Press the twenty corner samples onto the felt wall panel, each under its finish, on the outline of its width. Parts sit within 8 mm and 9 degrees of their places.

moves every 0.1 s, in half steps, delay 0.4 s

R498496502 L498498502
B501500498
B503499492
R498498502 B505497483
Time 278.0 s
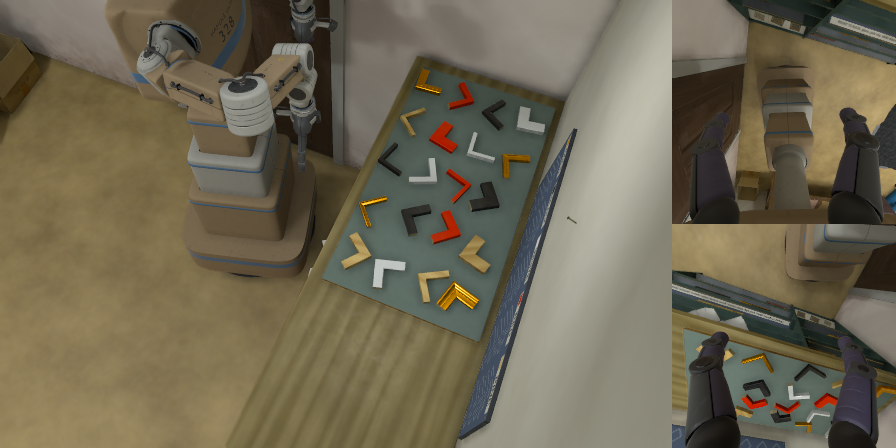C563 R474805468500600500514500599126t500426646i500574647e451713426 L474796534500600500487500401126t500575646i500426647e480707585

B507495475
B510494466
B513492459
B515491452
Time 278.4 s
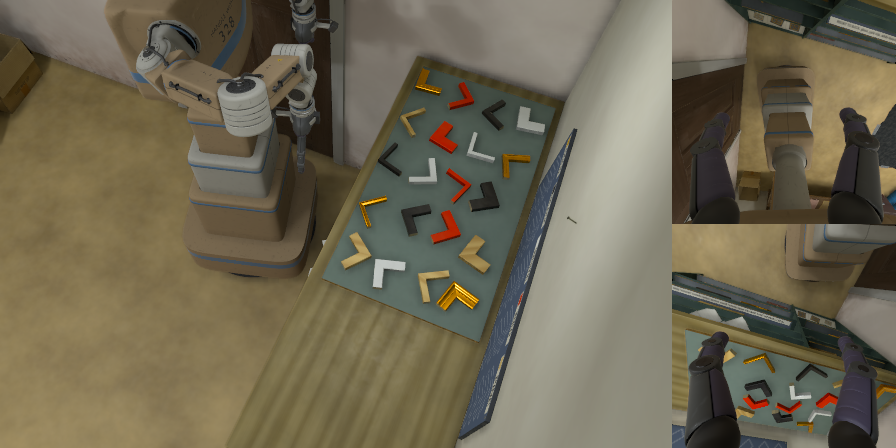C563 R474805467500600500515500599126t500426646i500574647e450713425 L475796533500600500485500401126t500575646i500426647e481707583

B517490445
B519488437
B521486432
B522486427
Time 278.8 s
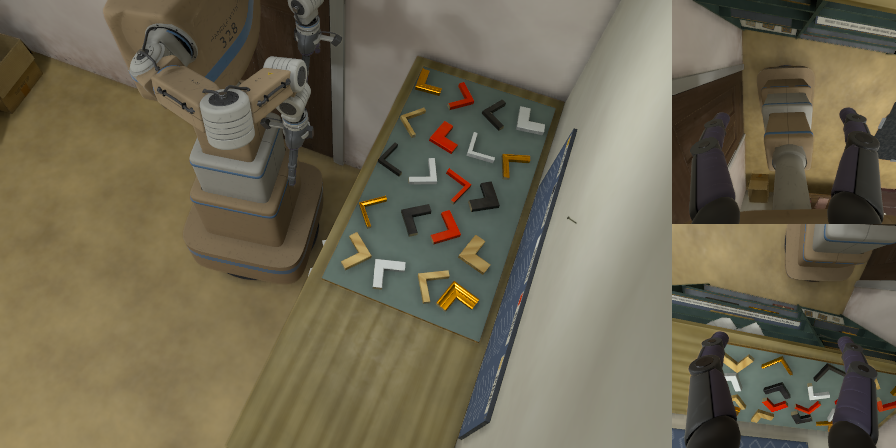C563 R469805454500600500527500596126t500426646i500574647e440713415 L478796520500600500473500404126t500575646i500426647e491707569

B523486424
B524484420
B524483418
B525484417
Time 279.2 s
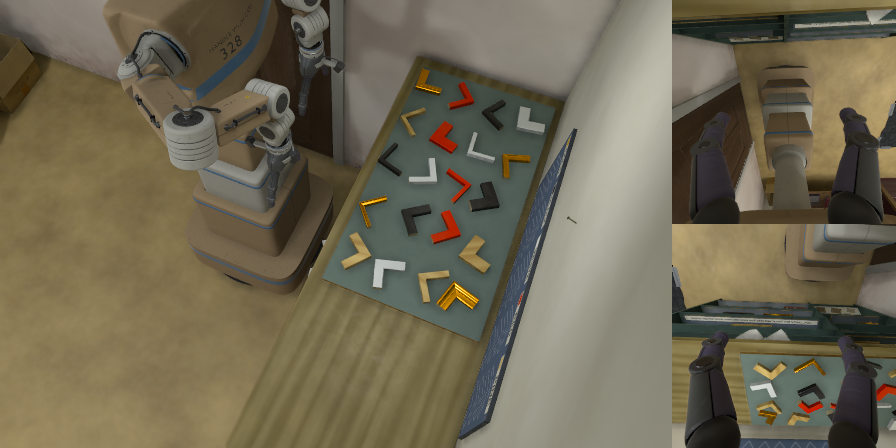C563 R460805438500600500543500590126t500426646i500574647e427713407 L480796502500600500457500410126t500575646i500426647e499707551

B526484415
B525484416
B525483416
B525483417
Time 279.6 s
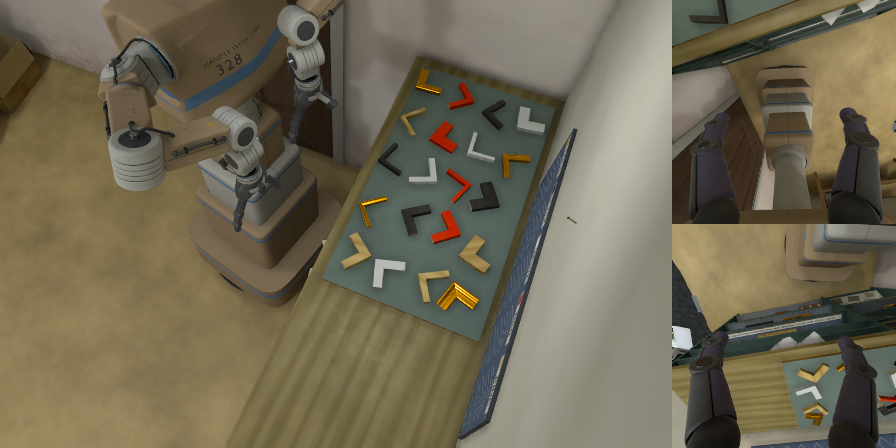C563 R439805418500600500566500575126t500426646i500574647e396713395 L476796473500600500434500425126t500575646i500426647e508707512

B524484421
B522486426
B521486429
B520487435
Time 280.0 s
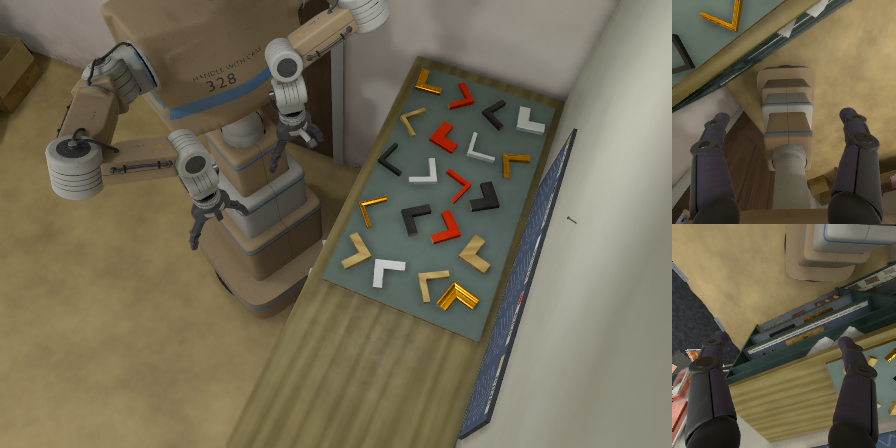C563 R417805404500600500582500557126t500426646i500574647e370713392 L466796448500600500418500443126t500575646i500426647e507707478

B519488439
B516490445
B514492454
B512493461
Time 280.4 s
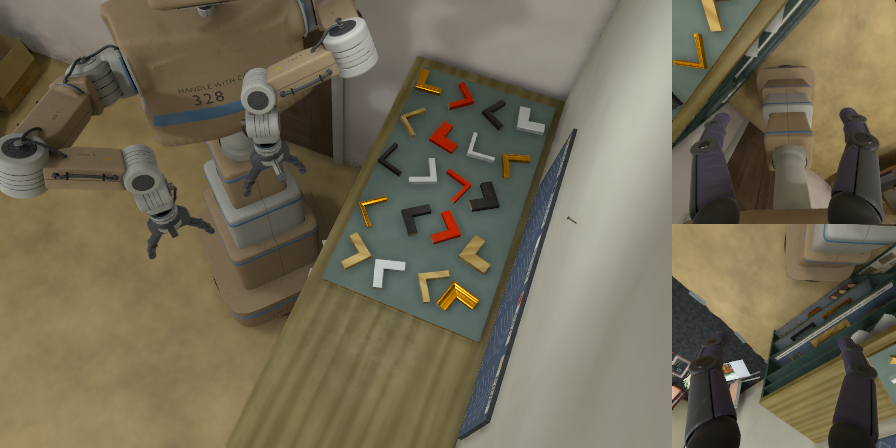C563 R396805397500600500592500538126t500426646i500574647e347713395 L453796430500600500408500461126t500575646i500426647e499707451

B509494470
B507496477
B504498486
hold
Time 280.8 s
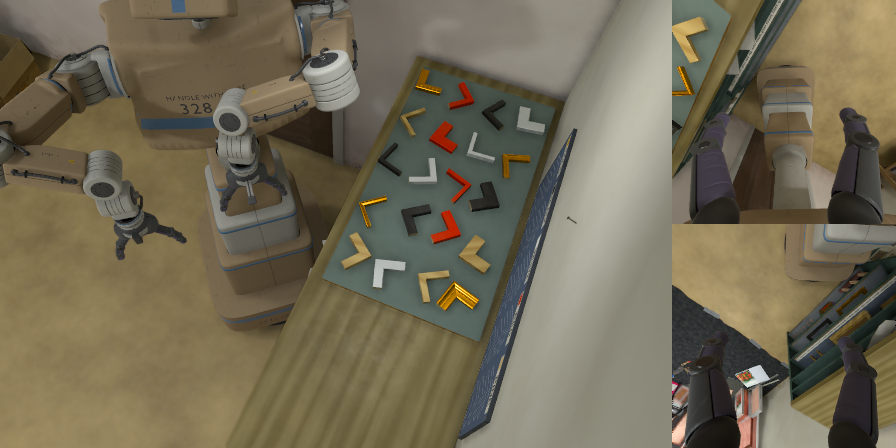C563 R381805394500600500597500525126t500426646i500574647e333713400 L442796419500600500403500475126t500575646i500426647e491707433

hold
hold
hold
hold
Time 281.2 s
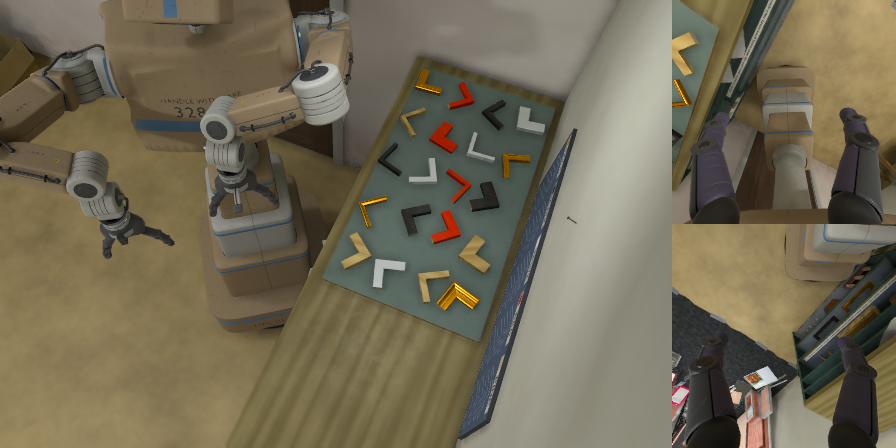C563 R376805394500600500598500520126t500426646i500574647e328713402 L438796416500600500402500480126t500575646i500426647e488707428

R500502502e498518496 L500502502
R502514504e493552491 L502514504e502528496
R502532504e491584489 L502532504e503550492
R502544502e493598489 L502546502e503562492
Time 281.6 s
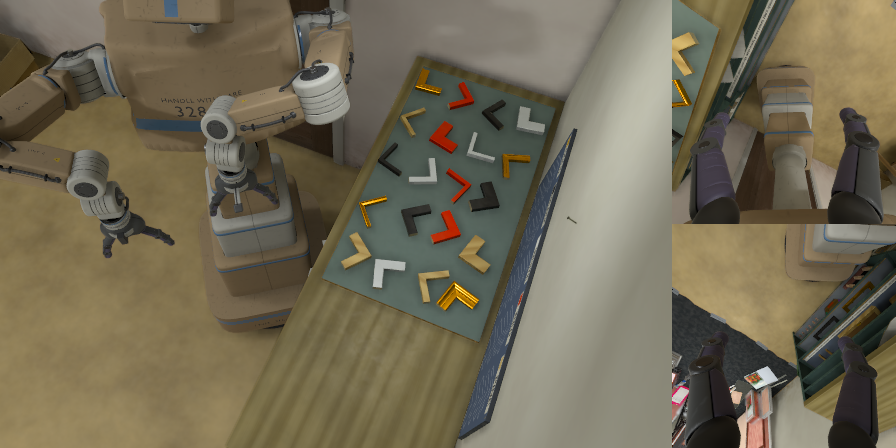C563 R376805394500600500598500520126t500426646i500574647e328713402 L438796416500600500402500479126t500575646i500426647e488707428

R500550502e495592491 L502550502e501564492
R500548504e499570494 L502548504e501562492
R500540504e502548498 L502540504e501556494
R502524504e500532500 L502526504e502544498
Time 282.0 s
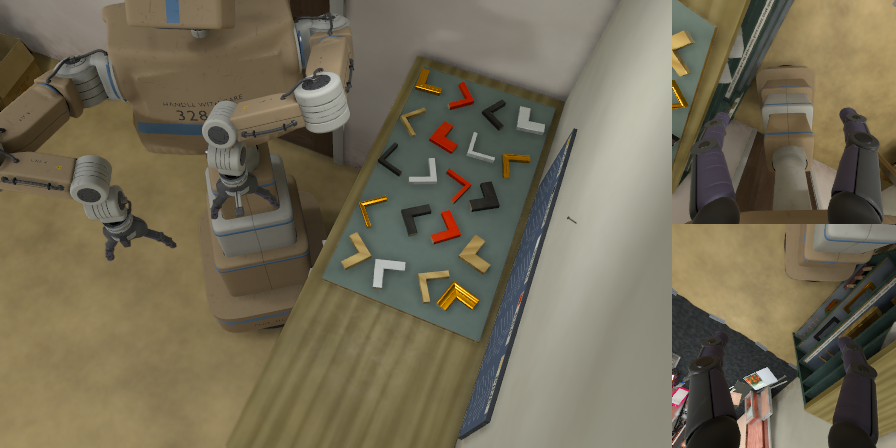C563 R376812394500600501598500520126t500426646i500574647e326728400 L438803416500600500402500480126t500575646i500426647e488716427

Le500526498
hold
L500496502
hold
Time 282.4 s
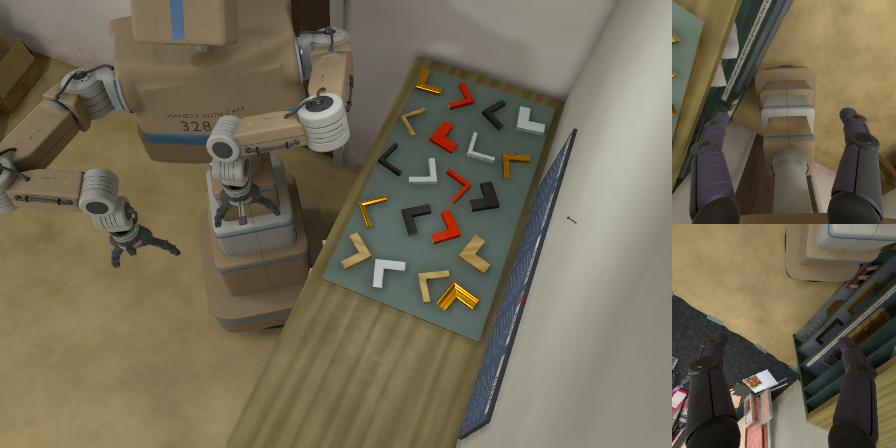C563 R376821394500600500598500520126t500426646i500574647e326739400 L439812417500600500402500479126t500575646i500426647e489727426

hold
L511502505500496500500t500492500i500508500
L525506507500490500500t500488500i500512500e520494502
L556514514502474502500t500489500i500511500e549486507
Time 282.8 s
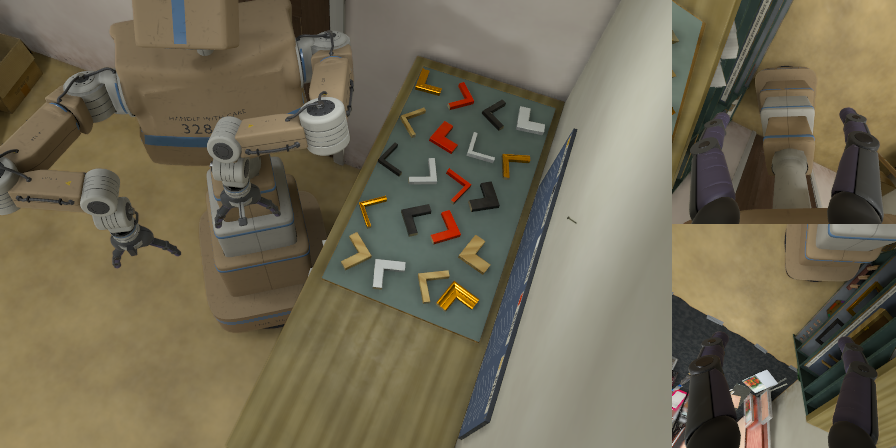C563 R376821394500600500598500520126t500426646i500574647e326739400 L438811416500600500402500479126t500575646i500426647e489728425

L585522521504460502500t500491500i500511500e576478514
L610530528506450503500t500493500i500511500e603490519
L622530532507444505500t500495500i500511500e626512524
L627530534507444509500t500495500i500511500e639532537
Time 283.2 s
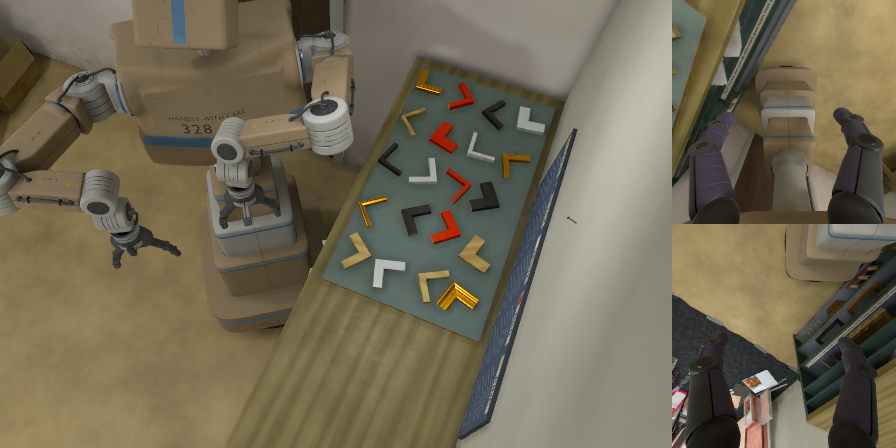C563 R376821394500600500598500520126t500426646i500574647e326739400 L442813417500600500403500474113t500565646i500436647e491728425

L627530534507446511500t500494500i500511500e645538556
L627528536508450513500t500493500i500511500
L621524537508454513500t500492500i500511500
L617522537506456513500t500492500i500512500
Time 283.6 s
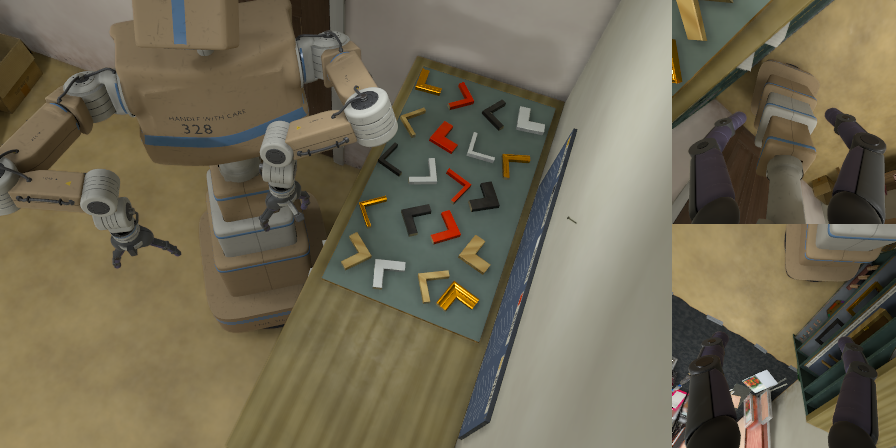C563 R376821394500600500598500520126t500426646i500574647e326739400 L468820423495600504423498437090t500556646i500449647e520728431

L617518537504456516500t500492500i500512500
L617516541502456516500t500492500i500512500
L618518543500458514500t500493500i500506500
L622518547497456512500t500489500i500505500
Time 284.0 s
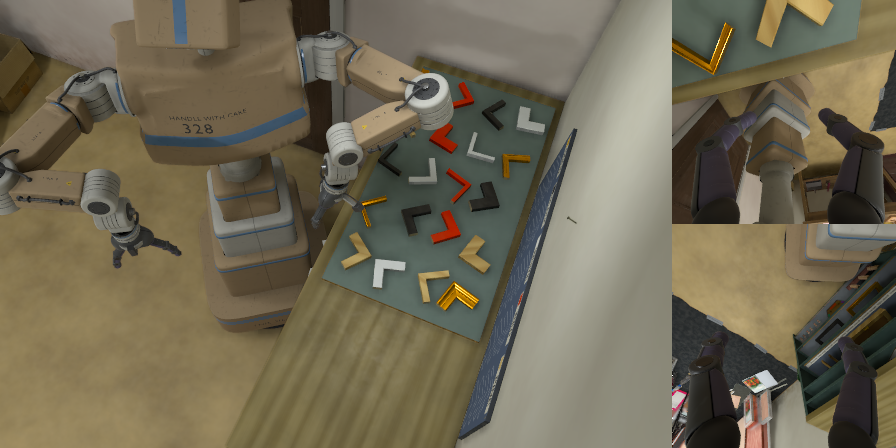C563 R376821394500600500598500520126t500426646i500574647e326739400 L491825429484599506446496416071t500548646i500461647e543735445

L622516549497454510500t500488500
L623514555497452508500t500498499i500503499
L623512558499452506500t500493498i500514496
L620512563500452502500t500496500i500501500
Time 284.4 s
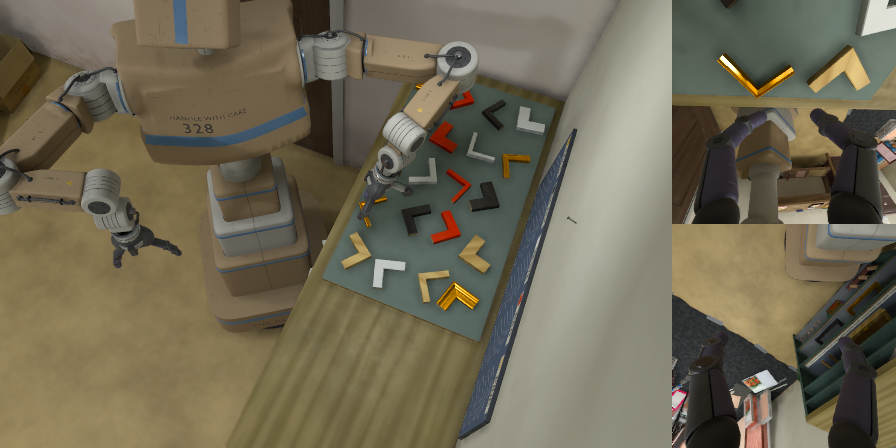C563 R376821395500600500598500520126t500426646i500574647e326739400 L519830438470595497480491402048t500537647i500472647e564748485

L618512567504452498500t500490498i500510497
L617512569507452493500t500498501i500494502e484494554
Re502500500 L617510571509450493500e488474538
L613510572513452490500e494468521
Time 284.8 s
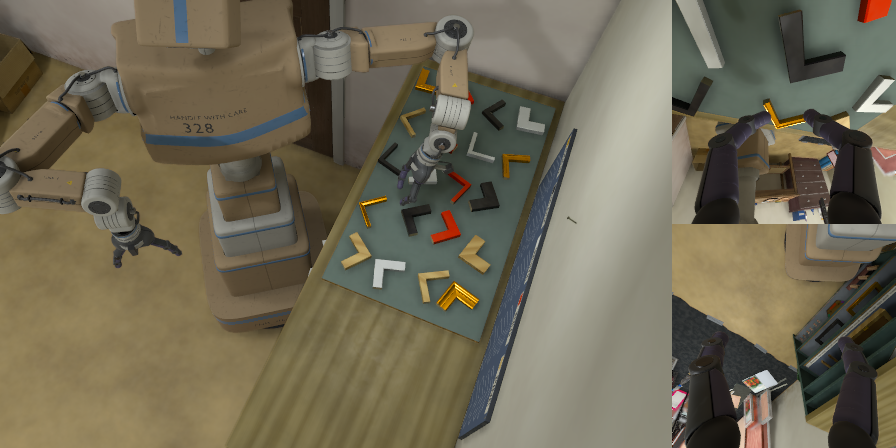C563 R376821395500600500598500520126t500426646i500574647e326739400 L545833450467593485515490402031t500528645i500481645e563756512

L611510574515452488500e497474510
L598508569517454488500e500482498
L586506563517460490500
L557504542513472492500
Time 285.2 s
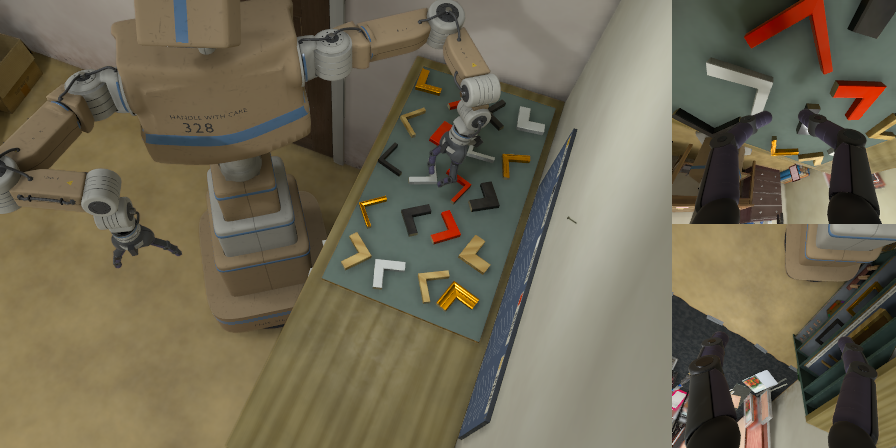C563 R376821395500600500598500520126t500426646i500574647e326739400 L567836463475595481545494411032t500526646i500477647e560754521

L531500521507484495500
L511498507
hold
hold
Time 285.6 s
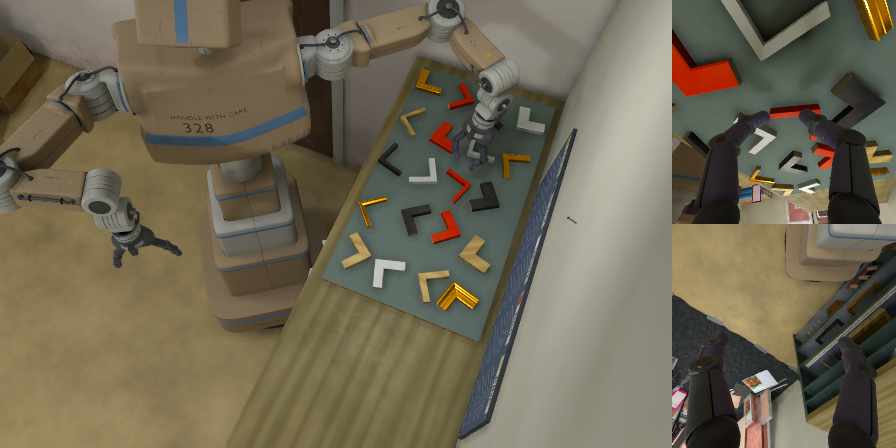C563 R376821395500600500598500520126t500426646i500574647e326739400 L588839478486598486570500429034t500526646i500475647e560750521

hold
hold
hold
L498494498
hold
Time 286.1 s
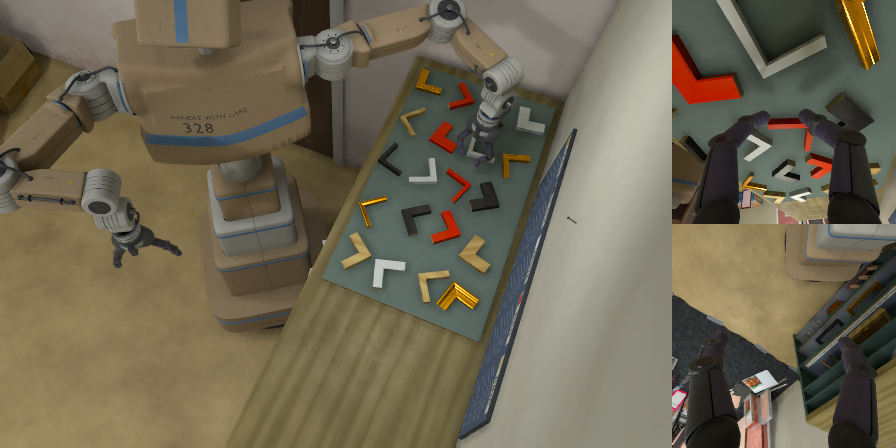C563 R376821395500600500598500520126t500426646i500574647e326739400 L590839479488598487572500431034t500526646i500475647e560750520

hold
L496496502
hold
B503498500
B511492500
B522485500
B531478500
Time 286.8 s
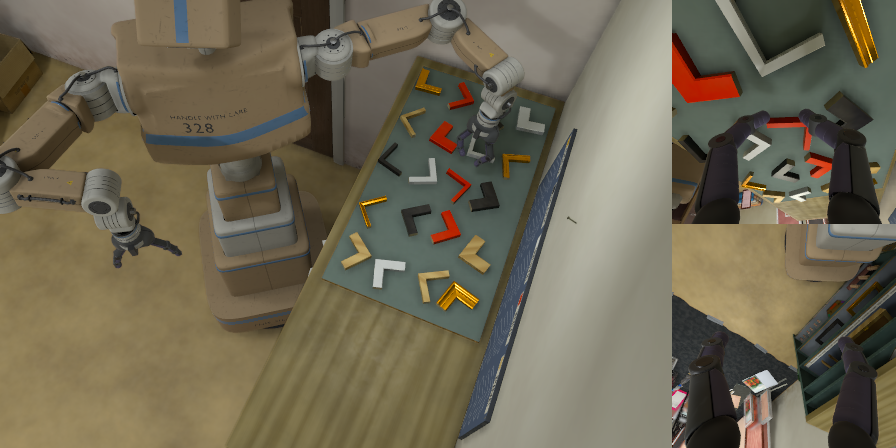C563 R376821395500600500598500520126t500426646i500574647e326739400 L590838478488598487572500431034t500526646i500475647e560750520

B537474500
B539473500
B537475500
B531478500
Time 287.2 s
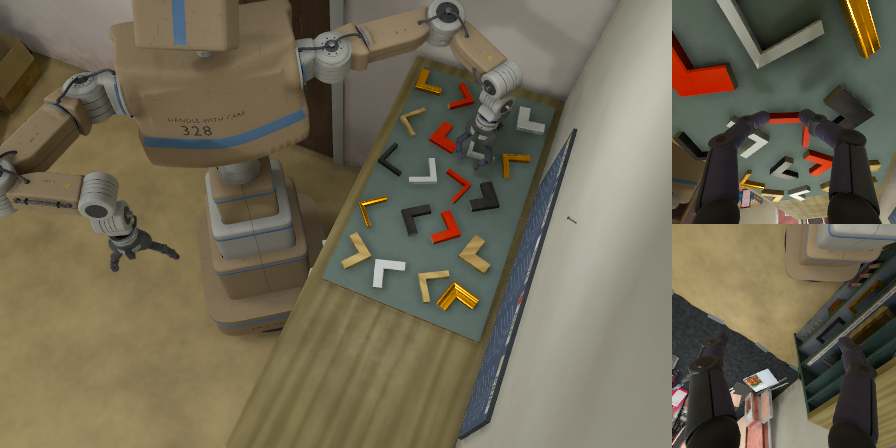C563 R374820390500600500598500520126t500426646i500574647e323739395 L588839474488598487572500431034t500526646i500475647e558750515

B521485500
hold
hold
hold
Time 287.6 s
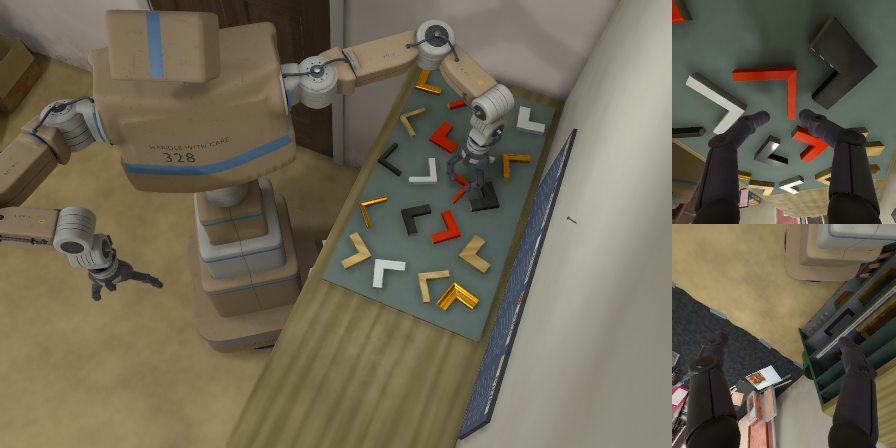C563 R366821371500600500598500520126t500426646i500574647e316739377 L580838455488598487572500431034t500526646i500475647e551750497

hold
hold
hold
hold
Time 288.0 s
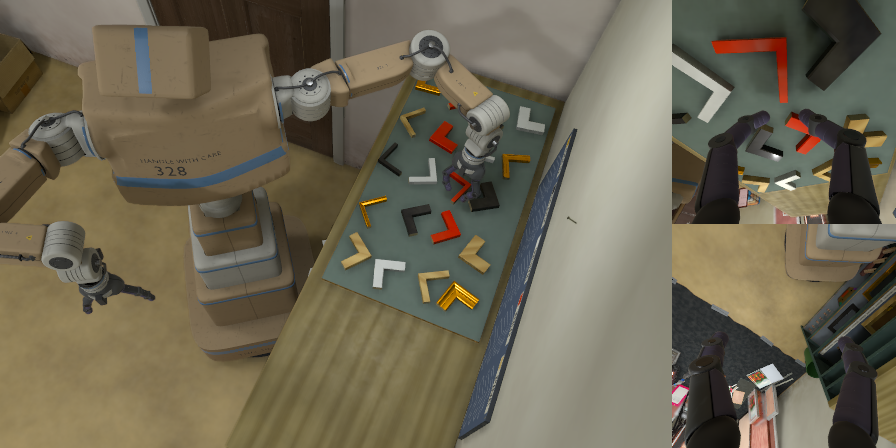C563 R364821366500600500598500520126t500426646i500574647e313739371 L577838450488598487572500431034t500526646i500475647e548750492

hold
hold
hold
hold
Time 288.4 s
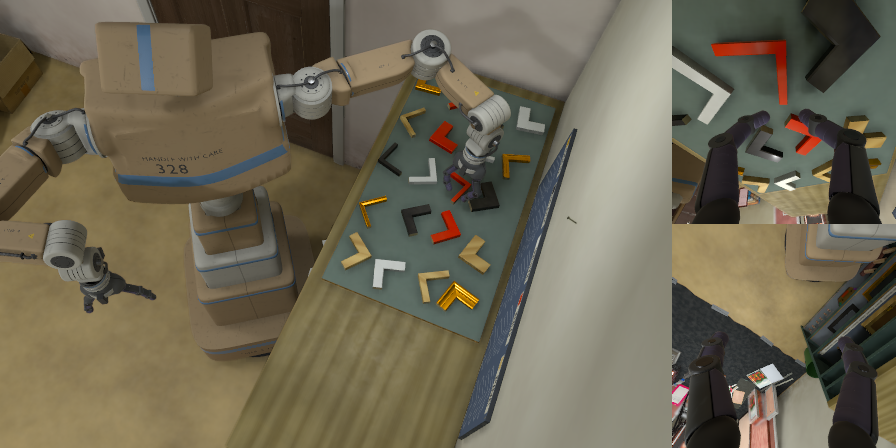C563 R364821366500600500598500520126t500426646i500574647e314739371 L577838449488598487572500431034t500526646i500475647e548750492

L500514504
L505530507
L505536507
L500532504
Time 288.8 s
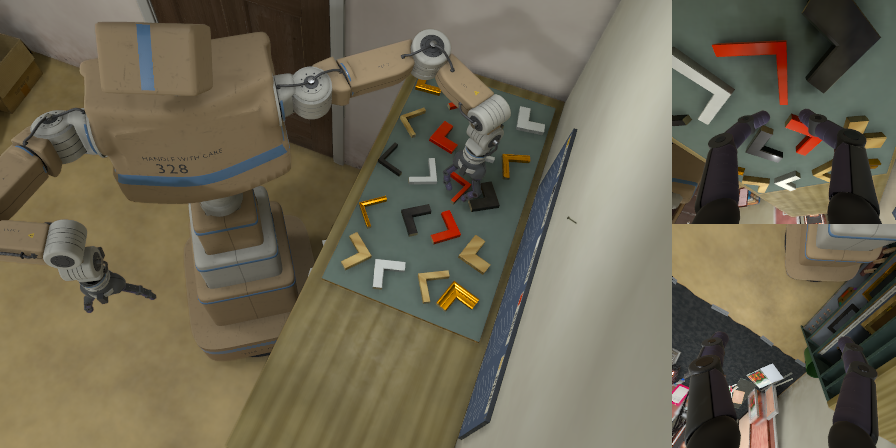C563 R364821366500600500598500520126t500426646i500574647e314739371 L577838450488598487572500431034t500526646i500475647e548750492

L498522502
L496514500
L496510502
L498508502
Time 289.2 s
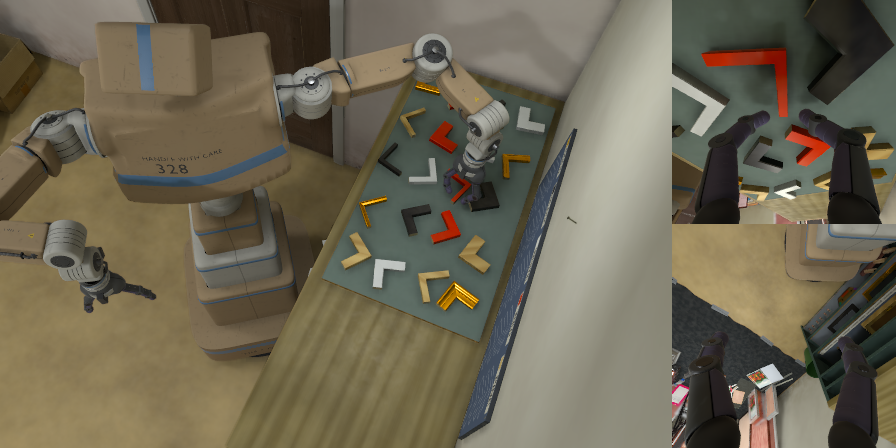C563 R364821366500600500598500520126t500426646i500574647e314739371 L578846451488598487572500431034t500526646i500475647e549751489

hold
L498500500
hold
hold
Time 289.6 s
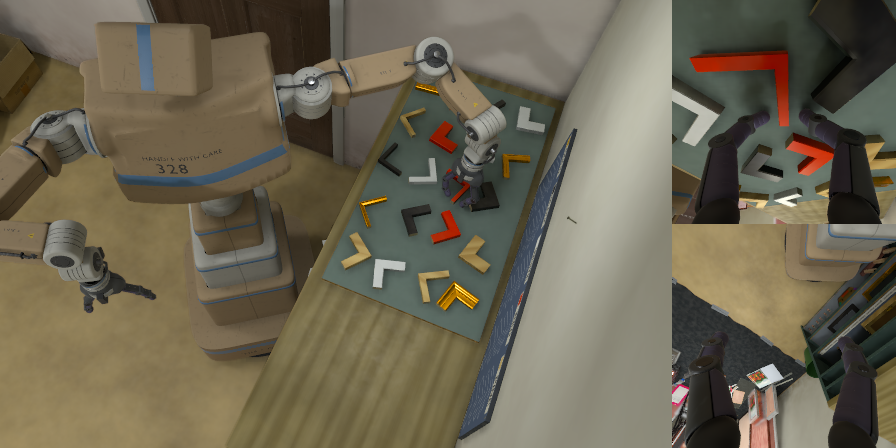C563 R364821366500600500598500520126t500426646i500574647e314739371 L578849451488598487572500431034t500526646i500475647e549752488

L498496502i500499500
L498492502t500495500i500505500
hold
Lt500494500i500505500
Lt500495500i500505500
Lt500495500i500505500
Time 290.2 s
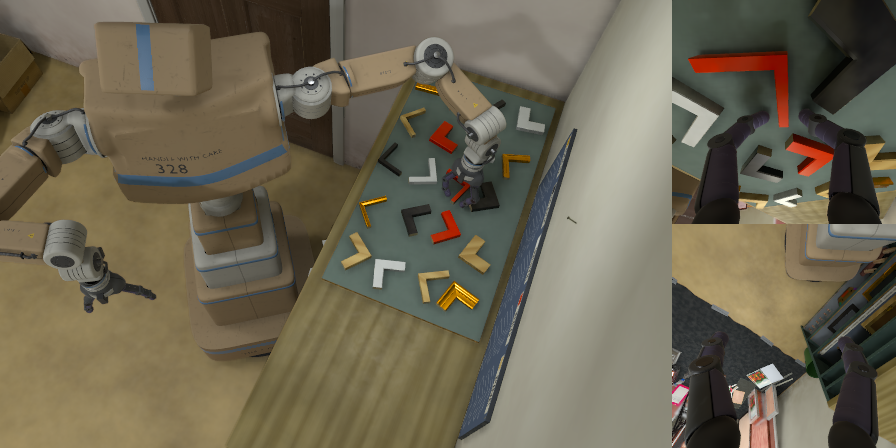C563 R364821366500600500598500520126t500426646i500574647e314739371 L578849451488598487572500431033t500525646i500475647e549752488

Lt500495500i500505500
Lt500495500i500505500
Lt500495500i500505500
Lt500495500i500505500
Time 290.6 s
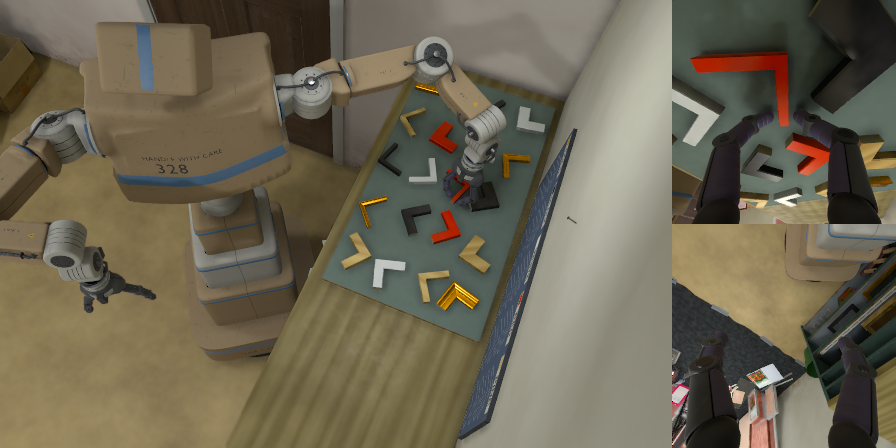C563 R364821366500600500598500520126t500426646i500574647e314739371 L578848451488598487572500431021t500518646i500481647e549752489

Lt500497500i500503500
Lt500489495i500516493
Lt500479488i500531482
L498494500t500472482i500541472
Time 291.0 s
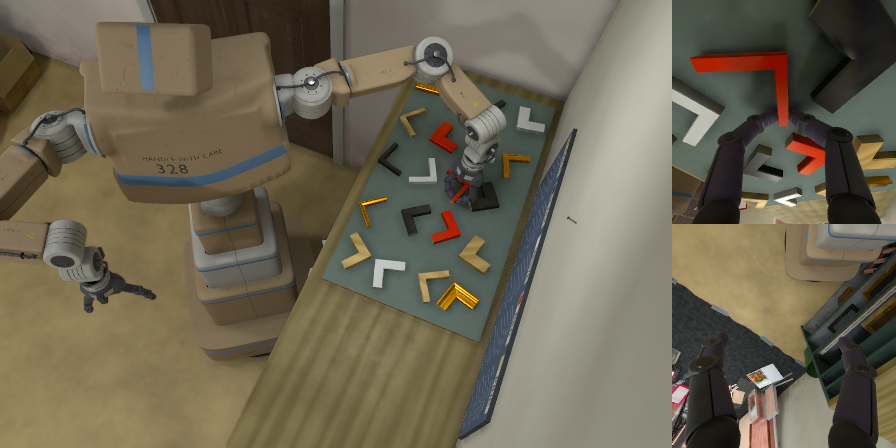C563 R364821366500600500598500520126t500426646i500574647e314739371 L578848451488598487572500431010t500512647i500486647e549752489

L498484500t500473483i500540473
L498472500
L495462494500502498500
L496456480497504494500i500541473
L494454448496508484500
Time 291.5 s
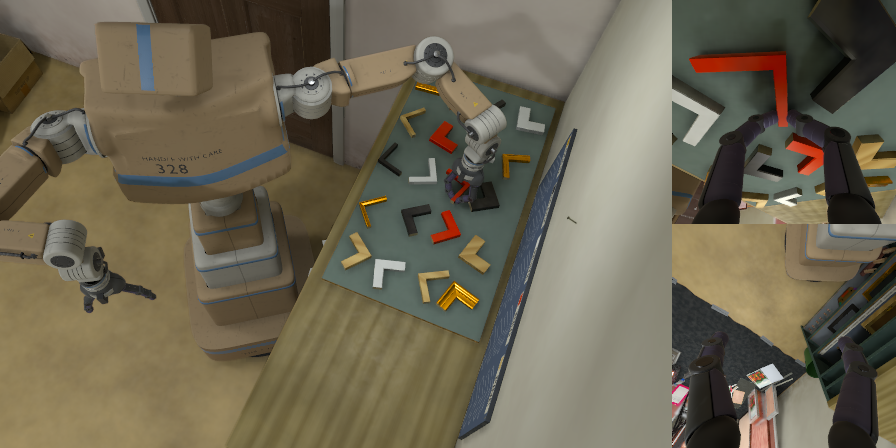C563 R364821366500600500598500520126t500426646i500574647e314739371 L578848451488598487572500431006t500510645i500487646e549752489

L492454414493514477500
L492456390490518469500
L492454378488518465500
L490452374488518461500
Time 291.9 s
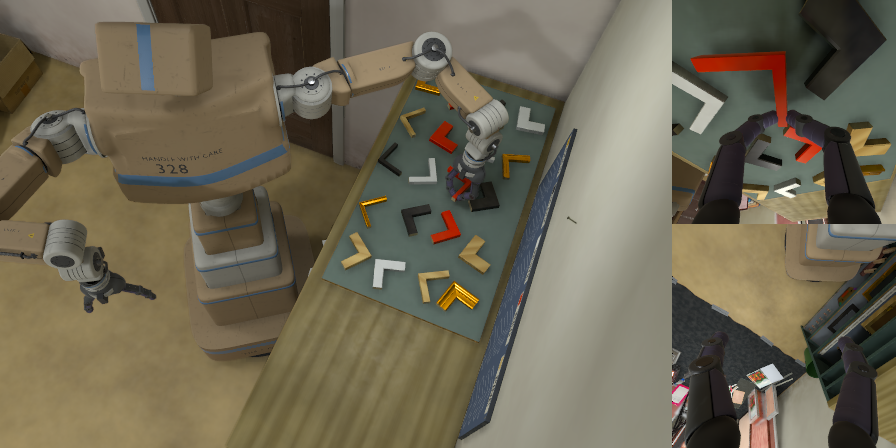C563 R364821366500600500598500520126t500426646i500574647e314739371 L578841449490599487571498430006t500509645i500487646e548750491

L490452376489516459500
L488450377489514457500
L486448375489514457500
L484448377489512455500
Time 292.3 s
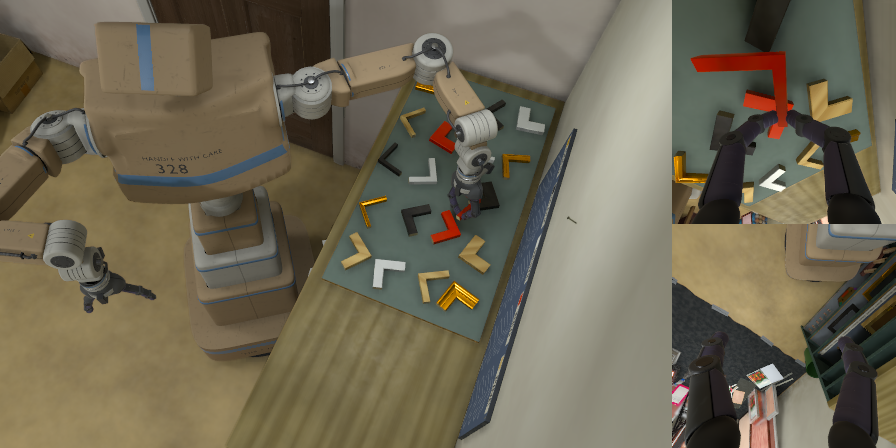C563 R364821366500600500598500520126t500426646i500574647e314739371 L577831423512597479558476422006t500509645i500487646e550750485

L484446377489510453500e504506393
L481446381486510451500e492502390
L477444382486508449500e485504381
L472446380486508445500e469500371
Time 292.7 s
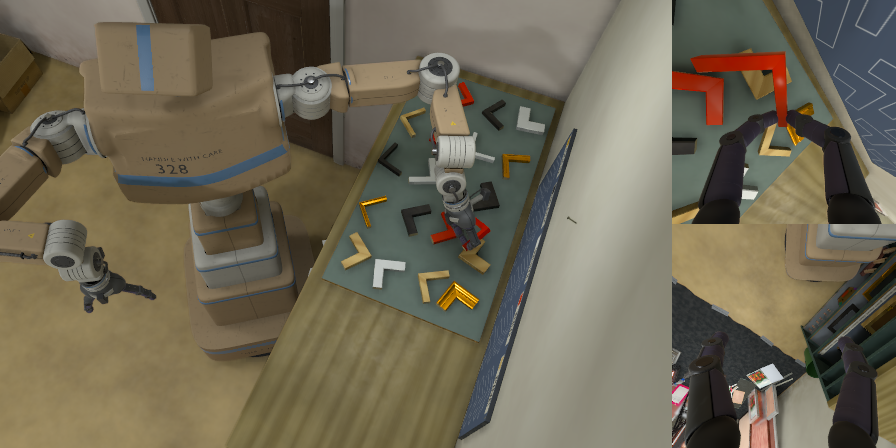C563 R364821366500600500598500520126t500426646i500574647e314739371 L576822400534589471542458420006t500509645i500487646e552752473

L473446382484506443500e458500374
L479446386483504442500e448504381
L483452389484502443500e446514399
L493460402484502449500e451506425
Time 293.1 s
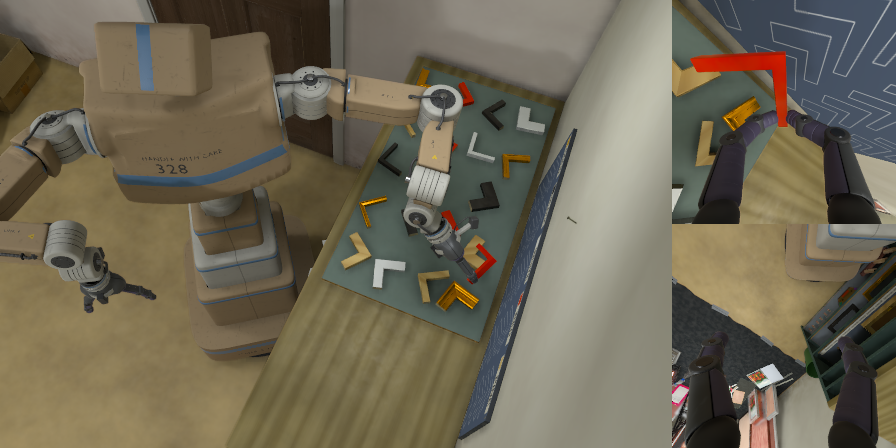C563 R364821366500600500598500520126t500426646i500574647e314739371 L573811373560570460518440422006t500509645i500487646e551753450

L499468420487500457500e450494435
L502474449491500471500
L501482474494502483500
L502492496497502492500
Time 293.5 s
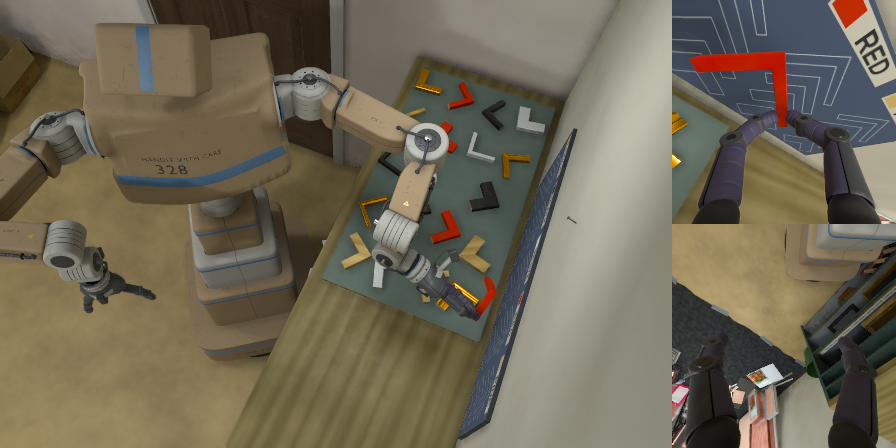C563 R364821366500600500598500520126t500426646i500574647e314739371 L568798345581531450485429431006t500509645i500487646e538754422

Lt500475485i500541472
L500498504
hold
hold
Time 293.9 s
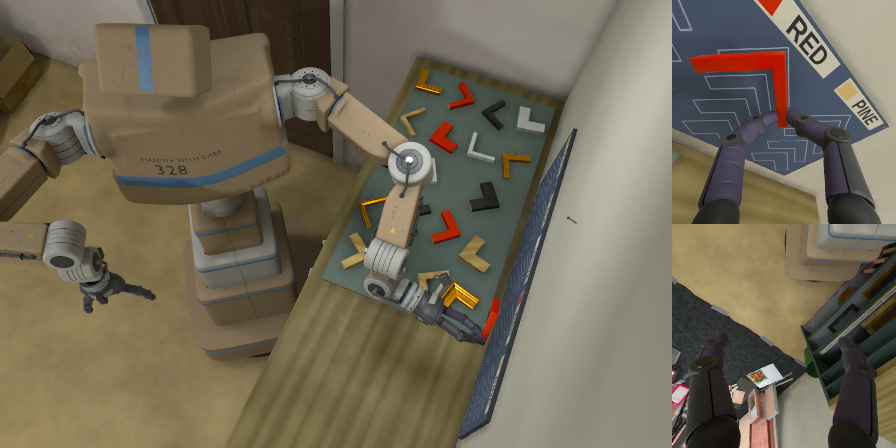C563 R364821366500600500598500520126t500426646i500574647e314739371 L568794334585513449472429435006t500509645i500487646e533753416

hold
hold
hold
L499496506
L499496508
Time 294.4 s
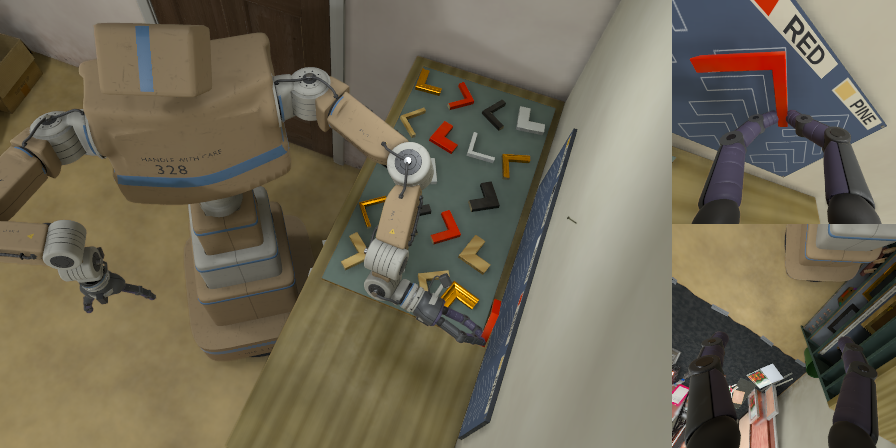C563 R364821366500600500598500520126t500426646i500574647e314739371 L569794334585512448471429435006t500509645i500487646e533752416

hold
L498498504
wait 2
L506496497500496502500
L519496488503488506500
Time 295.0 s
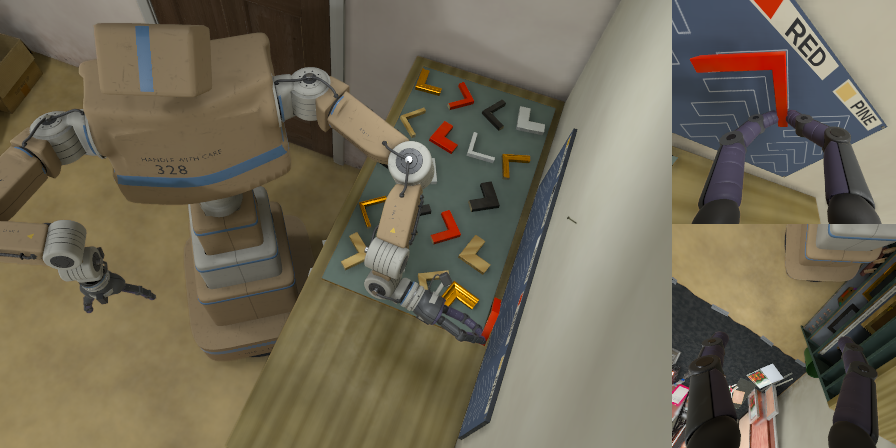C563 R364821366500600500598500520126t500426646i500574647e314739371 L569794335585512449471429435006t500509645i500487646e534752416

L524496485505488506500
L521498490
L515496494
L512496499
L508496499
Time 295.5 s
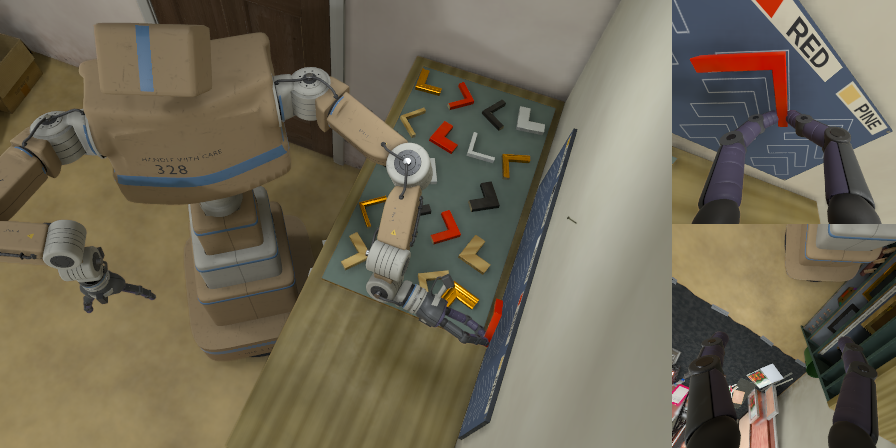C563 R364821366500600500598500520126t500426646i500574647e314739371 L571794334587514452475429434006t500509645i500487646e532753415

hold
L502496502
hold
hold
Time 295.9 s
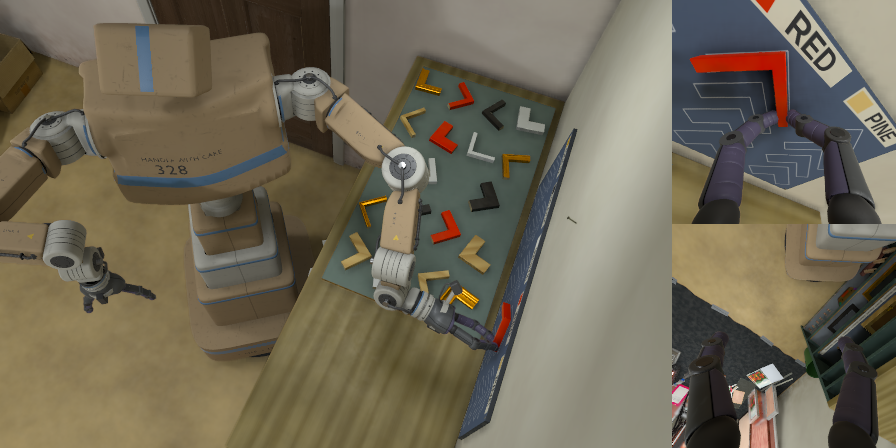C563 R364821366500600500598500520126t500426646i500574647e314739371 L575794331588516454477430432006t500509645i500487646e530752413

L500496502
Lt500481490i500533480
Lt500493497i500512495
Lt500501500i500499500
L500496502t500503500i500497500
Lt500505500i500496500
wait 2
Lt500503501
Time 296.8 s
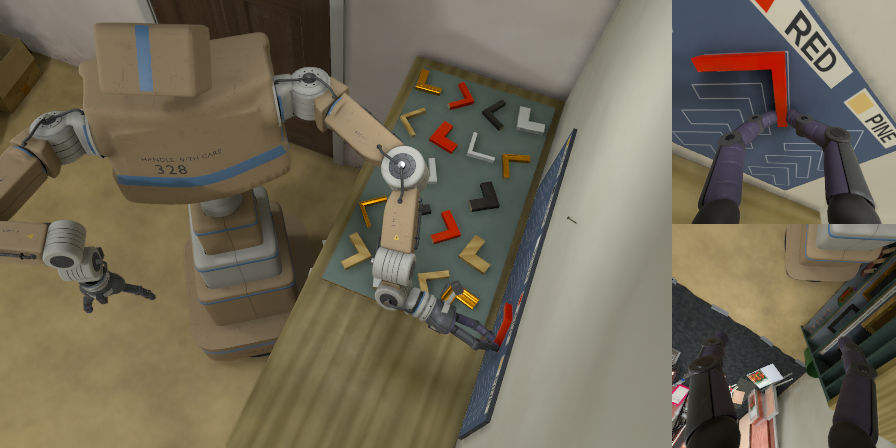C563 R364821366500600500598500520126t500426646i500574647e314739371 L575794331587516454477430432009t500510645i500485647e530752413

L498496504t500509501i500495500
L491496507t500513501i500494500
L483496510t500514501
L475498513t500507501
L472498515t500500501
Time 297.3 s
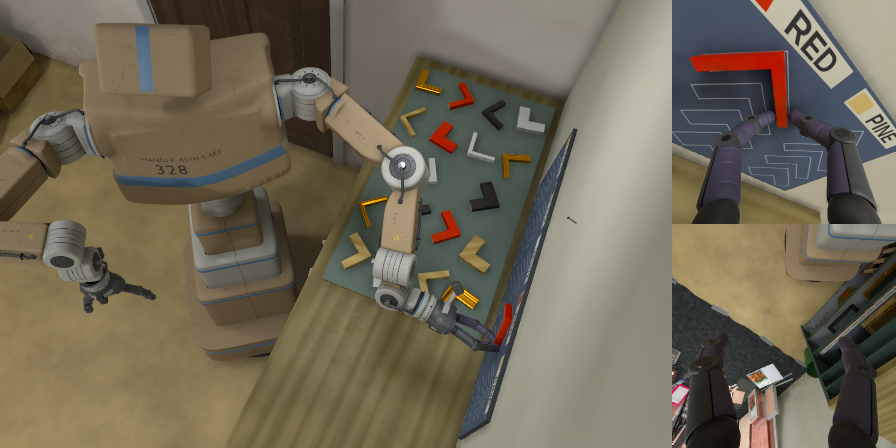C563 R364821366500600500598500520126t500426646i500574647e314739371 L575794331587516454477430432016t500514645i500482647e530752413

L472502521500500502500t500498500
L479508529501500506500t500498500
L495526549504500516500
L510544571507502523500t500503500i500496500
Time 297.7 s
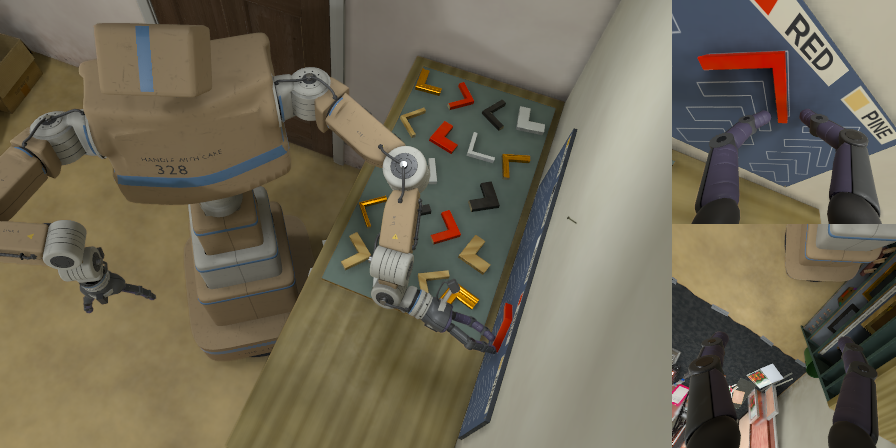C563 R364821366500600500598500520126t500426646i500574647e314739371 L572794333587516454477430432035t500528646i500476647e531754414

L519558598510502531500
L521562614510502533500
L524560622512502535500
L528556622514502533500
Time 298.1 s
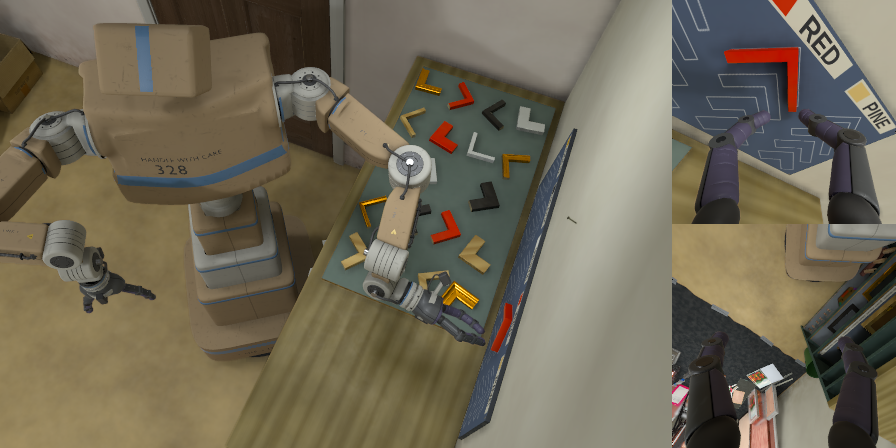C563 R364821366500600500598500520126t500426646i500574647e314739371 L569798340586523454482430431033t500526646i500476647e537757421

L534552623514502533500
L538548623514502533500
L538544626514504533500
L538536624514504531500
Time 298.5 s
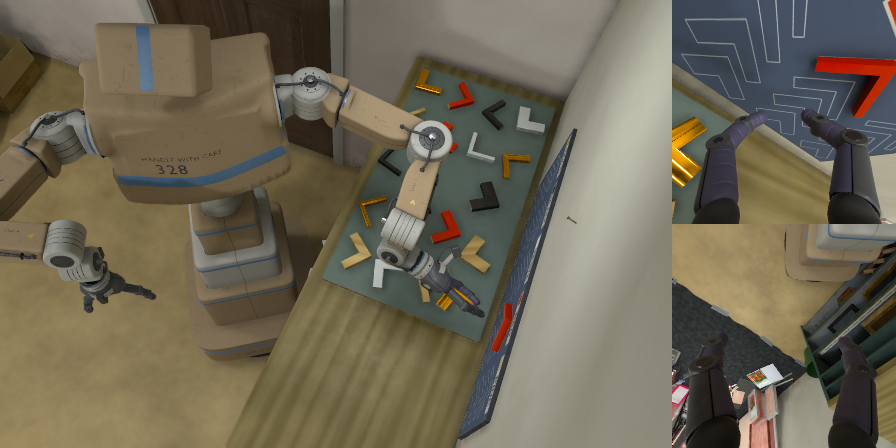C563 R364821366500600500598500520126t500426646i500574647e314739371 L574810360578543454495432427040t500529646i500472647e546758436

L540530624515504528500
L540526624515504526500
L539524628515502526500e476490591
L533520629515502524500e473496580
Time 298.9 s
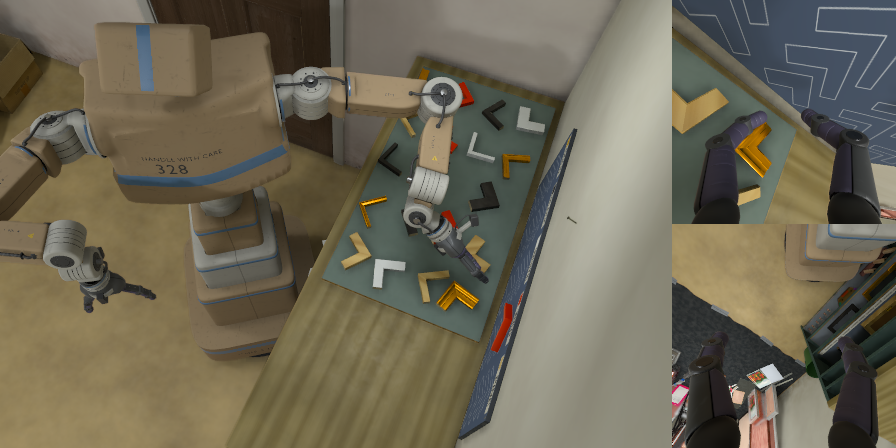C563 R364821366500600500598500520126t500426646i500574647e314739371 L583823389563566460510442419040t500529646i500472647e552754472

L527518634515504524500e472496572
L521514634515504522500
L515510633515502522500
L511506634514502521500
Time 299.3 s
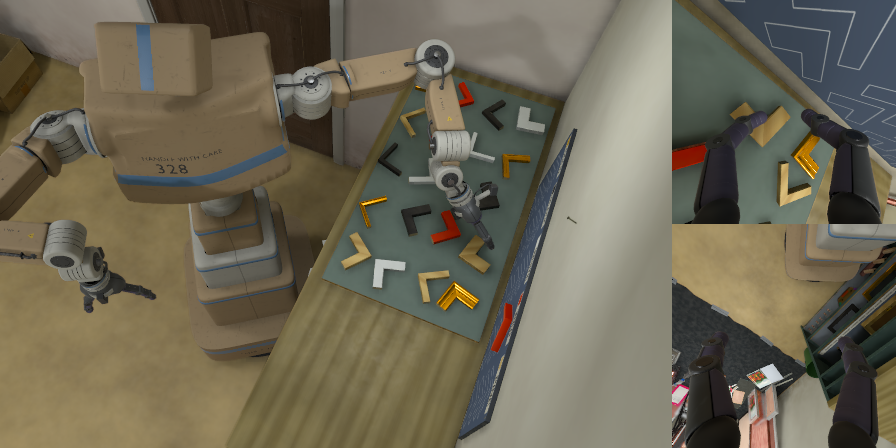C563 R364821366500600500598500520126t500426646i500574647e314739371 L591830416548581467518454413040t500529646i500472647e548752492

L507504634514502521500e478488535
L501504637514502519500
L495506637512500519500
L493504636512500517500
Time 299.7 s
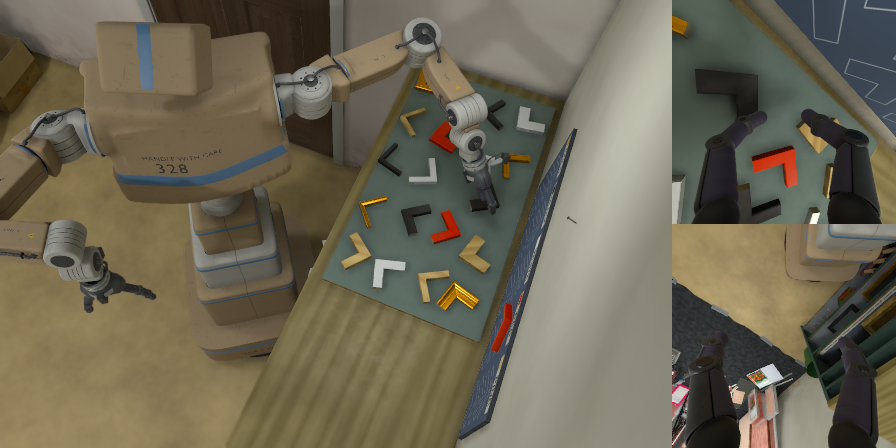C563 R364821366500600500598500520126t500426646i500574647e314739371 L596833444533591475523466409040t500529646i500472647e542748504

L489502636512500517500e489486511
L485504633512500515500
L479506631512498513500
L475508636512498513500
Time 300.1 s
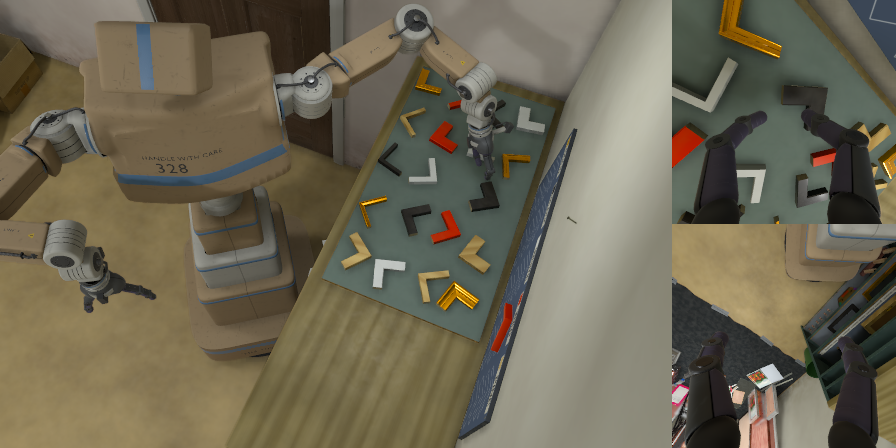C563 R364821366500600500598500520126t500426646i500574647e314739371 L596835470522596482525477406040t500529646i500472647e538746509

L471508632512498513500
L468506630511498511500
L469504618509498509500
L471502600507498507500
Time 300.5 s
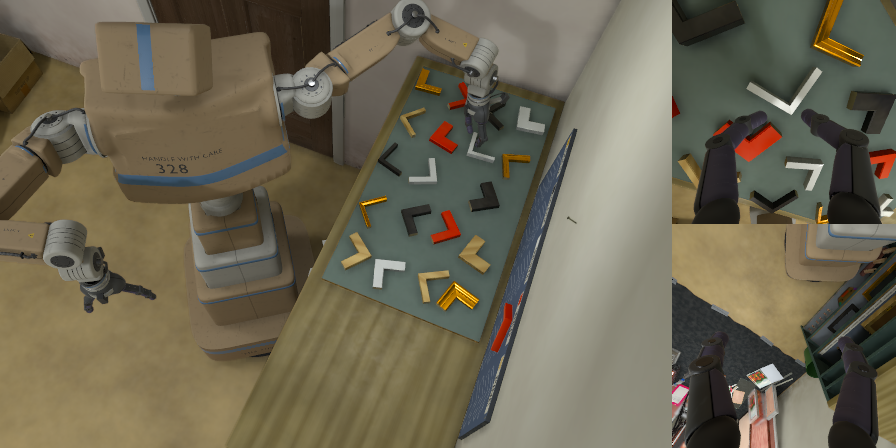C563 R364821366500600500598500520126t500426646i500574647e314739371 L593837502510599491527489405040t500529646i500472647e536743511

L479500563507498505500
L488500534e504516498
L493498513
hold
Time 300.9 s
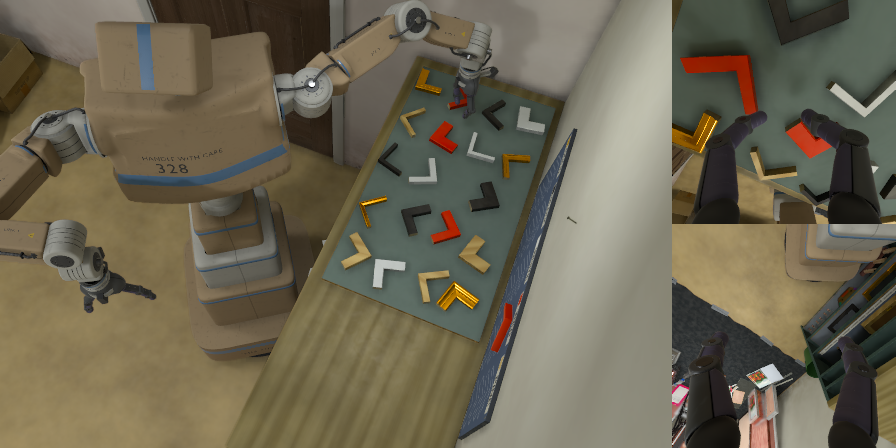C563 R364821366500600500598500520126t500426646i500574647e314739371 L587839526503600497529496404040t500529646i500472647e536744511

hold
hold
hold
hold
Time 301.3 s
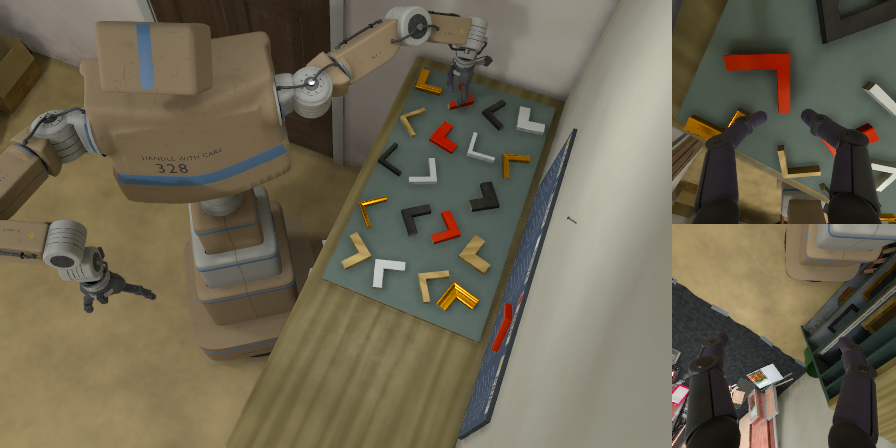C563 R364821366500600500598500520126t500426646i500574647e314739371 L585839535500600500530500405040t500529646i500472647e537747511

L498498500
L496498498
L496498498
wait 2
L498512498
L498526498500502502500
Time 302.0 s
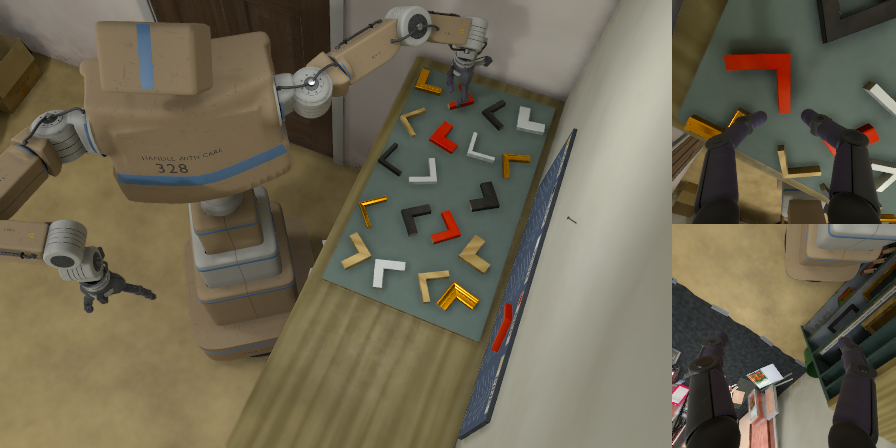C563 R364821366500600500598500520126t500426646i500574647e314739371 L585839535500600500530500405040t500529646i500472647e536746511

L498532498
L498530500500502500500t500495500i500506500
L498524502
L498516500t500495500
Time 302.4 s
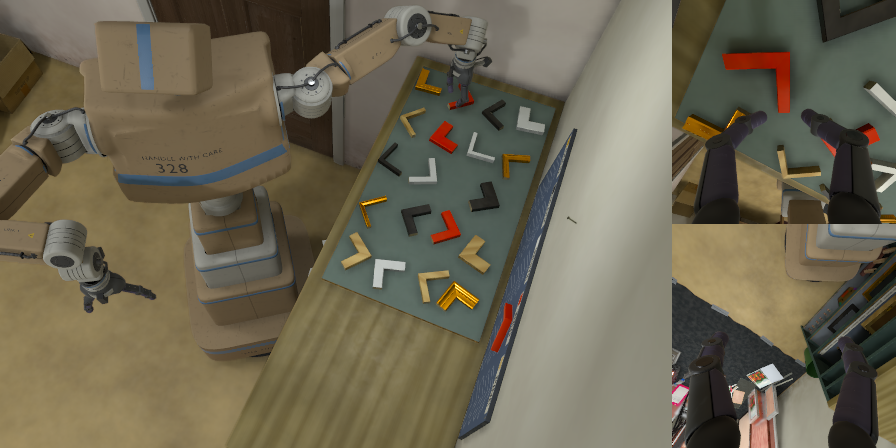C563 R364821366500600500598500520126t500426646i500574647e314739371 L584841534500600500530500405040t500529646i500472647e537749511

L498506500t500495500i500506500
Lt500495500i500506500
Lt500495500i500506500
Lt500495500i500506500
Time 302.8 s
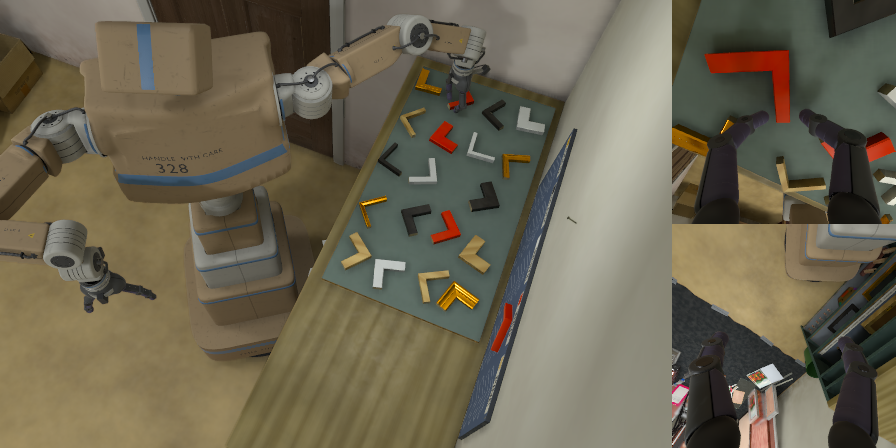C563 R364821366500600500598500520126t500426646i500574647e314739371 L584847534499600500529500404033t500525646i500476647e538752510

Lt500495500i500506500
Lt500495500i500506500
Lt500495498i500509497
Lt500484492i500524487
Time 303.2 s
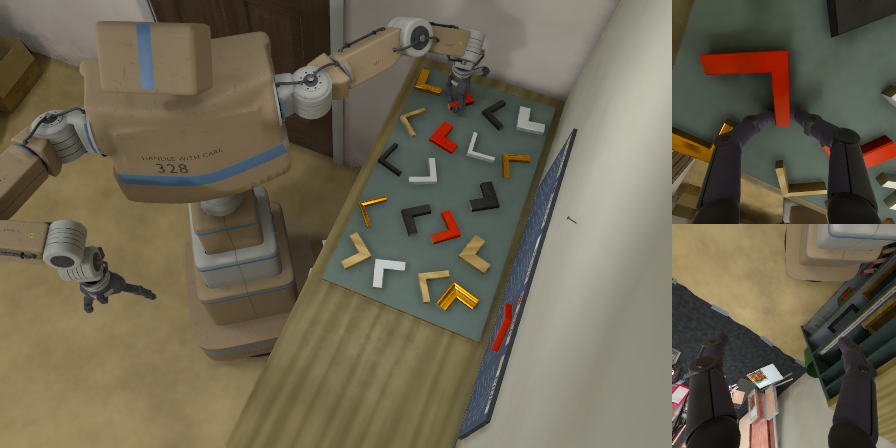C563 R364821366500600500598500520126t500426646i500574647e314739371 L585848534500600500529500404020t500519646i500483647e538753509

Lt500474485i500537476
Lt500471484i500540473
L496486500
L498474500
L499464492
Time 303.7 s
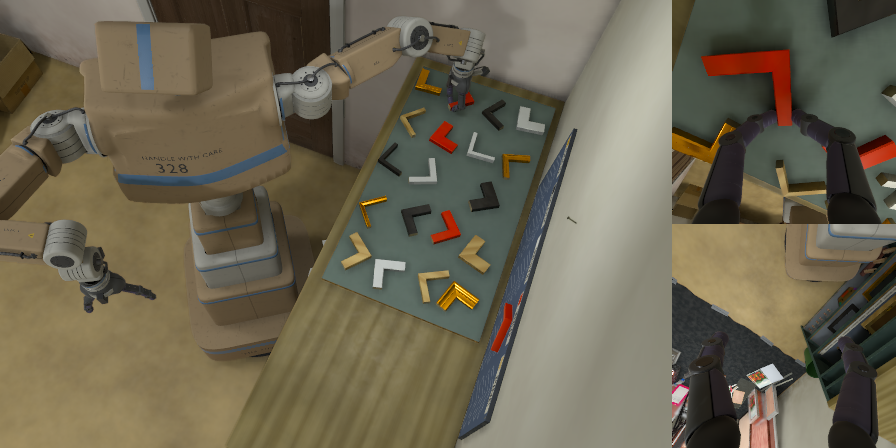C563 R364821366500600500598500520126t500426646i500574647e314739371 L585848534500600500529500404013t500516646i500486647e538753509

L505462477498502496500
L516464446495504494500
L527470414495504491500
L530476390495504489500e494484505
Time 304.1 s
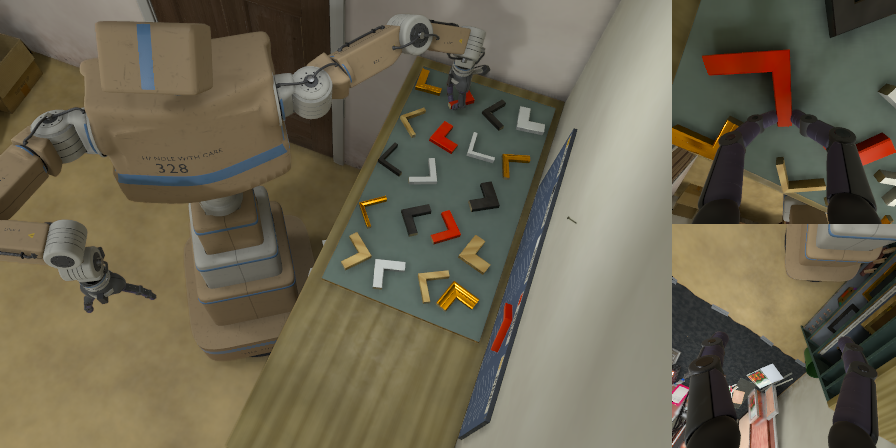C563 R364821366500600500598500520126t500426646i500574647e314739371 L585846534500600500529500404011t500514645i500487646e538751510

L528478376492506487500
L525482368492506485500
L519486369494504485500
L513490370494502485500
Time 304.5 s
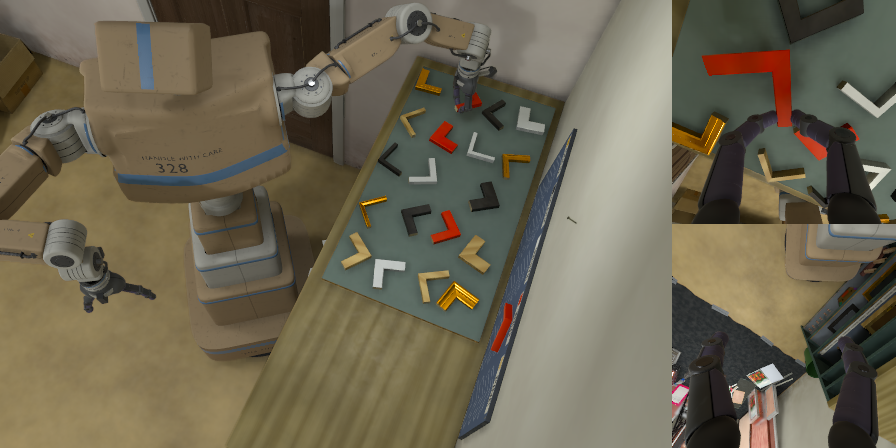C563 R364821366500600500598500520126t500426646i500574647e314739371 L588839523503600498527497404011t500514645i500487646e537744511

L509494366494500485500e518516480
L503496365492498487500e523524473
L499496365492498487500
L493496368494496485500
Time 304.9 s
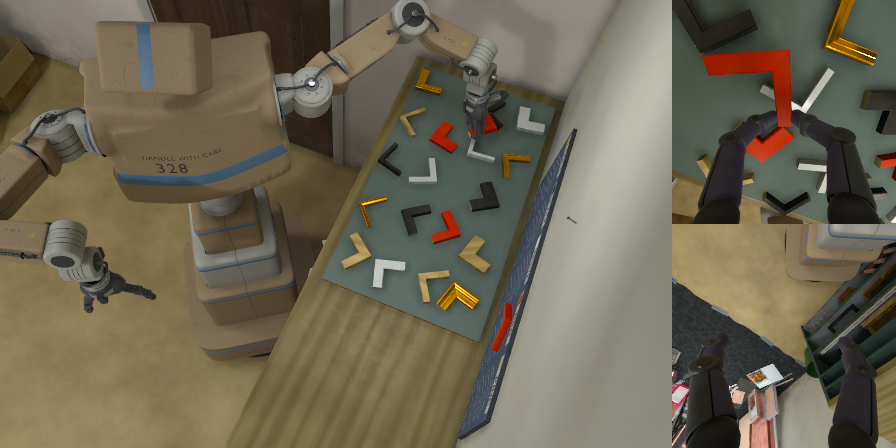C563 R364821366500600500598500520126t500426646i500574647e314739371 L594836495514599494523491403011t500514645i500487646e536742511

L485494365494494485500
L479494368494492485500
L473496368492490485500
L467498369492490485500
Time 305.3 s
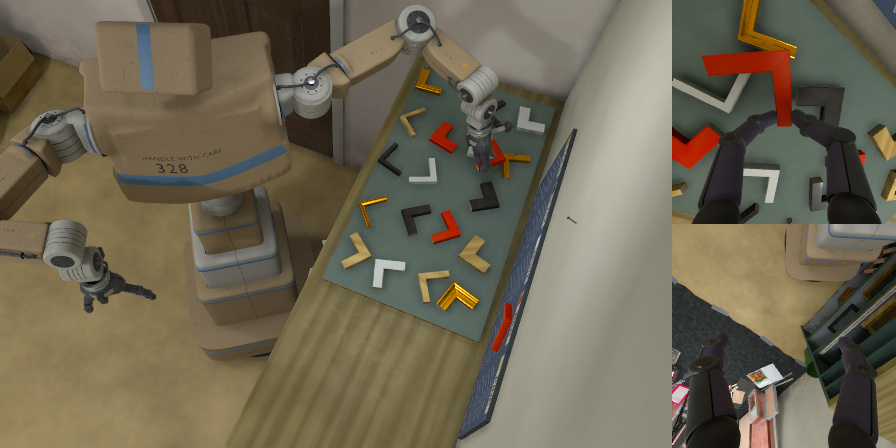C563 R364821366500600500598500520126t500426646i500574647e314739371 L596836467524597490522485404011t500514645i500487646e541746505

L463496371492490483500
L461496370490490481500
L459496370488490479500
L459496370485492478500
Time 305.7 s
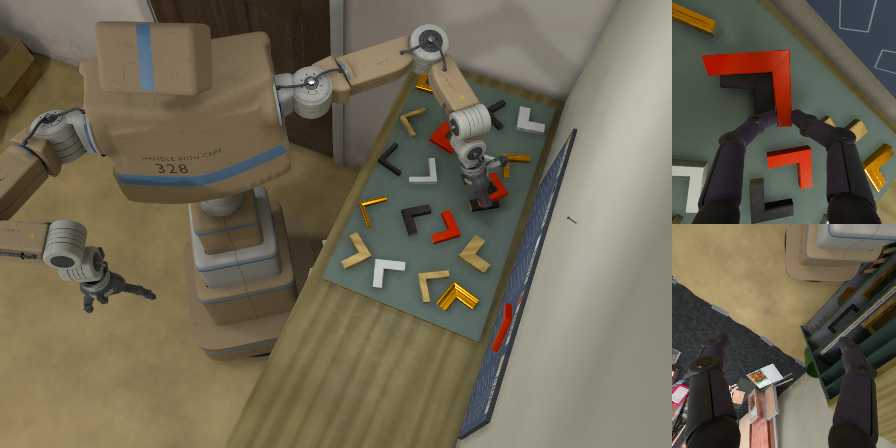C563 R364821366500600500598500520126t500426646i500574647e314739371 L591835434536592488526477406011t500514645i500487646e549750487

L460492374485492474500e494528372
L457486372482494470500e483526367
L459476372480496466500e469522367
L458468380480498462500e453526370
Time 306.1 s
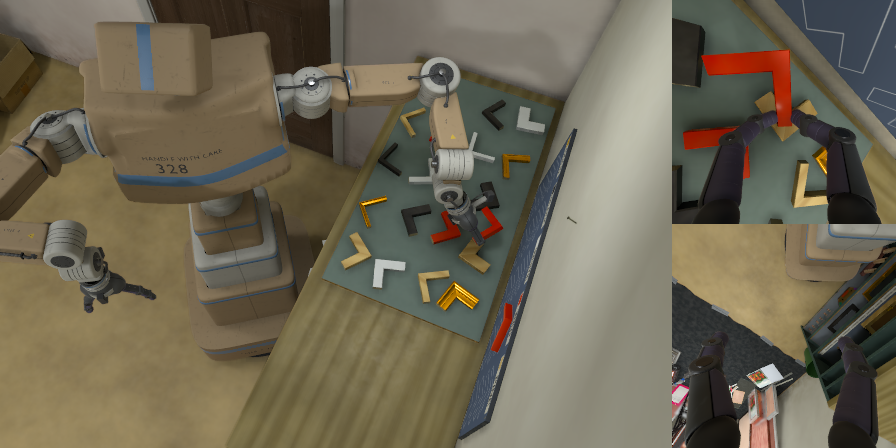C563 R364821366500600500598500520126t500426646i500574647e314739371 L584835410548586484529468410011t500514645i500487646e552754471

L458458378479500458500
L463450383479502454500
L473442390480504450500
L482436395480506448500
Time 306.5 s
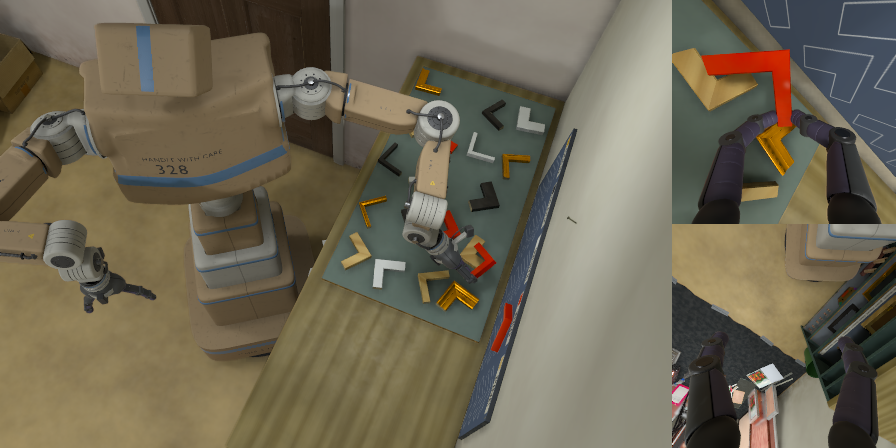C563 R364821366500600500598500520126t500426646i500574647e314739371 L576832379567570476523449417011t500514645i500487646e547761438

L491432400480506446500
L497434420482504450500
L503438433485504455500
L503456457490504469500
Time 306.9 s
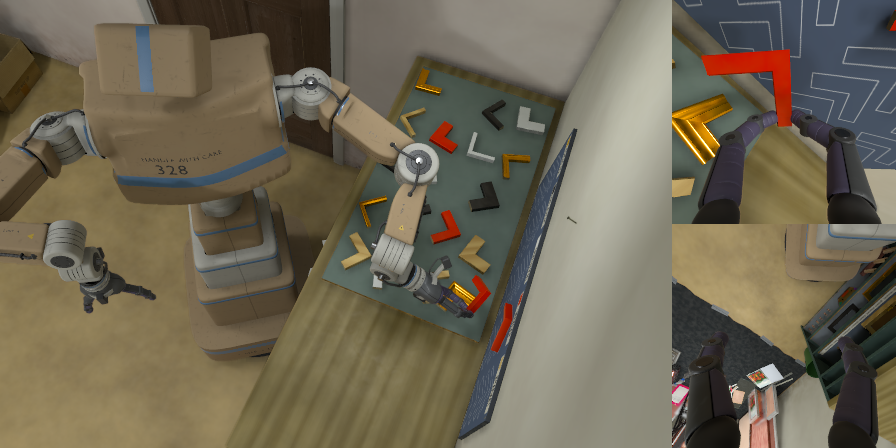C563 R364821366500600500598500520126t500426646i500574647e314739371 L570822357583544467505435424011t500514645i500487646e536765421

L504472479494502483500
L504488498
L502494504500502498500
hold
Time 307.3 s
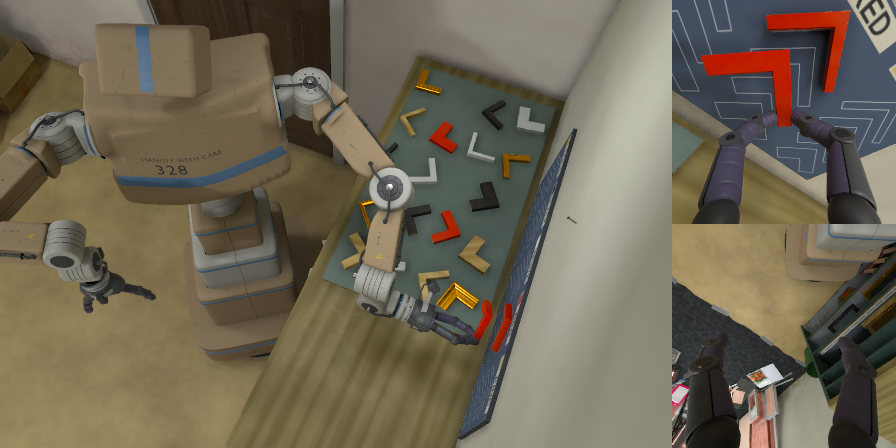C563 R364821366500600500598500520126t500426646i500574647e314739371 L569807336592505460476429434011t500514645i500487646e520764406

L500498504
hold
hold
hold
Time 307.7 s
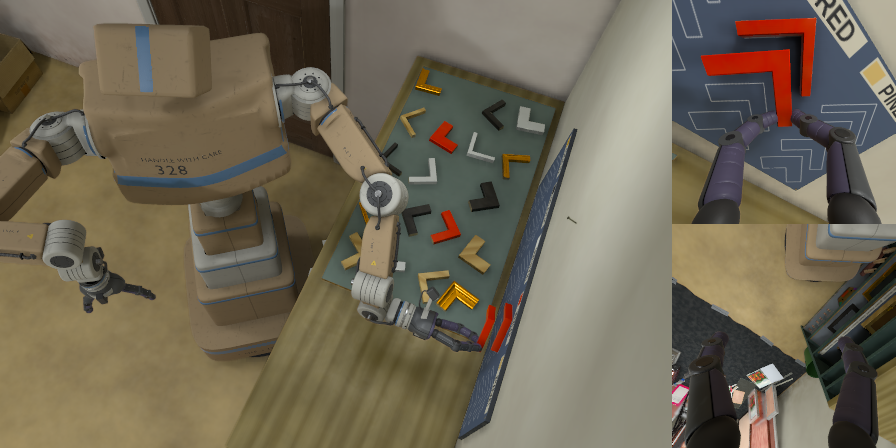C563 R364821366500600500598500520126t500426646i500574647e314739371 L569805334591500459472429436011t500514645i500487646e520764406

hold
hold
L499496506
L499496508
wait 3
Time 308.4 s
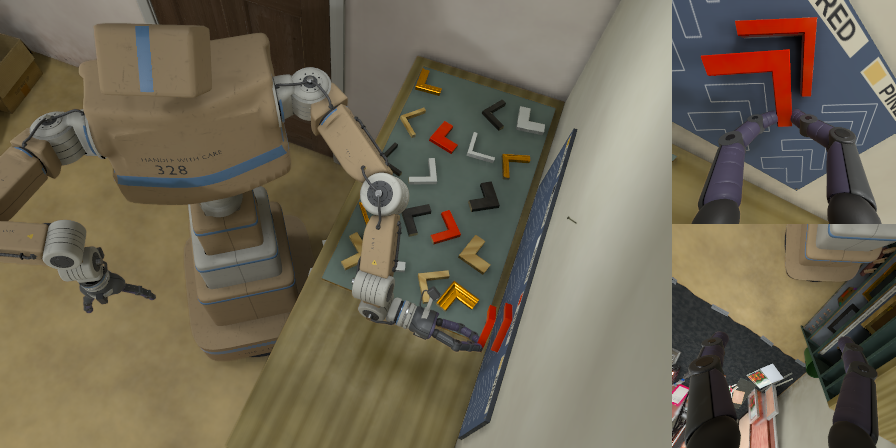C563 R364821366500600500598500520126t500426646i500574647e314739371 L569805334591500459471429436011t500514645i500487646e520764406

L511498495504494502500
L523500489506488503500
L523498489
L519496494
L514496496500500500500
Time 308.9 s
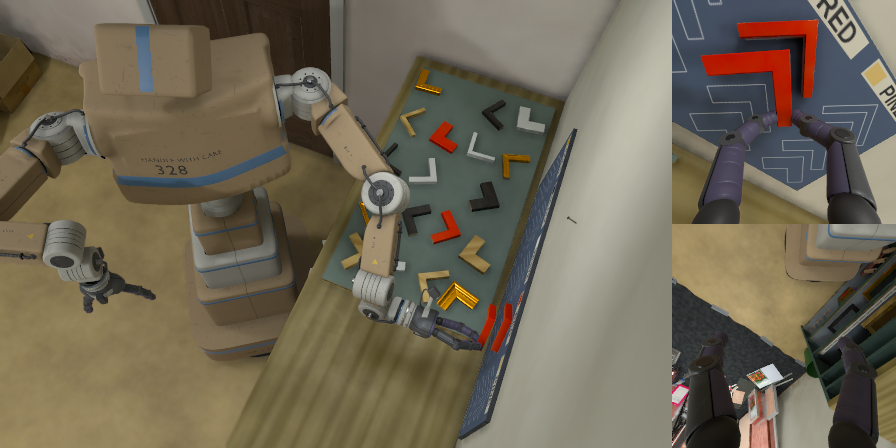C563 R364821366500600500598500520126t500426646i500574647e314739371 L569805335591500459471429436011t500514645i500487646e520764406

L510496499
L506496501
hold
hold
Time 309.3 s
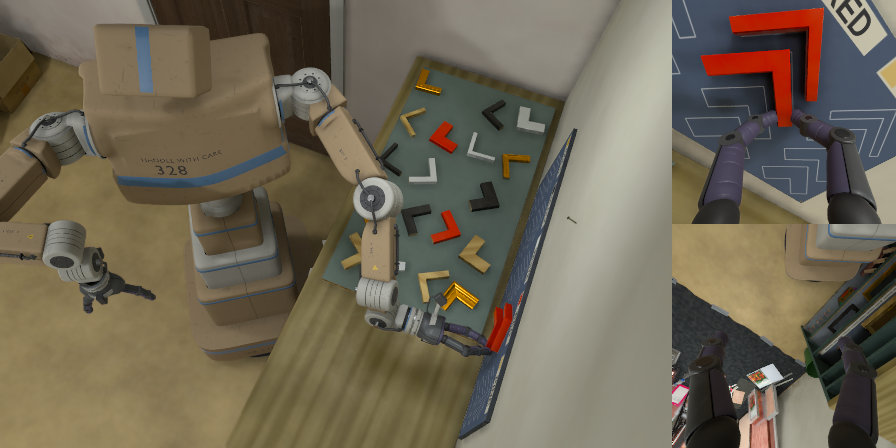C563 R364821366500600500598500520126t500426646i500574647e314739371 L574806332593503464476430432011t500514645i500487646e516765404

hold
Lt500479490i500532482
Lt500493497i500512495
L502496504t500501500i500499500
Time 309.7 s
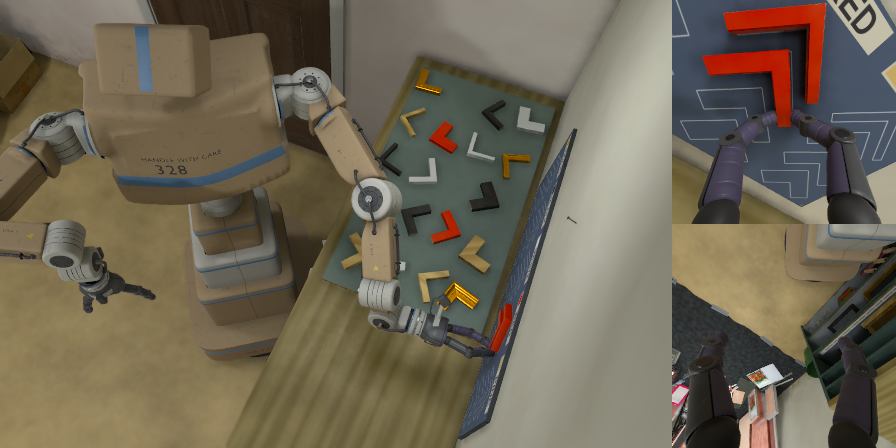C563 R364821366500600500598500520126t500426646i500574647e314739371 L575805331593502464476431432013t500514645i500485647e516765403

Lt500503500i500497500
Lt500505500i500496500
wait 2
Lt500504501
L498496504t500509501i500494500
L493496507t500514502i500492500
L485496510t500515502
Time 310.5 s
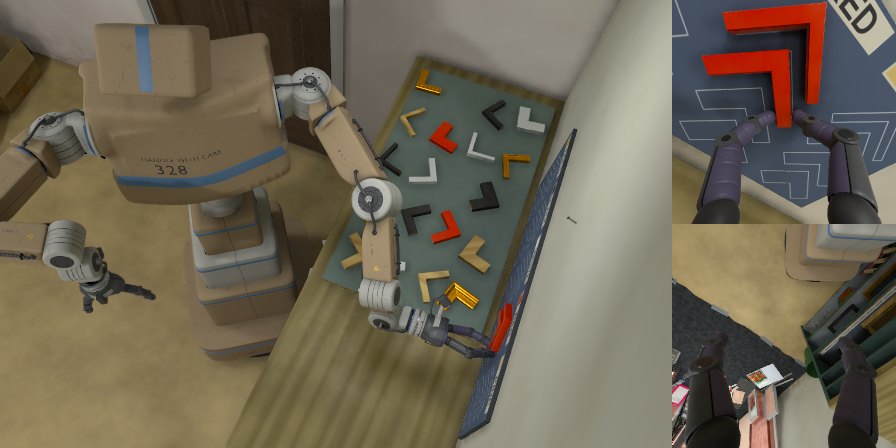C563 R364821366500600500598500520126t500426646i500574647e314739371 L576806331593502464476431432020t500518644i500481647e516765404

L476496515t500505501
L470498518t500498500
L472500521498500504500
L479504527497500508500
L492516539492500519500
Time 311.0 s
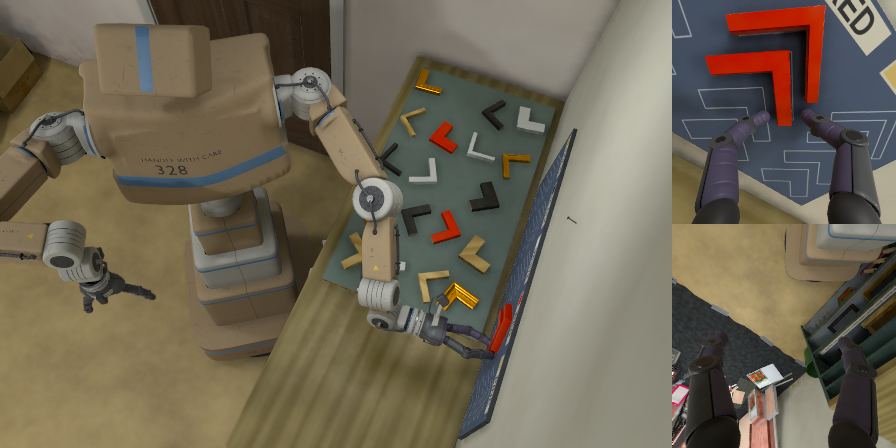C563 R364821366500600500598500520126t500426646i500574647e314739371 L574806332593503464476430432042t500532646i500474647e517765404

L504528556485498532500t500495500i500505500
L509538576481498544500
L508544592478496551500t500499500i500501500
L509544602476492553500t500492498i500511497e577534608
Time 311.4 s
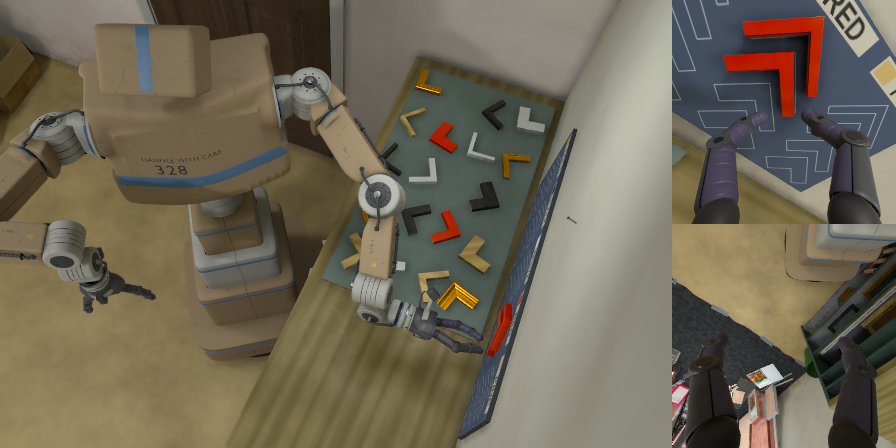C563 R364821366500600500598500520126t500426646i500574647e314739371 L569807337593506463479428433039t500528646i500473647e522765407

L514540607476488555500t500499500i500501500e570538621
L523534610476484553500t500493498i500510497
L527534612478482553500t500502501i500497501
L531532617482478552500
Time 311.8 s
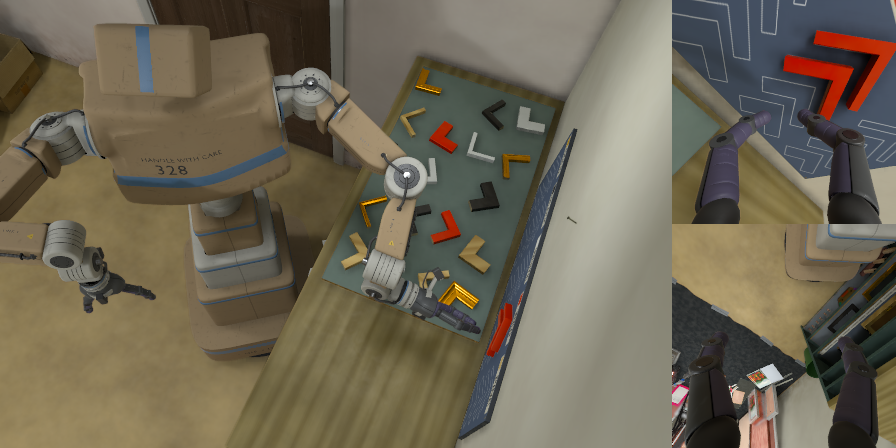C563 R364821366500600500598500520126t500426646i500574647e313739371 L570815350589527462500418442031t500524646i500477647e533767419

L531528617486476550500
L528524624490474549500
L523518630493472549500
L513512633497472545500
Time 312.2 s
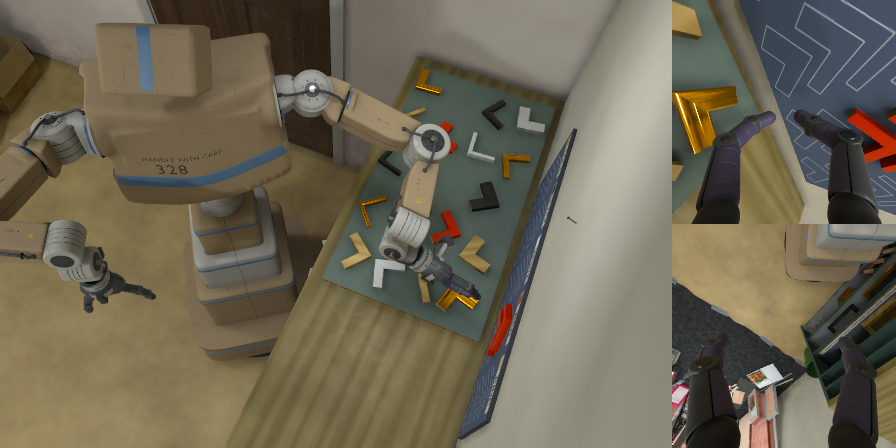C563 R364821366500600500598500520126t500426646i500574647e314739371 L575824372577553464538417459020t500519645i500483645e547770444

L505508636499470542500
L497506637503472540500
L492506640504472538500
L483506637506474536500e472448572
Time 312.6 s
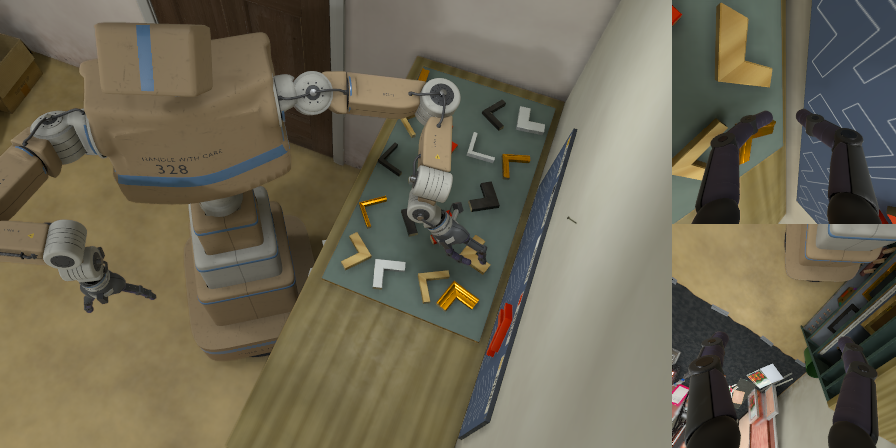C563 R364821366500600500598500520126t500426646i500574647e314739371 L581830398561574472570433475027t500522646i500479646e552759467

L477504633506476534500
L469504632505476530500
L463504635507476527500
L460502629507478525500
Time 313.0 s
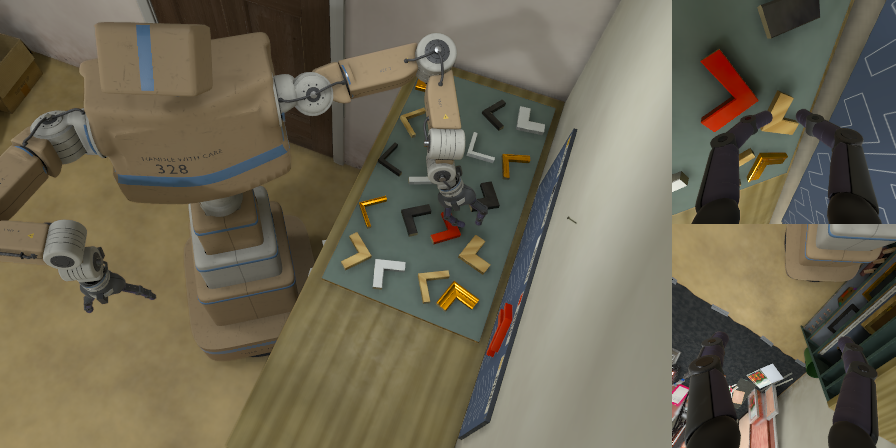C563 R364821366500600500598500520126t500426646i500574647e314739371 L581833430540591485591459494028t500522646i500479646e548741490

L454502630505478524500
L450504628504478520500e452478554
L446506627504478518500
L443506621502478516500
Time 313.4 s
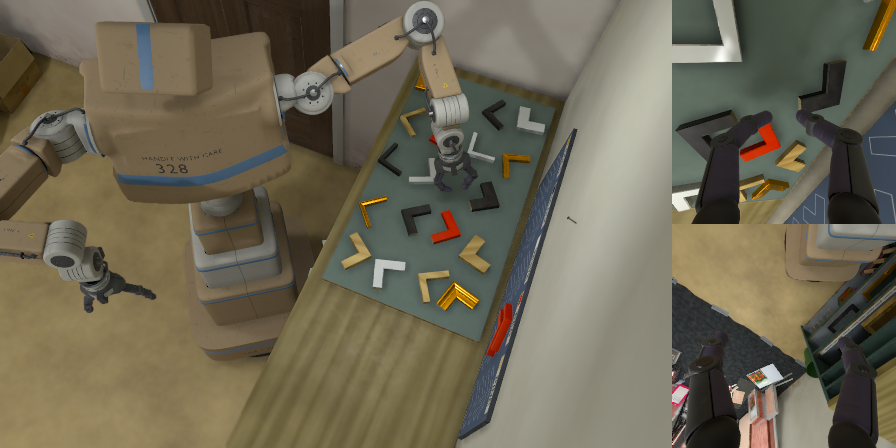C563 R364821366500600500598500520126t500426646i500574647e314739371 L574835458522597494597479509028t500522646i500479646e539731502

L441506619502480514500
L442506607501482512500
L448504588501484508500
L464502558501488506500e479488510
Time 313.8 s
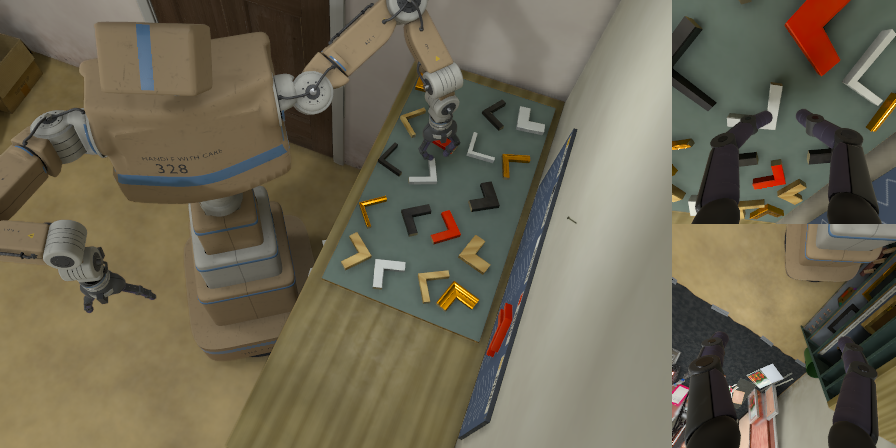C563 R364821366500600500598500520126t500426646i500574647e314739371 L564836485508600499597492525028t500522646i500479646e528726514

L480500533e496488496
L491498513e503492494
hold
hold
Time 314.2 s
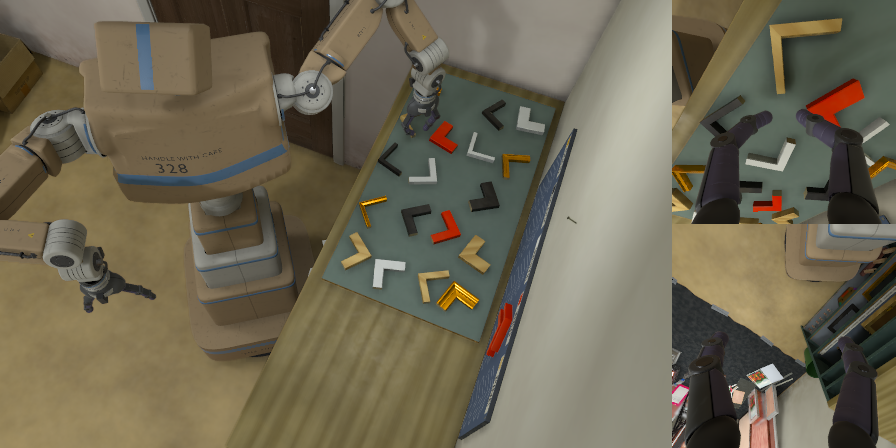C563 R364821366500600500598500520126t500426646i500574647e314739371 L552838506501600500593499537028t500522646i500479646e520723520

hold
hold
hold
hold
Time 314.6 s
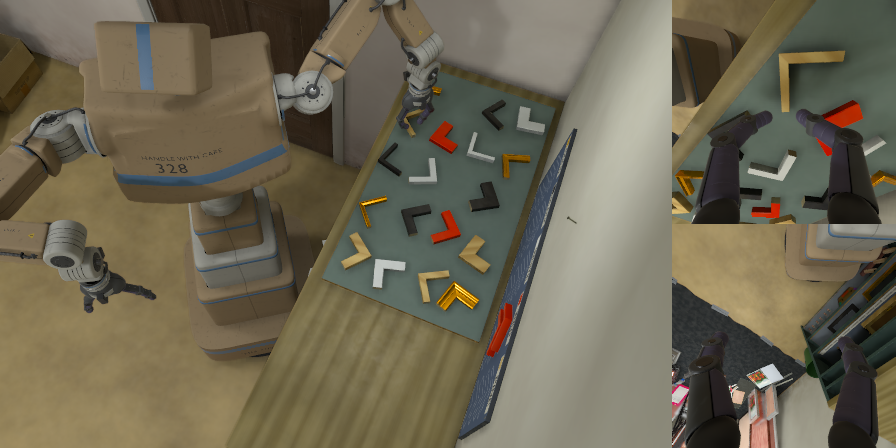C563 R364821366500600500598500520126t500426646i500574647e314739371 L551838509500600500592500538028t500522646i500479646e520722519

L498498498
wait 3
L500512500
L502530500
L502536500
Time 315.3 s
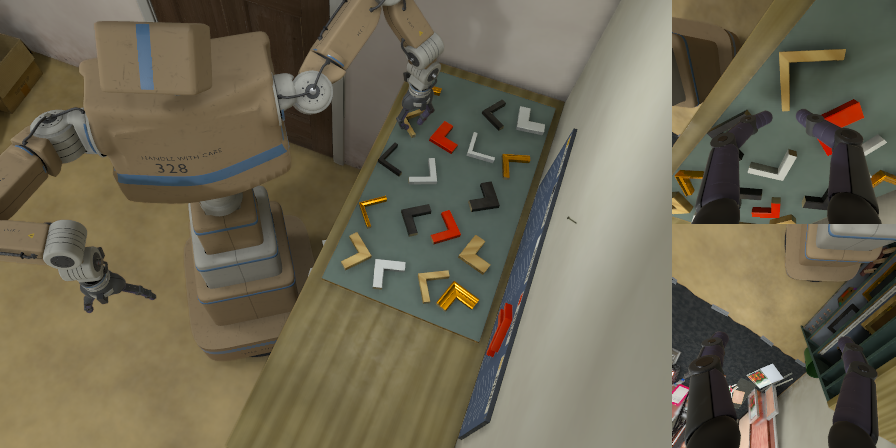C563 R364821366500600500598500520126t500426646i500574647e314739371 L551838508500600500592500538028t500522646i500479646e520722519

L500532502t500496500i500503500
L496524502t500492498i500510497
L498516502t500497500i500503500
L498506502t500491497i500513496
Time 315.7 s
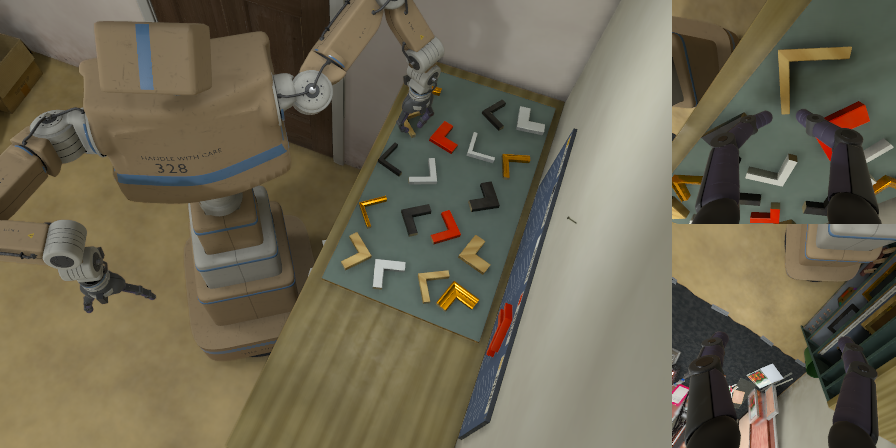C563 R364821366500600500598500520126t500426646i500574647e314739371 L551843508500600500592500538028t500522646i500479646e522725519

Lt500502501i500498502
hold
Lt500499500i500502500
Lt500485494i500521490
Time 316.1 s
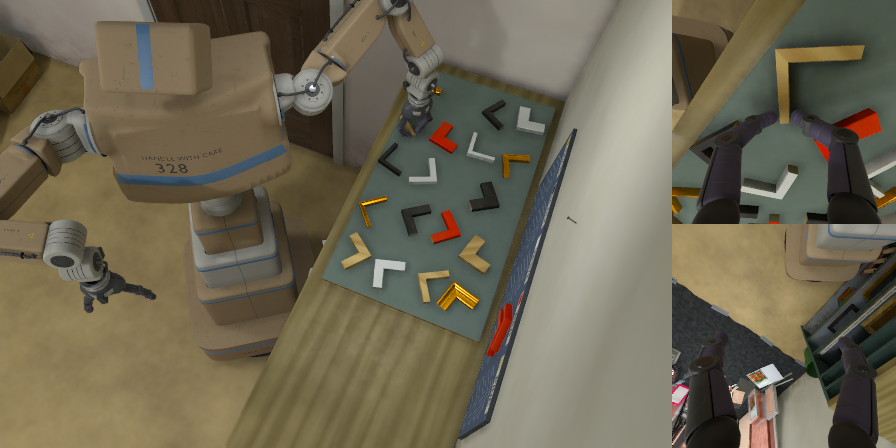C563 R364821366500600500598500520126t500426646i500574647e314739371 L552848508500600500592500538017t500517645i500484645e524730519

Lt500474487i500535479
Lt500500501i500501500
Lt500490496i500515494
Lt500480490i500529484
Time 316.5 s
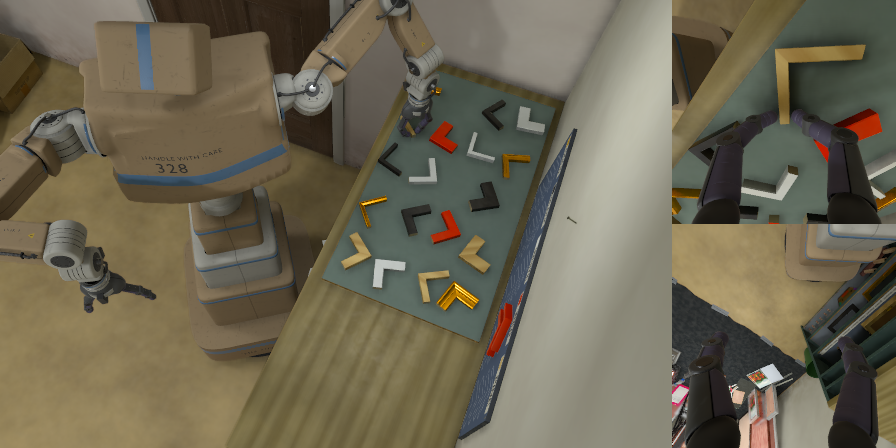C563 R364821366500600500598500520126t500426646i500574647e314739371 L552848508500600500592500538013t500516645i500486646e525730519

Lt500474485i500536477
Lt500474485i500536477
hold
hold
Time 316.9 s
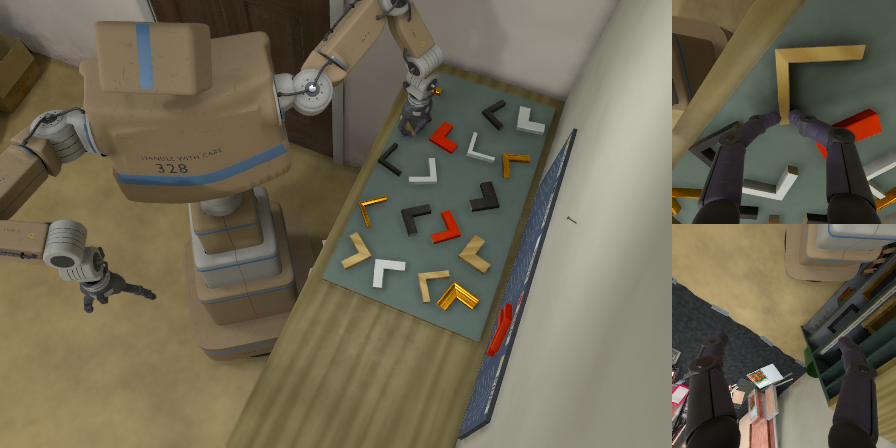C563 R364821366500600500598500520126t500426646i500574647e314739371 L552848508500600500592500538007t500513645i500489645e525730519

L498486500
L498474500
L500464498500498498500
L503460492498496498500
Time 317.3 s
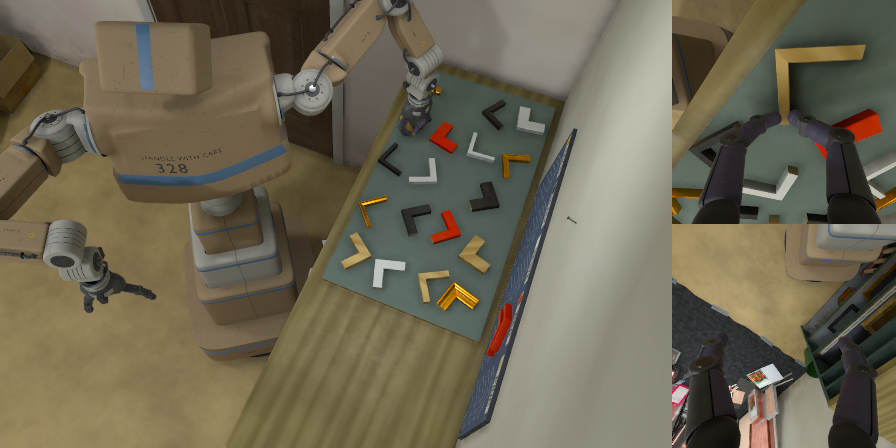C563 R364821366500600500598500520126t500426646i500574647e314739371 L552848508500600500592500538006t500512644i500490645e524730519

L513460470492488497500
L522462447485478494500
L534460424479468490500
L538460405472462487500
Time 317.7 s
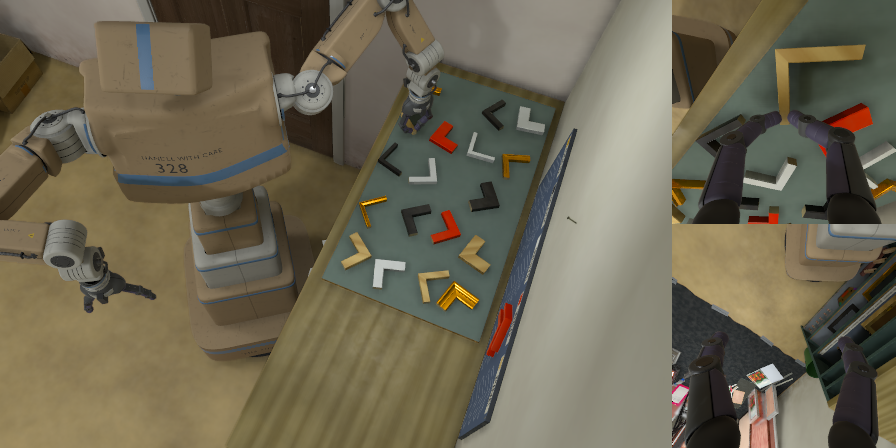C563 R364821366500600500598500520126t500426646i500574647e314739371 L552842507501600500592499540006t500512644i500490645e522725519

L542458391466458486500e484518520
L542458387464456486500e488528521
L540466387462458484500
L537470383460458482500
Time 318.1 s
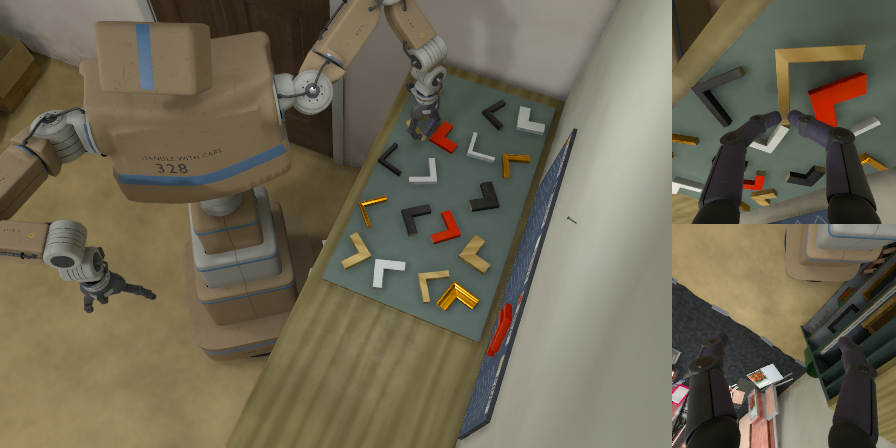C563 R364821366500600500598500520126t500426646i500574647e314739371 L558835494507599489584500555006t500512644i500490645e520723519

L533472386460458482500
L531472382458458483500
L529474384458460483500
L527474384460458482500
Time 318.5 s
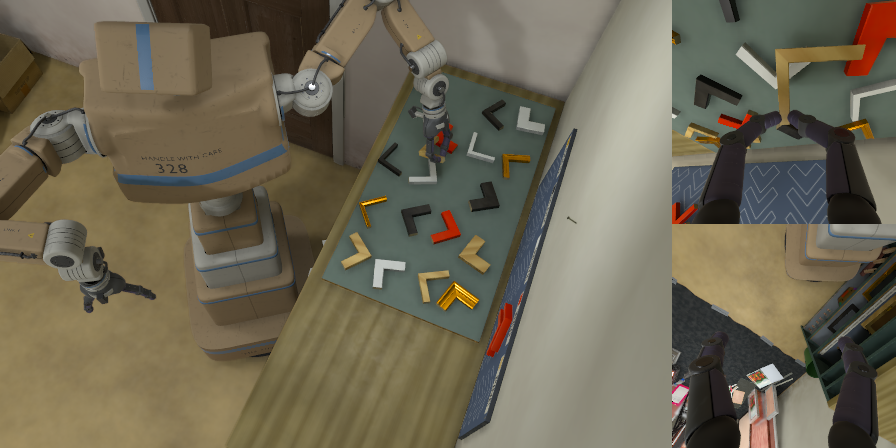C563 R364821366500600500598500520126t500426646i500574647e314739371 L568827466526590466560512579006t500512644i500490645e519730523

L523476385460458484500e558568461
L519478381458458485500e566574442
L513478384458460487500
L509478382459460491500
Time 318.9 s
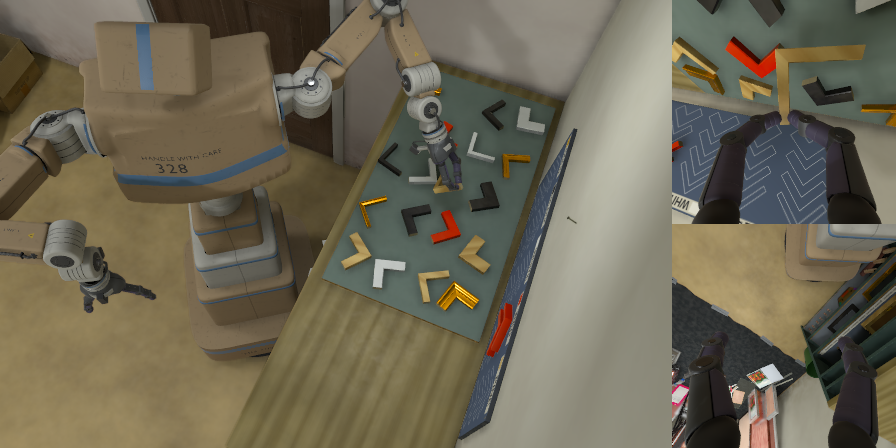C563 R364821366500600500598500520126t500426646i500574647e314739371 L574822444546576454540529587006t500512644i500490645e524739523

L505476381457460493500
L501476383455462495500
L494476390455466497500
L490476396458470499500
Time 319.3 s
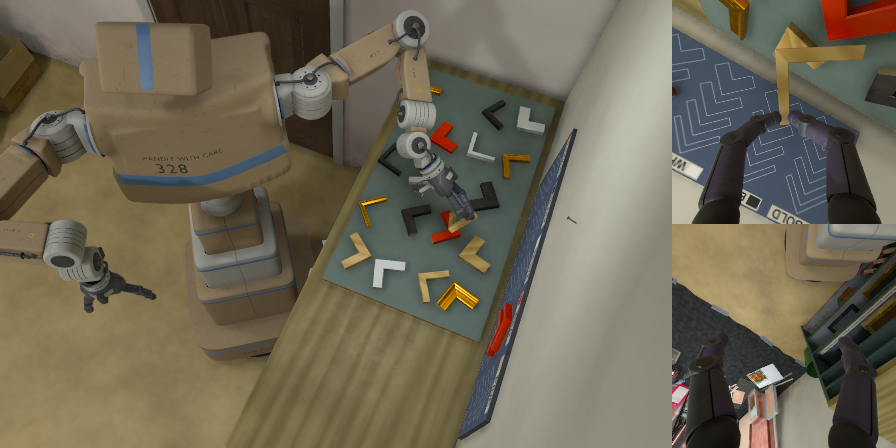C563 R364821366500600500598500520126t500426646i500574647e314739371 L579817415569554451514555582006t500512644i500490645e541755505

L485476399454472501500e511518366
L478474394448474504500e496528374
L472474394446476506500e484530375
L470468393444478506500e474524378
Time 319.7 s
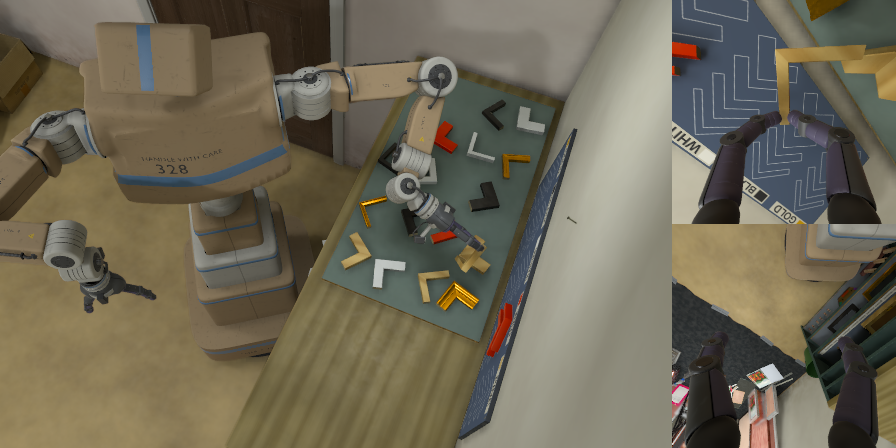C563 R364821366500600500598500520126t500426646i500574647e314739371 L579813394580540455498576565006t500512644i500490645e551756480

L466470395445482508500e465522383
L467472403445486508500e460520398
L469470405444490506500
L471470405442490507500
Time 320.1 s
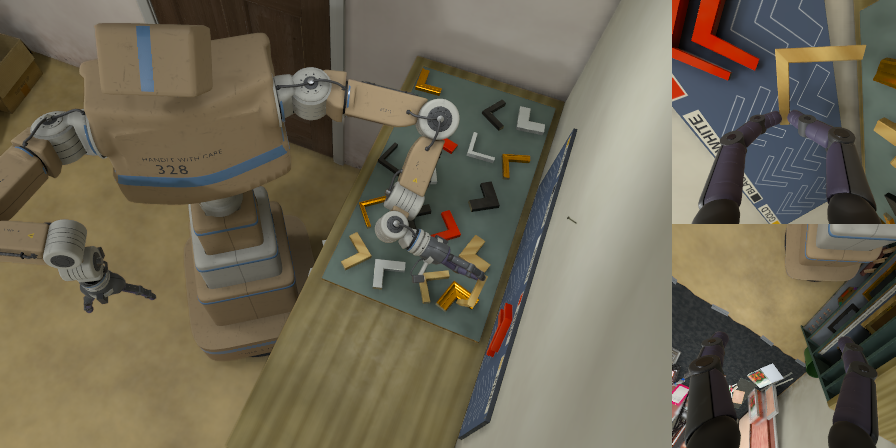C563 R364821366500600500598500520126t500426646i500574647e314739371 L575807372587527459486594531006t500512644i500490645e551761453

L476472408444492506500
L478474408442494507500
L482474415446498506500
L485476425453500507500
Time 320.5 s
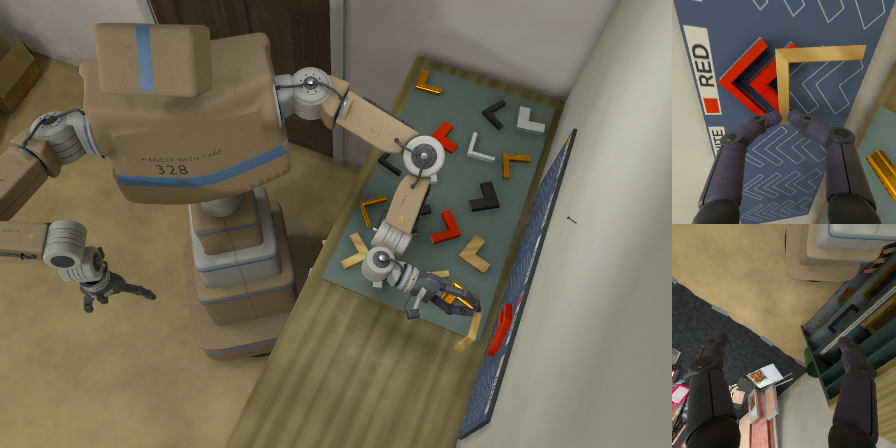C563 R364821366500600500598500520126t500426646i500574647e314739371 L569802350590516460478597490006t500512644i500490645e543765431

L491480441460500506500
L493486457470500503500
L497490472480502500500
L499492488490502501500
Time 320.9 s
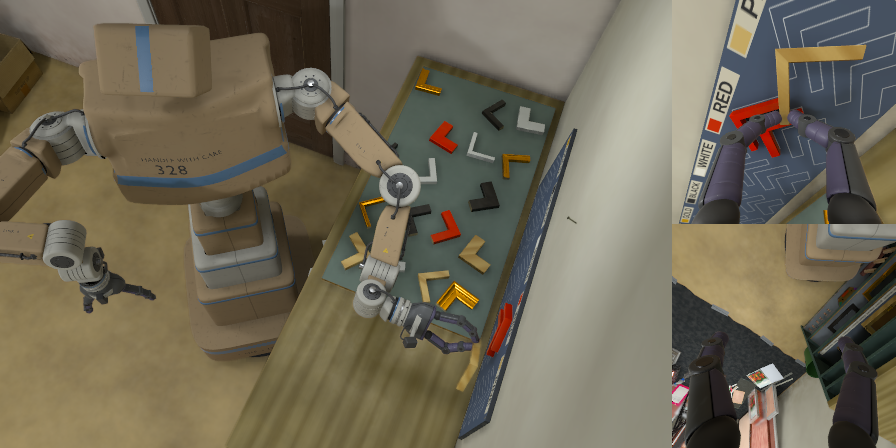C563 R364821366500600500598500520126t500426646i500574647e314739371 L564796329592505460473581448006t500512644i500490645e526773413

L500494498
hold
hold
hold
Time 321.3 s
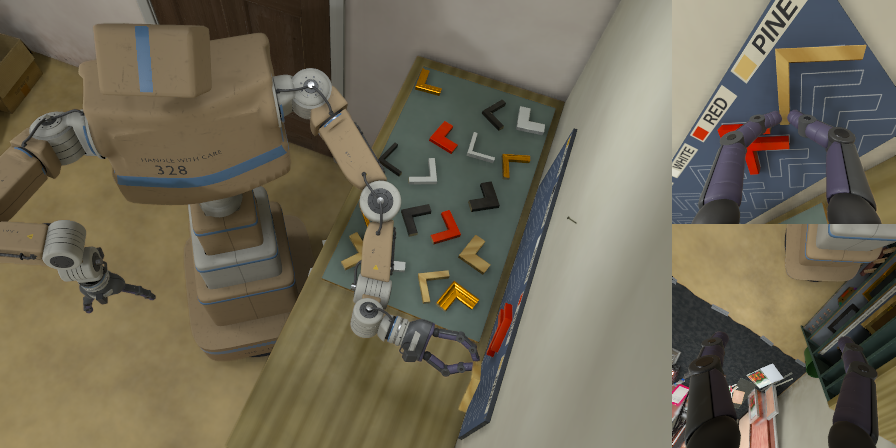C563 R364821366500600500598500520126t500426646i500574647e314739371 L563794322592500460472571436006t500512644i500490645e518776408

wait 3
L499496506
hold
hold
L500494504
hold
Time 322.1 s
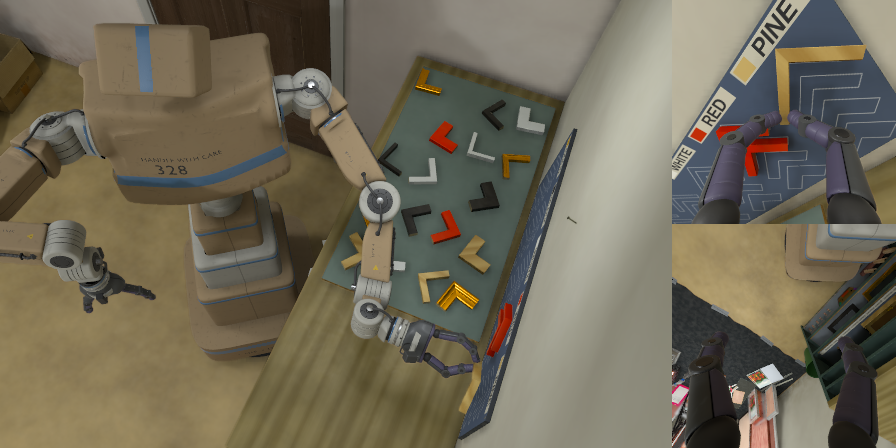C563 R364821366500600500598500520126t500426646i500574647e314739371 L564794322591501460471571436006t500512644i500490645e518776408

hold
L508496501498502500500
L520496496498504498500
L525498493498504498500
L521498494
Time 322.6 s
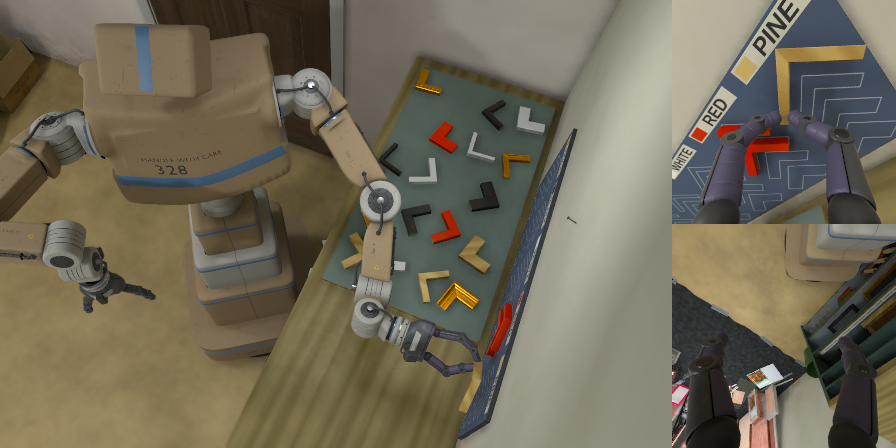C563 R364821366500600500598500520126t500426646i500574647e314739371 L564794322591501460471571436006t500512644i500490645e518776408

L516496496
L512494499
L508496501
hold
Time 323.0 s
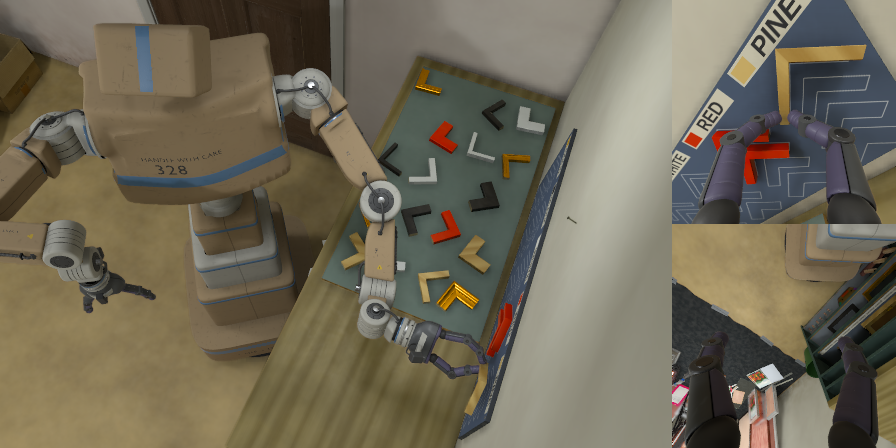C563 R364821366500600500598500520126t500426646i500574647e314739371 L568794320591499458470571436006t500512644i500490645e518777409

L506496501
hold
hold
L504494504
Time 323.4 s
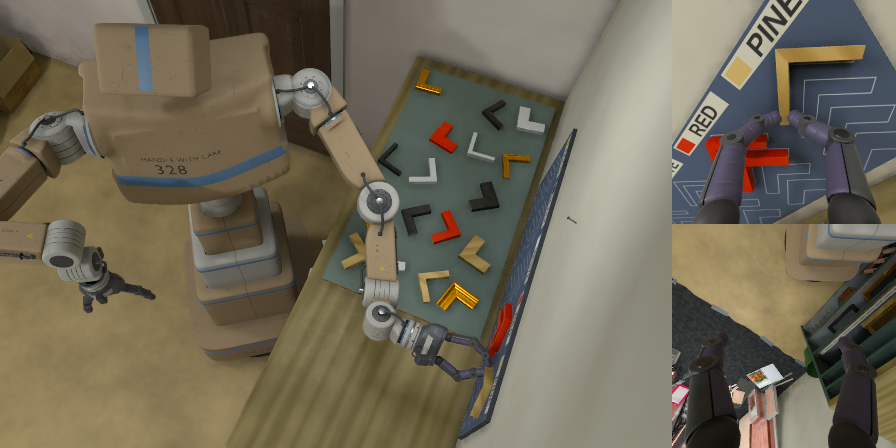C563 R364821366500600500598500520126t500426646i500574647e314739371 L569794319590499457470571436006t500512644i500490644e517778408

L502494504t500481490i500528484
L502496504t500493497i500510496
Lt500501500i500499500
Lt500503500i500498500
Lt500502500
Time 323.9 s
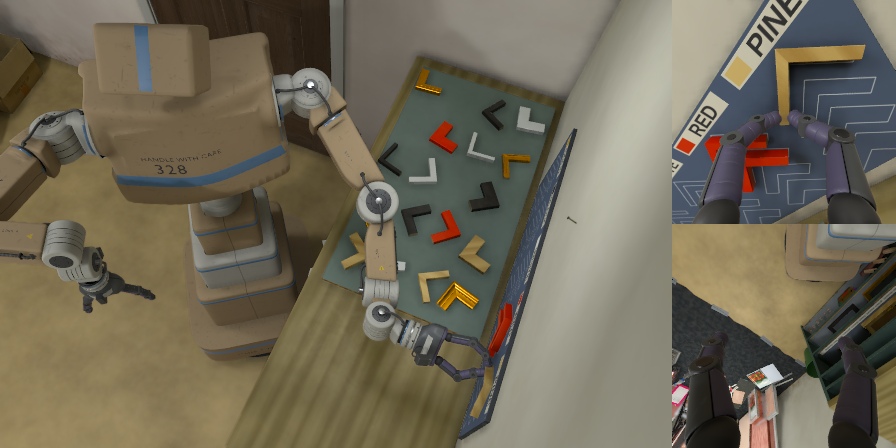C563 R364821366500600500598500520126t500426646i500574647e314739371 L569794319591499457470571436006t500512644i500490644e517778408

hold
L496494504t500506500i500493500
L489494507t500509501i500488501
L483494512
L476496515i500493501
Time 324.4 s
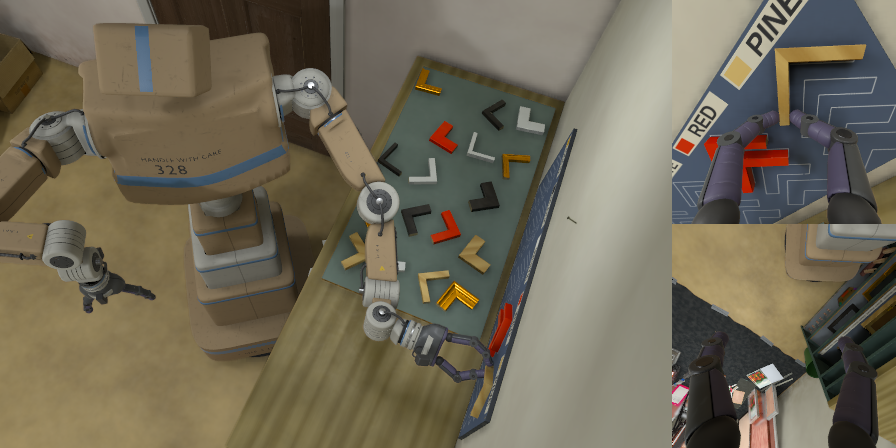C563 R364821366500600500598500520126t500426646i500574647e314739371 L570794319591499458470571436012t500515644i500487645e517778408

L470496518t500502501
L474500519502502500500i500499501
L478508523506504497500
L490530537513510492500
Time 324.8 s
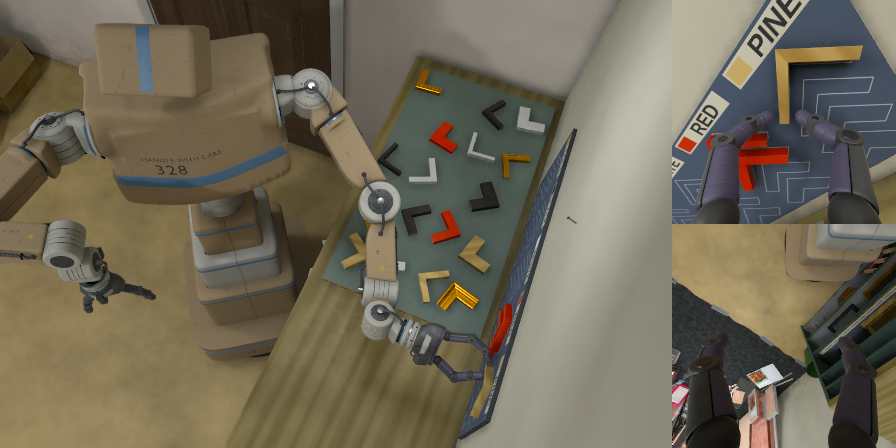C563 R364821366500600500598500520126t500426646i500574647e314739371 L568794320590500457470570436030t500523645i500477646e518777409

L500552554521516488500
L507570578531522486500t500494498i500509497e560488550
L509580596537526486500t500498500i500503500
L517582611543528487500t500492498i500511497e560486566
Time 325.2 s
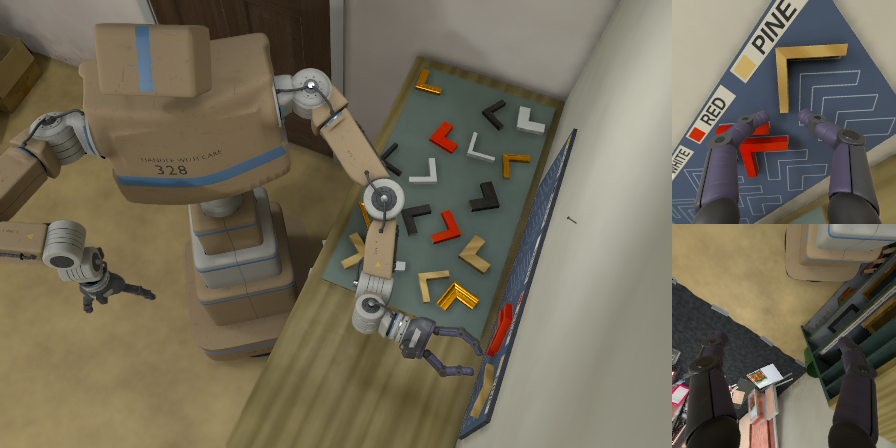C563 R364821366500600500598500520126t500426646i500574647e314739371 L563795323590500456469572438033t500525646i500475646e521777410

L523576614545528489500t500501501i500499501e558500584
L530564619547528491500i500497501e563502614
L538552624547530491500e564492640
L540534624547530489500e556470657
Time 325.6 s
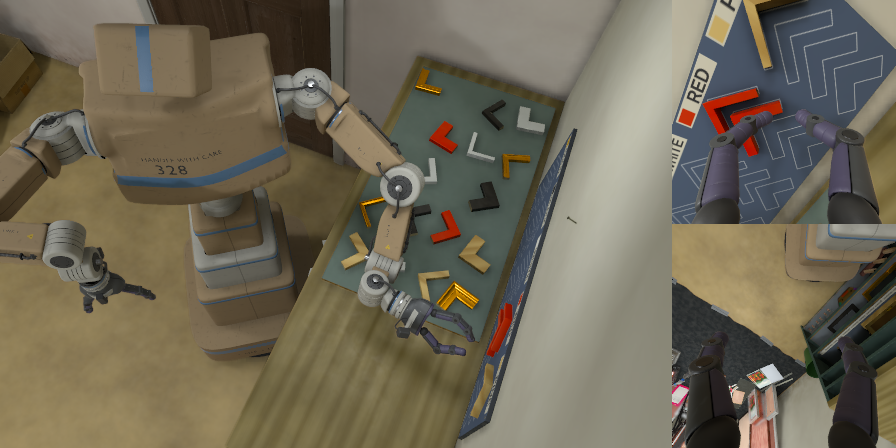C563 R364821366500600500598500520126t500426646i500574647e314739371 L564812340580503441469587463025t500521645i500480646e536773424

L534520621547530489500e539450653
L524510626549530490500e525428648
L515506631547532491500e506422644
L503506634547532493500
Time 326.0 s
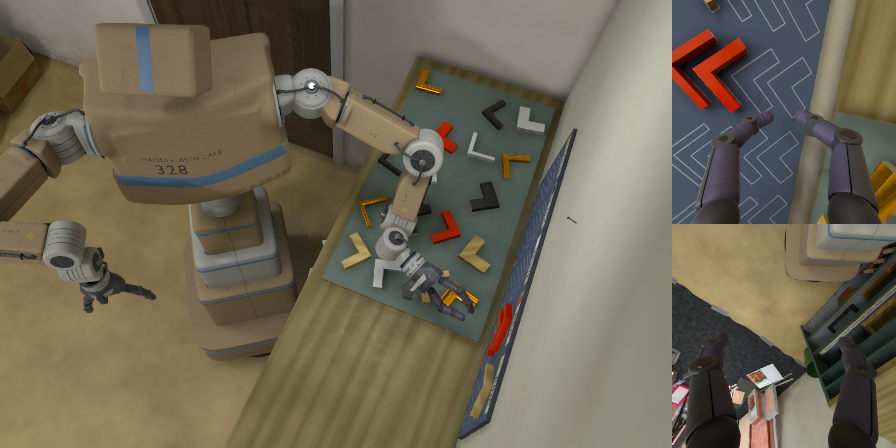C563 R364821366500600500598500520126t500426646i500574647e314739371 L571826365568521429472596501027t500522646i500479646e549771451

L493504634548532495500
L485504637548534495500
L479504637546536497500
L475504636546536499500
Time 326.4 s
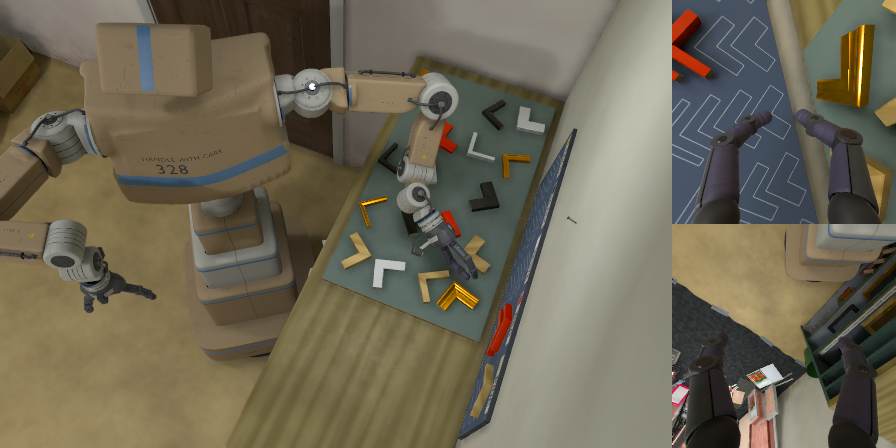C563 R364821366500600500598500520126t500426646i500574647e314739371 L576829391555541427484591539028t500522646i500478646e551756481

L469504636546538499500
L465504633546538501500
L463506631547538503500
L460508627547538505500
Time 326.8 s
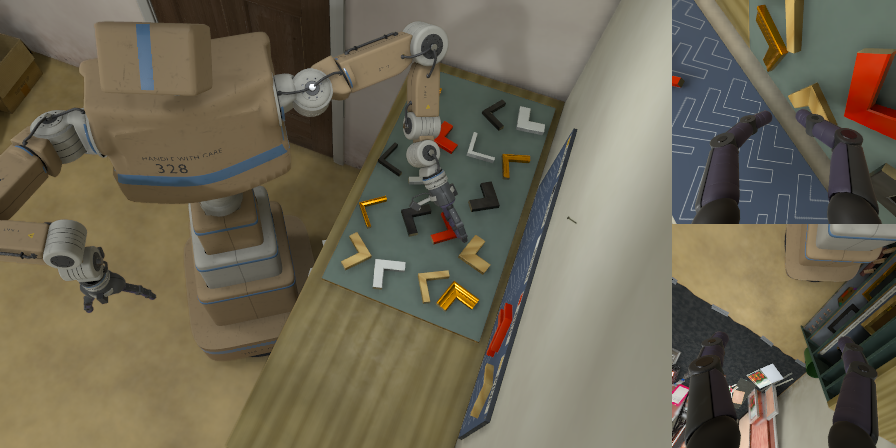C563 R364821366500600500598500520126t500426646i500574647e314739371 L574831416542560432498576565028t500522646i500478646e544745500

L458510626547540505500e477444493
L454514624547540507500
L453516616545540507500
L448516613545540507500
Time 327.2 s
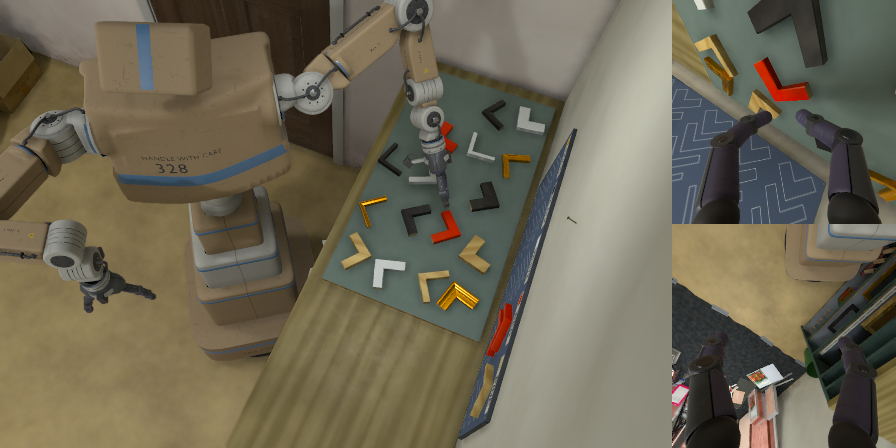C563 R364821366500600500598500520126t500426646i500574647e314739371 L567833444526580446518550584028t500522646i500478646e534728508

L447512603543540507500
L451508586537534508500
L461504567531528507500
L473500543521520506500
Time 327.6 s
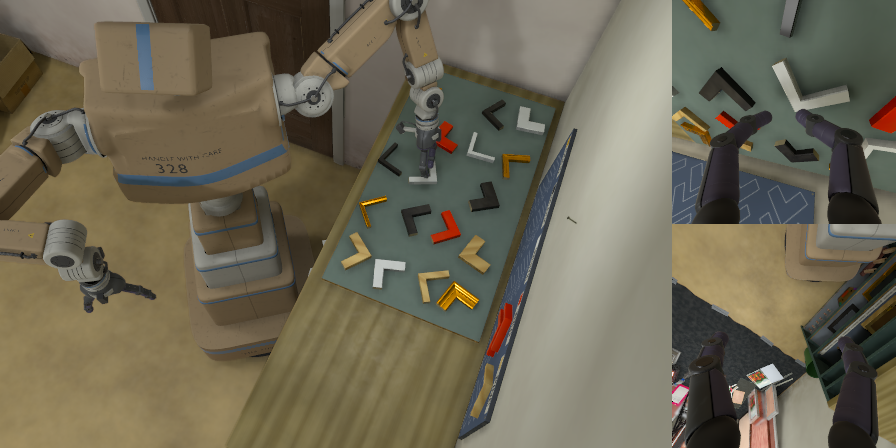C563 R364821366500600500598500520126t500426646i500574647e314739371 L557837470510595470542523588028t500522646i500478646e531718505

L486498520510510503500
L493498509
hold
hold
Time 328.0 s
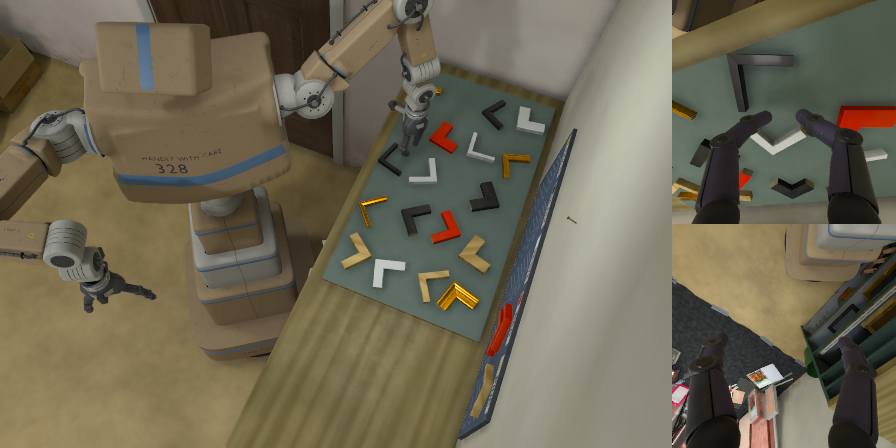C563 R364821366500600500598500520126t500426646i500574647e314739371 L547839490501600497564502577028t500522646i500478646e533714498

hold
hold
hold
L498500500
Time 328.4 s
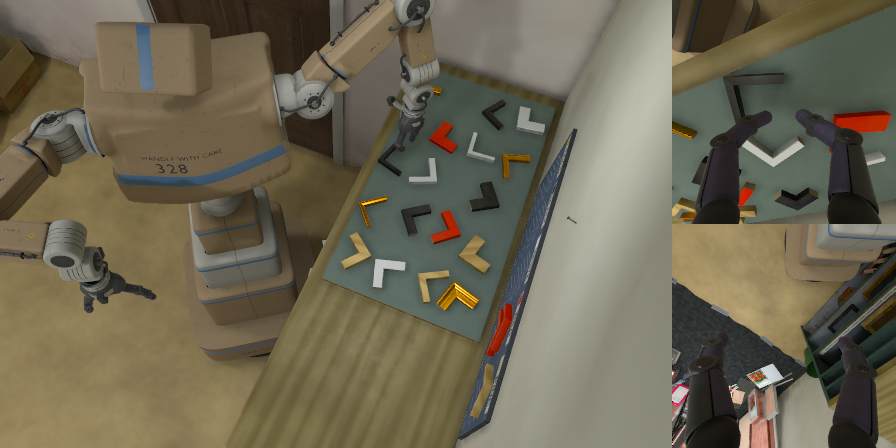C563 R364821366500600500598500520126t500426646i500574647e314739371 L546839492500600500566500575028t500522646i500478646e533714498

L498500498
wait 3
B503498500
B512491500
B524483500
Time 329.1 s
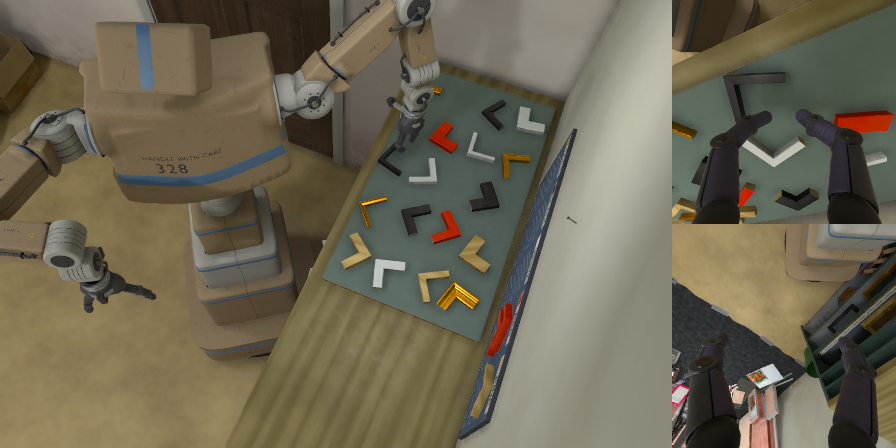C563 R364821366500600500598500520126t500426646i500574647e314739371 L546840491500600500566500575028t500522646i500478646e534714498

B532477499
B532476499
B527479500
B517488500
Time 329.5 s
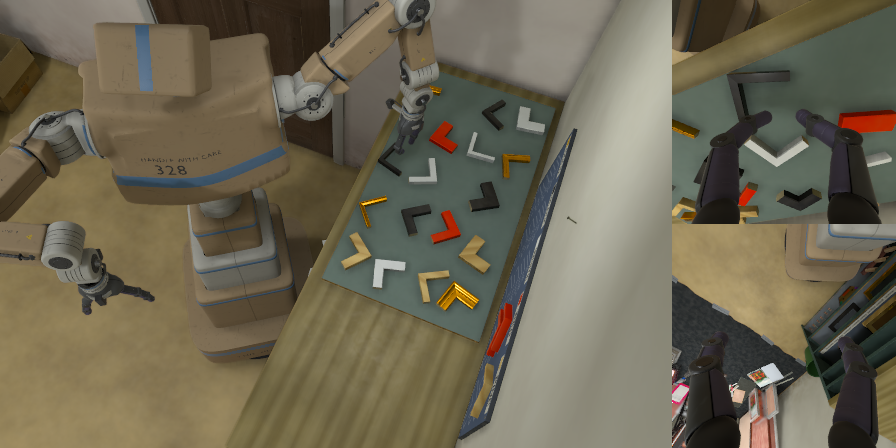C563 R362820361500600500598500520126t500426646i500574647e311739365 L544840487500600499566501575028t500522646i500478646e531714492

hold
L503502510
hold
hold
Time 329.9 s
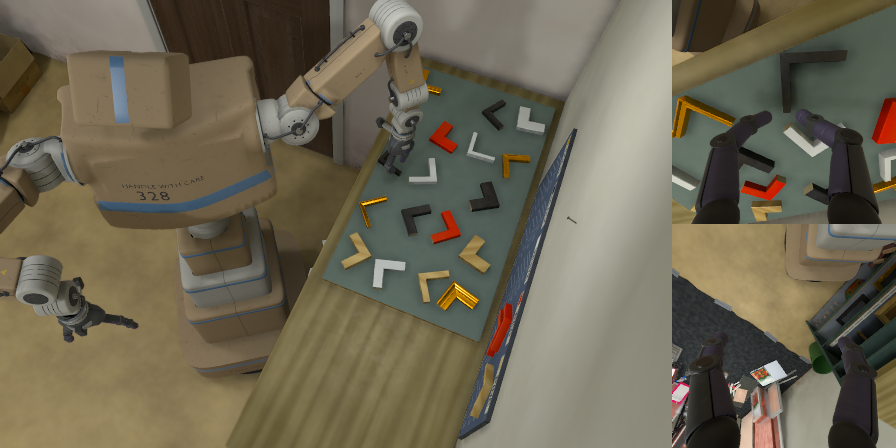C563 R355821347500600501598500520126t500426646i500574647e306739355 L537839473500600500566500575028t500522646i500478646e526714481

hold
hold
hold
hold
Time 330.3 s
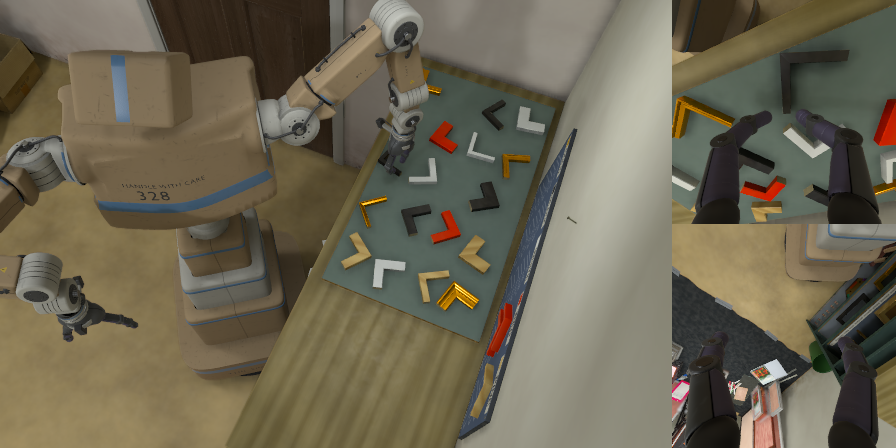C563 R356820348500600500598500520126t500426646i500574647e305739353 L538840473500600499566500575028t500522646i500478646e525714479

L503510506
L505522507
L505530506
L500530502t500496500i500504500
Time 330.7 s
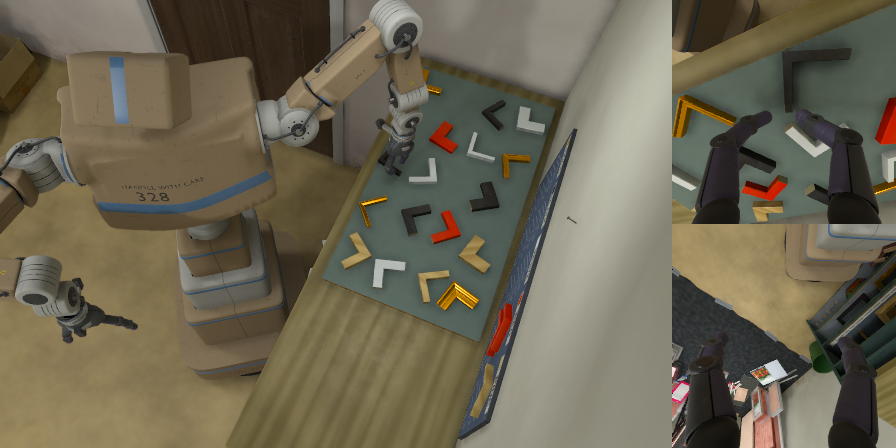C563 R356821348500600500598500520126t500426646i500574647e305739353 L537840473500600500566500575028t500522646i500478646e525714479

L498524502t500493498i500510497
L498516502t500496500i500504500
Lt500496500i500504500
L496500500t500497501
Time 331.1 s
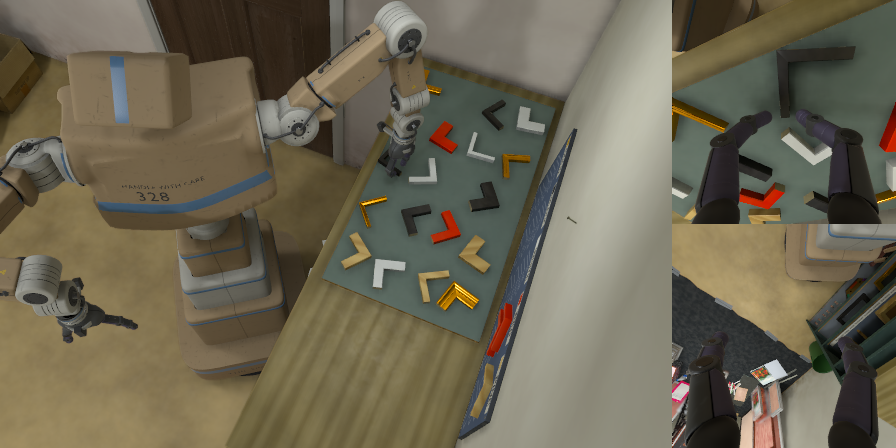C563 R356821348500600500598500520126t500426646i500574647e305739353 L539846474500600500566500575027t500521646i500479646e529720479

Lt500496501i500503501
Lt500496500i500504500
Lt500495500i500504500
Lt500499500i500501500
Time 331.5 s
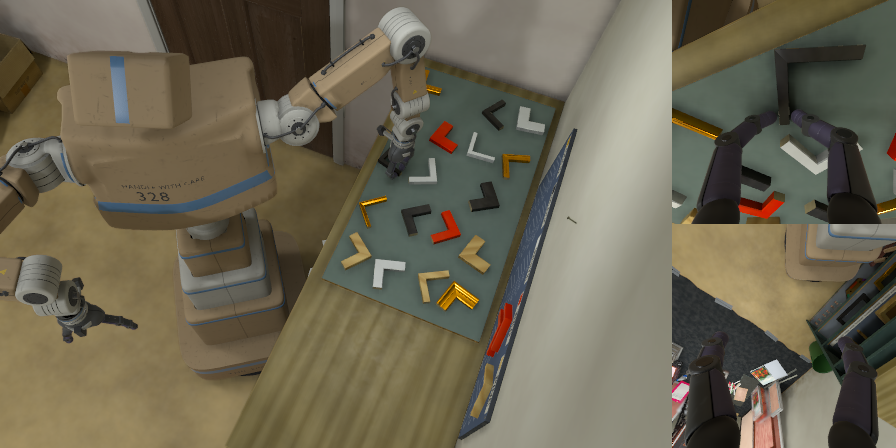C563 R356821348500600500598500520126t500426646i500574647e305739353 L539848474500600500566500575016t500516646i500484646e530722479

Lt500488495i500517493
Lt500478488i500531482
Lt500472482i500540473
L498496502t500473483
L498486502t500473484
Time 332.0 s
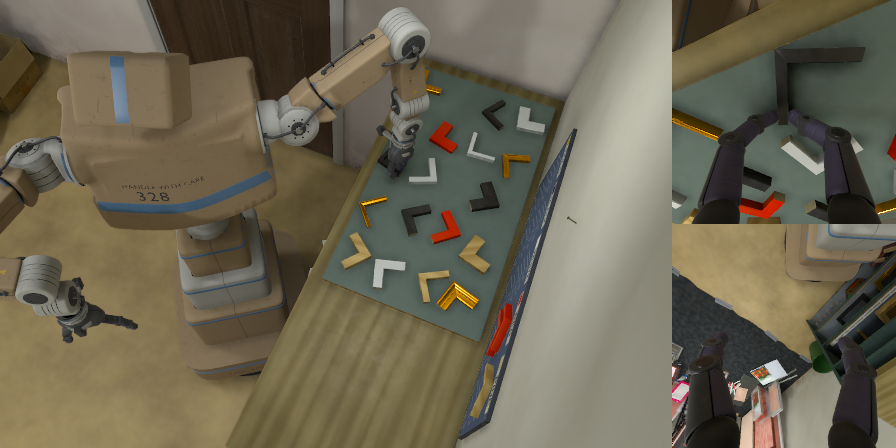C563 R356821348500600500598500520126t500426646i500574647e305739353 L539848474500600500566500575010t500512647i500486647e530722479

L498474500500498500500
L500464498
L505458493496496496500
L516456480487488493500
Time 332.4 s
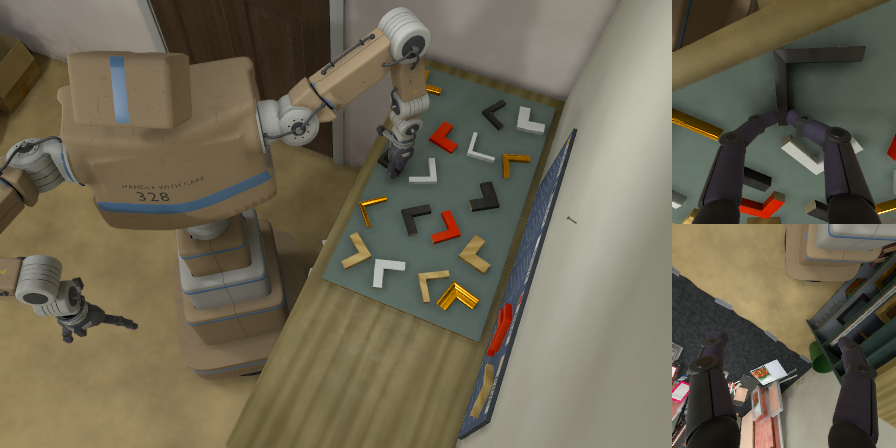C563 R356821348500600500598500520126t500426646i500574647e305739353 L539848474500600500566500575006t500510645i500488646e530722479

L528456465481478488500
L543454449472470485500
L550450440464466482500
L553450438460462482500
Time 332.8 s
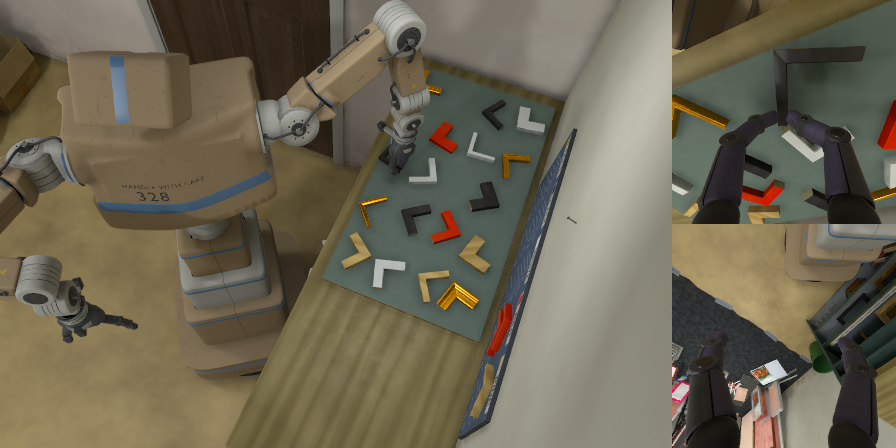C563 R356821348500600500598500520126t500426646i500574647e305739353 L540841472502600498564501577006t500510645i500488646e525715480

L555452437458460483500
L556460439458462485500
L554466442456462485500
L552470444454462487500
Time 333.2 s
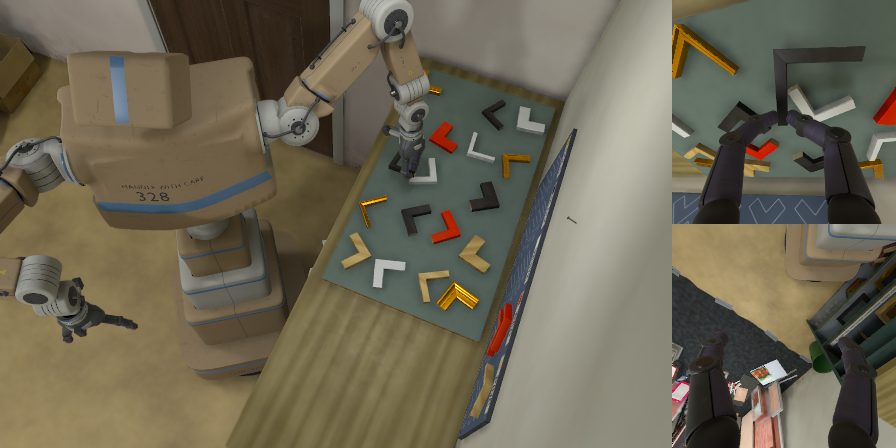C563 R356821348500600500598500520126t500426646i500574647e305739353 L550831460515596478546513588006t500510645i500488646e517711487

L550474448454462489500
L551478450453462491500
L551482454453462491500
L550484458453464493500
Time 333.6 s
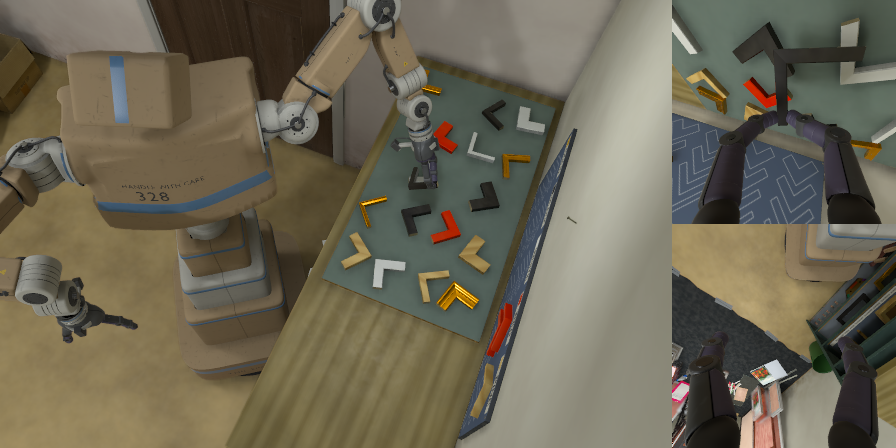C563 R356821348500600500598500520126t500426646i500574647e305739353 L560824448532586459526534591006t500510645i500488646e514715494

L546486461453464495500
L546484465451464495500
L543482469449466498500
L543476473450468502500
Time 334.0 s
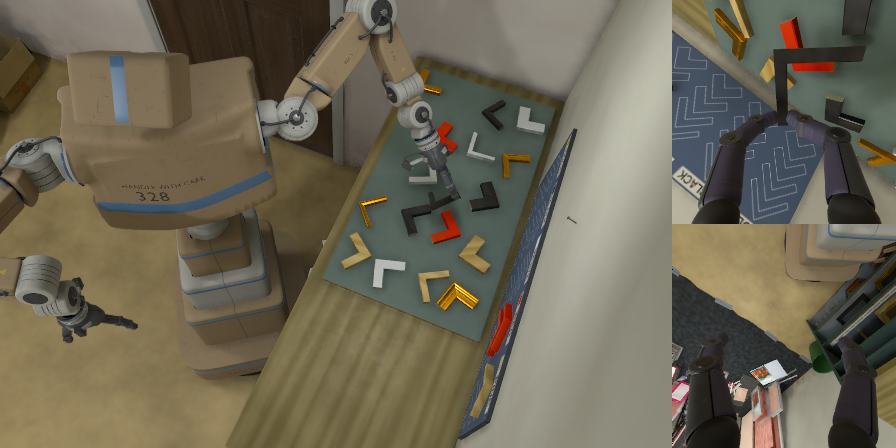C563 R356821348500600500598500520126t500426646i500574647e305739353 L574819436552564443502565576006t500510645i500488646e515732502

L539472475450470504500e500576504
L540468479450470504500
L538464484448472506500
L537462486449474508500
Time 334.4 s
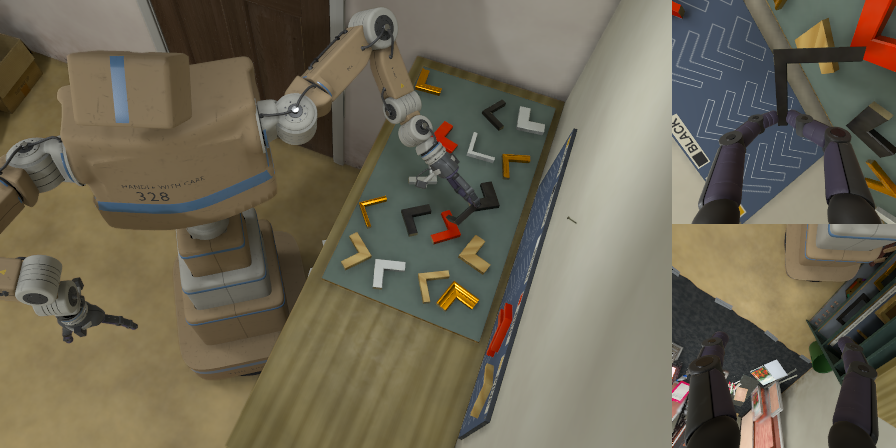C563 R356821348500600500598500520126t500426646i500574647e305739353 L584815428568542440487588546006t500510645i500488646e516748505

L535460486447474508500
L533458488447476508500
L531458490447478510500
L529458493445480510500
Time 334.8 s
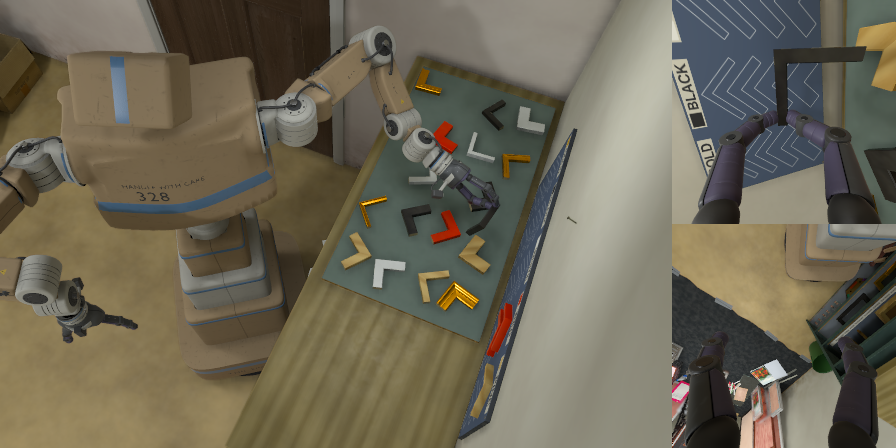C563 R356821348500600500598500520126t500426646i500574647e305739353 L593809423579523443477597507006t500510645i500488646e516762504

L527462493447482510500
L521468494455486509500
L516476496464490506500
L510484499478494504500
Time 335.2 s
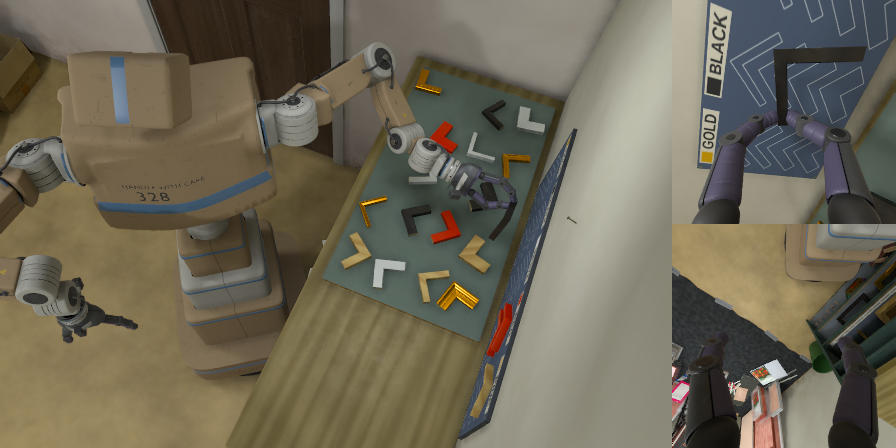C563 R356821348500600500598500520126t500426646i500574647e305739353 L600801421586510450472591470006t500510645i500488646e517771501

L504490500490496501500t500474485i500540473
L498492500496498500500
hold
hold
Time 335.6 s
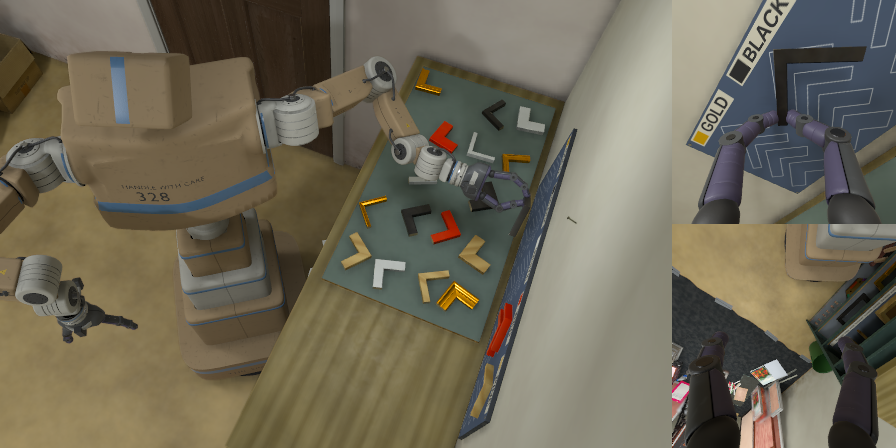C563 R356821348500600500598500520126t500426646i500574647e305739353 L606795419591501458471573438006t500510645i500488646e518779497

hold
hold
L514500496498504500500
L527502491496506502500
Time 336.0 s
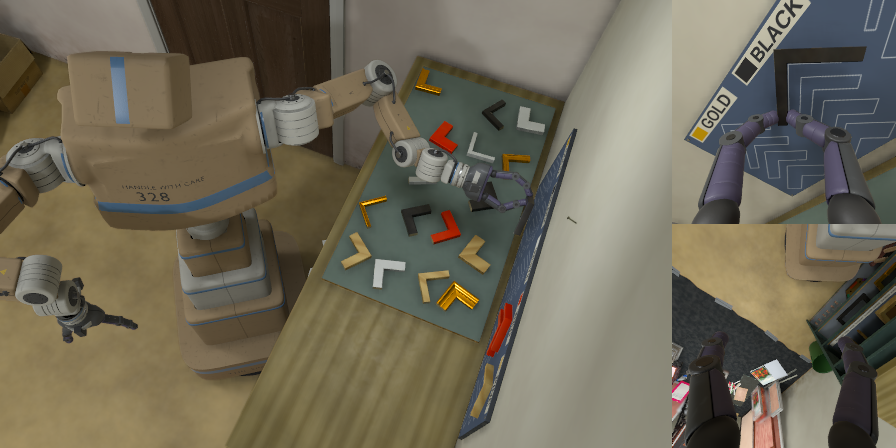C563 R356821348500600500598500520126t500426646i500574647e305739353 L606794419591500460471571435006t500510645i500488646e518780496

L527500489
L519496492500502500500
L511496493
L506496497
L504496500
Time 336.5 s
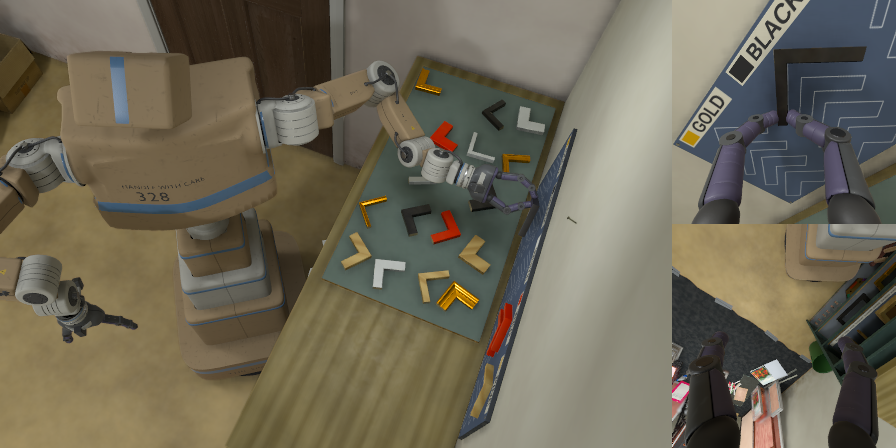C563 R356821348500600500598500520126t500426646i500574647e305739353 L611795417590500457469569435006t500510645i500488646e520779494

L502496500
hold
hold
L500496502
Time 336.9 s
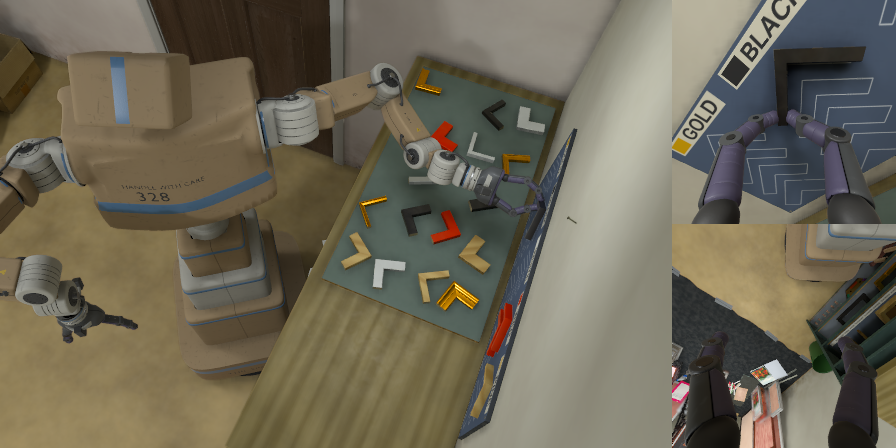C563 R356821348500600500598500520126t500426646i500574647e305739353 L613795416590500457469570435006t500510645i500488646e522779493

Lt500480490i500531482
Lt500493497i500512495
Lt500501500i500499500
Lt500503500i500497500
Lt500504500i500496500
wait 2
Lt500502500
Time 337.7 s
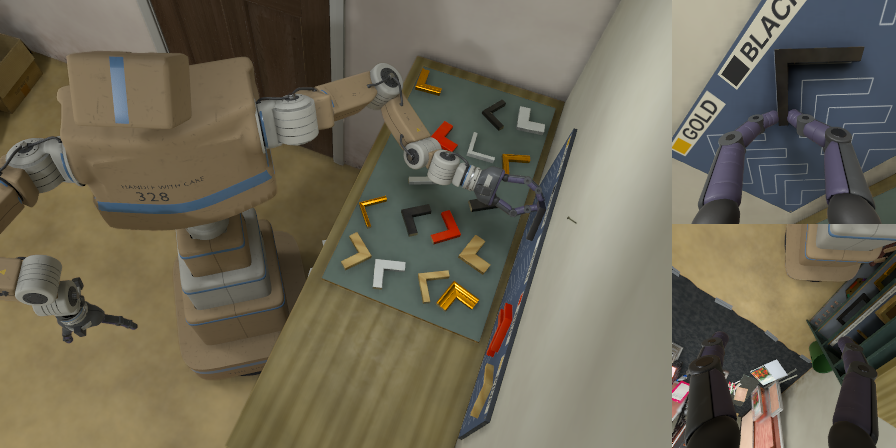C563 R356821348500600500598500520126t500426646i500574647e305739353 L613795416590500457469570435009t500512646i500487646e522779493

L494496503t500507500i500494501
L489496505t500509500i500492501
L483496508
L475496513
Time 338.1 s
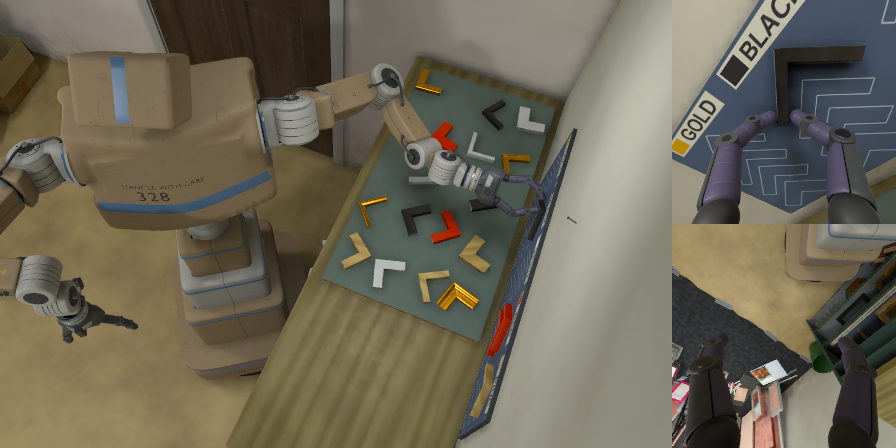C563 R356821348500600500598500520126t500426646i500574647e305739353 L613795416590500457469570435015t500515646i500484646e522779493

L470496516
L467498514500502500500
L469504514504504502500
L471516513513506505500
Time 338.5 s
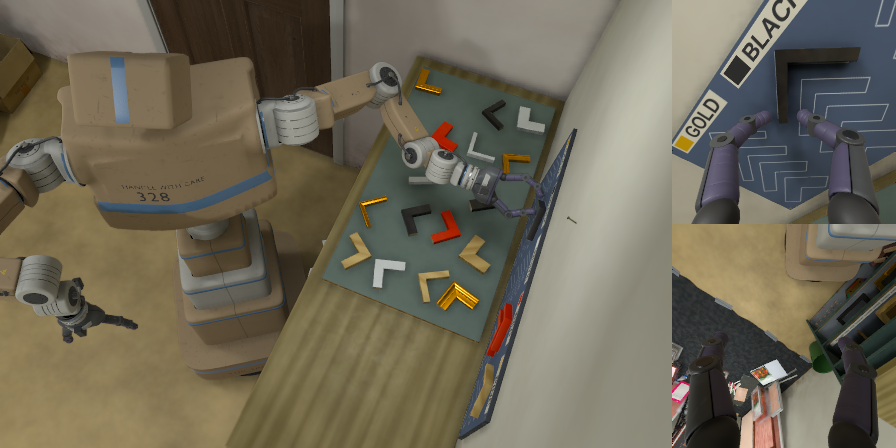C563 R356821348500600500598500520126t500426646i500574647e305739353 L610795417590500457469570436031t500524646i500477647e520779495

L469528514523510507500i500501500
L465538514531518511500t500495499i500509498
L460548519538522516500t500498500i500502500
L452554524542526519500t500493498i500511497
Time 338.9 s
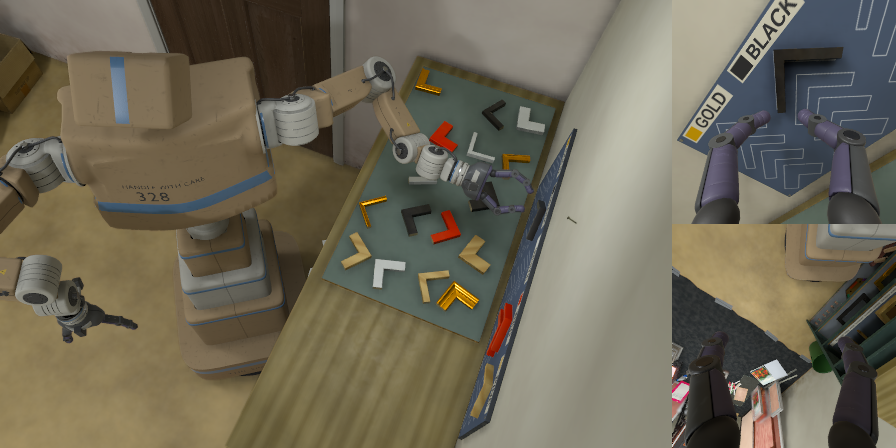C563 R356821348500600500598500520126t500426646i500574647e305739353 L605796420589502455467571438032t500525646i500476647e517778498

L447558526545528521500t500501501i500497501
L443556527547530521500
L439554529547530523500
L437550533547528521500
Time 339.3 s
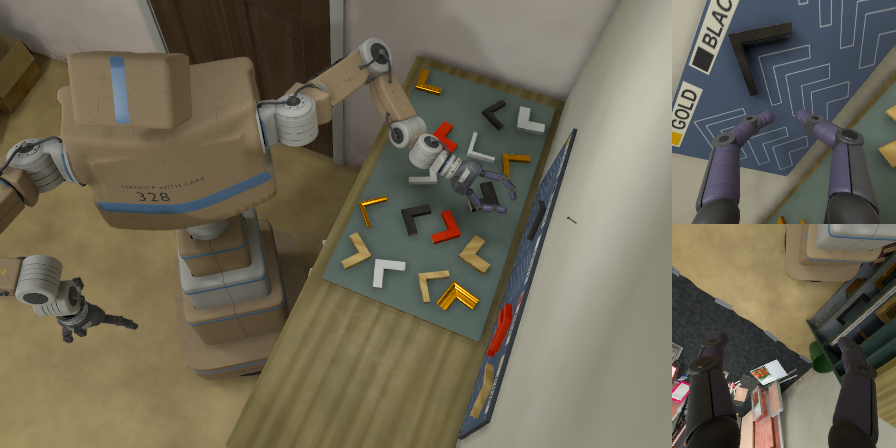C563 R356821348500600500598500520126t500426646i500574647e305739353 L597806423582522447453580462025t500522645i500481646e515768504

L434546536549528521500
L428540538550530518500
L426534541548530517500
L420530543548532517500
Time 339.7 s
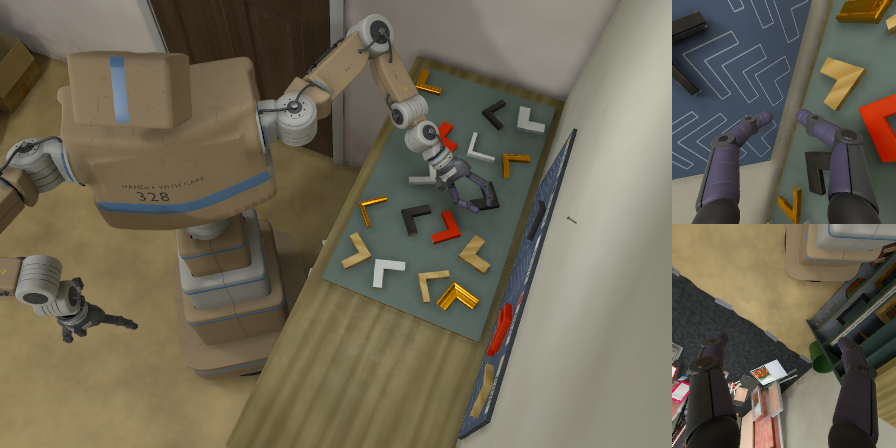C563 R356821348500600500598500520126t500426646i500574647e305739353 L585819429564552444437578501028t500522646i500479647e515751506

L416524542548532515500
L416518538544534515500
L413514534542538517500
L413512528538540520500
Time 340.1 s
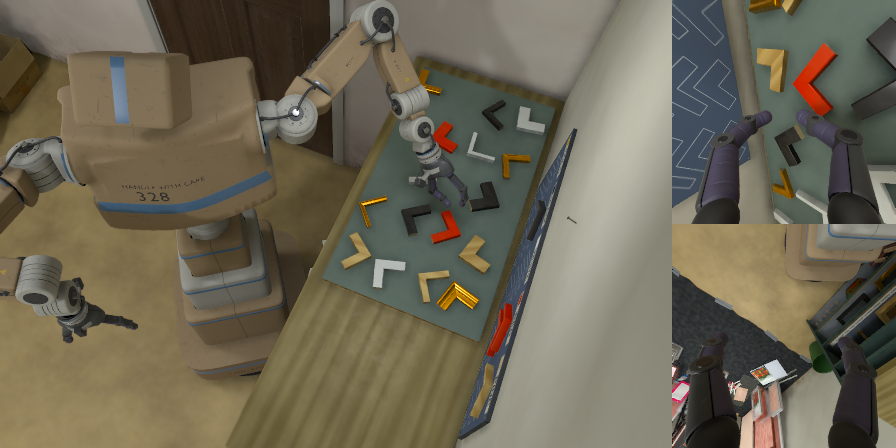C563 R356821348500600500598500520126t500426646i500574647e305739353 L567830439543580458433559546028t500523646i500478647e517733501

L408514524539542522500e526476461
L411516518535542522500
L419516515531540523500
L431514512524534519500
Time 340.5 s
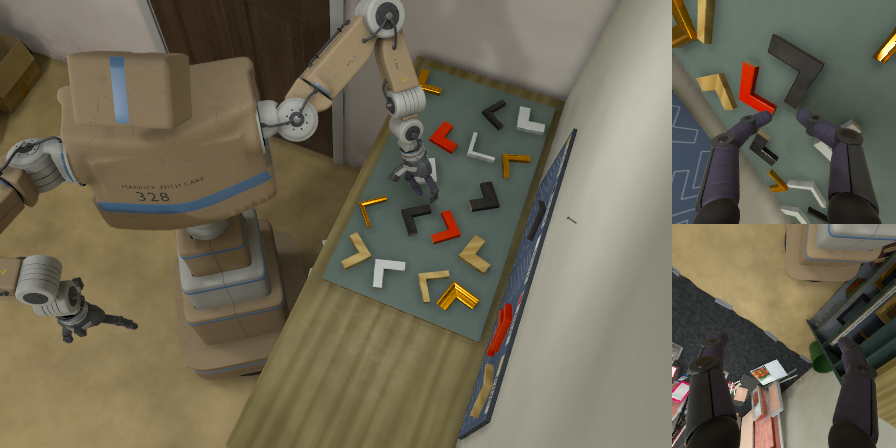C563 R356821348500600500598500520126t500426646i500574647e305739353 L551834446527593474443537573028t500523646i500478647e518725496

L447510508518524516500
L464506506511516511500
L482502502
L494498501500502502500
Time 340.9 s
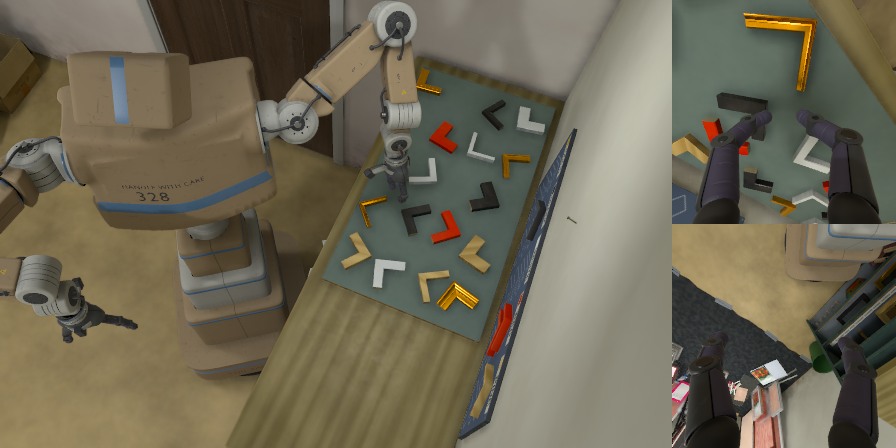C563 R356821347500600500598500520126t500426646i500574647e305739353 L532838450505600495467507594028t500523646i500478647e526722485

hold
hold
L498498500
hold
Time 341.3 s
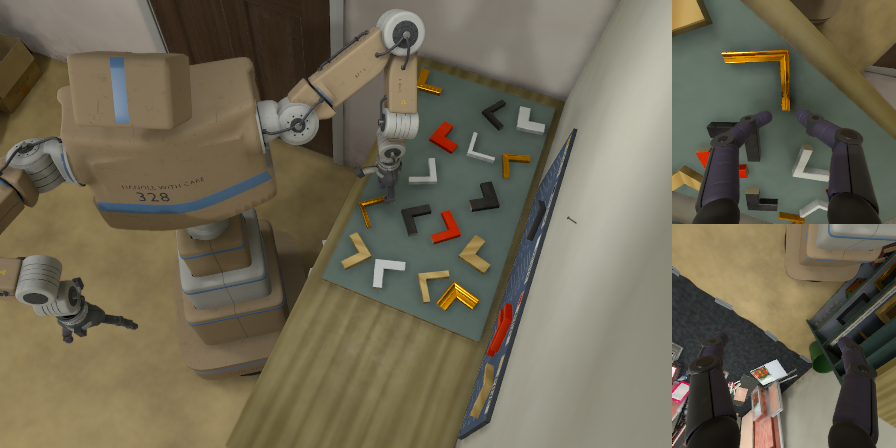C563 R356821348500600500598500520126t500426646i500574647e305739353 L527839451500600500474500596028t500523646i500478647e528723482

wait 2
L494512505
L493526505
L494534505
L498532502
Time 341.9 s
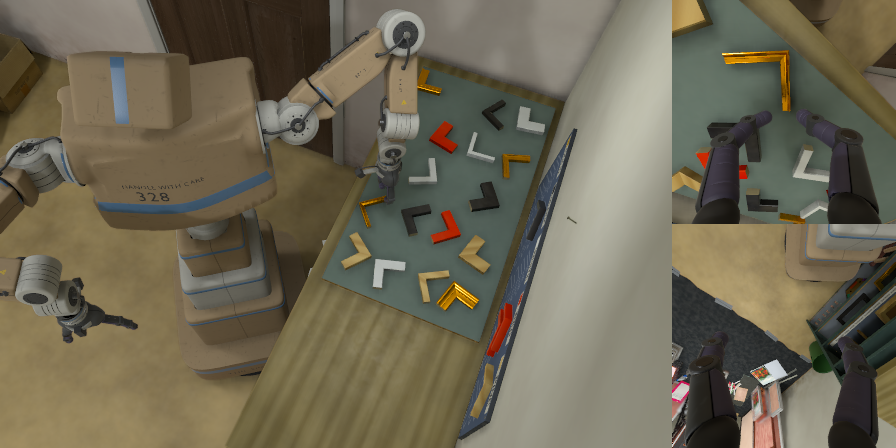C563 R356821348500600500598500520126t500426646i500574647e305739353 L527839451500600500474500596028t500523646i500478647e529723482

L498524502
L498516502
hold
hold
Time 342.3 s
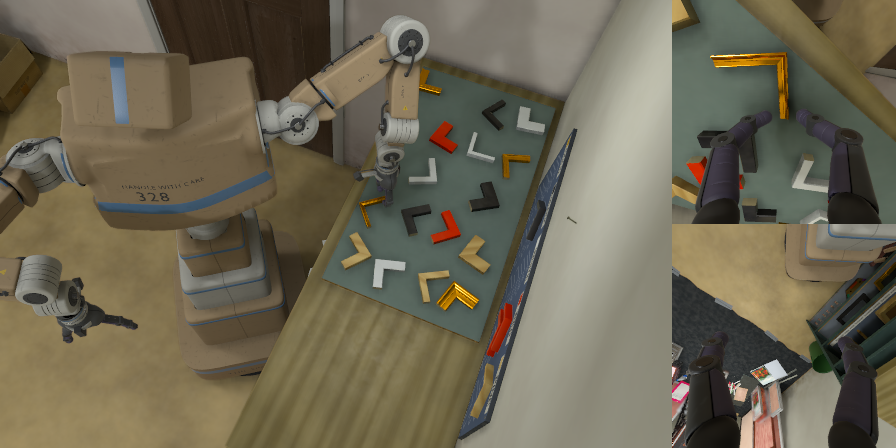C563 R356821348500600500598500520126t500426646i500574647e305739353 L526845451500600500473500596028t500523646i500478647e531727481

hold
Lt500495500i500505500
hold
Lt500494500i500505500
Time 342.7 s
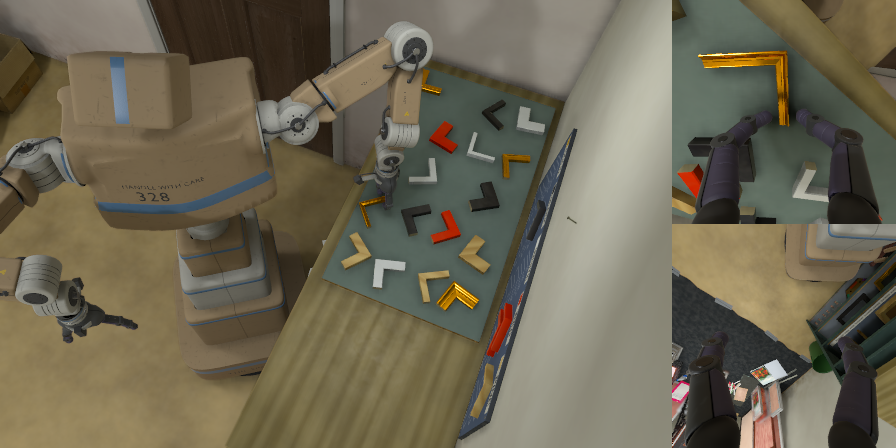C563 R356821348500600500598500520126t500426646i500574647e305739353 L527848451500600500474500596028t500523646i500478647e533730480

Lt500495500i500505500
Lt500495500i500505500
Lt500495500i500505500
Lt500495500i500506500
Lt500499499i500502499
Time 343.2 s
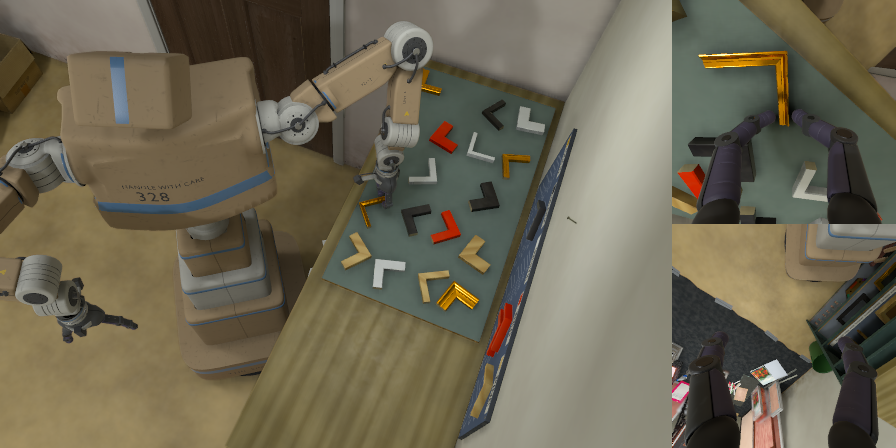C563 R356821348500600500598500520126t500426646i500574647e305739353 L527848451500600500473500596018t500517646i500483647e533730480

Lt500489495i500517492
Lt500478488i500531481
Lt500471483i500540473
Li500539474
L498492500t500473484
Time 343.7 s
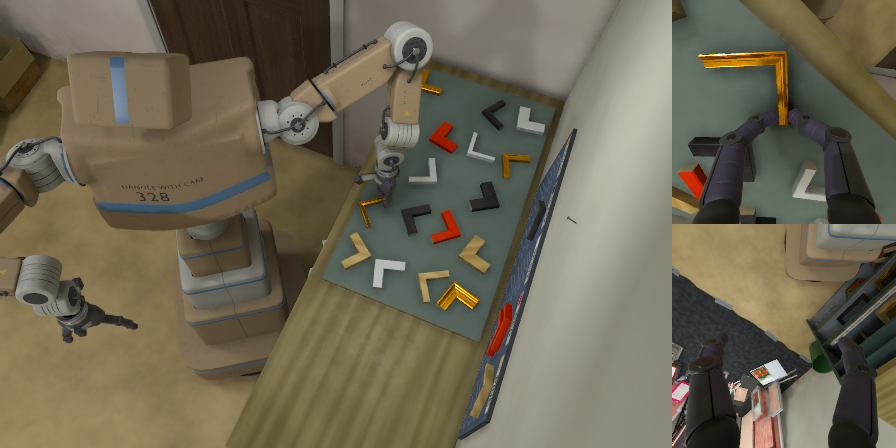C563 R356821348500600500598500520126t500426646i500574647e305739353 L527848451500600500473500596010t500513647i500487647e533730480

L496480500
L500468502
L506460501500504498500
L522460498500512498500
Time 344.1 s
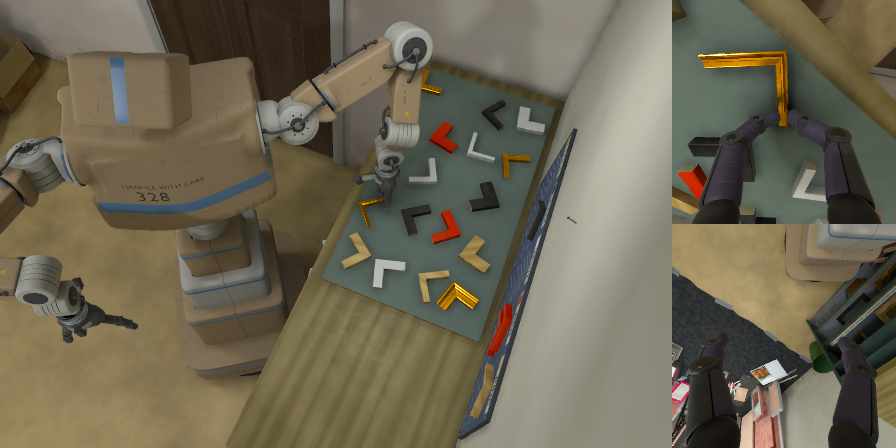C563 R356821348500600500598500520126t500426646i500574647e305739353 L527848451500600500473500596006t500510645i500488646e533730480

L543460493500524496500
L563464489499536492500
L575468487498548486500
L579474487500554482500
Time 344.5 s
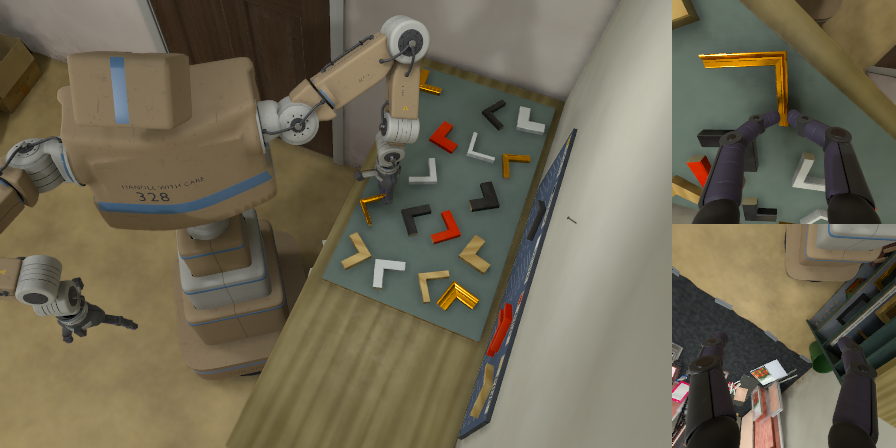C563 R356821348500600500598500520126t500426646i500574647e305739353 L527843451500600500474500597006t500510645i500488646e530726481

L575476485500554478500e496500504
L571476486501556476500
L565476487501556474500
L559476487503554473500
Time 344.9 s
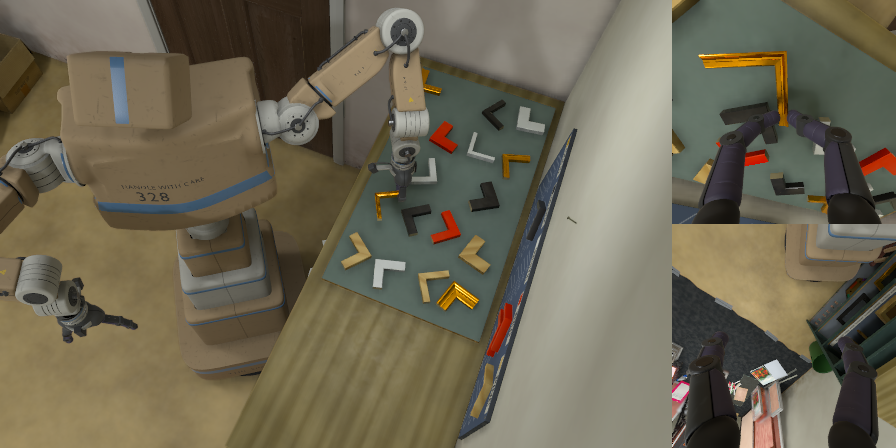C563 R356821348500600500598500520126t500426646i500574647e305739353 L542835448507600498504502600006t500510645i500488646e528721482

L555476488507552471500
L555474490509552469500
L553474490510550467500
L551472488510548467500
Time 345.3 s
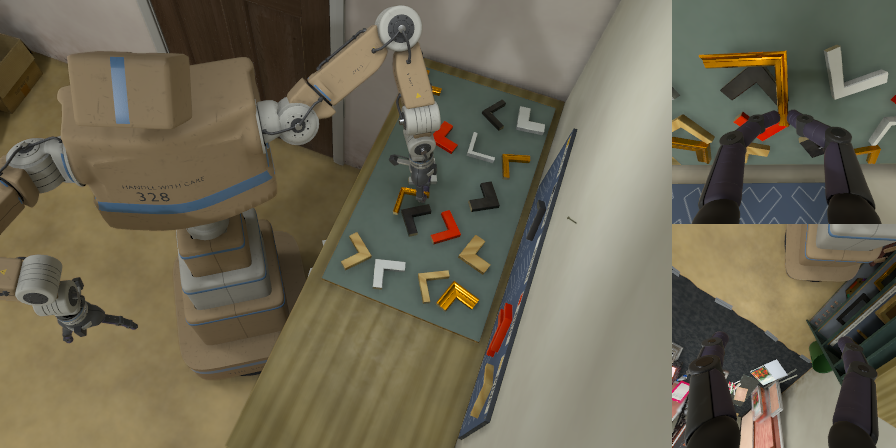C563 R356821348500600500598500520126t500426646i500574647e305739353 L557831445522597493543497590006t500510645i500488646e526720483

L549472488512548466500
L545472489514546464500
L543472491518544462500
L541470491520542462500
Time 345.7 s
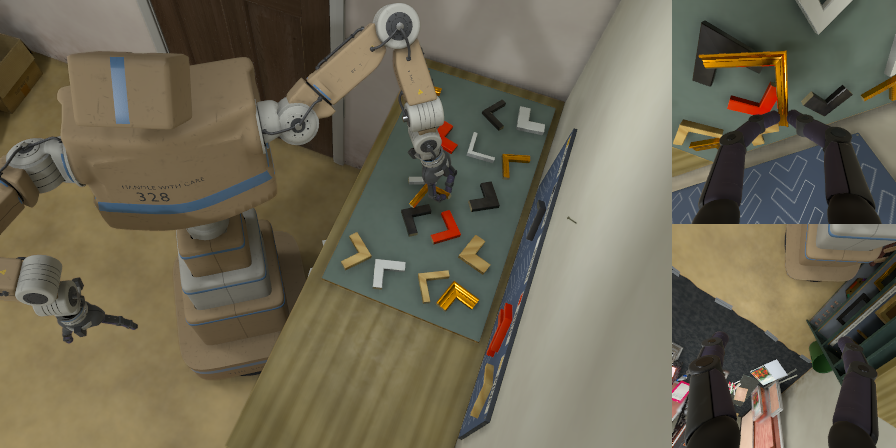C563 R356821348500600500598500520126t500426646i500574647e305739353 L568827442537592489568481571006t500510645i500488646e526720484

L541470489520540462500
L541468489522538459500
L539470492523536457500
L537470492525536457500
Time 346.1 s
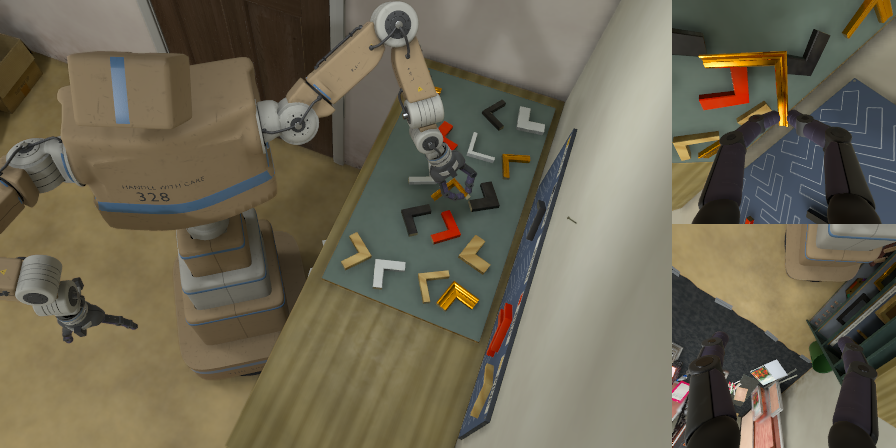C563 R356821348500600500598500520126t500426646i500574647e305739353 L580820439557580481579453538006t500510645i500488646e525720485

L537468492525534455500
L536468494527530455500
L536468494529528454500
L533468492529526454500
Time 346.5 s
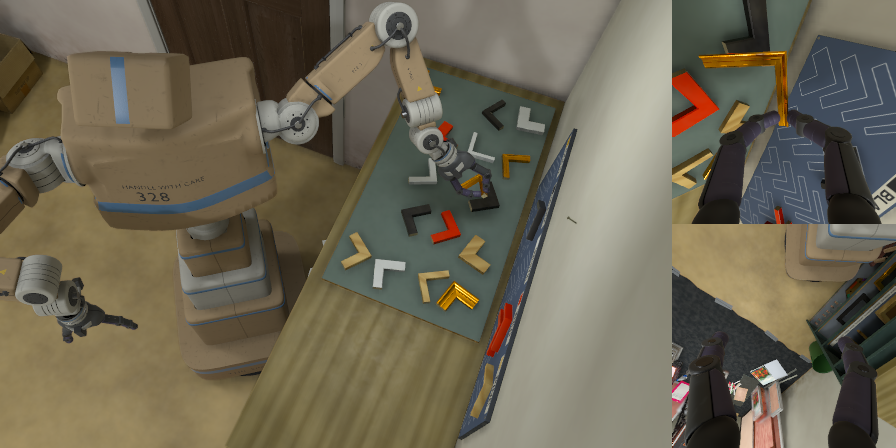C563 R356821348500600500598500520126t500426646i500574647e305739353 L589815437570567476570430511006t500510645i500488646e525722487

L533466492529524452500
L531466492531522452500
L532466494533520450500
L530468495533516452500e528548477
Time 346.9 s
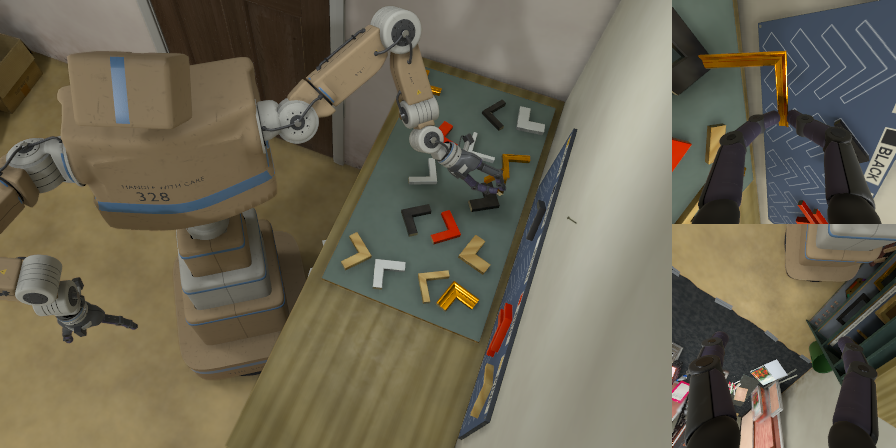C563 R356821348500600500598500520126t500426646i500574647e305739353 L598808435584545469540411479006t500510645i500488646e528729487

L530468495533514450500e527548475
L526468495531510454500
L520472496526506461500
L514478496519504472500
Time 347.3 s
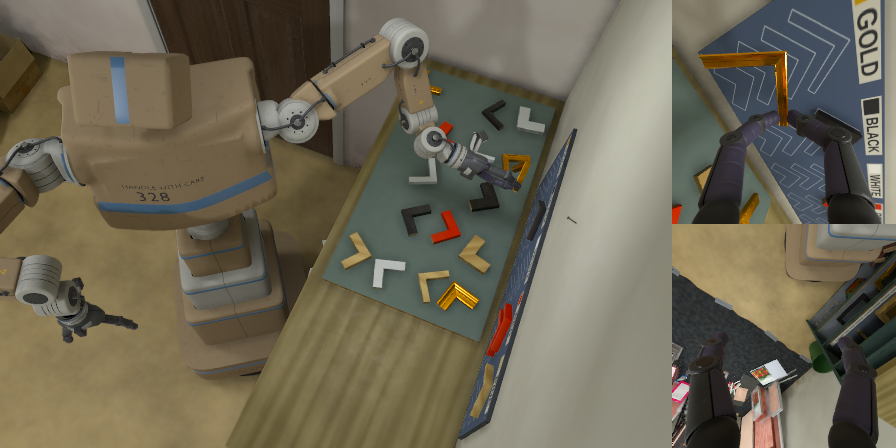C563 R356821348500600500598500520126t500426646i500574647e305739353 L605801433590523463504411455006t500510645i500488646e533737483

L506486499512502483500
hold
L498496500
L498496500500500498500
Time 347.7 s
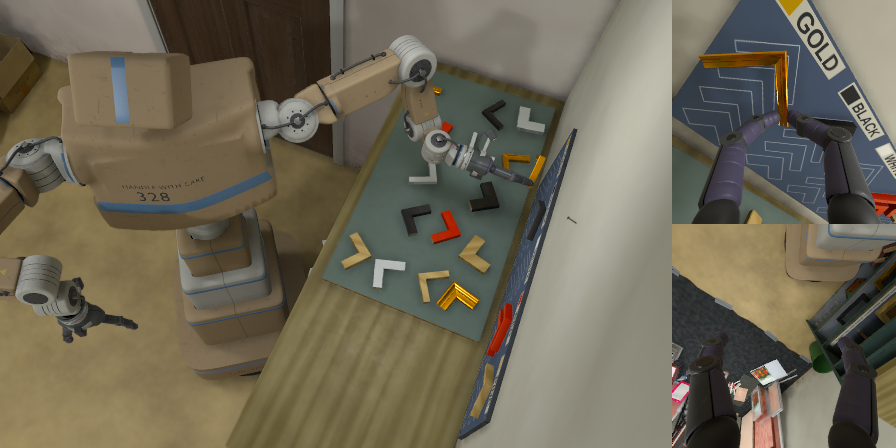C563 R356821348500600500598500520126t500426646i500574647e305739353 L611795431592503460475426438006t500510645i500488646e537744478

hold
L498496502
hold
hold
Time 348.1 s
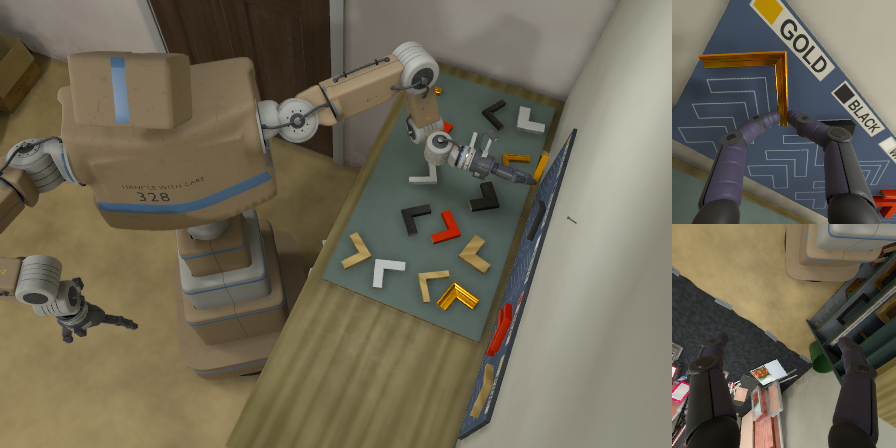C563 R356821348500600500598500520126t500426646i500574647e305739353 L612794431591500459472429435006t500510645i500488646e538745477

L513496494500494504500
L527494487503488508500
L527494487
L519496492500496502500
L512496497
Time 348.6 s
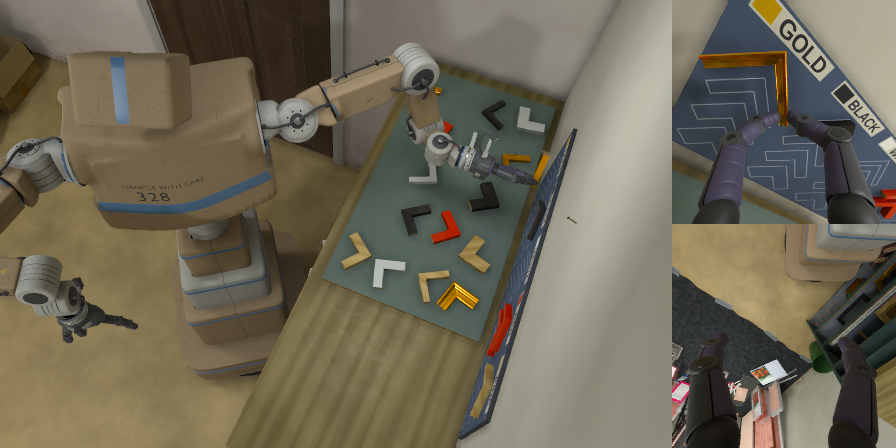C563 R356821348500600500598500520126t500426646i500574647e305739353 L612794431591500459471429435006t500510645i500488646e538745476

L508496497
L504496498
hold
hold
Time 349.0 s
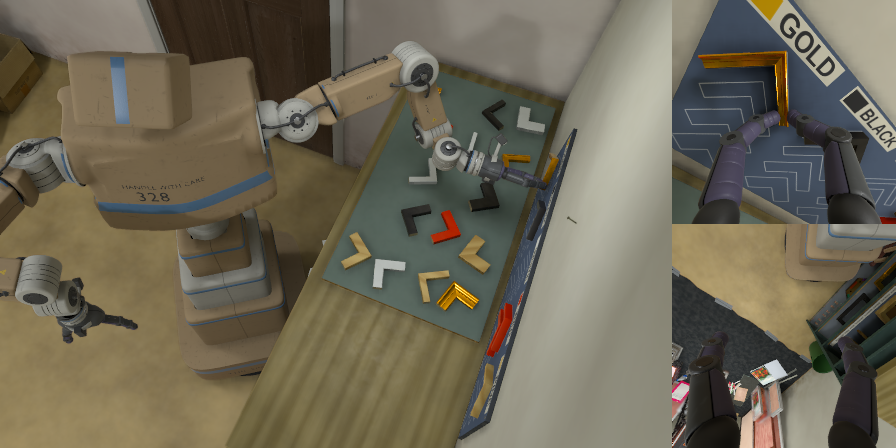C563 R356821347500600500598500520126t500426646i500574647e305739353 L618794429593503465477429433006t500510645i500488646e538744477

hold
Lt500480489i500531482
L498496500t500493497i500512496
Lt500501500i500499500
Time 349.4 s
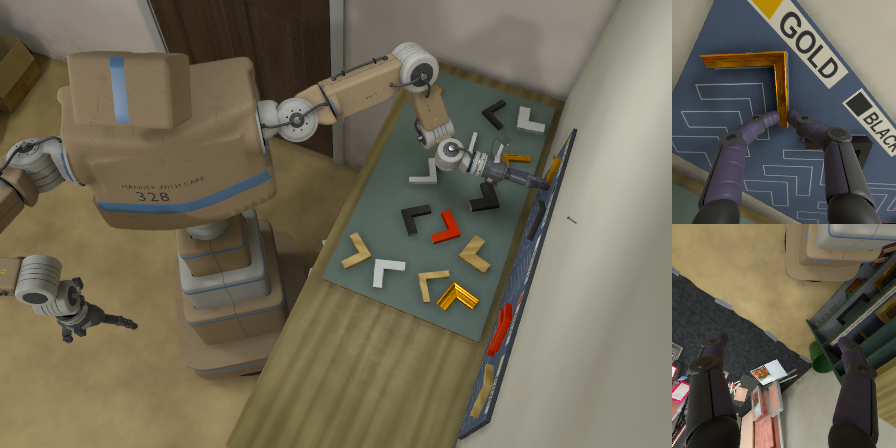C563 R356821348500600500598500520126t500426646i500574647e305739353 L619794428594503465477429433006t500510645i500488646e538744477

Lt500503500i500497500
Lt500504500i500496500
hold
Lt500503500
hold
Lt500509501i500495500
L491496505t500513502i500493500
L483496508t500514502
L475496513t500506501
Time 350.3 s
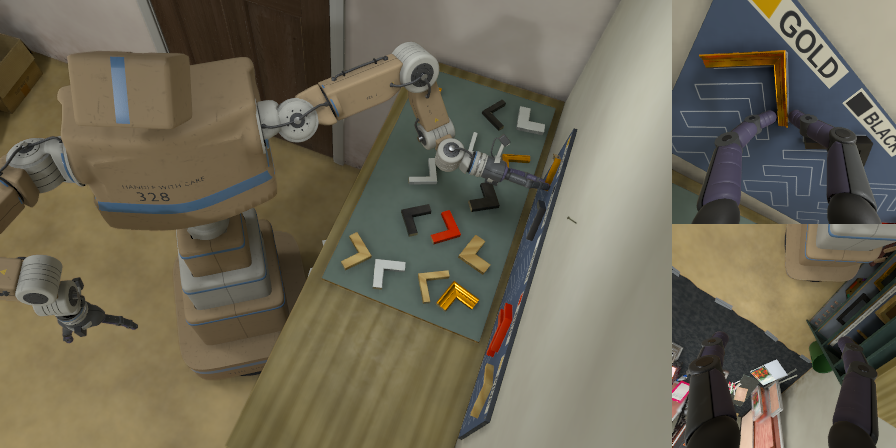C563 R356821348500600500598500520126t500426646i500574647e305739353 L619794428594503465477429433015t500514644i500483646e538744477

L470496516502500500500t500501500
L467500512502502502500t500498500i500499500
L467506508503504506500t500498500
L466518498510512517500
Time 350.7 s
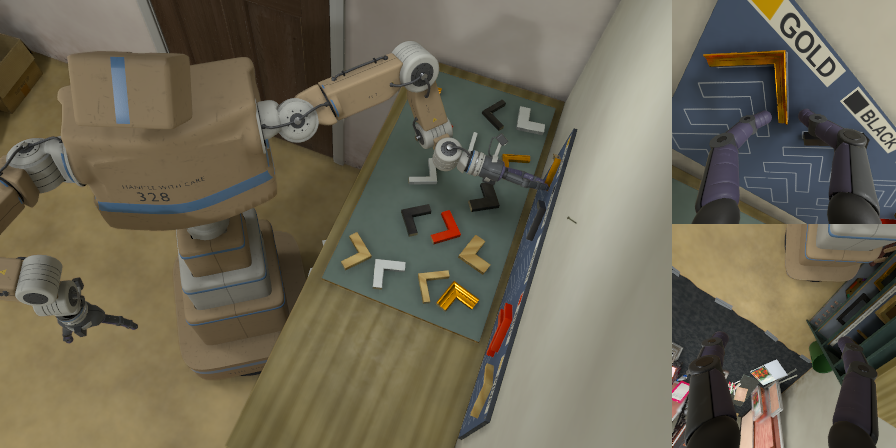C563 R356821348500600500598500520126t500426646i500574647e305739353 L616794429594503465477429433035t500527646i500477647e537743477

L463530490515518528500t500502500i500496500
L454542487520522538500t500503500
L446552486523522546500i500497500
L438556489526518549500
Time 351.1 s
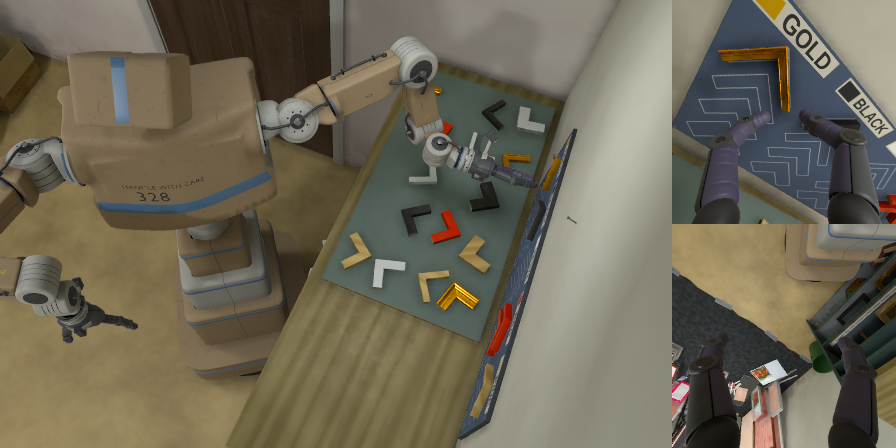C563 R356821348500600500598500520126t500426646i500574647e305739353 L610796431592508463478430432033t500525646i500476647e537742478

L433558494528512549500
L430558500531506547500e490454481
L426558502533502547500e497464474
L426556502533498547500
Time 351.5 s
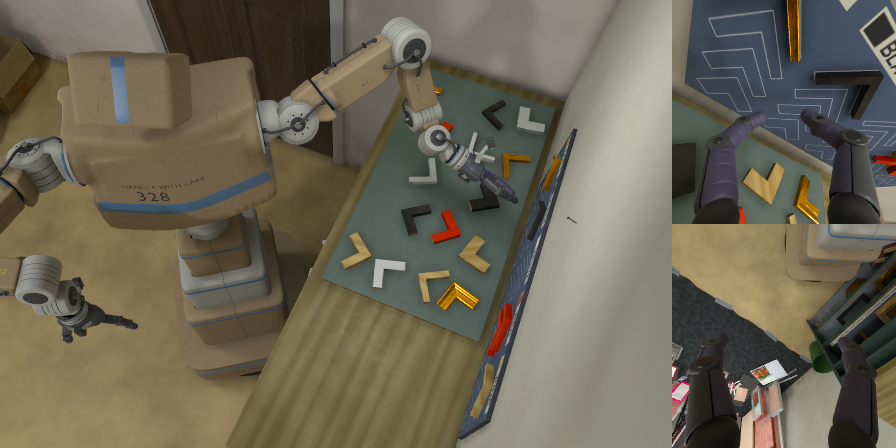C563 R356821348500600500598500520126t500426646i500574647e305739353 L600807427580539454487436424039t500528646i500472647e532731482

L430552500533496547500
L433550494533496547500
L438546489532494549500
L444542482528490551500
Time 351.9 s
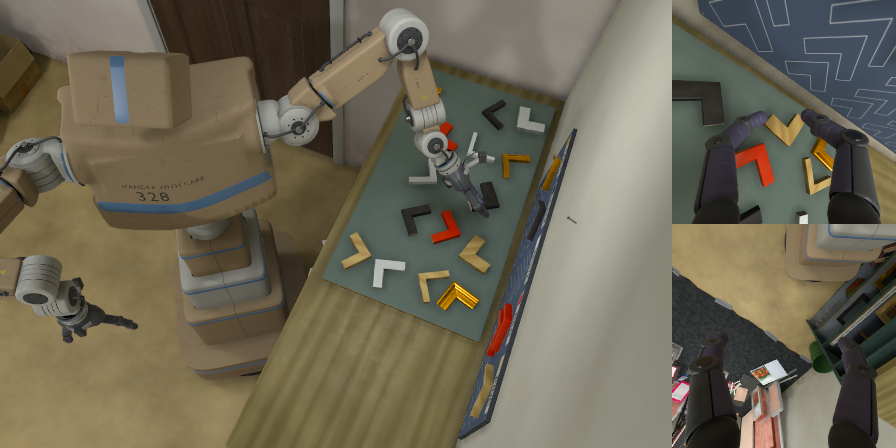C563 R356821348500600500598500520126t500426646i500574647e305739353 L585820427559572463503453412040t500528646i500472647e530721478

L451536475526488551500
L459528474521490546500
L469520477514492537500
L478512486509494523500
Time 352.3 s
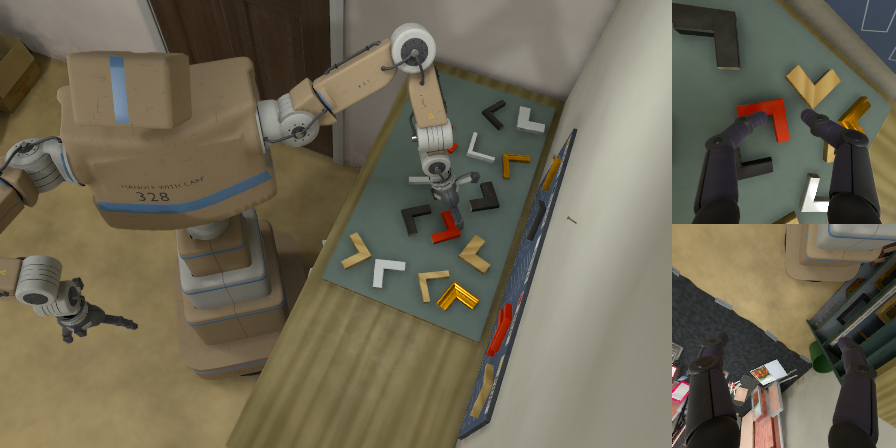C563 R356821347500600500598500520126t500426646i500574647e305739353 L571832425532593484518478404040t500528646i500472647e534720468

L487504495503496512500
L494498499
hold
hold
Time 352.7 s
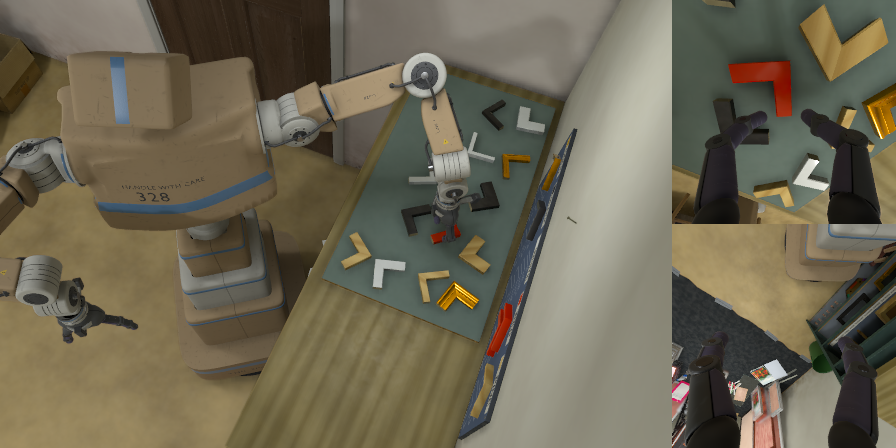C563 R356821347500600500598500520126t500426646i500574647e305739353 L563838420503600499529498404040t500528646i500472647e540731459

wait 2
L496514502
L496528502
L498534502502500500500
L498532500t500496500i500504500
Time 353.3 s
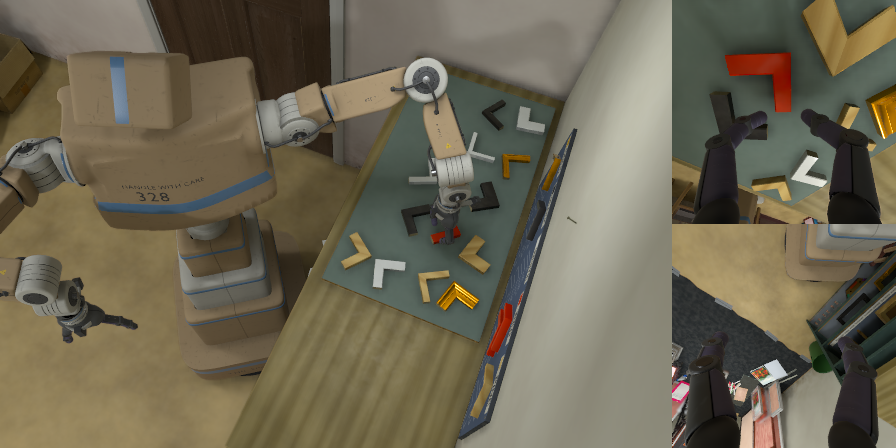C563 R356821348500600500598500520126t500426646i500574647e305739353 L562839420500600500530500405040t500528646i500472647e541734458

L498524500t500492498i500511497
L496516502t500496500i500504500
Lt500496500i500504500
Lt500497501i500502501
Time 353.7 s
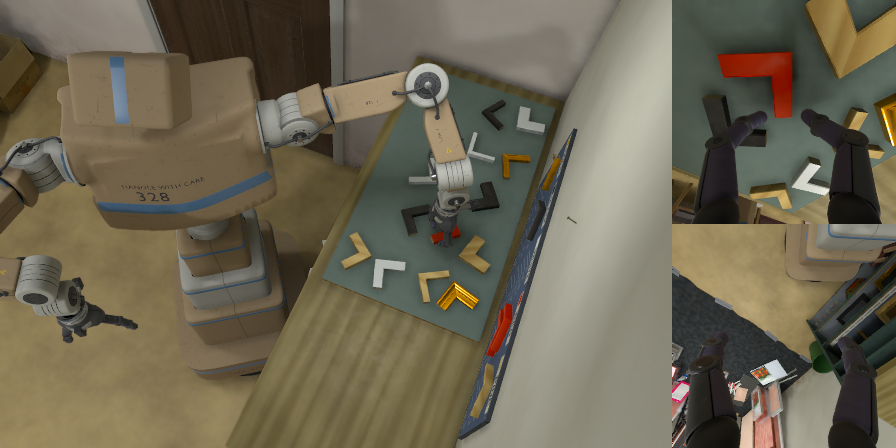C563 R356821348500600500598500520126t500426646i500574647e305739353 L562844420500600500530500405040t500528646i500472647e542738457

Lt500496500
Lt500496500i500504500
Lt500495500i500504500
Lt500493498i500510497
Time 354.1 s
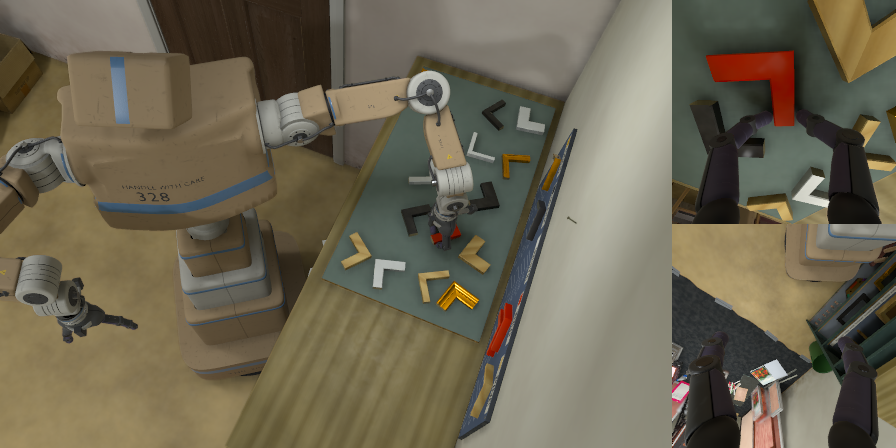C563 R356821348500600500598500520126t500426646i500574647e305739353 L562848420500600501530501405027t500522646i500479646e543742457

Lt500483492i500526488
Lt500474486i500539477
Lt500473485i500540476
Lt500473486i500540476
L498486502
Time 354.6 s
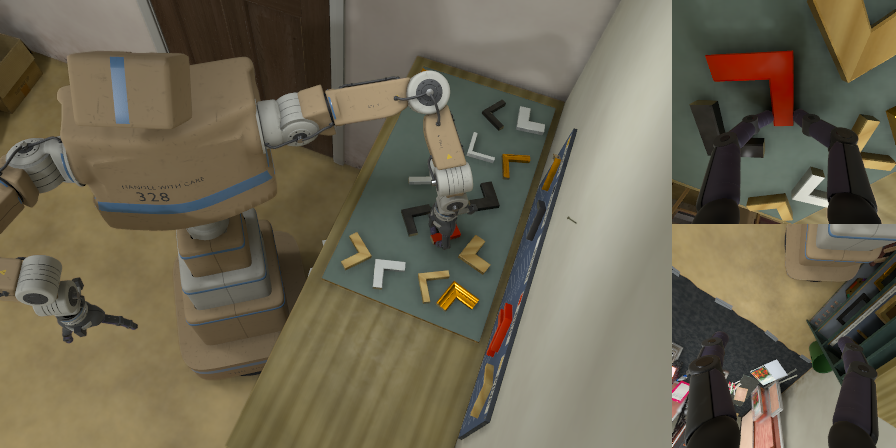C563 R356821348500600500598500520126t500426646i500574647e305739353 L562848420500600500530501405020t500517646i500481646e543742457

L498472500
L500460496498500496500
L501456488493498495500
L504452465483496490500
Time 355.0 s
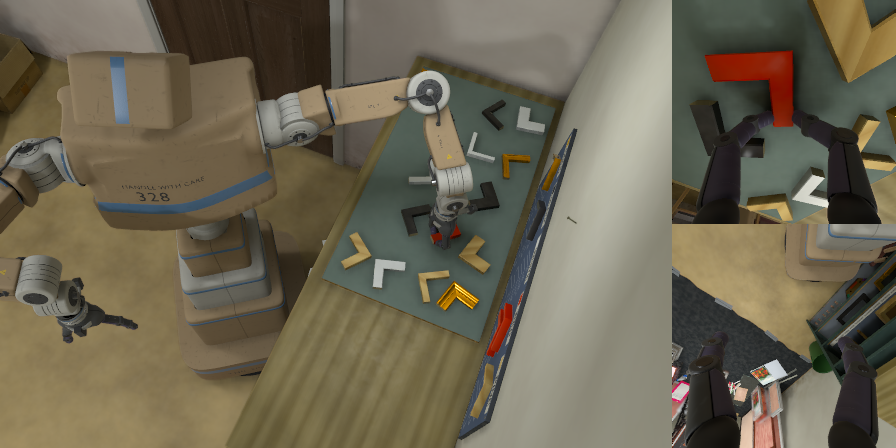C563 R356821348500600500598500520126t500426646i500574647e305739353 L562848420500600501530501405018t500516645i500482646e543742457

L511450440474494481500
L517456418465496472500
L517464401460500464500
L516476395461504456500
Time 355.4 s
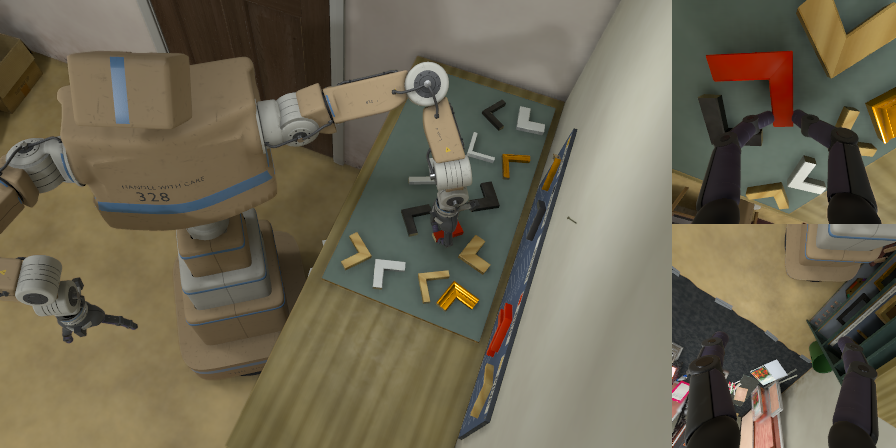C563 R356821348500600500598500520126t500426646i500574647e305739353 L563839415504600494531493405018t500516645i500482646e541734458

L512488394466506451500
L507498401474510451500
L502502411482510450500
L497500420486508451500
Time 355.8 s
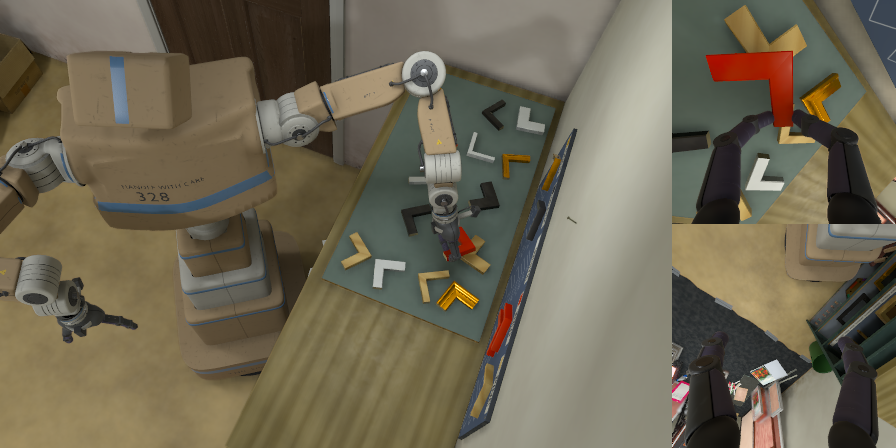C563 R356821348500600500598500520126t500426646i500574647e305739353 L567832395528591469526462411018t500516645i500482646e541734460

L494496430489504455500
L491492441491502459500
L491490455494498464500
L490490465497498472500
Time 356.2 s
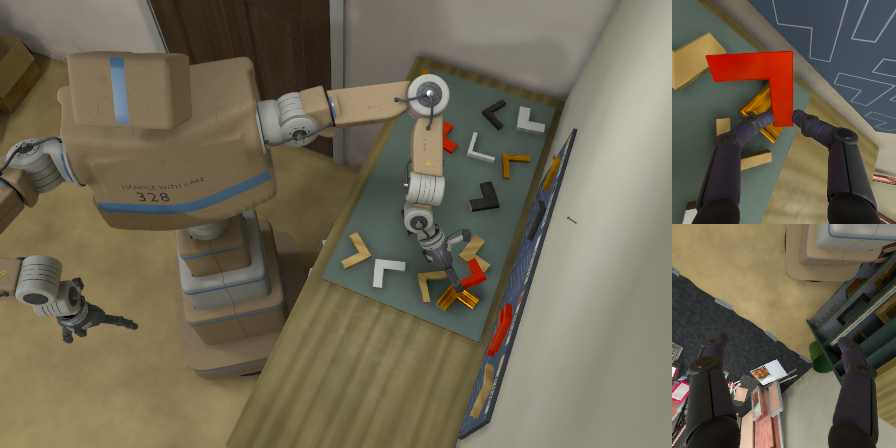C563 R356821347500600500598500520126t500426646i500574647e305739353 L569832375553571454504444417018t500516645i500482646e544753456

L491490471496498478500
L491488473494498483500
L493486477494496483500
L494486479496496484500
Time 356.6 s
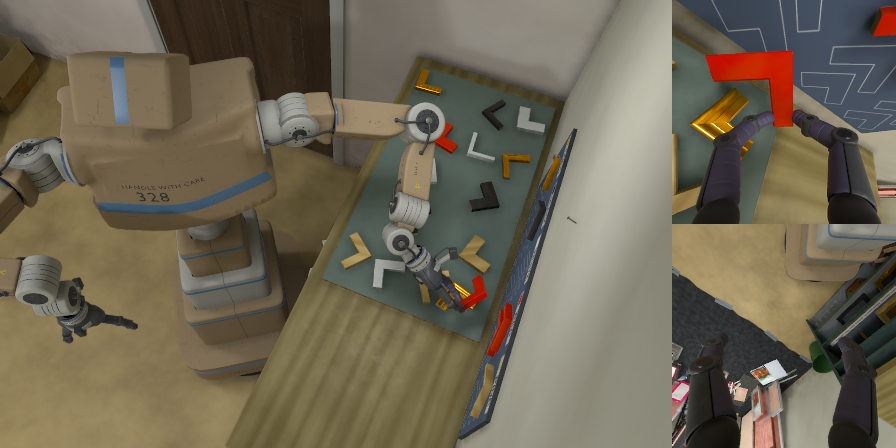C563 R356821348500600500598500520126t500426646i500574647e305739353 L568830365568555451490441420018t500516645i500482646e543766453

L496486478496496484500
L495488476494496485500
L495486476492496485500
L495484474492494485500e487502423
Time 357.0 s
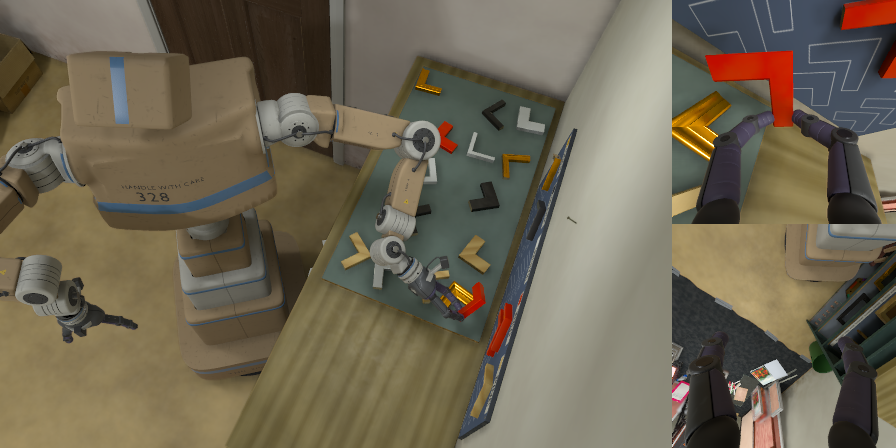C563 R356821348500600500598500520126t500426646i500574647e305739353 L566828359576544452485441421018t500516645i500482646e540776446

L497484474492492483500e483498417
L498482466490492481500e474500412
L499480458486492479500e466504411
L505478451483490478500e461508418
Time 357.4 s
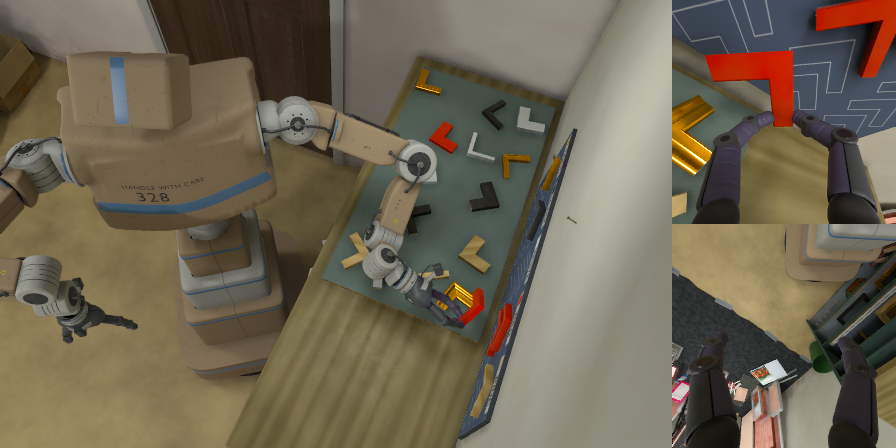C563 R356821348500600500598500520126t500426646i500574647e305739353 L566826353581534453481439423018t500516645i500482646e538778433

L506476449481490476500e458512430
L507478453482490480500e460516446
L506480461482492484500e465518462
L503488477489496489500
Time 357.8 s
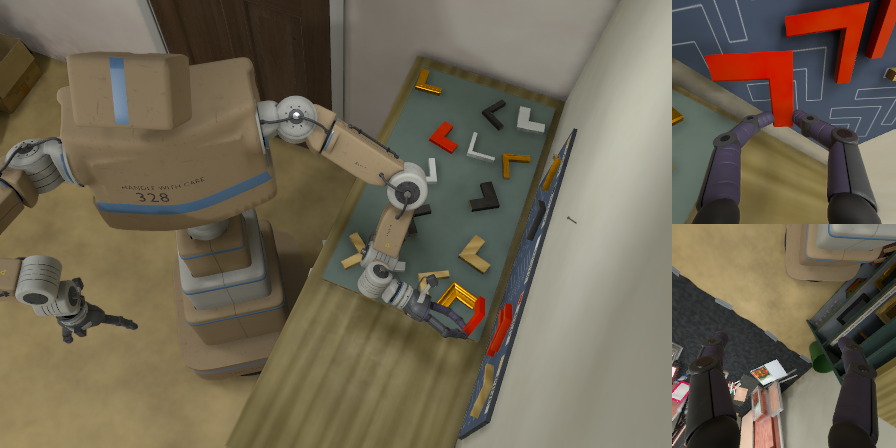C563 R356821347500600500598500520126t500426646i500574647e305739353 L567822344588517455476435428018t500516645i500482646e532778415

L501492490495498494500
hold
hold
hold
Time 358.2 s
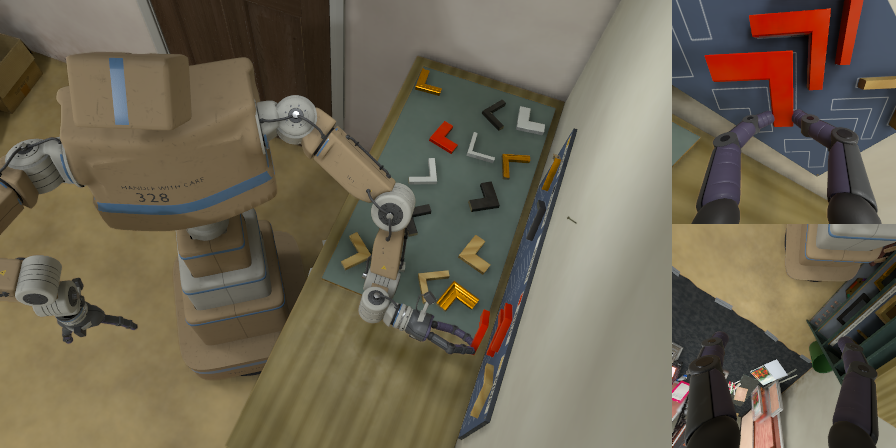C563 R356821347500600500598500520126t500426646i500574647e305739353 L569818335591501459471430435018t500516645i500482646e525781407

hold
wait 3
L496494504
hold
hold
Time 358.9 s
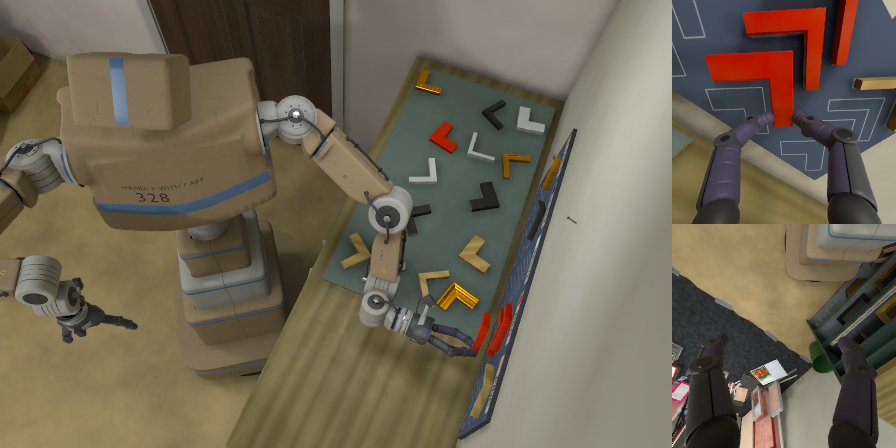C563 R356821347500600500598500520126t500426646i500574647e305739353 L569818335591500459471430435018t500516645i500482646e524781406

hold
L509494495500496500500
L523492487500492502500
L525494489
L519496494500498502500
R498498502 L514496496i500541475
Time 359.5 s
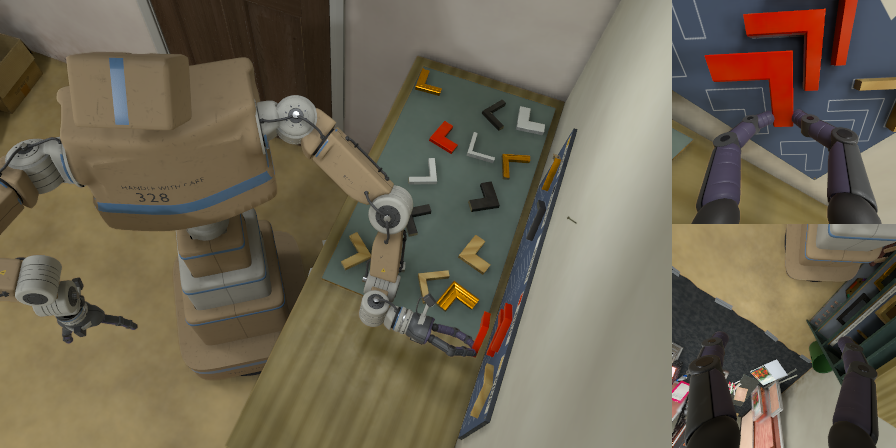C563 R356821347500600500598500520126t500426646i500574647e305739353 L569818335591500459471430435018t500516645i500482646e524781406

L510496499
L504496500
L502494502
hold
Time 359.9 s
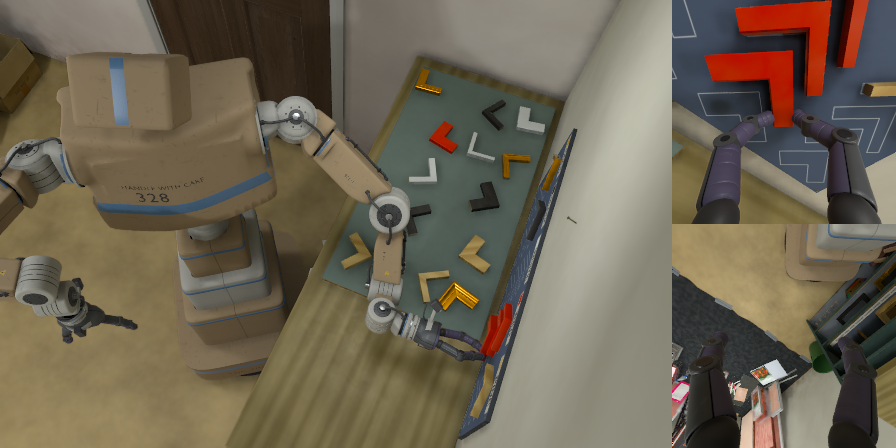C563 R356821347500600500598500520126t500426646i500574647e305739353 L574818332593501463475429434018t500516645i500482646e524783407

hold
hold
L498494502t500480491i500533483
Lt500493498i500512496
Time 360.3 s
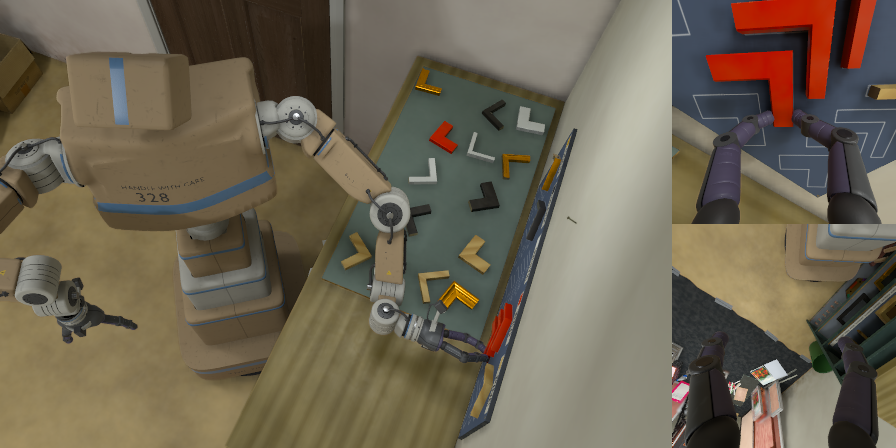C563 R355821347500600500598500520126t500426646i500574647e305739353 L575818332593502463475429434018t500516645i500482646e524784408

Lt500501500i500499500
Lt500503500i500497500
Lt500504500i500497500
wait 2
Lt500502500
Lt500507500i500495500
L491496505t500509500i500493500
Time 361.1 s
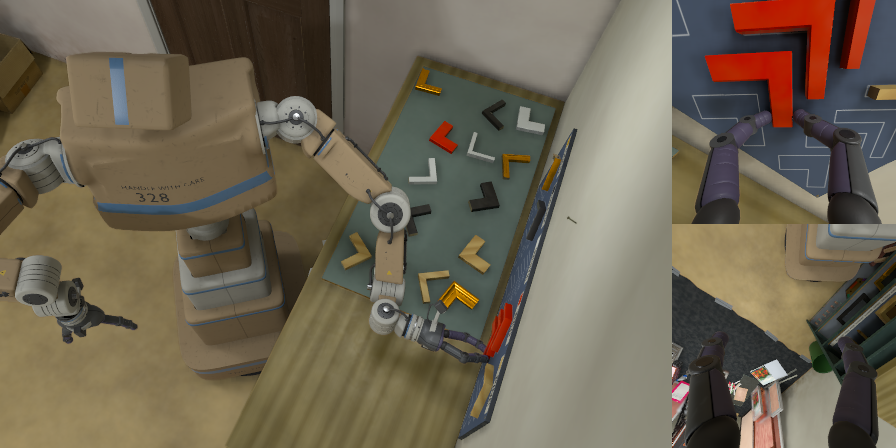C563 R356821347500600500598500520126t500426646i500574647e305739353 L575818332593502463475429434027t500521645i500477646e524783408

L481496510
L473496513
L470496516
L470496516498502502500t500501501
L478496521496504504500
L494500533491512513500
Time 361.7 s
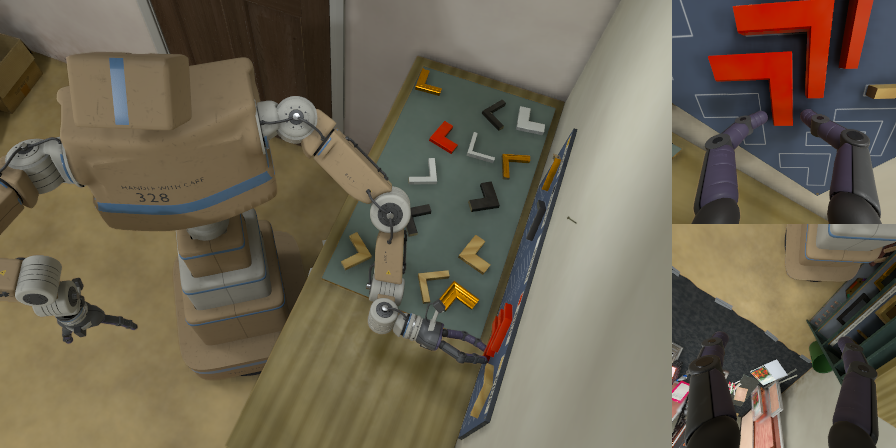C563 R356821347500600500598500520126t500426646i500574647e305739353 L574818332593502463475429434041t500529645i500472646e524783407

L505506548486520522500t500495500i500505500
L513512563481524530500
L515518577480524538500t500499500i500501500
L517520579485522542500t500492498i500511497
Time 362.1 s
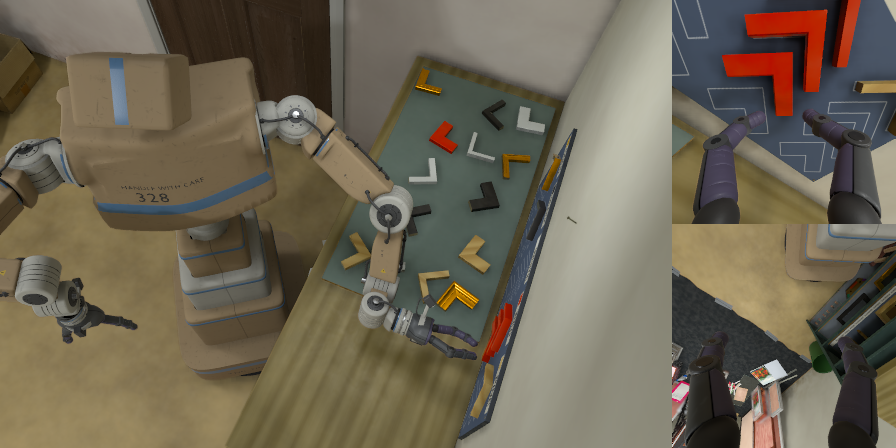C563 R355821347500600500598500520126t500426646i500574647e305739353 L568818336592504460475427436044t500531646i500470646e527779408

L519522580487518546500t500499500i500501500
L524524586489512548500t500493498i500509498
L525522596492506551500t500502501i500496502
L528518606494496553500
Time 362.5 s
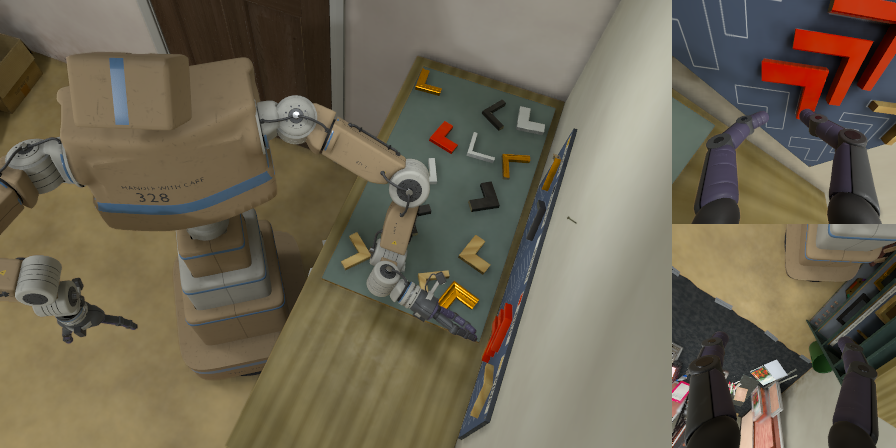C563 R356821347500600500598500520126t500426646i500574647e305739353 L571821347583517447483417447036t500527646i500474646e537775424

L529514615498488555500
L530508619500478554500t500502500
L528502622502470552500e475448583
L528500620503464548500e474462569
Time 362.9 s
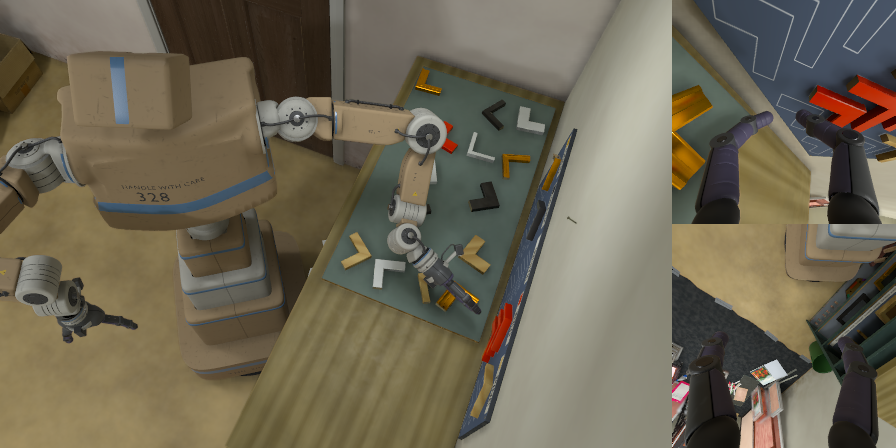C563 R356821347500600500598500520126t500426646i500574647e305739353 L577828367567541438513411456028t500523645i500479646e544758456

L529500613505462546500
L530502605507458542500
L529504595508456539500
L526504592508454539500
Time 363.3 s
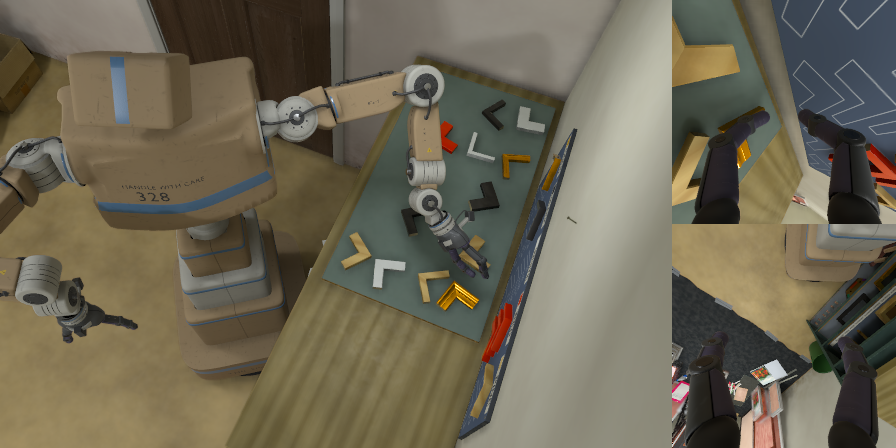C563 R356821348500600500598500520126t500426646i500574647e305739353 L582830389558561446547421461034t500525646i500475647e540748471

L520504588508452537500
L512506585508452535500
L507508580508452535500
L502512574506452536500
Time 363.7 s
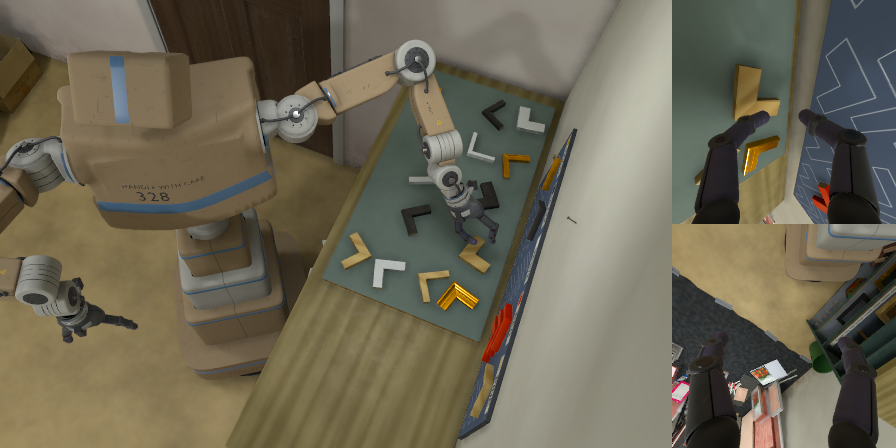C563 R356821348500600500598500520126t500426646i500574647e305739353 L589832412549580465578442477034t500526646i500475647e536743479

L498516571506450536500
L493514563506452534500
L490512557506454532500
L489508548505458528500
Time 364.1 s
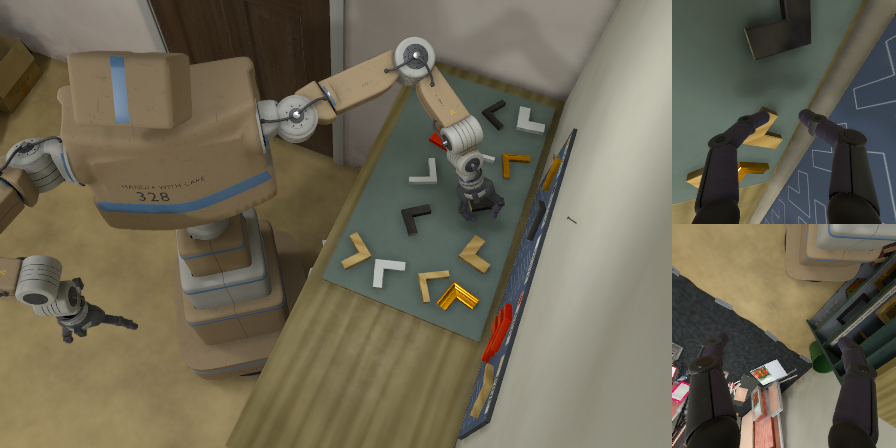C563 R356821348500600500598500520126t500426646i500574647e305739353 L592834430534592484594466505034t500526646i500475647e537742478

L490502539505464524500
L493498525504476518500
L495498513501488510500
hold
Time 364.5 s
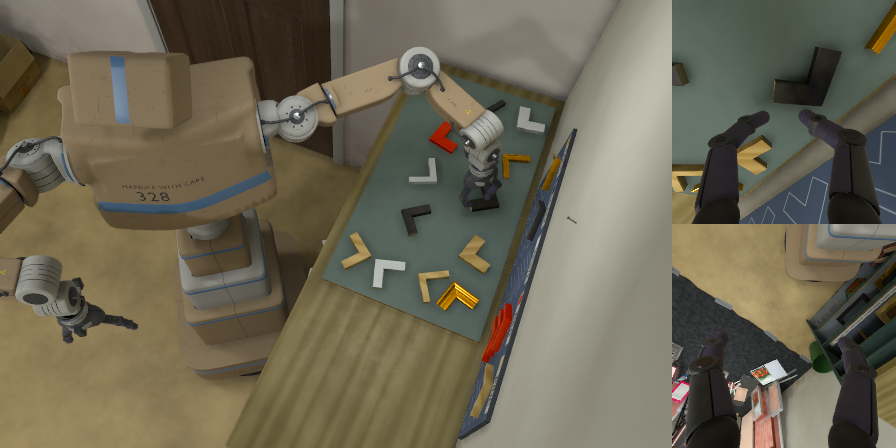C563 R356821347500600500598500520126t500426646i500574647e305739353 L591838444513599496592489538034t500526646i500475647e539744473

hold
L496496502
hold
hold
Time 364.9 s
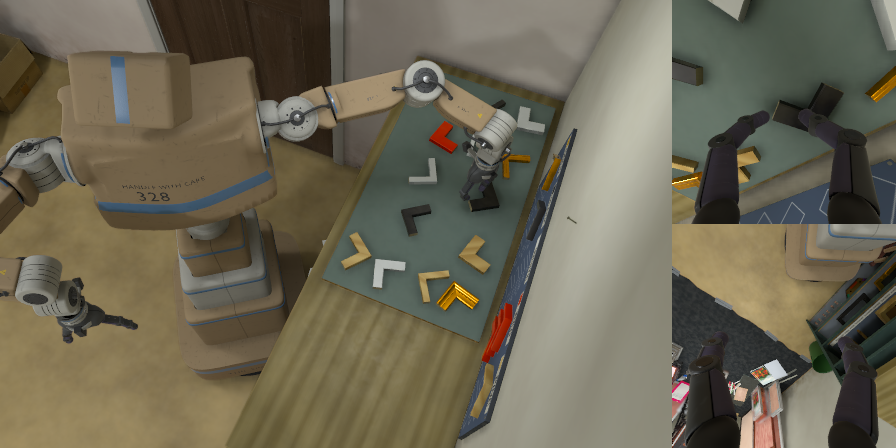C563 R356821347500600500598500520126t500426646i500574647e305739353 L589839450500600499583500555034t500526646i500475647e542748467

hold
hold
L498498500
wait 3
B498501500
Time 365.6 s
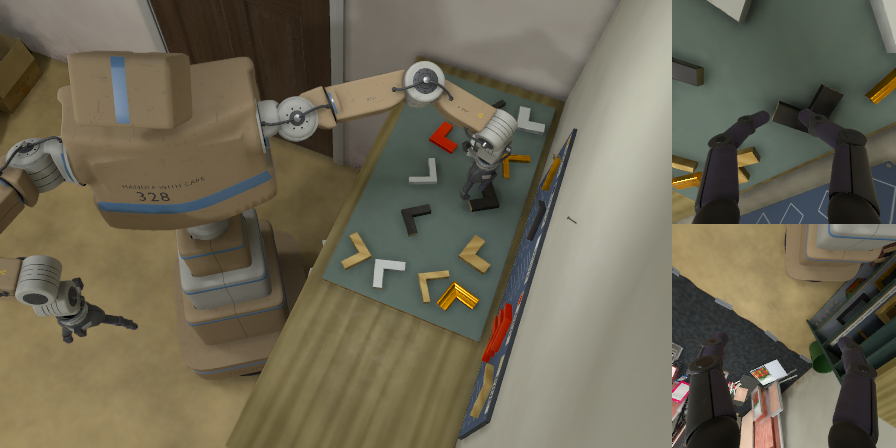C563 R356821347500600500598500520126t500426646i500574647e305739353 L589839450500600500584500555034t500526646i500475647e542748467

B493505500
B485511500
B476517500
B468523500
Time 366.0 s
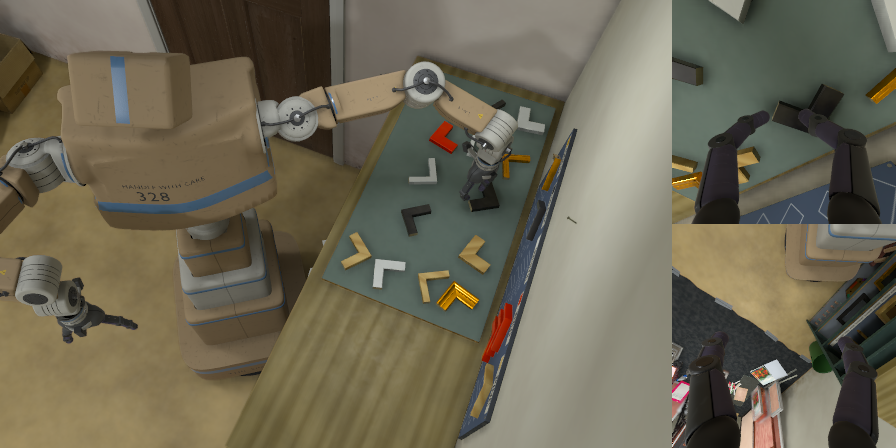C563 R356821347500600500598500520126t500426646i500574647e305739353 L589839450500600500584500555034t500526646i500475647e542748467

B462527500
B457530500
B453533500
B451534500
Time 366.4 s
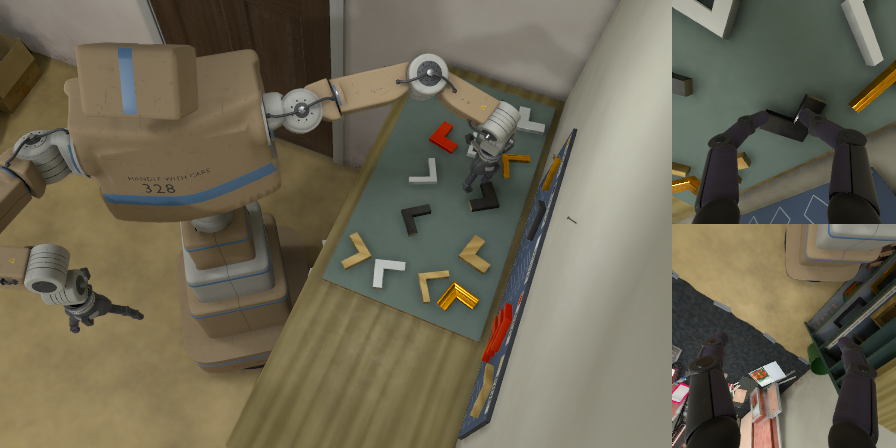C563 R359821356500600500598500520126t500426646i500574647e308739359 L593839458500600500584500555034t500526646i500475647e544748473

B451534501
B452534501
B455533500
B459529500
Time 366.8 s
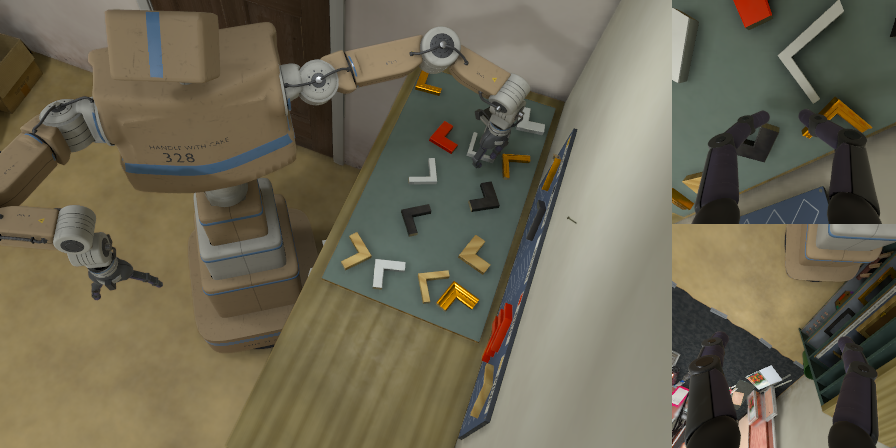C563 R370821380500600500598500520126t500426646i500574647e319739385 L603839482500600499584500555034t500526646i500475647e556748499

B464525500
B471520500
B479515500
B487509500
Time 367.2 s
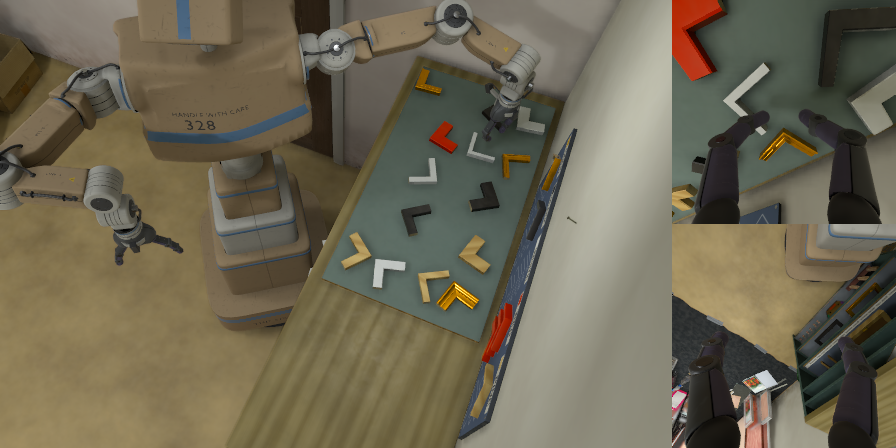C563 R379821401500600500598500520126t500426646i500574647e329739406 L613839504500600499584500555034t500526646i500475647e565748520

hold
hold
hold
hold
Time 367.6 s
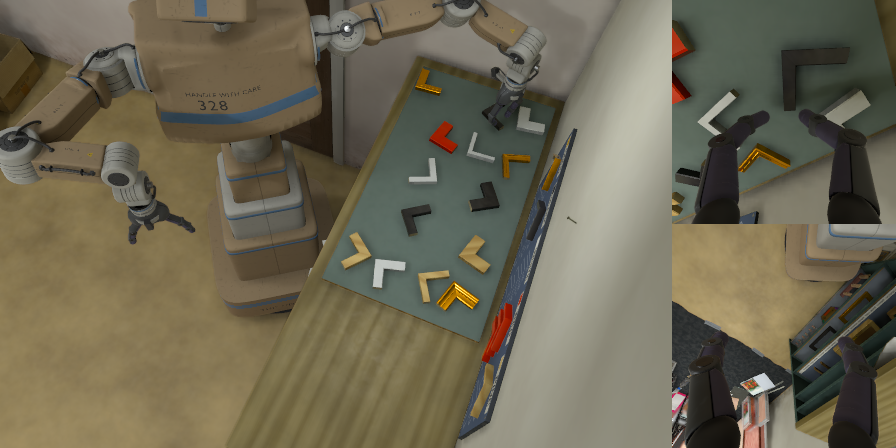C563 R383821411500600500598500520126t500426646i500574647e332740416 L617839514500600499584500555034t500526646i500475647e569748530

hold
hold
hold
hold
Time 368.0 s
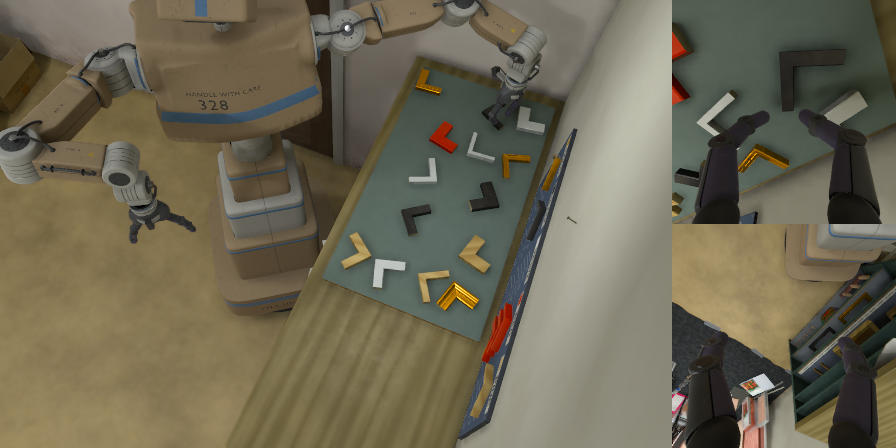C563 R383821411500600500598500520126t500426646i500574647e333739417 L617839514500600500584500555034t500526646i500475647e570748531

L502510504
L507526507
L505534507
L500530502t500496500i500504499
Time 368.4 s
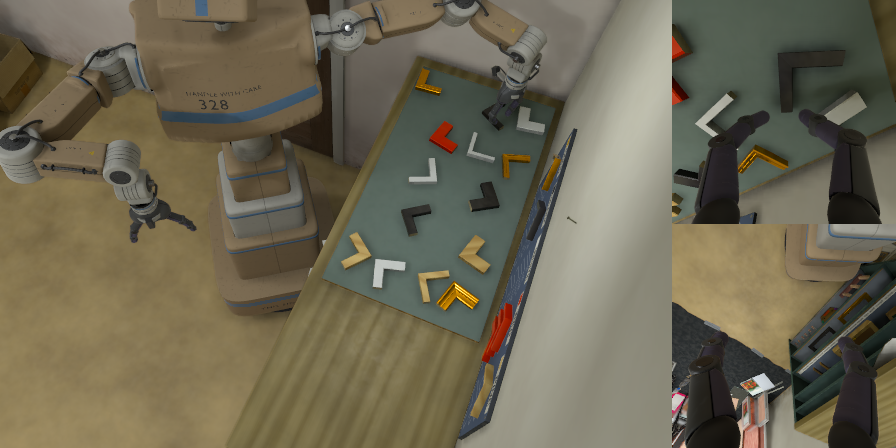C563 R384821412500600500598500520126t500426646i500574647e333739417 L617839514500600500584500555034t500526646i500475647e570748531

L496522502t500493498i500512496
L496516502t500496500i500504500
L498506502t500492497i500513496
L498500500t500502501i500497501
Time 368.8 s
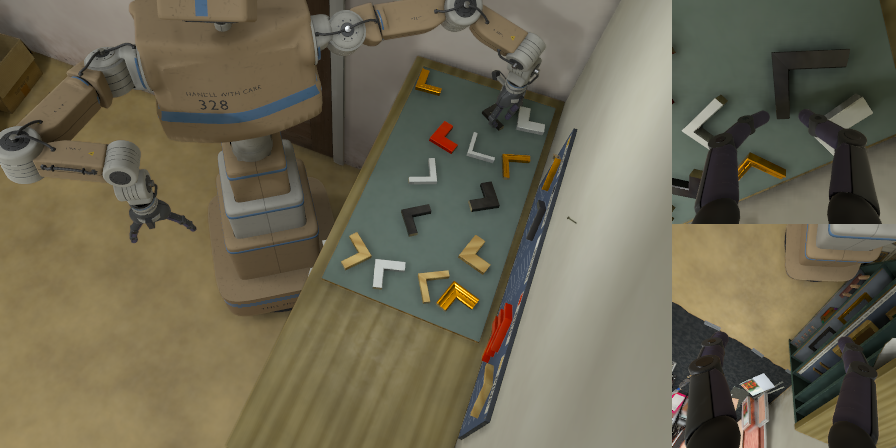C563 R384821412500600500598500520126t500426646i500574647e333739417 L619845515500600500584500555034t500526646i500475647e570750528

Lt500502501i500496501
Lt500500501i500502500
Lt500486495i500521492
Lt500475488i500536481
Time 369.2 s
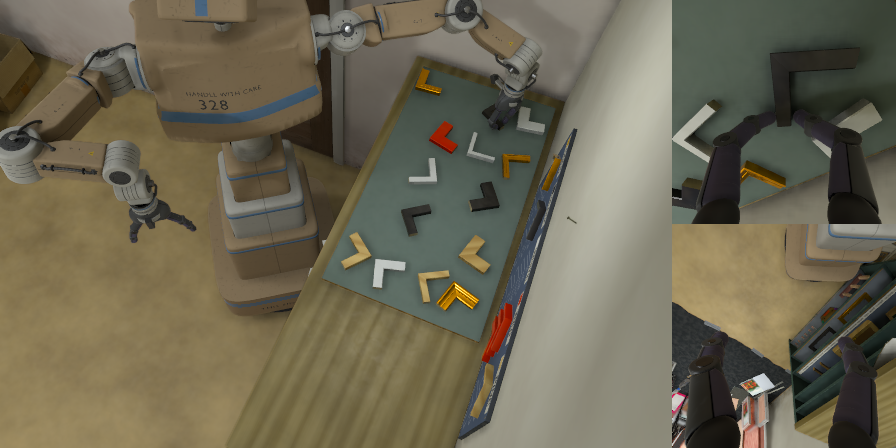C563 R384821412500600500598500520126t500426646i500574647e333739417 L619848515500600500584500555017t500518644i500485645e571752527

Lt500501500i500498501
Lt500490497i500512495
Lt500480491i500527486
Lt500473486i500535478
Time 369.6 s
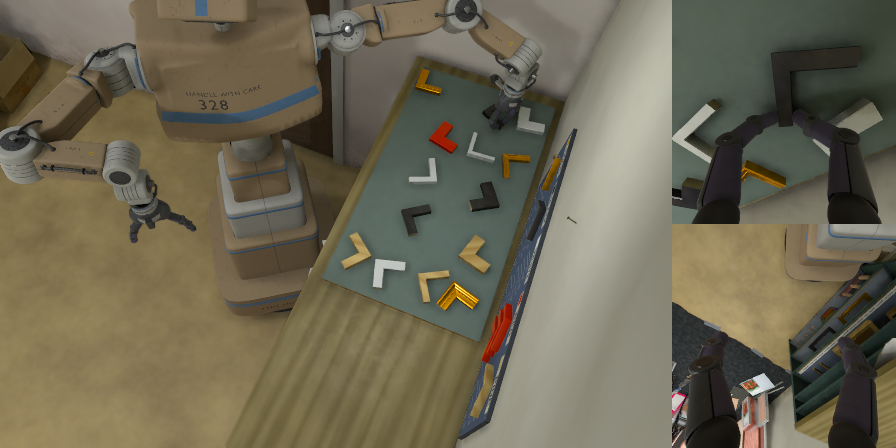C563 R384821412500600500598500520126t500426646i500574647e333739417 L619848515500600500584500555012t500517644i500488644e571752527

Lt500475487
Lt500474487i500535478
hold
Lt500475487
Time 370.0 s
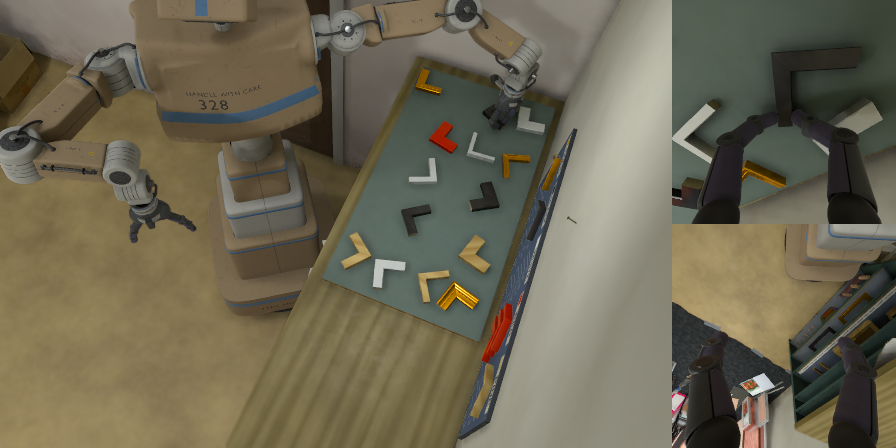C563 R384821412500600500598500520126t500426646i500574647e333739417 L619848515500600500584500555012t500515644i500487644e571752527

L496494502i500536478
L496486502
L496474500
L497462494502502500500
L496456484500508498500
L492458463500522496500
L491458439497536492500
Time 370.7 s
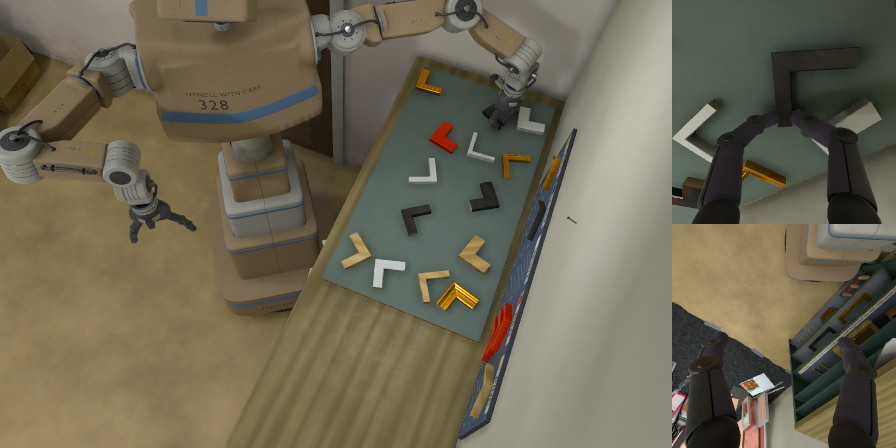C563 R384821412500600500598500520126t500426646i500574647e333739417 L619847515500600499584500555012t500515644i500487644e570750528

L487462423499548488500
L483470421498554484500
L479480424500556480500
L478488430501554478500
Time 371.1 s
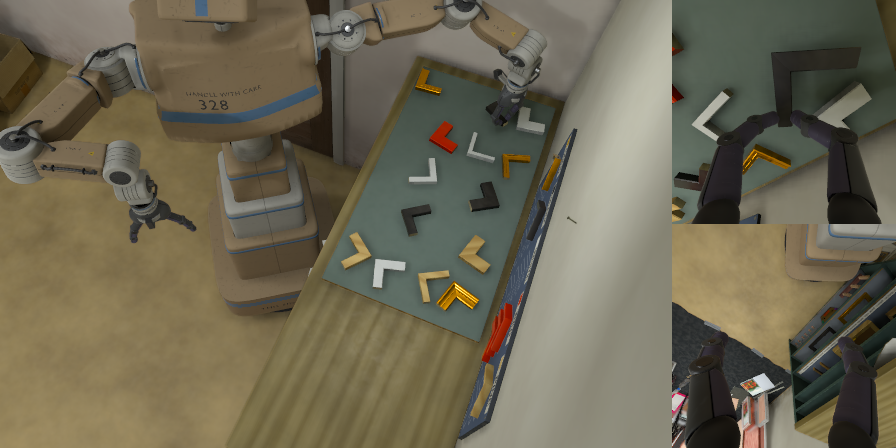C563 R384821412500600500598500520126t500426646i500574647e333739417 L618839511502600499587499548012t500515644i500487644e570748530

L474496434503554477500
L471500437503554475500
L469500443505552473500
L468500447507552471500
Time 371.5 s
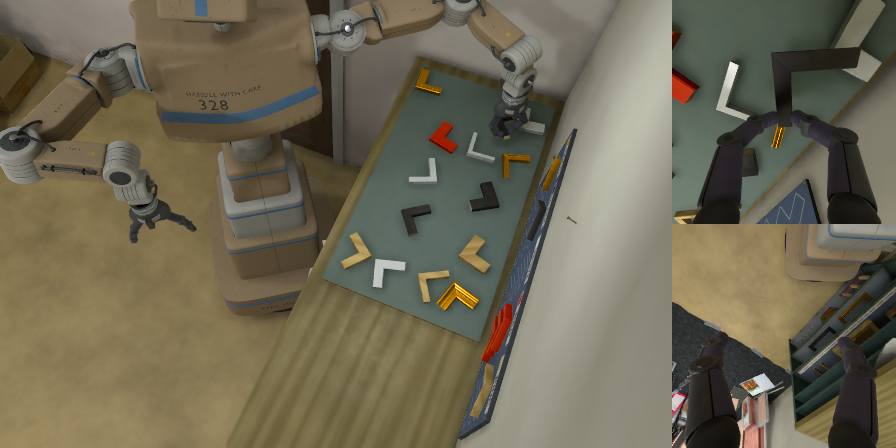C563 R384821412500600500598500520126t500426646i500574647e333739417 L615833492514599496599486508012t500515644i500487644e569746531

L466500449509552471500
L466500451509550471500
L467496453511548469500
L465494456512546466500
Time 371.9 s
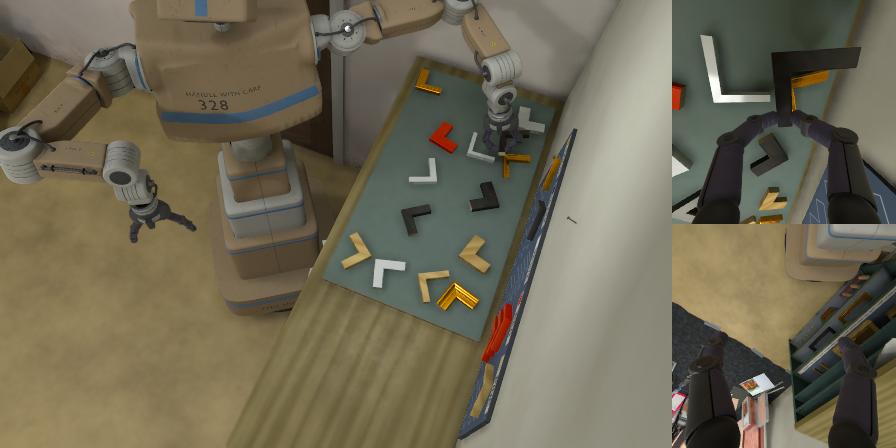C563 R384821412500600500598500520126t500426646i500574647e333739417 L611834481528596492592471474012t500515644i500487644e569746531

L467492455514544464500
L471492457516544464500
L477488456518542464500
L483486456520542464500
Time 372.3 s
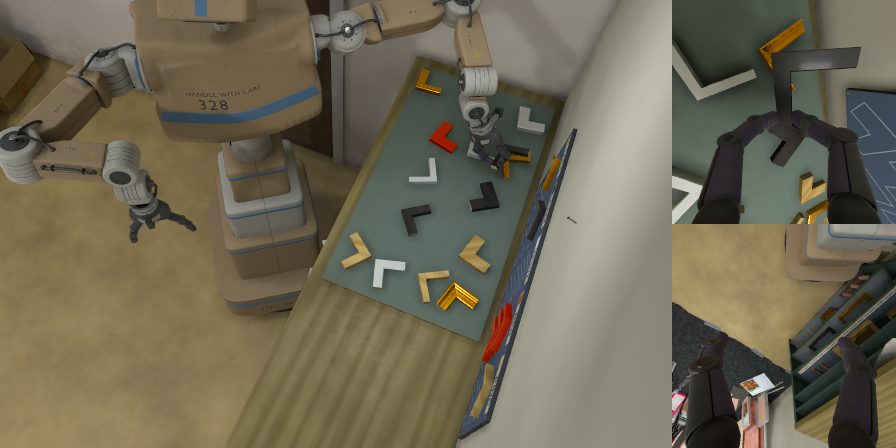C563 R384821412500600500598500520126t500426646i500574647e333739417 L604834470544588485567456441012t500515644i500487644e570747529

L489484455522540461500
L493482455524538459500
L497478452526536459500
L499476452528536459500e499530452
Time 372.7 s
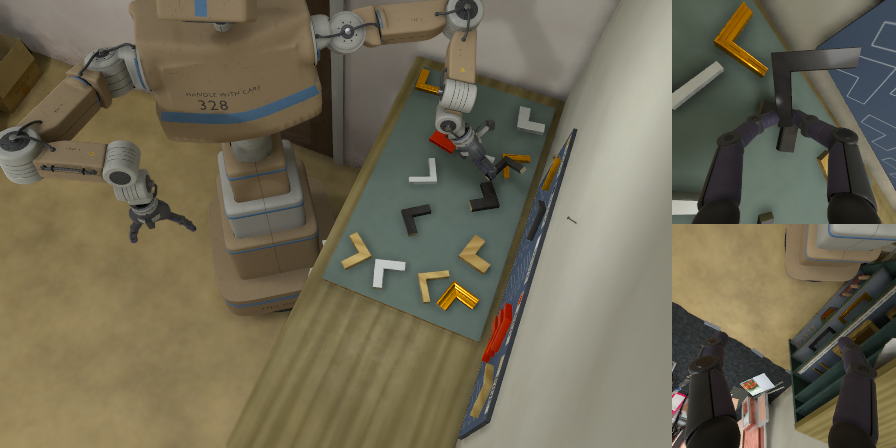C563 R384821412500600500598500520126t500426646i500574647e333739417 L599832460560577478532451419012t500515644i500487644e572752522

L503474455528532459500e497522454
L507470455529530456500
L507470455531526456500
L507470455531524456500e496510464
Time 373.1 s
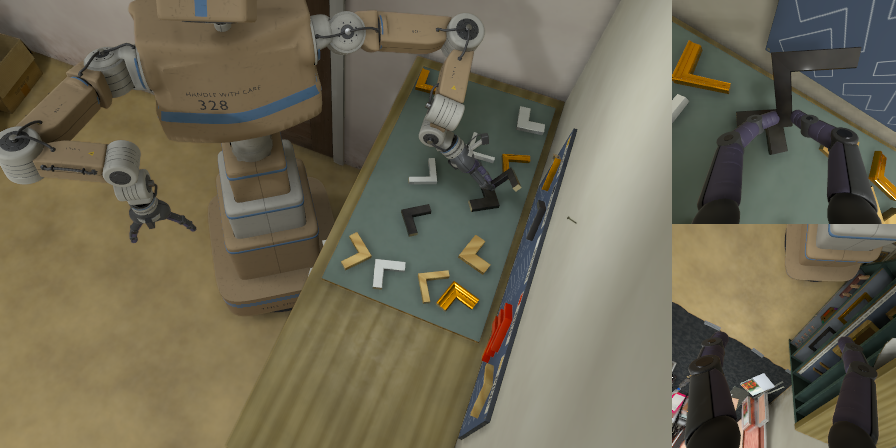C563 R384821412500600500598500520126t500426646i500574647e333739417 L598829449572562470494463407012t500515644i500487644e572760513

L507468457531522456500e496492462
L508464461533520456500e494486448
L507460459535518456500e489490441
L510460461535514456500e488496443
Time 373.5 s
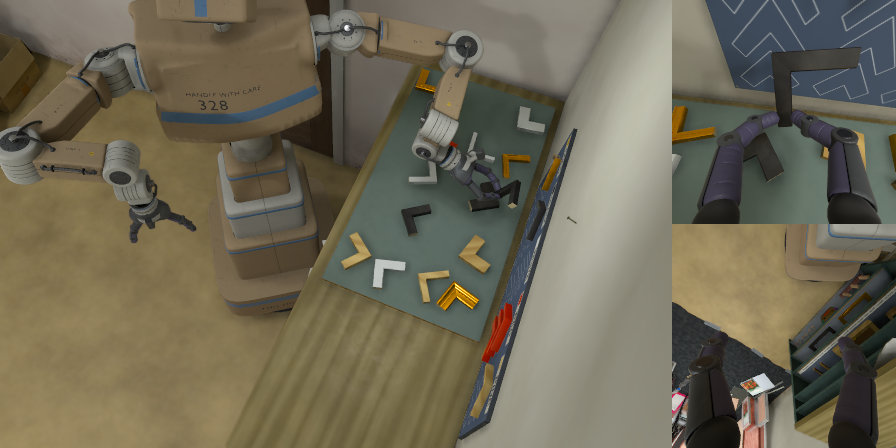C563 R384821412500600500598500520126t500426646i500574647e333739417 L600822438583543464463494407012t500515644i500487644e571765502

L510460461537510454500e486500447
L512460462537508454500e484496443
L510464467533506456500e482494446
L507468471528504463500e483492454
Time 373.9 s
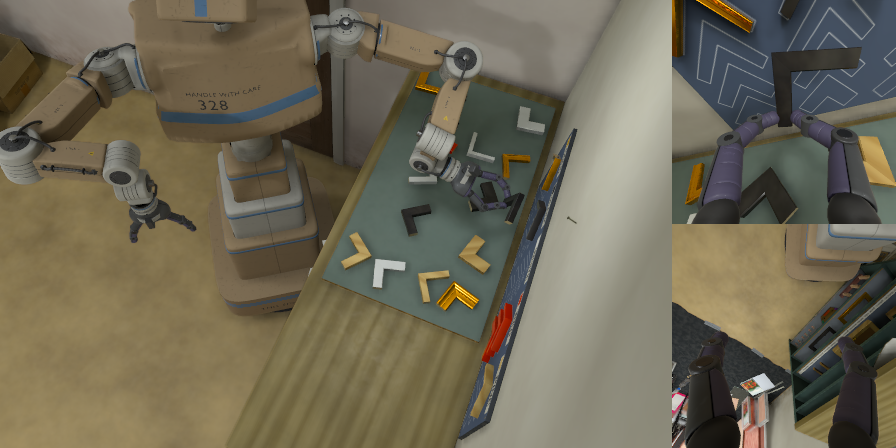C563 R384821412500600500598500520126t500426646i500574647e333739417 L602816430588527461454526415012t500515644i500487644e570763495

L504478483517502476500
L501486492511500487500
L498492498
hold
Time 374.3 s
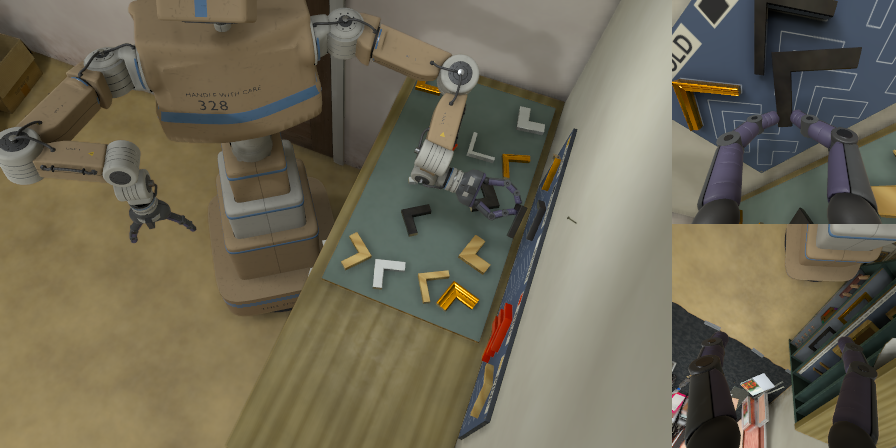C563 R384821412500600500598500520126t500426646i500574647e333739417 L605808421591507460464561429012t500515644i500487644e566762484

hold
hold
hold
hold
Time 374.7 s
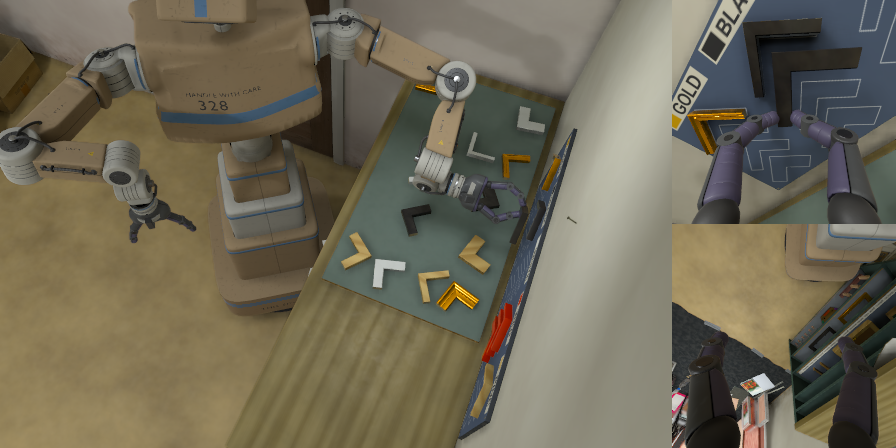C563 R384821412500600500598500520126t500426646i500574647e333739417 L606805418591500459472571436012t500515644i500487644e565761480

hold
L496496504
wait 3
L512498497502504500500
L525496493502506500500
L530490495
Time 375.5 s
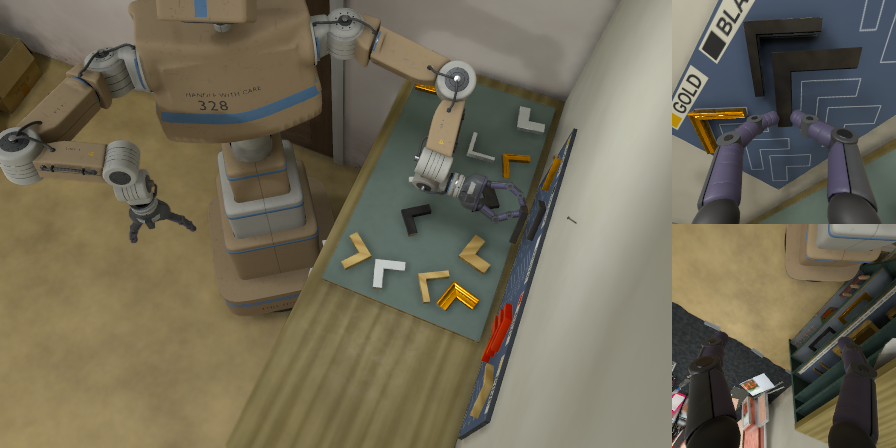C563 R384821412500600500598500520126t500426646i500574647e333739417 L606805418591500459471571435012t500515644i500487644e565761481

L522492496
L516494496
L510496499
L504496500
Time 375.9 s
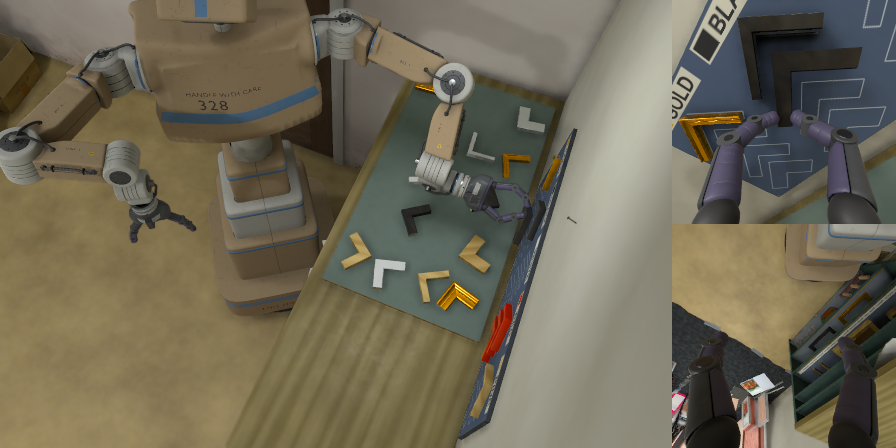C563 R384821412500600500598500520126t500426646i500574647e333739417 L610805417590500457470571437011t500515644i500487644e562754474

hold
hold
hold
Lt500481491i500528485
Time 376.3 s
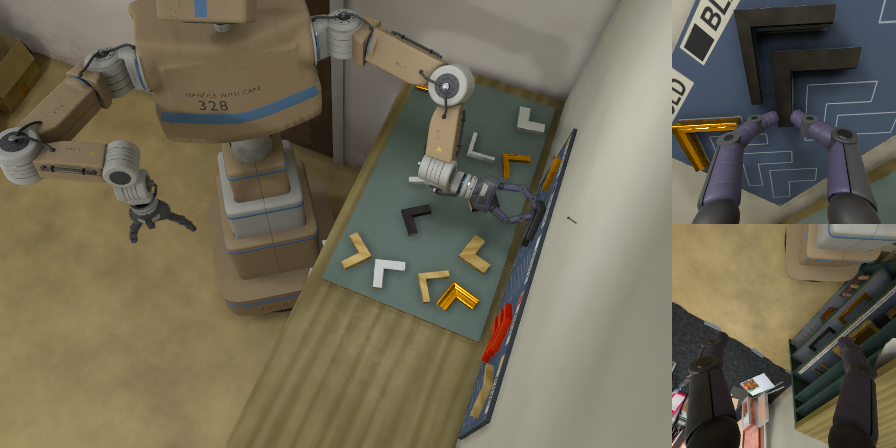C563 R383821412500600500598500520126t500426646i500574647e333739417 L613805416590500457470571437011t500515644i500488644e560752471

Lt500493497i500511496
Lt500501500i500499500
Lt500502500i500498500
Li500498500
hold
L496498502t500506500i500493500
L489498505t500511501i500488501
L481498510t500509501i500489502
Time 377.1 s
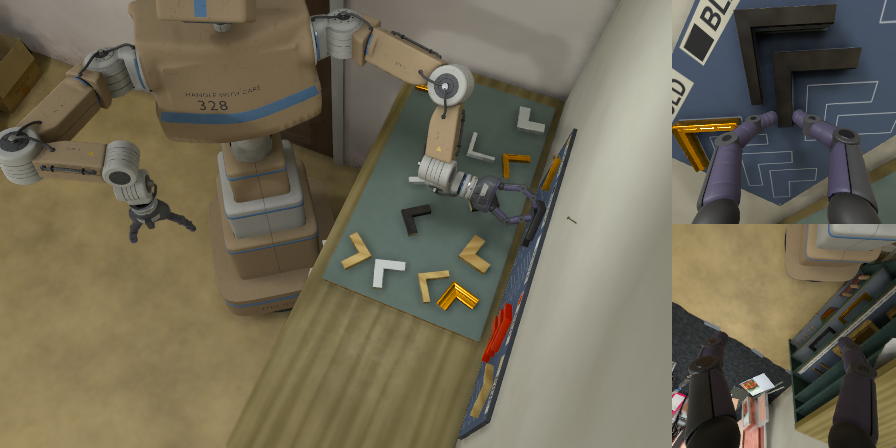C563 R383821412500600500598500520126t500426646i500574647e333739417 L613805416590500457470571437016t500518645i500485644e560752471

L473498513
L468498516e521530540
L470498518498500504500
L476496521491498511500
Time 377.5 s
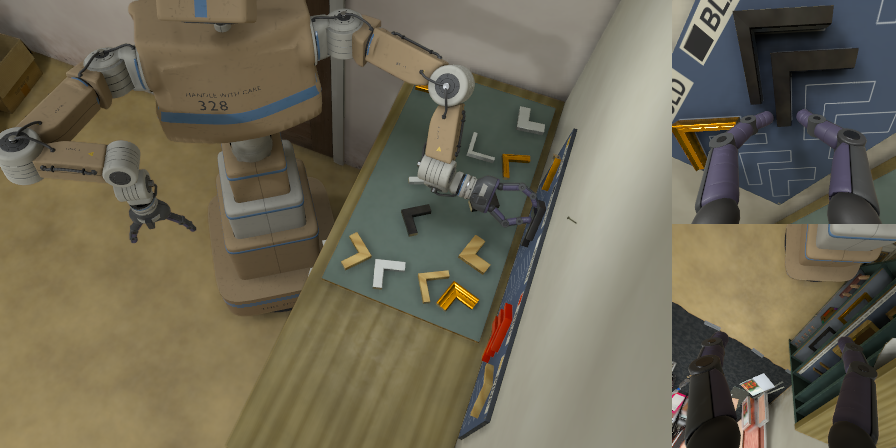C563 R384821412500600500598500520126t500426646i500574647e333739417 L612805416590501457470571437032t500525645i500478645e560752471

L487498524479498527500
L495502529469496542500
L500504534459492551500t500494499i500510498
L503508540456488557500t500498500i500502500
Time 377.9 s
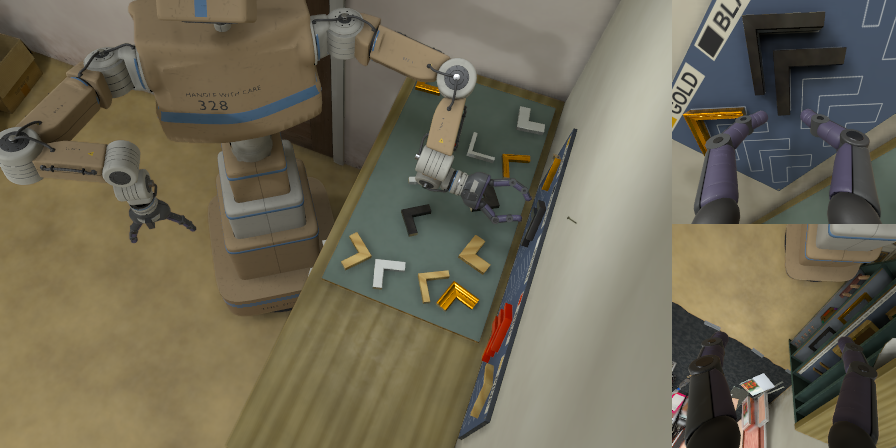C563 R384821412500600500598500520126t500426646i500574647e333739417 L607805419591503458468570436039t500528646i500473646e565757480

L504510540454486560500t500491498i500514496
L506510540452482560500t500501501i500497501e517490601
L506512538452478560500e512526607
L508510539454476554500e504528588
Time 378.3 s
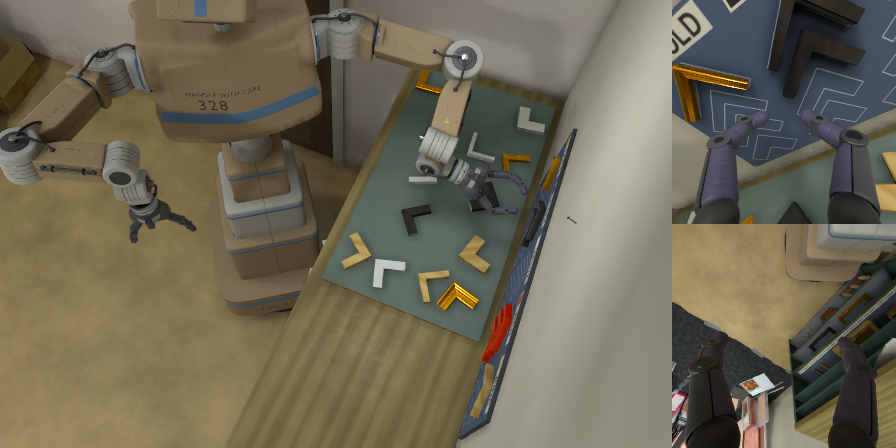C563 R384821412500600500598500520126t500426646i500574647e333739417 L607808427588524459453534419030t500525645i500478646e570752492

L509508541452472554500e498512571
L507510542452468552500
L504512540455464549500
L505514542457462547500
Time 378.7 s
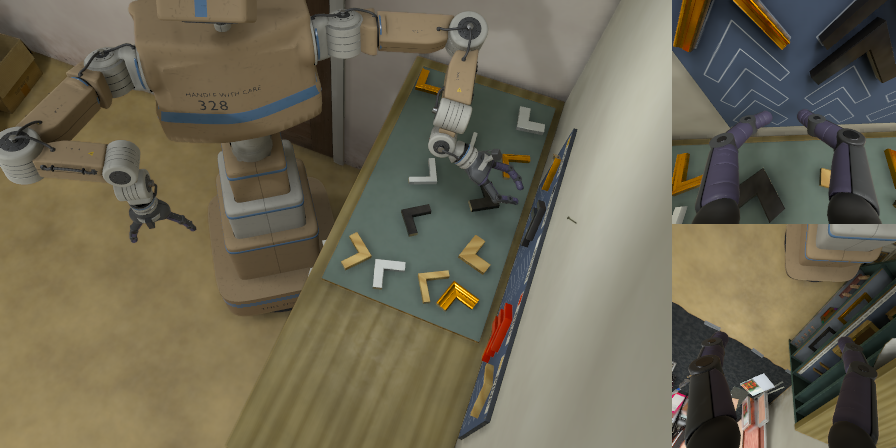C563 R384821412500600500598500520126t500426646i500574647e333739417 L608811433580544460460491409031t500525646i500477646e572752508

L505516544459456547500
L505516544461452545500
L505516544463450544500
L505516542465448542500e494510517
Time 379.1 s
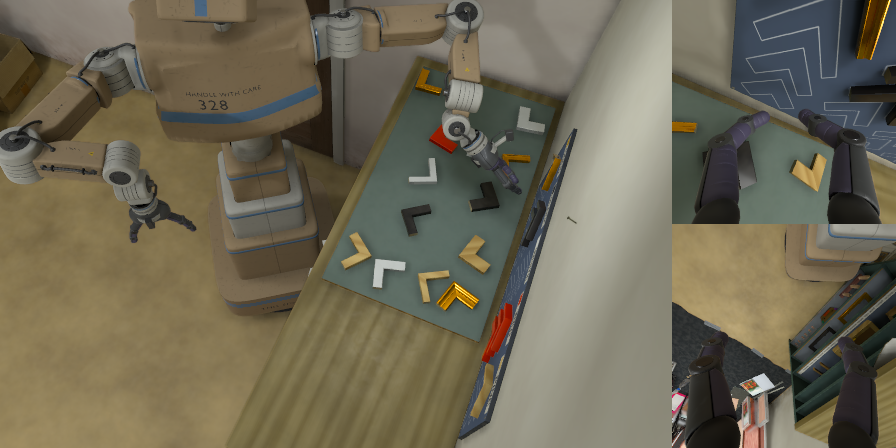C563 R384821412500600500598500520126t500426646i500574647e333739417 L609815442570559461494450414034t500525646i500475647e572754522

L507516543467444542500e495512513
L509516541469442542500e497510506
L513518541470440540500
L515518541472438539500
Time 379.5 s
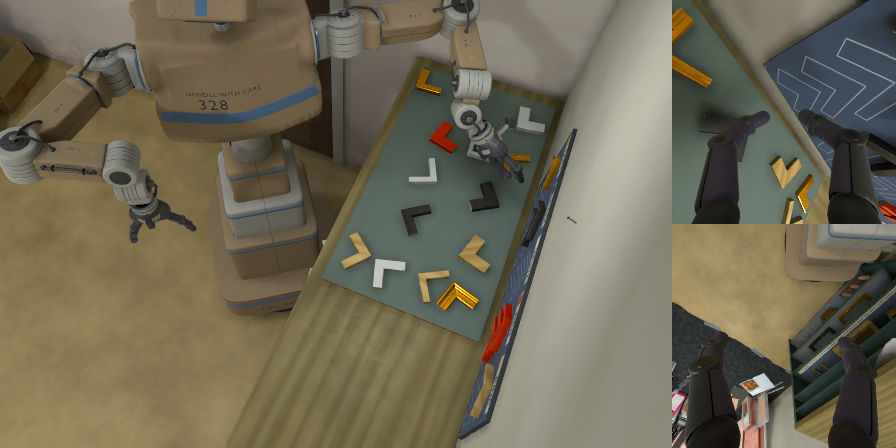C563 R384821412500600500598500520126t500426646i500574647e333739417 L611819451561571465541434437034t500525646i500475647e570755529

L518516538474438537500
L520516538476438535500
L526516537478434533500
L528516535480432533500
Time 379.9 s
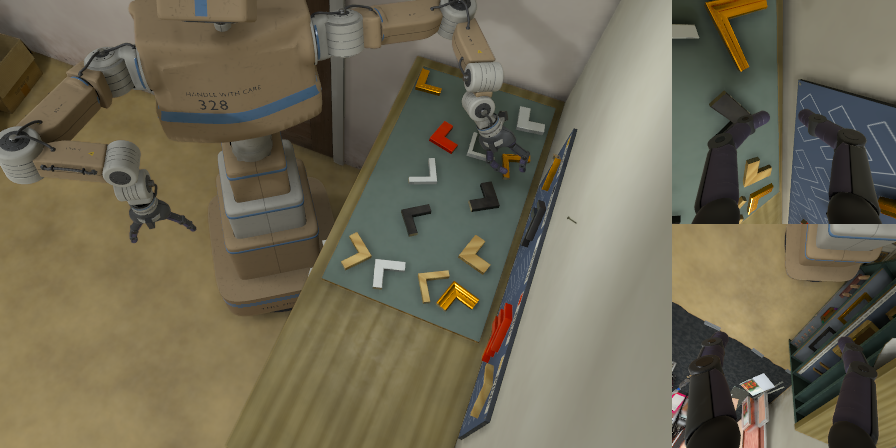C563 R384821412500600500598500520126t500426646i500574647e333739417 L613824460552581472579442478034t500525646i500475647e569758532

L530518535479430531500
L532518535481430528500
L532516535487432526500
L532516537489428523500
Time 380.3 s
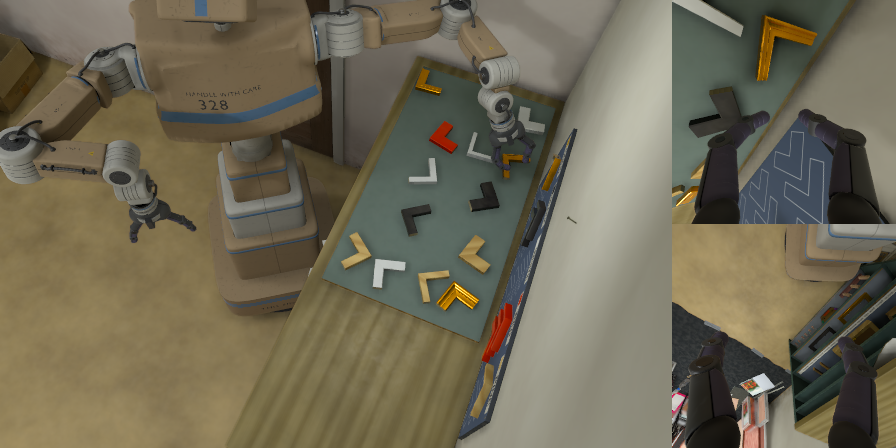C563 R384821412500600500598500520126t500426646i500574647e333739417 L618829467541589479590465527034t500525646i500475647e569757531

L530516537490426521500
L528516537492428521500
L526514533496432519500
L524512532500440514500
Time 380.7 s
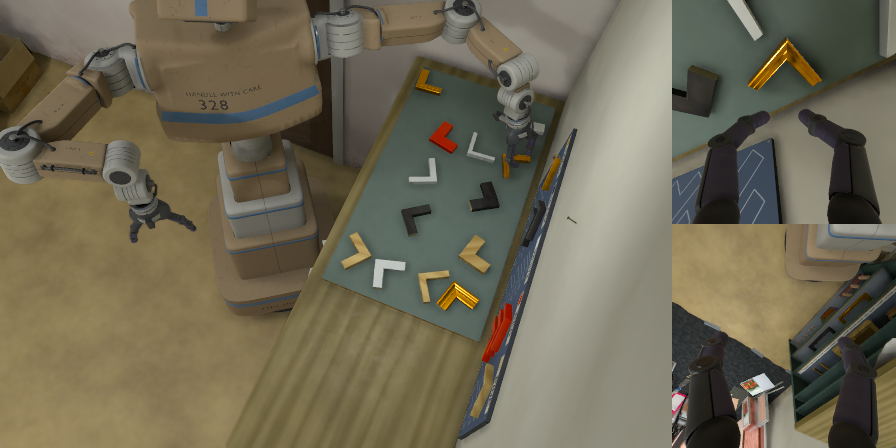C563 R384821412500600500598500520126t500426646i500574647e333739417 L626834475529595488564490576034t500525646i500475647e571754523

L515506522501458508500
L508500513500476504500
hold
L496496504500498500500
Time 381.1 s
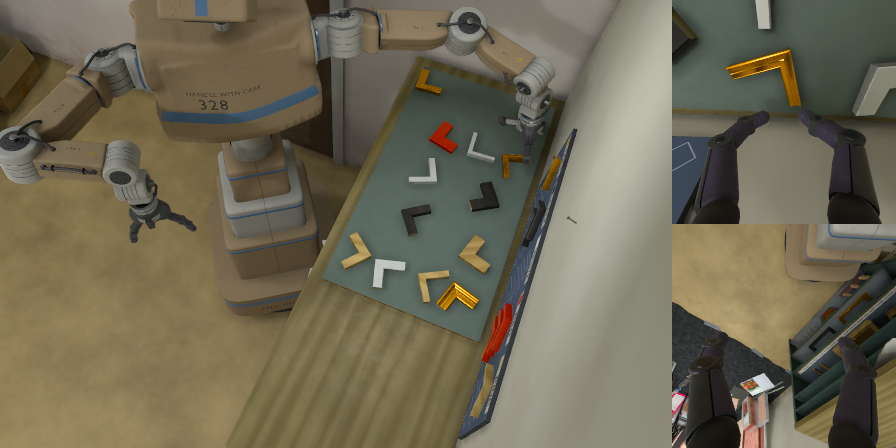C563 R384821412500600500598500520126t500426646i500574647e333739417 L631838482520598495525499597034t500525646i500475647e572753513

L496496502
hold
hold
hold
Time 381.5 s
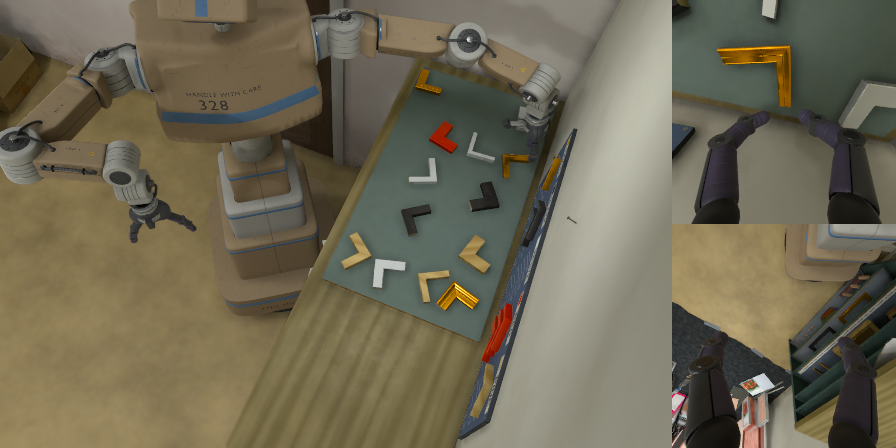C563 R384821412500600500598500520126t500426646i500574647e333739417 L633839484517598499509500600034t500525646i500475647e572754503

L494512503
L492528503
L494534505
L496530502
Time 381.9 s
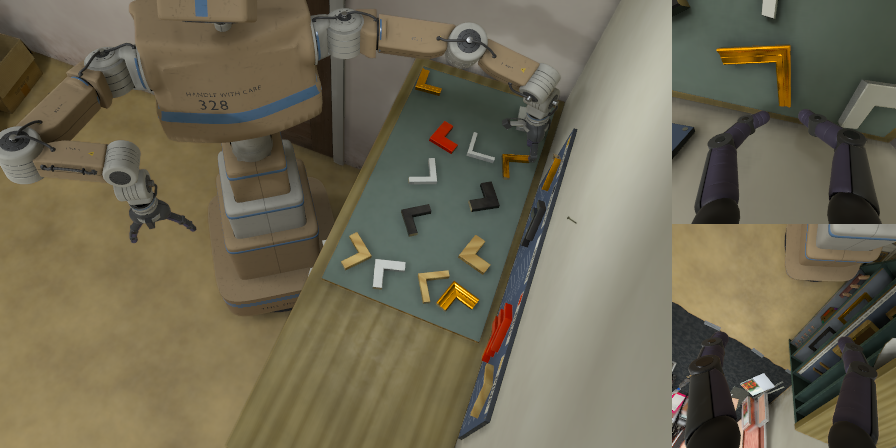C563 R384821412500600500598500520126t500426646i500574647e333739417 L634839484517598499510500600034t500525646i500475647e572754503

L496522502
L496516502
L496506502
hold
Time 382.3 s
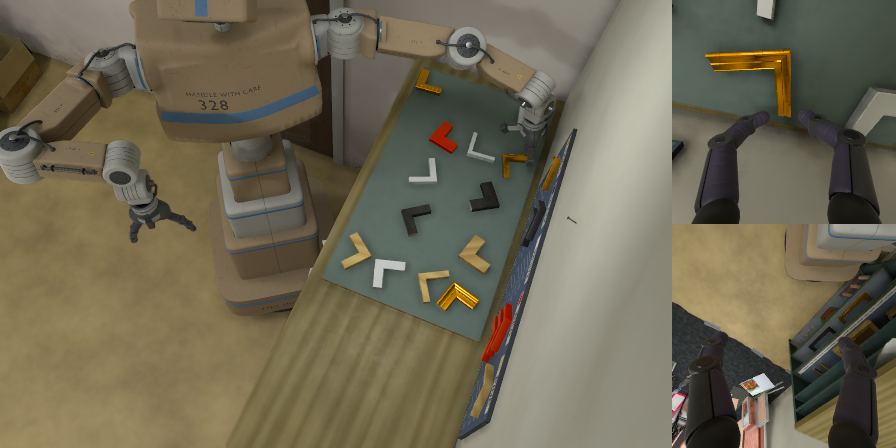C563 R384821412500600500598500520126t500426646i500574647e333739417 L633846484517598499510500600034t500525646i500475647e571758502

hold
Lt500495500i500505500
hold
Lt500495500i500505500
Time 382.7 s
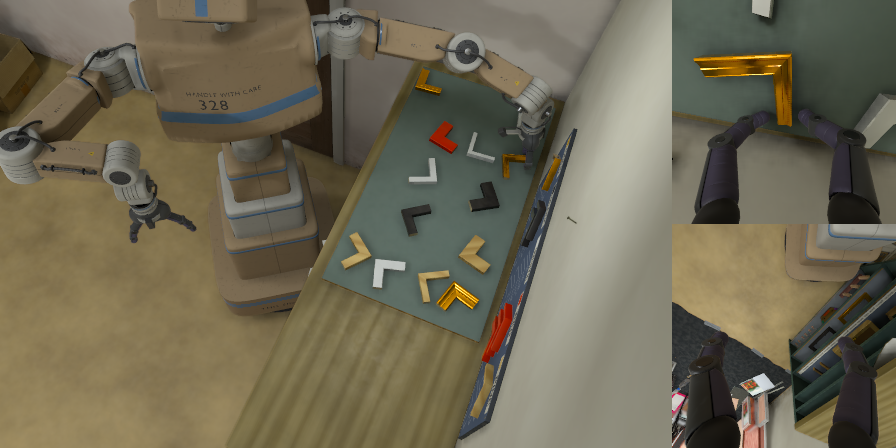C563 R384821412500600500598500520126t500426646i500574647e333739417 L633848484517598499510500600034t500525646i500475647e571759502

Lt500495500i500505500
Lt500495500i500505500
Lt500495500i500505500
Lt500495500i500505500
Lt500499500i500501500
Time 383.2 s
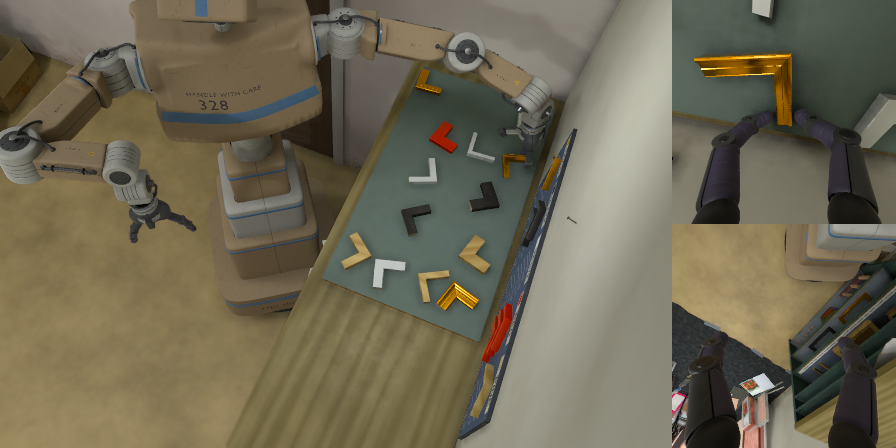C563 R384821412500600500598500520126t500426646i500574647e333739417 L633848484517598499510500600023t500519646i500481647e571759502

Lt500489495i500517493
Lt500479489i500532483
L496494502t500472483i500541473
L496484500t500473484i500539474
L496472500t500473485i500540474
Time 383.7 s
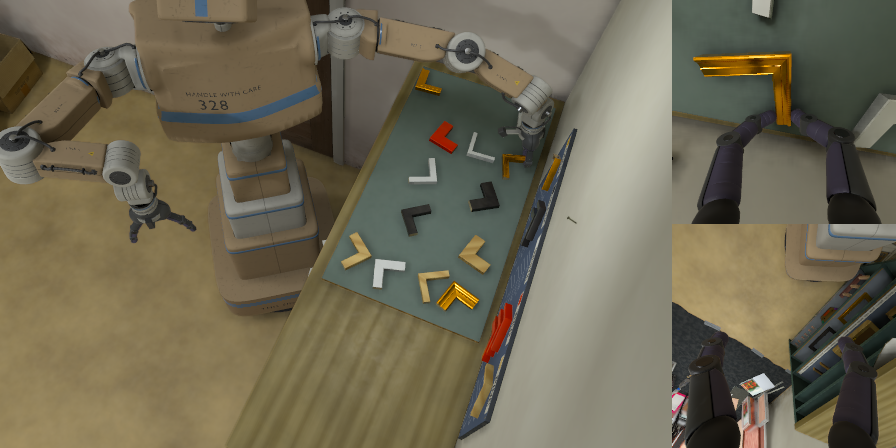C563 R384821412500600500598500520126t500426646i500574647e333739417 L633848484517598499510500600016t500516647i500484647e571759502

L494462501498502500500
L494460501500506498500
L491462495500514496500
L487468489501524492500
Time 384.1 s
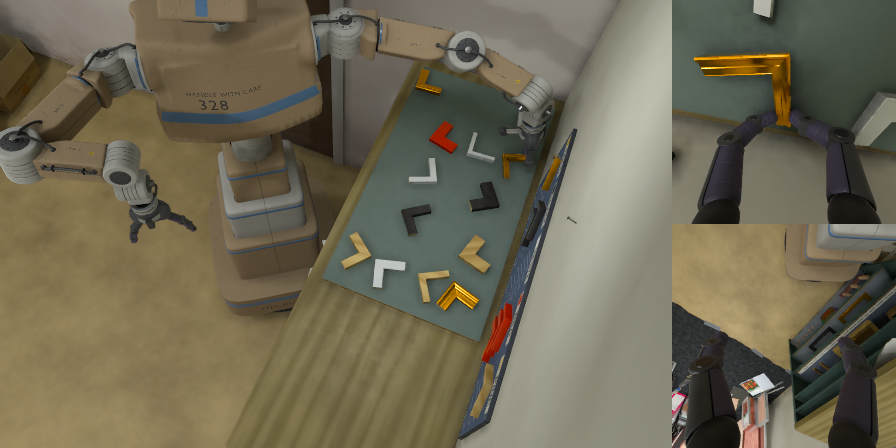C563 R384821412500600500598500520126t500426646i500574647e333739417 L633847484518598499510500600011t500513645i500485646e571758502

L482470482501534488500
L477470478502544484500
L475468475504548481500
L475466475507550477500
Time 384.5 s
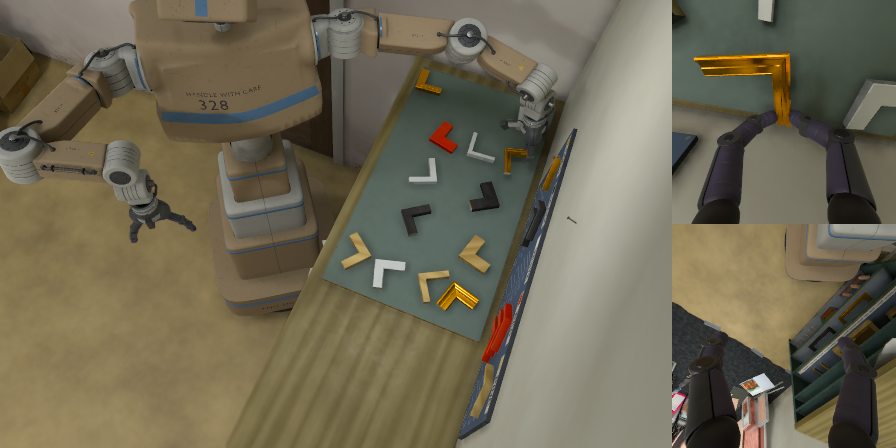C563 R384821412500600500598500520126t500426646i500574647e333739417 L633840483519598497517500599011t500513645i500485646e572754506

L477468474509550475500
L477468474511550473500
L477470474511548471500
L477474476513548468500
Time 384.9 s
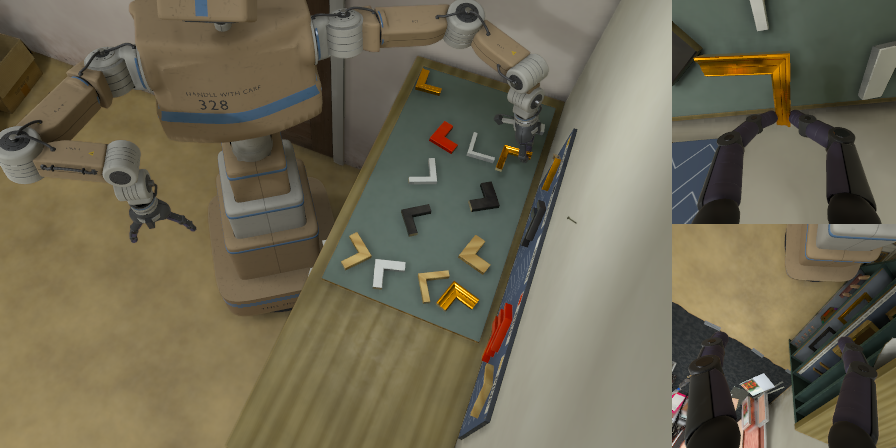C563 R384821412500600500598500520126t500426646i500574647e333739417 L628833477532594491551491586011t500513645i500485646e571754523

L479476476512546466500
L481478478512544464500
L483478478514544462500e491512531
L484482480514544462500
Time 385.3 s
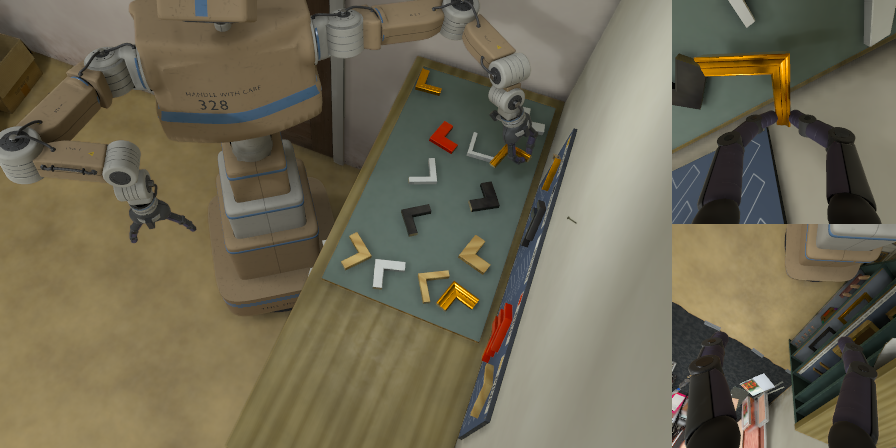C563 R384821412500600500598500520126t500426646i500574647e333739417 L625828472545588485572474565011t500513645i500485646e570755529

L484486480514542462500
L486488479516542462500
L485488478516540462500
L487488477516540462500
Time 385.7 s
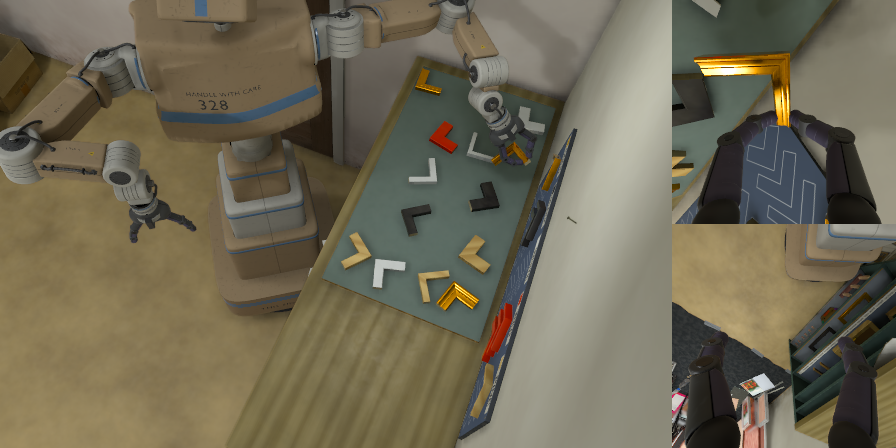C563 R384821412500600500598500520126t500426646i500574647e333739417 L621823466563574475577445532011t500513645i500485646e567757537

L487486477518538462500
L487484475520538462500e498496504
L483480474522536459500
L483476472524532459500
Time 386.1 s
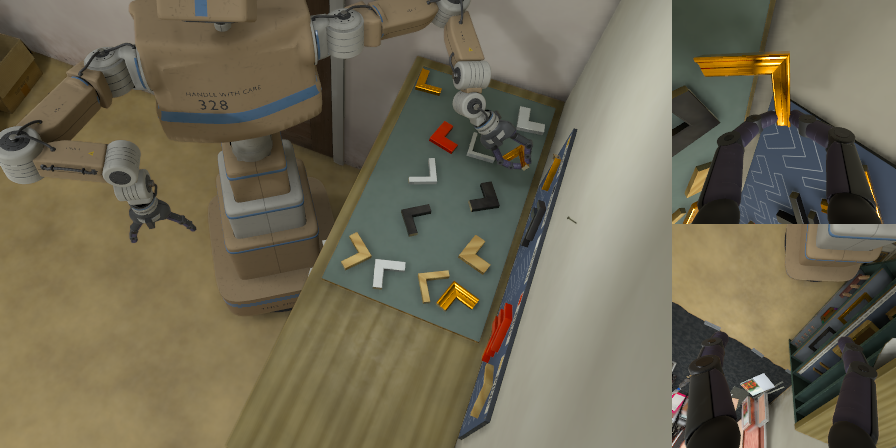C563 R384821412500600500598500520126t500426646i500574647e333739417 L619821461572559462564423503011t500513645i500485646e566757542

L478474466525530457500
L474472463529528454500
L477468456531522454500
L482466450531516452500
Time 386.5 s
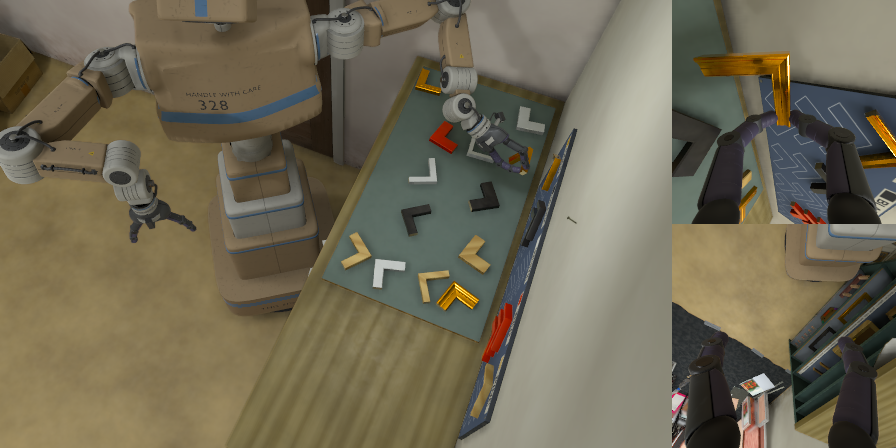C563 R384821412500600500598500520126t500426646i500574647e333739417 L616817455575545452538411476011t500513645i500485646e566755541

L488466443531512452500
L495468440529508452500
L502470445523504457500
L503474453520502464500
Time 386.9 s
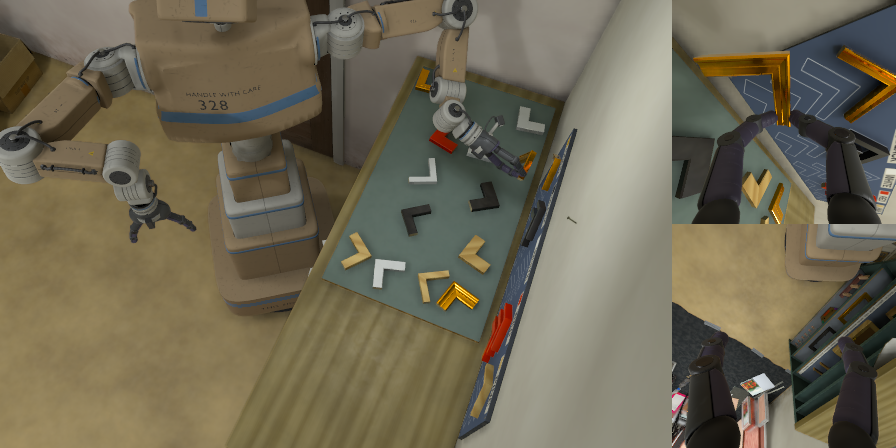C563 R384821412500600500598500520126t500426646i500574647e333739417 L612811446579531447502412452011t500513645i500485646e570756529

L501480472513500474500t500474486i500541473
L498488486
L498492496502500496500
L498494500500500498500
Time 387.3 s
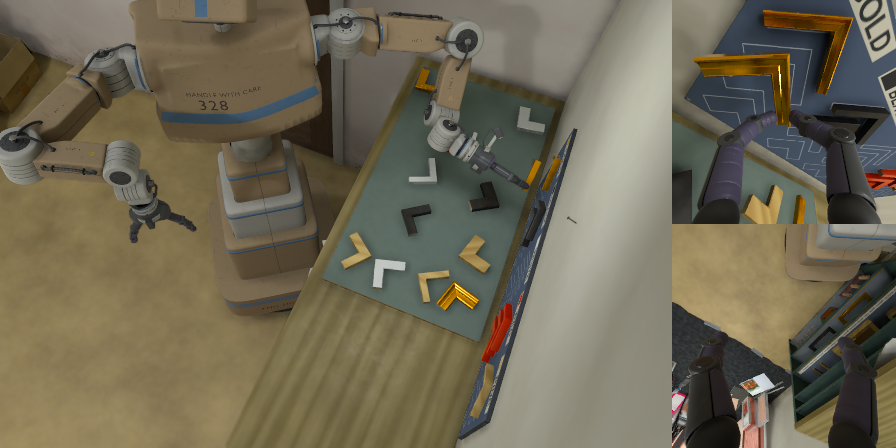C563 R384821412500600500598500520126t500426646i500574647e333739417 L612807435584517448478424439011t500513645i500485646e572760515

hold
hold
hold
L511494495500494502500
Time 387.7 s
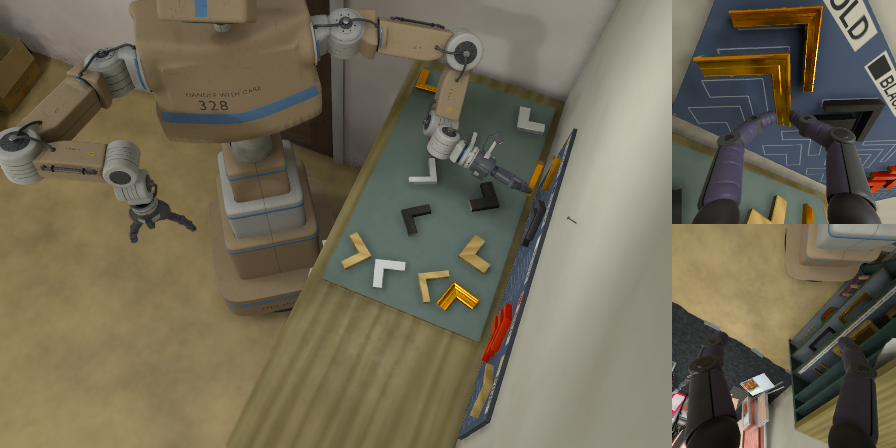C563 R384821412500600500598500520126t500426646i500574647e333739417 L612805432585513449471429435011t500513645i500485646e572762508

L527492489502490502500
L527492489502492502500
L519494494
L512496497
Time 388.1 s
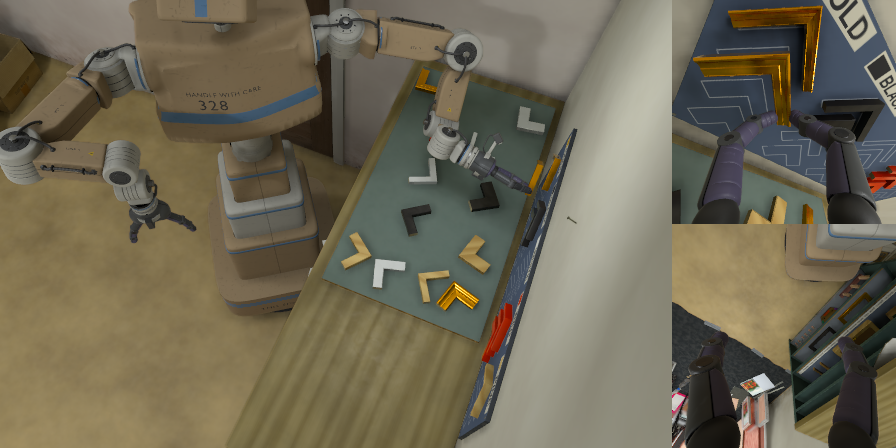C563 R384821412500600500598500520126t500426646i500574647e333739417 L613805431586513450473429435011t500513645i500485646e572762507

L508496499
L504496500
hold
L502496500
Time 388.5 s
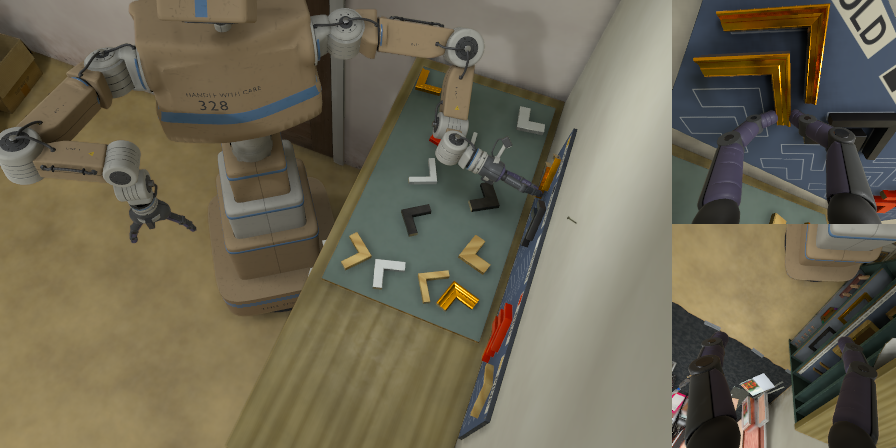C563 R384821412500600500598500520126t500426646i500574647e333739417 L619804429587514453476430433011t500513645i500485646e572761509

hold
hold
L500496502
L498496502t500481491i500533482
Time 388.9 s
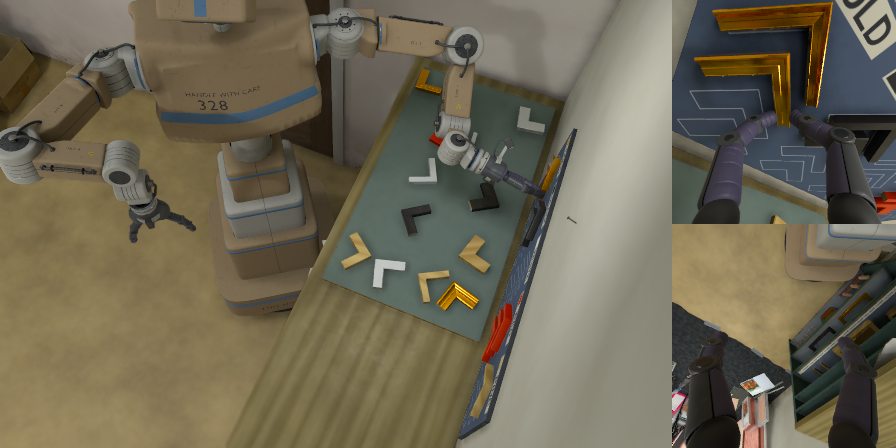C563 R383821412500600500598500520126t500426646i500574647e333739417 L619804429587514453476430433011t500513645i500485646e572760509

Lt500493497i500512495
Lt500501500i500499500
Lt500503500i500497500
L498496502t500504500i500496500
hold
Lt500503500
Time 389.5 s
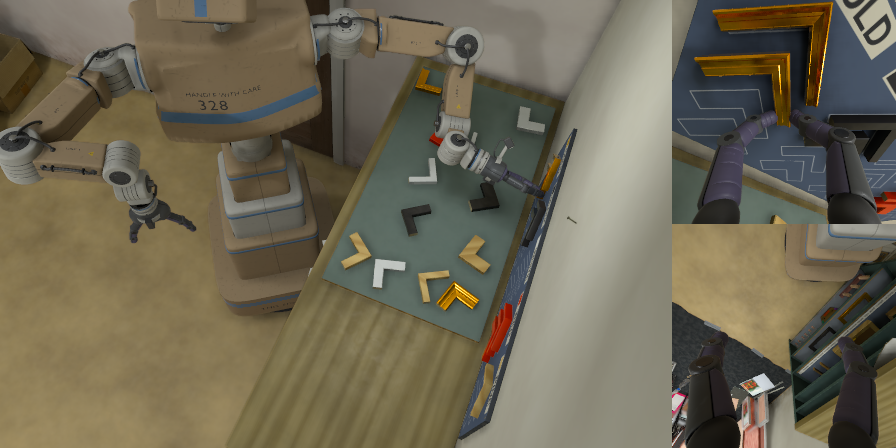C563 R384821412500600500598500520126t500426646i500574647e333739417 L619804429587514453476429433016t500515645i500483647e572760509

Lt500503501
Lt500509501i500495500
L489496505t500513501i500493500
L481496508t500514501
L473496511t500506501i500496500
L469496514t500500501
L467498514498500502500
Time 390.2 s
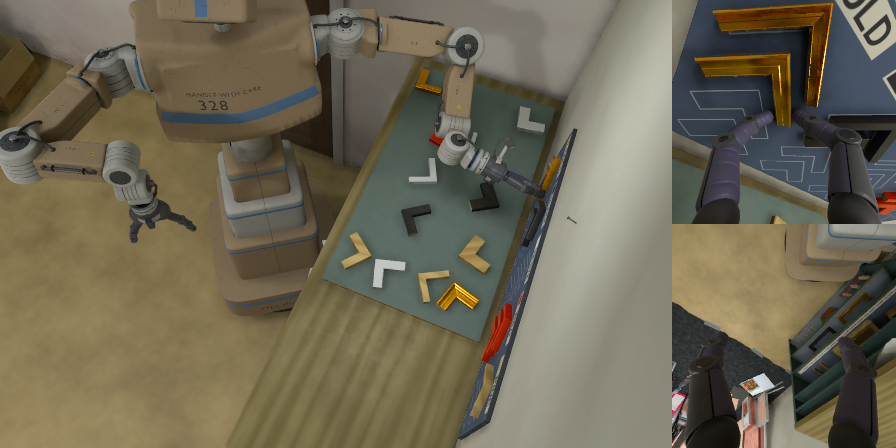C563 R384821412500600500598500520126t500426646i500574647e333739417 L619804429587514453476429433031t500524645i500477647e572761509

L473502513495498507500t500498500
L479508510484496518500
L485516508475496527500i500499500
L487520508470494534500
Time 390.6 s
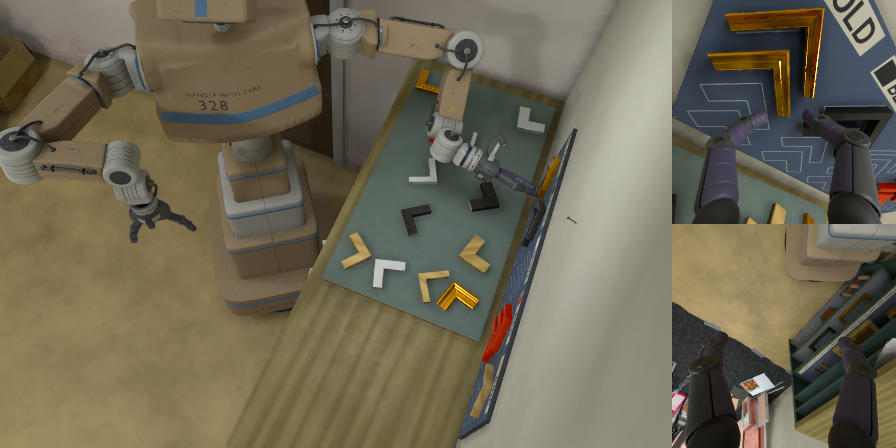C563 R384821412500600500598500520126t500426646i500574647e333739417 L614804431587515453476429433040t500529646i500473647e572761508

L485522510468492538500
L483520510468492540500
L481520510468492540500
L481522510466488540500
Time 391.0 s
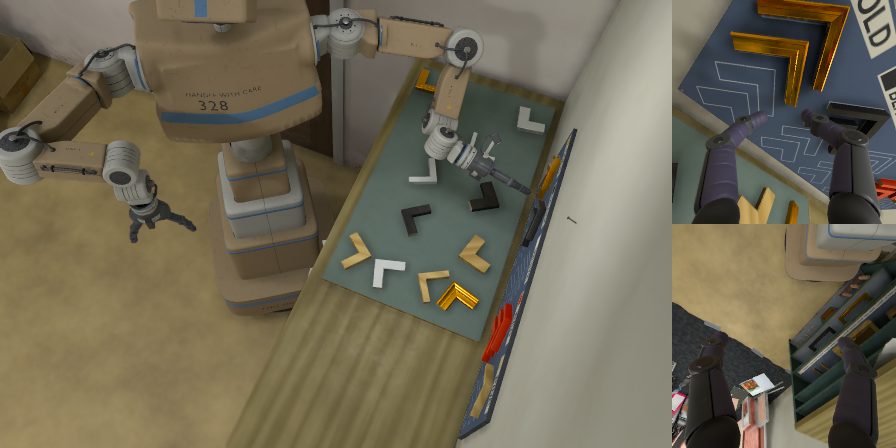C563 R384821412500600500598500520126t500426646i500574647e333739417 L610808433585523453492417445039t500528646i500473647e572761511

L481524510468486540500
L483524510468484540500
L485524510468480540500
L487524508468478540500
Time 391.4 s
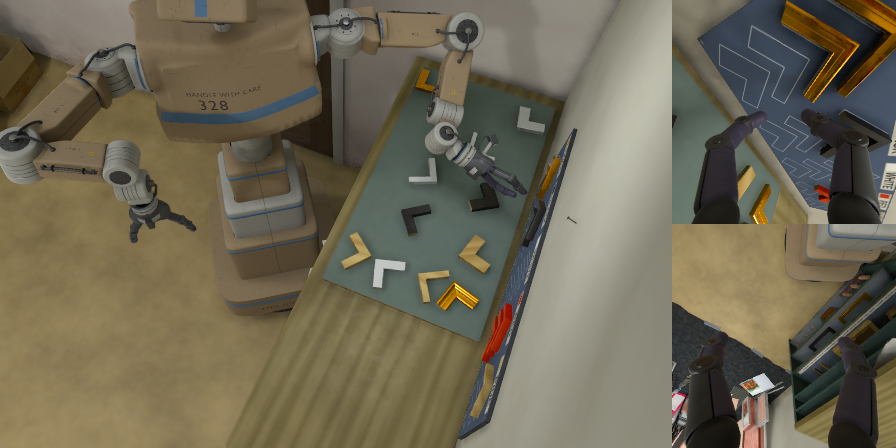C563 R384821412500600500598500520126t500426646i500574647e333739417 L608813434581534452517408464040t500528646i500472647e572758517

L485524506469476542500
L483524506469472542500
L481522508469470542500
L477522509469468544500
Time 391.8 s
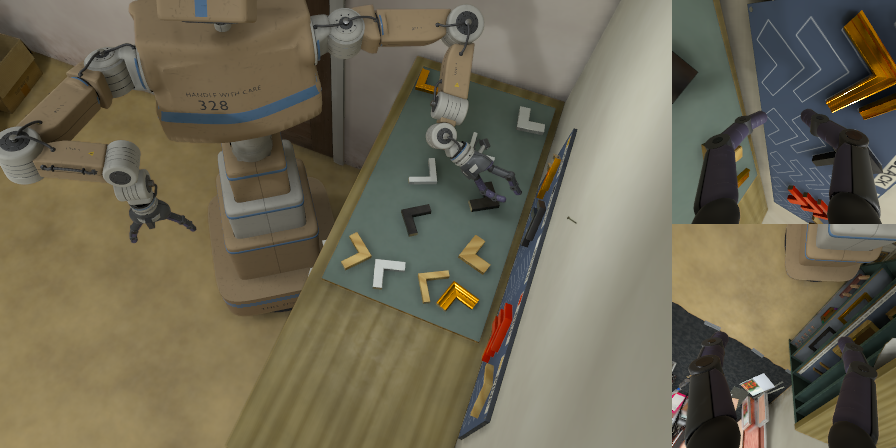C563 R384821412500600500598500520126t500426646i500574647e333739417 L604819435575546453549413492040t500528646i500472647e572756520

L475522507471466544500
L471520507472462541500
L467520508474460541500
L462516506476458541500
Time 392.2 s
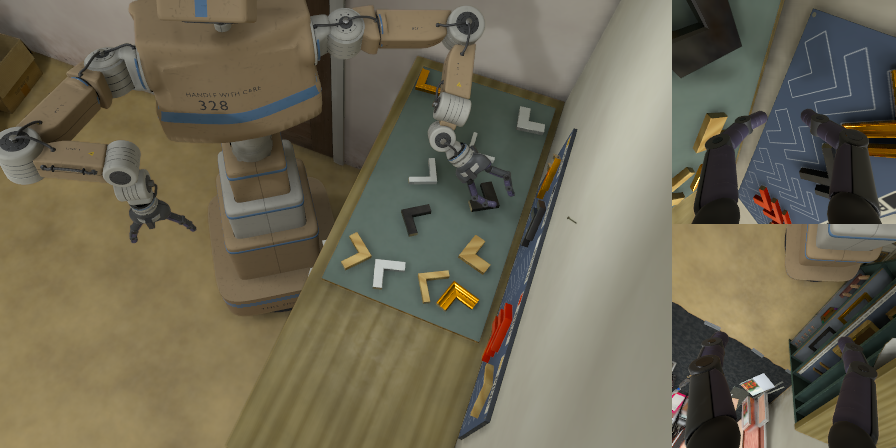C563 R384821412500600500598500520126t500426646i500574647e333739417 L601824436570556455569430519040t500528646i500472647e572756518

L460514506478456541500
L457514509480456540500
L453512509482454540500
L451510508486452540500
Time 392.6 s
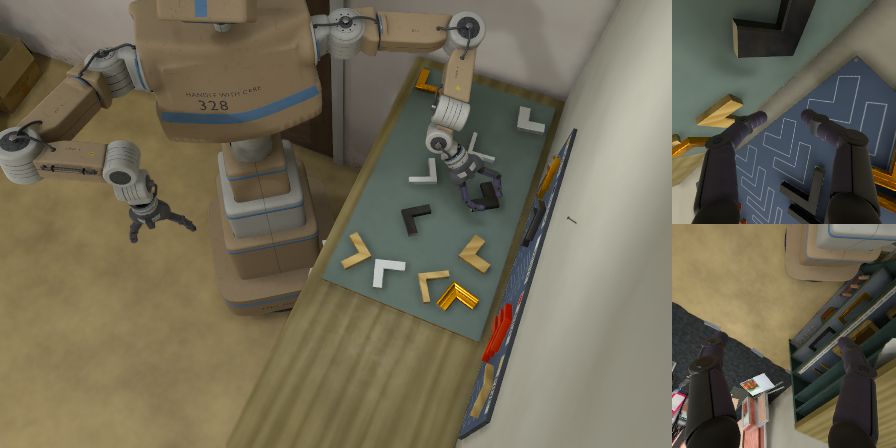C563 R384821412500600500598500520126t500426646i500574647e333739417 L593830438561570462576464554040t500528646i500472647e572757511

L449510508488452540500
L446508506492450539500e495494458
L444506506494450539500e496490462
L446502506498450536500e496482462
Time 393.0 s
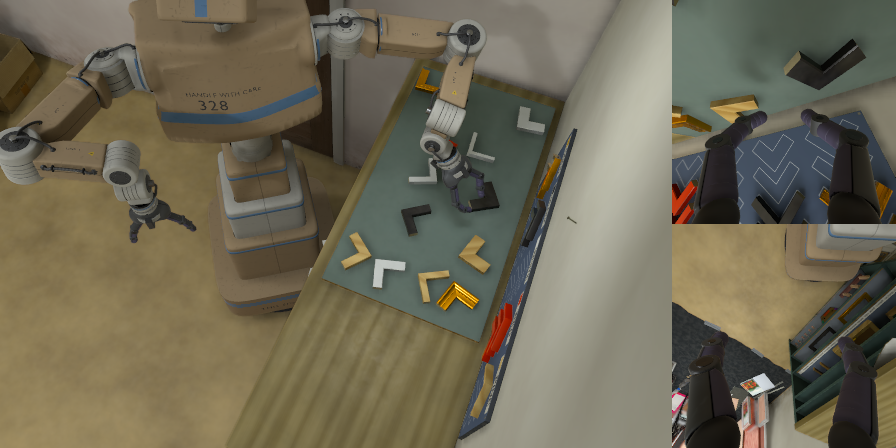C563 R384821412500600500598500520126t500426646i500574647e333739417 L584833440550582470560493580040t500528646i500472647e572757505

L444500506500452538500e494474464
L444502504504452538500e494474464
L448508504508454537500e494478466
Re502500500 L452508501510458537500e492480467
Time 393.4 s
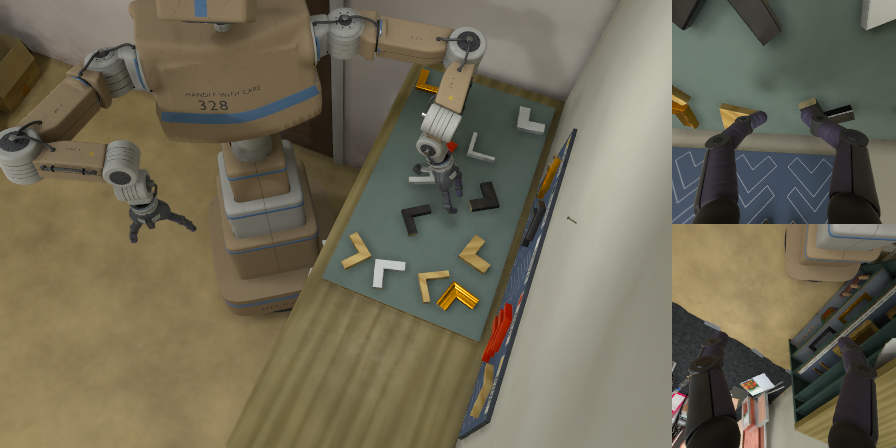C563 R384821412500600500598500520126t500426646i500574647e333739417 L572836441534592482527509596040t500528646i500472647e571755498

Re502504500 L458506501510464533500e493482473
L470502501509476523500
L482500502506486513500
hold
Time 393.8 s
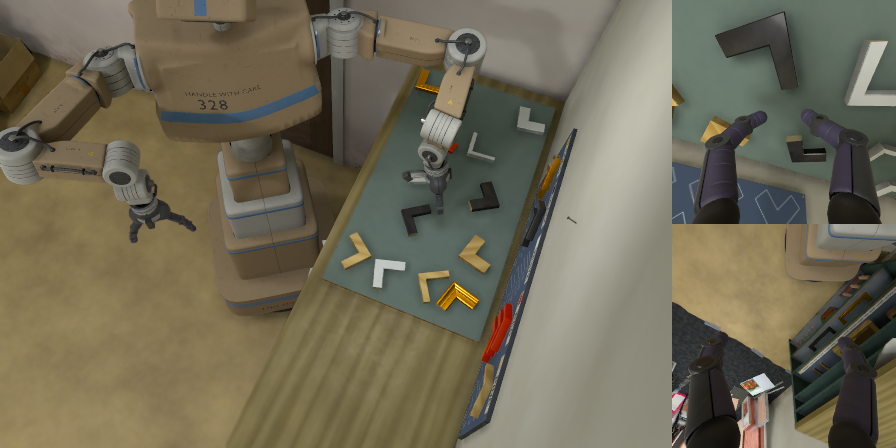C563 R384821412500600500598500520126t500426646i500574647e333739417 L561838442512599495491506599040t500528646i500472647e570750492

L496498502
hold
hold
hold
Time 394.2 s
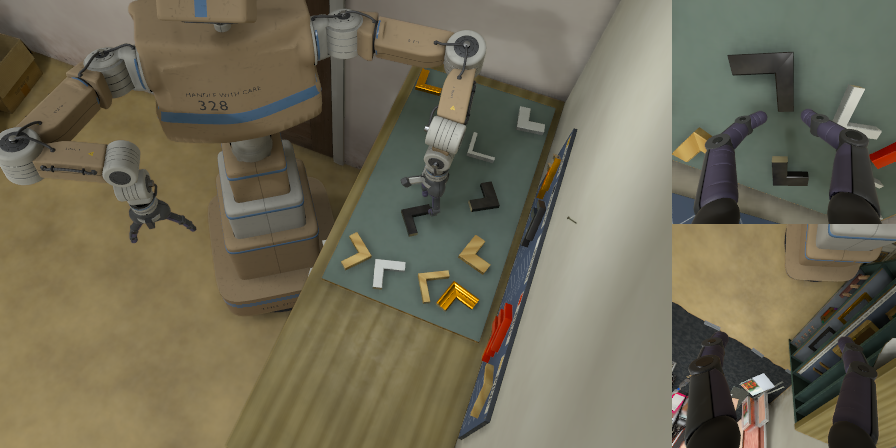C563 R384821412500600500598500520126t500426646i500574647e333739417 L557839442500600500479500598040t500528646i500472647e569749490

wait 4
L500512502
L502528504
L500534504
L498532502t500496500i500504500
L498524502t500492498i500511497
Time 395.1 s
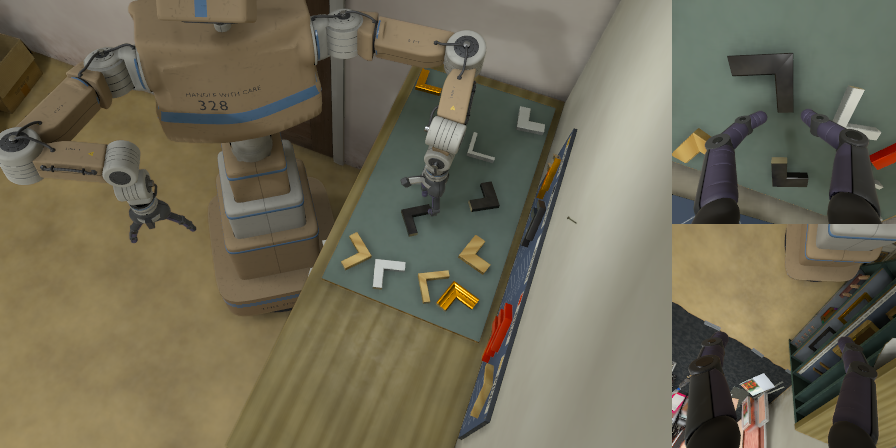C563 R384821412500600500598500520126t500426646i500574647e333739417 L557840442500600500479500598040t500528646i500472647e569749490

L498516502t500497500i500504500
L498506502t500491497i500513496
Lt500502501i500497501
hold
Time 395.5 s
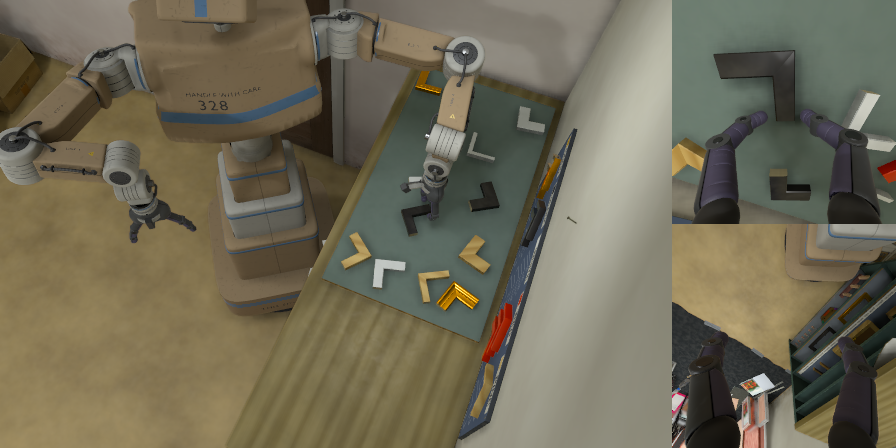C563 R384821412500600500598500520126t500426646i500574647e333739417 L557847443500600500479500598033t500525646i500476646e569752488

Lt500498500i500503500
Lt500485495i500522492
Lt500474489i500536482
Lt500498500i500502500
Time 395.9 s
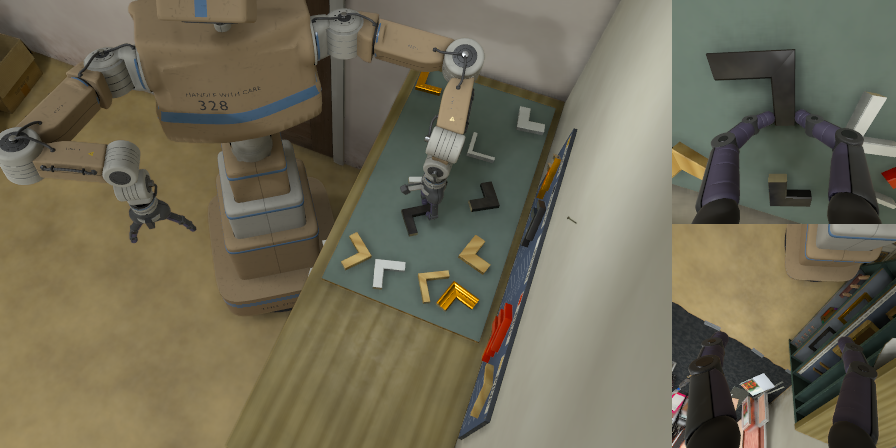C563 R384821412500600500598500520126t500426646i500574647e333739417 L557848443500600500479500598025t500522645i500480645e569753488

Lt500487495i500517493
Lt500477489i500531483
Lt500473486i500537478
Lt500473486i500538478
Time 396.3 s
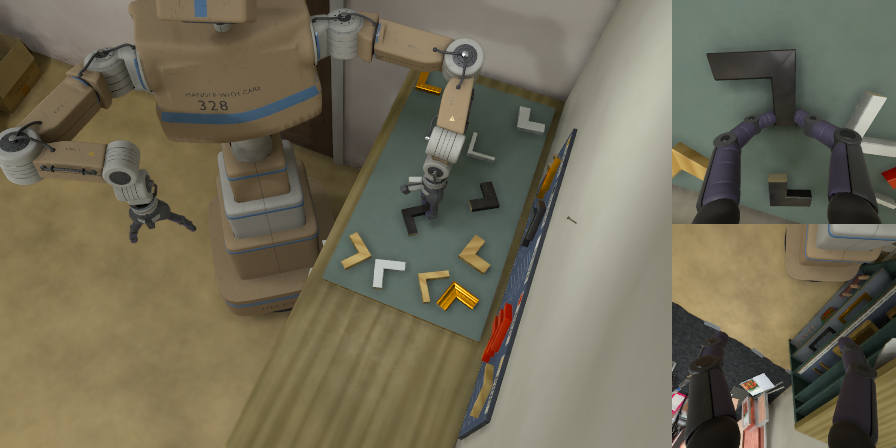C563 R384821412500600500598500520126t500426646i500574647e333739417 L557848443500600500479500598019t500519645i500483645e569753488

Lt500474487
hold
hold
L498484502
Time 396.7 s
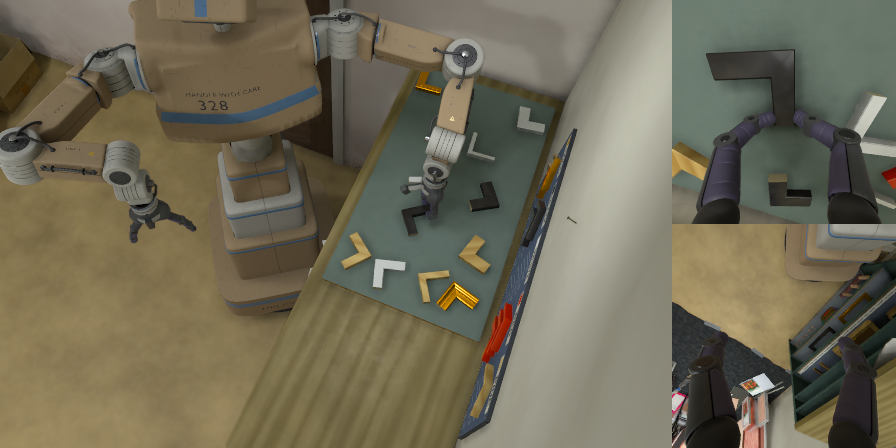C563 R384821412500600500598500520126t500426646i500574647e333739417 L557848443500600500479500598018t500518644i500483645e569753488

L498472502
L498464500500502500500
L500460498500506500500
L505462493502518496500
L513468488503530492500e494478479
L518470482505542489500e484468464
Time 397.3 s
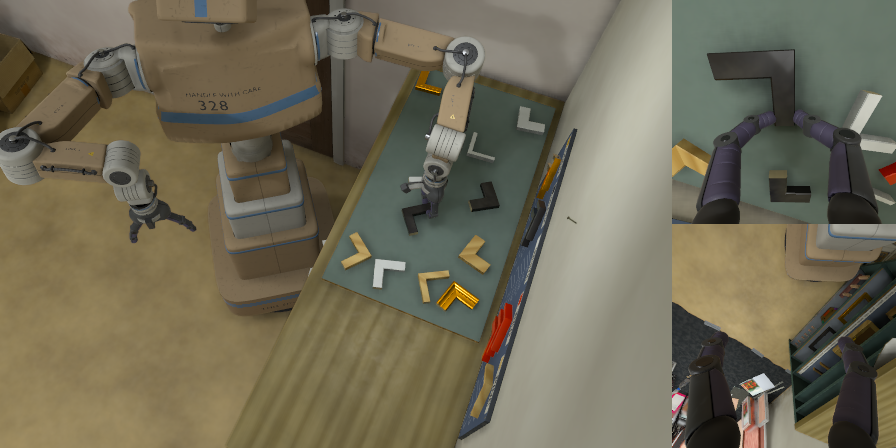C563 R384821412500600500598500520126t500426646i500574647e333739417 L557845443501600500479500598018t500518644i500483645e569751489

R498498502 L521470475504550485500e484466464
L523468475506552481500
L523468475505554477500
L523472475507554475500
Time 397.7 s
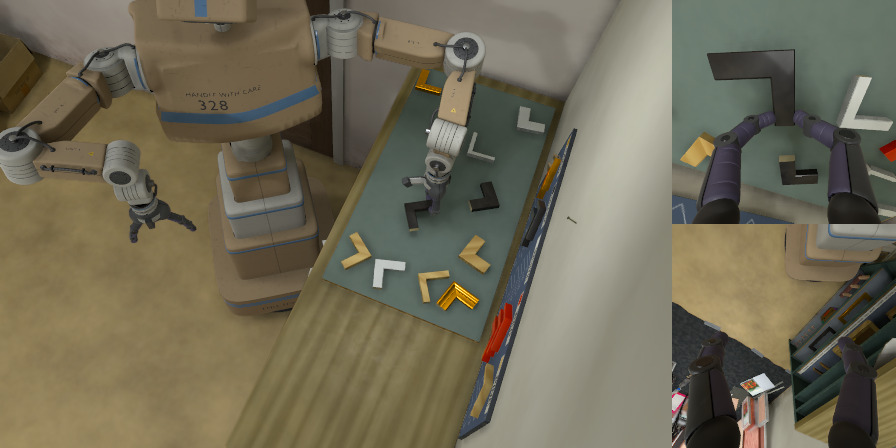C563 R384821412500600500598500520126t500426646i500574647e333739417 L559839441503600500491500600018t500518644i500483645e568749488

L526476477507554475500
L527476475507554473500
L526476477507552471500
L526476477507552469500
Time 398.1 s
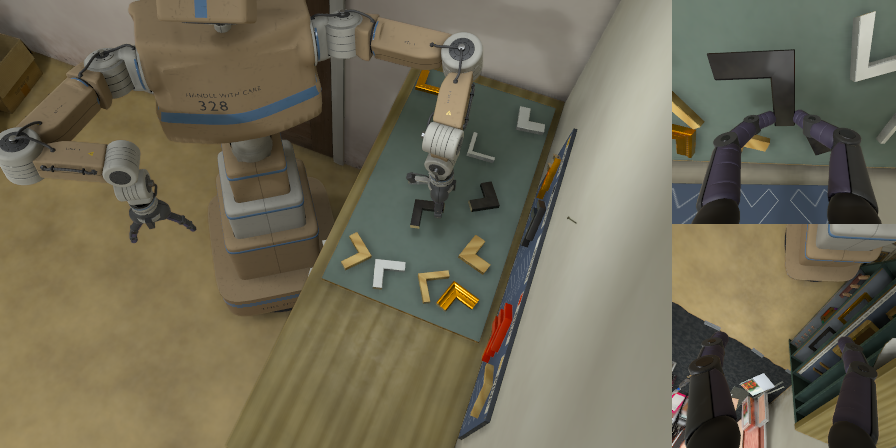C563 R384821412500600500598500520126t500426646i500574647e333739417 L564833435516599501528495596018t500518644i500483645e565743482

L526478477507550469500
L526478477509550469500e488486483
L527478475510550467500
L528480477512548466500
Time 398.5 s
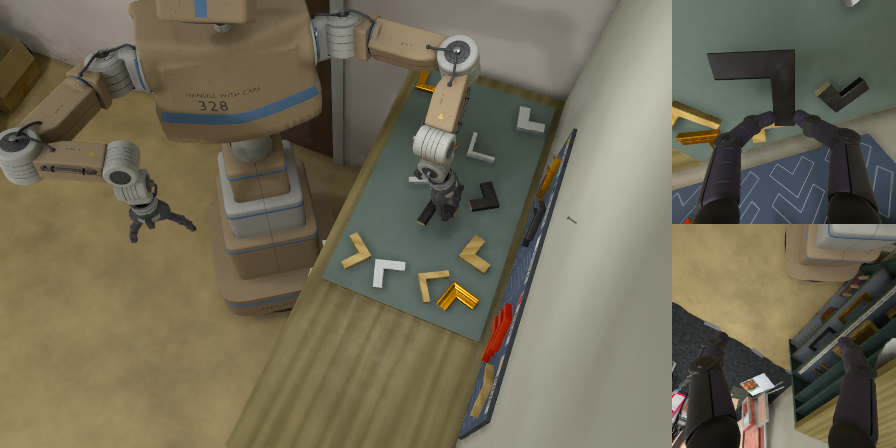C563 R384821412500600500598500520126t500426646i500574647e333739417 L571828429537593495564479574018t500518644i500483645e562739476

L526486477512546466500
L526488477514544466500
L526492477518544464500
L524496477520542462500
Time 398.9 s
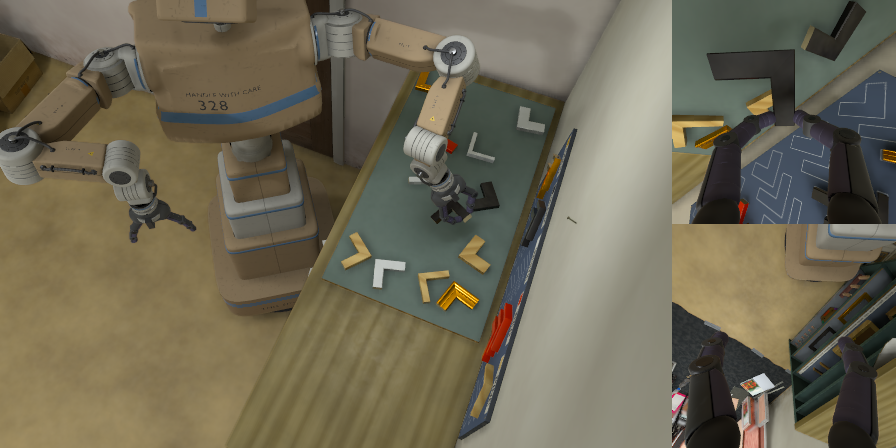C563 R384821412500600500598500520126t500426646i500574647e333739417 L578824423553583484579458545018t500518644i500483645e560737474

L524500477522538459500e487526475
L521502475522536459500e489536473
L522502477523534457500e492544479
L520500478525530457500e487544475
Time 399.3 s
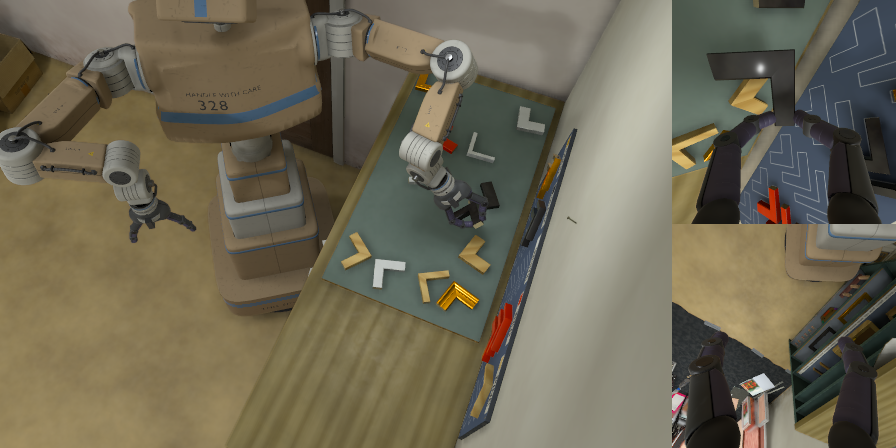C563 R384821412500600500598500520126t500426646i500574647e333739417 L583822418564572475576438517018t500518644i500483645e559738472

L518500478527526455500e478544468
L516496478527524453500e479546470
L514494478529520452500e479554476
L514492480531516450500e475560479
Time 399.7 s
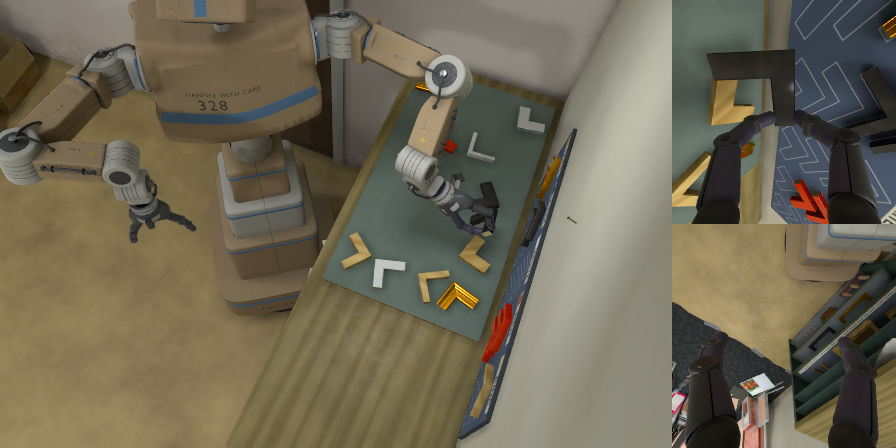C563 R384821412500600500598500520126t500426646i500574647e333739417 L589822412577553466551416483018t500518644i500483645e556747466

L512490481530514448500e478560482
L510490481529512450500e476554487
L510488483527508453500e474546485
L510488485522506459500e476532487
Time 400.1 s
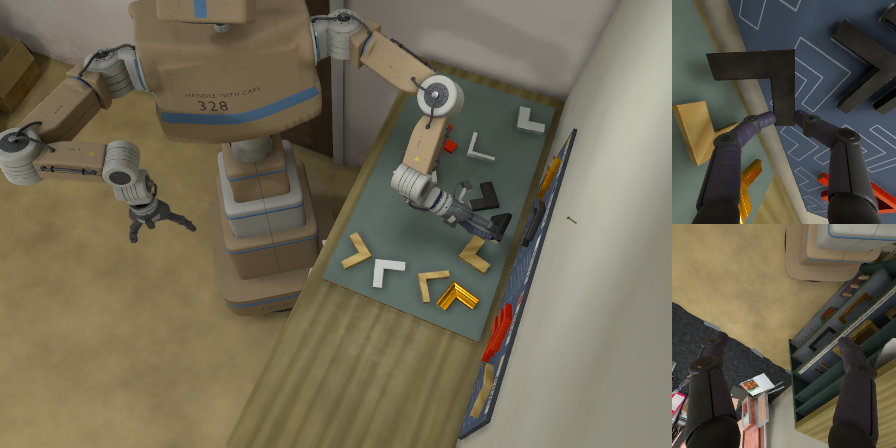C563 R383821412500600500598500520126t500426646i500574647e333739417 L593822407585536462521410461018t500518644i500483645e553754462

L511488487518504468500e477522491
L507492493512502479500e485514492
L502494500505500489500e494508497
hold
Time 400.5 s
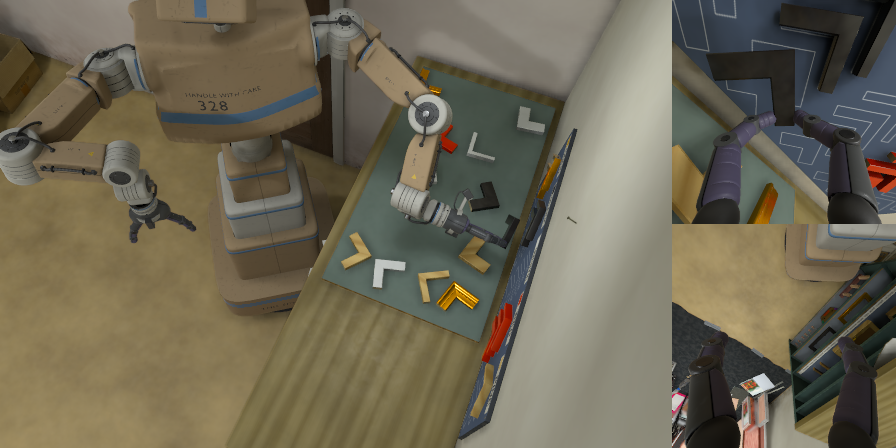C563 R384821412500600500598500520126t500426646i500574647e333739417 L596820402591512460486420442018t500518644i500483645e548765459

hold
L498496502500502500500
hold
hold
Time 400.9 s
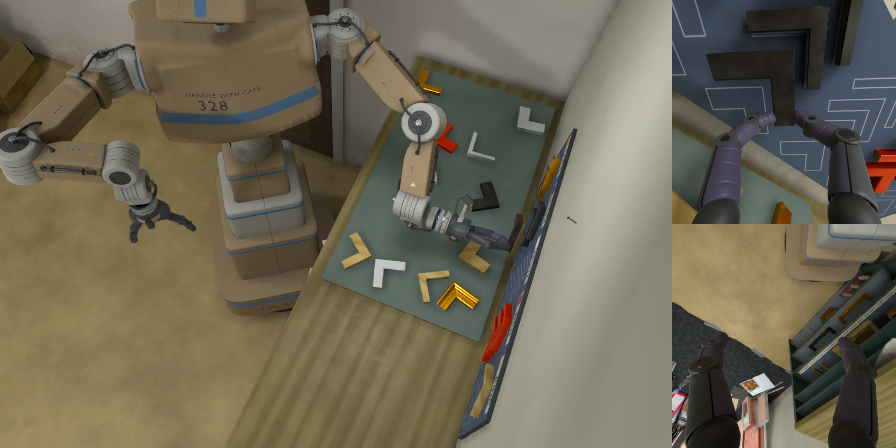C563 R383821412500600500598500520126t500426646i500574647e333739417 L598818400592500460472429435018t500518644i500483645e546769458

hold
L512498497502494502500
L523498491502492504500
L523496489
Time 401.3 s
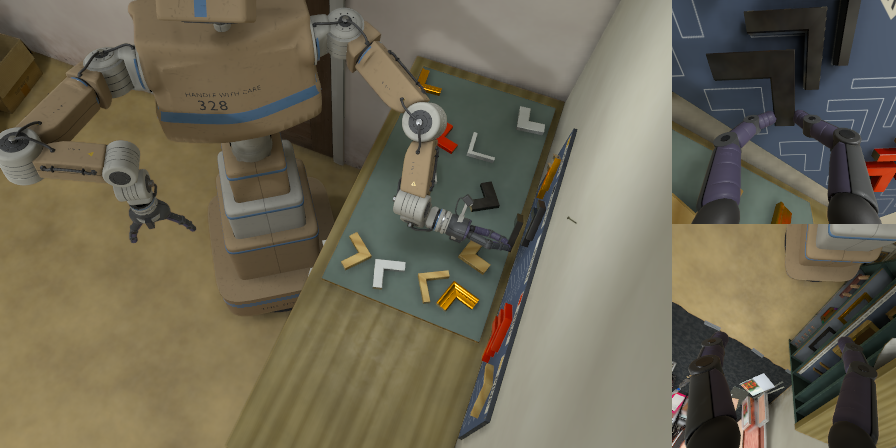C563 R383821412500600500598500520126t500426646i500574647e333739417 L598818399591500459471429436018t500518644i500483645e546768458

L519496494
L514496496
L508496497
L504496500e500502500
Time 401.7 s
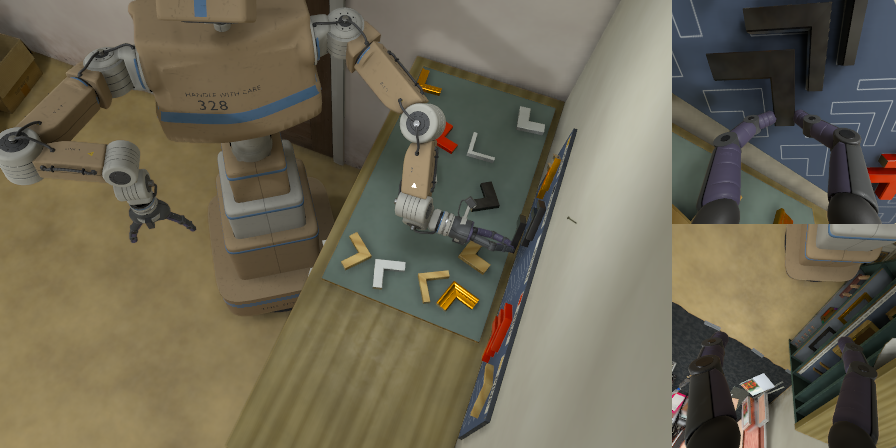C563 R384821412500600500598500520126t500426646i500574647e333739417 L601818398592501462474430434018t500518644i500483645e544768456

L502496502e504502504
Le500504504
L502496502500498500500
hold
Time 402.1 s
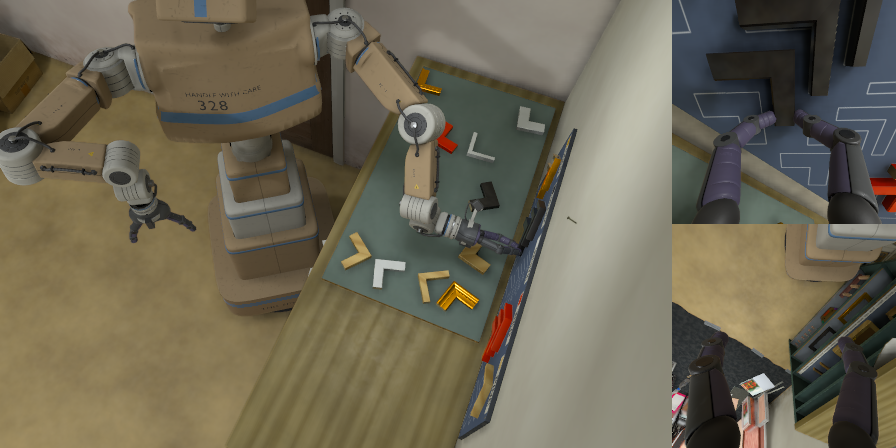C563 R383821412500600500598500520126t500426646i500574647e333739417 L604818397593502462474430434018t500517644i500483645e544767456

hold
L500496502
Lt500481492i500530485
L500496504t500493498i500511496
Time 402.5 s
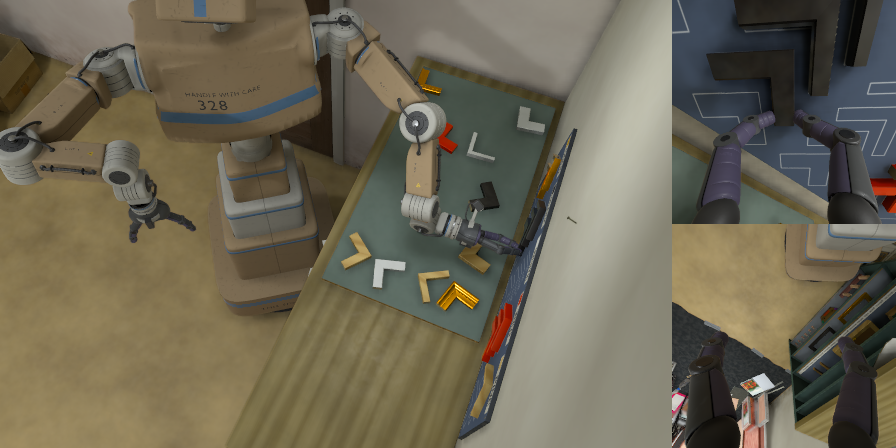C563 R383821412500600500598500520126t500426646i500574647e333739417 L604818397593502463475430434018t500517644i500483645e545768456

Lt500501500i500499500
Lt500503500i500498500
hold
Lt500501500
L498496504t500505500i500494500
L491496507t500508501i500489501
L483496510t500508501i500491501
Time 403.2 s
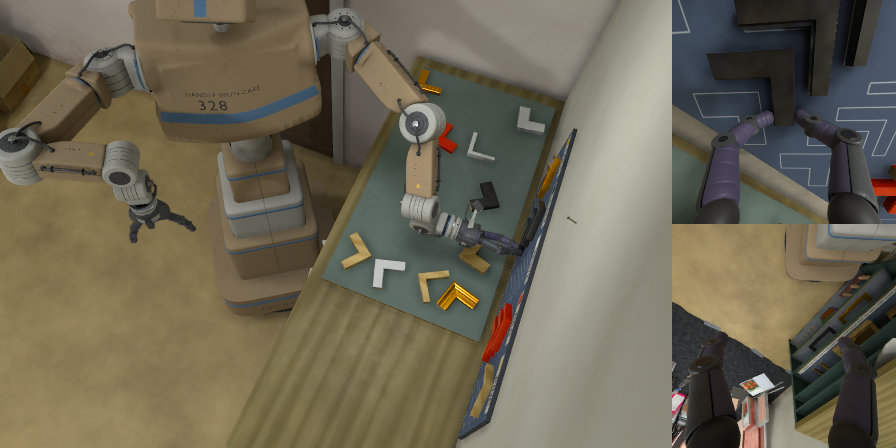C563 R383821412500600500598500520126t500426646i500574647e333739417 L604818397593502463475430434024t500520645i500480645e545768457

L475496513t500506501i500494501
L470498516
L470500516500500502500
L476500515503500506500
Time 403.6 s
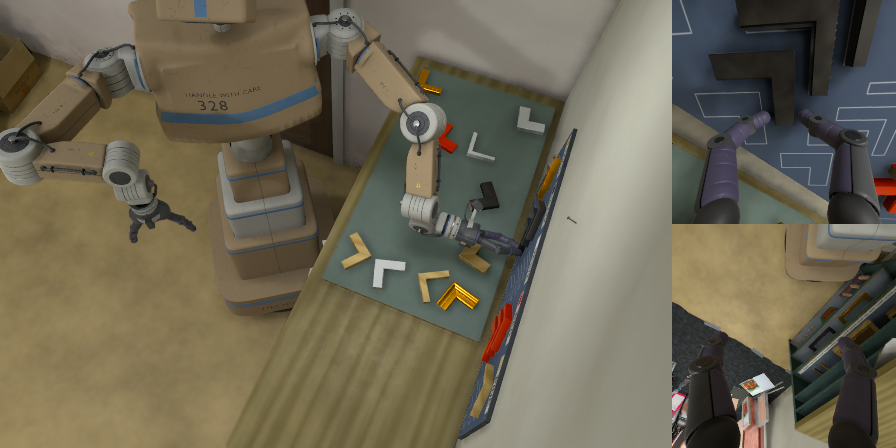C563 R384821412500600500598500520126t500426646i500574647e333739417 L603818397593502463475430434039t500527645i500472646e545768457

L484504516506502515500
L490512519511504527500t500502500i500498500
L491518527516504538500
L490522533520504548500i500498500
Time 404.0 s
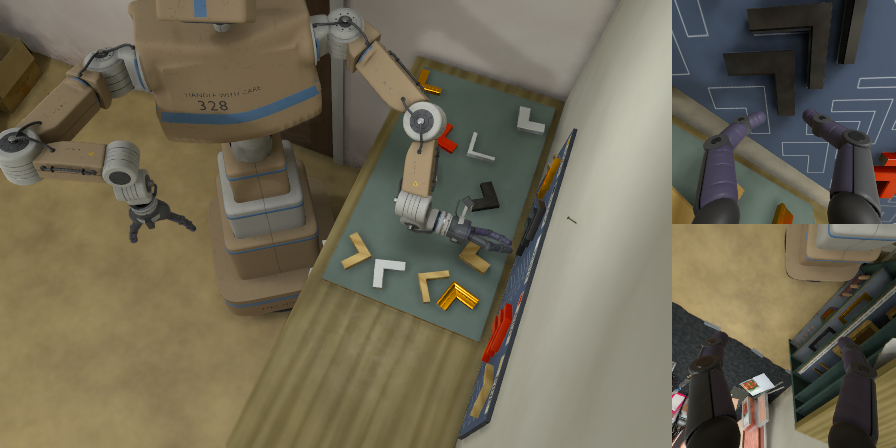C563 R383821412500600500598500520126t500426646i500574647e333739417 L598819400593504463476430433044t500530646i500470646e547769459

L490522535522504554500
L492520537524506556500
L496516537526506555500
L500510538526506555500
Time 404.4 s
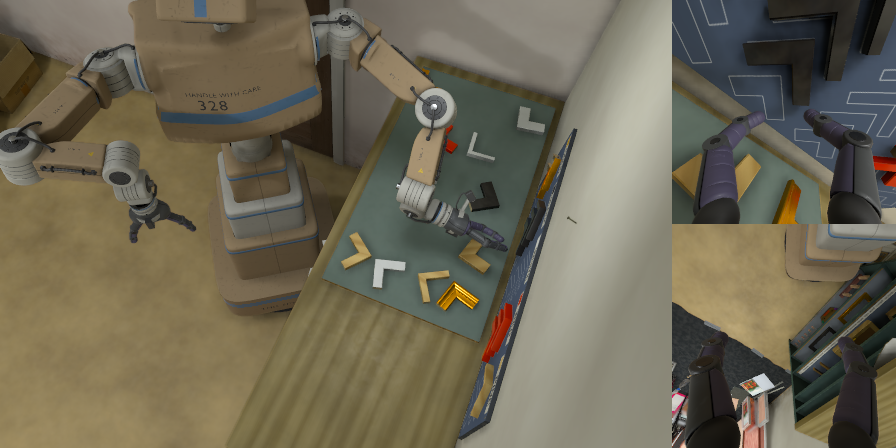C563 R384821412500600500598500520126t500426646i500574647e333739417 L596823404588527462489432427046t500532646i500469646e552764463

L499506542528506553500
L494506551532506553500
L485510562534510549500
L480516573534512549500
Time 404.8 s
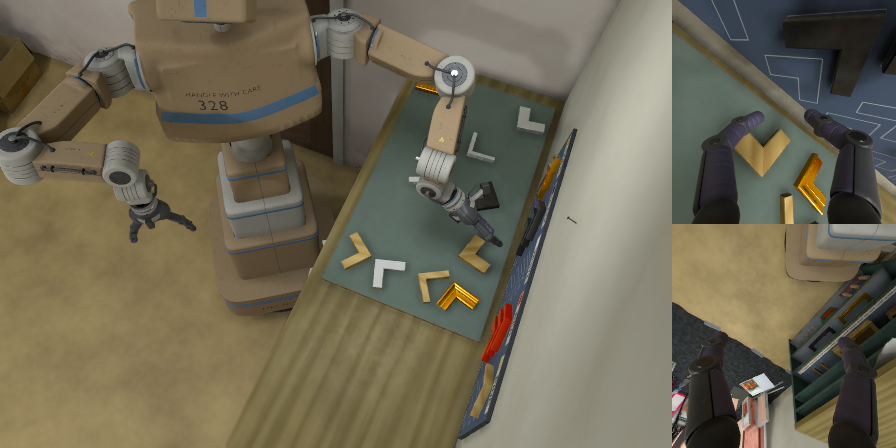C563 R384821412500600500598500520126t500426646i500574647e333739417 L595829412566569469512449415047t500532646i500468646e564751478

L481518585531512547500
L486518590529512547500
L496520585521510542500
L504520572512506535500
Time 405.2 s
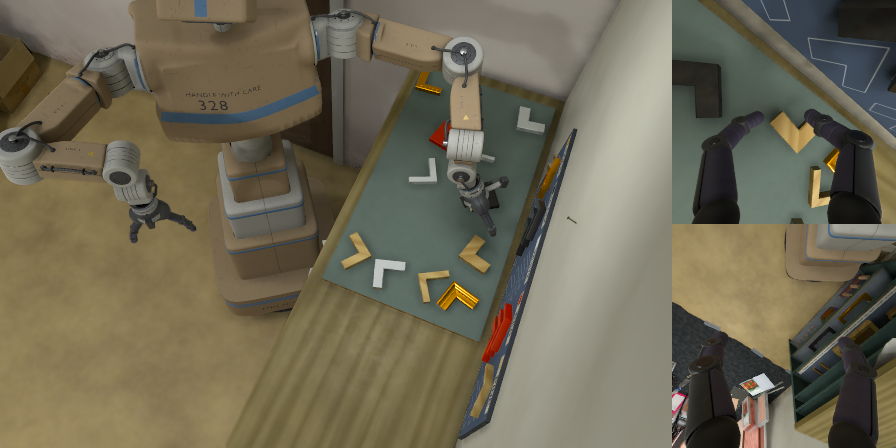C563 R384821412500600500598500520126t500426646i500574647e333739417 L592833425534593485519477404048t500532646i500468646e567748486

L505512548506502521500
L503504526503500512500
L499498510
hold
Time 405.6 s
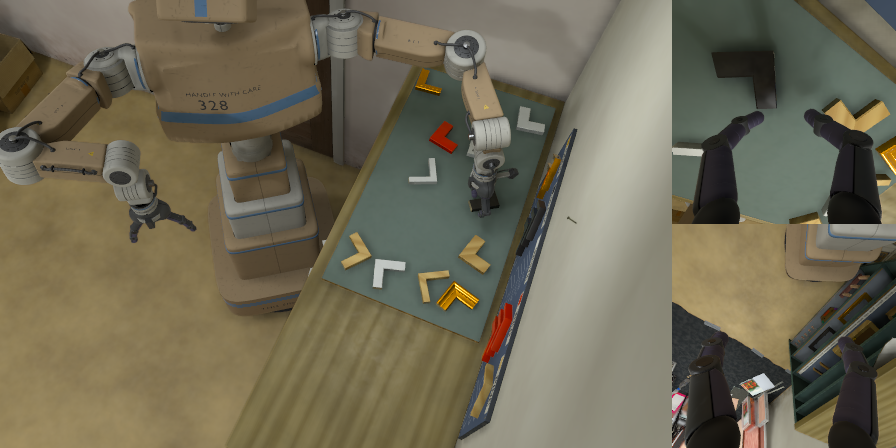C563 R384821412500600500598500520126t500426646i500574647e333739417 L590838443505600498516498401048t500532646i500468646e569749491

hold
hold
hold
L498512502
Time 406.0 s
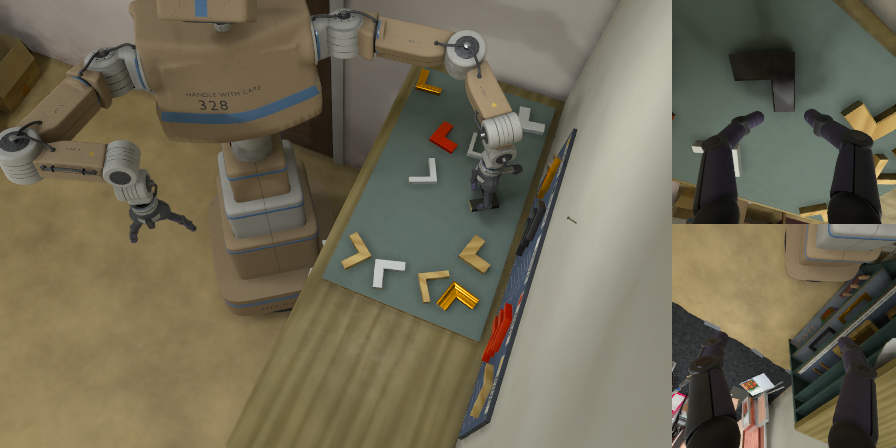C563 R384821412500600500598500520126t500426646i500574647e333739417 L591839446500600500516500401048t500532646i500468646e569750491

L498528502
L498534502500502498500
L498530502t500496500i500504500
L498522502t500493499i500511498
L498514502t500496500i500504500
L496506502t500496500i500504500
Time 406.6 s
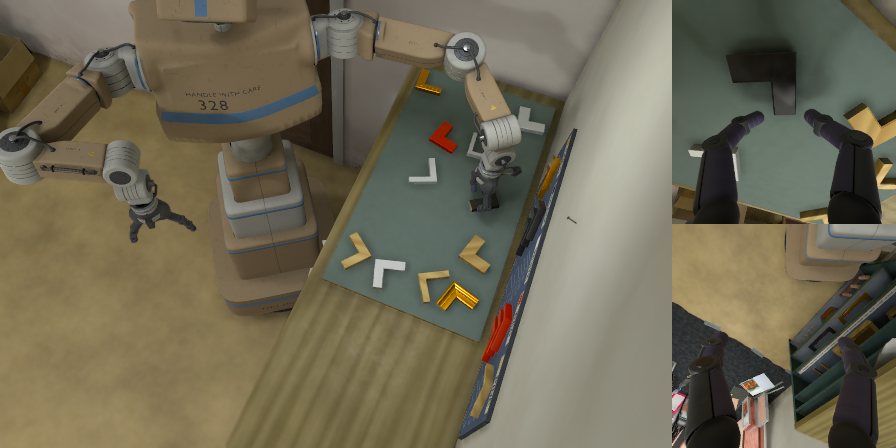C563 R384821412500600500598500520126t500426646i500574647e333739417 L591843446500600500516500401048t500532646i500468646e569752490

Lt500497501i500503501
Lt500496501
Lt500496500i500504500
Lt500495500i500505500
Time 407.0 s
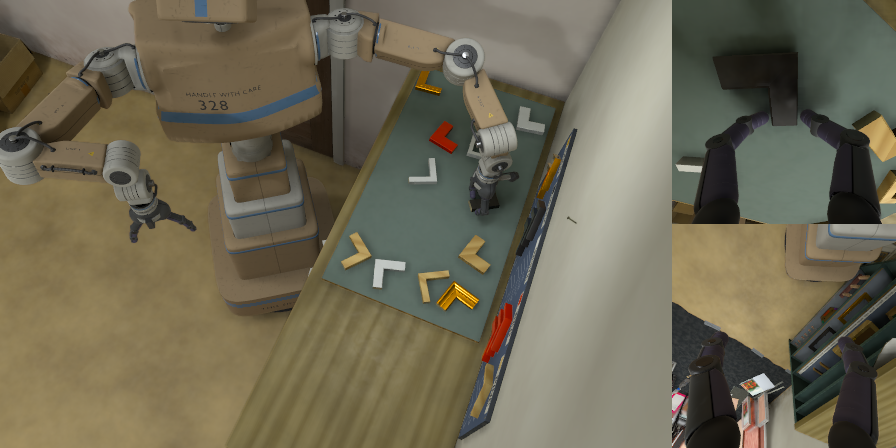C563 R384821412500600500598500520126t500426646i500574647e333739417 L591848446500600500515500401036t500527645i500475646e569754489

Lt500490497i500516495
Lt500479491i500531486
Lt500471485i500542476
L498484502
L498472500t500471486i500542476
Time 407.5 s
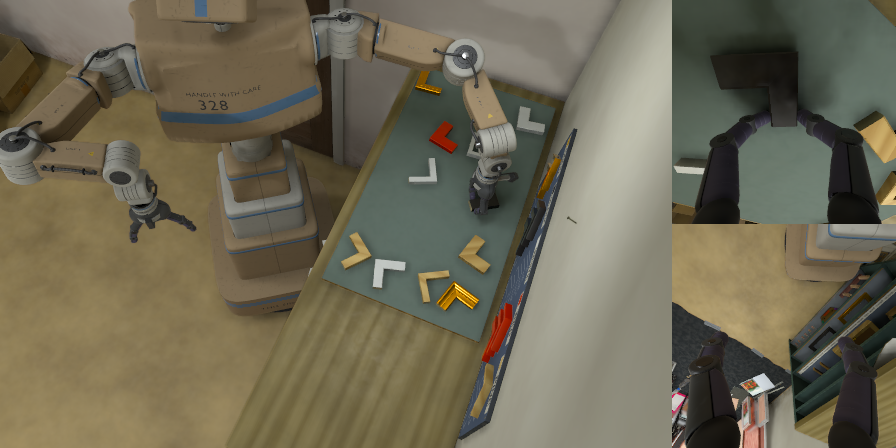C563 R384821412500600500598500520126t500426646i500574647e333739417 L591848446500600500515500401029t500523646i500477647e569754489

L496462496500498498500
L495456491499494494500t500472487
L495452472496490482500
L495454454493484471500
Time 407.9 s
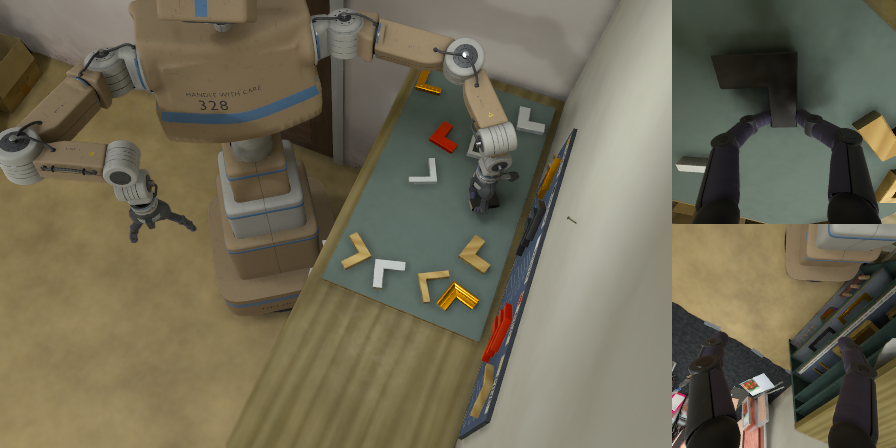C563 R384821412500600500598500520126t500426646i500574647e333739417 L591846446500600500515500401026t500520645i500479646e569753490

L497468438489482457500
L500482428486482449500e480490448
L498490426484486445500
L494492430482490444500
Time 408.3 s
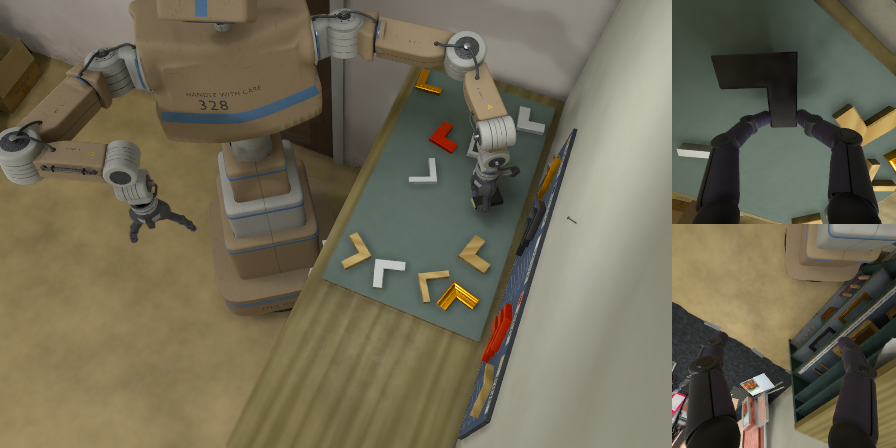C563 R384821412500600500598500520126t500426646i500574647e333739417 L591837440512599497522494403026t500520645i500479646e569749490

L489496441478494444500
L486498449476498444500
L489500457474500447500
L495502458472502447500
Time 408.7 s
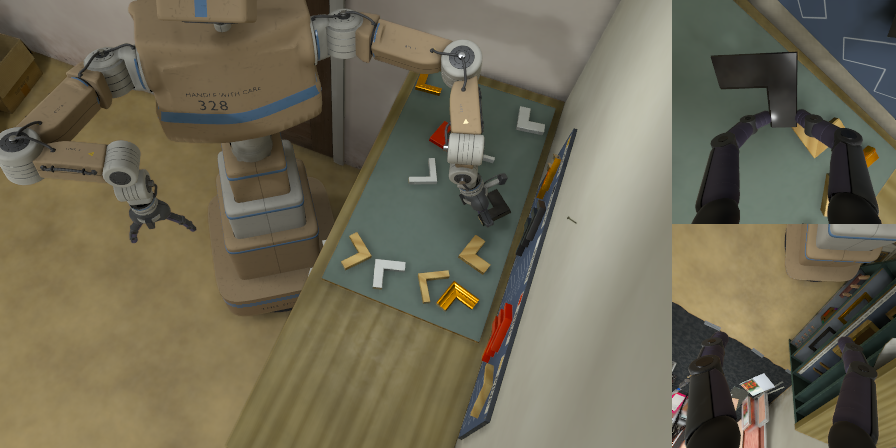C563 R384821412500600500598500520126t500426646i500574647e333739417 L592834424549587490526474407026t500520645i500479646e564749478

L503500459470504447500
L510496461470506447500
L516498464470508449500e450576469
L522500467472508451500e451576477
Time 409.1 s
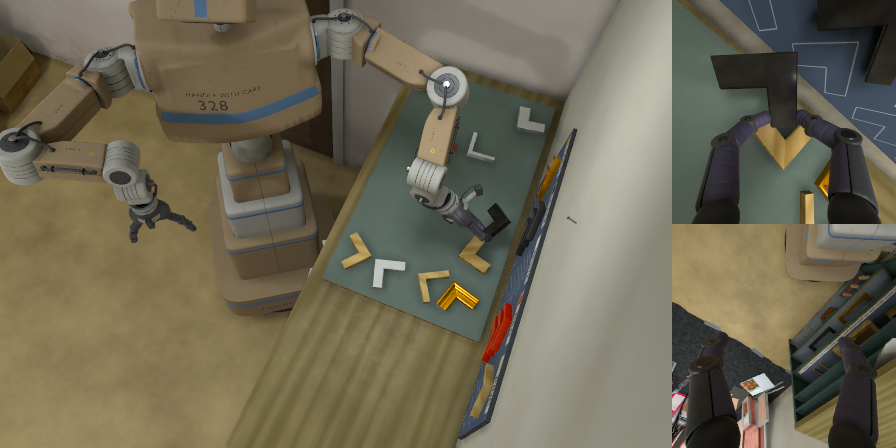C563 R384821412500600500598500520126t500426646i500574647e333739417 L591834413578558476512449415026t500520645i500479646e556756465

L525500475477506456500
L522498479482506464500
L513498488487504477500
L507496495493502489500
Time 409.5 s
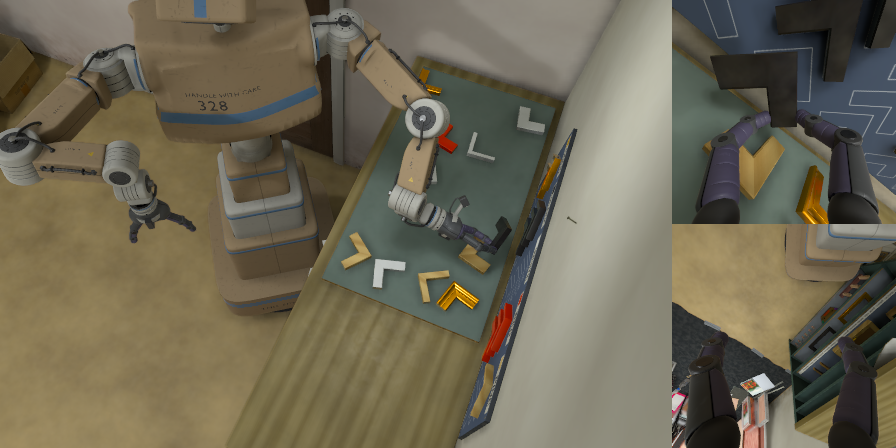C563 R383821412500600500598500520126t500426646i500574647e333739417 L594834405590526464489434426026t500520645i500479646e548767459

hold
hold
hold
hold
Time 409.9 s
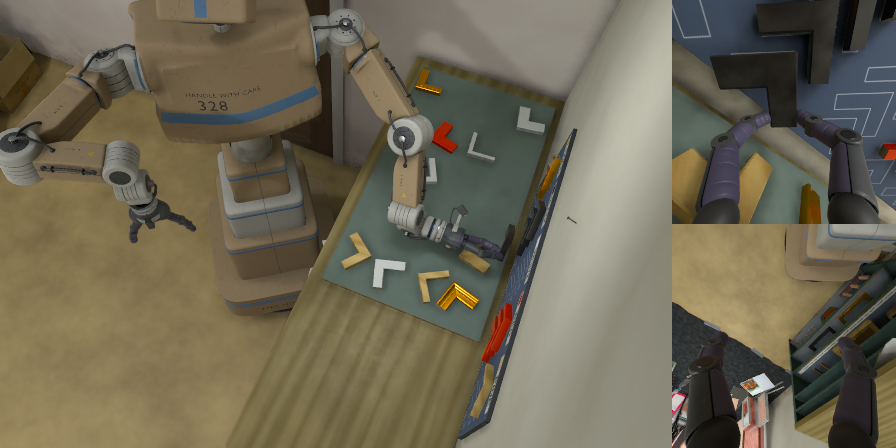C563 R383821412500600500598500520126t500426646i500574647e333739417 L597834401591501459472429435026t500520645i500479646e539779456

hold
hold
hold
L500496504
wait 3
L513494494500494502500
L527494489500490502500
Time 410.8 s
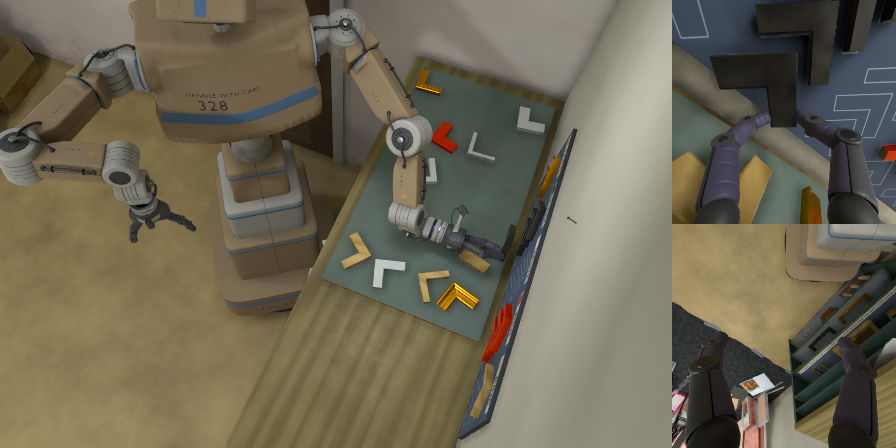C563 R383821412500600500598500520126t500426646i500574647e333739417 L598834401591500459471429435026t500520645i500479646e538780456

L525494487500494502500e492508499
L517496492e502504504
L514496496e502504504
L510496499e500504502
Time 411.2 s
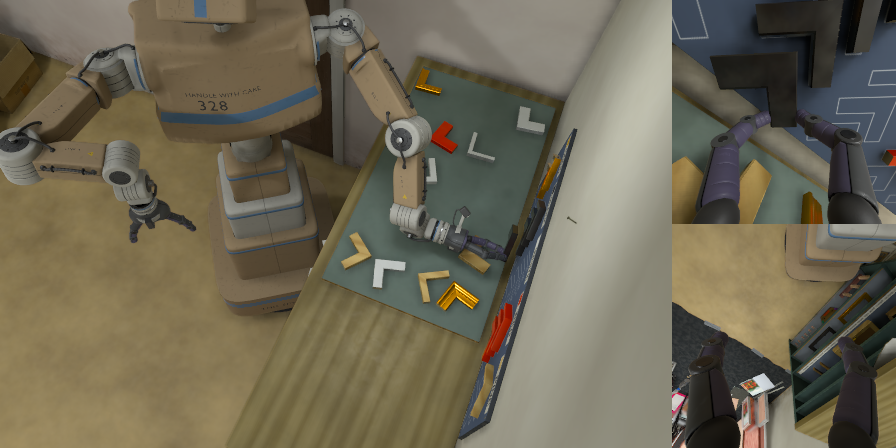C563 R383821412500600500598500520126t500426646i500574647e333739417 L600833399592501462474429435026t500520645i500479646e537780456

L506494501e500502502
L504494502e502502502
hold
hold
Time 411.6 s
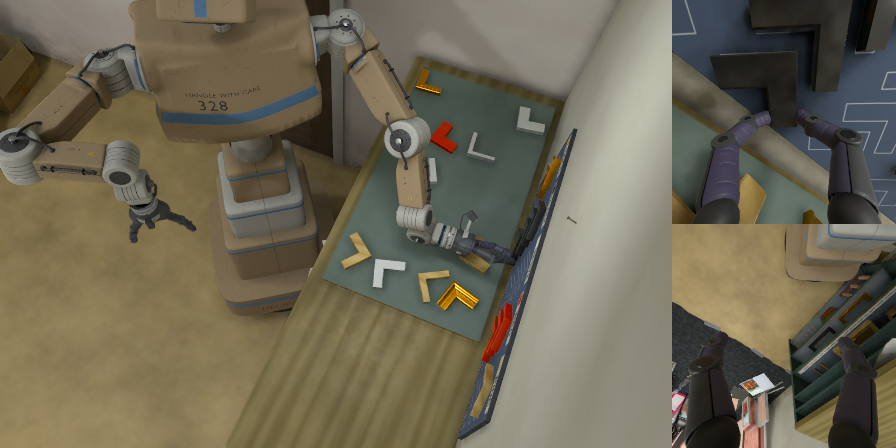C563 R384821412500600500598500520126t500426646i500574647e333739417 L604833397593501463475429434026t500520645i500479646e537781456

hold
hold
L502494502
L500494504t500479492i500534484
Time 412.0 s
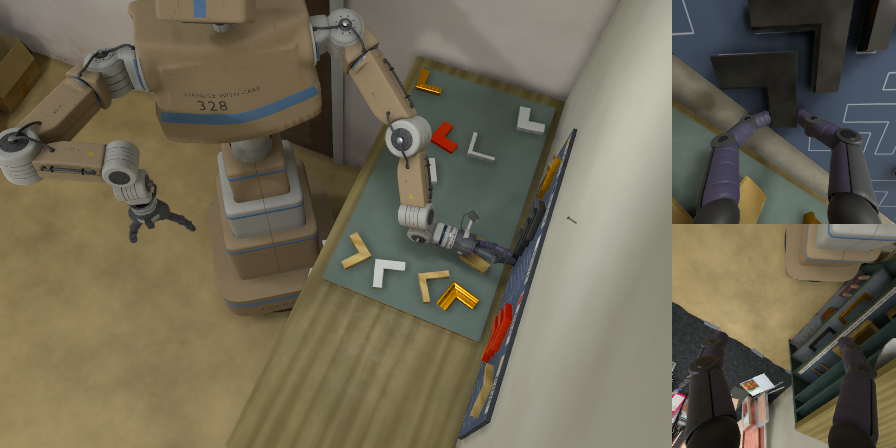C563 R383821412500600500598500520126t500426646i500574647e333739417 L605833397593501463475429434025t500520645i500478646e538781456

Lt500493498i500513496
Lt500501500i500499500
Lt500503500i500497500
Lt500505500i500496500
Lt500506500i500496500
hold
Lt500504501
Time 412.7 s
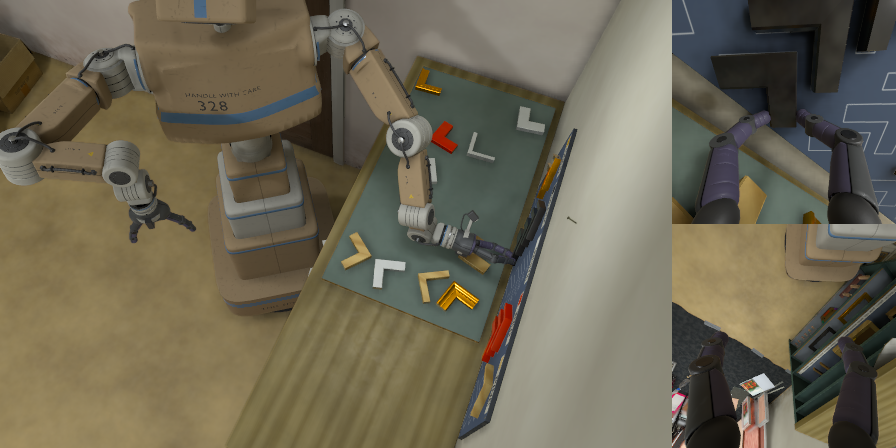C563 R383821412500600500598500520126t500426646i500574647e333739417 L605833397593501463475429434029t500522645i500476647e538780457

L496496502t500509501i500494500
L491498505t500511501i500493500
L483498510t500511500
L476496515t500503500i500497500
L472494517t500498500
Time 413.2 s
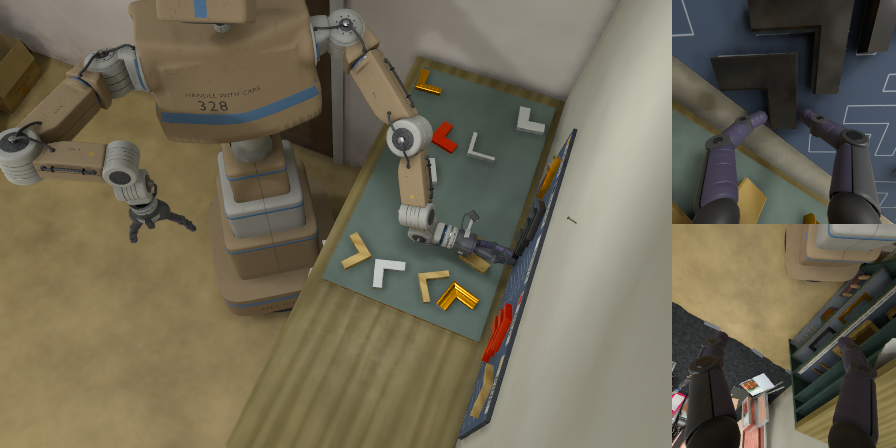C563 R383821412500600500598500520126t500426646i500574647e333739417 L605833397593501463475429434040t500528646i500472647e538780457

L472494521496498502500
L481492524491498509500
L496484537478496521500
L508478551463494532500t500495500i500505500
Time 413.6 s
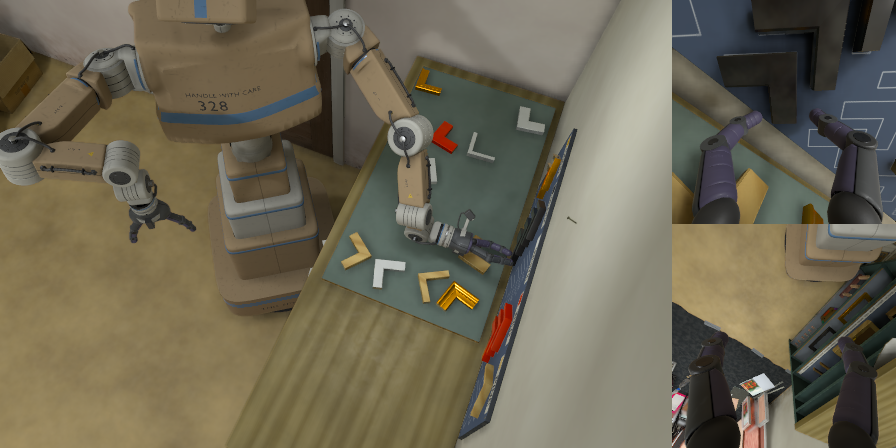C563 R383821412500600500598500520126t500426646i500574647e333739417 L602833399593502463475429434056t500539646i500466647e539780457

L513474565454490541500
L514476573451488544500t500495500i500505500
L515478577449484546500t500496499i500505499
L513484577449482544500t500487497i500518495
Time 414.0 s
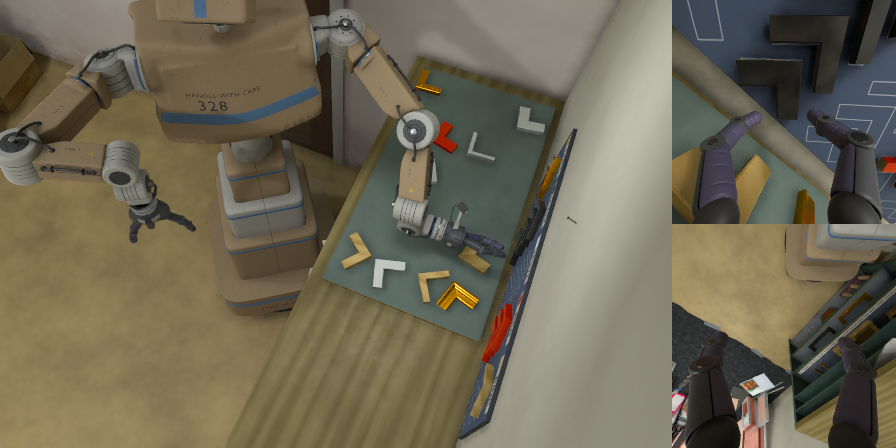C563 R383821412500600500598500520126t500426646i500574647e333739417 L598832404593506464482423439053t500535646i500466647e545777460

L513490579449478544500t500495499i500507499
L513494579451476544500t500501501i500497501
L513498581450472542500
L509502583452470540500t500504501
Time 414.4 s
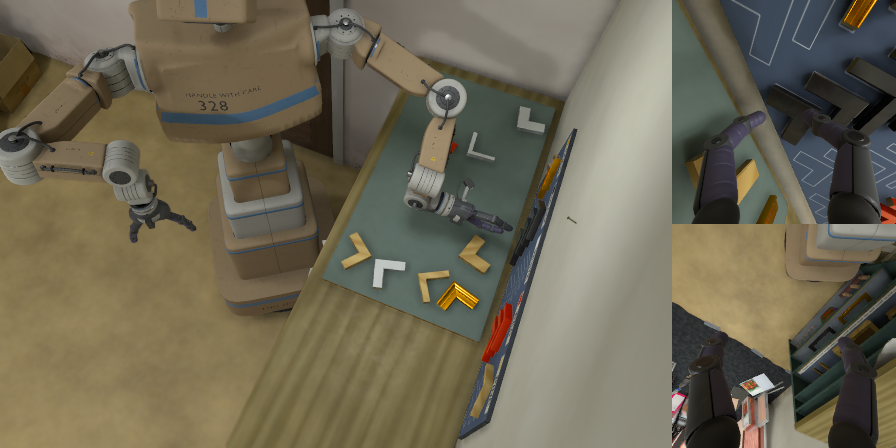C563 R384821412500600500598500520126t500426646i500574647e333739417 L601829418591524467513406469043t500530646i500471647e562770478

L506506588454466539500
L504506590454464537500
L500508591454462537500
L496510593456460537500
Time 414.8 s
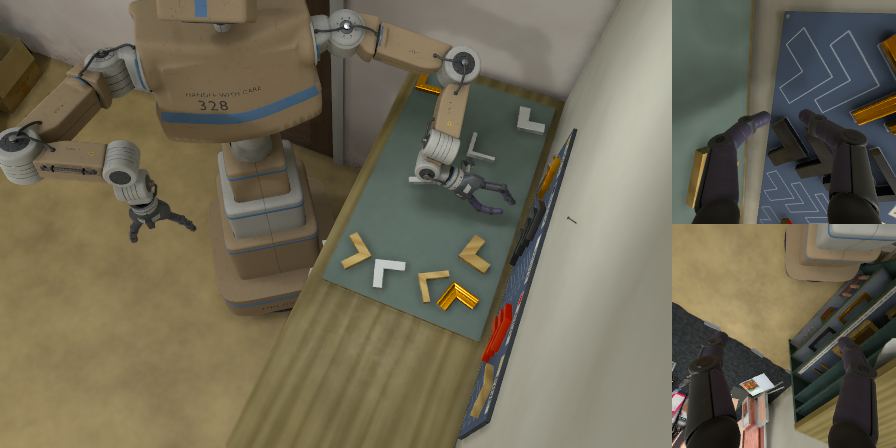C563 R384821412500600500598500520126t500426646i500574647e333739417 L604828434586541470545411509035t500527646i500475646e570767499

L495510595460456535500
L491510598459454533500
L487510602461452533500
L483506603463450530500
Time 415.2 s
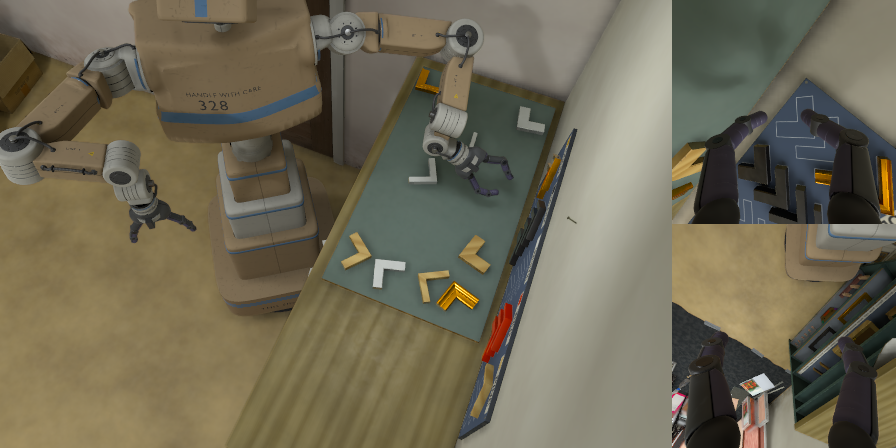C563 R384821412500600500598500520126t500426646i500574647e333739417 L606831453579555475560437550039t500528646i500472646e572760515

L480504607463446530500e477446561
L478502605467446528500
L472500606471444525500
L468498608473442525500
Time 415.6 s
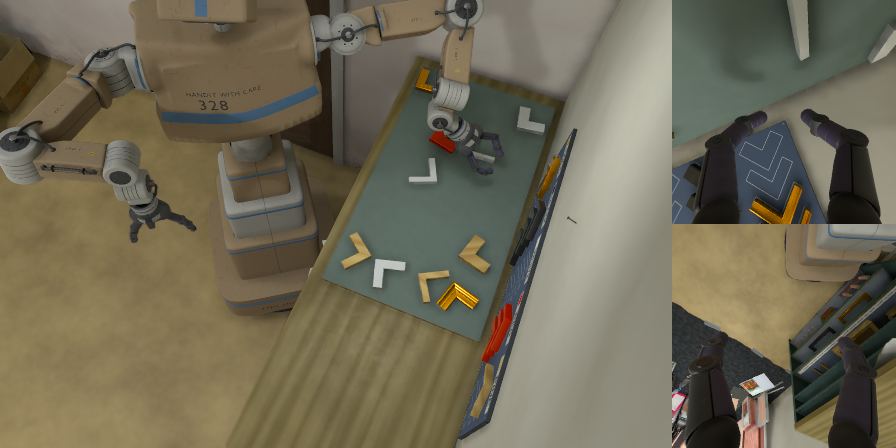C563 R384821412500600500598500520126t500426646i500574647e333740417 L604834477570569483546475585040t500528646i500472646e569744531

L466494611475440525500
L461492615479438525500
L457492616483436524500
L453494614485436524500
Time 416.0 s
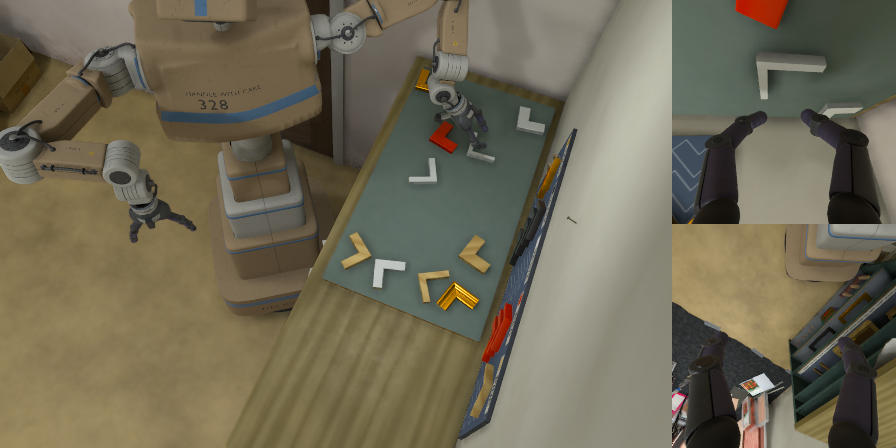C563 R384821412500600500598500520126t500426646i500574647e333739417 L599835499561579492510503600040t500528646i500472646e563734543

L449494617487436524500e450466538
L445498617489436523500e450472536
L439504618493436525500e457480531
L433510616493438527500e466486522
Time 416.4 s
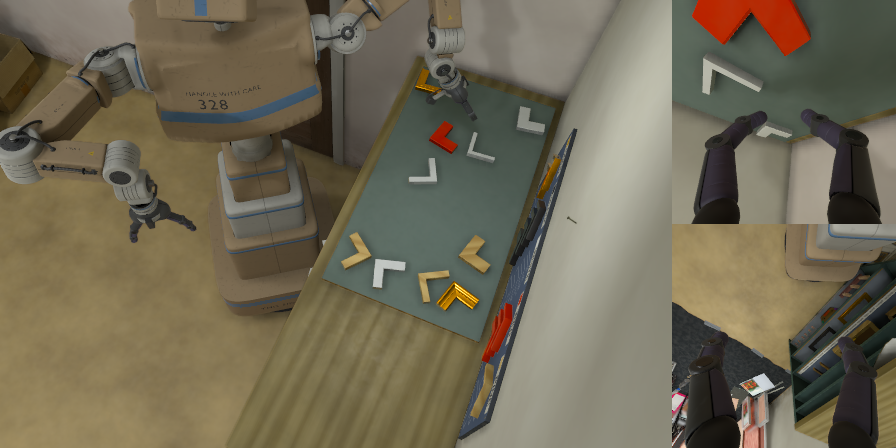C563 R384821412500600500598500520126t500426646i500574647e333739417 L590835523547588504462516591040t500528646i500472646e553723552

L430516613493442527500e486482500
L435514598495450523500e502484486
L453508568498468516500e509490487
L472504537499482508500e509498491
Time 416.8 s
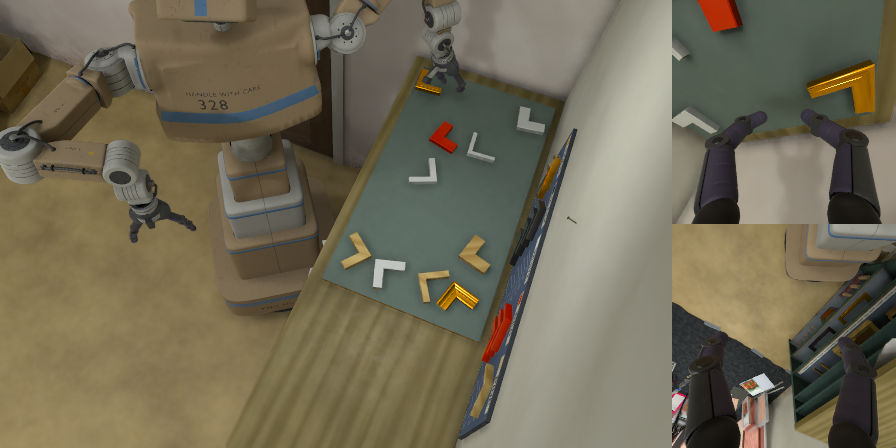C563 R384821412500600500598500520126t500426646i500574647e333740417 L580835545529595513427513567040t500528646i500472646e545719558

L488500515e506500495
hold
hold
L498498500500500500500
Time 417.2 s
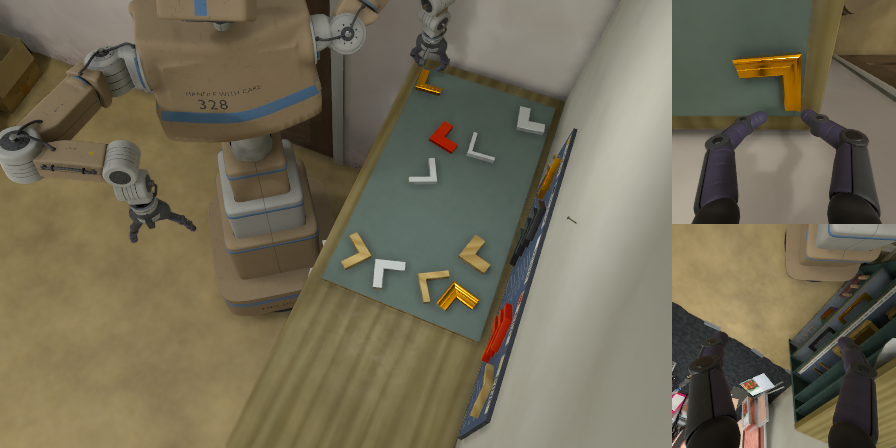C563 R384821412500600500598500520126t500426646i500574647e333739417 L567838565508598516407502537040t500528646i500472646e543716558

hold
hold
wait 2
L496498500
hold
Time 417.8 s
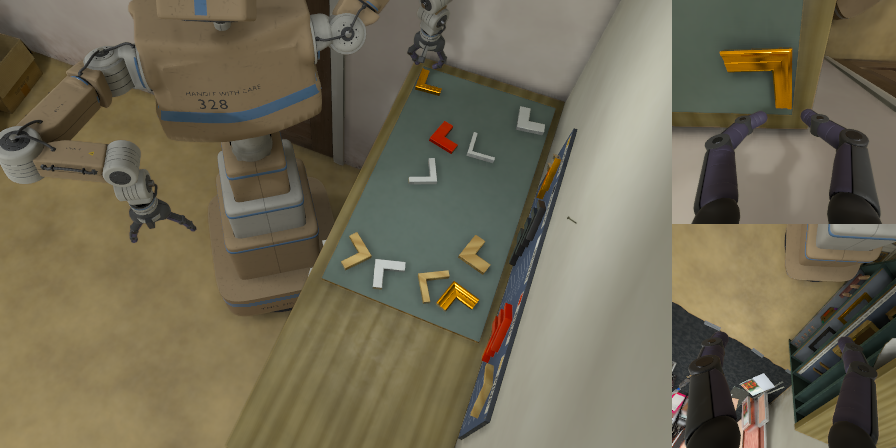C563 R384821412500600500598500520126t500426646i500574647e333739417 L565839567506599516406500534040t500528646i500472646e544716557

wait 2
L498514500
L500528502
L500534502
L498532502
L498526500
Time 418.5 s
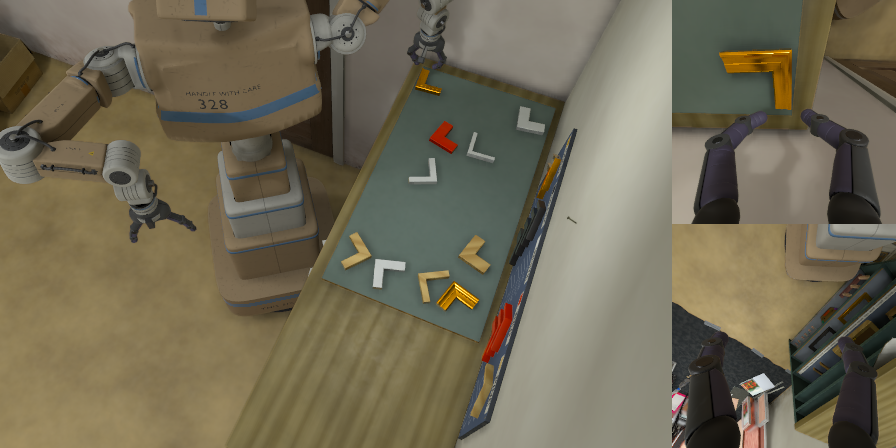C563 R384821412500600500598500520126t500426646i500574647e333739417 L565839567506598516406500534040t500528646i500472646e544717558

L498516500
hold
hold
hold
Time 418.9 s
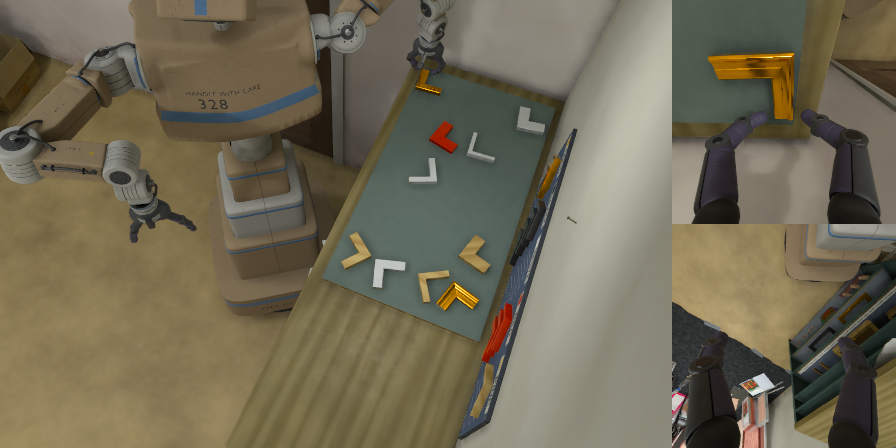C563 R384821412500600500598500520126t500426646i500574647e333739417 L565847567506599516406500534040t500528646i500472646e548724559

L498498502
hold
hold
Lt500495500i500505500
hold
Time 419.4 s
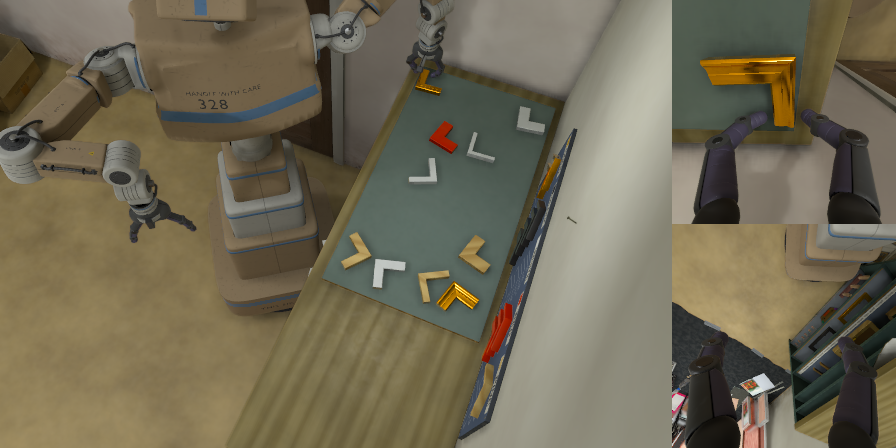C563 R384821412500600500598500520126t500426646i500574647e333739417 L565848567506598516406500534040t500528646i500472646e548725559

Lt500495500
Lt500495500i500505500
Lt500495500i500505500
Lt500495500i500505500
Lt500495500i500505500
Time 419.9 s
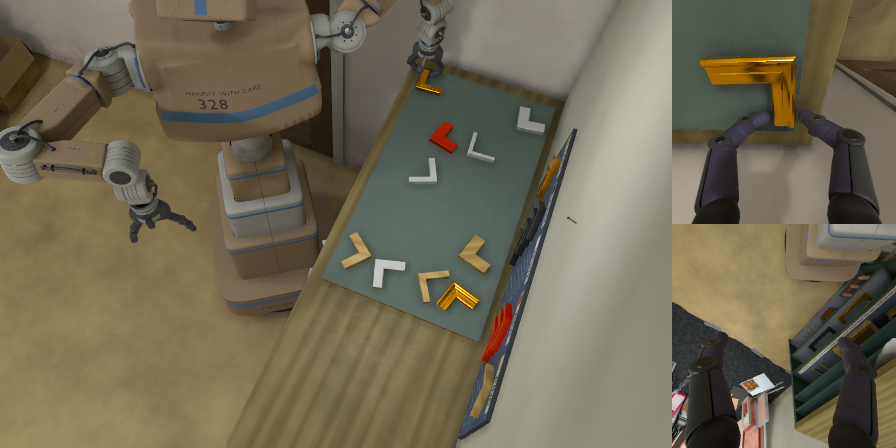C563 R384821412500600500598500520126t500426646i500574647e333739417 L566848567506599516406500534031t500523646i500476646e548725559

Lt500495498i500507498
Lt500484493i500523490
Lt500475487i500537479
L496496502t500472485i500541475
L496486502
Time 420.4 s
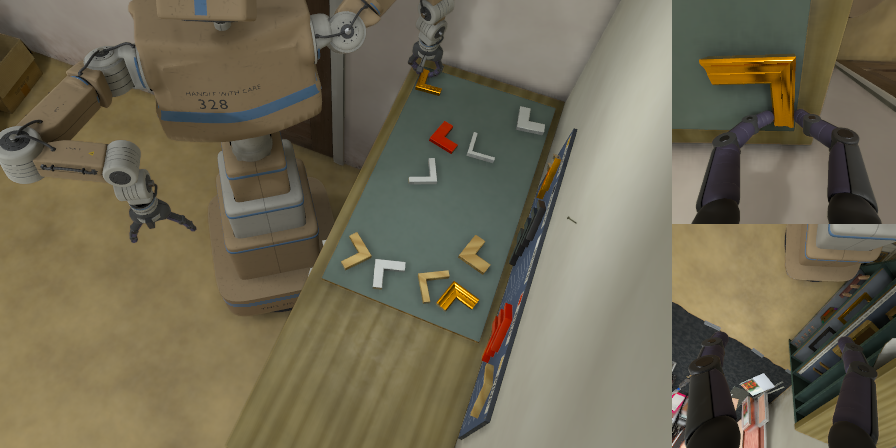C563 R384821412500600500598500520126t500426646i500574647e333739417 L565848567506599516406500534022t500518647i500480647e548725559

L498474500502502500500
L504464496502506500500
L509460487500512498500
L520464467499528494500
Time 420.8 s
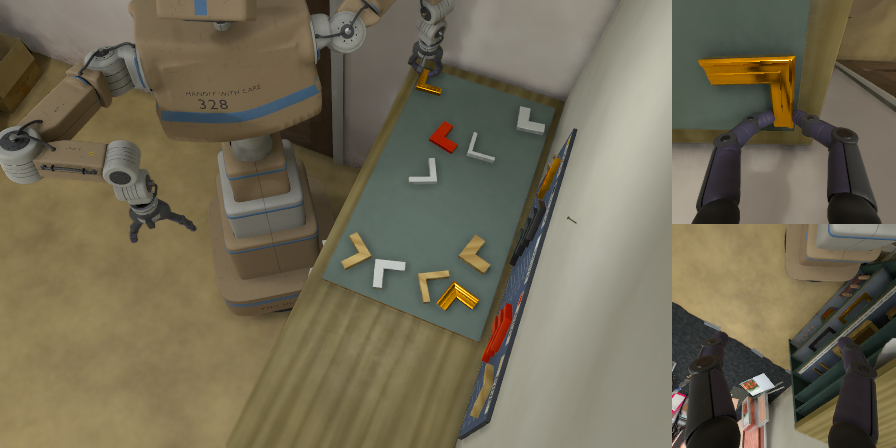C563 R384821412500600500598500520126t500426646i500574647e333739417 L565848567506599516406500534018t500516645i500482646e548725559

L535470450499544492500
L545472437501558488500
L548474428502562484500
L548476426506564481500
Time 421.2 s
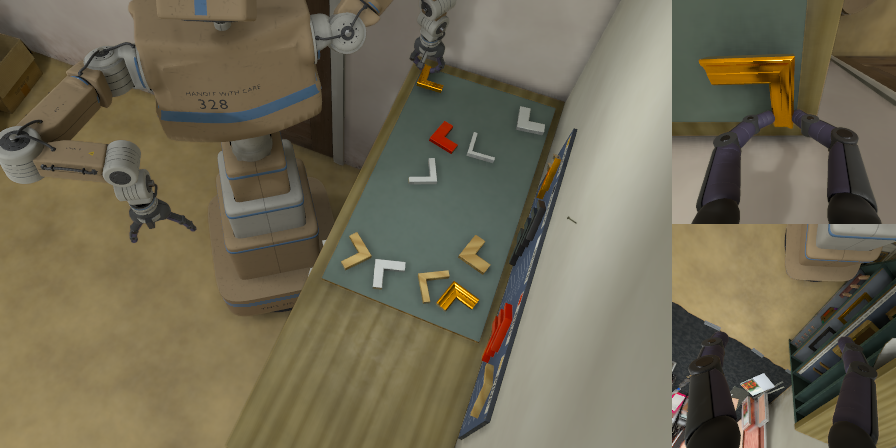C563 R384821412500600500598500520126t500426646i500574647e333739417 L567842565507598517408501538018t500516645i500482646e546719557

L546476426508564479500
L544476429509562477500
L540476429511560477500
L540480427513560474500
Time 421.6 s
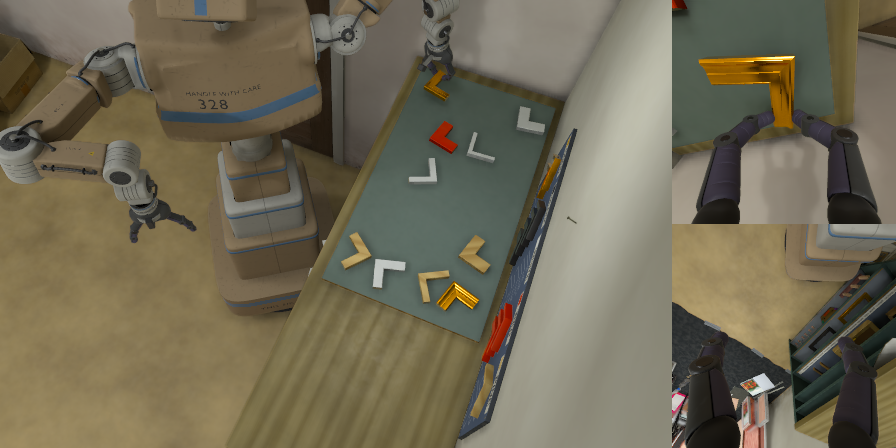C563 R384821412500600500598500520126t500426646i500574647e333739417 L576837552521597512429507570018t500516645i500482646e546715553

L538482427513560472500
L537482431515558472500
L533480432517558472500e509528509
L533480432519558472500
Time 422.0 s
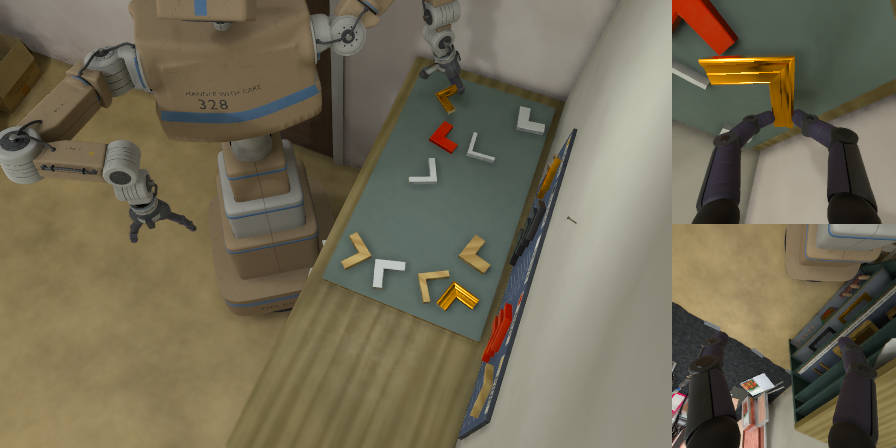C563 R384821412500600500598500520126t500426646i500574647e333739417 L587831534542591504474508596018t500516645i500482646e549715550

L531480432521556469500
L529478432523556469500
L527478433525554469500
L525478433527552469500
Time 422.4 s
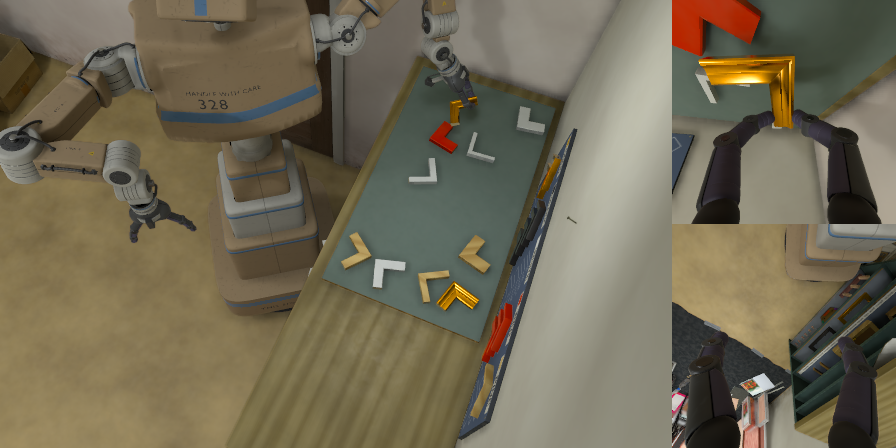C563 R384821412500600500598500520126t500426646i500574647e333740417 L595828519559581492517497598018t500516645i500482646e552720551

L522478431528552467500
L521480433530550466500
L520482431534548466500
L518486431536546464500
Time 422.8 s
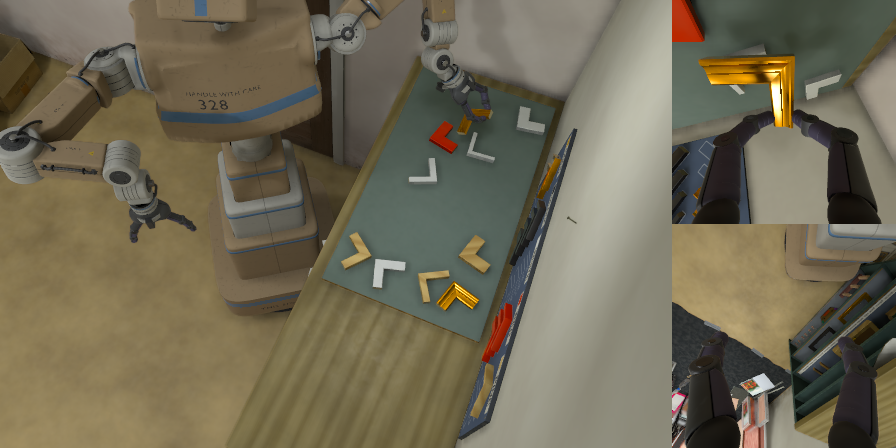C563 R384821412500600500598500520126t500426646i500574647e333739417 L602824504569569479551473582018t500516645i500482646e555727551

L516490430538542461500
L514494430540540461500
L514498428540538461500
L512502428540534459500
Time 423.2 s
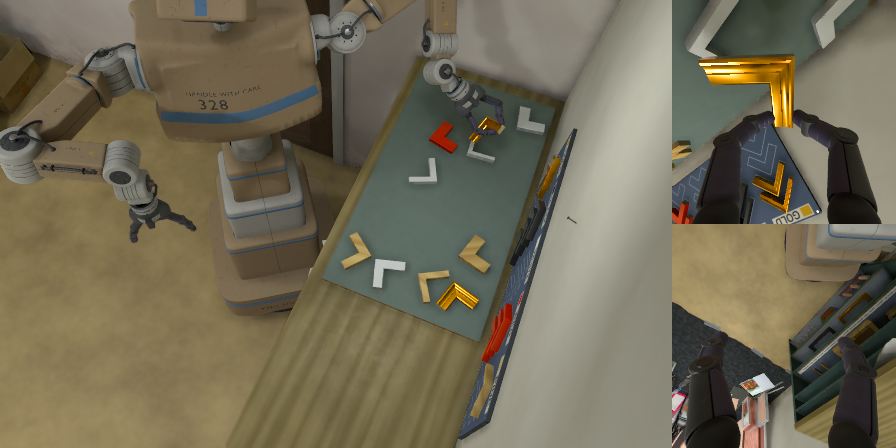C563 R384821412500600500598500520126t500426646i500574647e333739417 L606821491575559469565447555018t500516645i500482646e559732549

L510502428541532457500
L508500427543530457500
L506498425543528455500
L504496425543526455500
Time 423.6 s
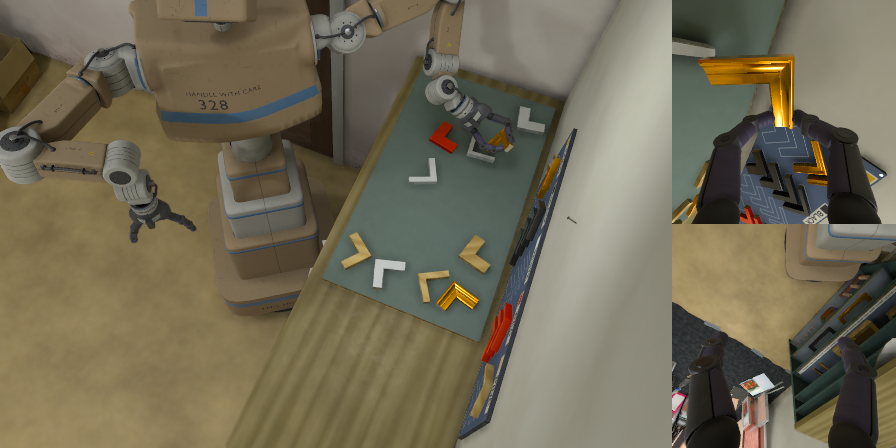C563 R384821412500600500598500520126t500426646i500574647e333739417 L610820473580546461554417513018t500516645i500482646e567745537

L504494425543524453500
L502492425543522453500
L499492424543520451500
L498492428541516455500e492546432
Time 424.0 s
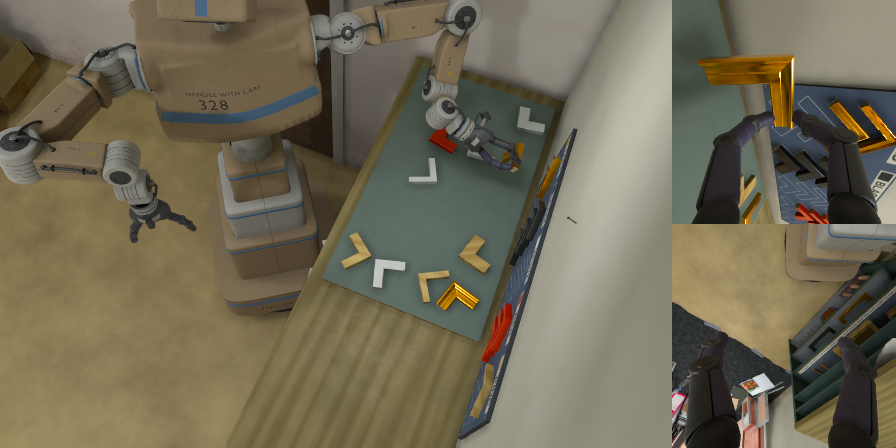C563 R384821412500600500598500520126t500426646i500574647e333739417 L612821457583533456525406476018t500516645i500482646e571758523

L497492440536512462500
L495490458525508471500
L496494480514504484500
L497496494507502493500
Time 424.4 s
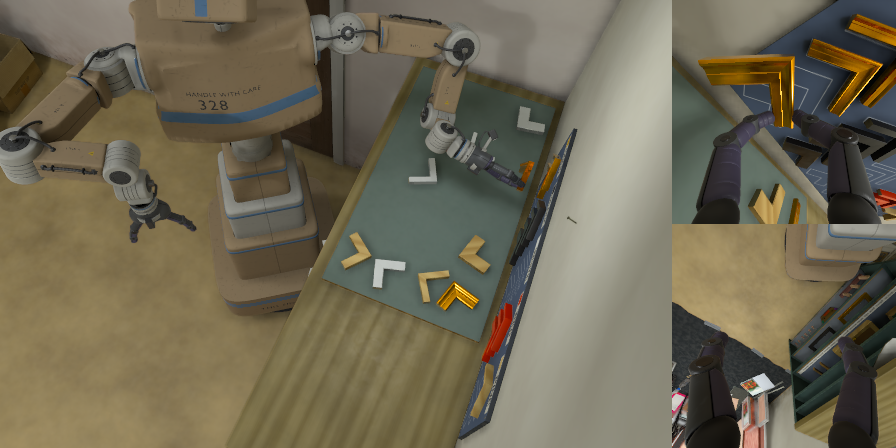C563 R384821412500600500598500520126t500426646i500574647e333739417 L613819440585519451488416447018t500516645i500482646e570769510

hold
hold
hold
hold
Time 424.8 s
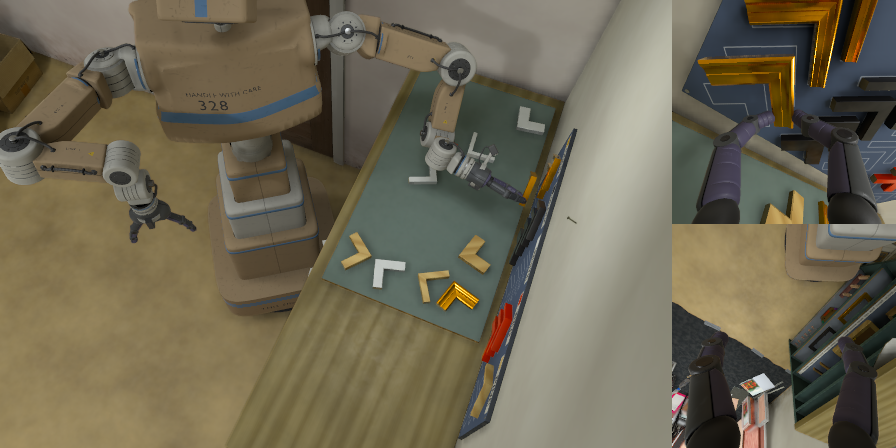C563 R384821412500600500598500520126t500426646i500574647e333739417 L613819433585513449472429436018t500516645i500482646e569772505

hold
L496494502
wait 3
L509492495500496502500
L523488489498494504500
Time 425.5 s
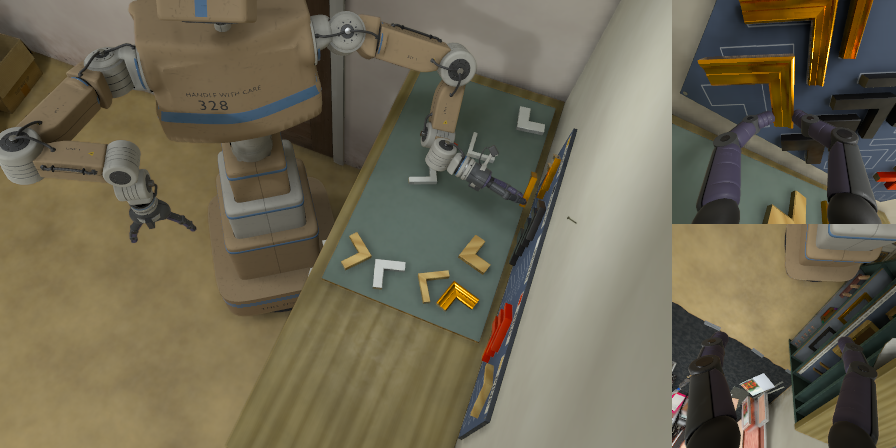C563 R384821412500600500598500520126t500426646i500574647e333739417 L613818432585513449471430435018t500516645i500482646e569772505

L525490491
L517494494500498502500
L512496497
L508496497
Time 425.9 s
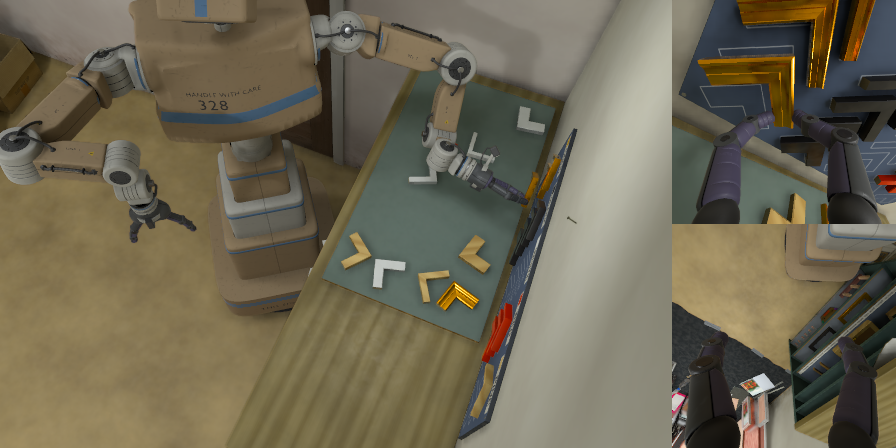C563 R384821412500600500598500520126t500426646i500574647e333739417 L615818431586513451473429435018t500516645i500482646e569772505

L504496500
hold
hold
L500496500
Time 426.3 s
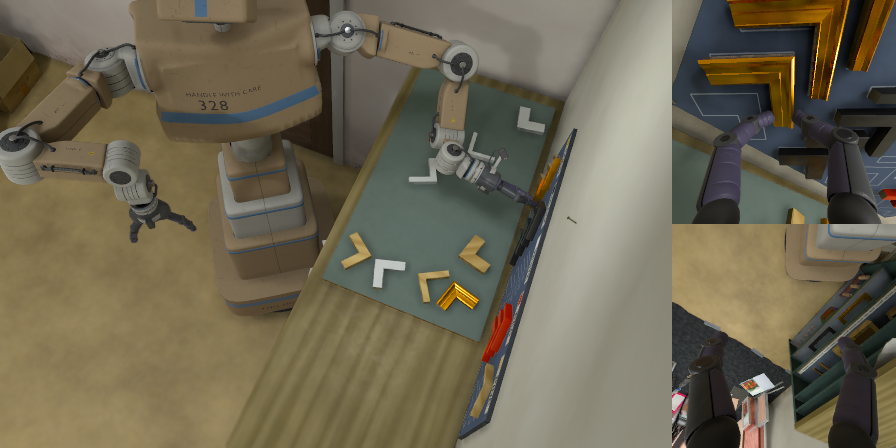C563 R384821412500600500598500520126t500426646i500574647e333739417 L619818429587514452475429434018t500516645i500482646e570770506

L502496500
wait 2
L500496502
L498496502t500480491i500533483
Lt500493497i500512496
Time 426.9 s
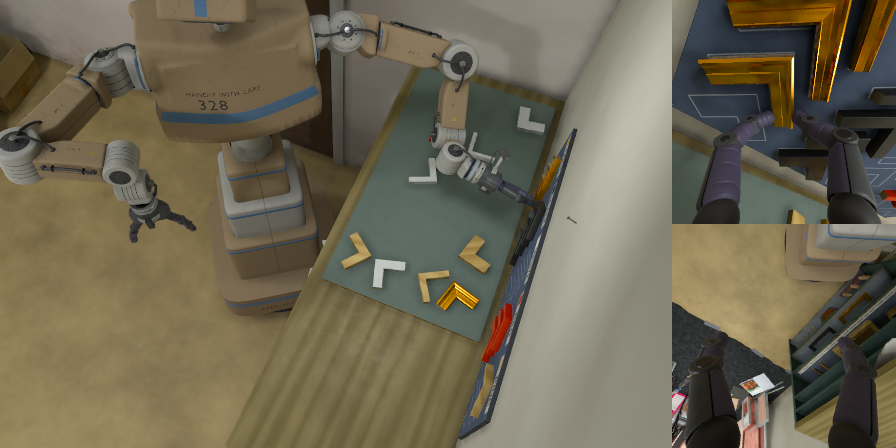C563 R384821412500600500598500520126t500426646i500574647e333739417 L619818429586514452475429434018t500516645i500482646e570770506

Lt500501500i500499500
Lt500503500i500497500
Lt500503500i500497500
hold
Lt500502500
hold
Lt500509501i500495500
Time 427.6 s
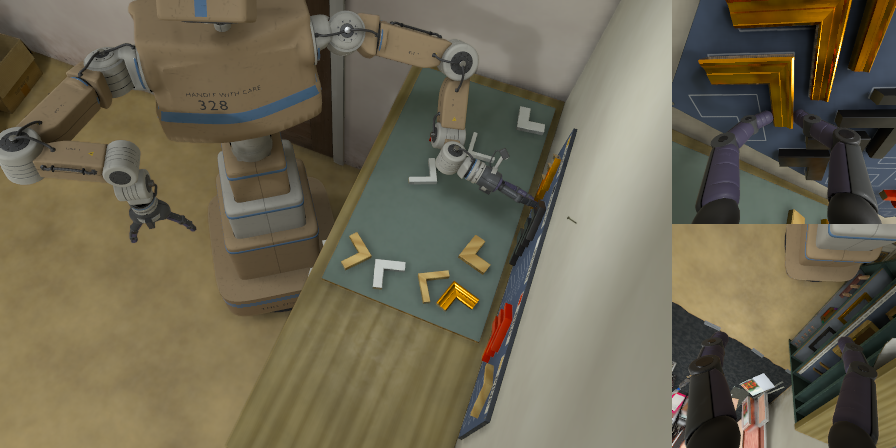C563 R384821412500600500598500520126t500426646i500574647e333739417 L619818429586514452475429434025t500519644i500478646e570770506

L491496505t500513501i500493500
L483496508t500515501i500493500
L473496511t500507501
L467496514t500501501
L468496516498498502500t500498500
L474496515495498507500t500498500
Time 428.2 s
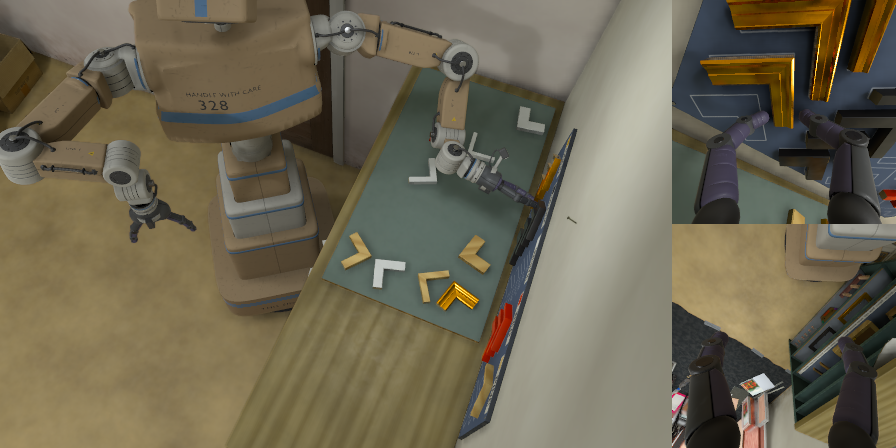C563 R384821412500600500598500520126t500426646i500574647e333739417 L618817430586514452475429434042t500531645i500472646e570770506

L482492518486498518500
L489488523477496529500t500496500i500504500
L491488525472494535500t500495500
L491490525472494537500i500504500
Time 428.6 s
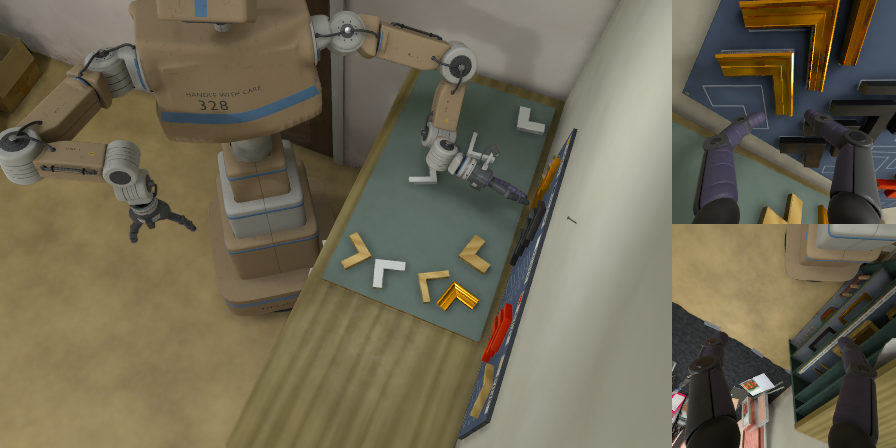C563 R384821412500600500598500520126t500426646i500574647e333739417 L613817432586516452477428435045t500532646i500470646e570771506

L489490527470492540500t500495500i500504500
L489492527470492540500t500496500i500504500
L491494527470490540500i500504499
L493498527470488540500t500488496i500518494
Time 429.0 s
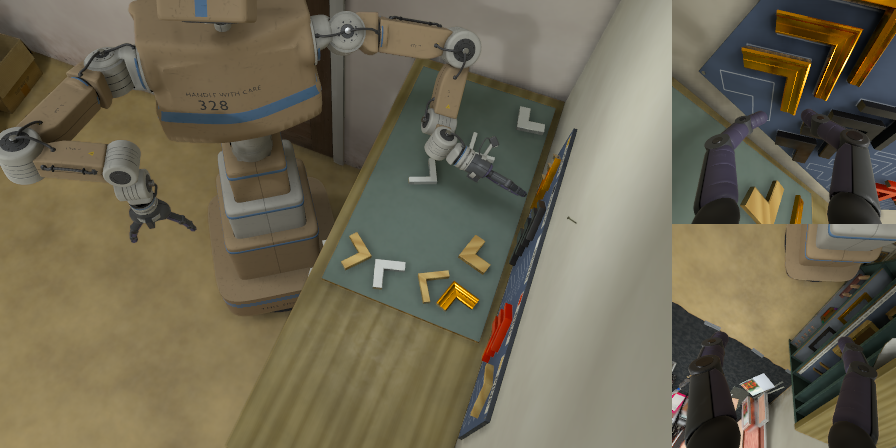C563 R384821412500600500598500520126t500426646i500574647e333739417 L611816437584526452496415447038t500527646i500473646e571765513

L495504529469484542500t500496499i500506499
L497508528469480544500t500489496i500516495
L499512528470476542500t500506502i500492503
L499514528471472544500
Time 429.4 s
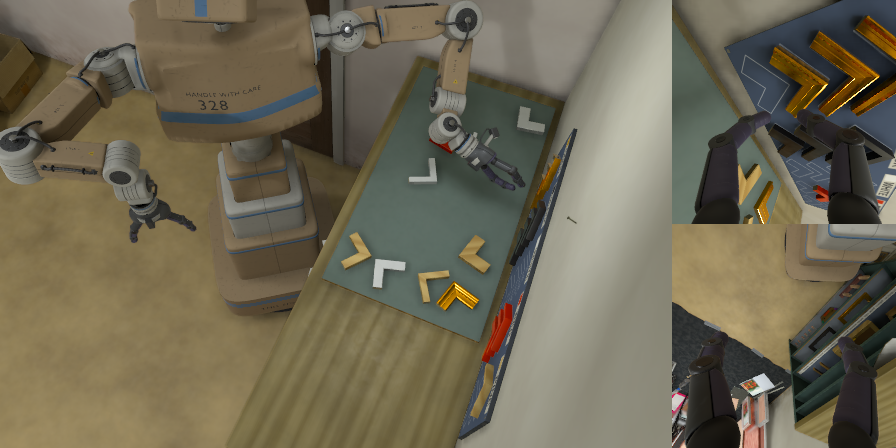C563 R384821412500600500598500520126t500426646i500574647e333739417 L609816443577539450527409470024t500521645i500480645e571753526

L499518528474468541500t500508503i500489504
L501522528478464541500
L505526526480460540500
L507528525485458542500
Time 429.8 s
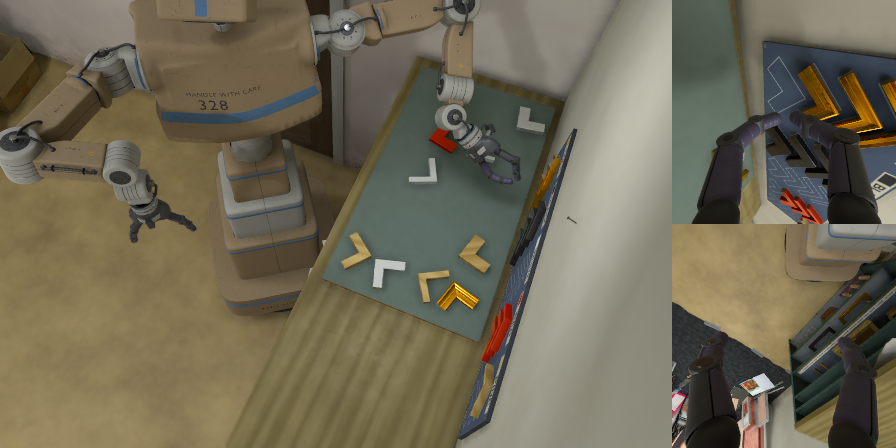C563 R384821412500600500598500520126t500426646i500574647e333739417 L609819448572550452554416494014t500517644i500486644e570750531

L509528527489458542500
L511526529493456541500
L511524529497456541500
L512524531499456542500
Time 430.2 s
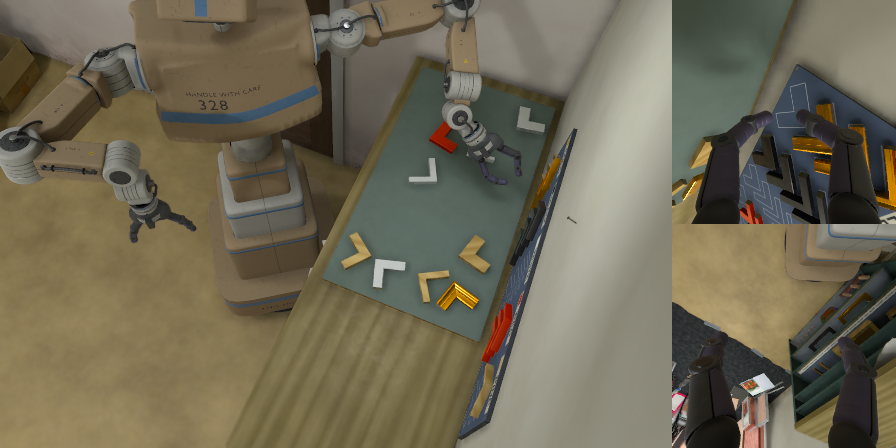C563 R384821412500600500598500520126t500426646i500574647e333739417 L611825454565566463575440526028t500523646i500479647e570750531

L508522535499456544500
L503518540501458542500
L495516547501458542500
L492514551501456542500
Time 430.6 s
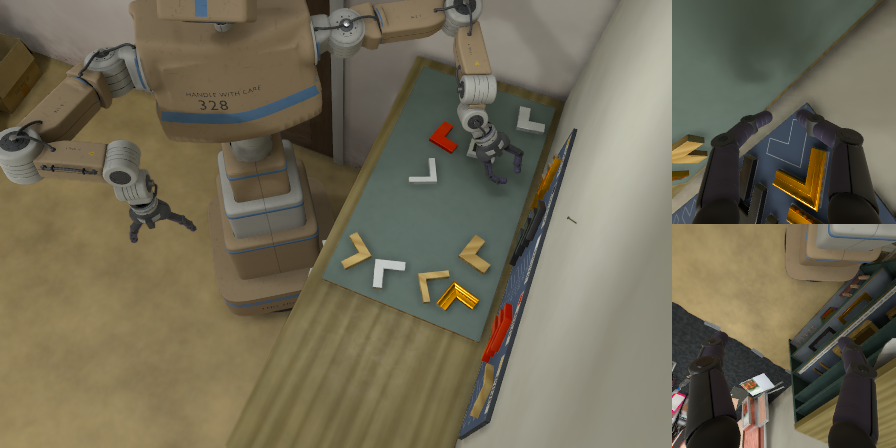C563 R384821412500600500598500520126t500426646i500574647e333739417 L613832460552583479577465553028t500523646i500479647e571752525

L486512556503456540500
L481512561502456538500
L478506559504460534500
L478502557503464530500
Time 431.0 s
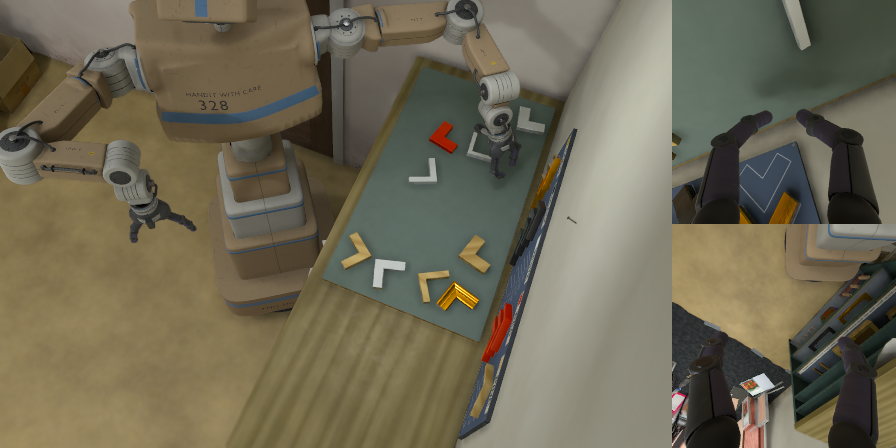C563 R384821412500600500598500520126t500426646i500574647e333739417 L613836468532594490567485573028t500523646i500479647e572753522

L484498538502476520500
L491498523503486510500
L495496509502494504500
L496496504
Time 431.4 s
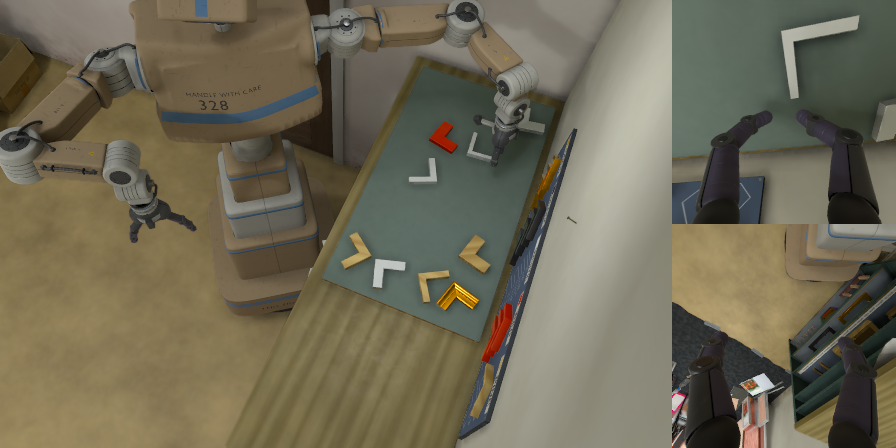C563 R384821412500600500598500520126t500426646i500574647e333739417 L609839480507600498543499590028t500523646i500479647e572753521

hold
hold
hold
L498512502
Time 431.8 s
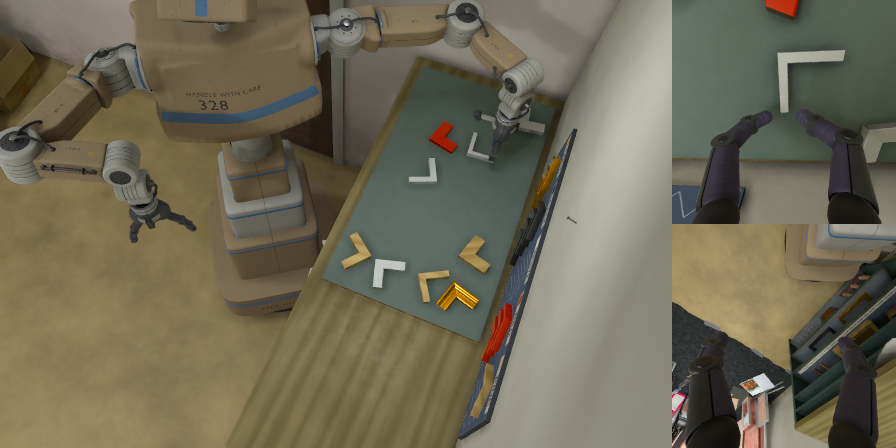C563 R384821412500600500598500520126t500426646i500574647e333740417 L607839484500600500534500594028t500523646i500479647e572753520

L498528502
L498534500
L496532500t500496500i500504500
L496524502t500493498i500511497
L496516502500502498500t500497500i500503500
L498506502t500491497i500513495
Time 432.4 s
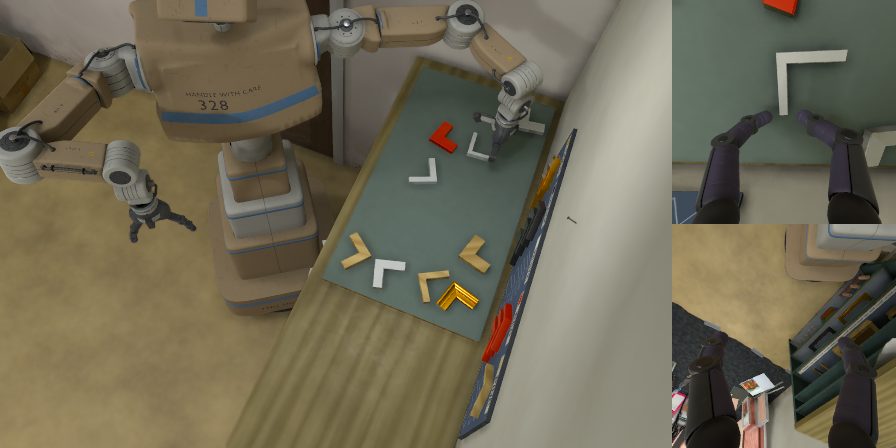C563 R384821412500600500598500520126t500426646i500574647e333739417 L607842485500600500534500594028t500523646i500479647e572754519

Lt500501501i500497501
hold
Lt500499500i500502500
Lt500486494i500521491
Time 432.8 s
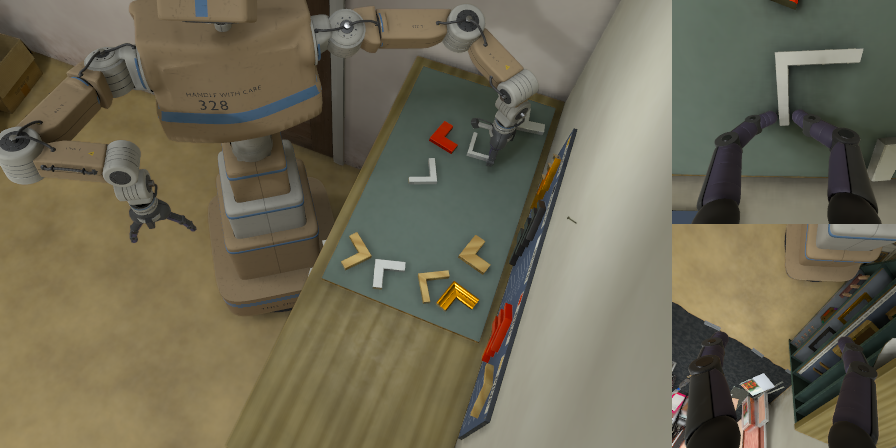C563 R384821412500600500598500520126t500426646i500574647e333739417 L607848484500600500535500594016t500518645i500485645e572756518

Lt500475487i500535480
Lt500500501i500500501
Lt500490496i500514494
Lt500480490i500528484
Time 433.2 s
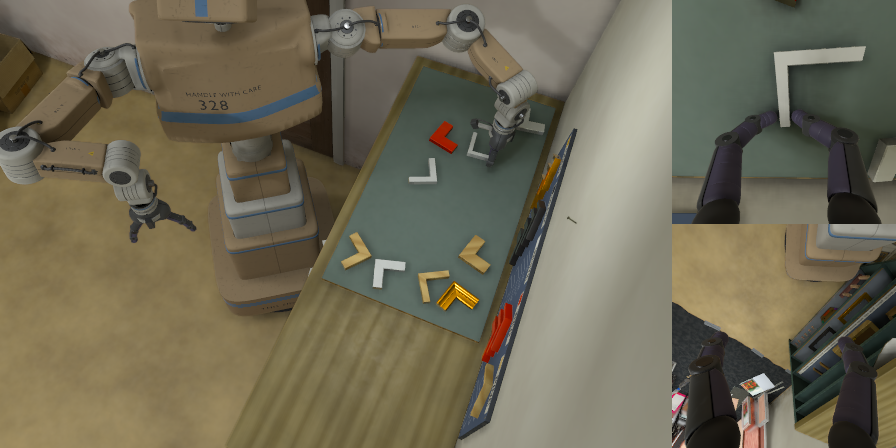C563 R384821412500600500598500520126t500426646i500574647e333739417 L608848485500600500535500594016t500517646i500484646e572756518

Lt500474486i500535477
Lt500474486i500535477
hold
hold
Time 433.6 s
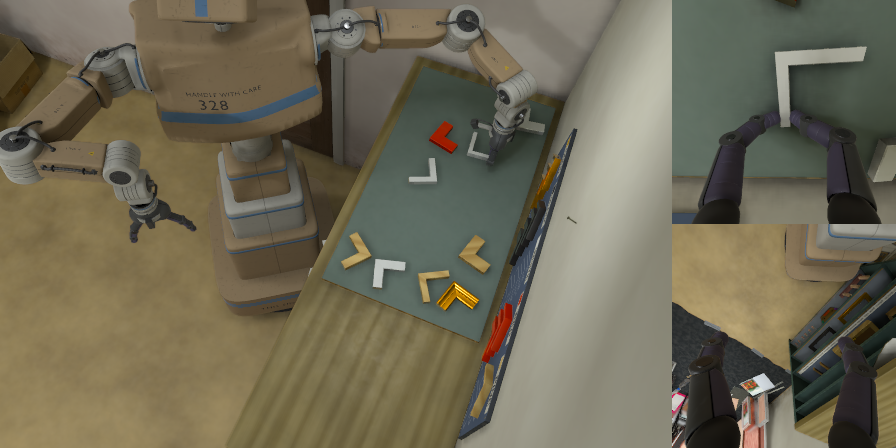C563 R384821412500600500598500520126t500426646i500574647e333739417 L608848485500600500535500594008t500514645i500489645e572756518

L496484500
L498472500
L498462496498500500500
L498458486496500498500
L502458462488502497500
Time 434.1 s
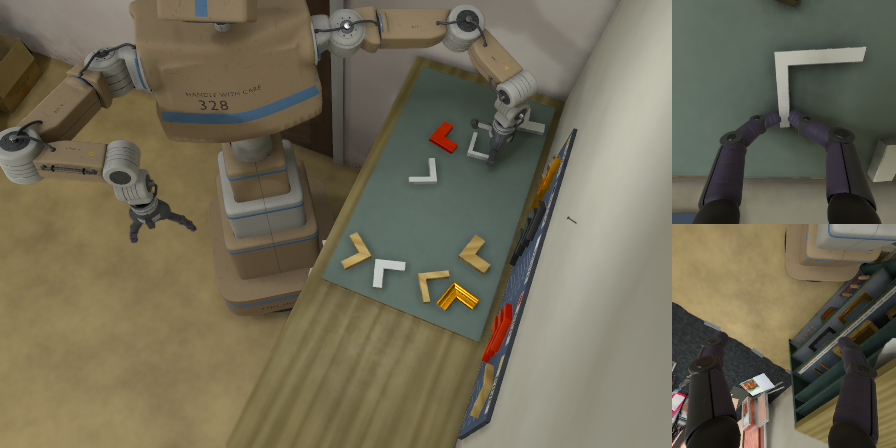C563 R384821412500600500598500520126t500426646i500574647e333739417 L608848485500600500535500594006t500512644i500490644e572756518

L504462433481504496500
L503462405473506495500
L501458385467506494500
L494456376463506494500
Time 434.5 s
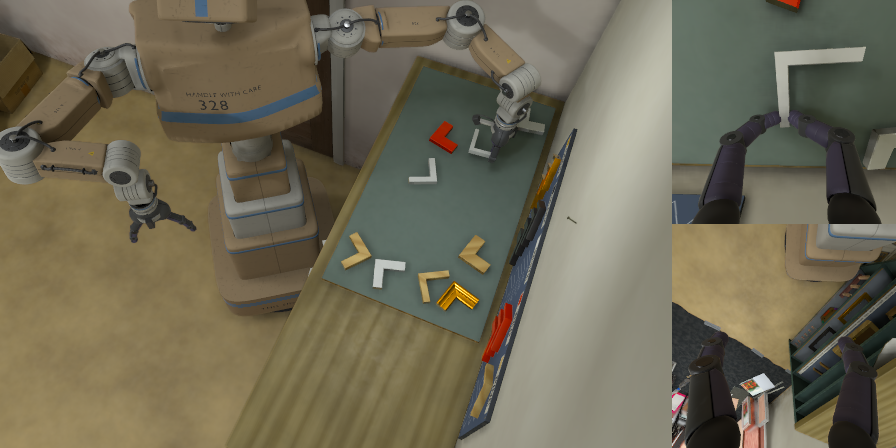C563 R384821412500600500598500520126t500426646i500574647e333739417 L608842483501600499535501594006t500512644i500490644e572754520

L488458377461506496500
L482458373459506497500
L478460376459506497500
L470464375458504499500
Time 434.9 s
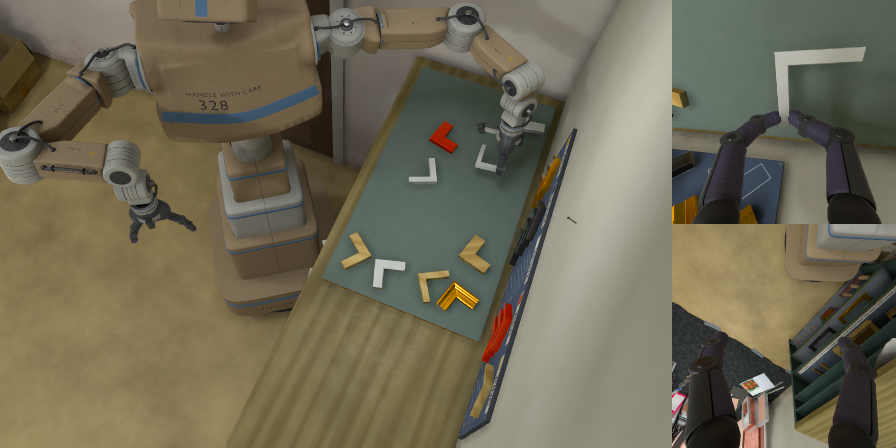C563 R384821412500600500598500520126t500426646i500574647e333740417 L609834464504598481539517591006t500512644i500490644e572754517

L464470377456504499500
L458474378452502499500
L452476379450502502500
L447476383448500504500
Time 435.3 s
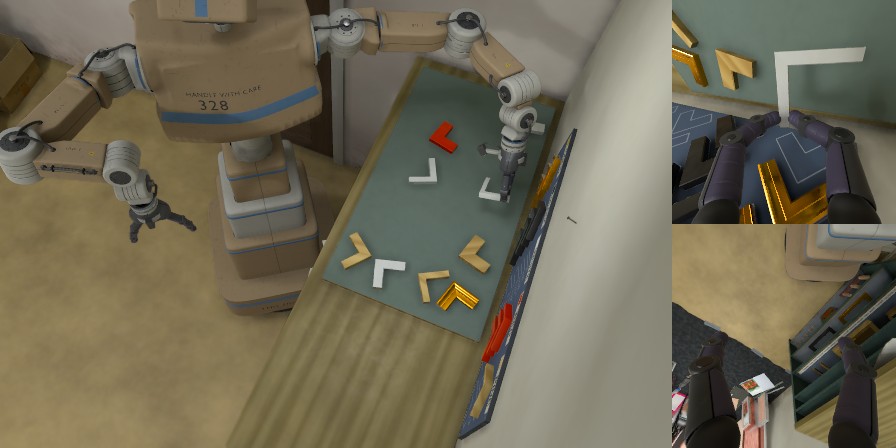C563 R384821412500600500598500520126t500426646i500574647e333739417 L606826436504589454543540581006t500512644i500490644e572755513

L443476392448498504500e495530472
L444470398444496504500
L444462400442494507500
L447456409443490509500
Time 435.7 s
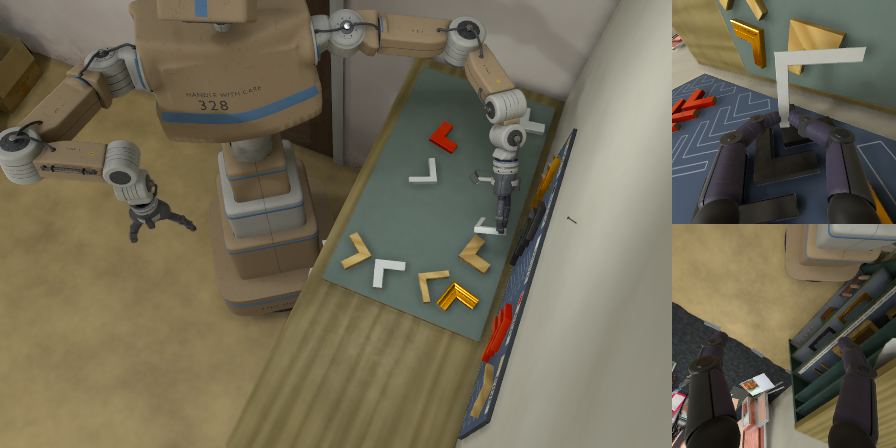C563 R384821412500600500598500520126t500426646i500574647e333739417 L596819406502566425544567560006t500512644i500490644e572760508

L453448421443486510500
L456442434443482512500
L457438444443478516500
L465434458446474520500
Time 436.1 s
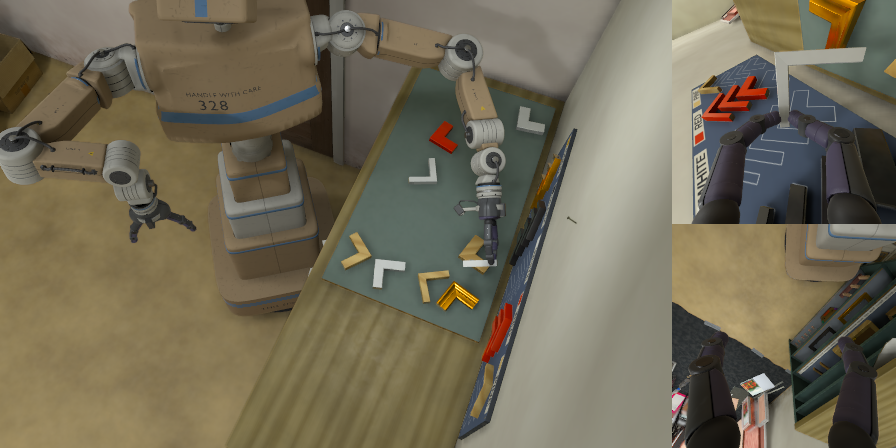C563 R384821412500600500598500520126t500426646i500574647e333739417 L586813385502538407540585535006t500512644i500490644e570767502

L473432471448472522500
L480432486452470524500
L488436497457468527500
L495442507459466531500
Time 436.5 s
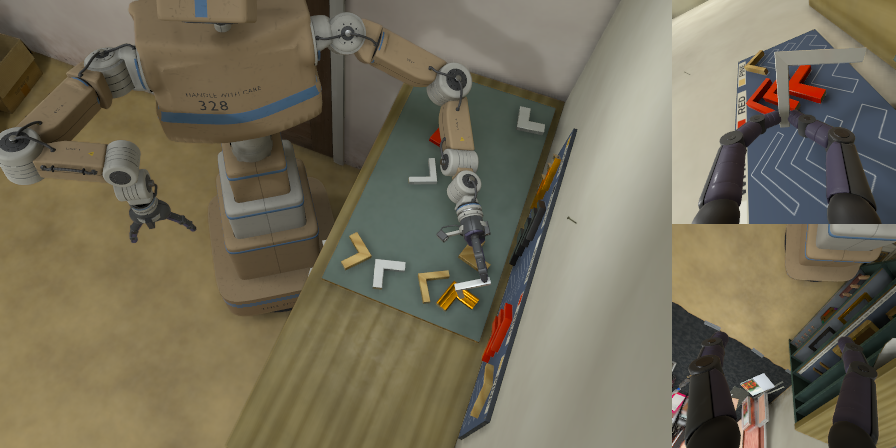C563 R384821412500600500598500520126t500426646i500574647e333739417 L576799369514495401527596499006t500512644i500490644e561783489

L504450516464466534500e439528444
L511462527468466538500e444522450
L518476536472466541500e447518456
L523496544477466545500e449518461
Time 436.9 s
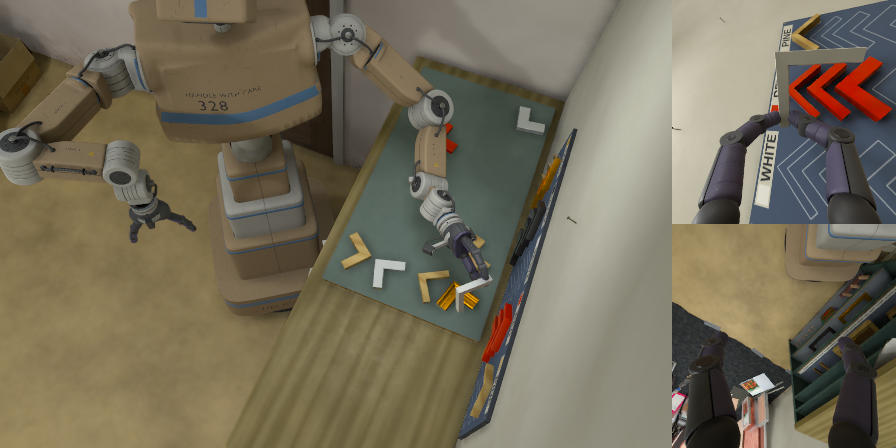C563 R384821412500600500598500520126t500426646i500574647e333739417 L574786366535471411513596474006t500512644i500490644e553792482

L532512549479468547500e454512467
L538532550483470546500
L544546547485472546500
L541554542489476544500
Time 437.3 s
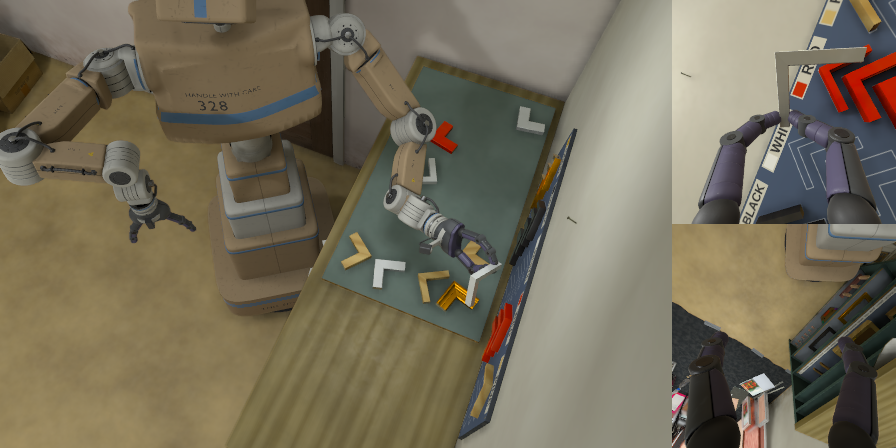C563 R383821412500600500598500520126t500426646i500574647e333739417 L577778371563466430496589454006t500512644i500490644e542797473

L534552534492480535500
L521534524497488523500
L510518515499494512500
hold
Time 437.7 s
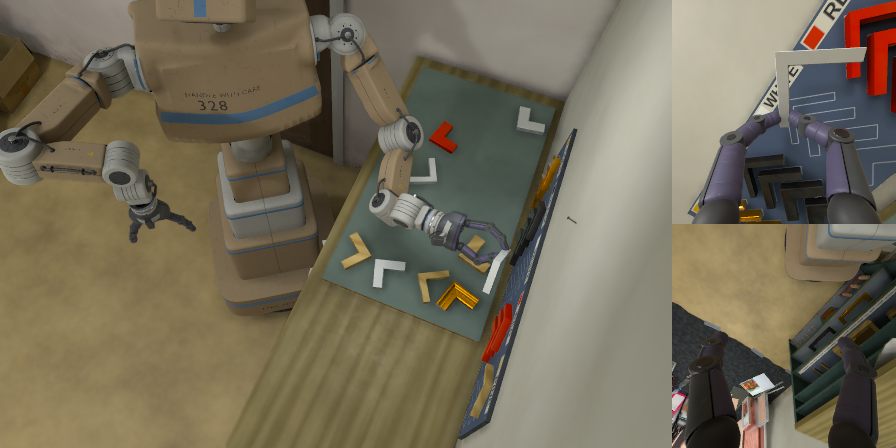C563 R383821412500600500598500520126t500426646i500574647e333739417 L586785381585484450479578441006t500512644i500490644e535800469

L500498504500498502500
hold
hold
hold
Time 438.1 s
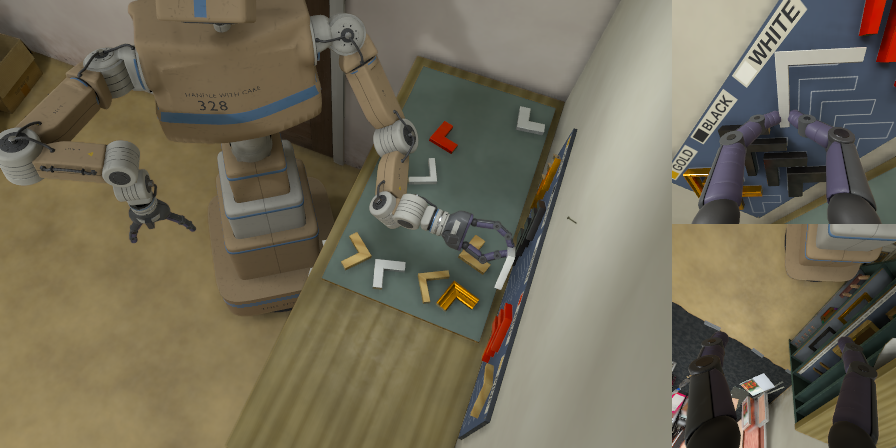C563 R383821412500600500598500520126t500426646i500574647e333739417 L591794386591499458471571436006t500512644i500490644e532801468

hold
hold
L500496502
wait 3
L516496498500504500500
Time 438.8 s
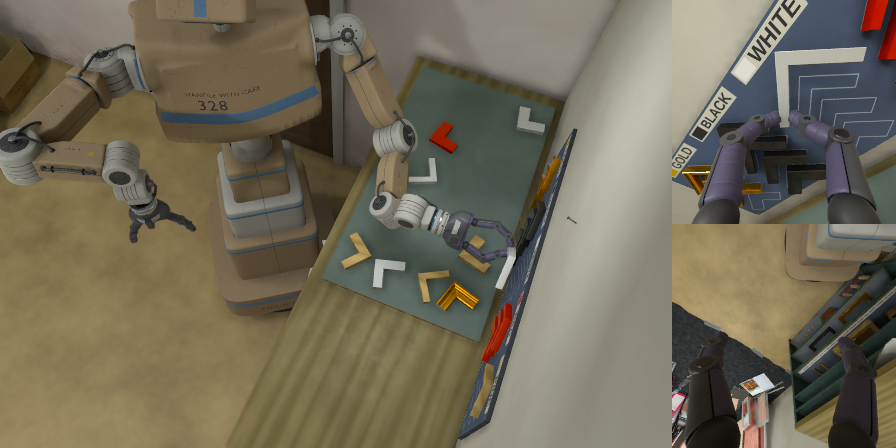C563 R383821412500600500598500520126t500426646i500574647e333739417 L591794386591500459471571436006t500512644i500490644e532801468

L531494492500506500500
L531496492
L523496493
L516496496500502500500
L510496499
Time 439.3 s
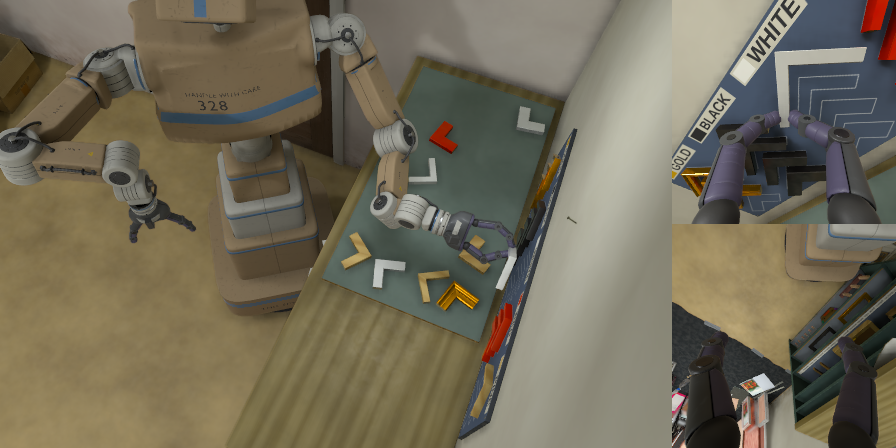C563 R383821412500600500598500520126t500426646i500574647e333739417 L593794386591500458471571436006t500512644i500490644e533800468

L504496502
L502496502
hold
hold
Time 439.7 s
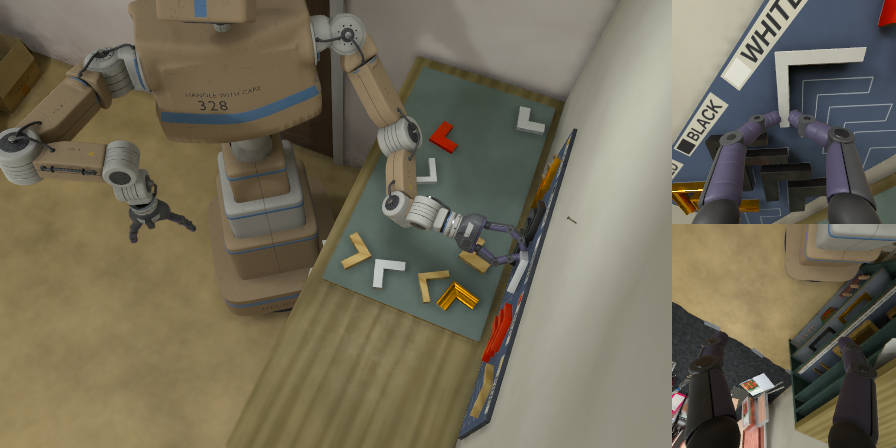C563 R383821412500600500598500520126t500426646i500574647e333739417 L598794384590500456469571437006t500512644i500490644e535799469

hold
Lt500481490i500528484
Lt500493497i500510496
Lt500501500i500499500
L500496502t500503500i500498500
Lt500502500i500498500
hold
L498496504t500505500i500493500
L493496507t500508501i500489501
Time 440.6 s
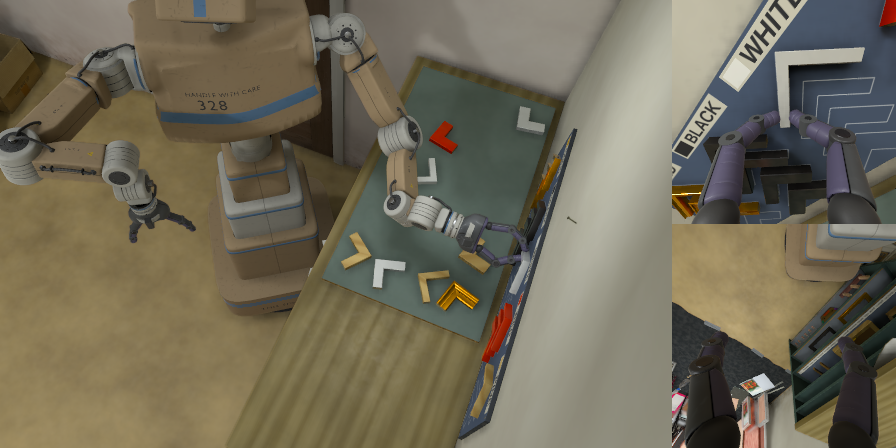C563 R383821412500600500598500520126t500426646i500574647e333739417 L599794383590500456469571437009t500514645i500489645e535799469

L485496510t500508501
L475496513e500504502
L470496516i500497501
L470496516500500498500
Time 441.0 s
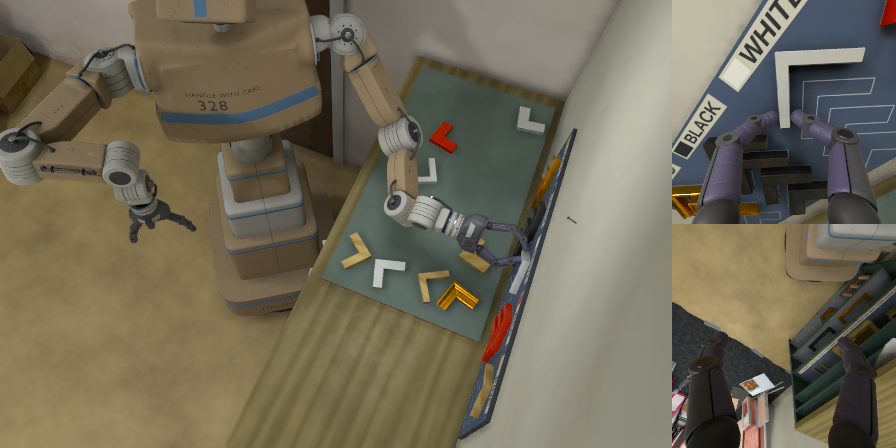C563 R384821412500600500598500520126t500426646i500574647e333739417 L599794384590500456469571437017t500518645i500485645e535799469

L475494511501502494500
L482490504505508487500t500501500
L490486497508516479500t500507500i500494500
L491482493513522468500t500508500i500492500
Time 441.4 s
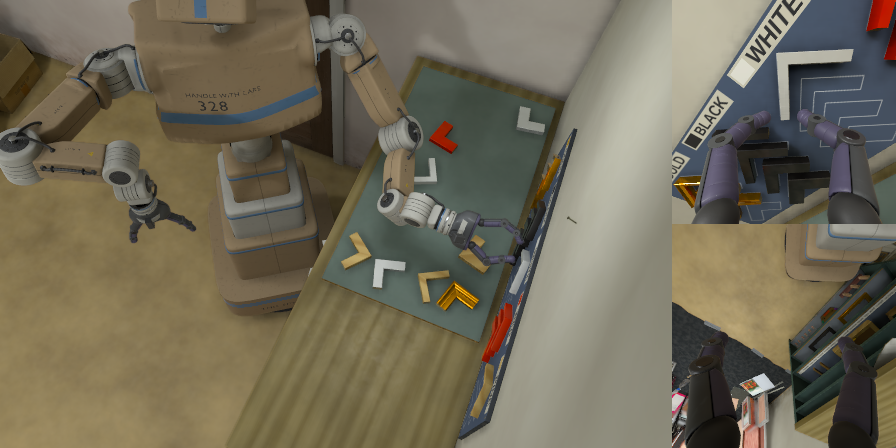C563 R383821412500600500598500520126t500426646i500574647e333739417 L593794386590500456469571437032t500524646i500476646e535801470

L487482491516528460500
L483486492517532456500
L481490492519536456500
L483494490521538457500e558468554
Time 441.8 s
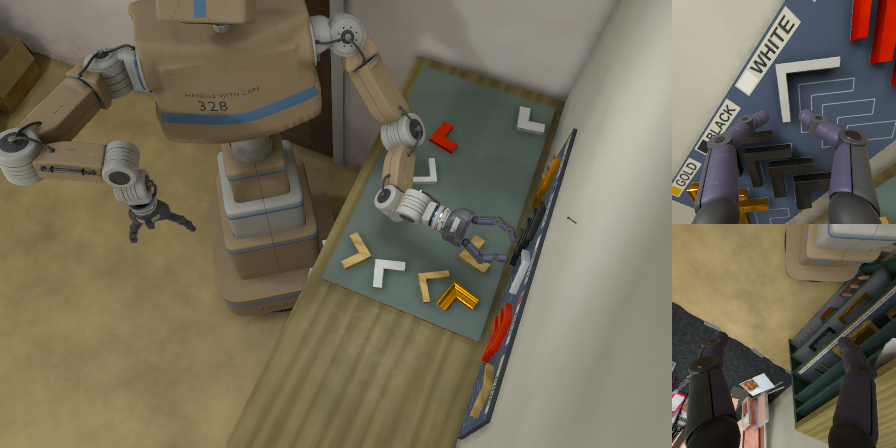C563 R383821412500600500598500520126t500426646i500574647e333739417 L590792385584490447474579444041t500529646i500472646e539802476

L485498490524538459500e558458548
L485506492528536461500
L483510492530536462500
L485516492534536464500
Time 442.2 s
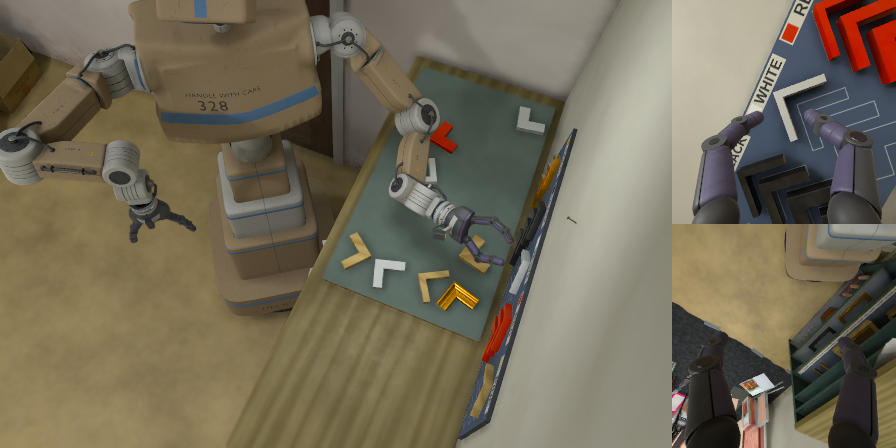C563 R383821412500600500598500520126t500426646i500574647e333739417 L586789382562475426490591460048t500532646i500468646e551798487

L487518491539534467500
L489524491543530469500
L491528493545526471500
L494532499549522474500
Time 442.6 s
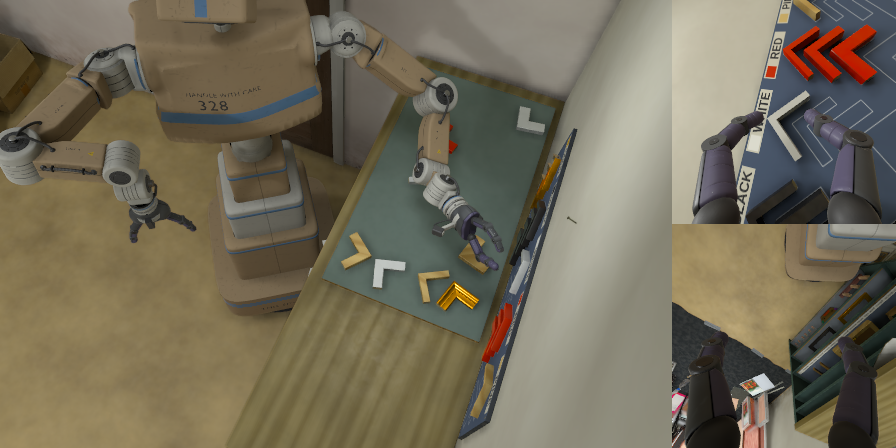C563 R384821412500600500598500520126t500426646i500574647e333739417 L582792379534479408509598481048t500532646i500468646e561789496

L498534502553518474500
L503538510554512476500
L510542517556508476500
L513544527556506478500
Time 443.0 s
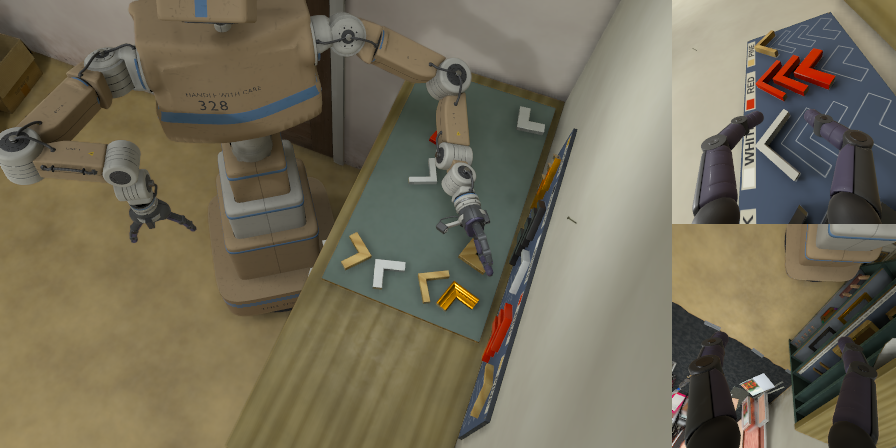C563 R384821412500600500598500520126t500426646i500574647e333739417 L580800377514505401529595509048t500532646i500468646e567777500

L518546538558504477500
L524548554558502477500
L530548567558502479500
L537550582558502481500
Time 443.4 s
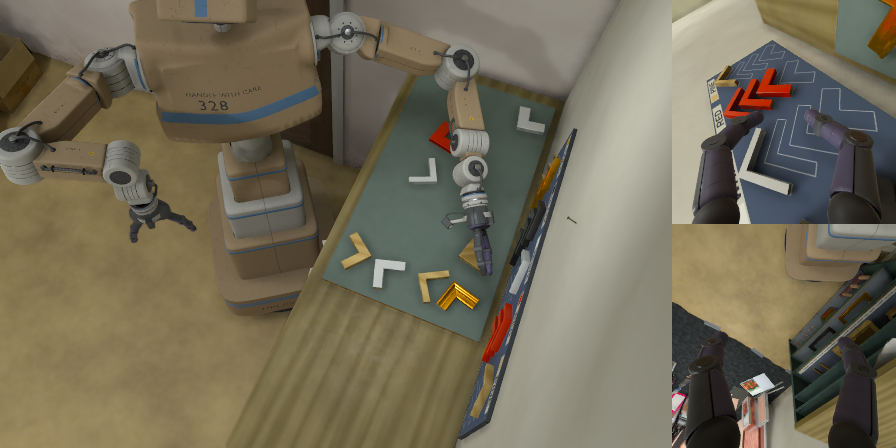C563 R384821412500600500598500520126t500426646i500574647e333739417 L582810381512540409546579541048t500532646i500468646e569769500

L543550592557502484500
L550546603553504488500
L553542609549506492500
L557538612546506497500
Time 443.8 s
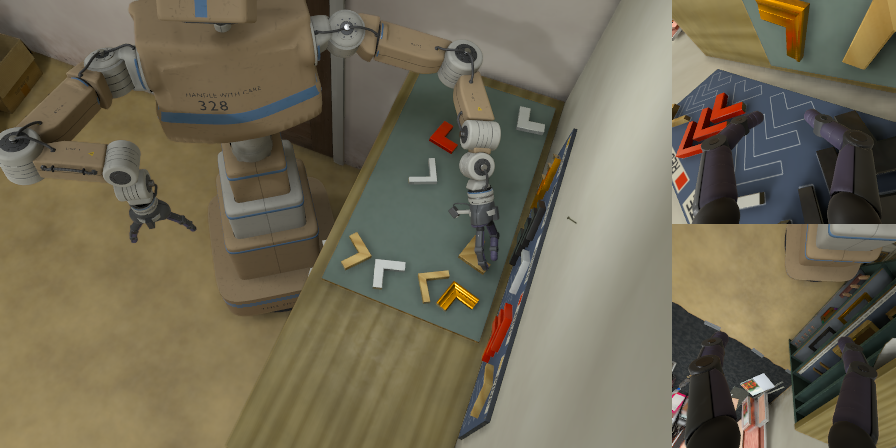C563 R384821412500600500598500520126t500426646i500574647e333739417 L588820392518567428556553563048t500532646i500468646e570765498

L559536612544506501500
L553530613541506505500
L541524612535504510500
L527516596527504511500
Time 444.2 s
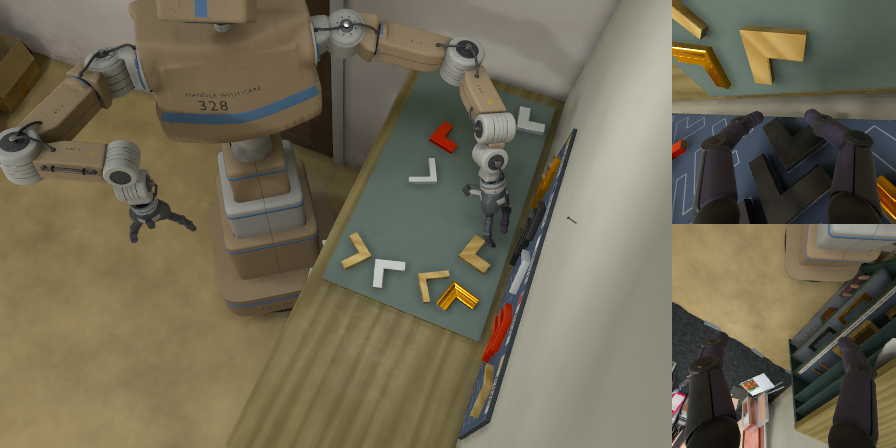C563 R384821412500600500598500520126t500426646i500574647e333739417 L602832417523588459563519576048t500532646i500468646e570761497

L516508575521502508500
L507504545515502504500
L503500524
hold
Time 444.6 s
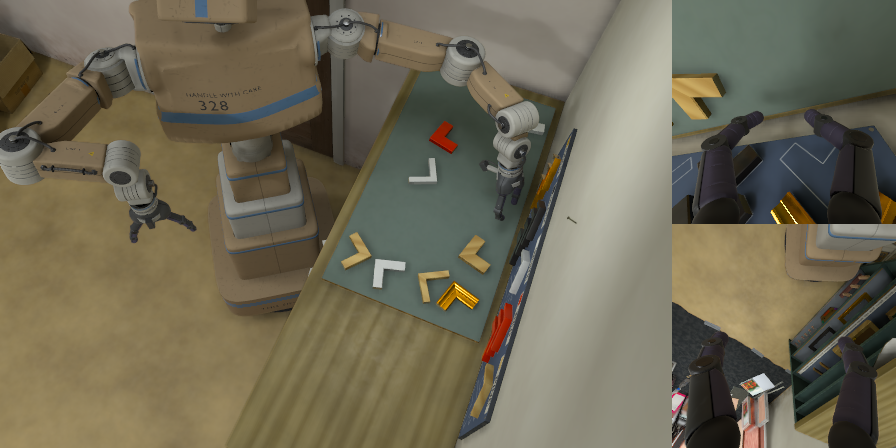C563 R384821412500600500598500520126t500426646i500574647e333739417 L611838440516597482565504576048t500532646i500468646e570760496

L499496506502498500500
L496496502
L496496500500500500500
hold
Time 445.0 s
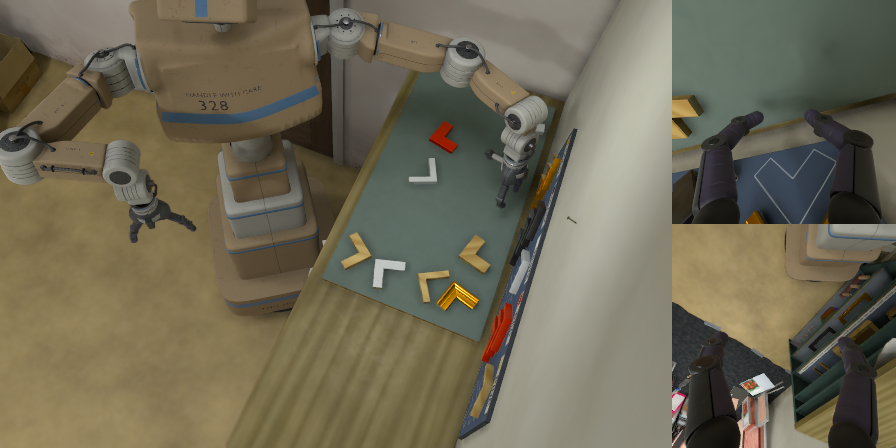C563 R384821412500600500598500520126t500426646i500574647e333740417 L613839447513598488566500575048t500532646i500468646e570759495

hold
hold
hold
L494498503
hold
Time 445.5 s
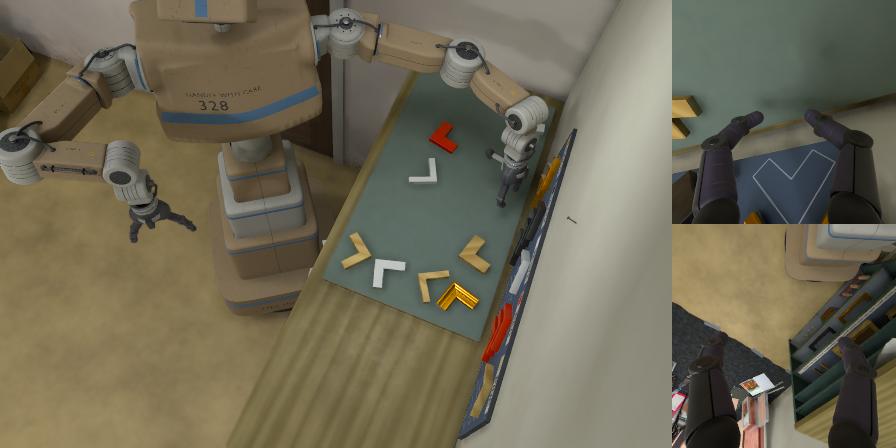C563 R384821412500600500598500520126t500426646i500574647e333739417 L613839447513598488566500575048t500532646i500468646e570759494

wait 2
B501499500
B506496500
B513491500
B519486500
B525481500
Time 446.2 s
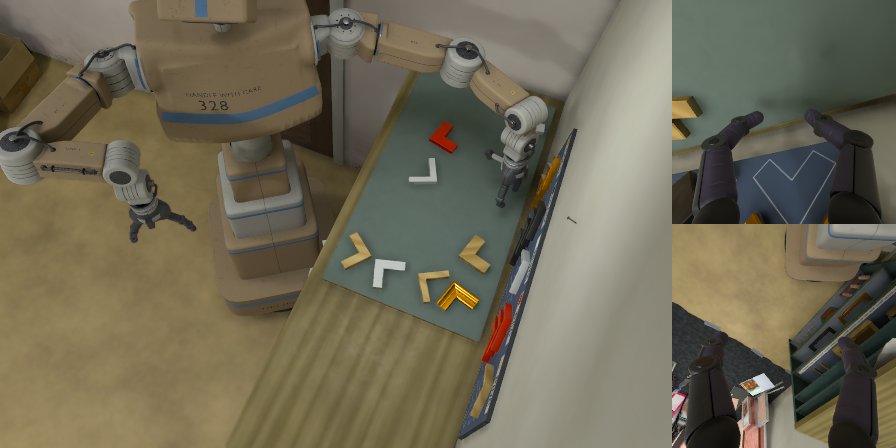C563 R384821412500600500598500520126t500426646i500574647e333739417 L613839447513598488566500575048t500532646i500468646e570760494

B531478500
B537474500
B541471500
B544468499
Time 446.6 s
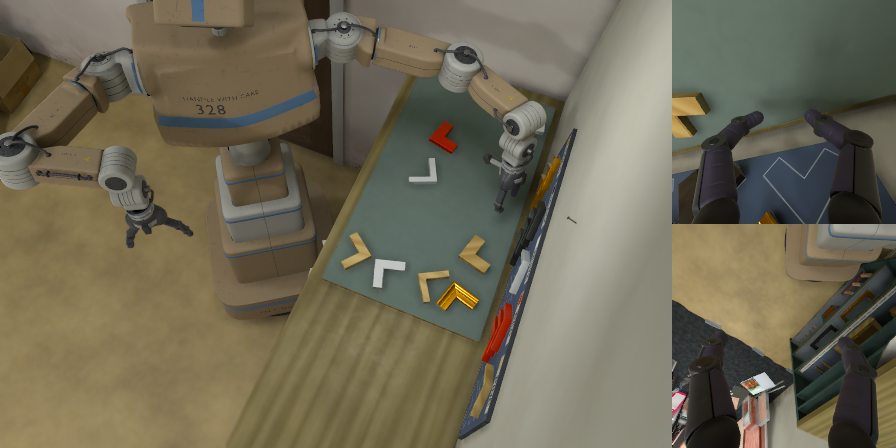C563 R381821406500600500598500520126t500426646i500574647e330740412 L610839441513598488566500575048t500532646i500468646e567760489

B545467499
B546466500
B546466500
B546467500
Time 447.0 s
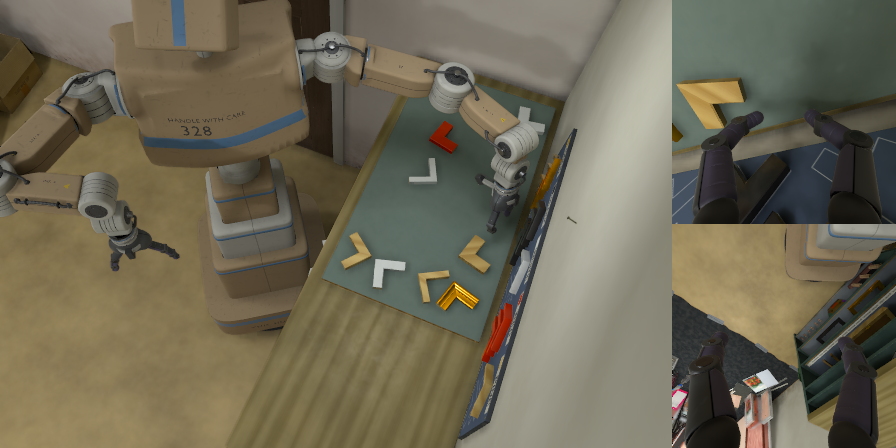C563 R374821390500600500598500520126t500426646i500574647e323740395 L603839425513598488566500575048t500532646i500468646e560760472

L496496500 B543469500
B540471500
B536474499
B532477499
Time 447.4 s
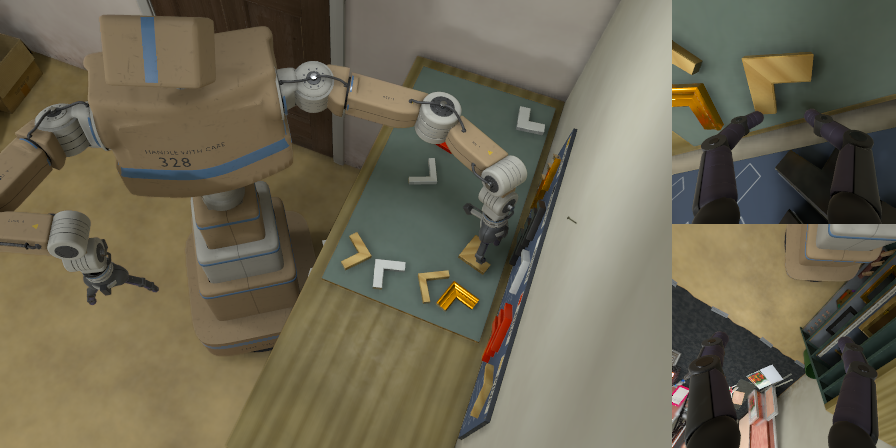C563 R362821365500600500598500520126t500426646i500574647e311739368 L592839400513598488566500575048t500532646i500468646e548760445

B526481500
B519486500
B513491500
hold
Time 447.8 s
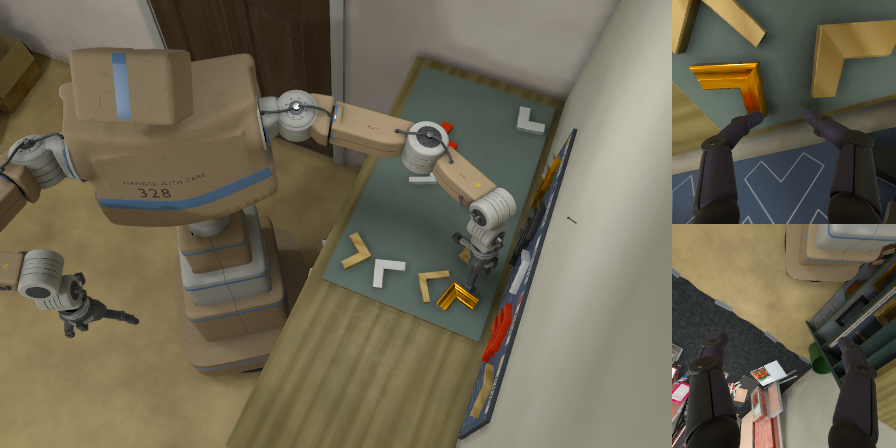C563 R355821349500600500598500520126t500426646i500574647e305739354 L584839383513598488566500575048t500532646i500468646e542759431

hold
hold
hold
hold
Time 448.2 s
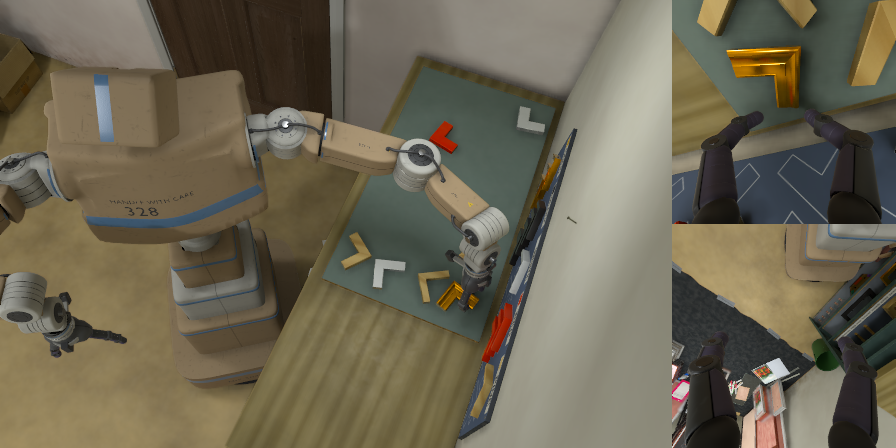C563 R350821338500600500598500520126t500426646i500574647e300739344 L579839373513598488566500575048t500532646i500468646e537759421

L501510506500498500500
L506524513
L505532511
L499530506
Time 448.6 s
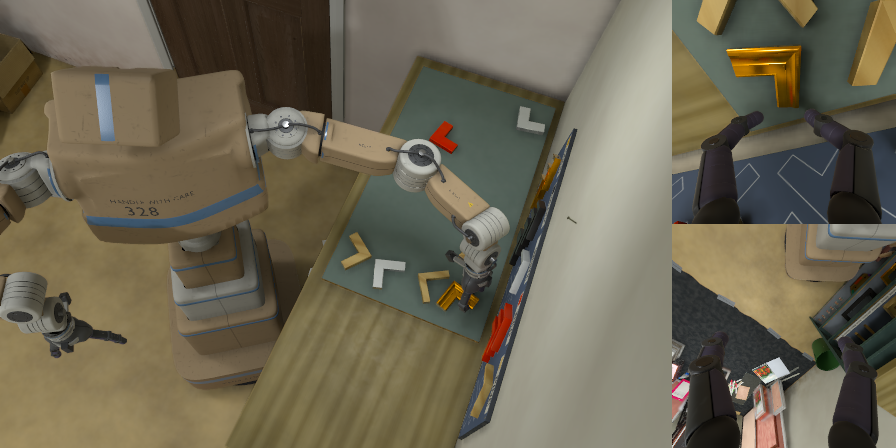C563 R351821339500600500598500520126t500426646i500574647e300739344 L580839373513598488566500575048t500532646i500468646e537760421

L496524502
L496514500
L496504502
hold
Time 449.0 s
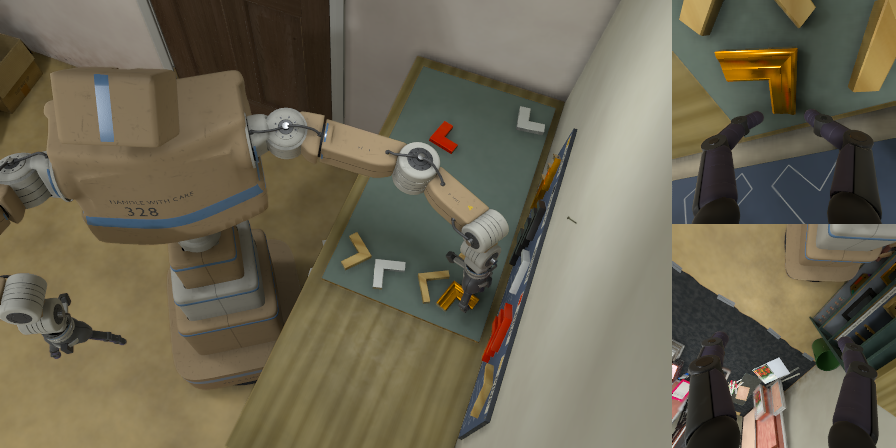C563 R351821339500600500598500520126t500426646i500574647e300739344 L581845375513598488565500576048t500532646i500468646e536762420

hold
hold
hold
L496498500t500496500i500505500
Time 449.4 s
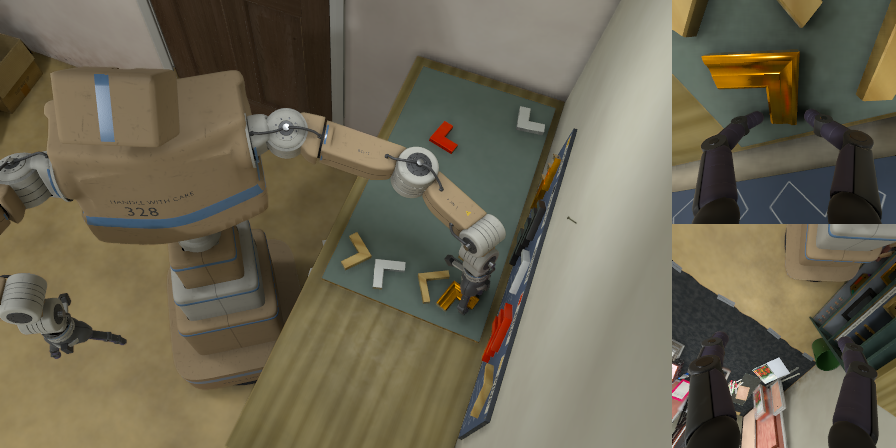C563 R350821339500600500598500520126t500426646i500574647e300739344 L581848375513598488565500576048t500532646i500468646e536764420

hold
L496496502t500496500
Lt500496500i500505500
Lt500496500i500505500
Lt500496500i500505500
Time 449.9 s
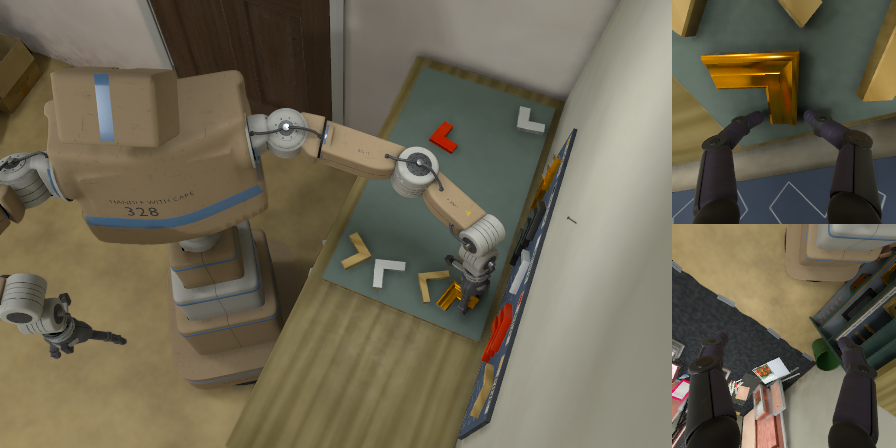C563 R351821339500600500598500520126t500426646i500574647e300739344 L581849374513598488565500576045t500530646i500470646e536764419

Lt500496500i500505500
Lt500496500i500505500
Lt500501500i500501500
Lt500490496i500516494
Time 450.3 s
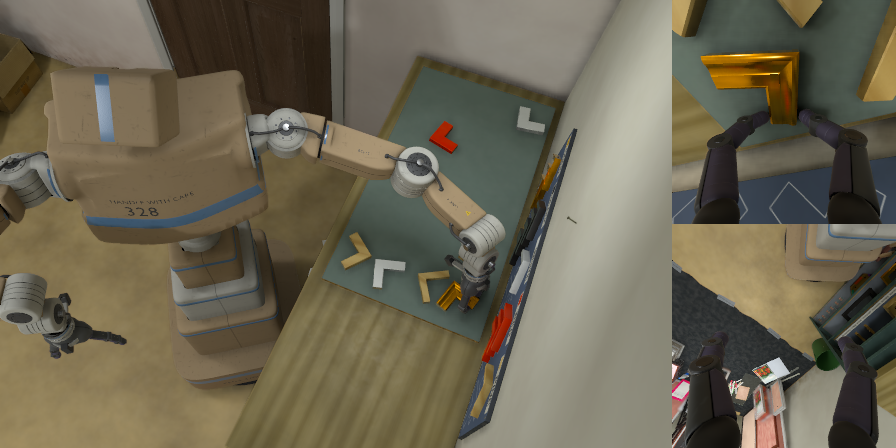C563 R351821339500600500598500520126t500426646i500574647e300739344 L581848375513598488565500576034t500525646i500475646e536764419

Lt500479491i500532485
Lt500471486i500540477
L496494502t500472487i500539478
L496484502t500472487i500539478
L496472502
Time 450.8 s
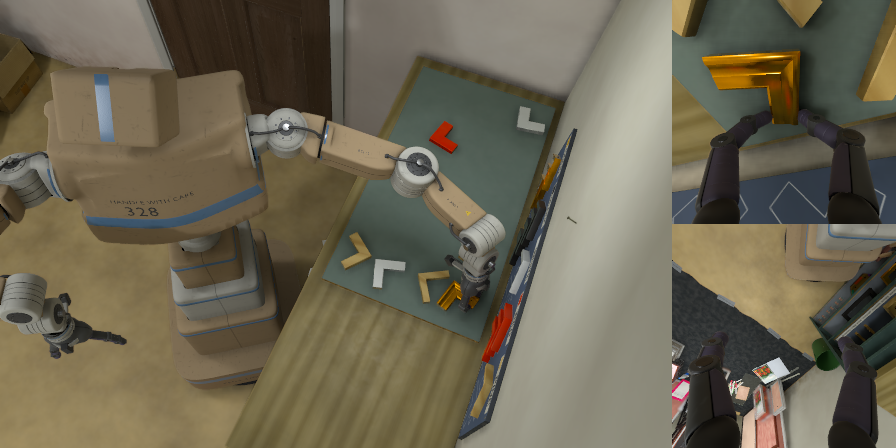C563 R351821339500600500598500520126t500426646i500574647e300739344 L581848375513598488565500576027t500523645i500479646e536764419

L499462506502500498500
L499458512503502494500
L505458528505508487500
L515458543508514479500
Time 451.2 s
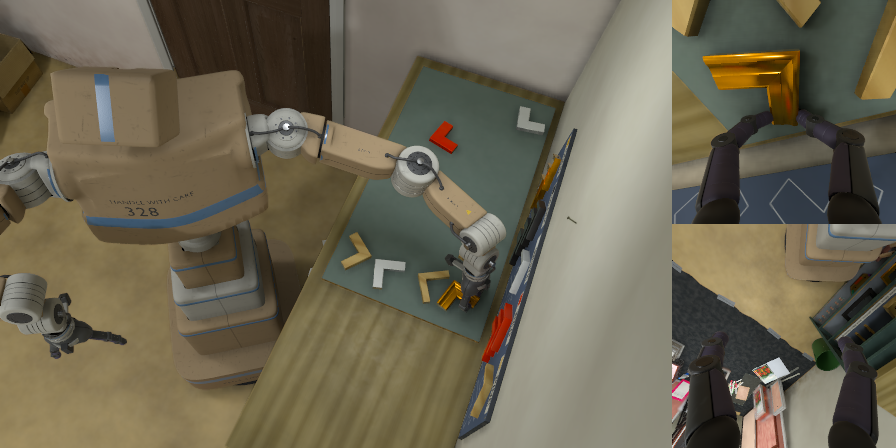C563 R351821339500600500598500520126t500426646i500574647e300739344 L581846375513598488565500576026t500522645i500480646e536762420

L520460556509518473500
L524458566512522466500
L520460574514526464500
L521460580516530462500
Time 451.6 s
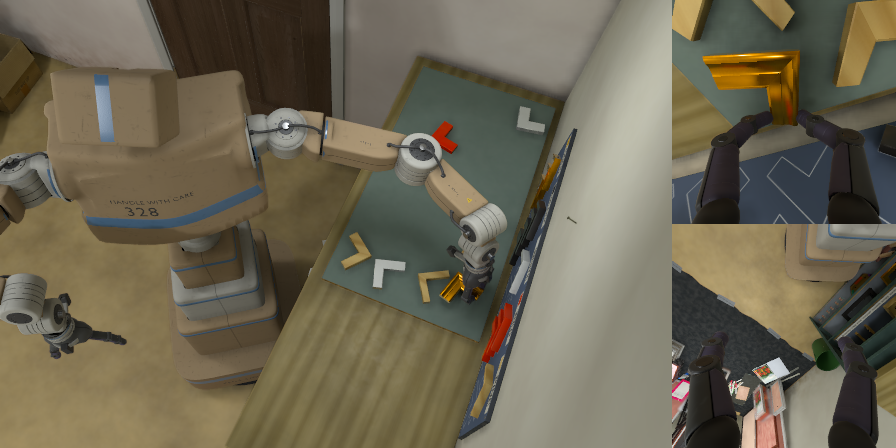C563 R350821339500600500598500520126t500426646i500574647e300739344 L583839378519598490568494573026t500522645i500480646e538760425

L521466582518532462500
L521472582520534462500
L521480576520534462500
L522486572520534464500
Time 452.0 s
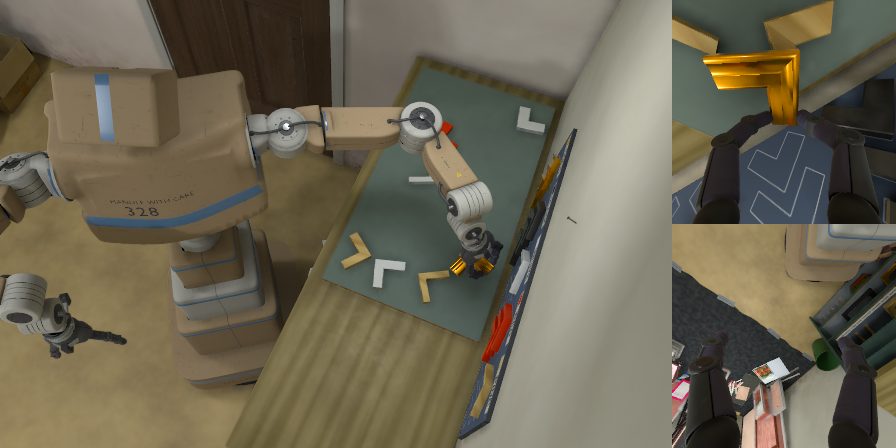C563 R351821339500600500598500520126t500426646i500574647e300739344 L589831393542591493575470559026t500522645i500480646e539754442

L519490564518532468500e476470555
L518492556519532470500e477478547
L516494549517530472500
L515496543517530474500
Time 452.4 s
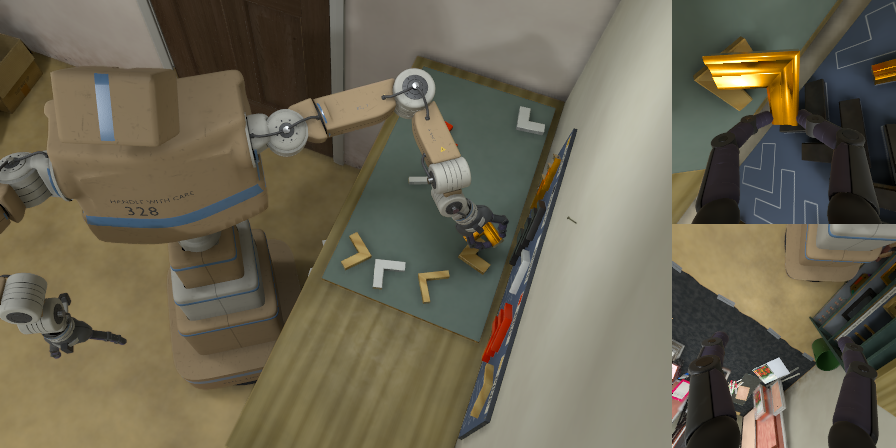C563 R350821339500600500598500520126t500426646i500574647e300740344 L596825411566574492573439531026t500522645i500480646e535745463

L514496539517530476500
L512496533517530476500
L512498531517530476500
L513500529521532473500
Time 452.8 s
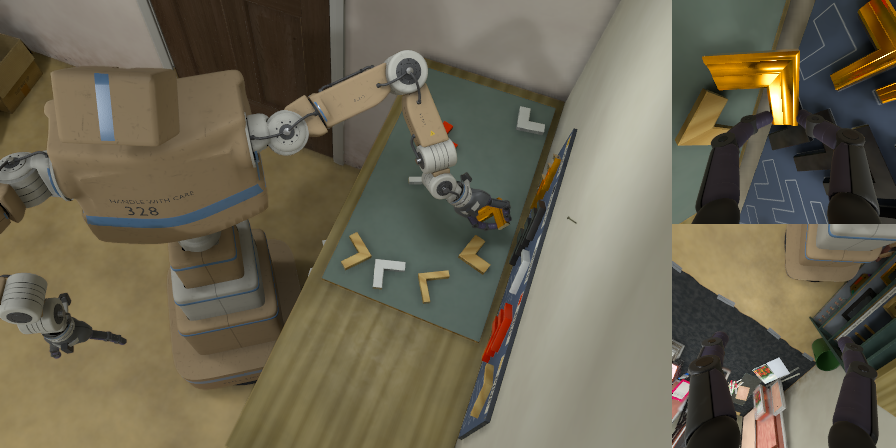C563 R350821339500600500598500520126t500426646i500574647e300740344 L600825421578561485563422506026t500522645i500480646e530740471

L513504525523534471500
L510506521525534469500
L508506519528534467500
L508506515528532465500
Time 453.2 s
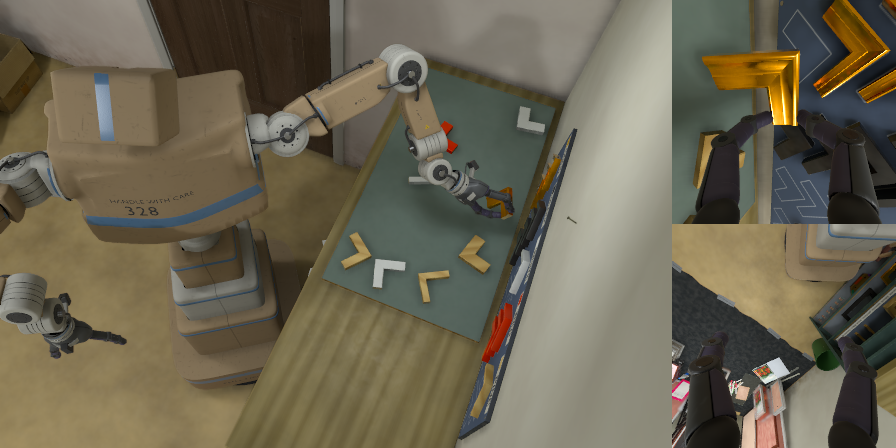C563 R350821339500600500598500520126t500426646i500574647e300740344 L603825428583550475547414481026t500522645i500480646e531738470

L510506513528530463500e522568445
L509508509528528461500
L513518507526524461500
L519522504520520462500e495602472
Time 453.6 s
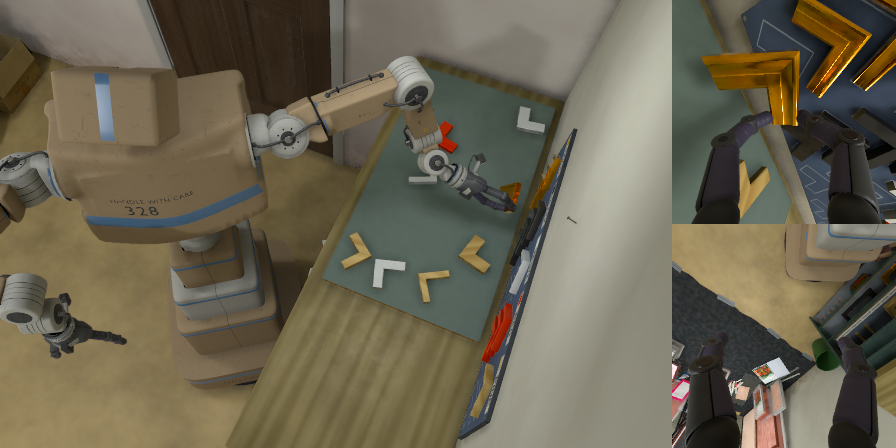C563 R351821339500600500598500520126t500426646i500574647e300740344 L606827432585537463519413455026t500522645i500480646e535746463

L521522504516516466500e486594485
L519518508513510472500e482574500
L512510503508506481500e486546502
L506502503e492522503
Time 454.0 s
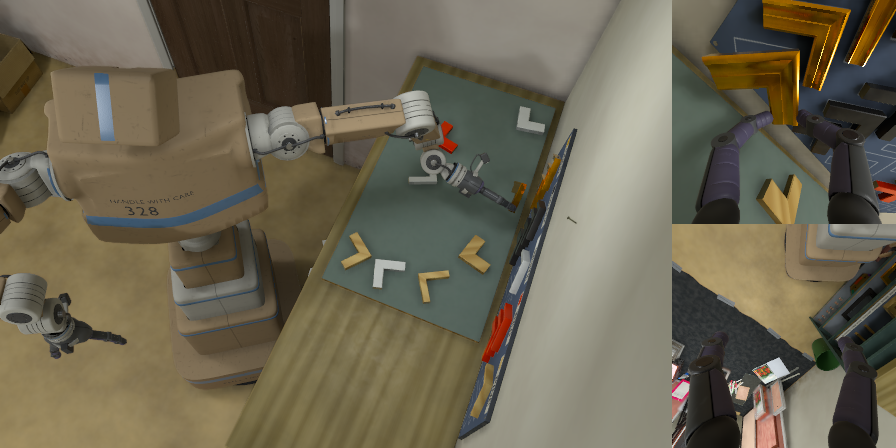C563 R351821339500600500598500520126t500426646i500574647e300740344 L609830432585521452485422439026t500522645i500480646e537765453

hold
L500496502500498498500
hold
hold
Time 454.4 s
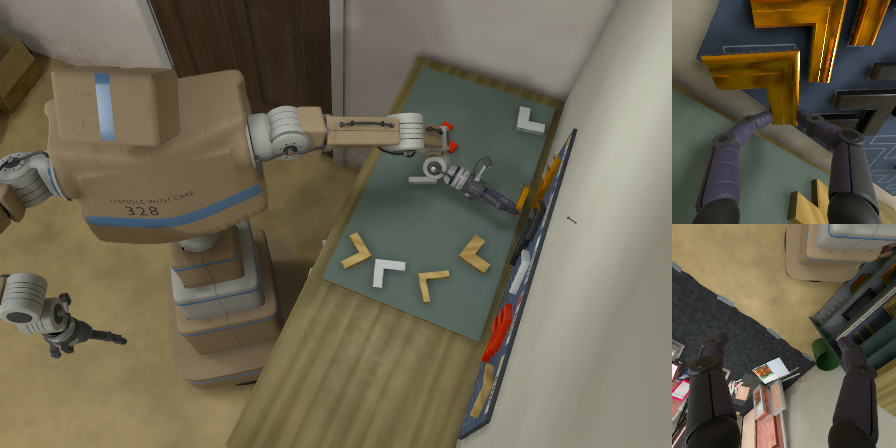C563 R351821339500600500598500520126t500426646i500574647e300740344 L612833433585513448471429435026t500522645i500480646e534776454

hold
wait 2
L498496500
hold
hold
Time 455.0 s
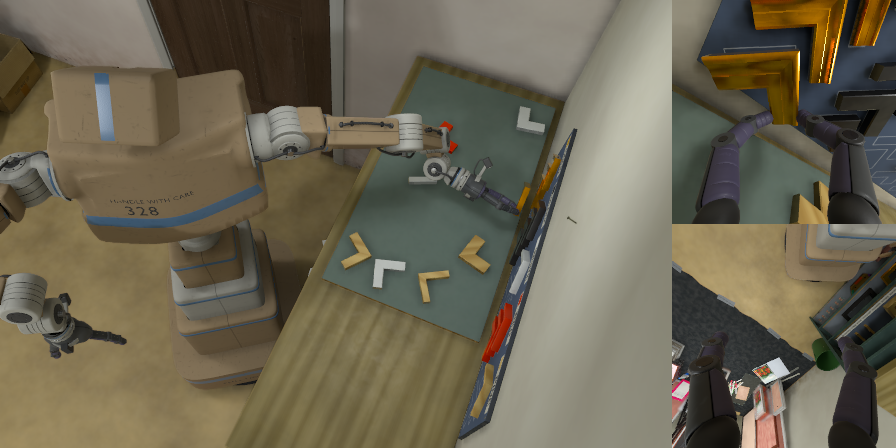C563 R351821339500600500598500520126t500426646i500574647e300740344 L613833433585512449471429435026t500522645i500480646e534776454

hold
L511496495502498502500
L527496489502494502500
L527496487502494502500
L519496492
L513494494
L508496497
L504496500
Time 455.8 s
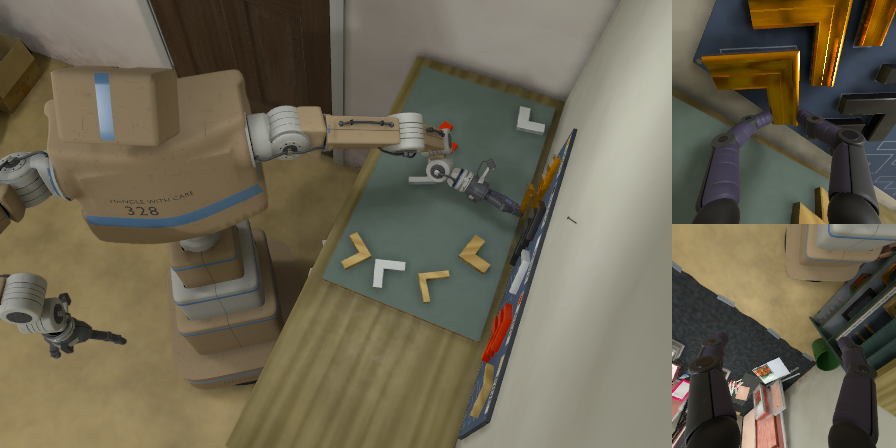C563 R350821339500600500598500520126t500426646i500574647e300740344 L616834431586513451473430434026t500522645i500480646e534775453

L502496500
hold
hold
L500496500
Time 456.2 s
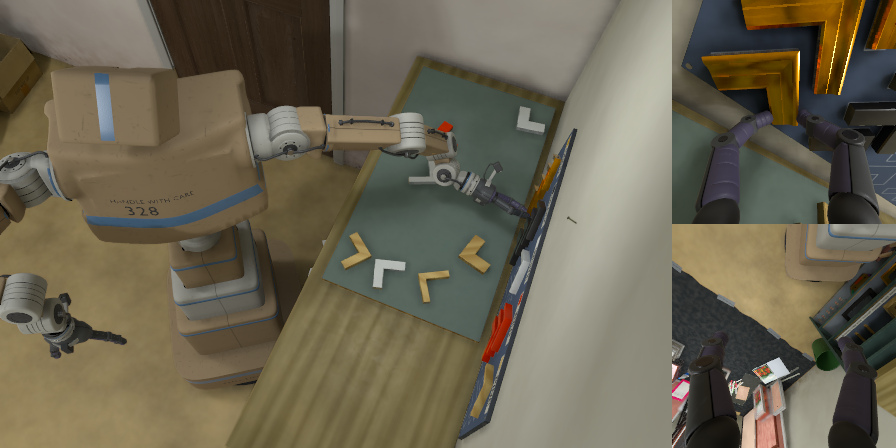C563 R351821339500600500598500520126t500426646i500574647e300740344 L619833430586514452474430433026t500521645i500480646e534774452

Lt500479492i500532485
Lt500493498i500512497
L498496502t500501500i500499500
Lt500503500i500497500
L500496500t500503500i500497500
hold
Lt500502500
hold
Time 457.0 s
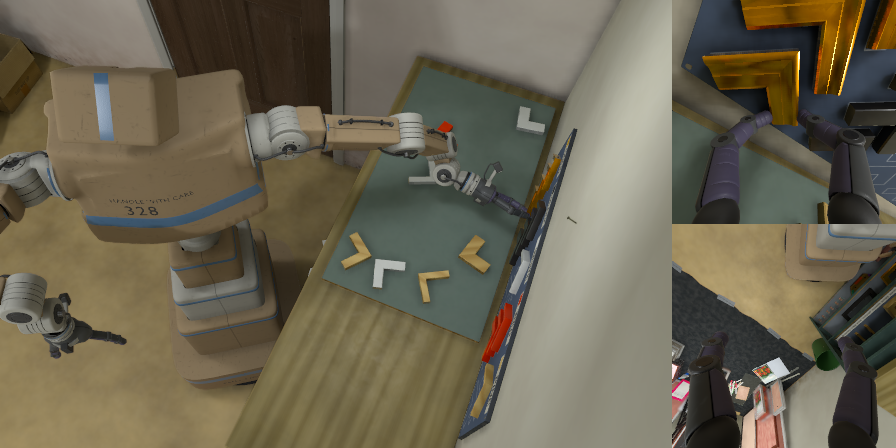C563 R350821339500600500598500520126t500426646i500574647e300740344 L619833430586514452474430433029t500523645i500478646e534775452

L496496502t500507501i500494500
L491496505t500512501i500491500
L483496508t500512501i500491500
L475496511t500504501
L469496514
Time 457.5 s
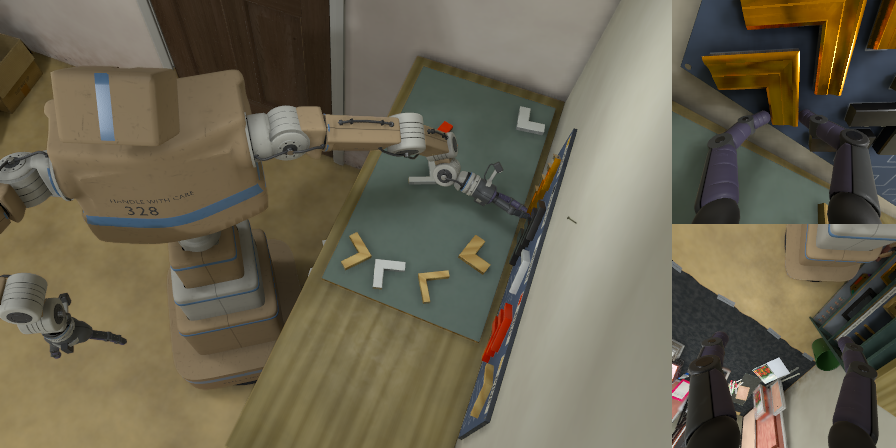C563 R351821339500600500598500520126t500426646i500574647e300740344 L620833430587514452474430433033t500525644i500476646e534775452

L469498514502502502500
L473498511505502506500
L479498506513502513500
L480498502522504520500t500495500i500505500
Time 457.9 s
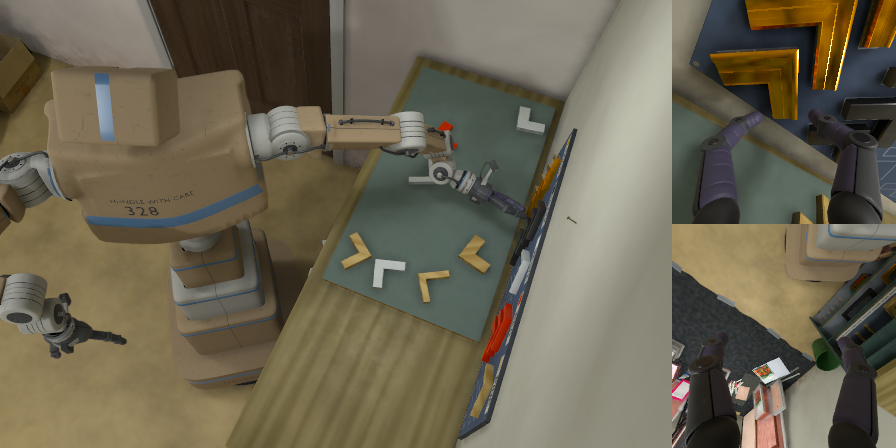C563 R351821339500600500598500520126t500426646i500574647e300740344 L615833432587514452474430433053t500536646i500466646e535773453

L474494505529508529500
L465490510537510538500t500495500
L453488515539510542500t500495500i500505500e492366519
L442488521539512546500t500495500i500505500
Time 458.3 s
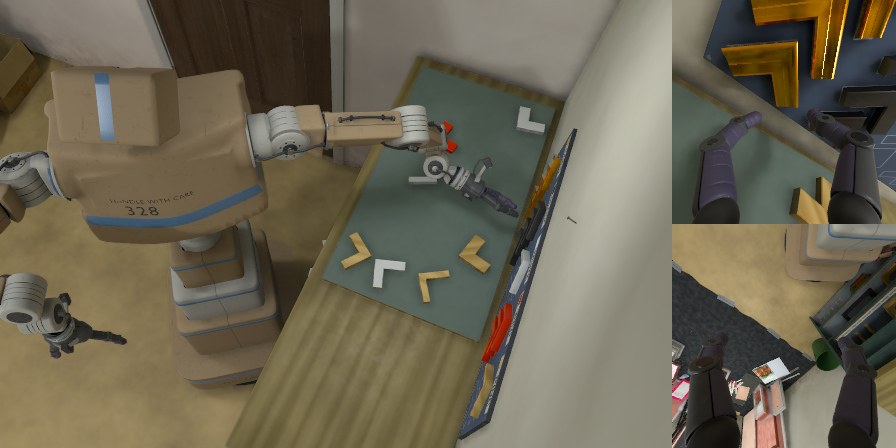C563 R351821339500600500598500520126t500426646i500574647e300740344 L611834433584526453479435427051t500534646i500467646e537765454

L431492528538512548500t500497499
L422496537536510550500t500488496i500517495
L413498546534506551500t500495499i500505499
L404500557532504553500t500490498i500514496
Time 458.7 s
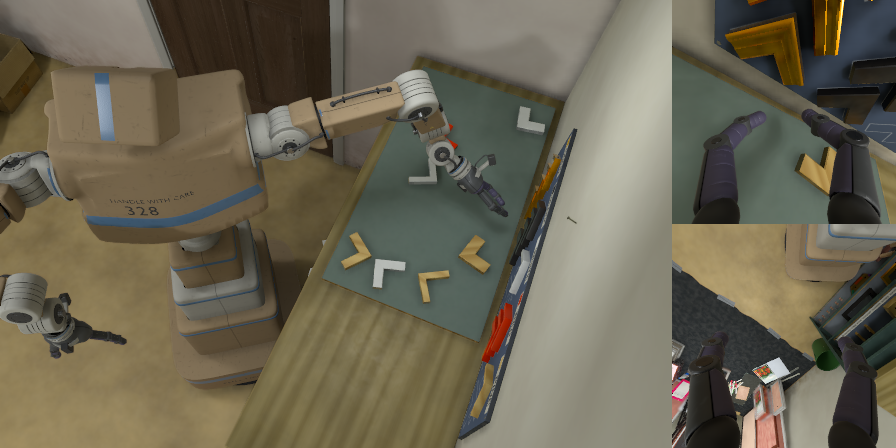C563 R350821339500600500598500520126t500426646i500574647e300740344 L603834435572555458489450414040t500528646i500472646e537746457

L395502566530502555500t500506502i500492502
L393502570528500555500i500492503
L389504573526500555500i500490503
L395506570524502554500
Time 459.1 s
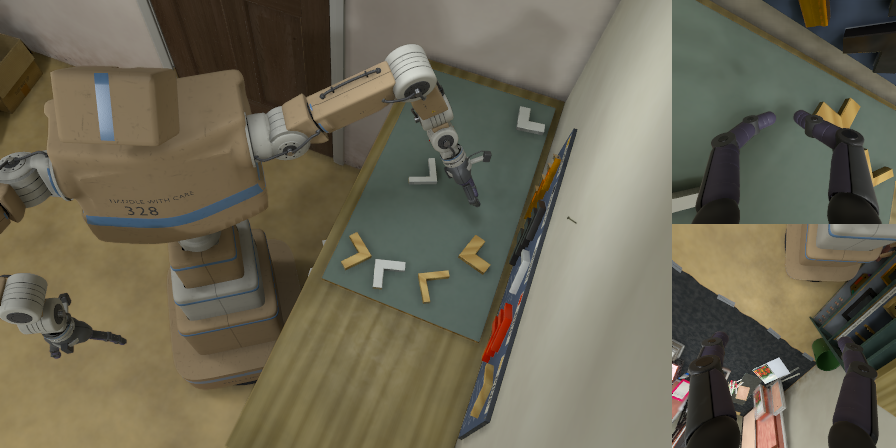C563 R351821339500600500598500520126t500426646i500574647e300740344 L583835445541588475498473404020t500519644i500483644e531723455

L414508560520504548500
L433510548515506541500
L459508529509506527500
L481502514504504514500
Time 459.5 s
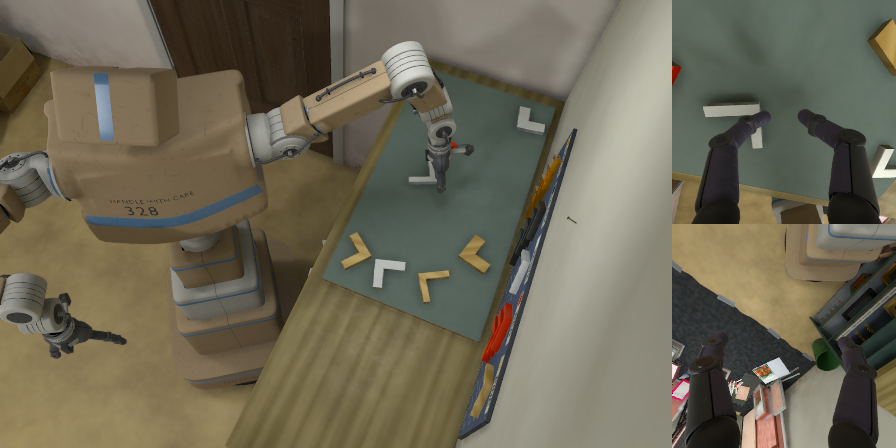C563 R350821339500600500598500520126t500426646i500574647e300740344 L560837460504600492503492400033t500525646i500476647e530718450

L493498507
L496498504500500502500
hold
hold
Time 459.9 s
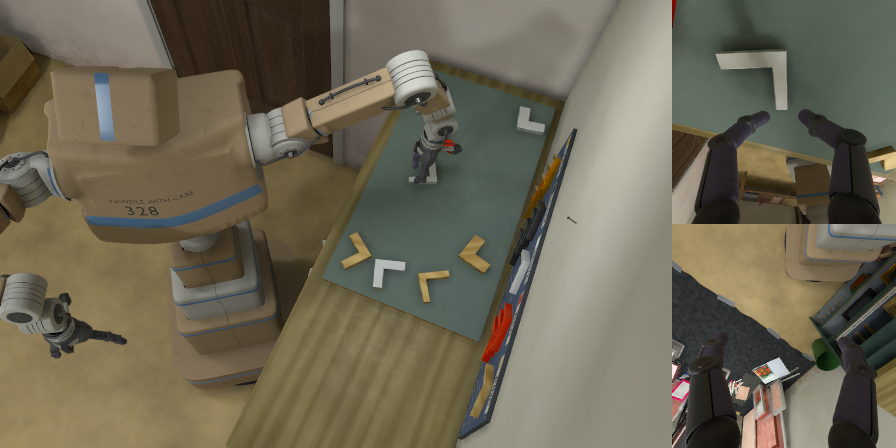C563 R351821339500600500598500520126t500426646i500574647e300740344 L550838466483599500500500400034t500525646i500475647e532722448

hold
hold
L498512500
L498528502
L498536502
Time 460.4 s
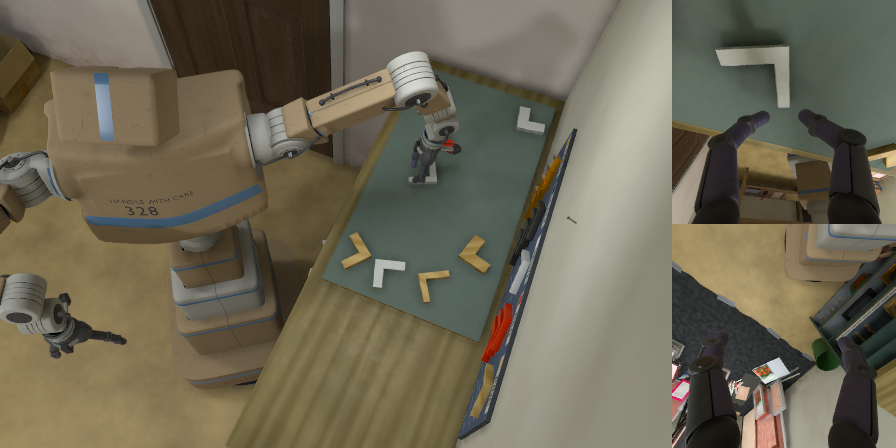C563 R351821339500600500598500520126t500426646i500574647e300740344 L550839467482598500500500400034t500525646i500475647e532722448

L498532502502500498500t500496500i500504500
L498524500t500493498i500511497
L496516500t500496500i500504500
Lt500497501i500504501
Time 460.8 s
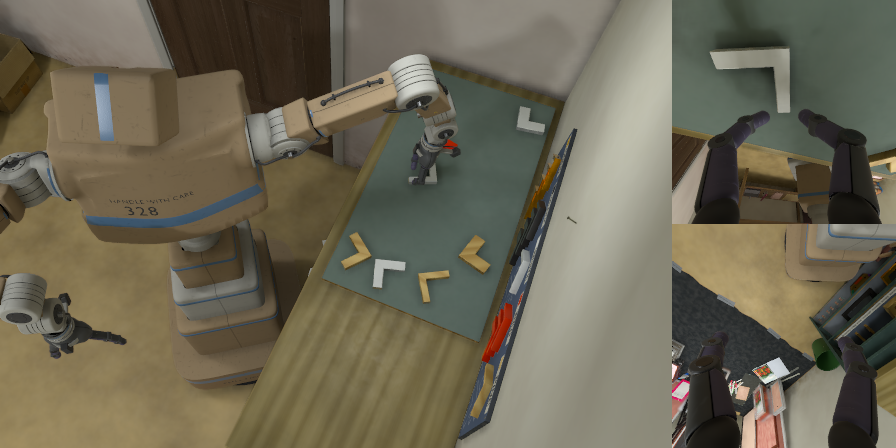C563 R351821339500600500598500520126t500426646i500574647e300740344 L550844467482598500500500400034t500525646i500475647e534726449

L498500502t500498501i500502501
Lt500496500i500504500
Lt500495500i500505500
Lt500495500i500505500
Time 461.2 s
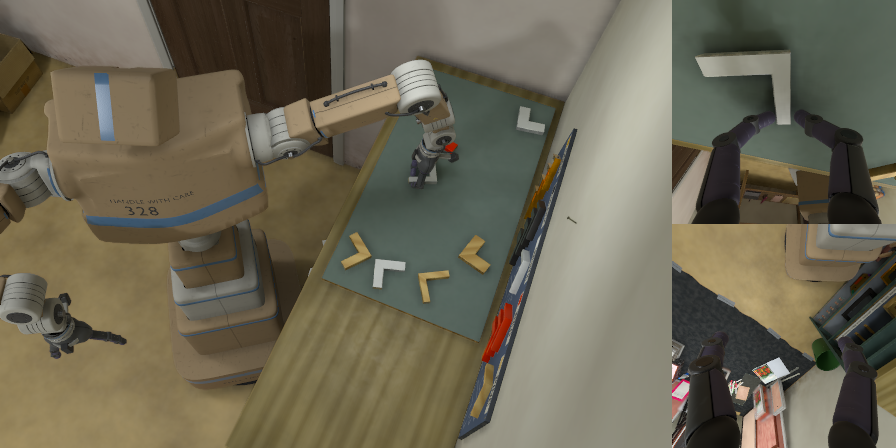C563 R350821339500600500598500520126t500426646i500574647e300740344 L550848467483599501500501400023t500520646i500481646e535729449

Lt500499500i500503499
Lt500489495i500518492
Lt500478488i500533481
Lt500472484i500539474
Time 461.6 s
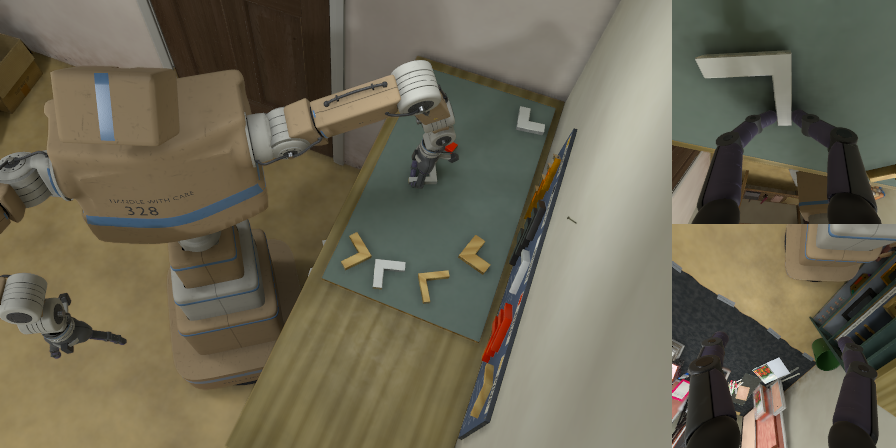C563 R351821339500600500598500520126t500426646i500574647e300740344 L550848467483599501500501400016t500516646i500484647e535729449

L498496502
L498486502t500473485i500539475
L498472500
L501462494498500496500
L506456483493498493500
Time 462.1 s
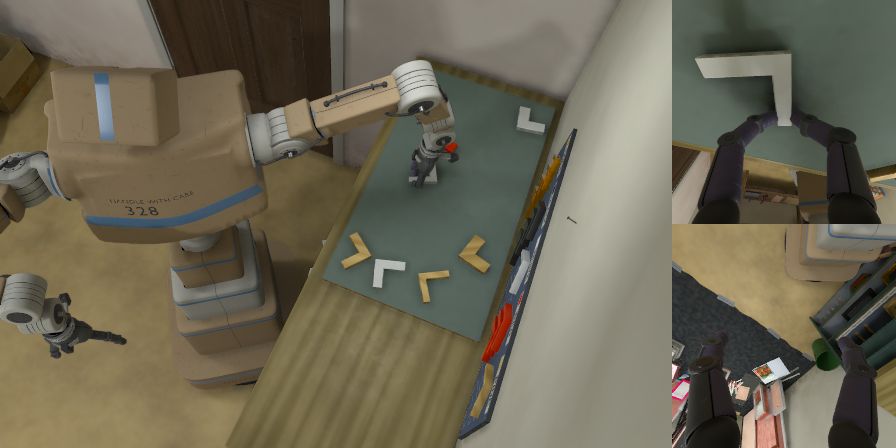C563 R351821339500600500598500520126t500426646i500574647e300740344 L550848467483599501500501400012t500514645i500486646e535729449

L517454456484494482500
L530454428476492468500
L540456409469490459500
L544460394465490456500
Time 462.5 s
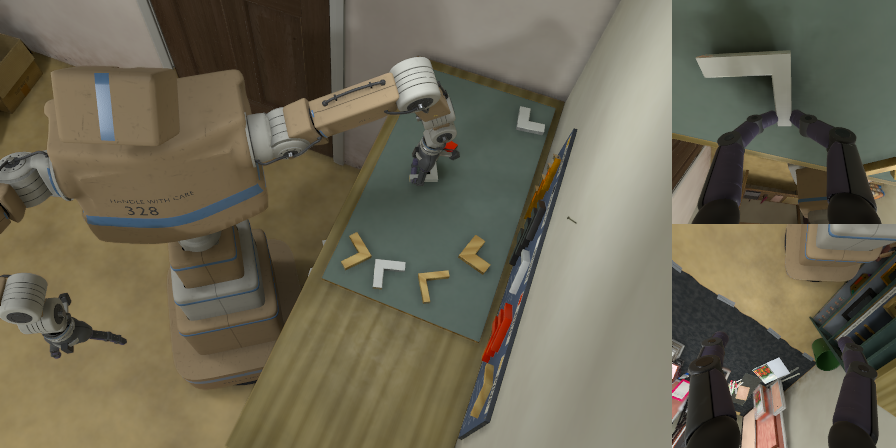C563 R351821339500600500598500520126t500426646i500574647e300740344 L550843466485599499500499400011t500514645i500486646e533723448

L546460388463490454500
L545460386464492452500
L543458386466492449500
L543456384466492449500
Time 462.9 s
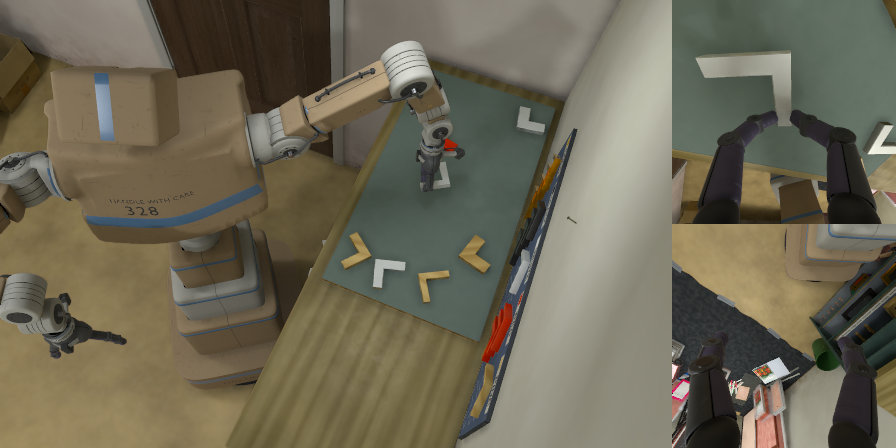C563 R350821339500600500598500520126t500426646i500574647e300740344 L558834449509598481504481402011t500514645i500486646e527714451

L541456383466490451500
L539456381466490451500
L535456379468490451500
L531458380471490453500
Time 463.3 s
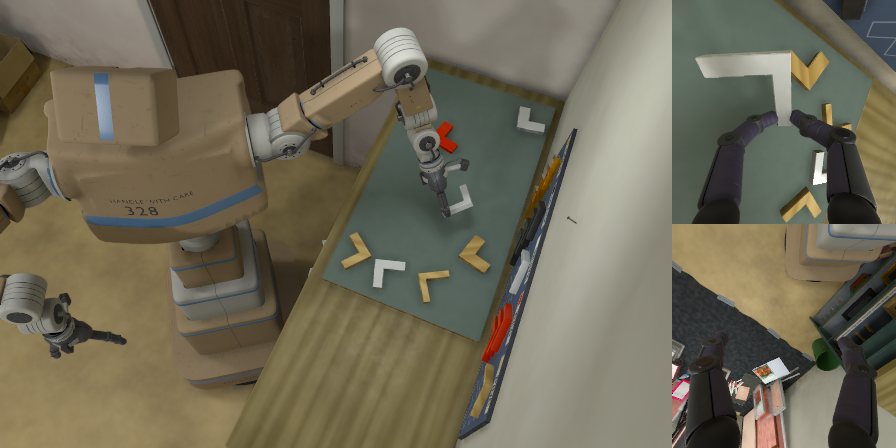C563 R351821339500600500598500520126t500426646i500574647e300740344 L568825424542581460499456410011t500514645i500486646e526715456

L526458376473490455500
L522460377473488457500
L518464389476488464500
L512470408481490472500
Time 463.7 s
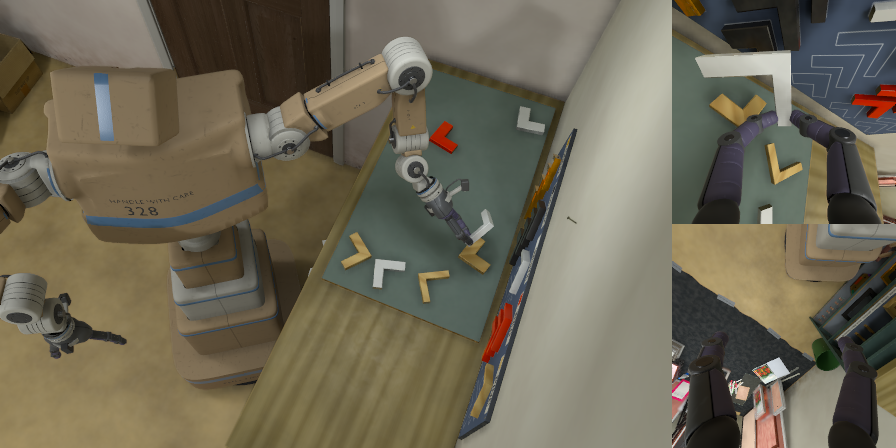C563 R351821339500600500598500520126t500426646i500574647e300740344 L577816398568552448487439422011t500514645i500486646e533730457

L505478437486494479500
L500486468492498487500
hold
L498496498498500496500
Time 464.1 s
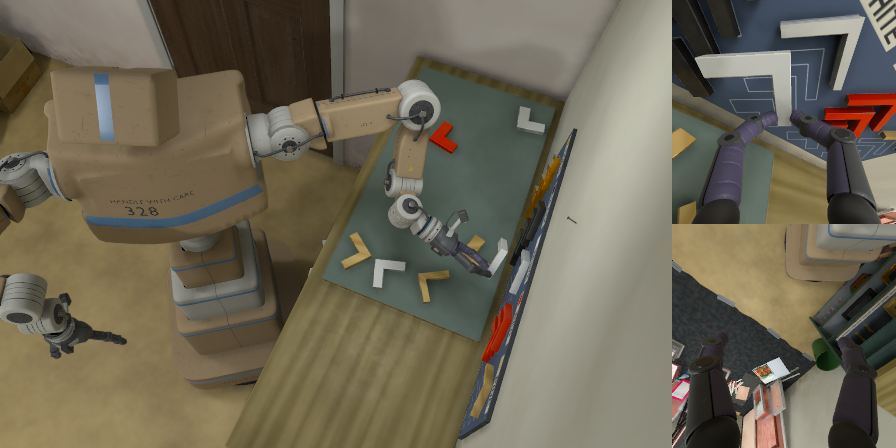C563 R351821339500600500598500520126t500426646i500574647e300740344 L582807374582522448475431432011t500514645i500486646e538757449

hold
hold
hold
L511496493502494502500
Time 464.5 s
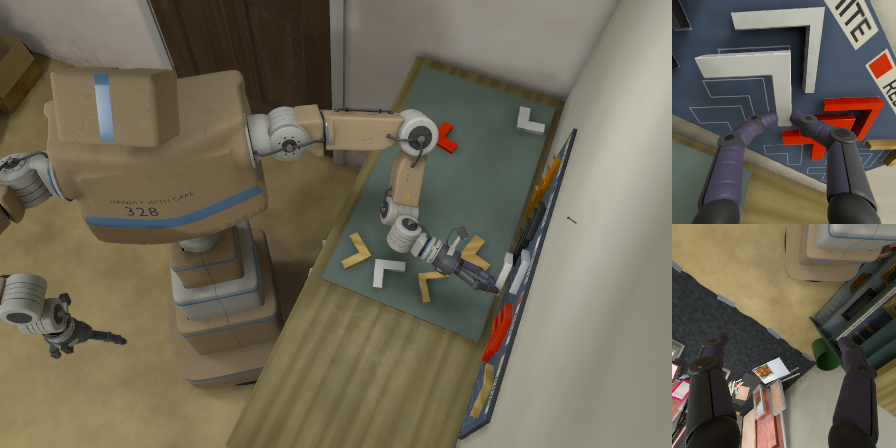C563 R350821339500600500598500520126t500426646i500574647e300739344 L583805367585513449471430435011t500514645i500486646e538764446

L524496485502490504500
L524494485502492504500
L517494492
L512496499
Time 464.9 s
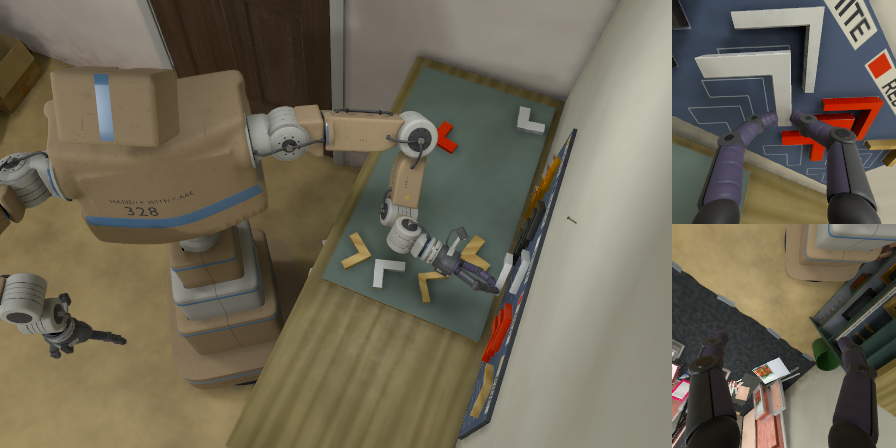C563 R350821339500600500598500520126t500426646i500574647e300739344 L583805367585512449471430435011t500514645i500486646e538765445

L508496499
L504496498
hold
hold
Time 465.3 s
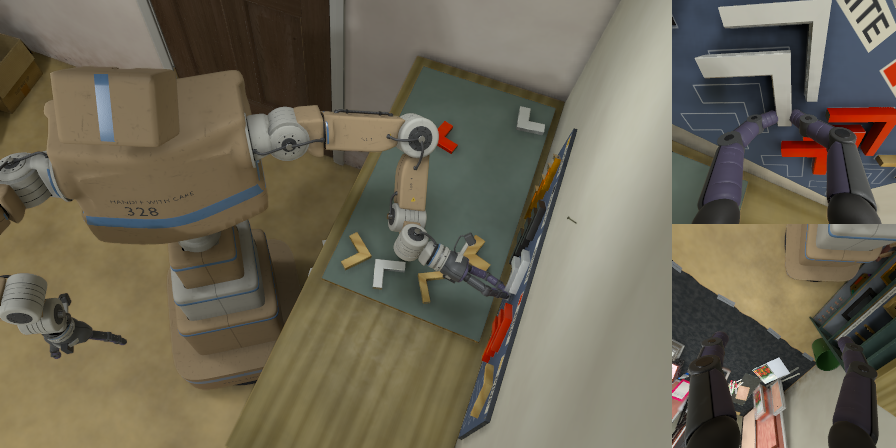C563 R351821339500600500598500520126t500426646i500574647e300739344 L589805364587515453476430433011t500514645i500486646e538763445

hold
L498496500t500480491i500532483
Lt500493498i500512496
Lt500501500i500499500
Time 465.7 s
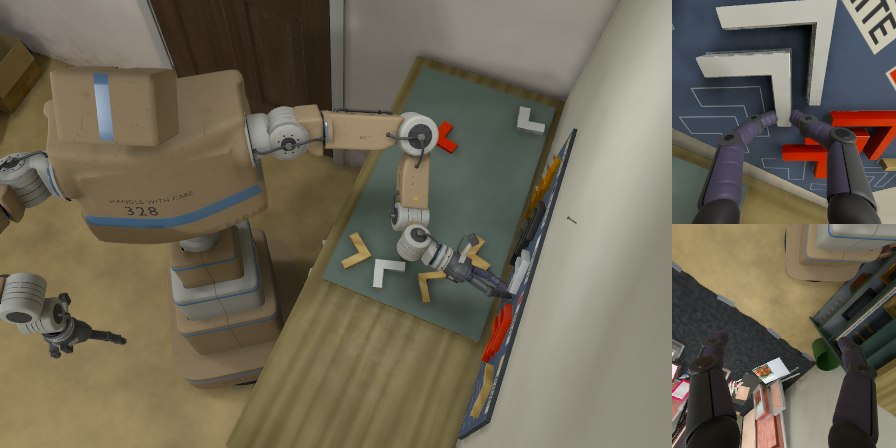C563 R350821339500600500598500520126t500426646i500574647e300739344 L590805364587515453476430433011t500513644i500486646e538763445

Lt500503500i500497500
Lt500504500i500497500
Lt500503500
Lt500501500
hold
Lt500505500i500494500
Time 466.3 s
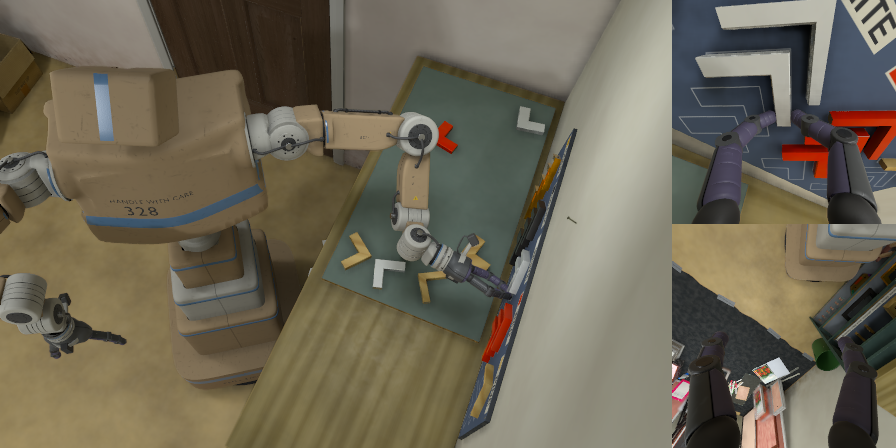C563 R351821339500600500598500520126t500426646i500574647e300740344 L590805364587515453476430433018t500517645i500483646e538763445

L489496505t500508501i500492500
L481496508t500508501i500492500
L473496511t500506501
L469496514
L470498518498500502500
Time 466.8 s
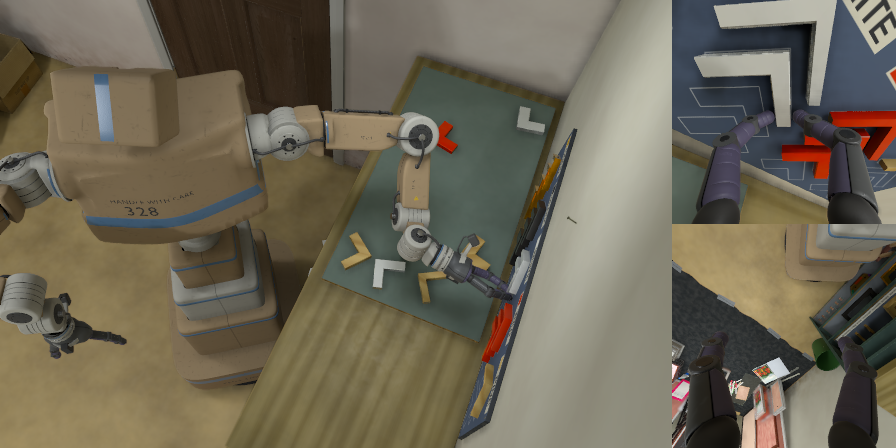C563 R351821339500600500598500520126t500426646i500574647e300739344 L590805364587515453476430433024t500520645i500479646e538763445

L474500521494498505500
L482504532489498511500
L487512546484496518500t500505500i500495500
L489518562477492527500
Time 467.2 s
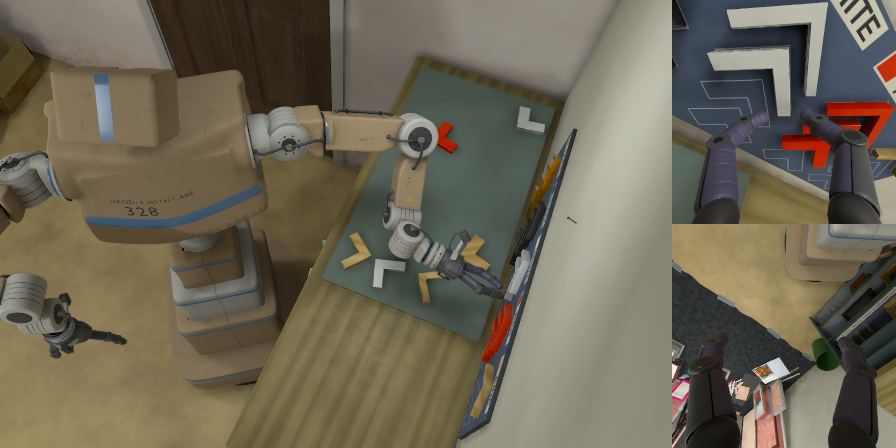C563 R350821339500600500598500520126t500426646i500574647e300739344 L584805366587515453476430433038t500527646i500473646e538764445

L486524574472490533500
L485526582468488540500
L486528588469484542500
L486528590469480542500
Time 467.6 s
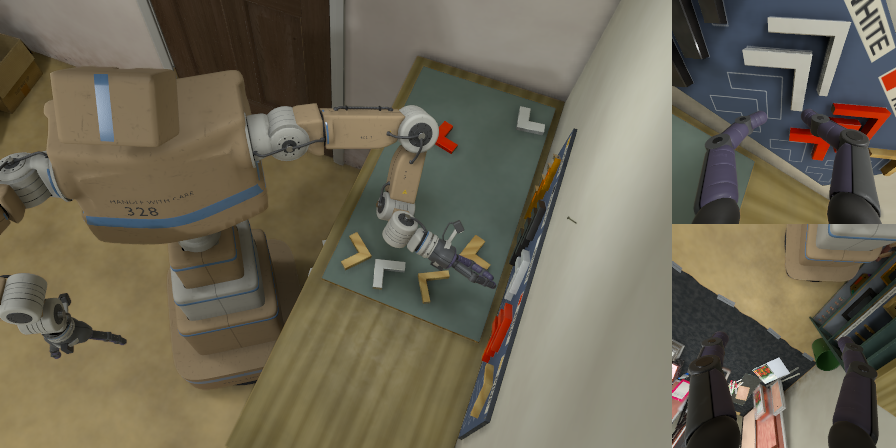C563 R351821339500600500598500520126t500426646i500574647e300739344 L581808374586520453485422439042t500530646i500471647e538762447

L484528590470476542500
L484528590472474541500
L484526588474472541500e482442518
L484524588475470543500e479438514
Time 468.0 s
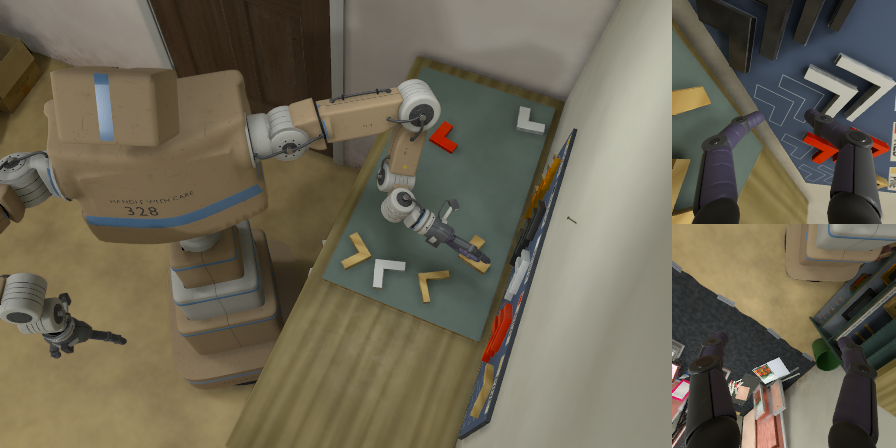C563 R350821339500600500598500520126t500426646i500574647e300740344 L579815393582536456518410461048t500532646i500468647e537745454

L486522590477466543500
L486524592479464543500
L488522588481464542500
L490520588483462544500
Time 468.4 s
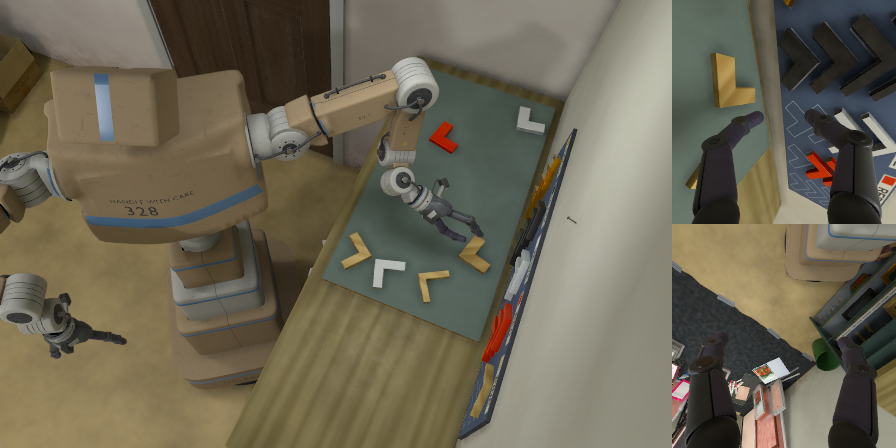C563 R351821339500600500598500520126t500426646i500574647e300739344 L576822412577552463551415485048t500532646i500468647e534732457

L490520590485460546500
L490518588489458546500
L491516582491460543500
L491514582493458543500
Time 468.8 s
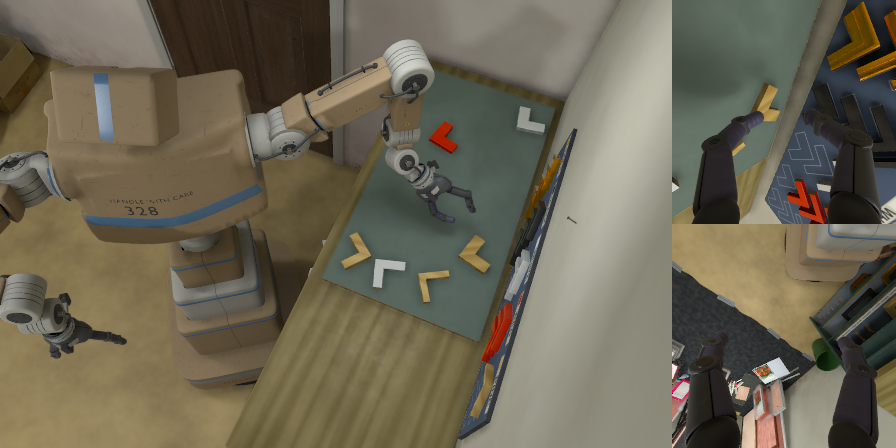C563 R351821339500600500598500520126t500426646i500574647e300739344 L575827428568568472572431509048t500532646i500468647e531724457

L491516584495458545500
L493514581497458545500
L495514579499458544500
L495514577503460542500
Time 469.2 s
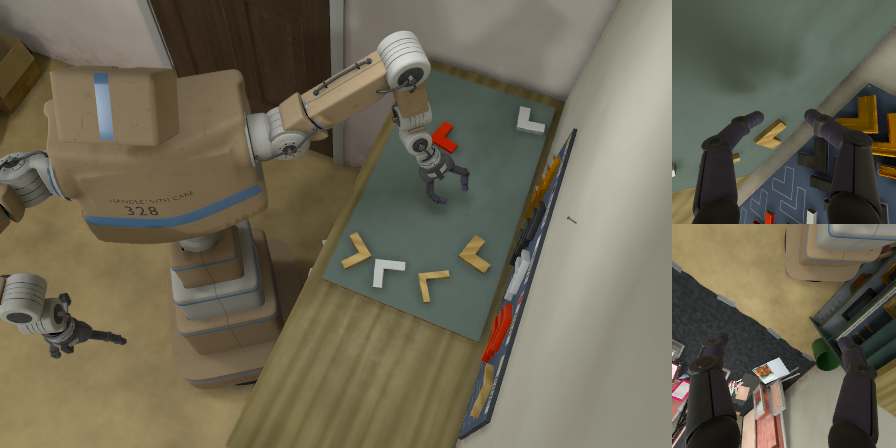C563 R351821339500600500598500520126t500426646i500574647e300739344 L572832449547587485583462540048t500532646i500468647e528716456

L496512571504464540500
L495510561506468534500
L495506547505476526500
L495504531504486516500
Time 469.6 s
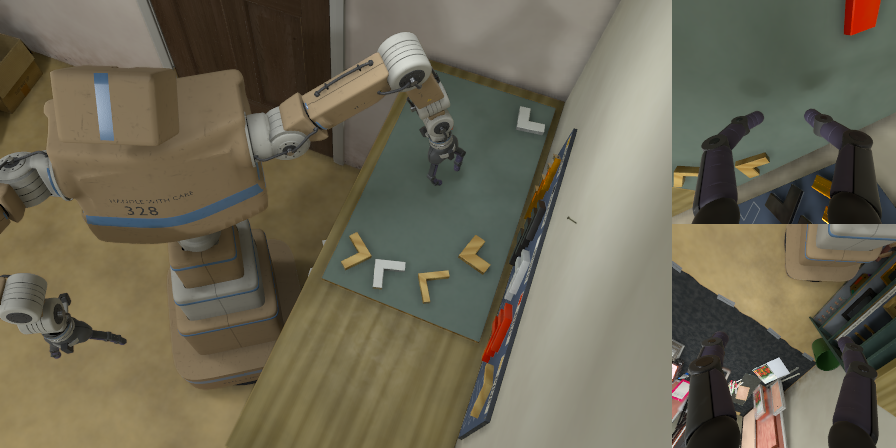C563 R351821339500600500598500520126t500426646i500574647e300739344 L571836464523597493577486562048t500532646i500468647e528718456

L496500515503494508500
L497498506
hold
L498498502500500500500
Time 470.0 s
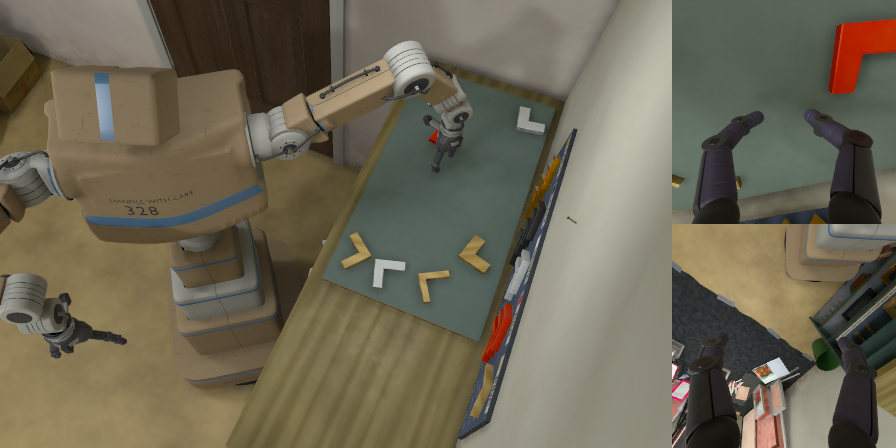C563 R351821339500600500598500520126t500426646i500574647e300740344 L571838476502600499564499577048t500532646i500468647e531725458

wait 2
L496496500
B494505500
B483513500
B474521499
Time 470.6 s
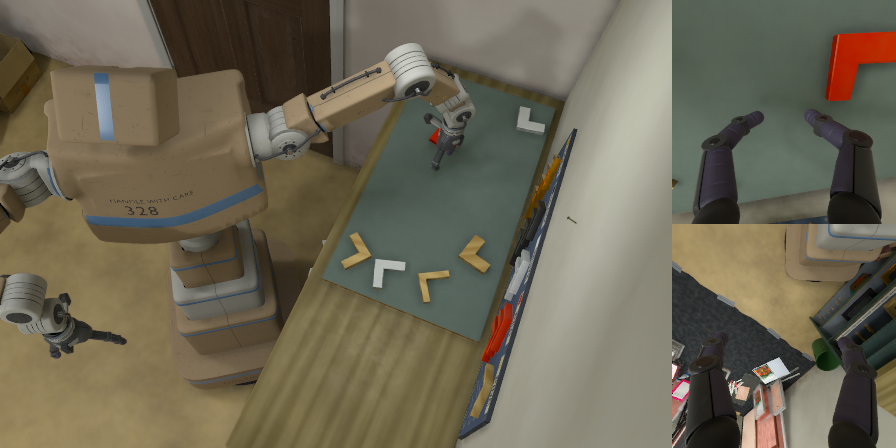C563 R351821339500600500598500520126t500426646i500574647e300740344 L571839477500600501562500578048t500532646i500468647e532727458

B469525499
B469525500
B476519500
B487511500
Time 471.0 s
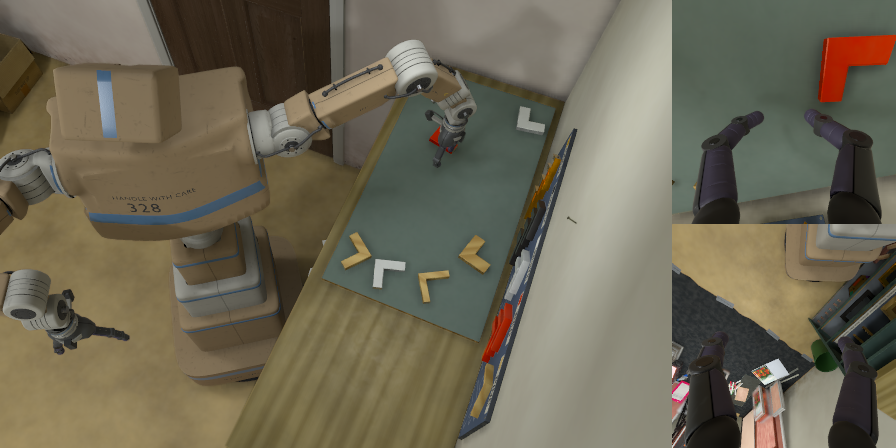C563 R353821345500600500598500520126t500426646i500574647e303739351 L573838483500600501563499578048t500532646i500468647e536727465

hold
hold
hold
hold
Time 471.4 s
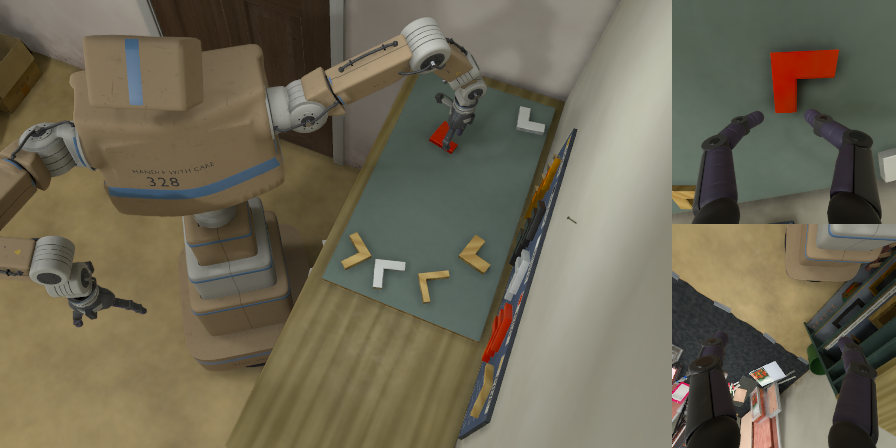C563 R360820358500600500598500520126t500426646i500574647e309740362 L580839496500600500563500578048t500532646i500468647e541727476

hold
hold
hold
L498510502
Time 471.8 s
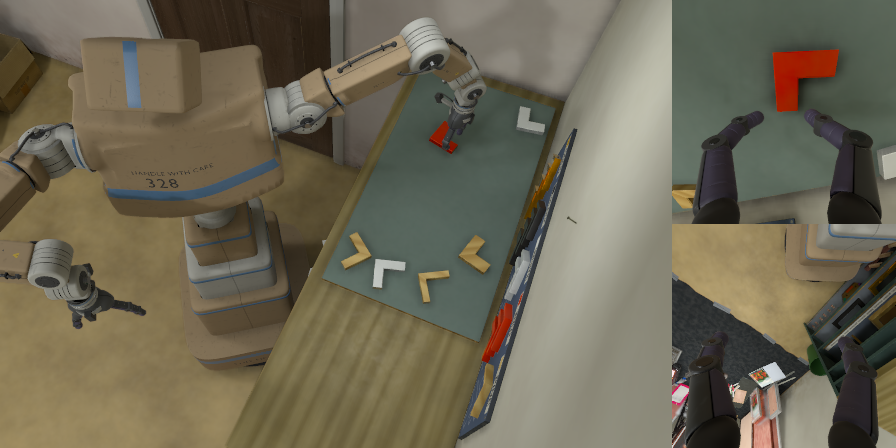C563 R359821356500600501598500520126t500426646i500574647e309740362 L580838494500600501563499578048t500532646i500468647e541727476

L501526506
L503536506
L500532504t500496500i500504500
L498524502t500492499i500511498
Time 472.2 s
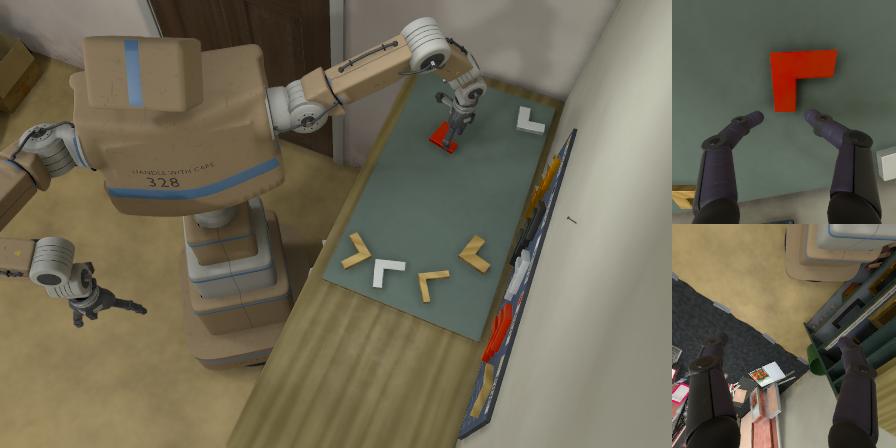C563 R360821357500600500598500520126t500426646i500574647e309740362 L580839495500600501563500578048t500532646i500468647e541727476

L498516500t500497500i500503500
Lt500491498i500514497
R498498502 L496500502t500502501i500497501
hold
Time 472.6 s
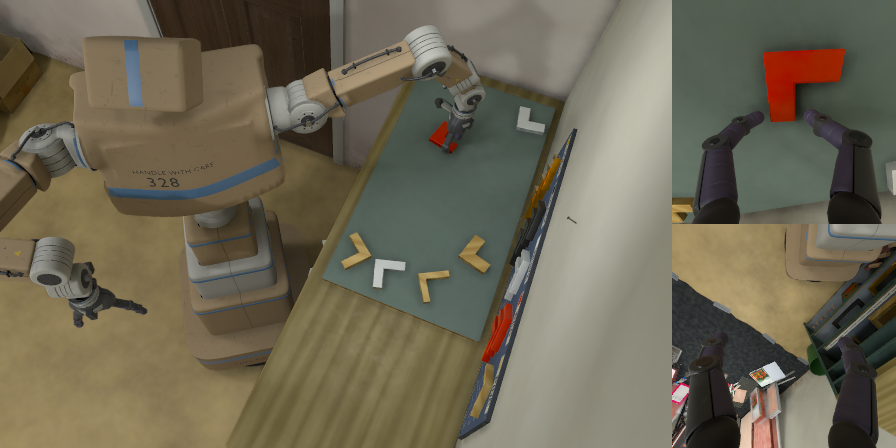C563 R360821357500600500598500520126t500426646i500574647e309740362 L580846496500600500563500578045t500531646i500470647e543733477

Lt500496499i500505499
Lt500482494i500524491
Lt500472489i500539482
Lt500497499i500505499
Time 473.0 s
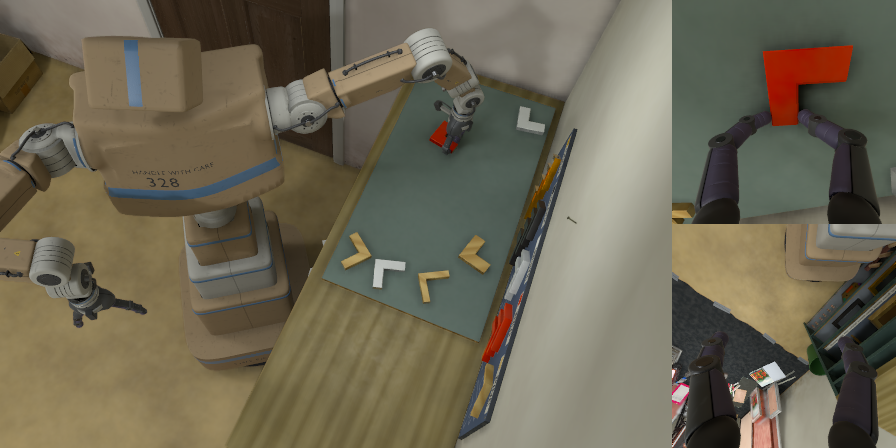C563 R360821357500600500598500520126t500426646i500574647e309740362 L580848496500600501563500578033t500526646i500477646e544735477

Lt500486496i500520493
Lt500476490i500534483
Lt500472487i500538479
Lt500472487i500539479
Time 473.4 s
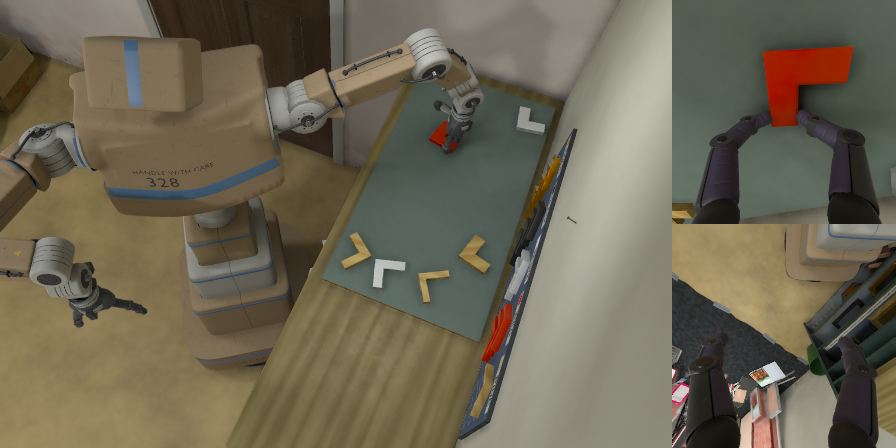C563 R360821357500600500598500520126t500426646i500574647e309740362 L580848496500600501563500578026t500522645i500480645e544735477

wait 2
L498484502
L498472500
L497460494498496500500
L498456484494488501500
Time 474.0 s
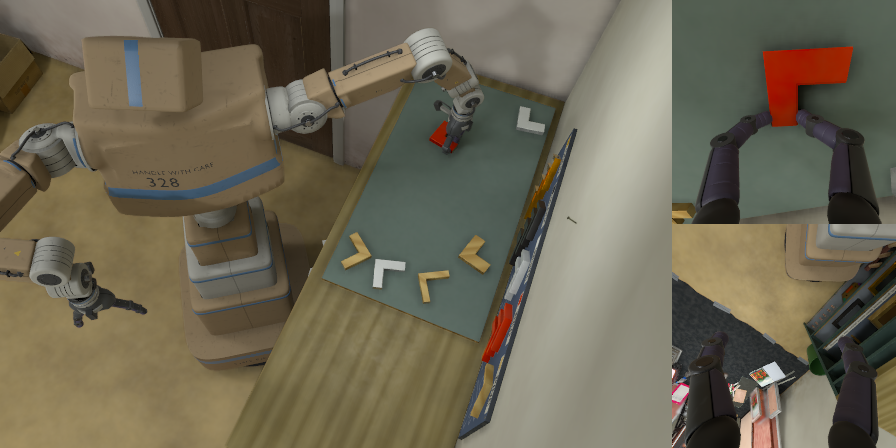C563 R360821357500600500598500520126t500426646i500574647e309740362 L580848496500600501563500578026t500522645i500480645e544735477

L498452464490474499500
L497452442486458498500
L498452426479448496500
L497454416475444495500
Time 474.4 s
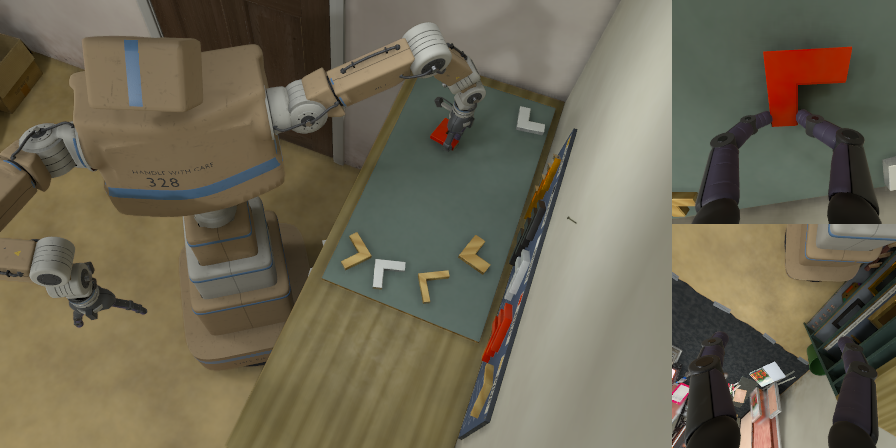C563 R360821357500600500598500520126t500426646i500574647e309740362 L580841494500600499559501580026t500522645i500480645e542729477

L498456410471442493500
L498460408469442491500
L500468409469444489500
L501474405468444487500
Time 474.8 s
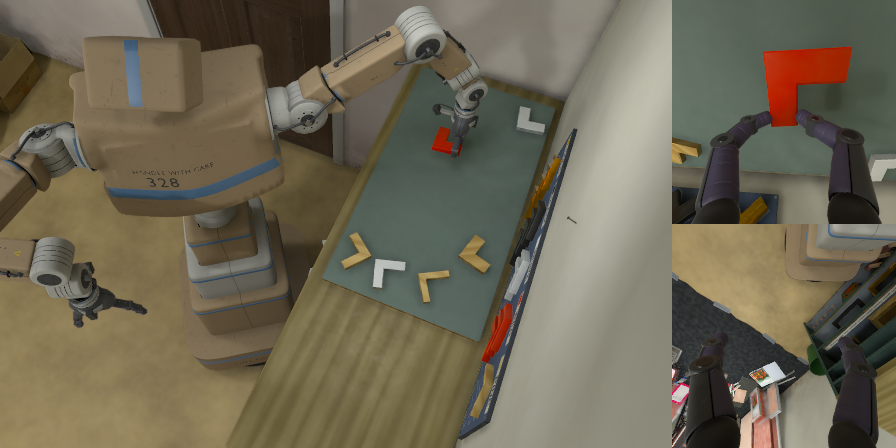C563 R360821357500600500598500520126t500426646i500574647e309740362 L580832479505599486529512595026t500522645i500480645e537719480

L501480403468444485500e490500519
L503484401468446485500e499510512
L503490399466446486500e513524505
L504496393464446486500
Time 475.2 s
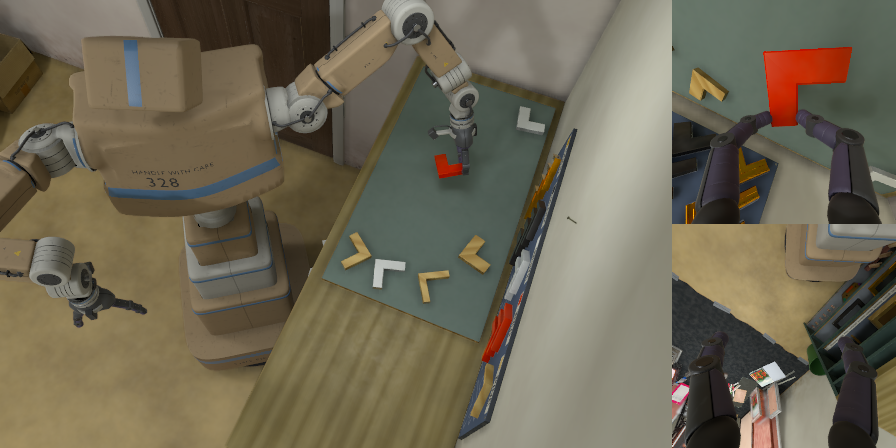C563 R360821357500600500598500520126t500426646i500574647e309739362 L581826461520594472494530595026t500522645i500480645e532715485

L504500393464446486500
L506504391464446486500
L504508391462450486500
L500510389458452487500
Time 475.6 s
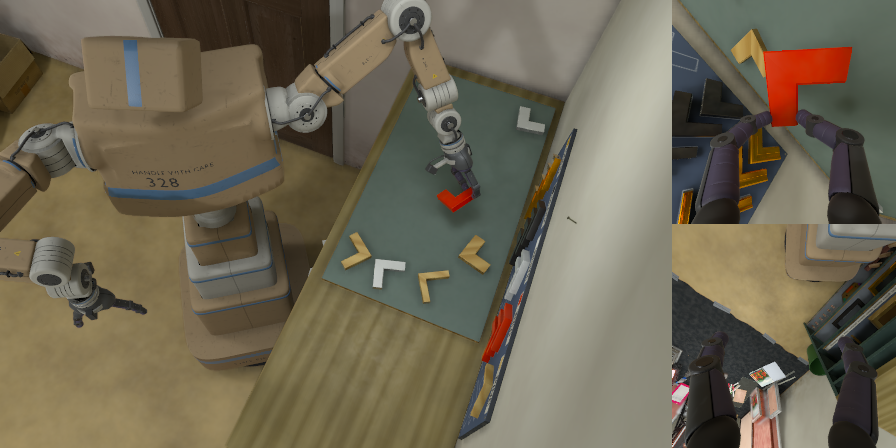C563 R360821357500600500598500520126t500426646i500574647e310740362 L582823439542583463463553576026t500522645i500480645e531717488

L496508396458456489500
L495508400459460491500
L492508410461466490500
L489508425465474492500
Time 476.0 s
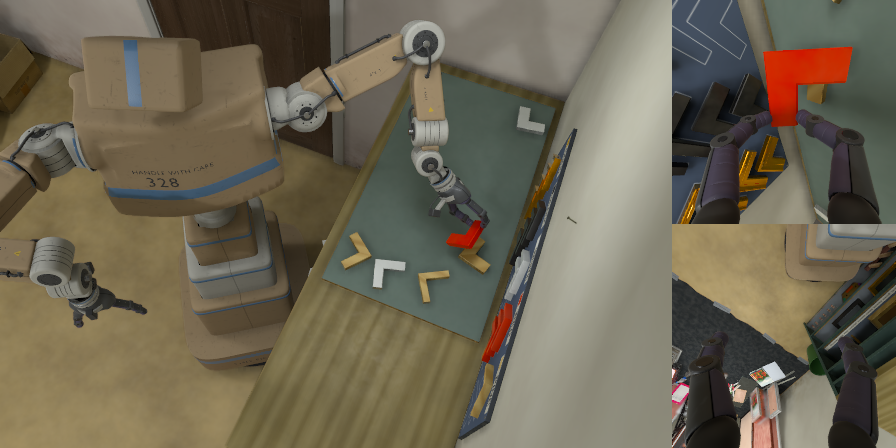C563 R360821357500600500598500520126t500426646i500574647e310739362 L584825415563568463446573542026t500522645i500480645e541730482

L487506437471480491500
L488506451475486493500
L487506459477488495500
L486504463479490494500
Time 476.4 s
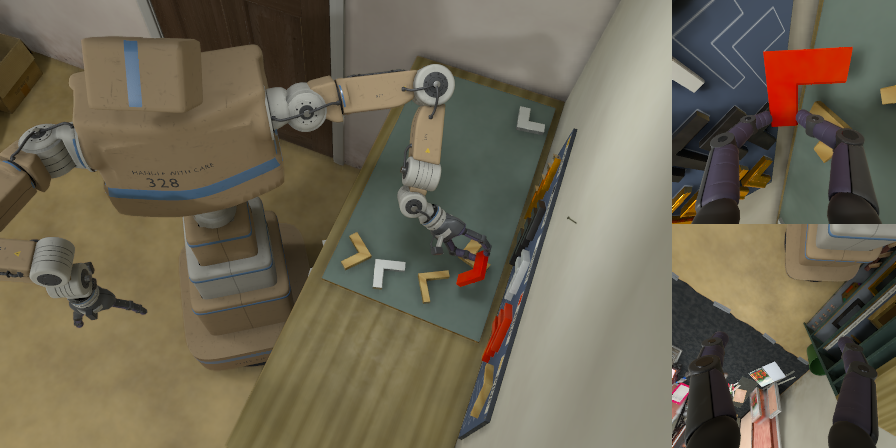C563 R360821357500600500598500520126t500426646i500574647e309739362 L583827395577553464444583503026t500522645i500480645e548751469

L486504463481492492500
L488502463481494492500
L488502461479494490500
L485504459477492491500
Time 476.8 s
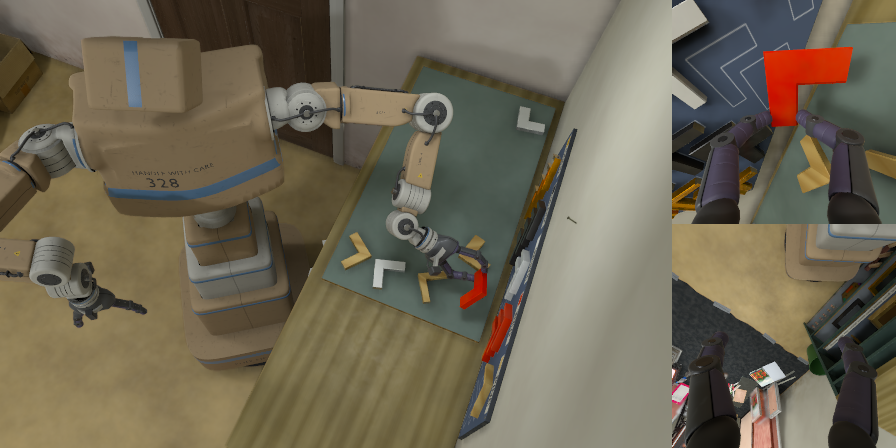C563 R360821357500600500598500520126t500426646i500574647e309739362 L581829384583543464448584482026t500522645i500480645e548763460

L488502451472492487500
L490504445468494485500
L491506435466496484500
L492510432468498484500
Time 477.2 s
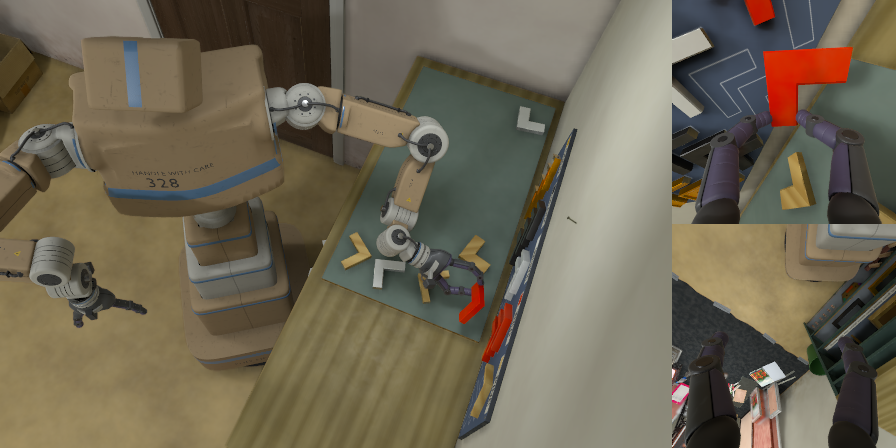C563 R360821357500600500598500520126t500426646i500574647e309739362 L578830374587532463455582466026t500522645i500480645e545771441

L495512438470498483500
L496510450474500485500
L497508470485500490500
L498504486493500495500
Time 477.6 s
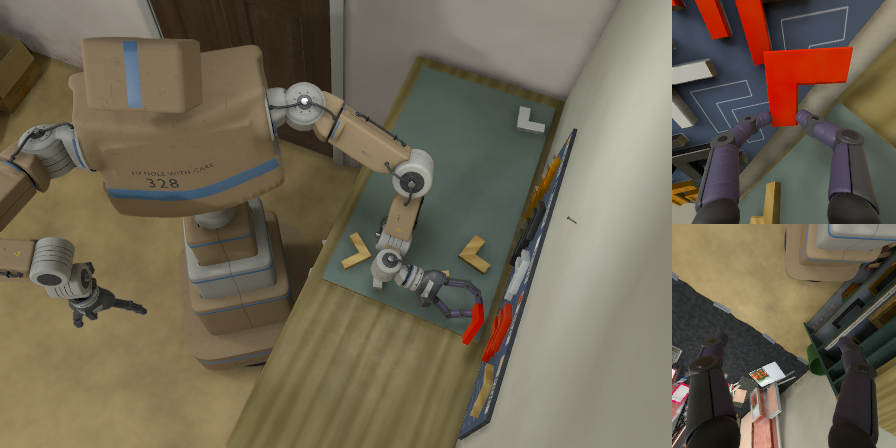C563 R360821357500600500598500520126t500426646i500574647e309739362 L577832360591513460465576446026t500522645i500480645e535781425

hold
hold
hold
hold
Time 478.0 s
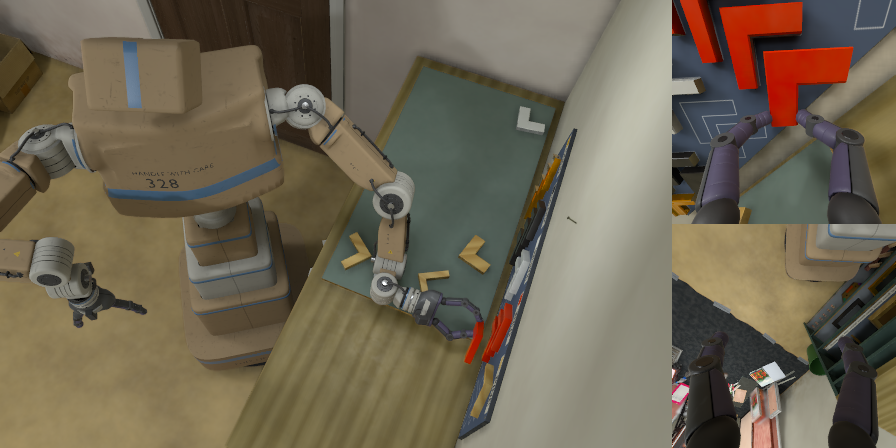C563 R360821357500600500598500520126t500426646i500574647e309739362 L576834352591501460471571436026t500522645i500480645e526790420

hold
hold
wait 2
L498494504498500498500
hold
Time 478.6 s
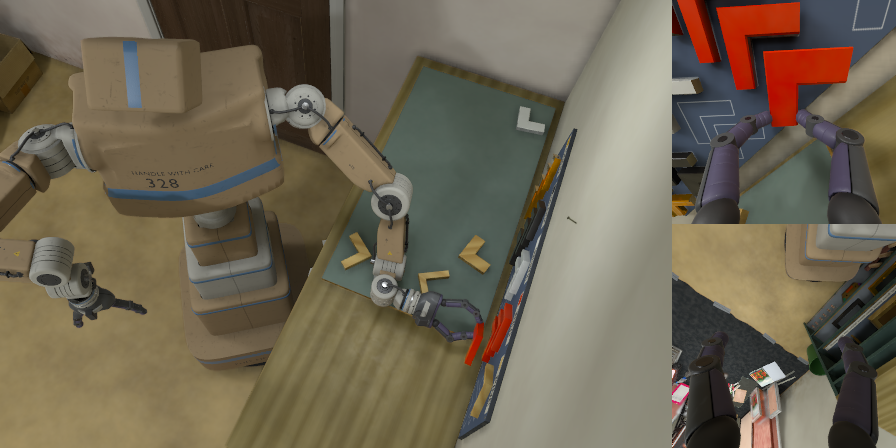C563 R360821357500600500598500520126t500426646i500574647e309739362 L576834352591501459471571436026t500522645i500480645e526790420

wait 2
L512496499500504500500
L523496493500506500500
L525496493500506500500
L519494494
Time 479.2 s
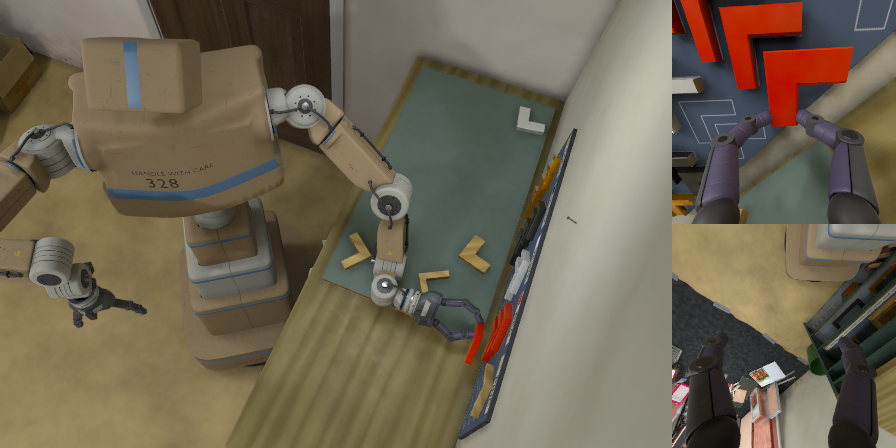C563 R360821357500600500598500520126t500426646i500574647e309739362 L577834352591500460472571435026t500522645i500480645e526790420

L514496496
L508496499
L504496500
L502494500
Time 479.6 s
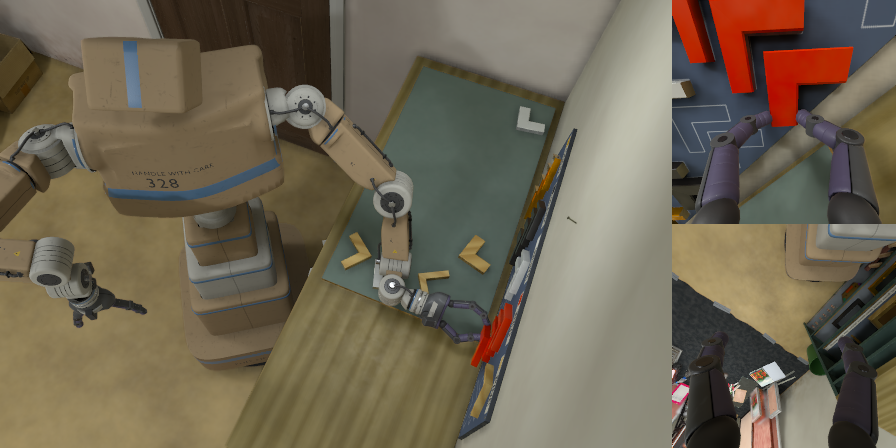C563 R360821357500600500598500520126t500426646i500574647e309739362 L582834350590500456469571436026t500522645i500480645e528790422

hold
hold
hold
hold
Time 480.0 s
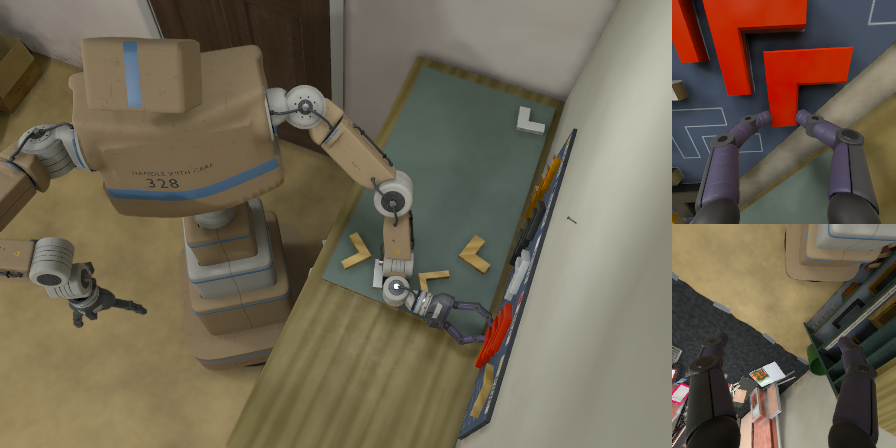C563 R360821357500600500598500520126t500426646i500574647e309739362 L583834350590500456469571437026t500522645i500480645e527791422

L502494500
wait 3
L500494502
Lt500479492i500531486
Lt500493498i500511497
L498494502t500501500i500499500
Lt500503500i500497500
Lt500503500i500496500
hold
L498496502
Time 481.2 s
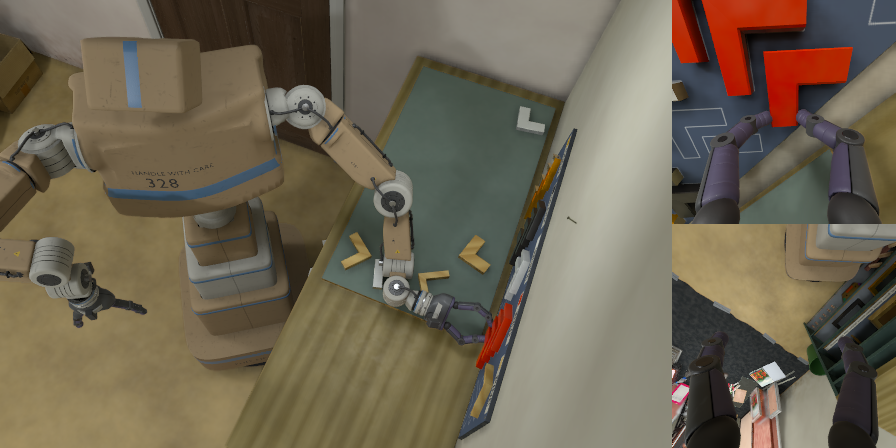C563 R360821357500600500598500520126t500426646i500574647e309739362 L583834350590500456469571437026t500522645i500480645e527791422

Li500498501
Lt500506500i500493501
L491496505t500508501i500491501
L483496508
L473496513t500504500i500495500
L468496516t500502500
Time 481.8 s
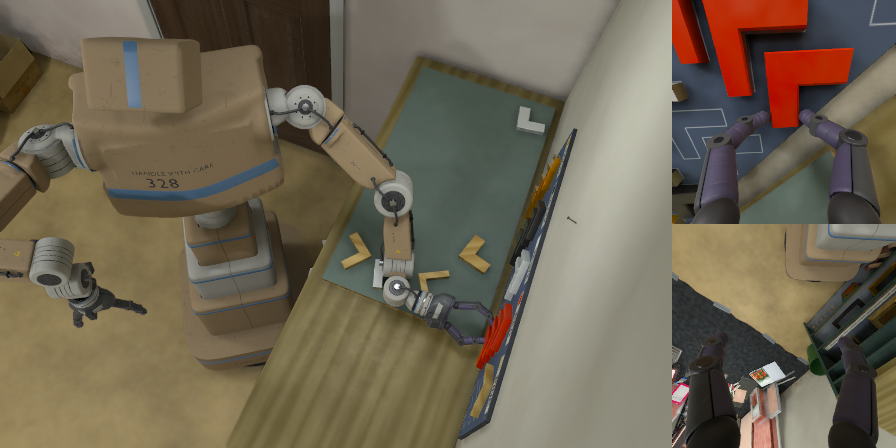C563 R360821357500600500598500520126t500426646i500574647e309739362 L583833350590500456469571436035t500526645i500475646e528791422

L469494512502502500500
L473492507506504497500
L480484498513510492500
L483478488521518488500t500495500i500505500
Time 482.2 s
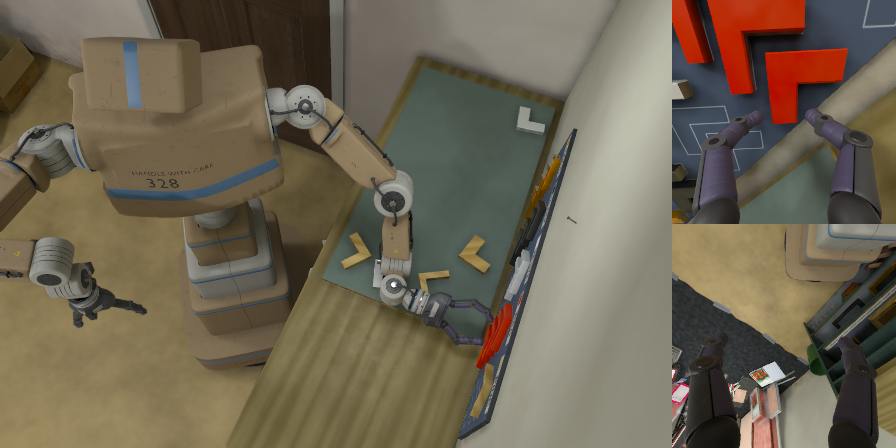C563 R360821357500600500598500520126t500426646i500574647e309739362 L580834351590500456469571437051t500534646i500467646e528790422

L484472482528526483500e521476506
L479470478536532480500t500495500e529476521
L475468479540536477500t500495500i500505500e537470538
L476466481540538477500t500495500i500505500e539464546
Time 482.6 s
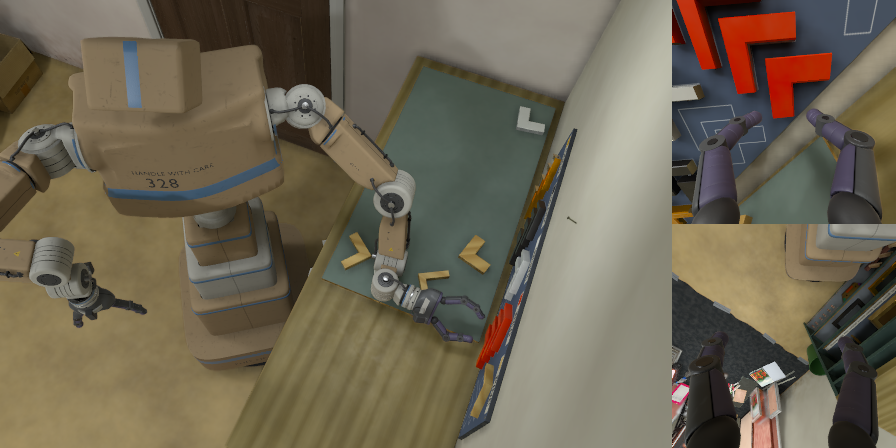C563 R360821357500600500598500520126t500426646i500574647e309739362 L575832351587501451468576444053t500535646i500466646e529787421

L478472480542540479500t500499500i500501500e542456552
L482478480542540479500t500492498i500512497e540450552
L486484479542538481500t500499500i500501500
L490490481544538481500t500492498i500510497
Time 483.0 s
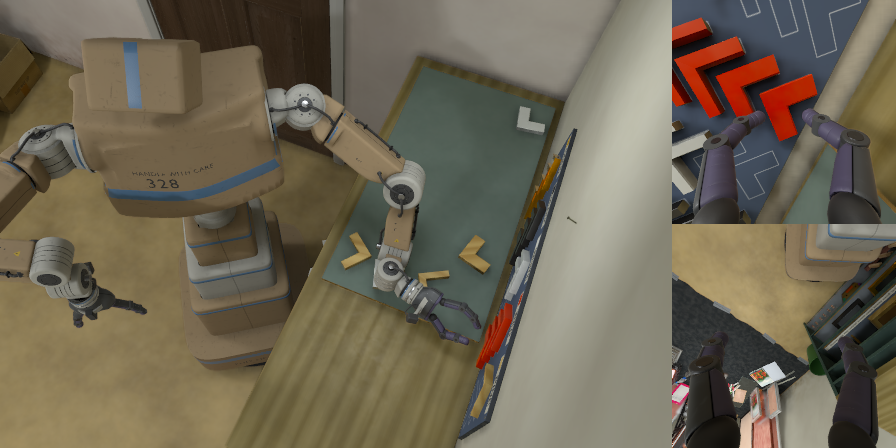C563 R360821357500600500598500520126t500426646i500574647e309739362 L571827347576503435470590469042t500529646i500471647e534783425

L494496483546538483500t500502501i500497502
L498500484546536483500i500497501
L500500486546536483500t500504501
L501502488546536483500
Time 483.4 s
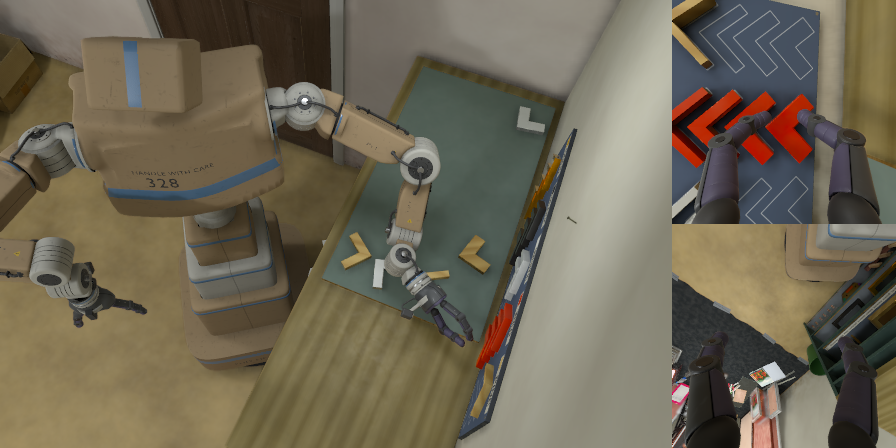C563 R360821357500600500598500520126t500426646i500574647e309739362 L567823342558515420481598505028t500523645i500479645e543773435

L499504494544534483500
L498504496546536481500
L494504501546536481500
L493504505544536481500
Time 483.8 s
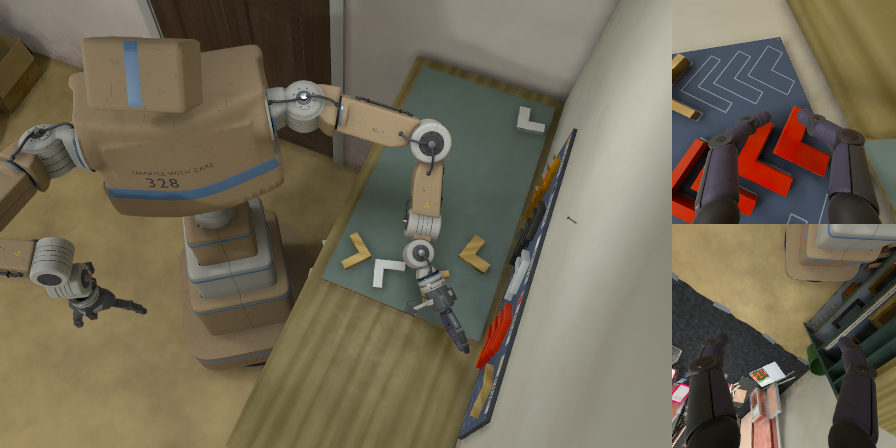C563 R360821357500600500598500520126t500426646i500574647e309739362 L566824337539536415501592539032t500524646i500476646e546762441

L491504511544538481500e494466460
L490506515544538481500e487466457
L488506519542538481500e489478457
L483508526542540483500e487484459
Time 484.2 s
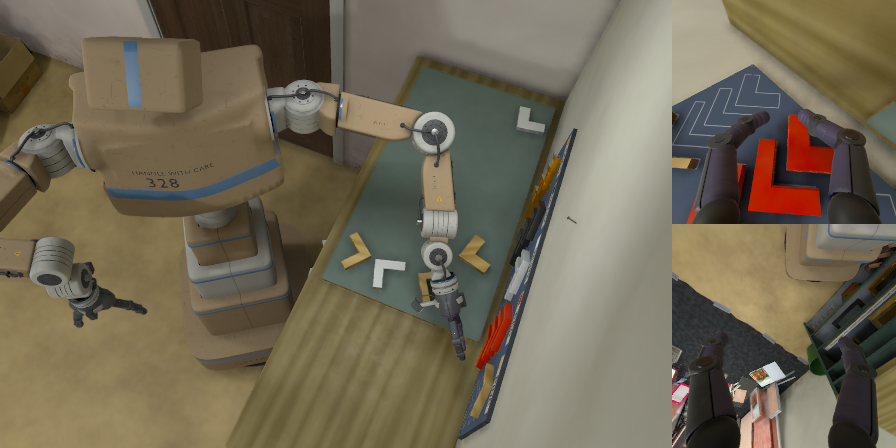C563 R360821357500600500598500520126t500426646i500574647e309739362 L565827336524558422526573563033t500525646i500475646e547756440

L482508534541542485500
L480508540541542485500
L477510549541542487500
L476508555541544489500e484486464
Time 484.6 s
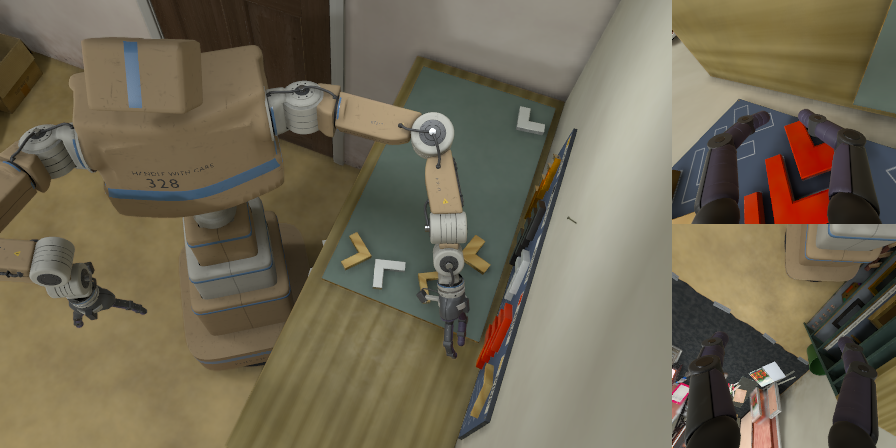C563 R360821357500600500598500520126t500426646i500574647e309739362 L563829340513579440557544570034t500525646i500475646e545750432

L477508563539546492500e484496468
L476510571540546494500e489500475
L477516577538546494500e490502479
L475522581536546496500e494504487
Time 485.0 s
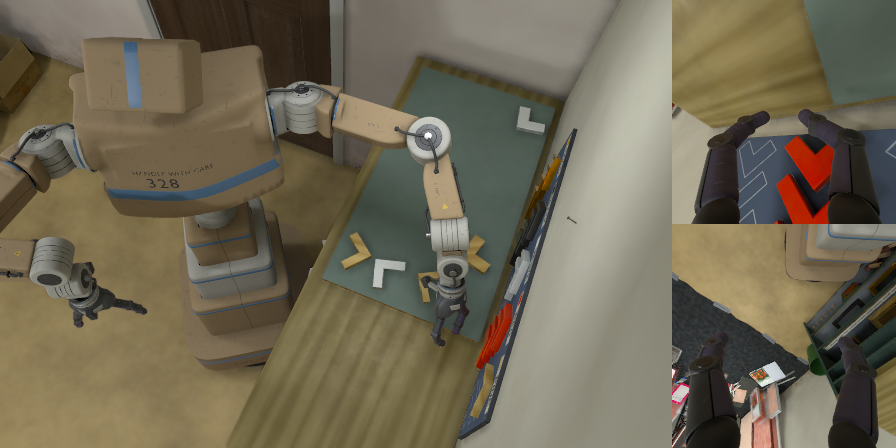C563 R360821357500600500598500520126t500426646i500574647e309739362 L559832350506592462580518557034t500525646i500475646e542746426

L478518575528538501500
L481512565521530504500
L489506542512520503500
L492500521508510501500
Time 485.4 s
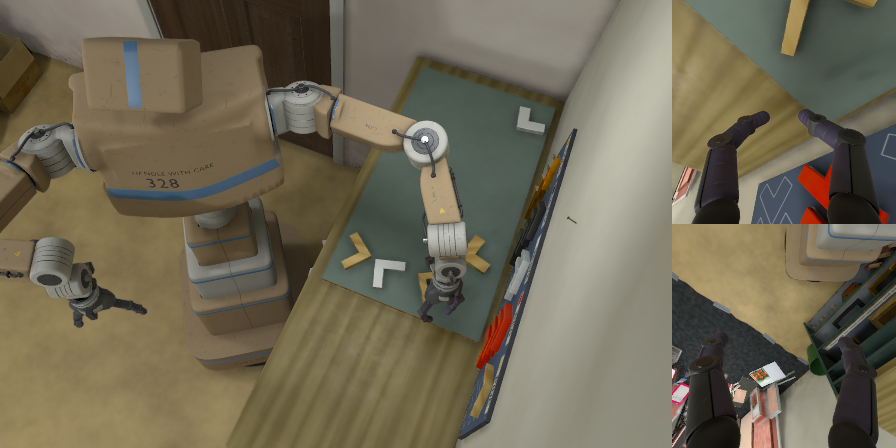C563 R360821357500600500598500520126t500426646i500574647e309739362 L555835363503599483594503533034t500525646i500475646e541746424

L495498509
hold
hold
hold
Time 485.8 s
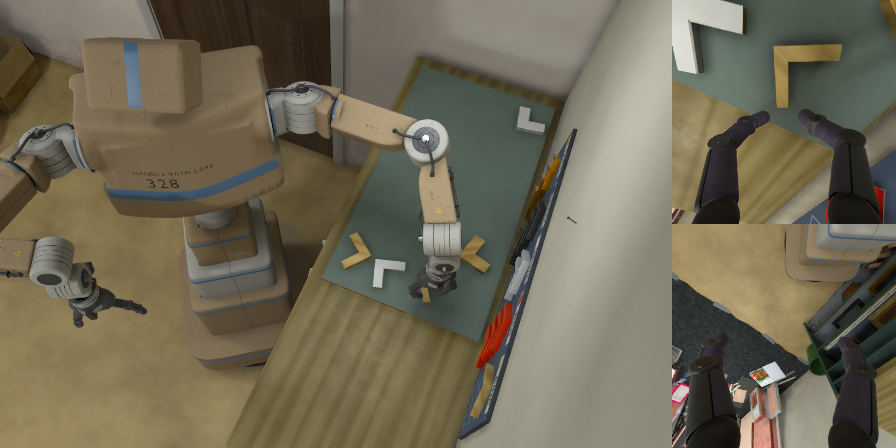C563 R360821357500600500598500520126t500426646i500574647e309739362 L552839376500600498599500511034t500525646i500475646e542746426

hold
L496512500
L496526500
L496532502
L496530502t500496500i500504500
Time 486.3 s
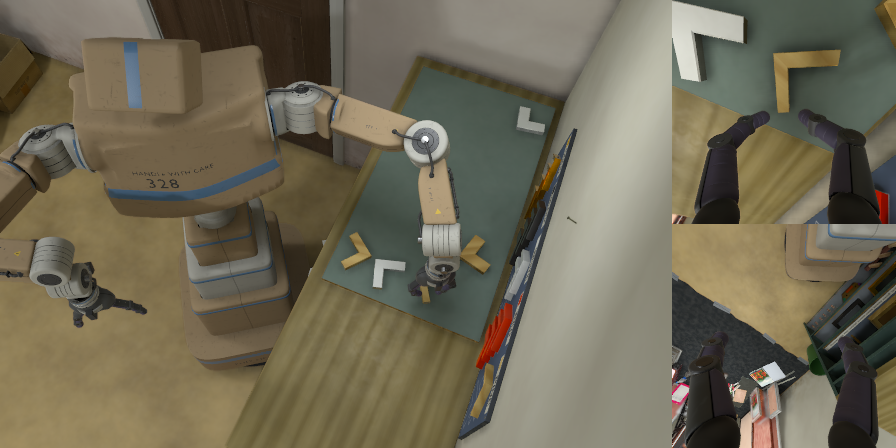C563 R360821357500600500598500520126t500426646i500574647e309739362 L552839377500600500600500510034t500525646i500475646e542746425

L498524502t500493498i500510497
L498516502t500496500i500504500
L496506502t500496501i500504501
Lt500498501
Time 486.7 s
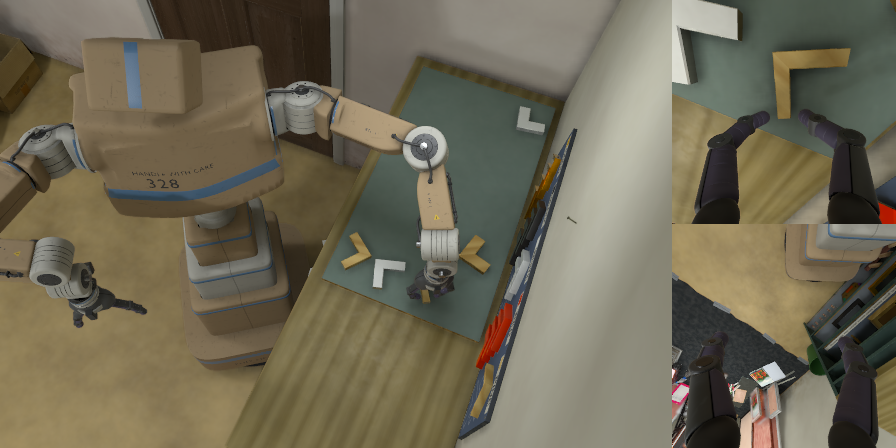C563 R360821357500600500598500520126t500426646i500574647e309739362 L551845377500600501600500510033t500525646i500475646e541748424

Lt500496500i500504500
Lt500494500i500505500
Li500505500
Lt500498499i500503499
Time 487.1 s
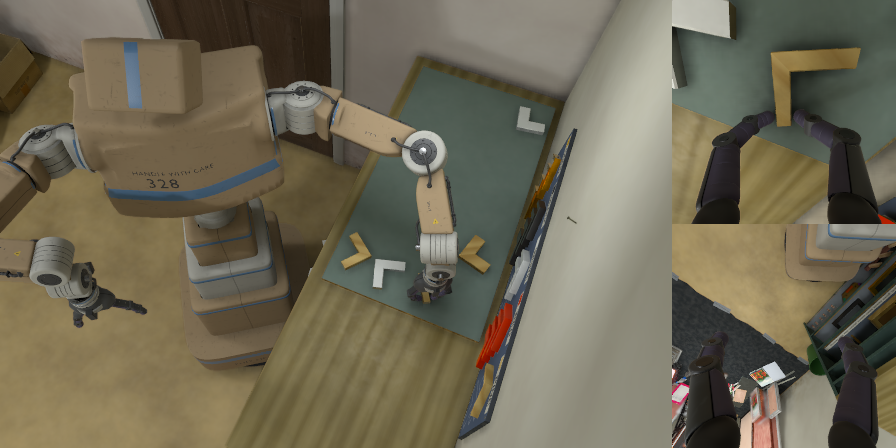C563 R360821357500600500598500520126t500426646i500574647e309739362 L551848377500600500600500510022t500519646i500481646e541751423

Lt500488494i500519491
Lt500478488i500533481
Lt500472484i500540474
L498494502i500539475
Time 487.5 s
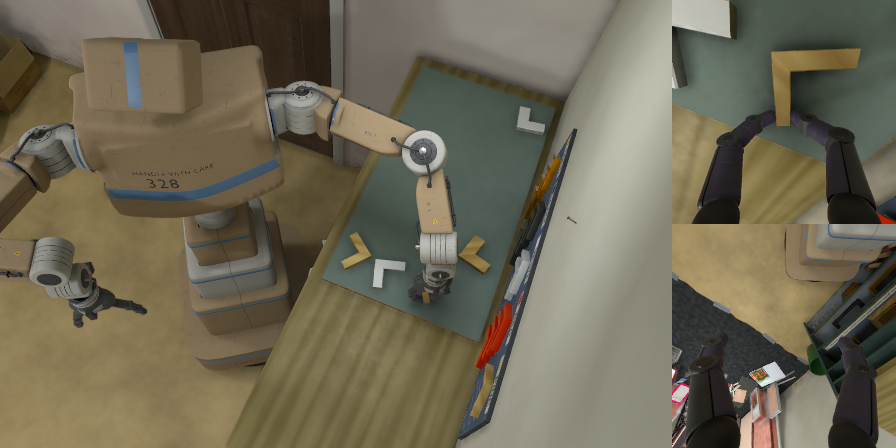C563 R360821357500600500598500520126t500426646i500574647e309739362 L551848377500600500600500510015t500515647i500484647e541751423

L498484502
L498472502
L498464500498504498500
L496460496498510496500
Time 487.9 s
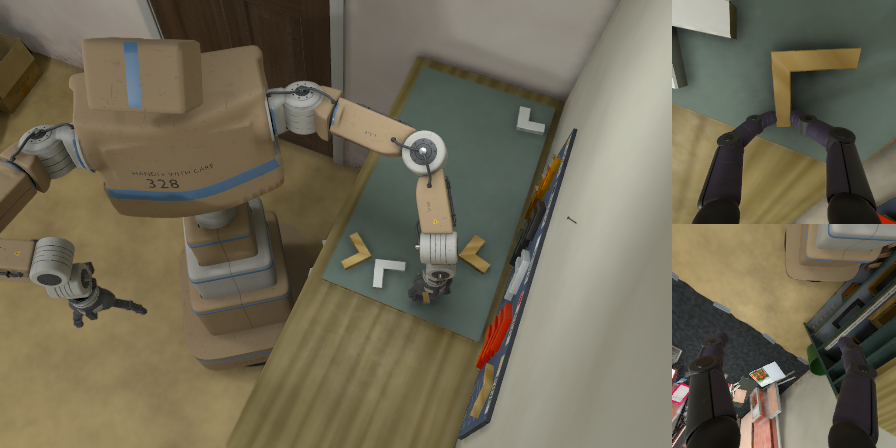C563 R360821357500600500598500520126t500426646i500574647e309739362 L551848377500600500600500510011t500514645i500486646e541751423

L493464489497524492500
L492470483497540488500
L492478479498550484500
L489484475498554482500
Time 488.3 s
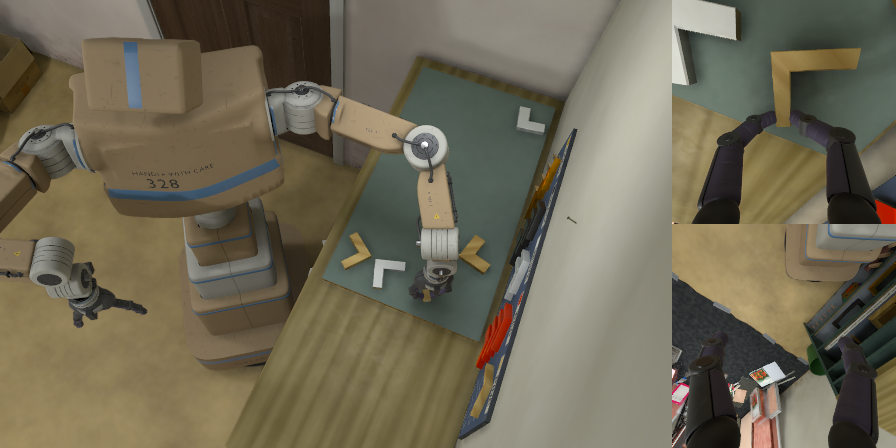C563 R360821357500600500598500520126t500426646i500574647e309739362 L551842376501600499600499506011t500513645i500486646e542748425

L489486473500556482500
L491486471502556480500
L491488473504554479500e487502475
L491488473505554477500e487508475
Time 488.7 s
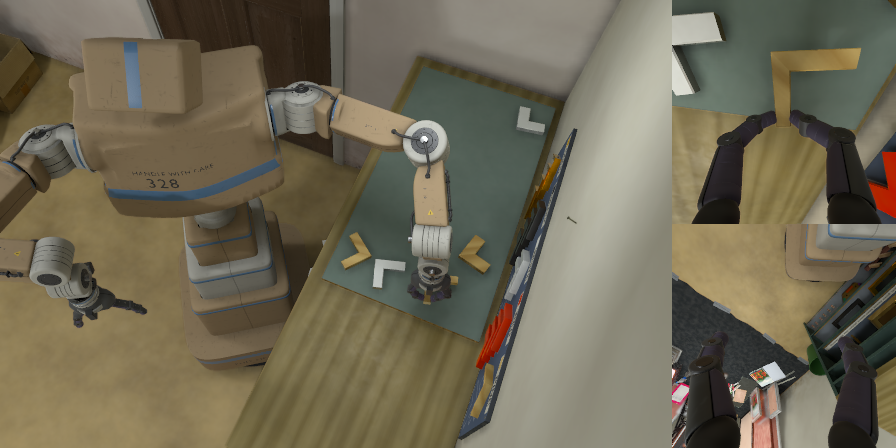C563 R360821357500600500598500520126t500426646i500574647e309739362 L550838372509600496597491478011t500513645i500486646e541745424

L493492473507554475500e480500466
L493494471509552473500
L494494468511550473500
L494494468513550470500e474508463
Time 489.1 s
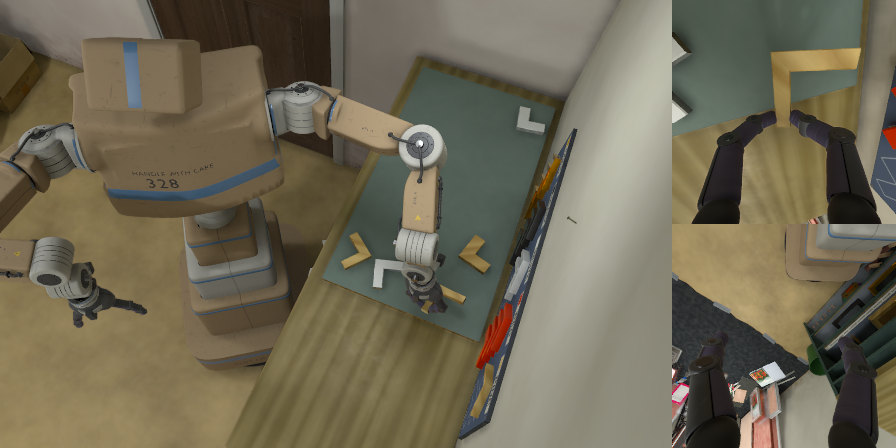C563 R360821357500600500598500520126t500426646i500574647e309739362 L549836366521597492578478441011t500513645i500486646e539743420

L497492470515548468500
L499490470516548466500
L502486468516544466500
L504484467518542464500
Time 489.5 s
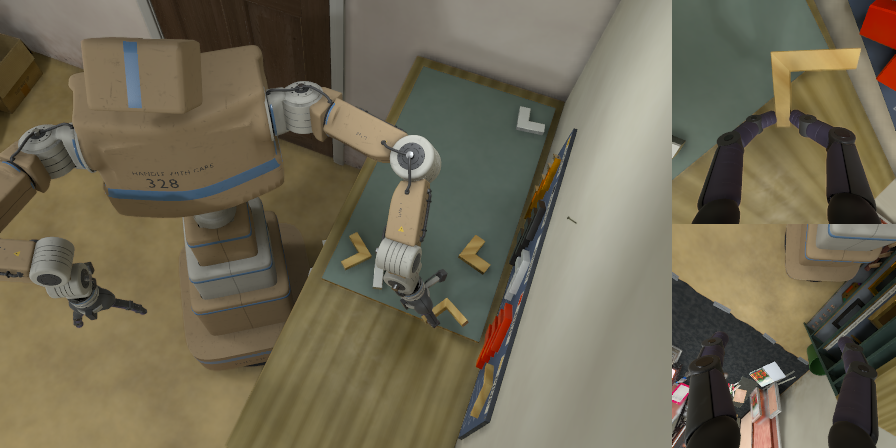C563 R360821357500600500598500520126t500426646i500574647e309739362 L549835359535593488545472415011t500513645i500486646e534743413

L510482465520540462500
L514480462520540462500e461520460
L516478462522540459500e464524468
L516476464521538457500e466526470
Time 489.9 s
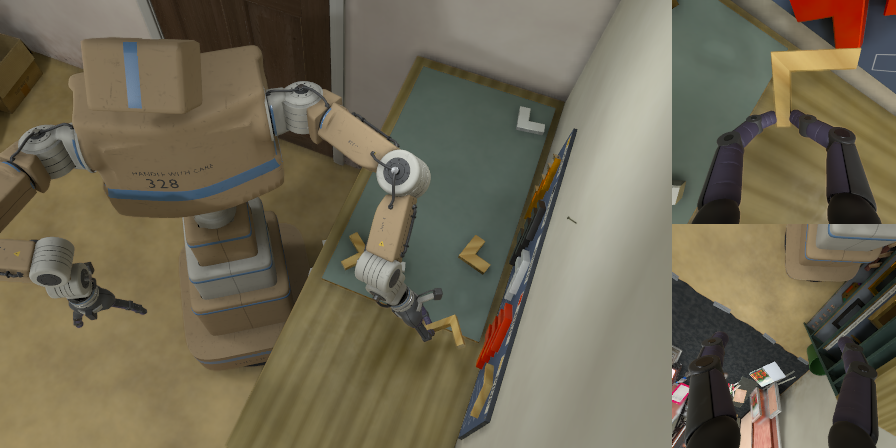C563 R360821357500600500598500520126t500426646i500574647e309739362 L549833350554582483502478402011t500513645i500486646e526743403

L514472464521534457500e462524470
L510468467521532457500e467524474
L507468469523530455500e463528476
L505462469523528451500e463530476
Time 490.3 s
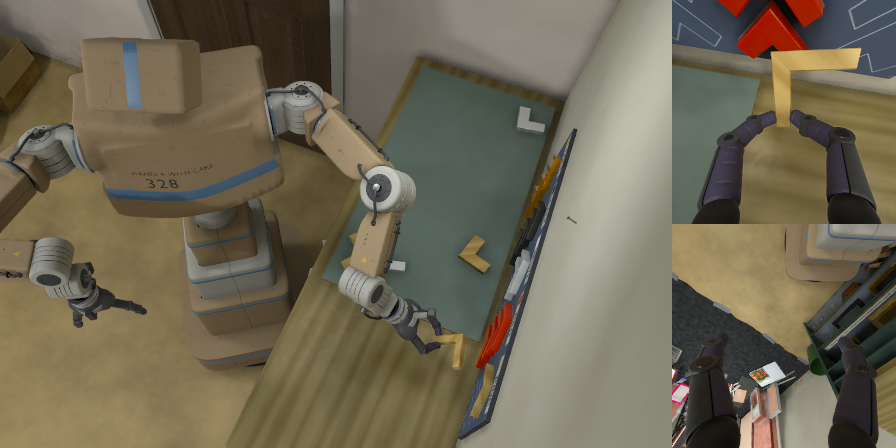C563 R360821357500600500598500520126t500426646i500574647e309739362 L553829343569569478473495404011t500513645i500486646e520746398

L503460472523526451500e464530480
L505458471522524449500e470536485
L513456470522520447500e475542491
L520454467522514447500e481542492
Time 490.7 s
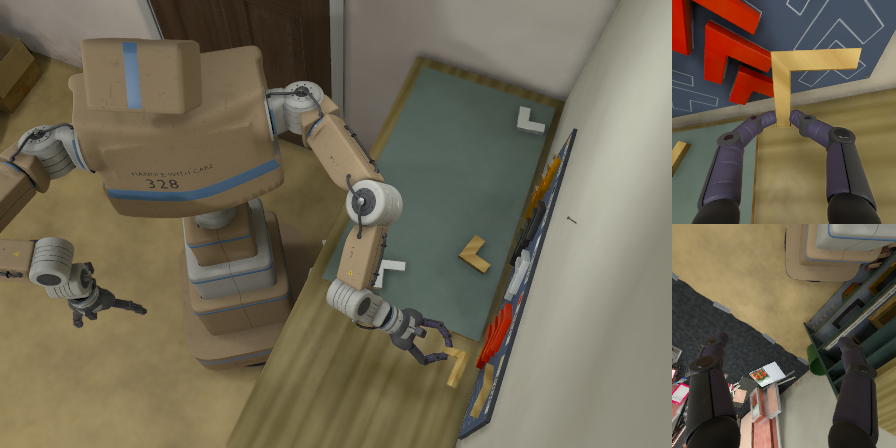C563 R360821357500600500598500520126t500426646i500574647e309739362 L555822335582549470455522414011t500513645i500486646e513751393

L524456467519510452500e479538494
L525460471513508456500e481534496
L518468480507506469500e492522499
L509480491504504483500
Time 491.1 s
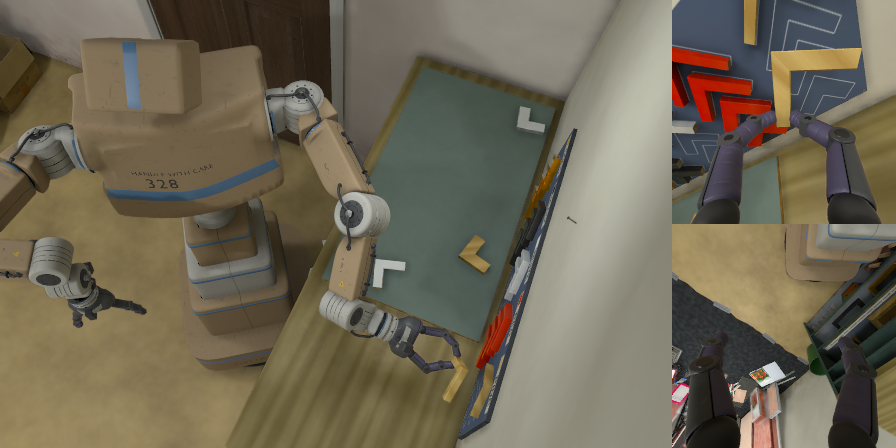C563 R360821357500600500598500520126t500426646i500574647e309739362 L558813327590522462456554428011t500513645i500486646e507757390

L504490500501502494500
L500496502500500498500
hold
hold
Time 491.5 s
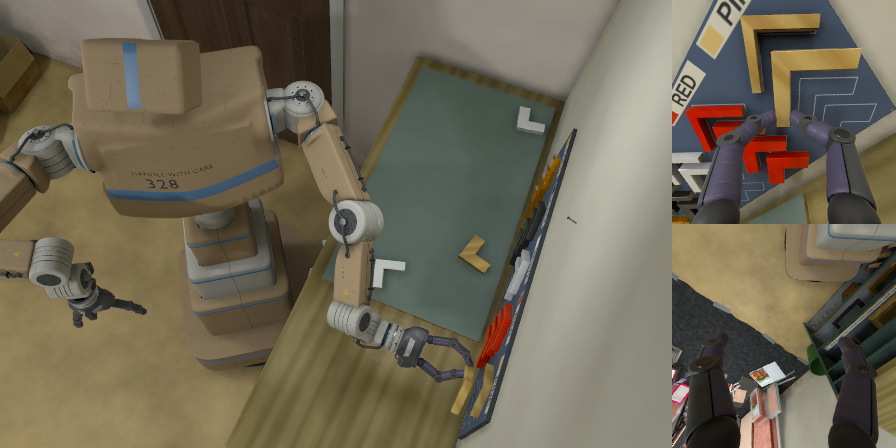C563 R360821357500600500598500520126t500426646i500574647e309739362 L562805321591501459471570435011t500513645i500486646e504764390

hold
hold
hold
L501498506
hold
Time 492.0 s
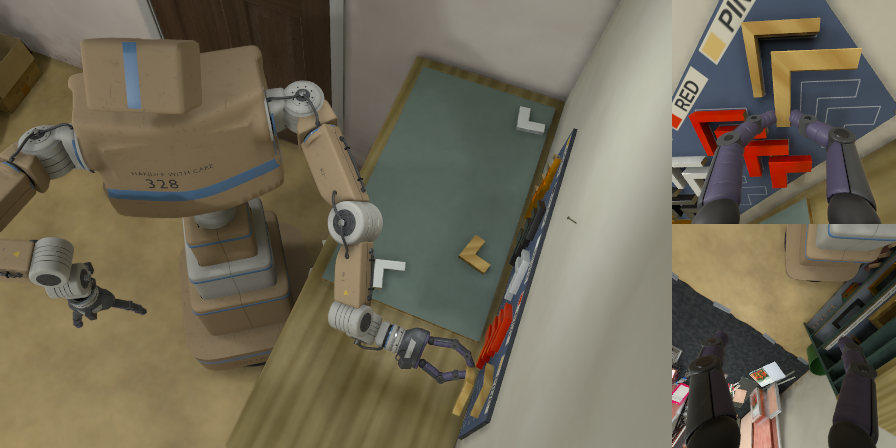C563 R360821357500600500598500520126t500426646i500574647e309739362 L562805321591500459471571435011t500513645i500486646e504764390

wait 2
L514496500500504500500e515498506
L530498495498506502500e525496511
L532498494e519500510
L522496496500502500500e509504505
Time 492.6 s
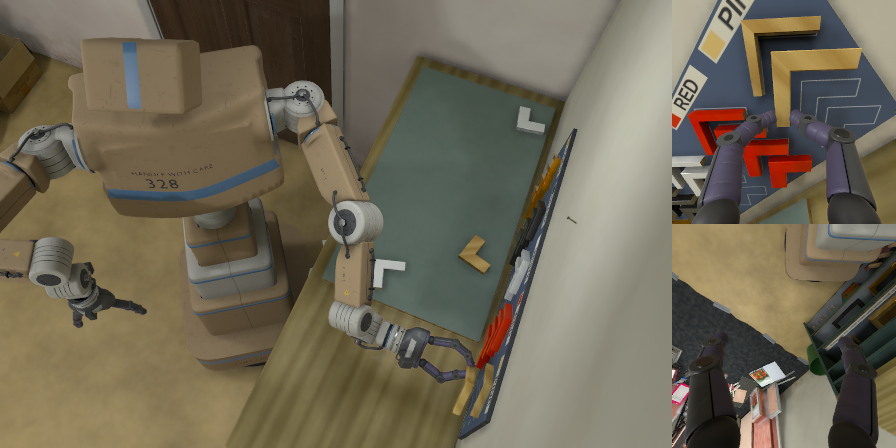C563 R360821357500600500598500520126t500426646i500574647e309739362 L562805321591500459471571435011t500513645i500486646e504764390

L514496498e504506504
L510496499e502506502
hold
L502496502
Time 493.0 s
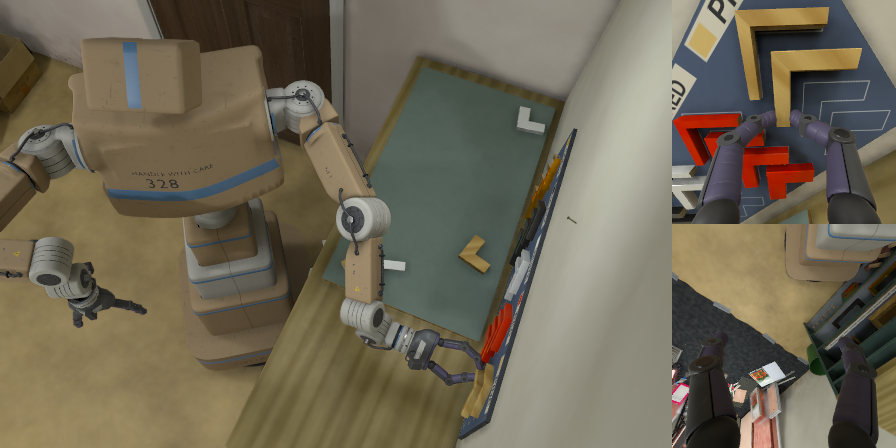C563 R360821357500600500598500520126t500426646i500574647e309739362 L568805319590500457469570436011t500513645i500486646e508763391

hold
hold
L500496504
Lt500480490i500531483
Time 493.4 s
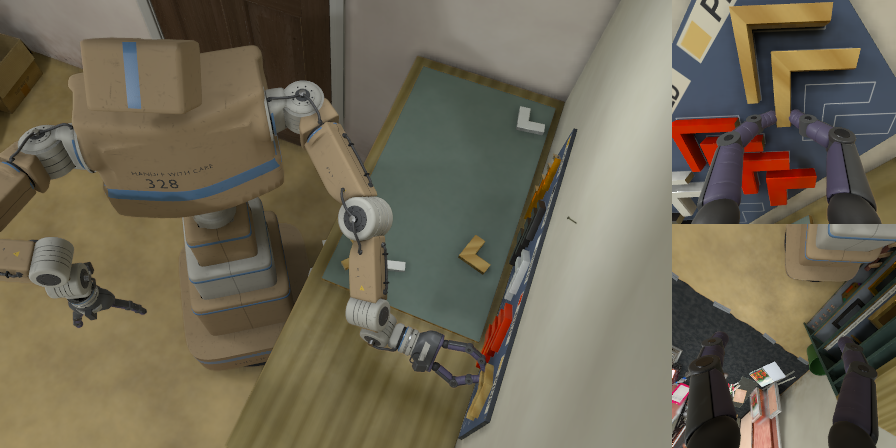C563 R360821357500600500598500520126t500426646i500574647e309739362 L569805318590500457469570436011t500513645i500486645e509764392

Lt500493497i500512496
Lt500501500i500499500
Lt500503500i500497500
Lt500503500i500496500
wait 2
Lt500502500i500498500
L496496504t500507501i500493501
L491498507t500509501i500492501
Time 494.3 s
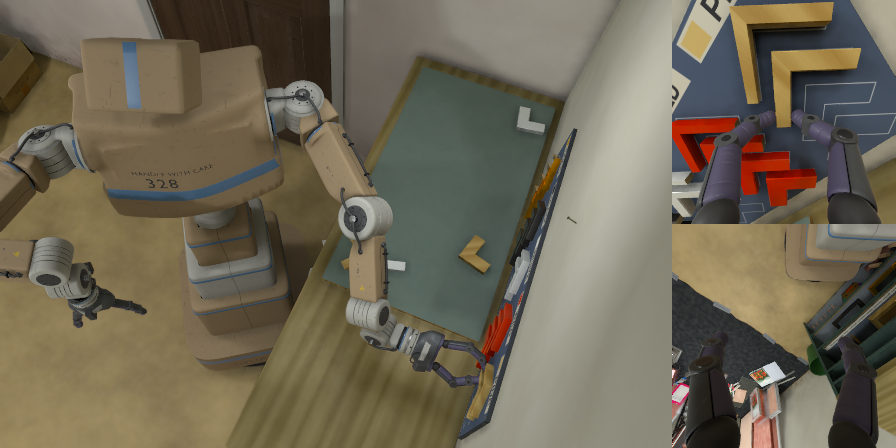C563 R360821357500600500598500520126t500426646i500574647e309739362 L570805318590500457469570436018t500517645i500483646e509764392

L483498510
L476496515t500504500i500496500
L470496518
L474500519500500504500
L480508522499500510500
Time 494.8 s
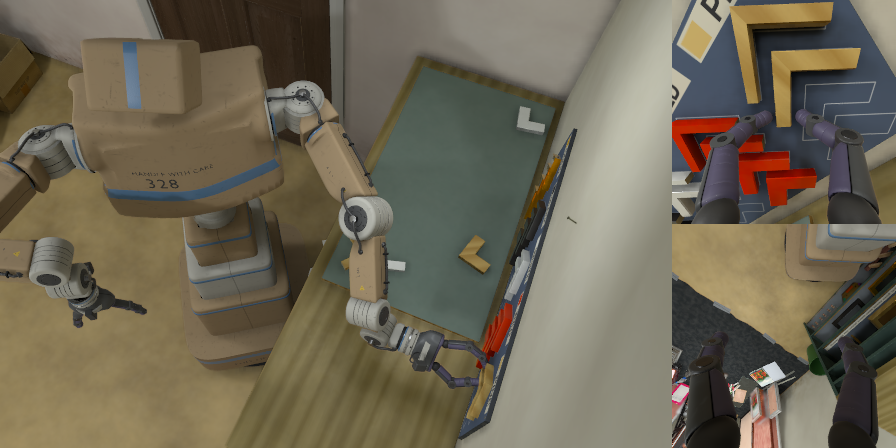C563 R360821357500600500598500520126t500426646i500574647e309739362 L569806319590500457469570436031t500524646i500477646e509764392

L489524531499498524500
L497540543498496538500
L498552553498496551500
L495556559496494555500
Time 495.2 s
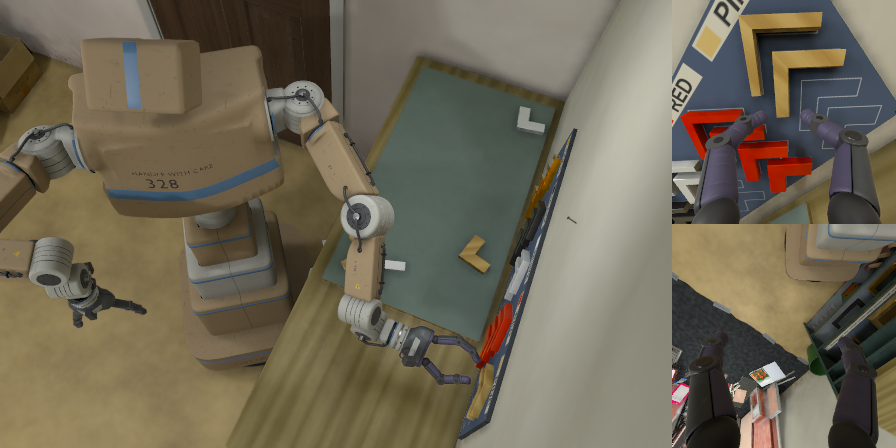C563 R360821357500600500598500520126t500426646i500574647e309739362 L563806322590502456467570436038t500528646i500473647e511762393

L483554566495490559500
L474552569493486559500
L464548573492484557500
L456542575492480555500
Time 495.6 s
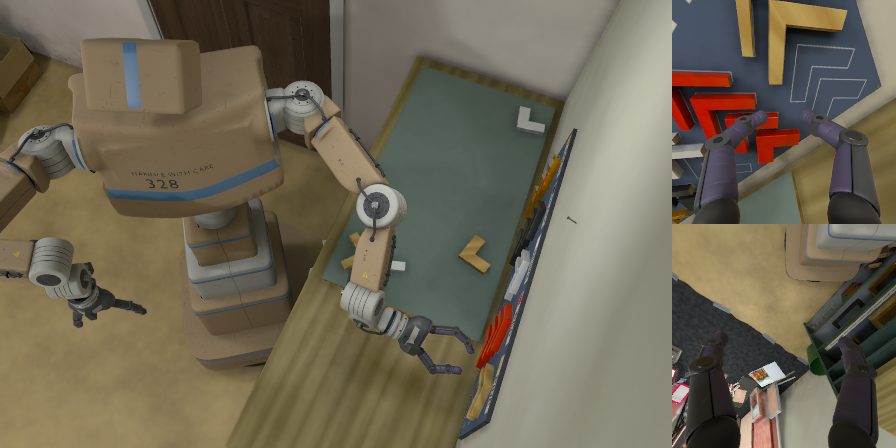C563 R360821357500600500598500520126t500426646i500574647e309739362 L562816331586528458450556435039t500528646i500473646e523760401

L445536581492476553500e528488533
L435532584492470553500e521474524
L429522583494466551500e514464517
L425516583495462549500e512460513
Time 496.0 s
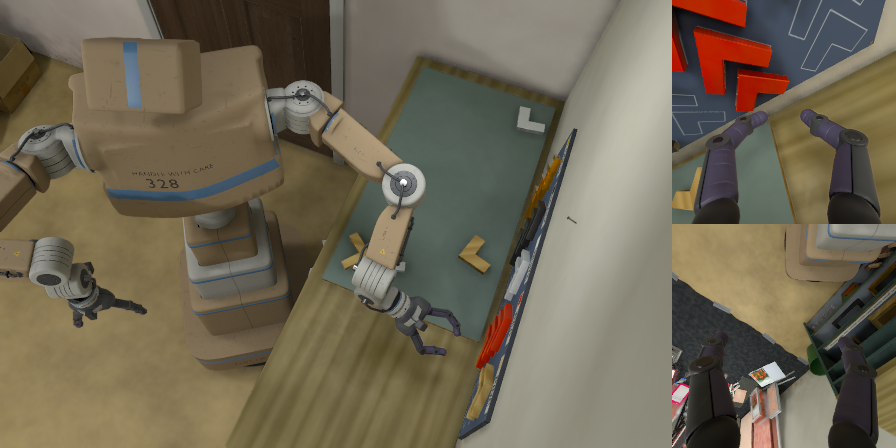C563 R360821357500600500598500520126t500426646i500574647e309739362 L557827343574556462439532428039t500528646i500473646e531760409

Re504502500 L423508581497460545500e507458509
L422502579497456543500e503456508
L422498577501454542500e501454506
L422496575503452540500e501460508
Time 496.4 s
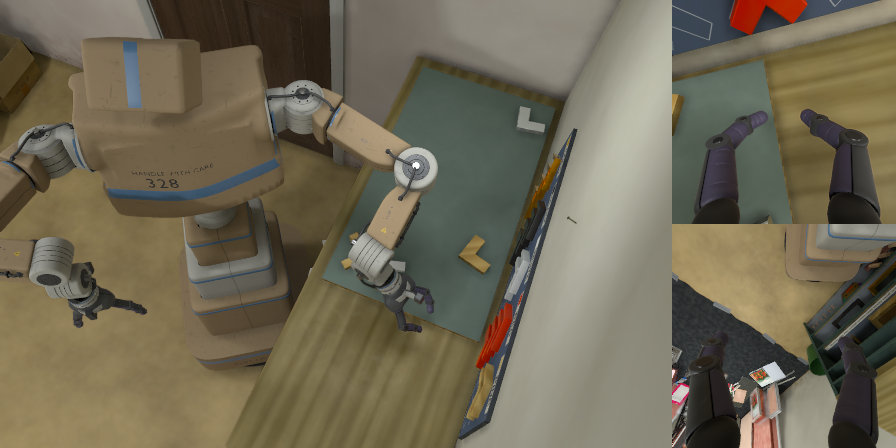C563 R360821357500600500598500520126t500426646i500574647e309739362 L544835360555578470447505415039t500528646i500473646e536755415

L424498573502450538500e501474510
L427502569504450536500
L429506566506450534500
L433510564508448531500
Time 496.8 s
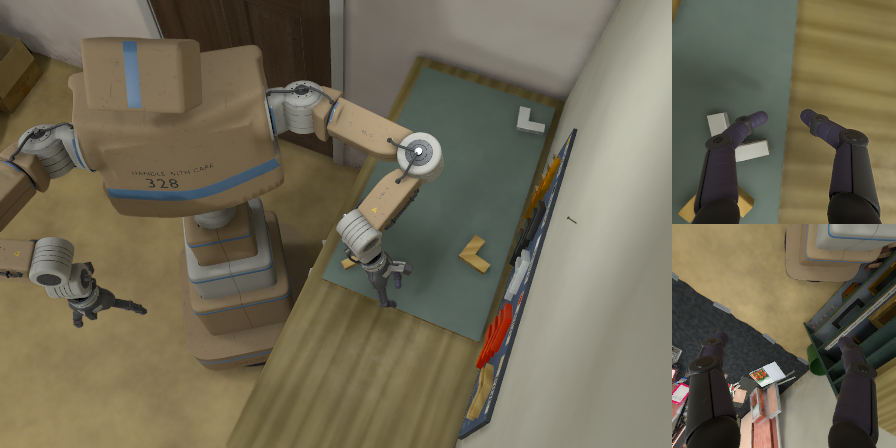C563 R360821357500600500598500520126t500426646i500574647e309739362 L528836377536592481476490404039t500528646i500473646e538746418

L440508555507452527500
L449504548507458523500
L465500532506472515500
L480500516503486508500
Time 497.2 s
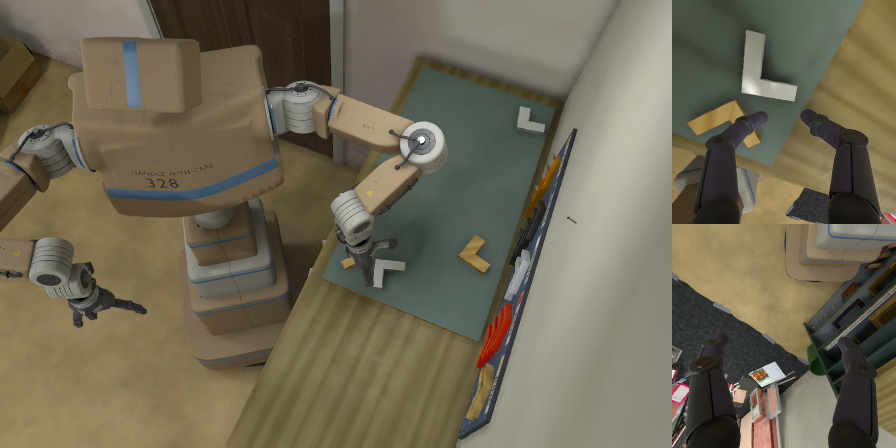C563 R360821357500600500598500520126t500426646i500574647e309739362 L510837393514599493519491402039t500528646i500473646e540744423

L491498507502494504500
hold
hold
hold
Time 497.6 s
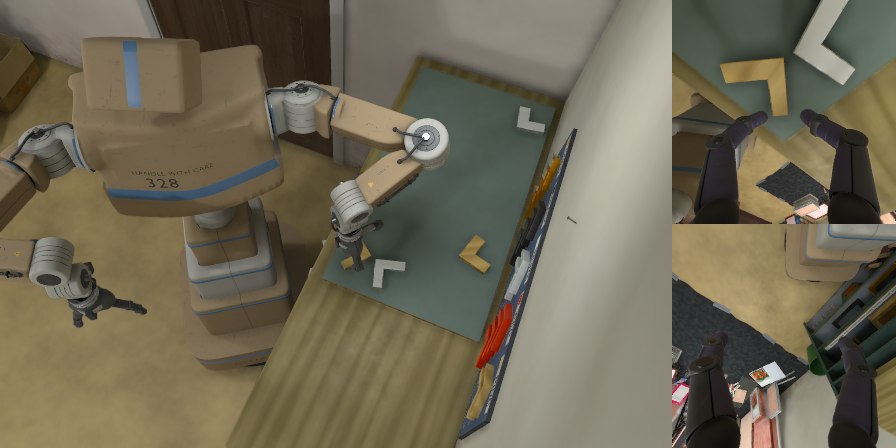C563 R360821357500600500598500520126t500426646i500574647e309739362 L502838401501600499543498410039t500528646i500473646e542746425

hold
hold
hold
L498498500
hold
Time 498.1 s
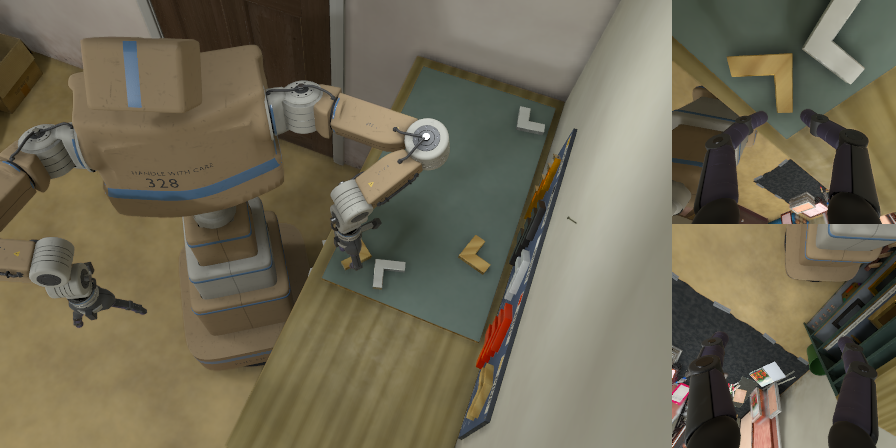C563 R360821357500600500598500520126t500426646i500574647e309739362 L501839402500600500546500411039t500528646i500473646e542746426

L498498500
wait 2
L498514500
L498528500
L498534500
L498532500t500499500
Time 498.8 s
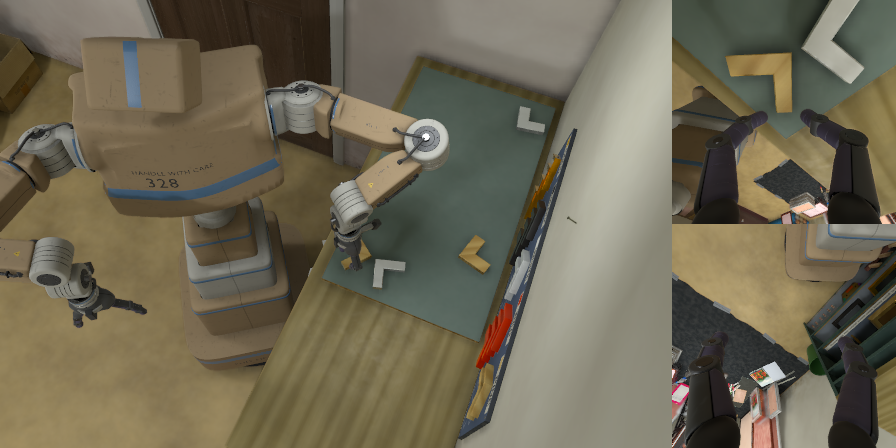C563 R360821357500600500598500520126t500426646i500574647e309739362 L501839402500600500546500411039t500528646i500473646e542746425

L498526500t500492498i500511497
L500516502t500495500i500505500
L498506502t500496500
Lt500497501i500502501
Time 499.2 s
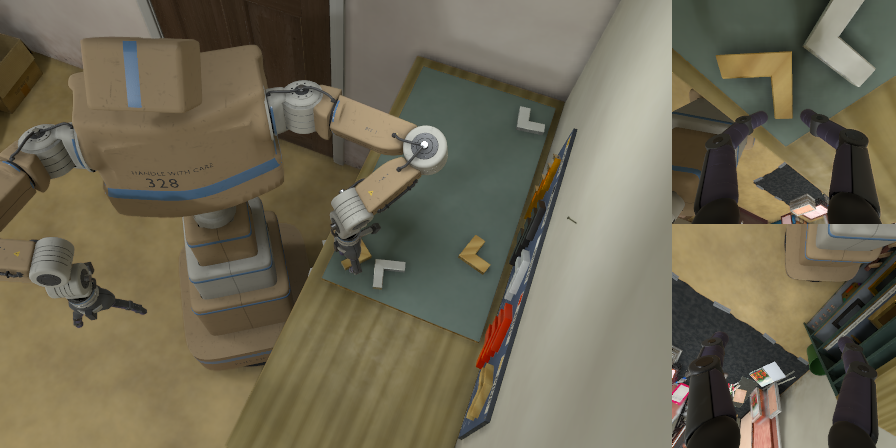C563 R360821357500600500598500520126t500426646i500574647e309739362 L500846401500600500545501411038t500528646i500473646e541750423

Lt500496501i500504501
Lt500496500
Lt500495500i500505500
Lt500493497i500511496
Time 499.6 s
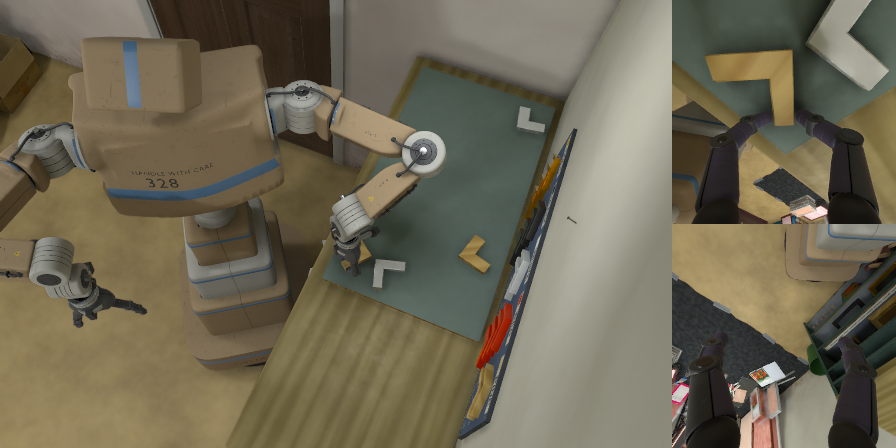C563 R360821357500600500598500520126t500426646i500574647e309739362 L500848401500600500545500411027t500522646i500478646e541752423

Lt500482492i500526487
Lt500473485i500539476
Lt500472485i500540476
L498496502t500472485i500540476
L498486502
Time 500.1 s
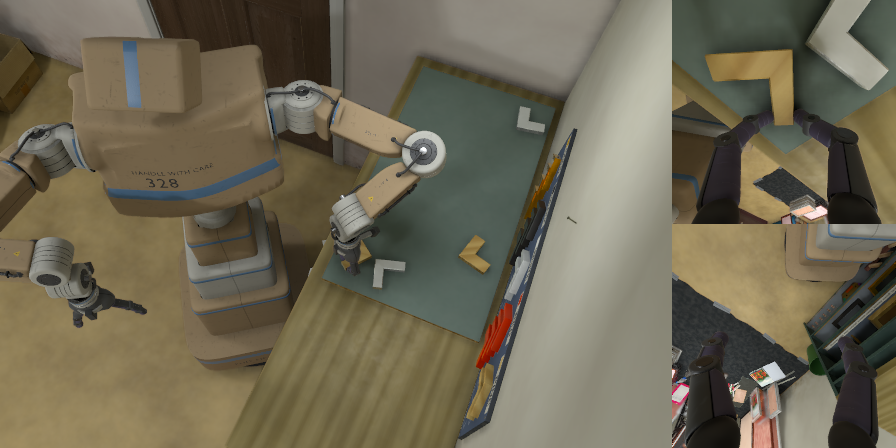C563 R360821357500600500598500520126t500426646i500574647e309739362 L500848401500600500545500411021t500518646i500481647e541752423

L500474502498500498500
L502462498498502496500e496474496
L509456489497504492500e493466491
L527452469496510482500
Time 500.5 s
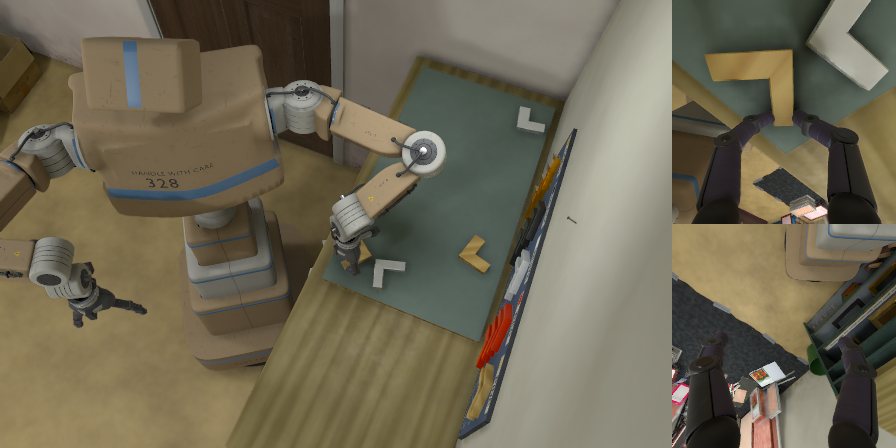C563 R360821357500600500598500520126t500426646i500574647e309739362 L500848401500600500546500411018t500517645i500482646e541751423

L546454446493516471500e473456459
L568468428489516459500e461458444
L583486418487512453500e450468435
L595492415484506449500e446480436
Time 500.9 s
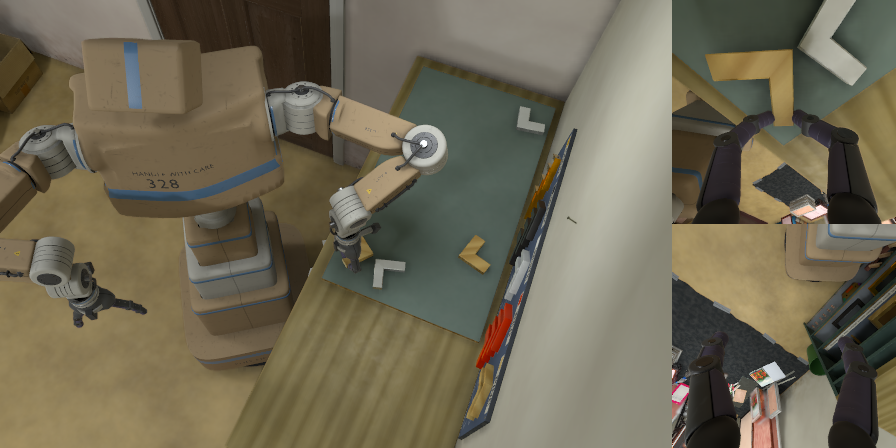C563 R360821357500600500598500520126t500426646i500574647e309740362 L502840399504600498544496410018t500517645i500482646e540745422

L601492412482500450500e449498439
L601492414480496450500e454516445
L601494418478496450500e454530447
L601496418476496448500e456548451
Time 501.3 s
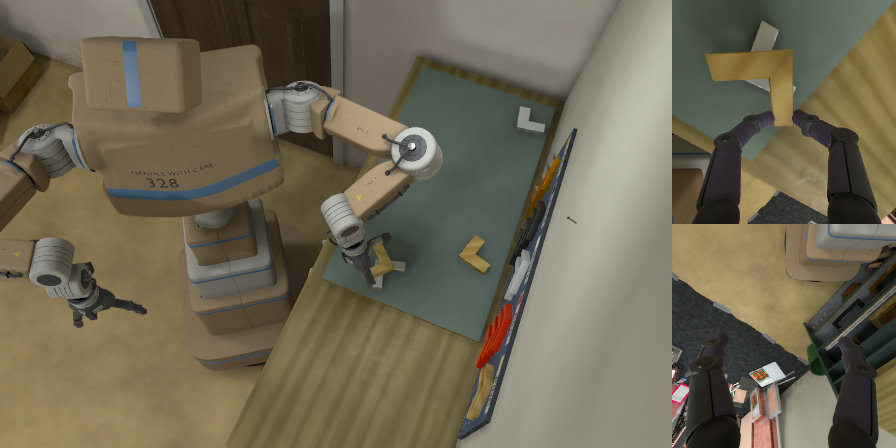C563 R360821357500600500598500520126t500426646i500574647e310739362 L515835386527596490532481407018t500517645i500482646e534739414

L598496422474498447500e456562453
L593490429472500445500
L581480434470502445500e456578469
L566466444472504445500e468582482
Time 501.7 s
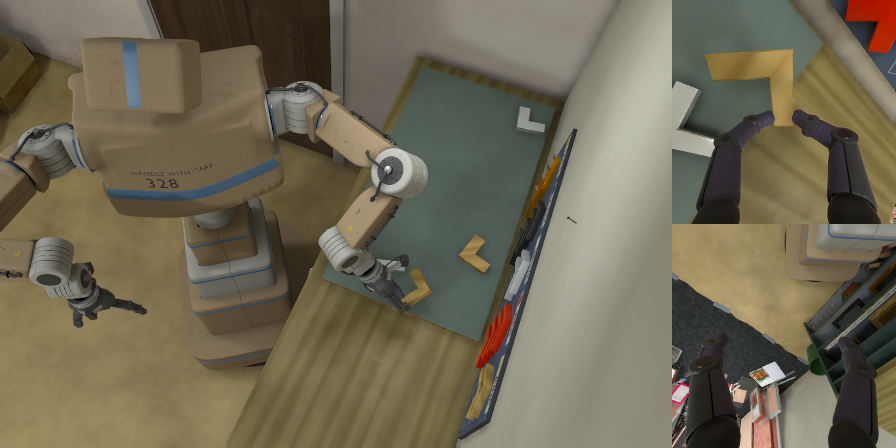C563 R360821357500600500598500520126t500426646i500574647e309739362 L537834367559578480523459412018t500517645i500482646e524740403

L553456454474506445500e473584491
L538450465476508448500e478576500
L524454477481506454500e480566502
L513466488486504467500e488544503
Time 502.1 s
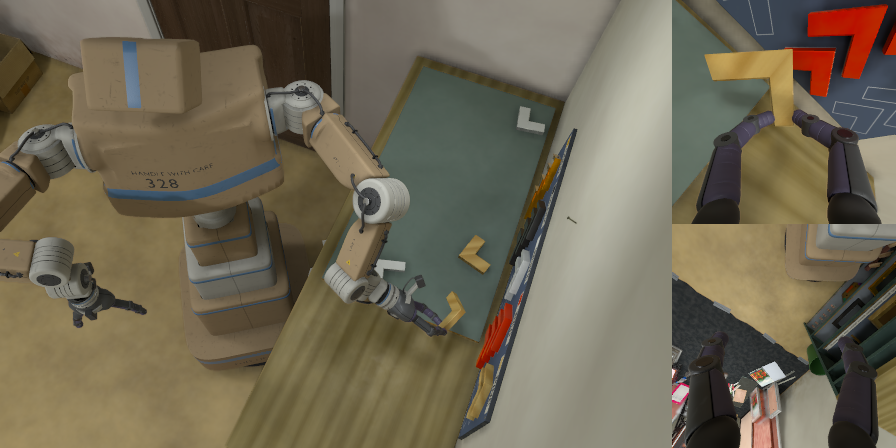C563 R360821357500600500598500520126t500426646i500574647e309739362 L557831350583546468505438422018t500517645i500482646e516753395

L504480498494504481500
L500490502497502492500
L498496504
hold
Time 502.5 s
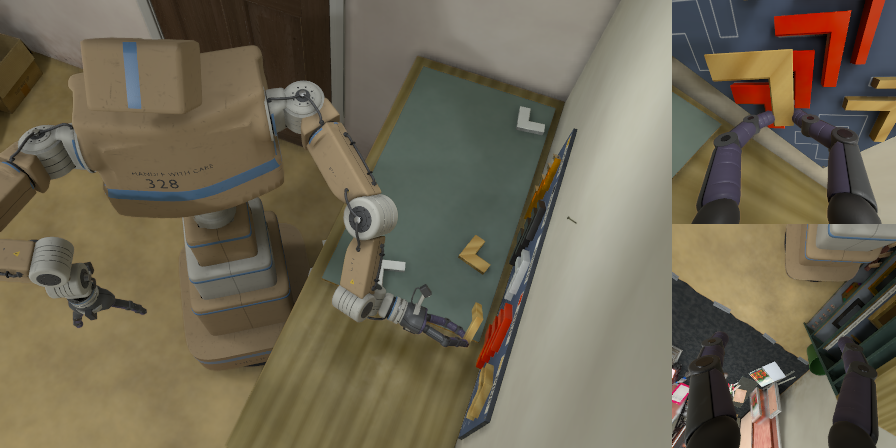C563 R360821357500600500598500520126t500426646i500574647e309739362 L566820341592509461478429433018t500517645i500482646e511767394

hold
hold
hold
L499496506
hold
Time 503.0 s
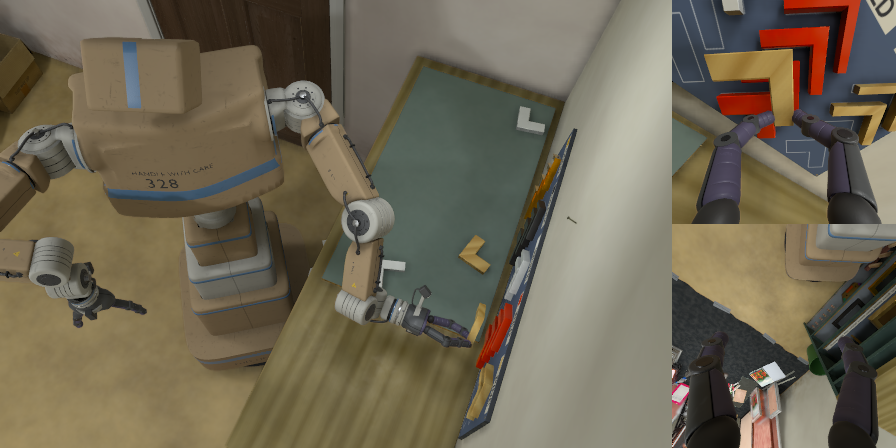C563 R360821357500600500598500520126t500426646i500574647e309739362 L567818340591500459471429436018t500517645i500482646e511771395

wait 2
B502498500
B508494500
B517488500
B526481500
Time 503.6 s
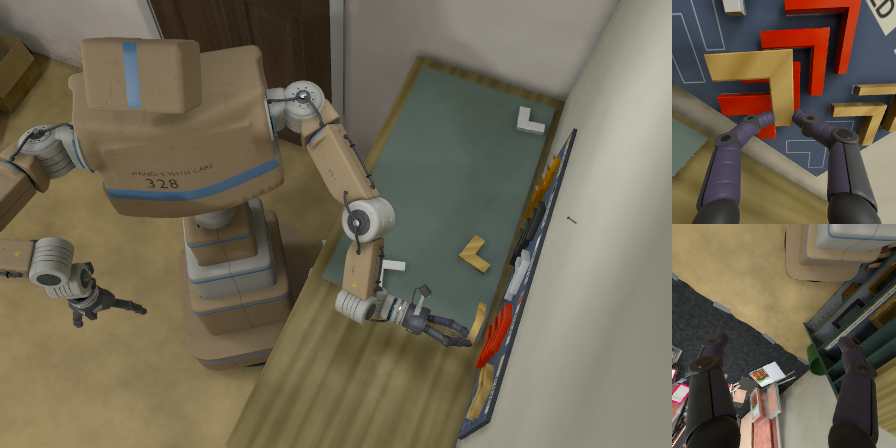C563 R360821357500600500598500520126t500426646i500574647e309739362 L567818340591500459471429436018t500517645i500482646e511771395

B532476500
B537472500
B538471500
B537472500
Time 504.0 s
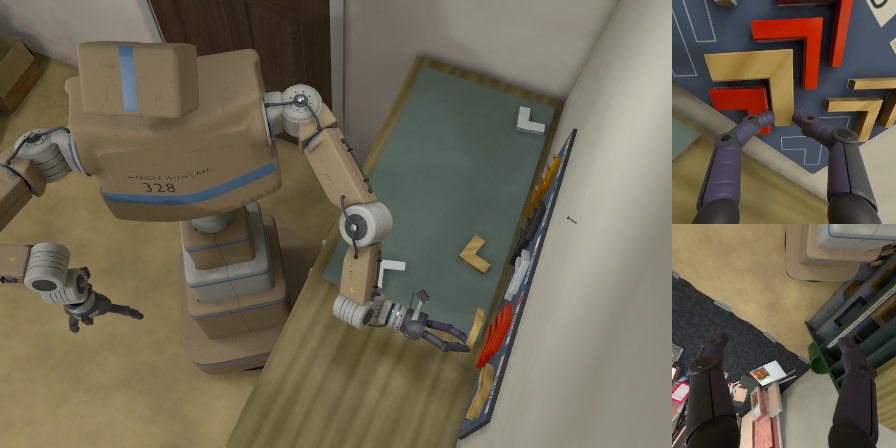C563 R357821350500600500598500520126t500426646i500574647e306739355 L564818334591500459471429436018t500517645i500482646e507771387

B534474500
B530477500
B522483500
B513491500
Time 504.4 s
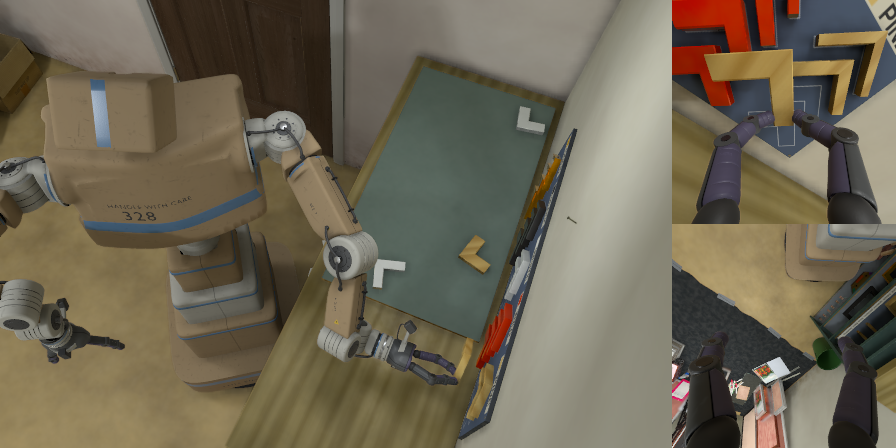C563 R349821334500600500598500520126t500426646i500574647e300739341 L556818317591500459471429435018t500517645i500482646e501771374

hold
hold
hold
hold
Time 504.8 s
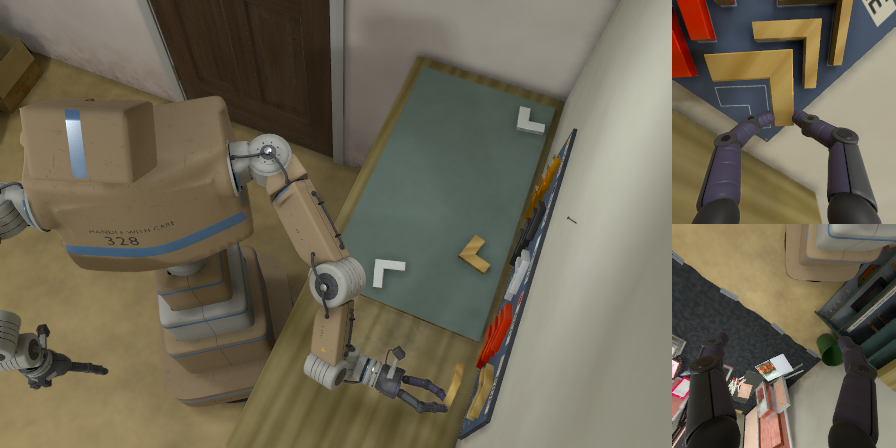C563 R342821321500600501598500520126t500426646i500574647e293739328 L549818304591500459471429435018t500517645i500482646e494770360

hold
L510496497502498500500
L521496494502496502500e508494503
L525496491502494502500e513496507
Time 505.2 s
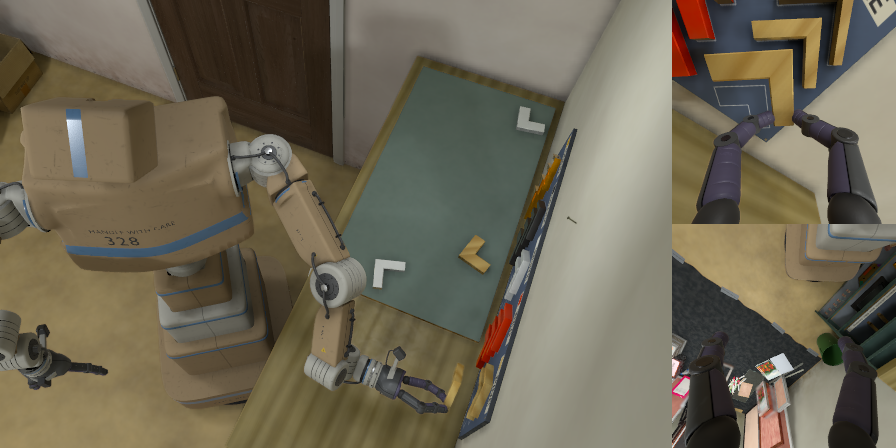C563 R343821321500600500598500520126t500426646i500574647e292739326 L550818305591500459471429436018t500517645i500482646e494771359

L527498493504494502500e511496505
L525498493e506498503
L521496494500500502500
L519496494
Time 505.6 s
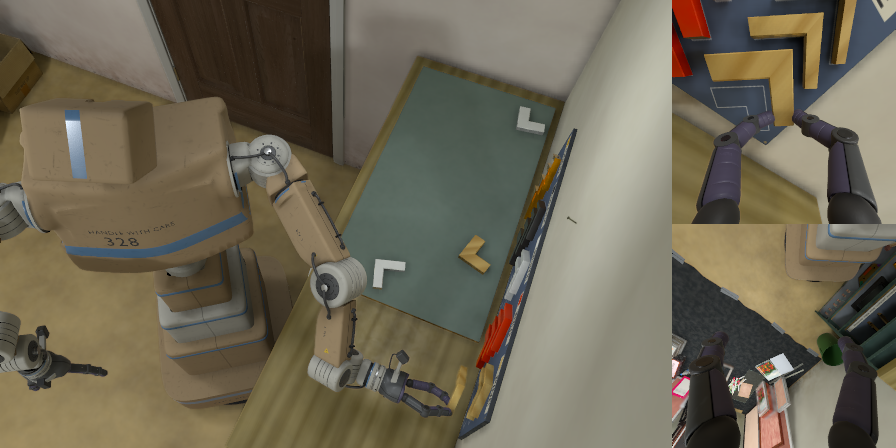C563 R343821321500600500598500520126t500426646i500574647e292739326 L553818303592501461473430434018t500517645i500482646e494770359

L518496496
L514496496e504502504
L510494497e507502505
L506496501e507502505
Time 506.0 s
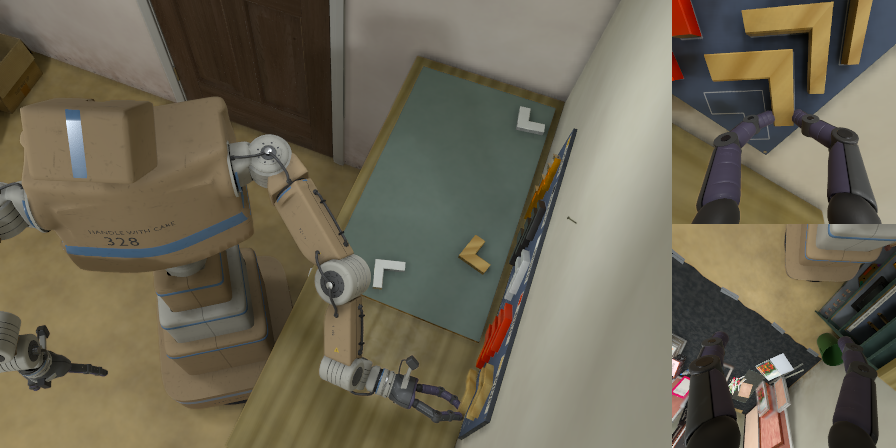C563 R343821321500600500598500520126t500426646i500574647e292739326 L559818301593502464475430433018t500517645i500482646e497769360

L504496502e504502504
Lt500474487i500541475
hold
hold
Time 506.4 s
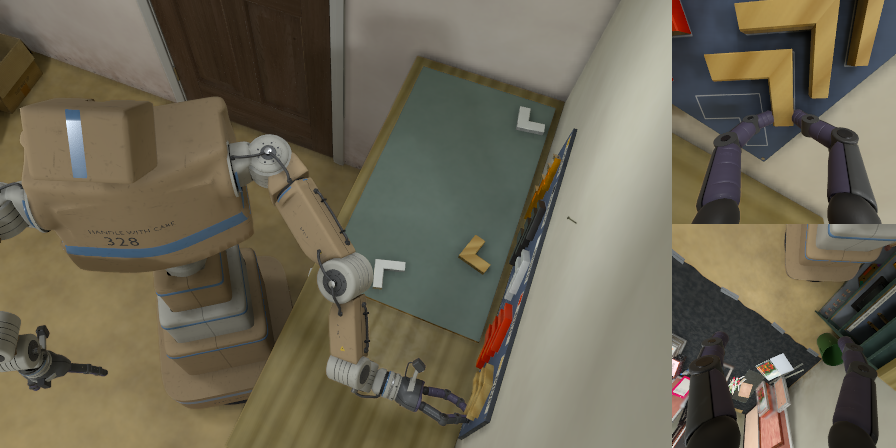C563 R343821321500600500598500520126t500426646i500574647e292739326 L561818300593502463475430433018t500516645i500482646e498769361

L500496502
Lt500480491i500533483
Lt500493498i500512496
Lt500501500i500499500
L500496504t500503500i500497500
Lt500504500i500497500
hold
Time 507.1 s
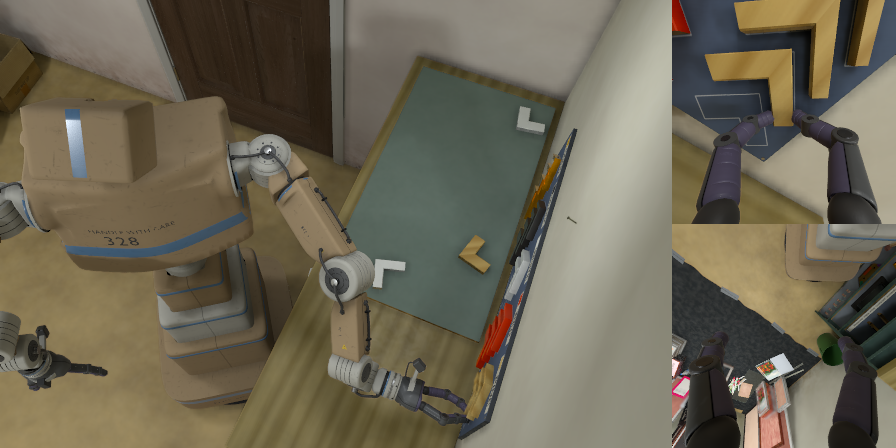C563 R343821321500600500598500520126t500426646i500574647e292739326 L561818300593502463475430433019t500516645i500481646e499769361

hold
Lt500502500
L496496504t500507501i500495500
L491496505t500509501i500493500
L483496510t500508501
L475496513i500496500
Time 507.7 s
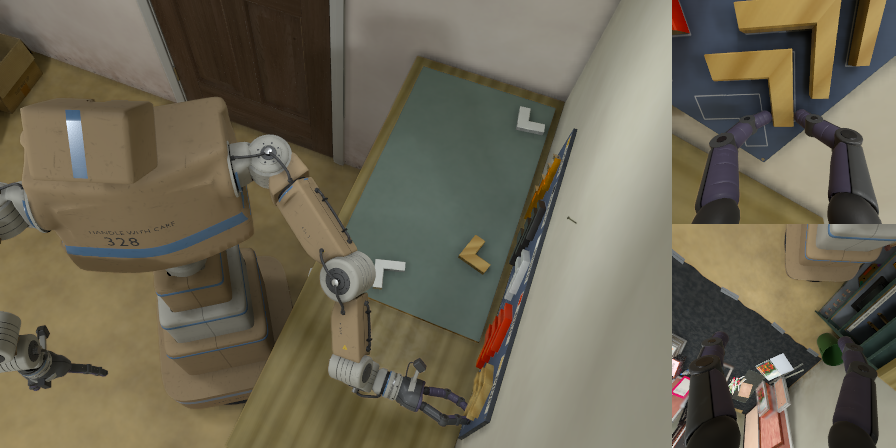C563 R343821321500600500598500520126t500426646i500574647e292739326 L561818300593502463475430433027t500521645i500477646e499769362

L470498516e504506504
L470498518500500502500e509506509
L476498519499500506500
L484498522498500518500
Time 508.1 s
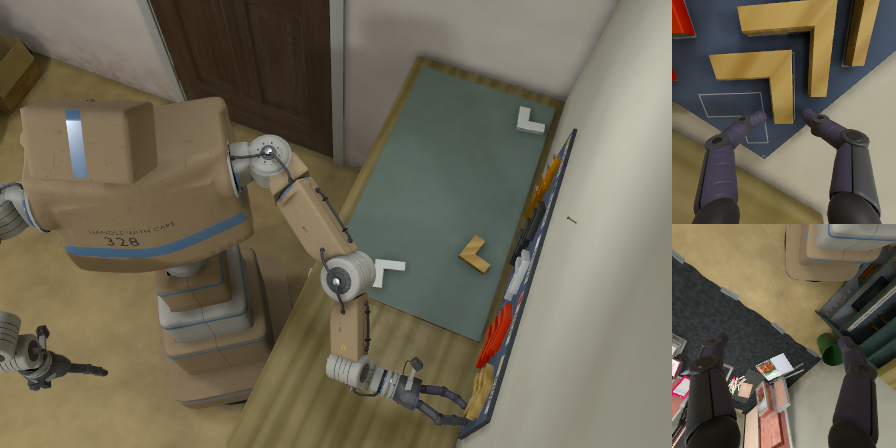C563 R343821321500600500598500520126t500426646i500574647e292739326 L558818301593503463475430433043t500530646i500471646e500769362

L493500527498498532500t500502500i500498500
L496500535495498547500
L497504543494498555500
L498506551492496557500
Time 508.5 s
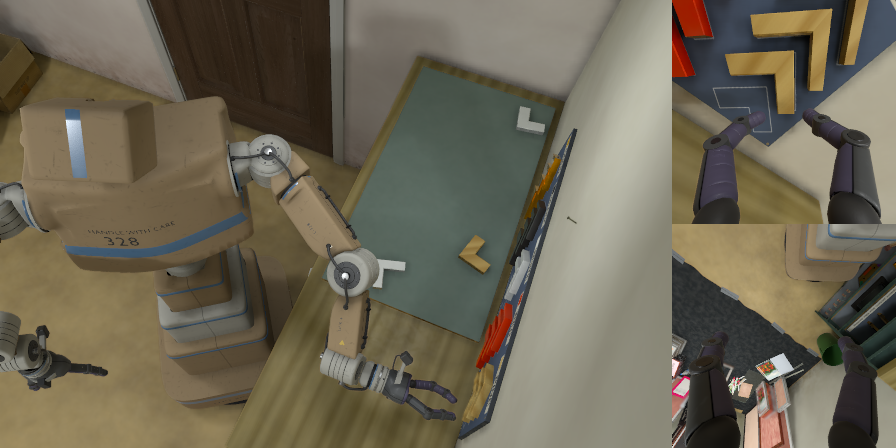C563 R343821321500600500598500520126t500426646i500574647e292739326 L553819304592508463479429433044t500530646i500470646e504768365

L498508555491494559500
L505512560488490556500
L511514565486482552500
L520518572487470542500
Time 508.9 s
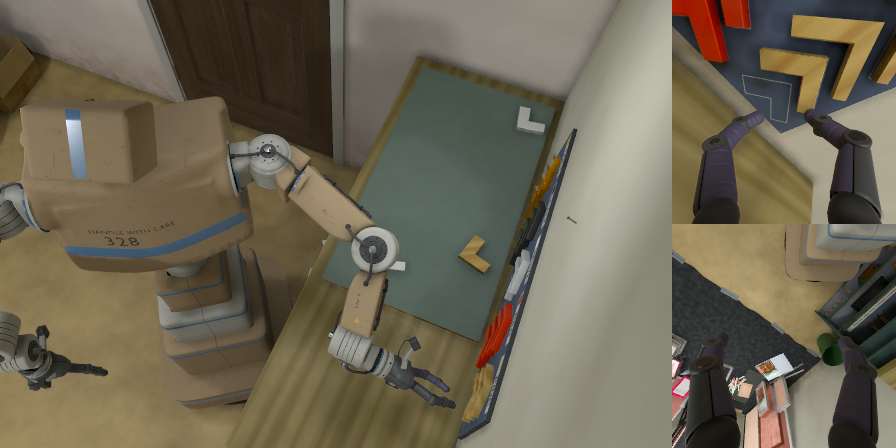C563 R343821321500600500598500520126t500426646i500574647e292739326 L553821311586536463504424435047t500532646i500469646e513762373

L525520582489460531500
L530520585494450519500
L532518589500444514500e497494488
L532516591504442514500e496482480
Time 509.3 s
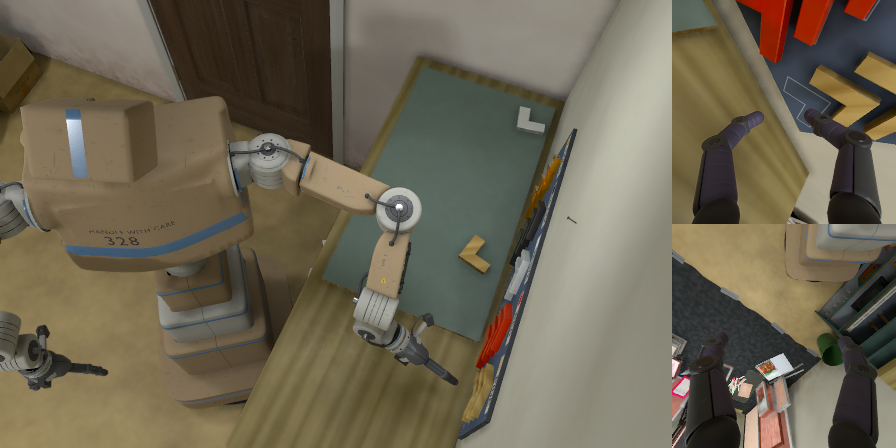C563 R343821321500600500598500520126t500426646i500574647e292739326 L555825326569565468544427447047t500532646i500468646e527755393

L536510590504444516500e497476488
L538504590499446522500e505474511
L540502590493450527500e512478533
L540502590487452530500
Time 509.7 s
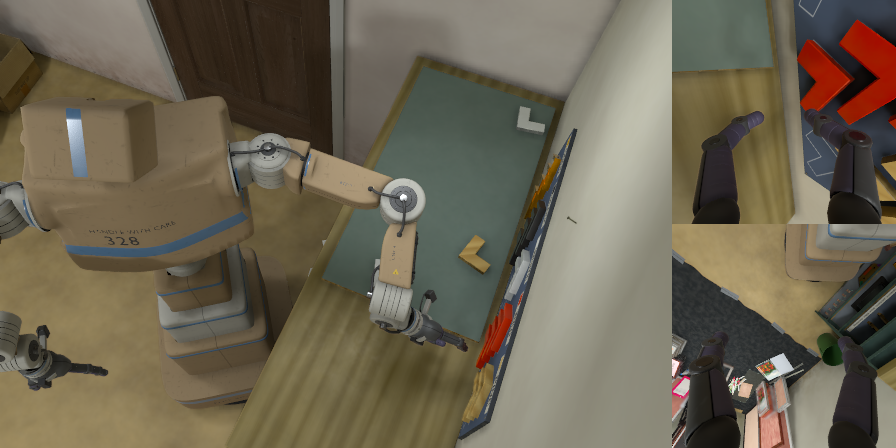C563 R343821321500600500598500520126t500426646i500574647e292739326 L562830345567574493569434471047t500532646i500468646e527754395

L542502588484454532500
L543504582477456531500
L545510579475456527500
L545512577471454525500
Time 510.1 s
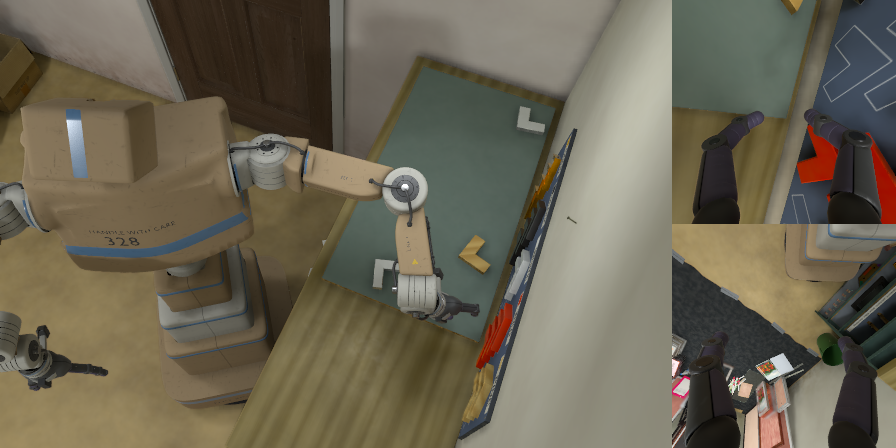C563 R343821321500600500598500520126t500426646i500574647e292739326 L570832362554583511584446498047t500532646i500468646e529750399

L545512573468454522500
L542508572468454518500
L540506570469456514500
L533504561473462511500
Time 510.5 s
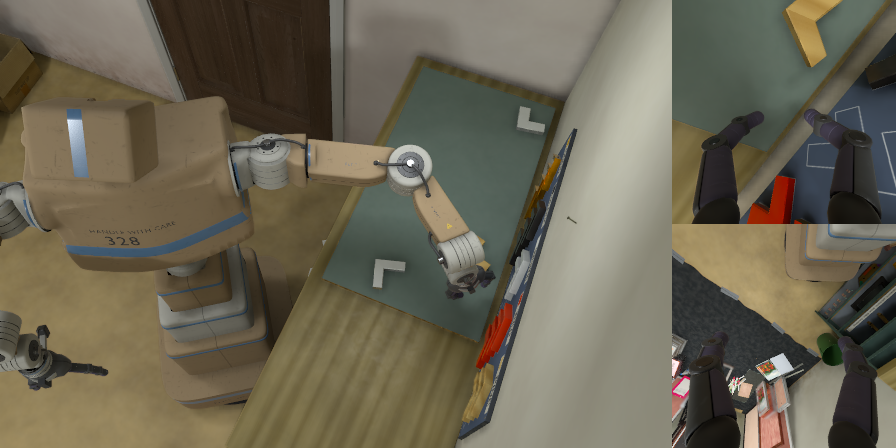C563 R343821321500600500598500520126t500426646i500574647e292739326 L579835379530595510589468534048t500532646i500468646e531751413

L526504551479466508500
L516500530486478504500
L506498515494488501500
L501496506498496500500
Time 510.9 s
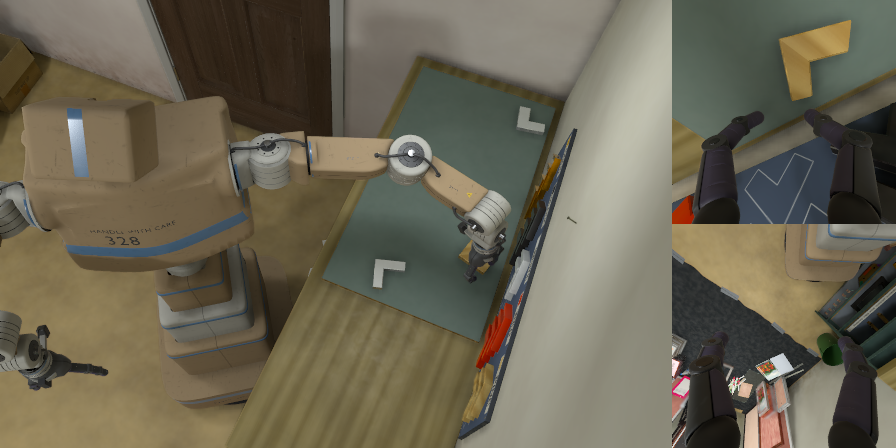C563 R343821321500600500598500520126t500426646i500574647e292739326 L588838393516599495574491566048t500532646i500468646e532753420

hold
L496498502
hold
hold
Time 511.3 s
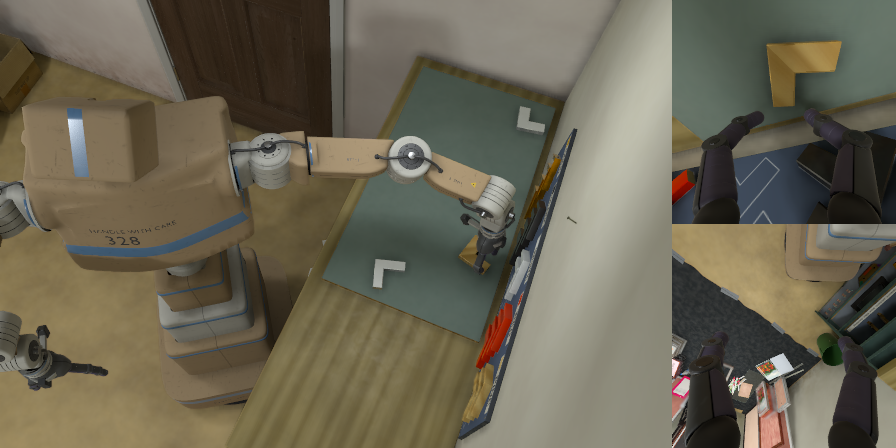C563 R343821321500600500598500520126t500426646i500574647e292740326 L592839398513598489564500577048t500532646i500468646e532755421

hold
hold
hold
L494494499
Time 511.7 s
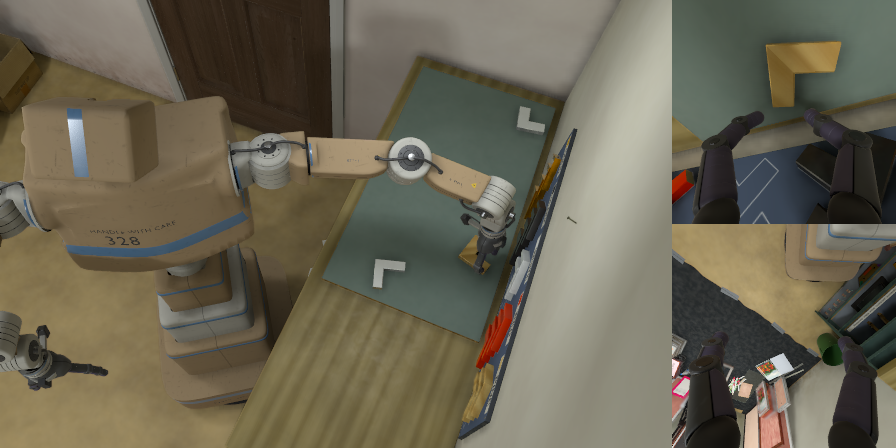C563 R343821321500600500598500520126t500426646i500574647e292739326 L592839398513598489564500576048t500532646i500468646e532755421

L492494499
hold
L496496500
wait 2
L496508502
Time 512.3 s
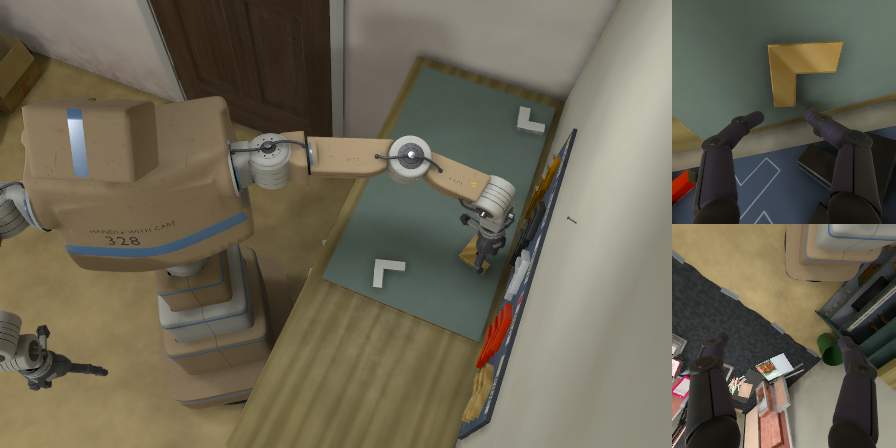C563 R343821321500600500598500520126t500426646i500574647e292739326 L591839398513598489564500577048t500532646i500468646e532754421

L494522503
L494530503
L496532504t500497500i500502500
L498526502t500495499i500507499
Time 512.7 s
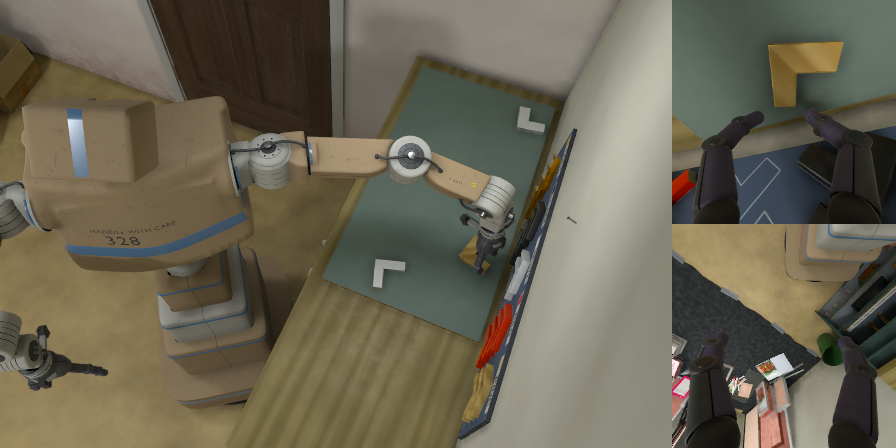C563 R343821321500600500598500520126t500426646i500574647e292739326 L591840398513598489564500576048t500532646i500468646e532755421

L496518502t500499500i500501500
L496508500t500492498i500511498
Lt500500501i500500501
hold
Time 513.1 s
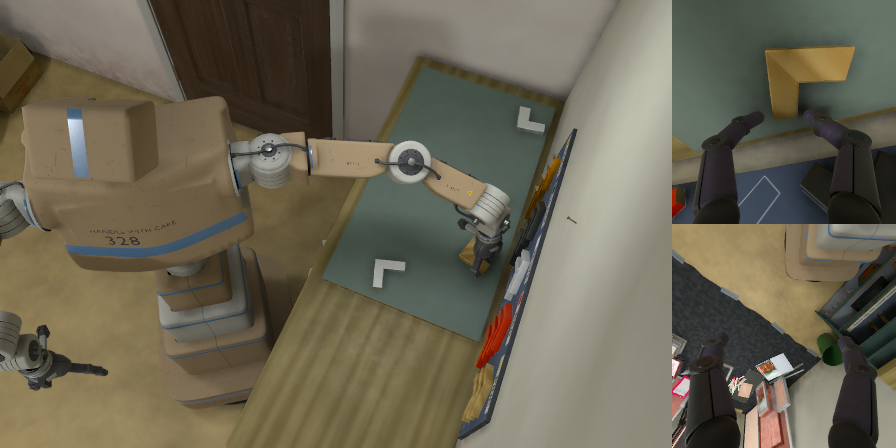C563 R343821321500600500598500520126t500426646i500574647e292739326 L591847398513599489564500576043t500530646i500470646e532757421

Lt500500501i500500501
Lt500495500i500505500
Lt500494500
Lt500494500i500505500
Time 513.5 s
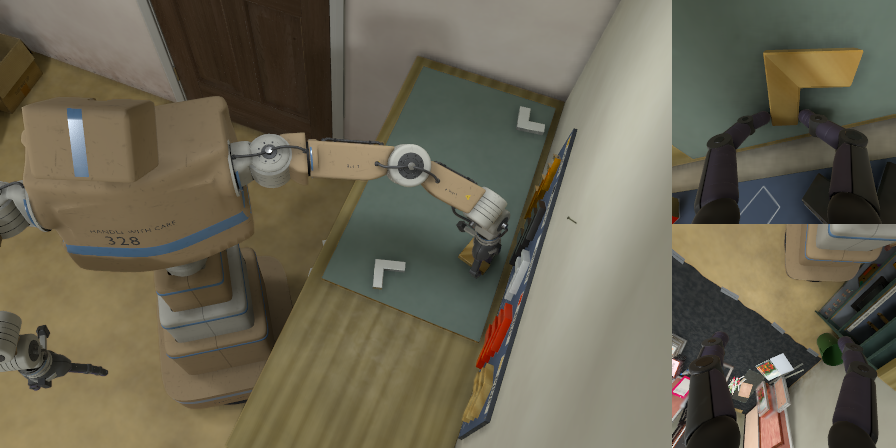C563 R343821321500600500598500520126t500426646i500574647e292739326 L591848398513598489564500576037t500527646i500474646e531758420

Lt500498499i500503499
Lt500487495i500520493
Lt500476489i500535483
Lt500471485i500541476
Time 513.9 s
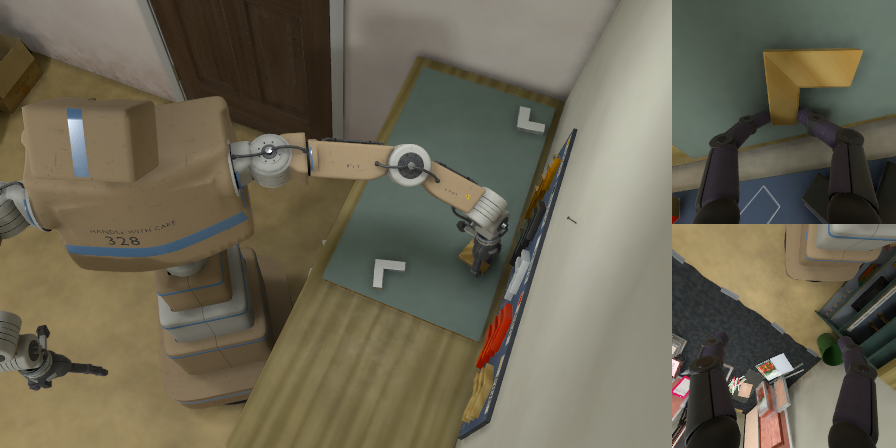C563 R343821321500600500598500520126t500426646i500574647e292739326 L591848398513598489564500576030t500523647i500477647e532758421

Lt500471486i500540477
Li500541477
hold
hold
L498484502
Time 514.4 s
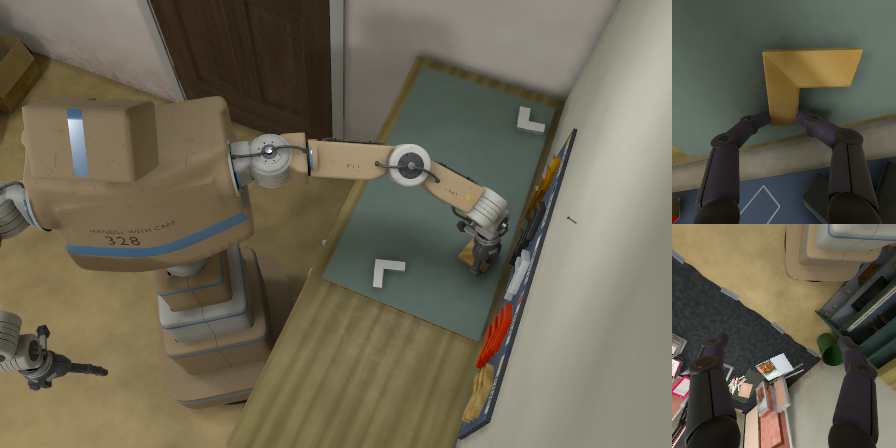C563 R343821321500600500598500520126t500426646i500574647e292739326 L591848398513598489564500576026t500521645i500479646e532758421

L498472502
L494462499502504500500
L489458495502512498500
L482460486506526495500
L475466477511540493500
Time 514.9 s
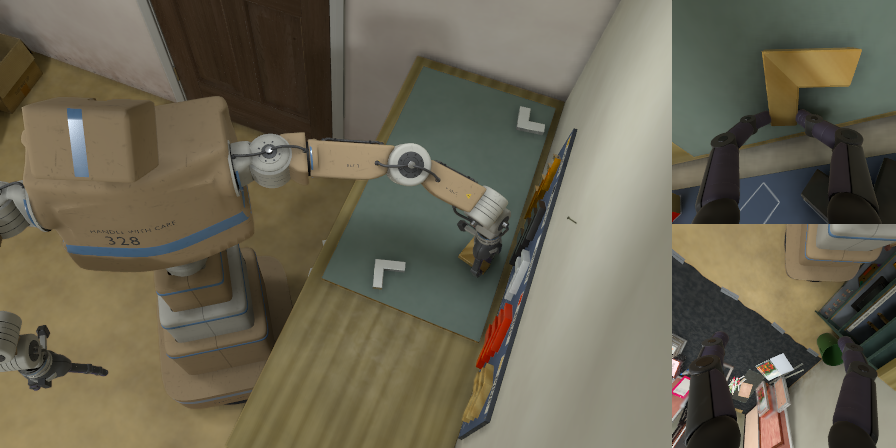C563 R343821321500600500598500520126t500426646i500574647e292740326 L591847398513598489564500576026t500521645i500479646e532757421

L470472469515550488500
L466476468515556486500
L464478468517556486500
L462480468518554484500
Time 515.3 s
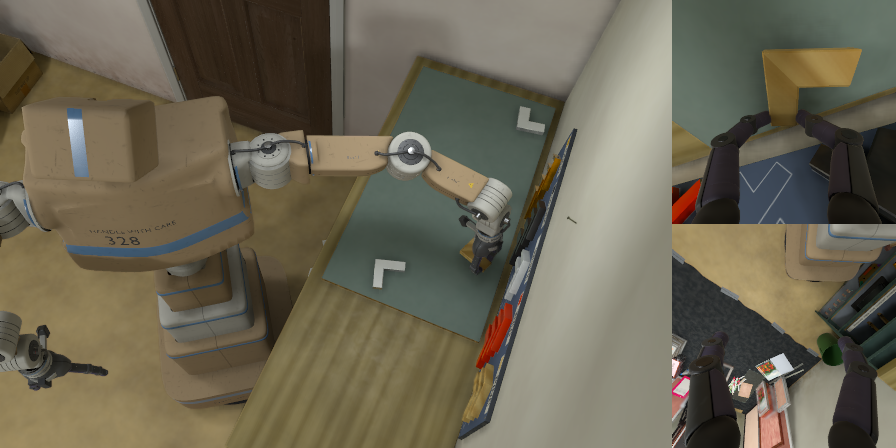C563 R343821321500600500598500520126t500426646i500574647e292739326 L589839395515598491577495564026t500521645i500479646e532754425

L462486466518554482500
L462490466518554480500
L464494466520554478500
L466496466518552478500
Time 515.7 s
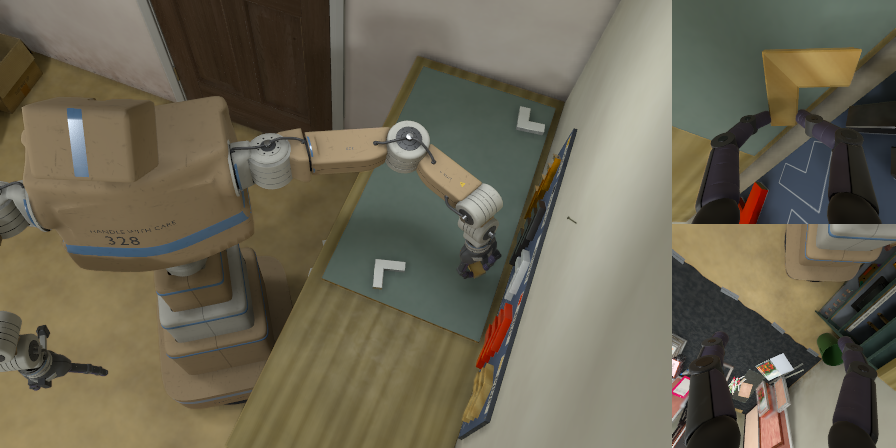C563 R343821321500600500598500520126t500426646i500574647e292739326 L582834388523597495594479527026t500521645i500479646e531753430

L464498464520552478500
L462498464519550476500
L464496464519550474500
L465496462519550472500
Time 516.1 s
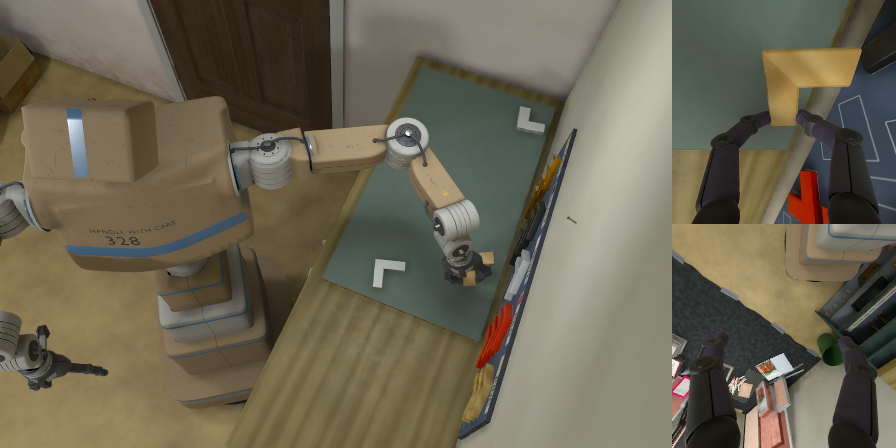C563 R343821321500600500598500520126t500426646i500574647e292739326 L576834382535594497593465491026t500521645i500479646e531753431

L465498462521550471500
L465500462521548471500
L467498459523548471500e503500451
L471498459523548469500e500498450
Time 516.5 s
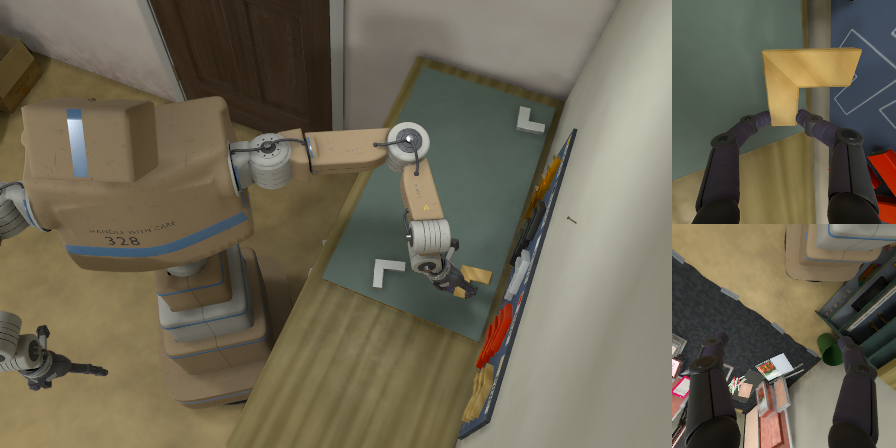C563 R343821321500600500598500520126t500426646i500574647e292739326 L569833374550586494574453453026t500521645i500479646e531754429

L477498456525546469500
L479502456525544469500
L480504452527544469500
L484502451529542469500
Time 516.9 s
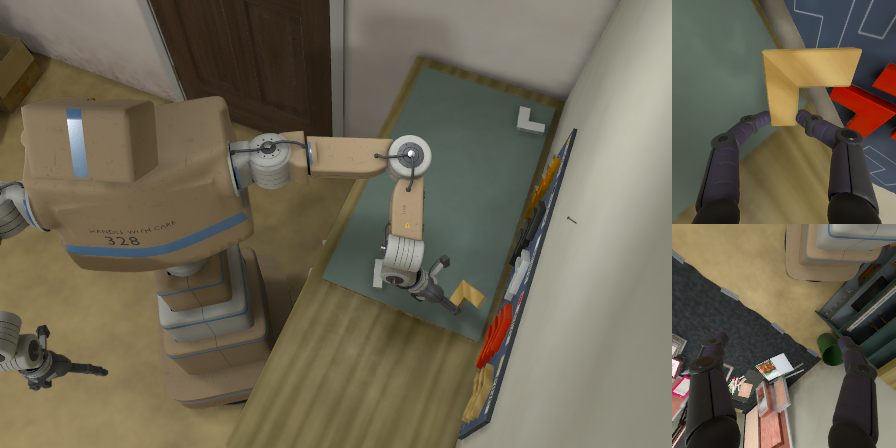C563 R343821321500600500598500520126t500426646i500574647e292739326 L562833363566574484536451421026t500521645i500479646e532754419

L491504453532540466500
L492504451534538466500
L494504450534534466500
L496502450536530466500
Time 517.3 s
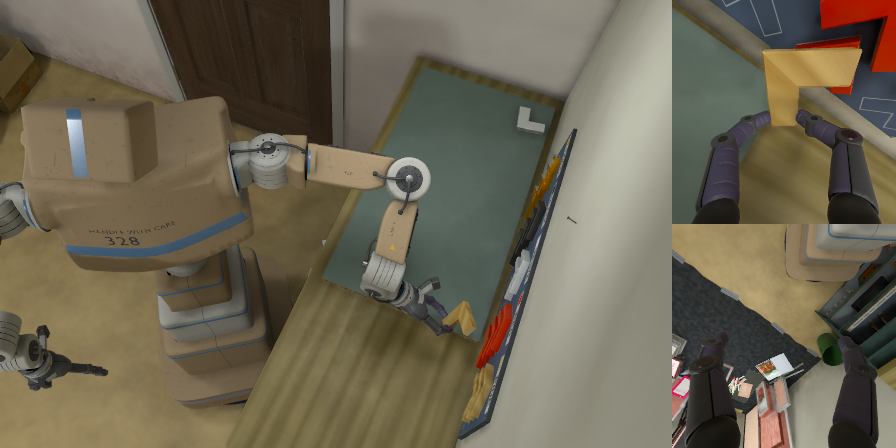C563 R343821321500600500598500520126t500426646i500574647e292739326 L559834353575561475499464407026t500521645i500479646e530756406

L498500450538528463500e466526431
L500500450540524463500e467534441
L503498451540520461500e464540446
L503494453540518461500e460538450
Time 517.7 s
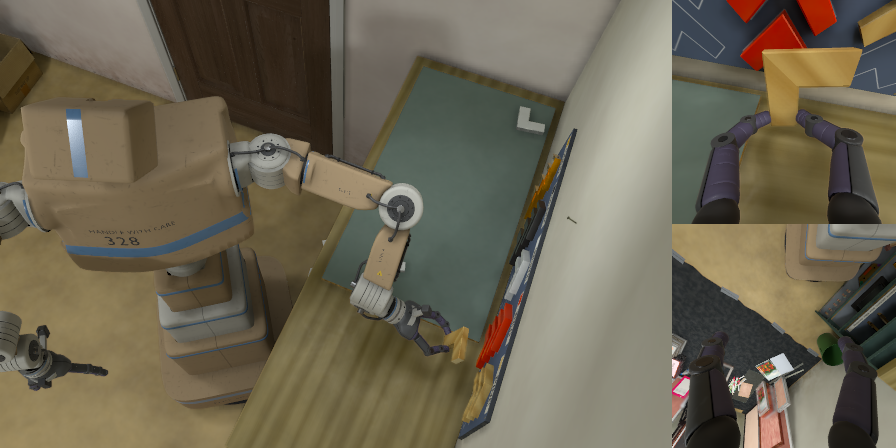C563 R343821321500600500598500520126t500426646i500574647e292739326 L559836342582549469469493405026t500521645i500479646e526759392

L505492453542514461500e454534445
L507490455542510459500e450536447
L505490457540508459500e446536450
L504490465534504466500
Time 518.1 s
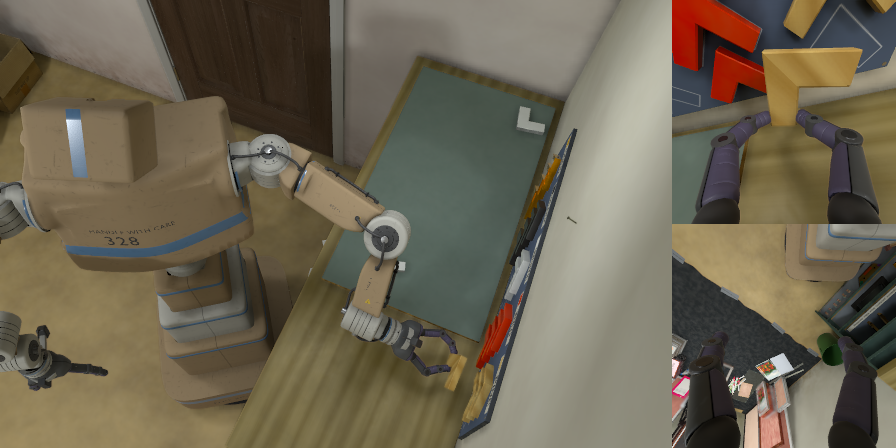C563 R343821321500600500598500520126t500426646i500574647e292739326 L559836332588536468458527413026t500521645i500479646e520765383

L501490478523502475500
L501492490511502487500
hold
hold
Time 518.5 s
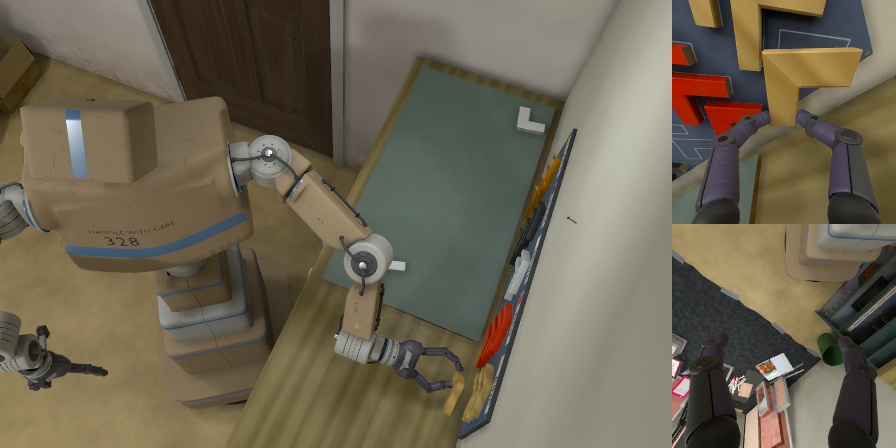C563 R343821321500600500598500520126t500426646i500574647e292739326 L561834322594518470466562430026t500521645i500479646e510772372

L498496502500500500500
hold
hold
hold
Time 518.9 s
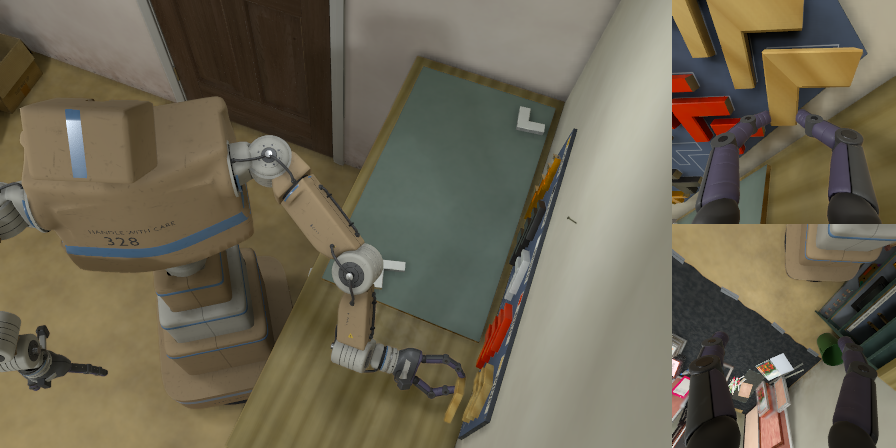C563 R343821321500600500598500520126t500426646i500574647e292739326 L562833320595512471471570435026t500521645i500479646e505775368

hold
hold
L498496504
L501496506
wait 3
L512498499498502500500
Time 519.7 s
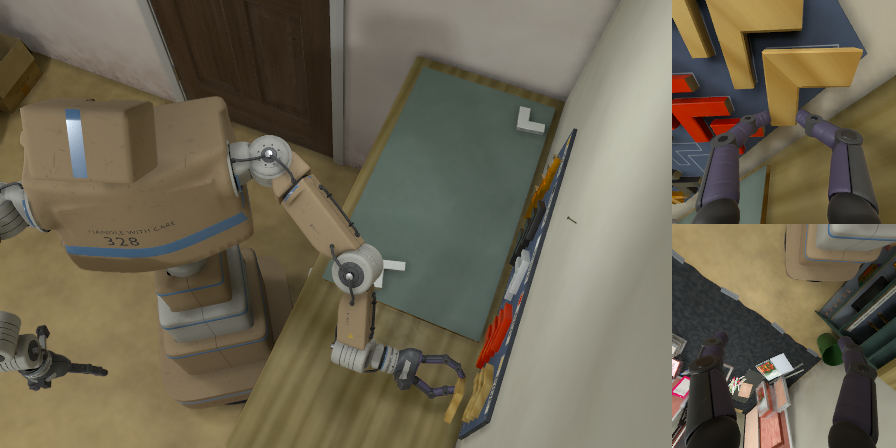C563 R343821321500600500598500520126t500426646i500574647e292739326 L562833320595512471471571435026t500521645i500479646e505775368

L525498493496504502500
L527498493t500472487i500542476
L522498496
L514496496e502500502
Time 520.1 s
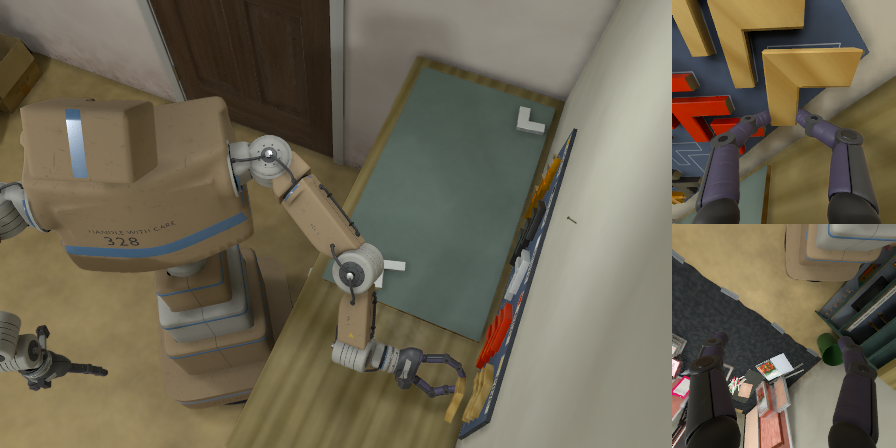C563 R343821321500600500598500520126t500426646i500574647e292739326 L563834320595512470471570435026t500521645i500479646e505775368

L508494497e502502504
L504496500e502500502
L502496500
hold
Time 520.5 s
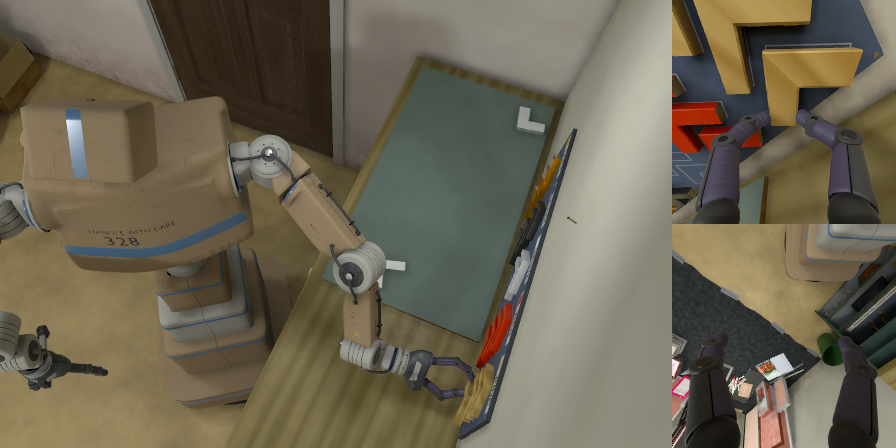C563 R343821321500600500598500520126t500426646i500574647e292739326 L568834318594513469469569435026t500521645i500479646e505773368

hold
L500496502
Lt500479491i500533484
Lt500493498i500512497
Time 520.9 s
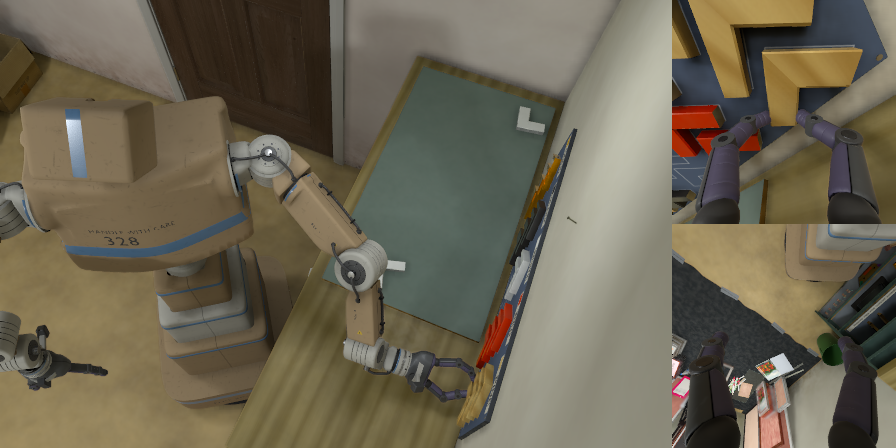C563 R343821321500600500598500520126t500426646i500574647e292739326 L569834317594513469469569435026t500521645i500479646e506773369

Lt500501500i500499500
Lt500503500i500497500
Lt500504500i500495500
Li500497500
hold
Li500498500
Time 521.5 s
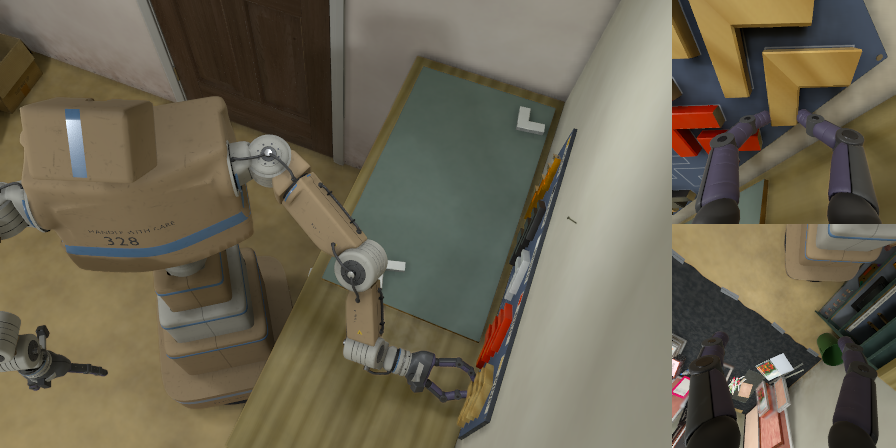C563 R343821321500600500598500520126t500426646i500574647e292739326 L569834317594513469469569435029t500523646i500478646e506773369

L496496504t500505500i500492500
L491496507t500508500i500488500
L483498510i500492500
L475498513
L469496514i500500501
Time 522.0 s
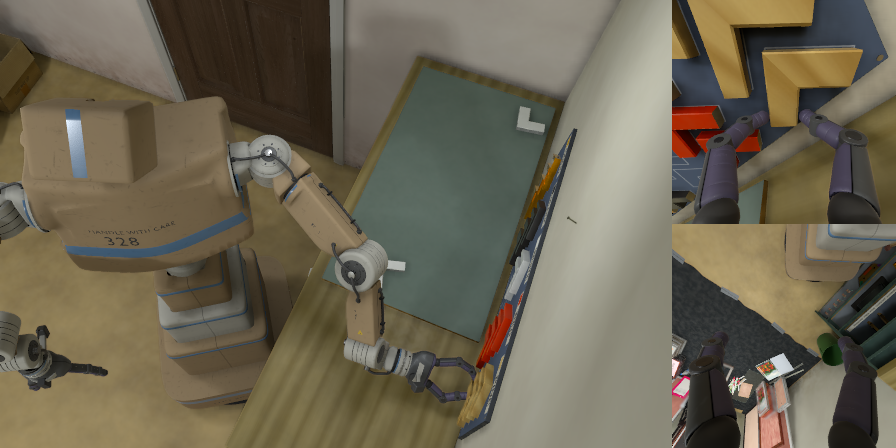C563 R343821321500600500598500520126t500426646i500574647e292739326 L569834317594513469469569435036t500526646i500474646e506773369

L470496516498498504500t500501501
L471498513495498513500
L475498509485496528500t500501500
L477496507477492545500t500495500i500505500
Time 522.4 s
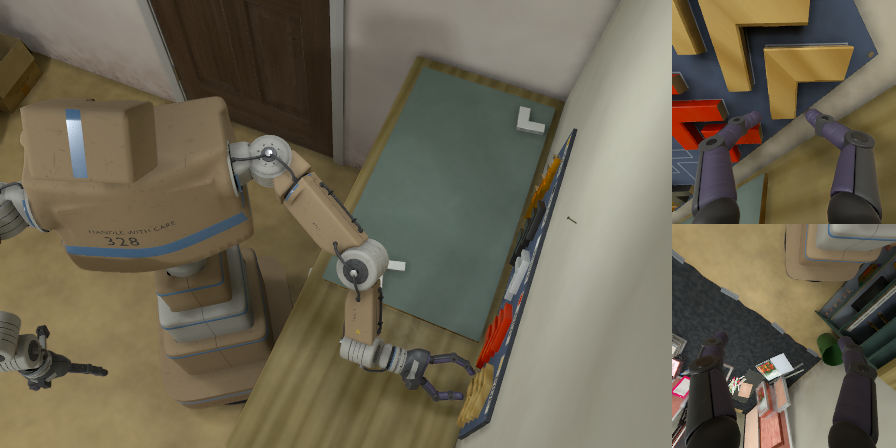C563 R343821321500600500598500520126t500426646i500574647e292739326 L565834319594513469469569435052t500534646i500465646e507773370

L475496509470486556500
L471494509465480562500t500495500i500505500
L469492510463476561500t500496499i500506499
L469492508462470559500t500488497i500518495
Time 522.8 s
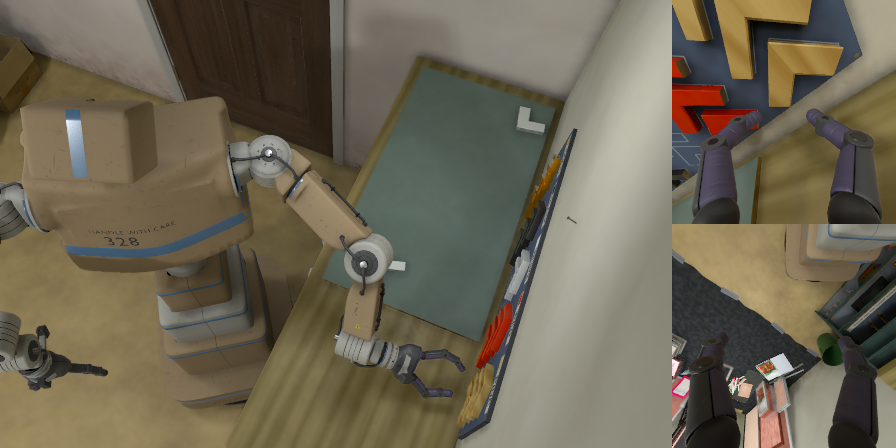C563 R343821321500600500598500520126t500426646i500574647e292739326 L560835321592524469461559430053t500535646i500466647e510772372

L469494510464462556500t500496499i500507498
L467492512466458554500t500502501i500497501
L469490514467454548500
L469488512467450546500e504478504
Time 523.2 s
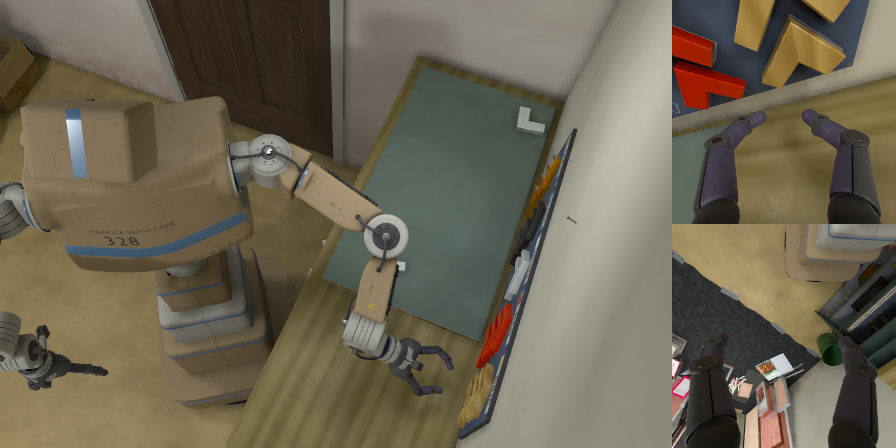C563 R343821321500600500598500520126t500426646i500574647e292739326 L553835323577558472457515411035t500526645i500475646e521763383

L471488511471444544500e499470492
L471490511474442539500e496464486
L469494512474440537500e497468490
L469494512476436535500e497470490
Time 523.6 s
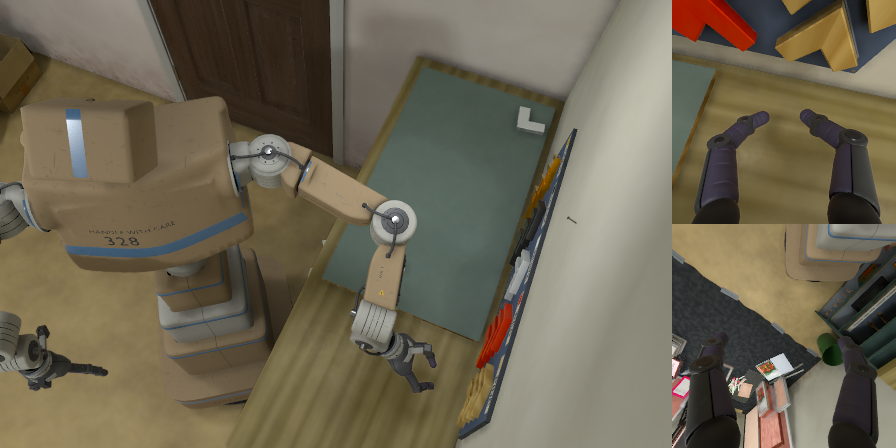C563 R343821321500600500598500520126t500426646i500574647e292739326 L547834325562576478484484403037t500527646i500474646e523761386

L471496513480434533500e494468485
Re502504500 L469498512481432530500e492470485
Re502500500 L469500512483432526500e490474485
L467500512485430526500e488476483
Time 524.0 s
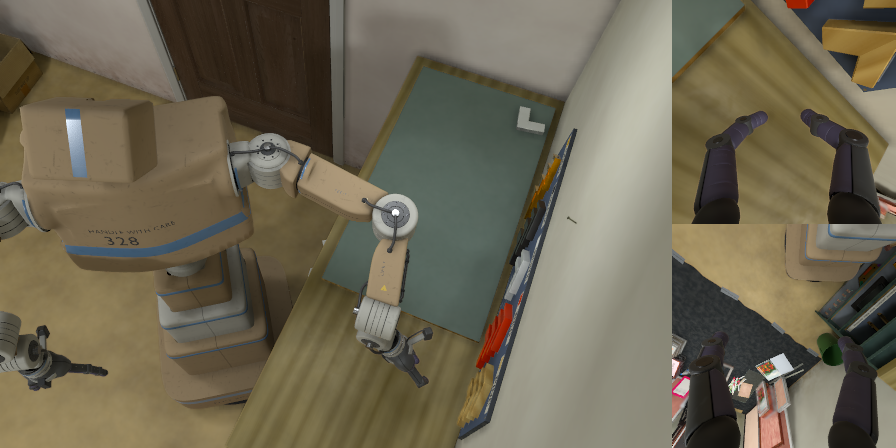C563 R343821321500600500598500520126t500426646i500574647e292739326 L541833327546587484532467411039t500528646i500473647e523755385

L469500512487430524500e493488489
L467500510487426524500e493494489
L465502510488428519500e493494489
L465502510490428517500e493498489
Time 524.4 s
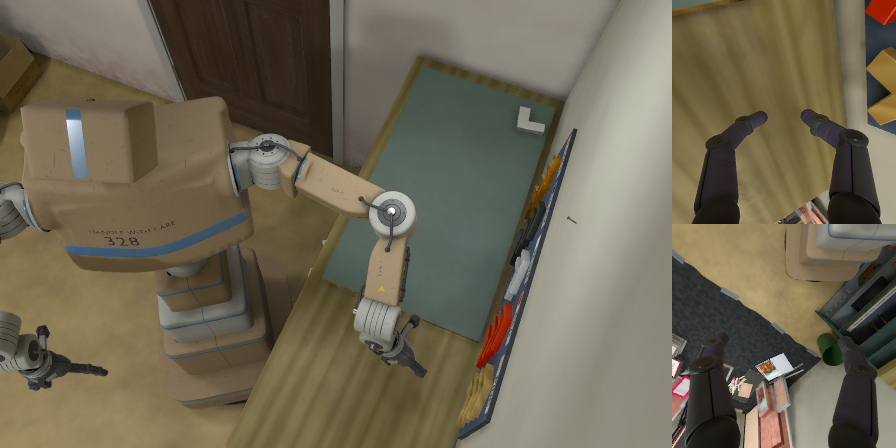C563 R343821321500600500598500520126t500426646i500574647e292739326 L534834330533594491576468443039t500528646i500473647e522748384

L465502510492428517500e495498493
L465502508492426517500e495494493
L465504508494426515500e495496493
L465504508495424513500
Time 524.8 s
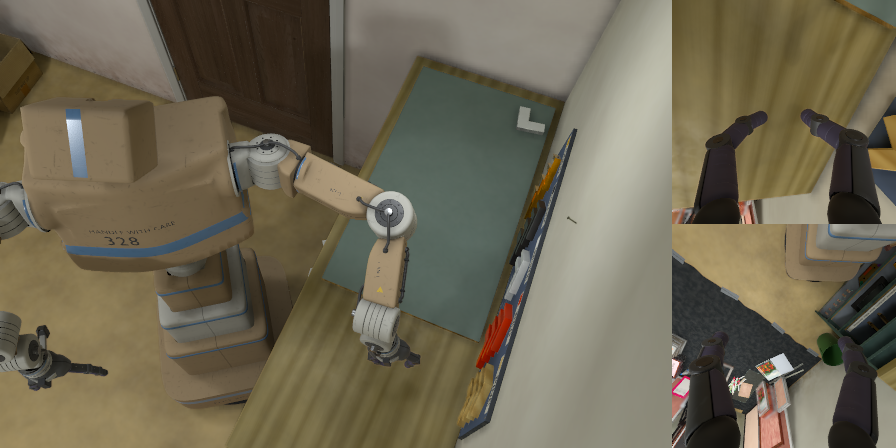C563 R343821321500600500598500520126t500426646i500574647e292739326 L526835332520598497598480500039t500528646i500473647e521746382

L463504508495424513500
L464502506495426511500e500502498
L465504508497426508500e500500496
L465502508497424506500e498508496
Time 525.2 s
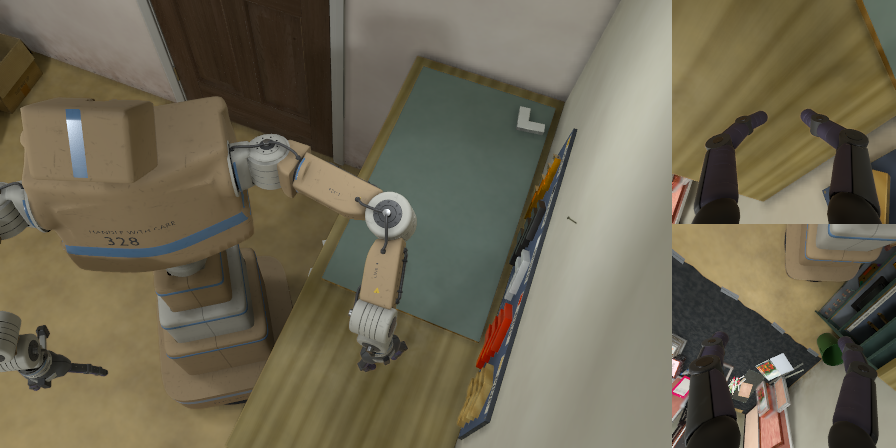C563 R343821321500600500598500520126t500426646i500574647e292739326 L519837333511599499588491546039t500528646i500473647e520745382

L469502508499430506500e502512498
L473502507499436506500e496504496
L480500504498458504500e498498496
L488498503498476502500e498494496
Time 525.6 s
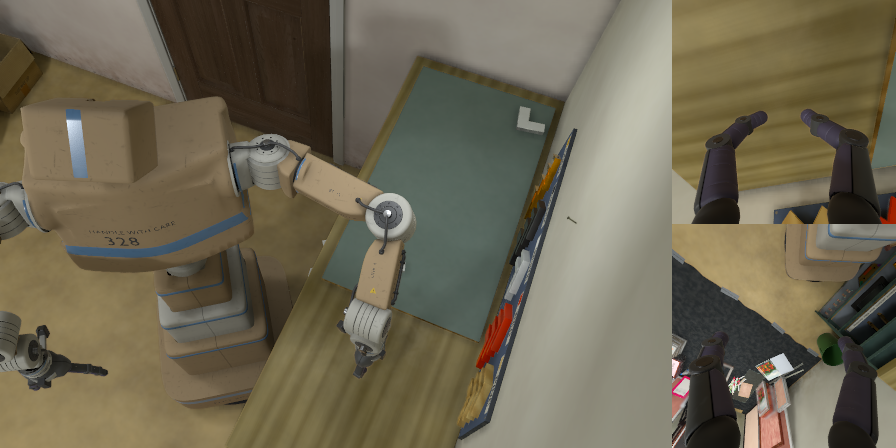C563 R343821321500600500598500520126t500426646i500574647e292739326 L512838334504600501552498585039t500528646i500473647e520746381

Le498496496
L496498502500498500500
hold
hold
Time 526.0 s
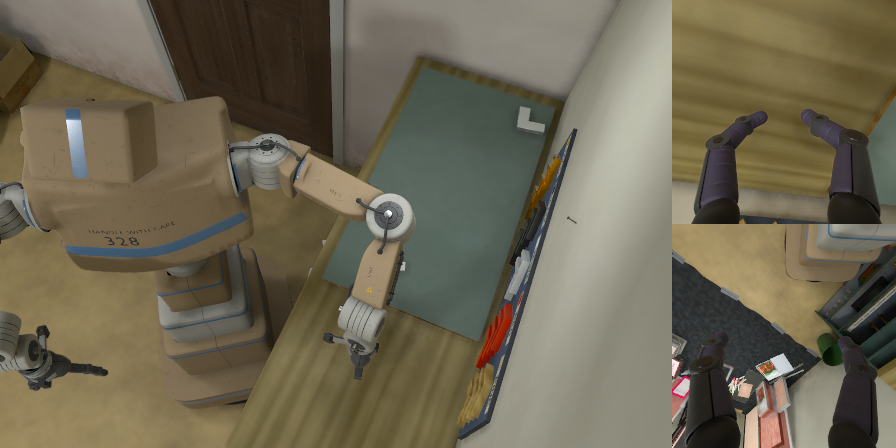C563 R343821321500600500598500520126t500426646i500574647e292739326 L507839335500600500516500599039t500528646i500473647e521747382

hold
L500496502 B495503500
B487510500
B477517500
B468523500
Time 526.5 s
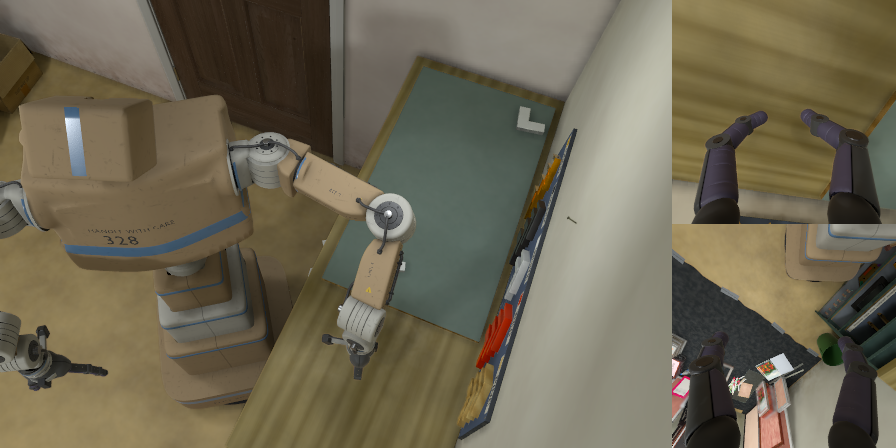C563 R343821321500600500598500520126t500426646i500574647e292739326 L507839335500600500513500599039t500528646i500473647e521746382

B460529500
B454534500
B451536500
B448537500
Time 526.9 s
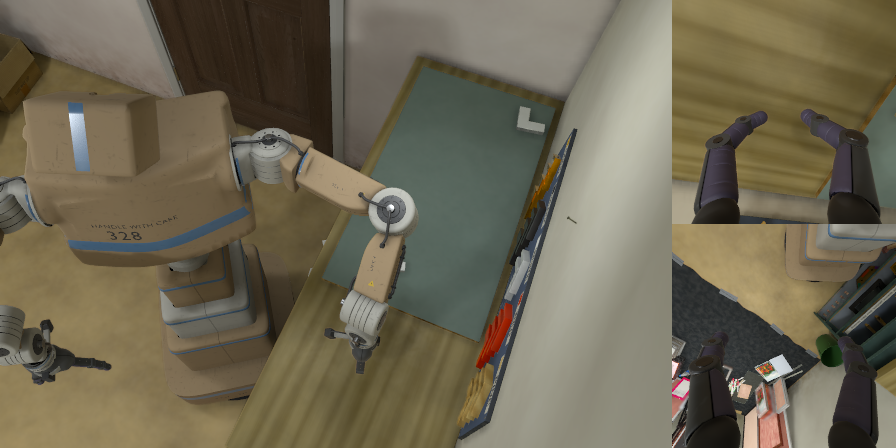C563 R346821328500600500598500520126t500426646i500574647e297739336 L510839342500600500513500599039t500528646i500473647e525746392

B448538500
B449537500
B453535500
B459530501
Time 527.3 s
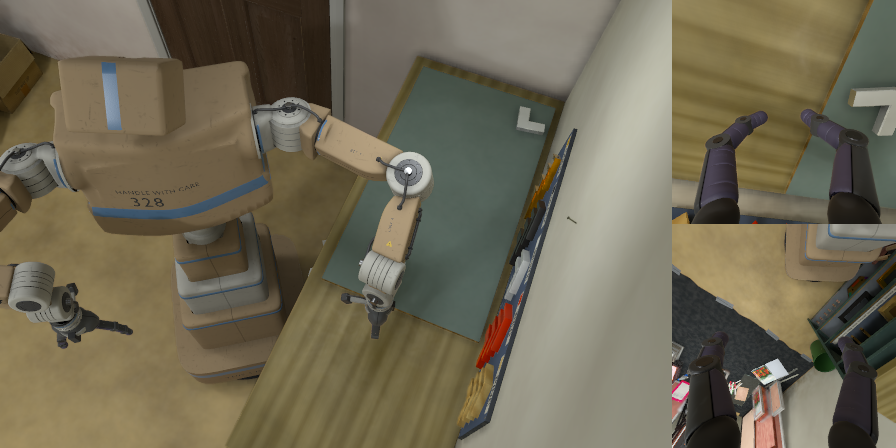C563 R356821350500600500598500520126t500426646i500574647e307739359 L520839365500600500513500599039t500528646i500473647e536746414

B466525501
B474519500
B483513500
hold
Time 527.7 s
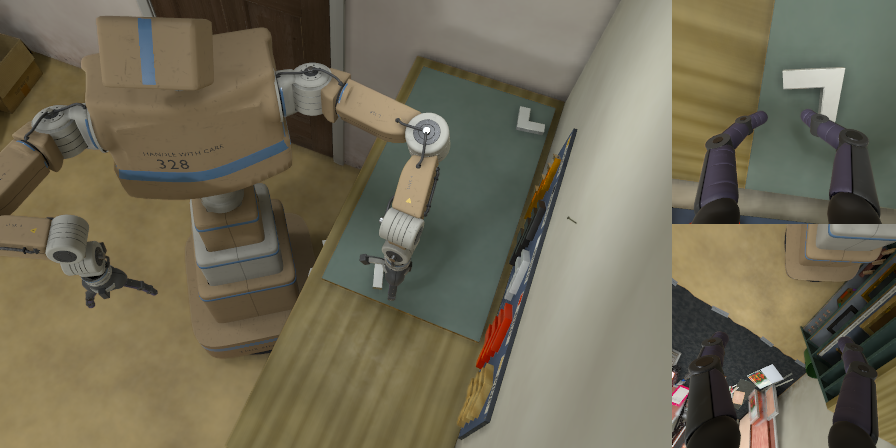C563 R367820374500600500598500520126t500426646i500574647e318739381 L531839388500600500513500599039t500528646i500473647e546746437

hold
hold
hold
hold
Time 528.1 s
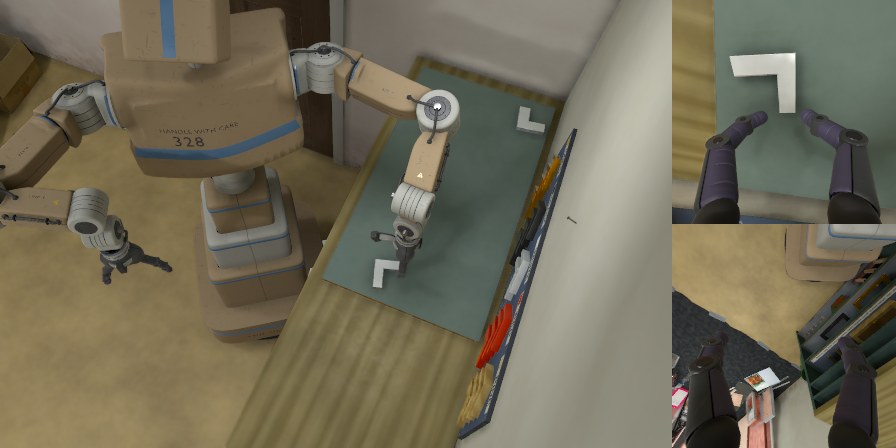C563 R372821384500600500598500520126t500426646i500574647e322739389 L536839399500600500513500599039t500528646i500473647e549746445

L498512504
R498498502 L498526500
L498534500
L498532500498500500500t500499500i500501500
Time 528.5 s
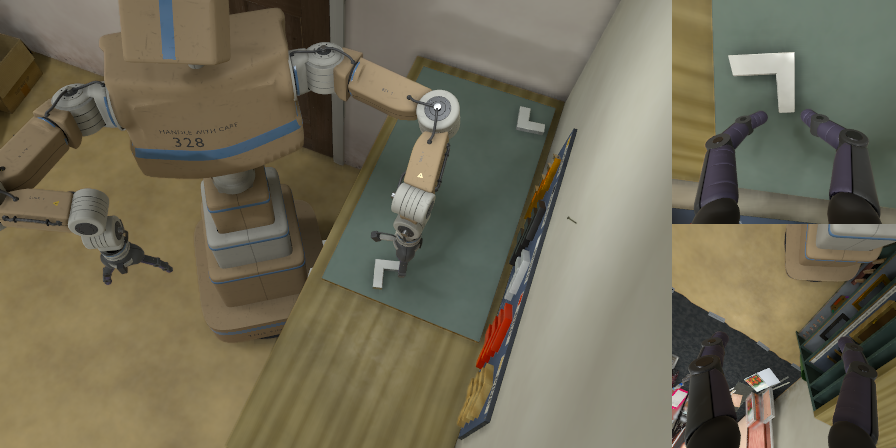C563 R372821384500600500598500520126t500426646i500574647e322739389 L536839398500600500513500599039t500528646i500473647e550746445

L498524502t500492498i500512497
L498516502t500495500i500505500
Lt500496500i500504500
L498500502t500497501i500502501
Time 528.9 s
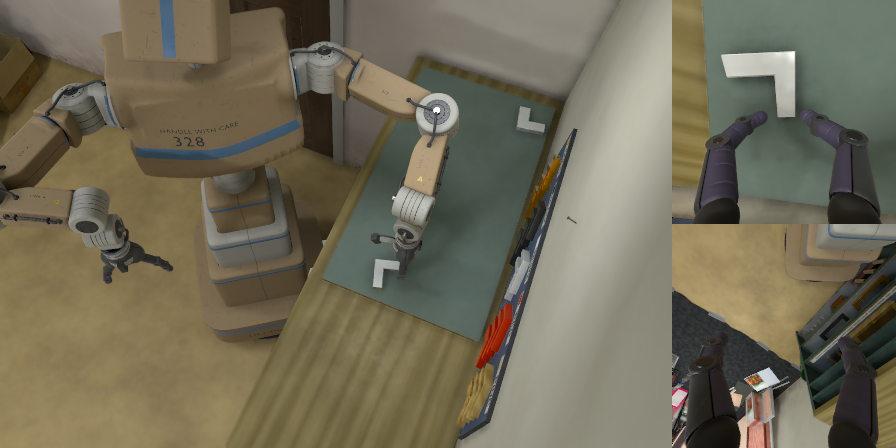C563 R372821384500600500598500520126t500426646i500574647e322739389 L536844398500600500513500599039t500528646i500473647e549749444

Lt500496500i500504500
Lt500495500i500504500
Lt500495500i500504500
Lt500490497i500515495
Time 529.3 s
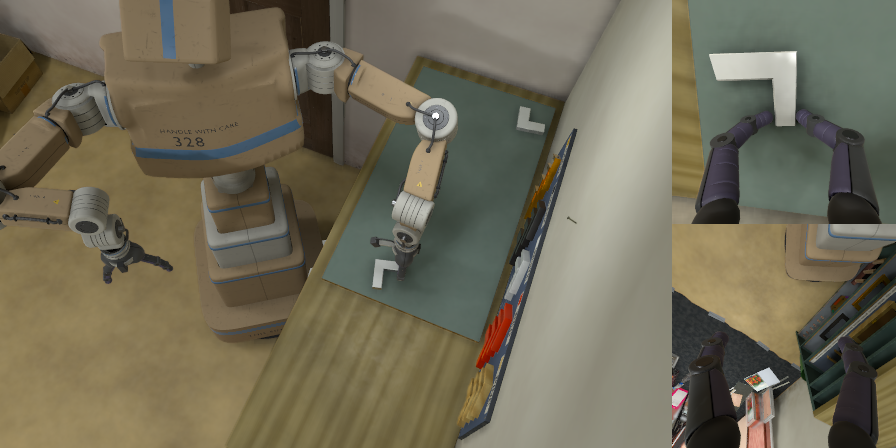C563 R372821384500600500598500520126t500426646i500574647e322739389 L536848399500600500513500599028t500523646i500479646e549752444

Lt500480491i500530485
L498496502t500472485i500541475
L498486502t500473485
L498472502t500472485i500541475
L500462500500504498500
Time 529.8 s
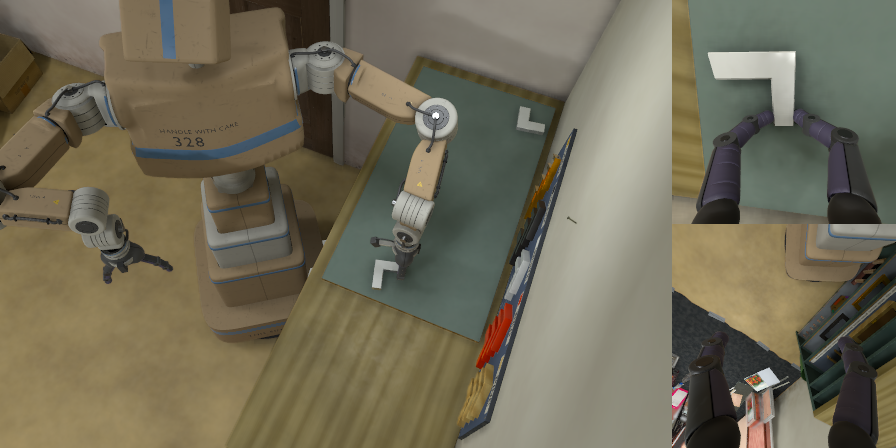C563 R372821384500600500598500520126t500426646i500574647e322739389 L536848399500600500513500599021t500518646i500481647e549751444

L504458500502508496500
L513458494501520490500
L521460488498532484500
L528462483500544478500
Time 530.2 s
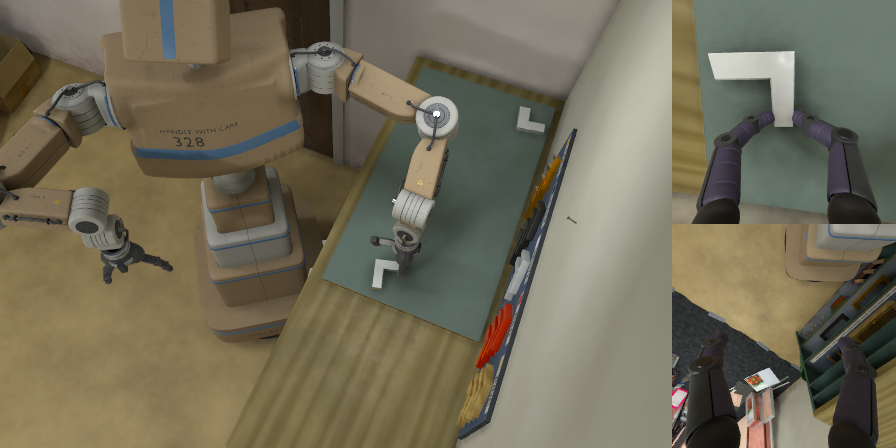C563 R372821384500600500598500520126t500426646i500574647e322739389 L536846398500600499513501599018t500517645i500482646e550750445

L534462482503550473500e479468474
L538460480505552469500
L538462478506550467500
L536468478508548465500
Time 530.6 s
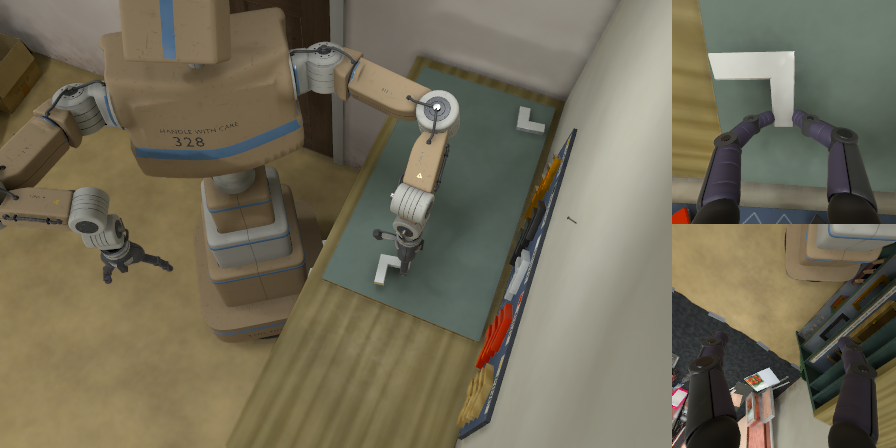C563 R372821384500600500598500520126t500426646i500574647e322739389 L539838397506600499527500596018t500516645i500482646e549746444

L538472478508546465500
L540474477508546463500
L539474475510548463500
L537478476512546462500
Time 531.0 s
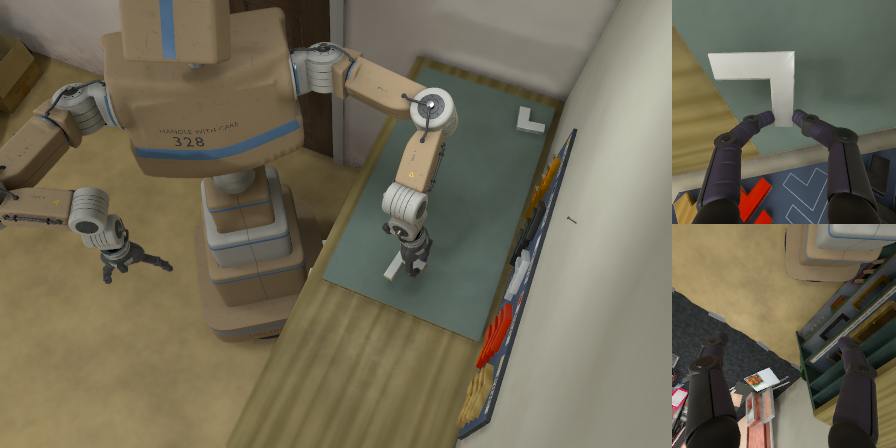C563 R372821384500600500598500520126t500426646i500574647e322739389 L549829391529596495562485577018t500516645i500482646e544739439

L539480475512542462500
L539484473514542460500
L539488475516542460500e475502475
L537492476520540460500e477514474
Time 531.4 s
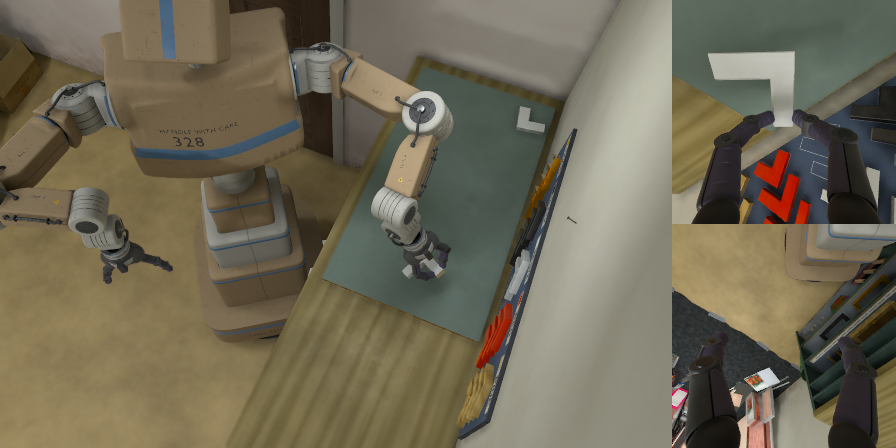C563 R372821384500600500598500520126t500426646i500574647e322739389 L557825386548587489577465554018t500516645i500482646e541737436

L534496476522536459500e481528478
L532502478524534459500e485544478
L528506481525532457500e486554479
L524506485527530457500e484552480
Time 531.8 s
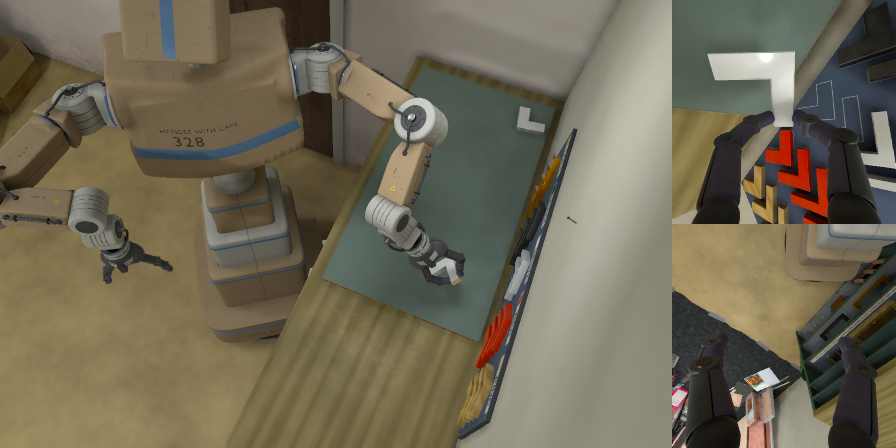C563 R372821384500600500598500520126t500426646i500574647e322739389 L567821379567571478574437521018t500516645i500482646e536737431

L523504487529528456500e482552484
L519502488531524454500e484558484
L515498490531522454500e483560490
L513494494531520452500e485558494
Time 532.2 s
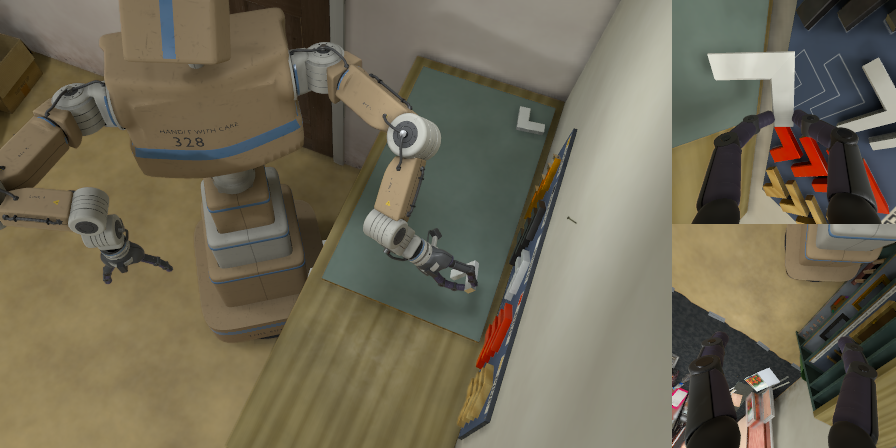C563 R372821384500600500598500520126t500426646i500574647e322739389 L573822374578556472557418495018t500516645i500482646e534744428

L511492495531518452500e485554496
L511488495533516452500e486550500
L513486494533514454500e488542503
L515486494530510458500e492534503
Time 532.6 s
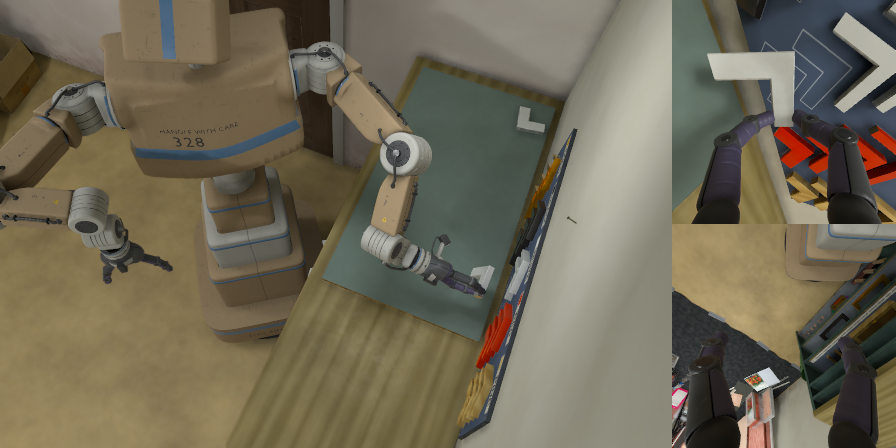C563 R372821384500600500598500520126t500426646i500574647e322739390 L578822371588535467524409467018t500516645i500482646e531756425

L514486496524508465500e494524503
L510490499517506476500e496514502
L504494502509504487500e496508502
L500496502
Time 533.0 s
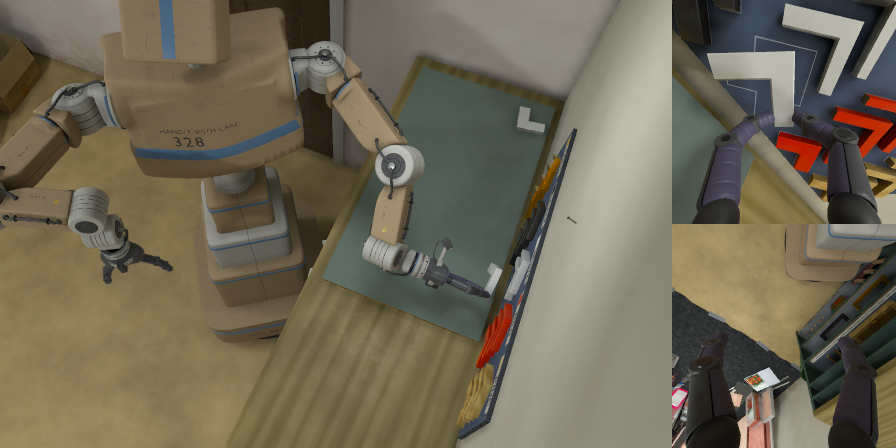C563 R372821384500600500598500520126t500426646i500574647e322739389 L581820369592512462489417445018t500516645i500482646e529766425

hold
L498494502500500500500
hold
hold
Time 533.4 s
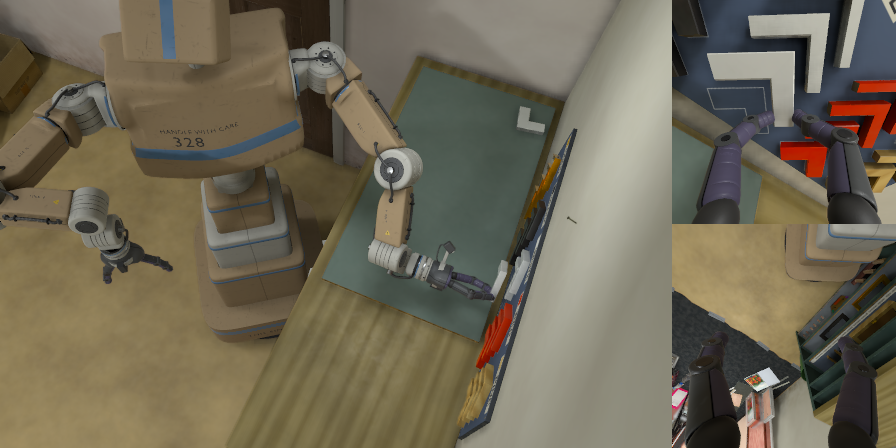C563 R372821384500600500598500520126t500426646i500574647e322739389 L583818368591500459472429436018t500516645i500482646e529769426

hold
L512496497500494502500
L525496487498490504500
L525496487498494504500
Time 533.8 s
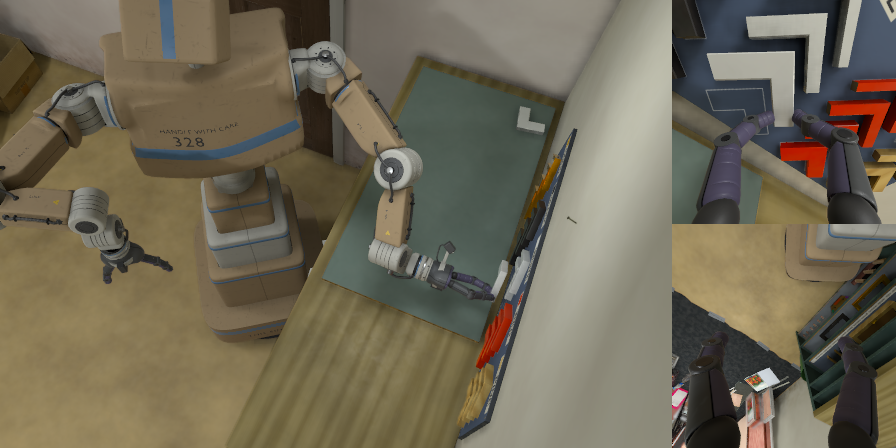C563 R372821384500600500598500520126t500426646i500574647e322739389 L584818368591500459471429436018t500516645i500482646e529769426

L517496492e502498500
L514496496500500502500e506498503
L510496499e504500504
L506496501
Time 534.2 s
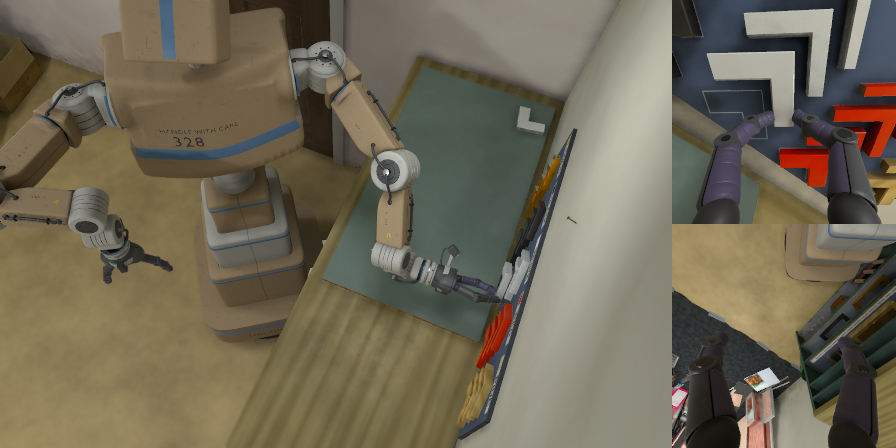C563 R372821384500600500598500520126t500426646i500574647e322739389 L587818366593501463475428435018t500516645i500482646e527769425

hold
hold
hold
hold
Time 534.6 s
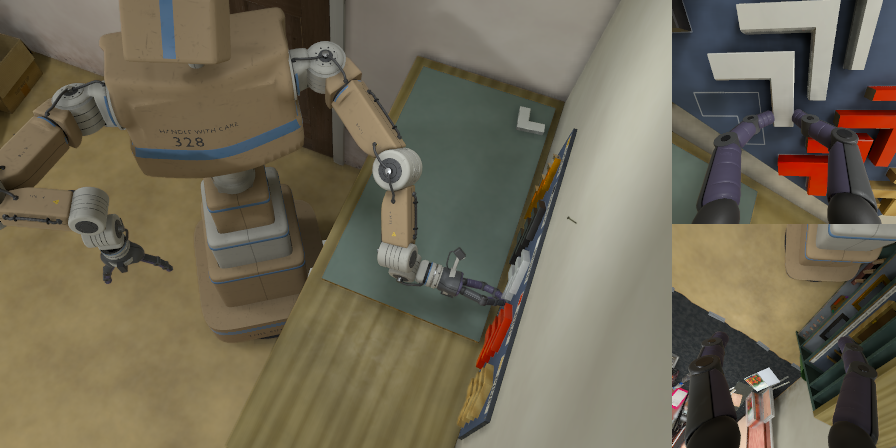C563 R372821384500600500598500520126t500426646i500574647e322739389 L590818364593502463476428435018t500516645i500482646e528768426

Lt500480490i500533483
L500496504t500493497i500512496
Lt500501500i500499500
Lt500503500i500497500
Lt500504500i500496500
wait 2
Lt500502500
Lt500507501i500494500
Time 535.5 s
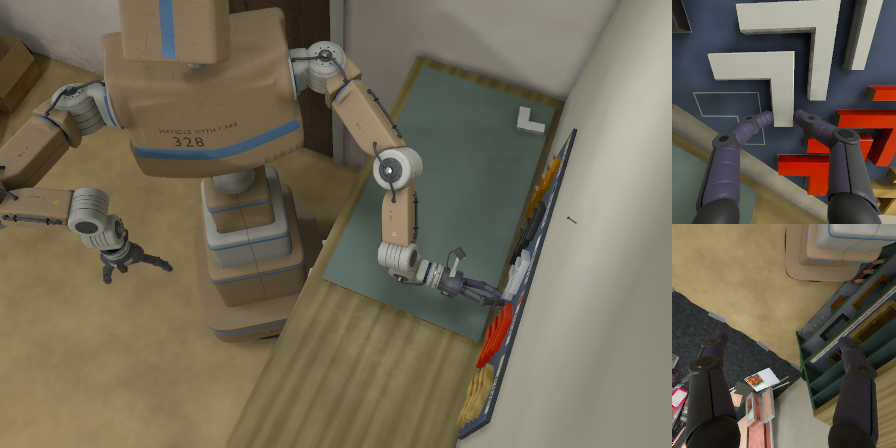C563 R372821384500600500598500520126t500426646i500574647e322739389 L590818364593502463476428435023t500518645i500480646e528768426

L491496507t500509501i500493500
L483496510
L475498513
L472498515
L472500521496500500500
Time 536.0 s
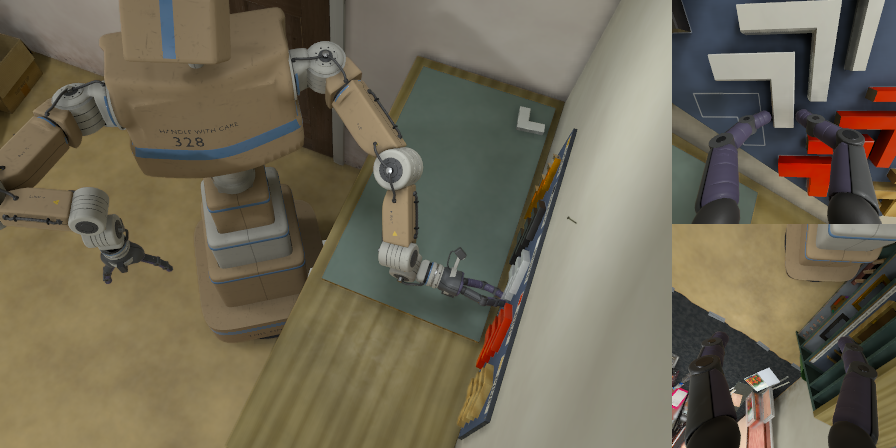C563 R372821384500600500598500520126t500426646i500574647e322739389 L590818364593502463476428435031t500523645i500476646e529768426

L479502529488500501500
L493510545474500505500
L501516562463500508500t500502500i500498500
L505518576453494511500
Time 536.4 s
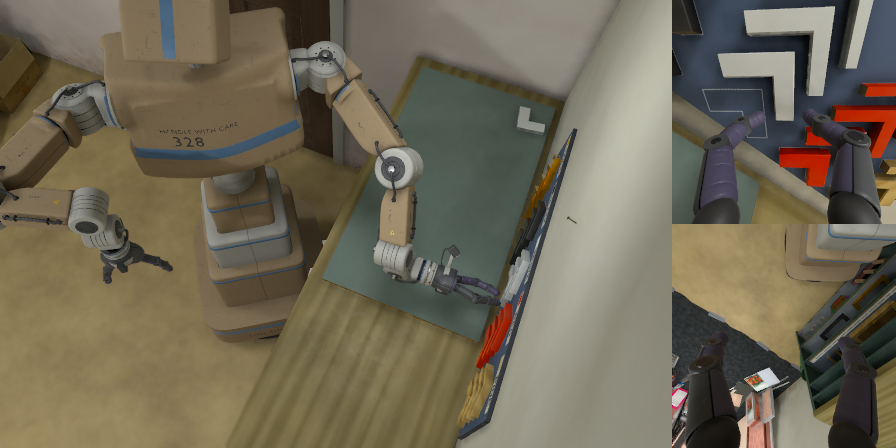C563 R372821384500600500598500520126t500426646i500574647e322739389 L586818366593503463476428435044t500530646i500470646e529769426

L505510580449488512500
L511500579449478512500
L518490572453470511500
L524488568459464513500
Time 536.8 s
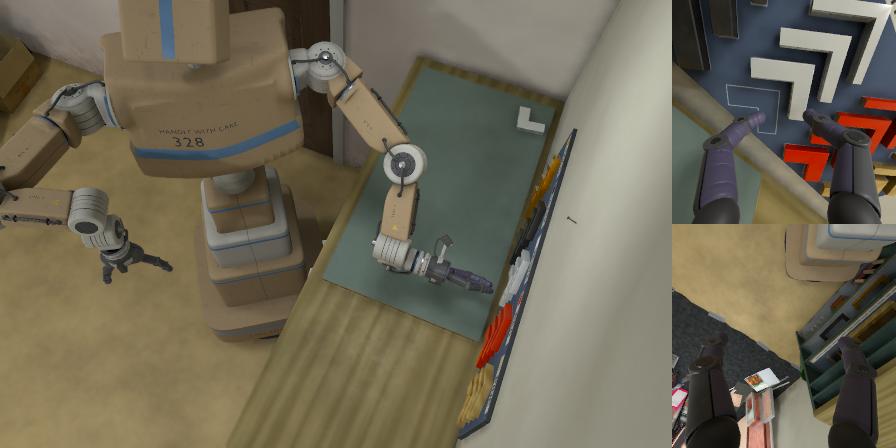C563 R372821384500600500598500520126t500426646i500574647e322739389 L583821375593500463479417448045t500531646i500470646e535773432

L528492565466458516500
L529500561474454521500
L531504561481452524500
L530508555485456530500
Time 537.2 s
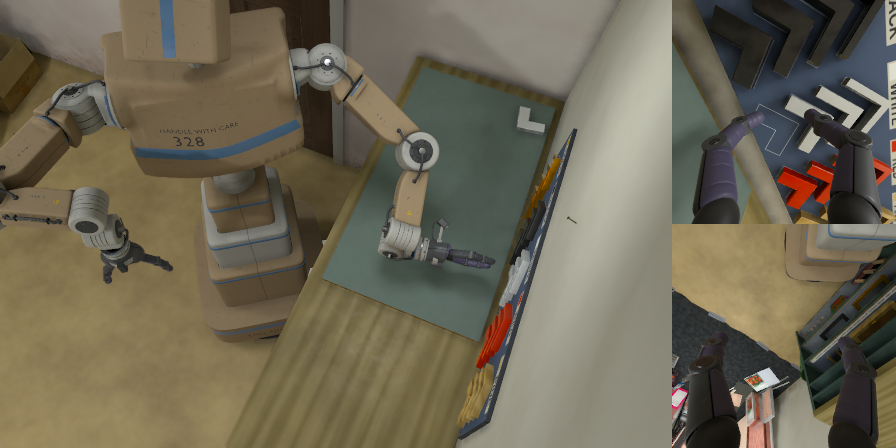C563 R372821384500600500598500520126t500426646i500574647e322739389 L587822391597498477493403479047t500532646i500468646e542782446

L530512553488458534500
L528510551490462535500
L524508552490466535500
L524506554486468538500
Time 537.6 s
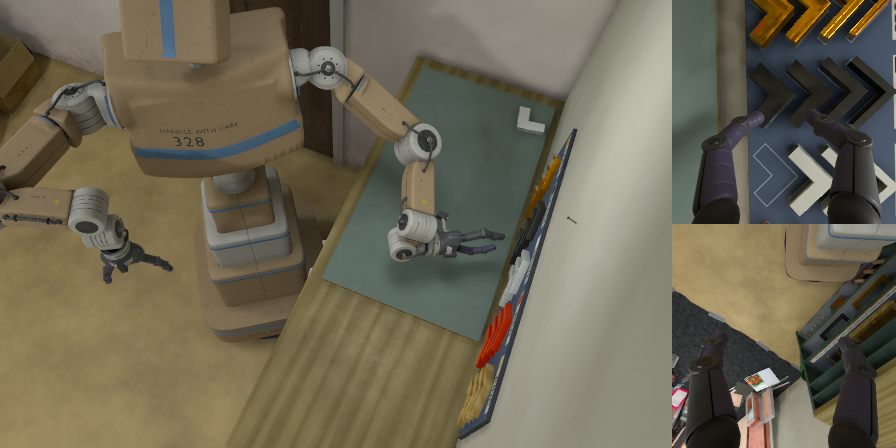C563 R372821384500600500598500520126t500426646i500574647e322739389 L593823405599511509511401499047t500532646i500468646e544787454

L522504554484472538500
L524504556482472538500
L527504559478472537500
L527504563472470535500
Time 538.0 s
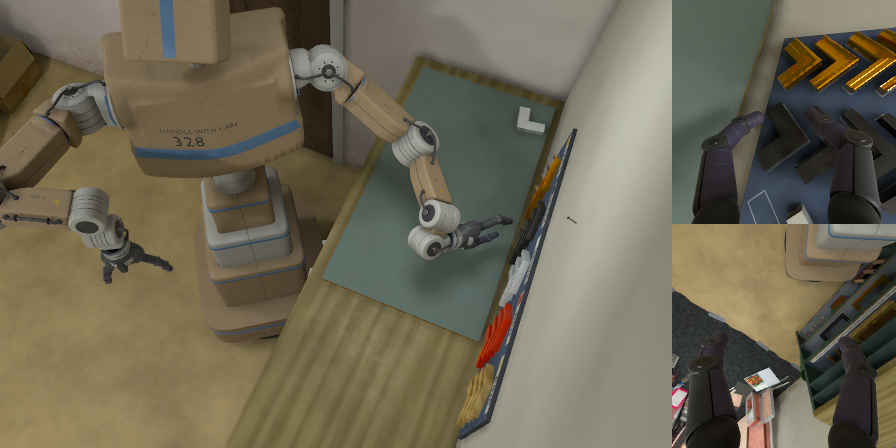C563 R372821384500600500598500520126t500426646i500574647e322739389 L600827417584541536538409515047t500532646i500468646e543791458

L528506569468468536500
L530508573465468532500
L531508575461468529500
L533510577458466523500
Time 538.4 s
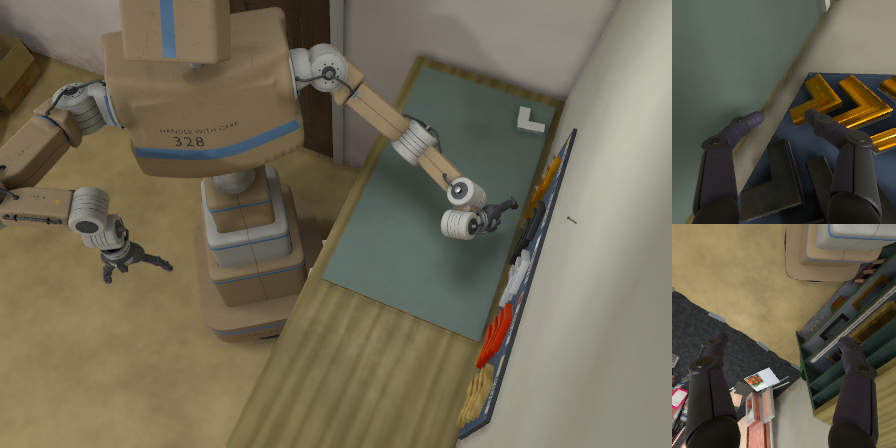C563 R372821384500600500598500520126t500426646i500574647e322739389 L605829428563564543555423534047t500532646i500468646e543792460

L535512579456464519500
L539514578457464513500
L543514576457464509500
L546512569458466505500
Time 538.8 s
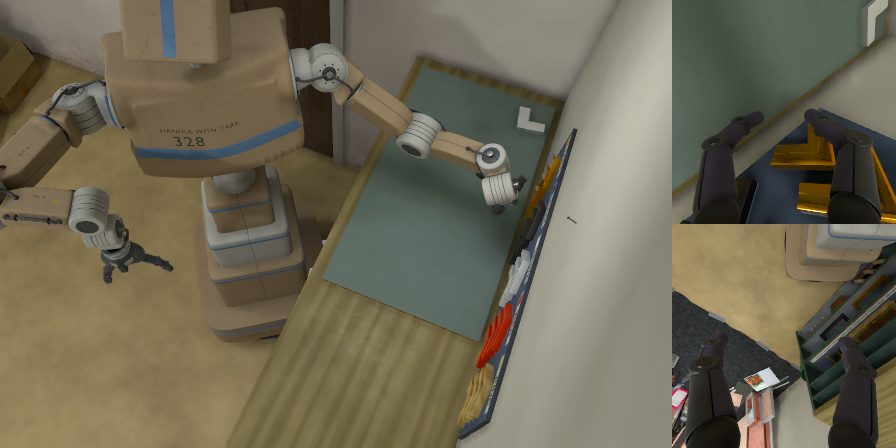C563 R372821384500600500598500520126t500426646i500574647e322739389 L612833444532589533558454567048t500532646i500468646e547789467

L545510557464468500500
L532504537477478497500
L519500522487488495500
L507498509
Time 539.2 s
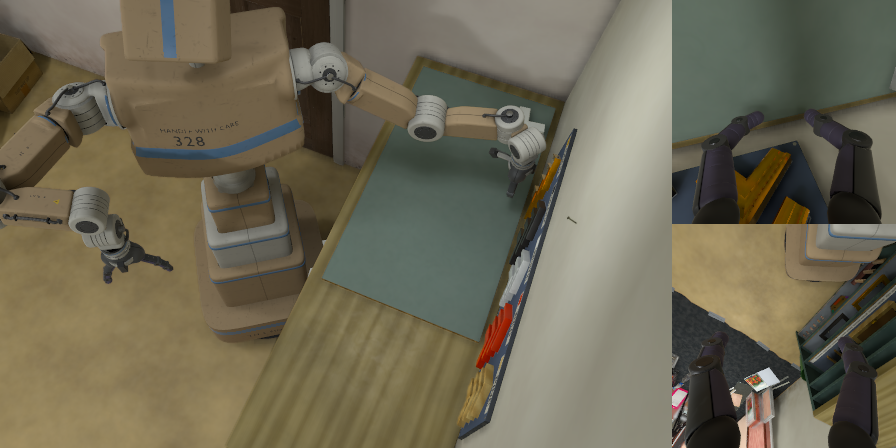C563 R372821384500600500598500520126t500426646i500574647e322739389 L620837457517598512544482588048t500532646i500468646e552785475

L500496504500498498500
hold
L496496500500500500500
hold
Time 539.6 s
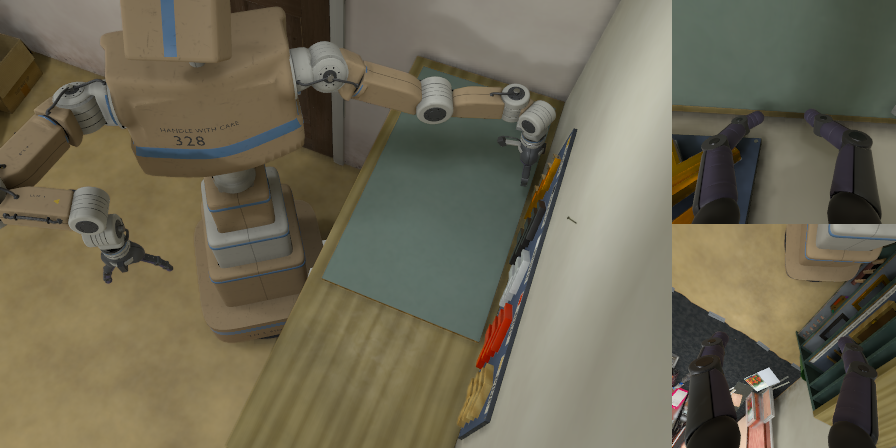C563 R372821384500600500598500520126t500426646i500574647e322739390 L628839466517598495528500596048t500532646i500468646e555780483

hold
L496496502
hold
B497502500
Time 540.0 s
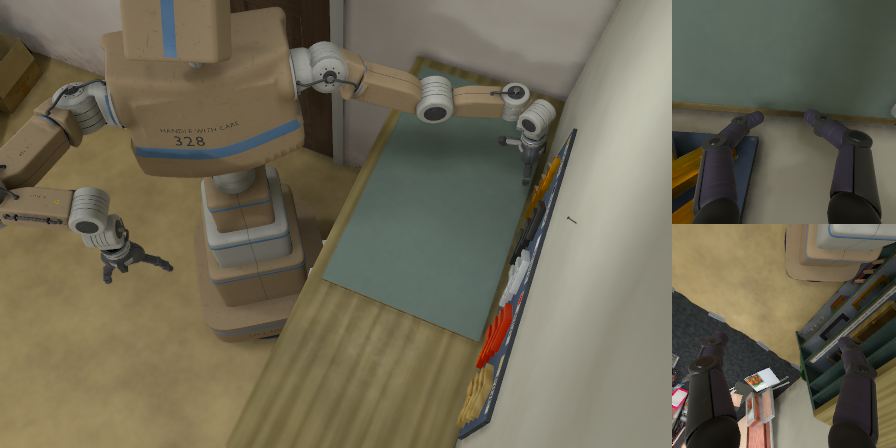C563 R372821384500600500598500520126t500426646i500574647e322739389 L628839466517598495527500596048t500532646i500468646e555779483

B491507500
B481514500
B472520500
B463527500
B458530500
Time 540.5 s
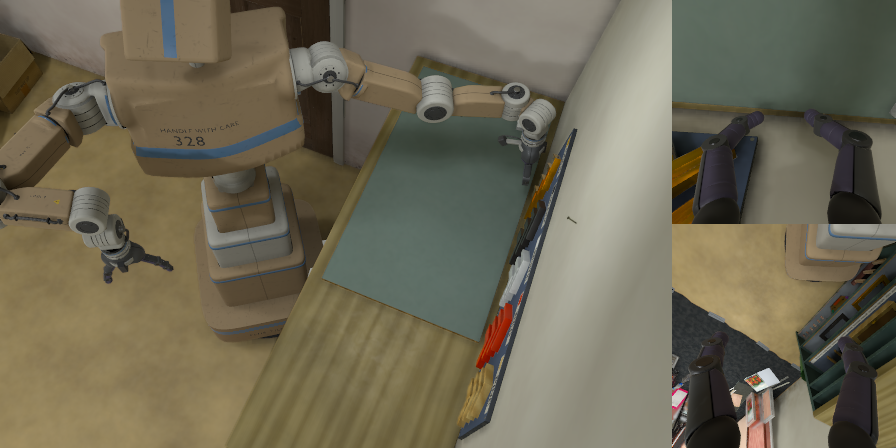C563 R372821385500600500598500520126t500426646i500574647e322739390 L628839466517598495527500596048t500532646i500468646e555779483

B455532500
B454533500
B457532500
B462528500
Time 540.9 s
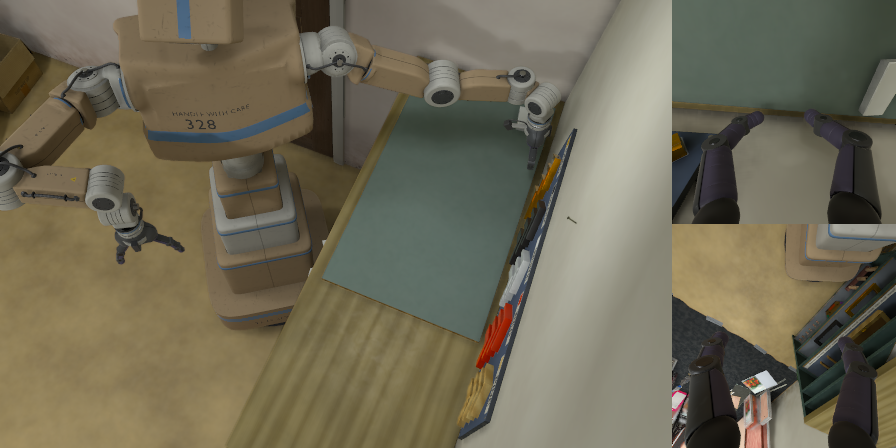C563 R379821400500600500598500520126t500426646i500574647e328739402 L635839481517598495527500596048t500532646i500468646e561779496

B469522500
B478515500
B488508500
hold
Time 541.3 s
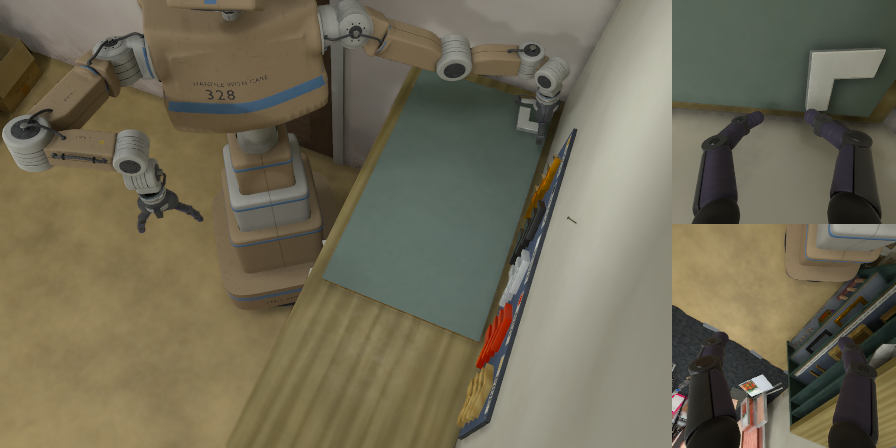C563 R390820423500600500598500520126t500426646i500574647e339739428 L645839504517598495527500596048t500532646i500468646e572779521

hold
hold
hold
hold
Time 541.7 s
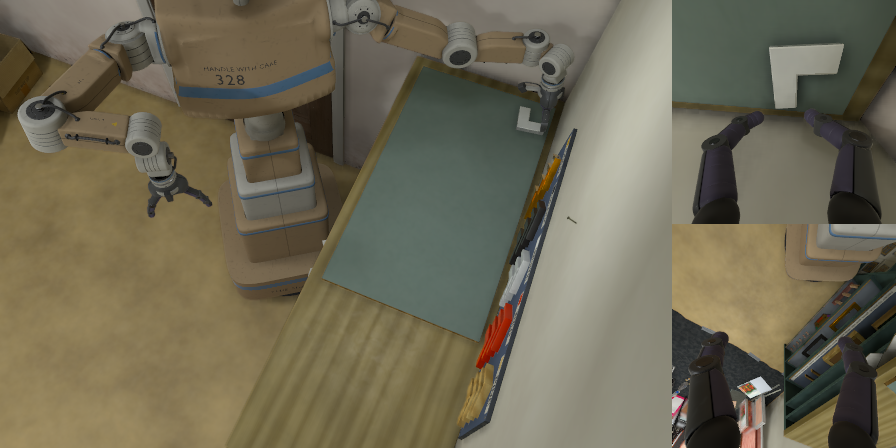C563 R392821430500600500598500520126t500426646i500574647e341739435 L648839511517598495527500596048t500532646i500468646e575780528

hold
hold
L496498502
L499510506
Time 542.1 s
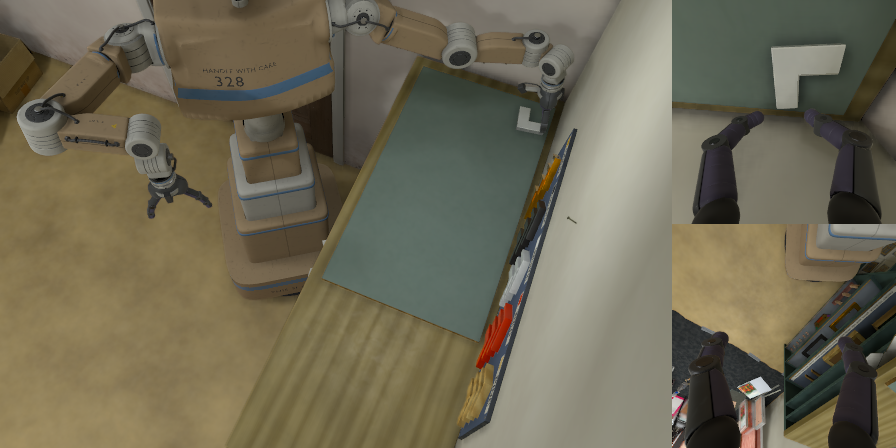C563 R392821429500600500598500520126t500426646i500574647e342739434 L648839511517598495527500596048t500532646i500468646e575779528

L501524510
L499532508
L496530504t500496500i500504500
L496522500t500492498i500511498
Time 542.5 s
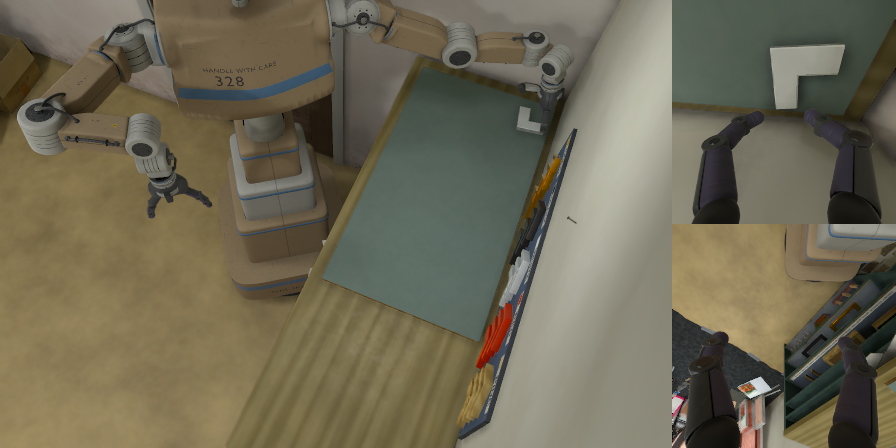C563 R392821429500600500598500520126t500426646i500574647e342739434 L648839511517598495527500596048t500532646i500468646e575779528

L496514500t500496500i500504500
L496506500t500496500i500504500
Lt500497501i500503501
Lt500496501
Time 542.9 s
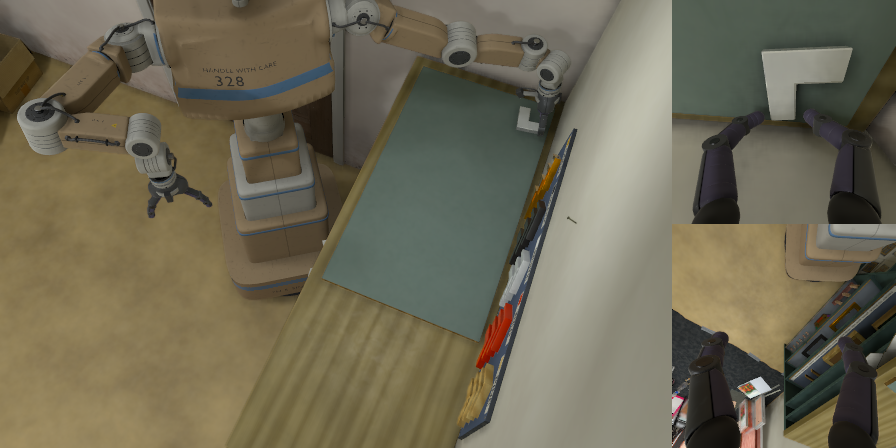C563 R392821429500600500598500520126t500426646i500574647e342739434 L648846512517599495527500596044t500530646i500470646e575779528

L496496502t500496500i500504500
Lt500498500i500501500
Lt500489496i500516494
Lt500478491i500532486
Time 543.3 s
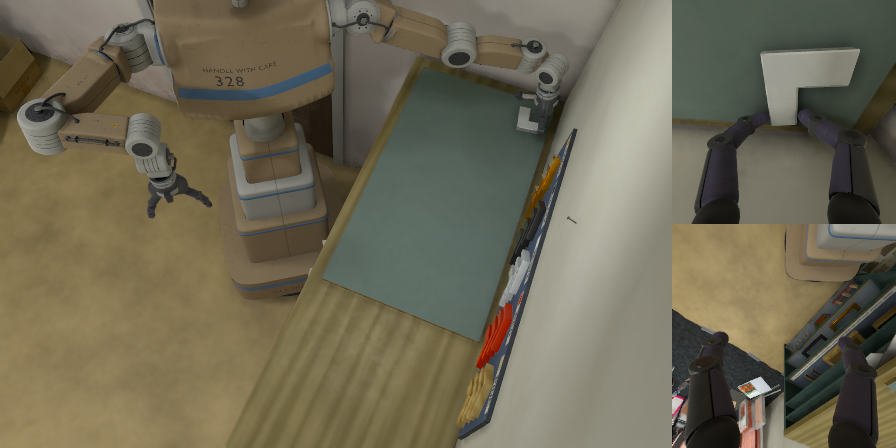C563 R392821429500600500598500520126t500426646i500574647e342739434 L648848512517598495527500596032t500524646i500476646e575779528

L496494502t500471486i500542477
L496484500i500540478
L496472500t500471486i500540478
L496462500500498500500
L494458499498496498500
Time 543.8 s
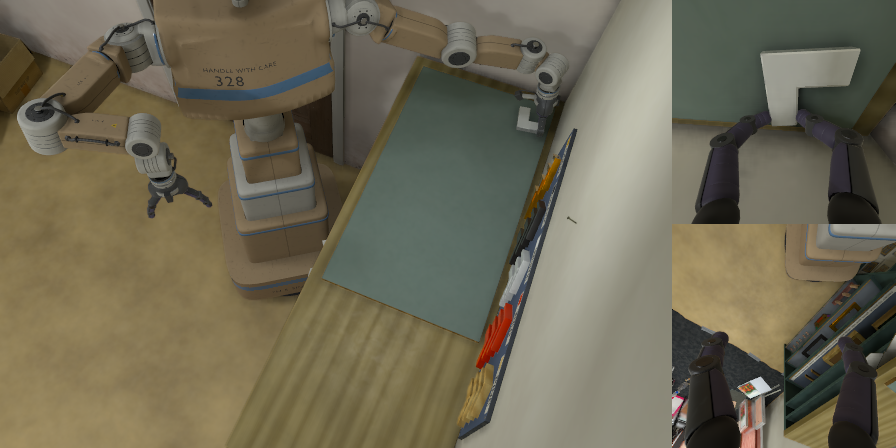C563 R392821429500600500598500520126t500426646i500574647e342739434 L648848512517598495527500596026t500521646i500479646e575780528

L487460495493488495500
L481468494491480493500
L475470491489470489500
L472470487487464487500
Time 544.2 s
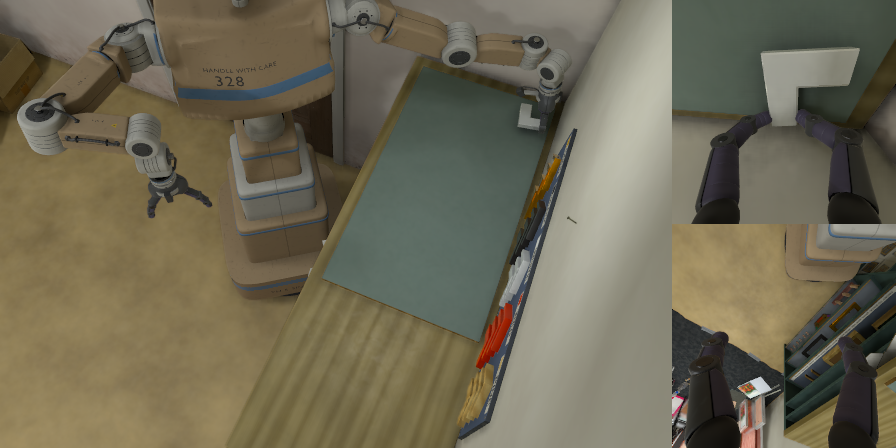C563 R392821429500600500598500520126t500426646i500574647e342739434 L649843511517598495526500596026t500521645i500479646e575779528

L468466485482460486500
L464464484480458484500
L464464482476456483500
L466466482476456483500
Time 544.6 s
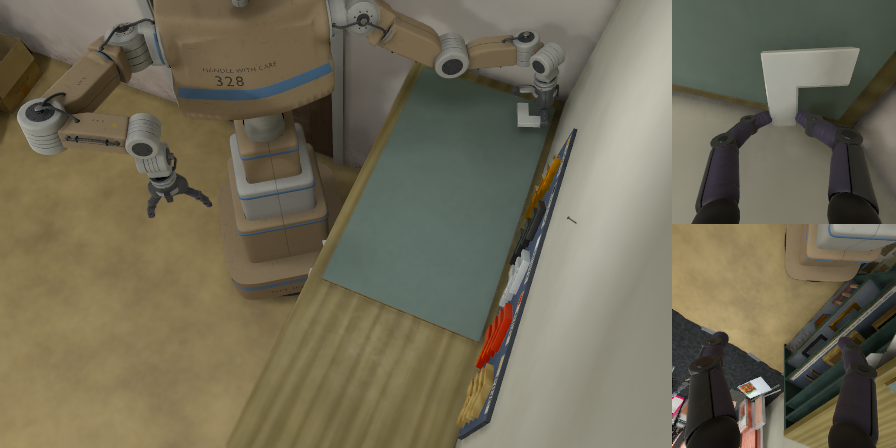C563 R392821429500600500598500520126t500426646i500574647e342739434 L644836509527596492506507600026t500521645i500479646e569791525

L469470479474454485500
L475474475470454485500
L479478470466454484500
L482484468466456484500
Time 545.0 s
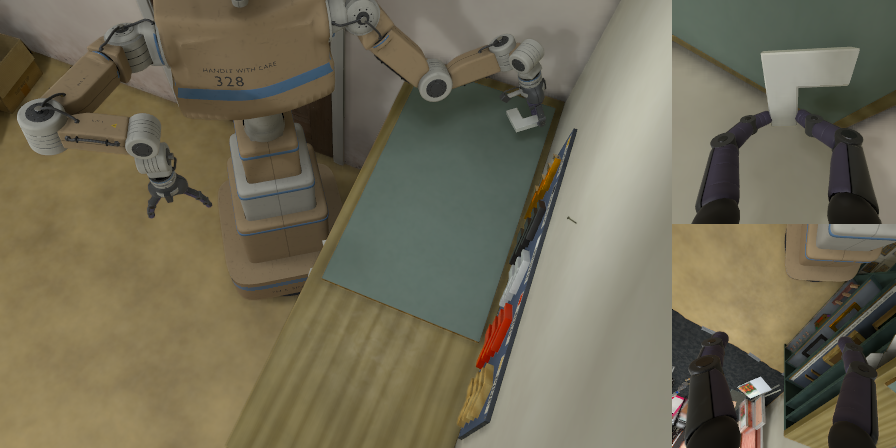C563 R392821429500600500598500520126t500426646i500574647e342739434 L638829505542590487477524594026t500521645i500479646e558802514

L484490468464458484500
L486494465460458486500
L486500463458462487500
L484506464456466487500
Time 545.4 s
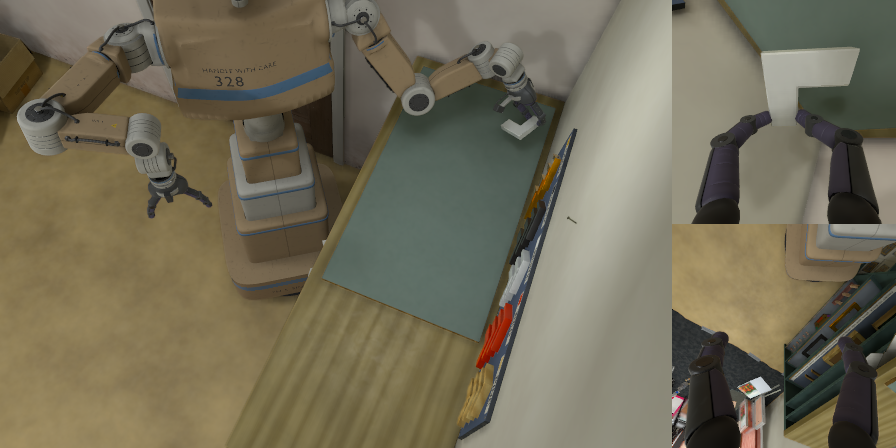C563 R392821429500600500598500520126t500426646i500574647e342739434 L634824499556581484452548574026t500521645i500479646e547810512

L482508466454468487500
L482508466454472489500
L482510466456478489500
L480510466458482489500
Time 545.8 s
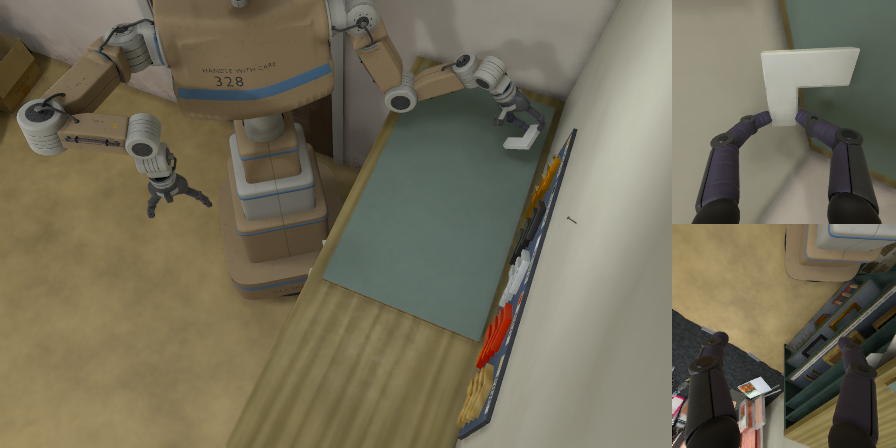C563 R392821429500600500598500520126t500426646i500574647e342739434 L631825491569570479441570540026t500521645i500479646e538817524

L478512466458482487500
L478512462456482485500e460512504
L477510458454482483500
L476510452452482481500
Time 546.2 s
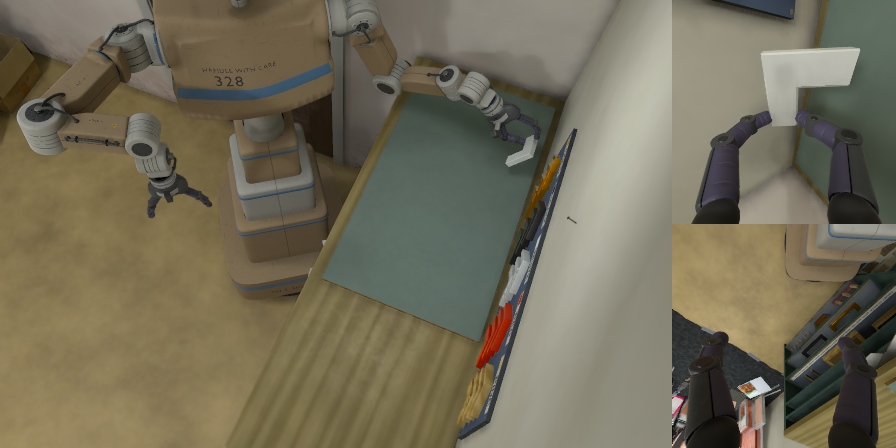C563 R392821429500600500598500520126t500426646i500574647e342739434 L628827483578557472443582506026t500521645i500479646e533818539

L477512442449480480500
L481514438449480480500
L483514440456482483500
L486514449464486486500
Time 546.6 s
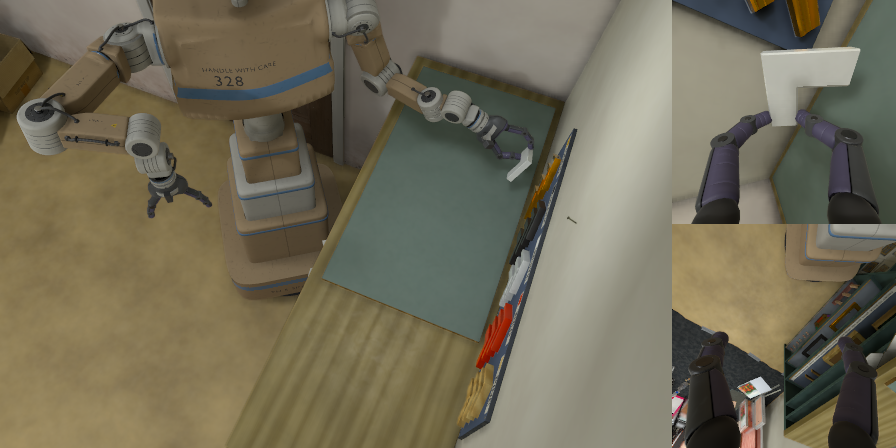C563 R392821429500600500598500520126t500426646i500574647e342739434 L624830473587537467453583471026t500521645i500479646e524822537

L490508467477492491500
L494502485489496493500
L498496496496498496500
hold
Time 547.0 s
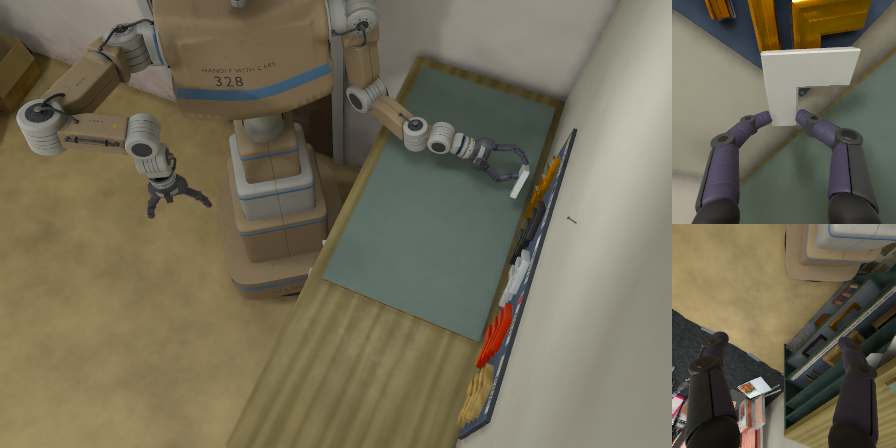C563 R392821429500600500598500520126t500426646i500574647e342739434 L620833461594516470468573440026t500521645i500479646e515823522

hold
hold
hold
L500498502
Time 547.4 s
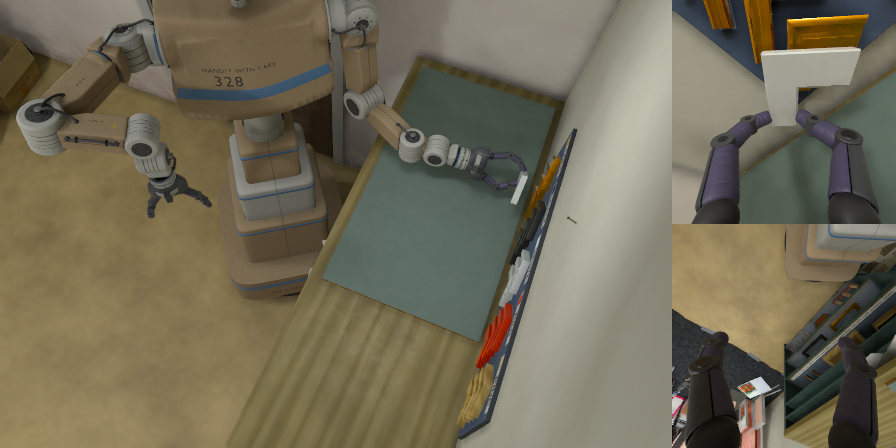C563 R392821429500600500598500520126t500426646i500574647e342739434 L619833459595512471472571435026t500521645i500479646e514823519

hold
L502498502
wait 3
B501499500
B506496500
B514490500
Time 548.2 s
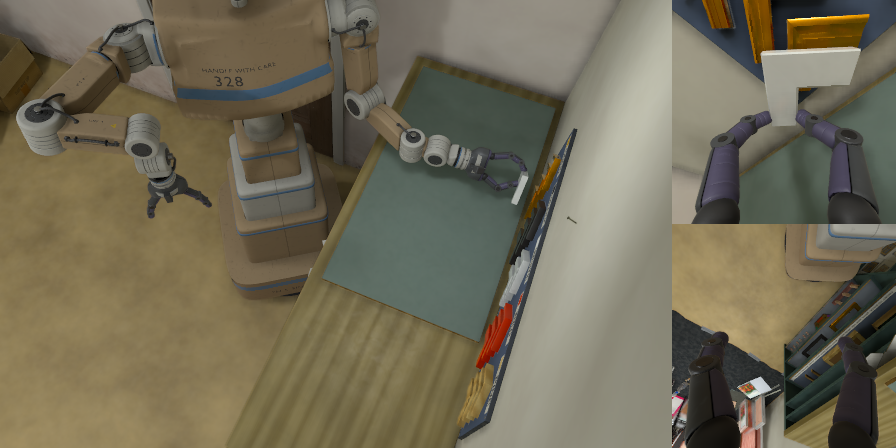C563 R392821429500600500598500520126t500426646i500574647e342739434 L620833459595512471472571436026t500521645i500479646e514823519

B521485500
L496496496500500500500 B527481500
B533476500
B538473499
B542470499
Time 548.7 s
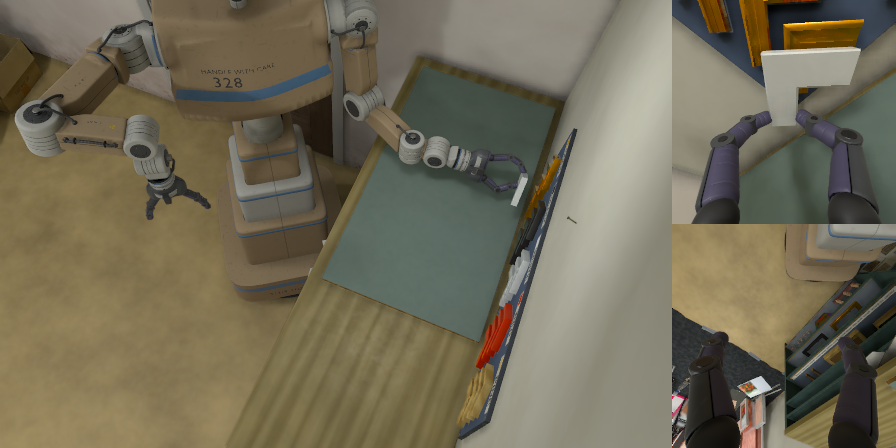C563 R391820427500600500598500520126t500426646i500574647e341739431 L619834456595512471471571435026t500521645i500479646e513823516

B546468499
B547467500
B547467500
L499496506 B548465500
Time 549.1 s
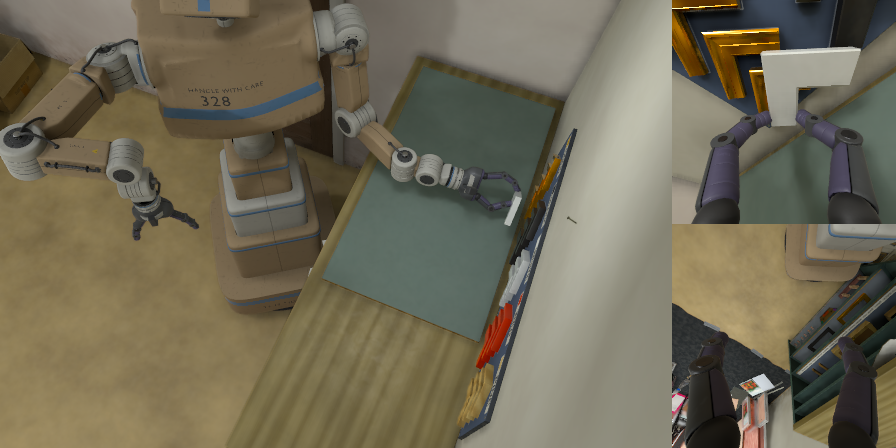C563 R384821411500600500598500520126t500426646i500574647e334739416 L612834440595512471471571435026t500521645i500479646e506823501

B546467499
B542470499
B539472499
B534476500
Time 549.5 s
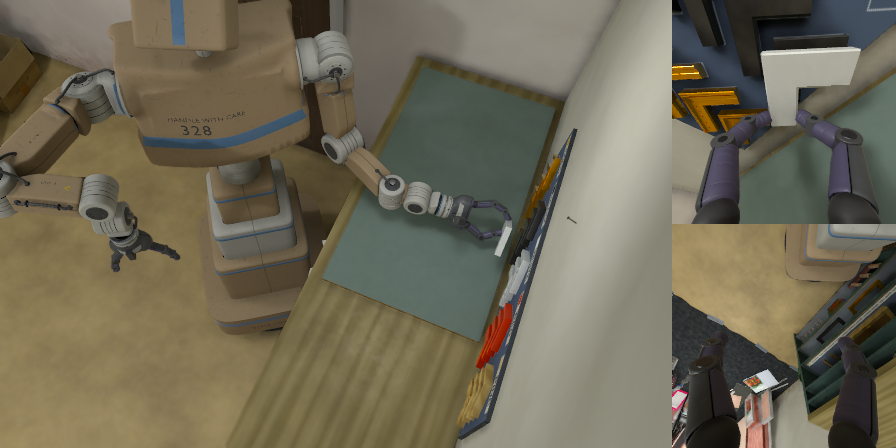C563 R374821389500600500598500520126t500426646i500574647e324739395 L602833418595512471471571436026t500521645i500479646e497823479

B528481500
B521485500
B515489500
B507495500
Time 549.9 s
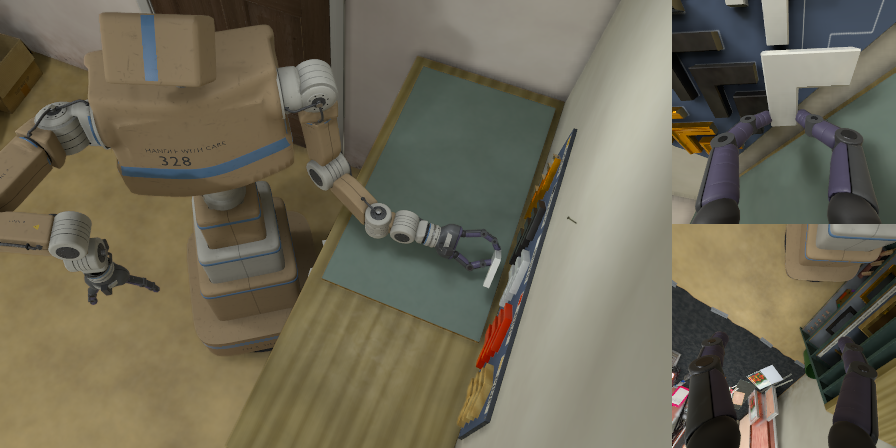C563 R364821367500600500598500520126t500426646i500574647e313739370 L591833395595512471471571436026t500521645i500479646e486823454

hold
hold
hold
hold
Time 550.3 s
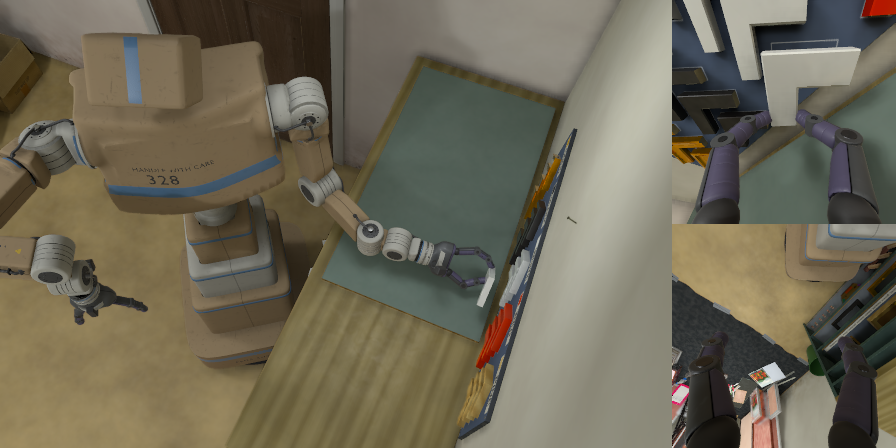C563 R360821358500600500598500520126t500426646i500574647e310739363 L588833386595512471471571436026t500521645i500479646e482823448

hold
hold
hold
L518496496500502500500e517512494
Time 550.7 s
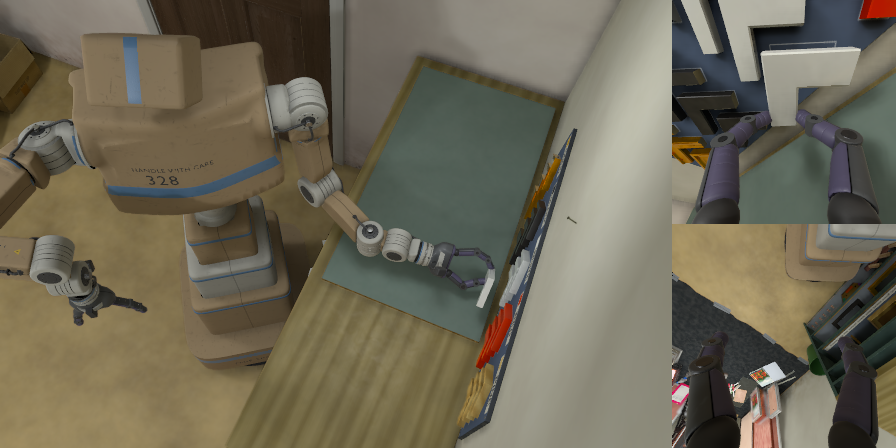C563 R360821358500600500598500520126t500426646i500574647e310739363 L588833386595512471471571436026t500521645i500479646e482823447

L533496488500506500500
L535496488
L527496491
L521498492
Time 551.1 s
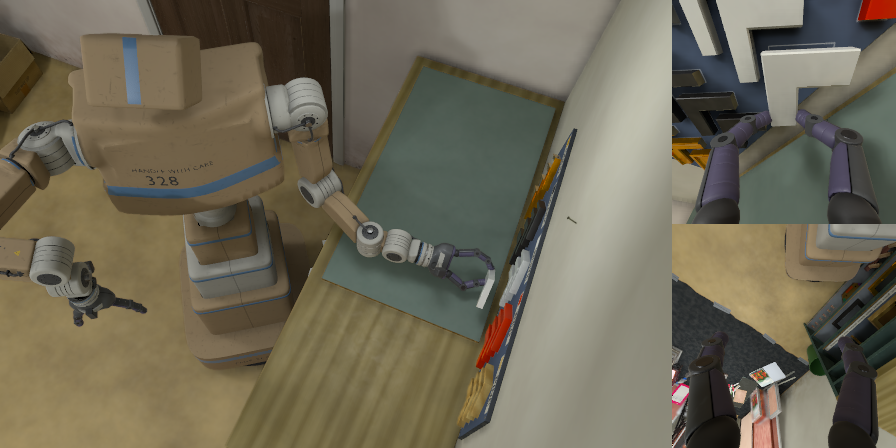C563 R360821358500600500598500520126t500426646i500574647e310739363 L588833386595512471471571436026t500521645i500479646e482823447

L517496492
L513496494
L510496499
L506496499
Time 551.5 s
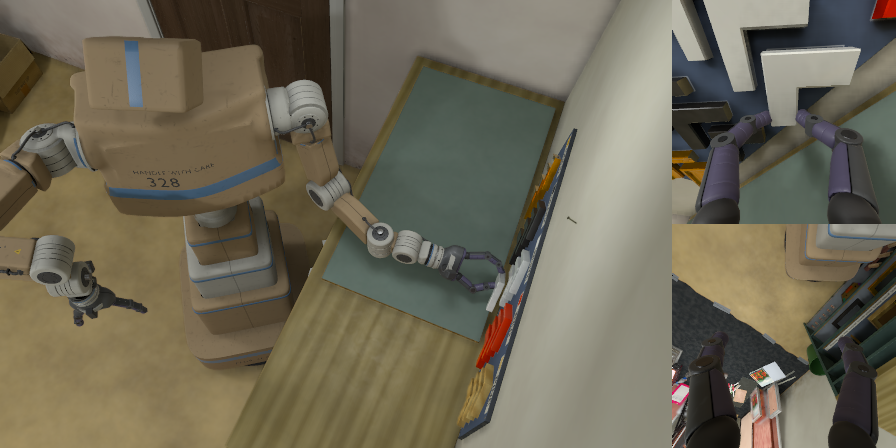C563 R360821358500600500598500520126t500426646i500574647e310739363 L595833383594512469470571436026t500521645i500479646e489823444

hold
hold
hold
hold
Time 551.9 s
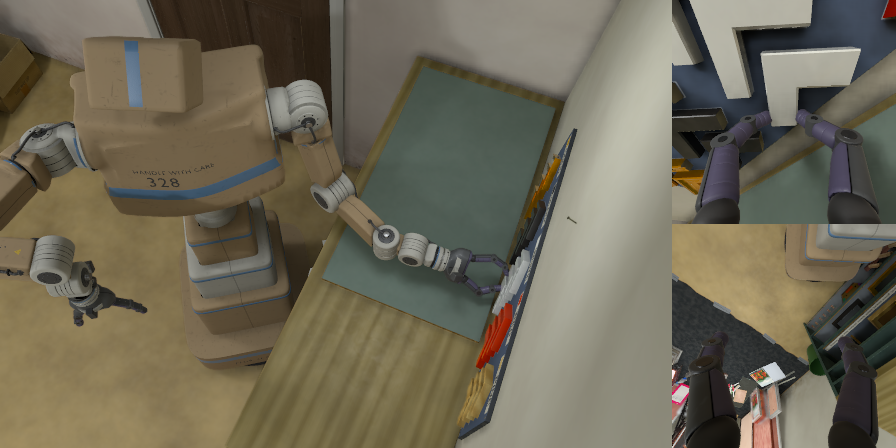C563 R360821358500600500598500520126t500426646i500574647e310739363 L598833382594512468469571436026t500521645i500479646e491823443

Lt500478490i500532485
Lt500492498i500512497
Lt500501500i500499500
Lt500503500i500497500
Lt500504500i500496500
Li500497500
Lt500502500
Li500498500
L496498504t500505500i500493501
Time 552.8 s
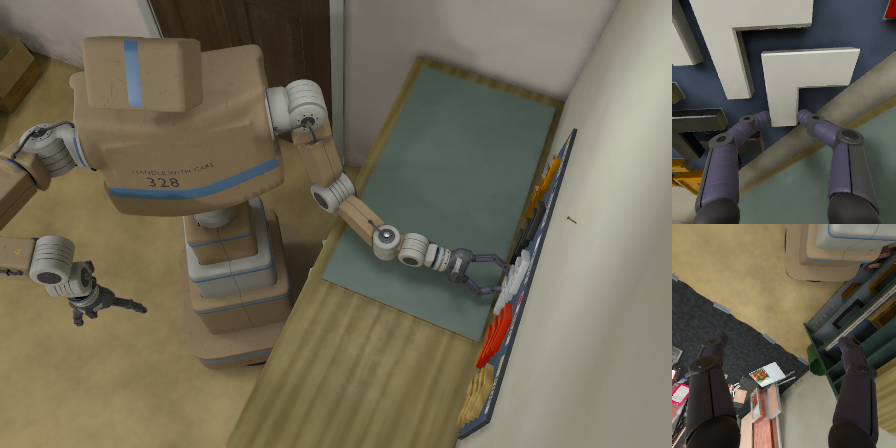C563 R360821358500600500598500520126t500426646i500574647e310739363 L598833382594512469470571436031t500524646i500477646e492823443

L491498505t500508500i500491501
L485496508
L477496511
L470496516t500505500i500495500
L458494521t500508500i500492500
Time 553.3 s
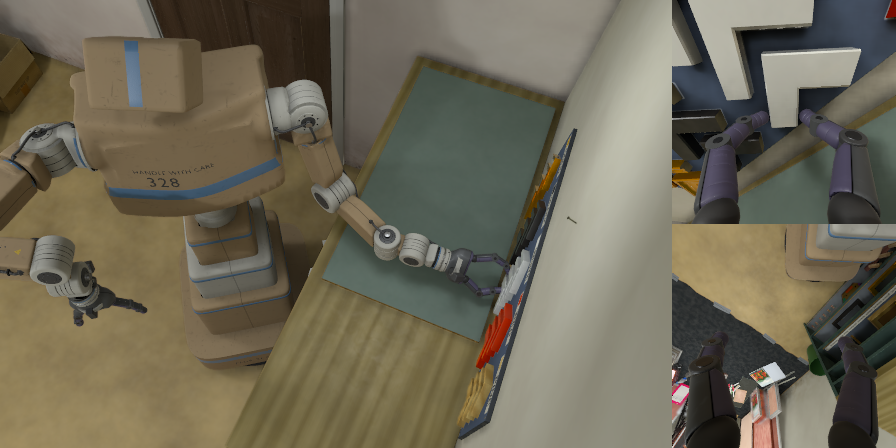C563 R360821358500600500598500520126t500426646i500574647e310739363 L598833382594512468469571436041t500529646i500472646e491823443

L450488522
L442484525
L441476527
L443466527
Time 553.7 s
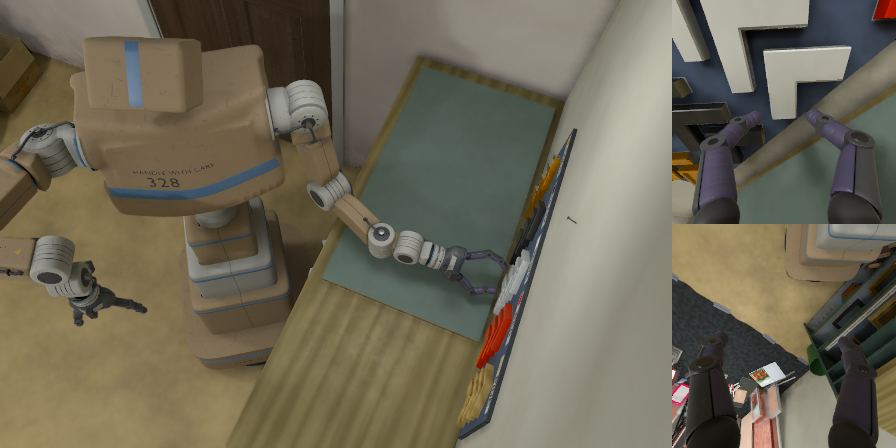C563 R360821358500600500598500520126t500426646i500574647e310739363 L593833384594512468469571436053t500535646i500466647e488824446

L447458526
L460460521
L473468513
L487480508
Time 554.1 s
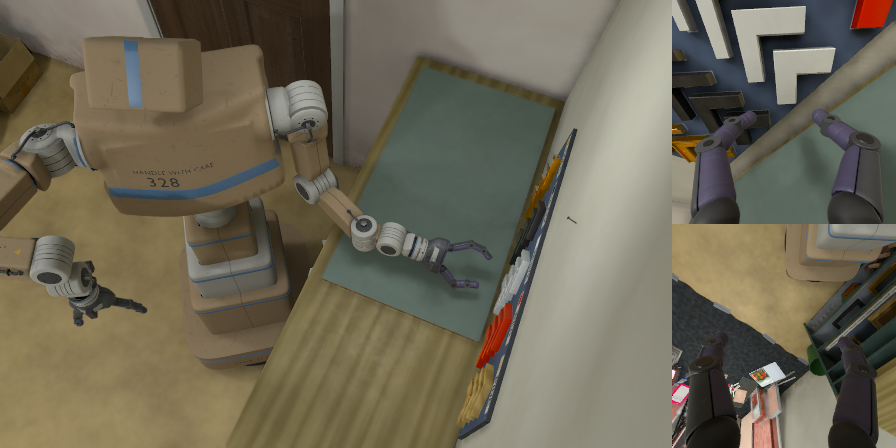C563 R360821358500600500598500520126t500426646i500574647e310739363 L582830389594513468469571437066t500542646i500459647e478825452

hold
hold
hold
hold
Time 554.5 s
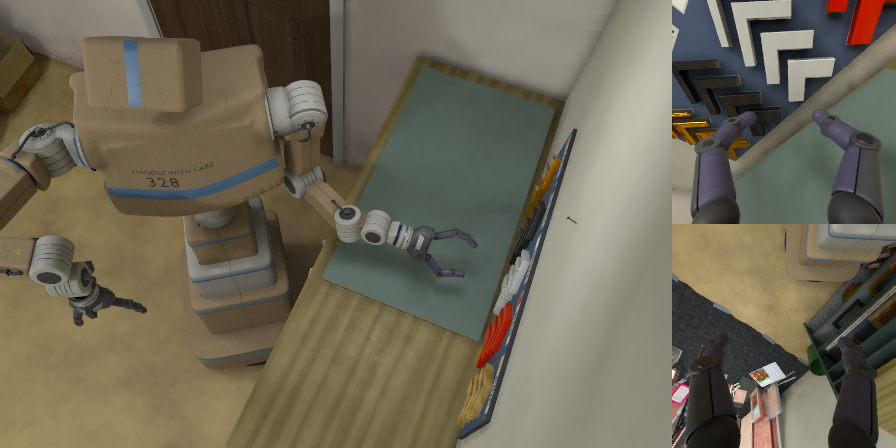C563 R360821358500600500598500520126t500426646i500574647e310739363 L573822393594513468469571437067t500542646i500459647e470825455

hold
hold
hold
hold
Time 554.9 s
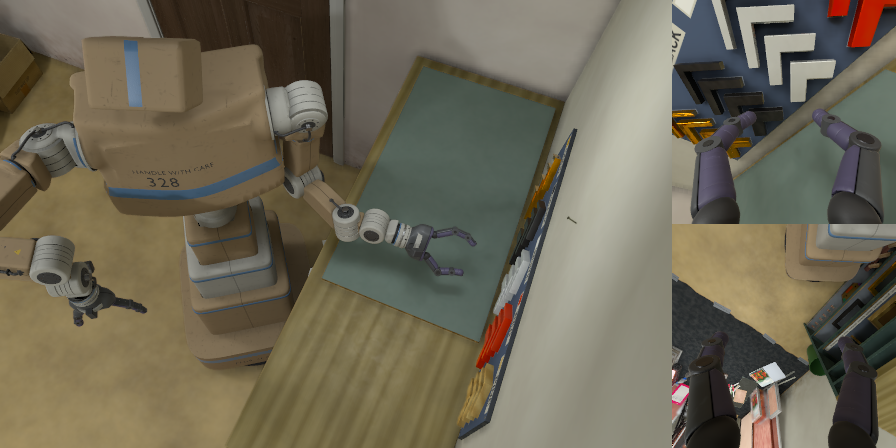C563 R360821358500600500598500520126t500426646i500574647e310739363 L573822393594512468469571436067t500542646i500459647e470825455

hold
hold
hold
hold
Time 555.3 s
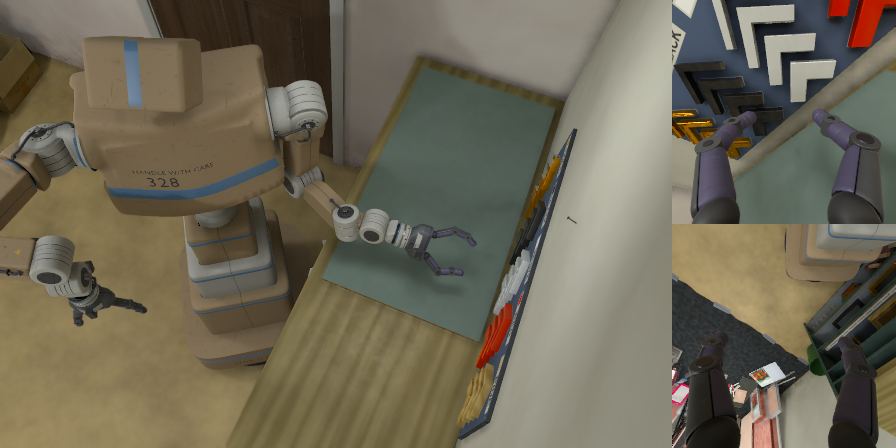C563 R360821358500600500598500520126t500426646i500574647e310739363 L573822393594512468469571436067t500542646i500459647e470825455

done
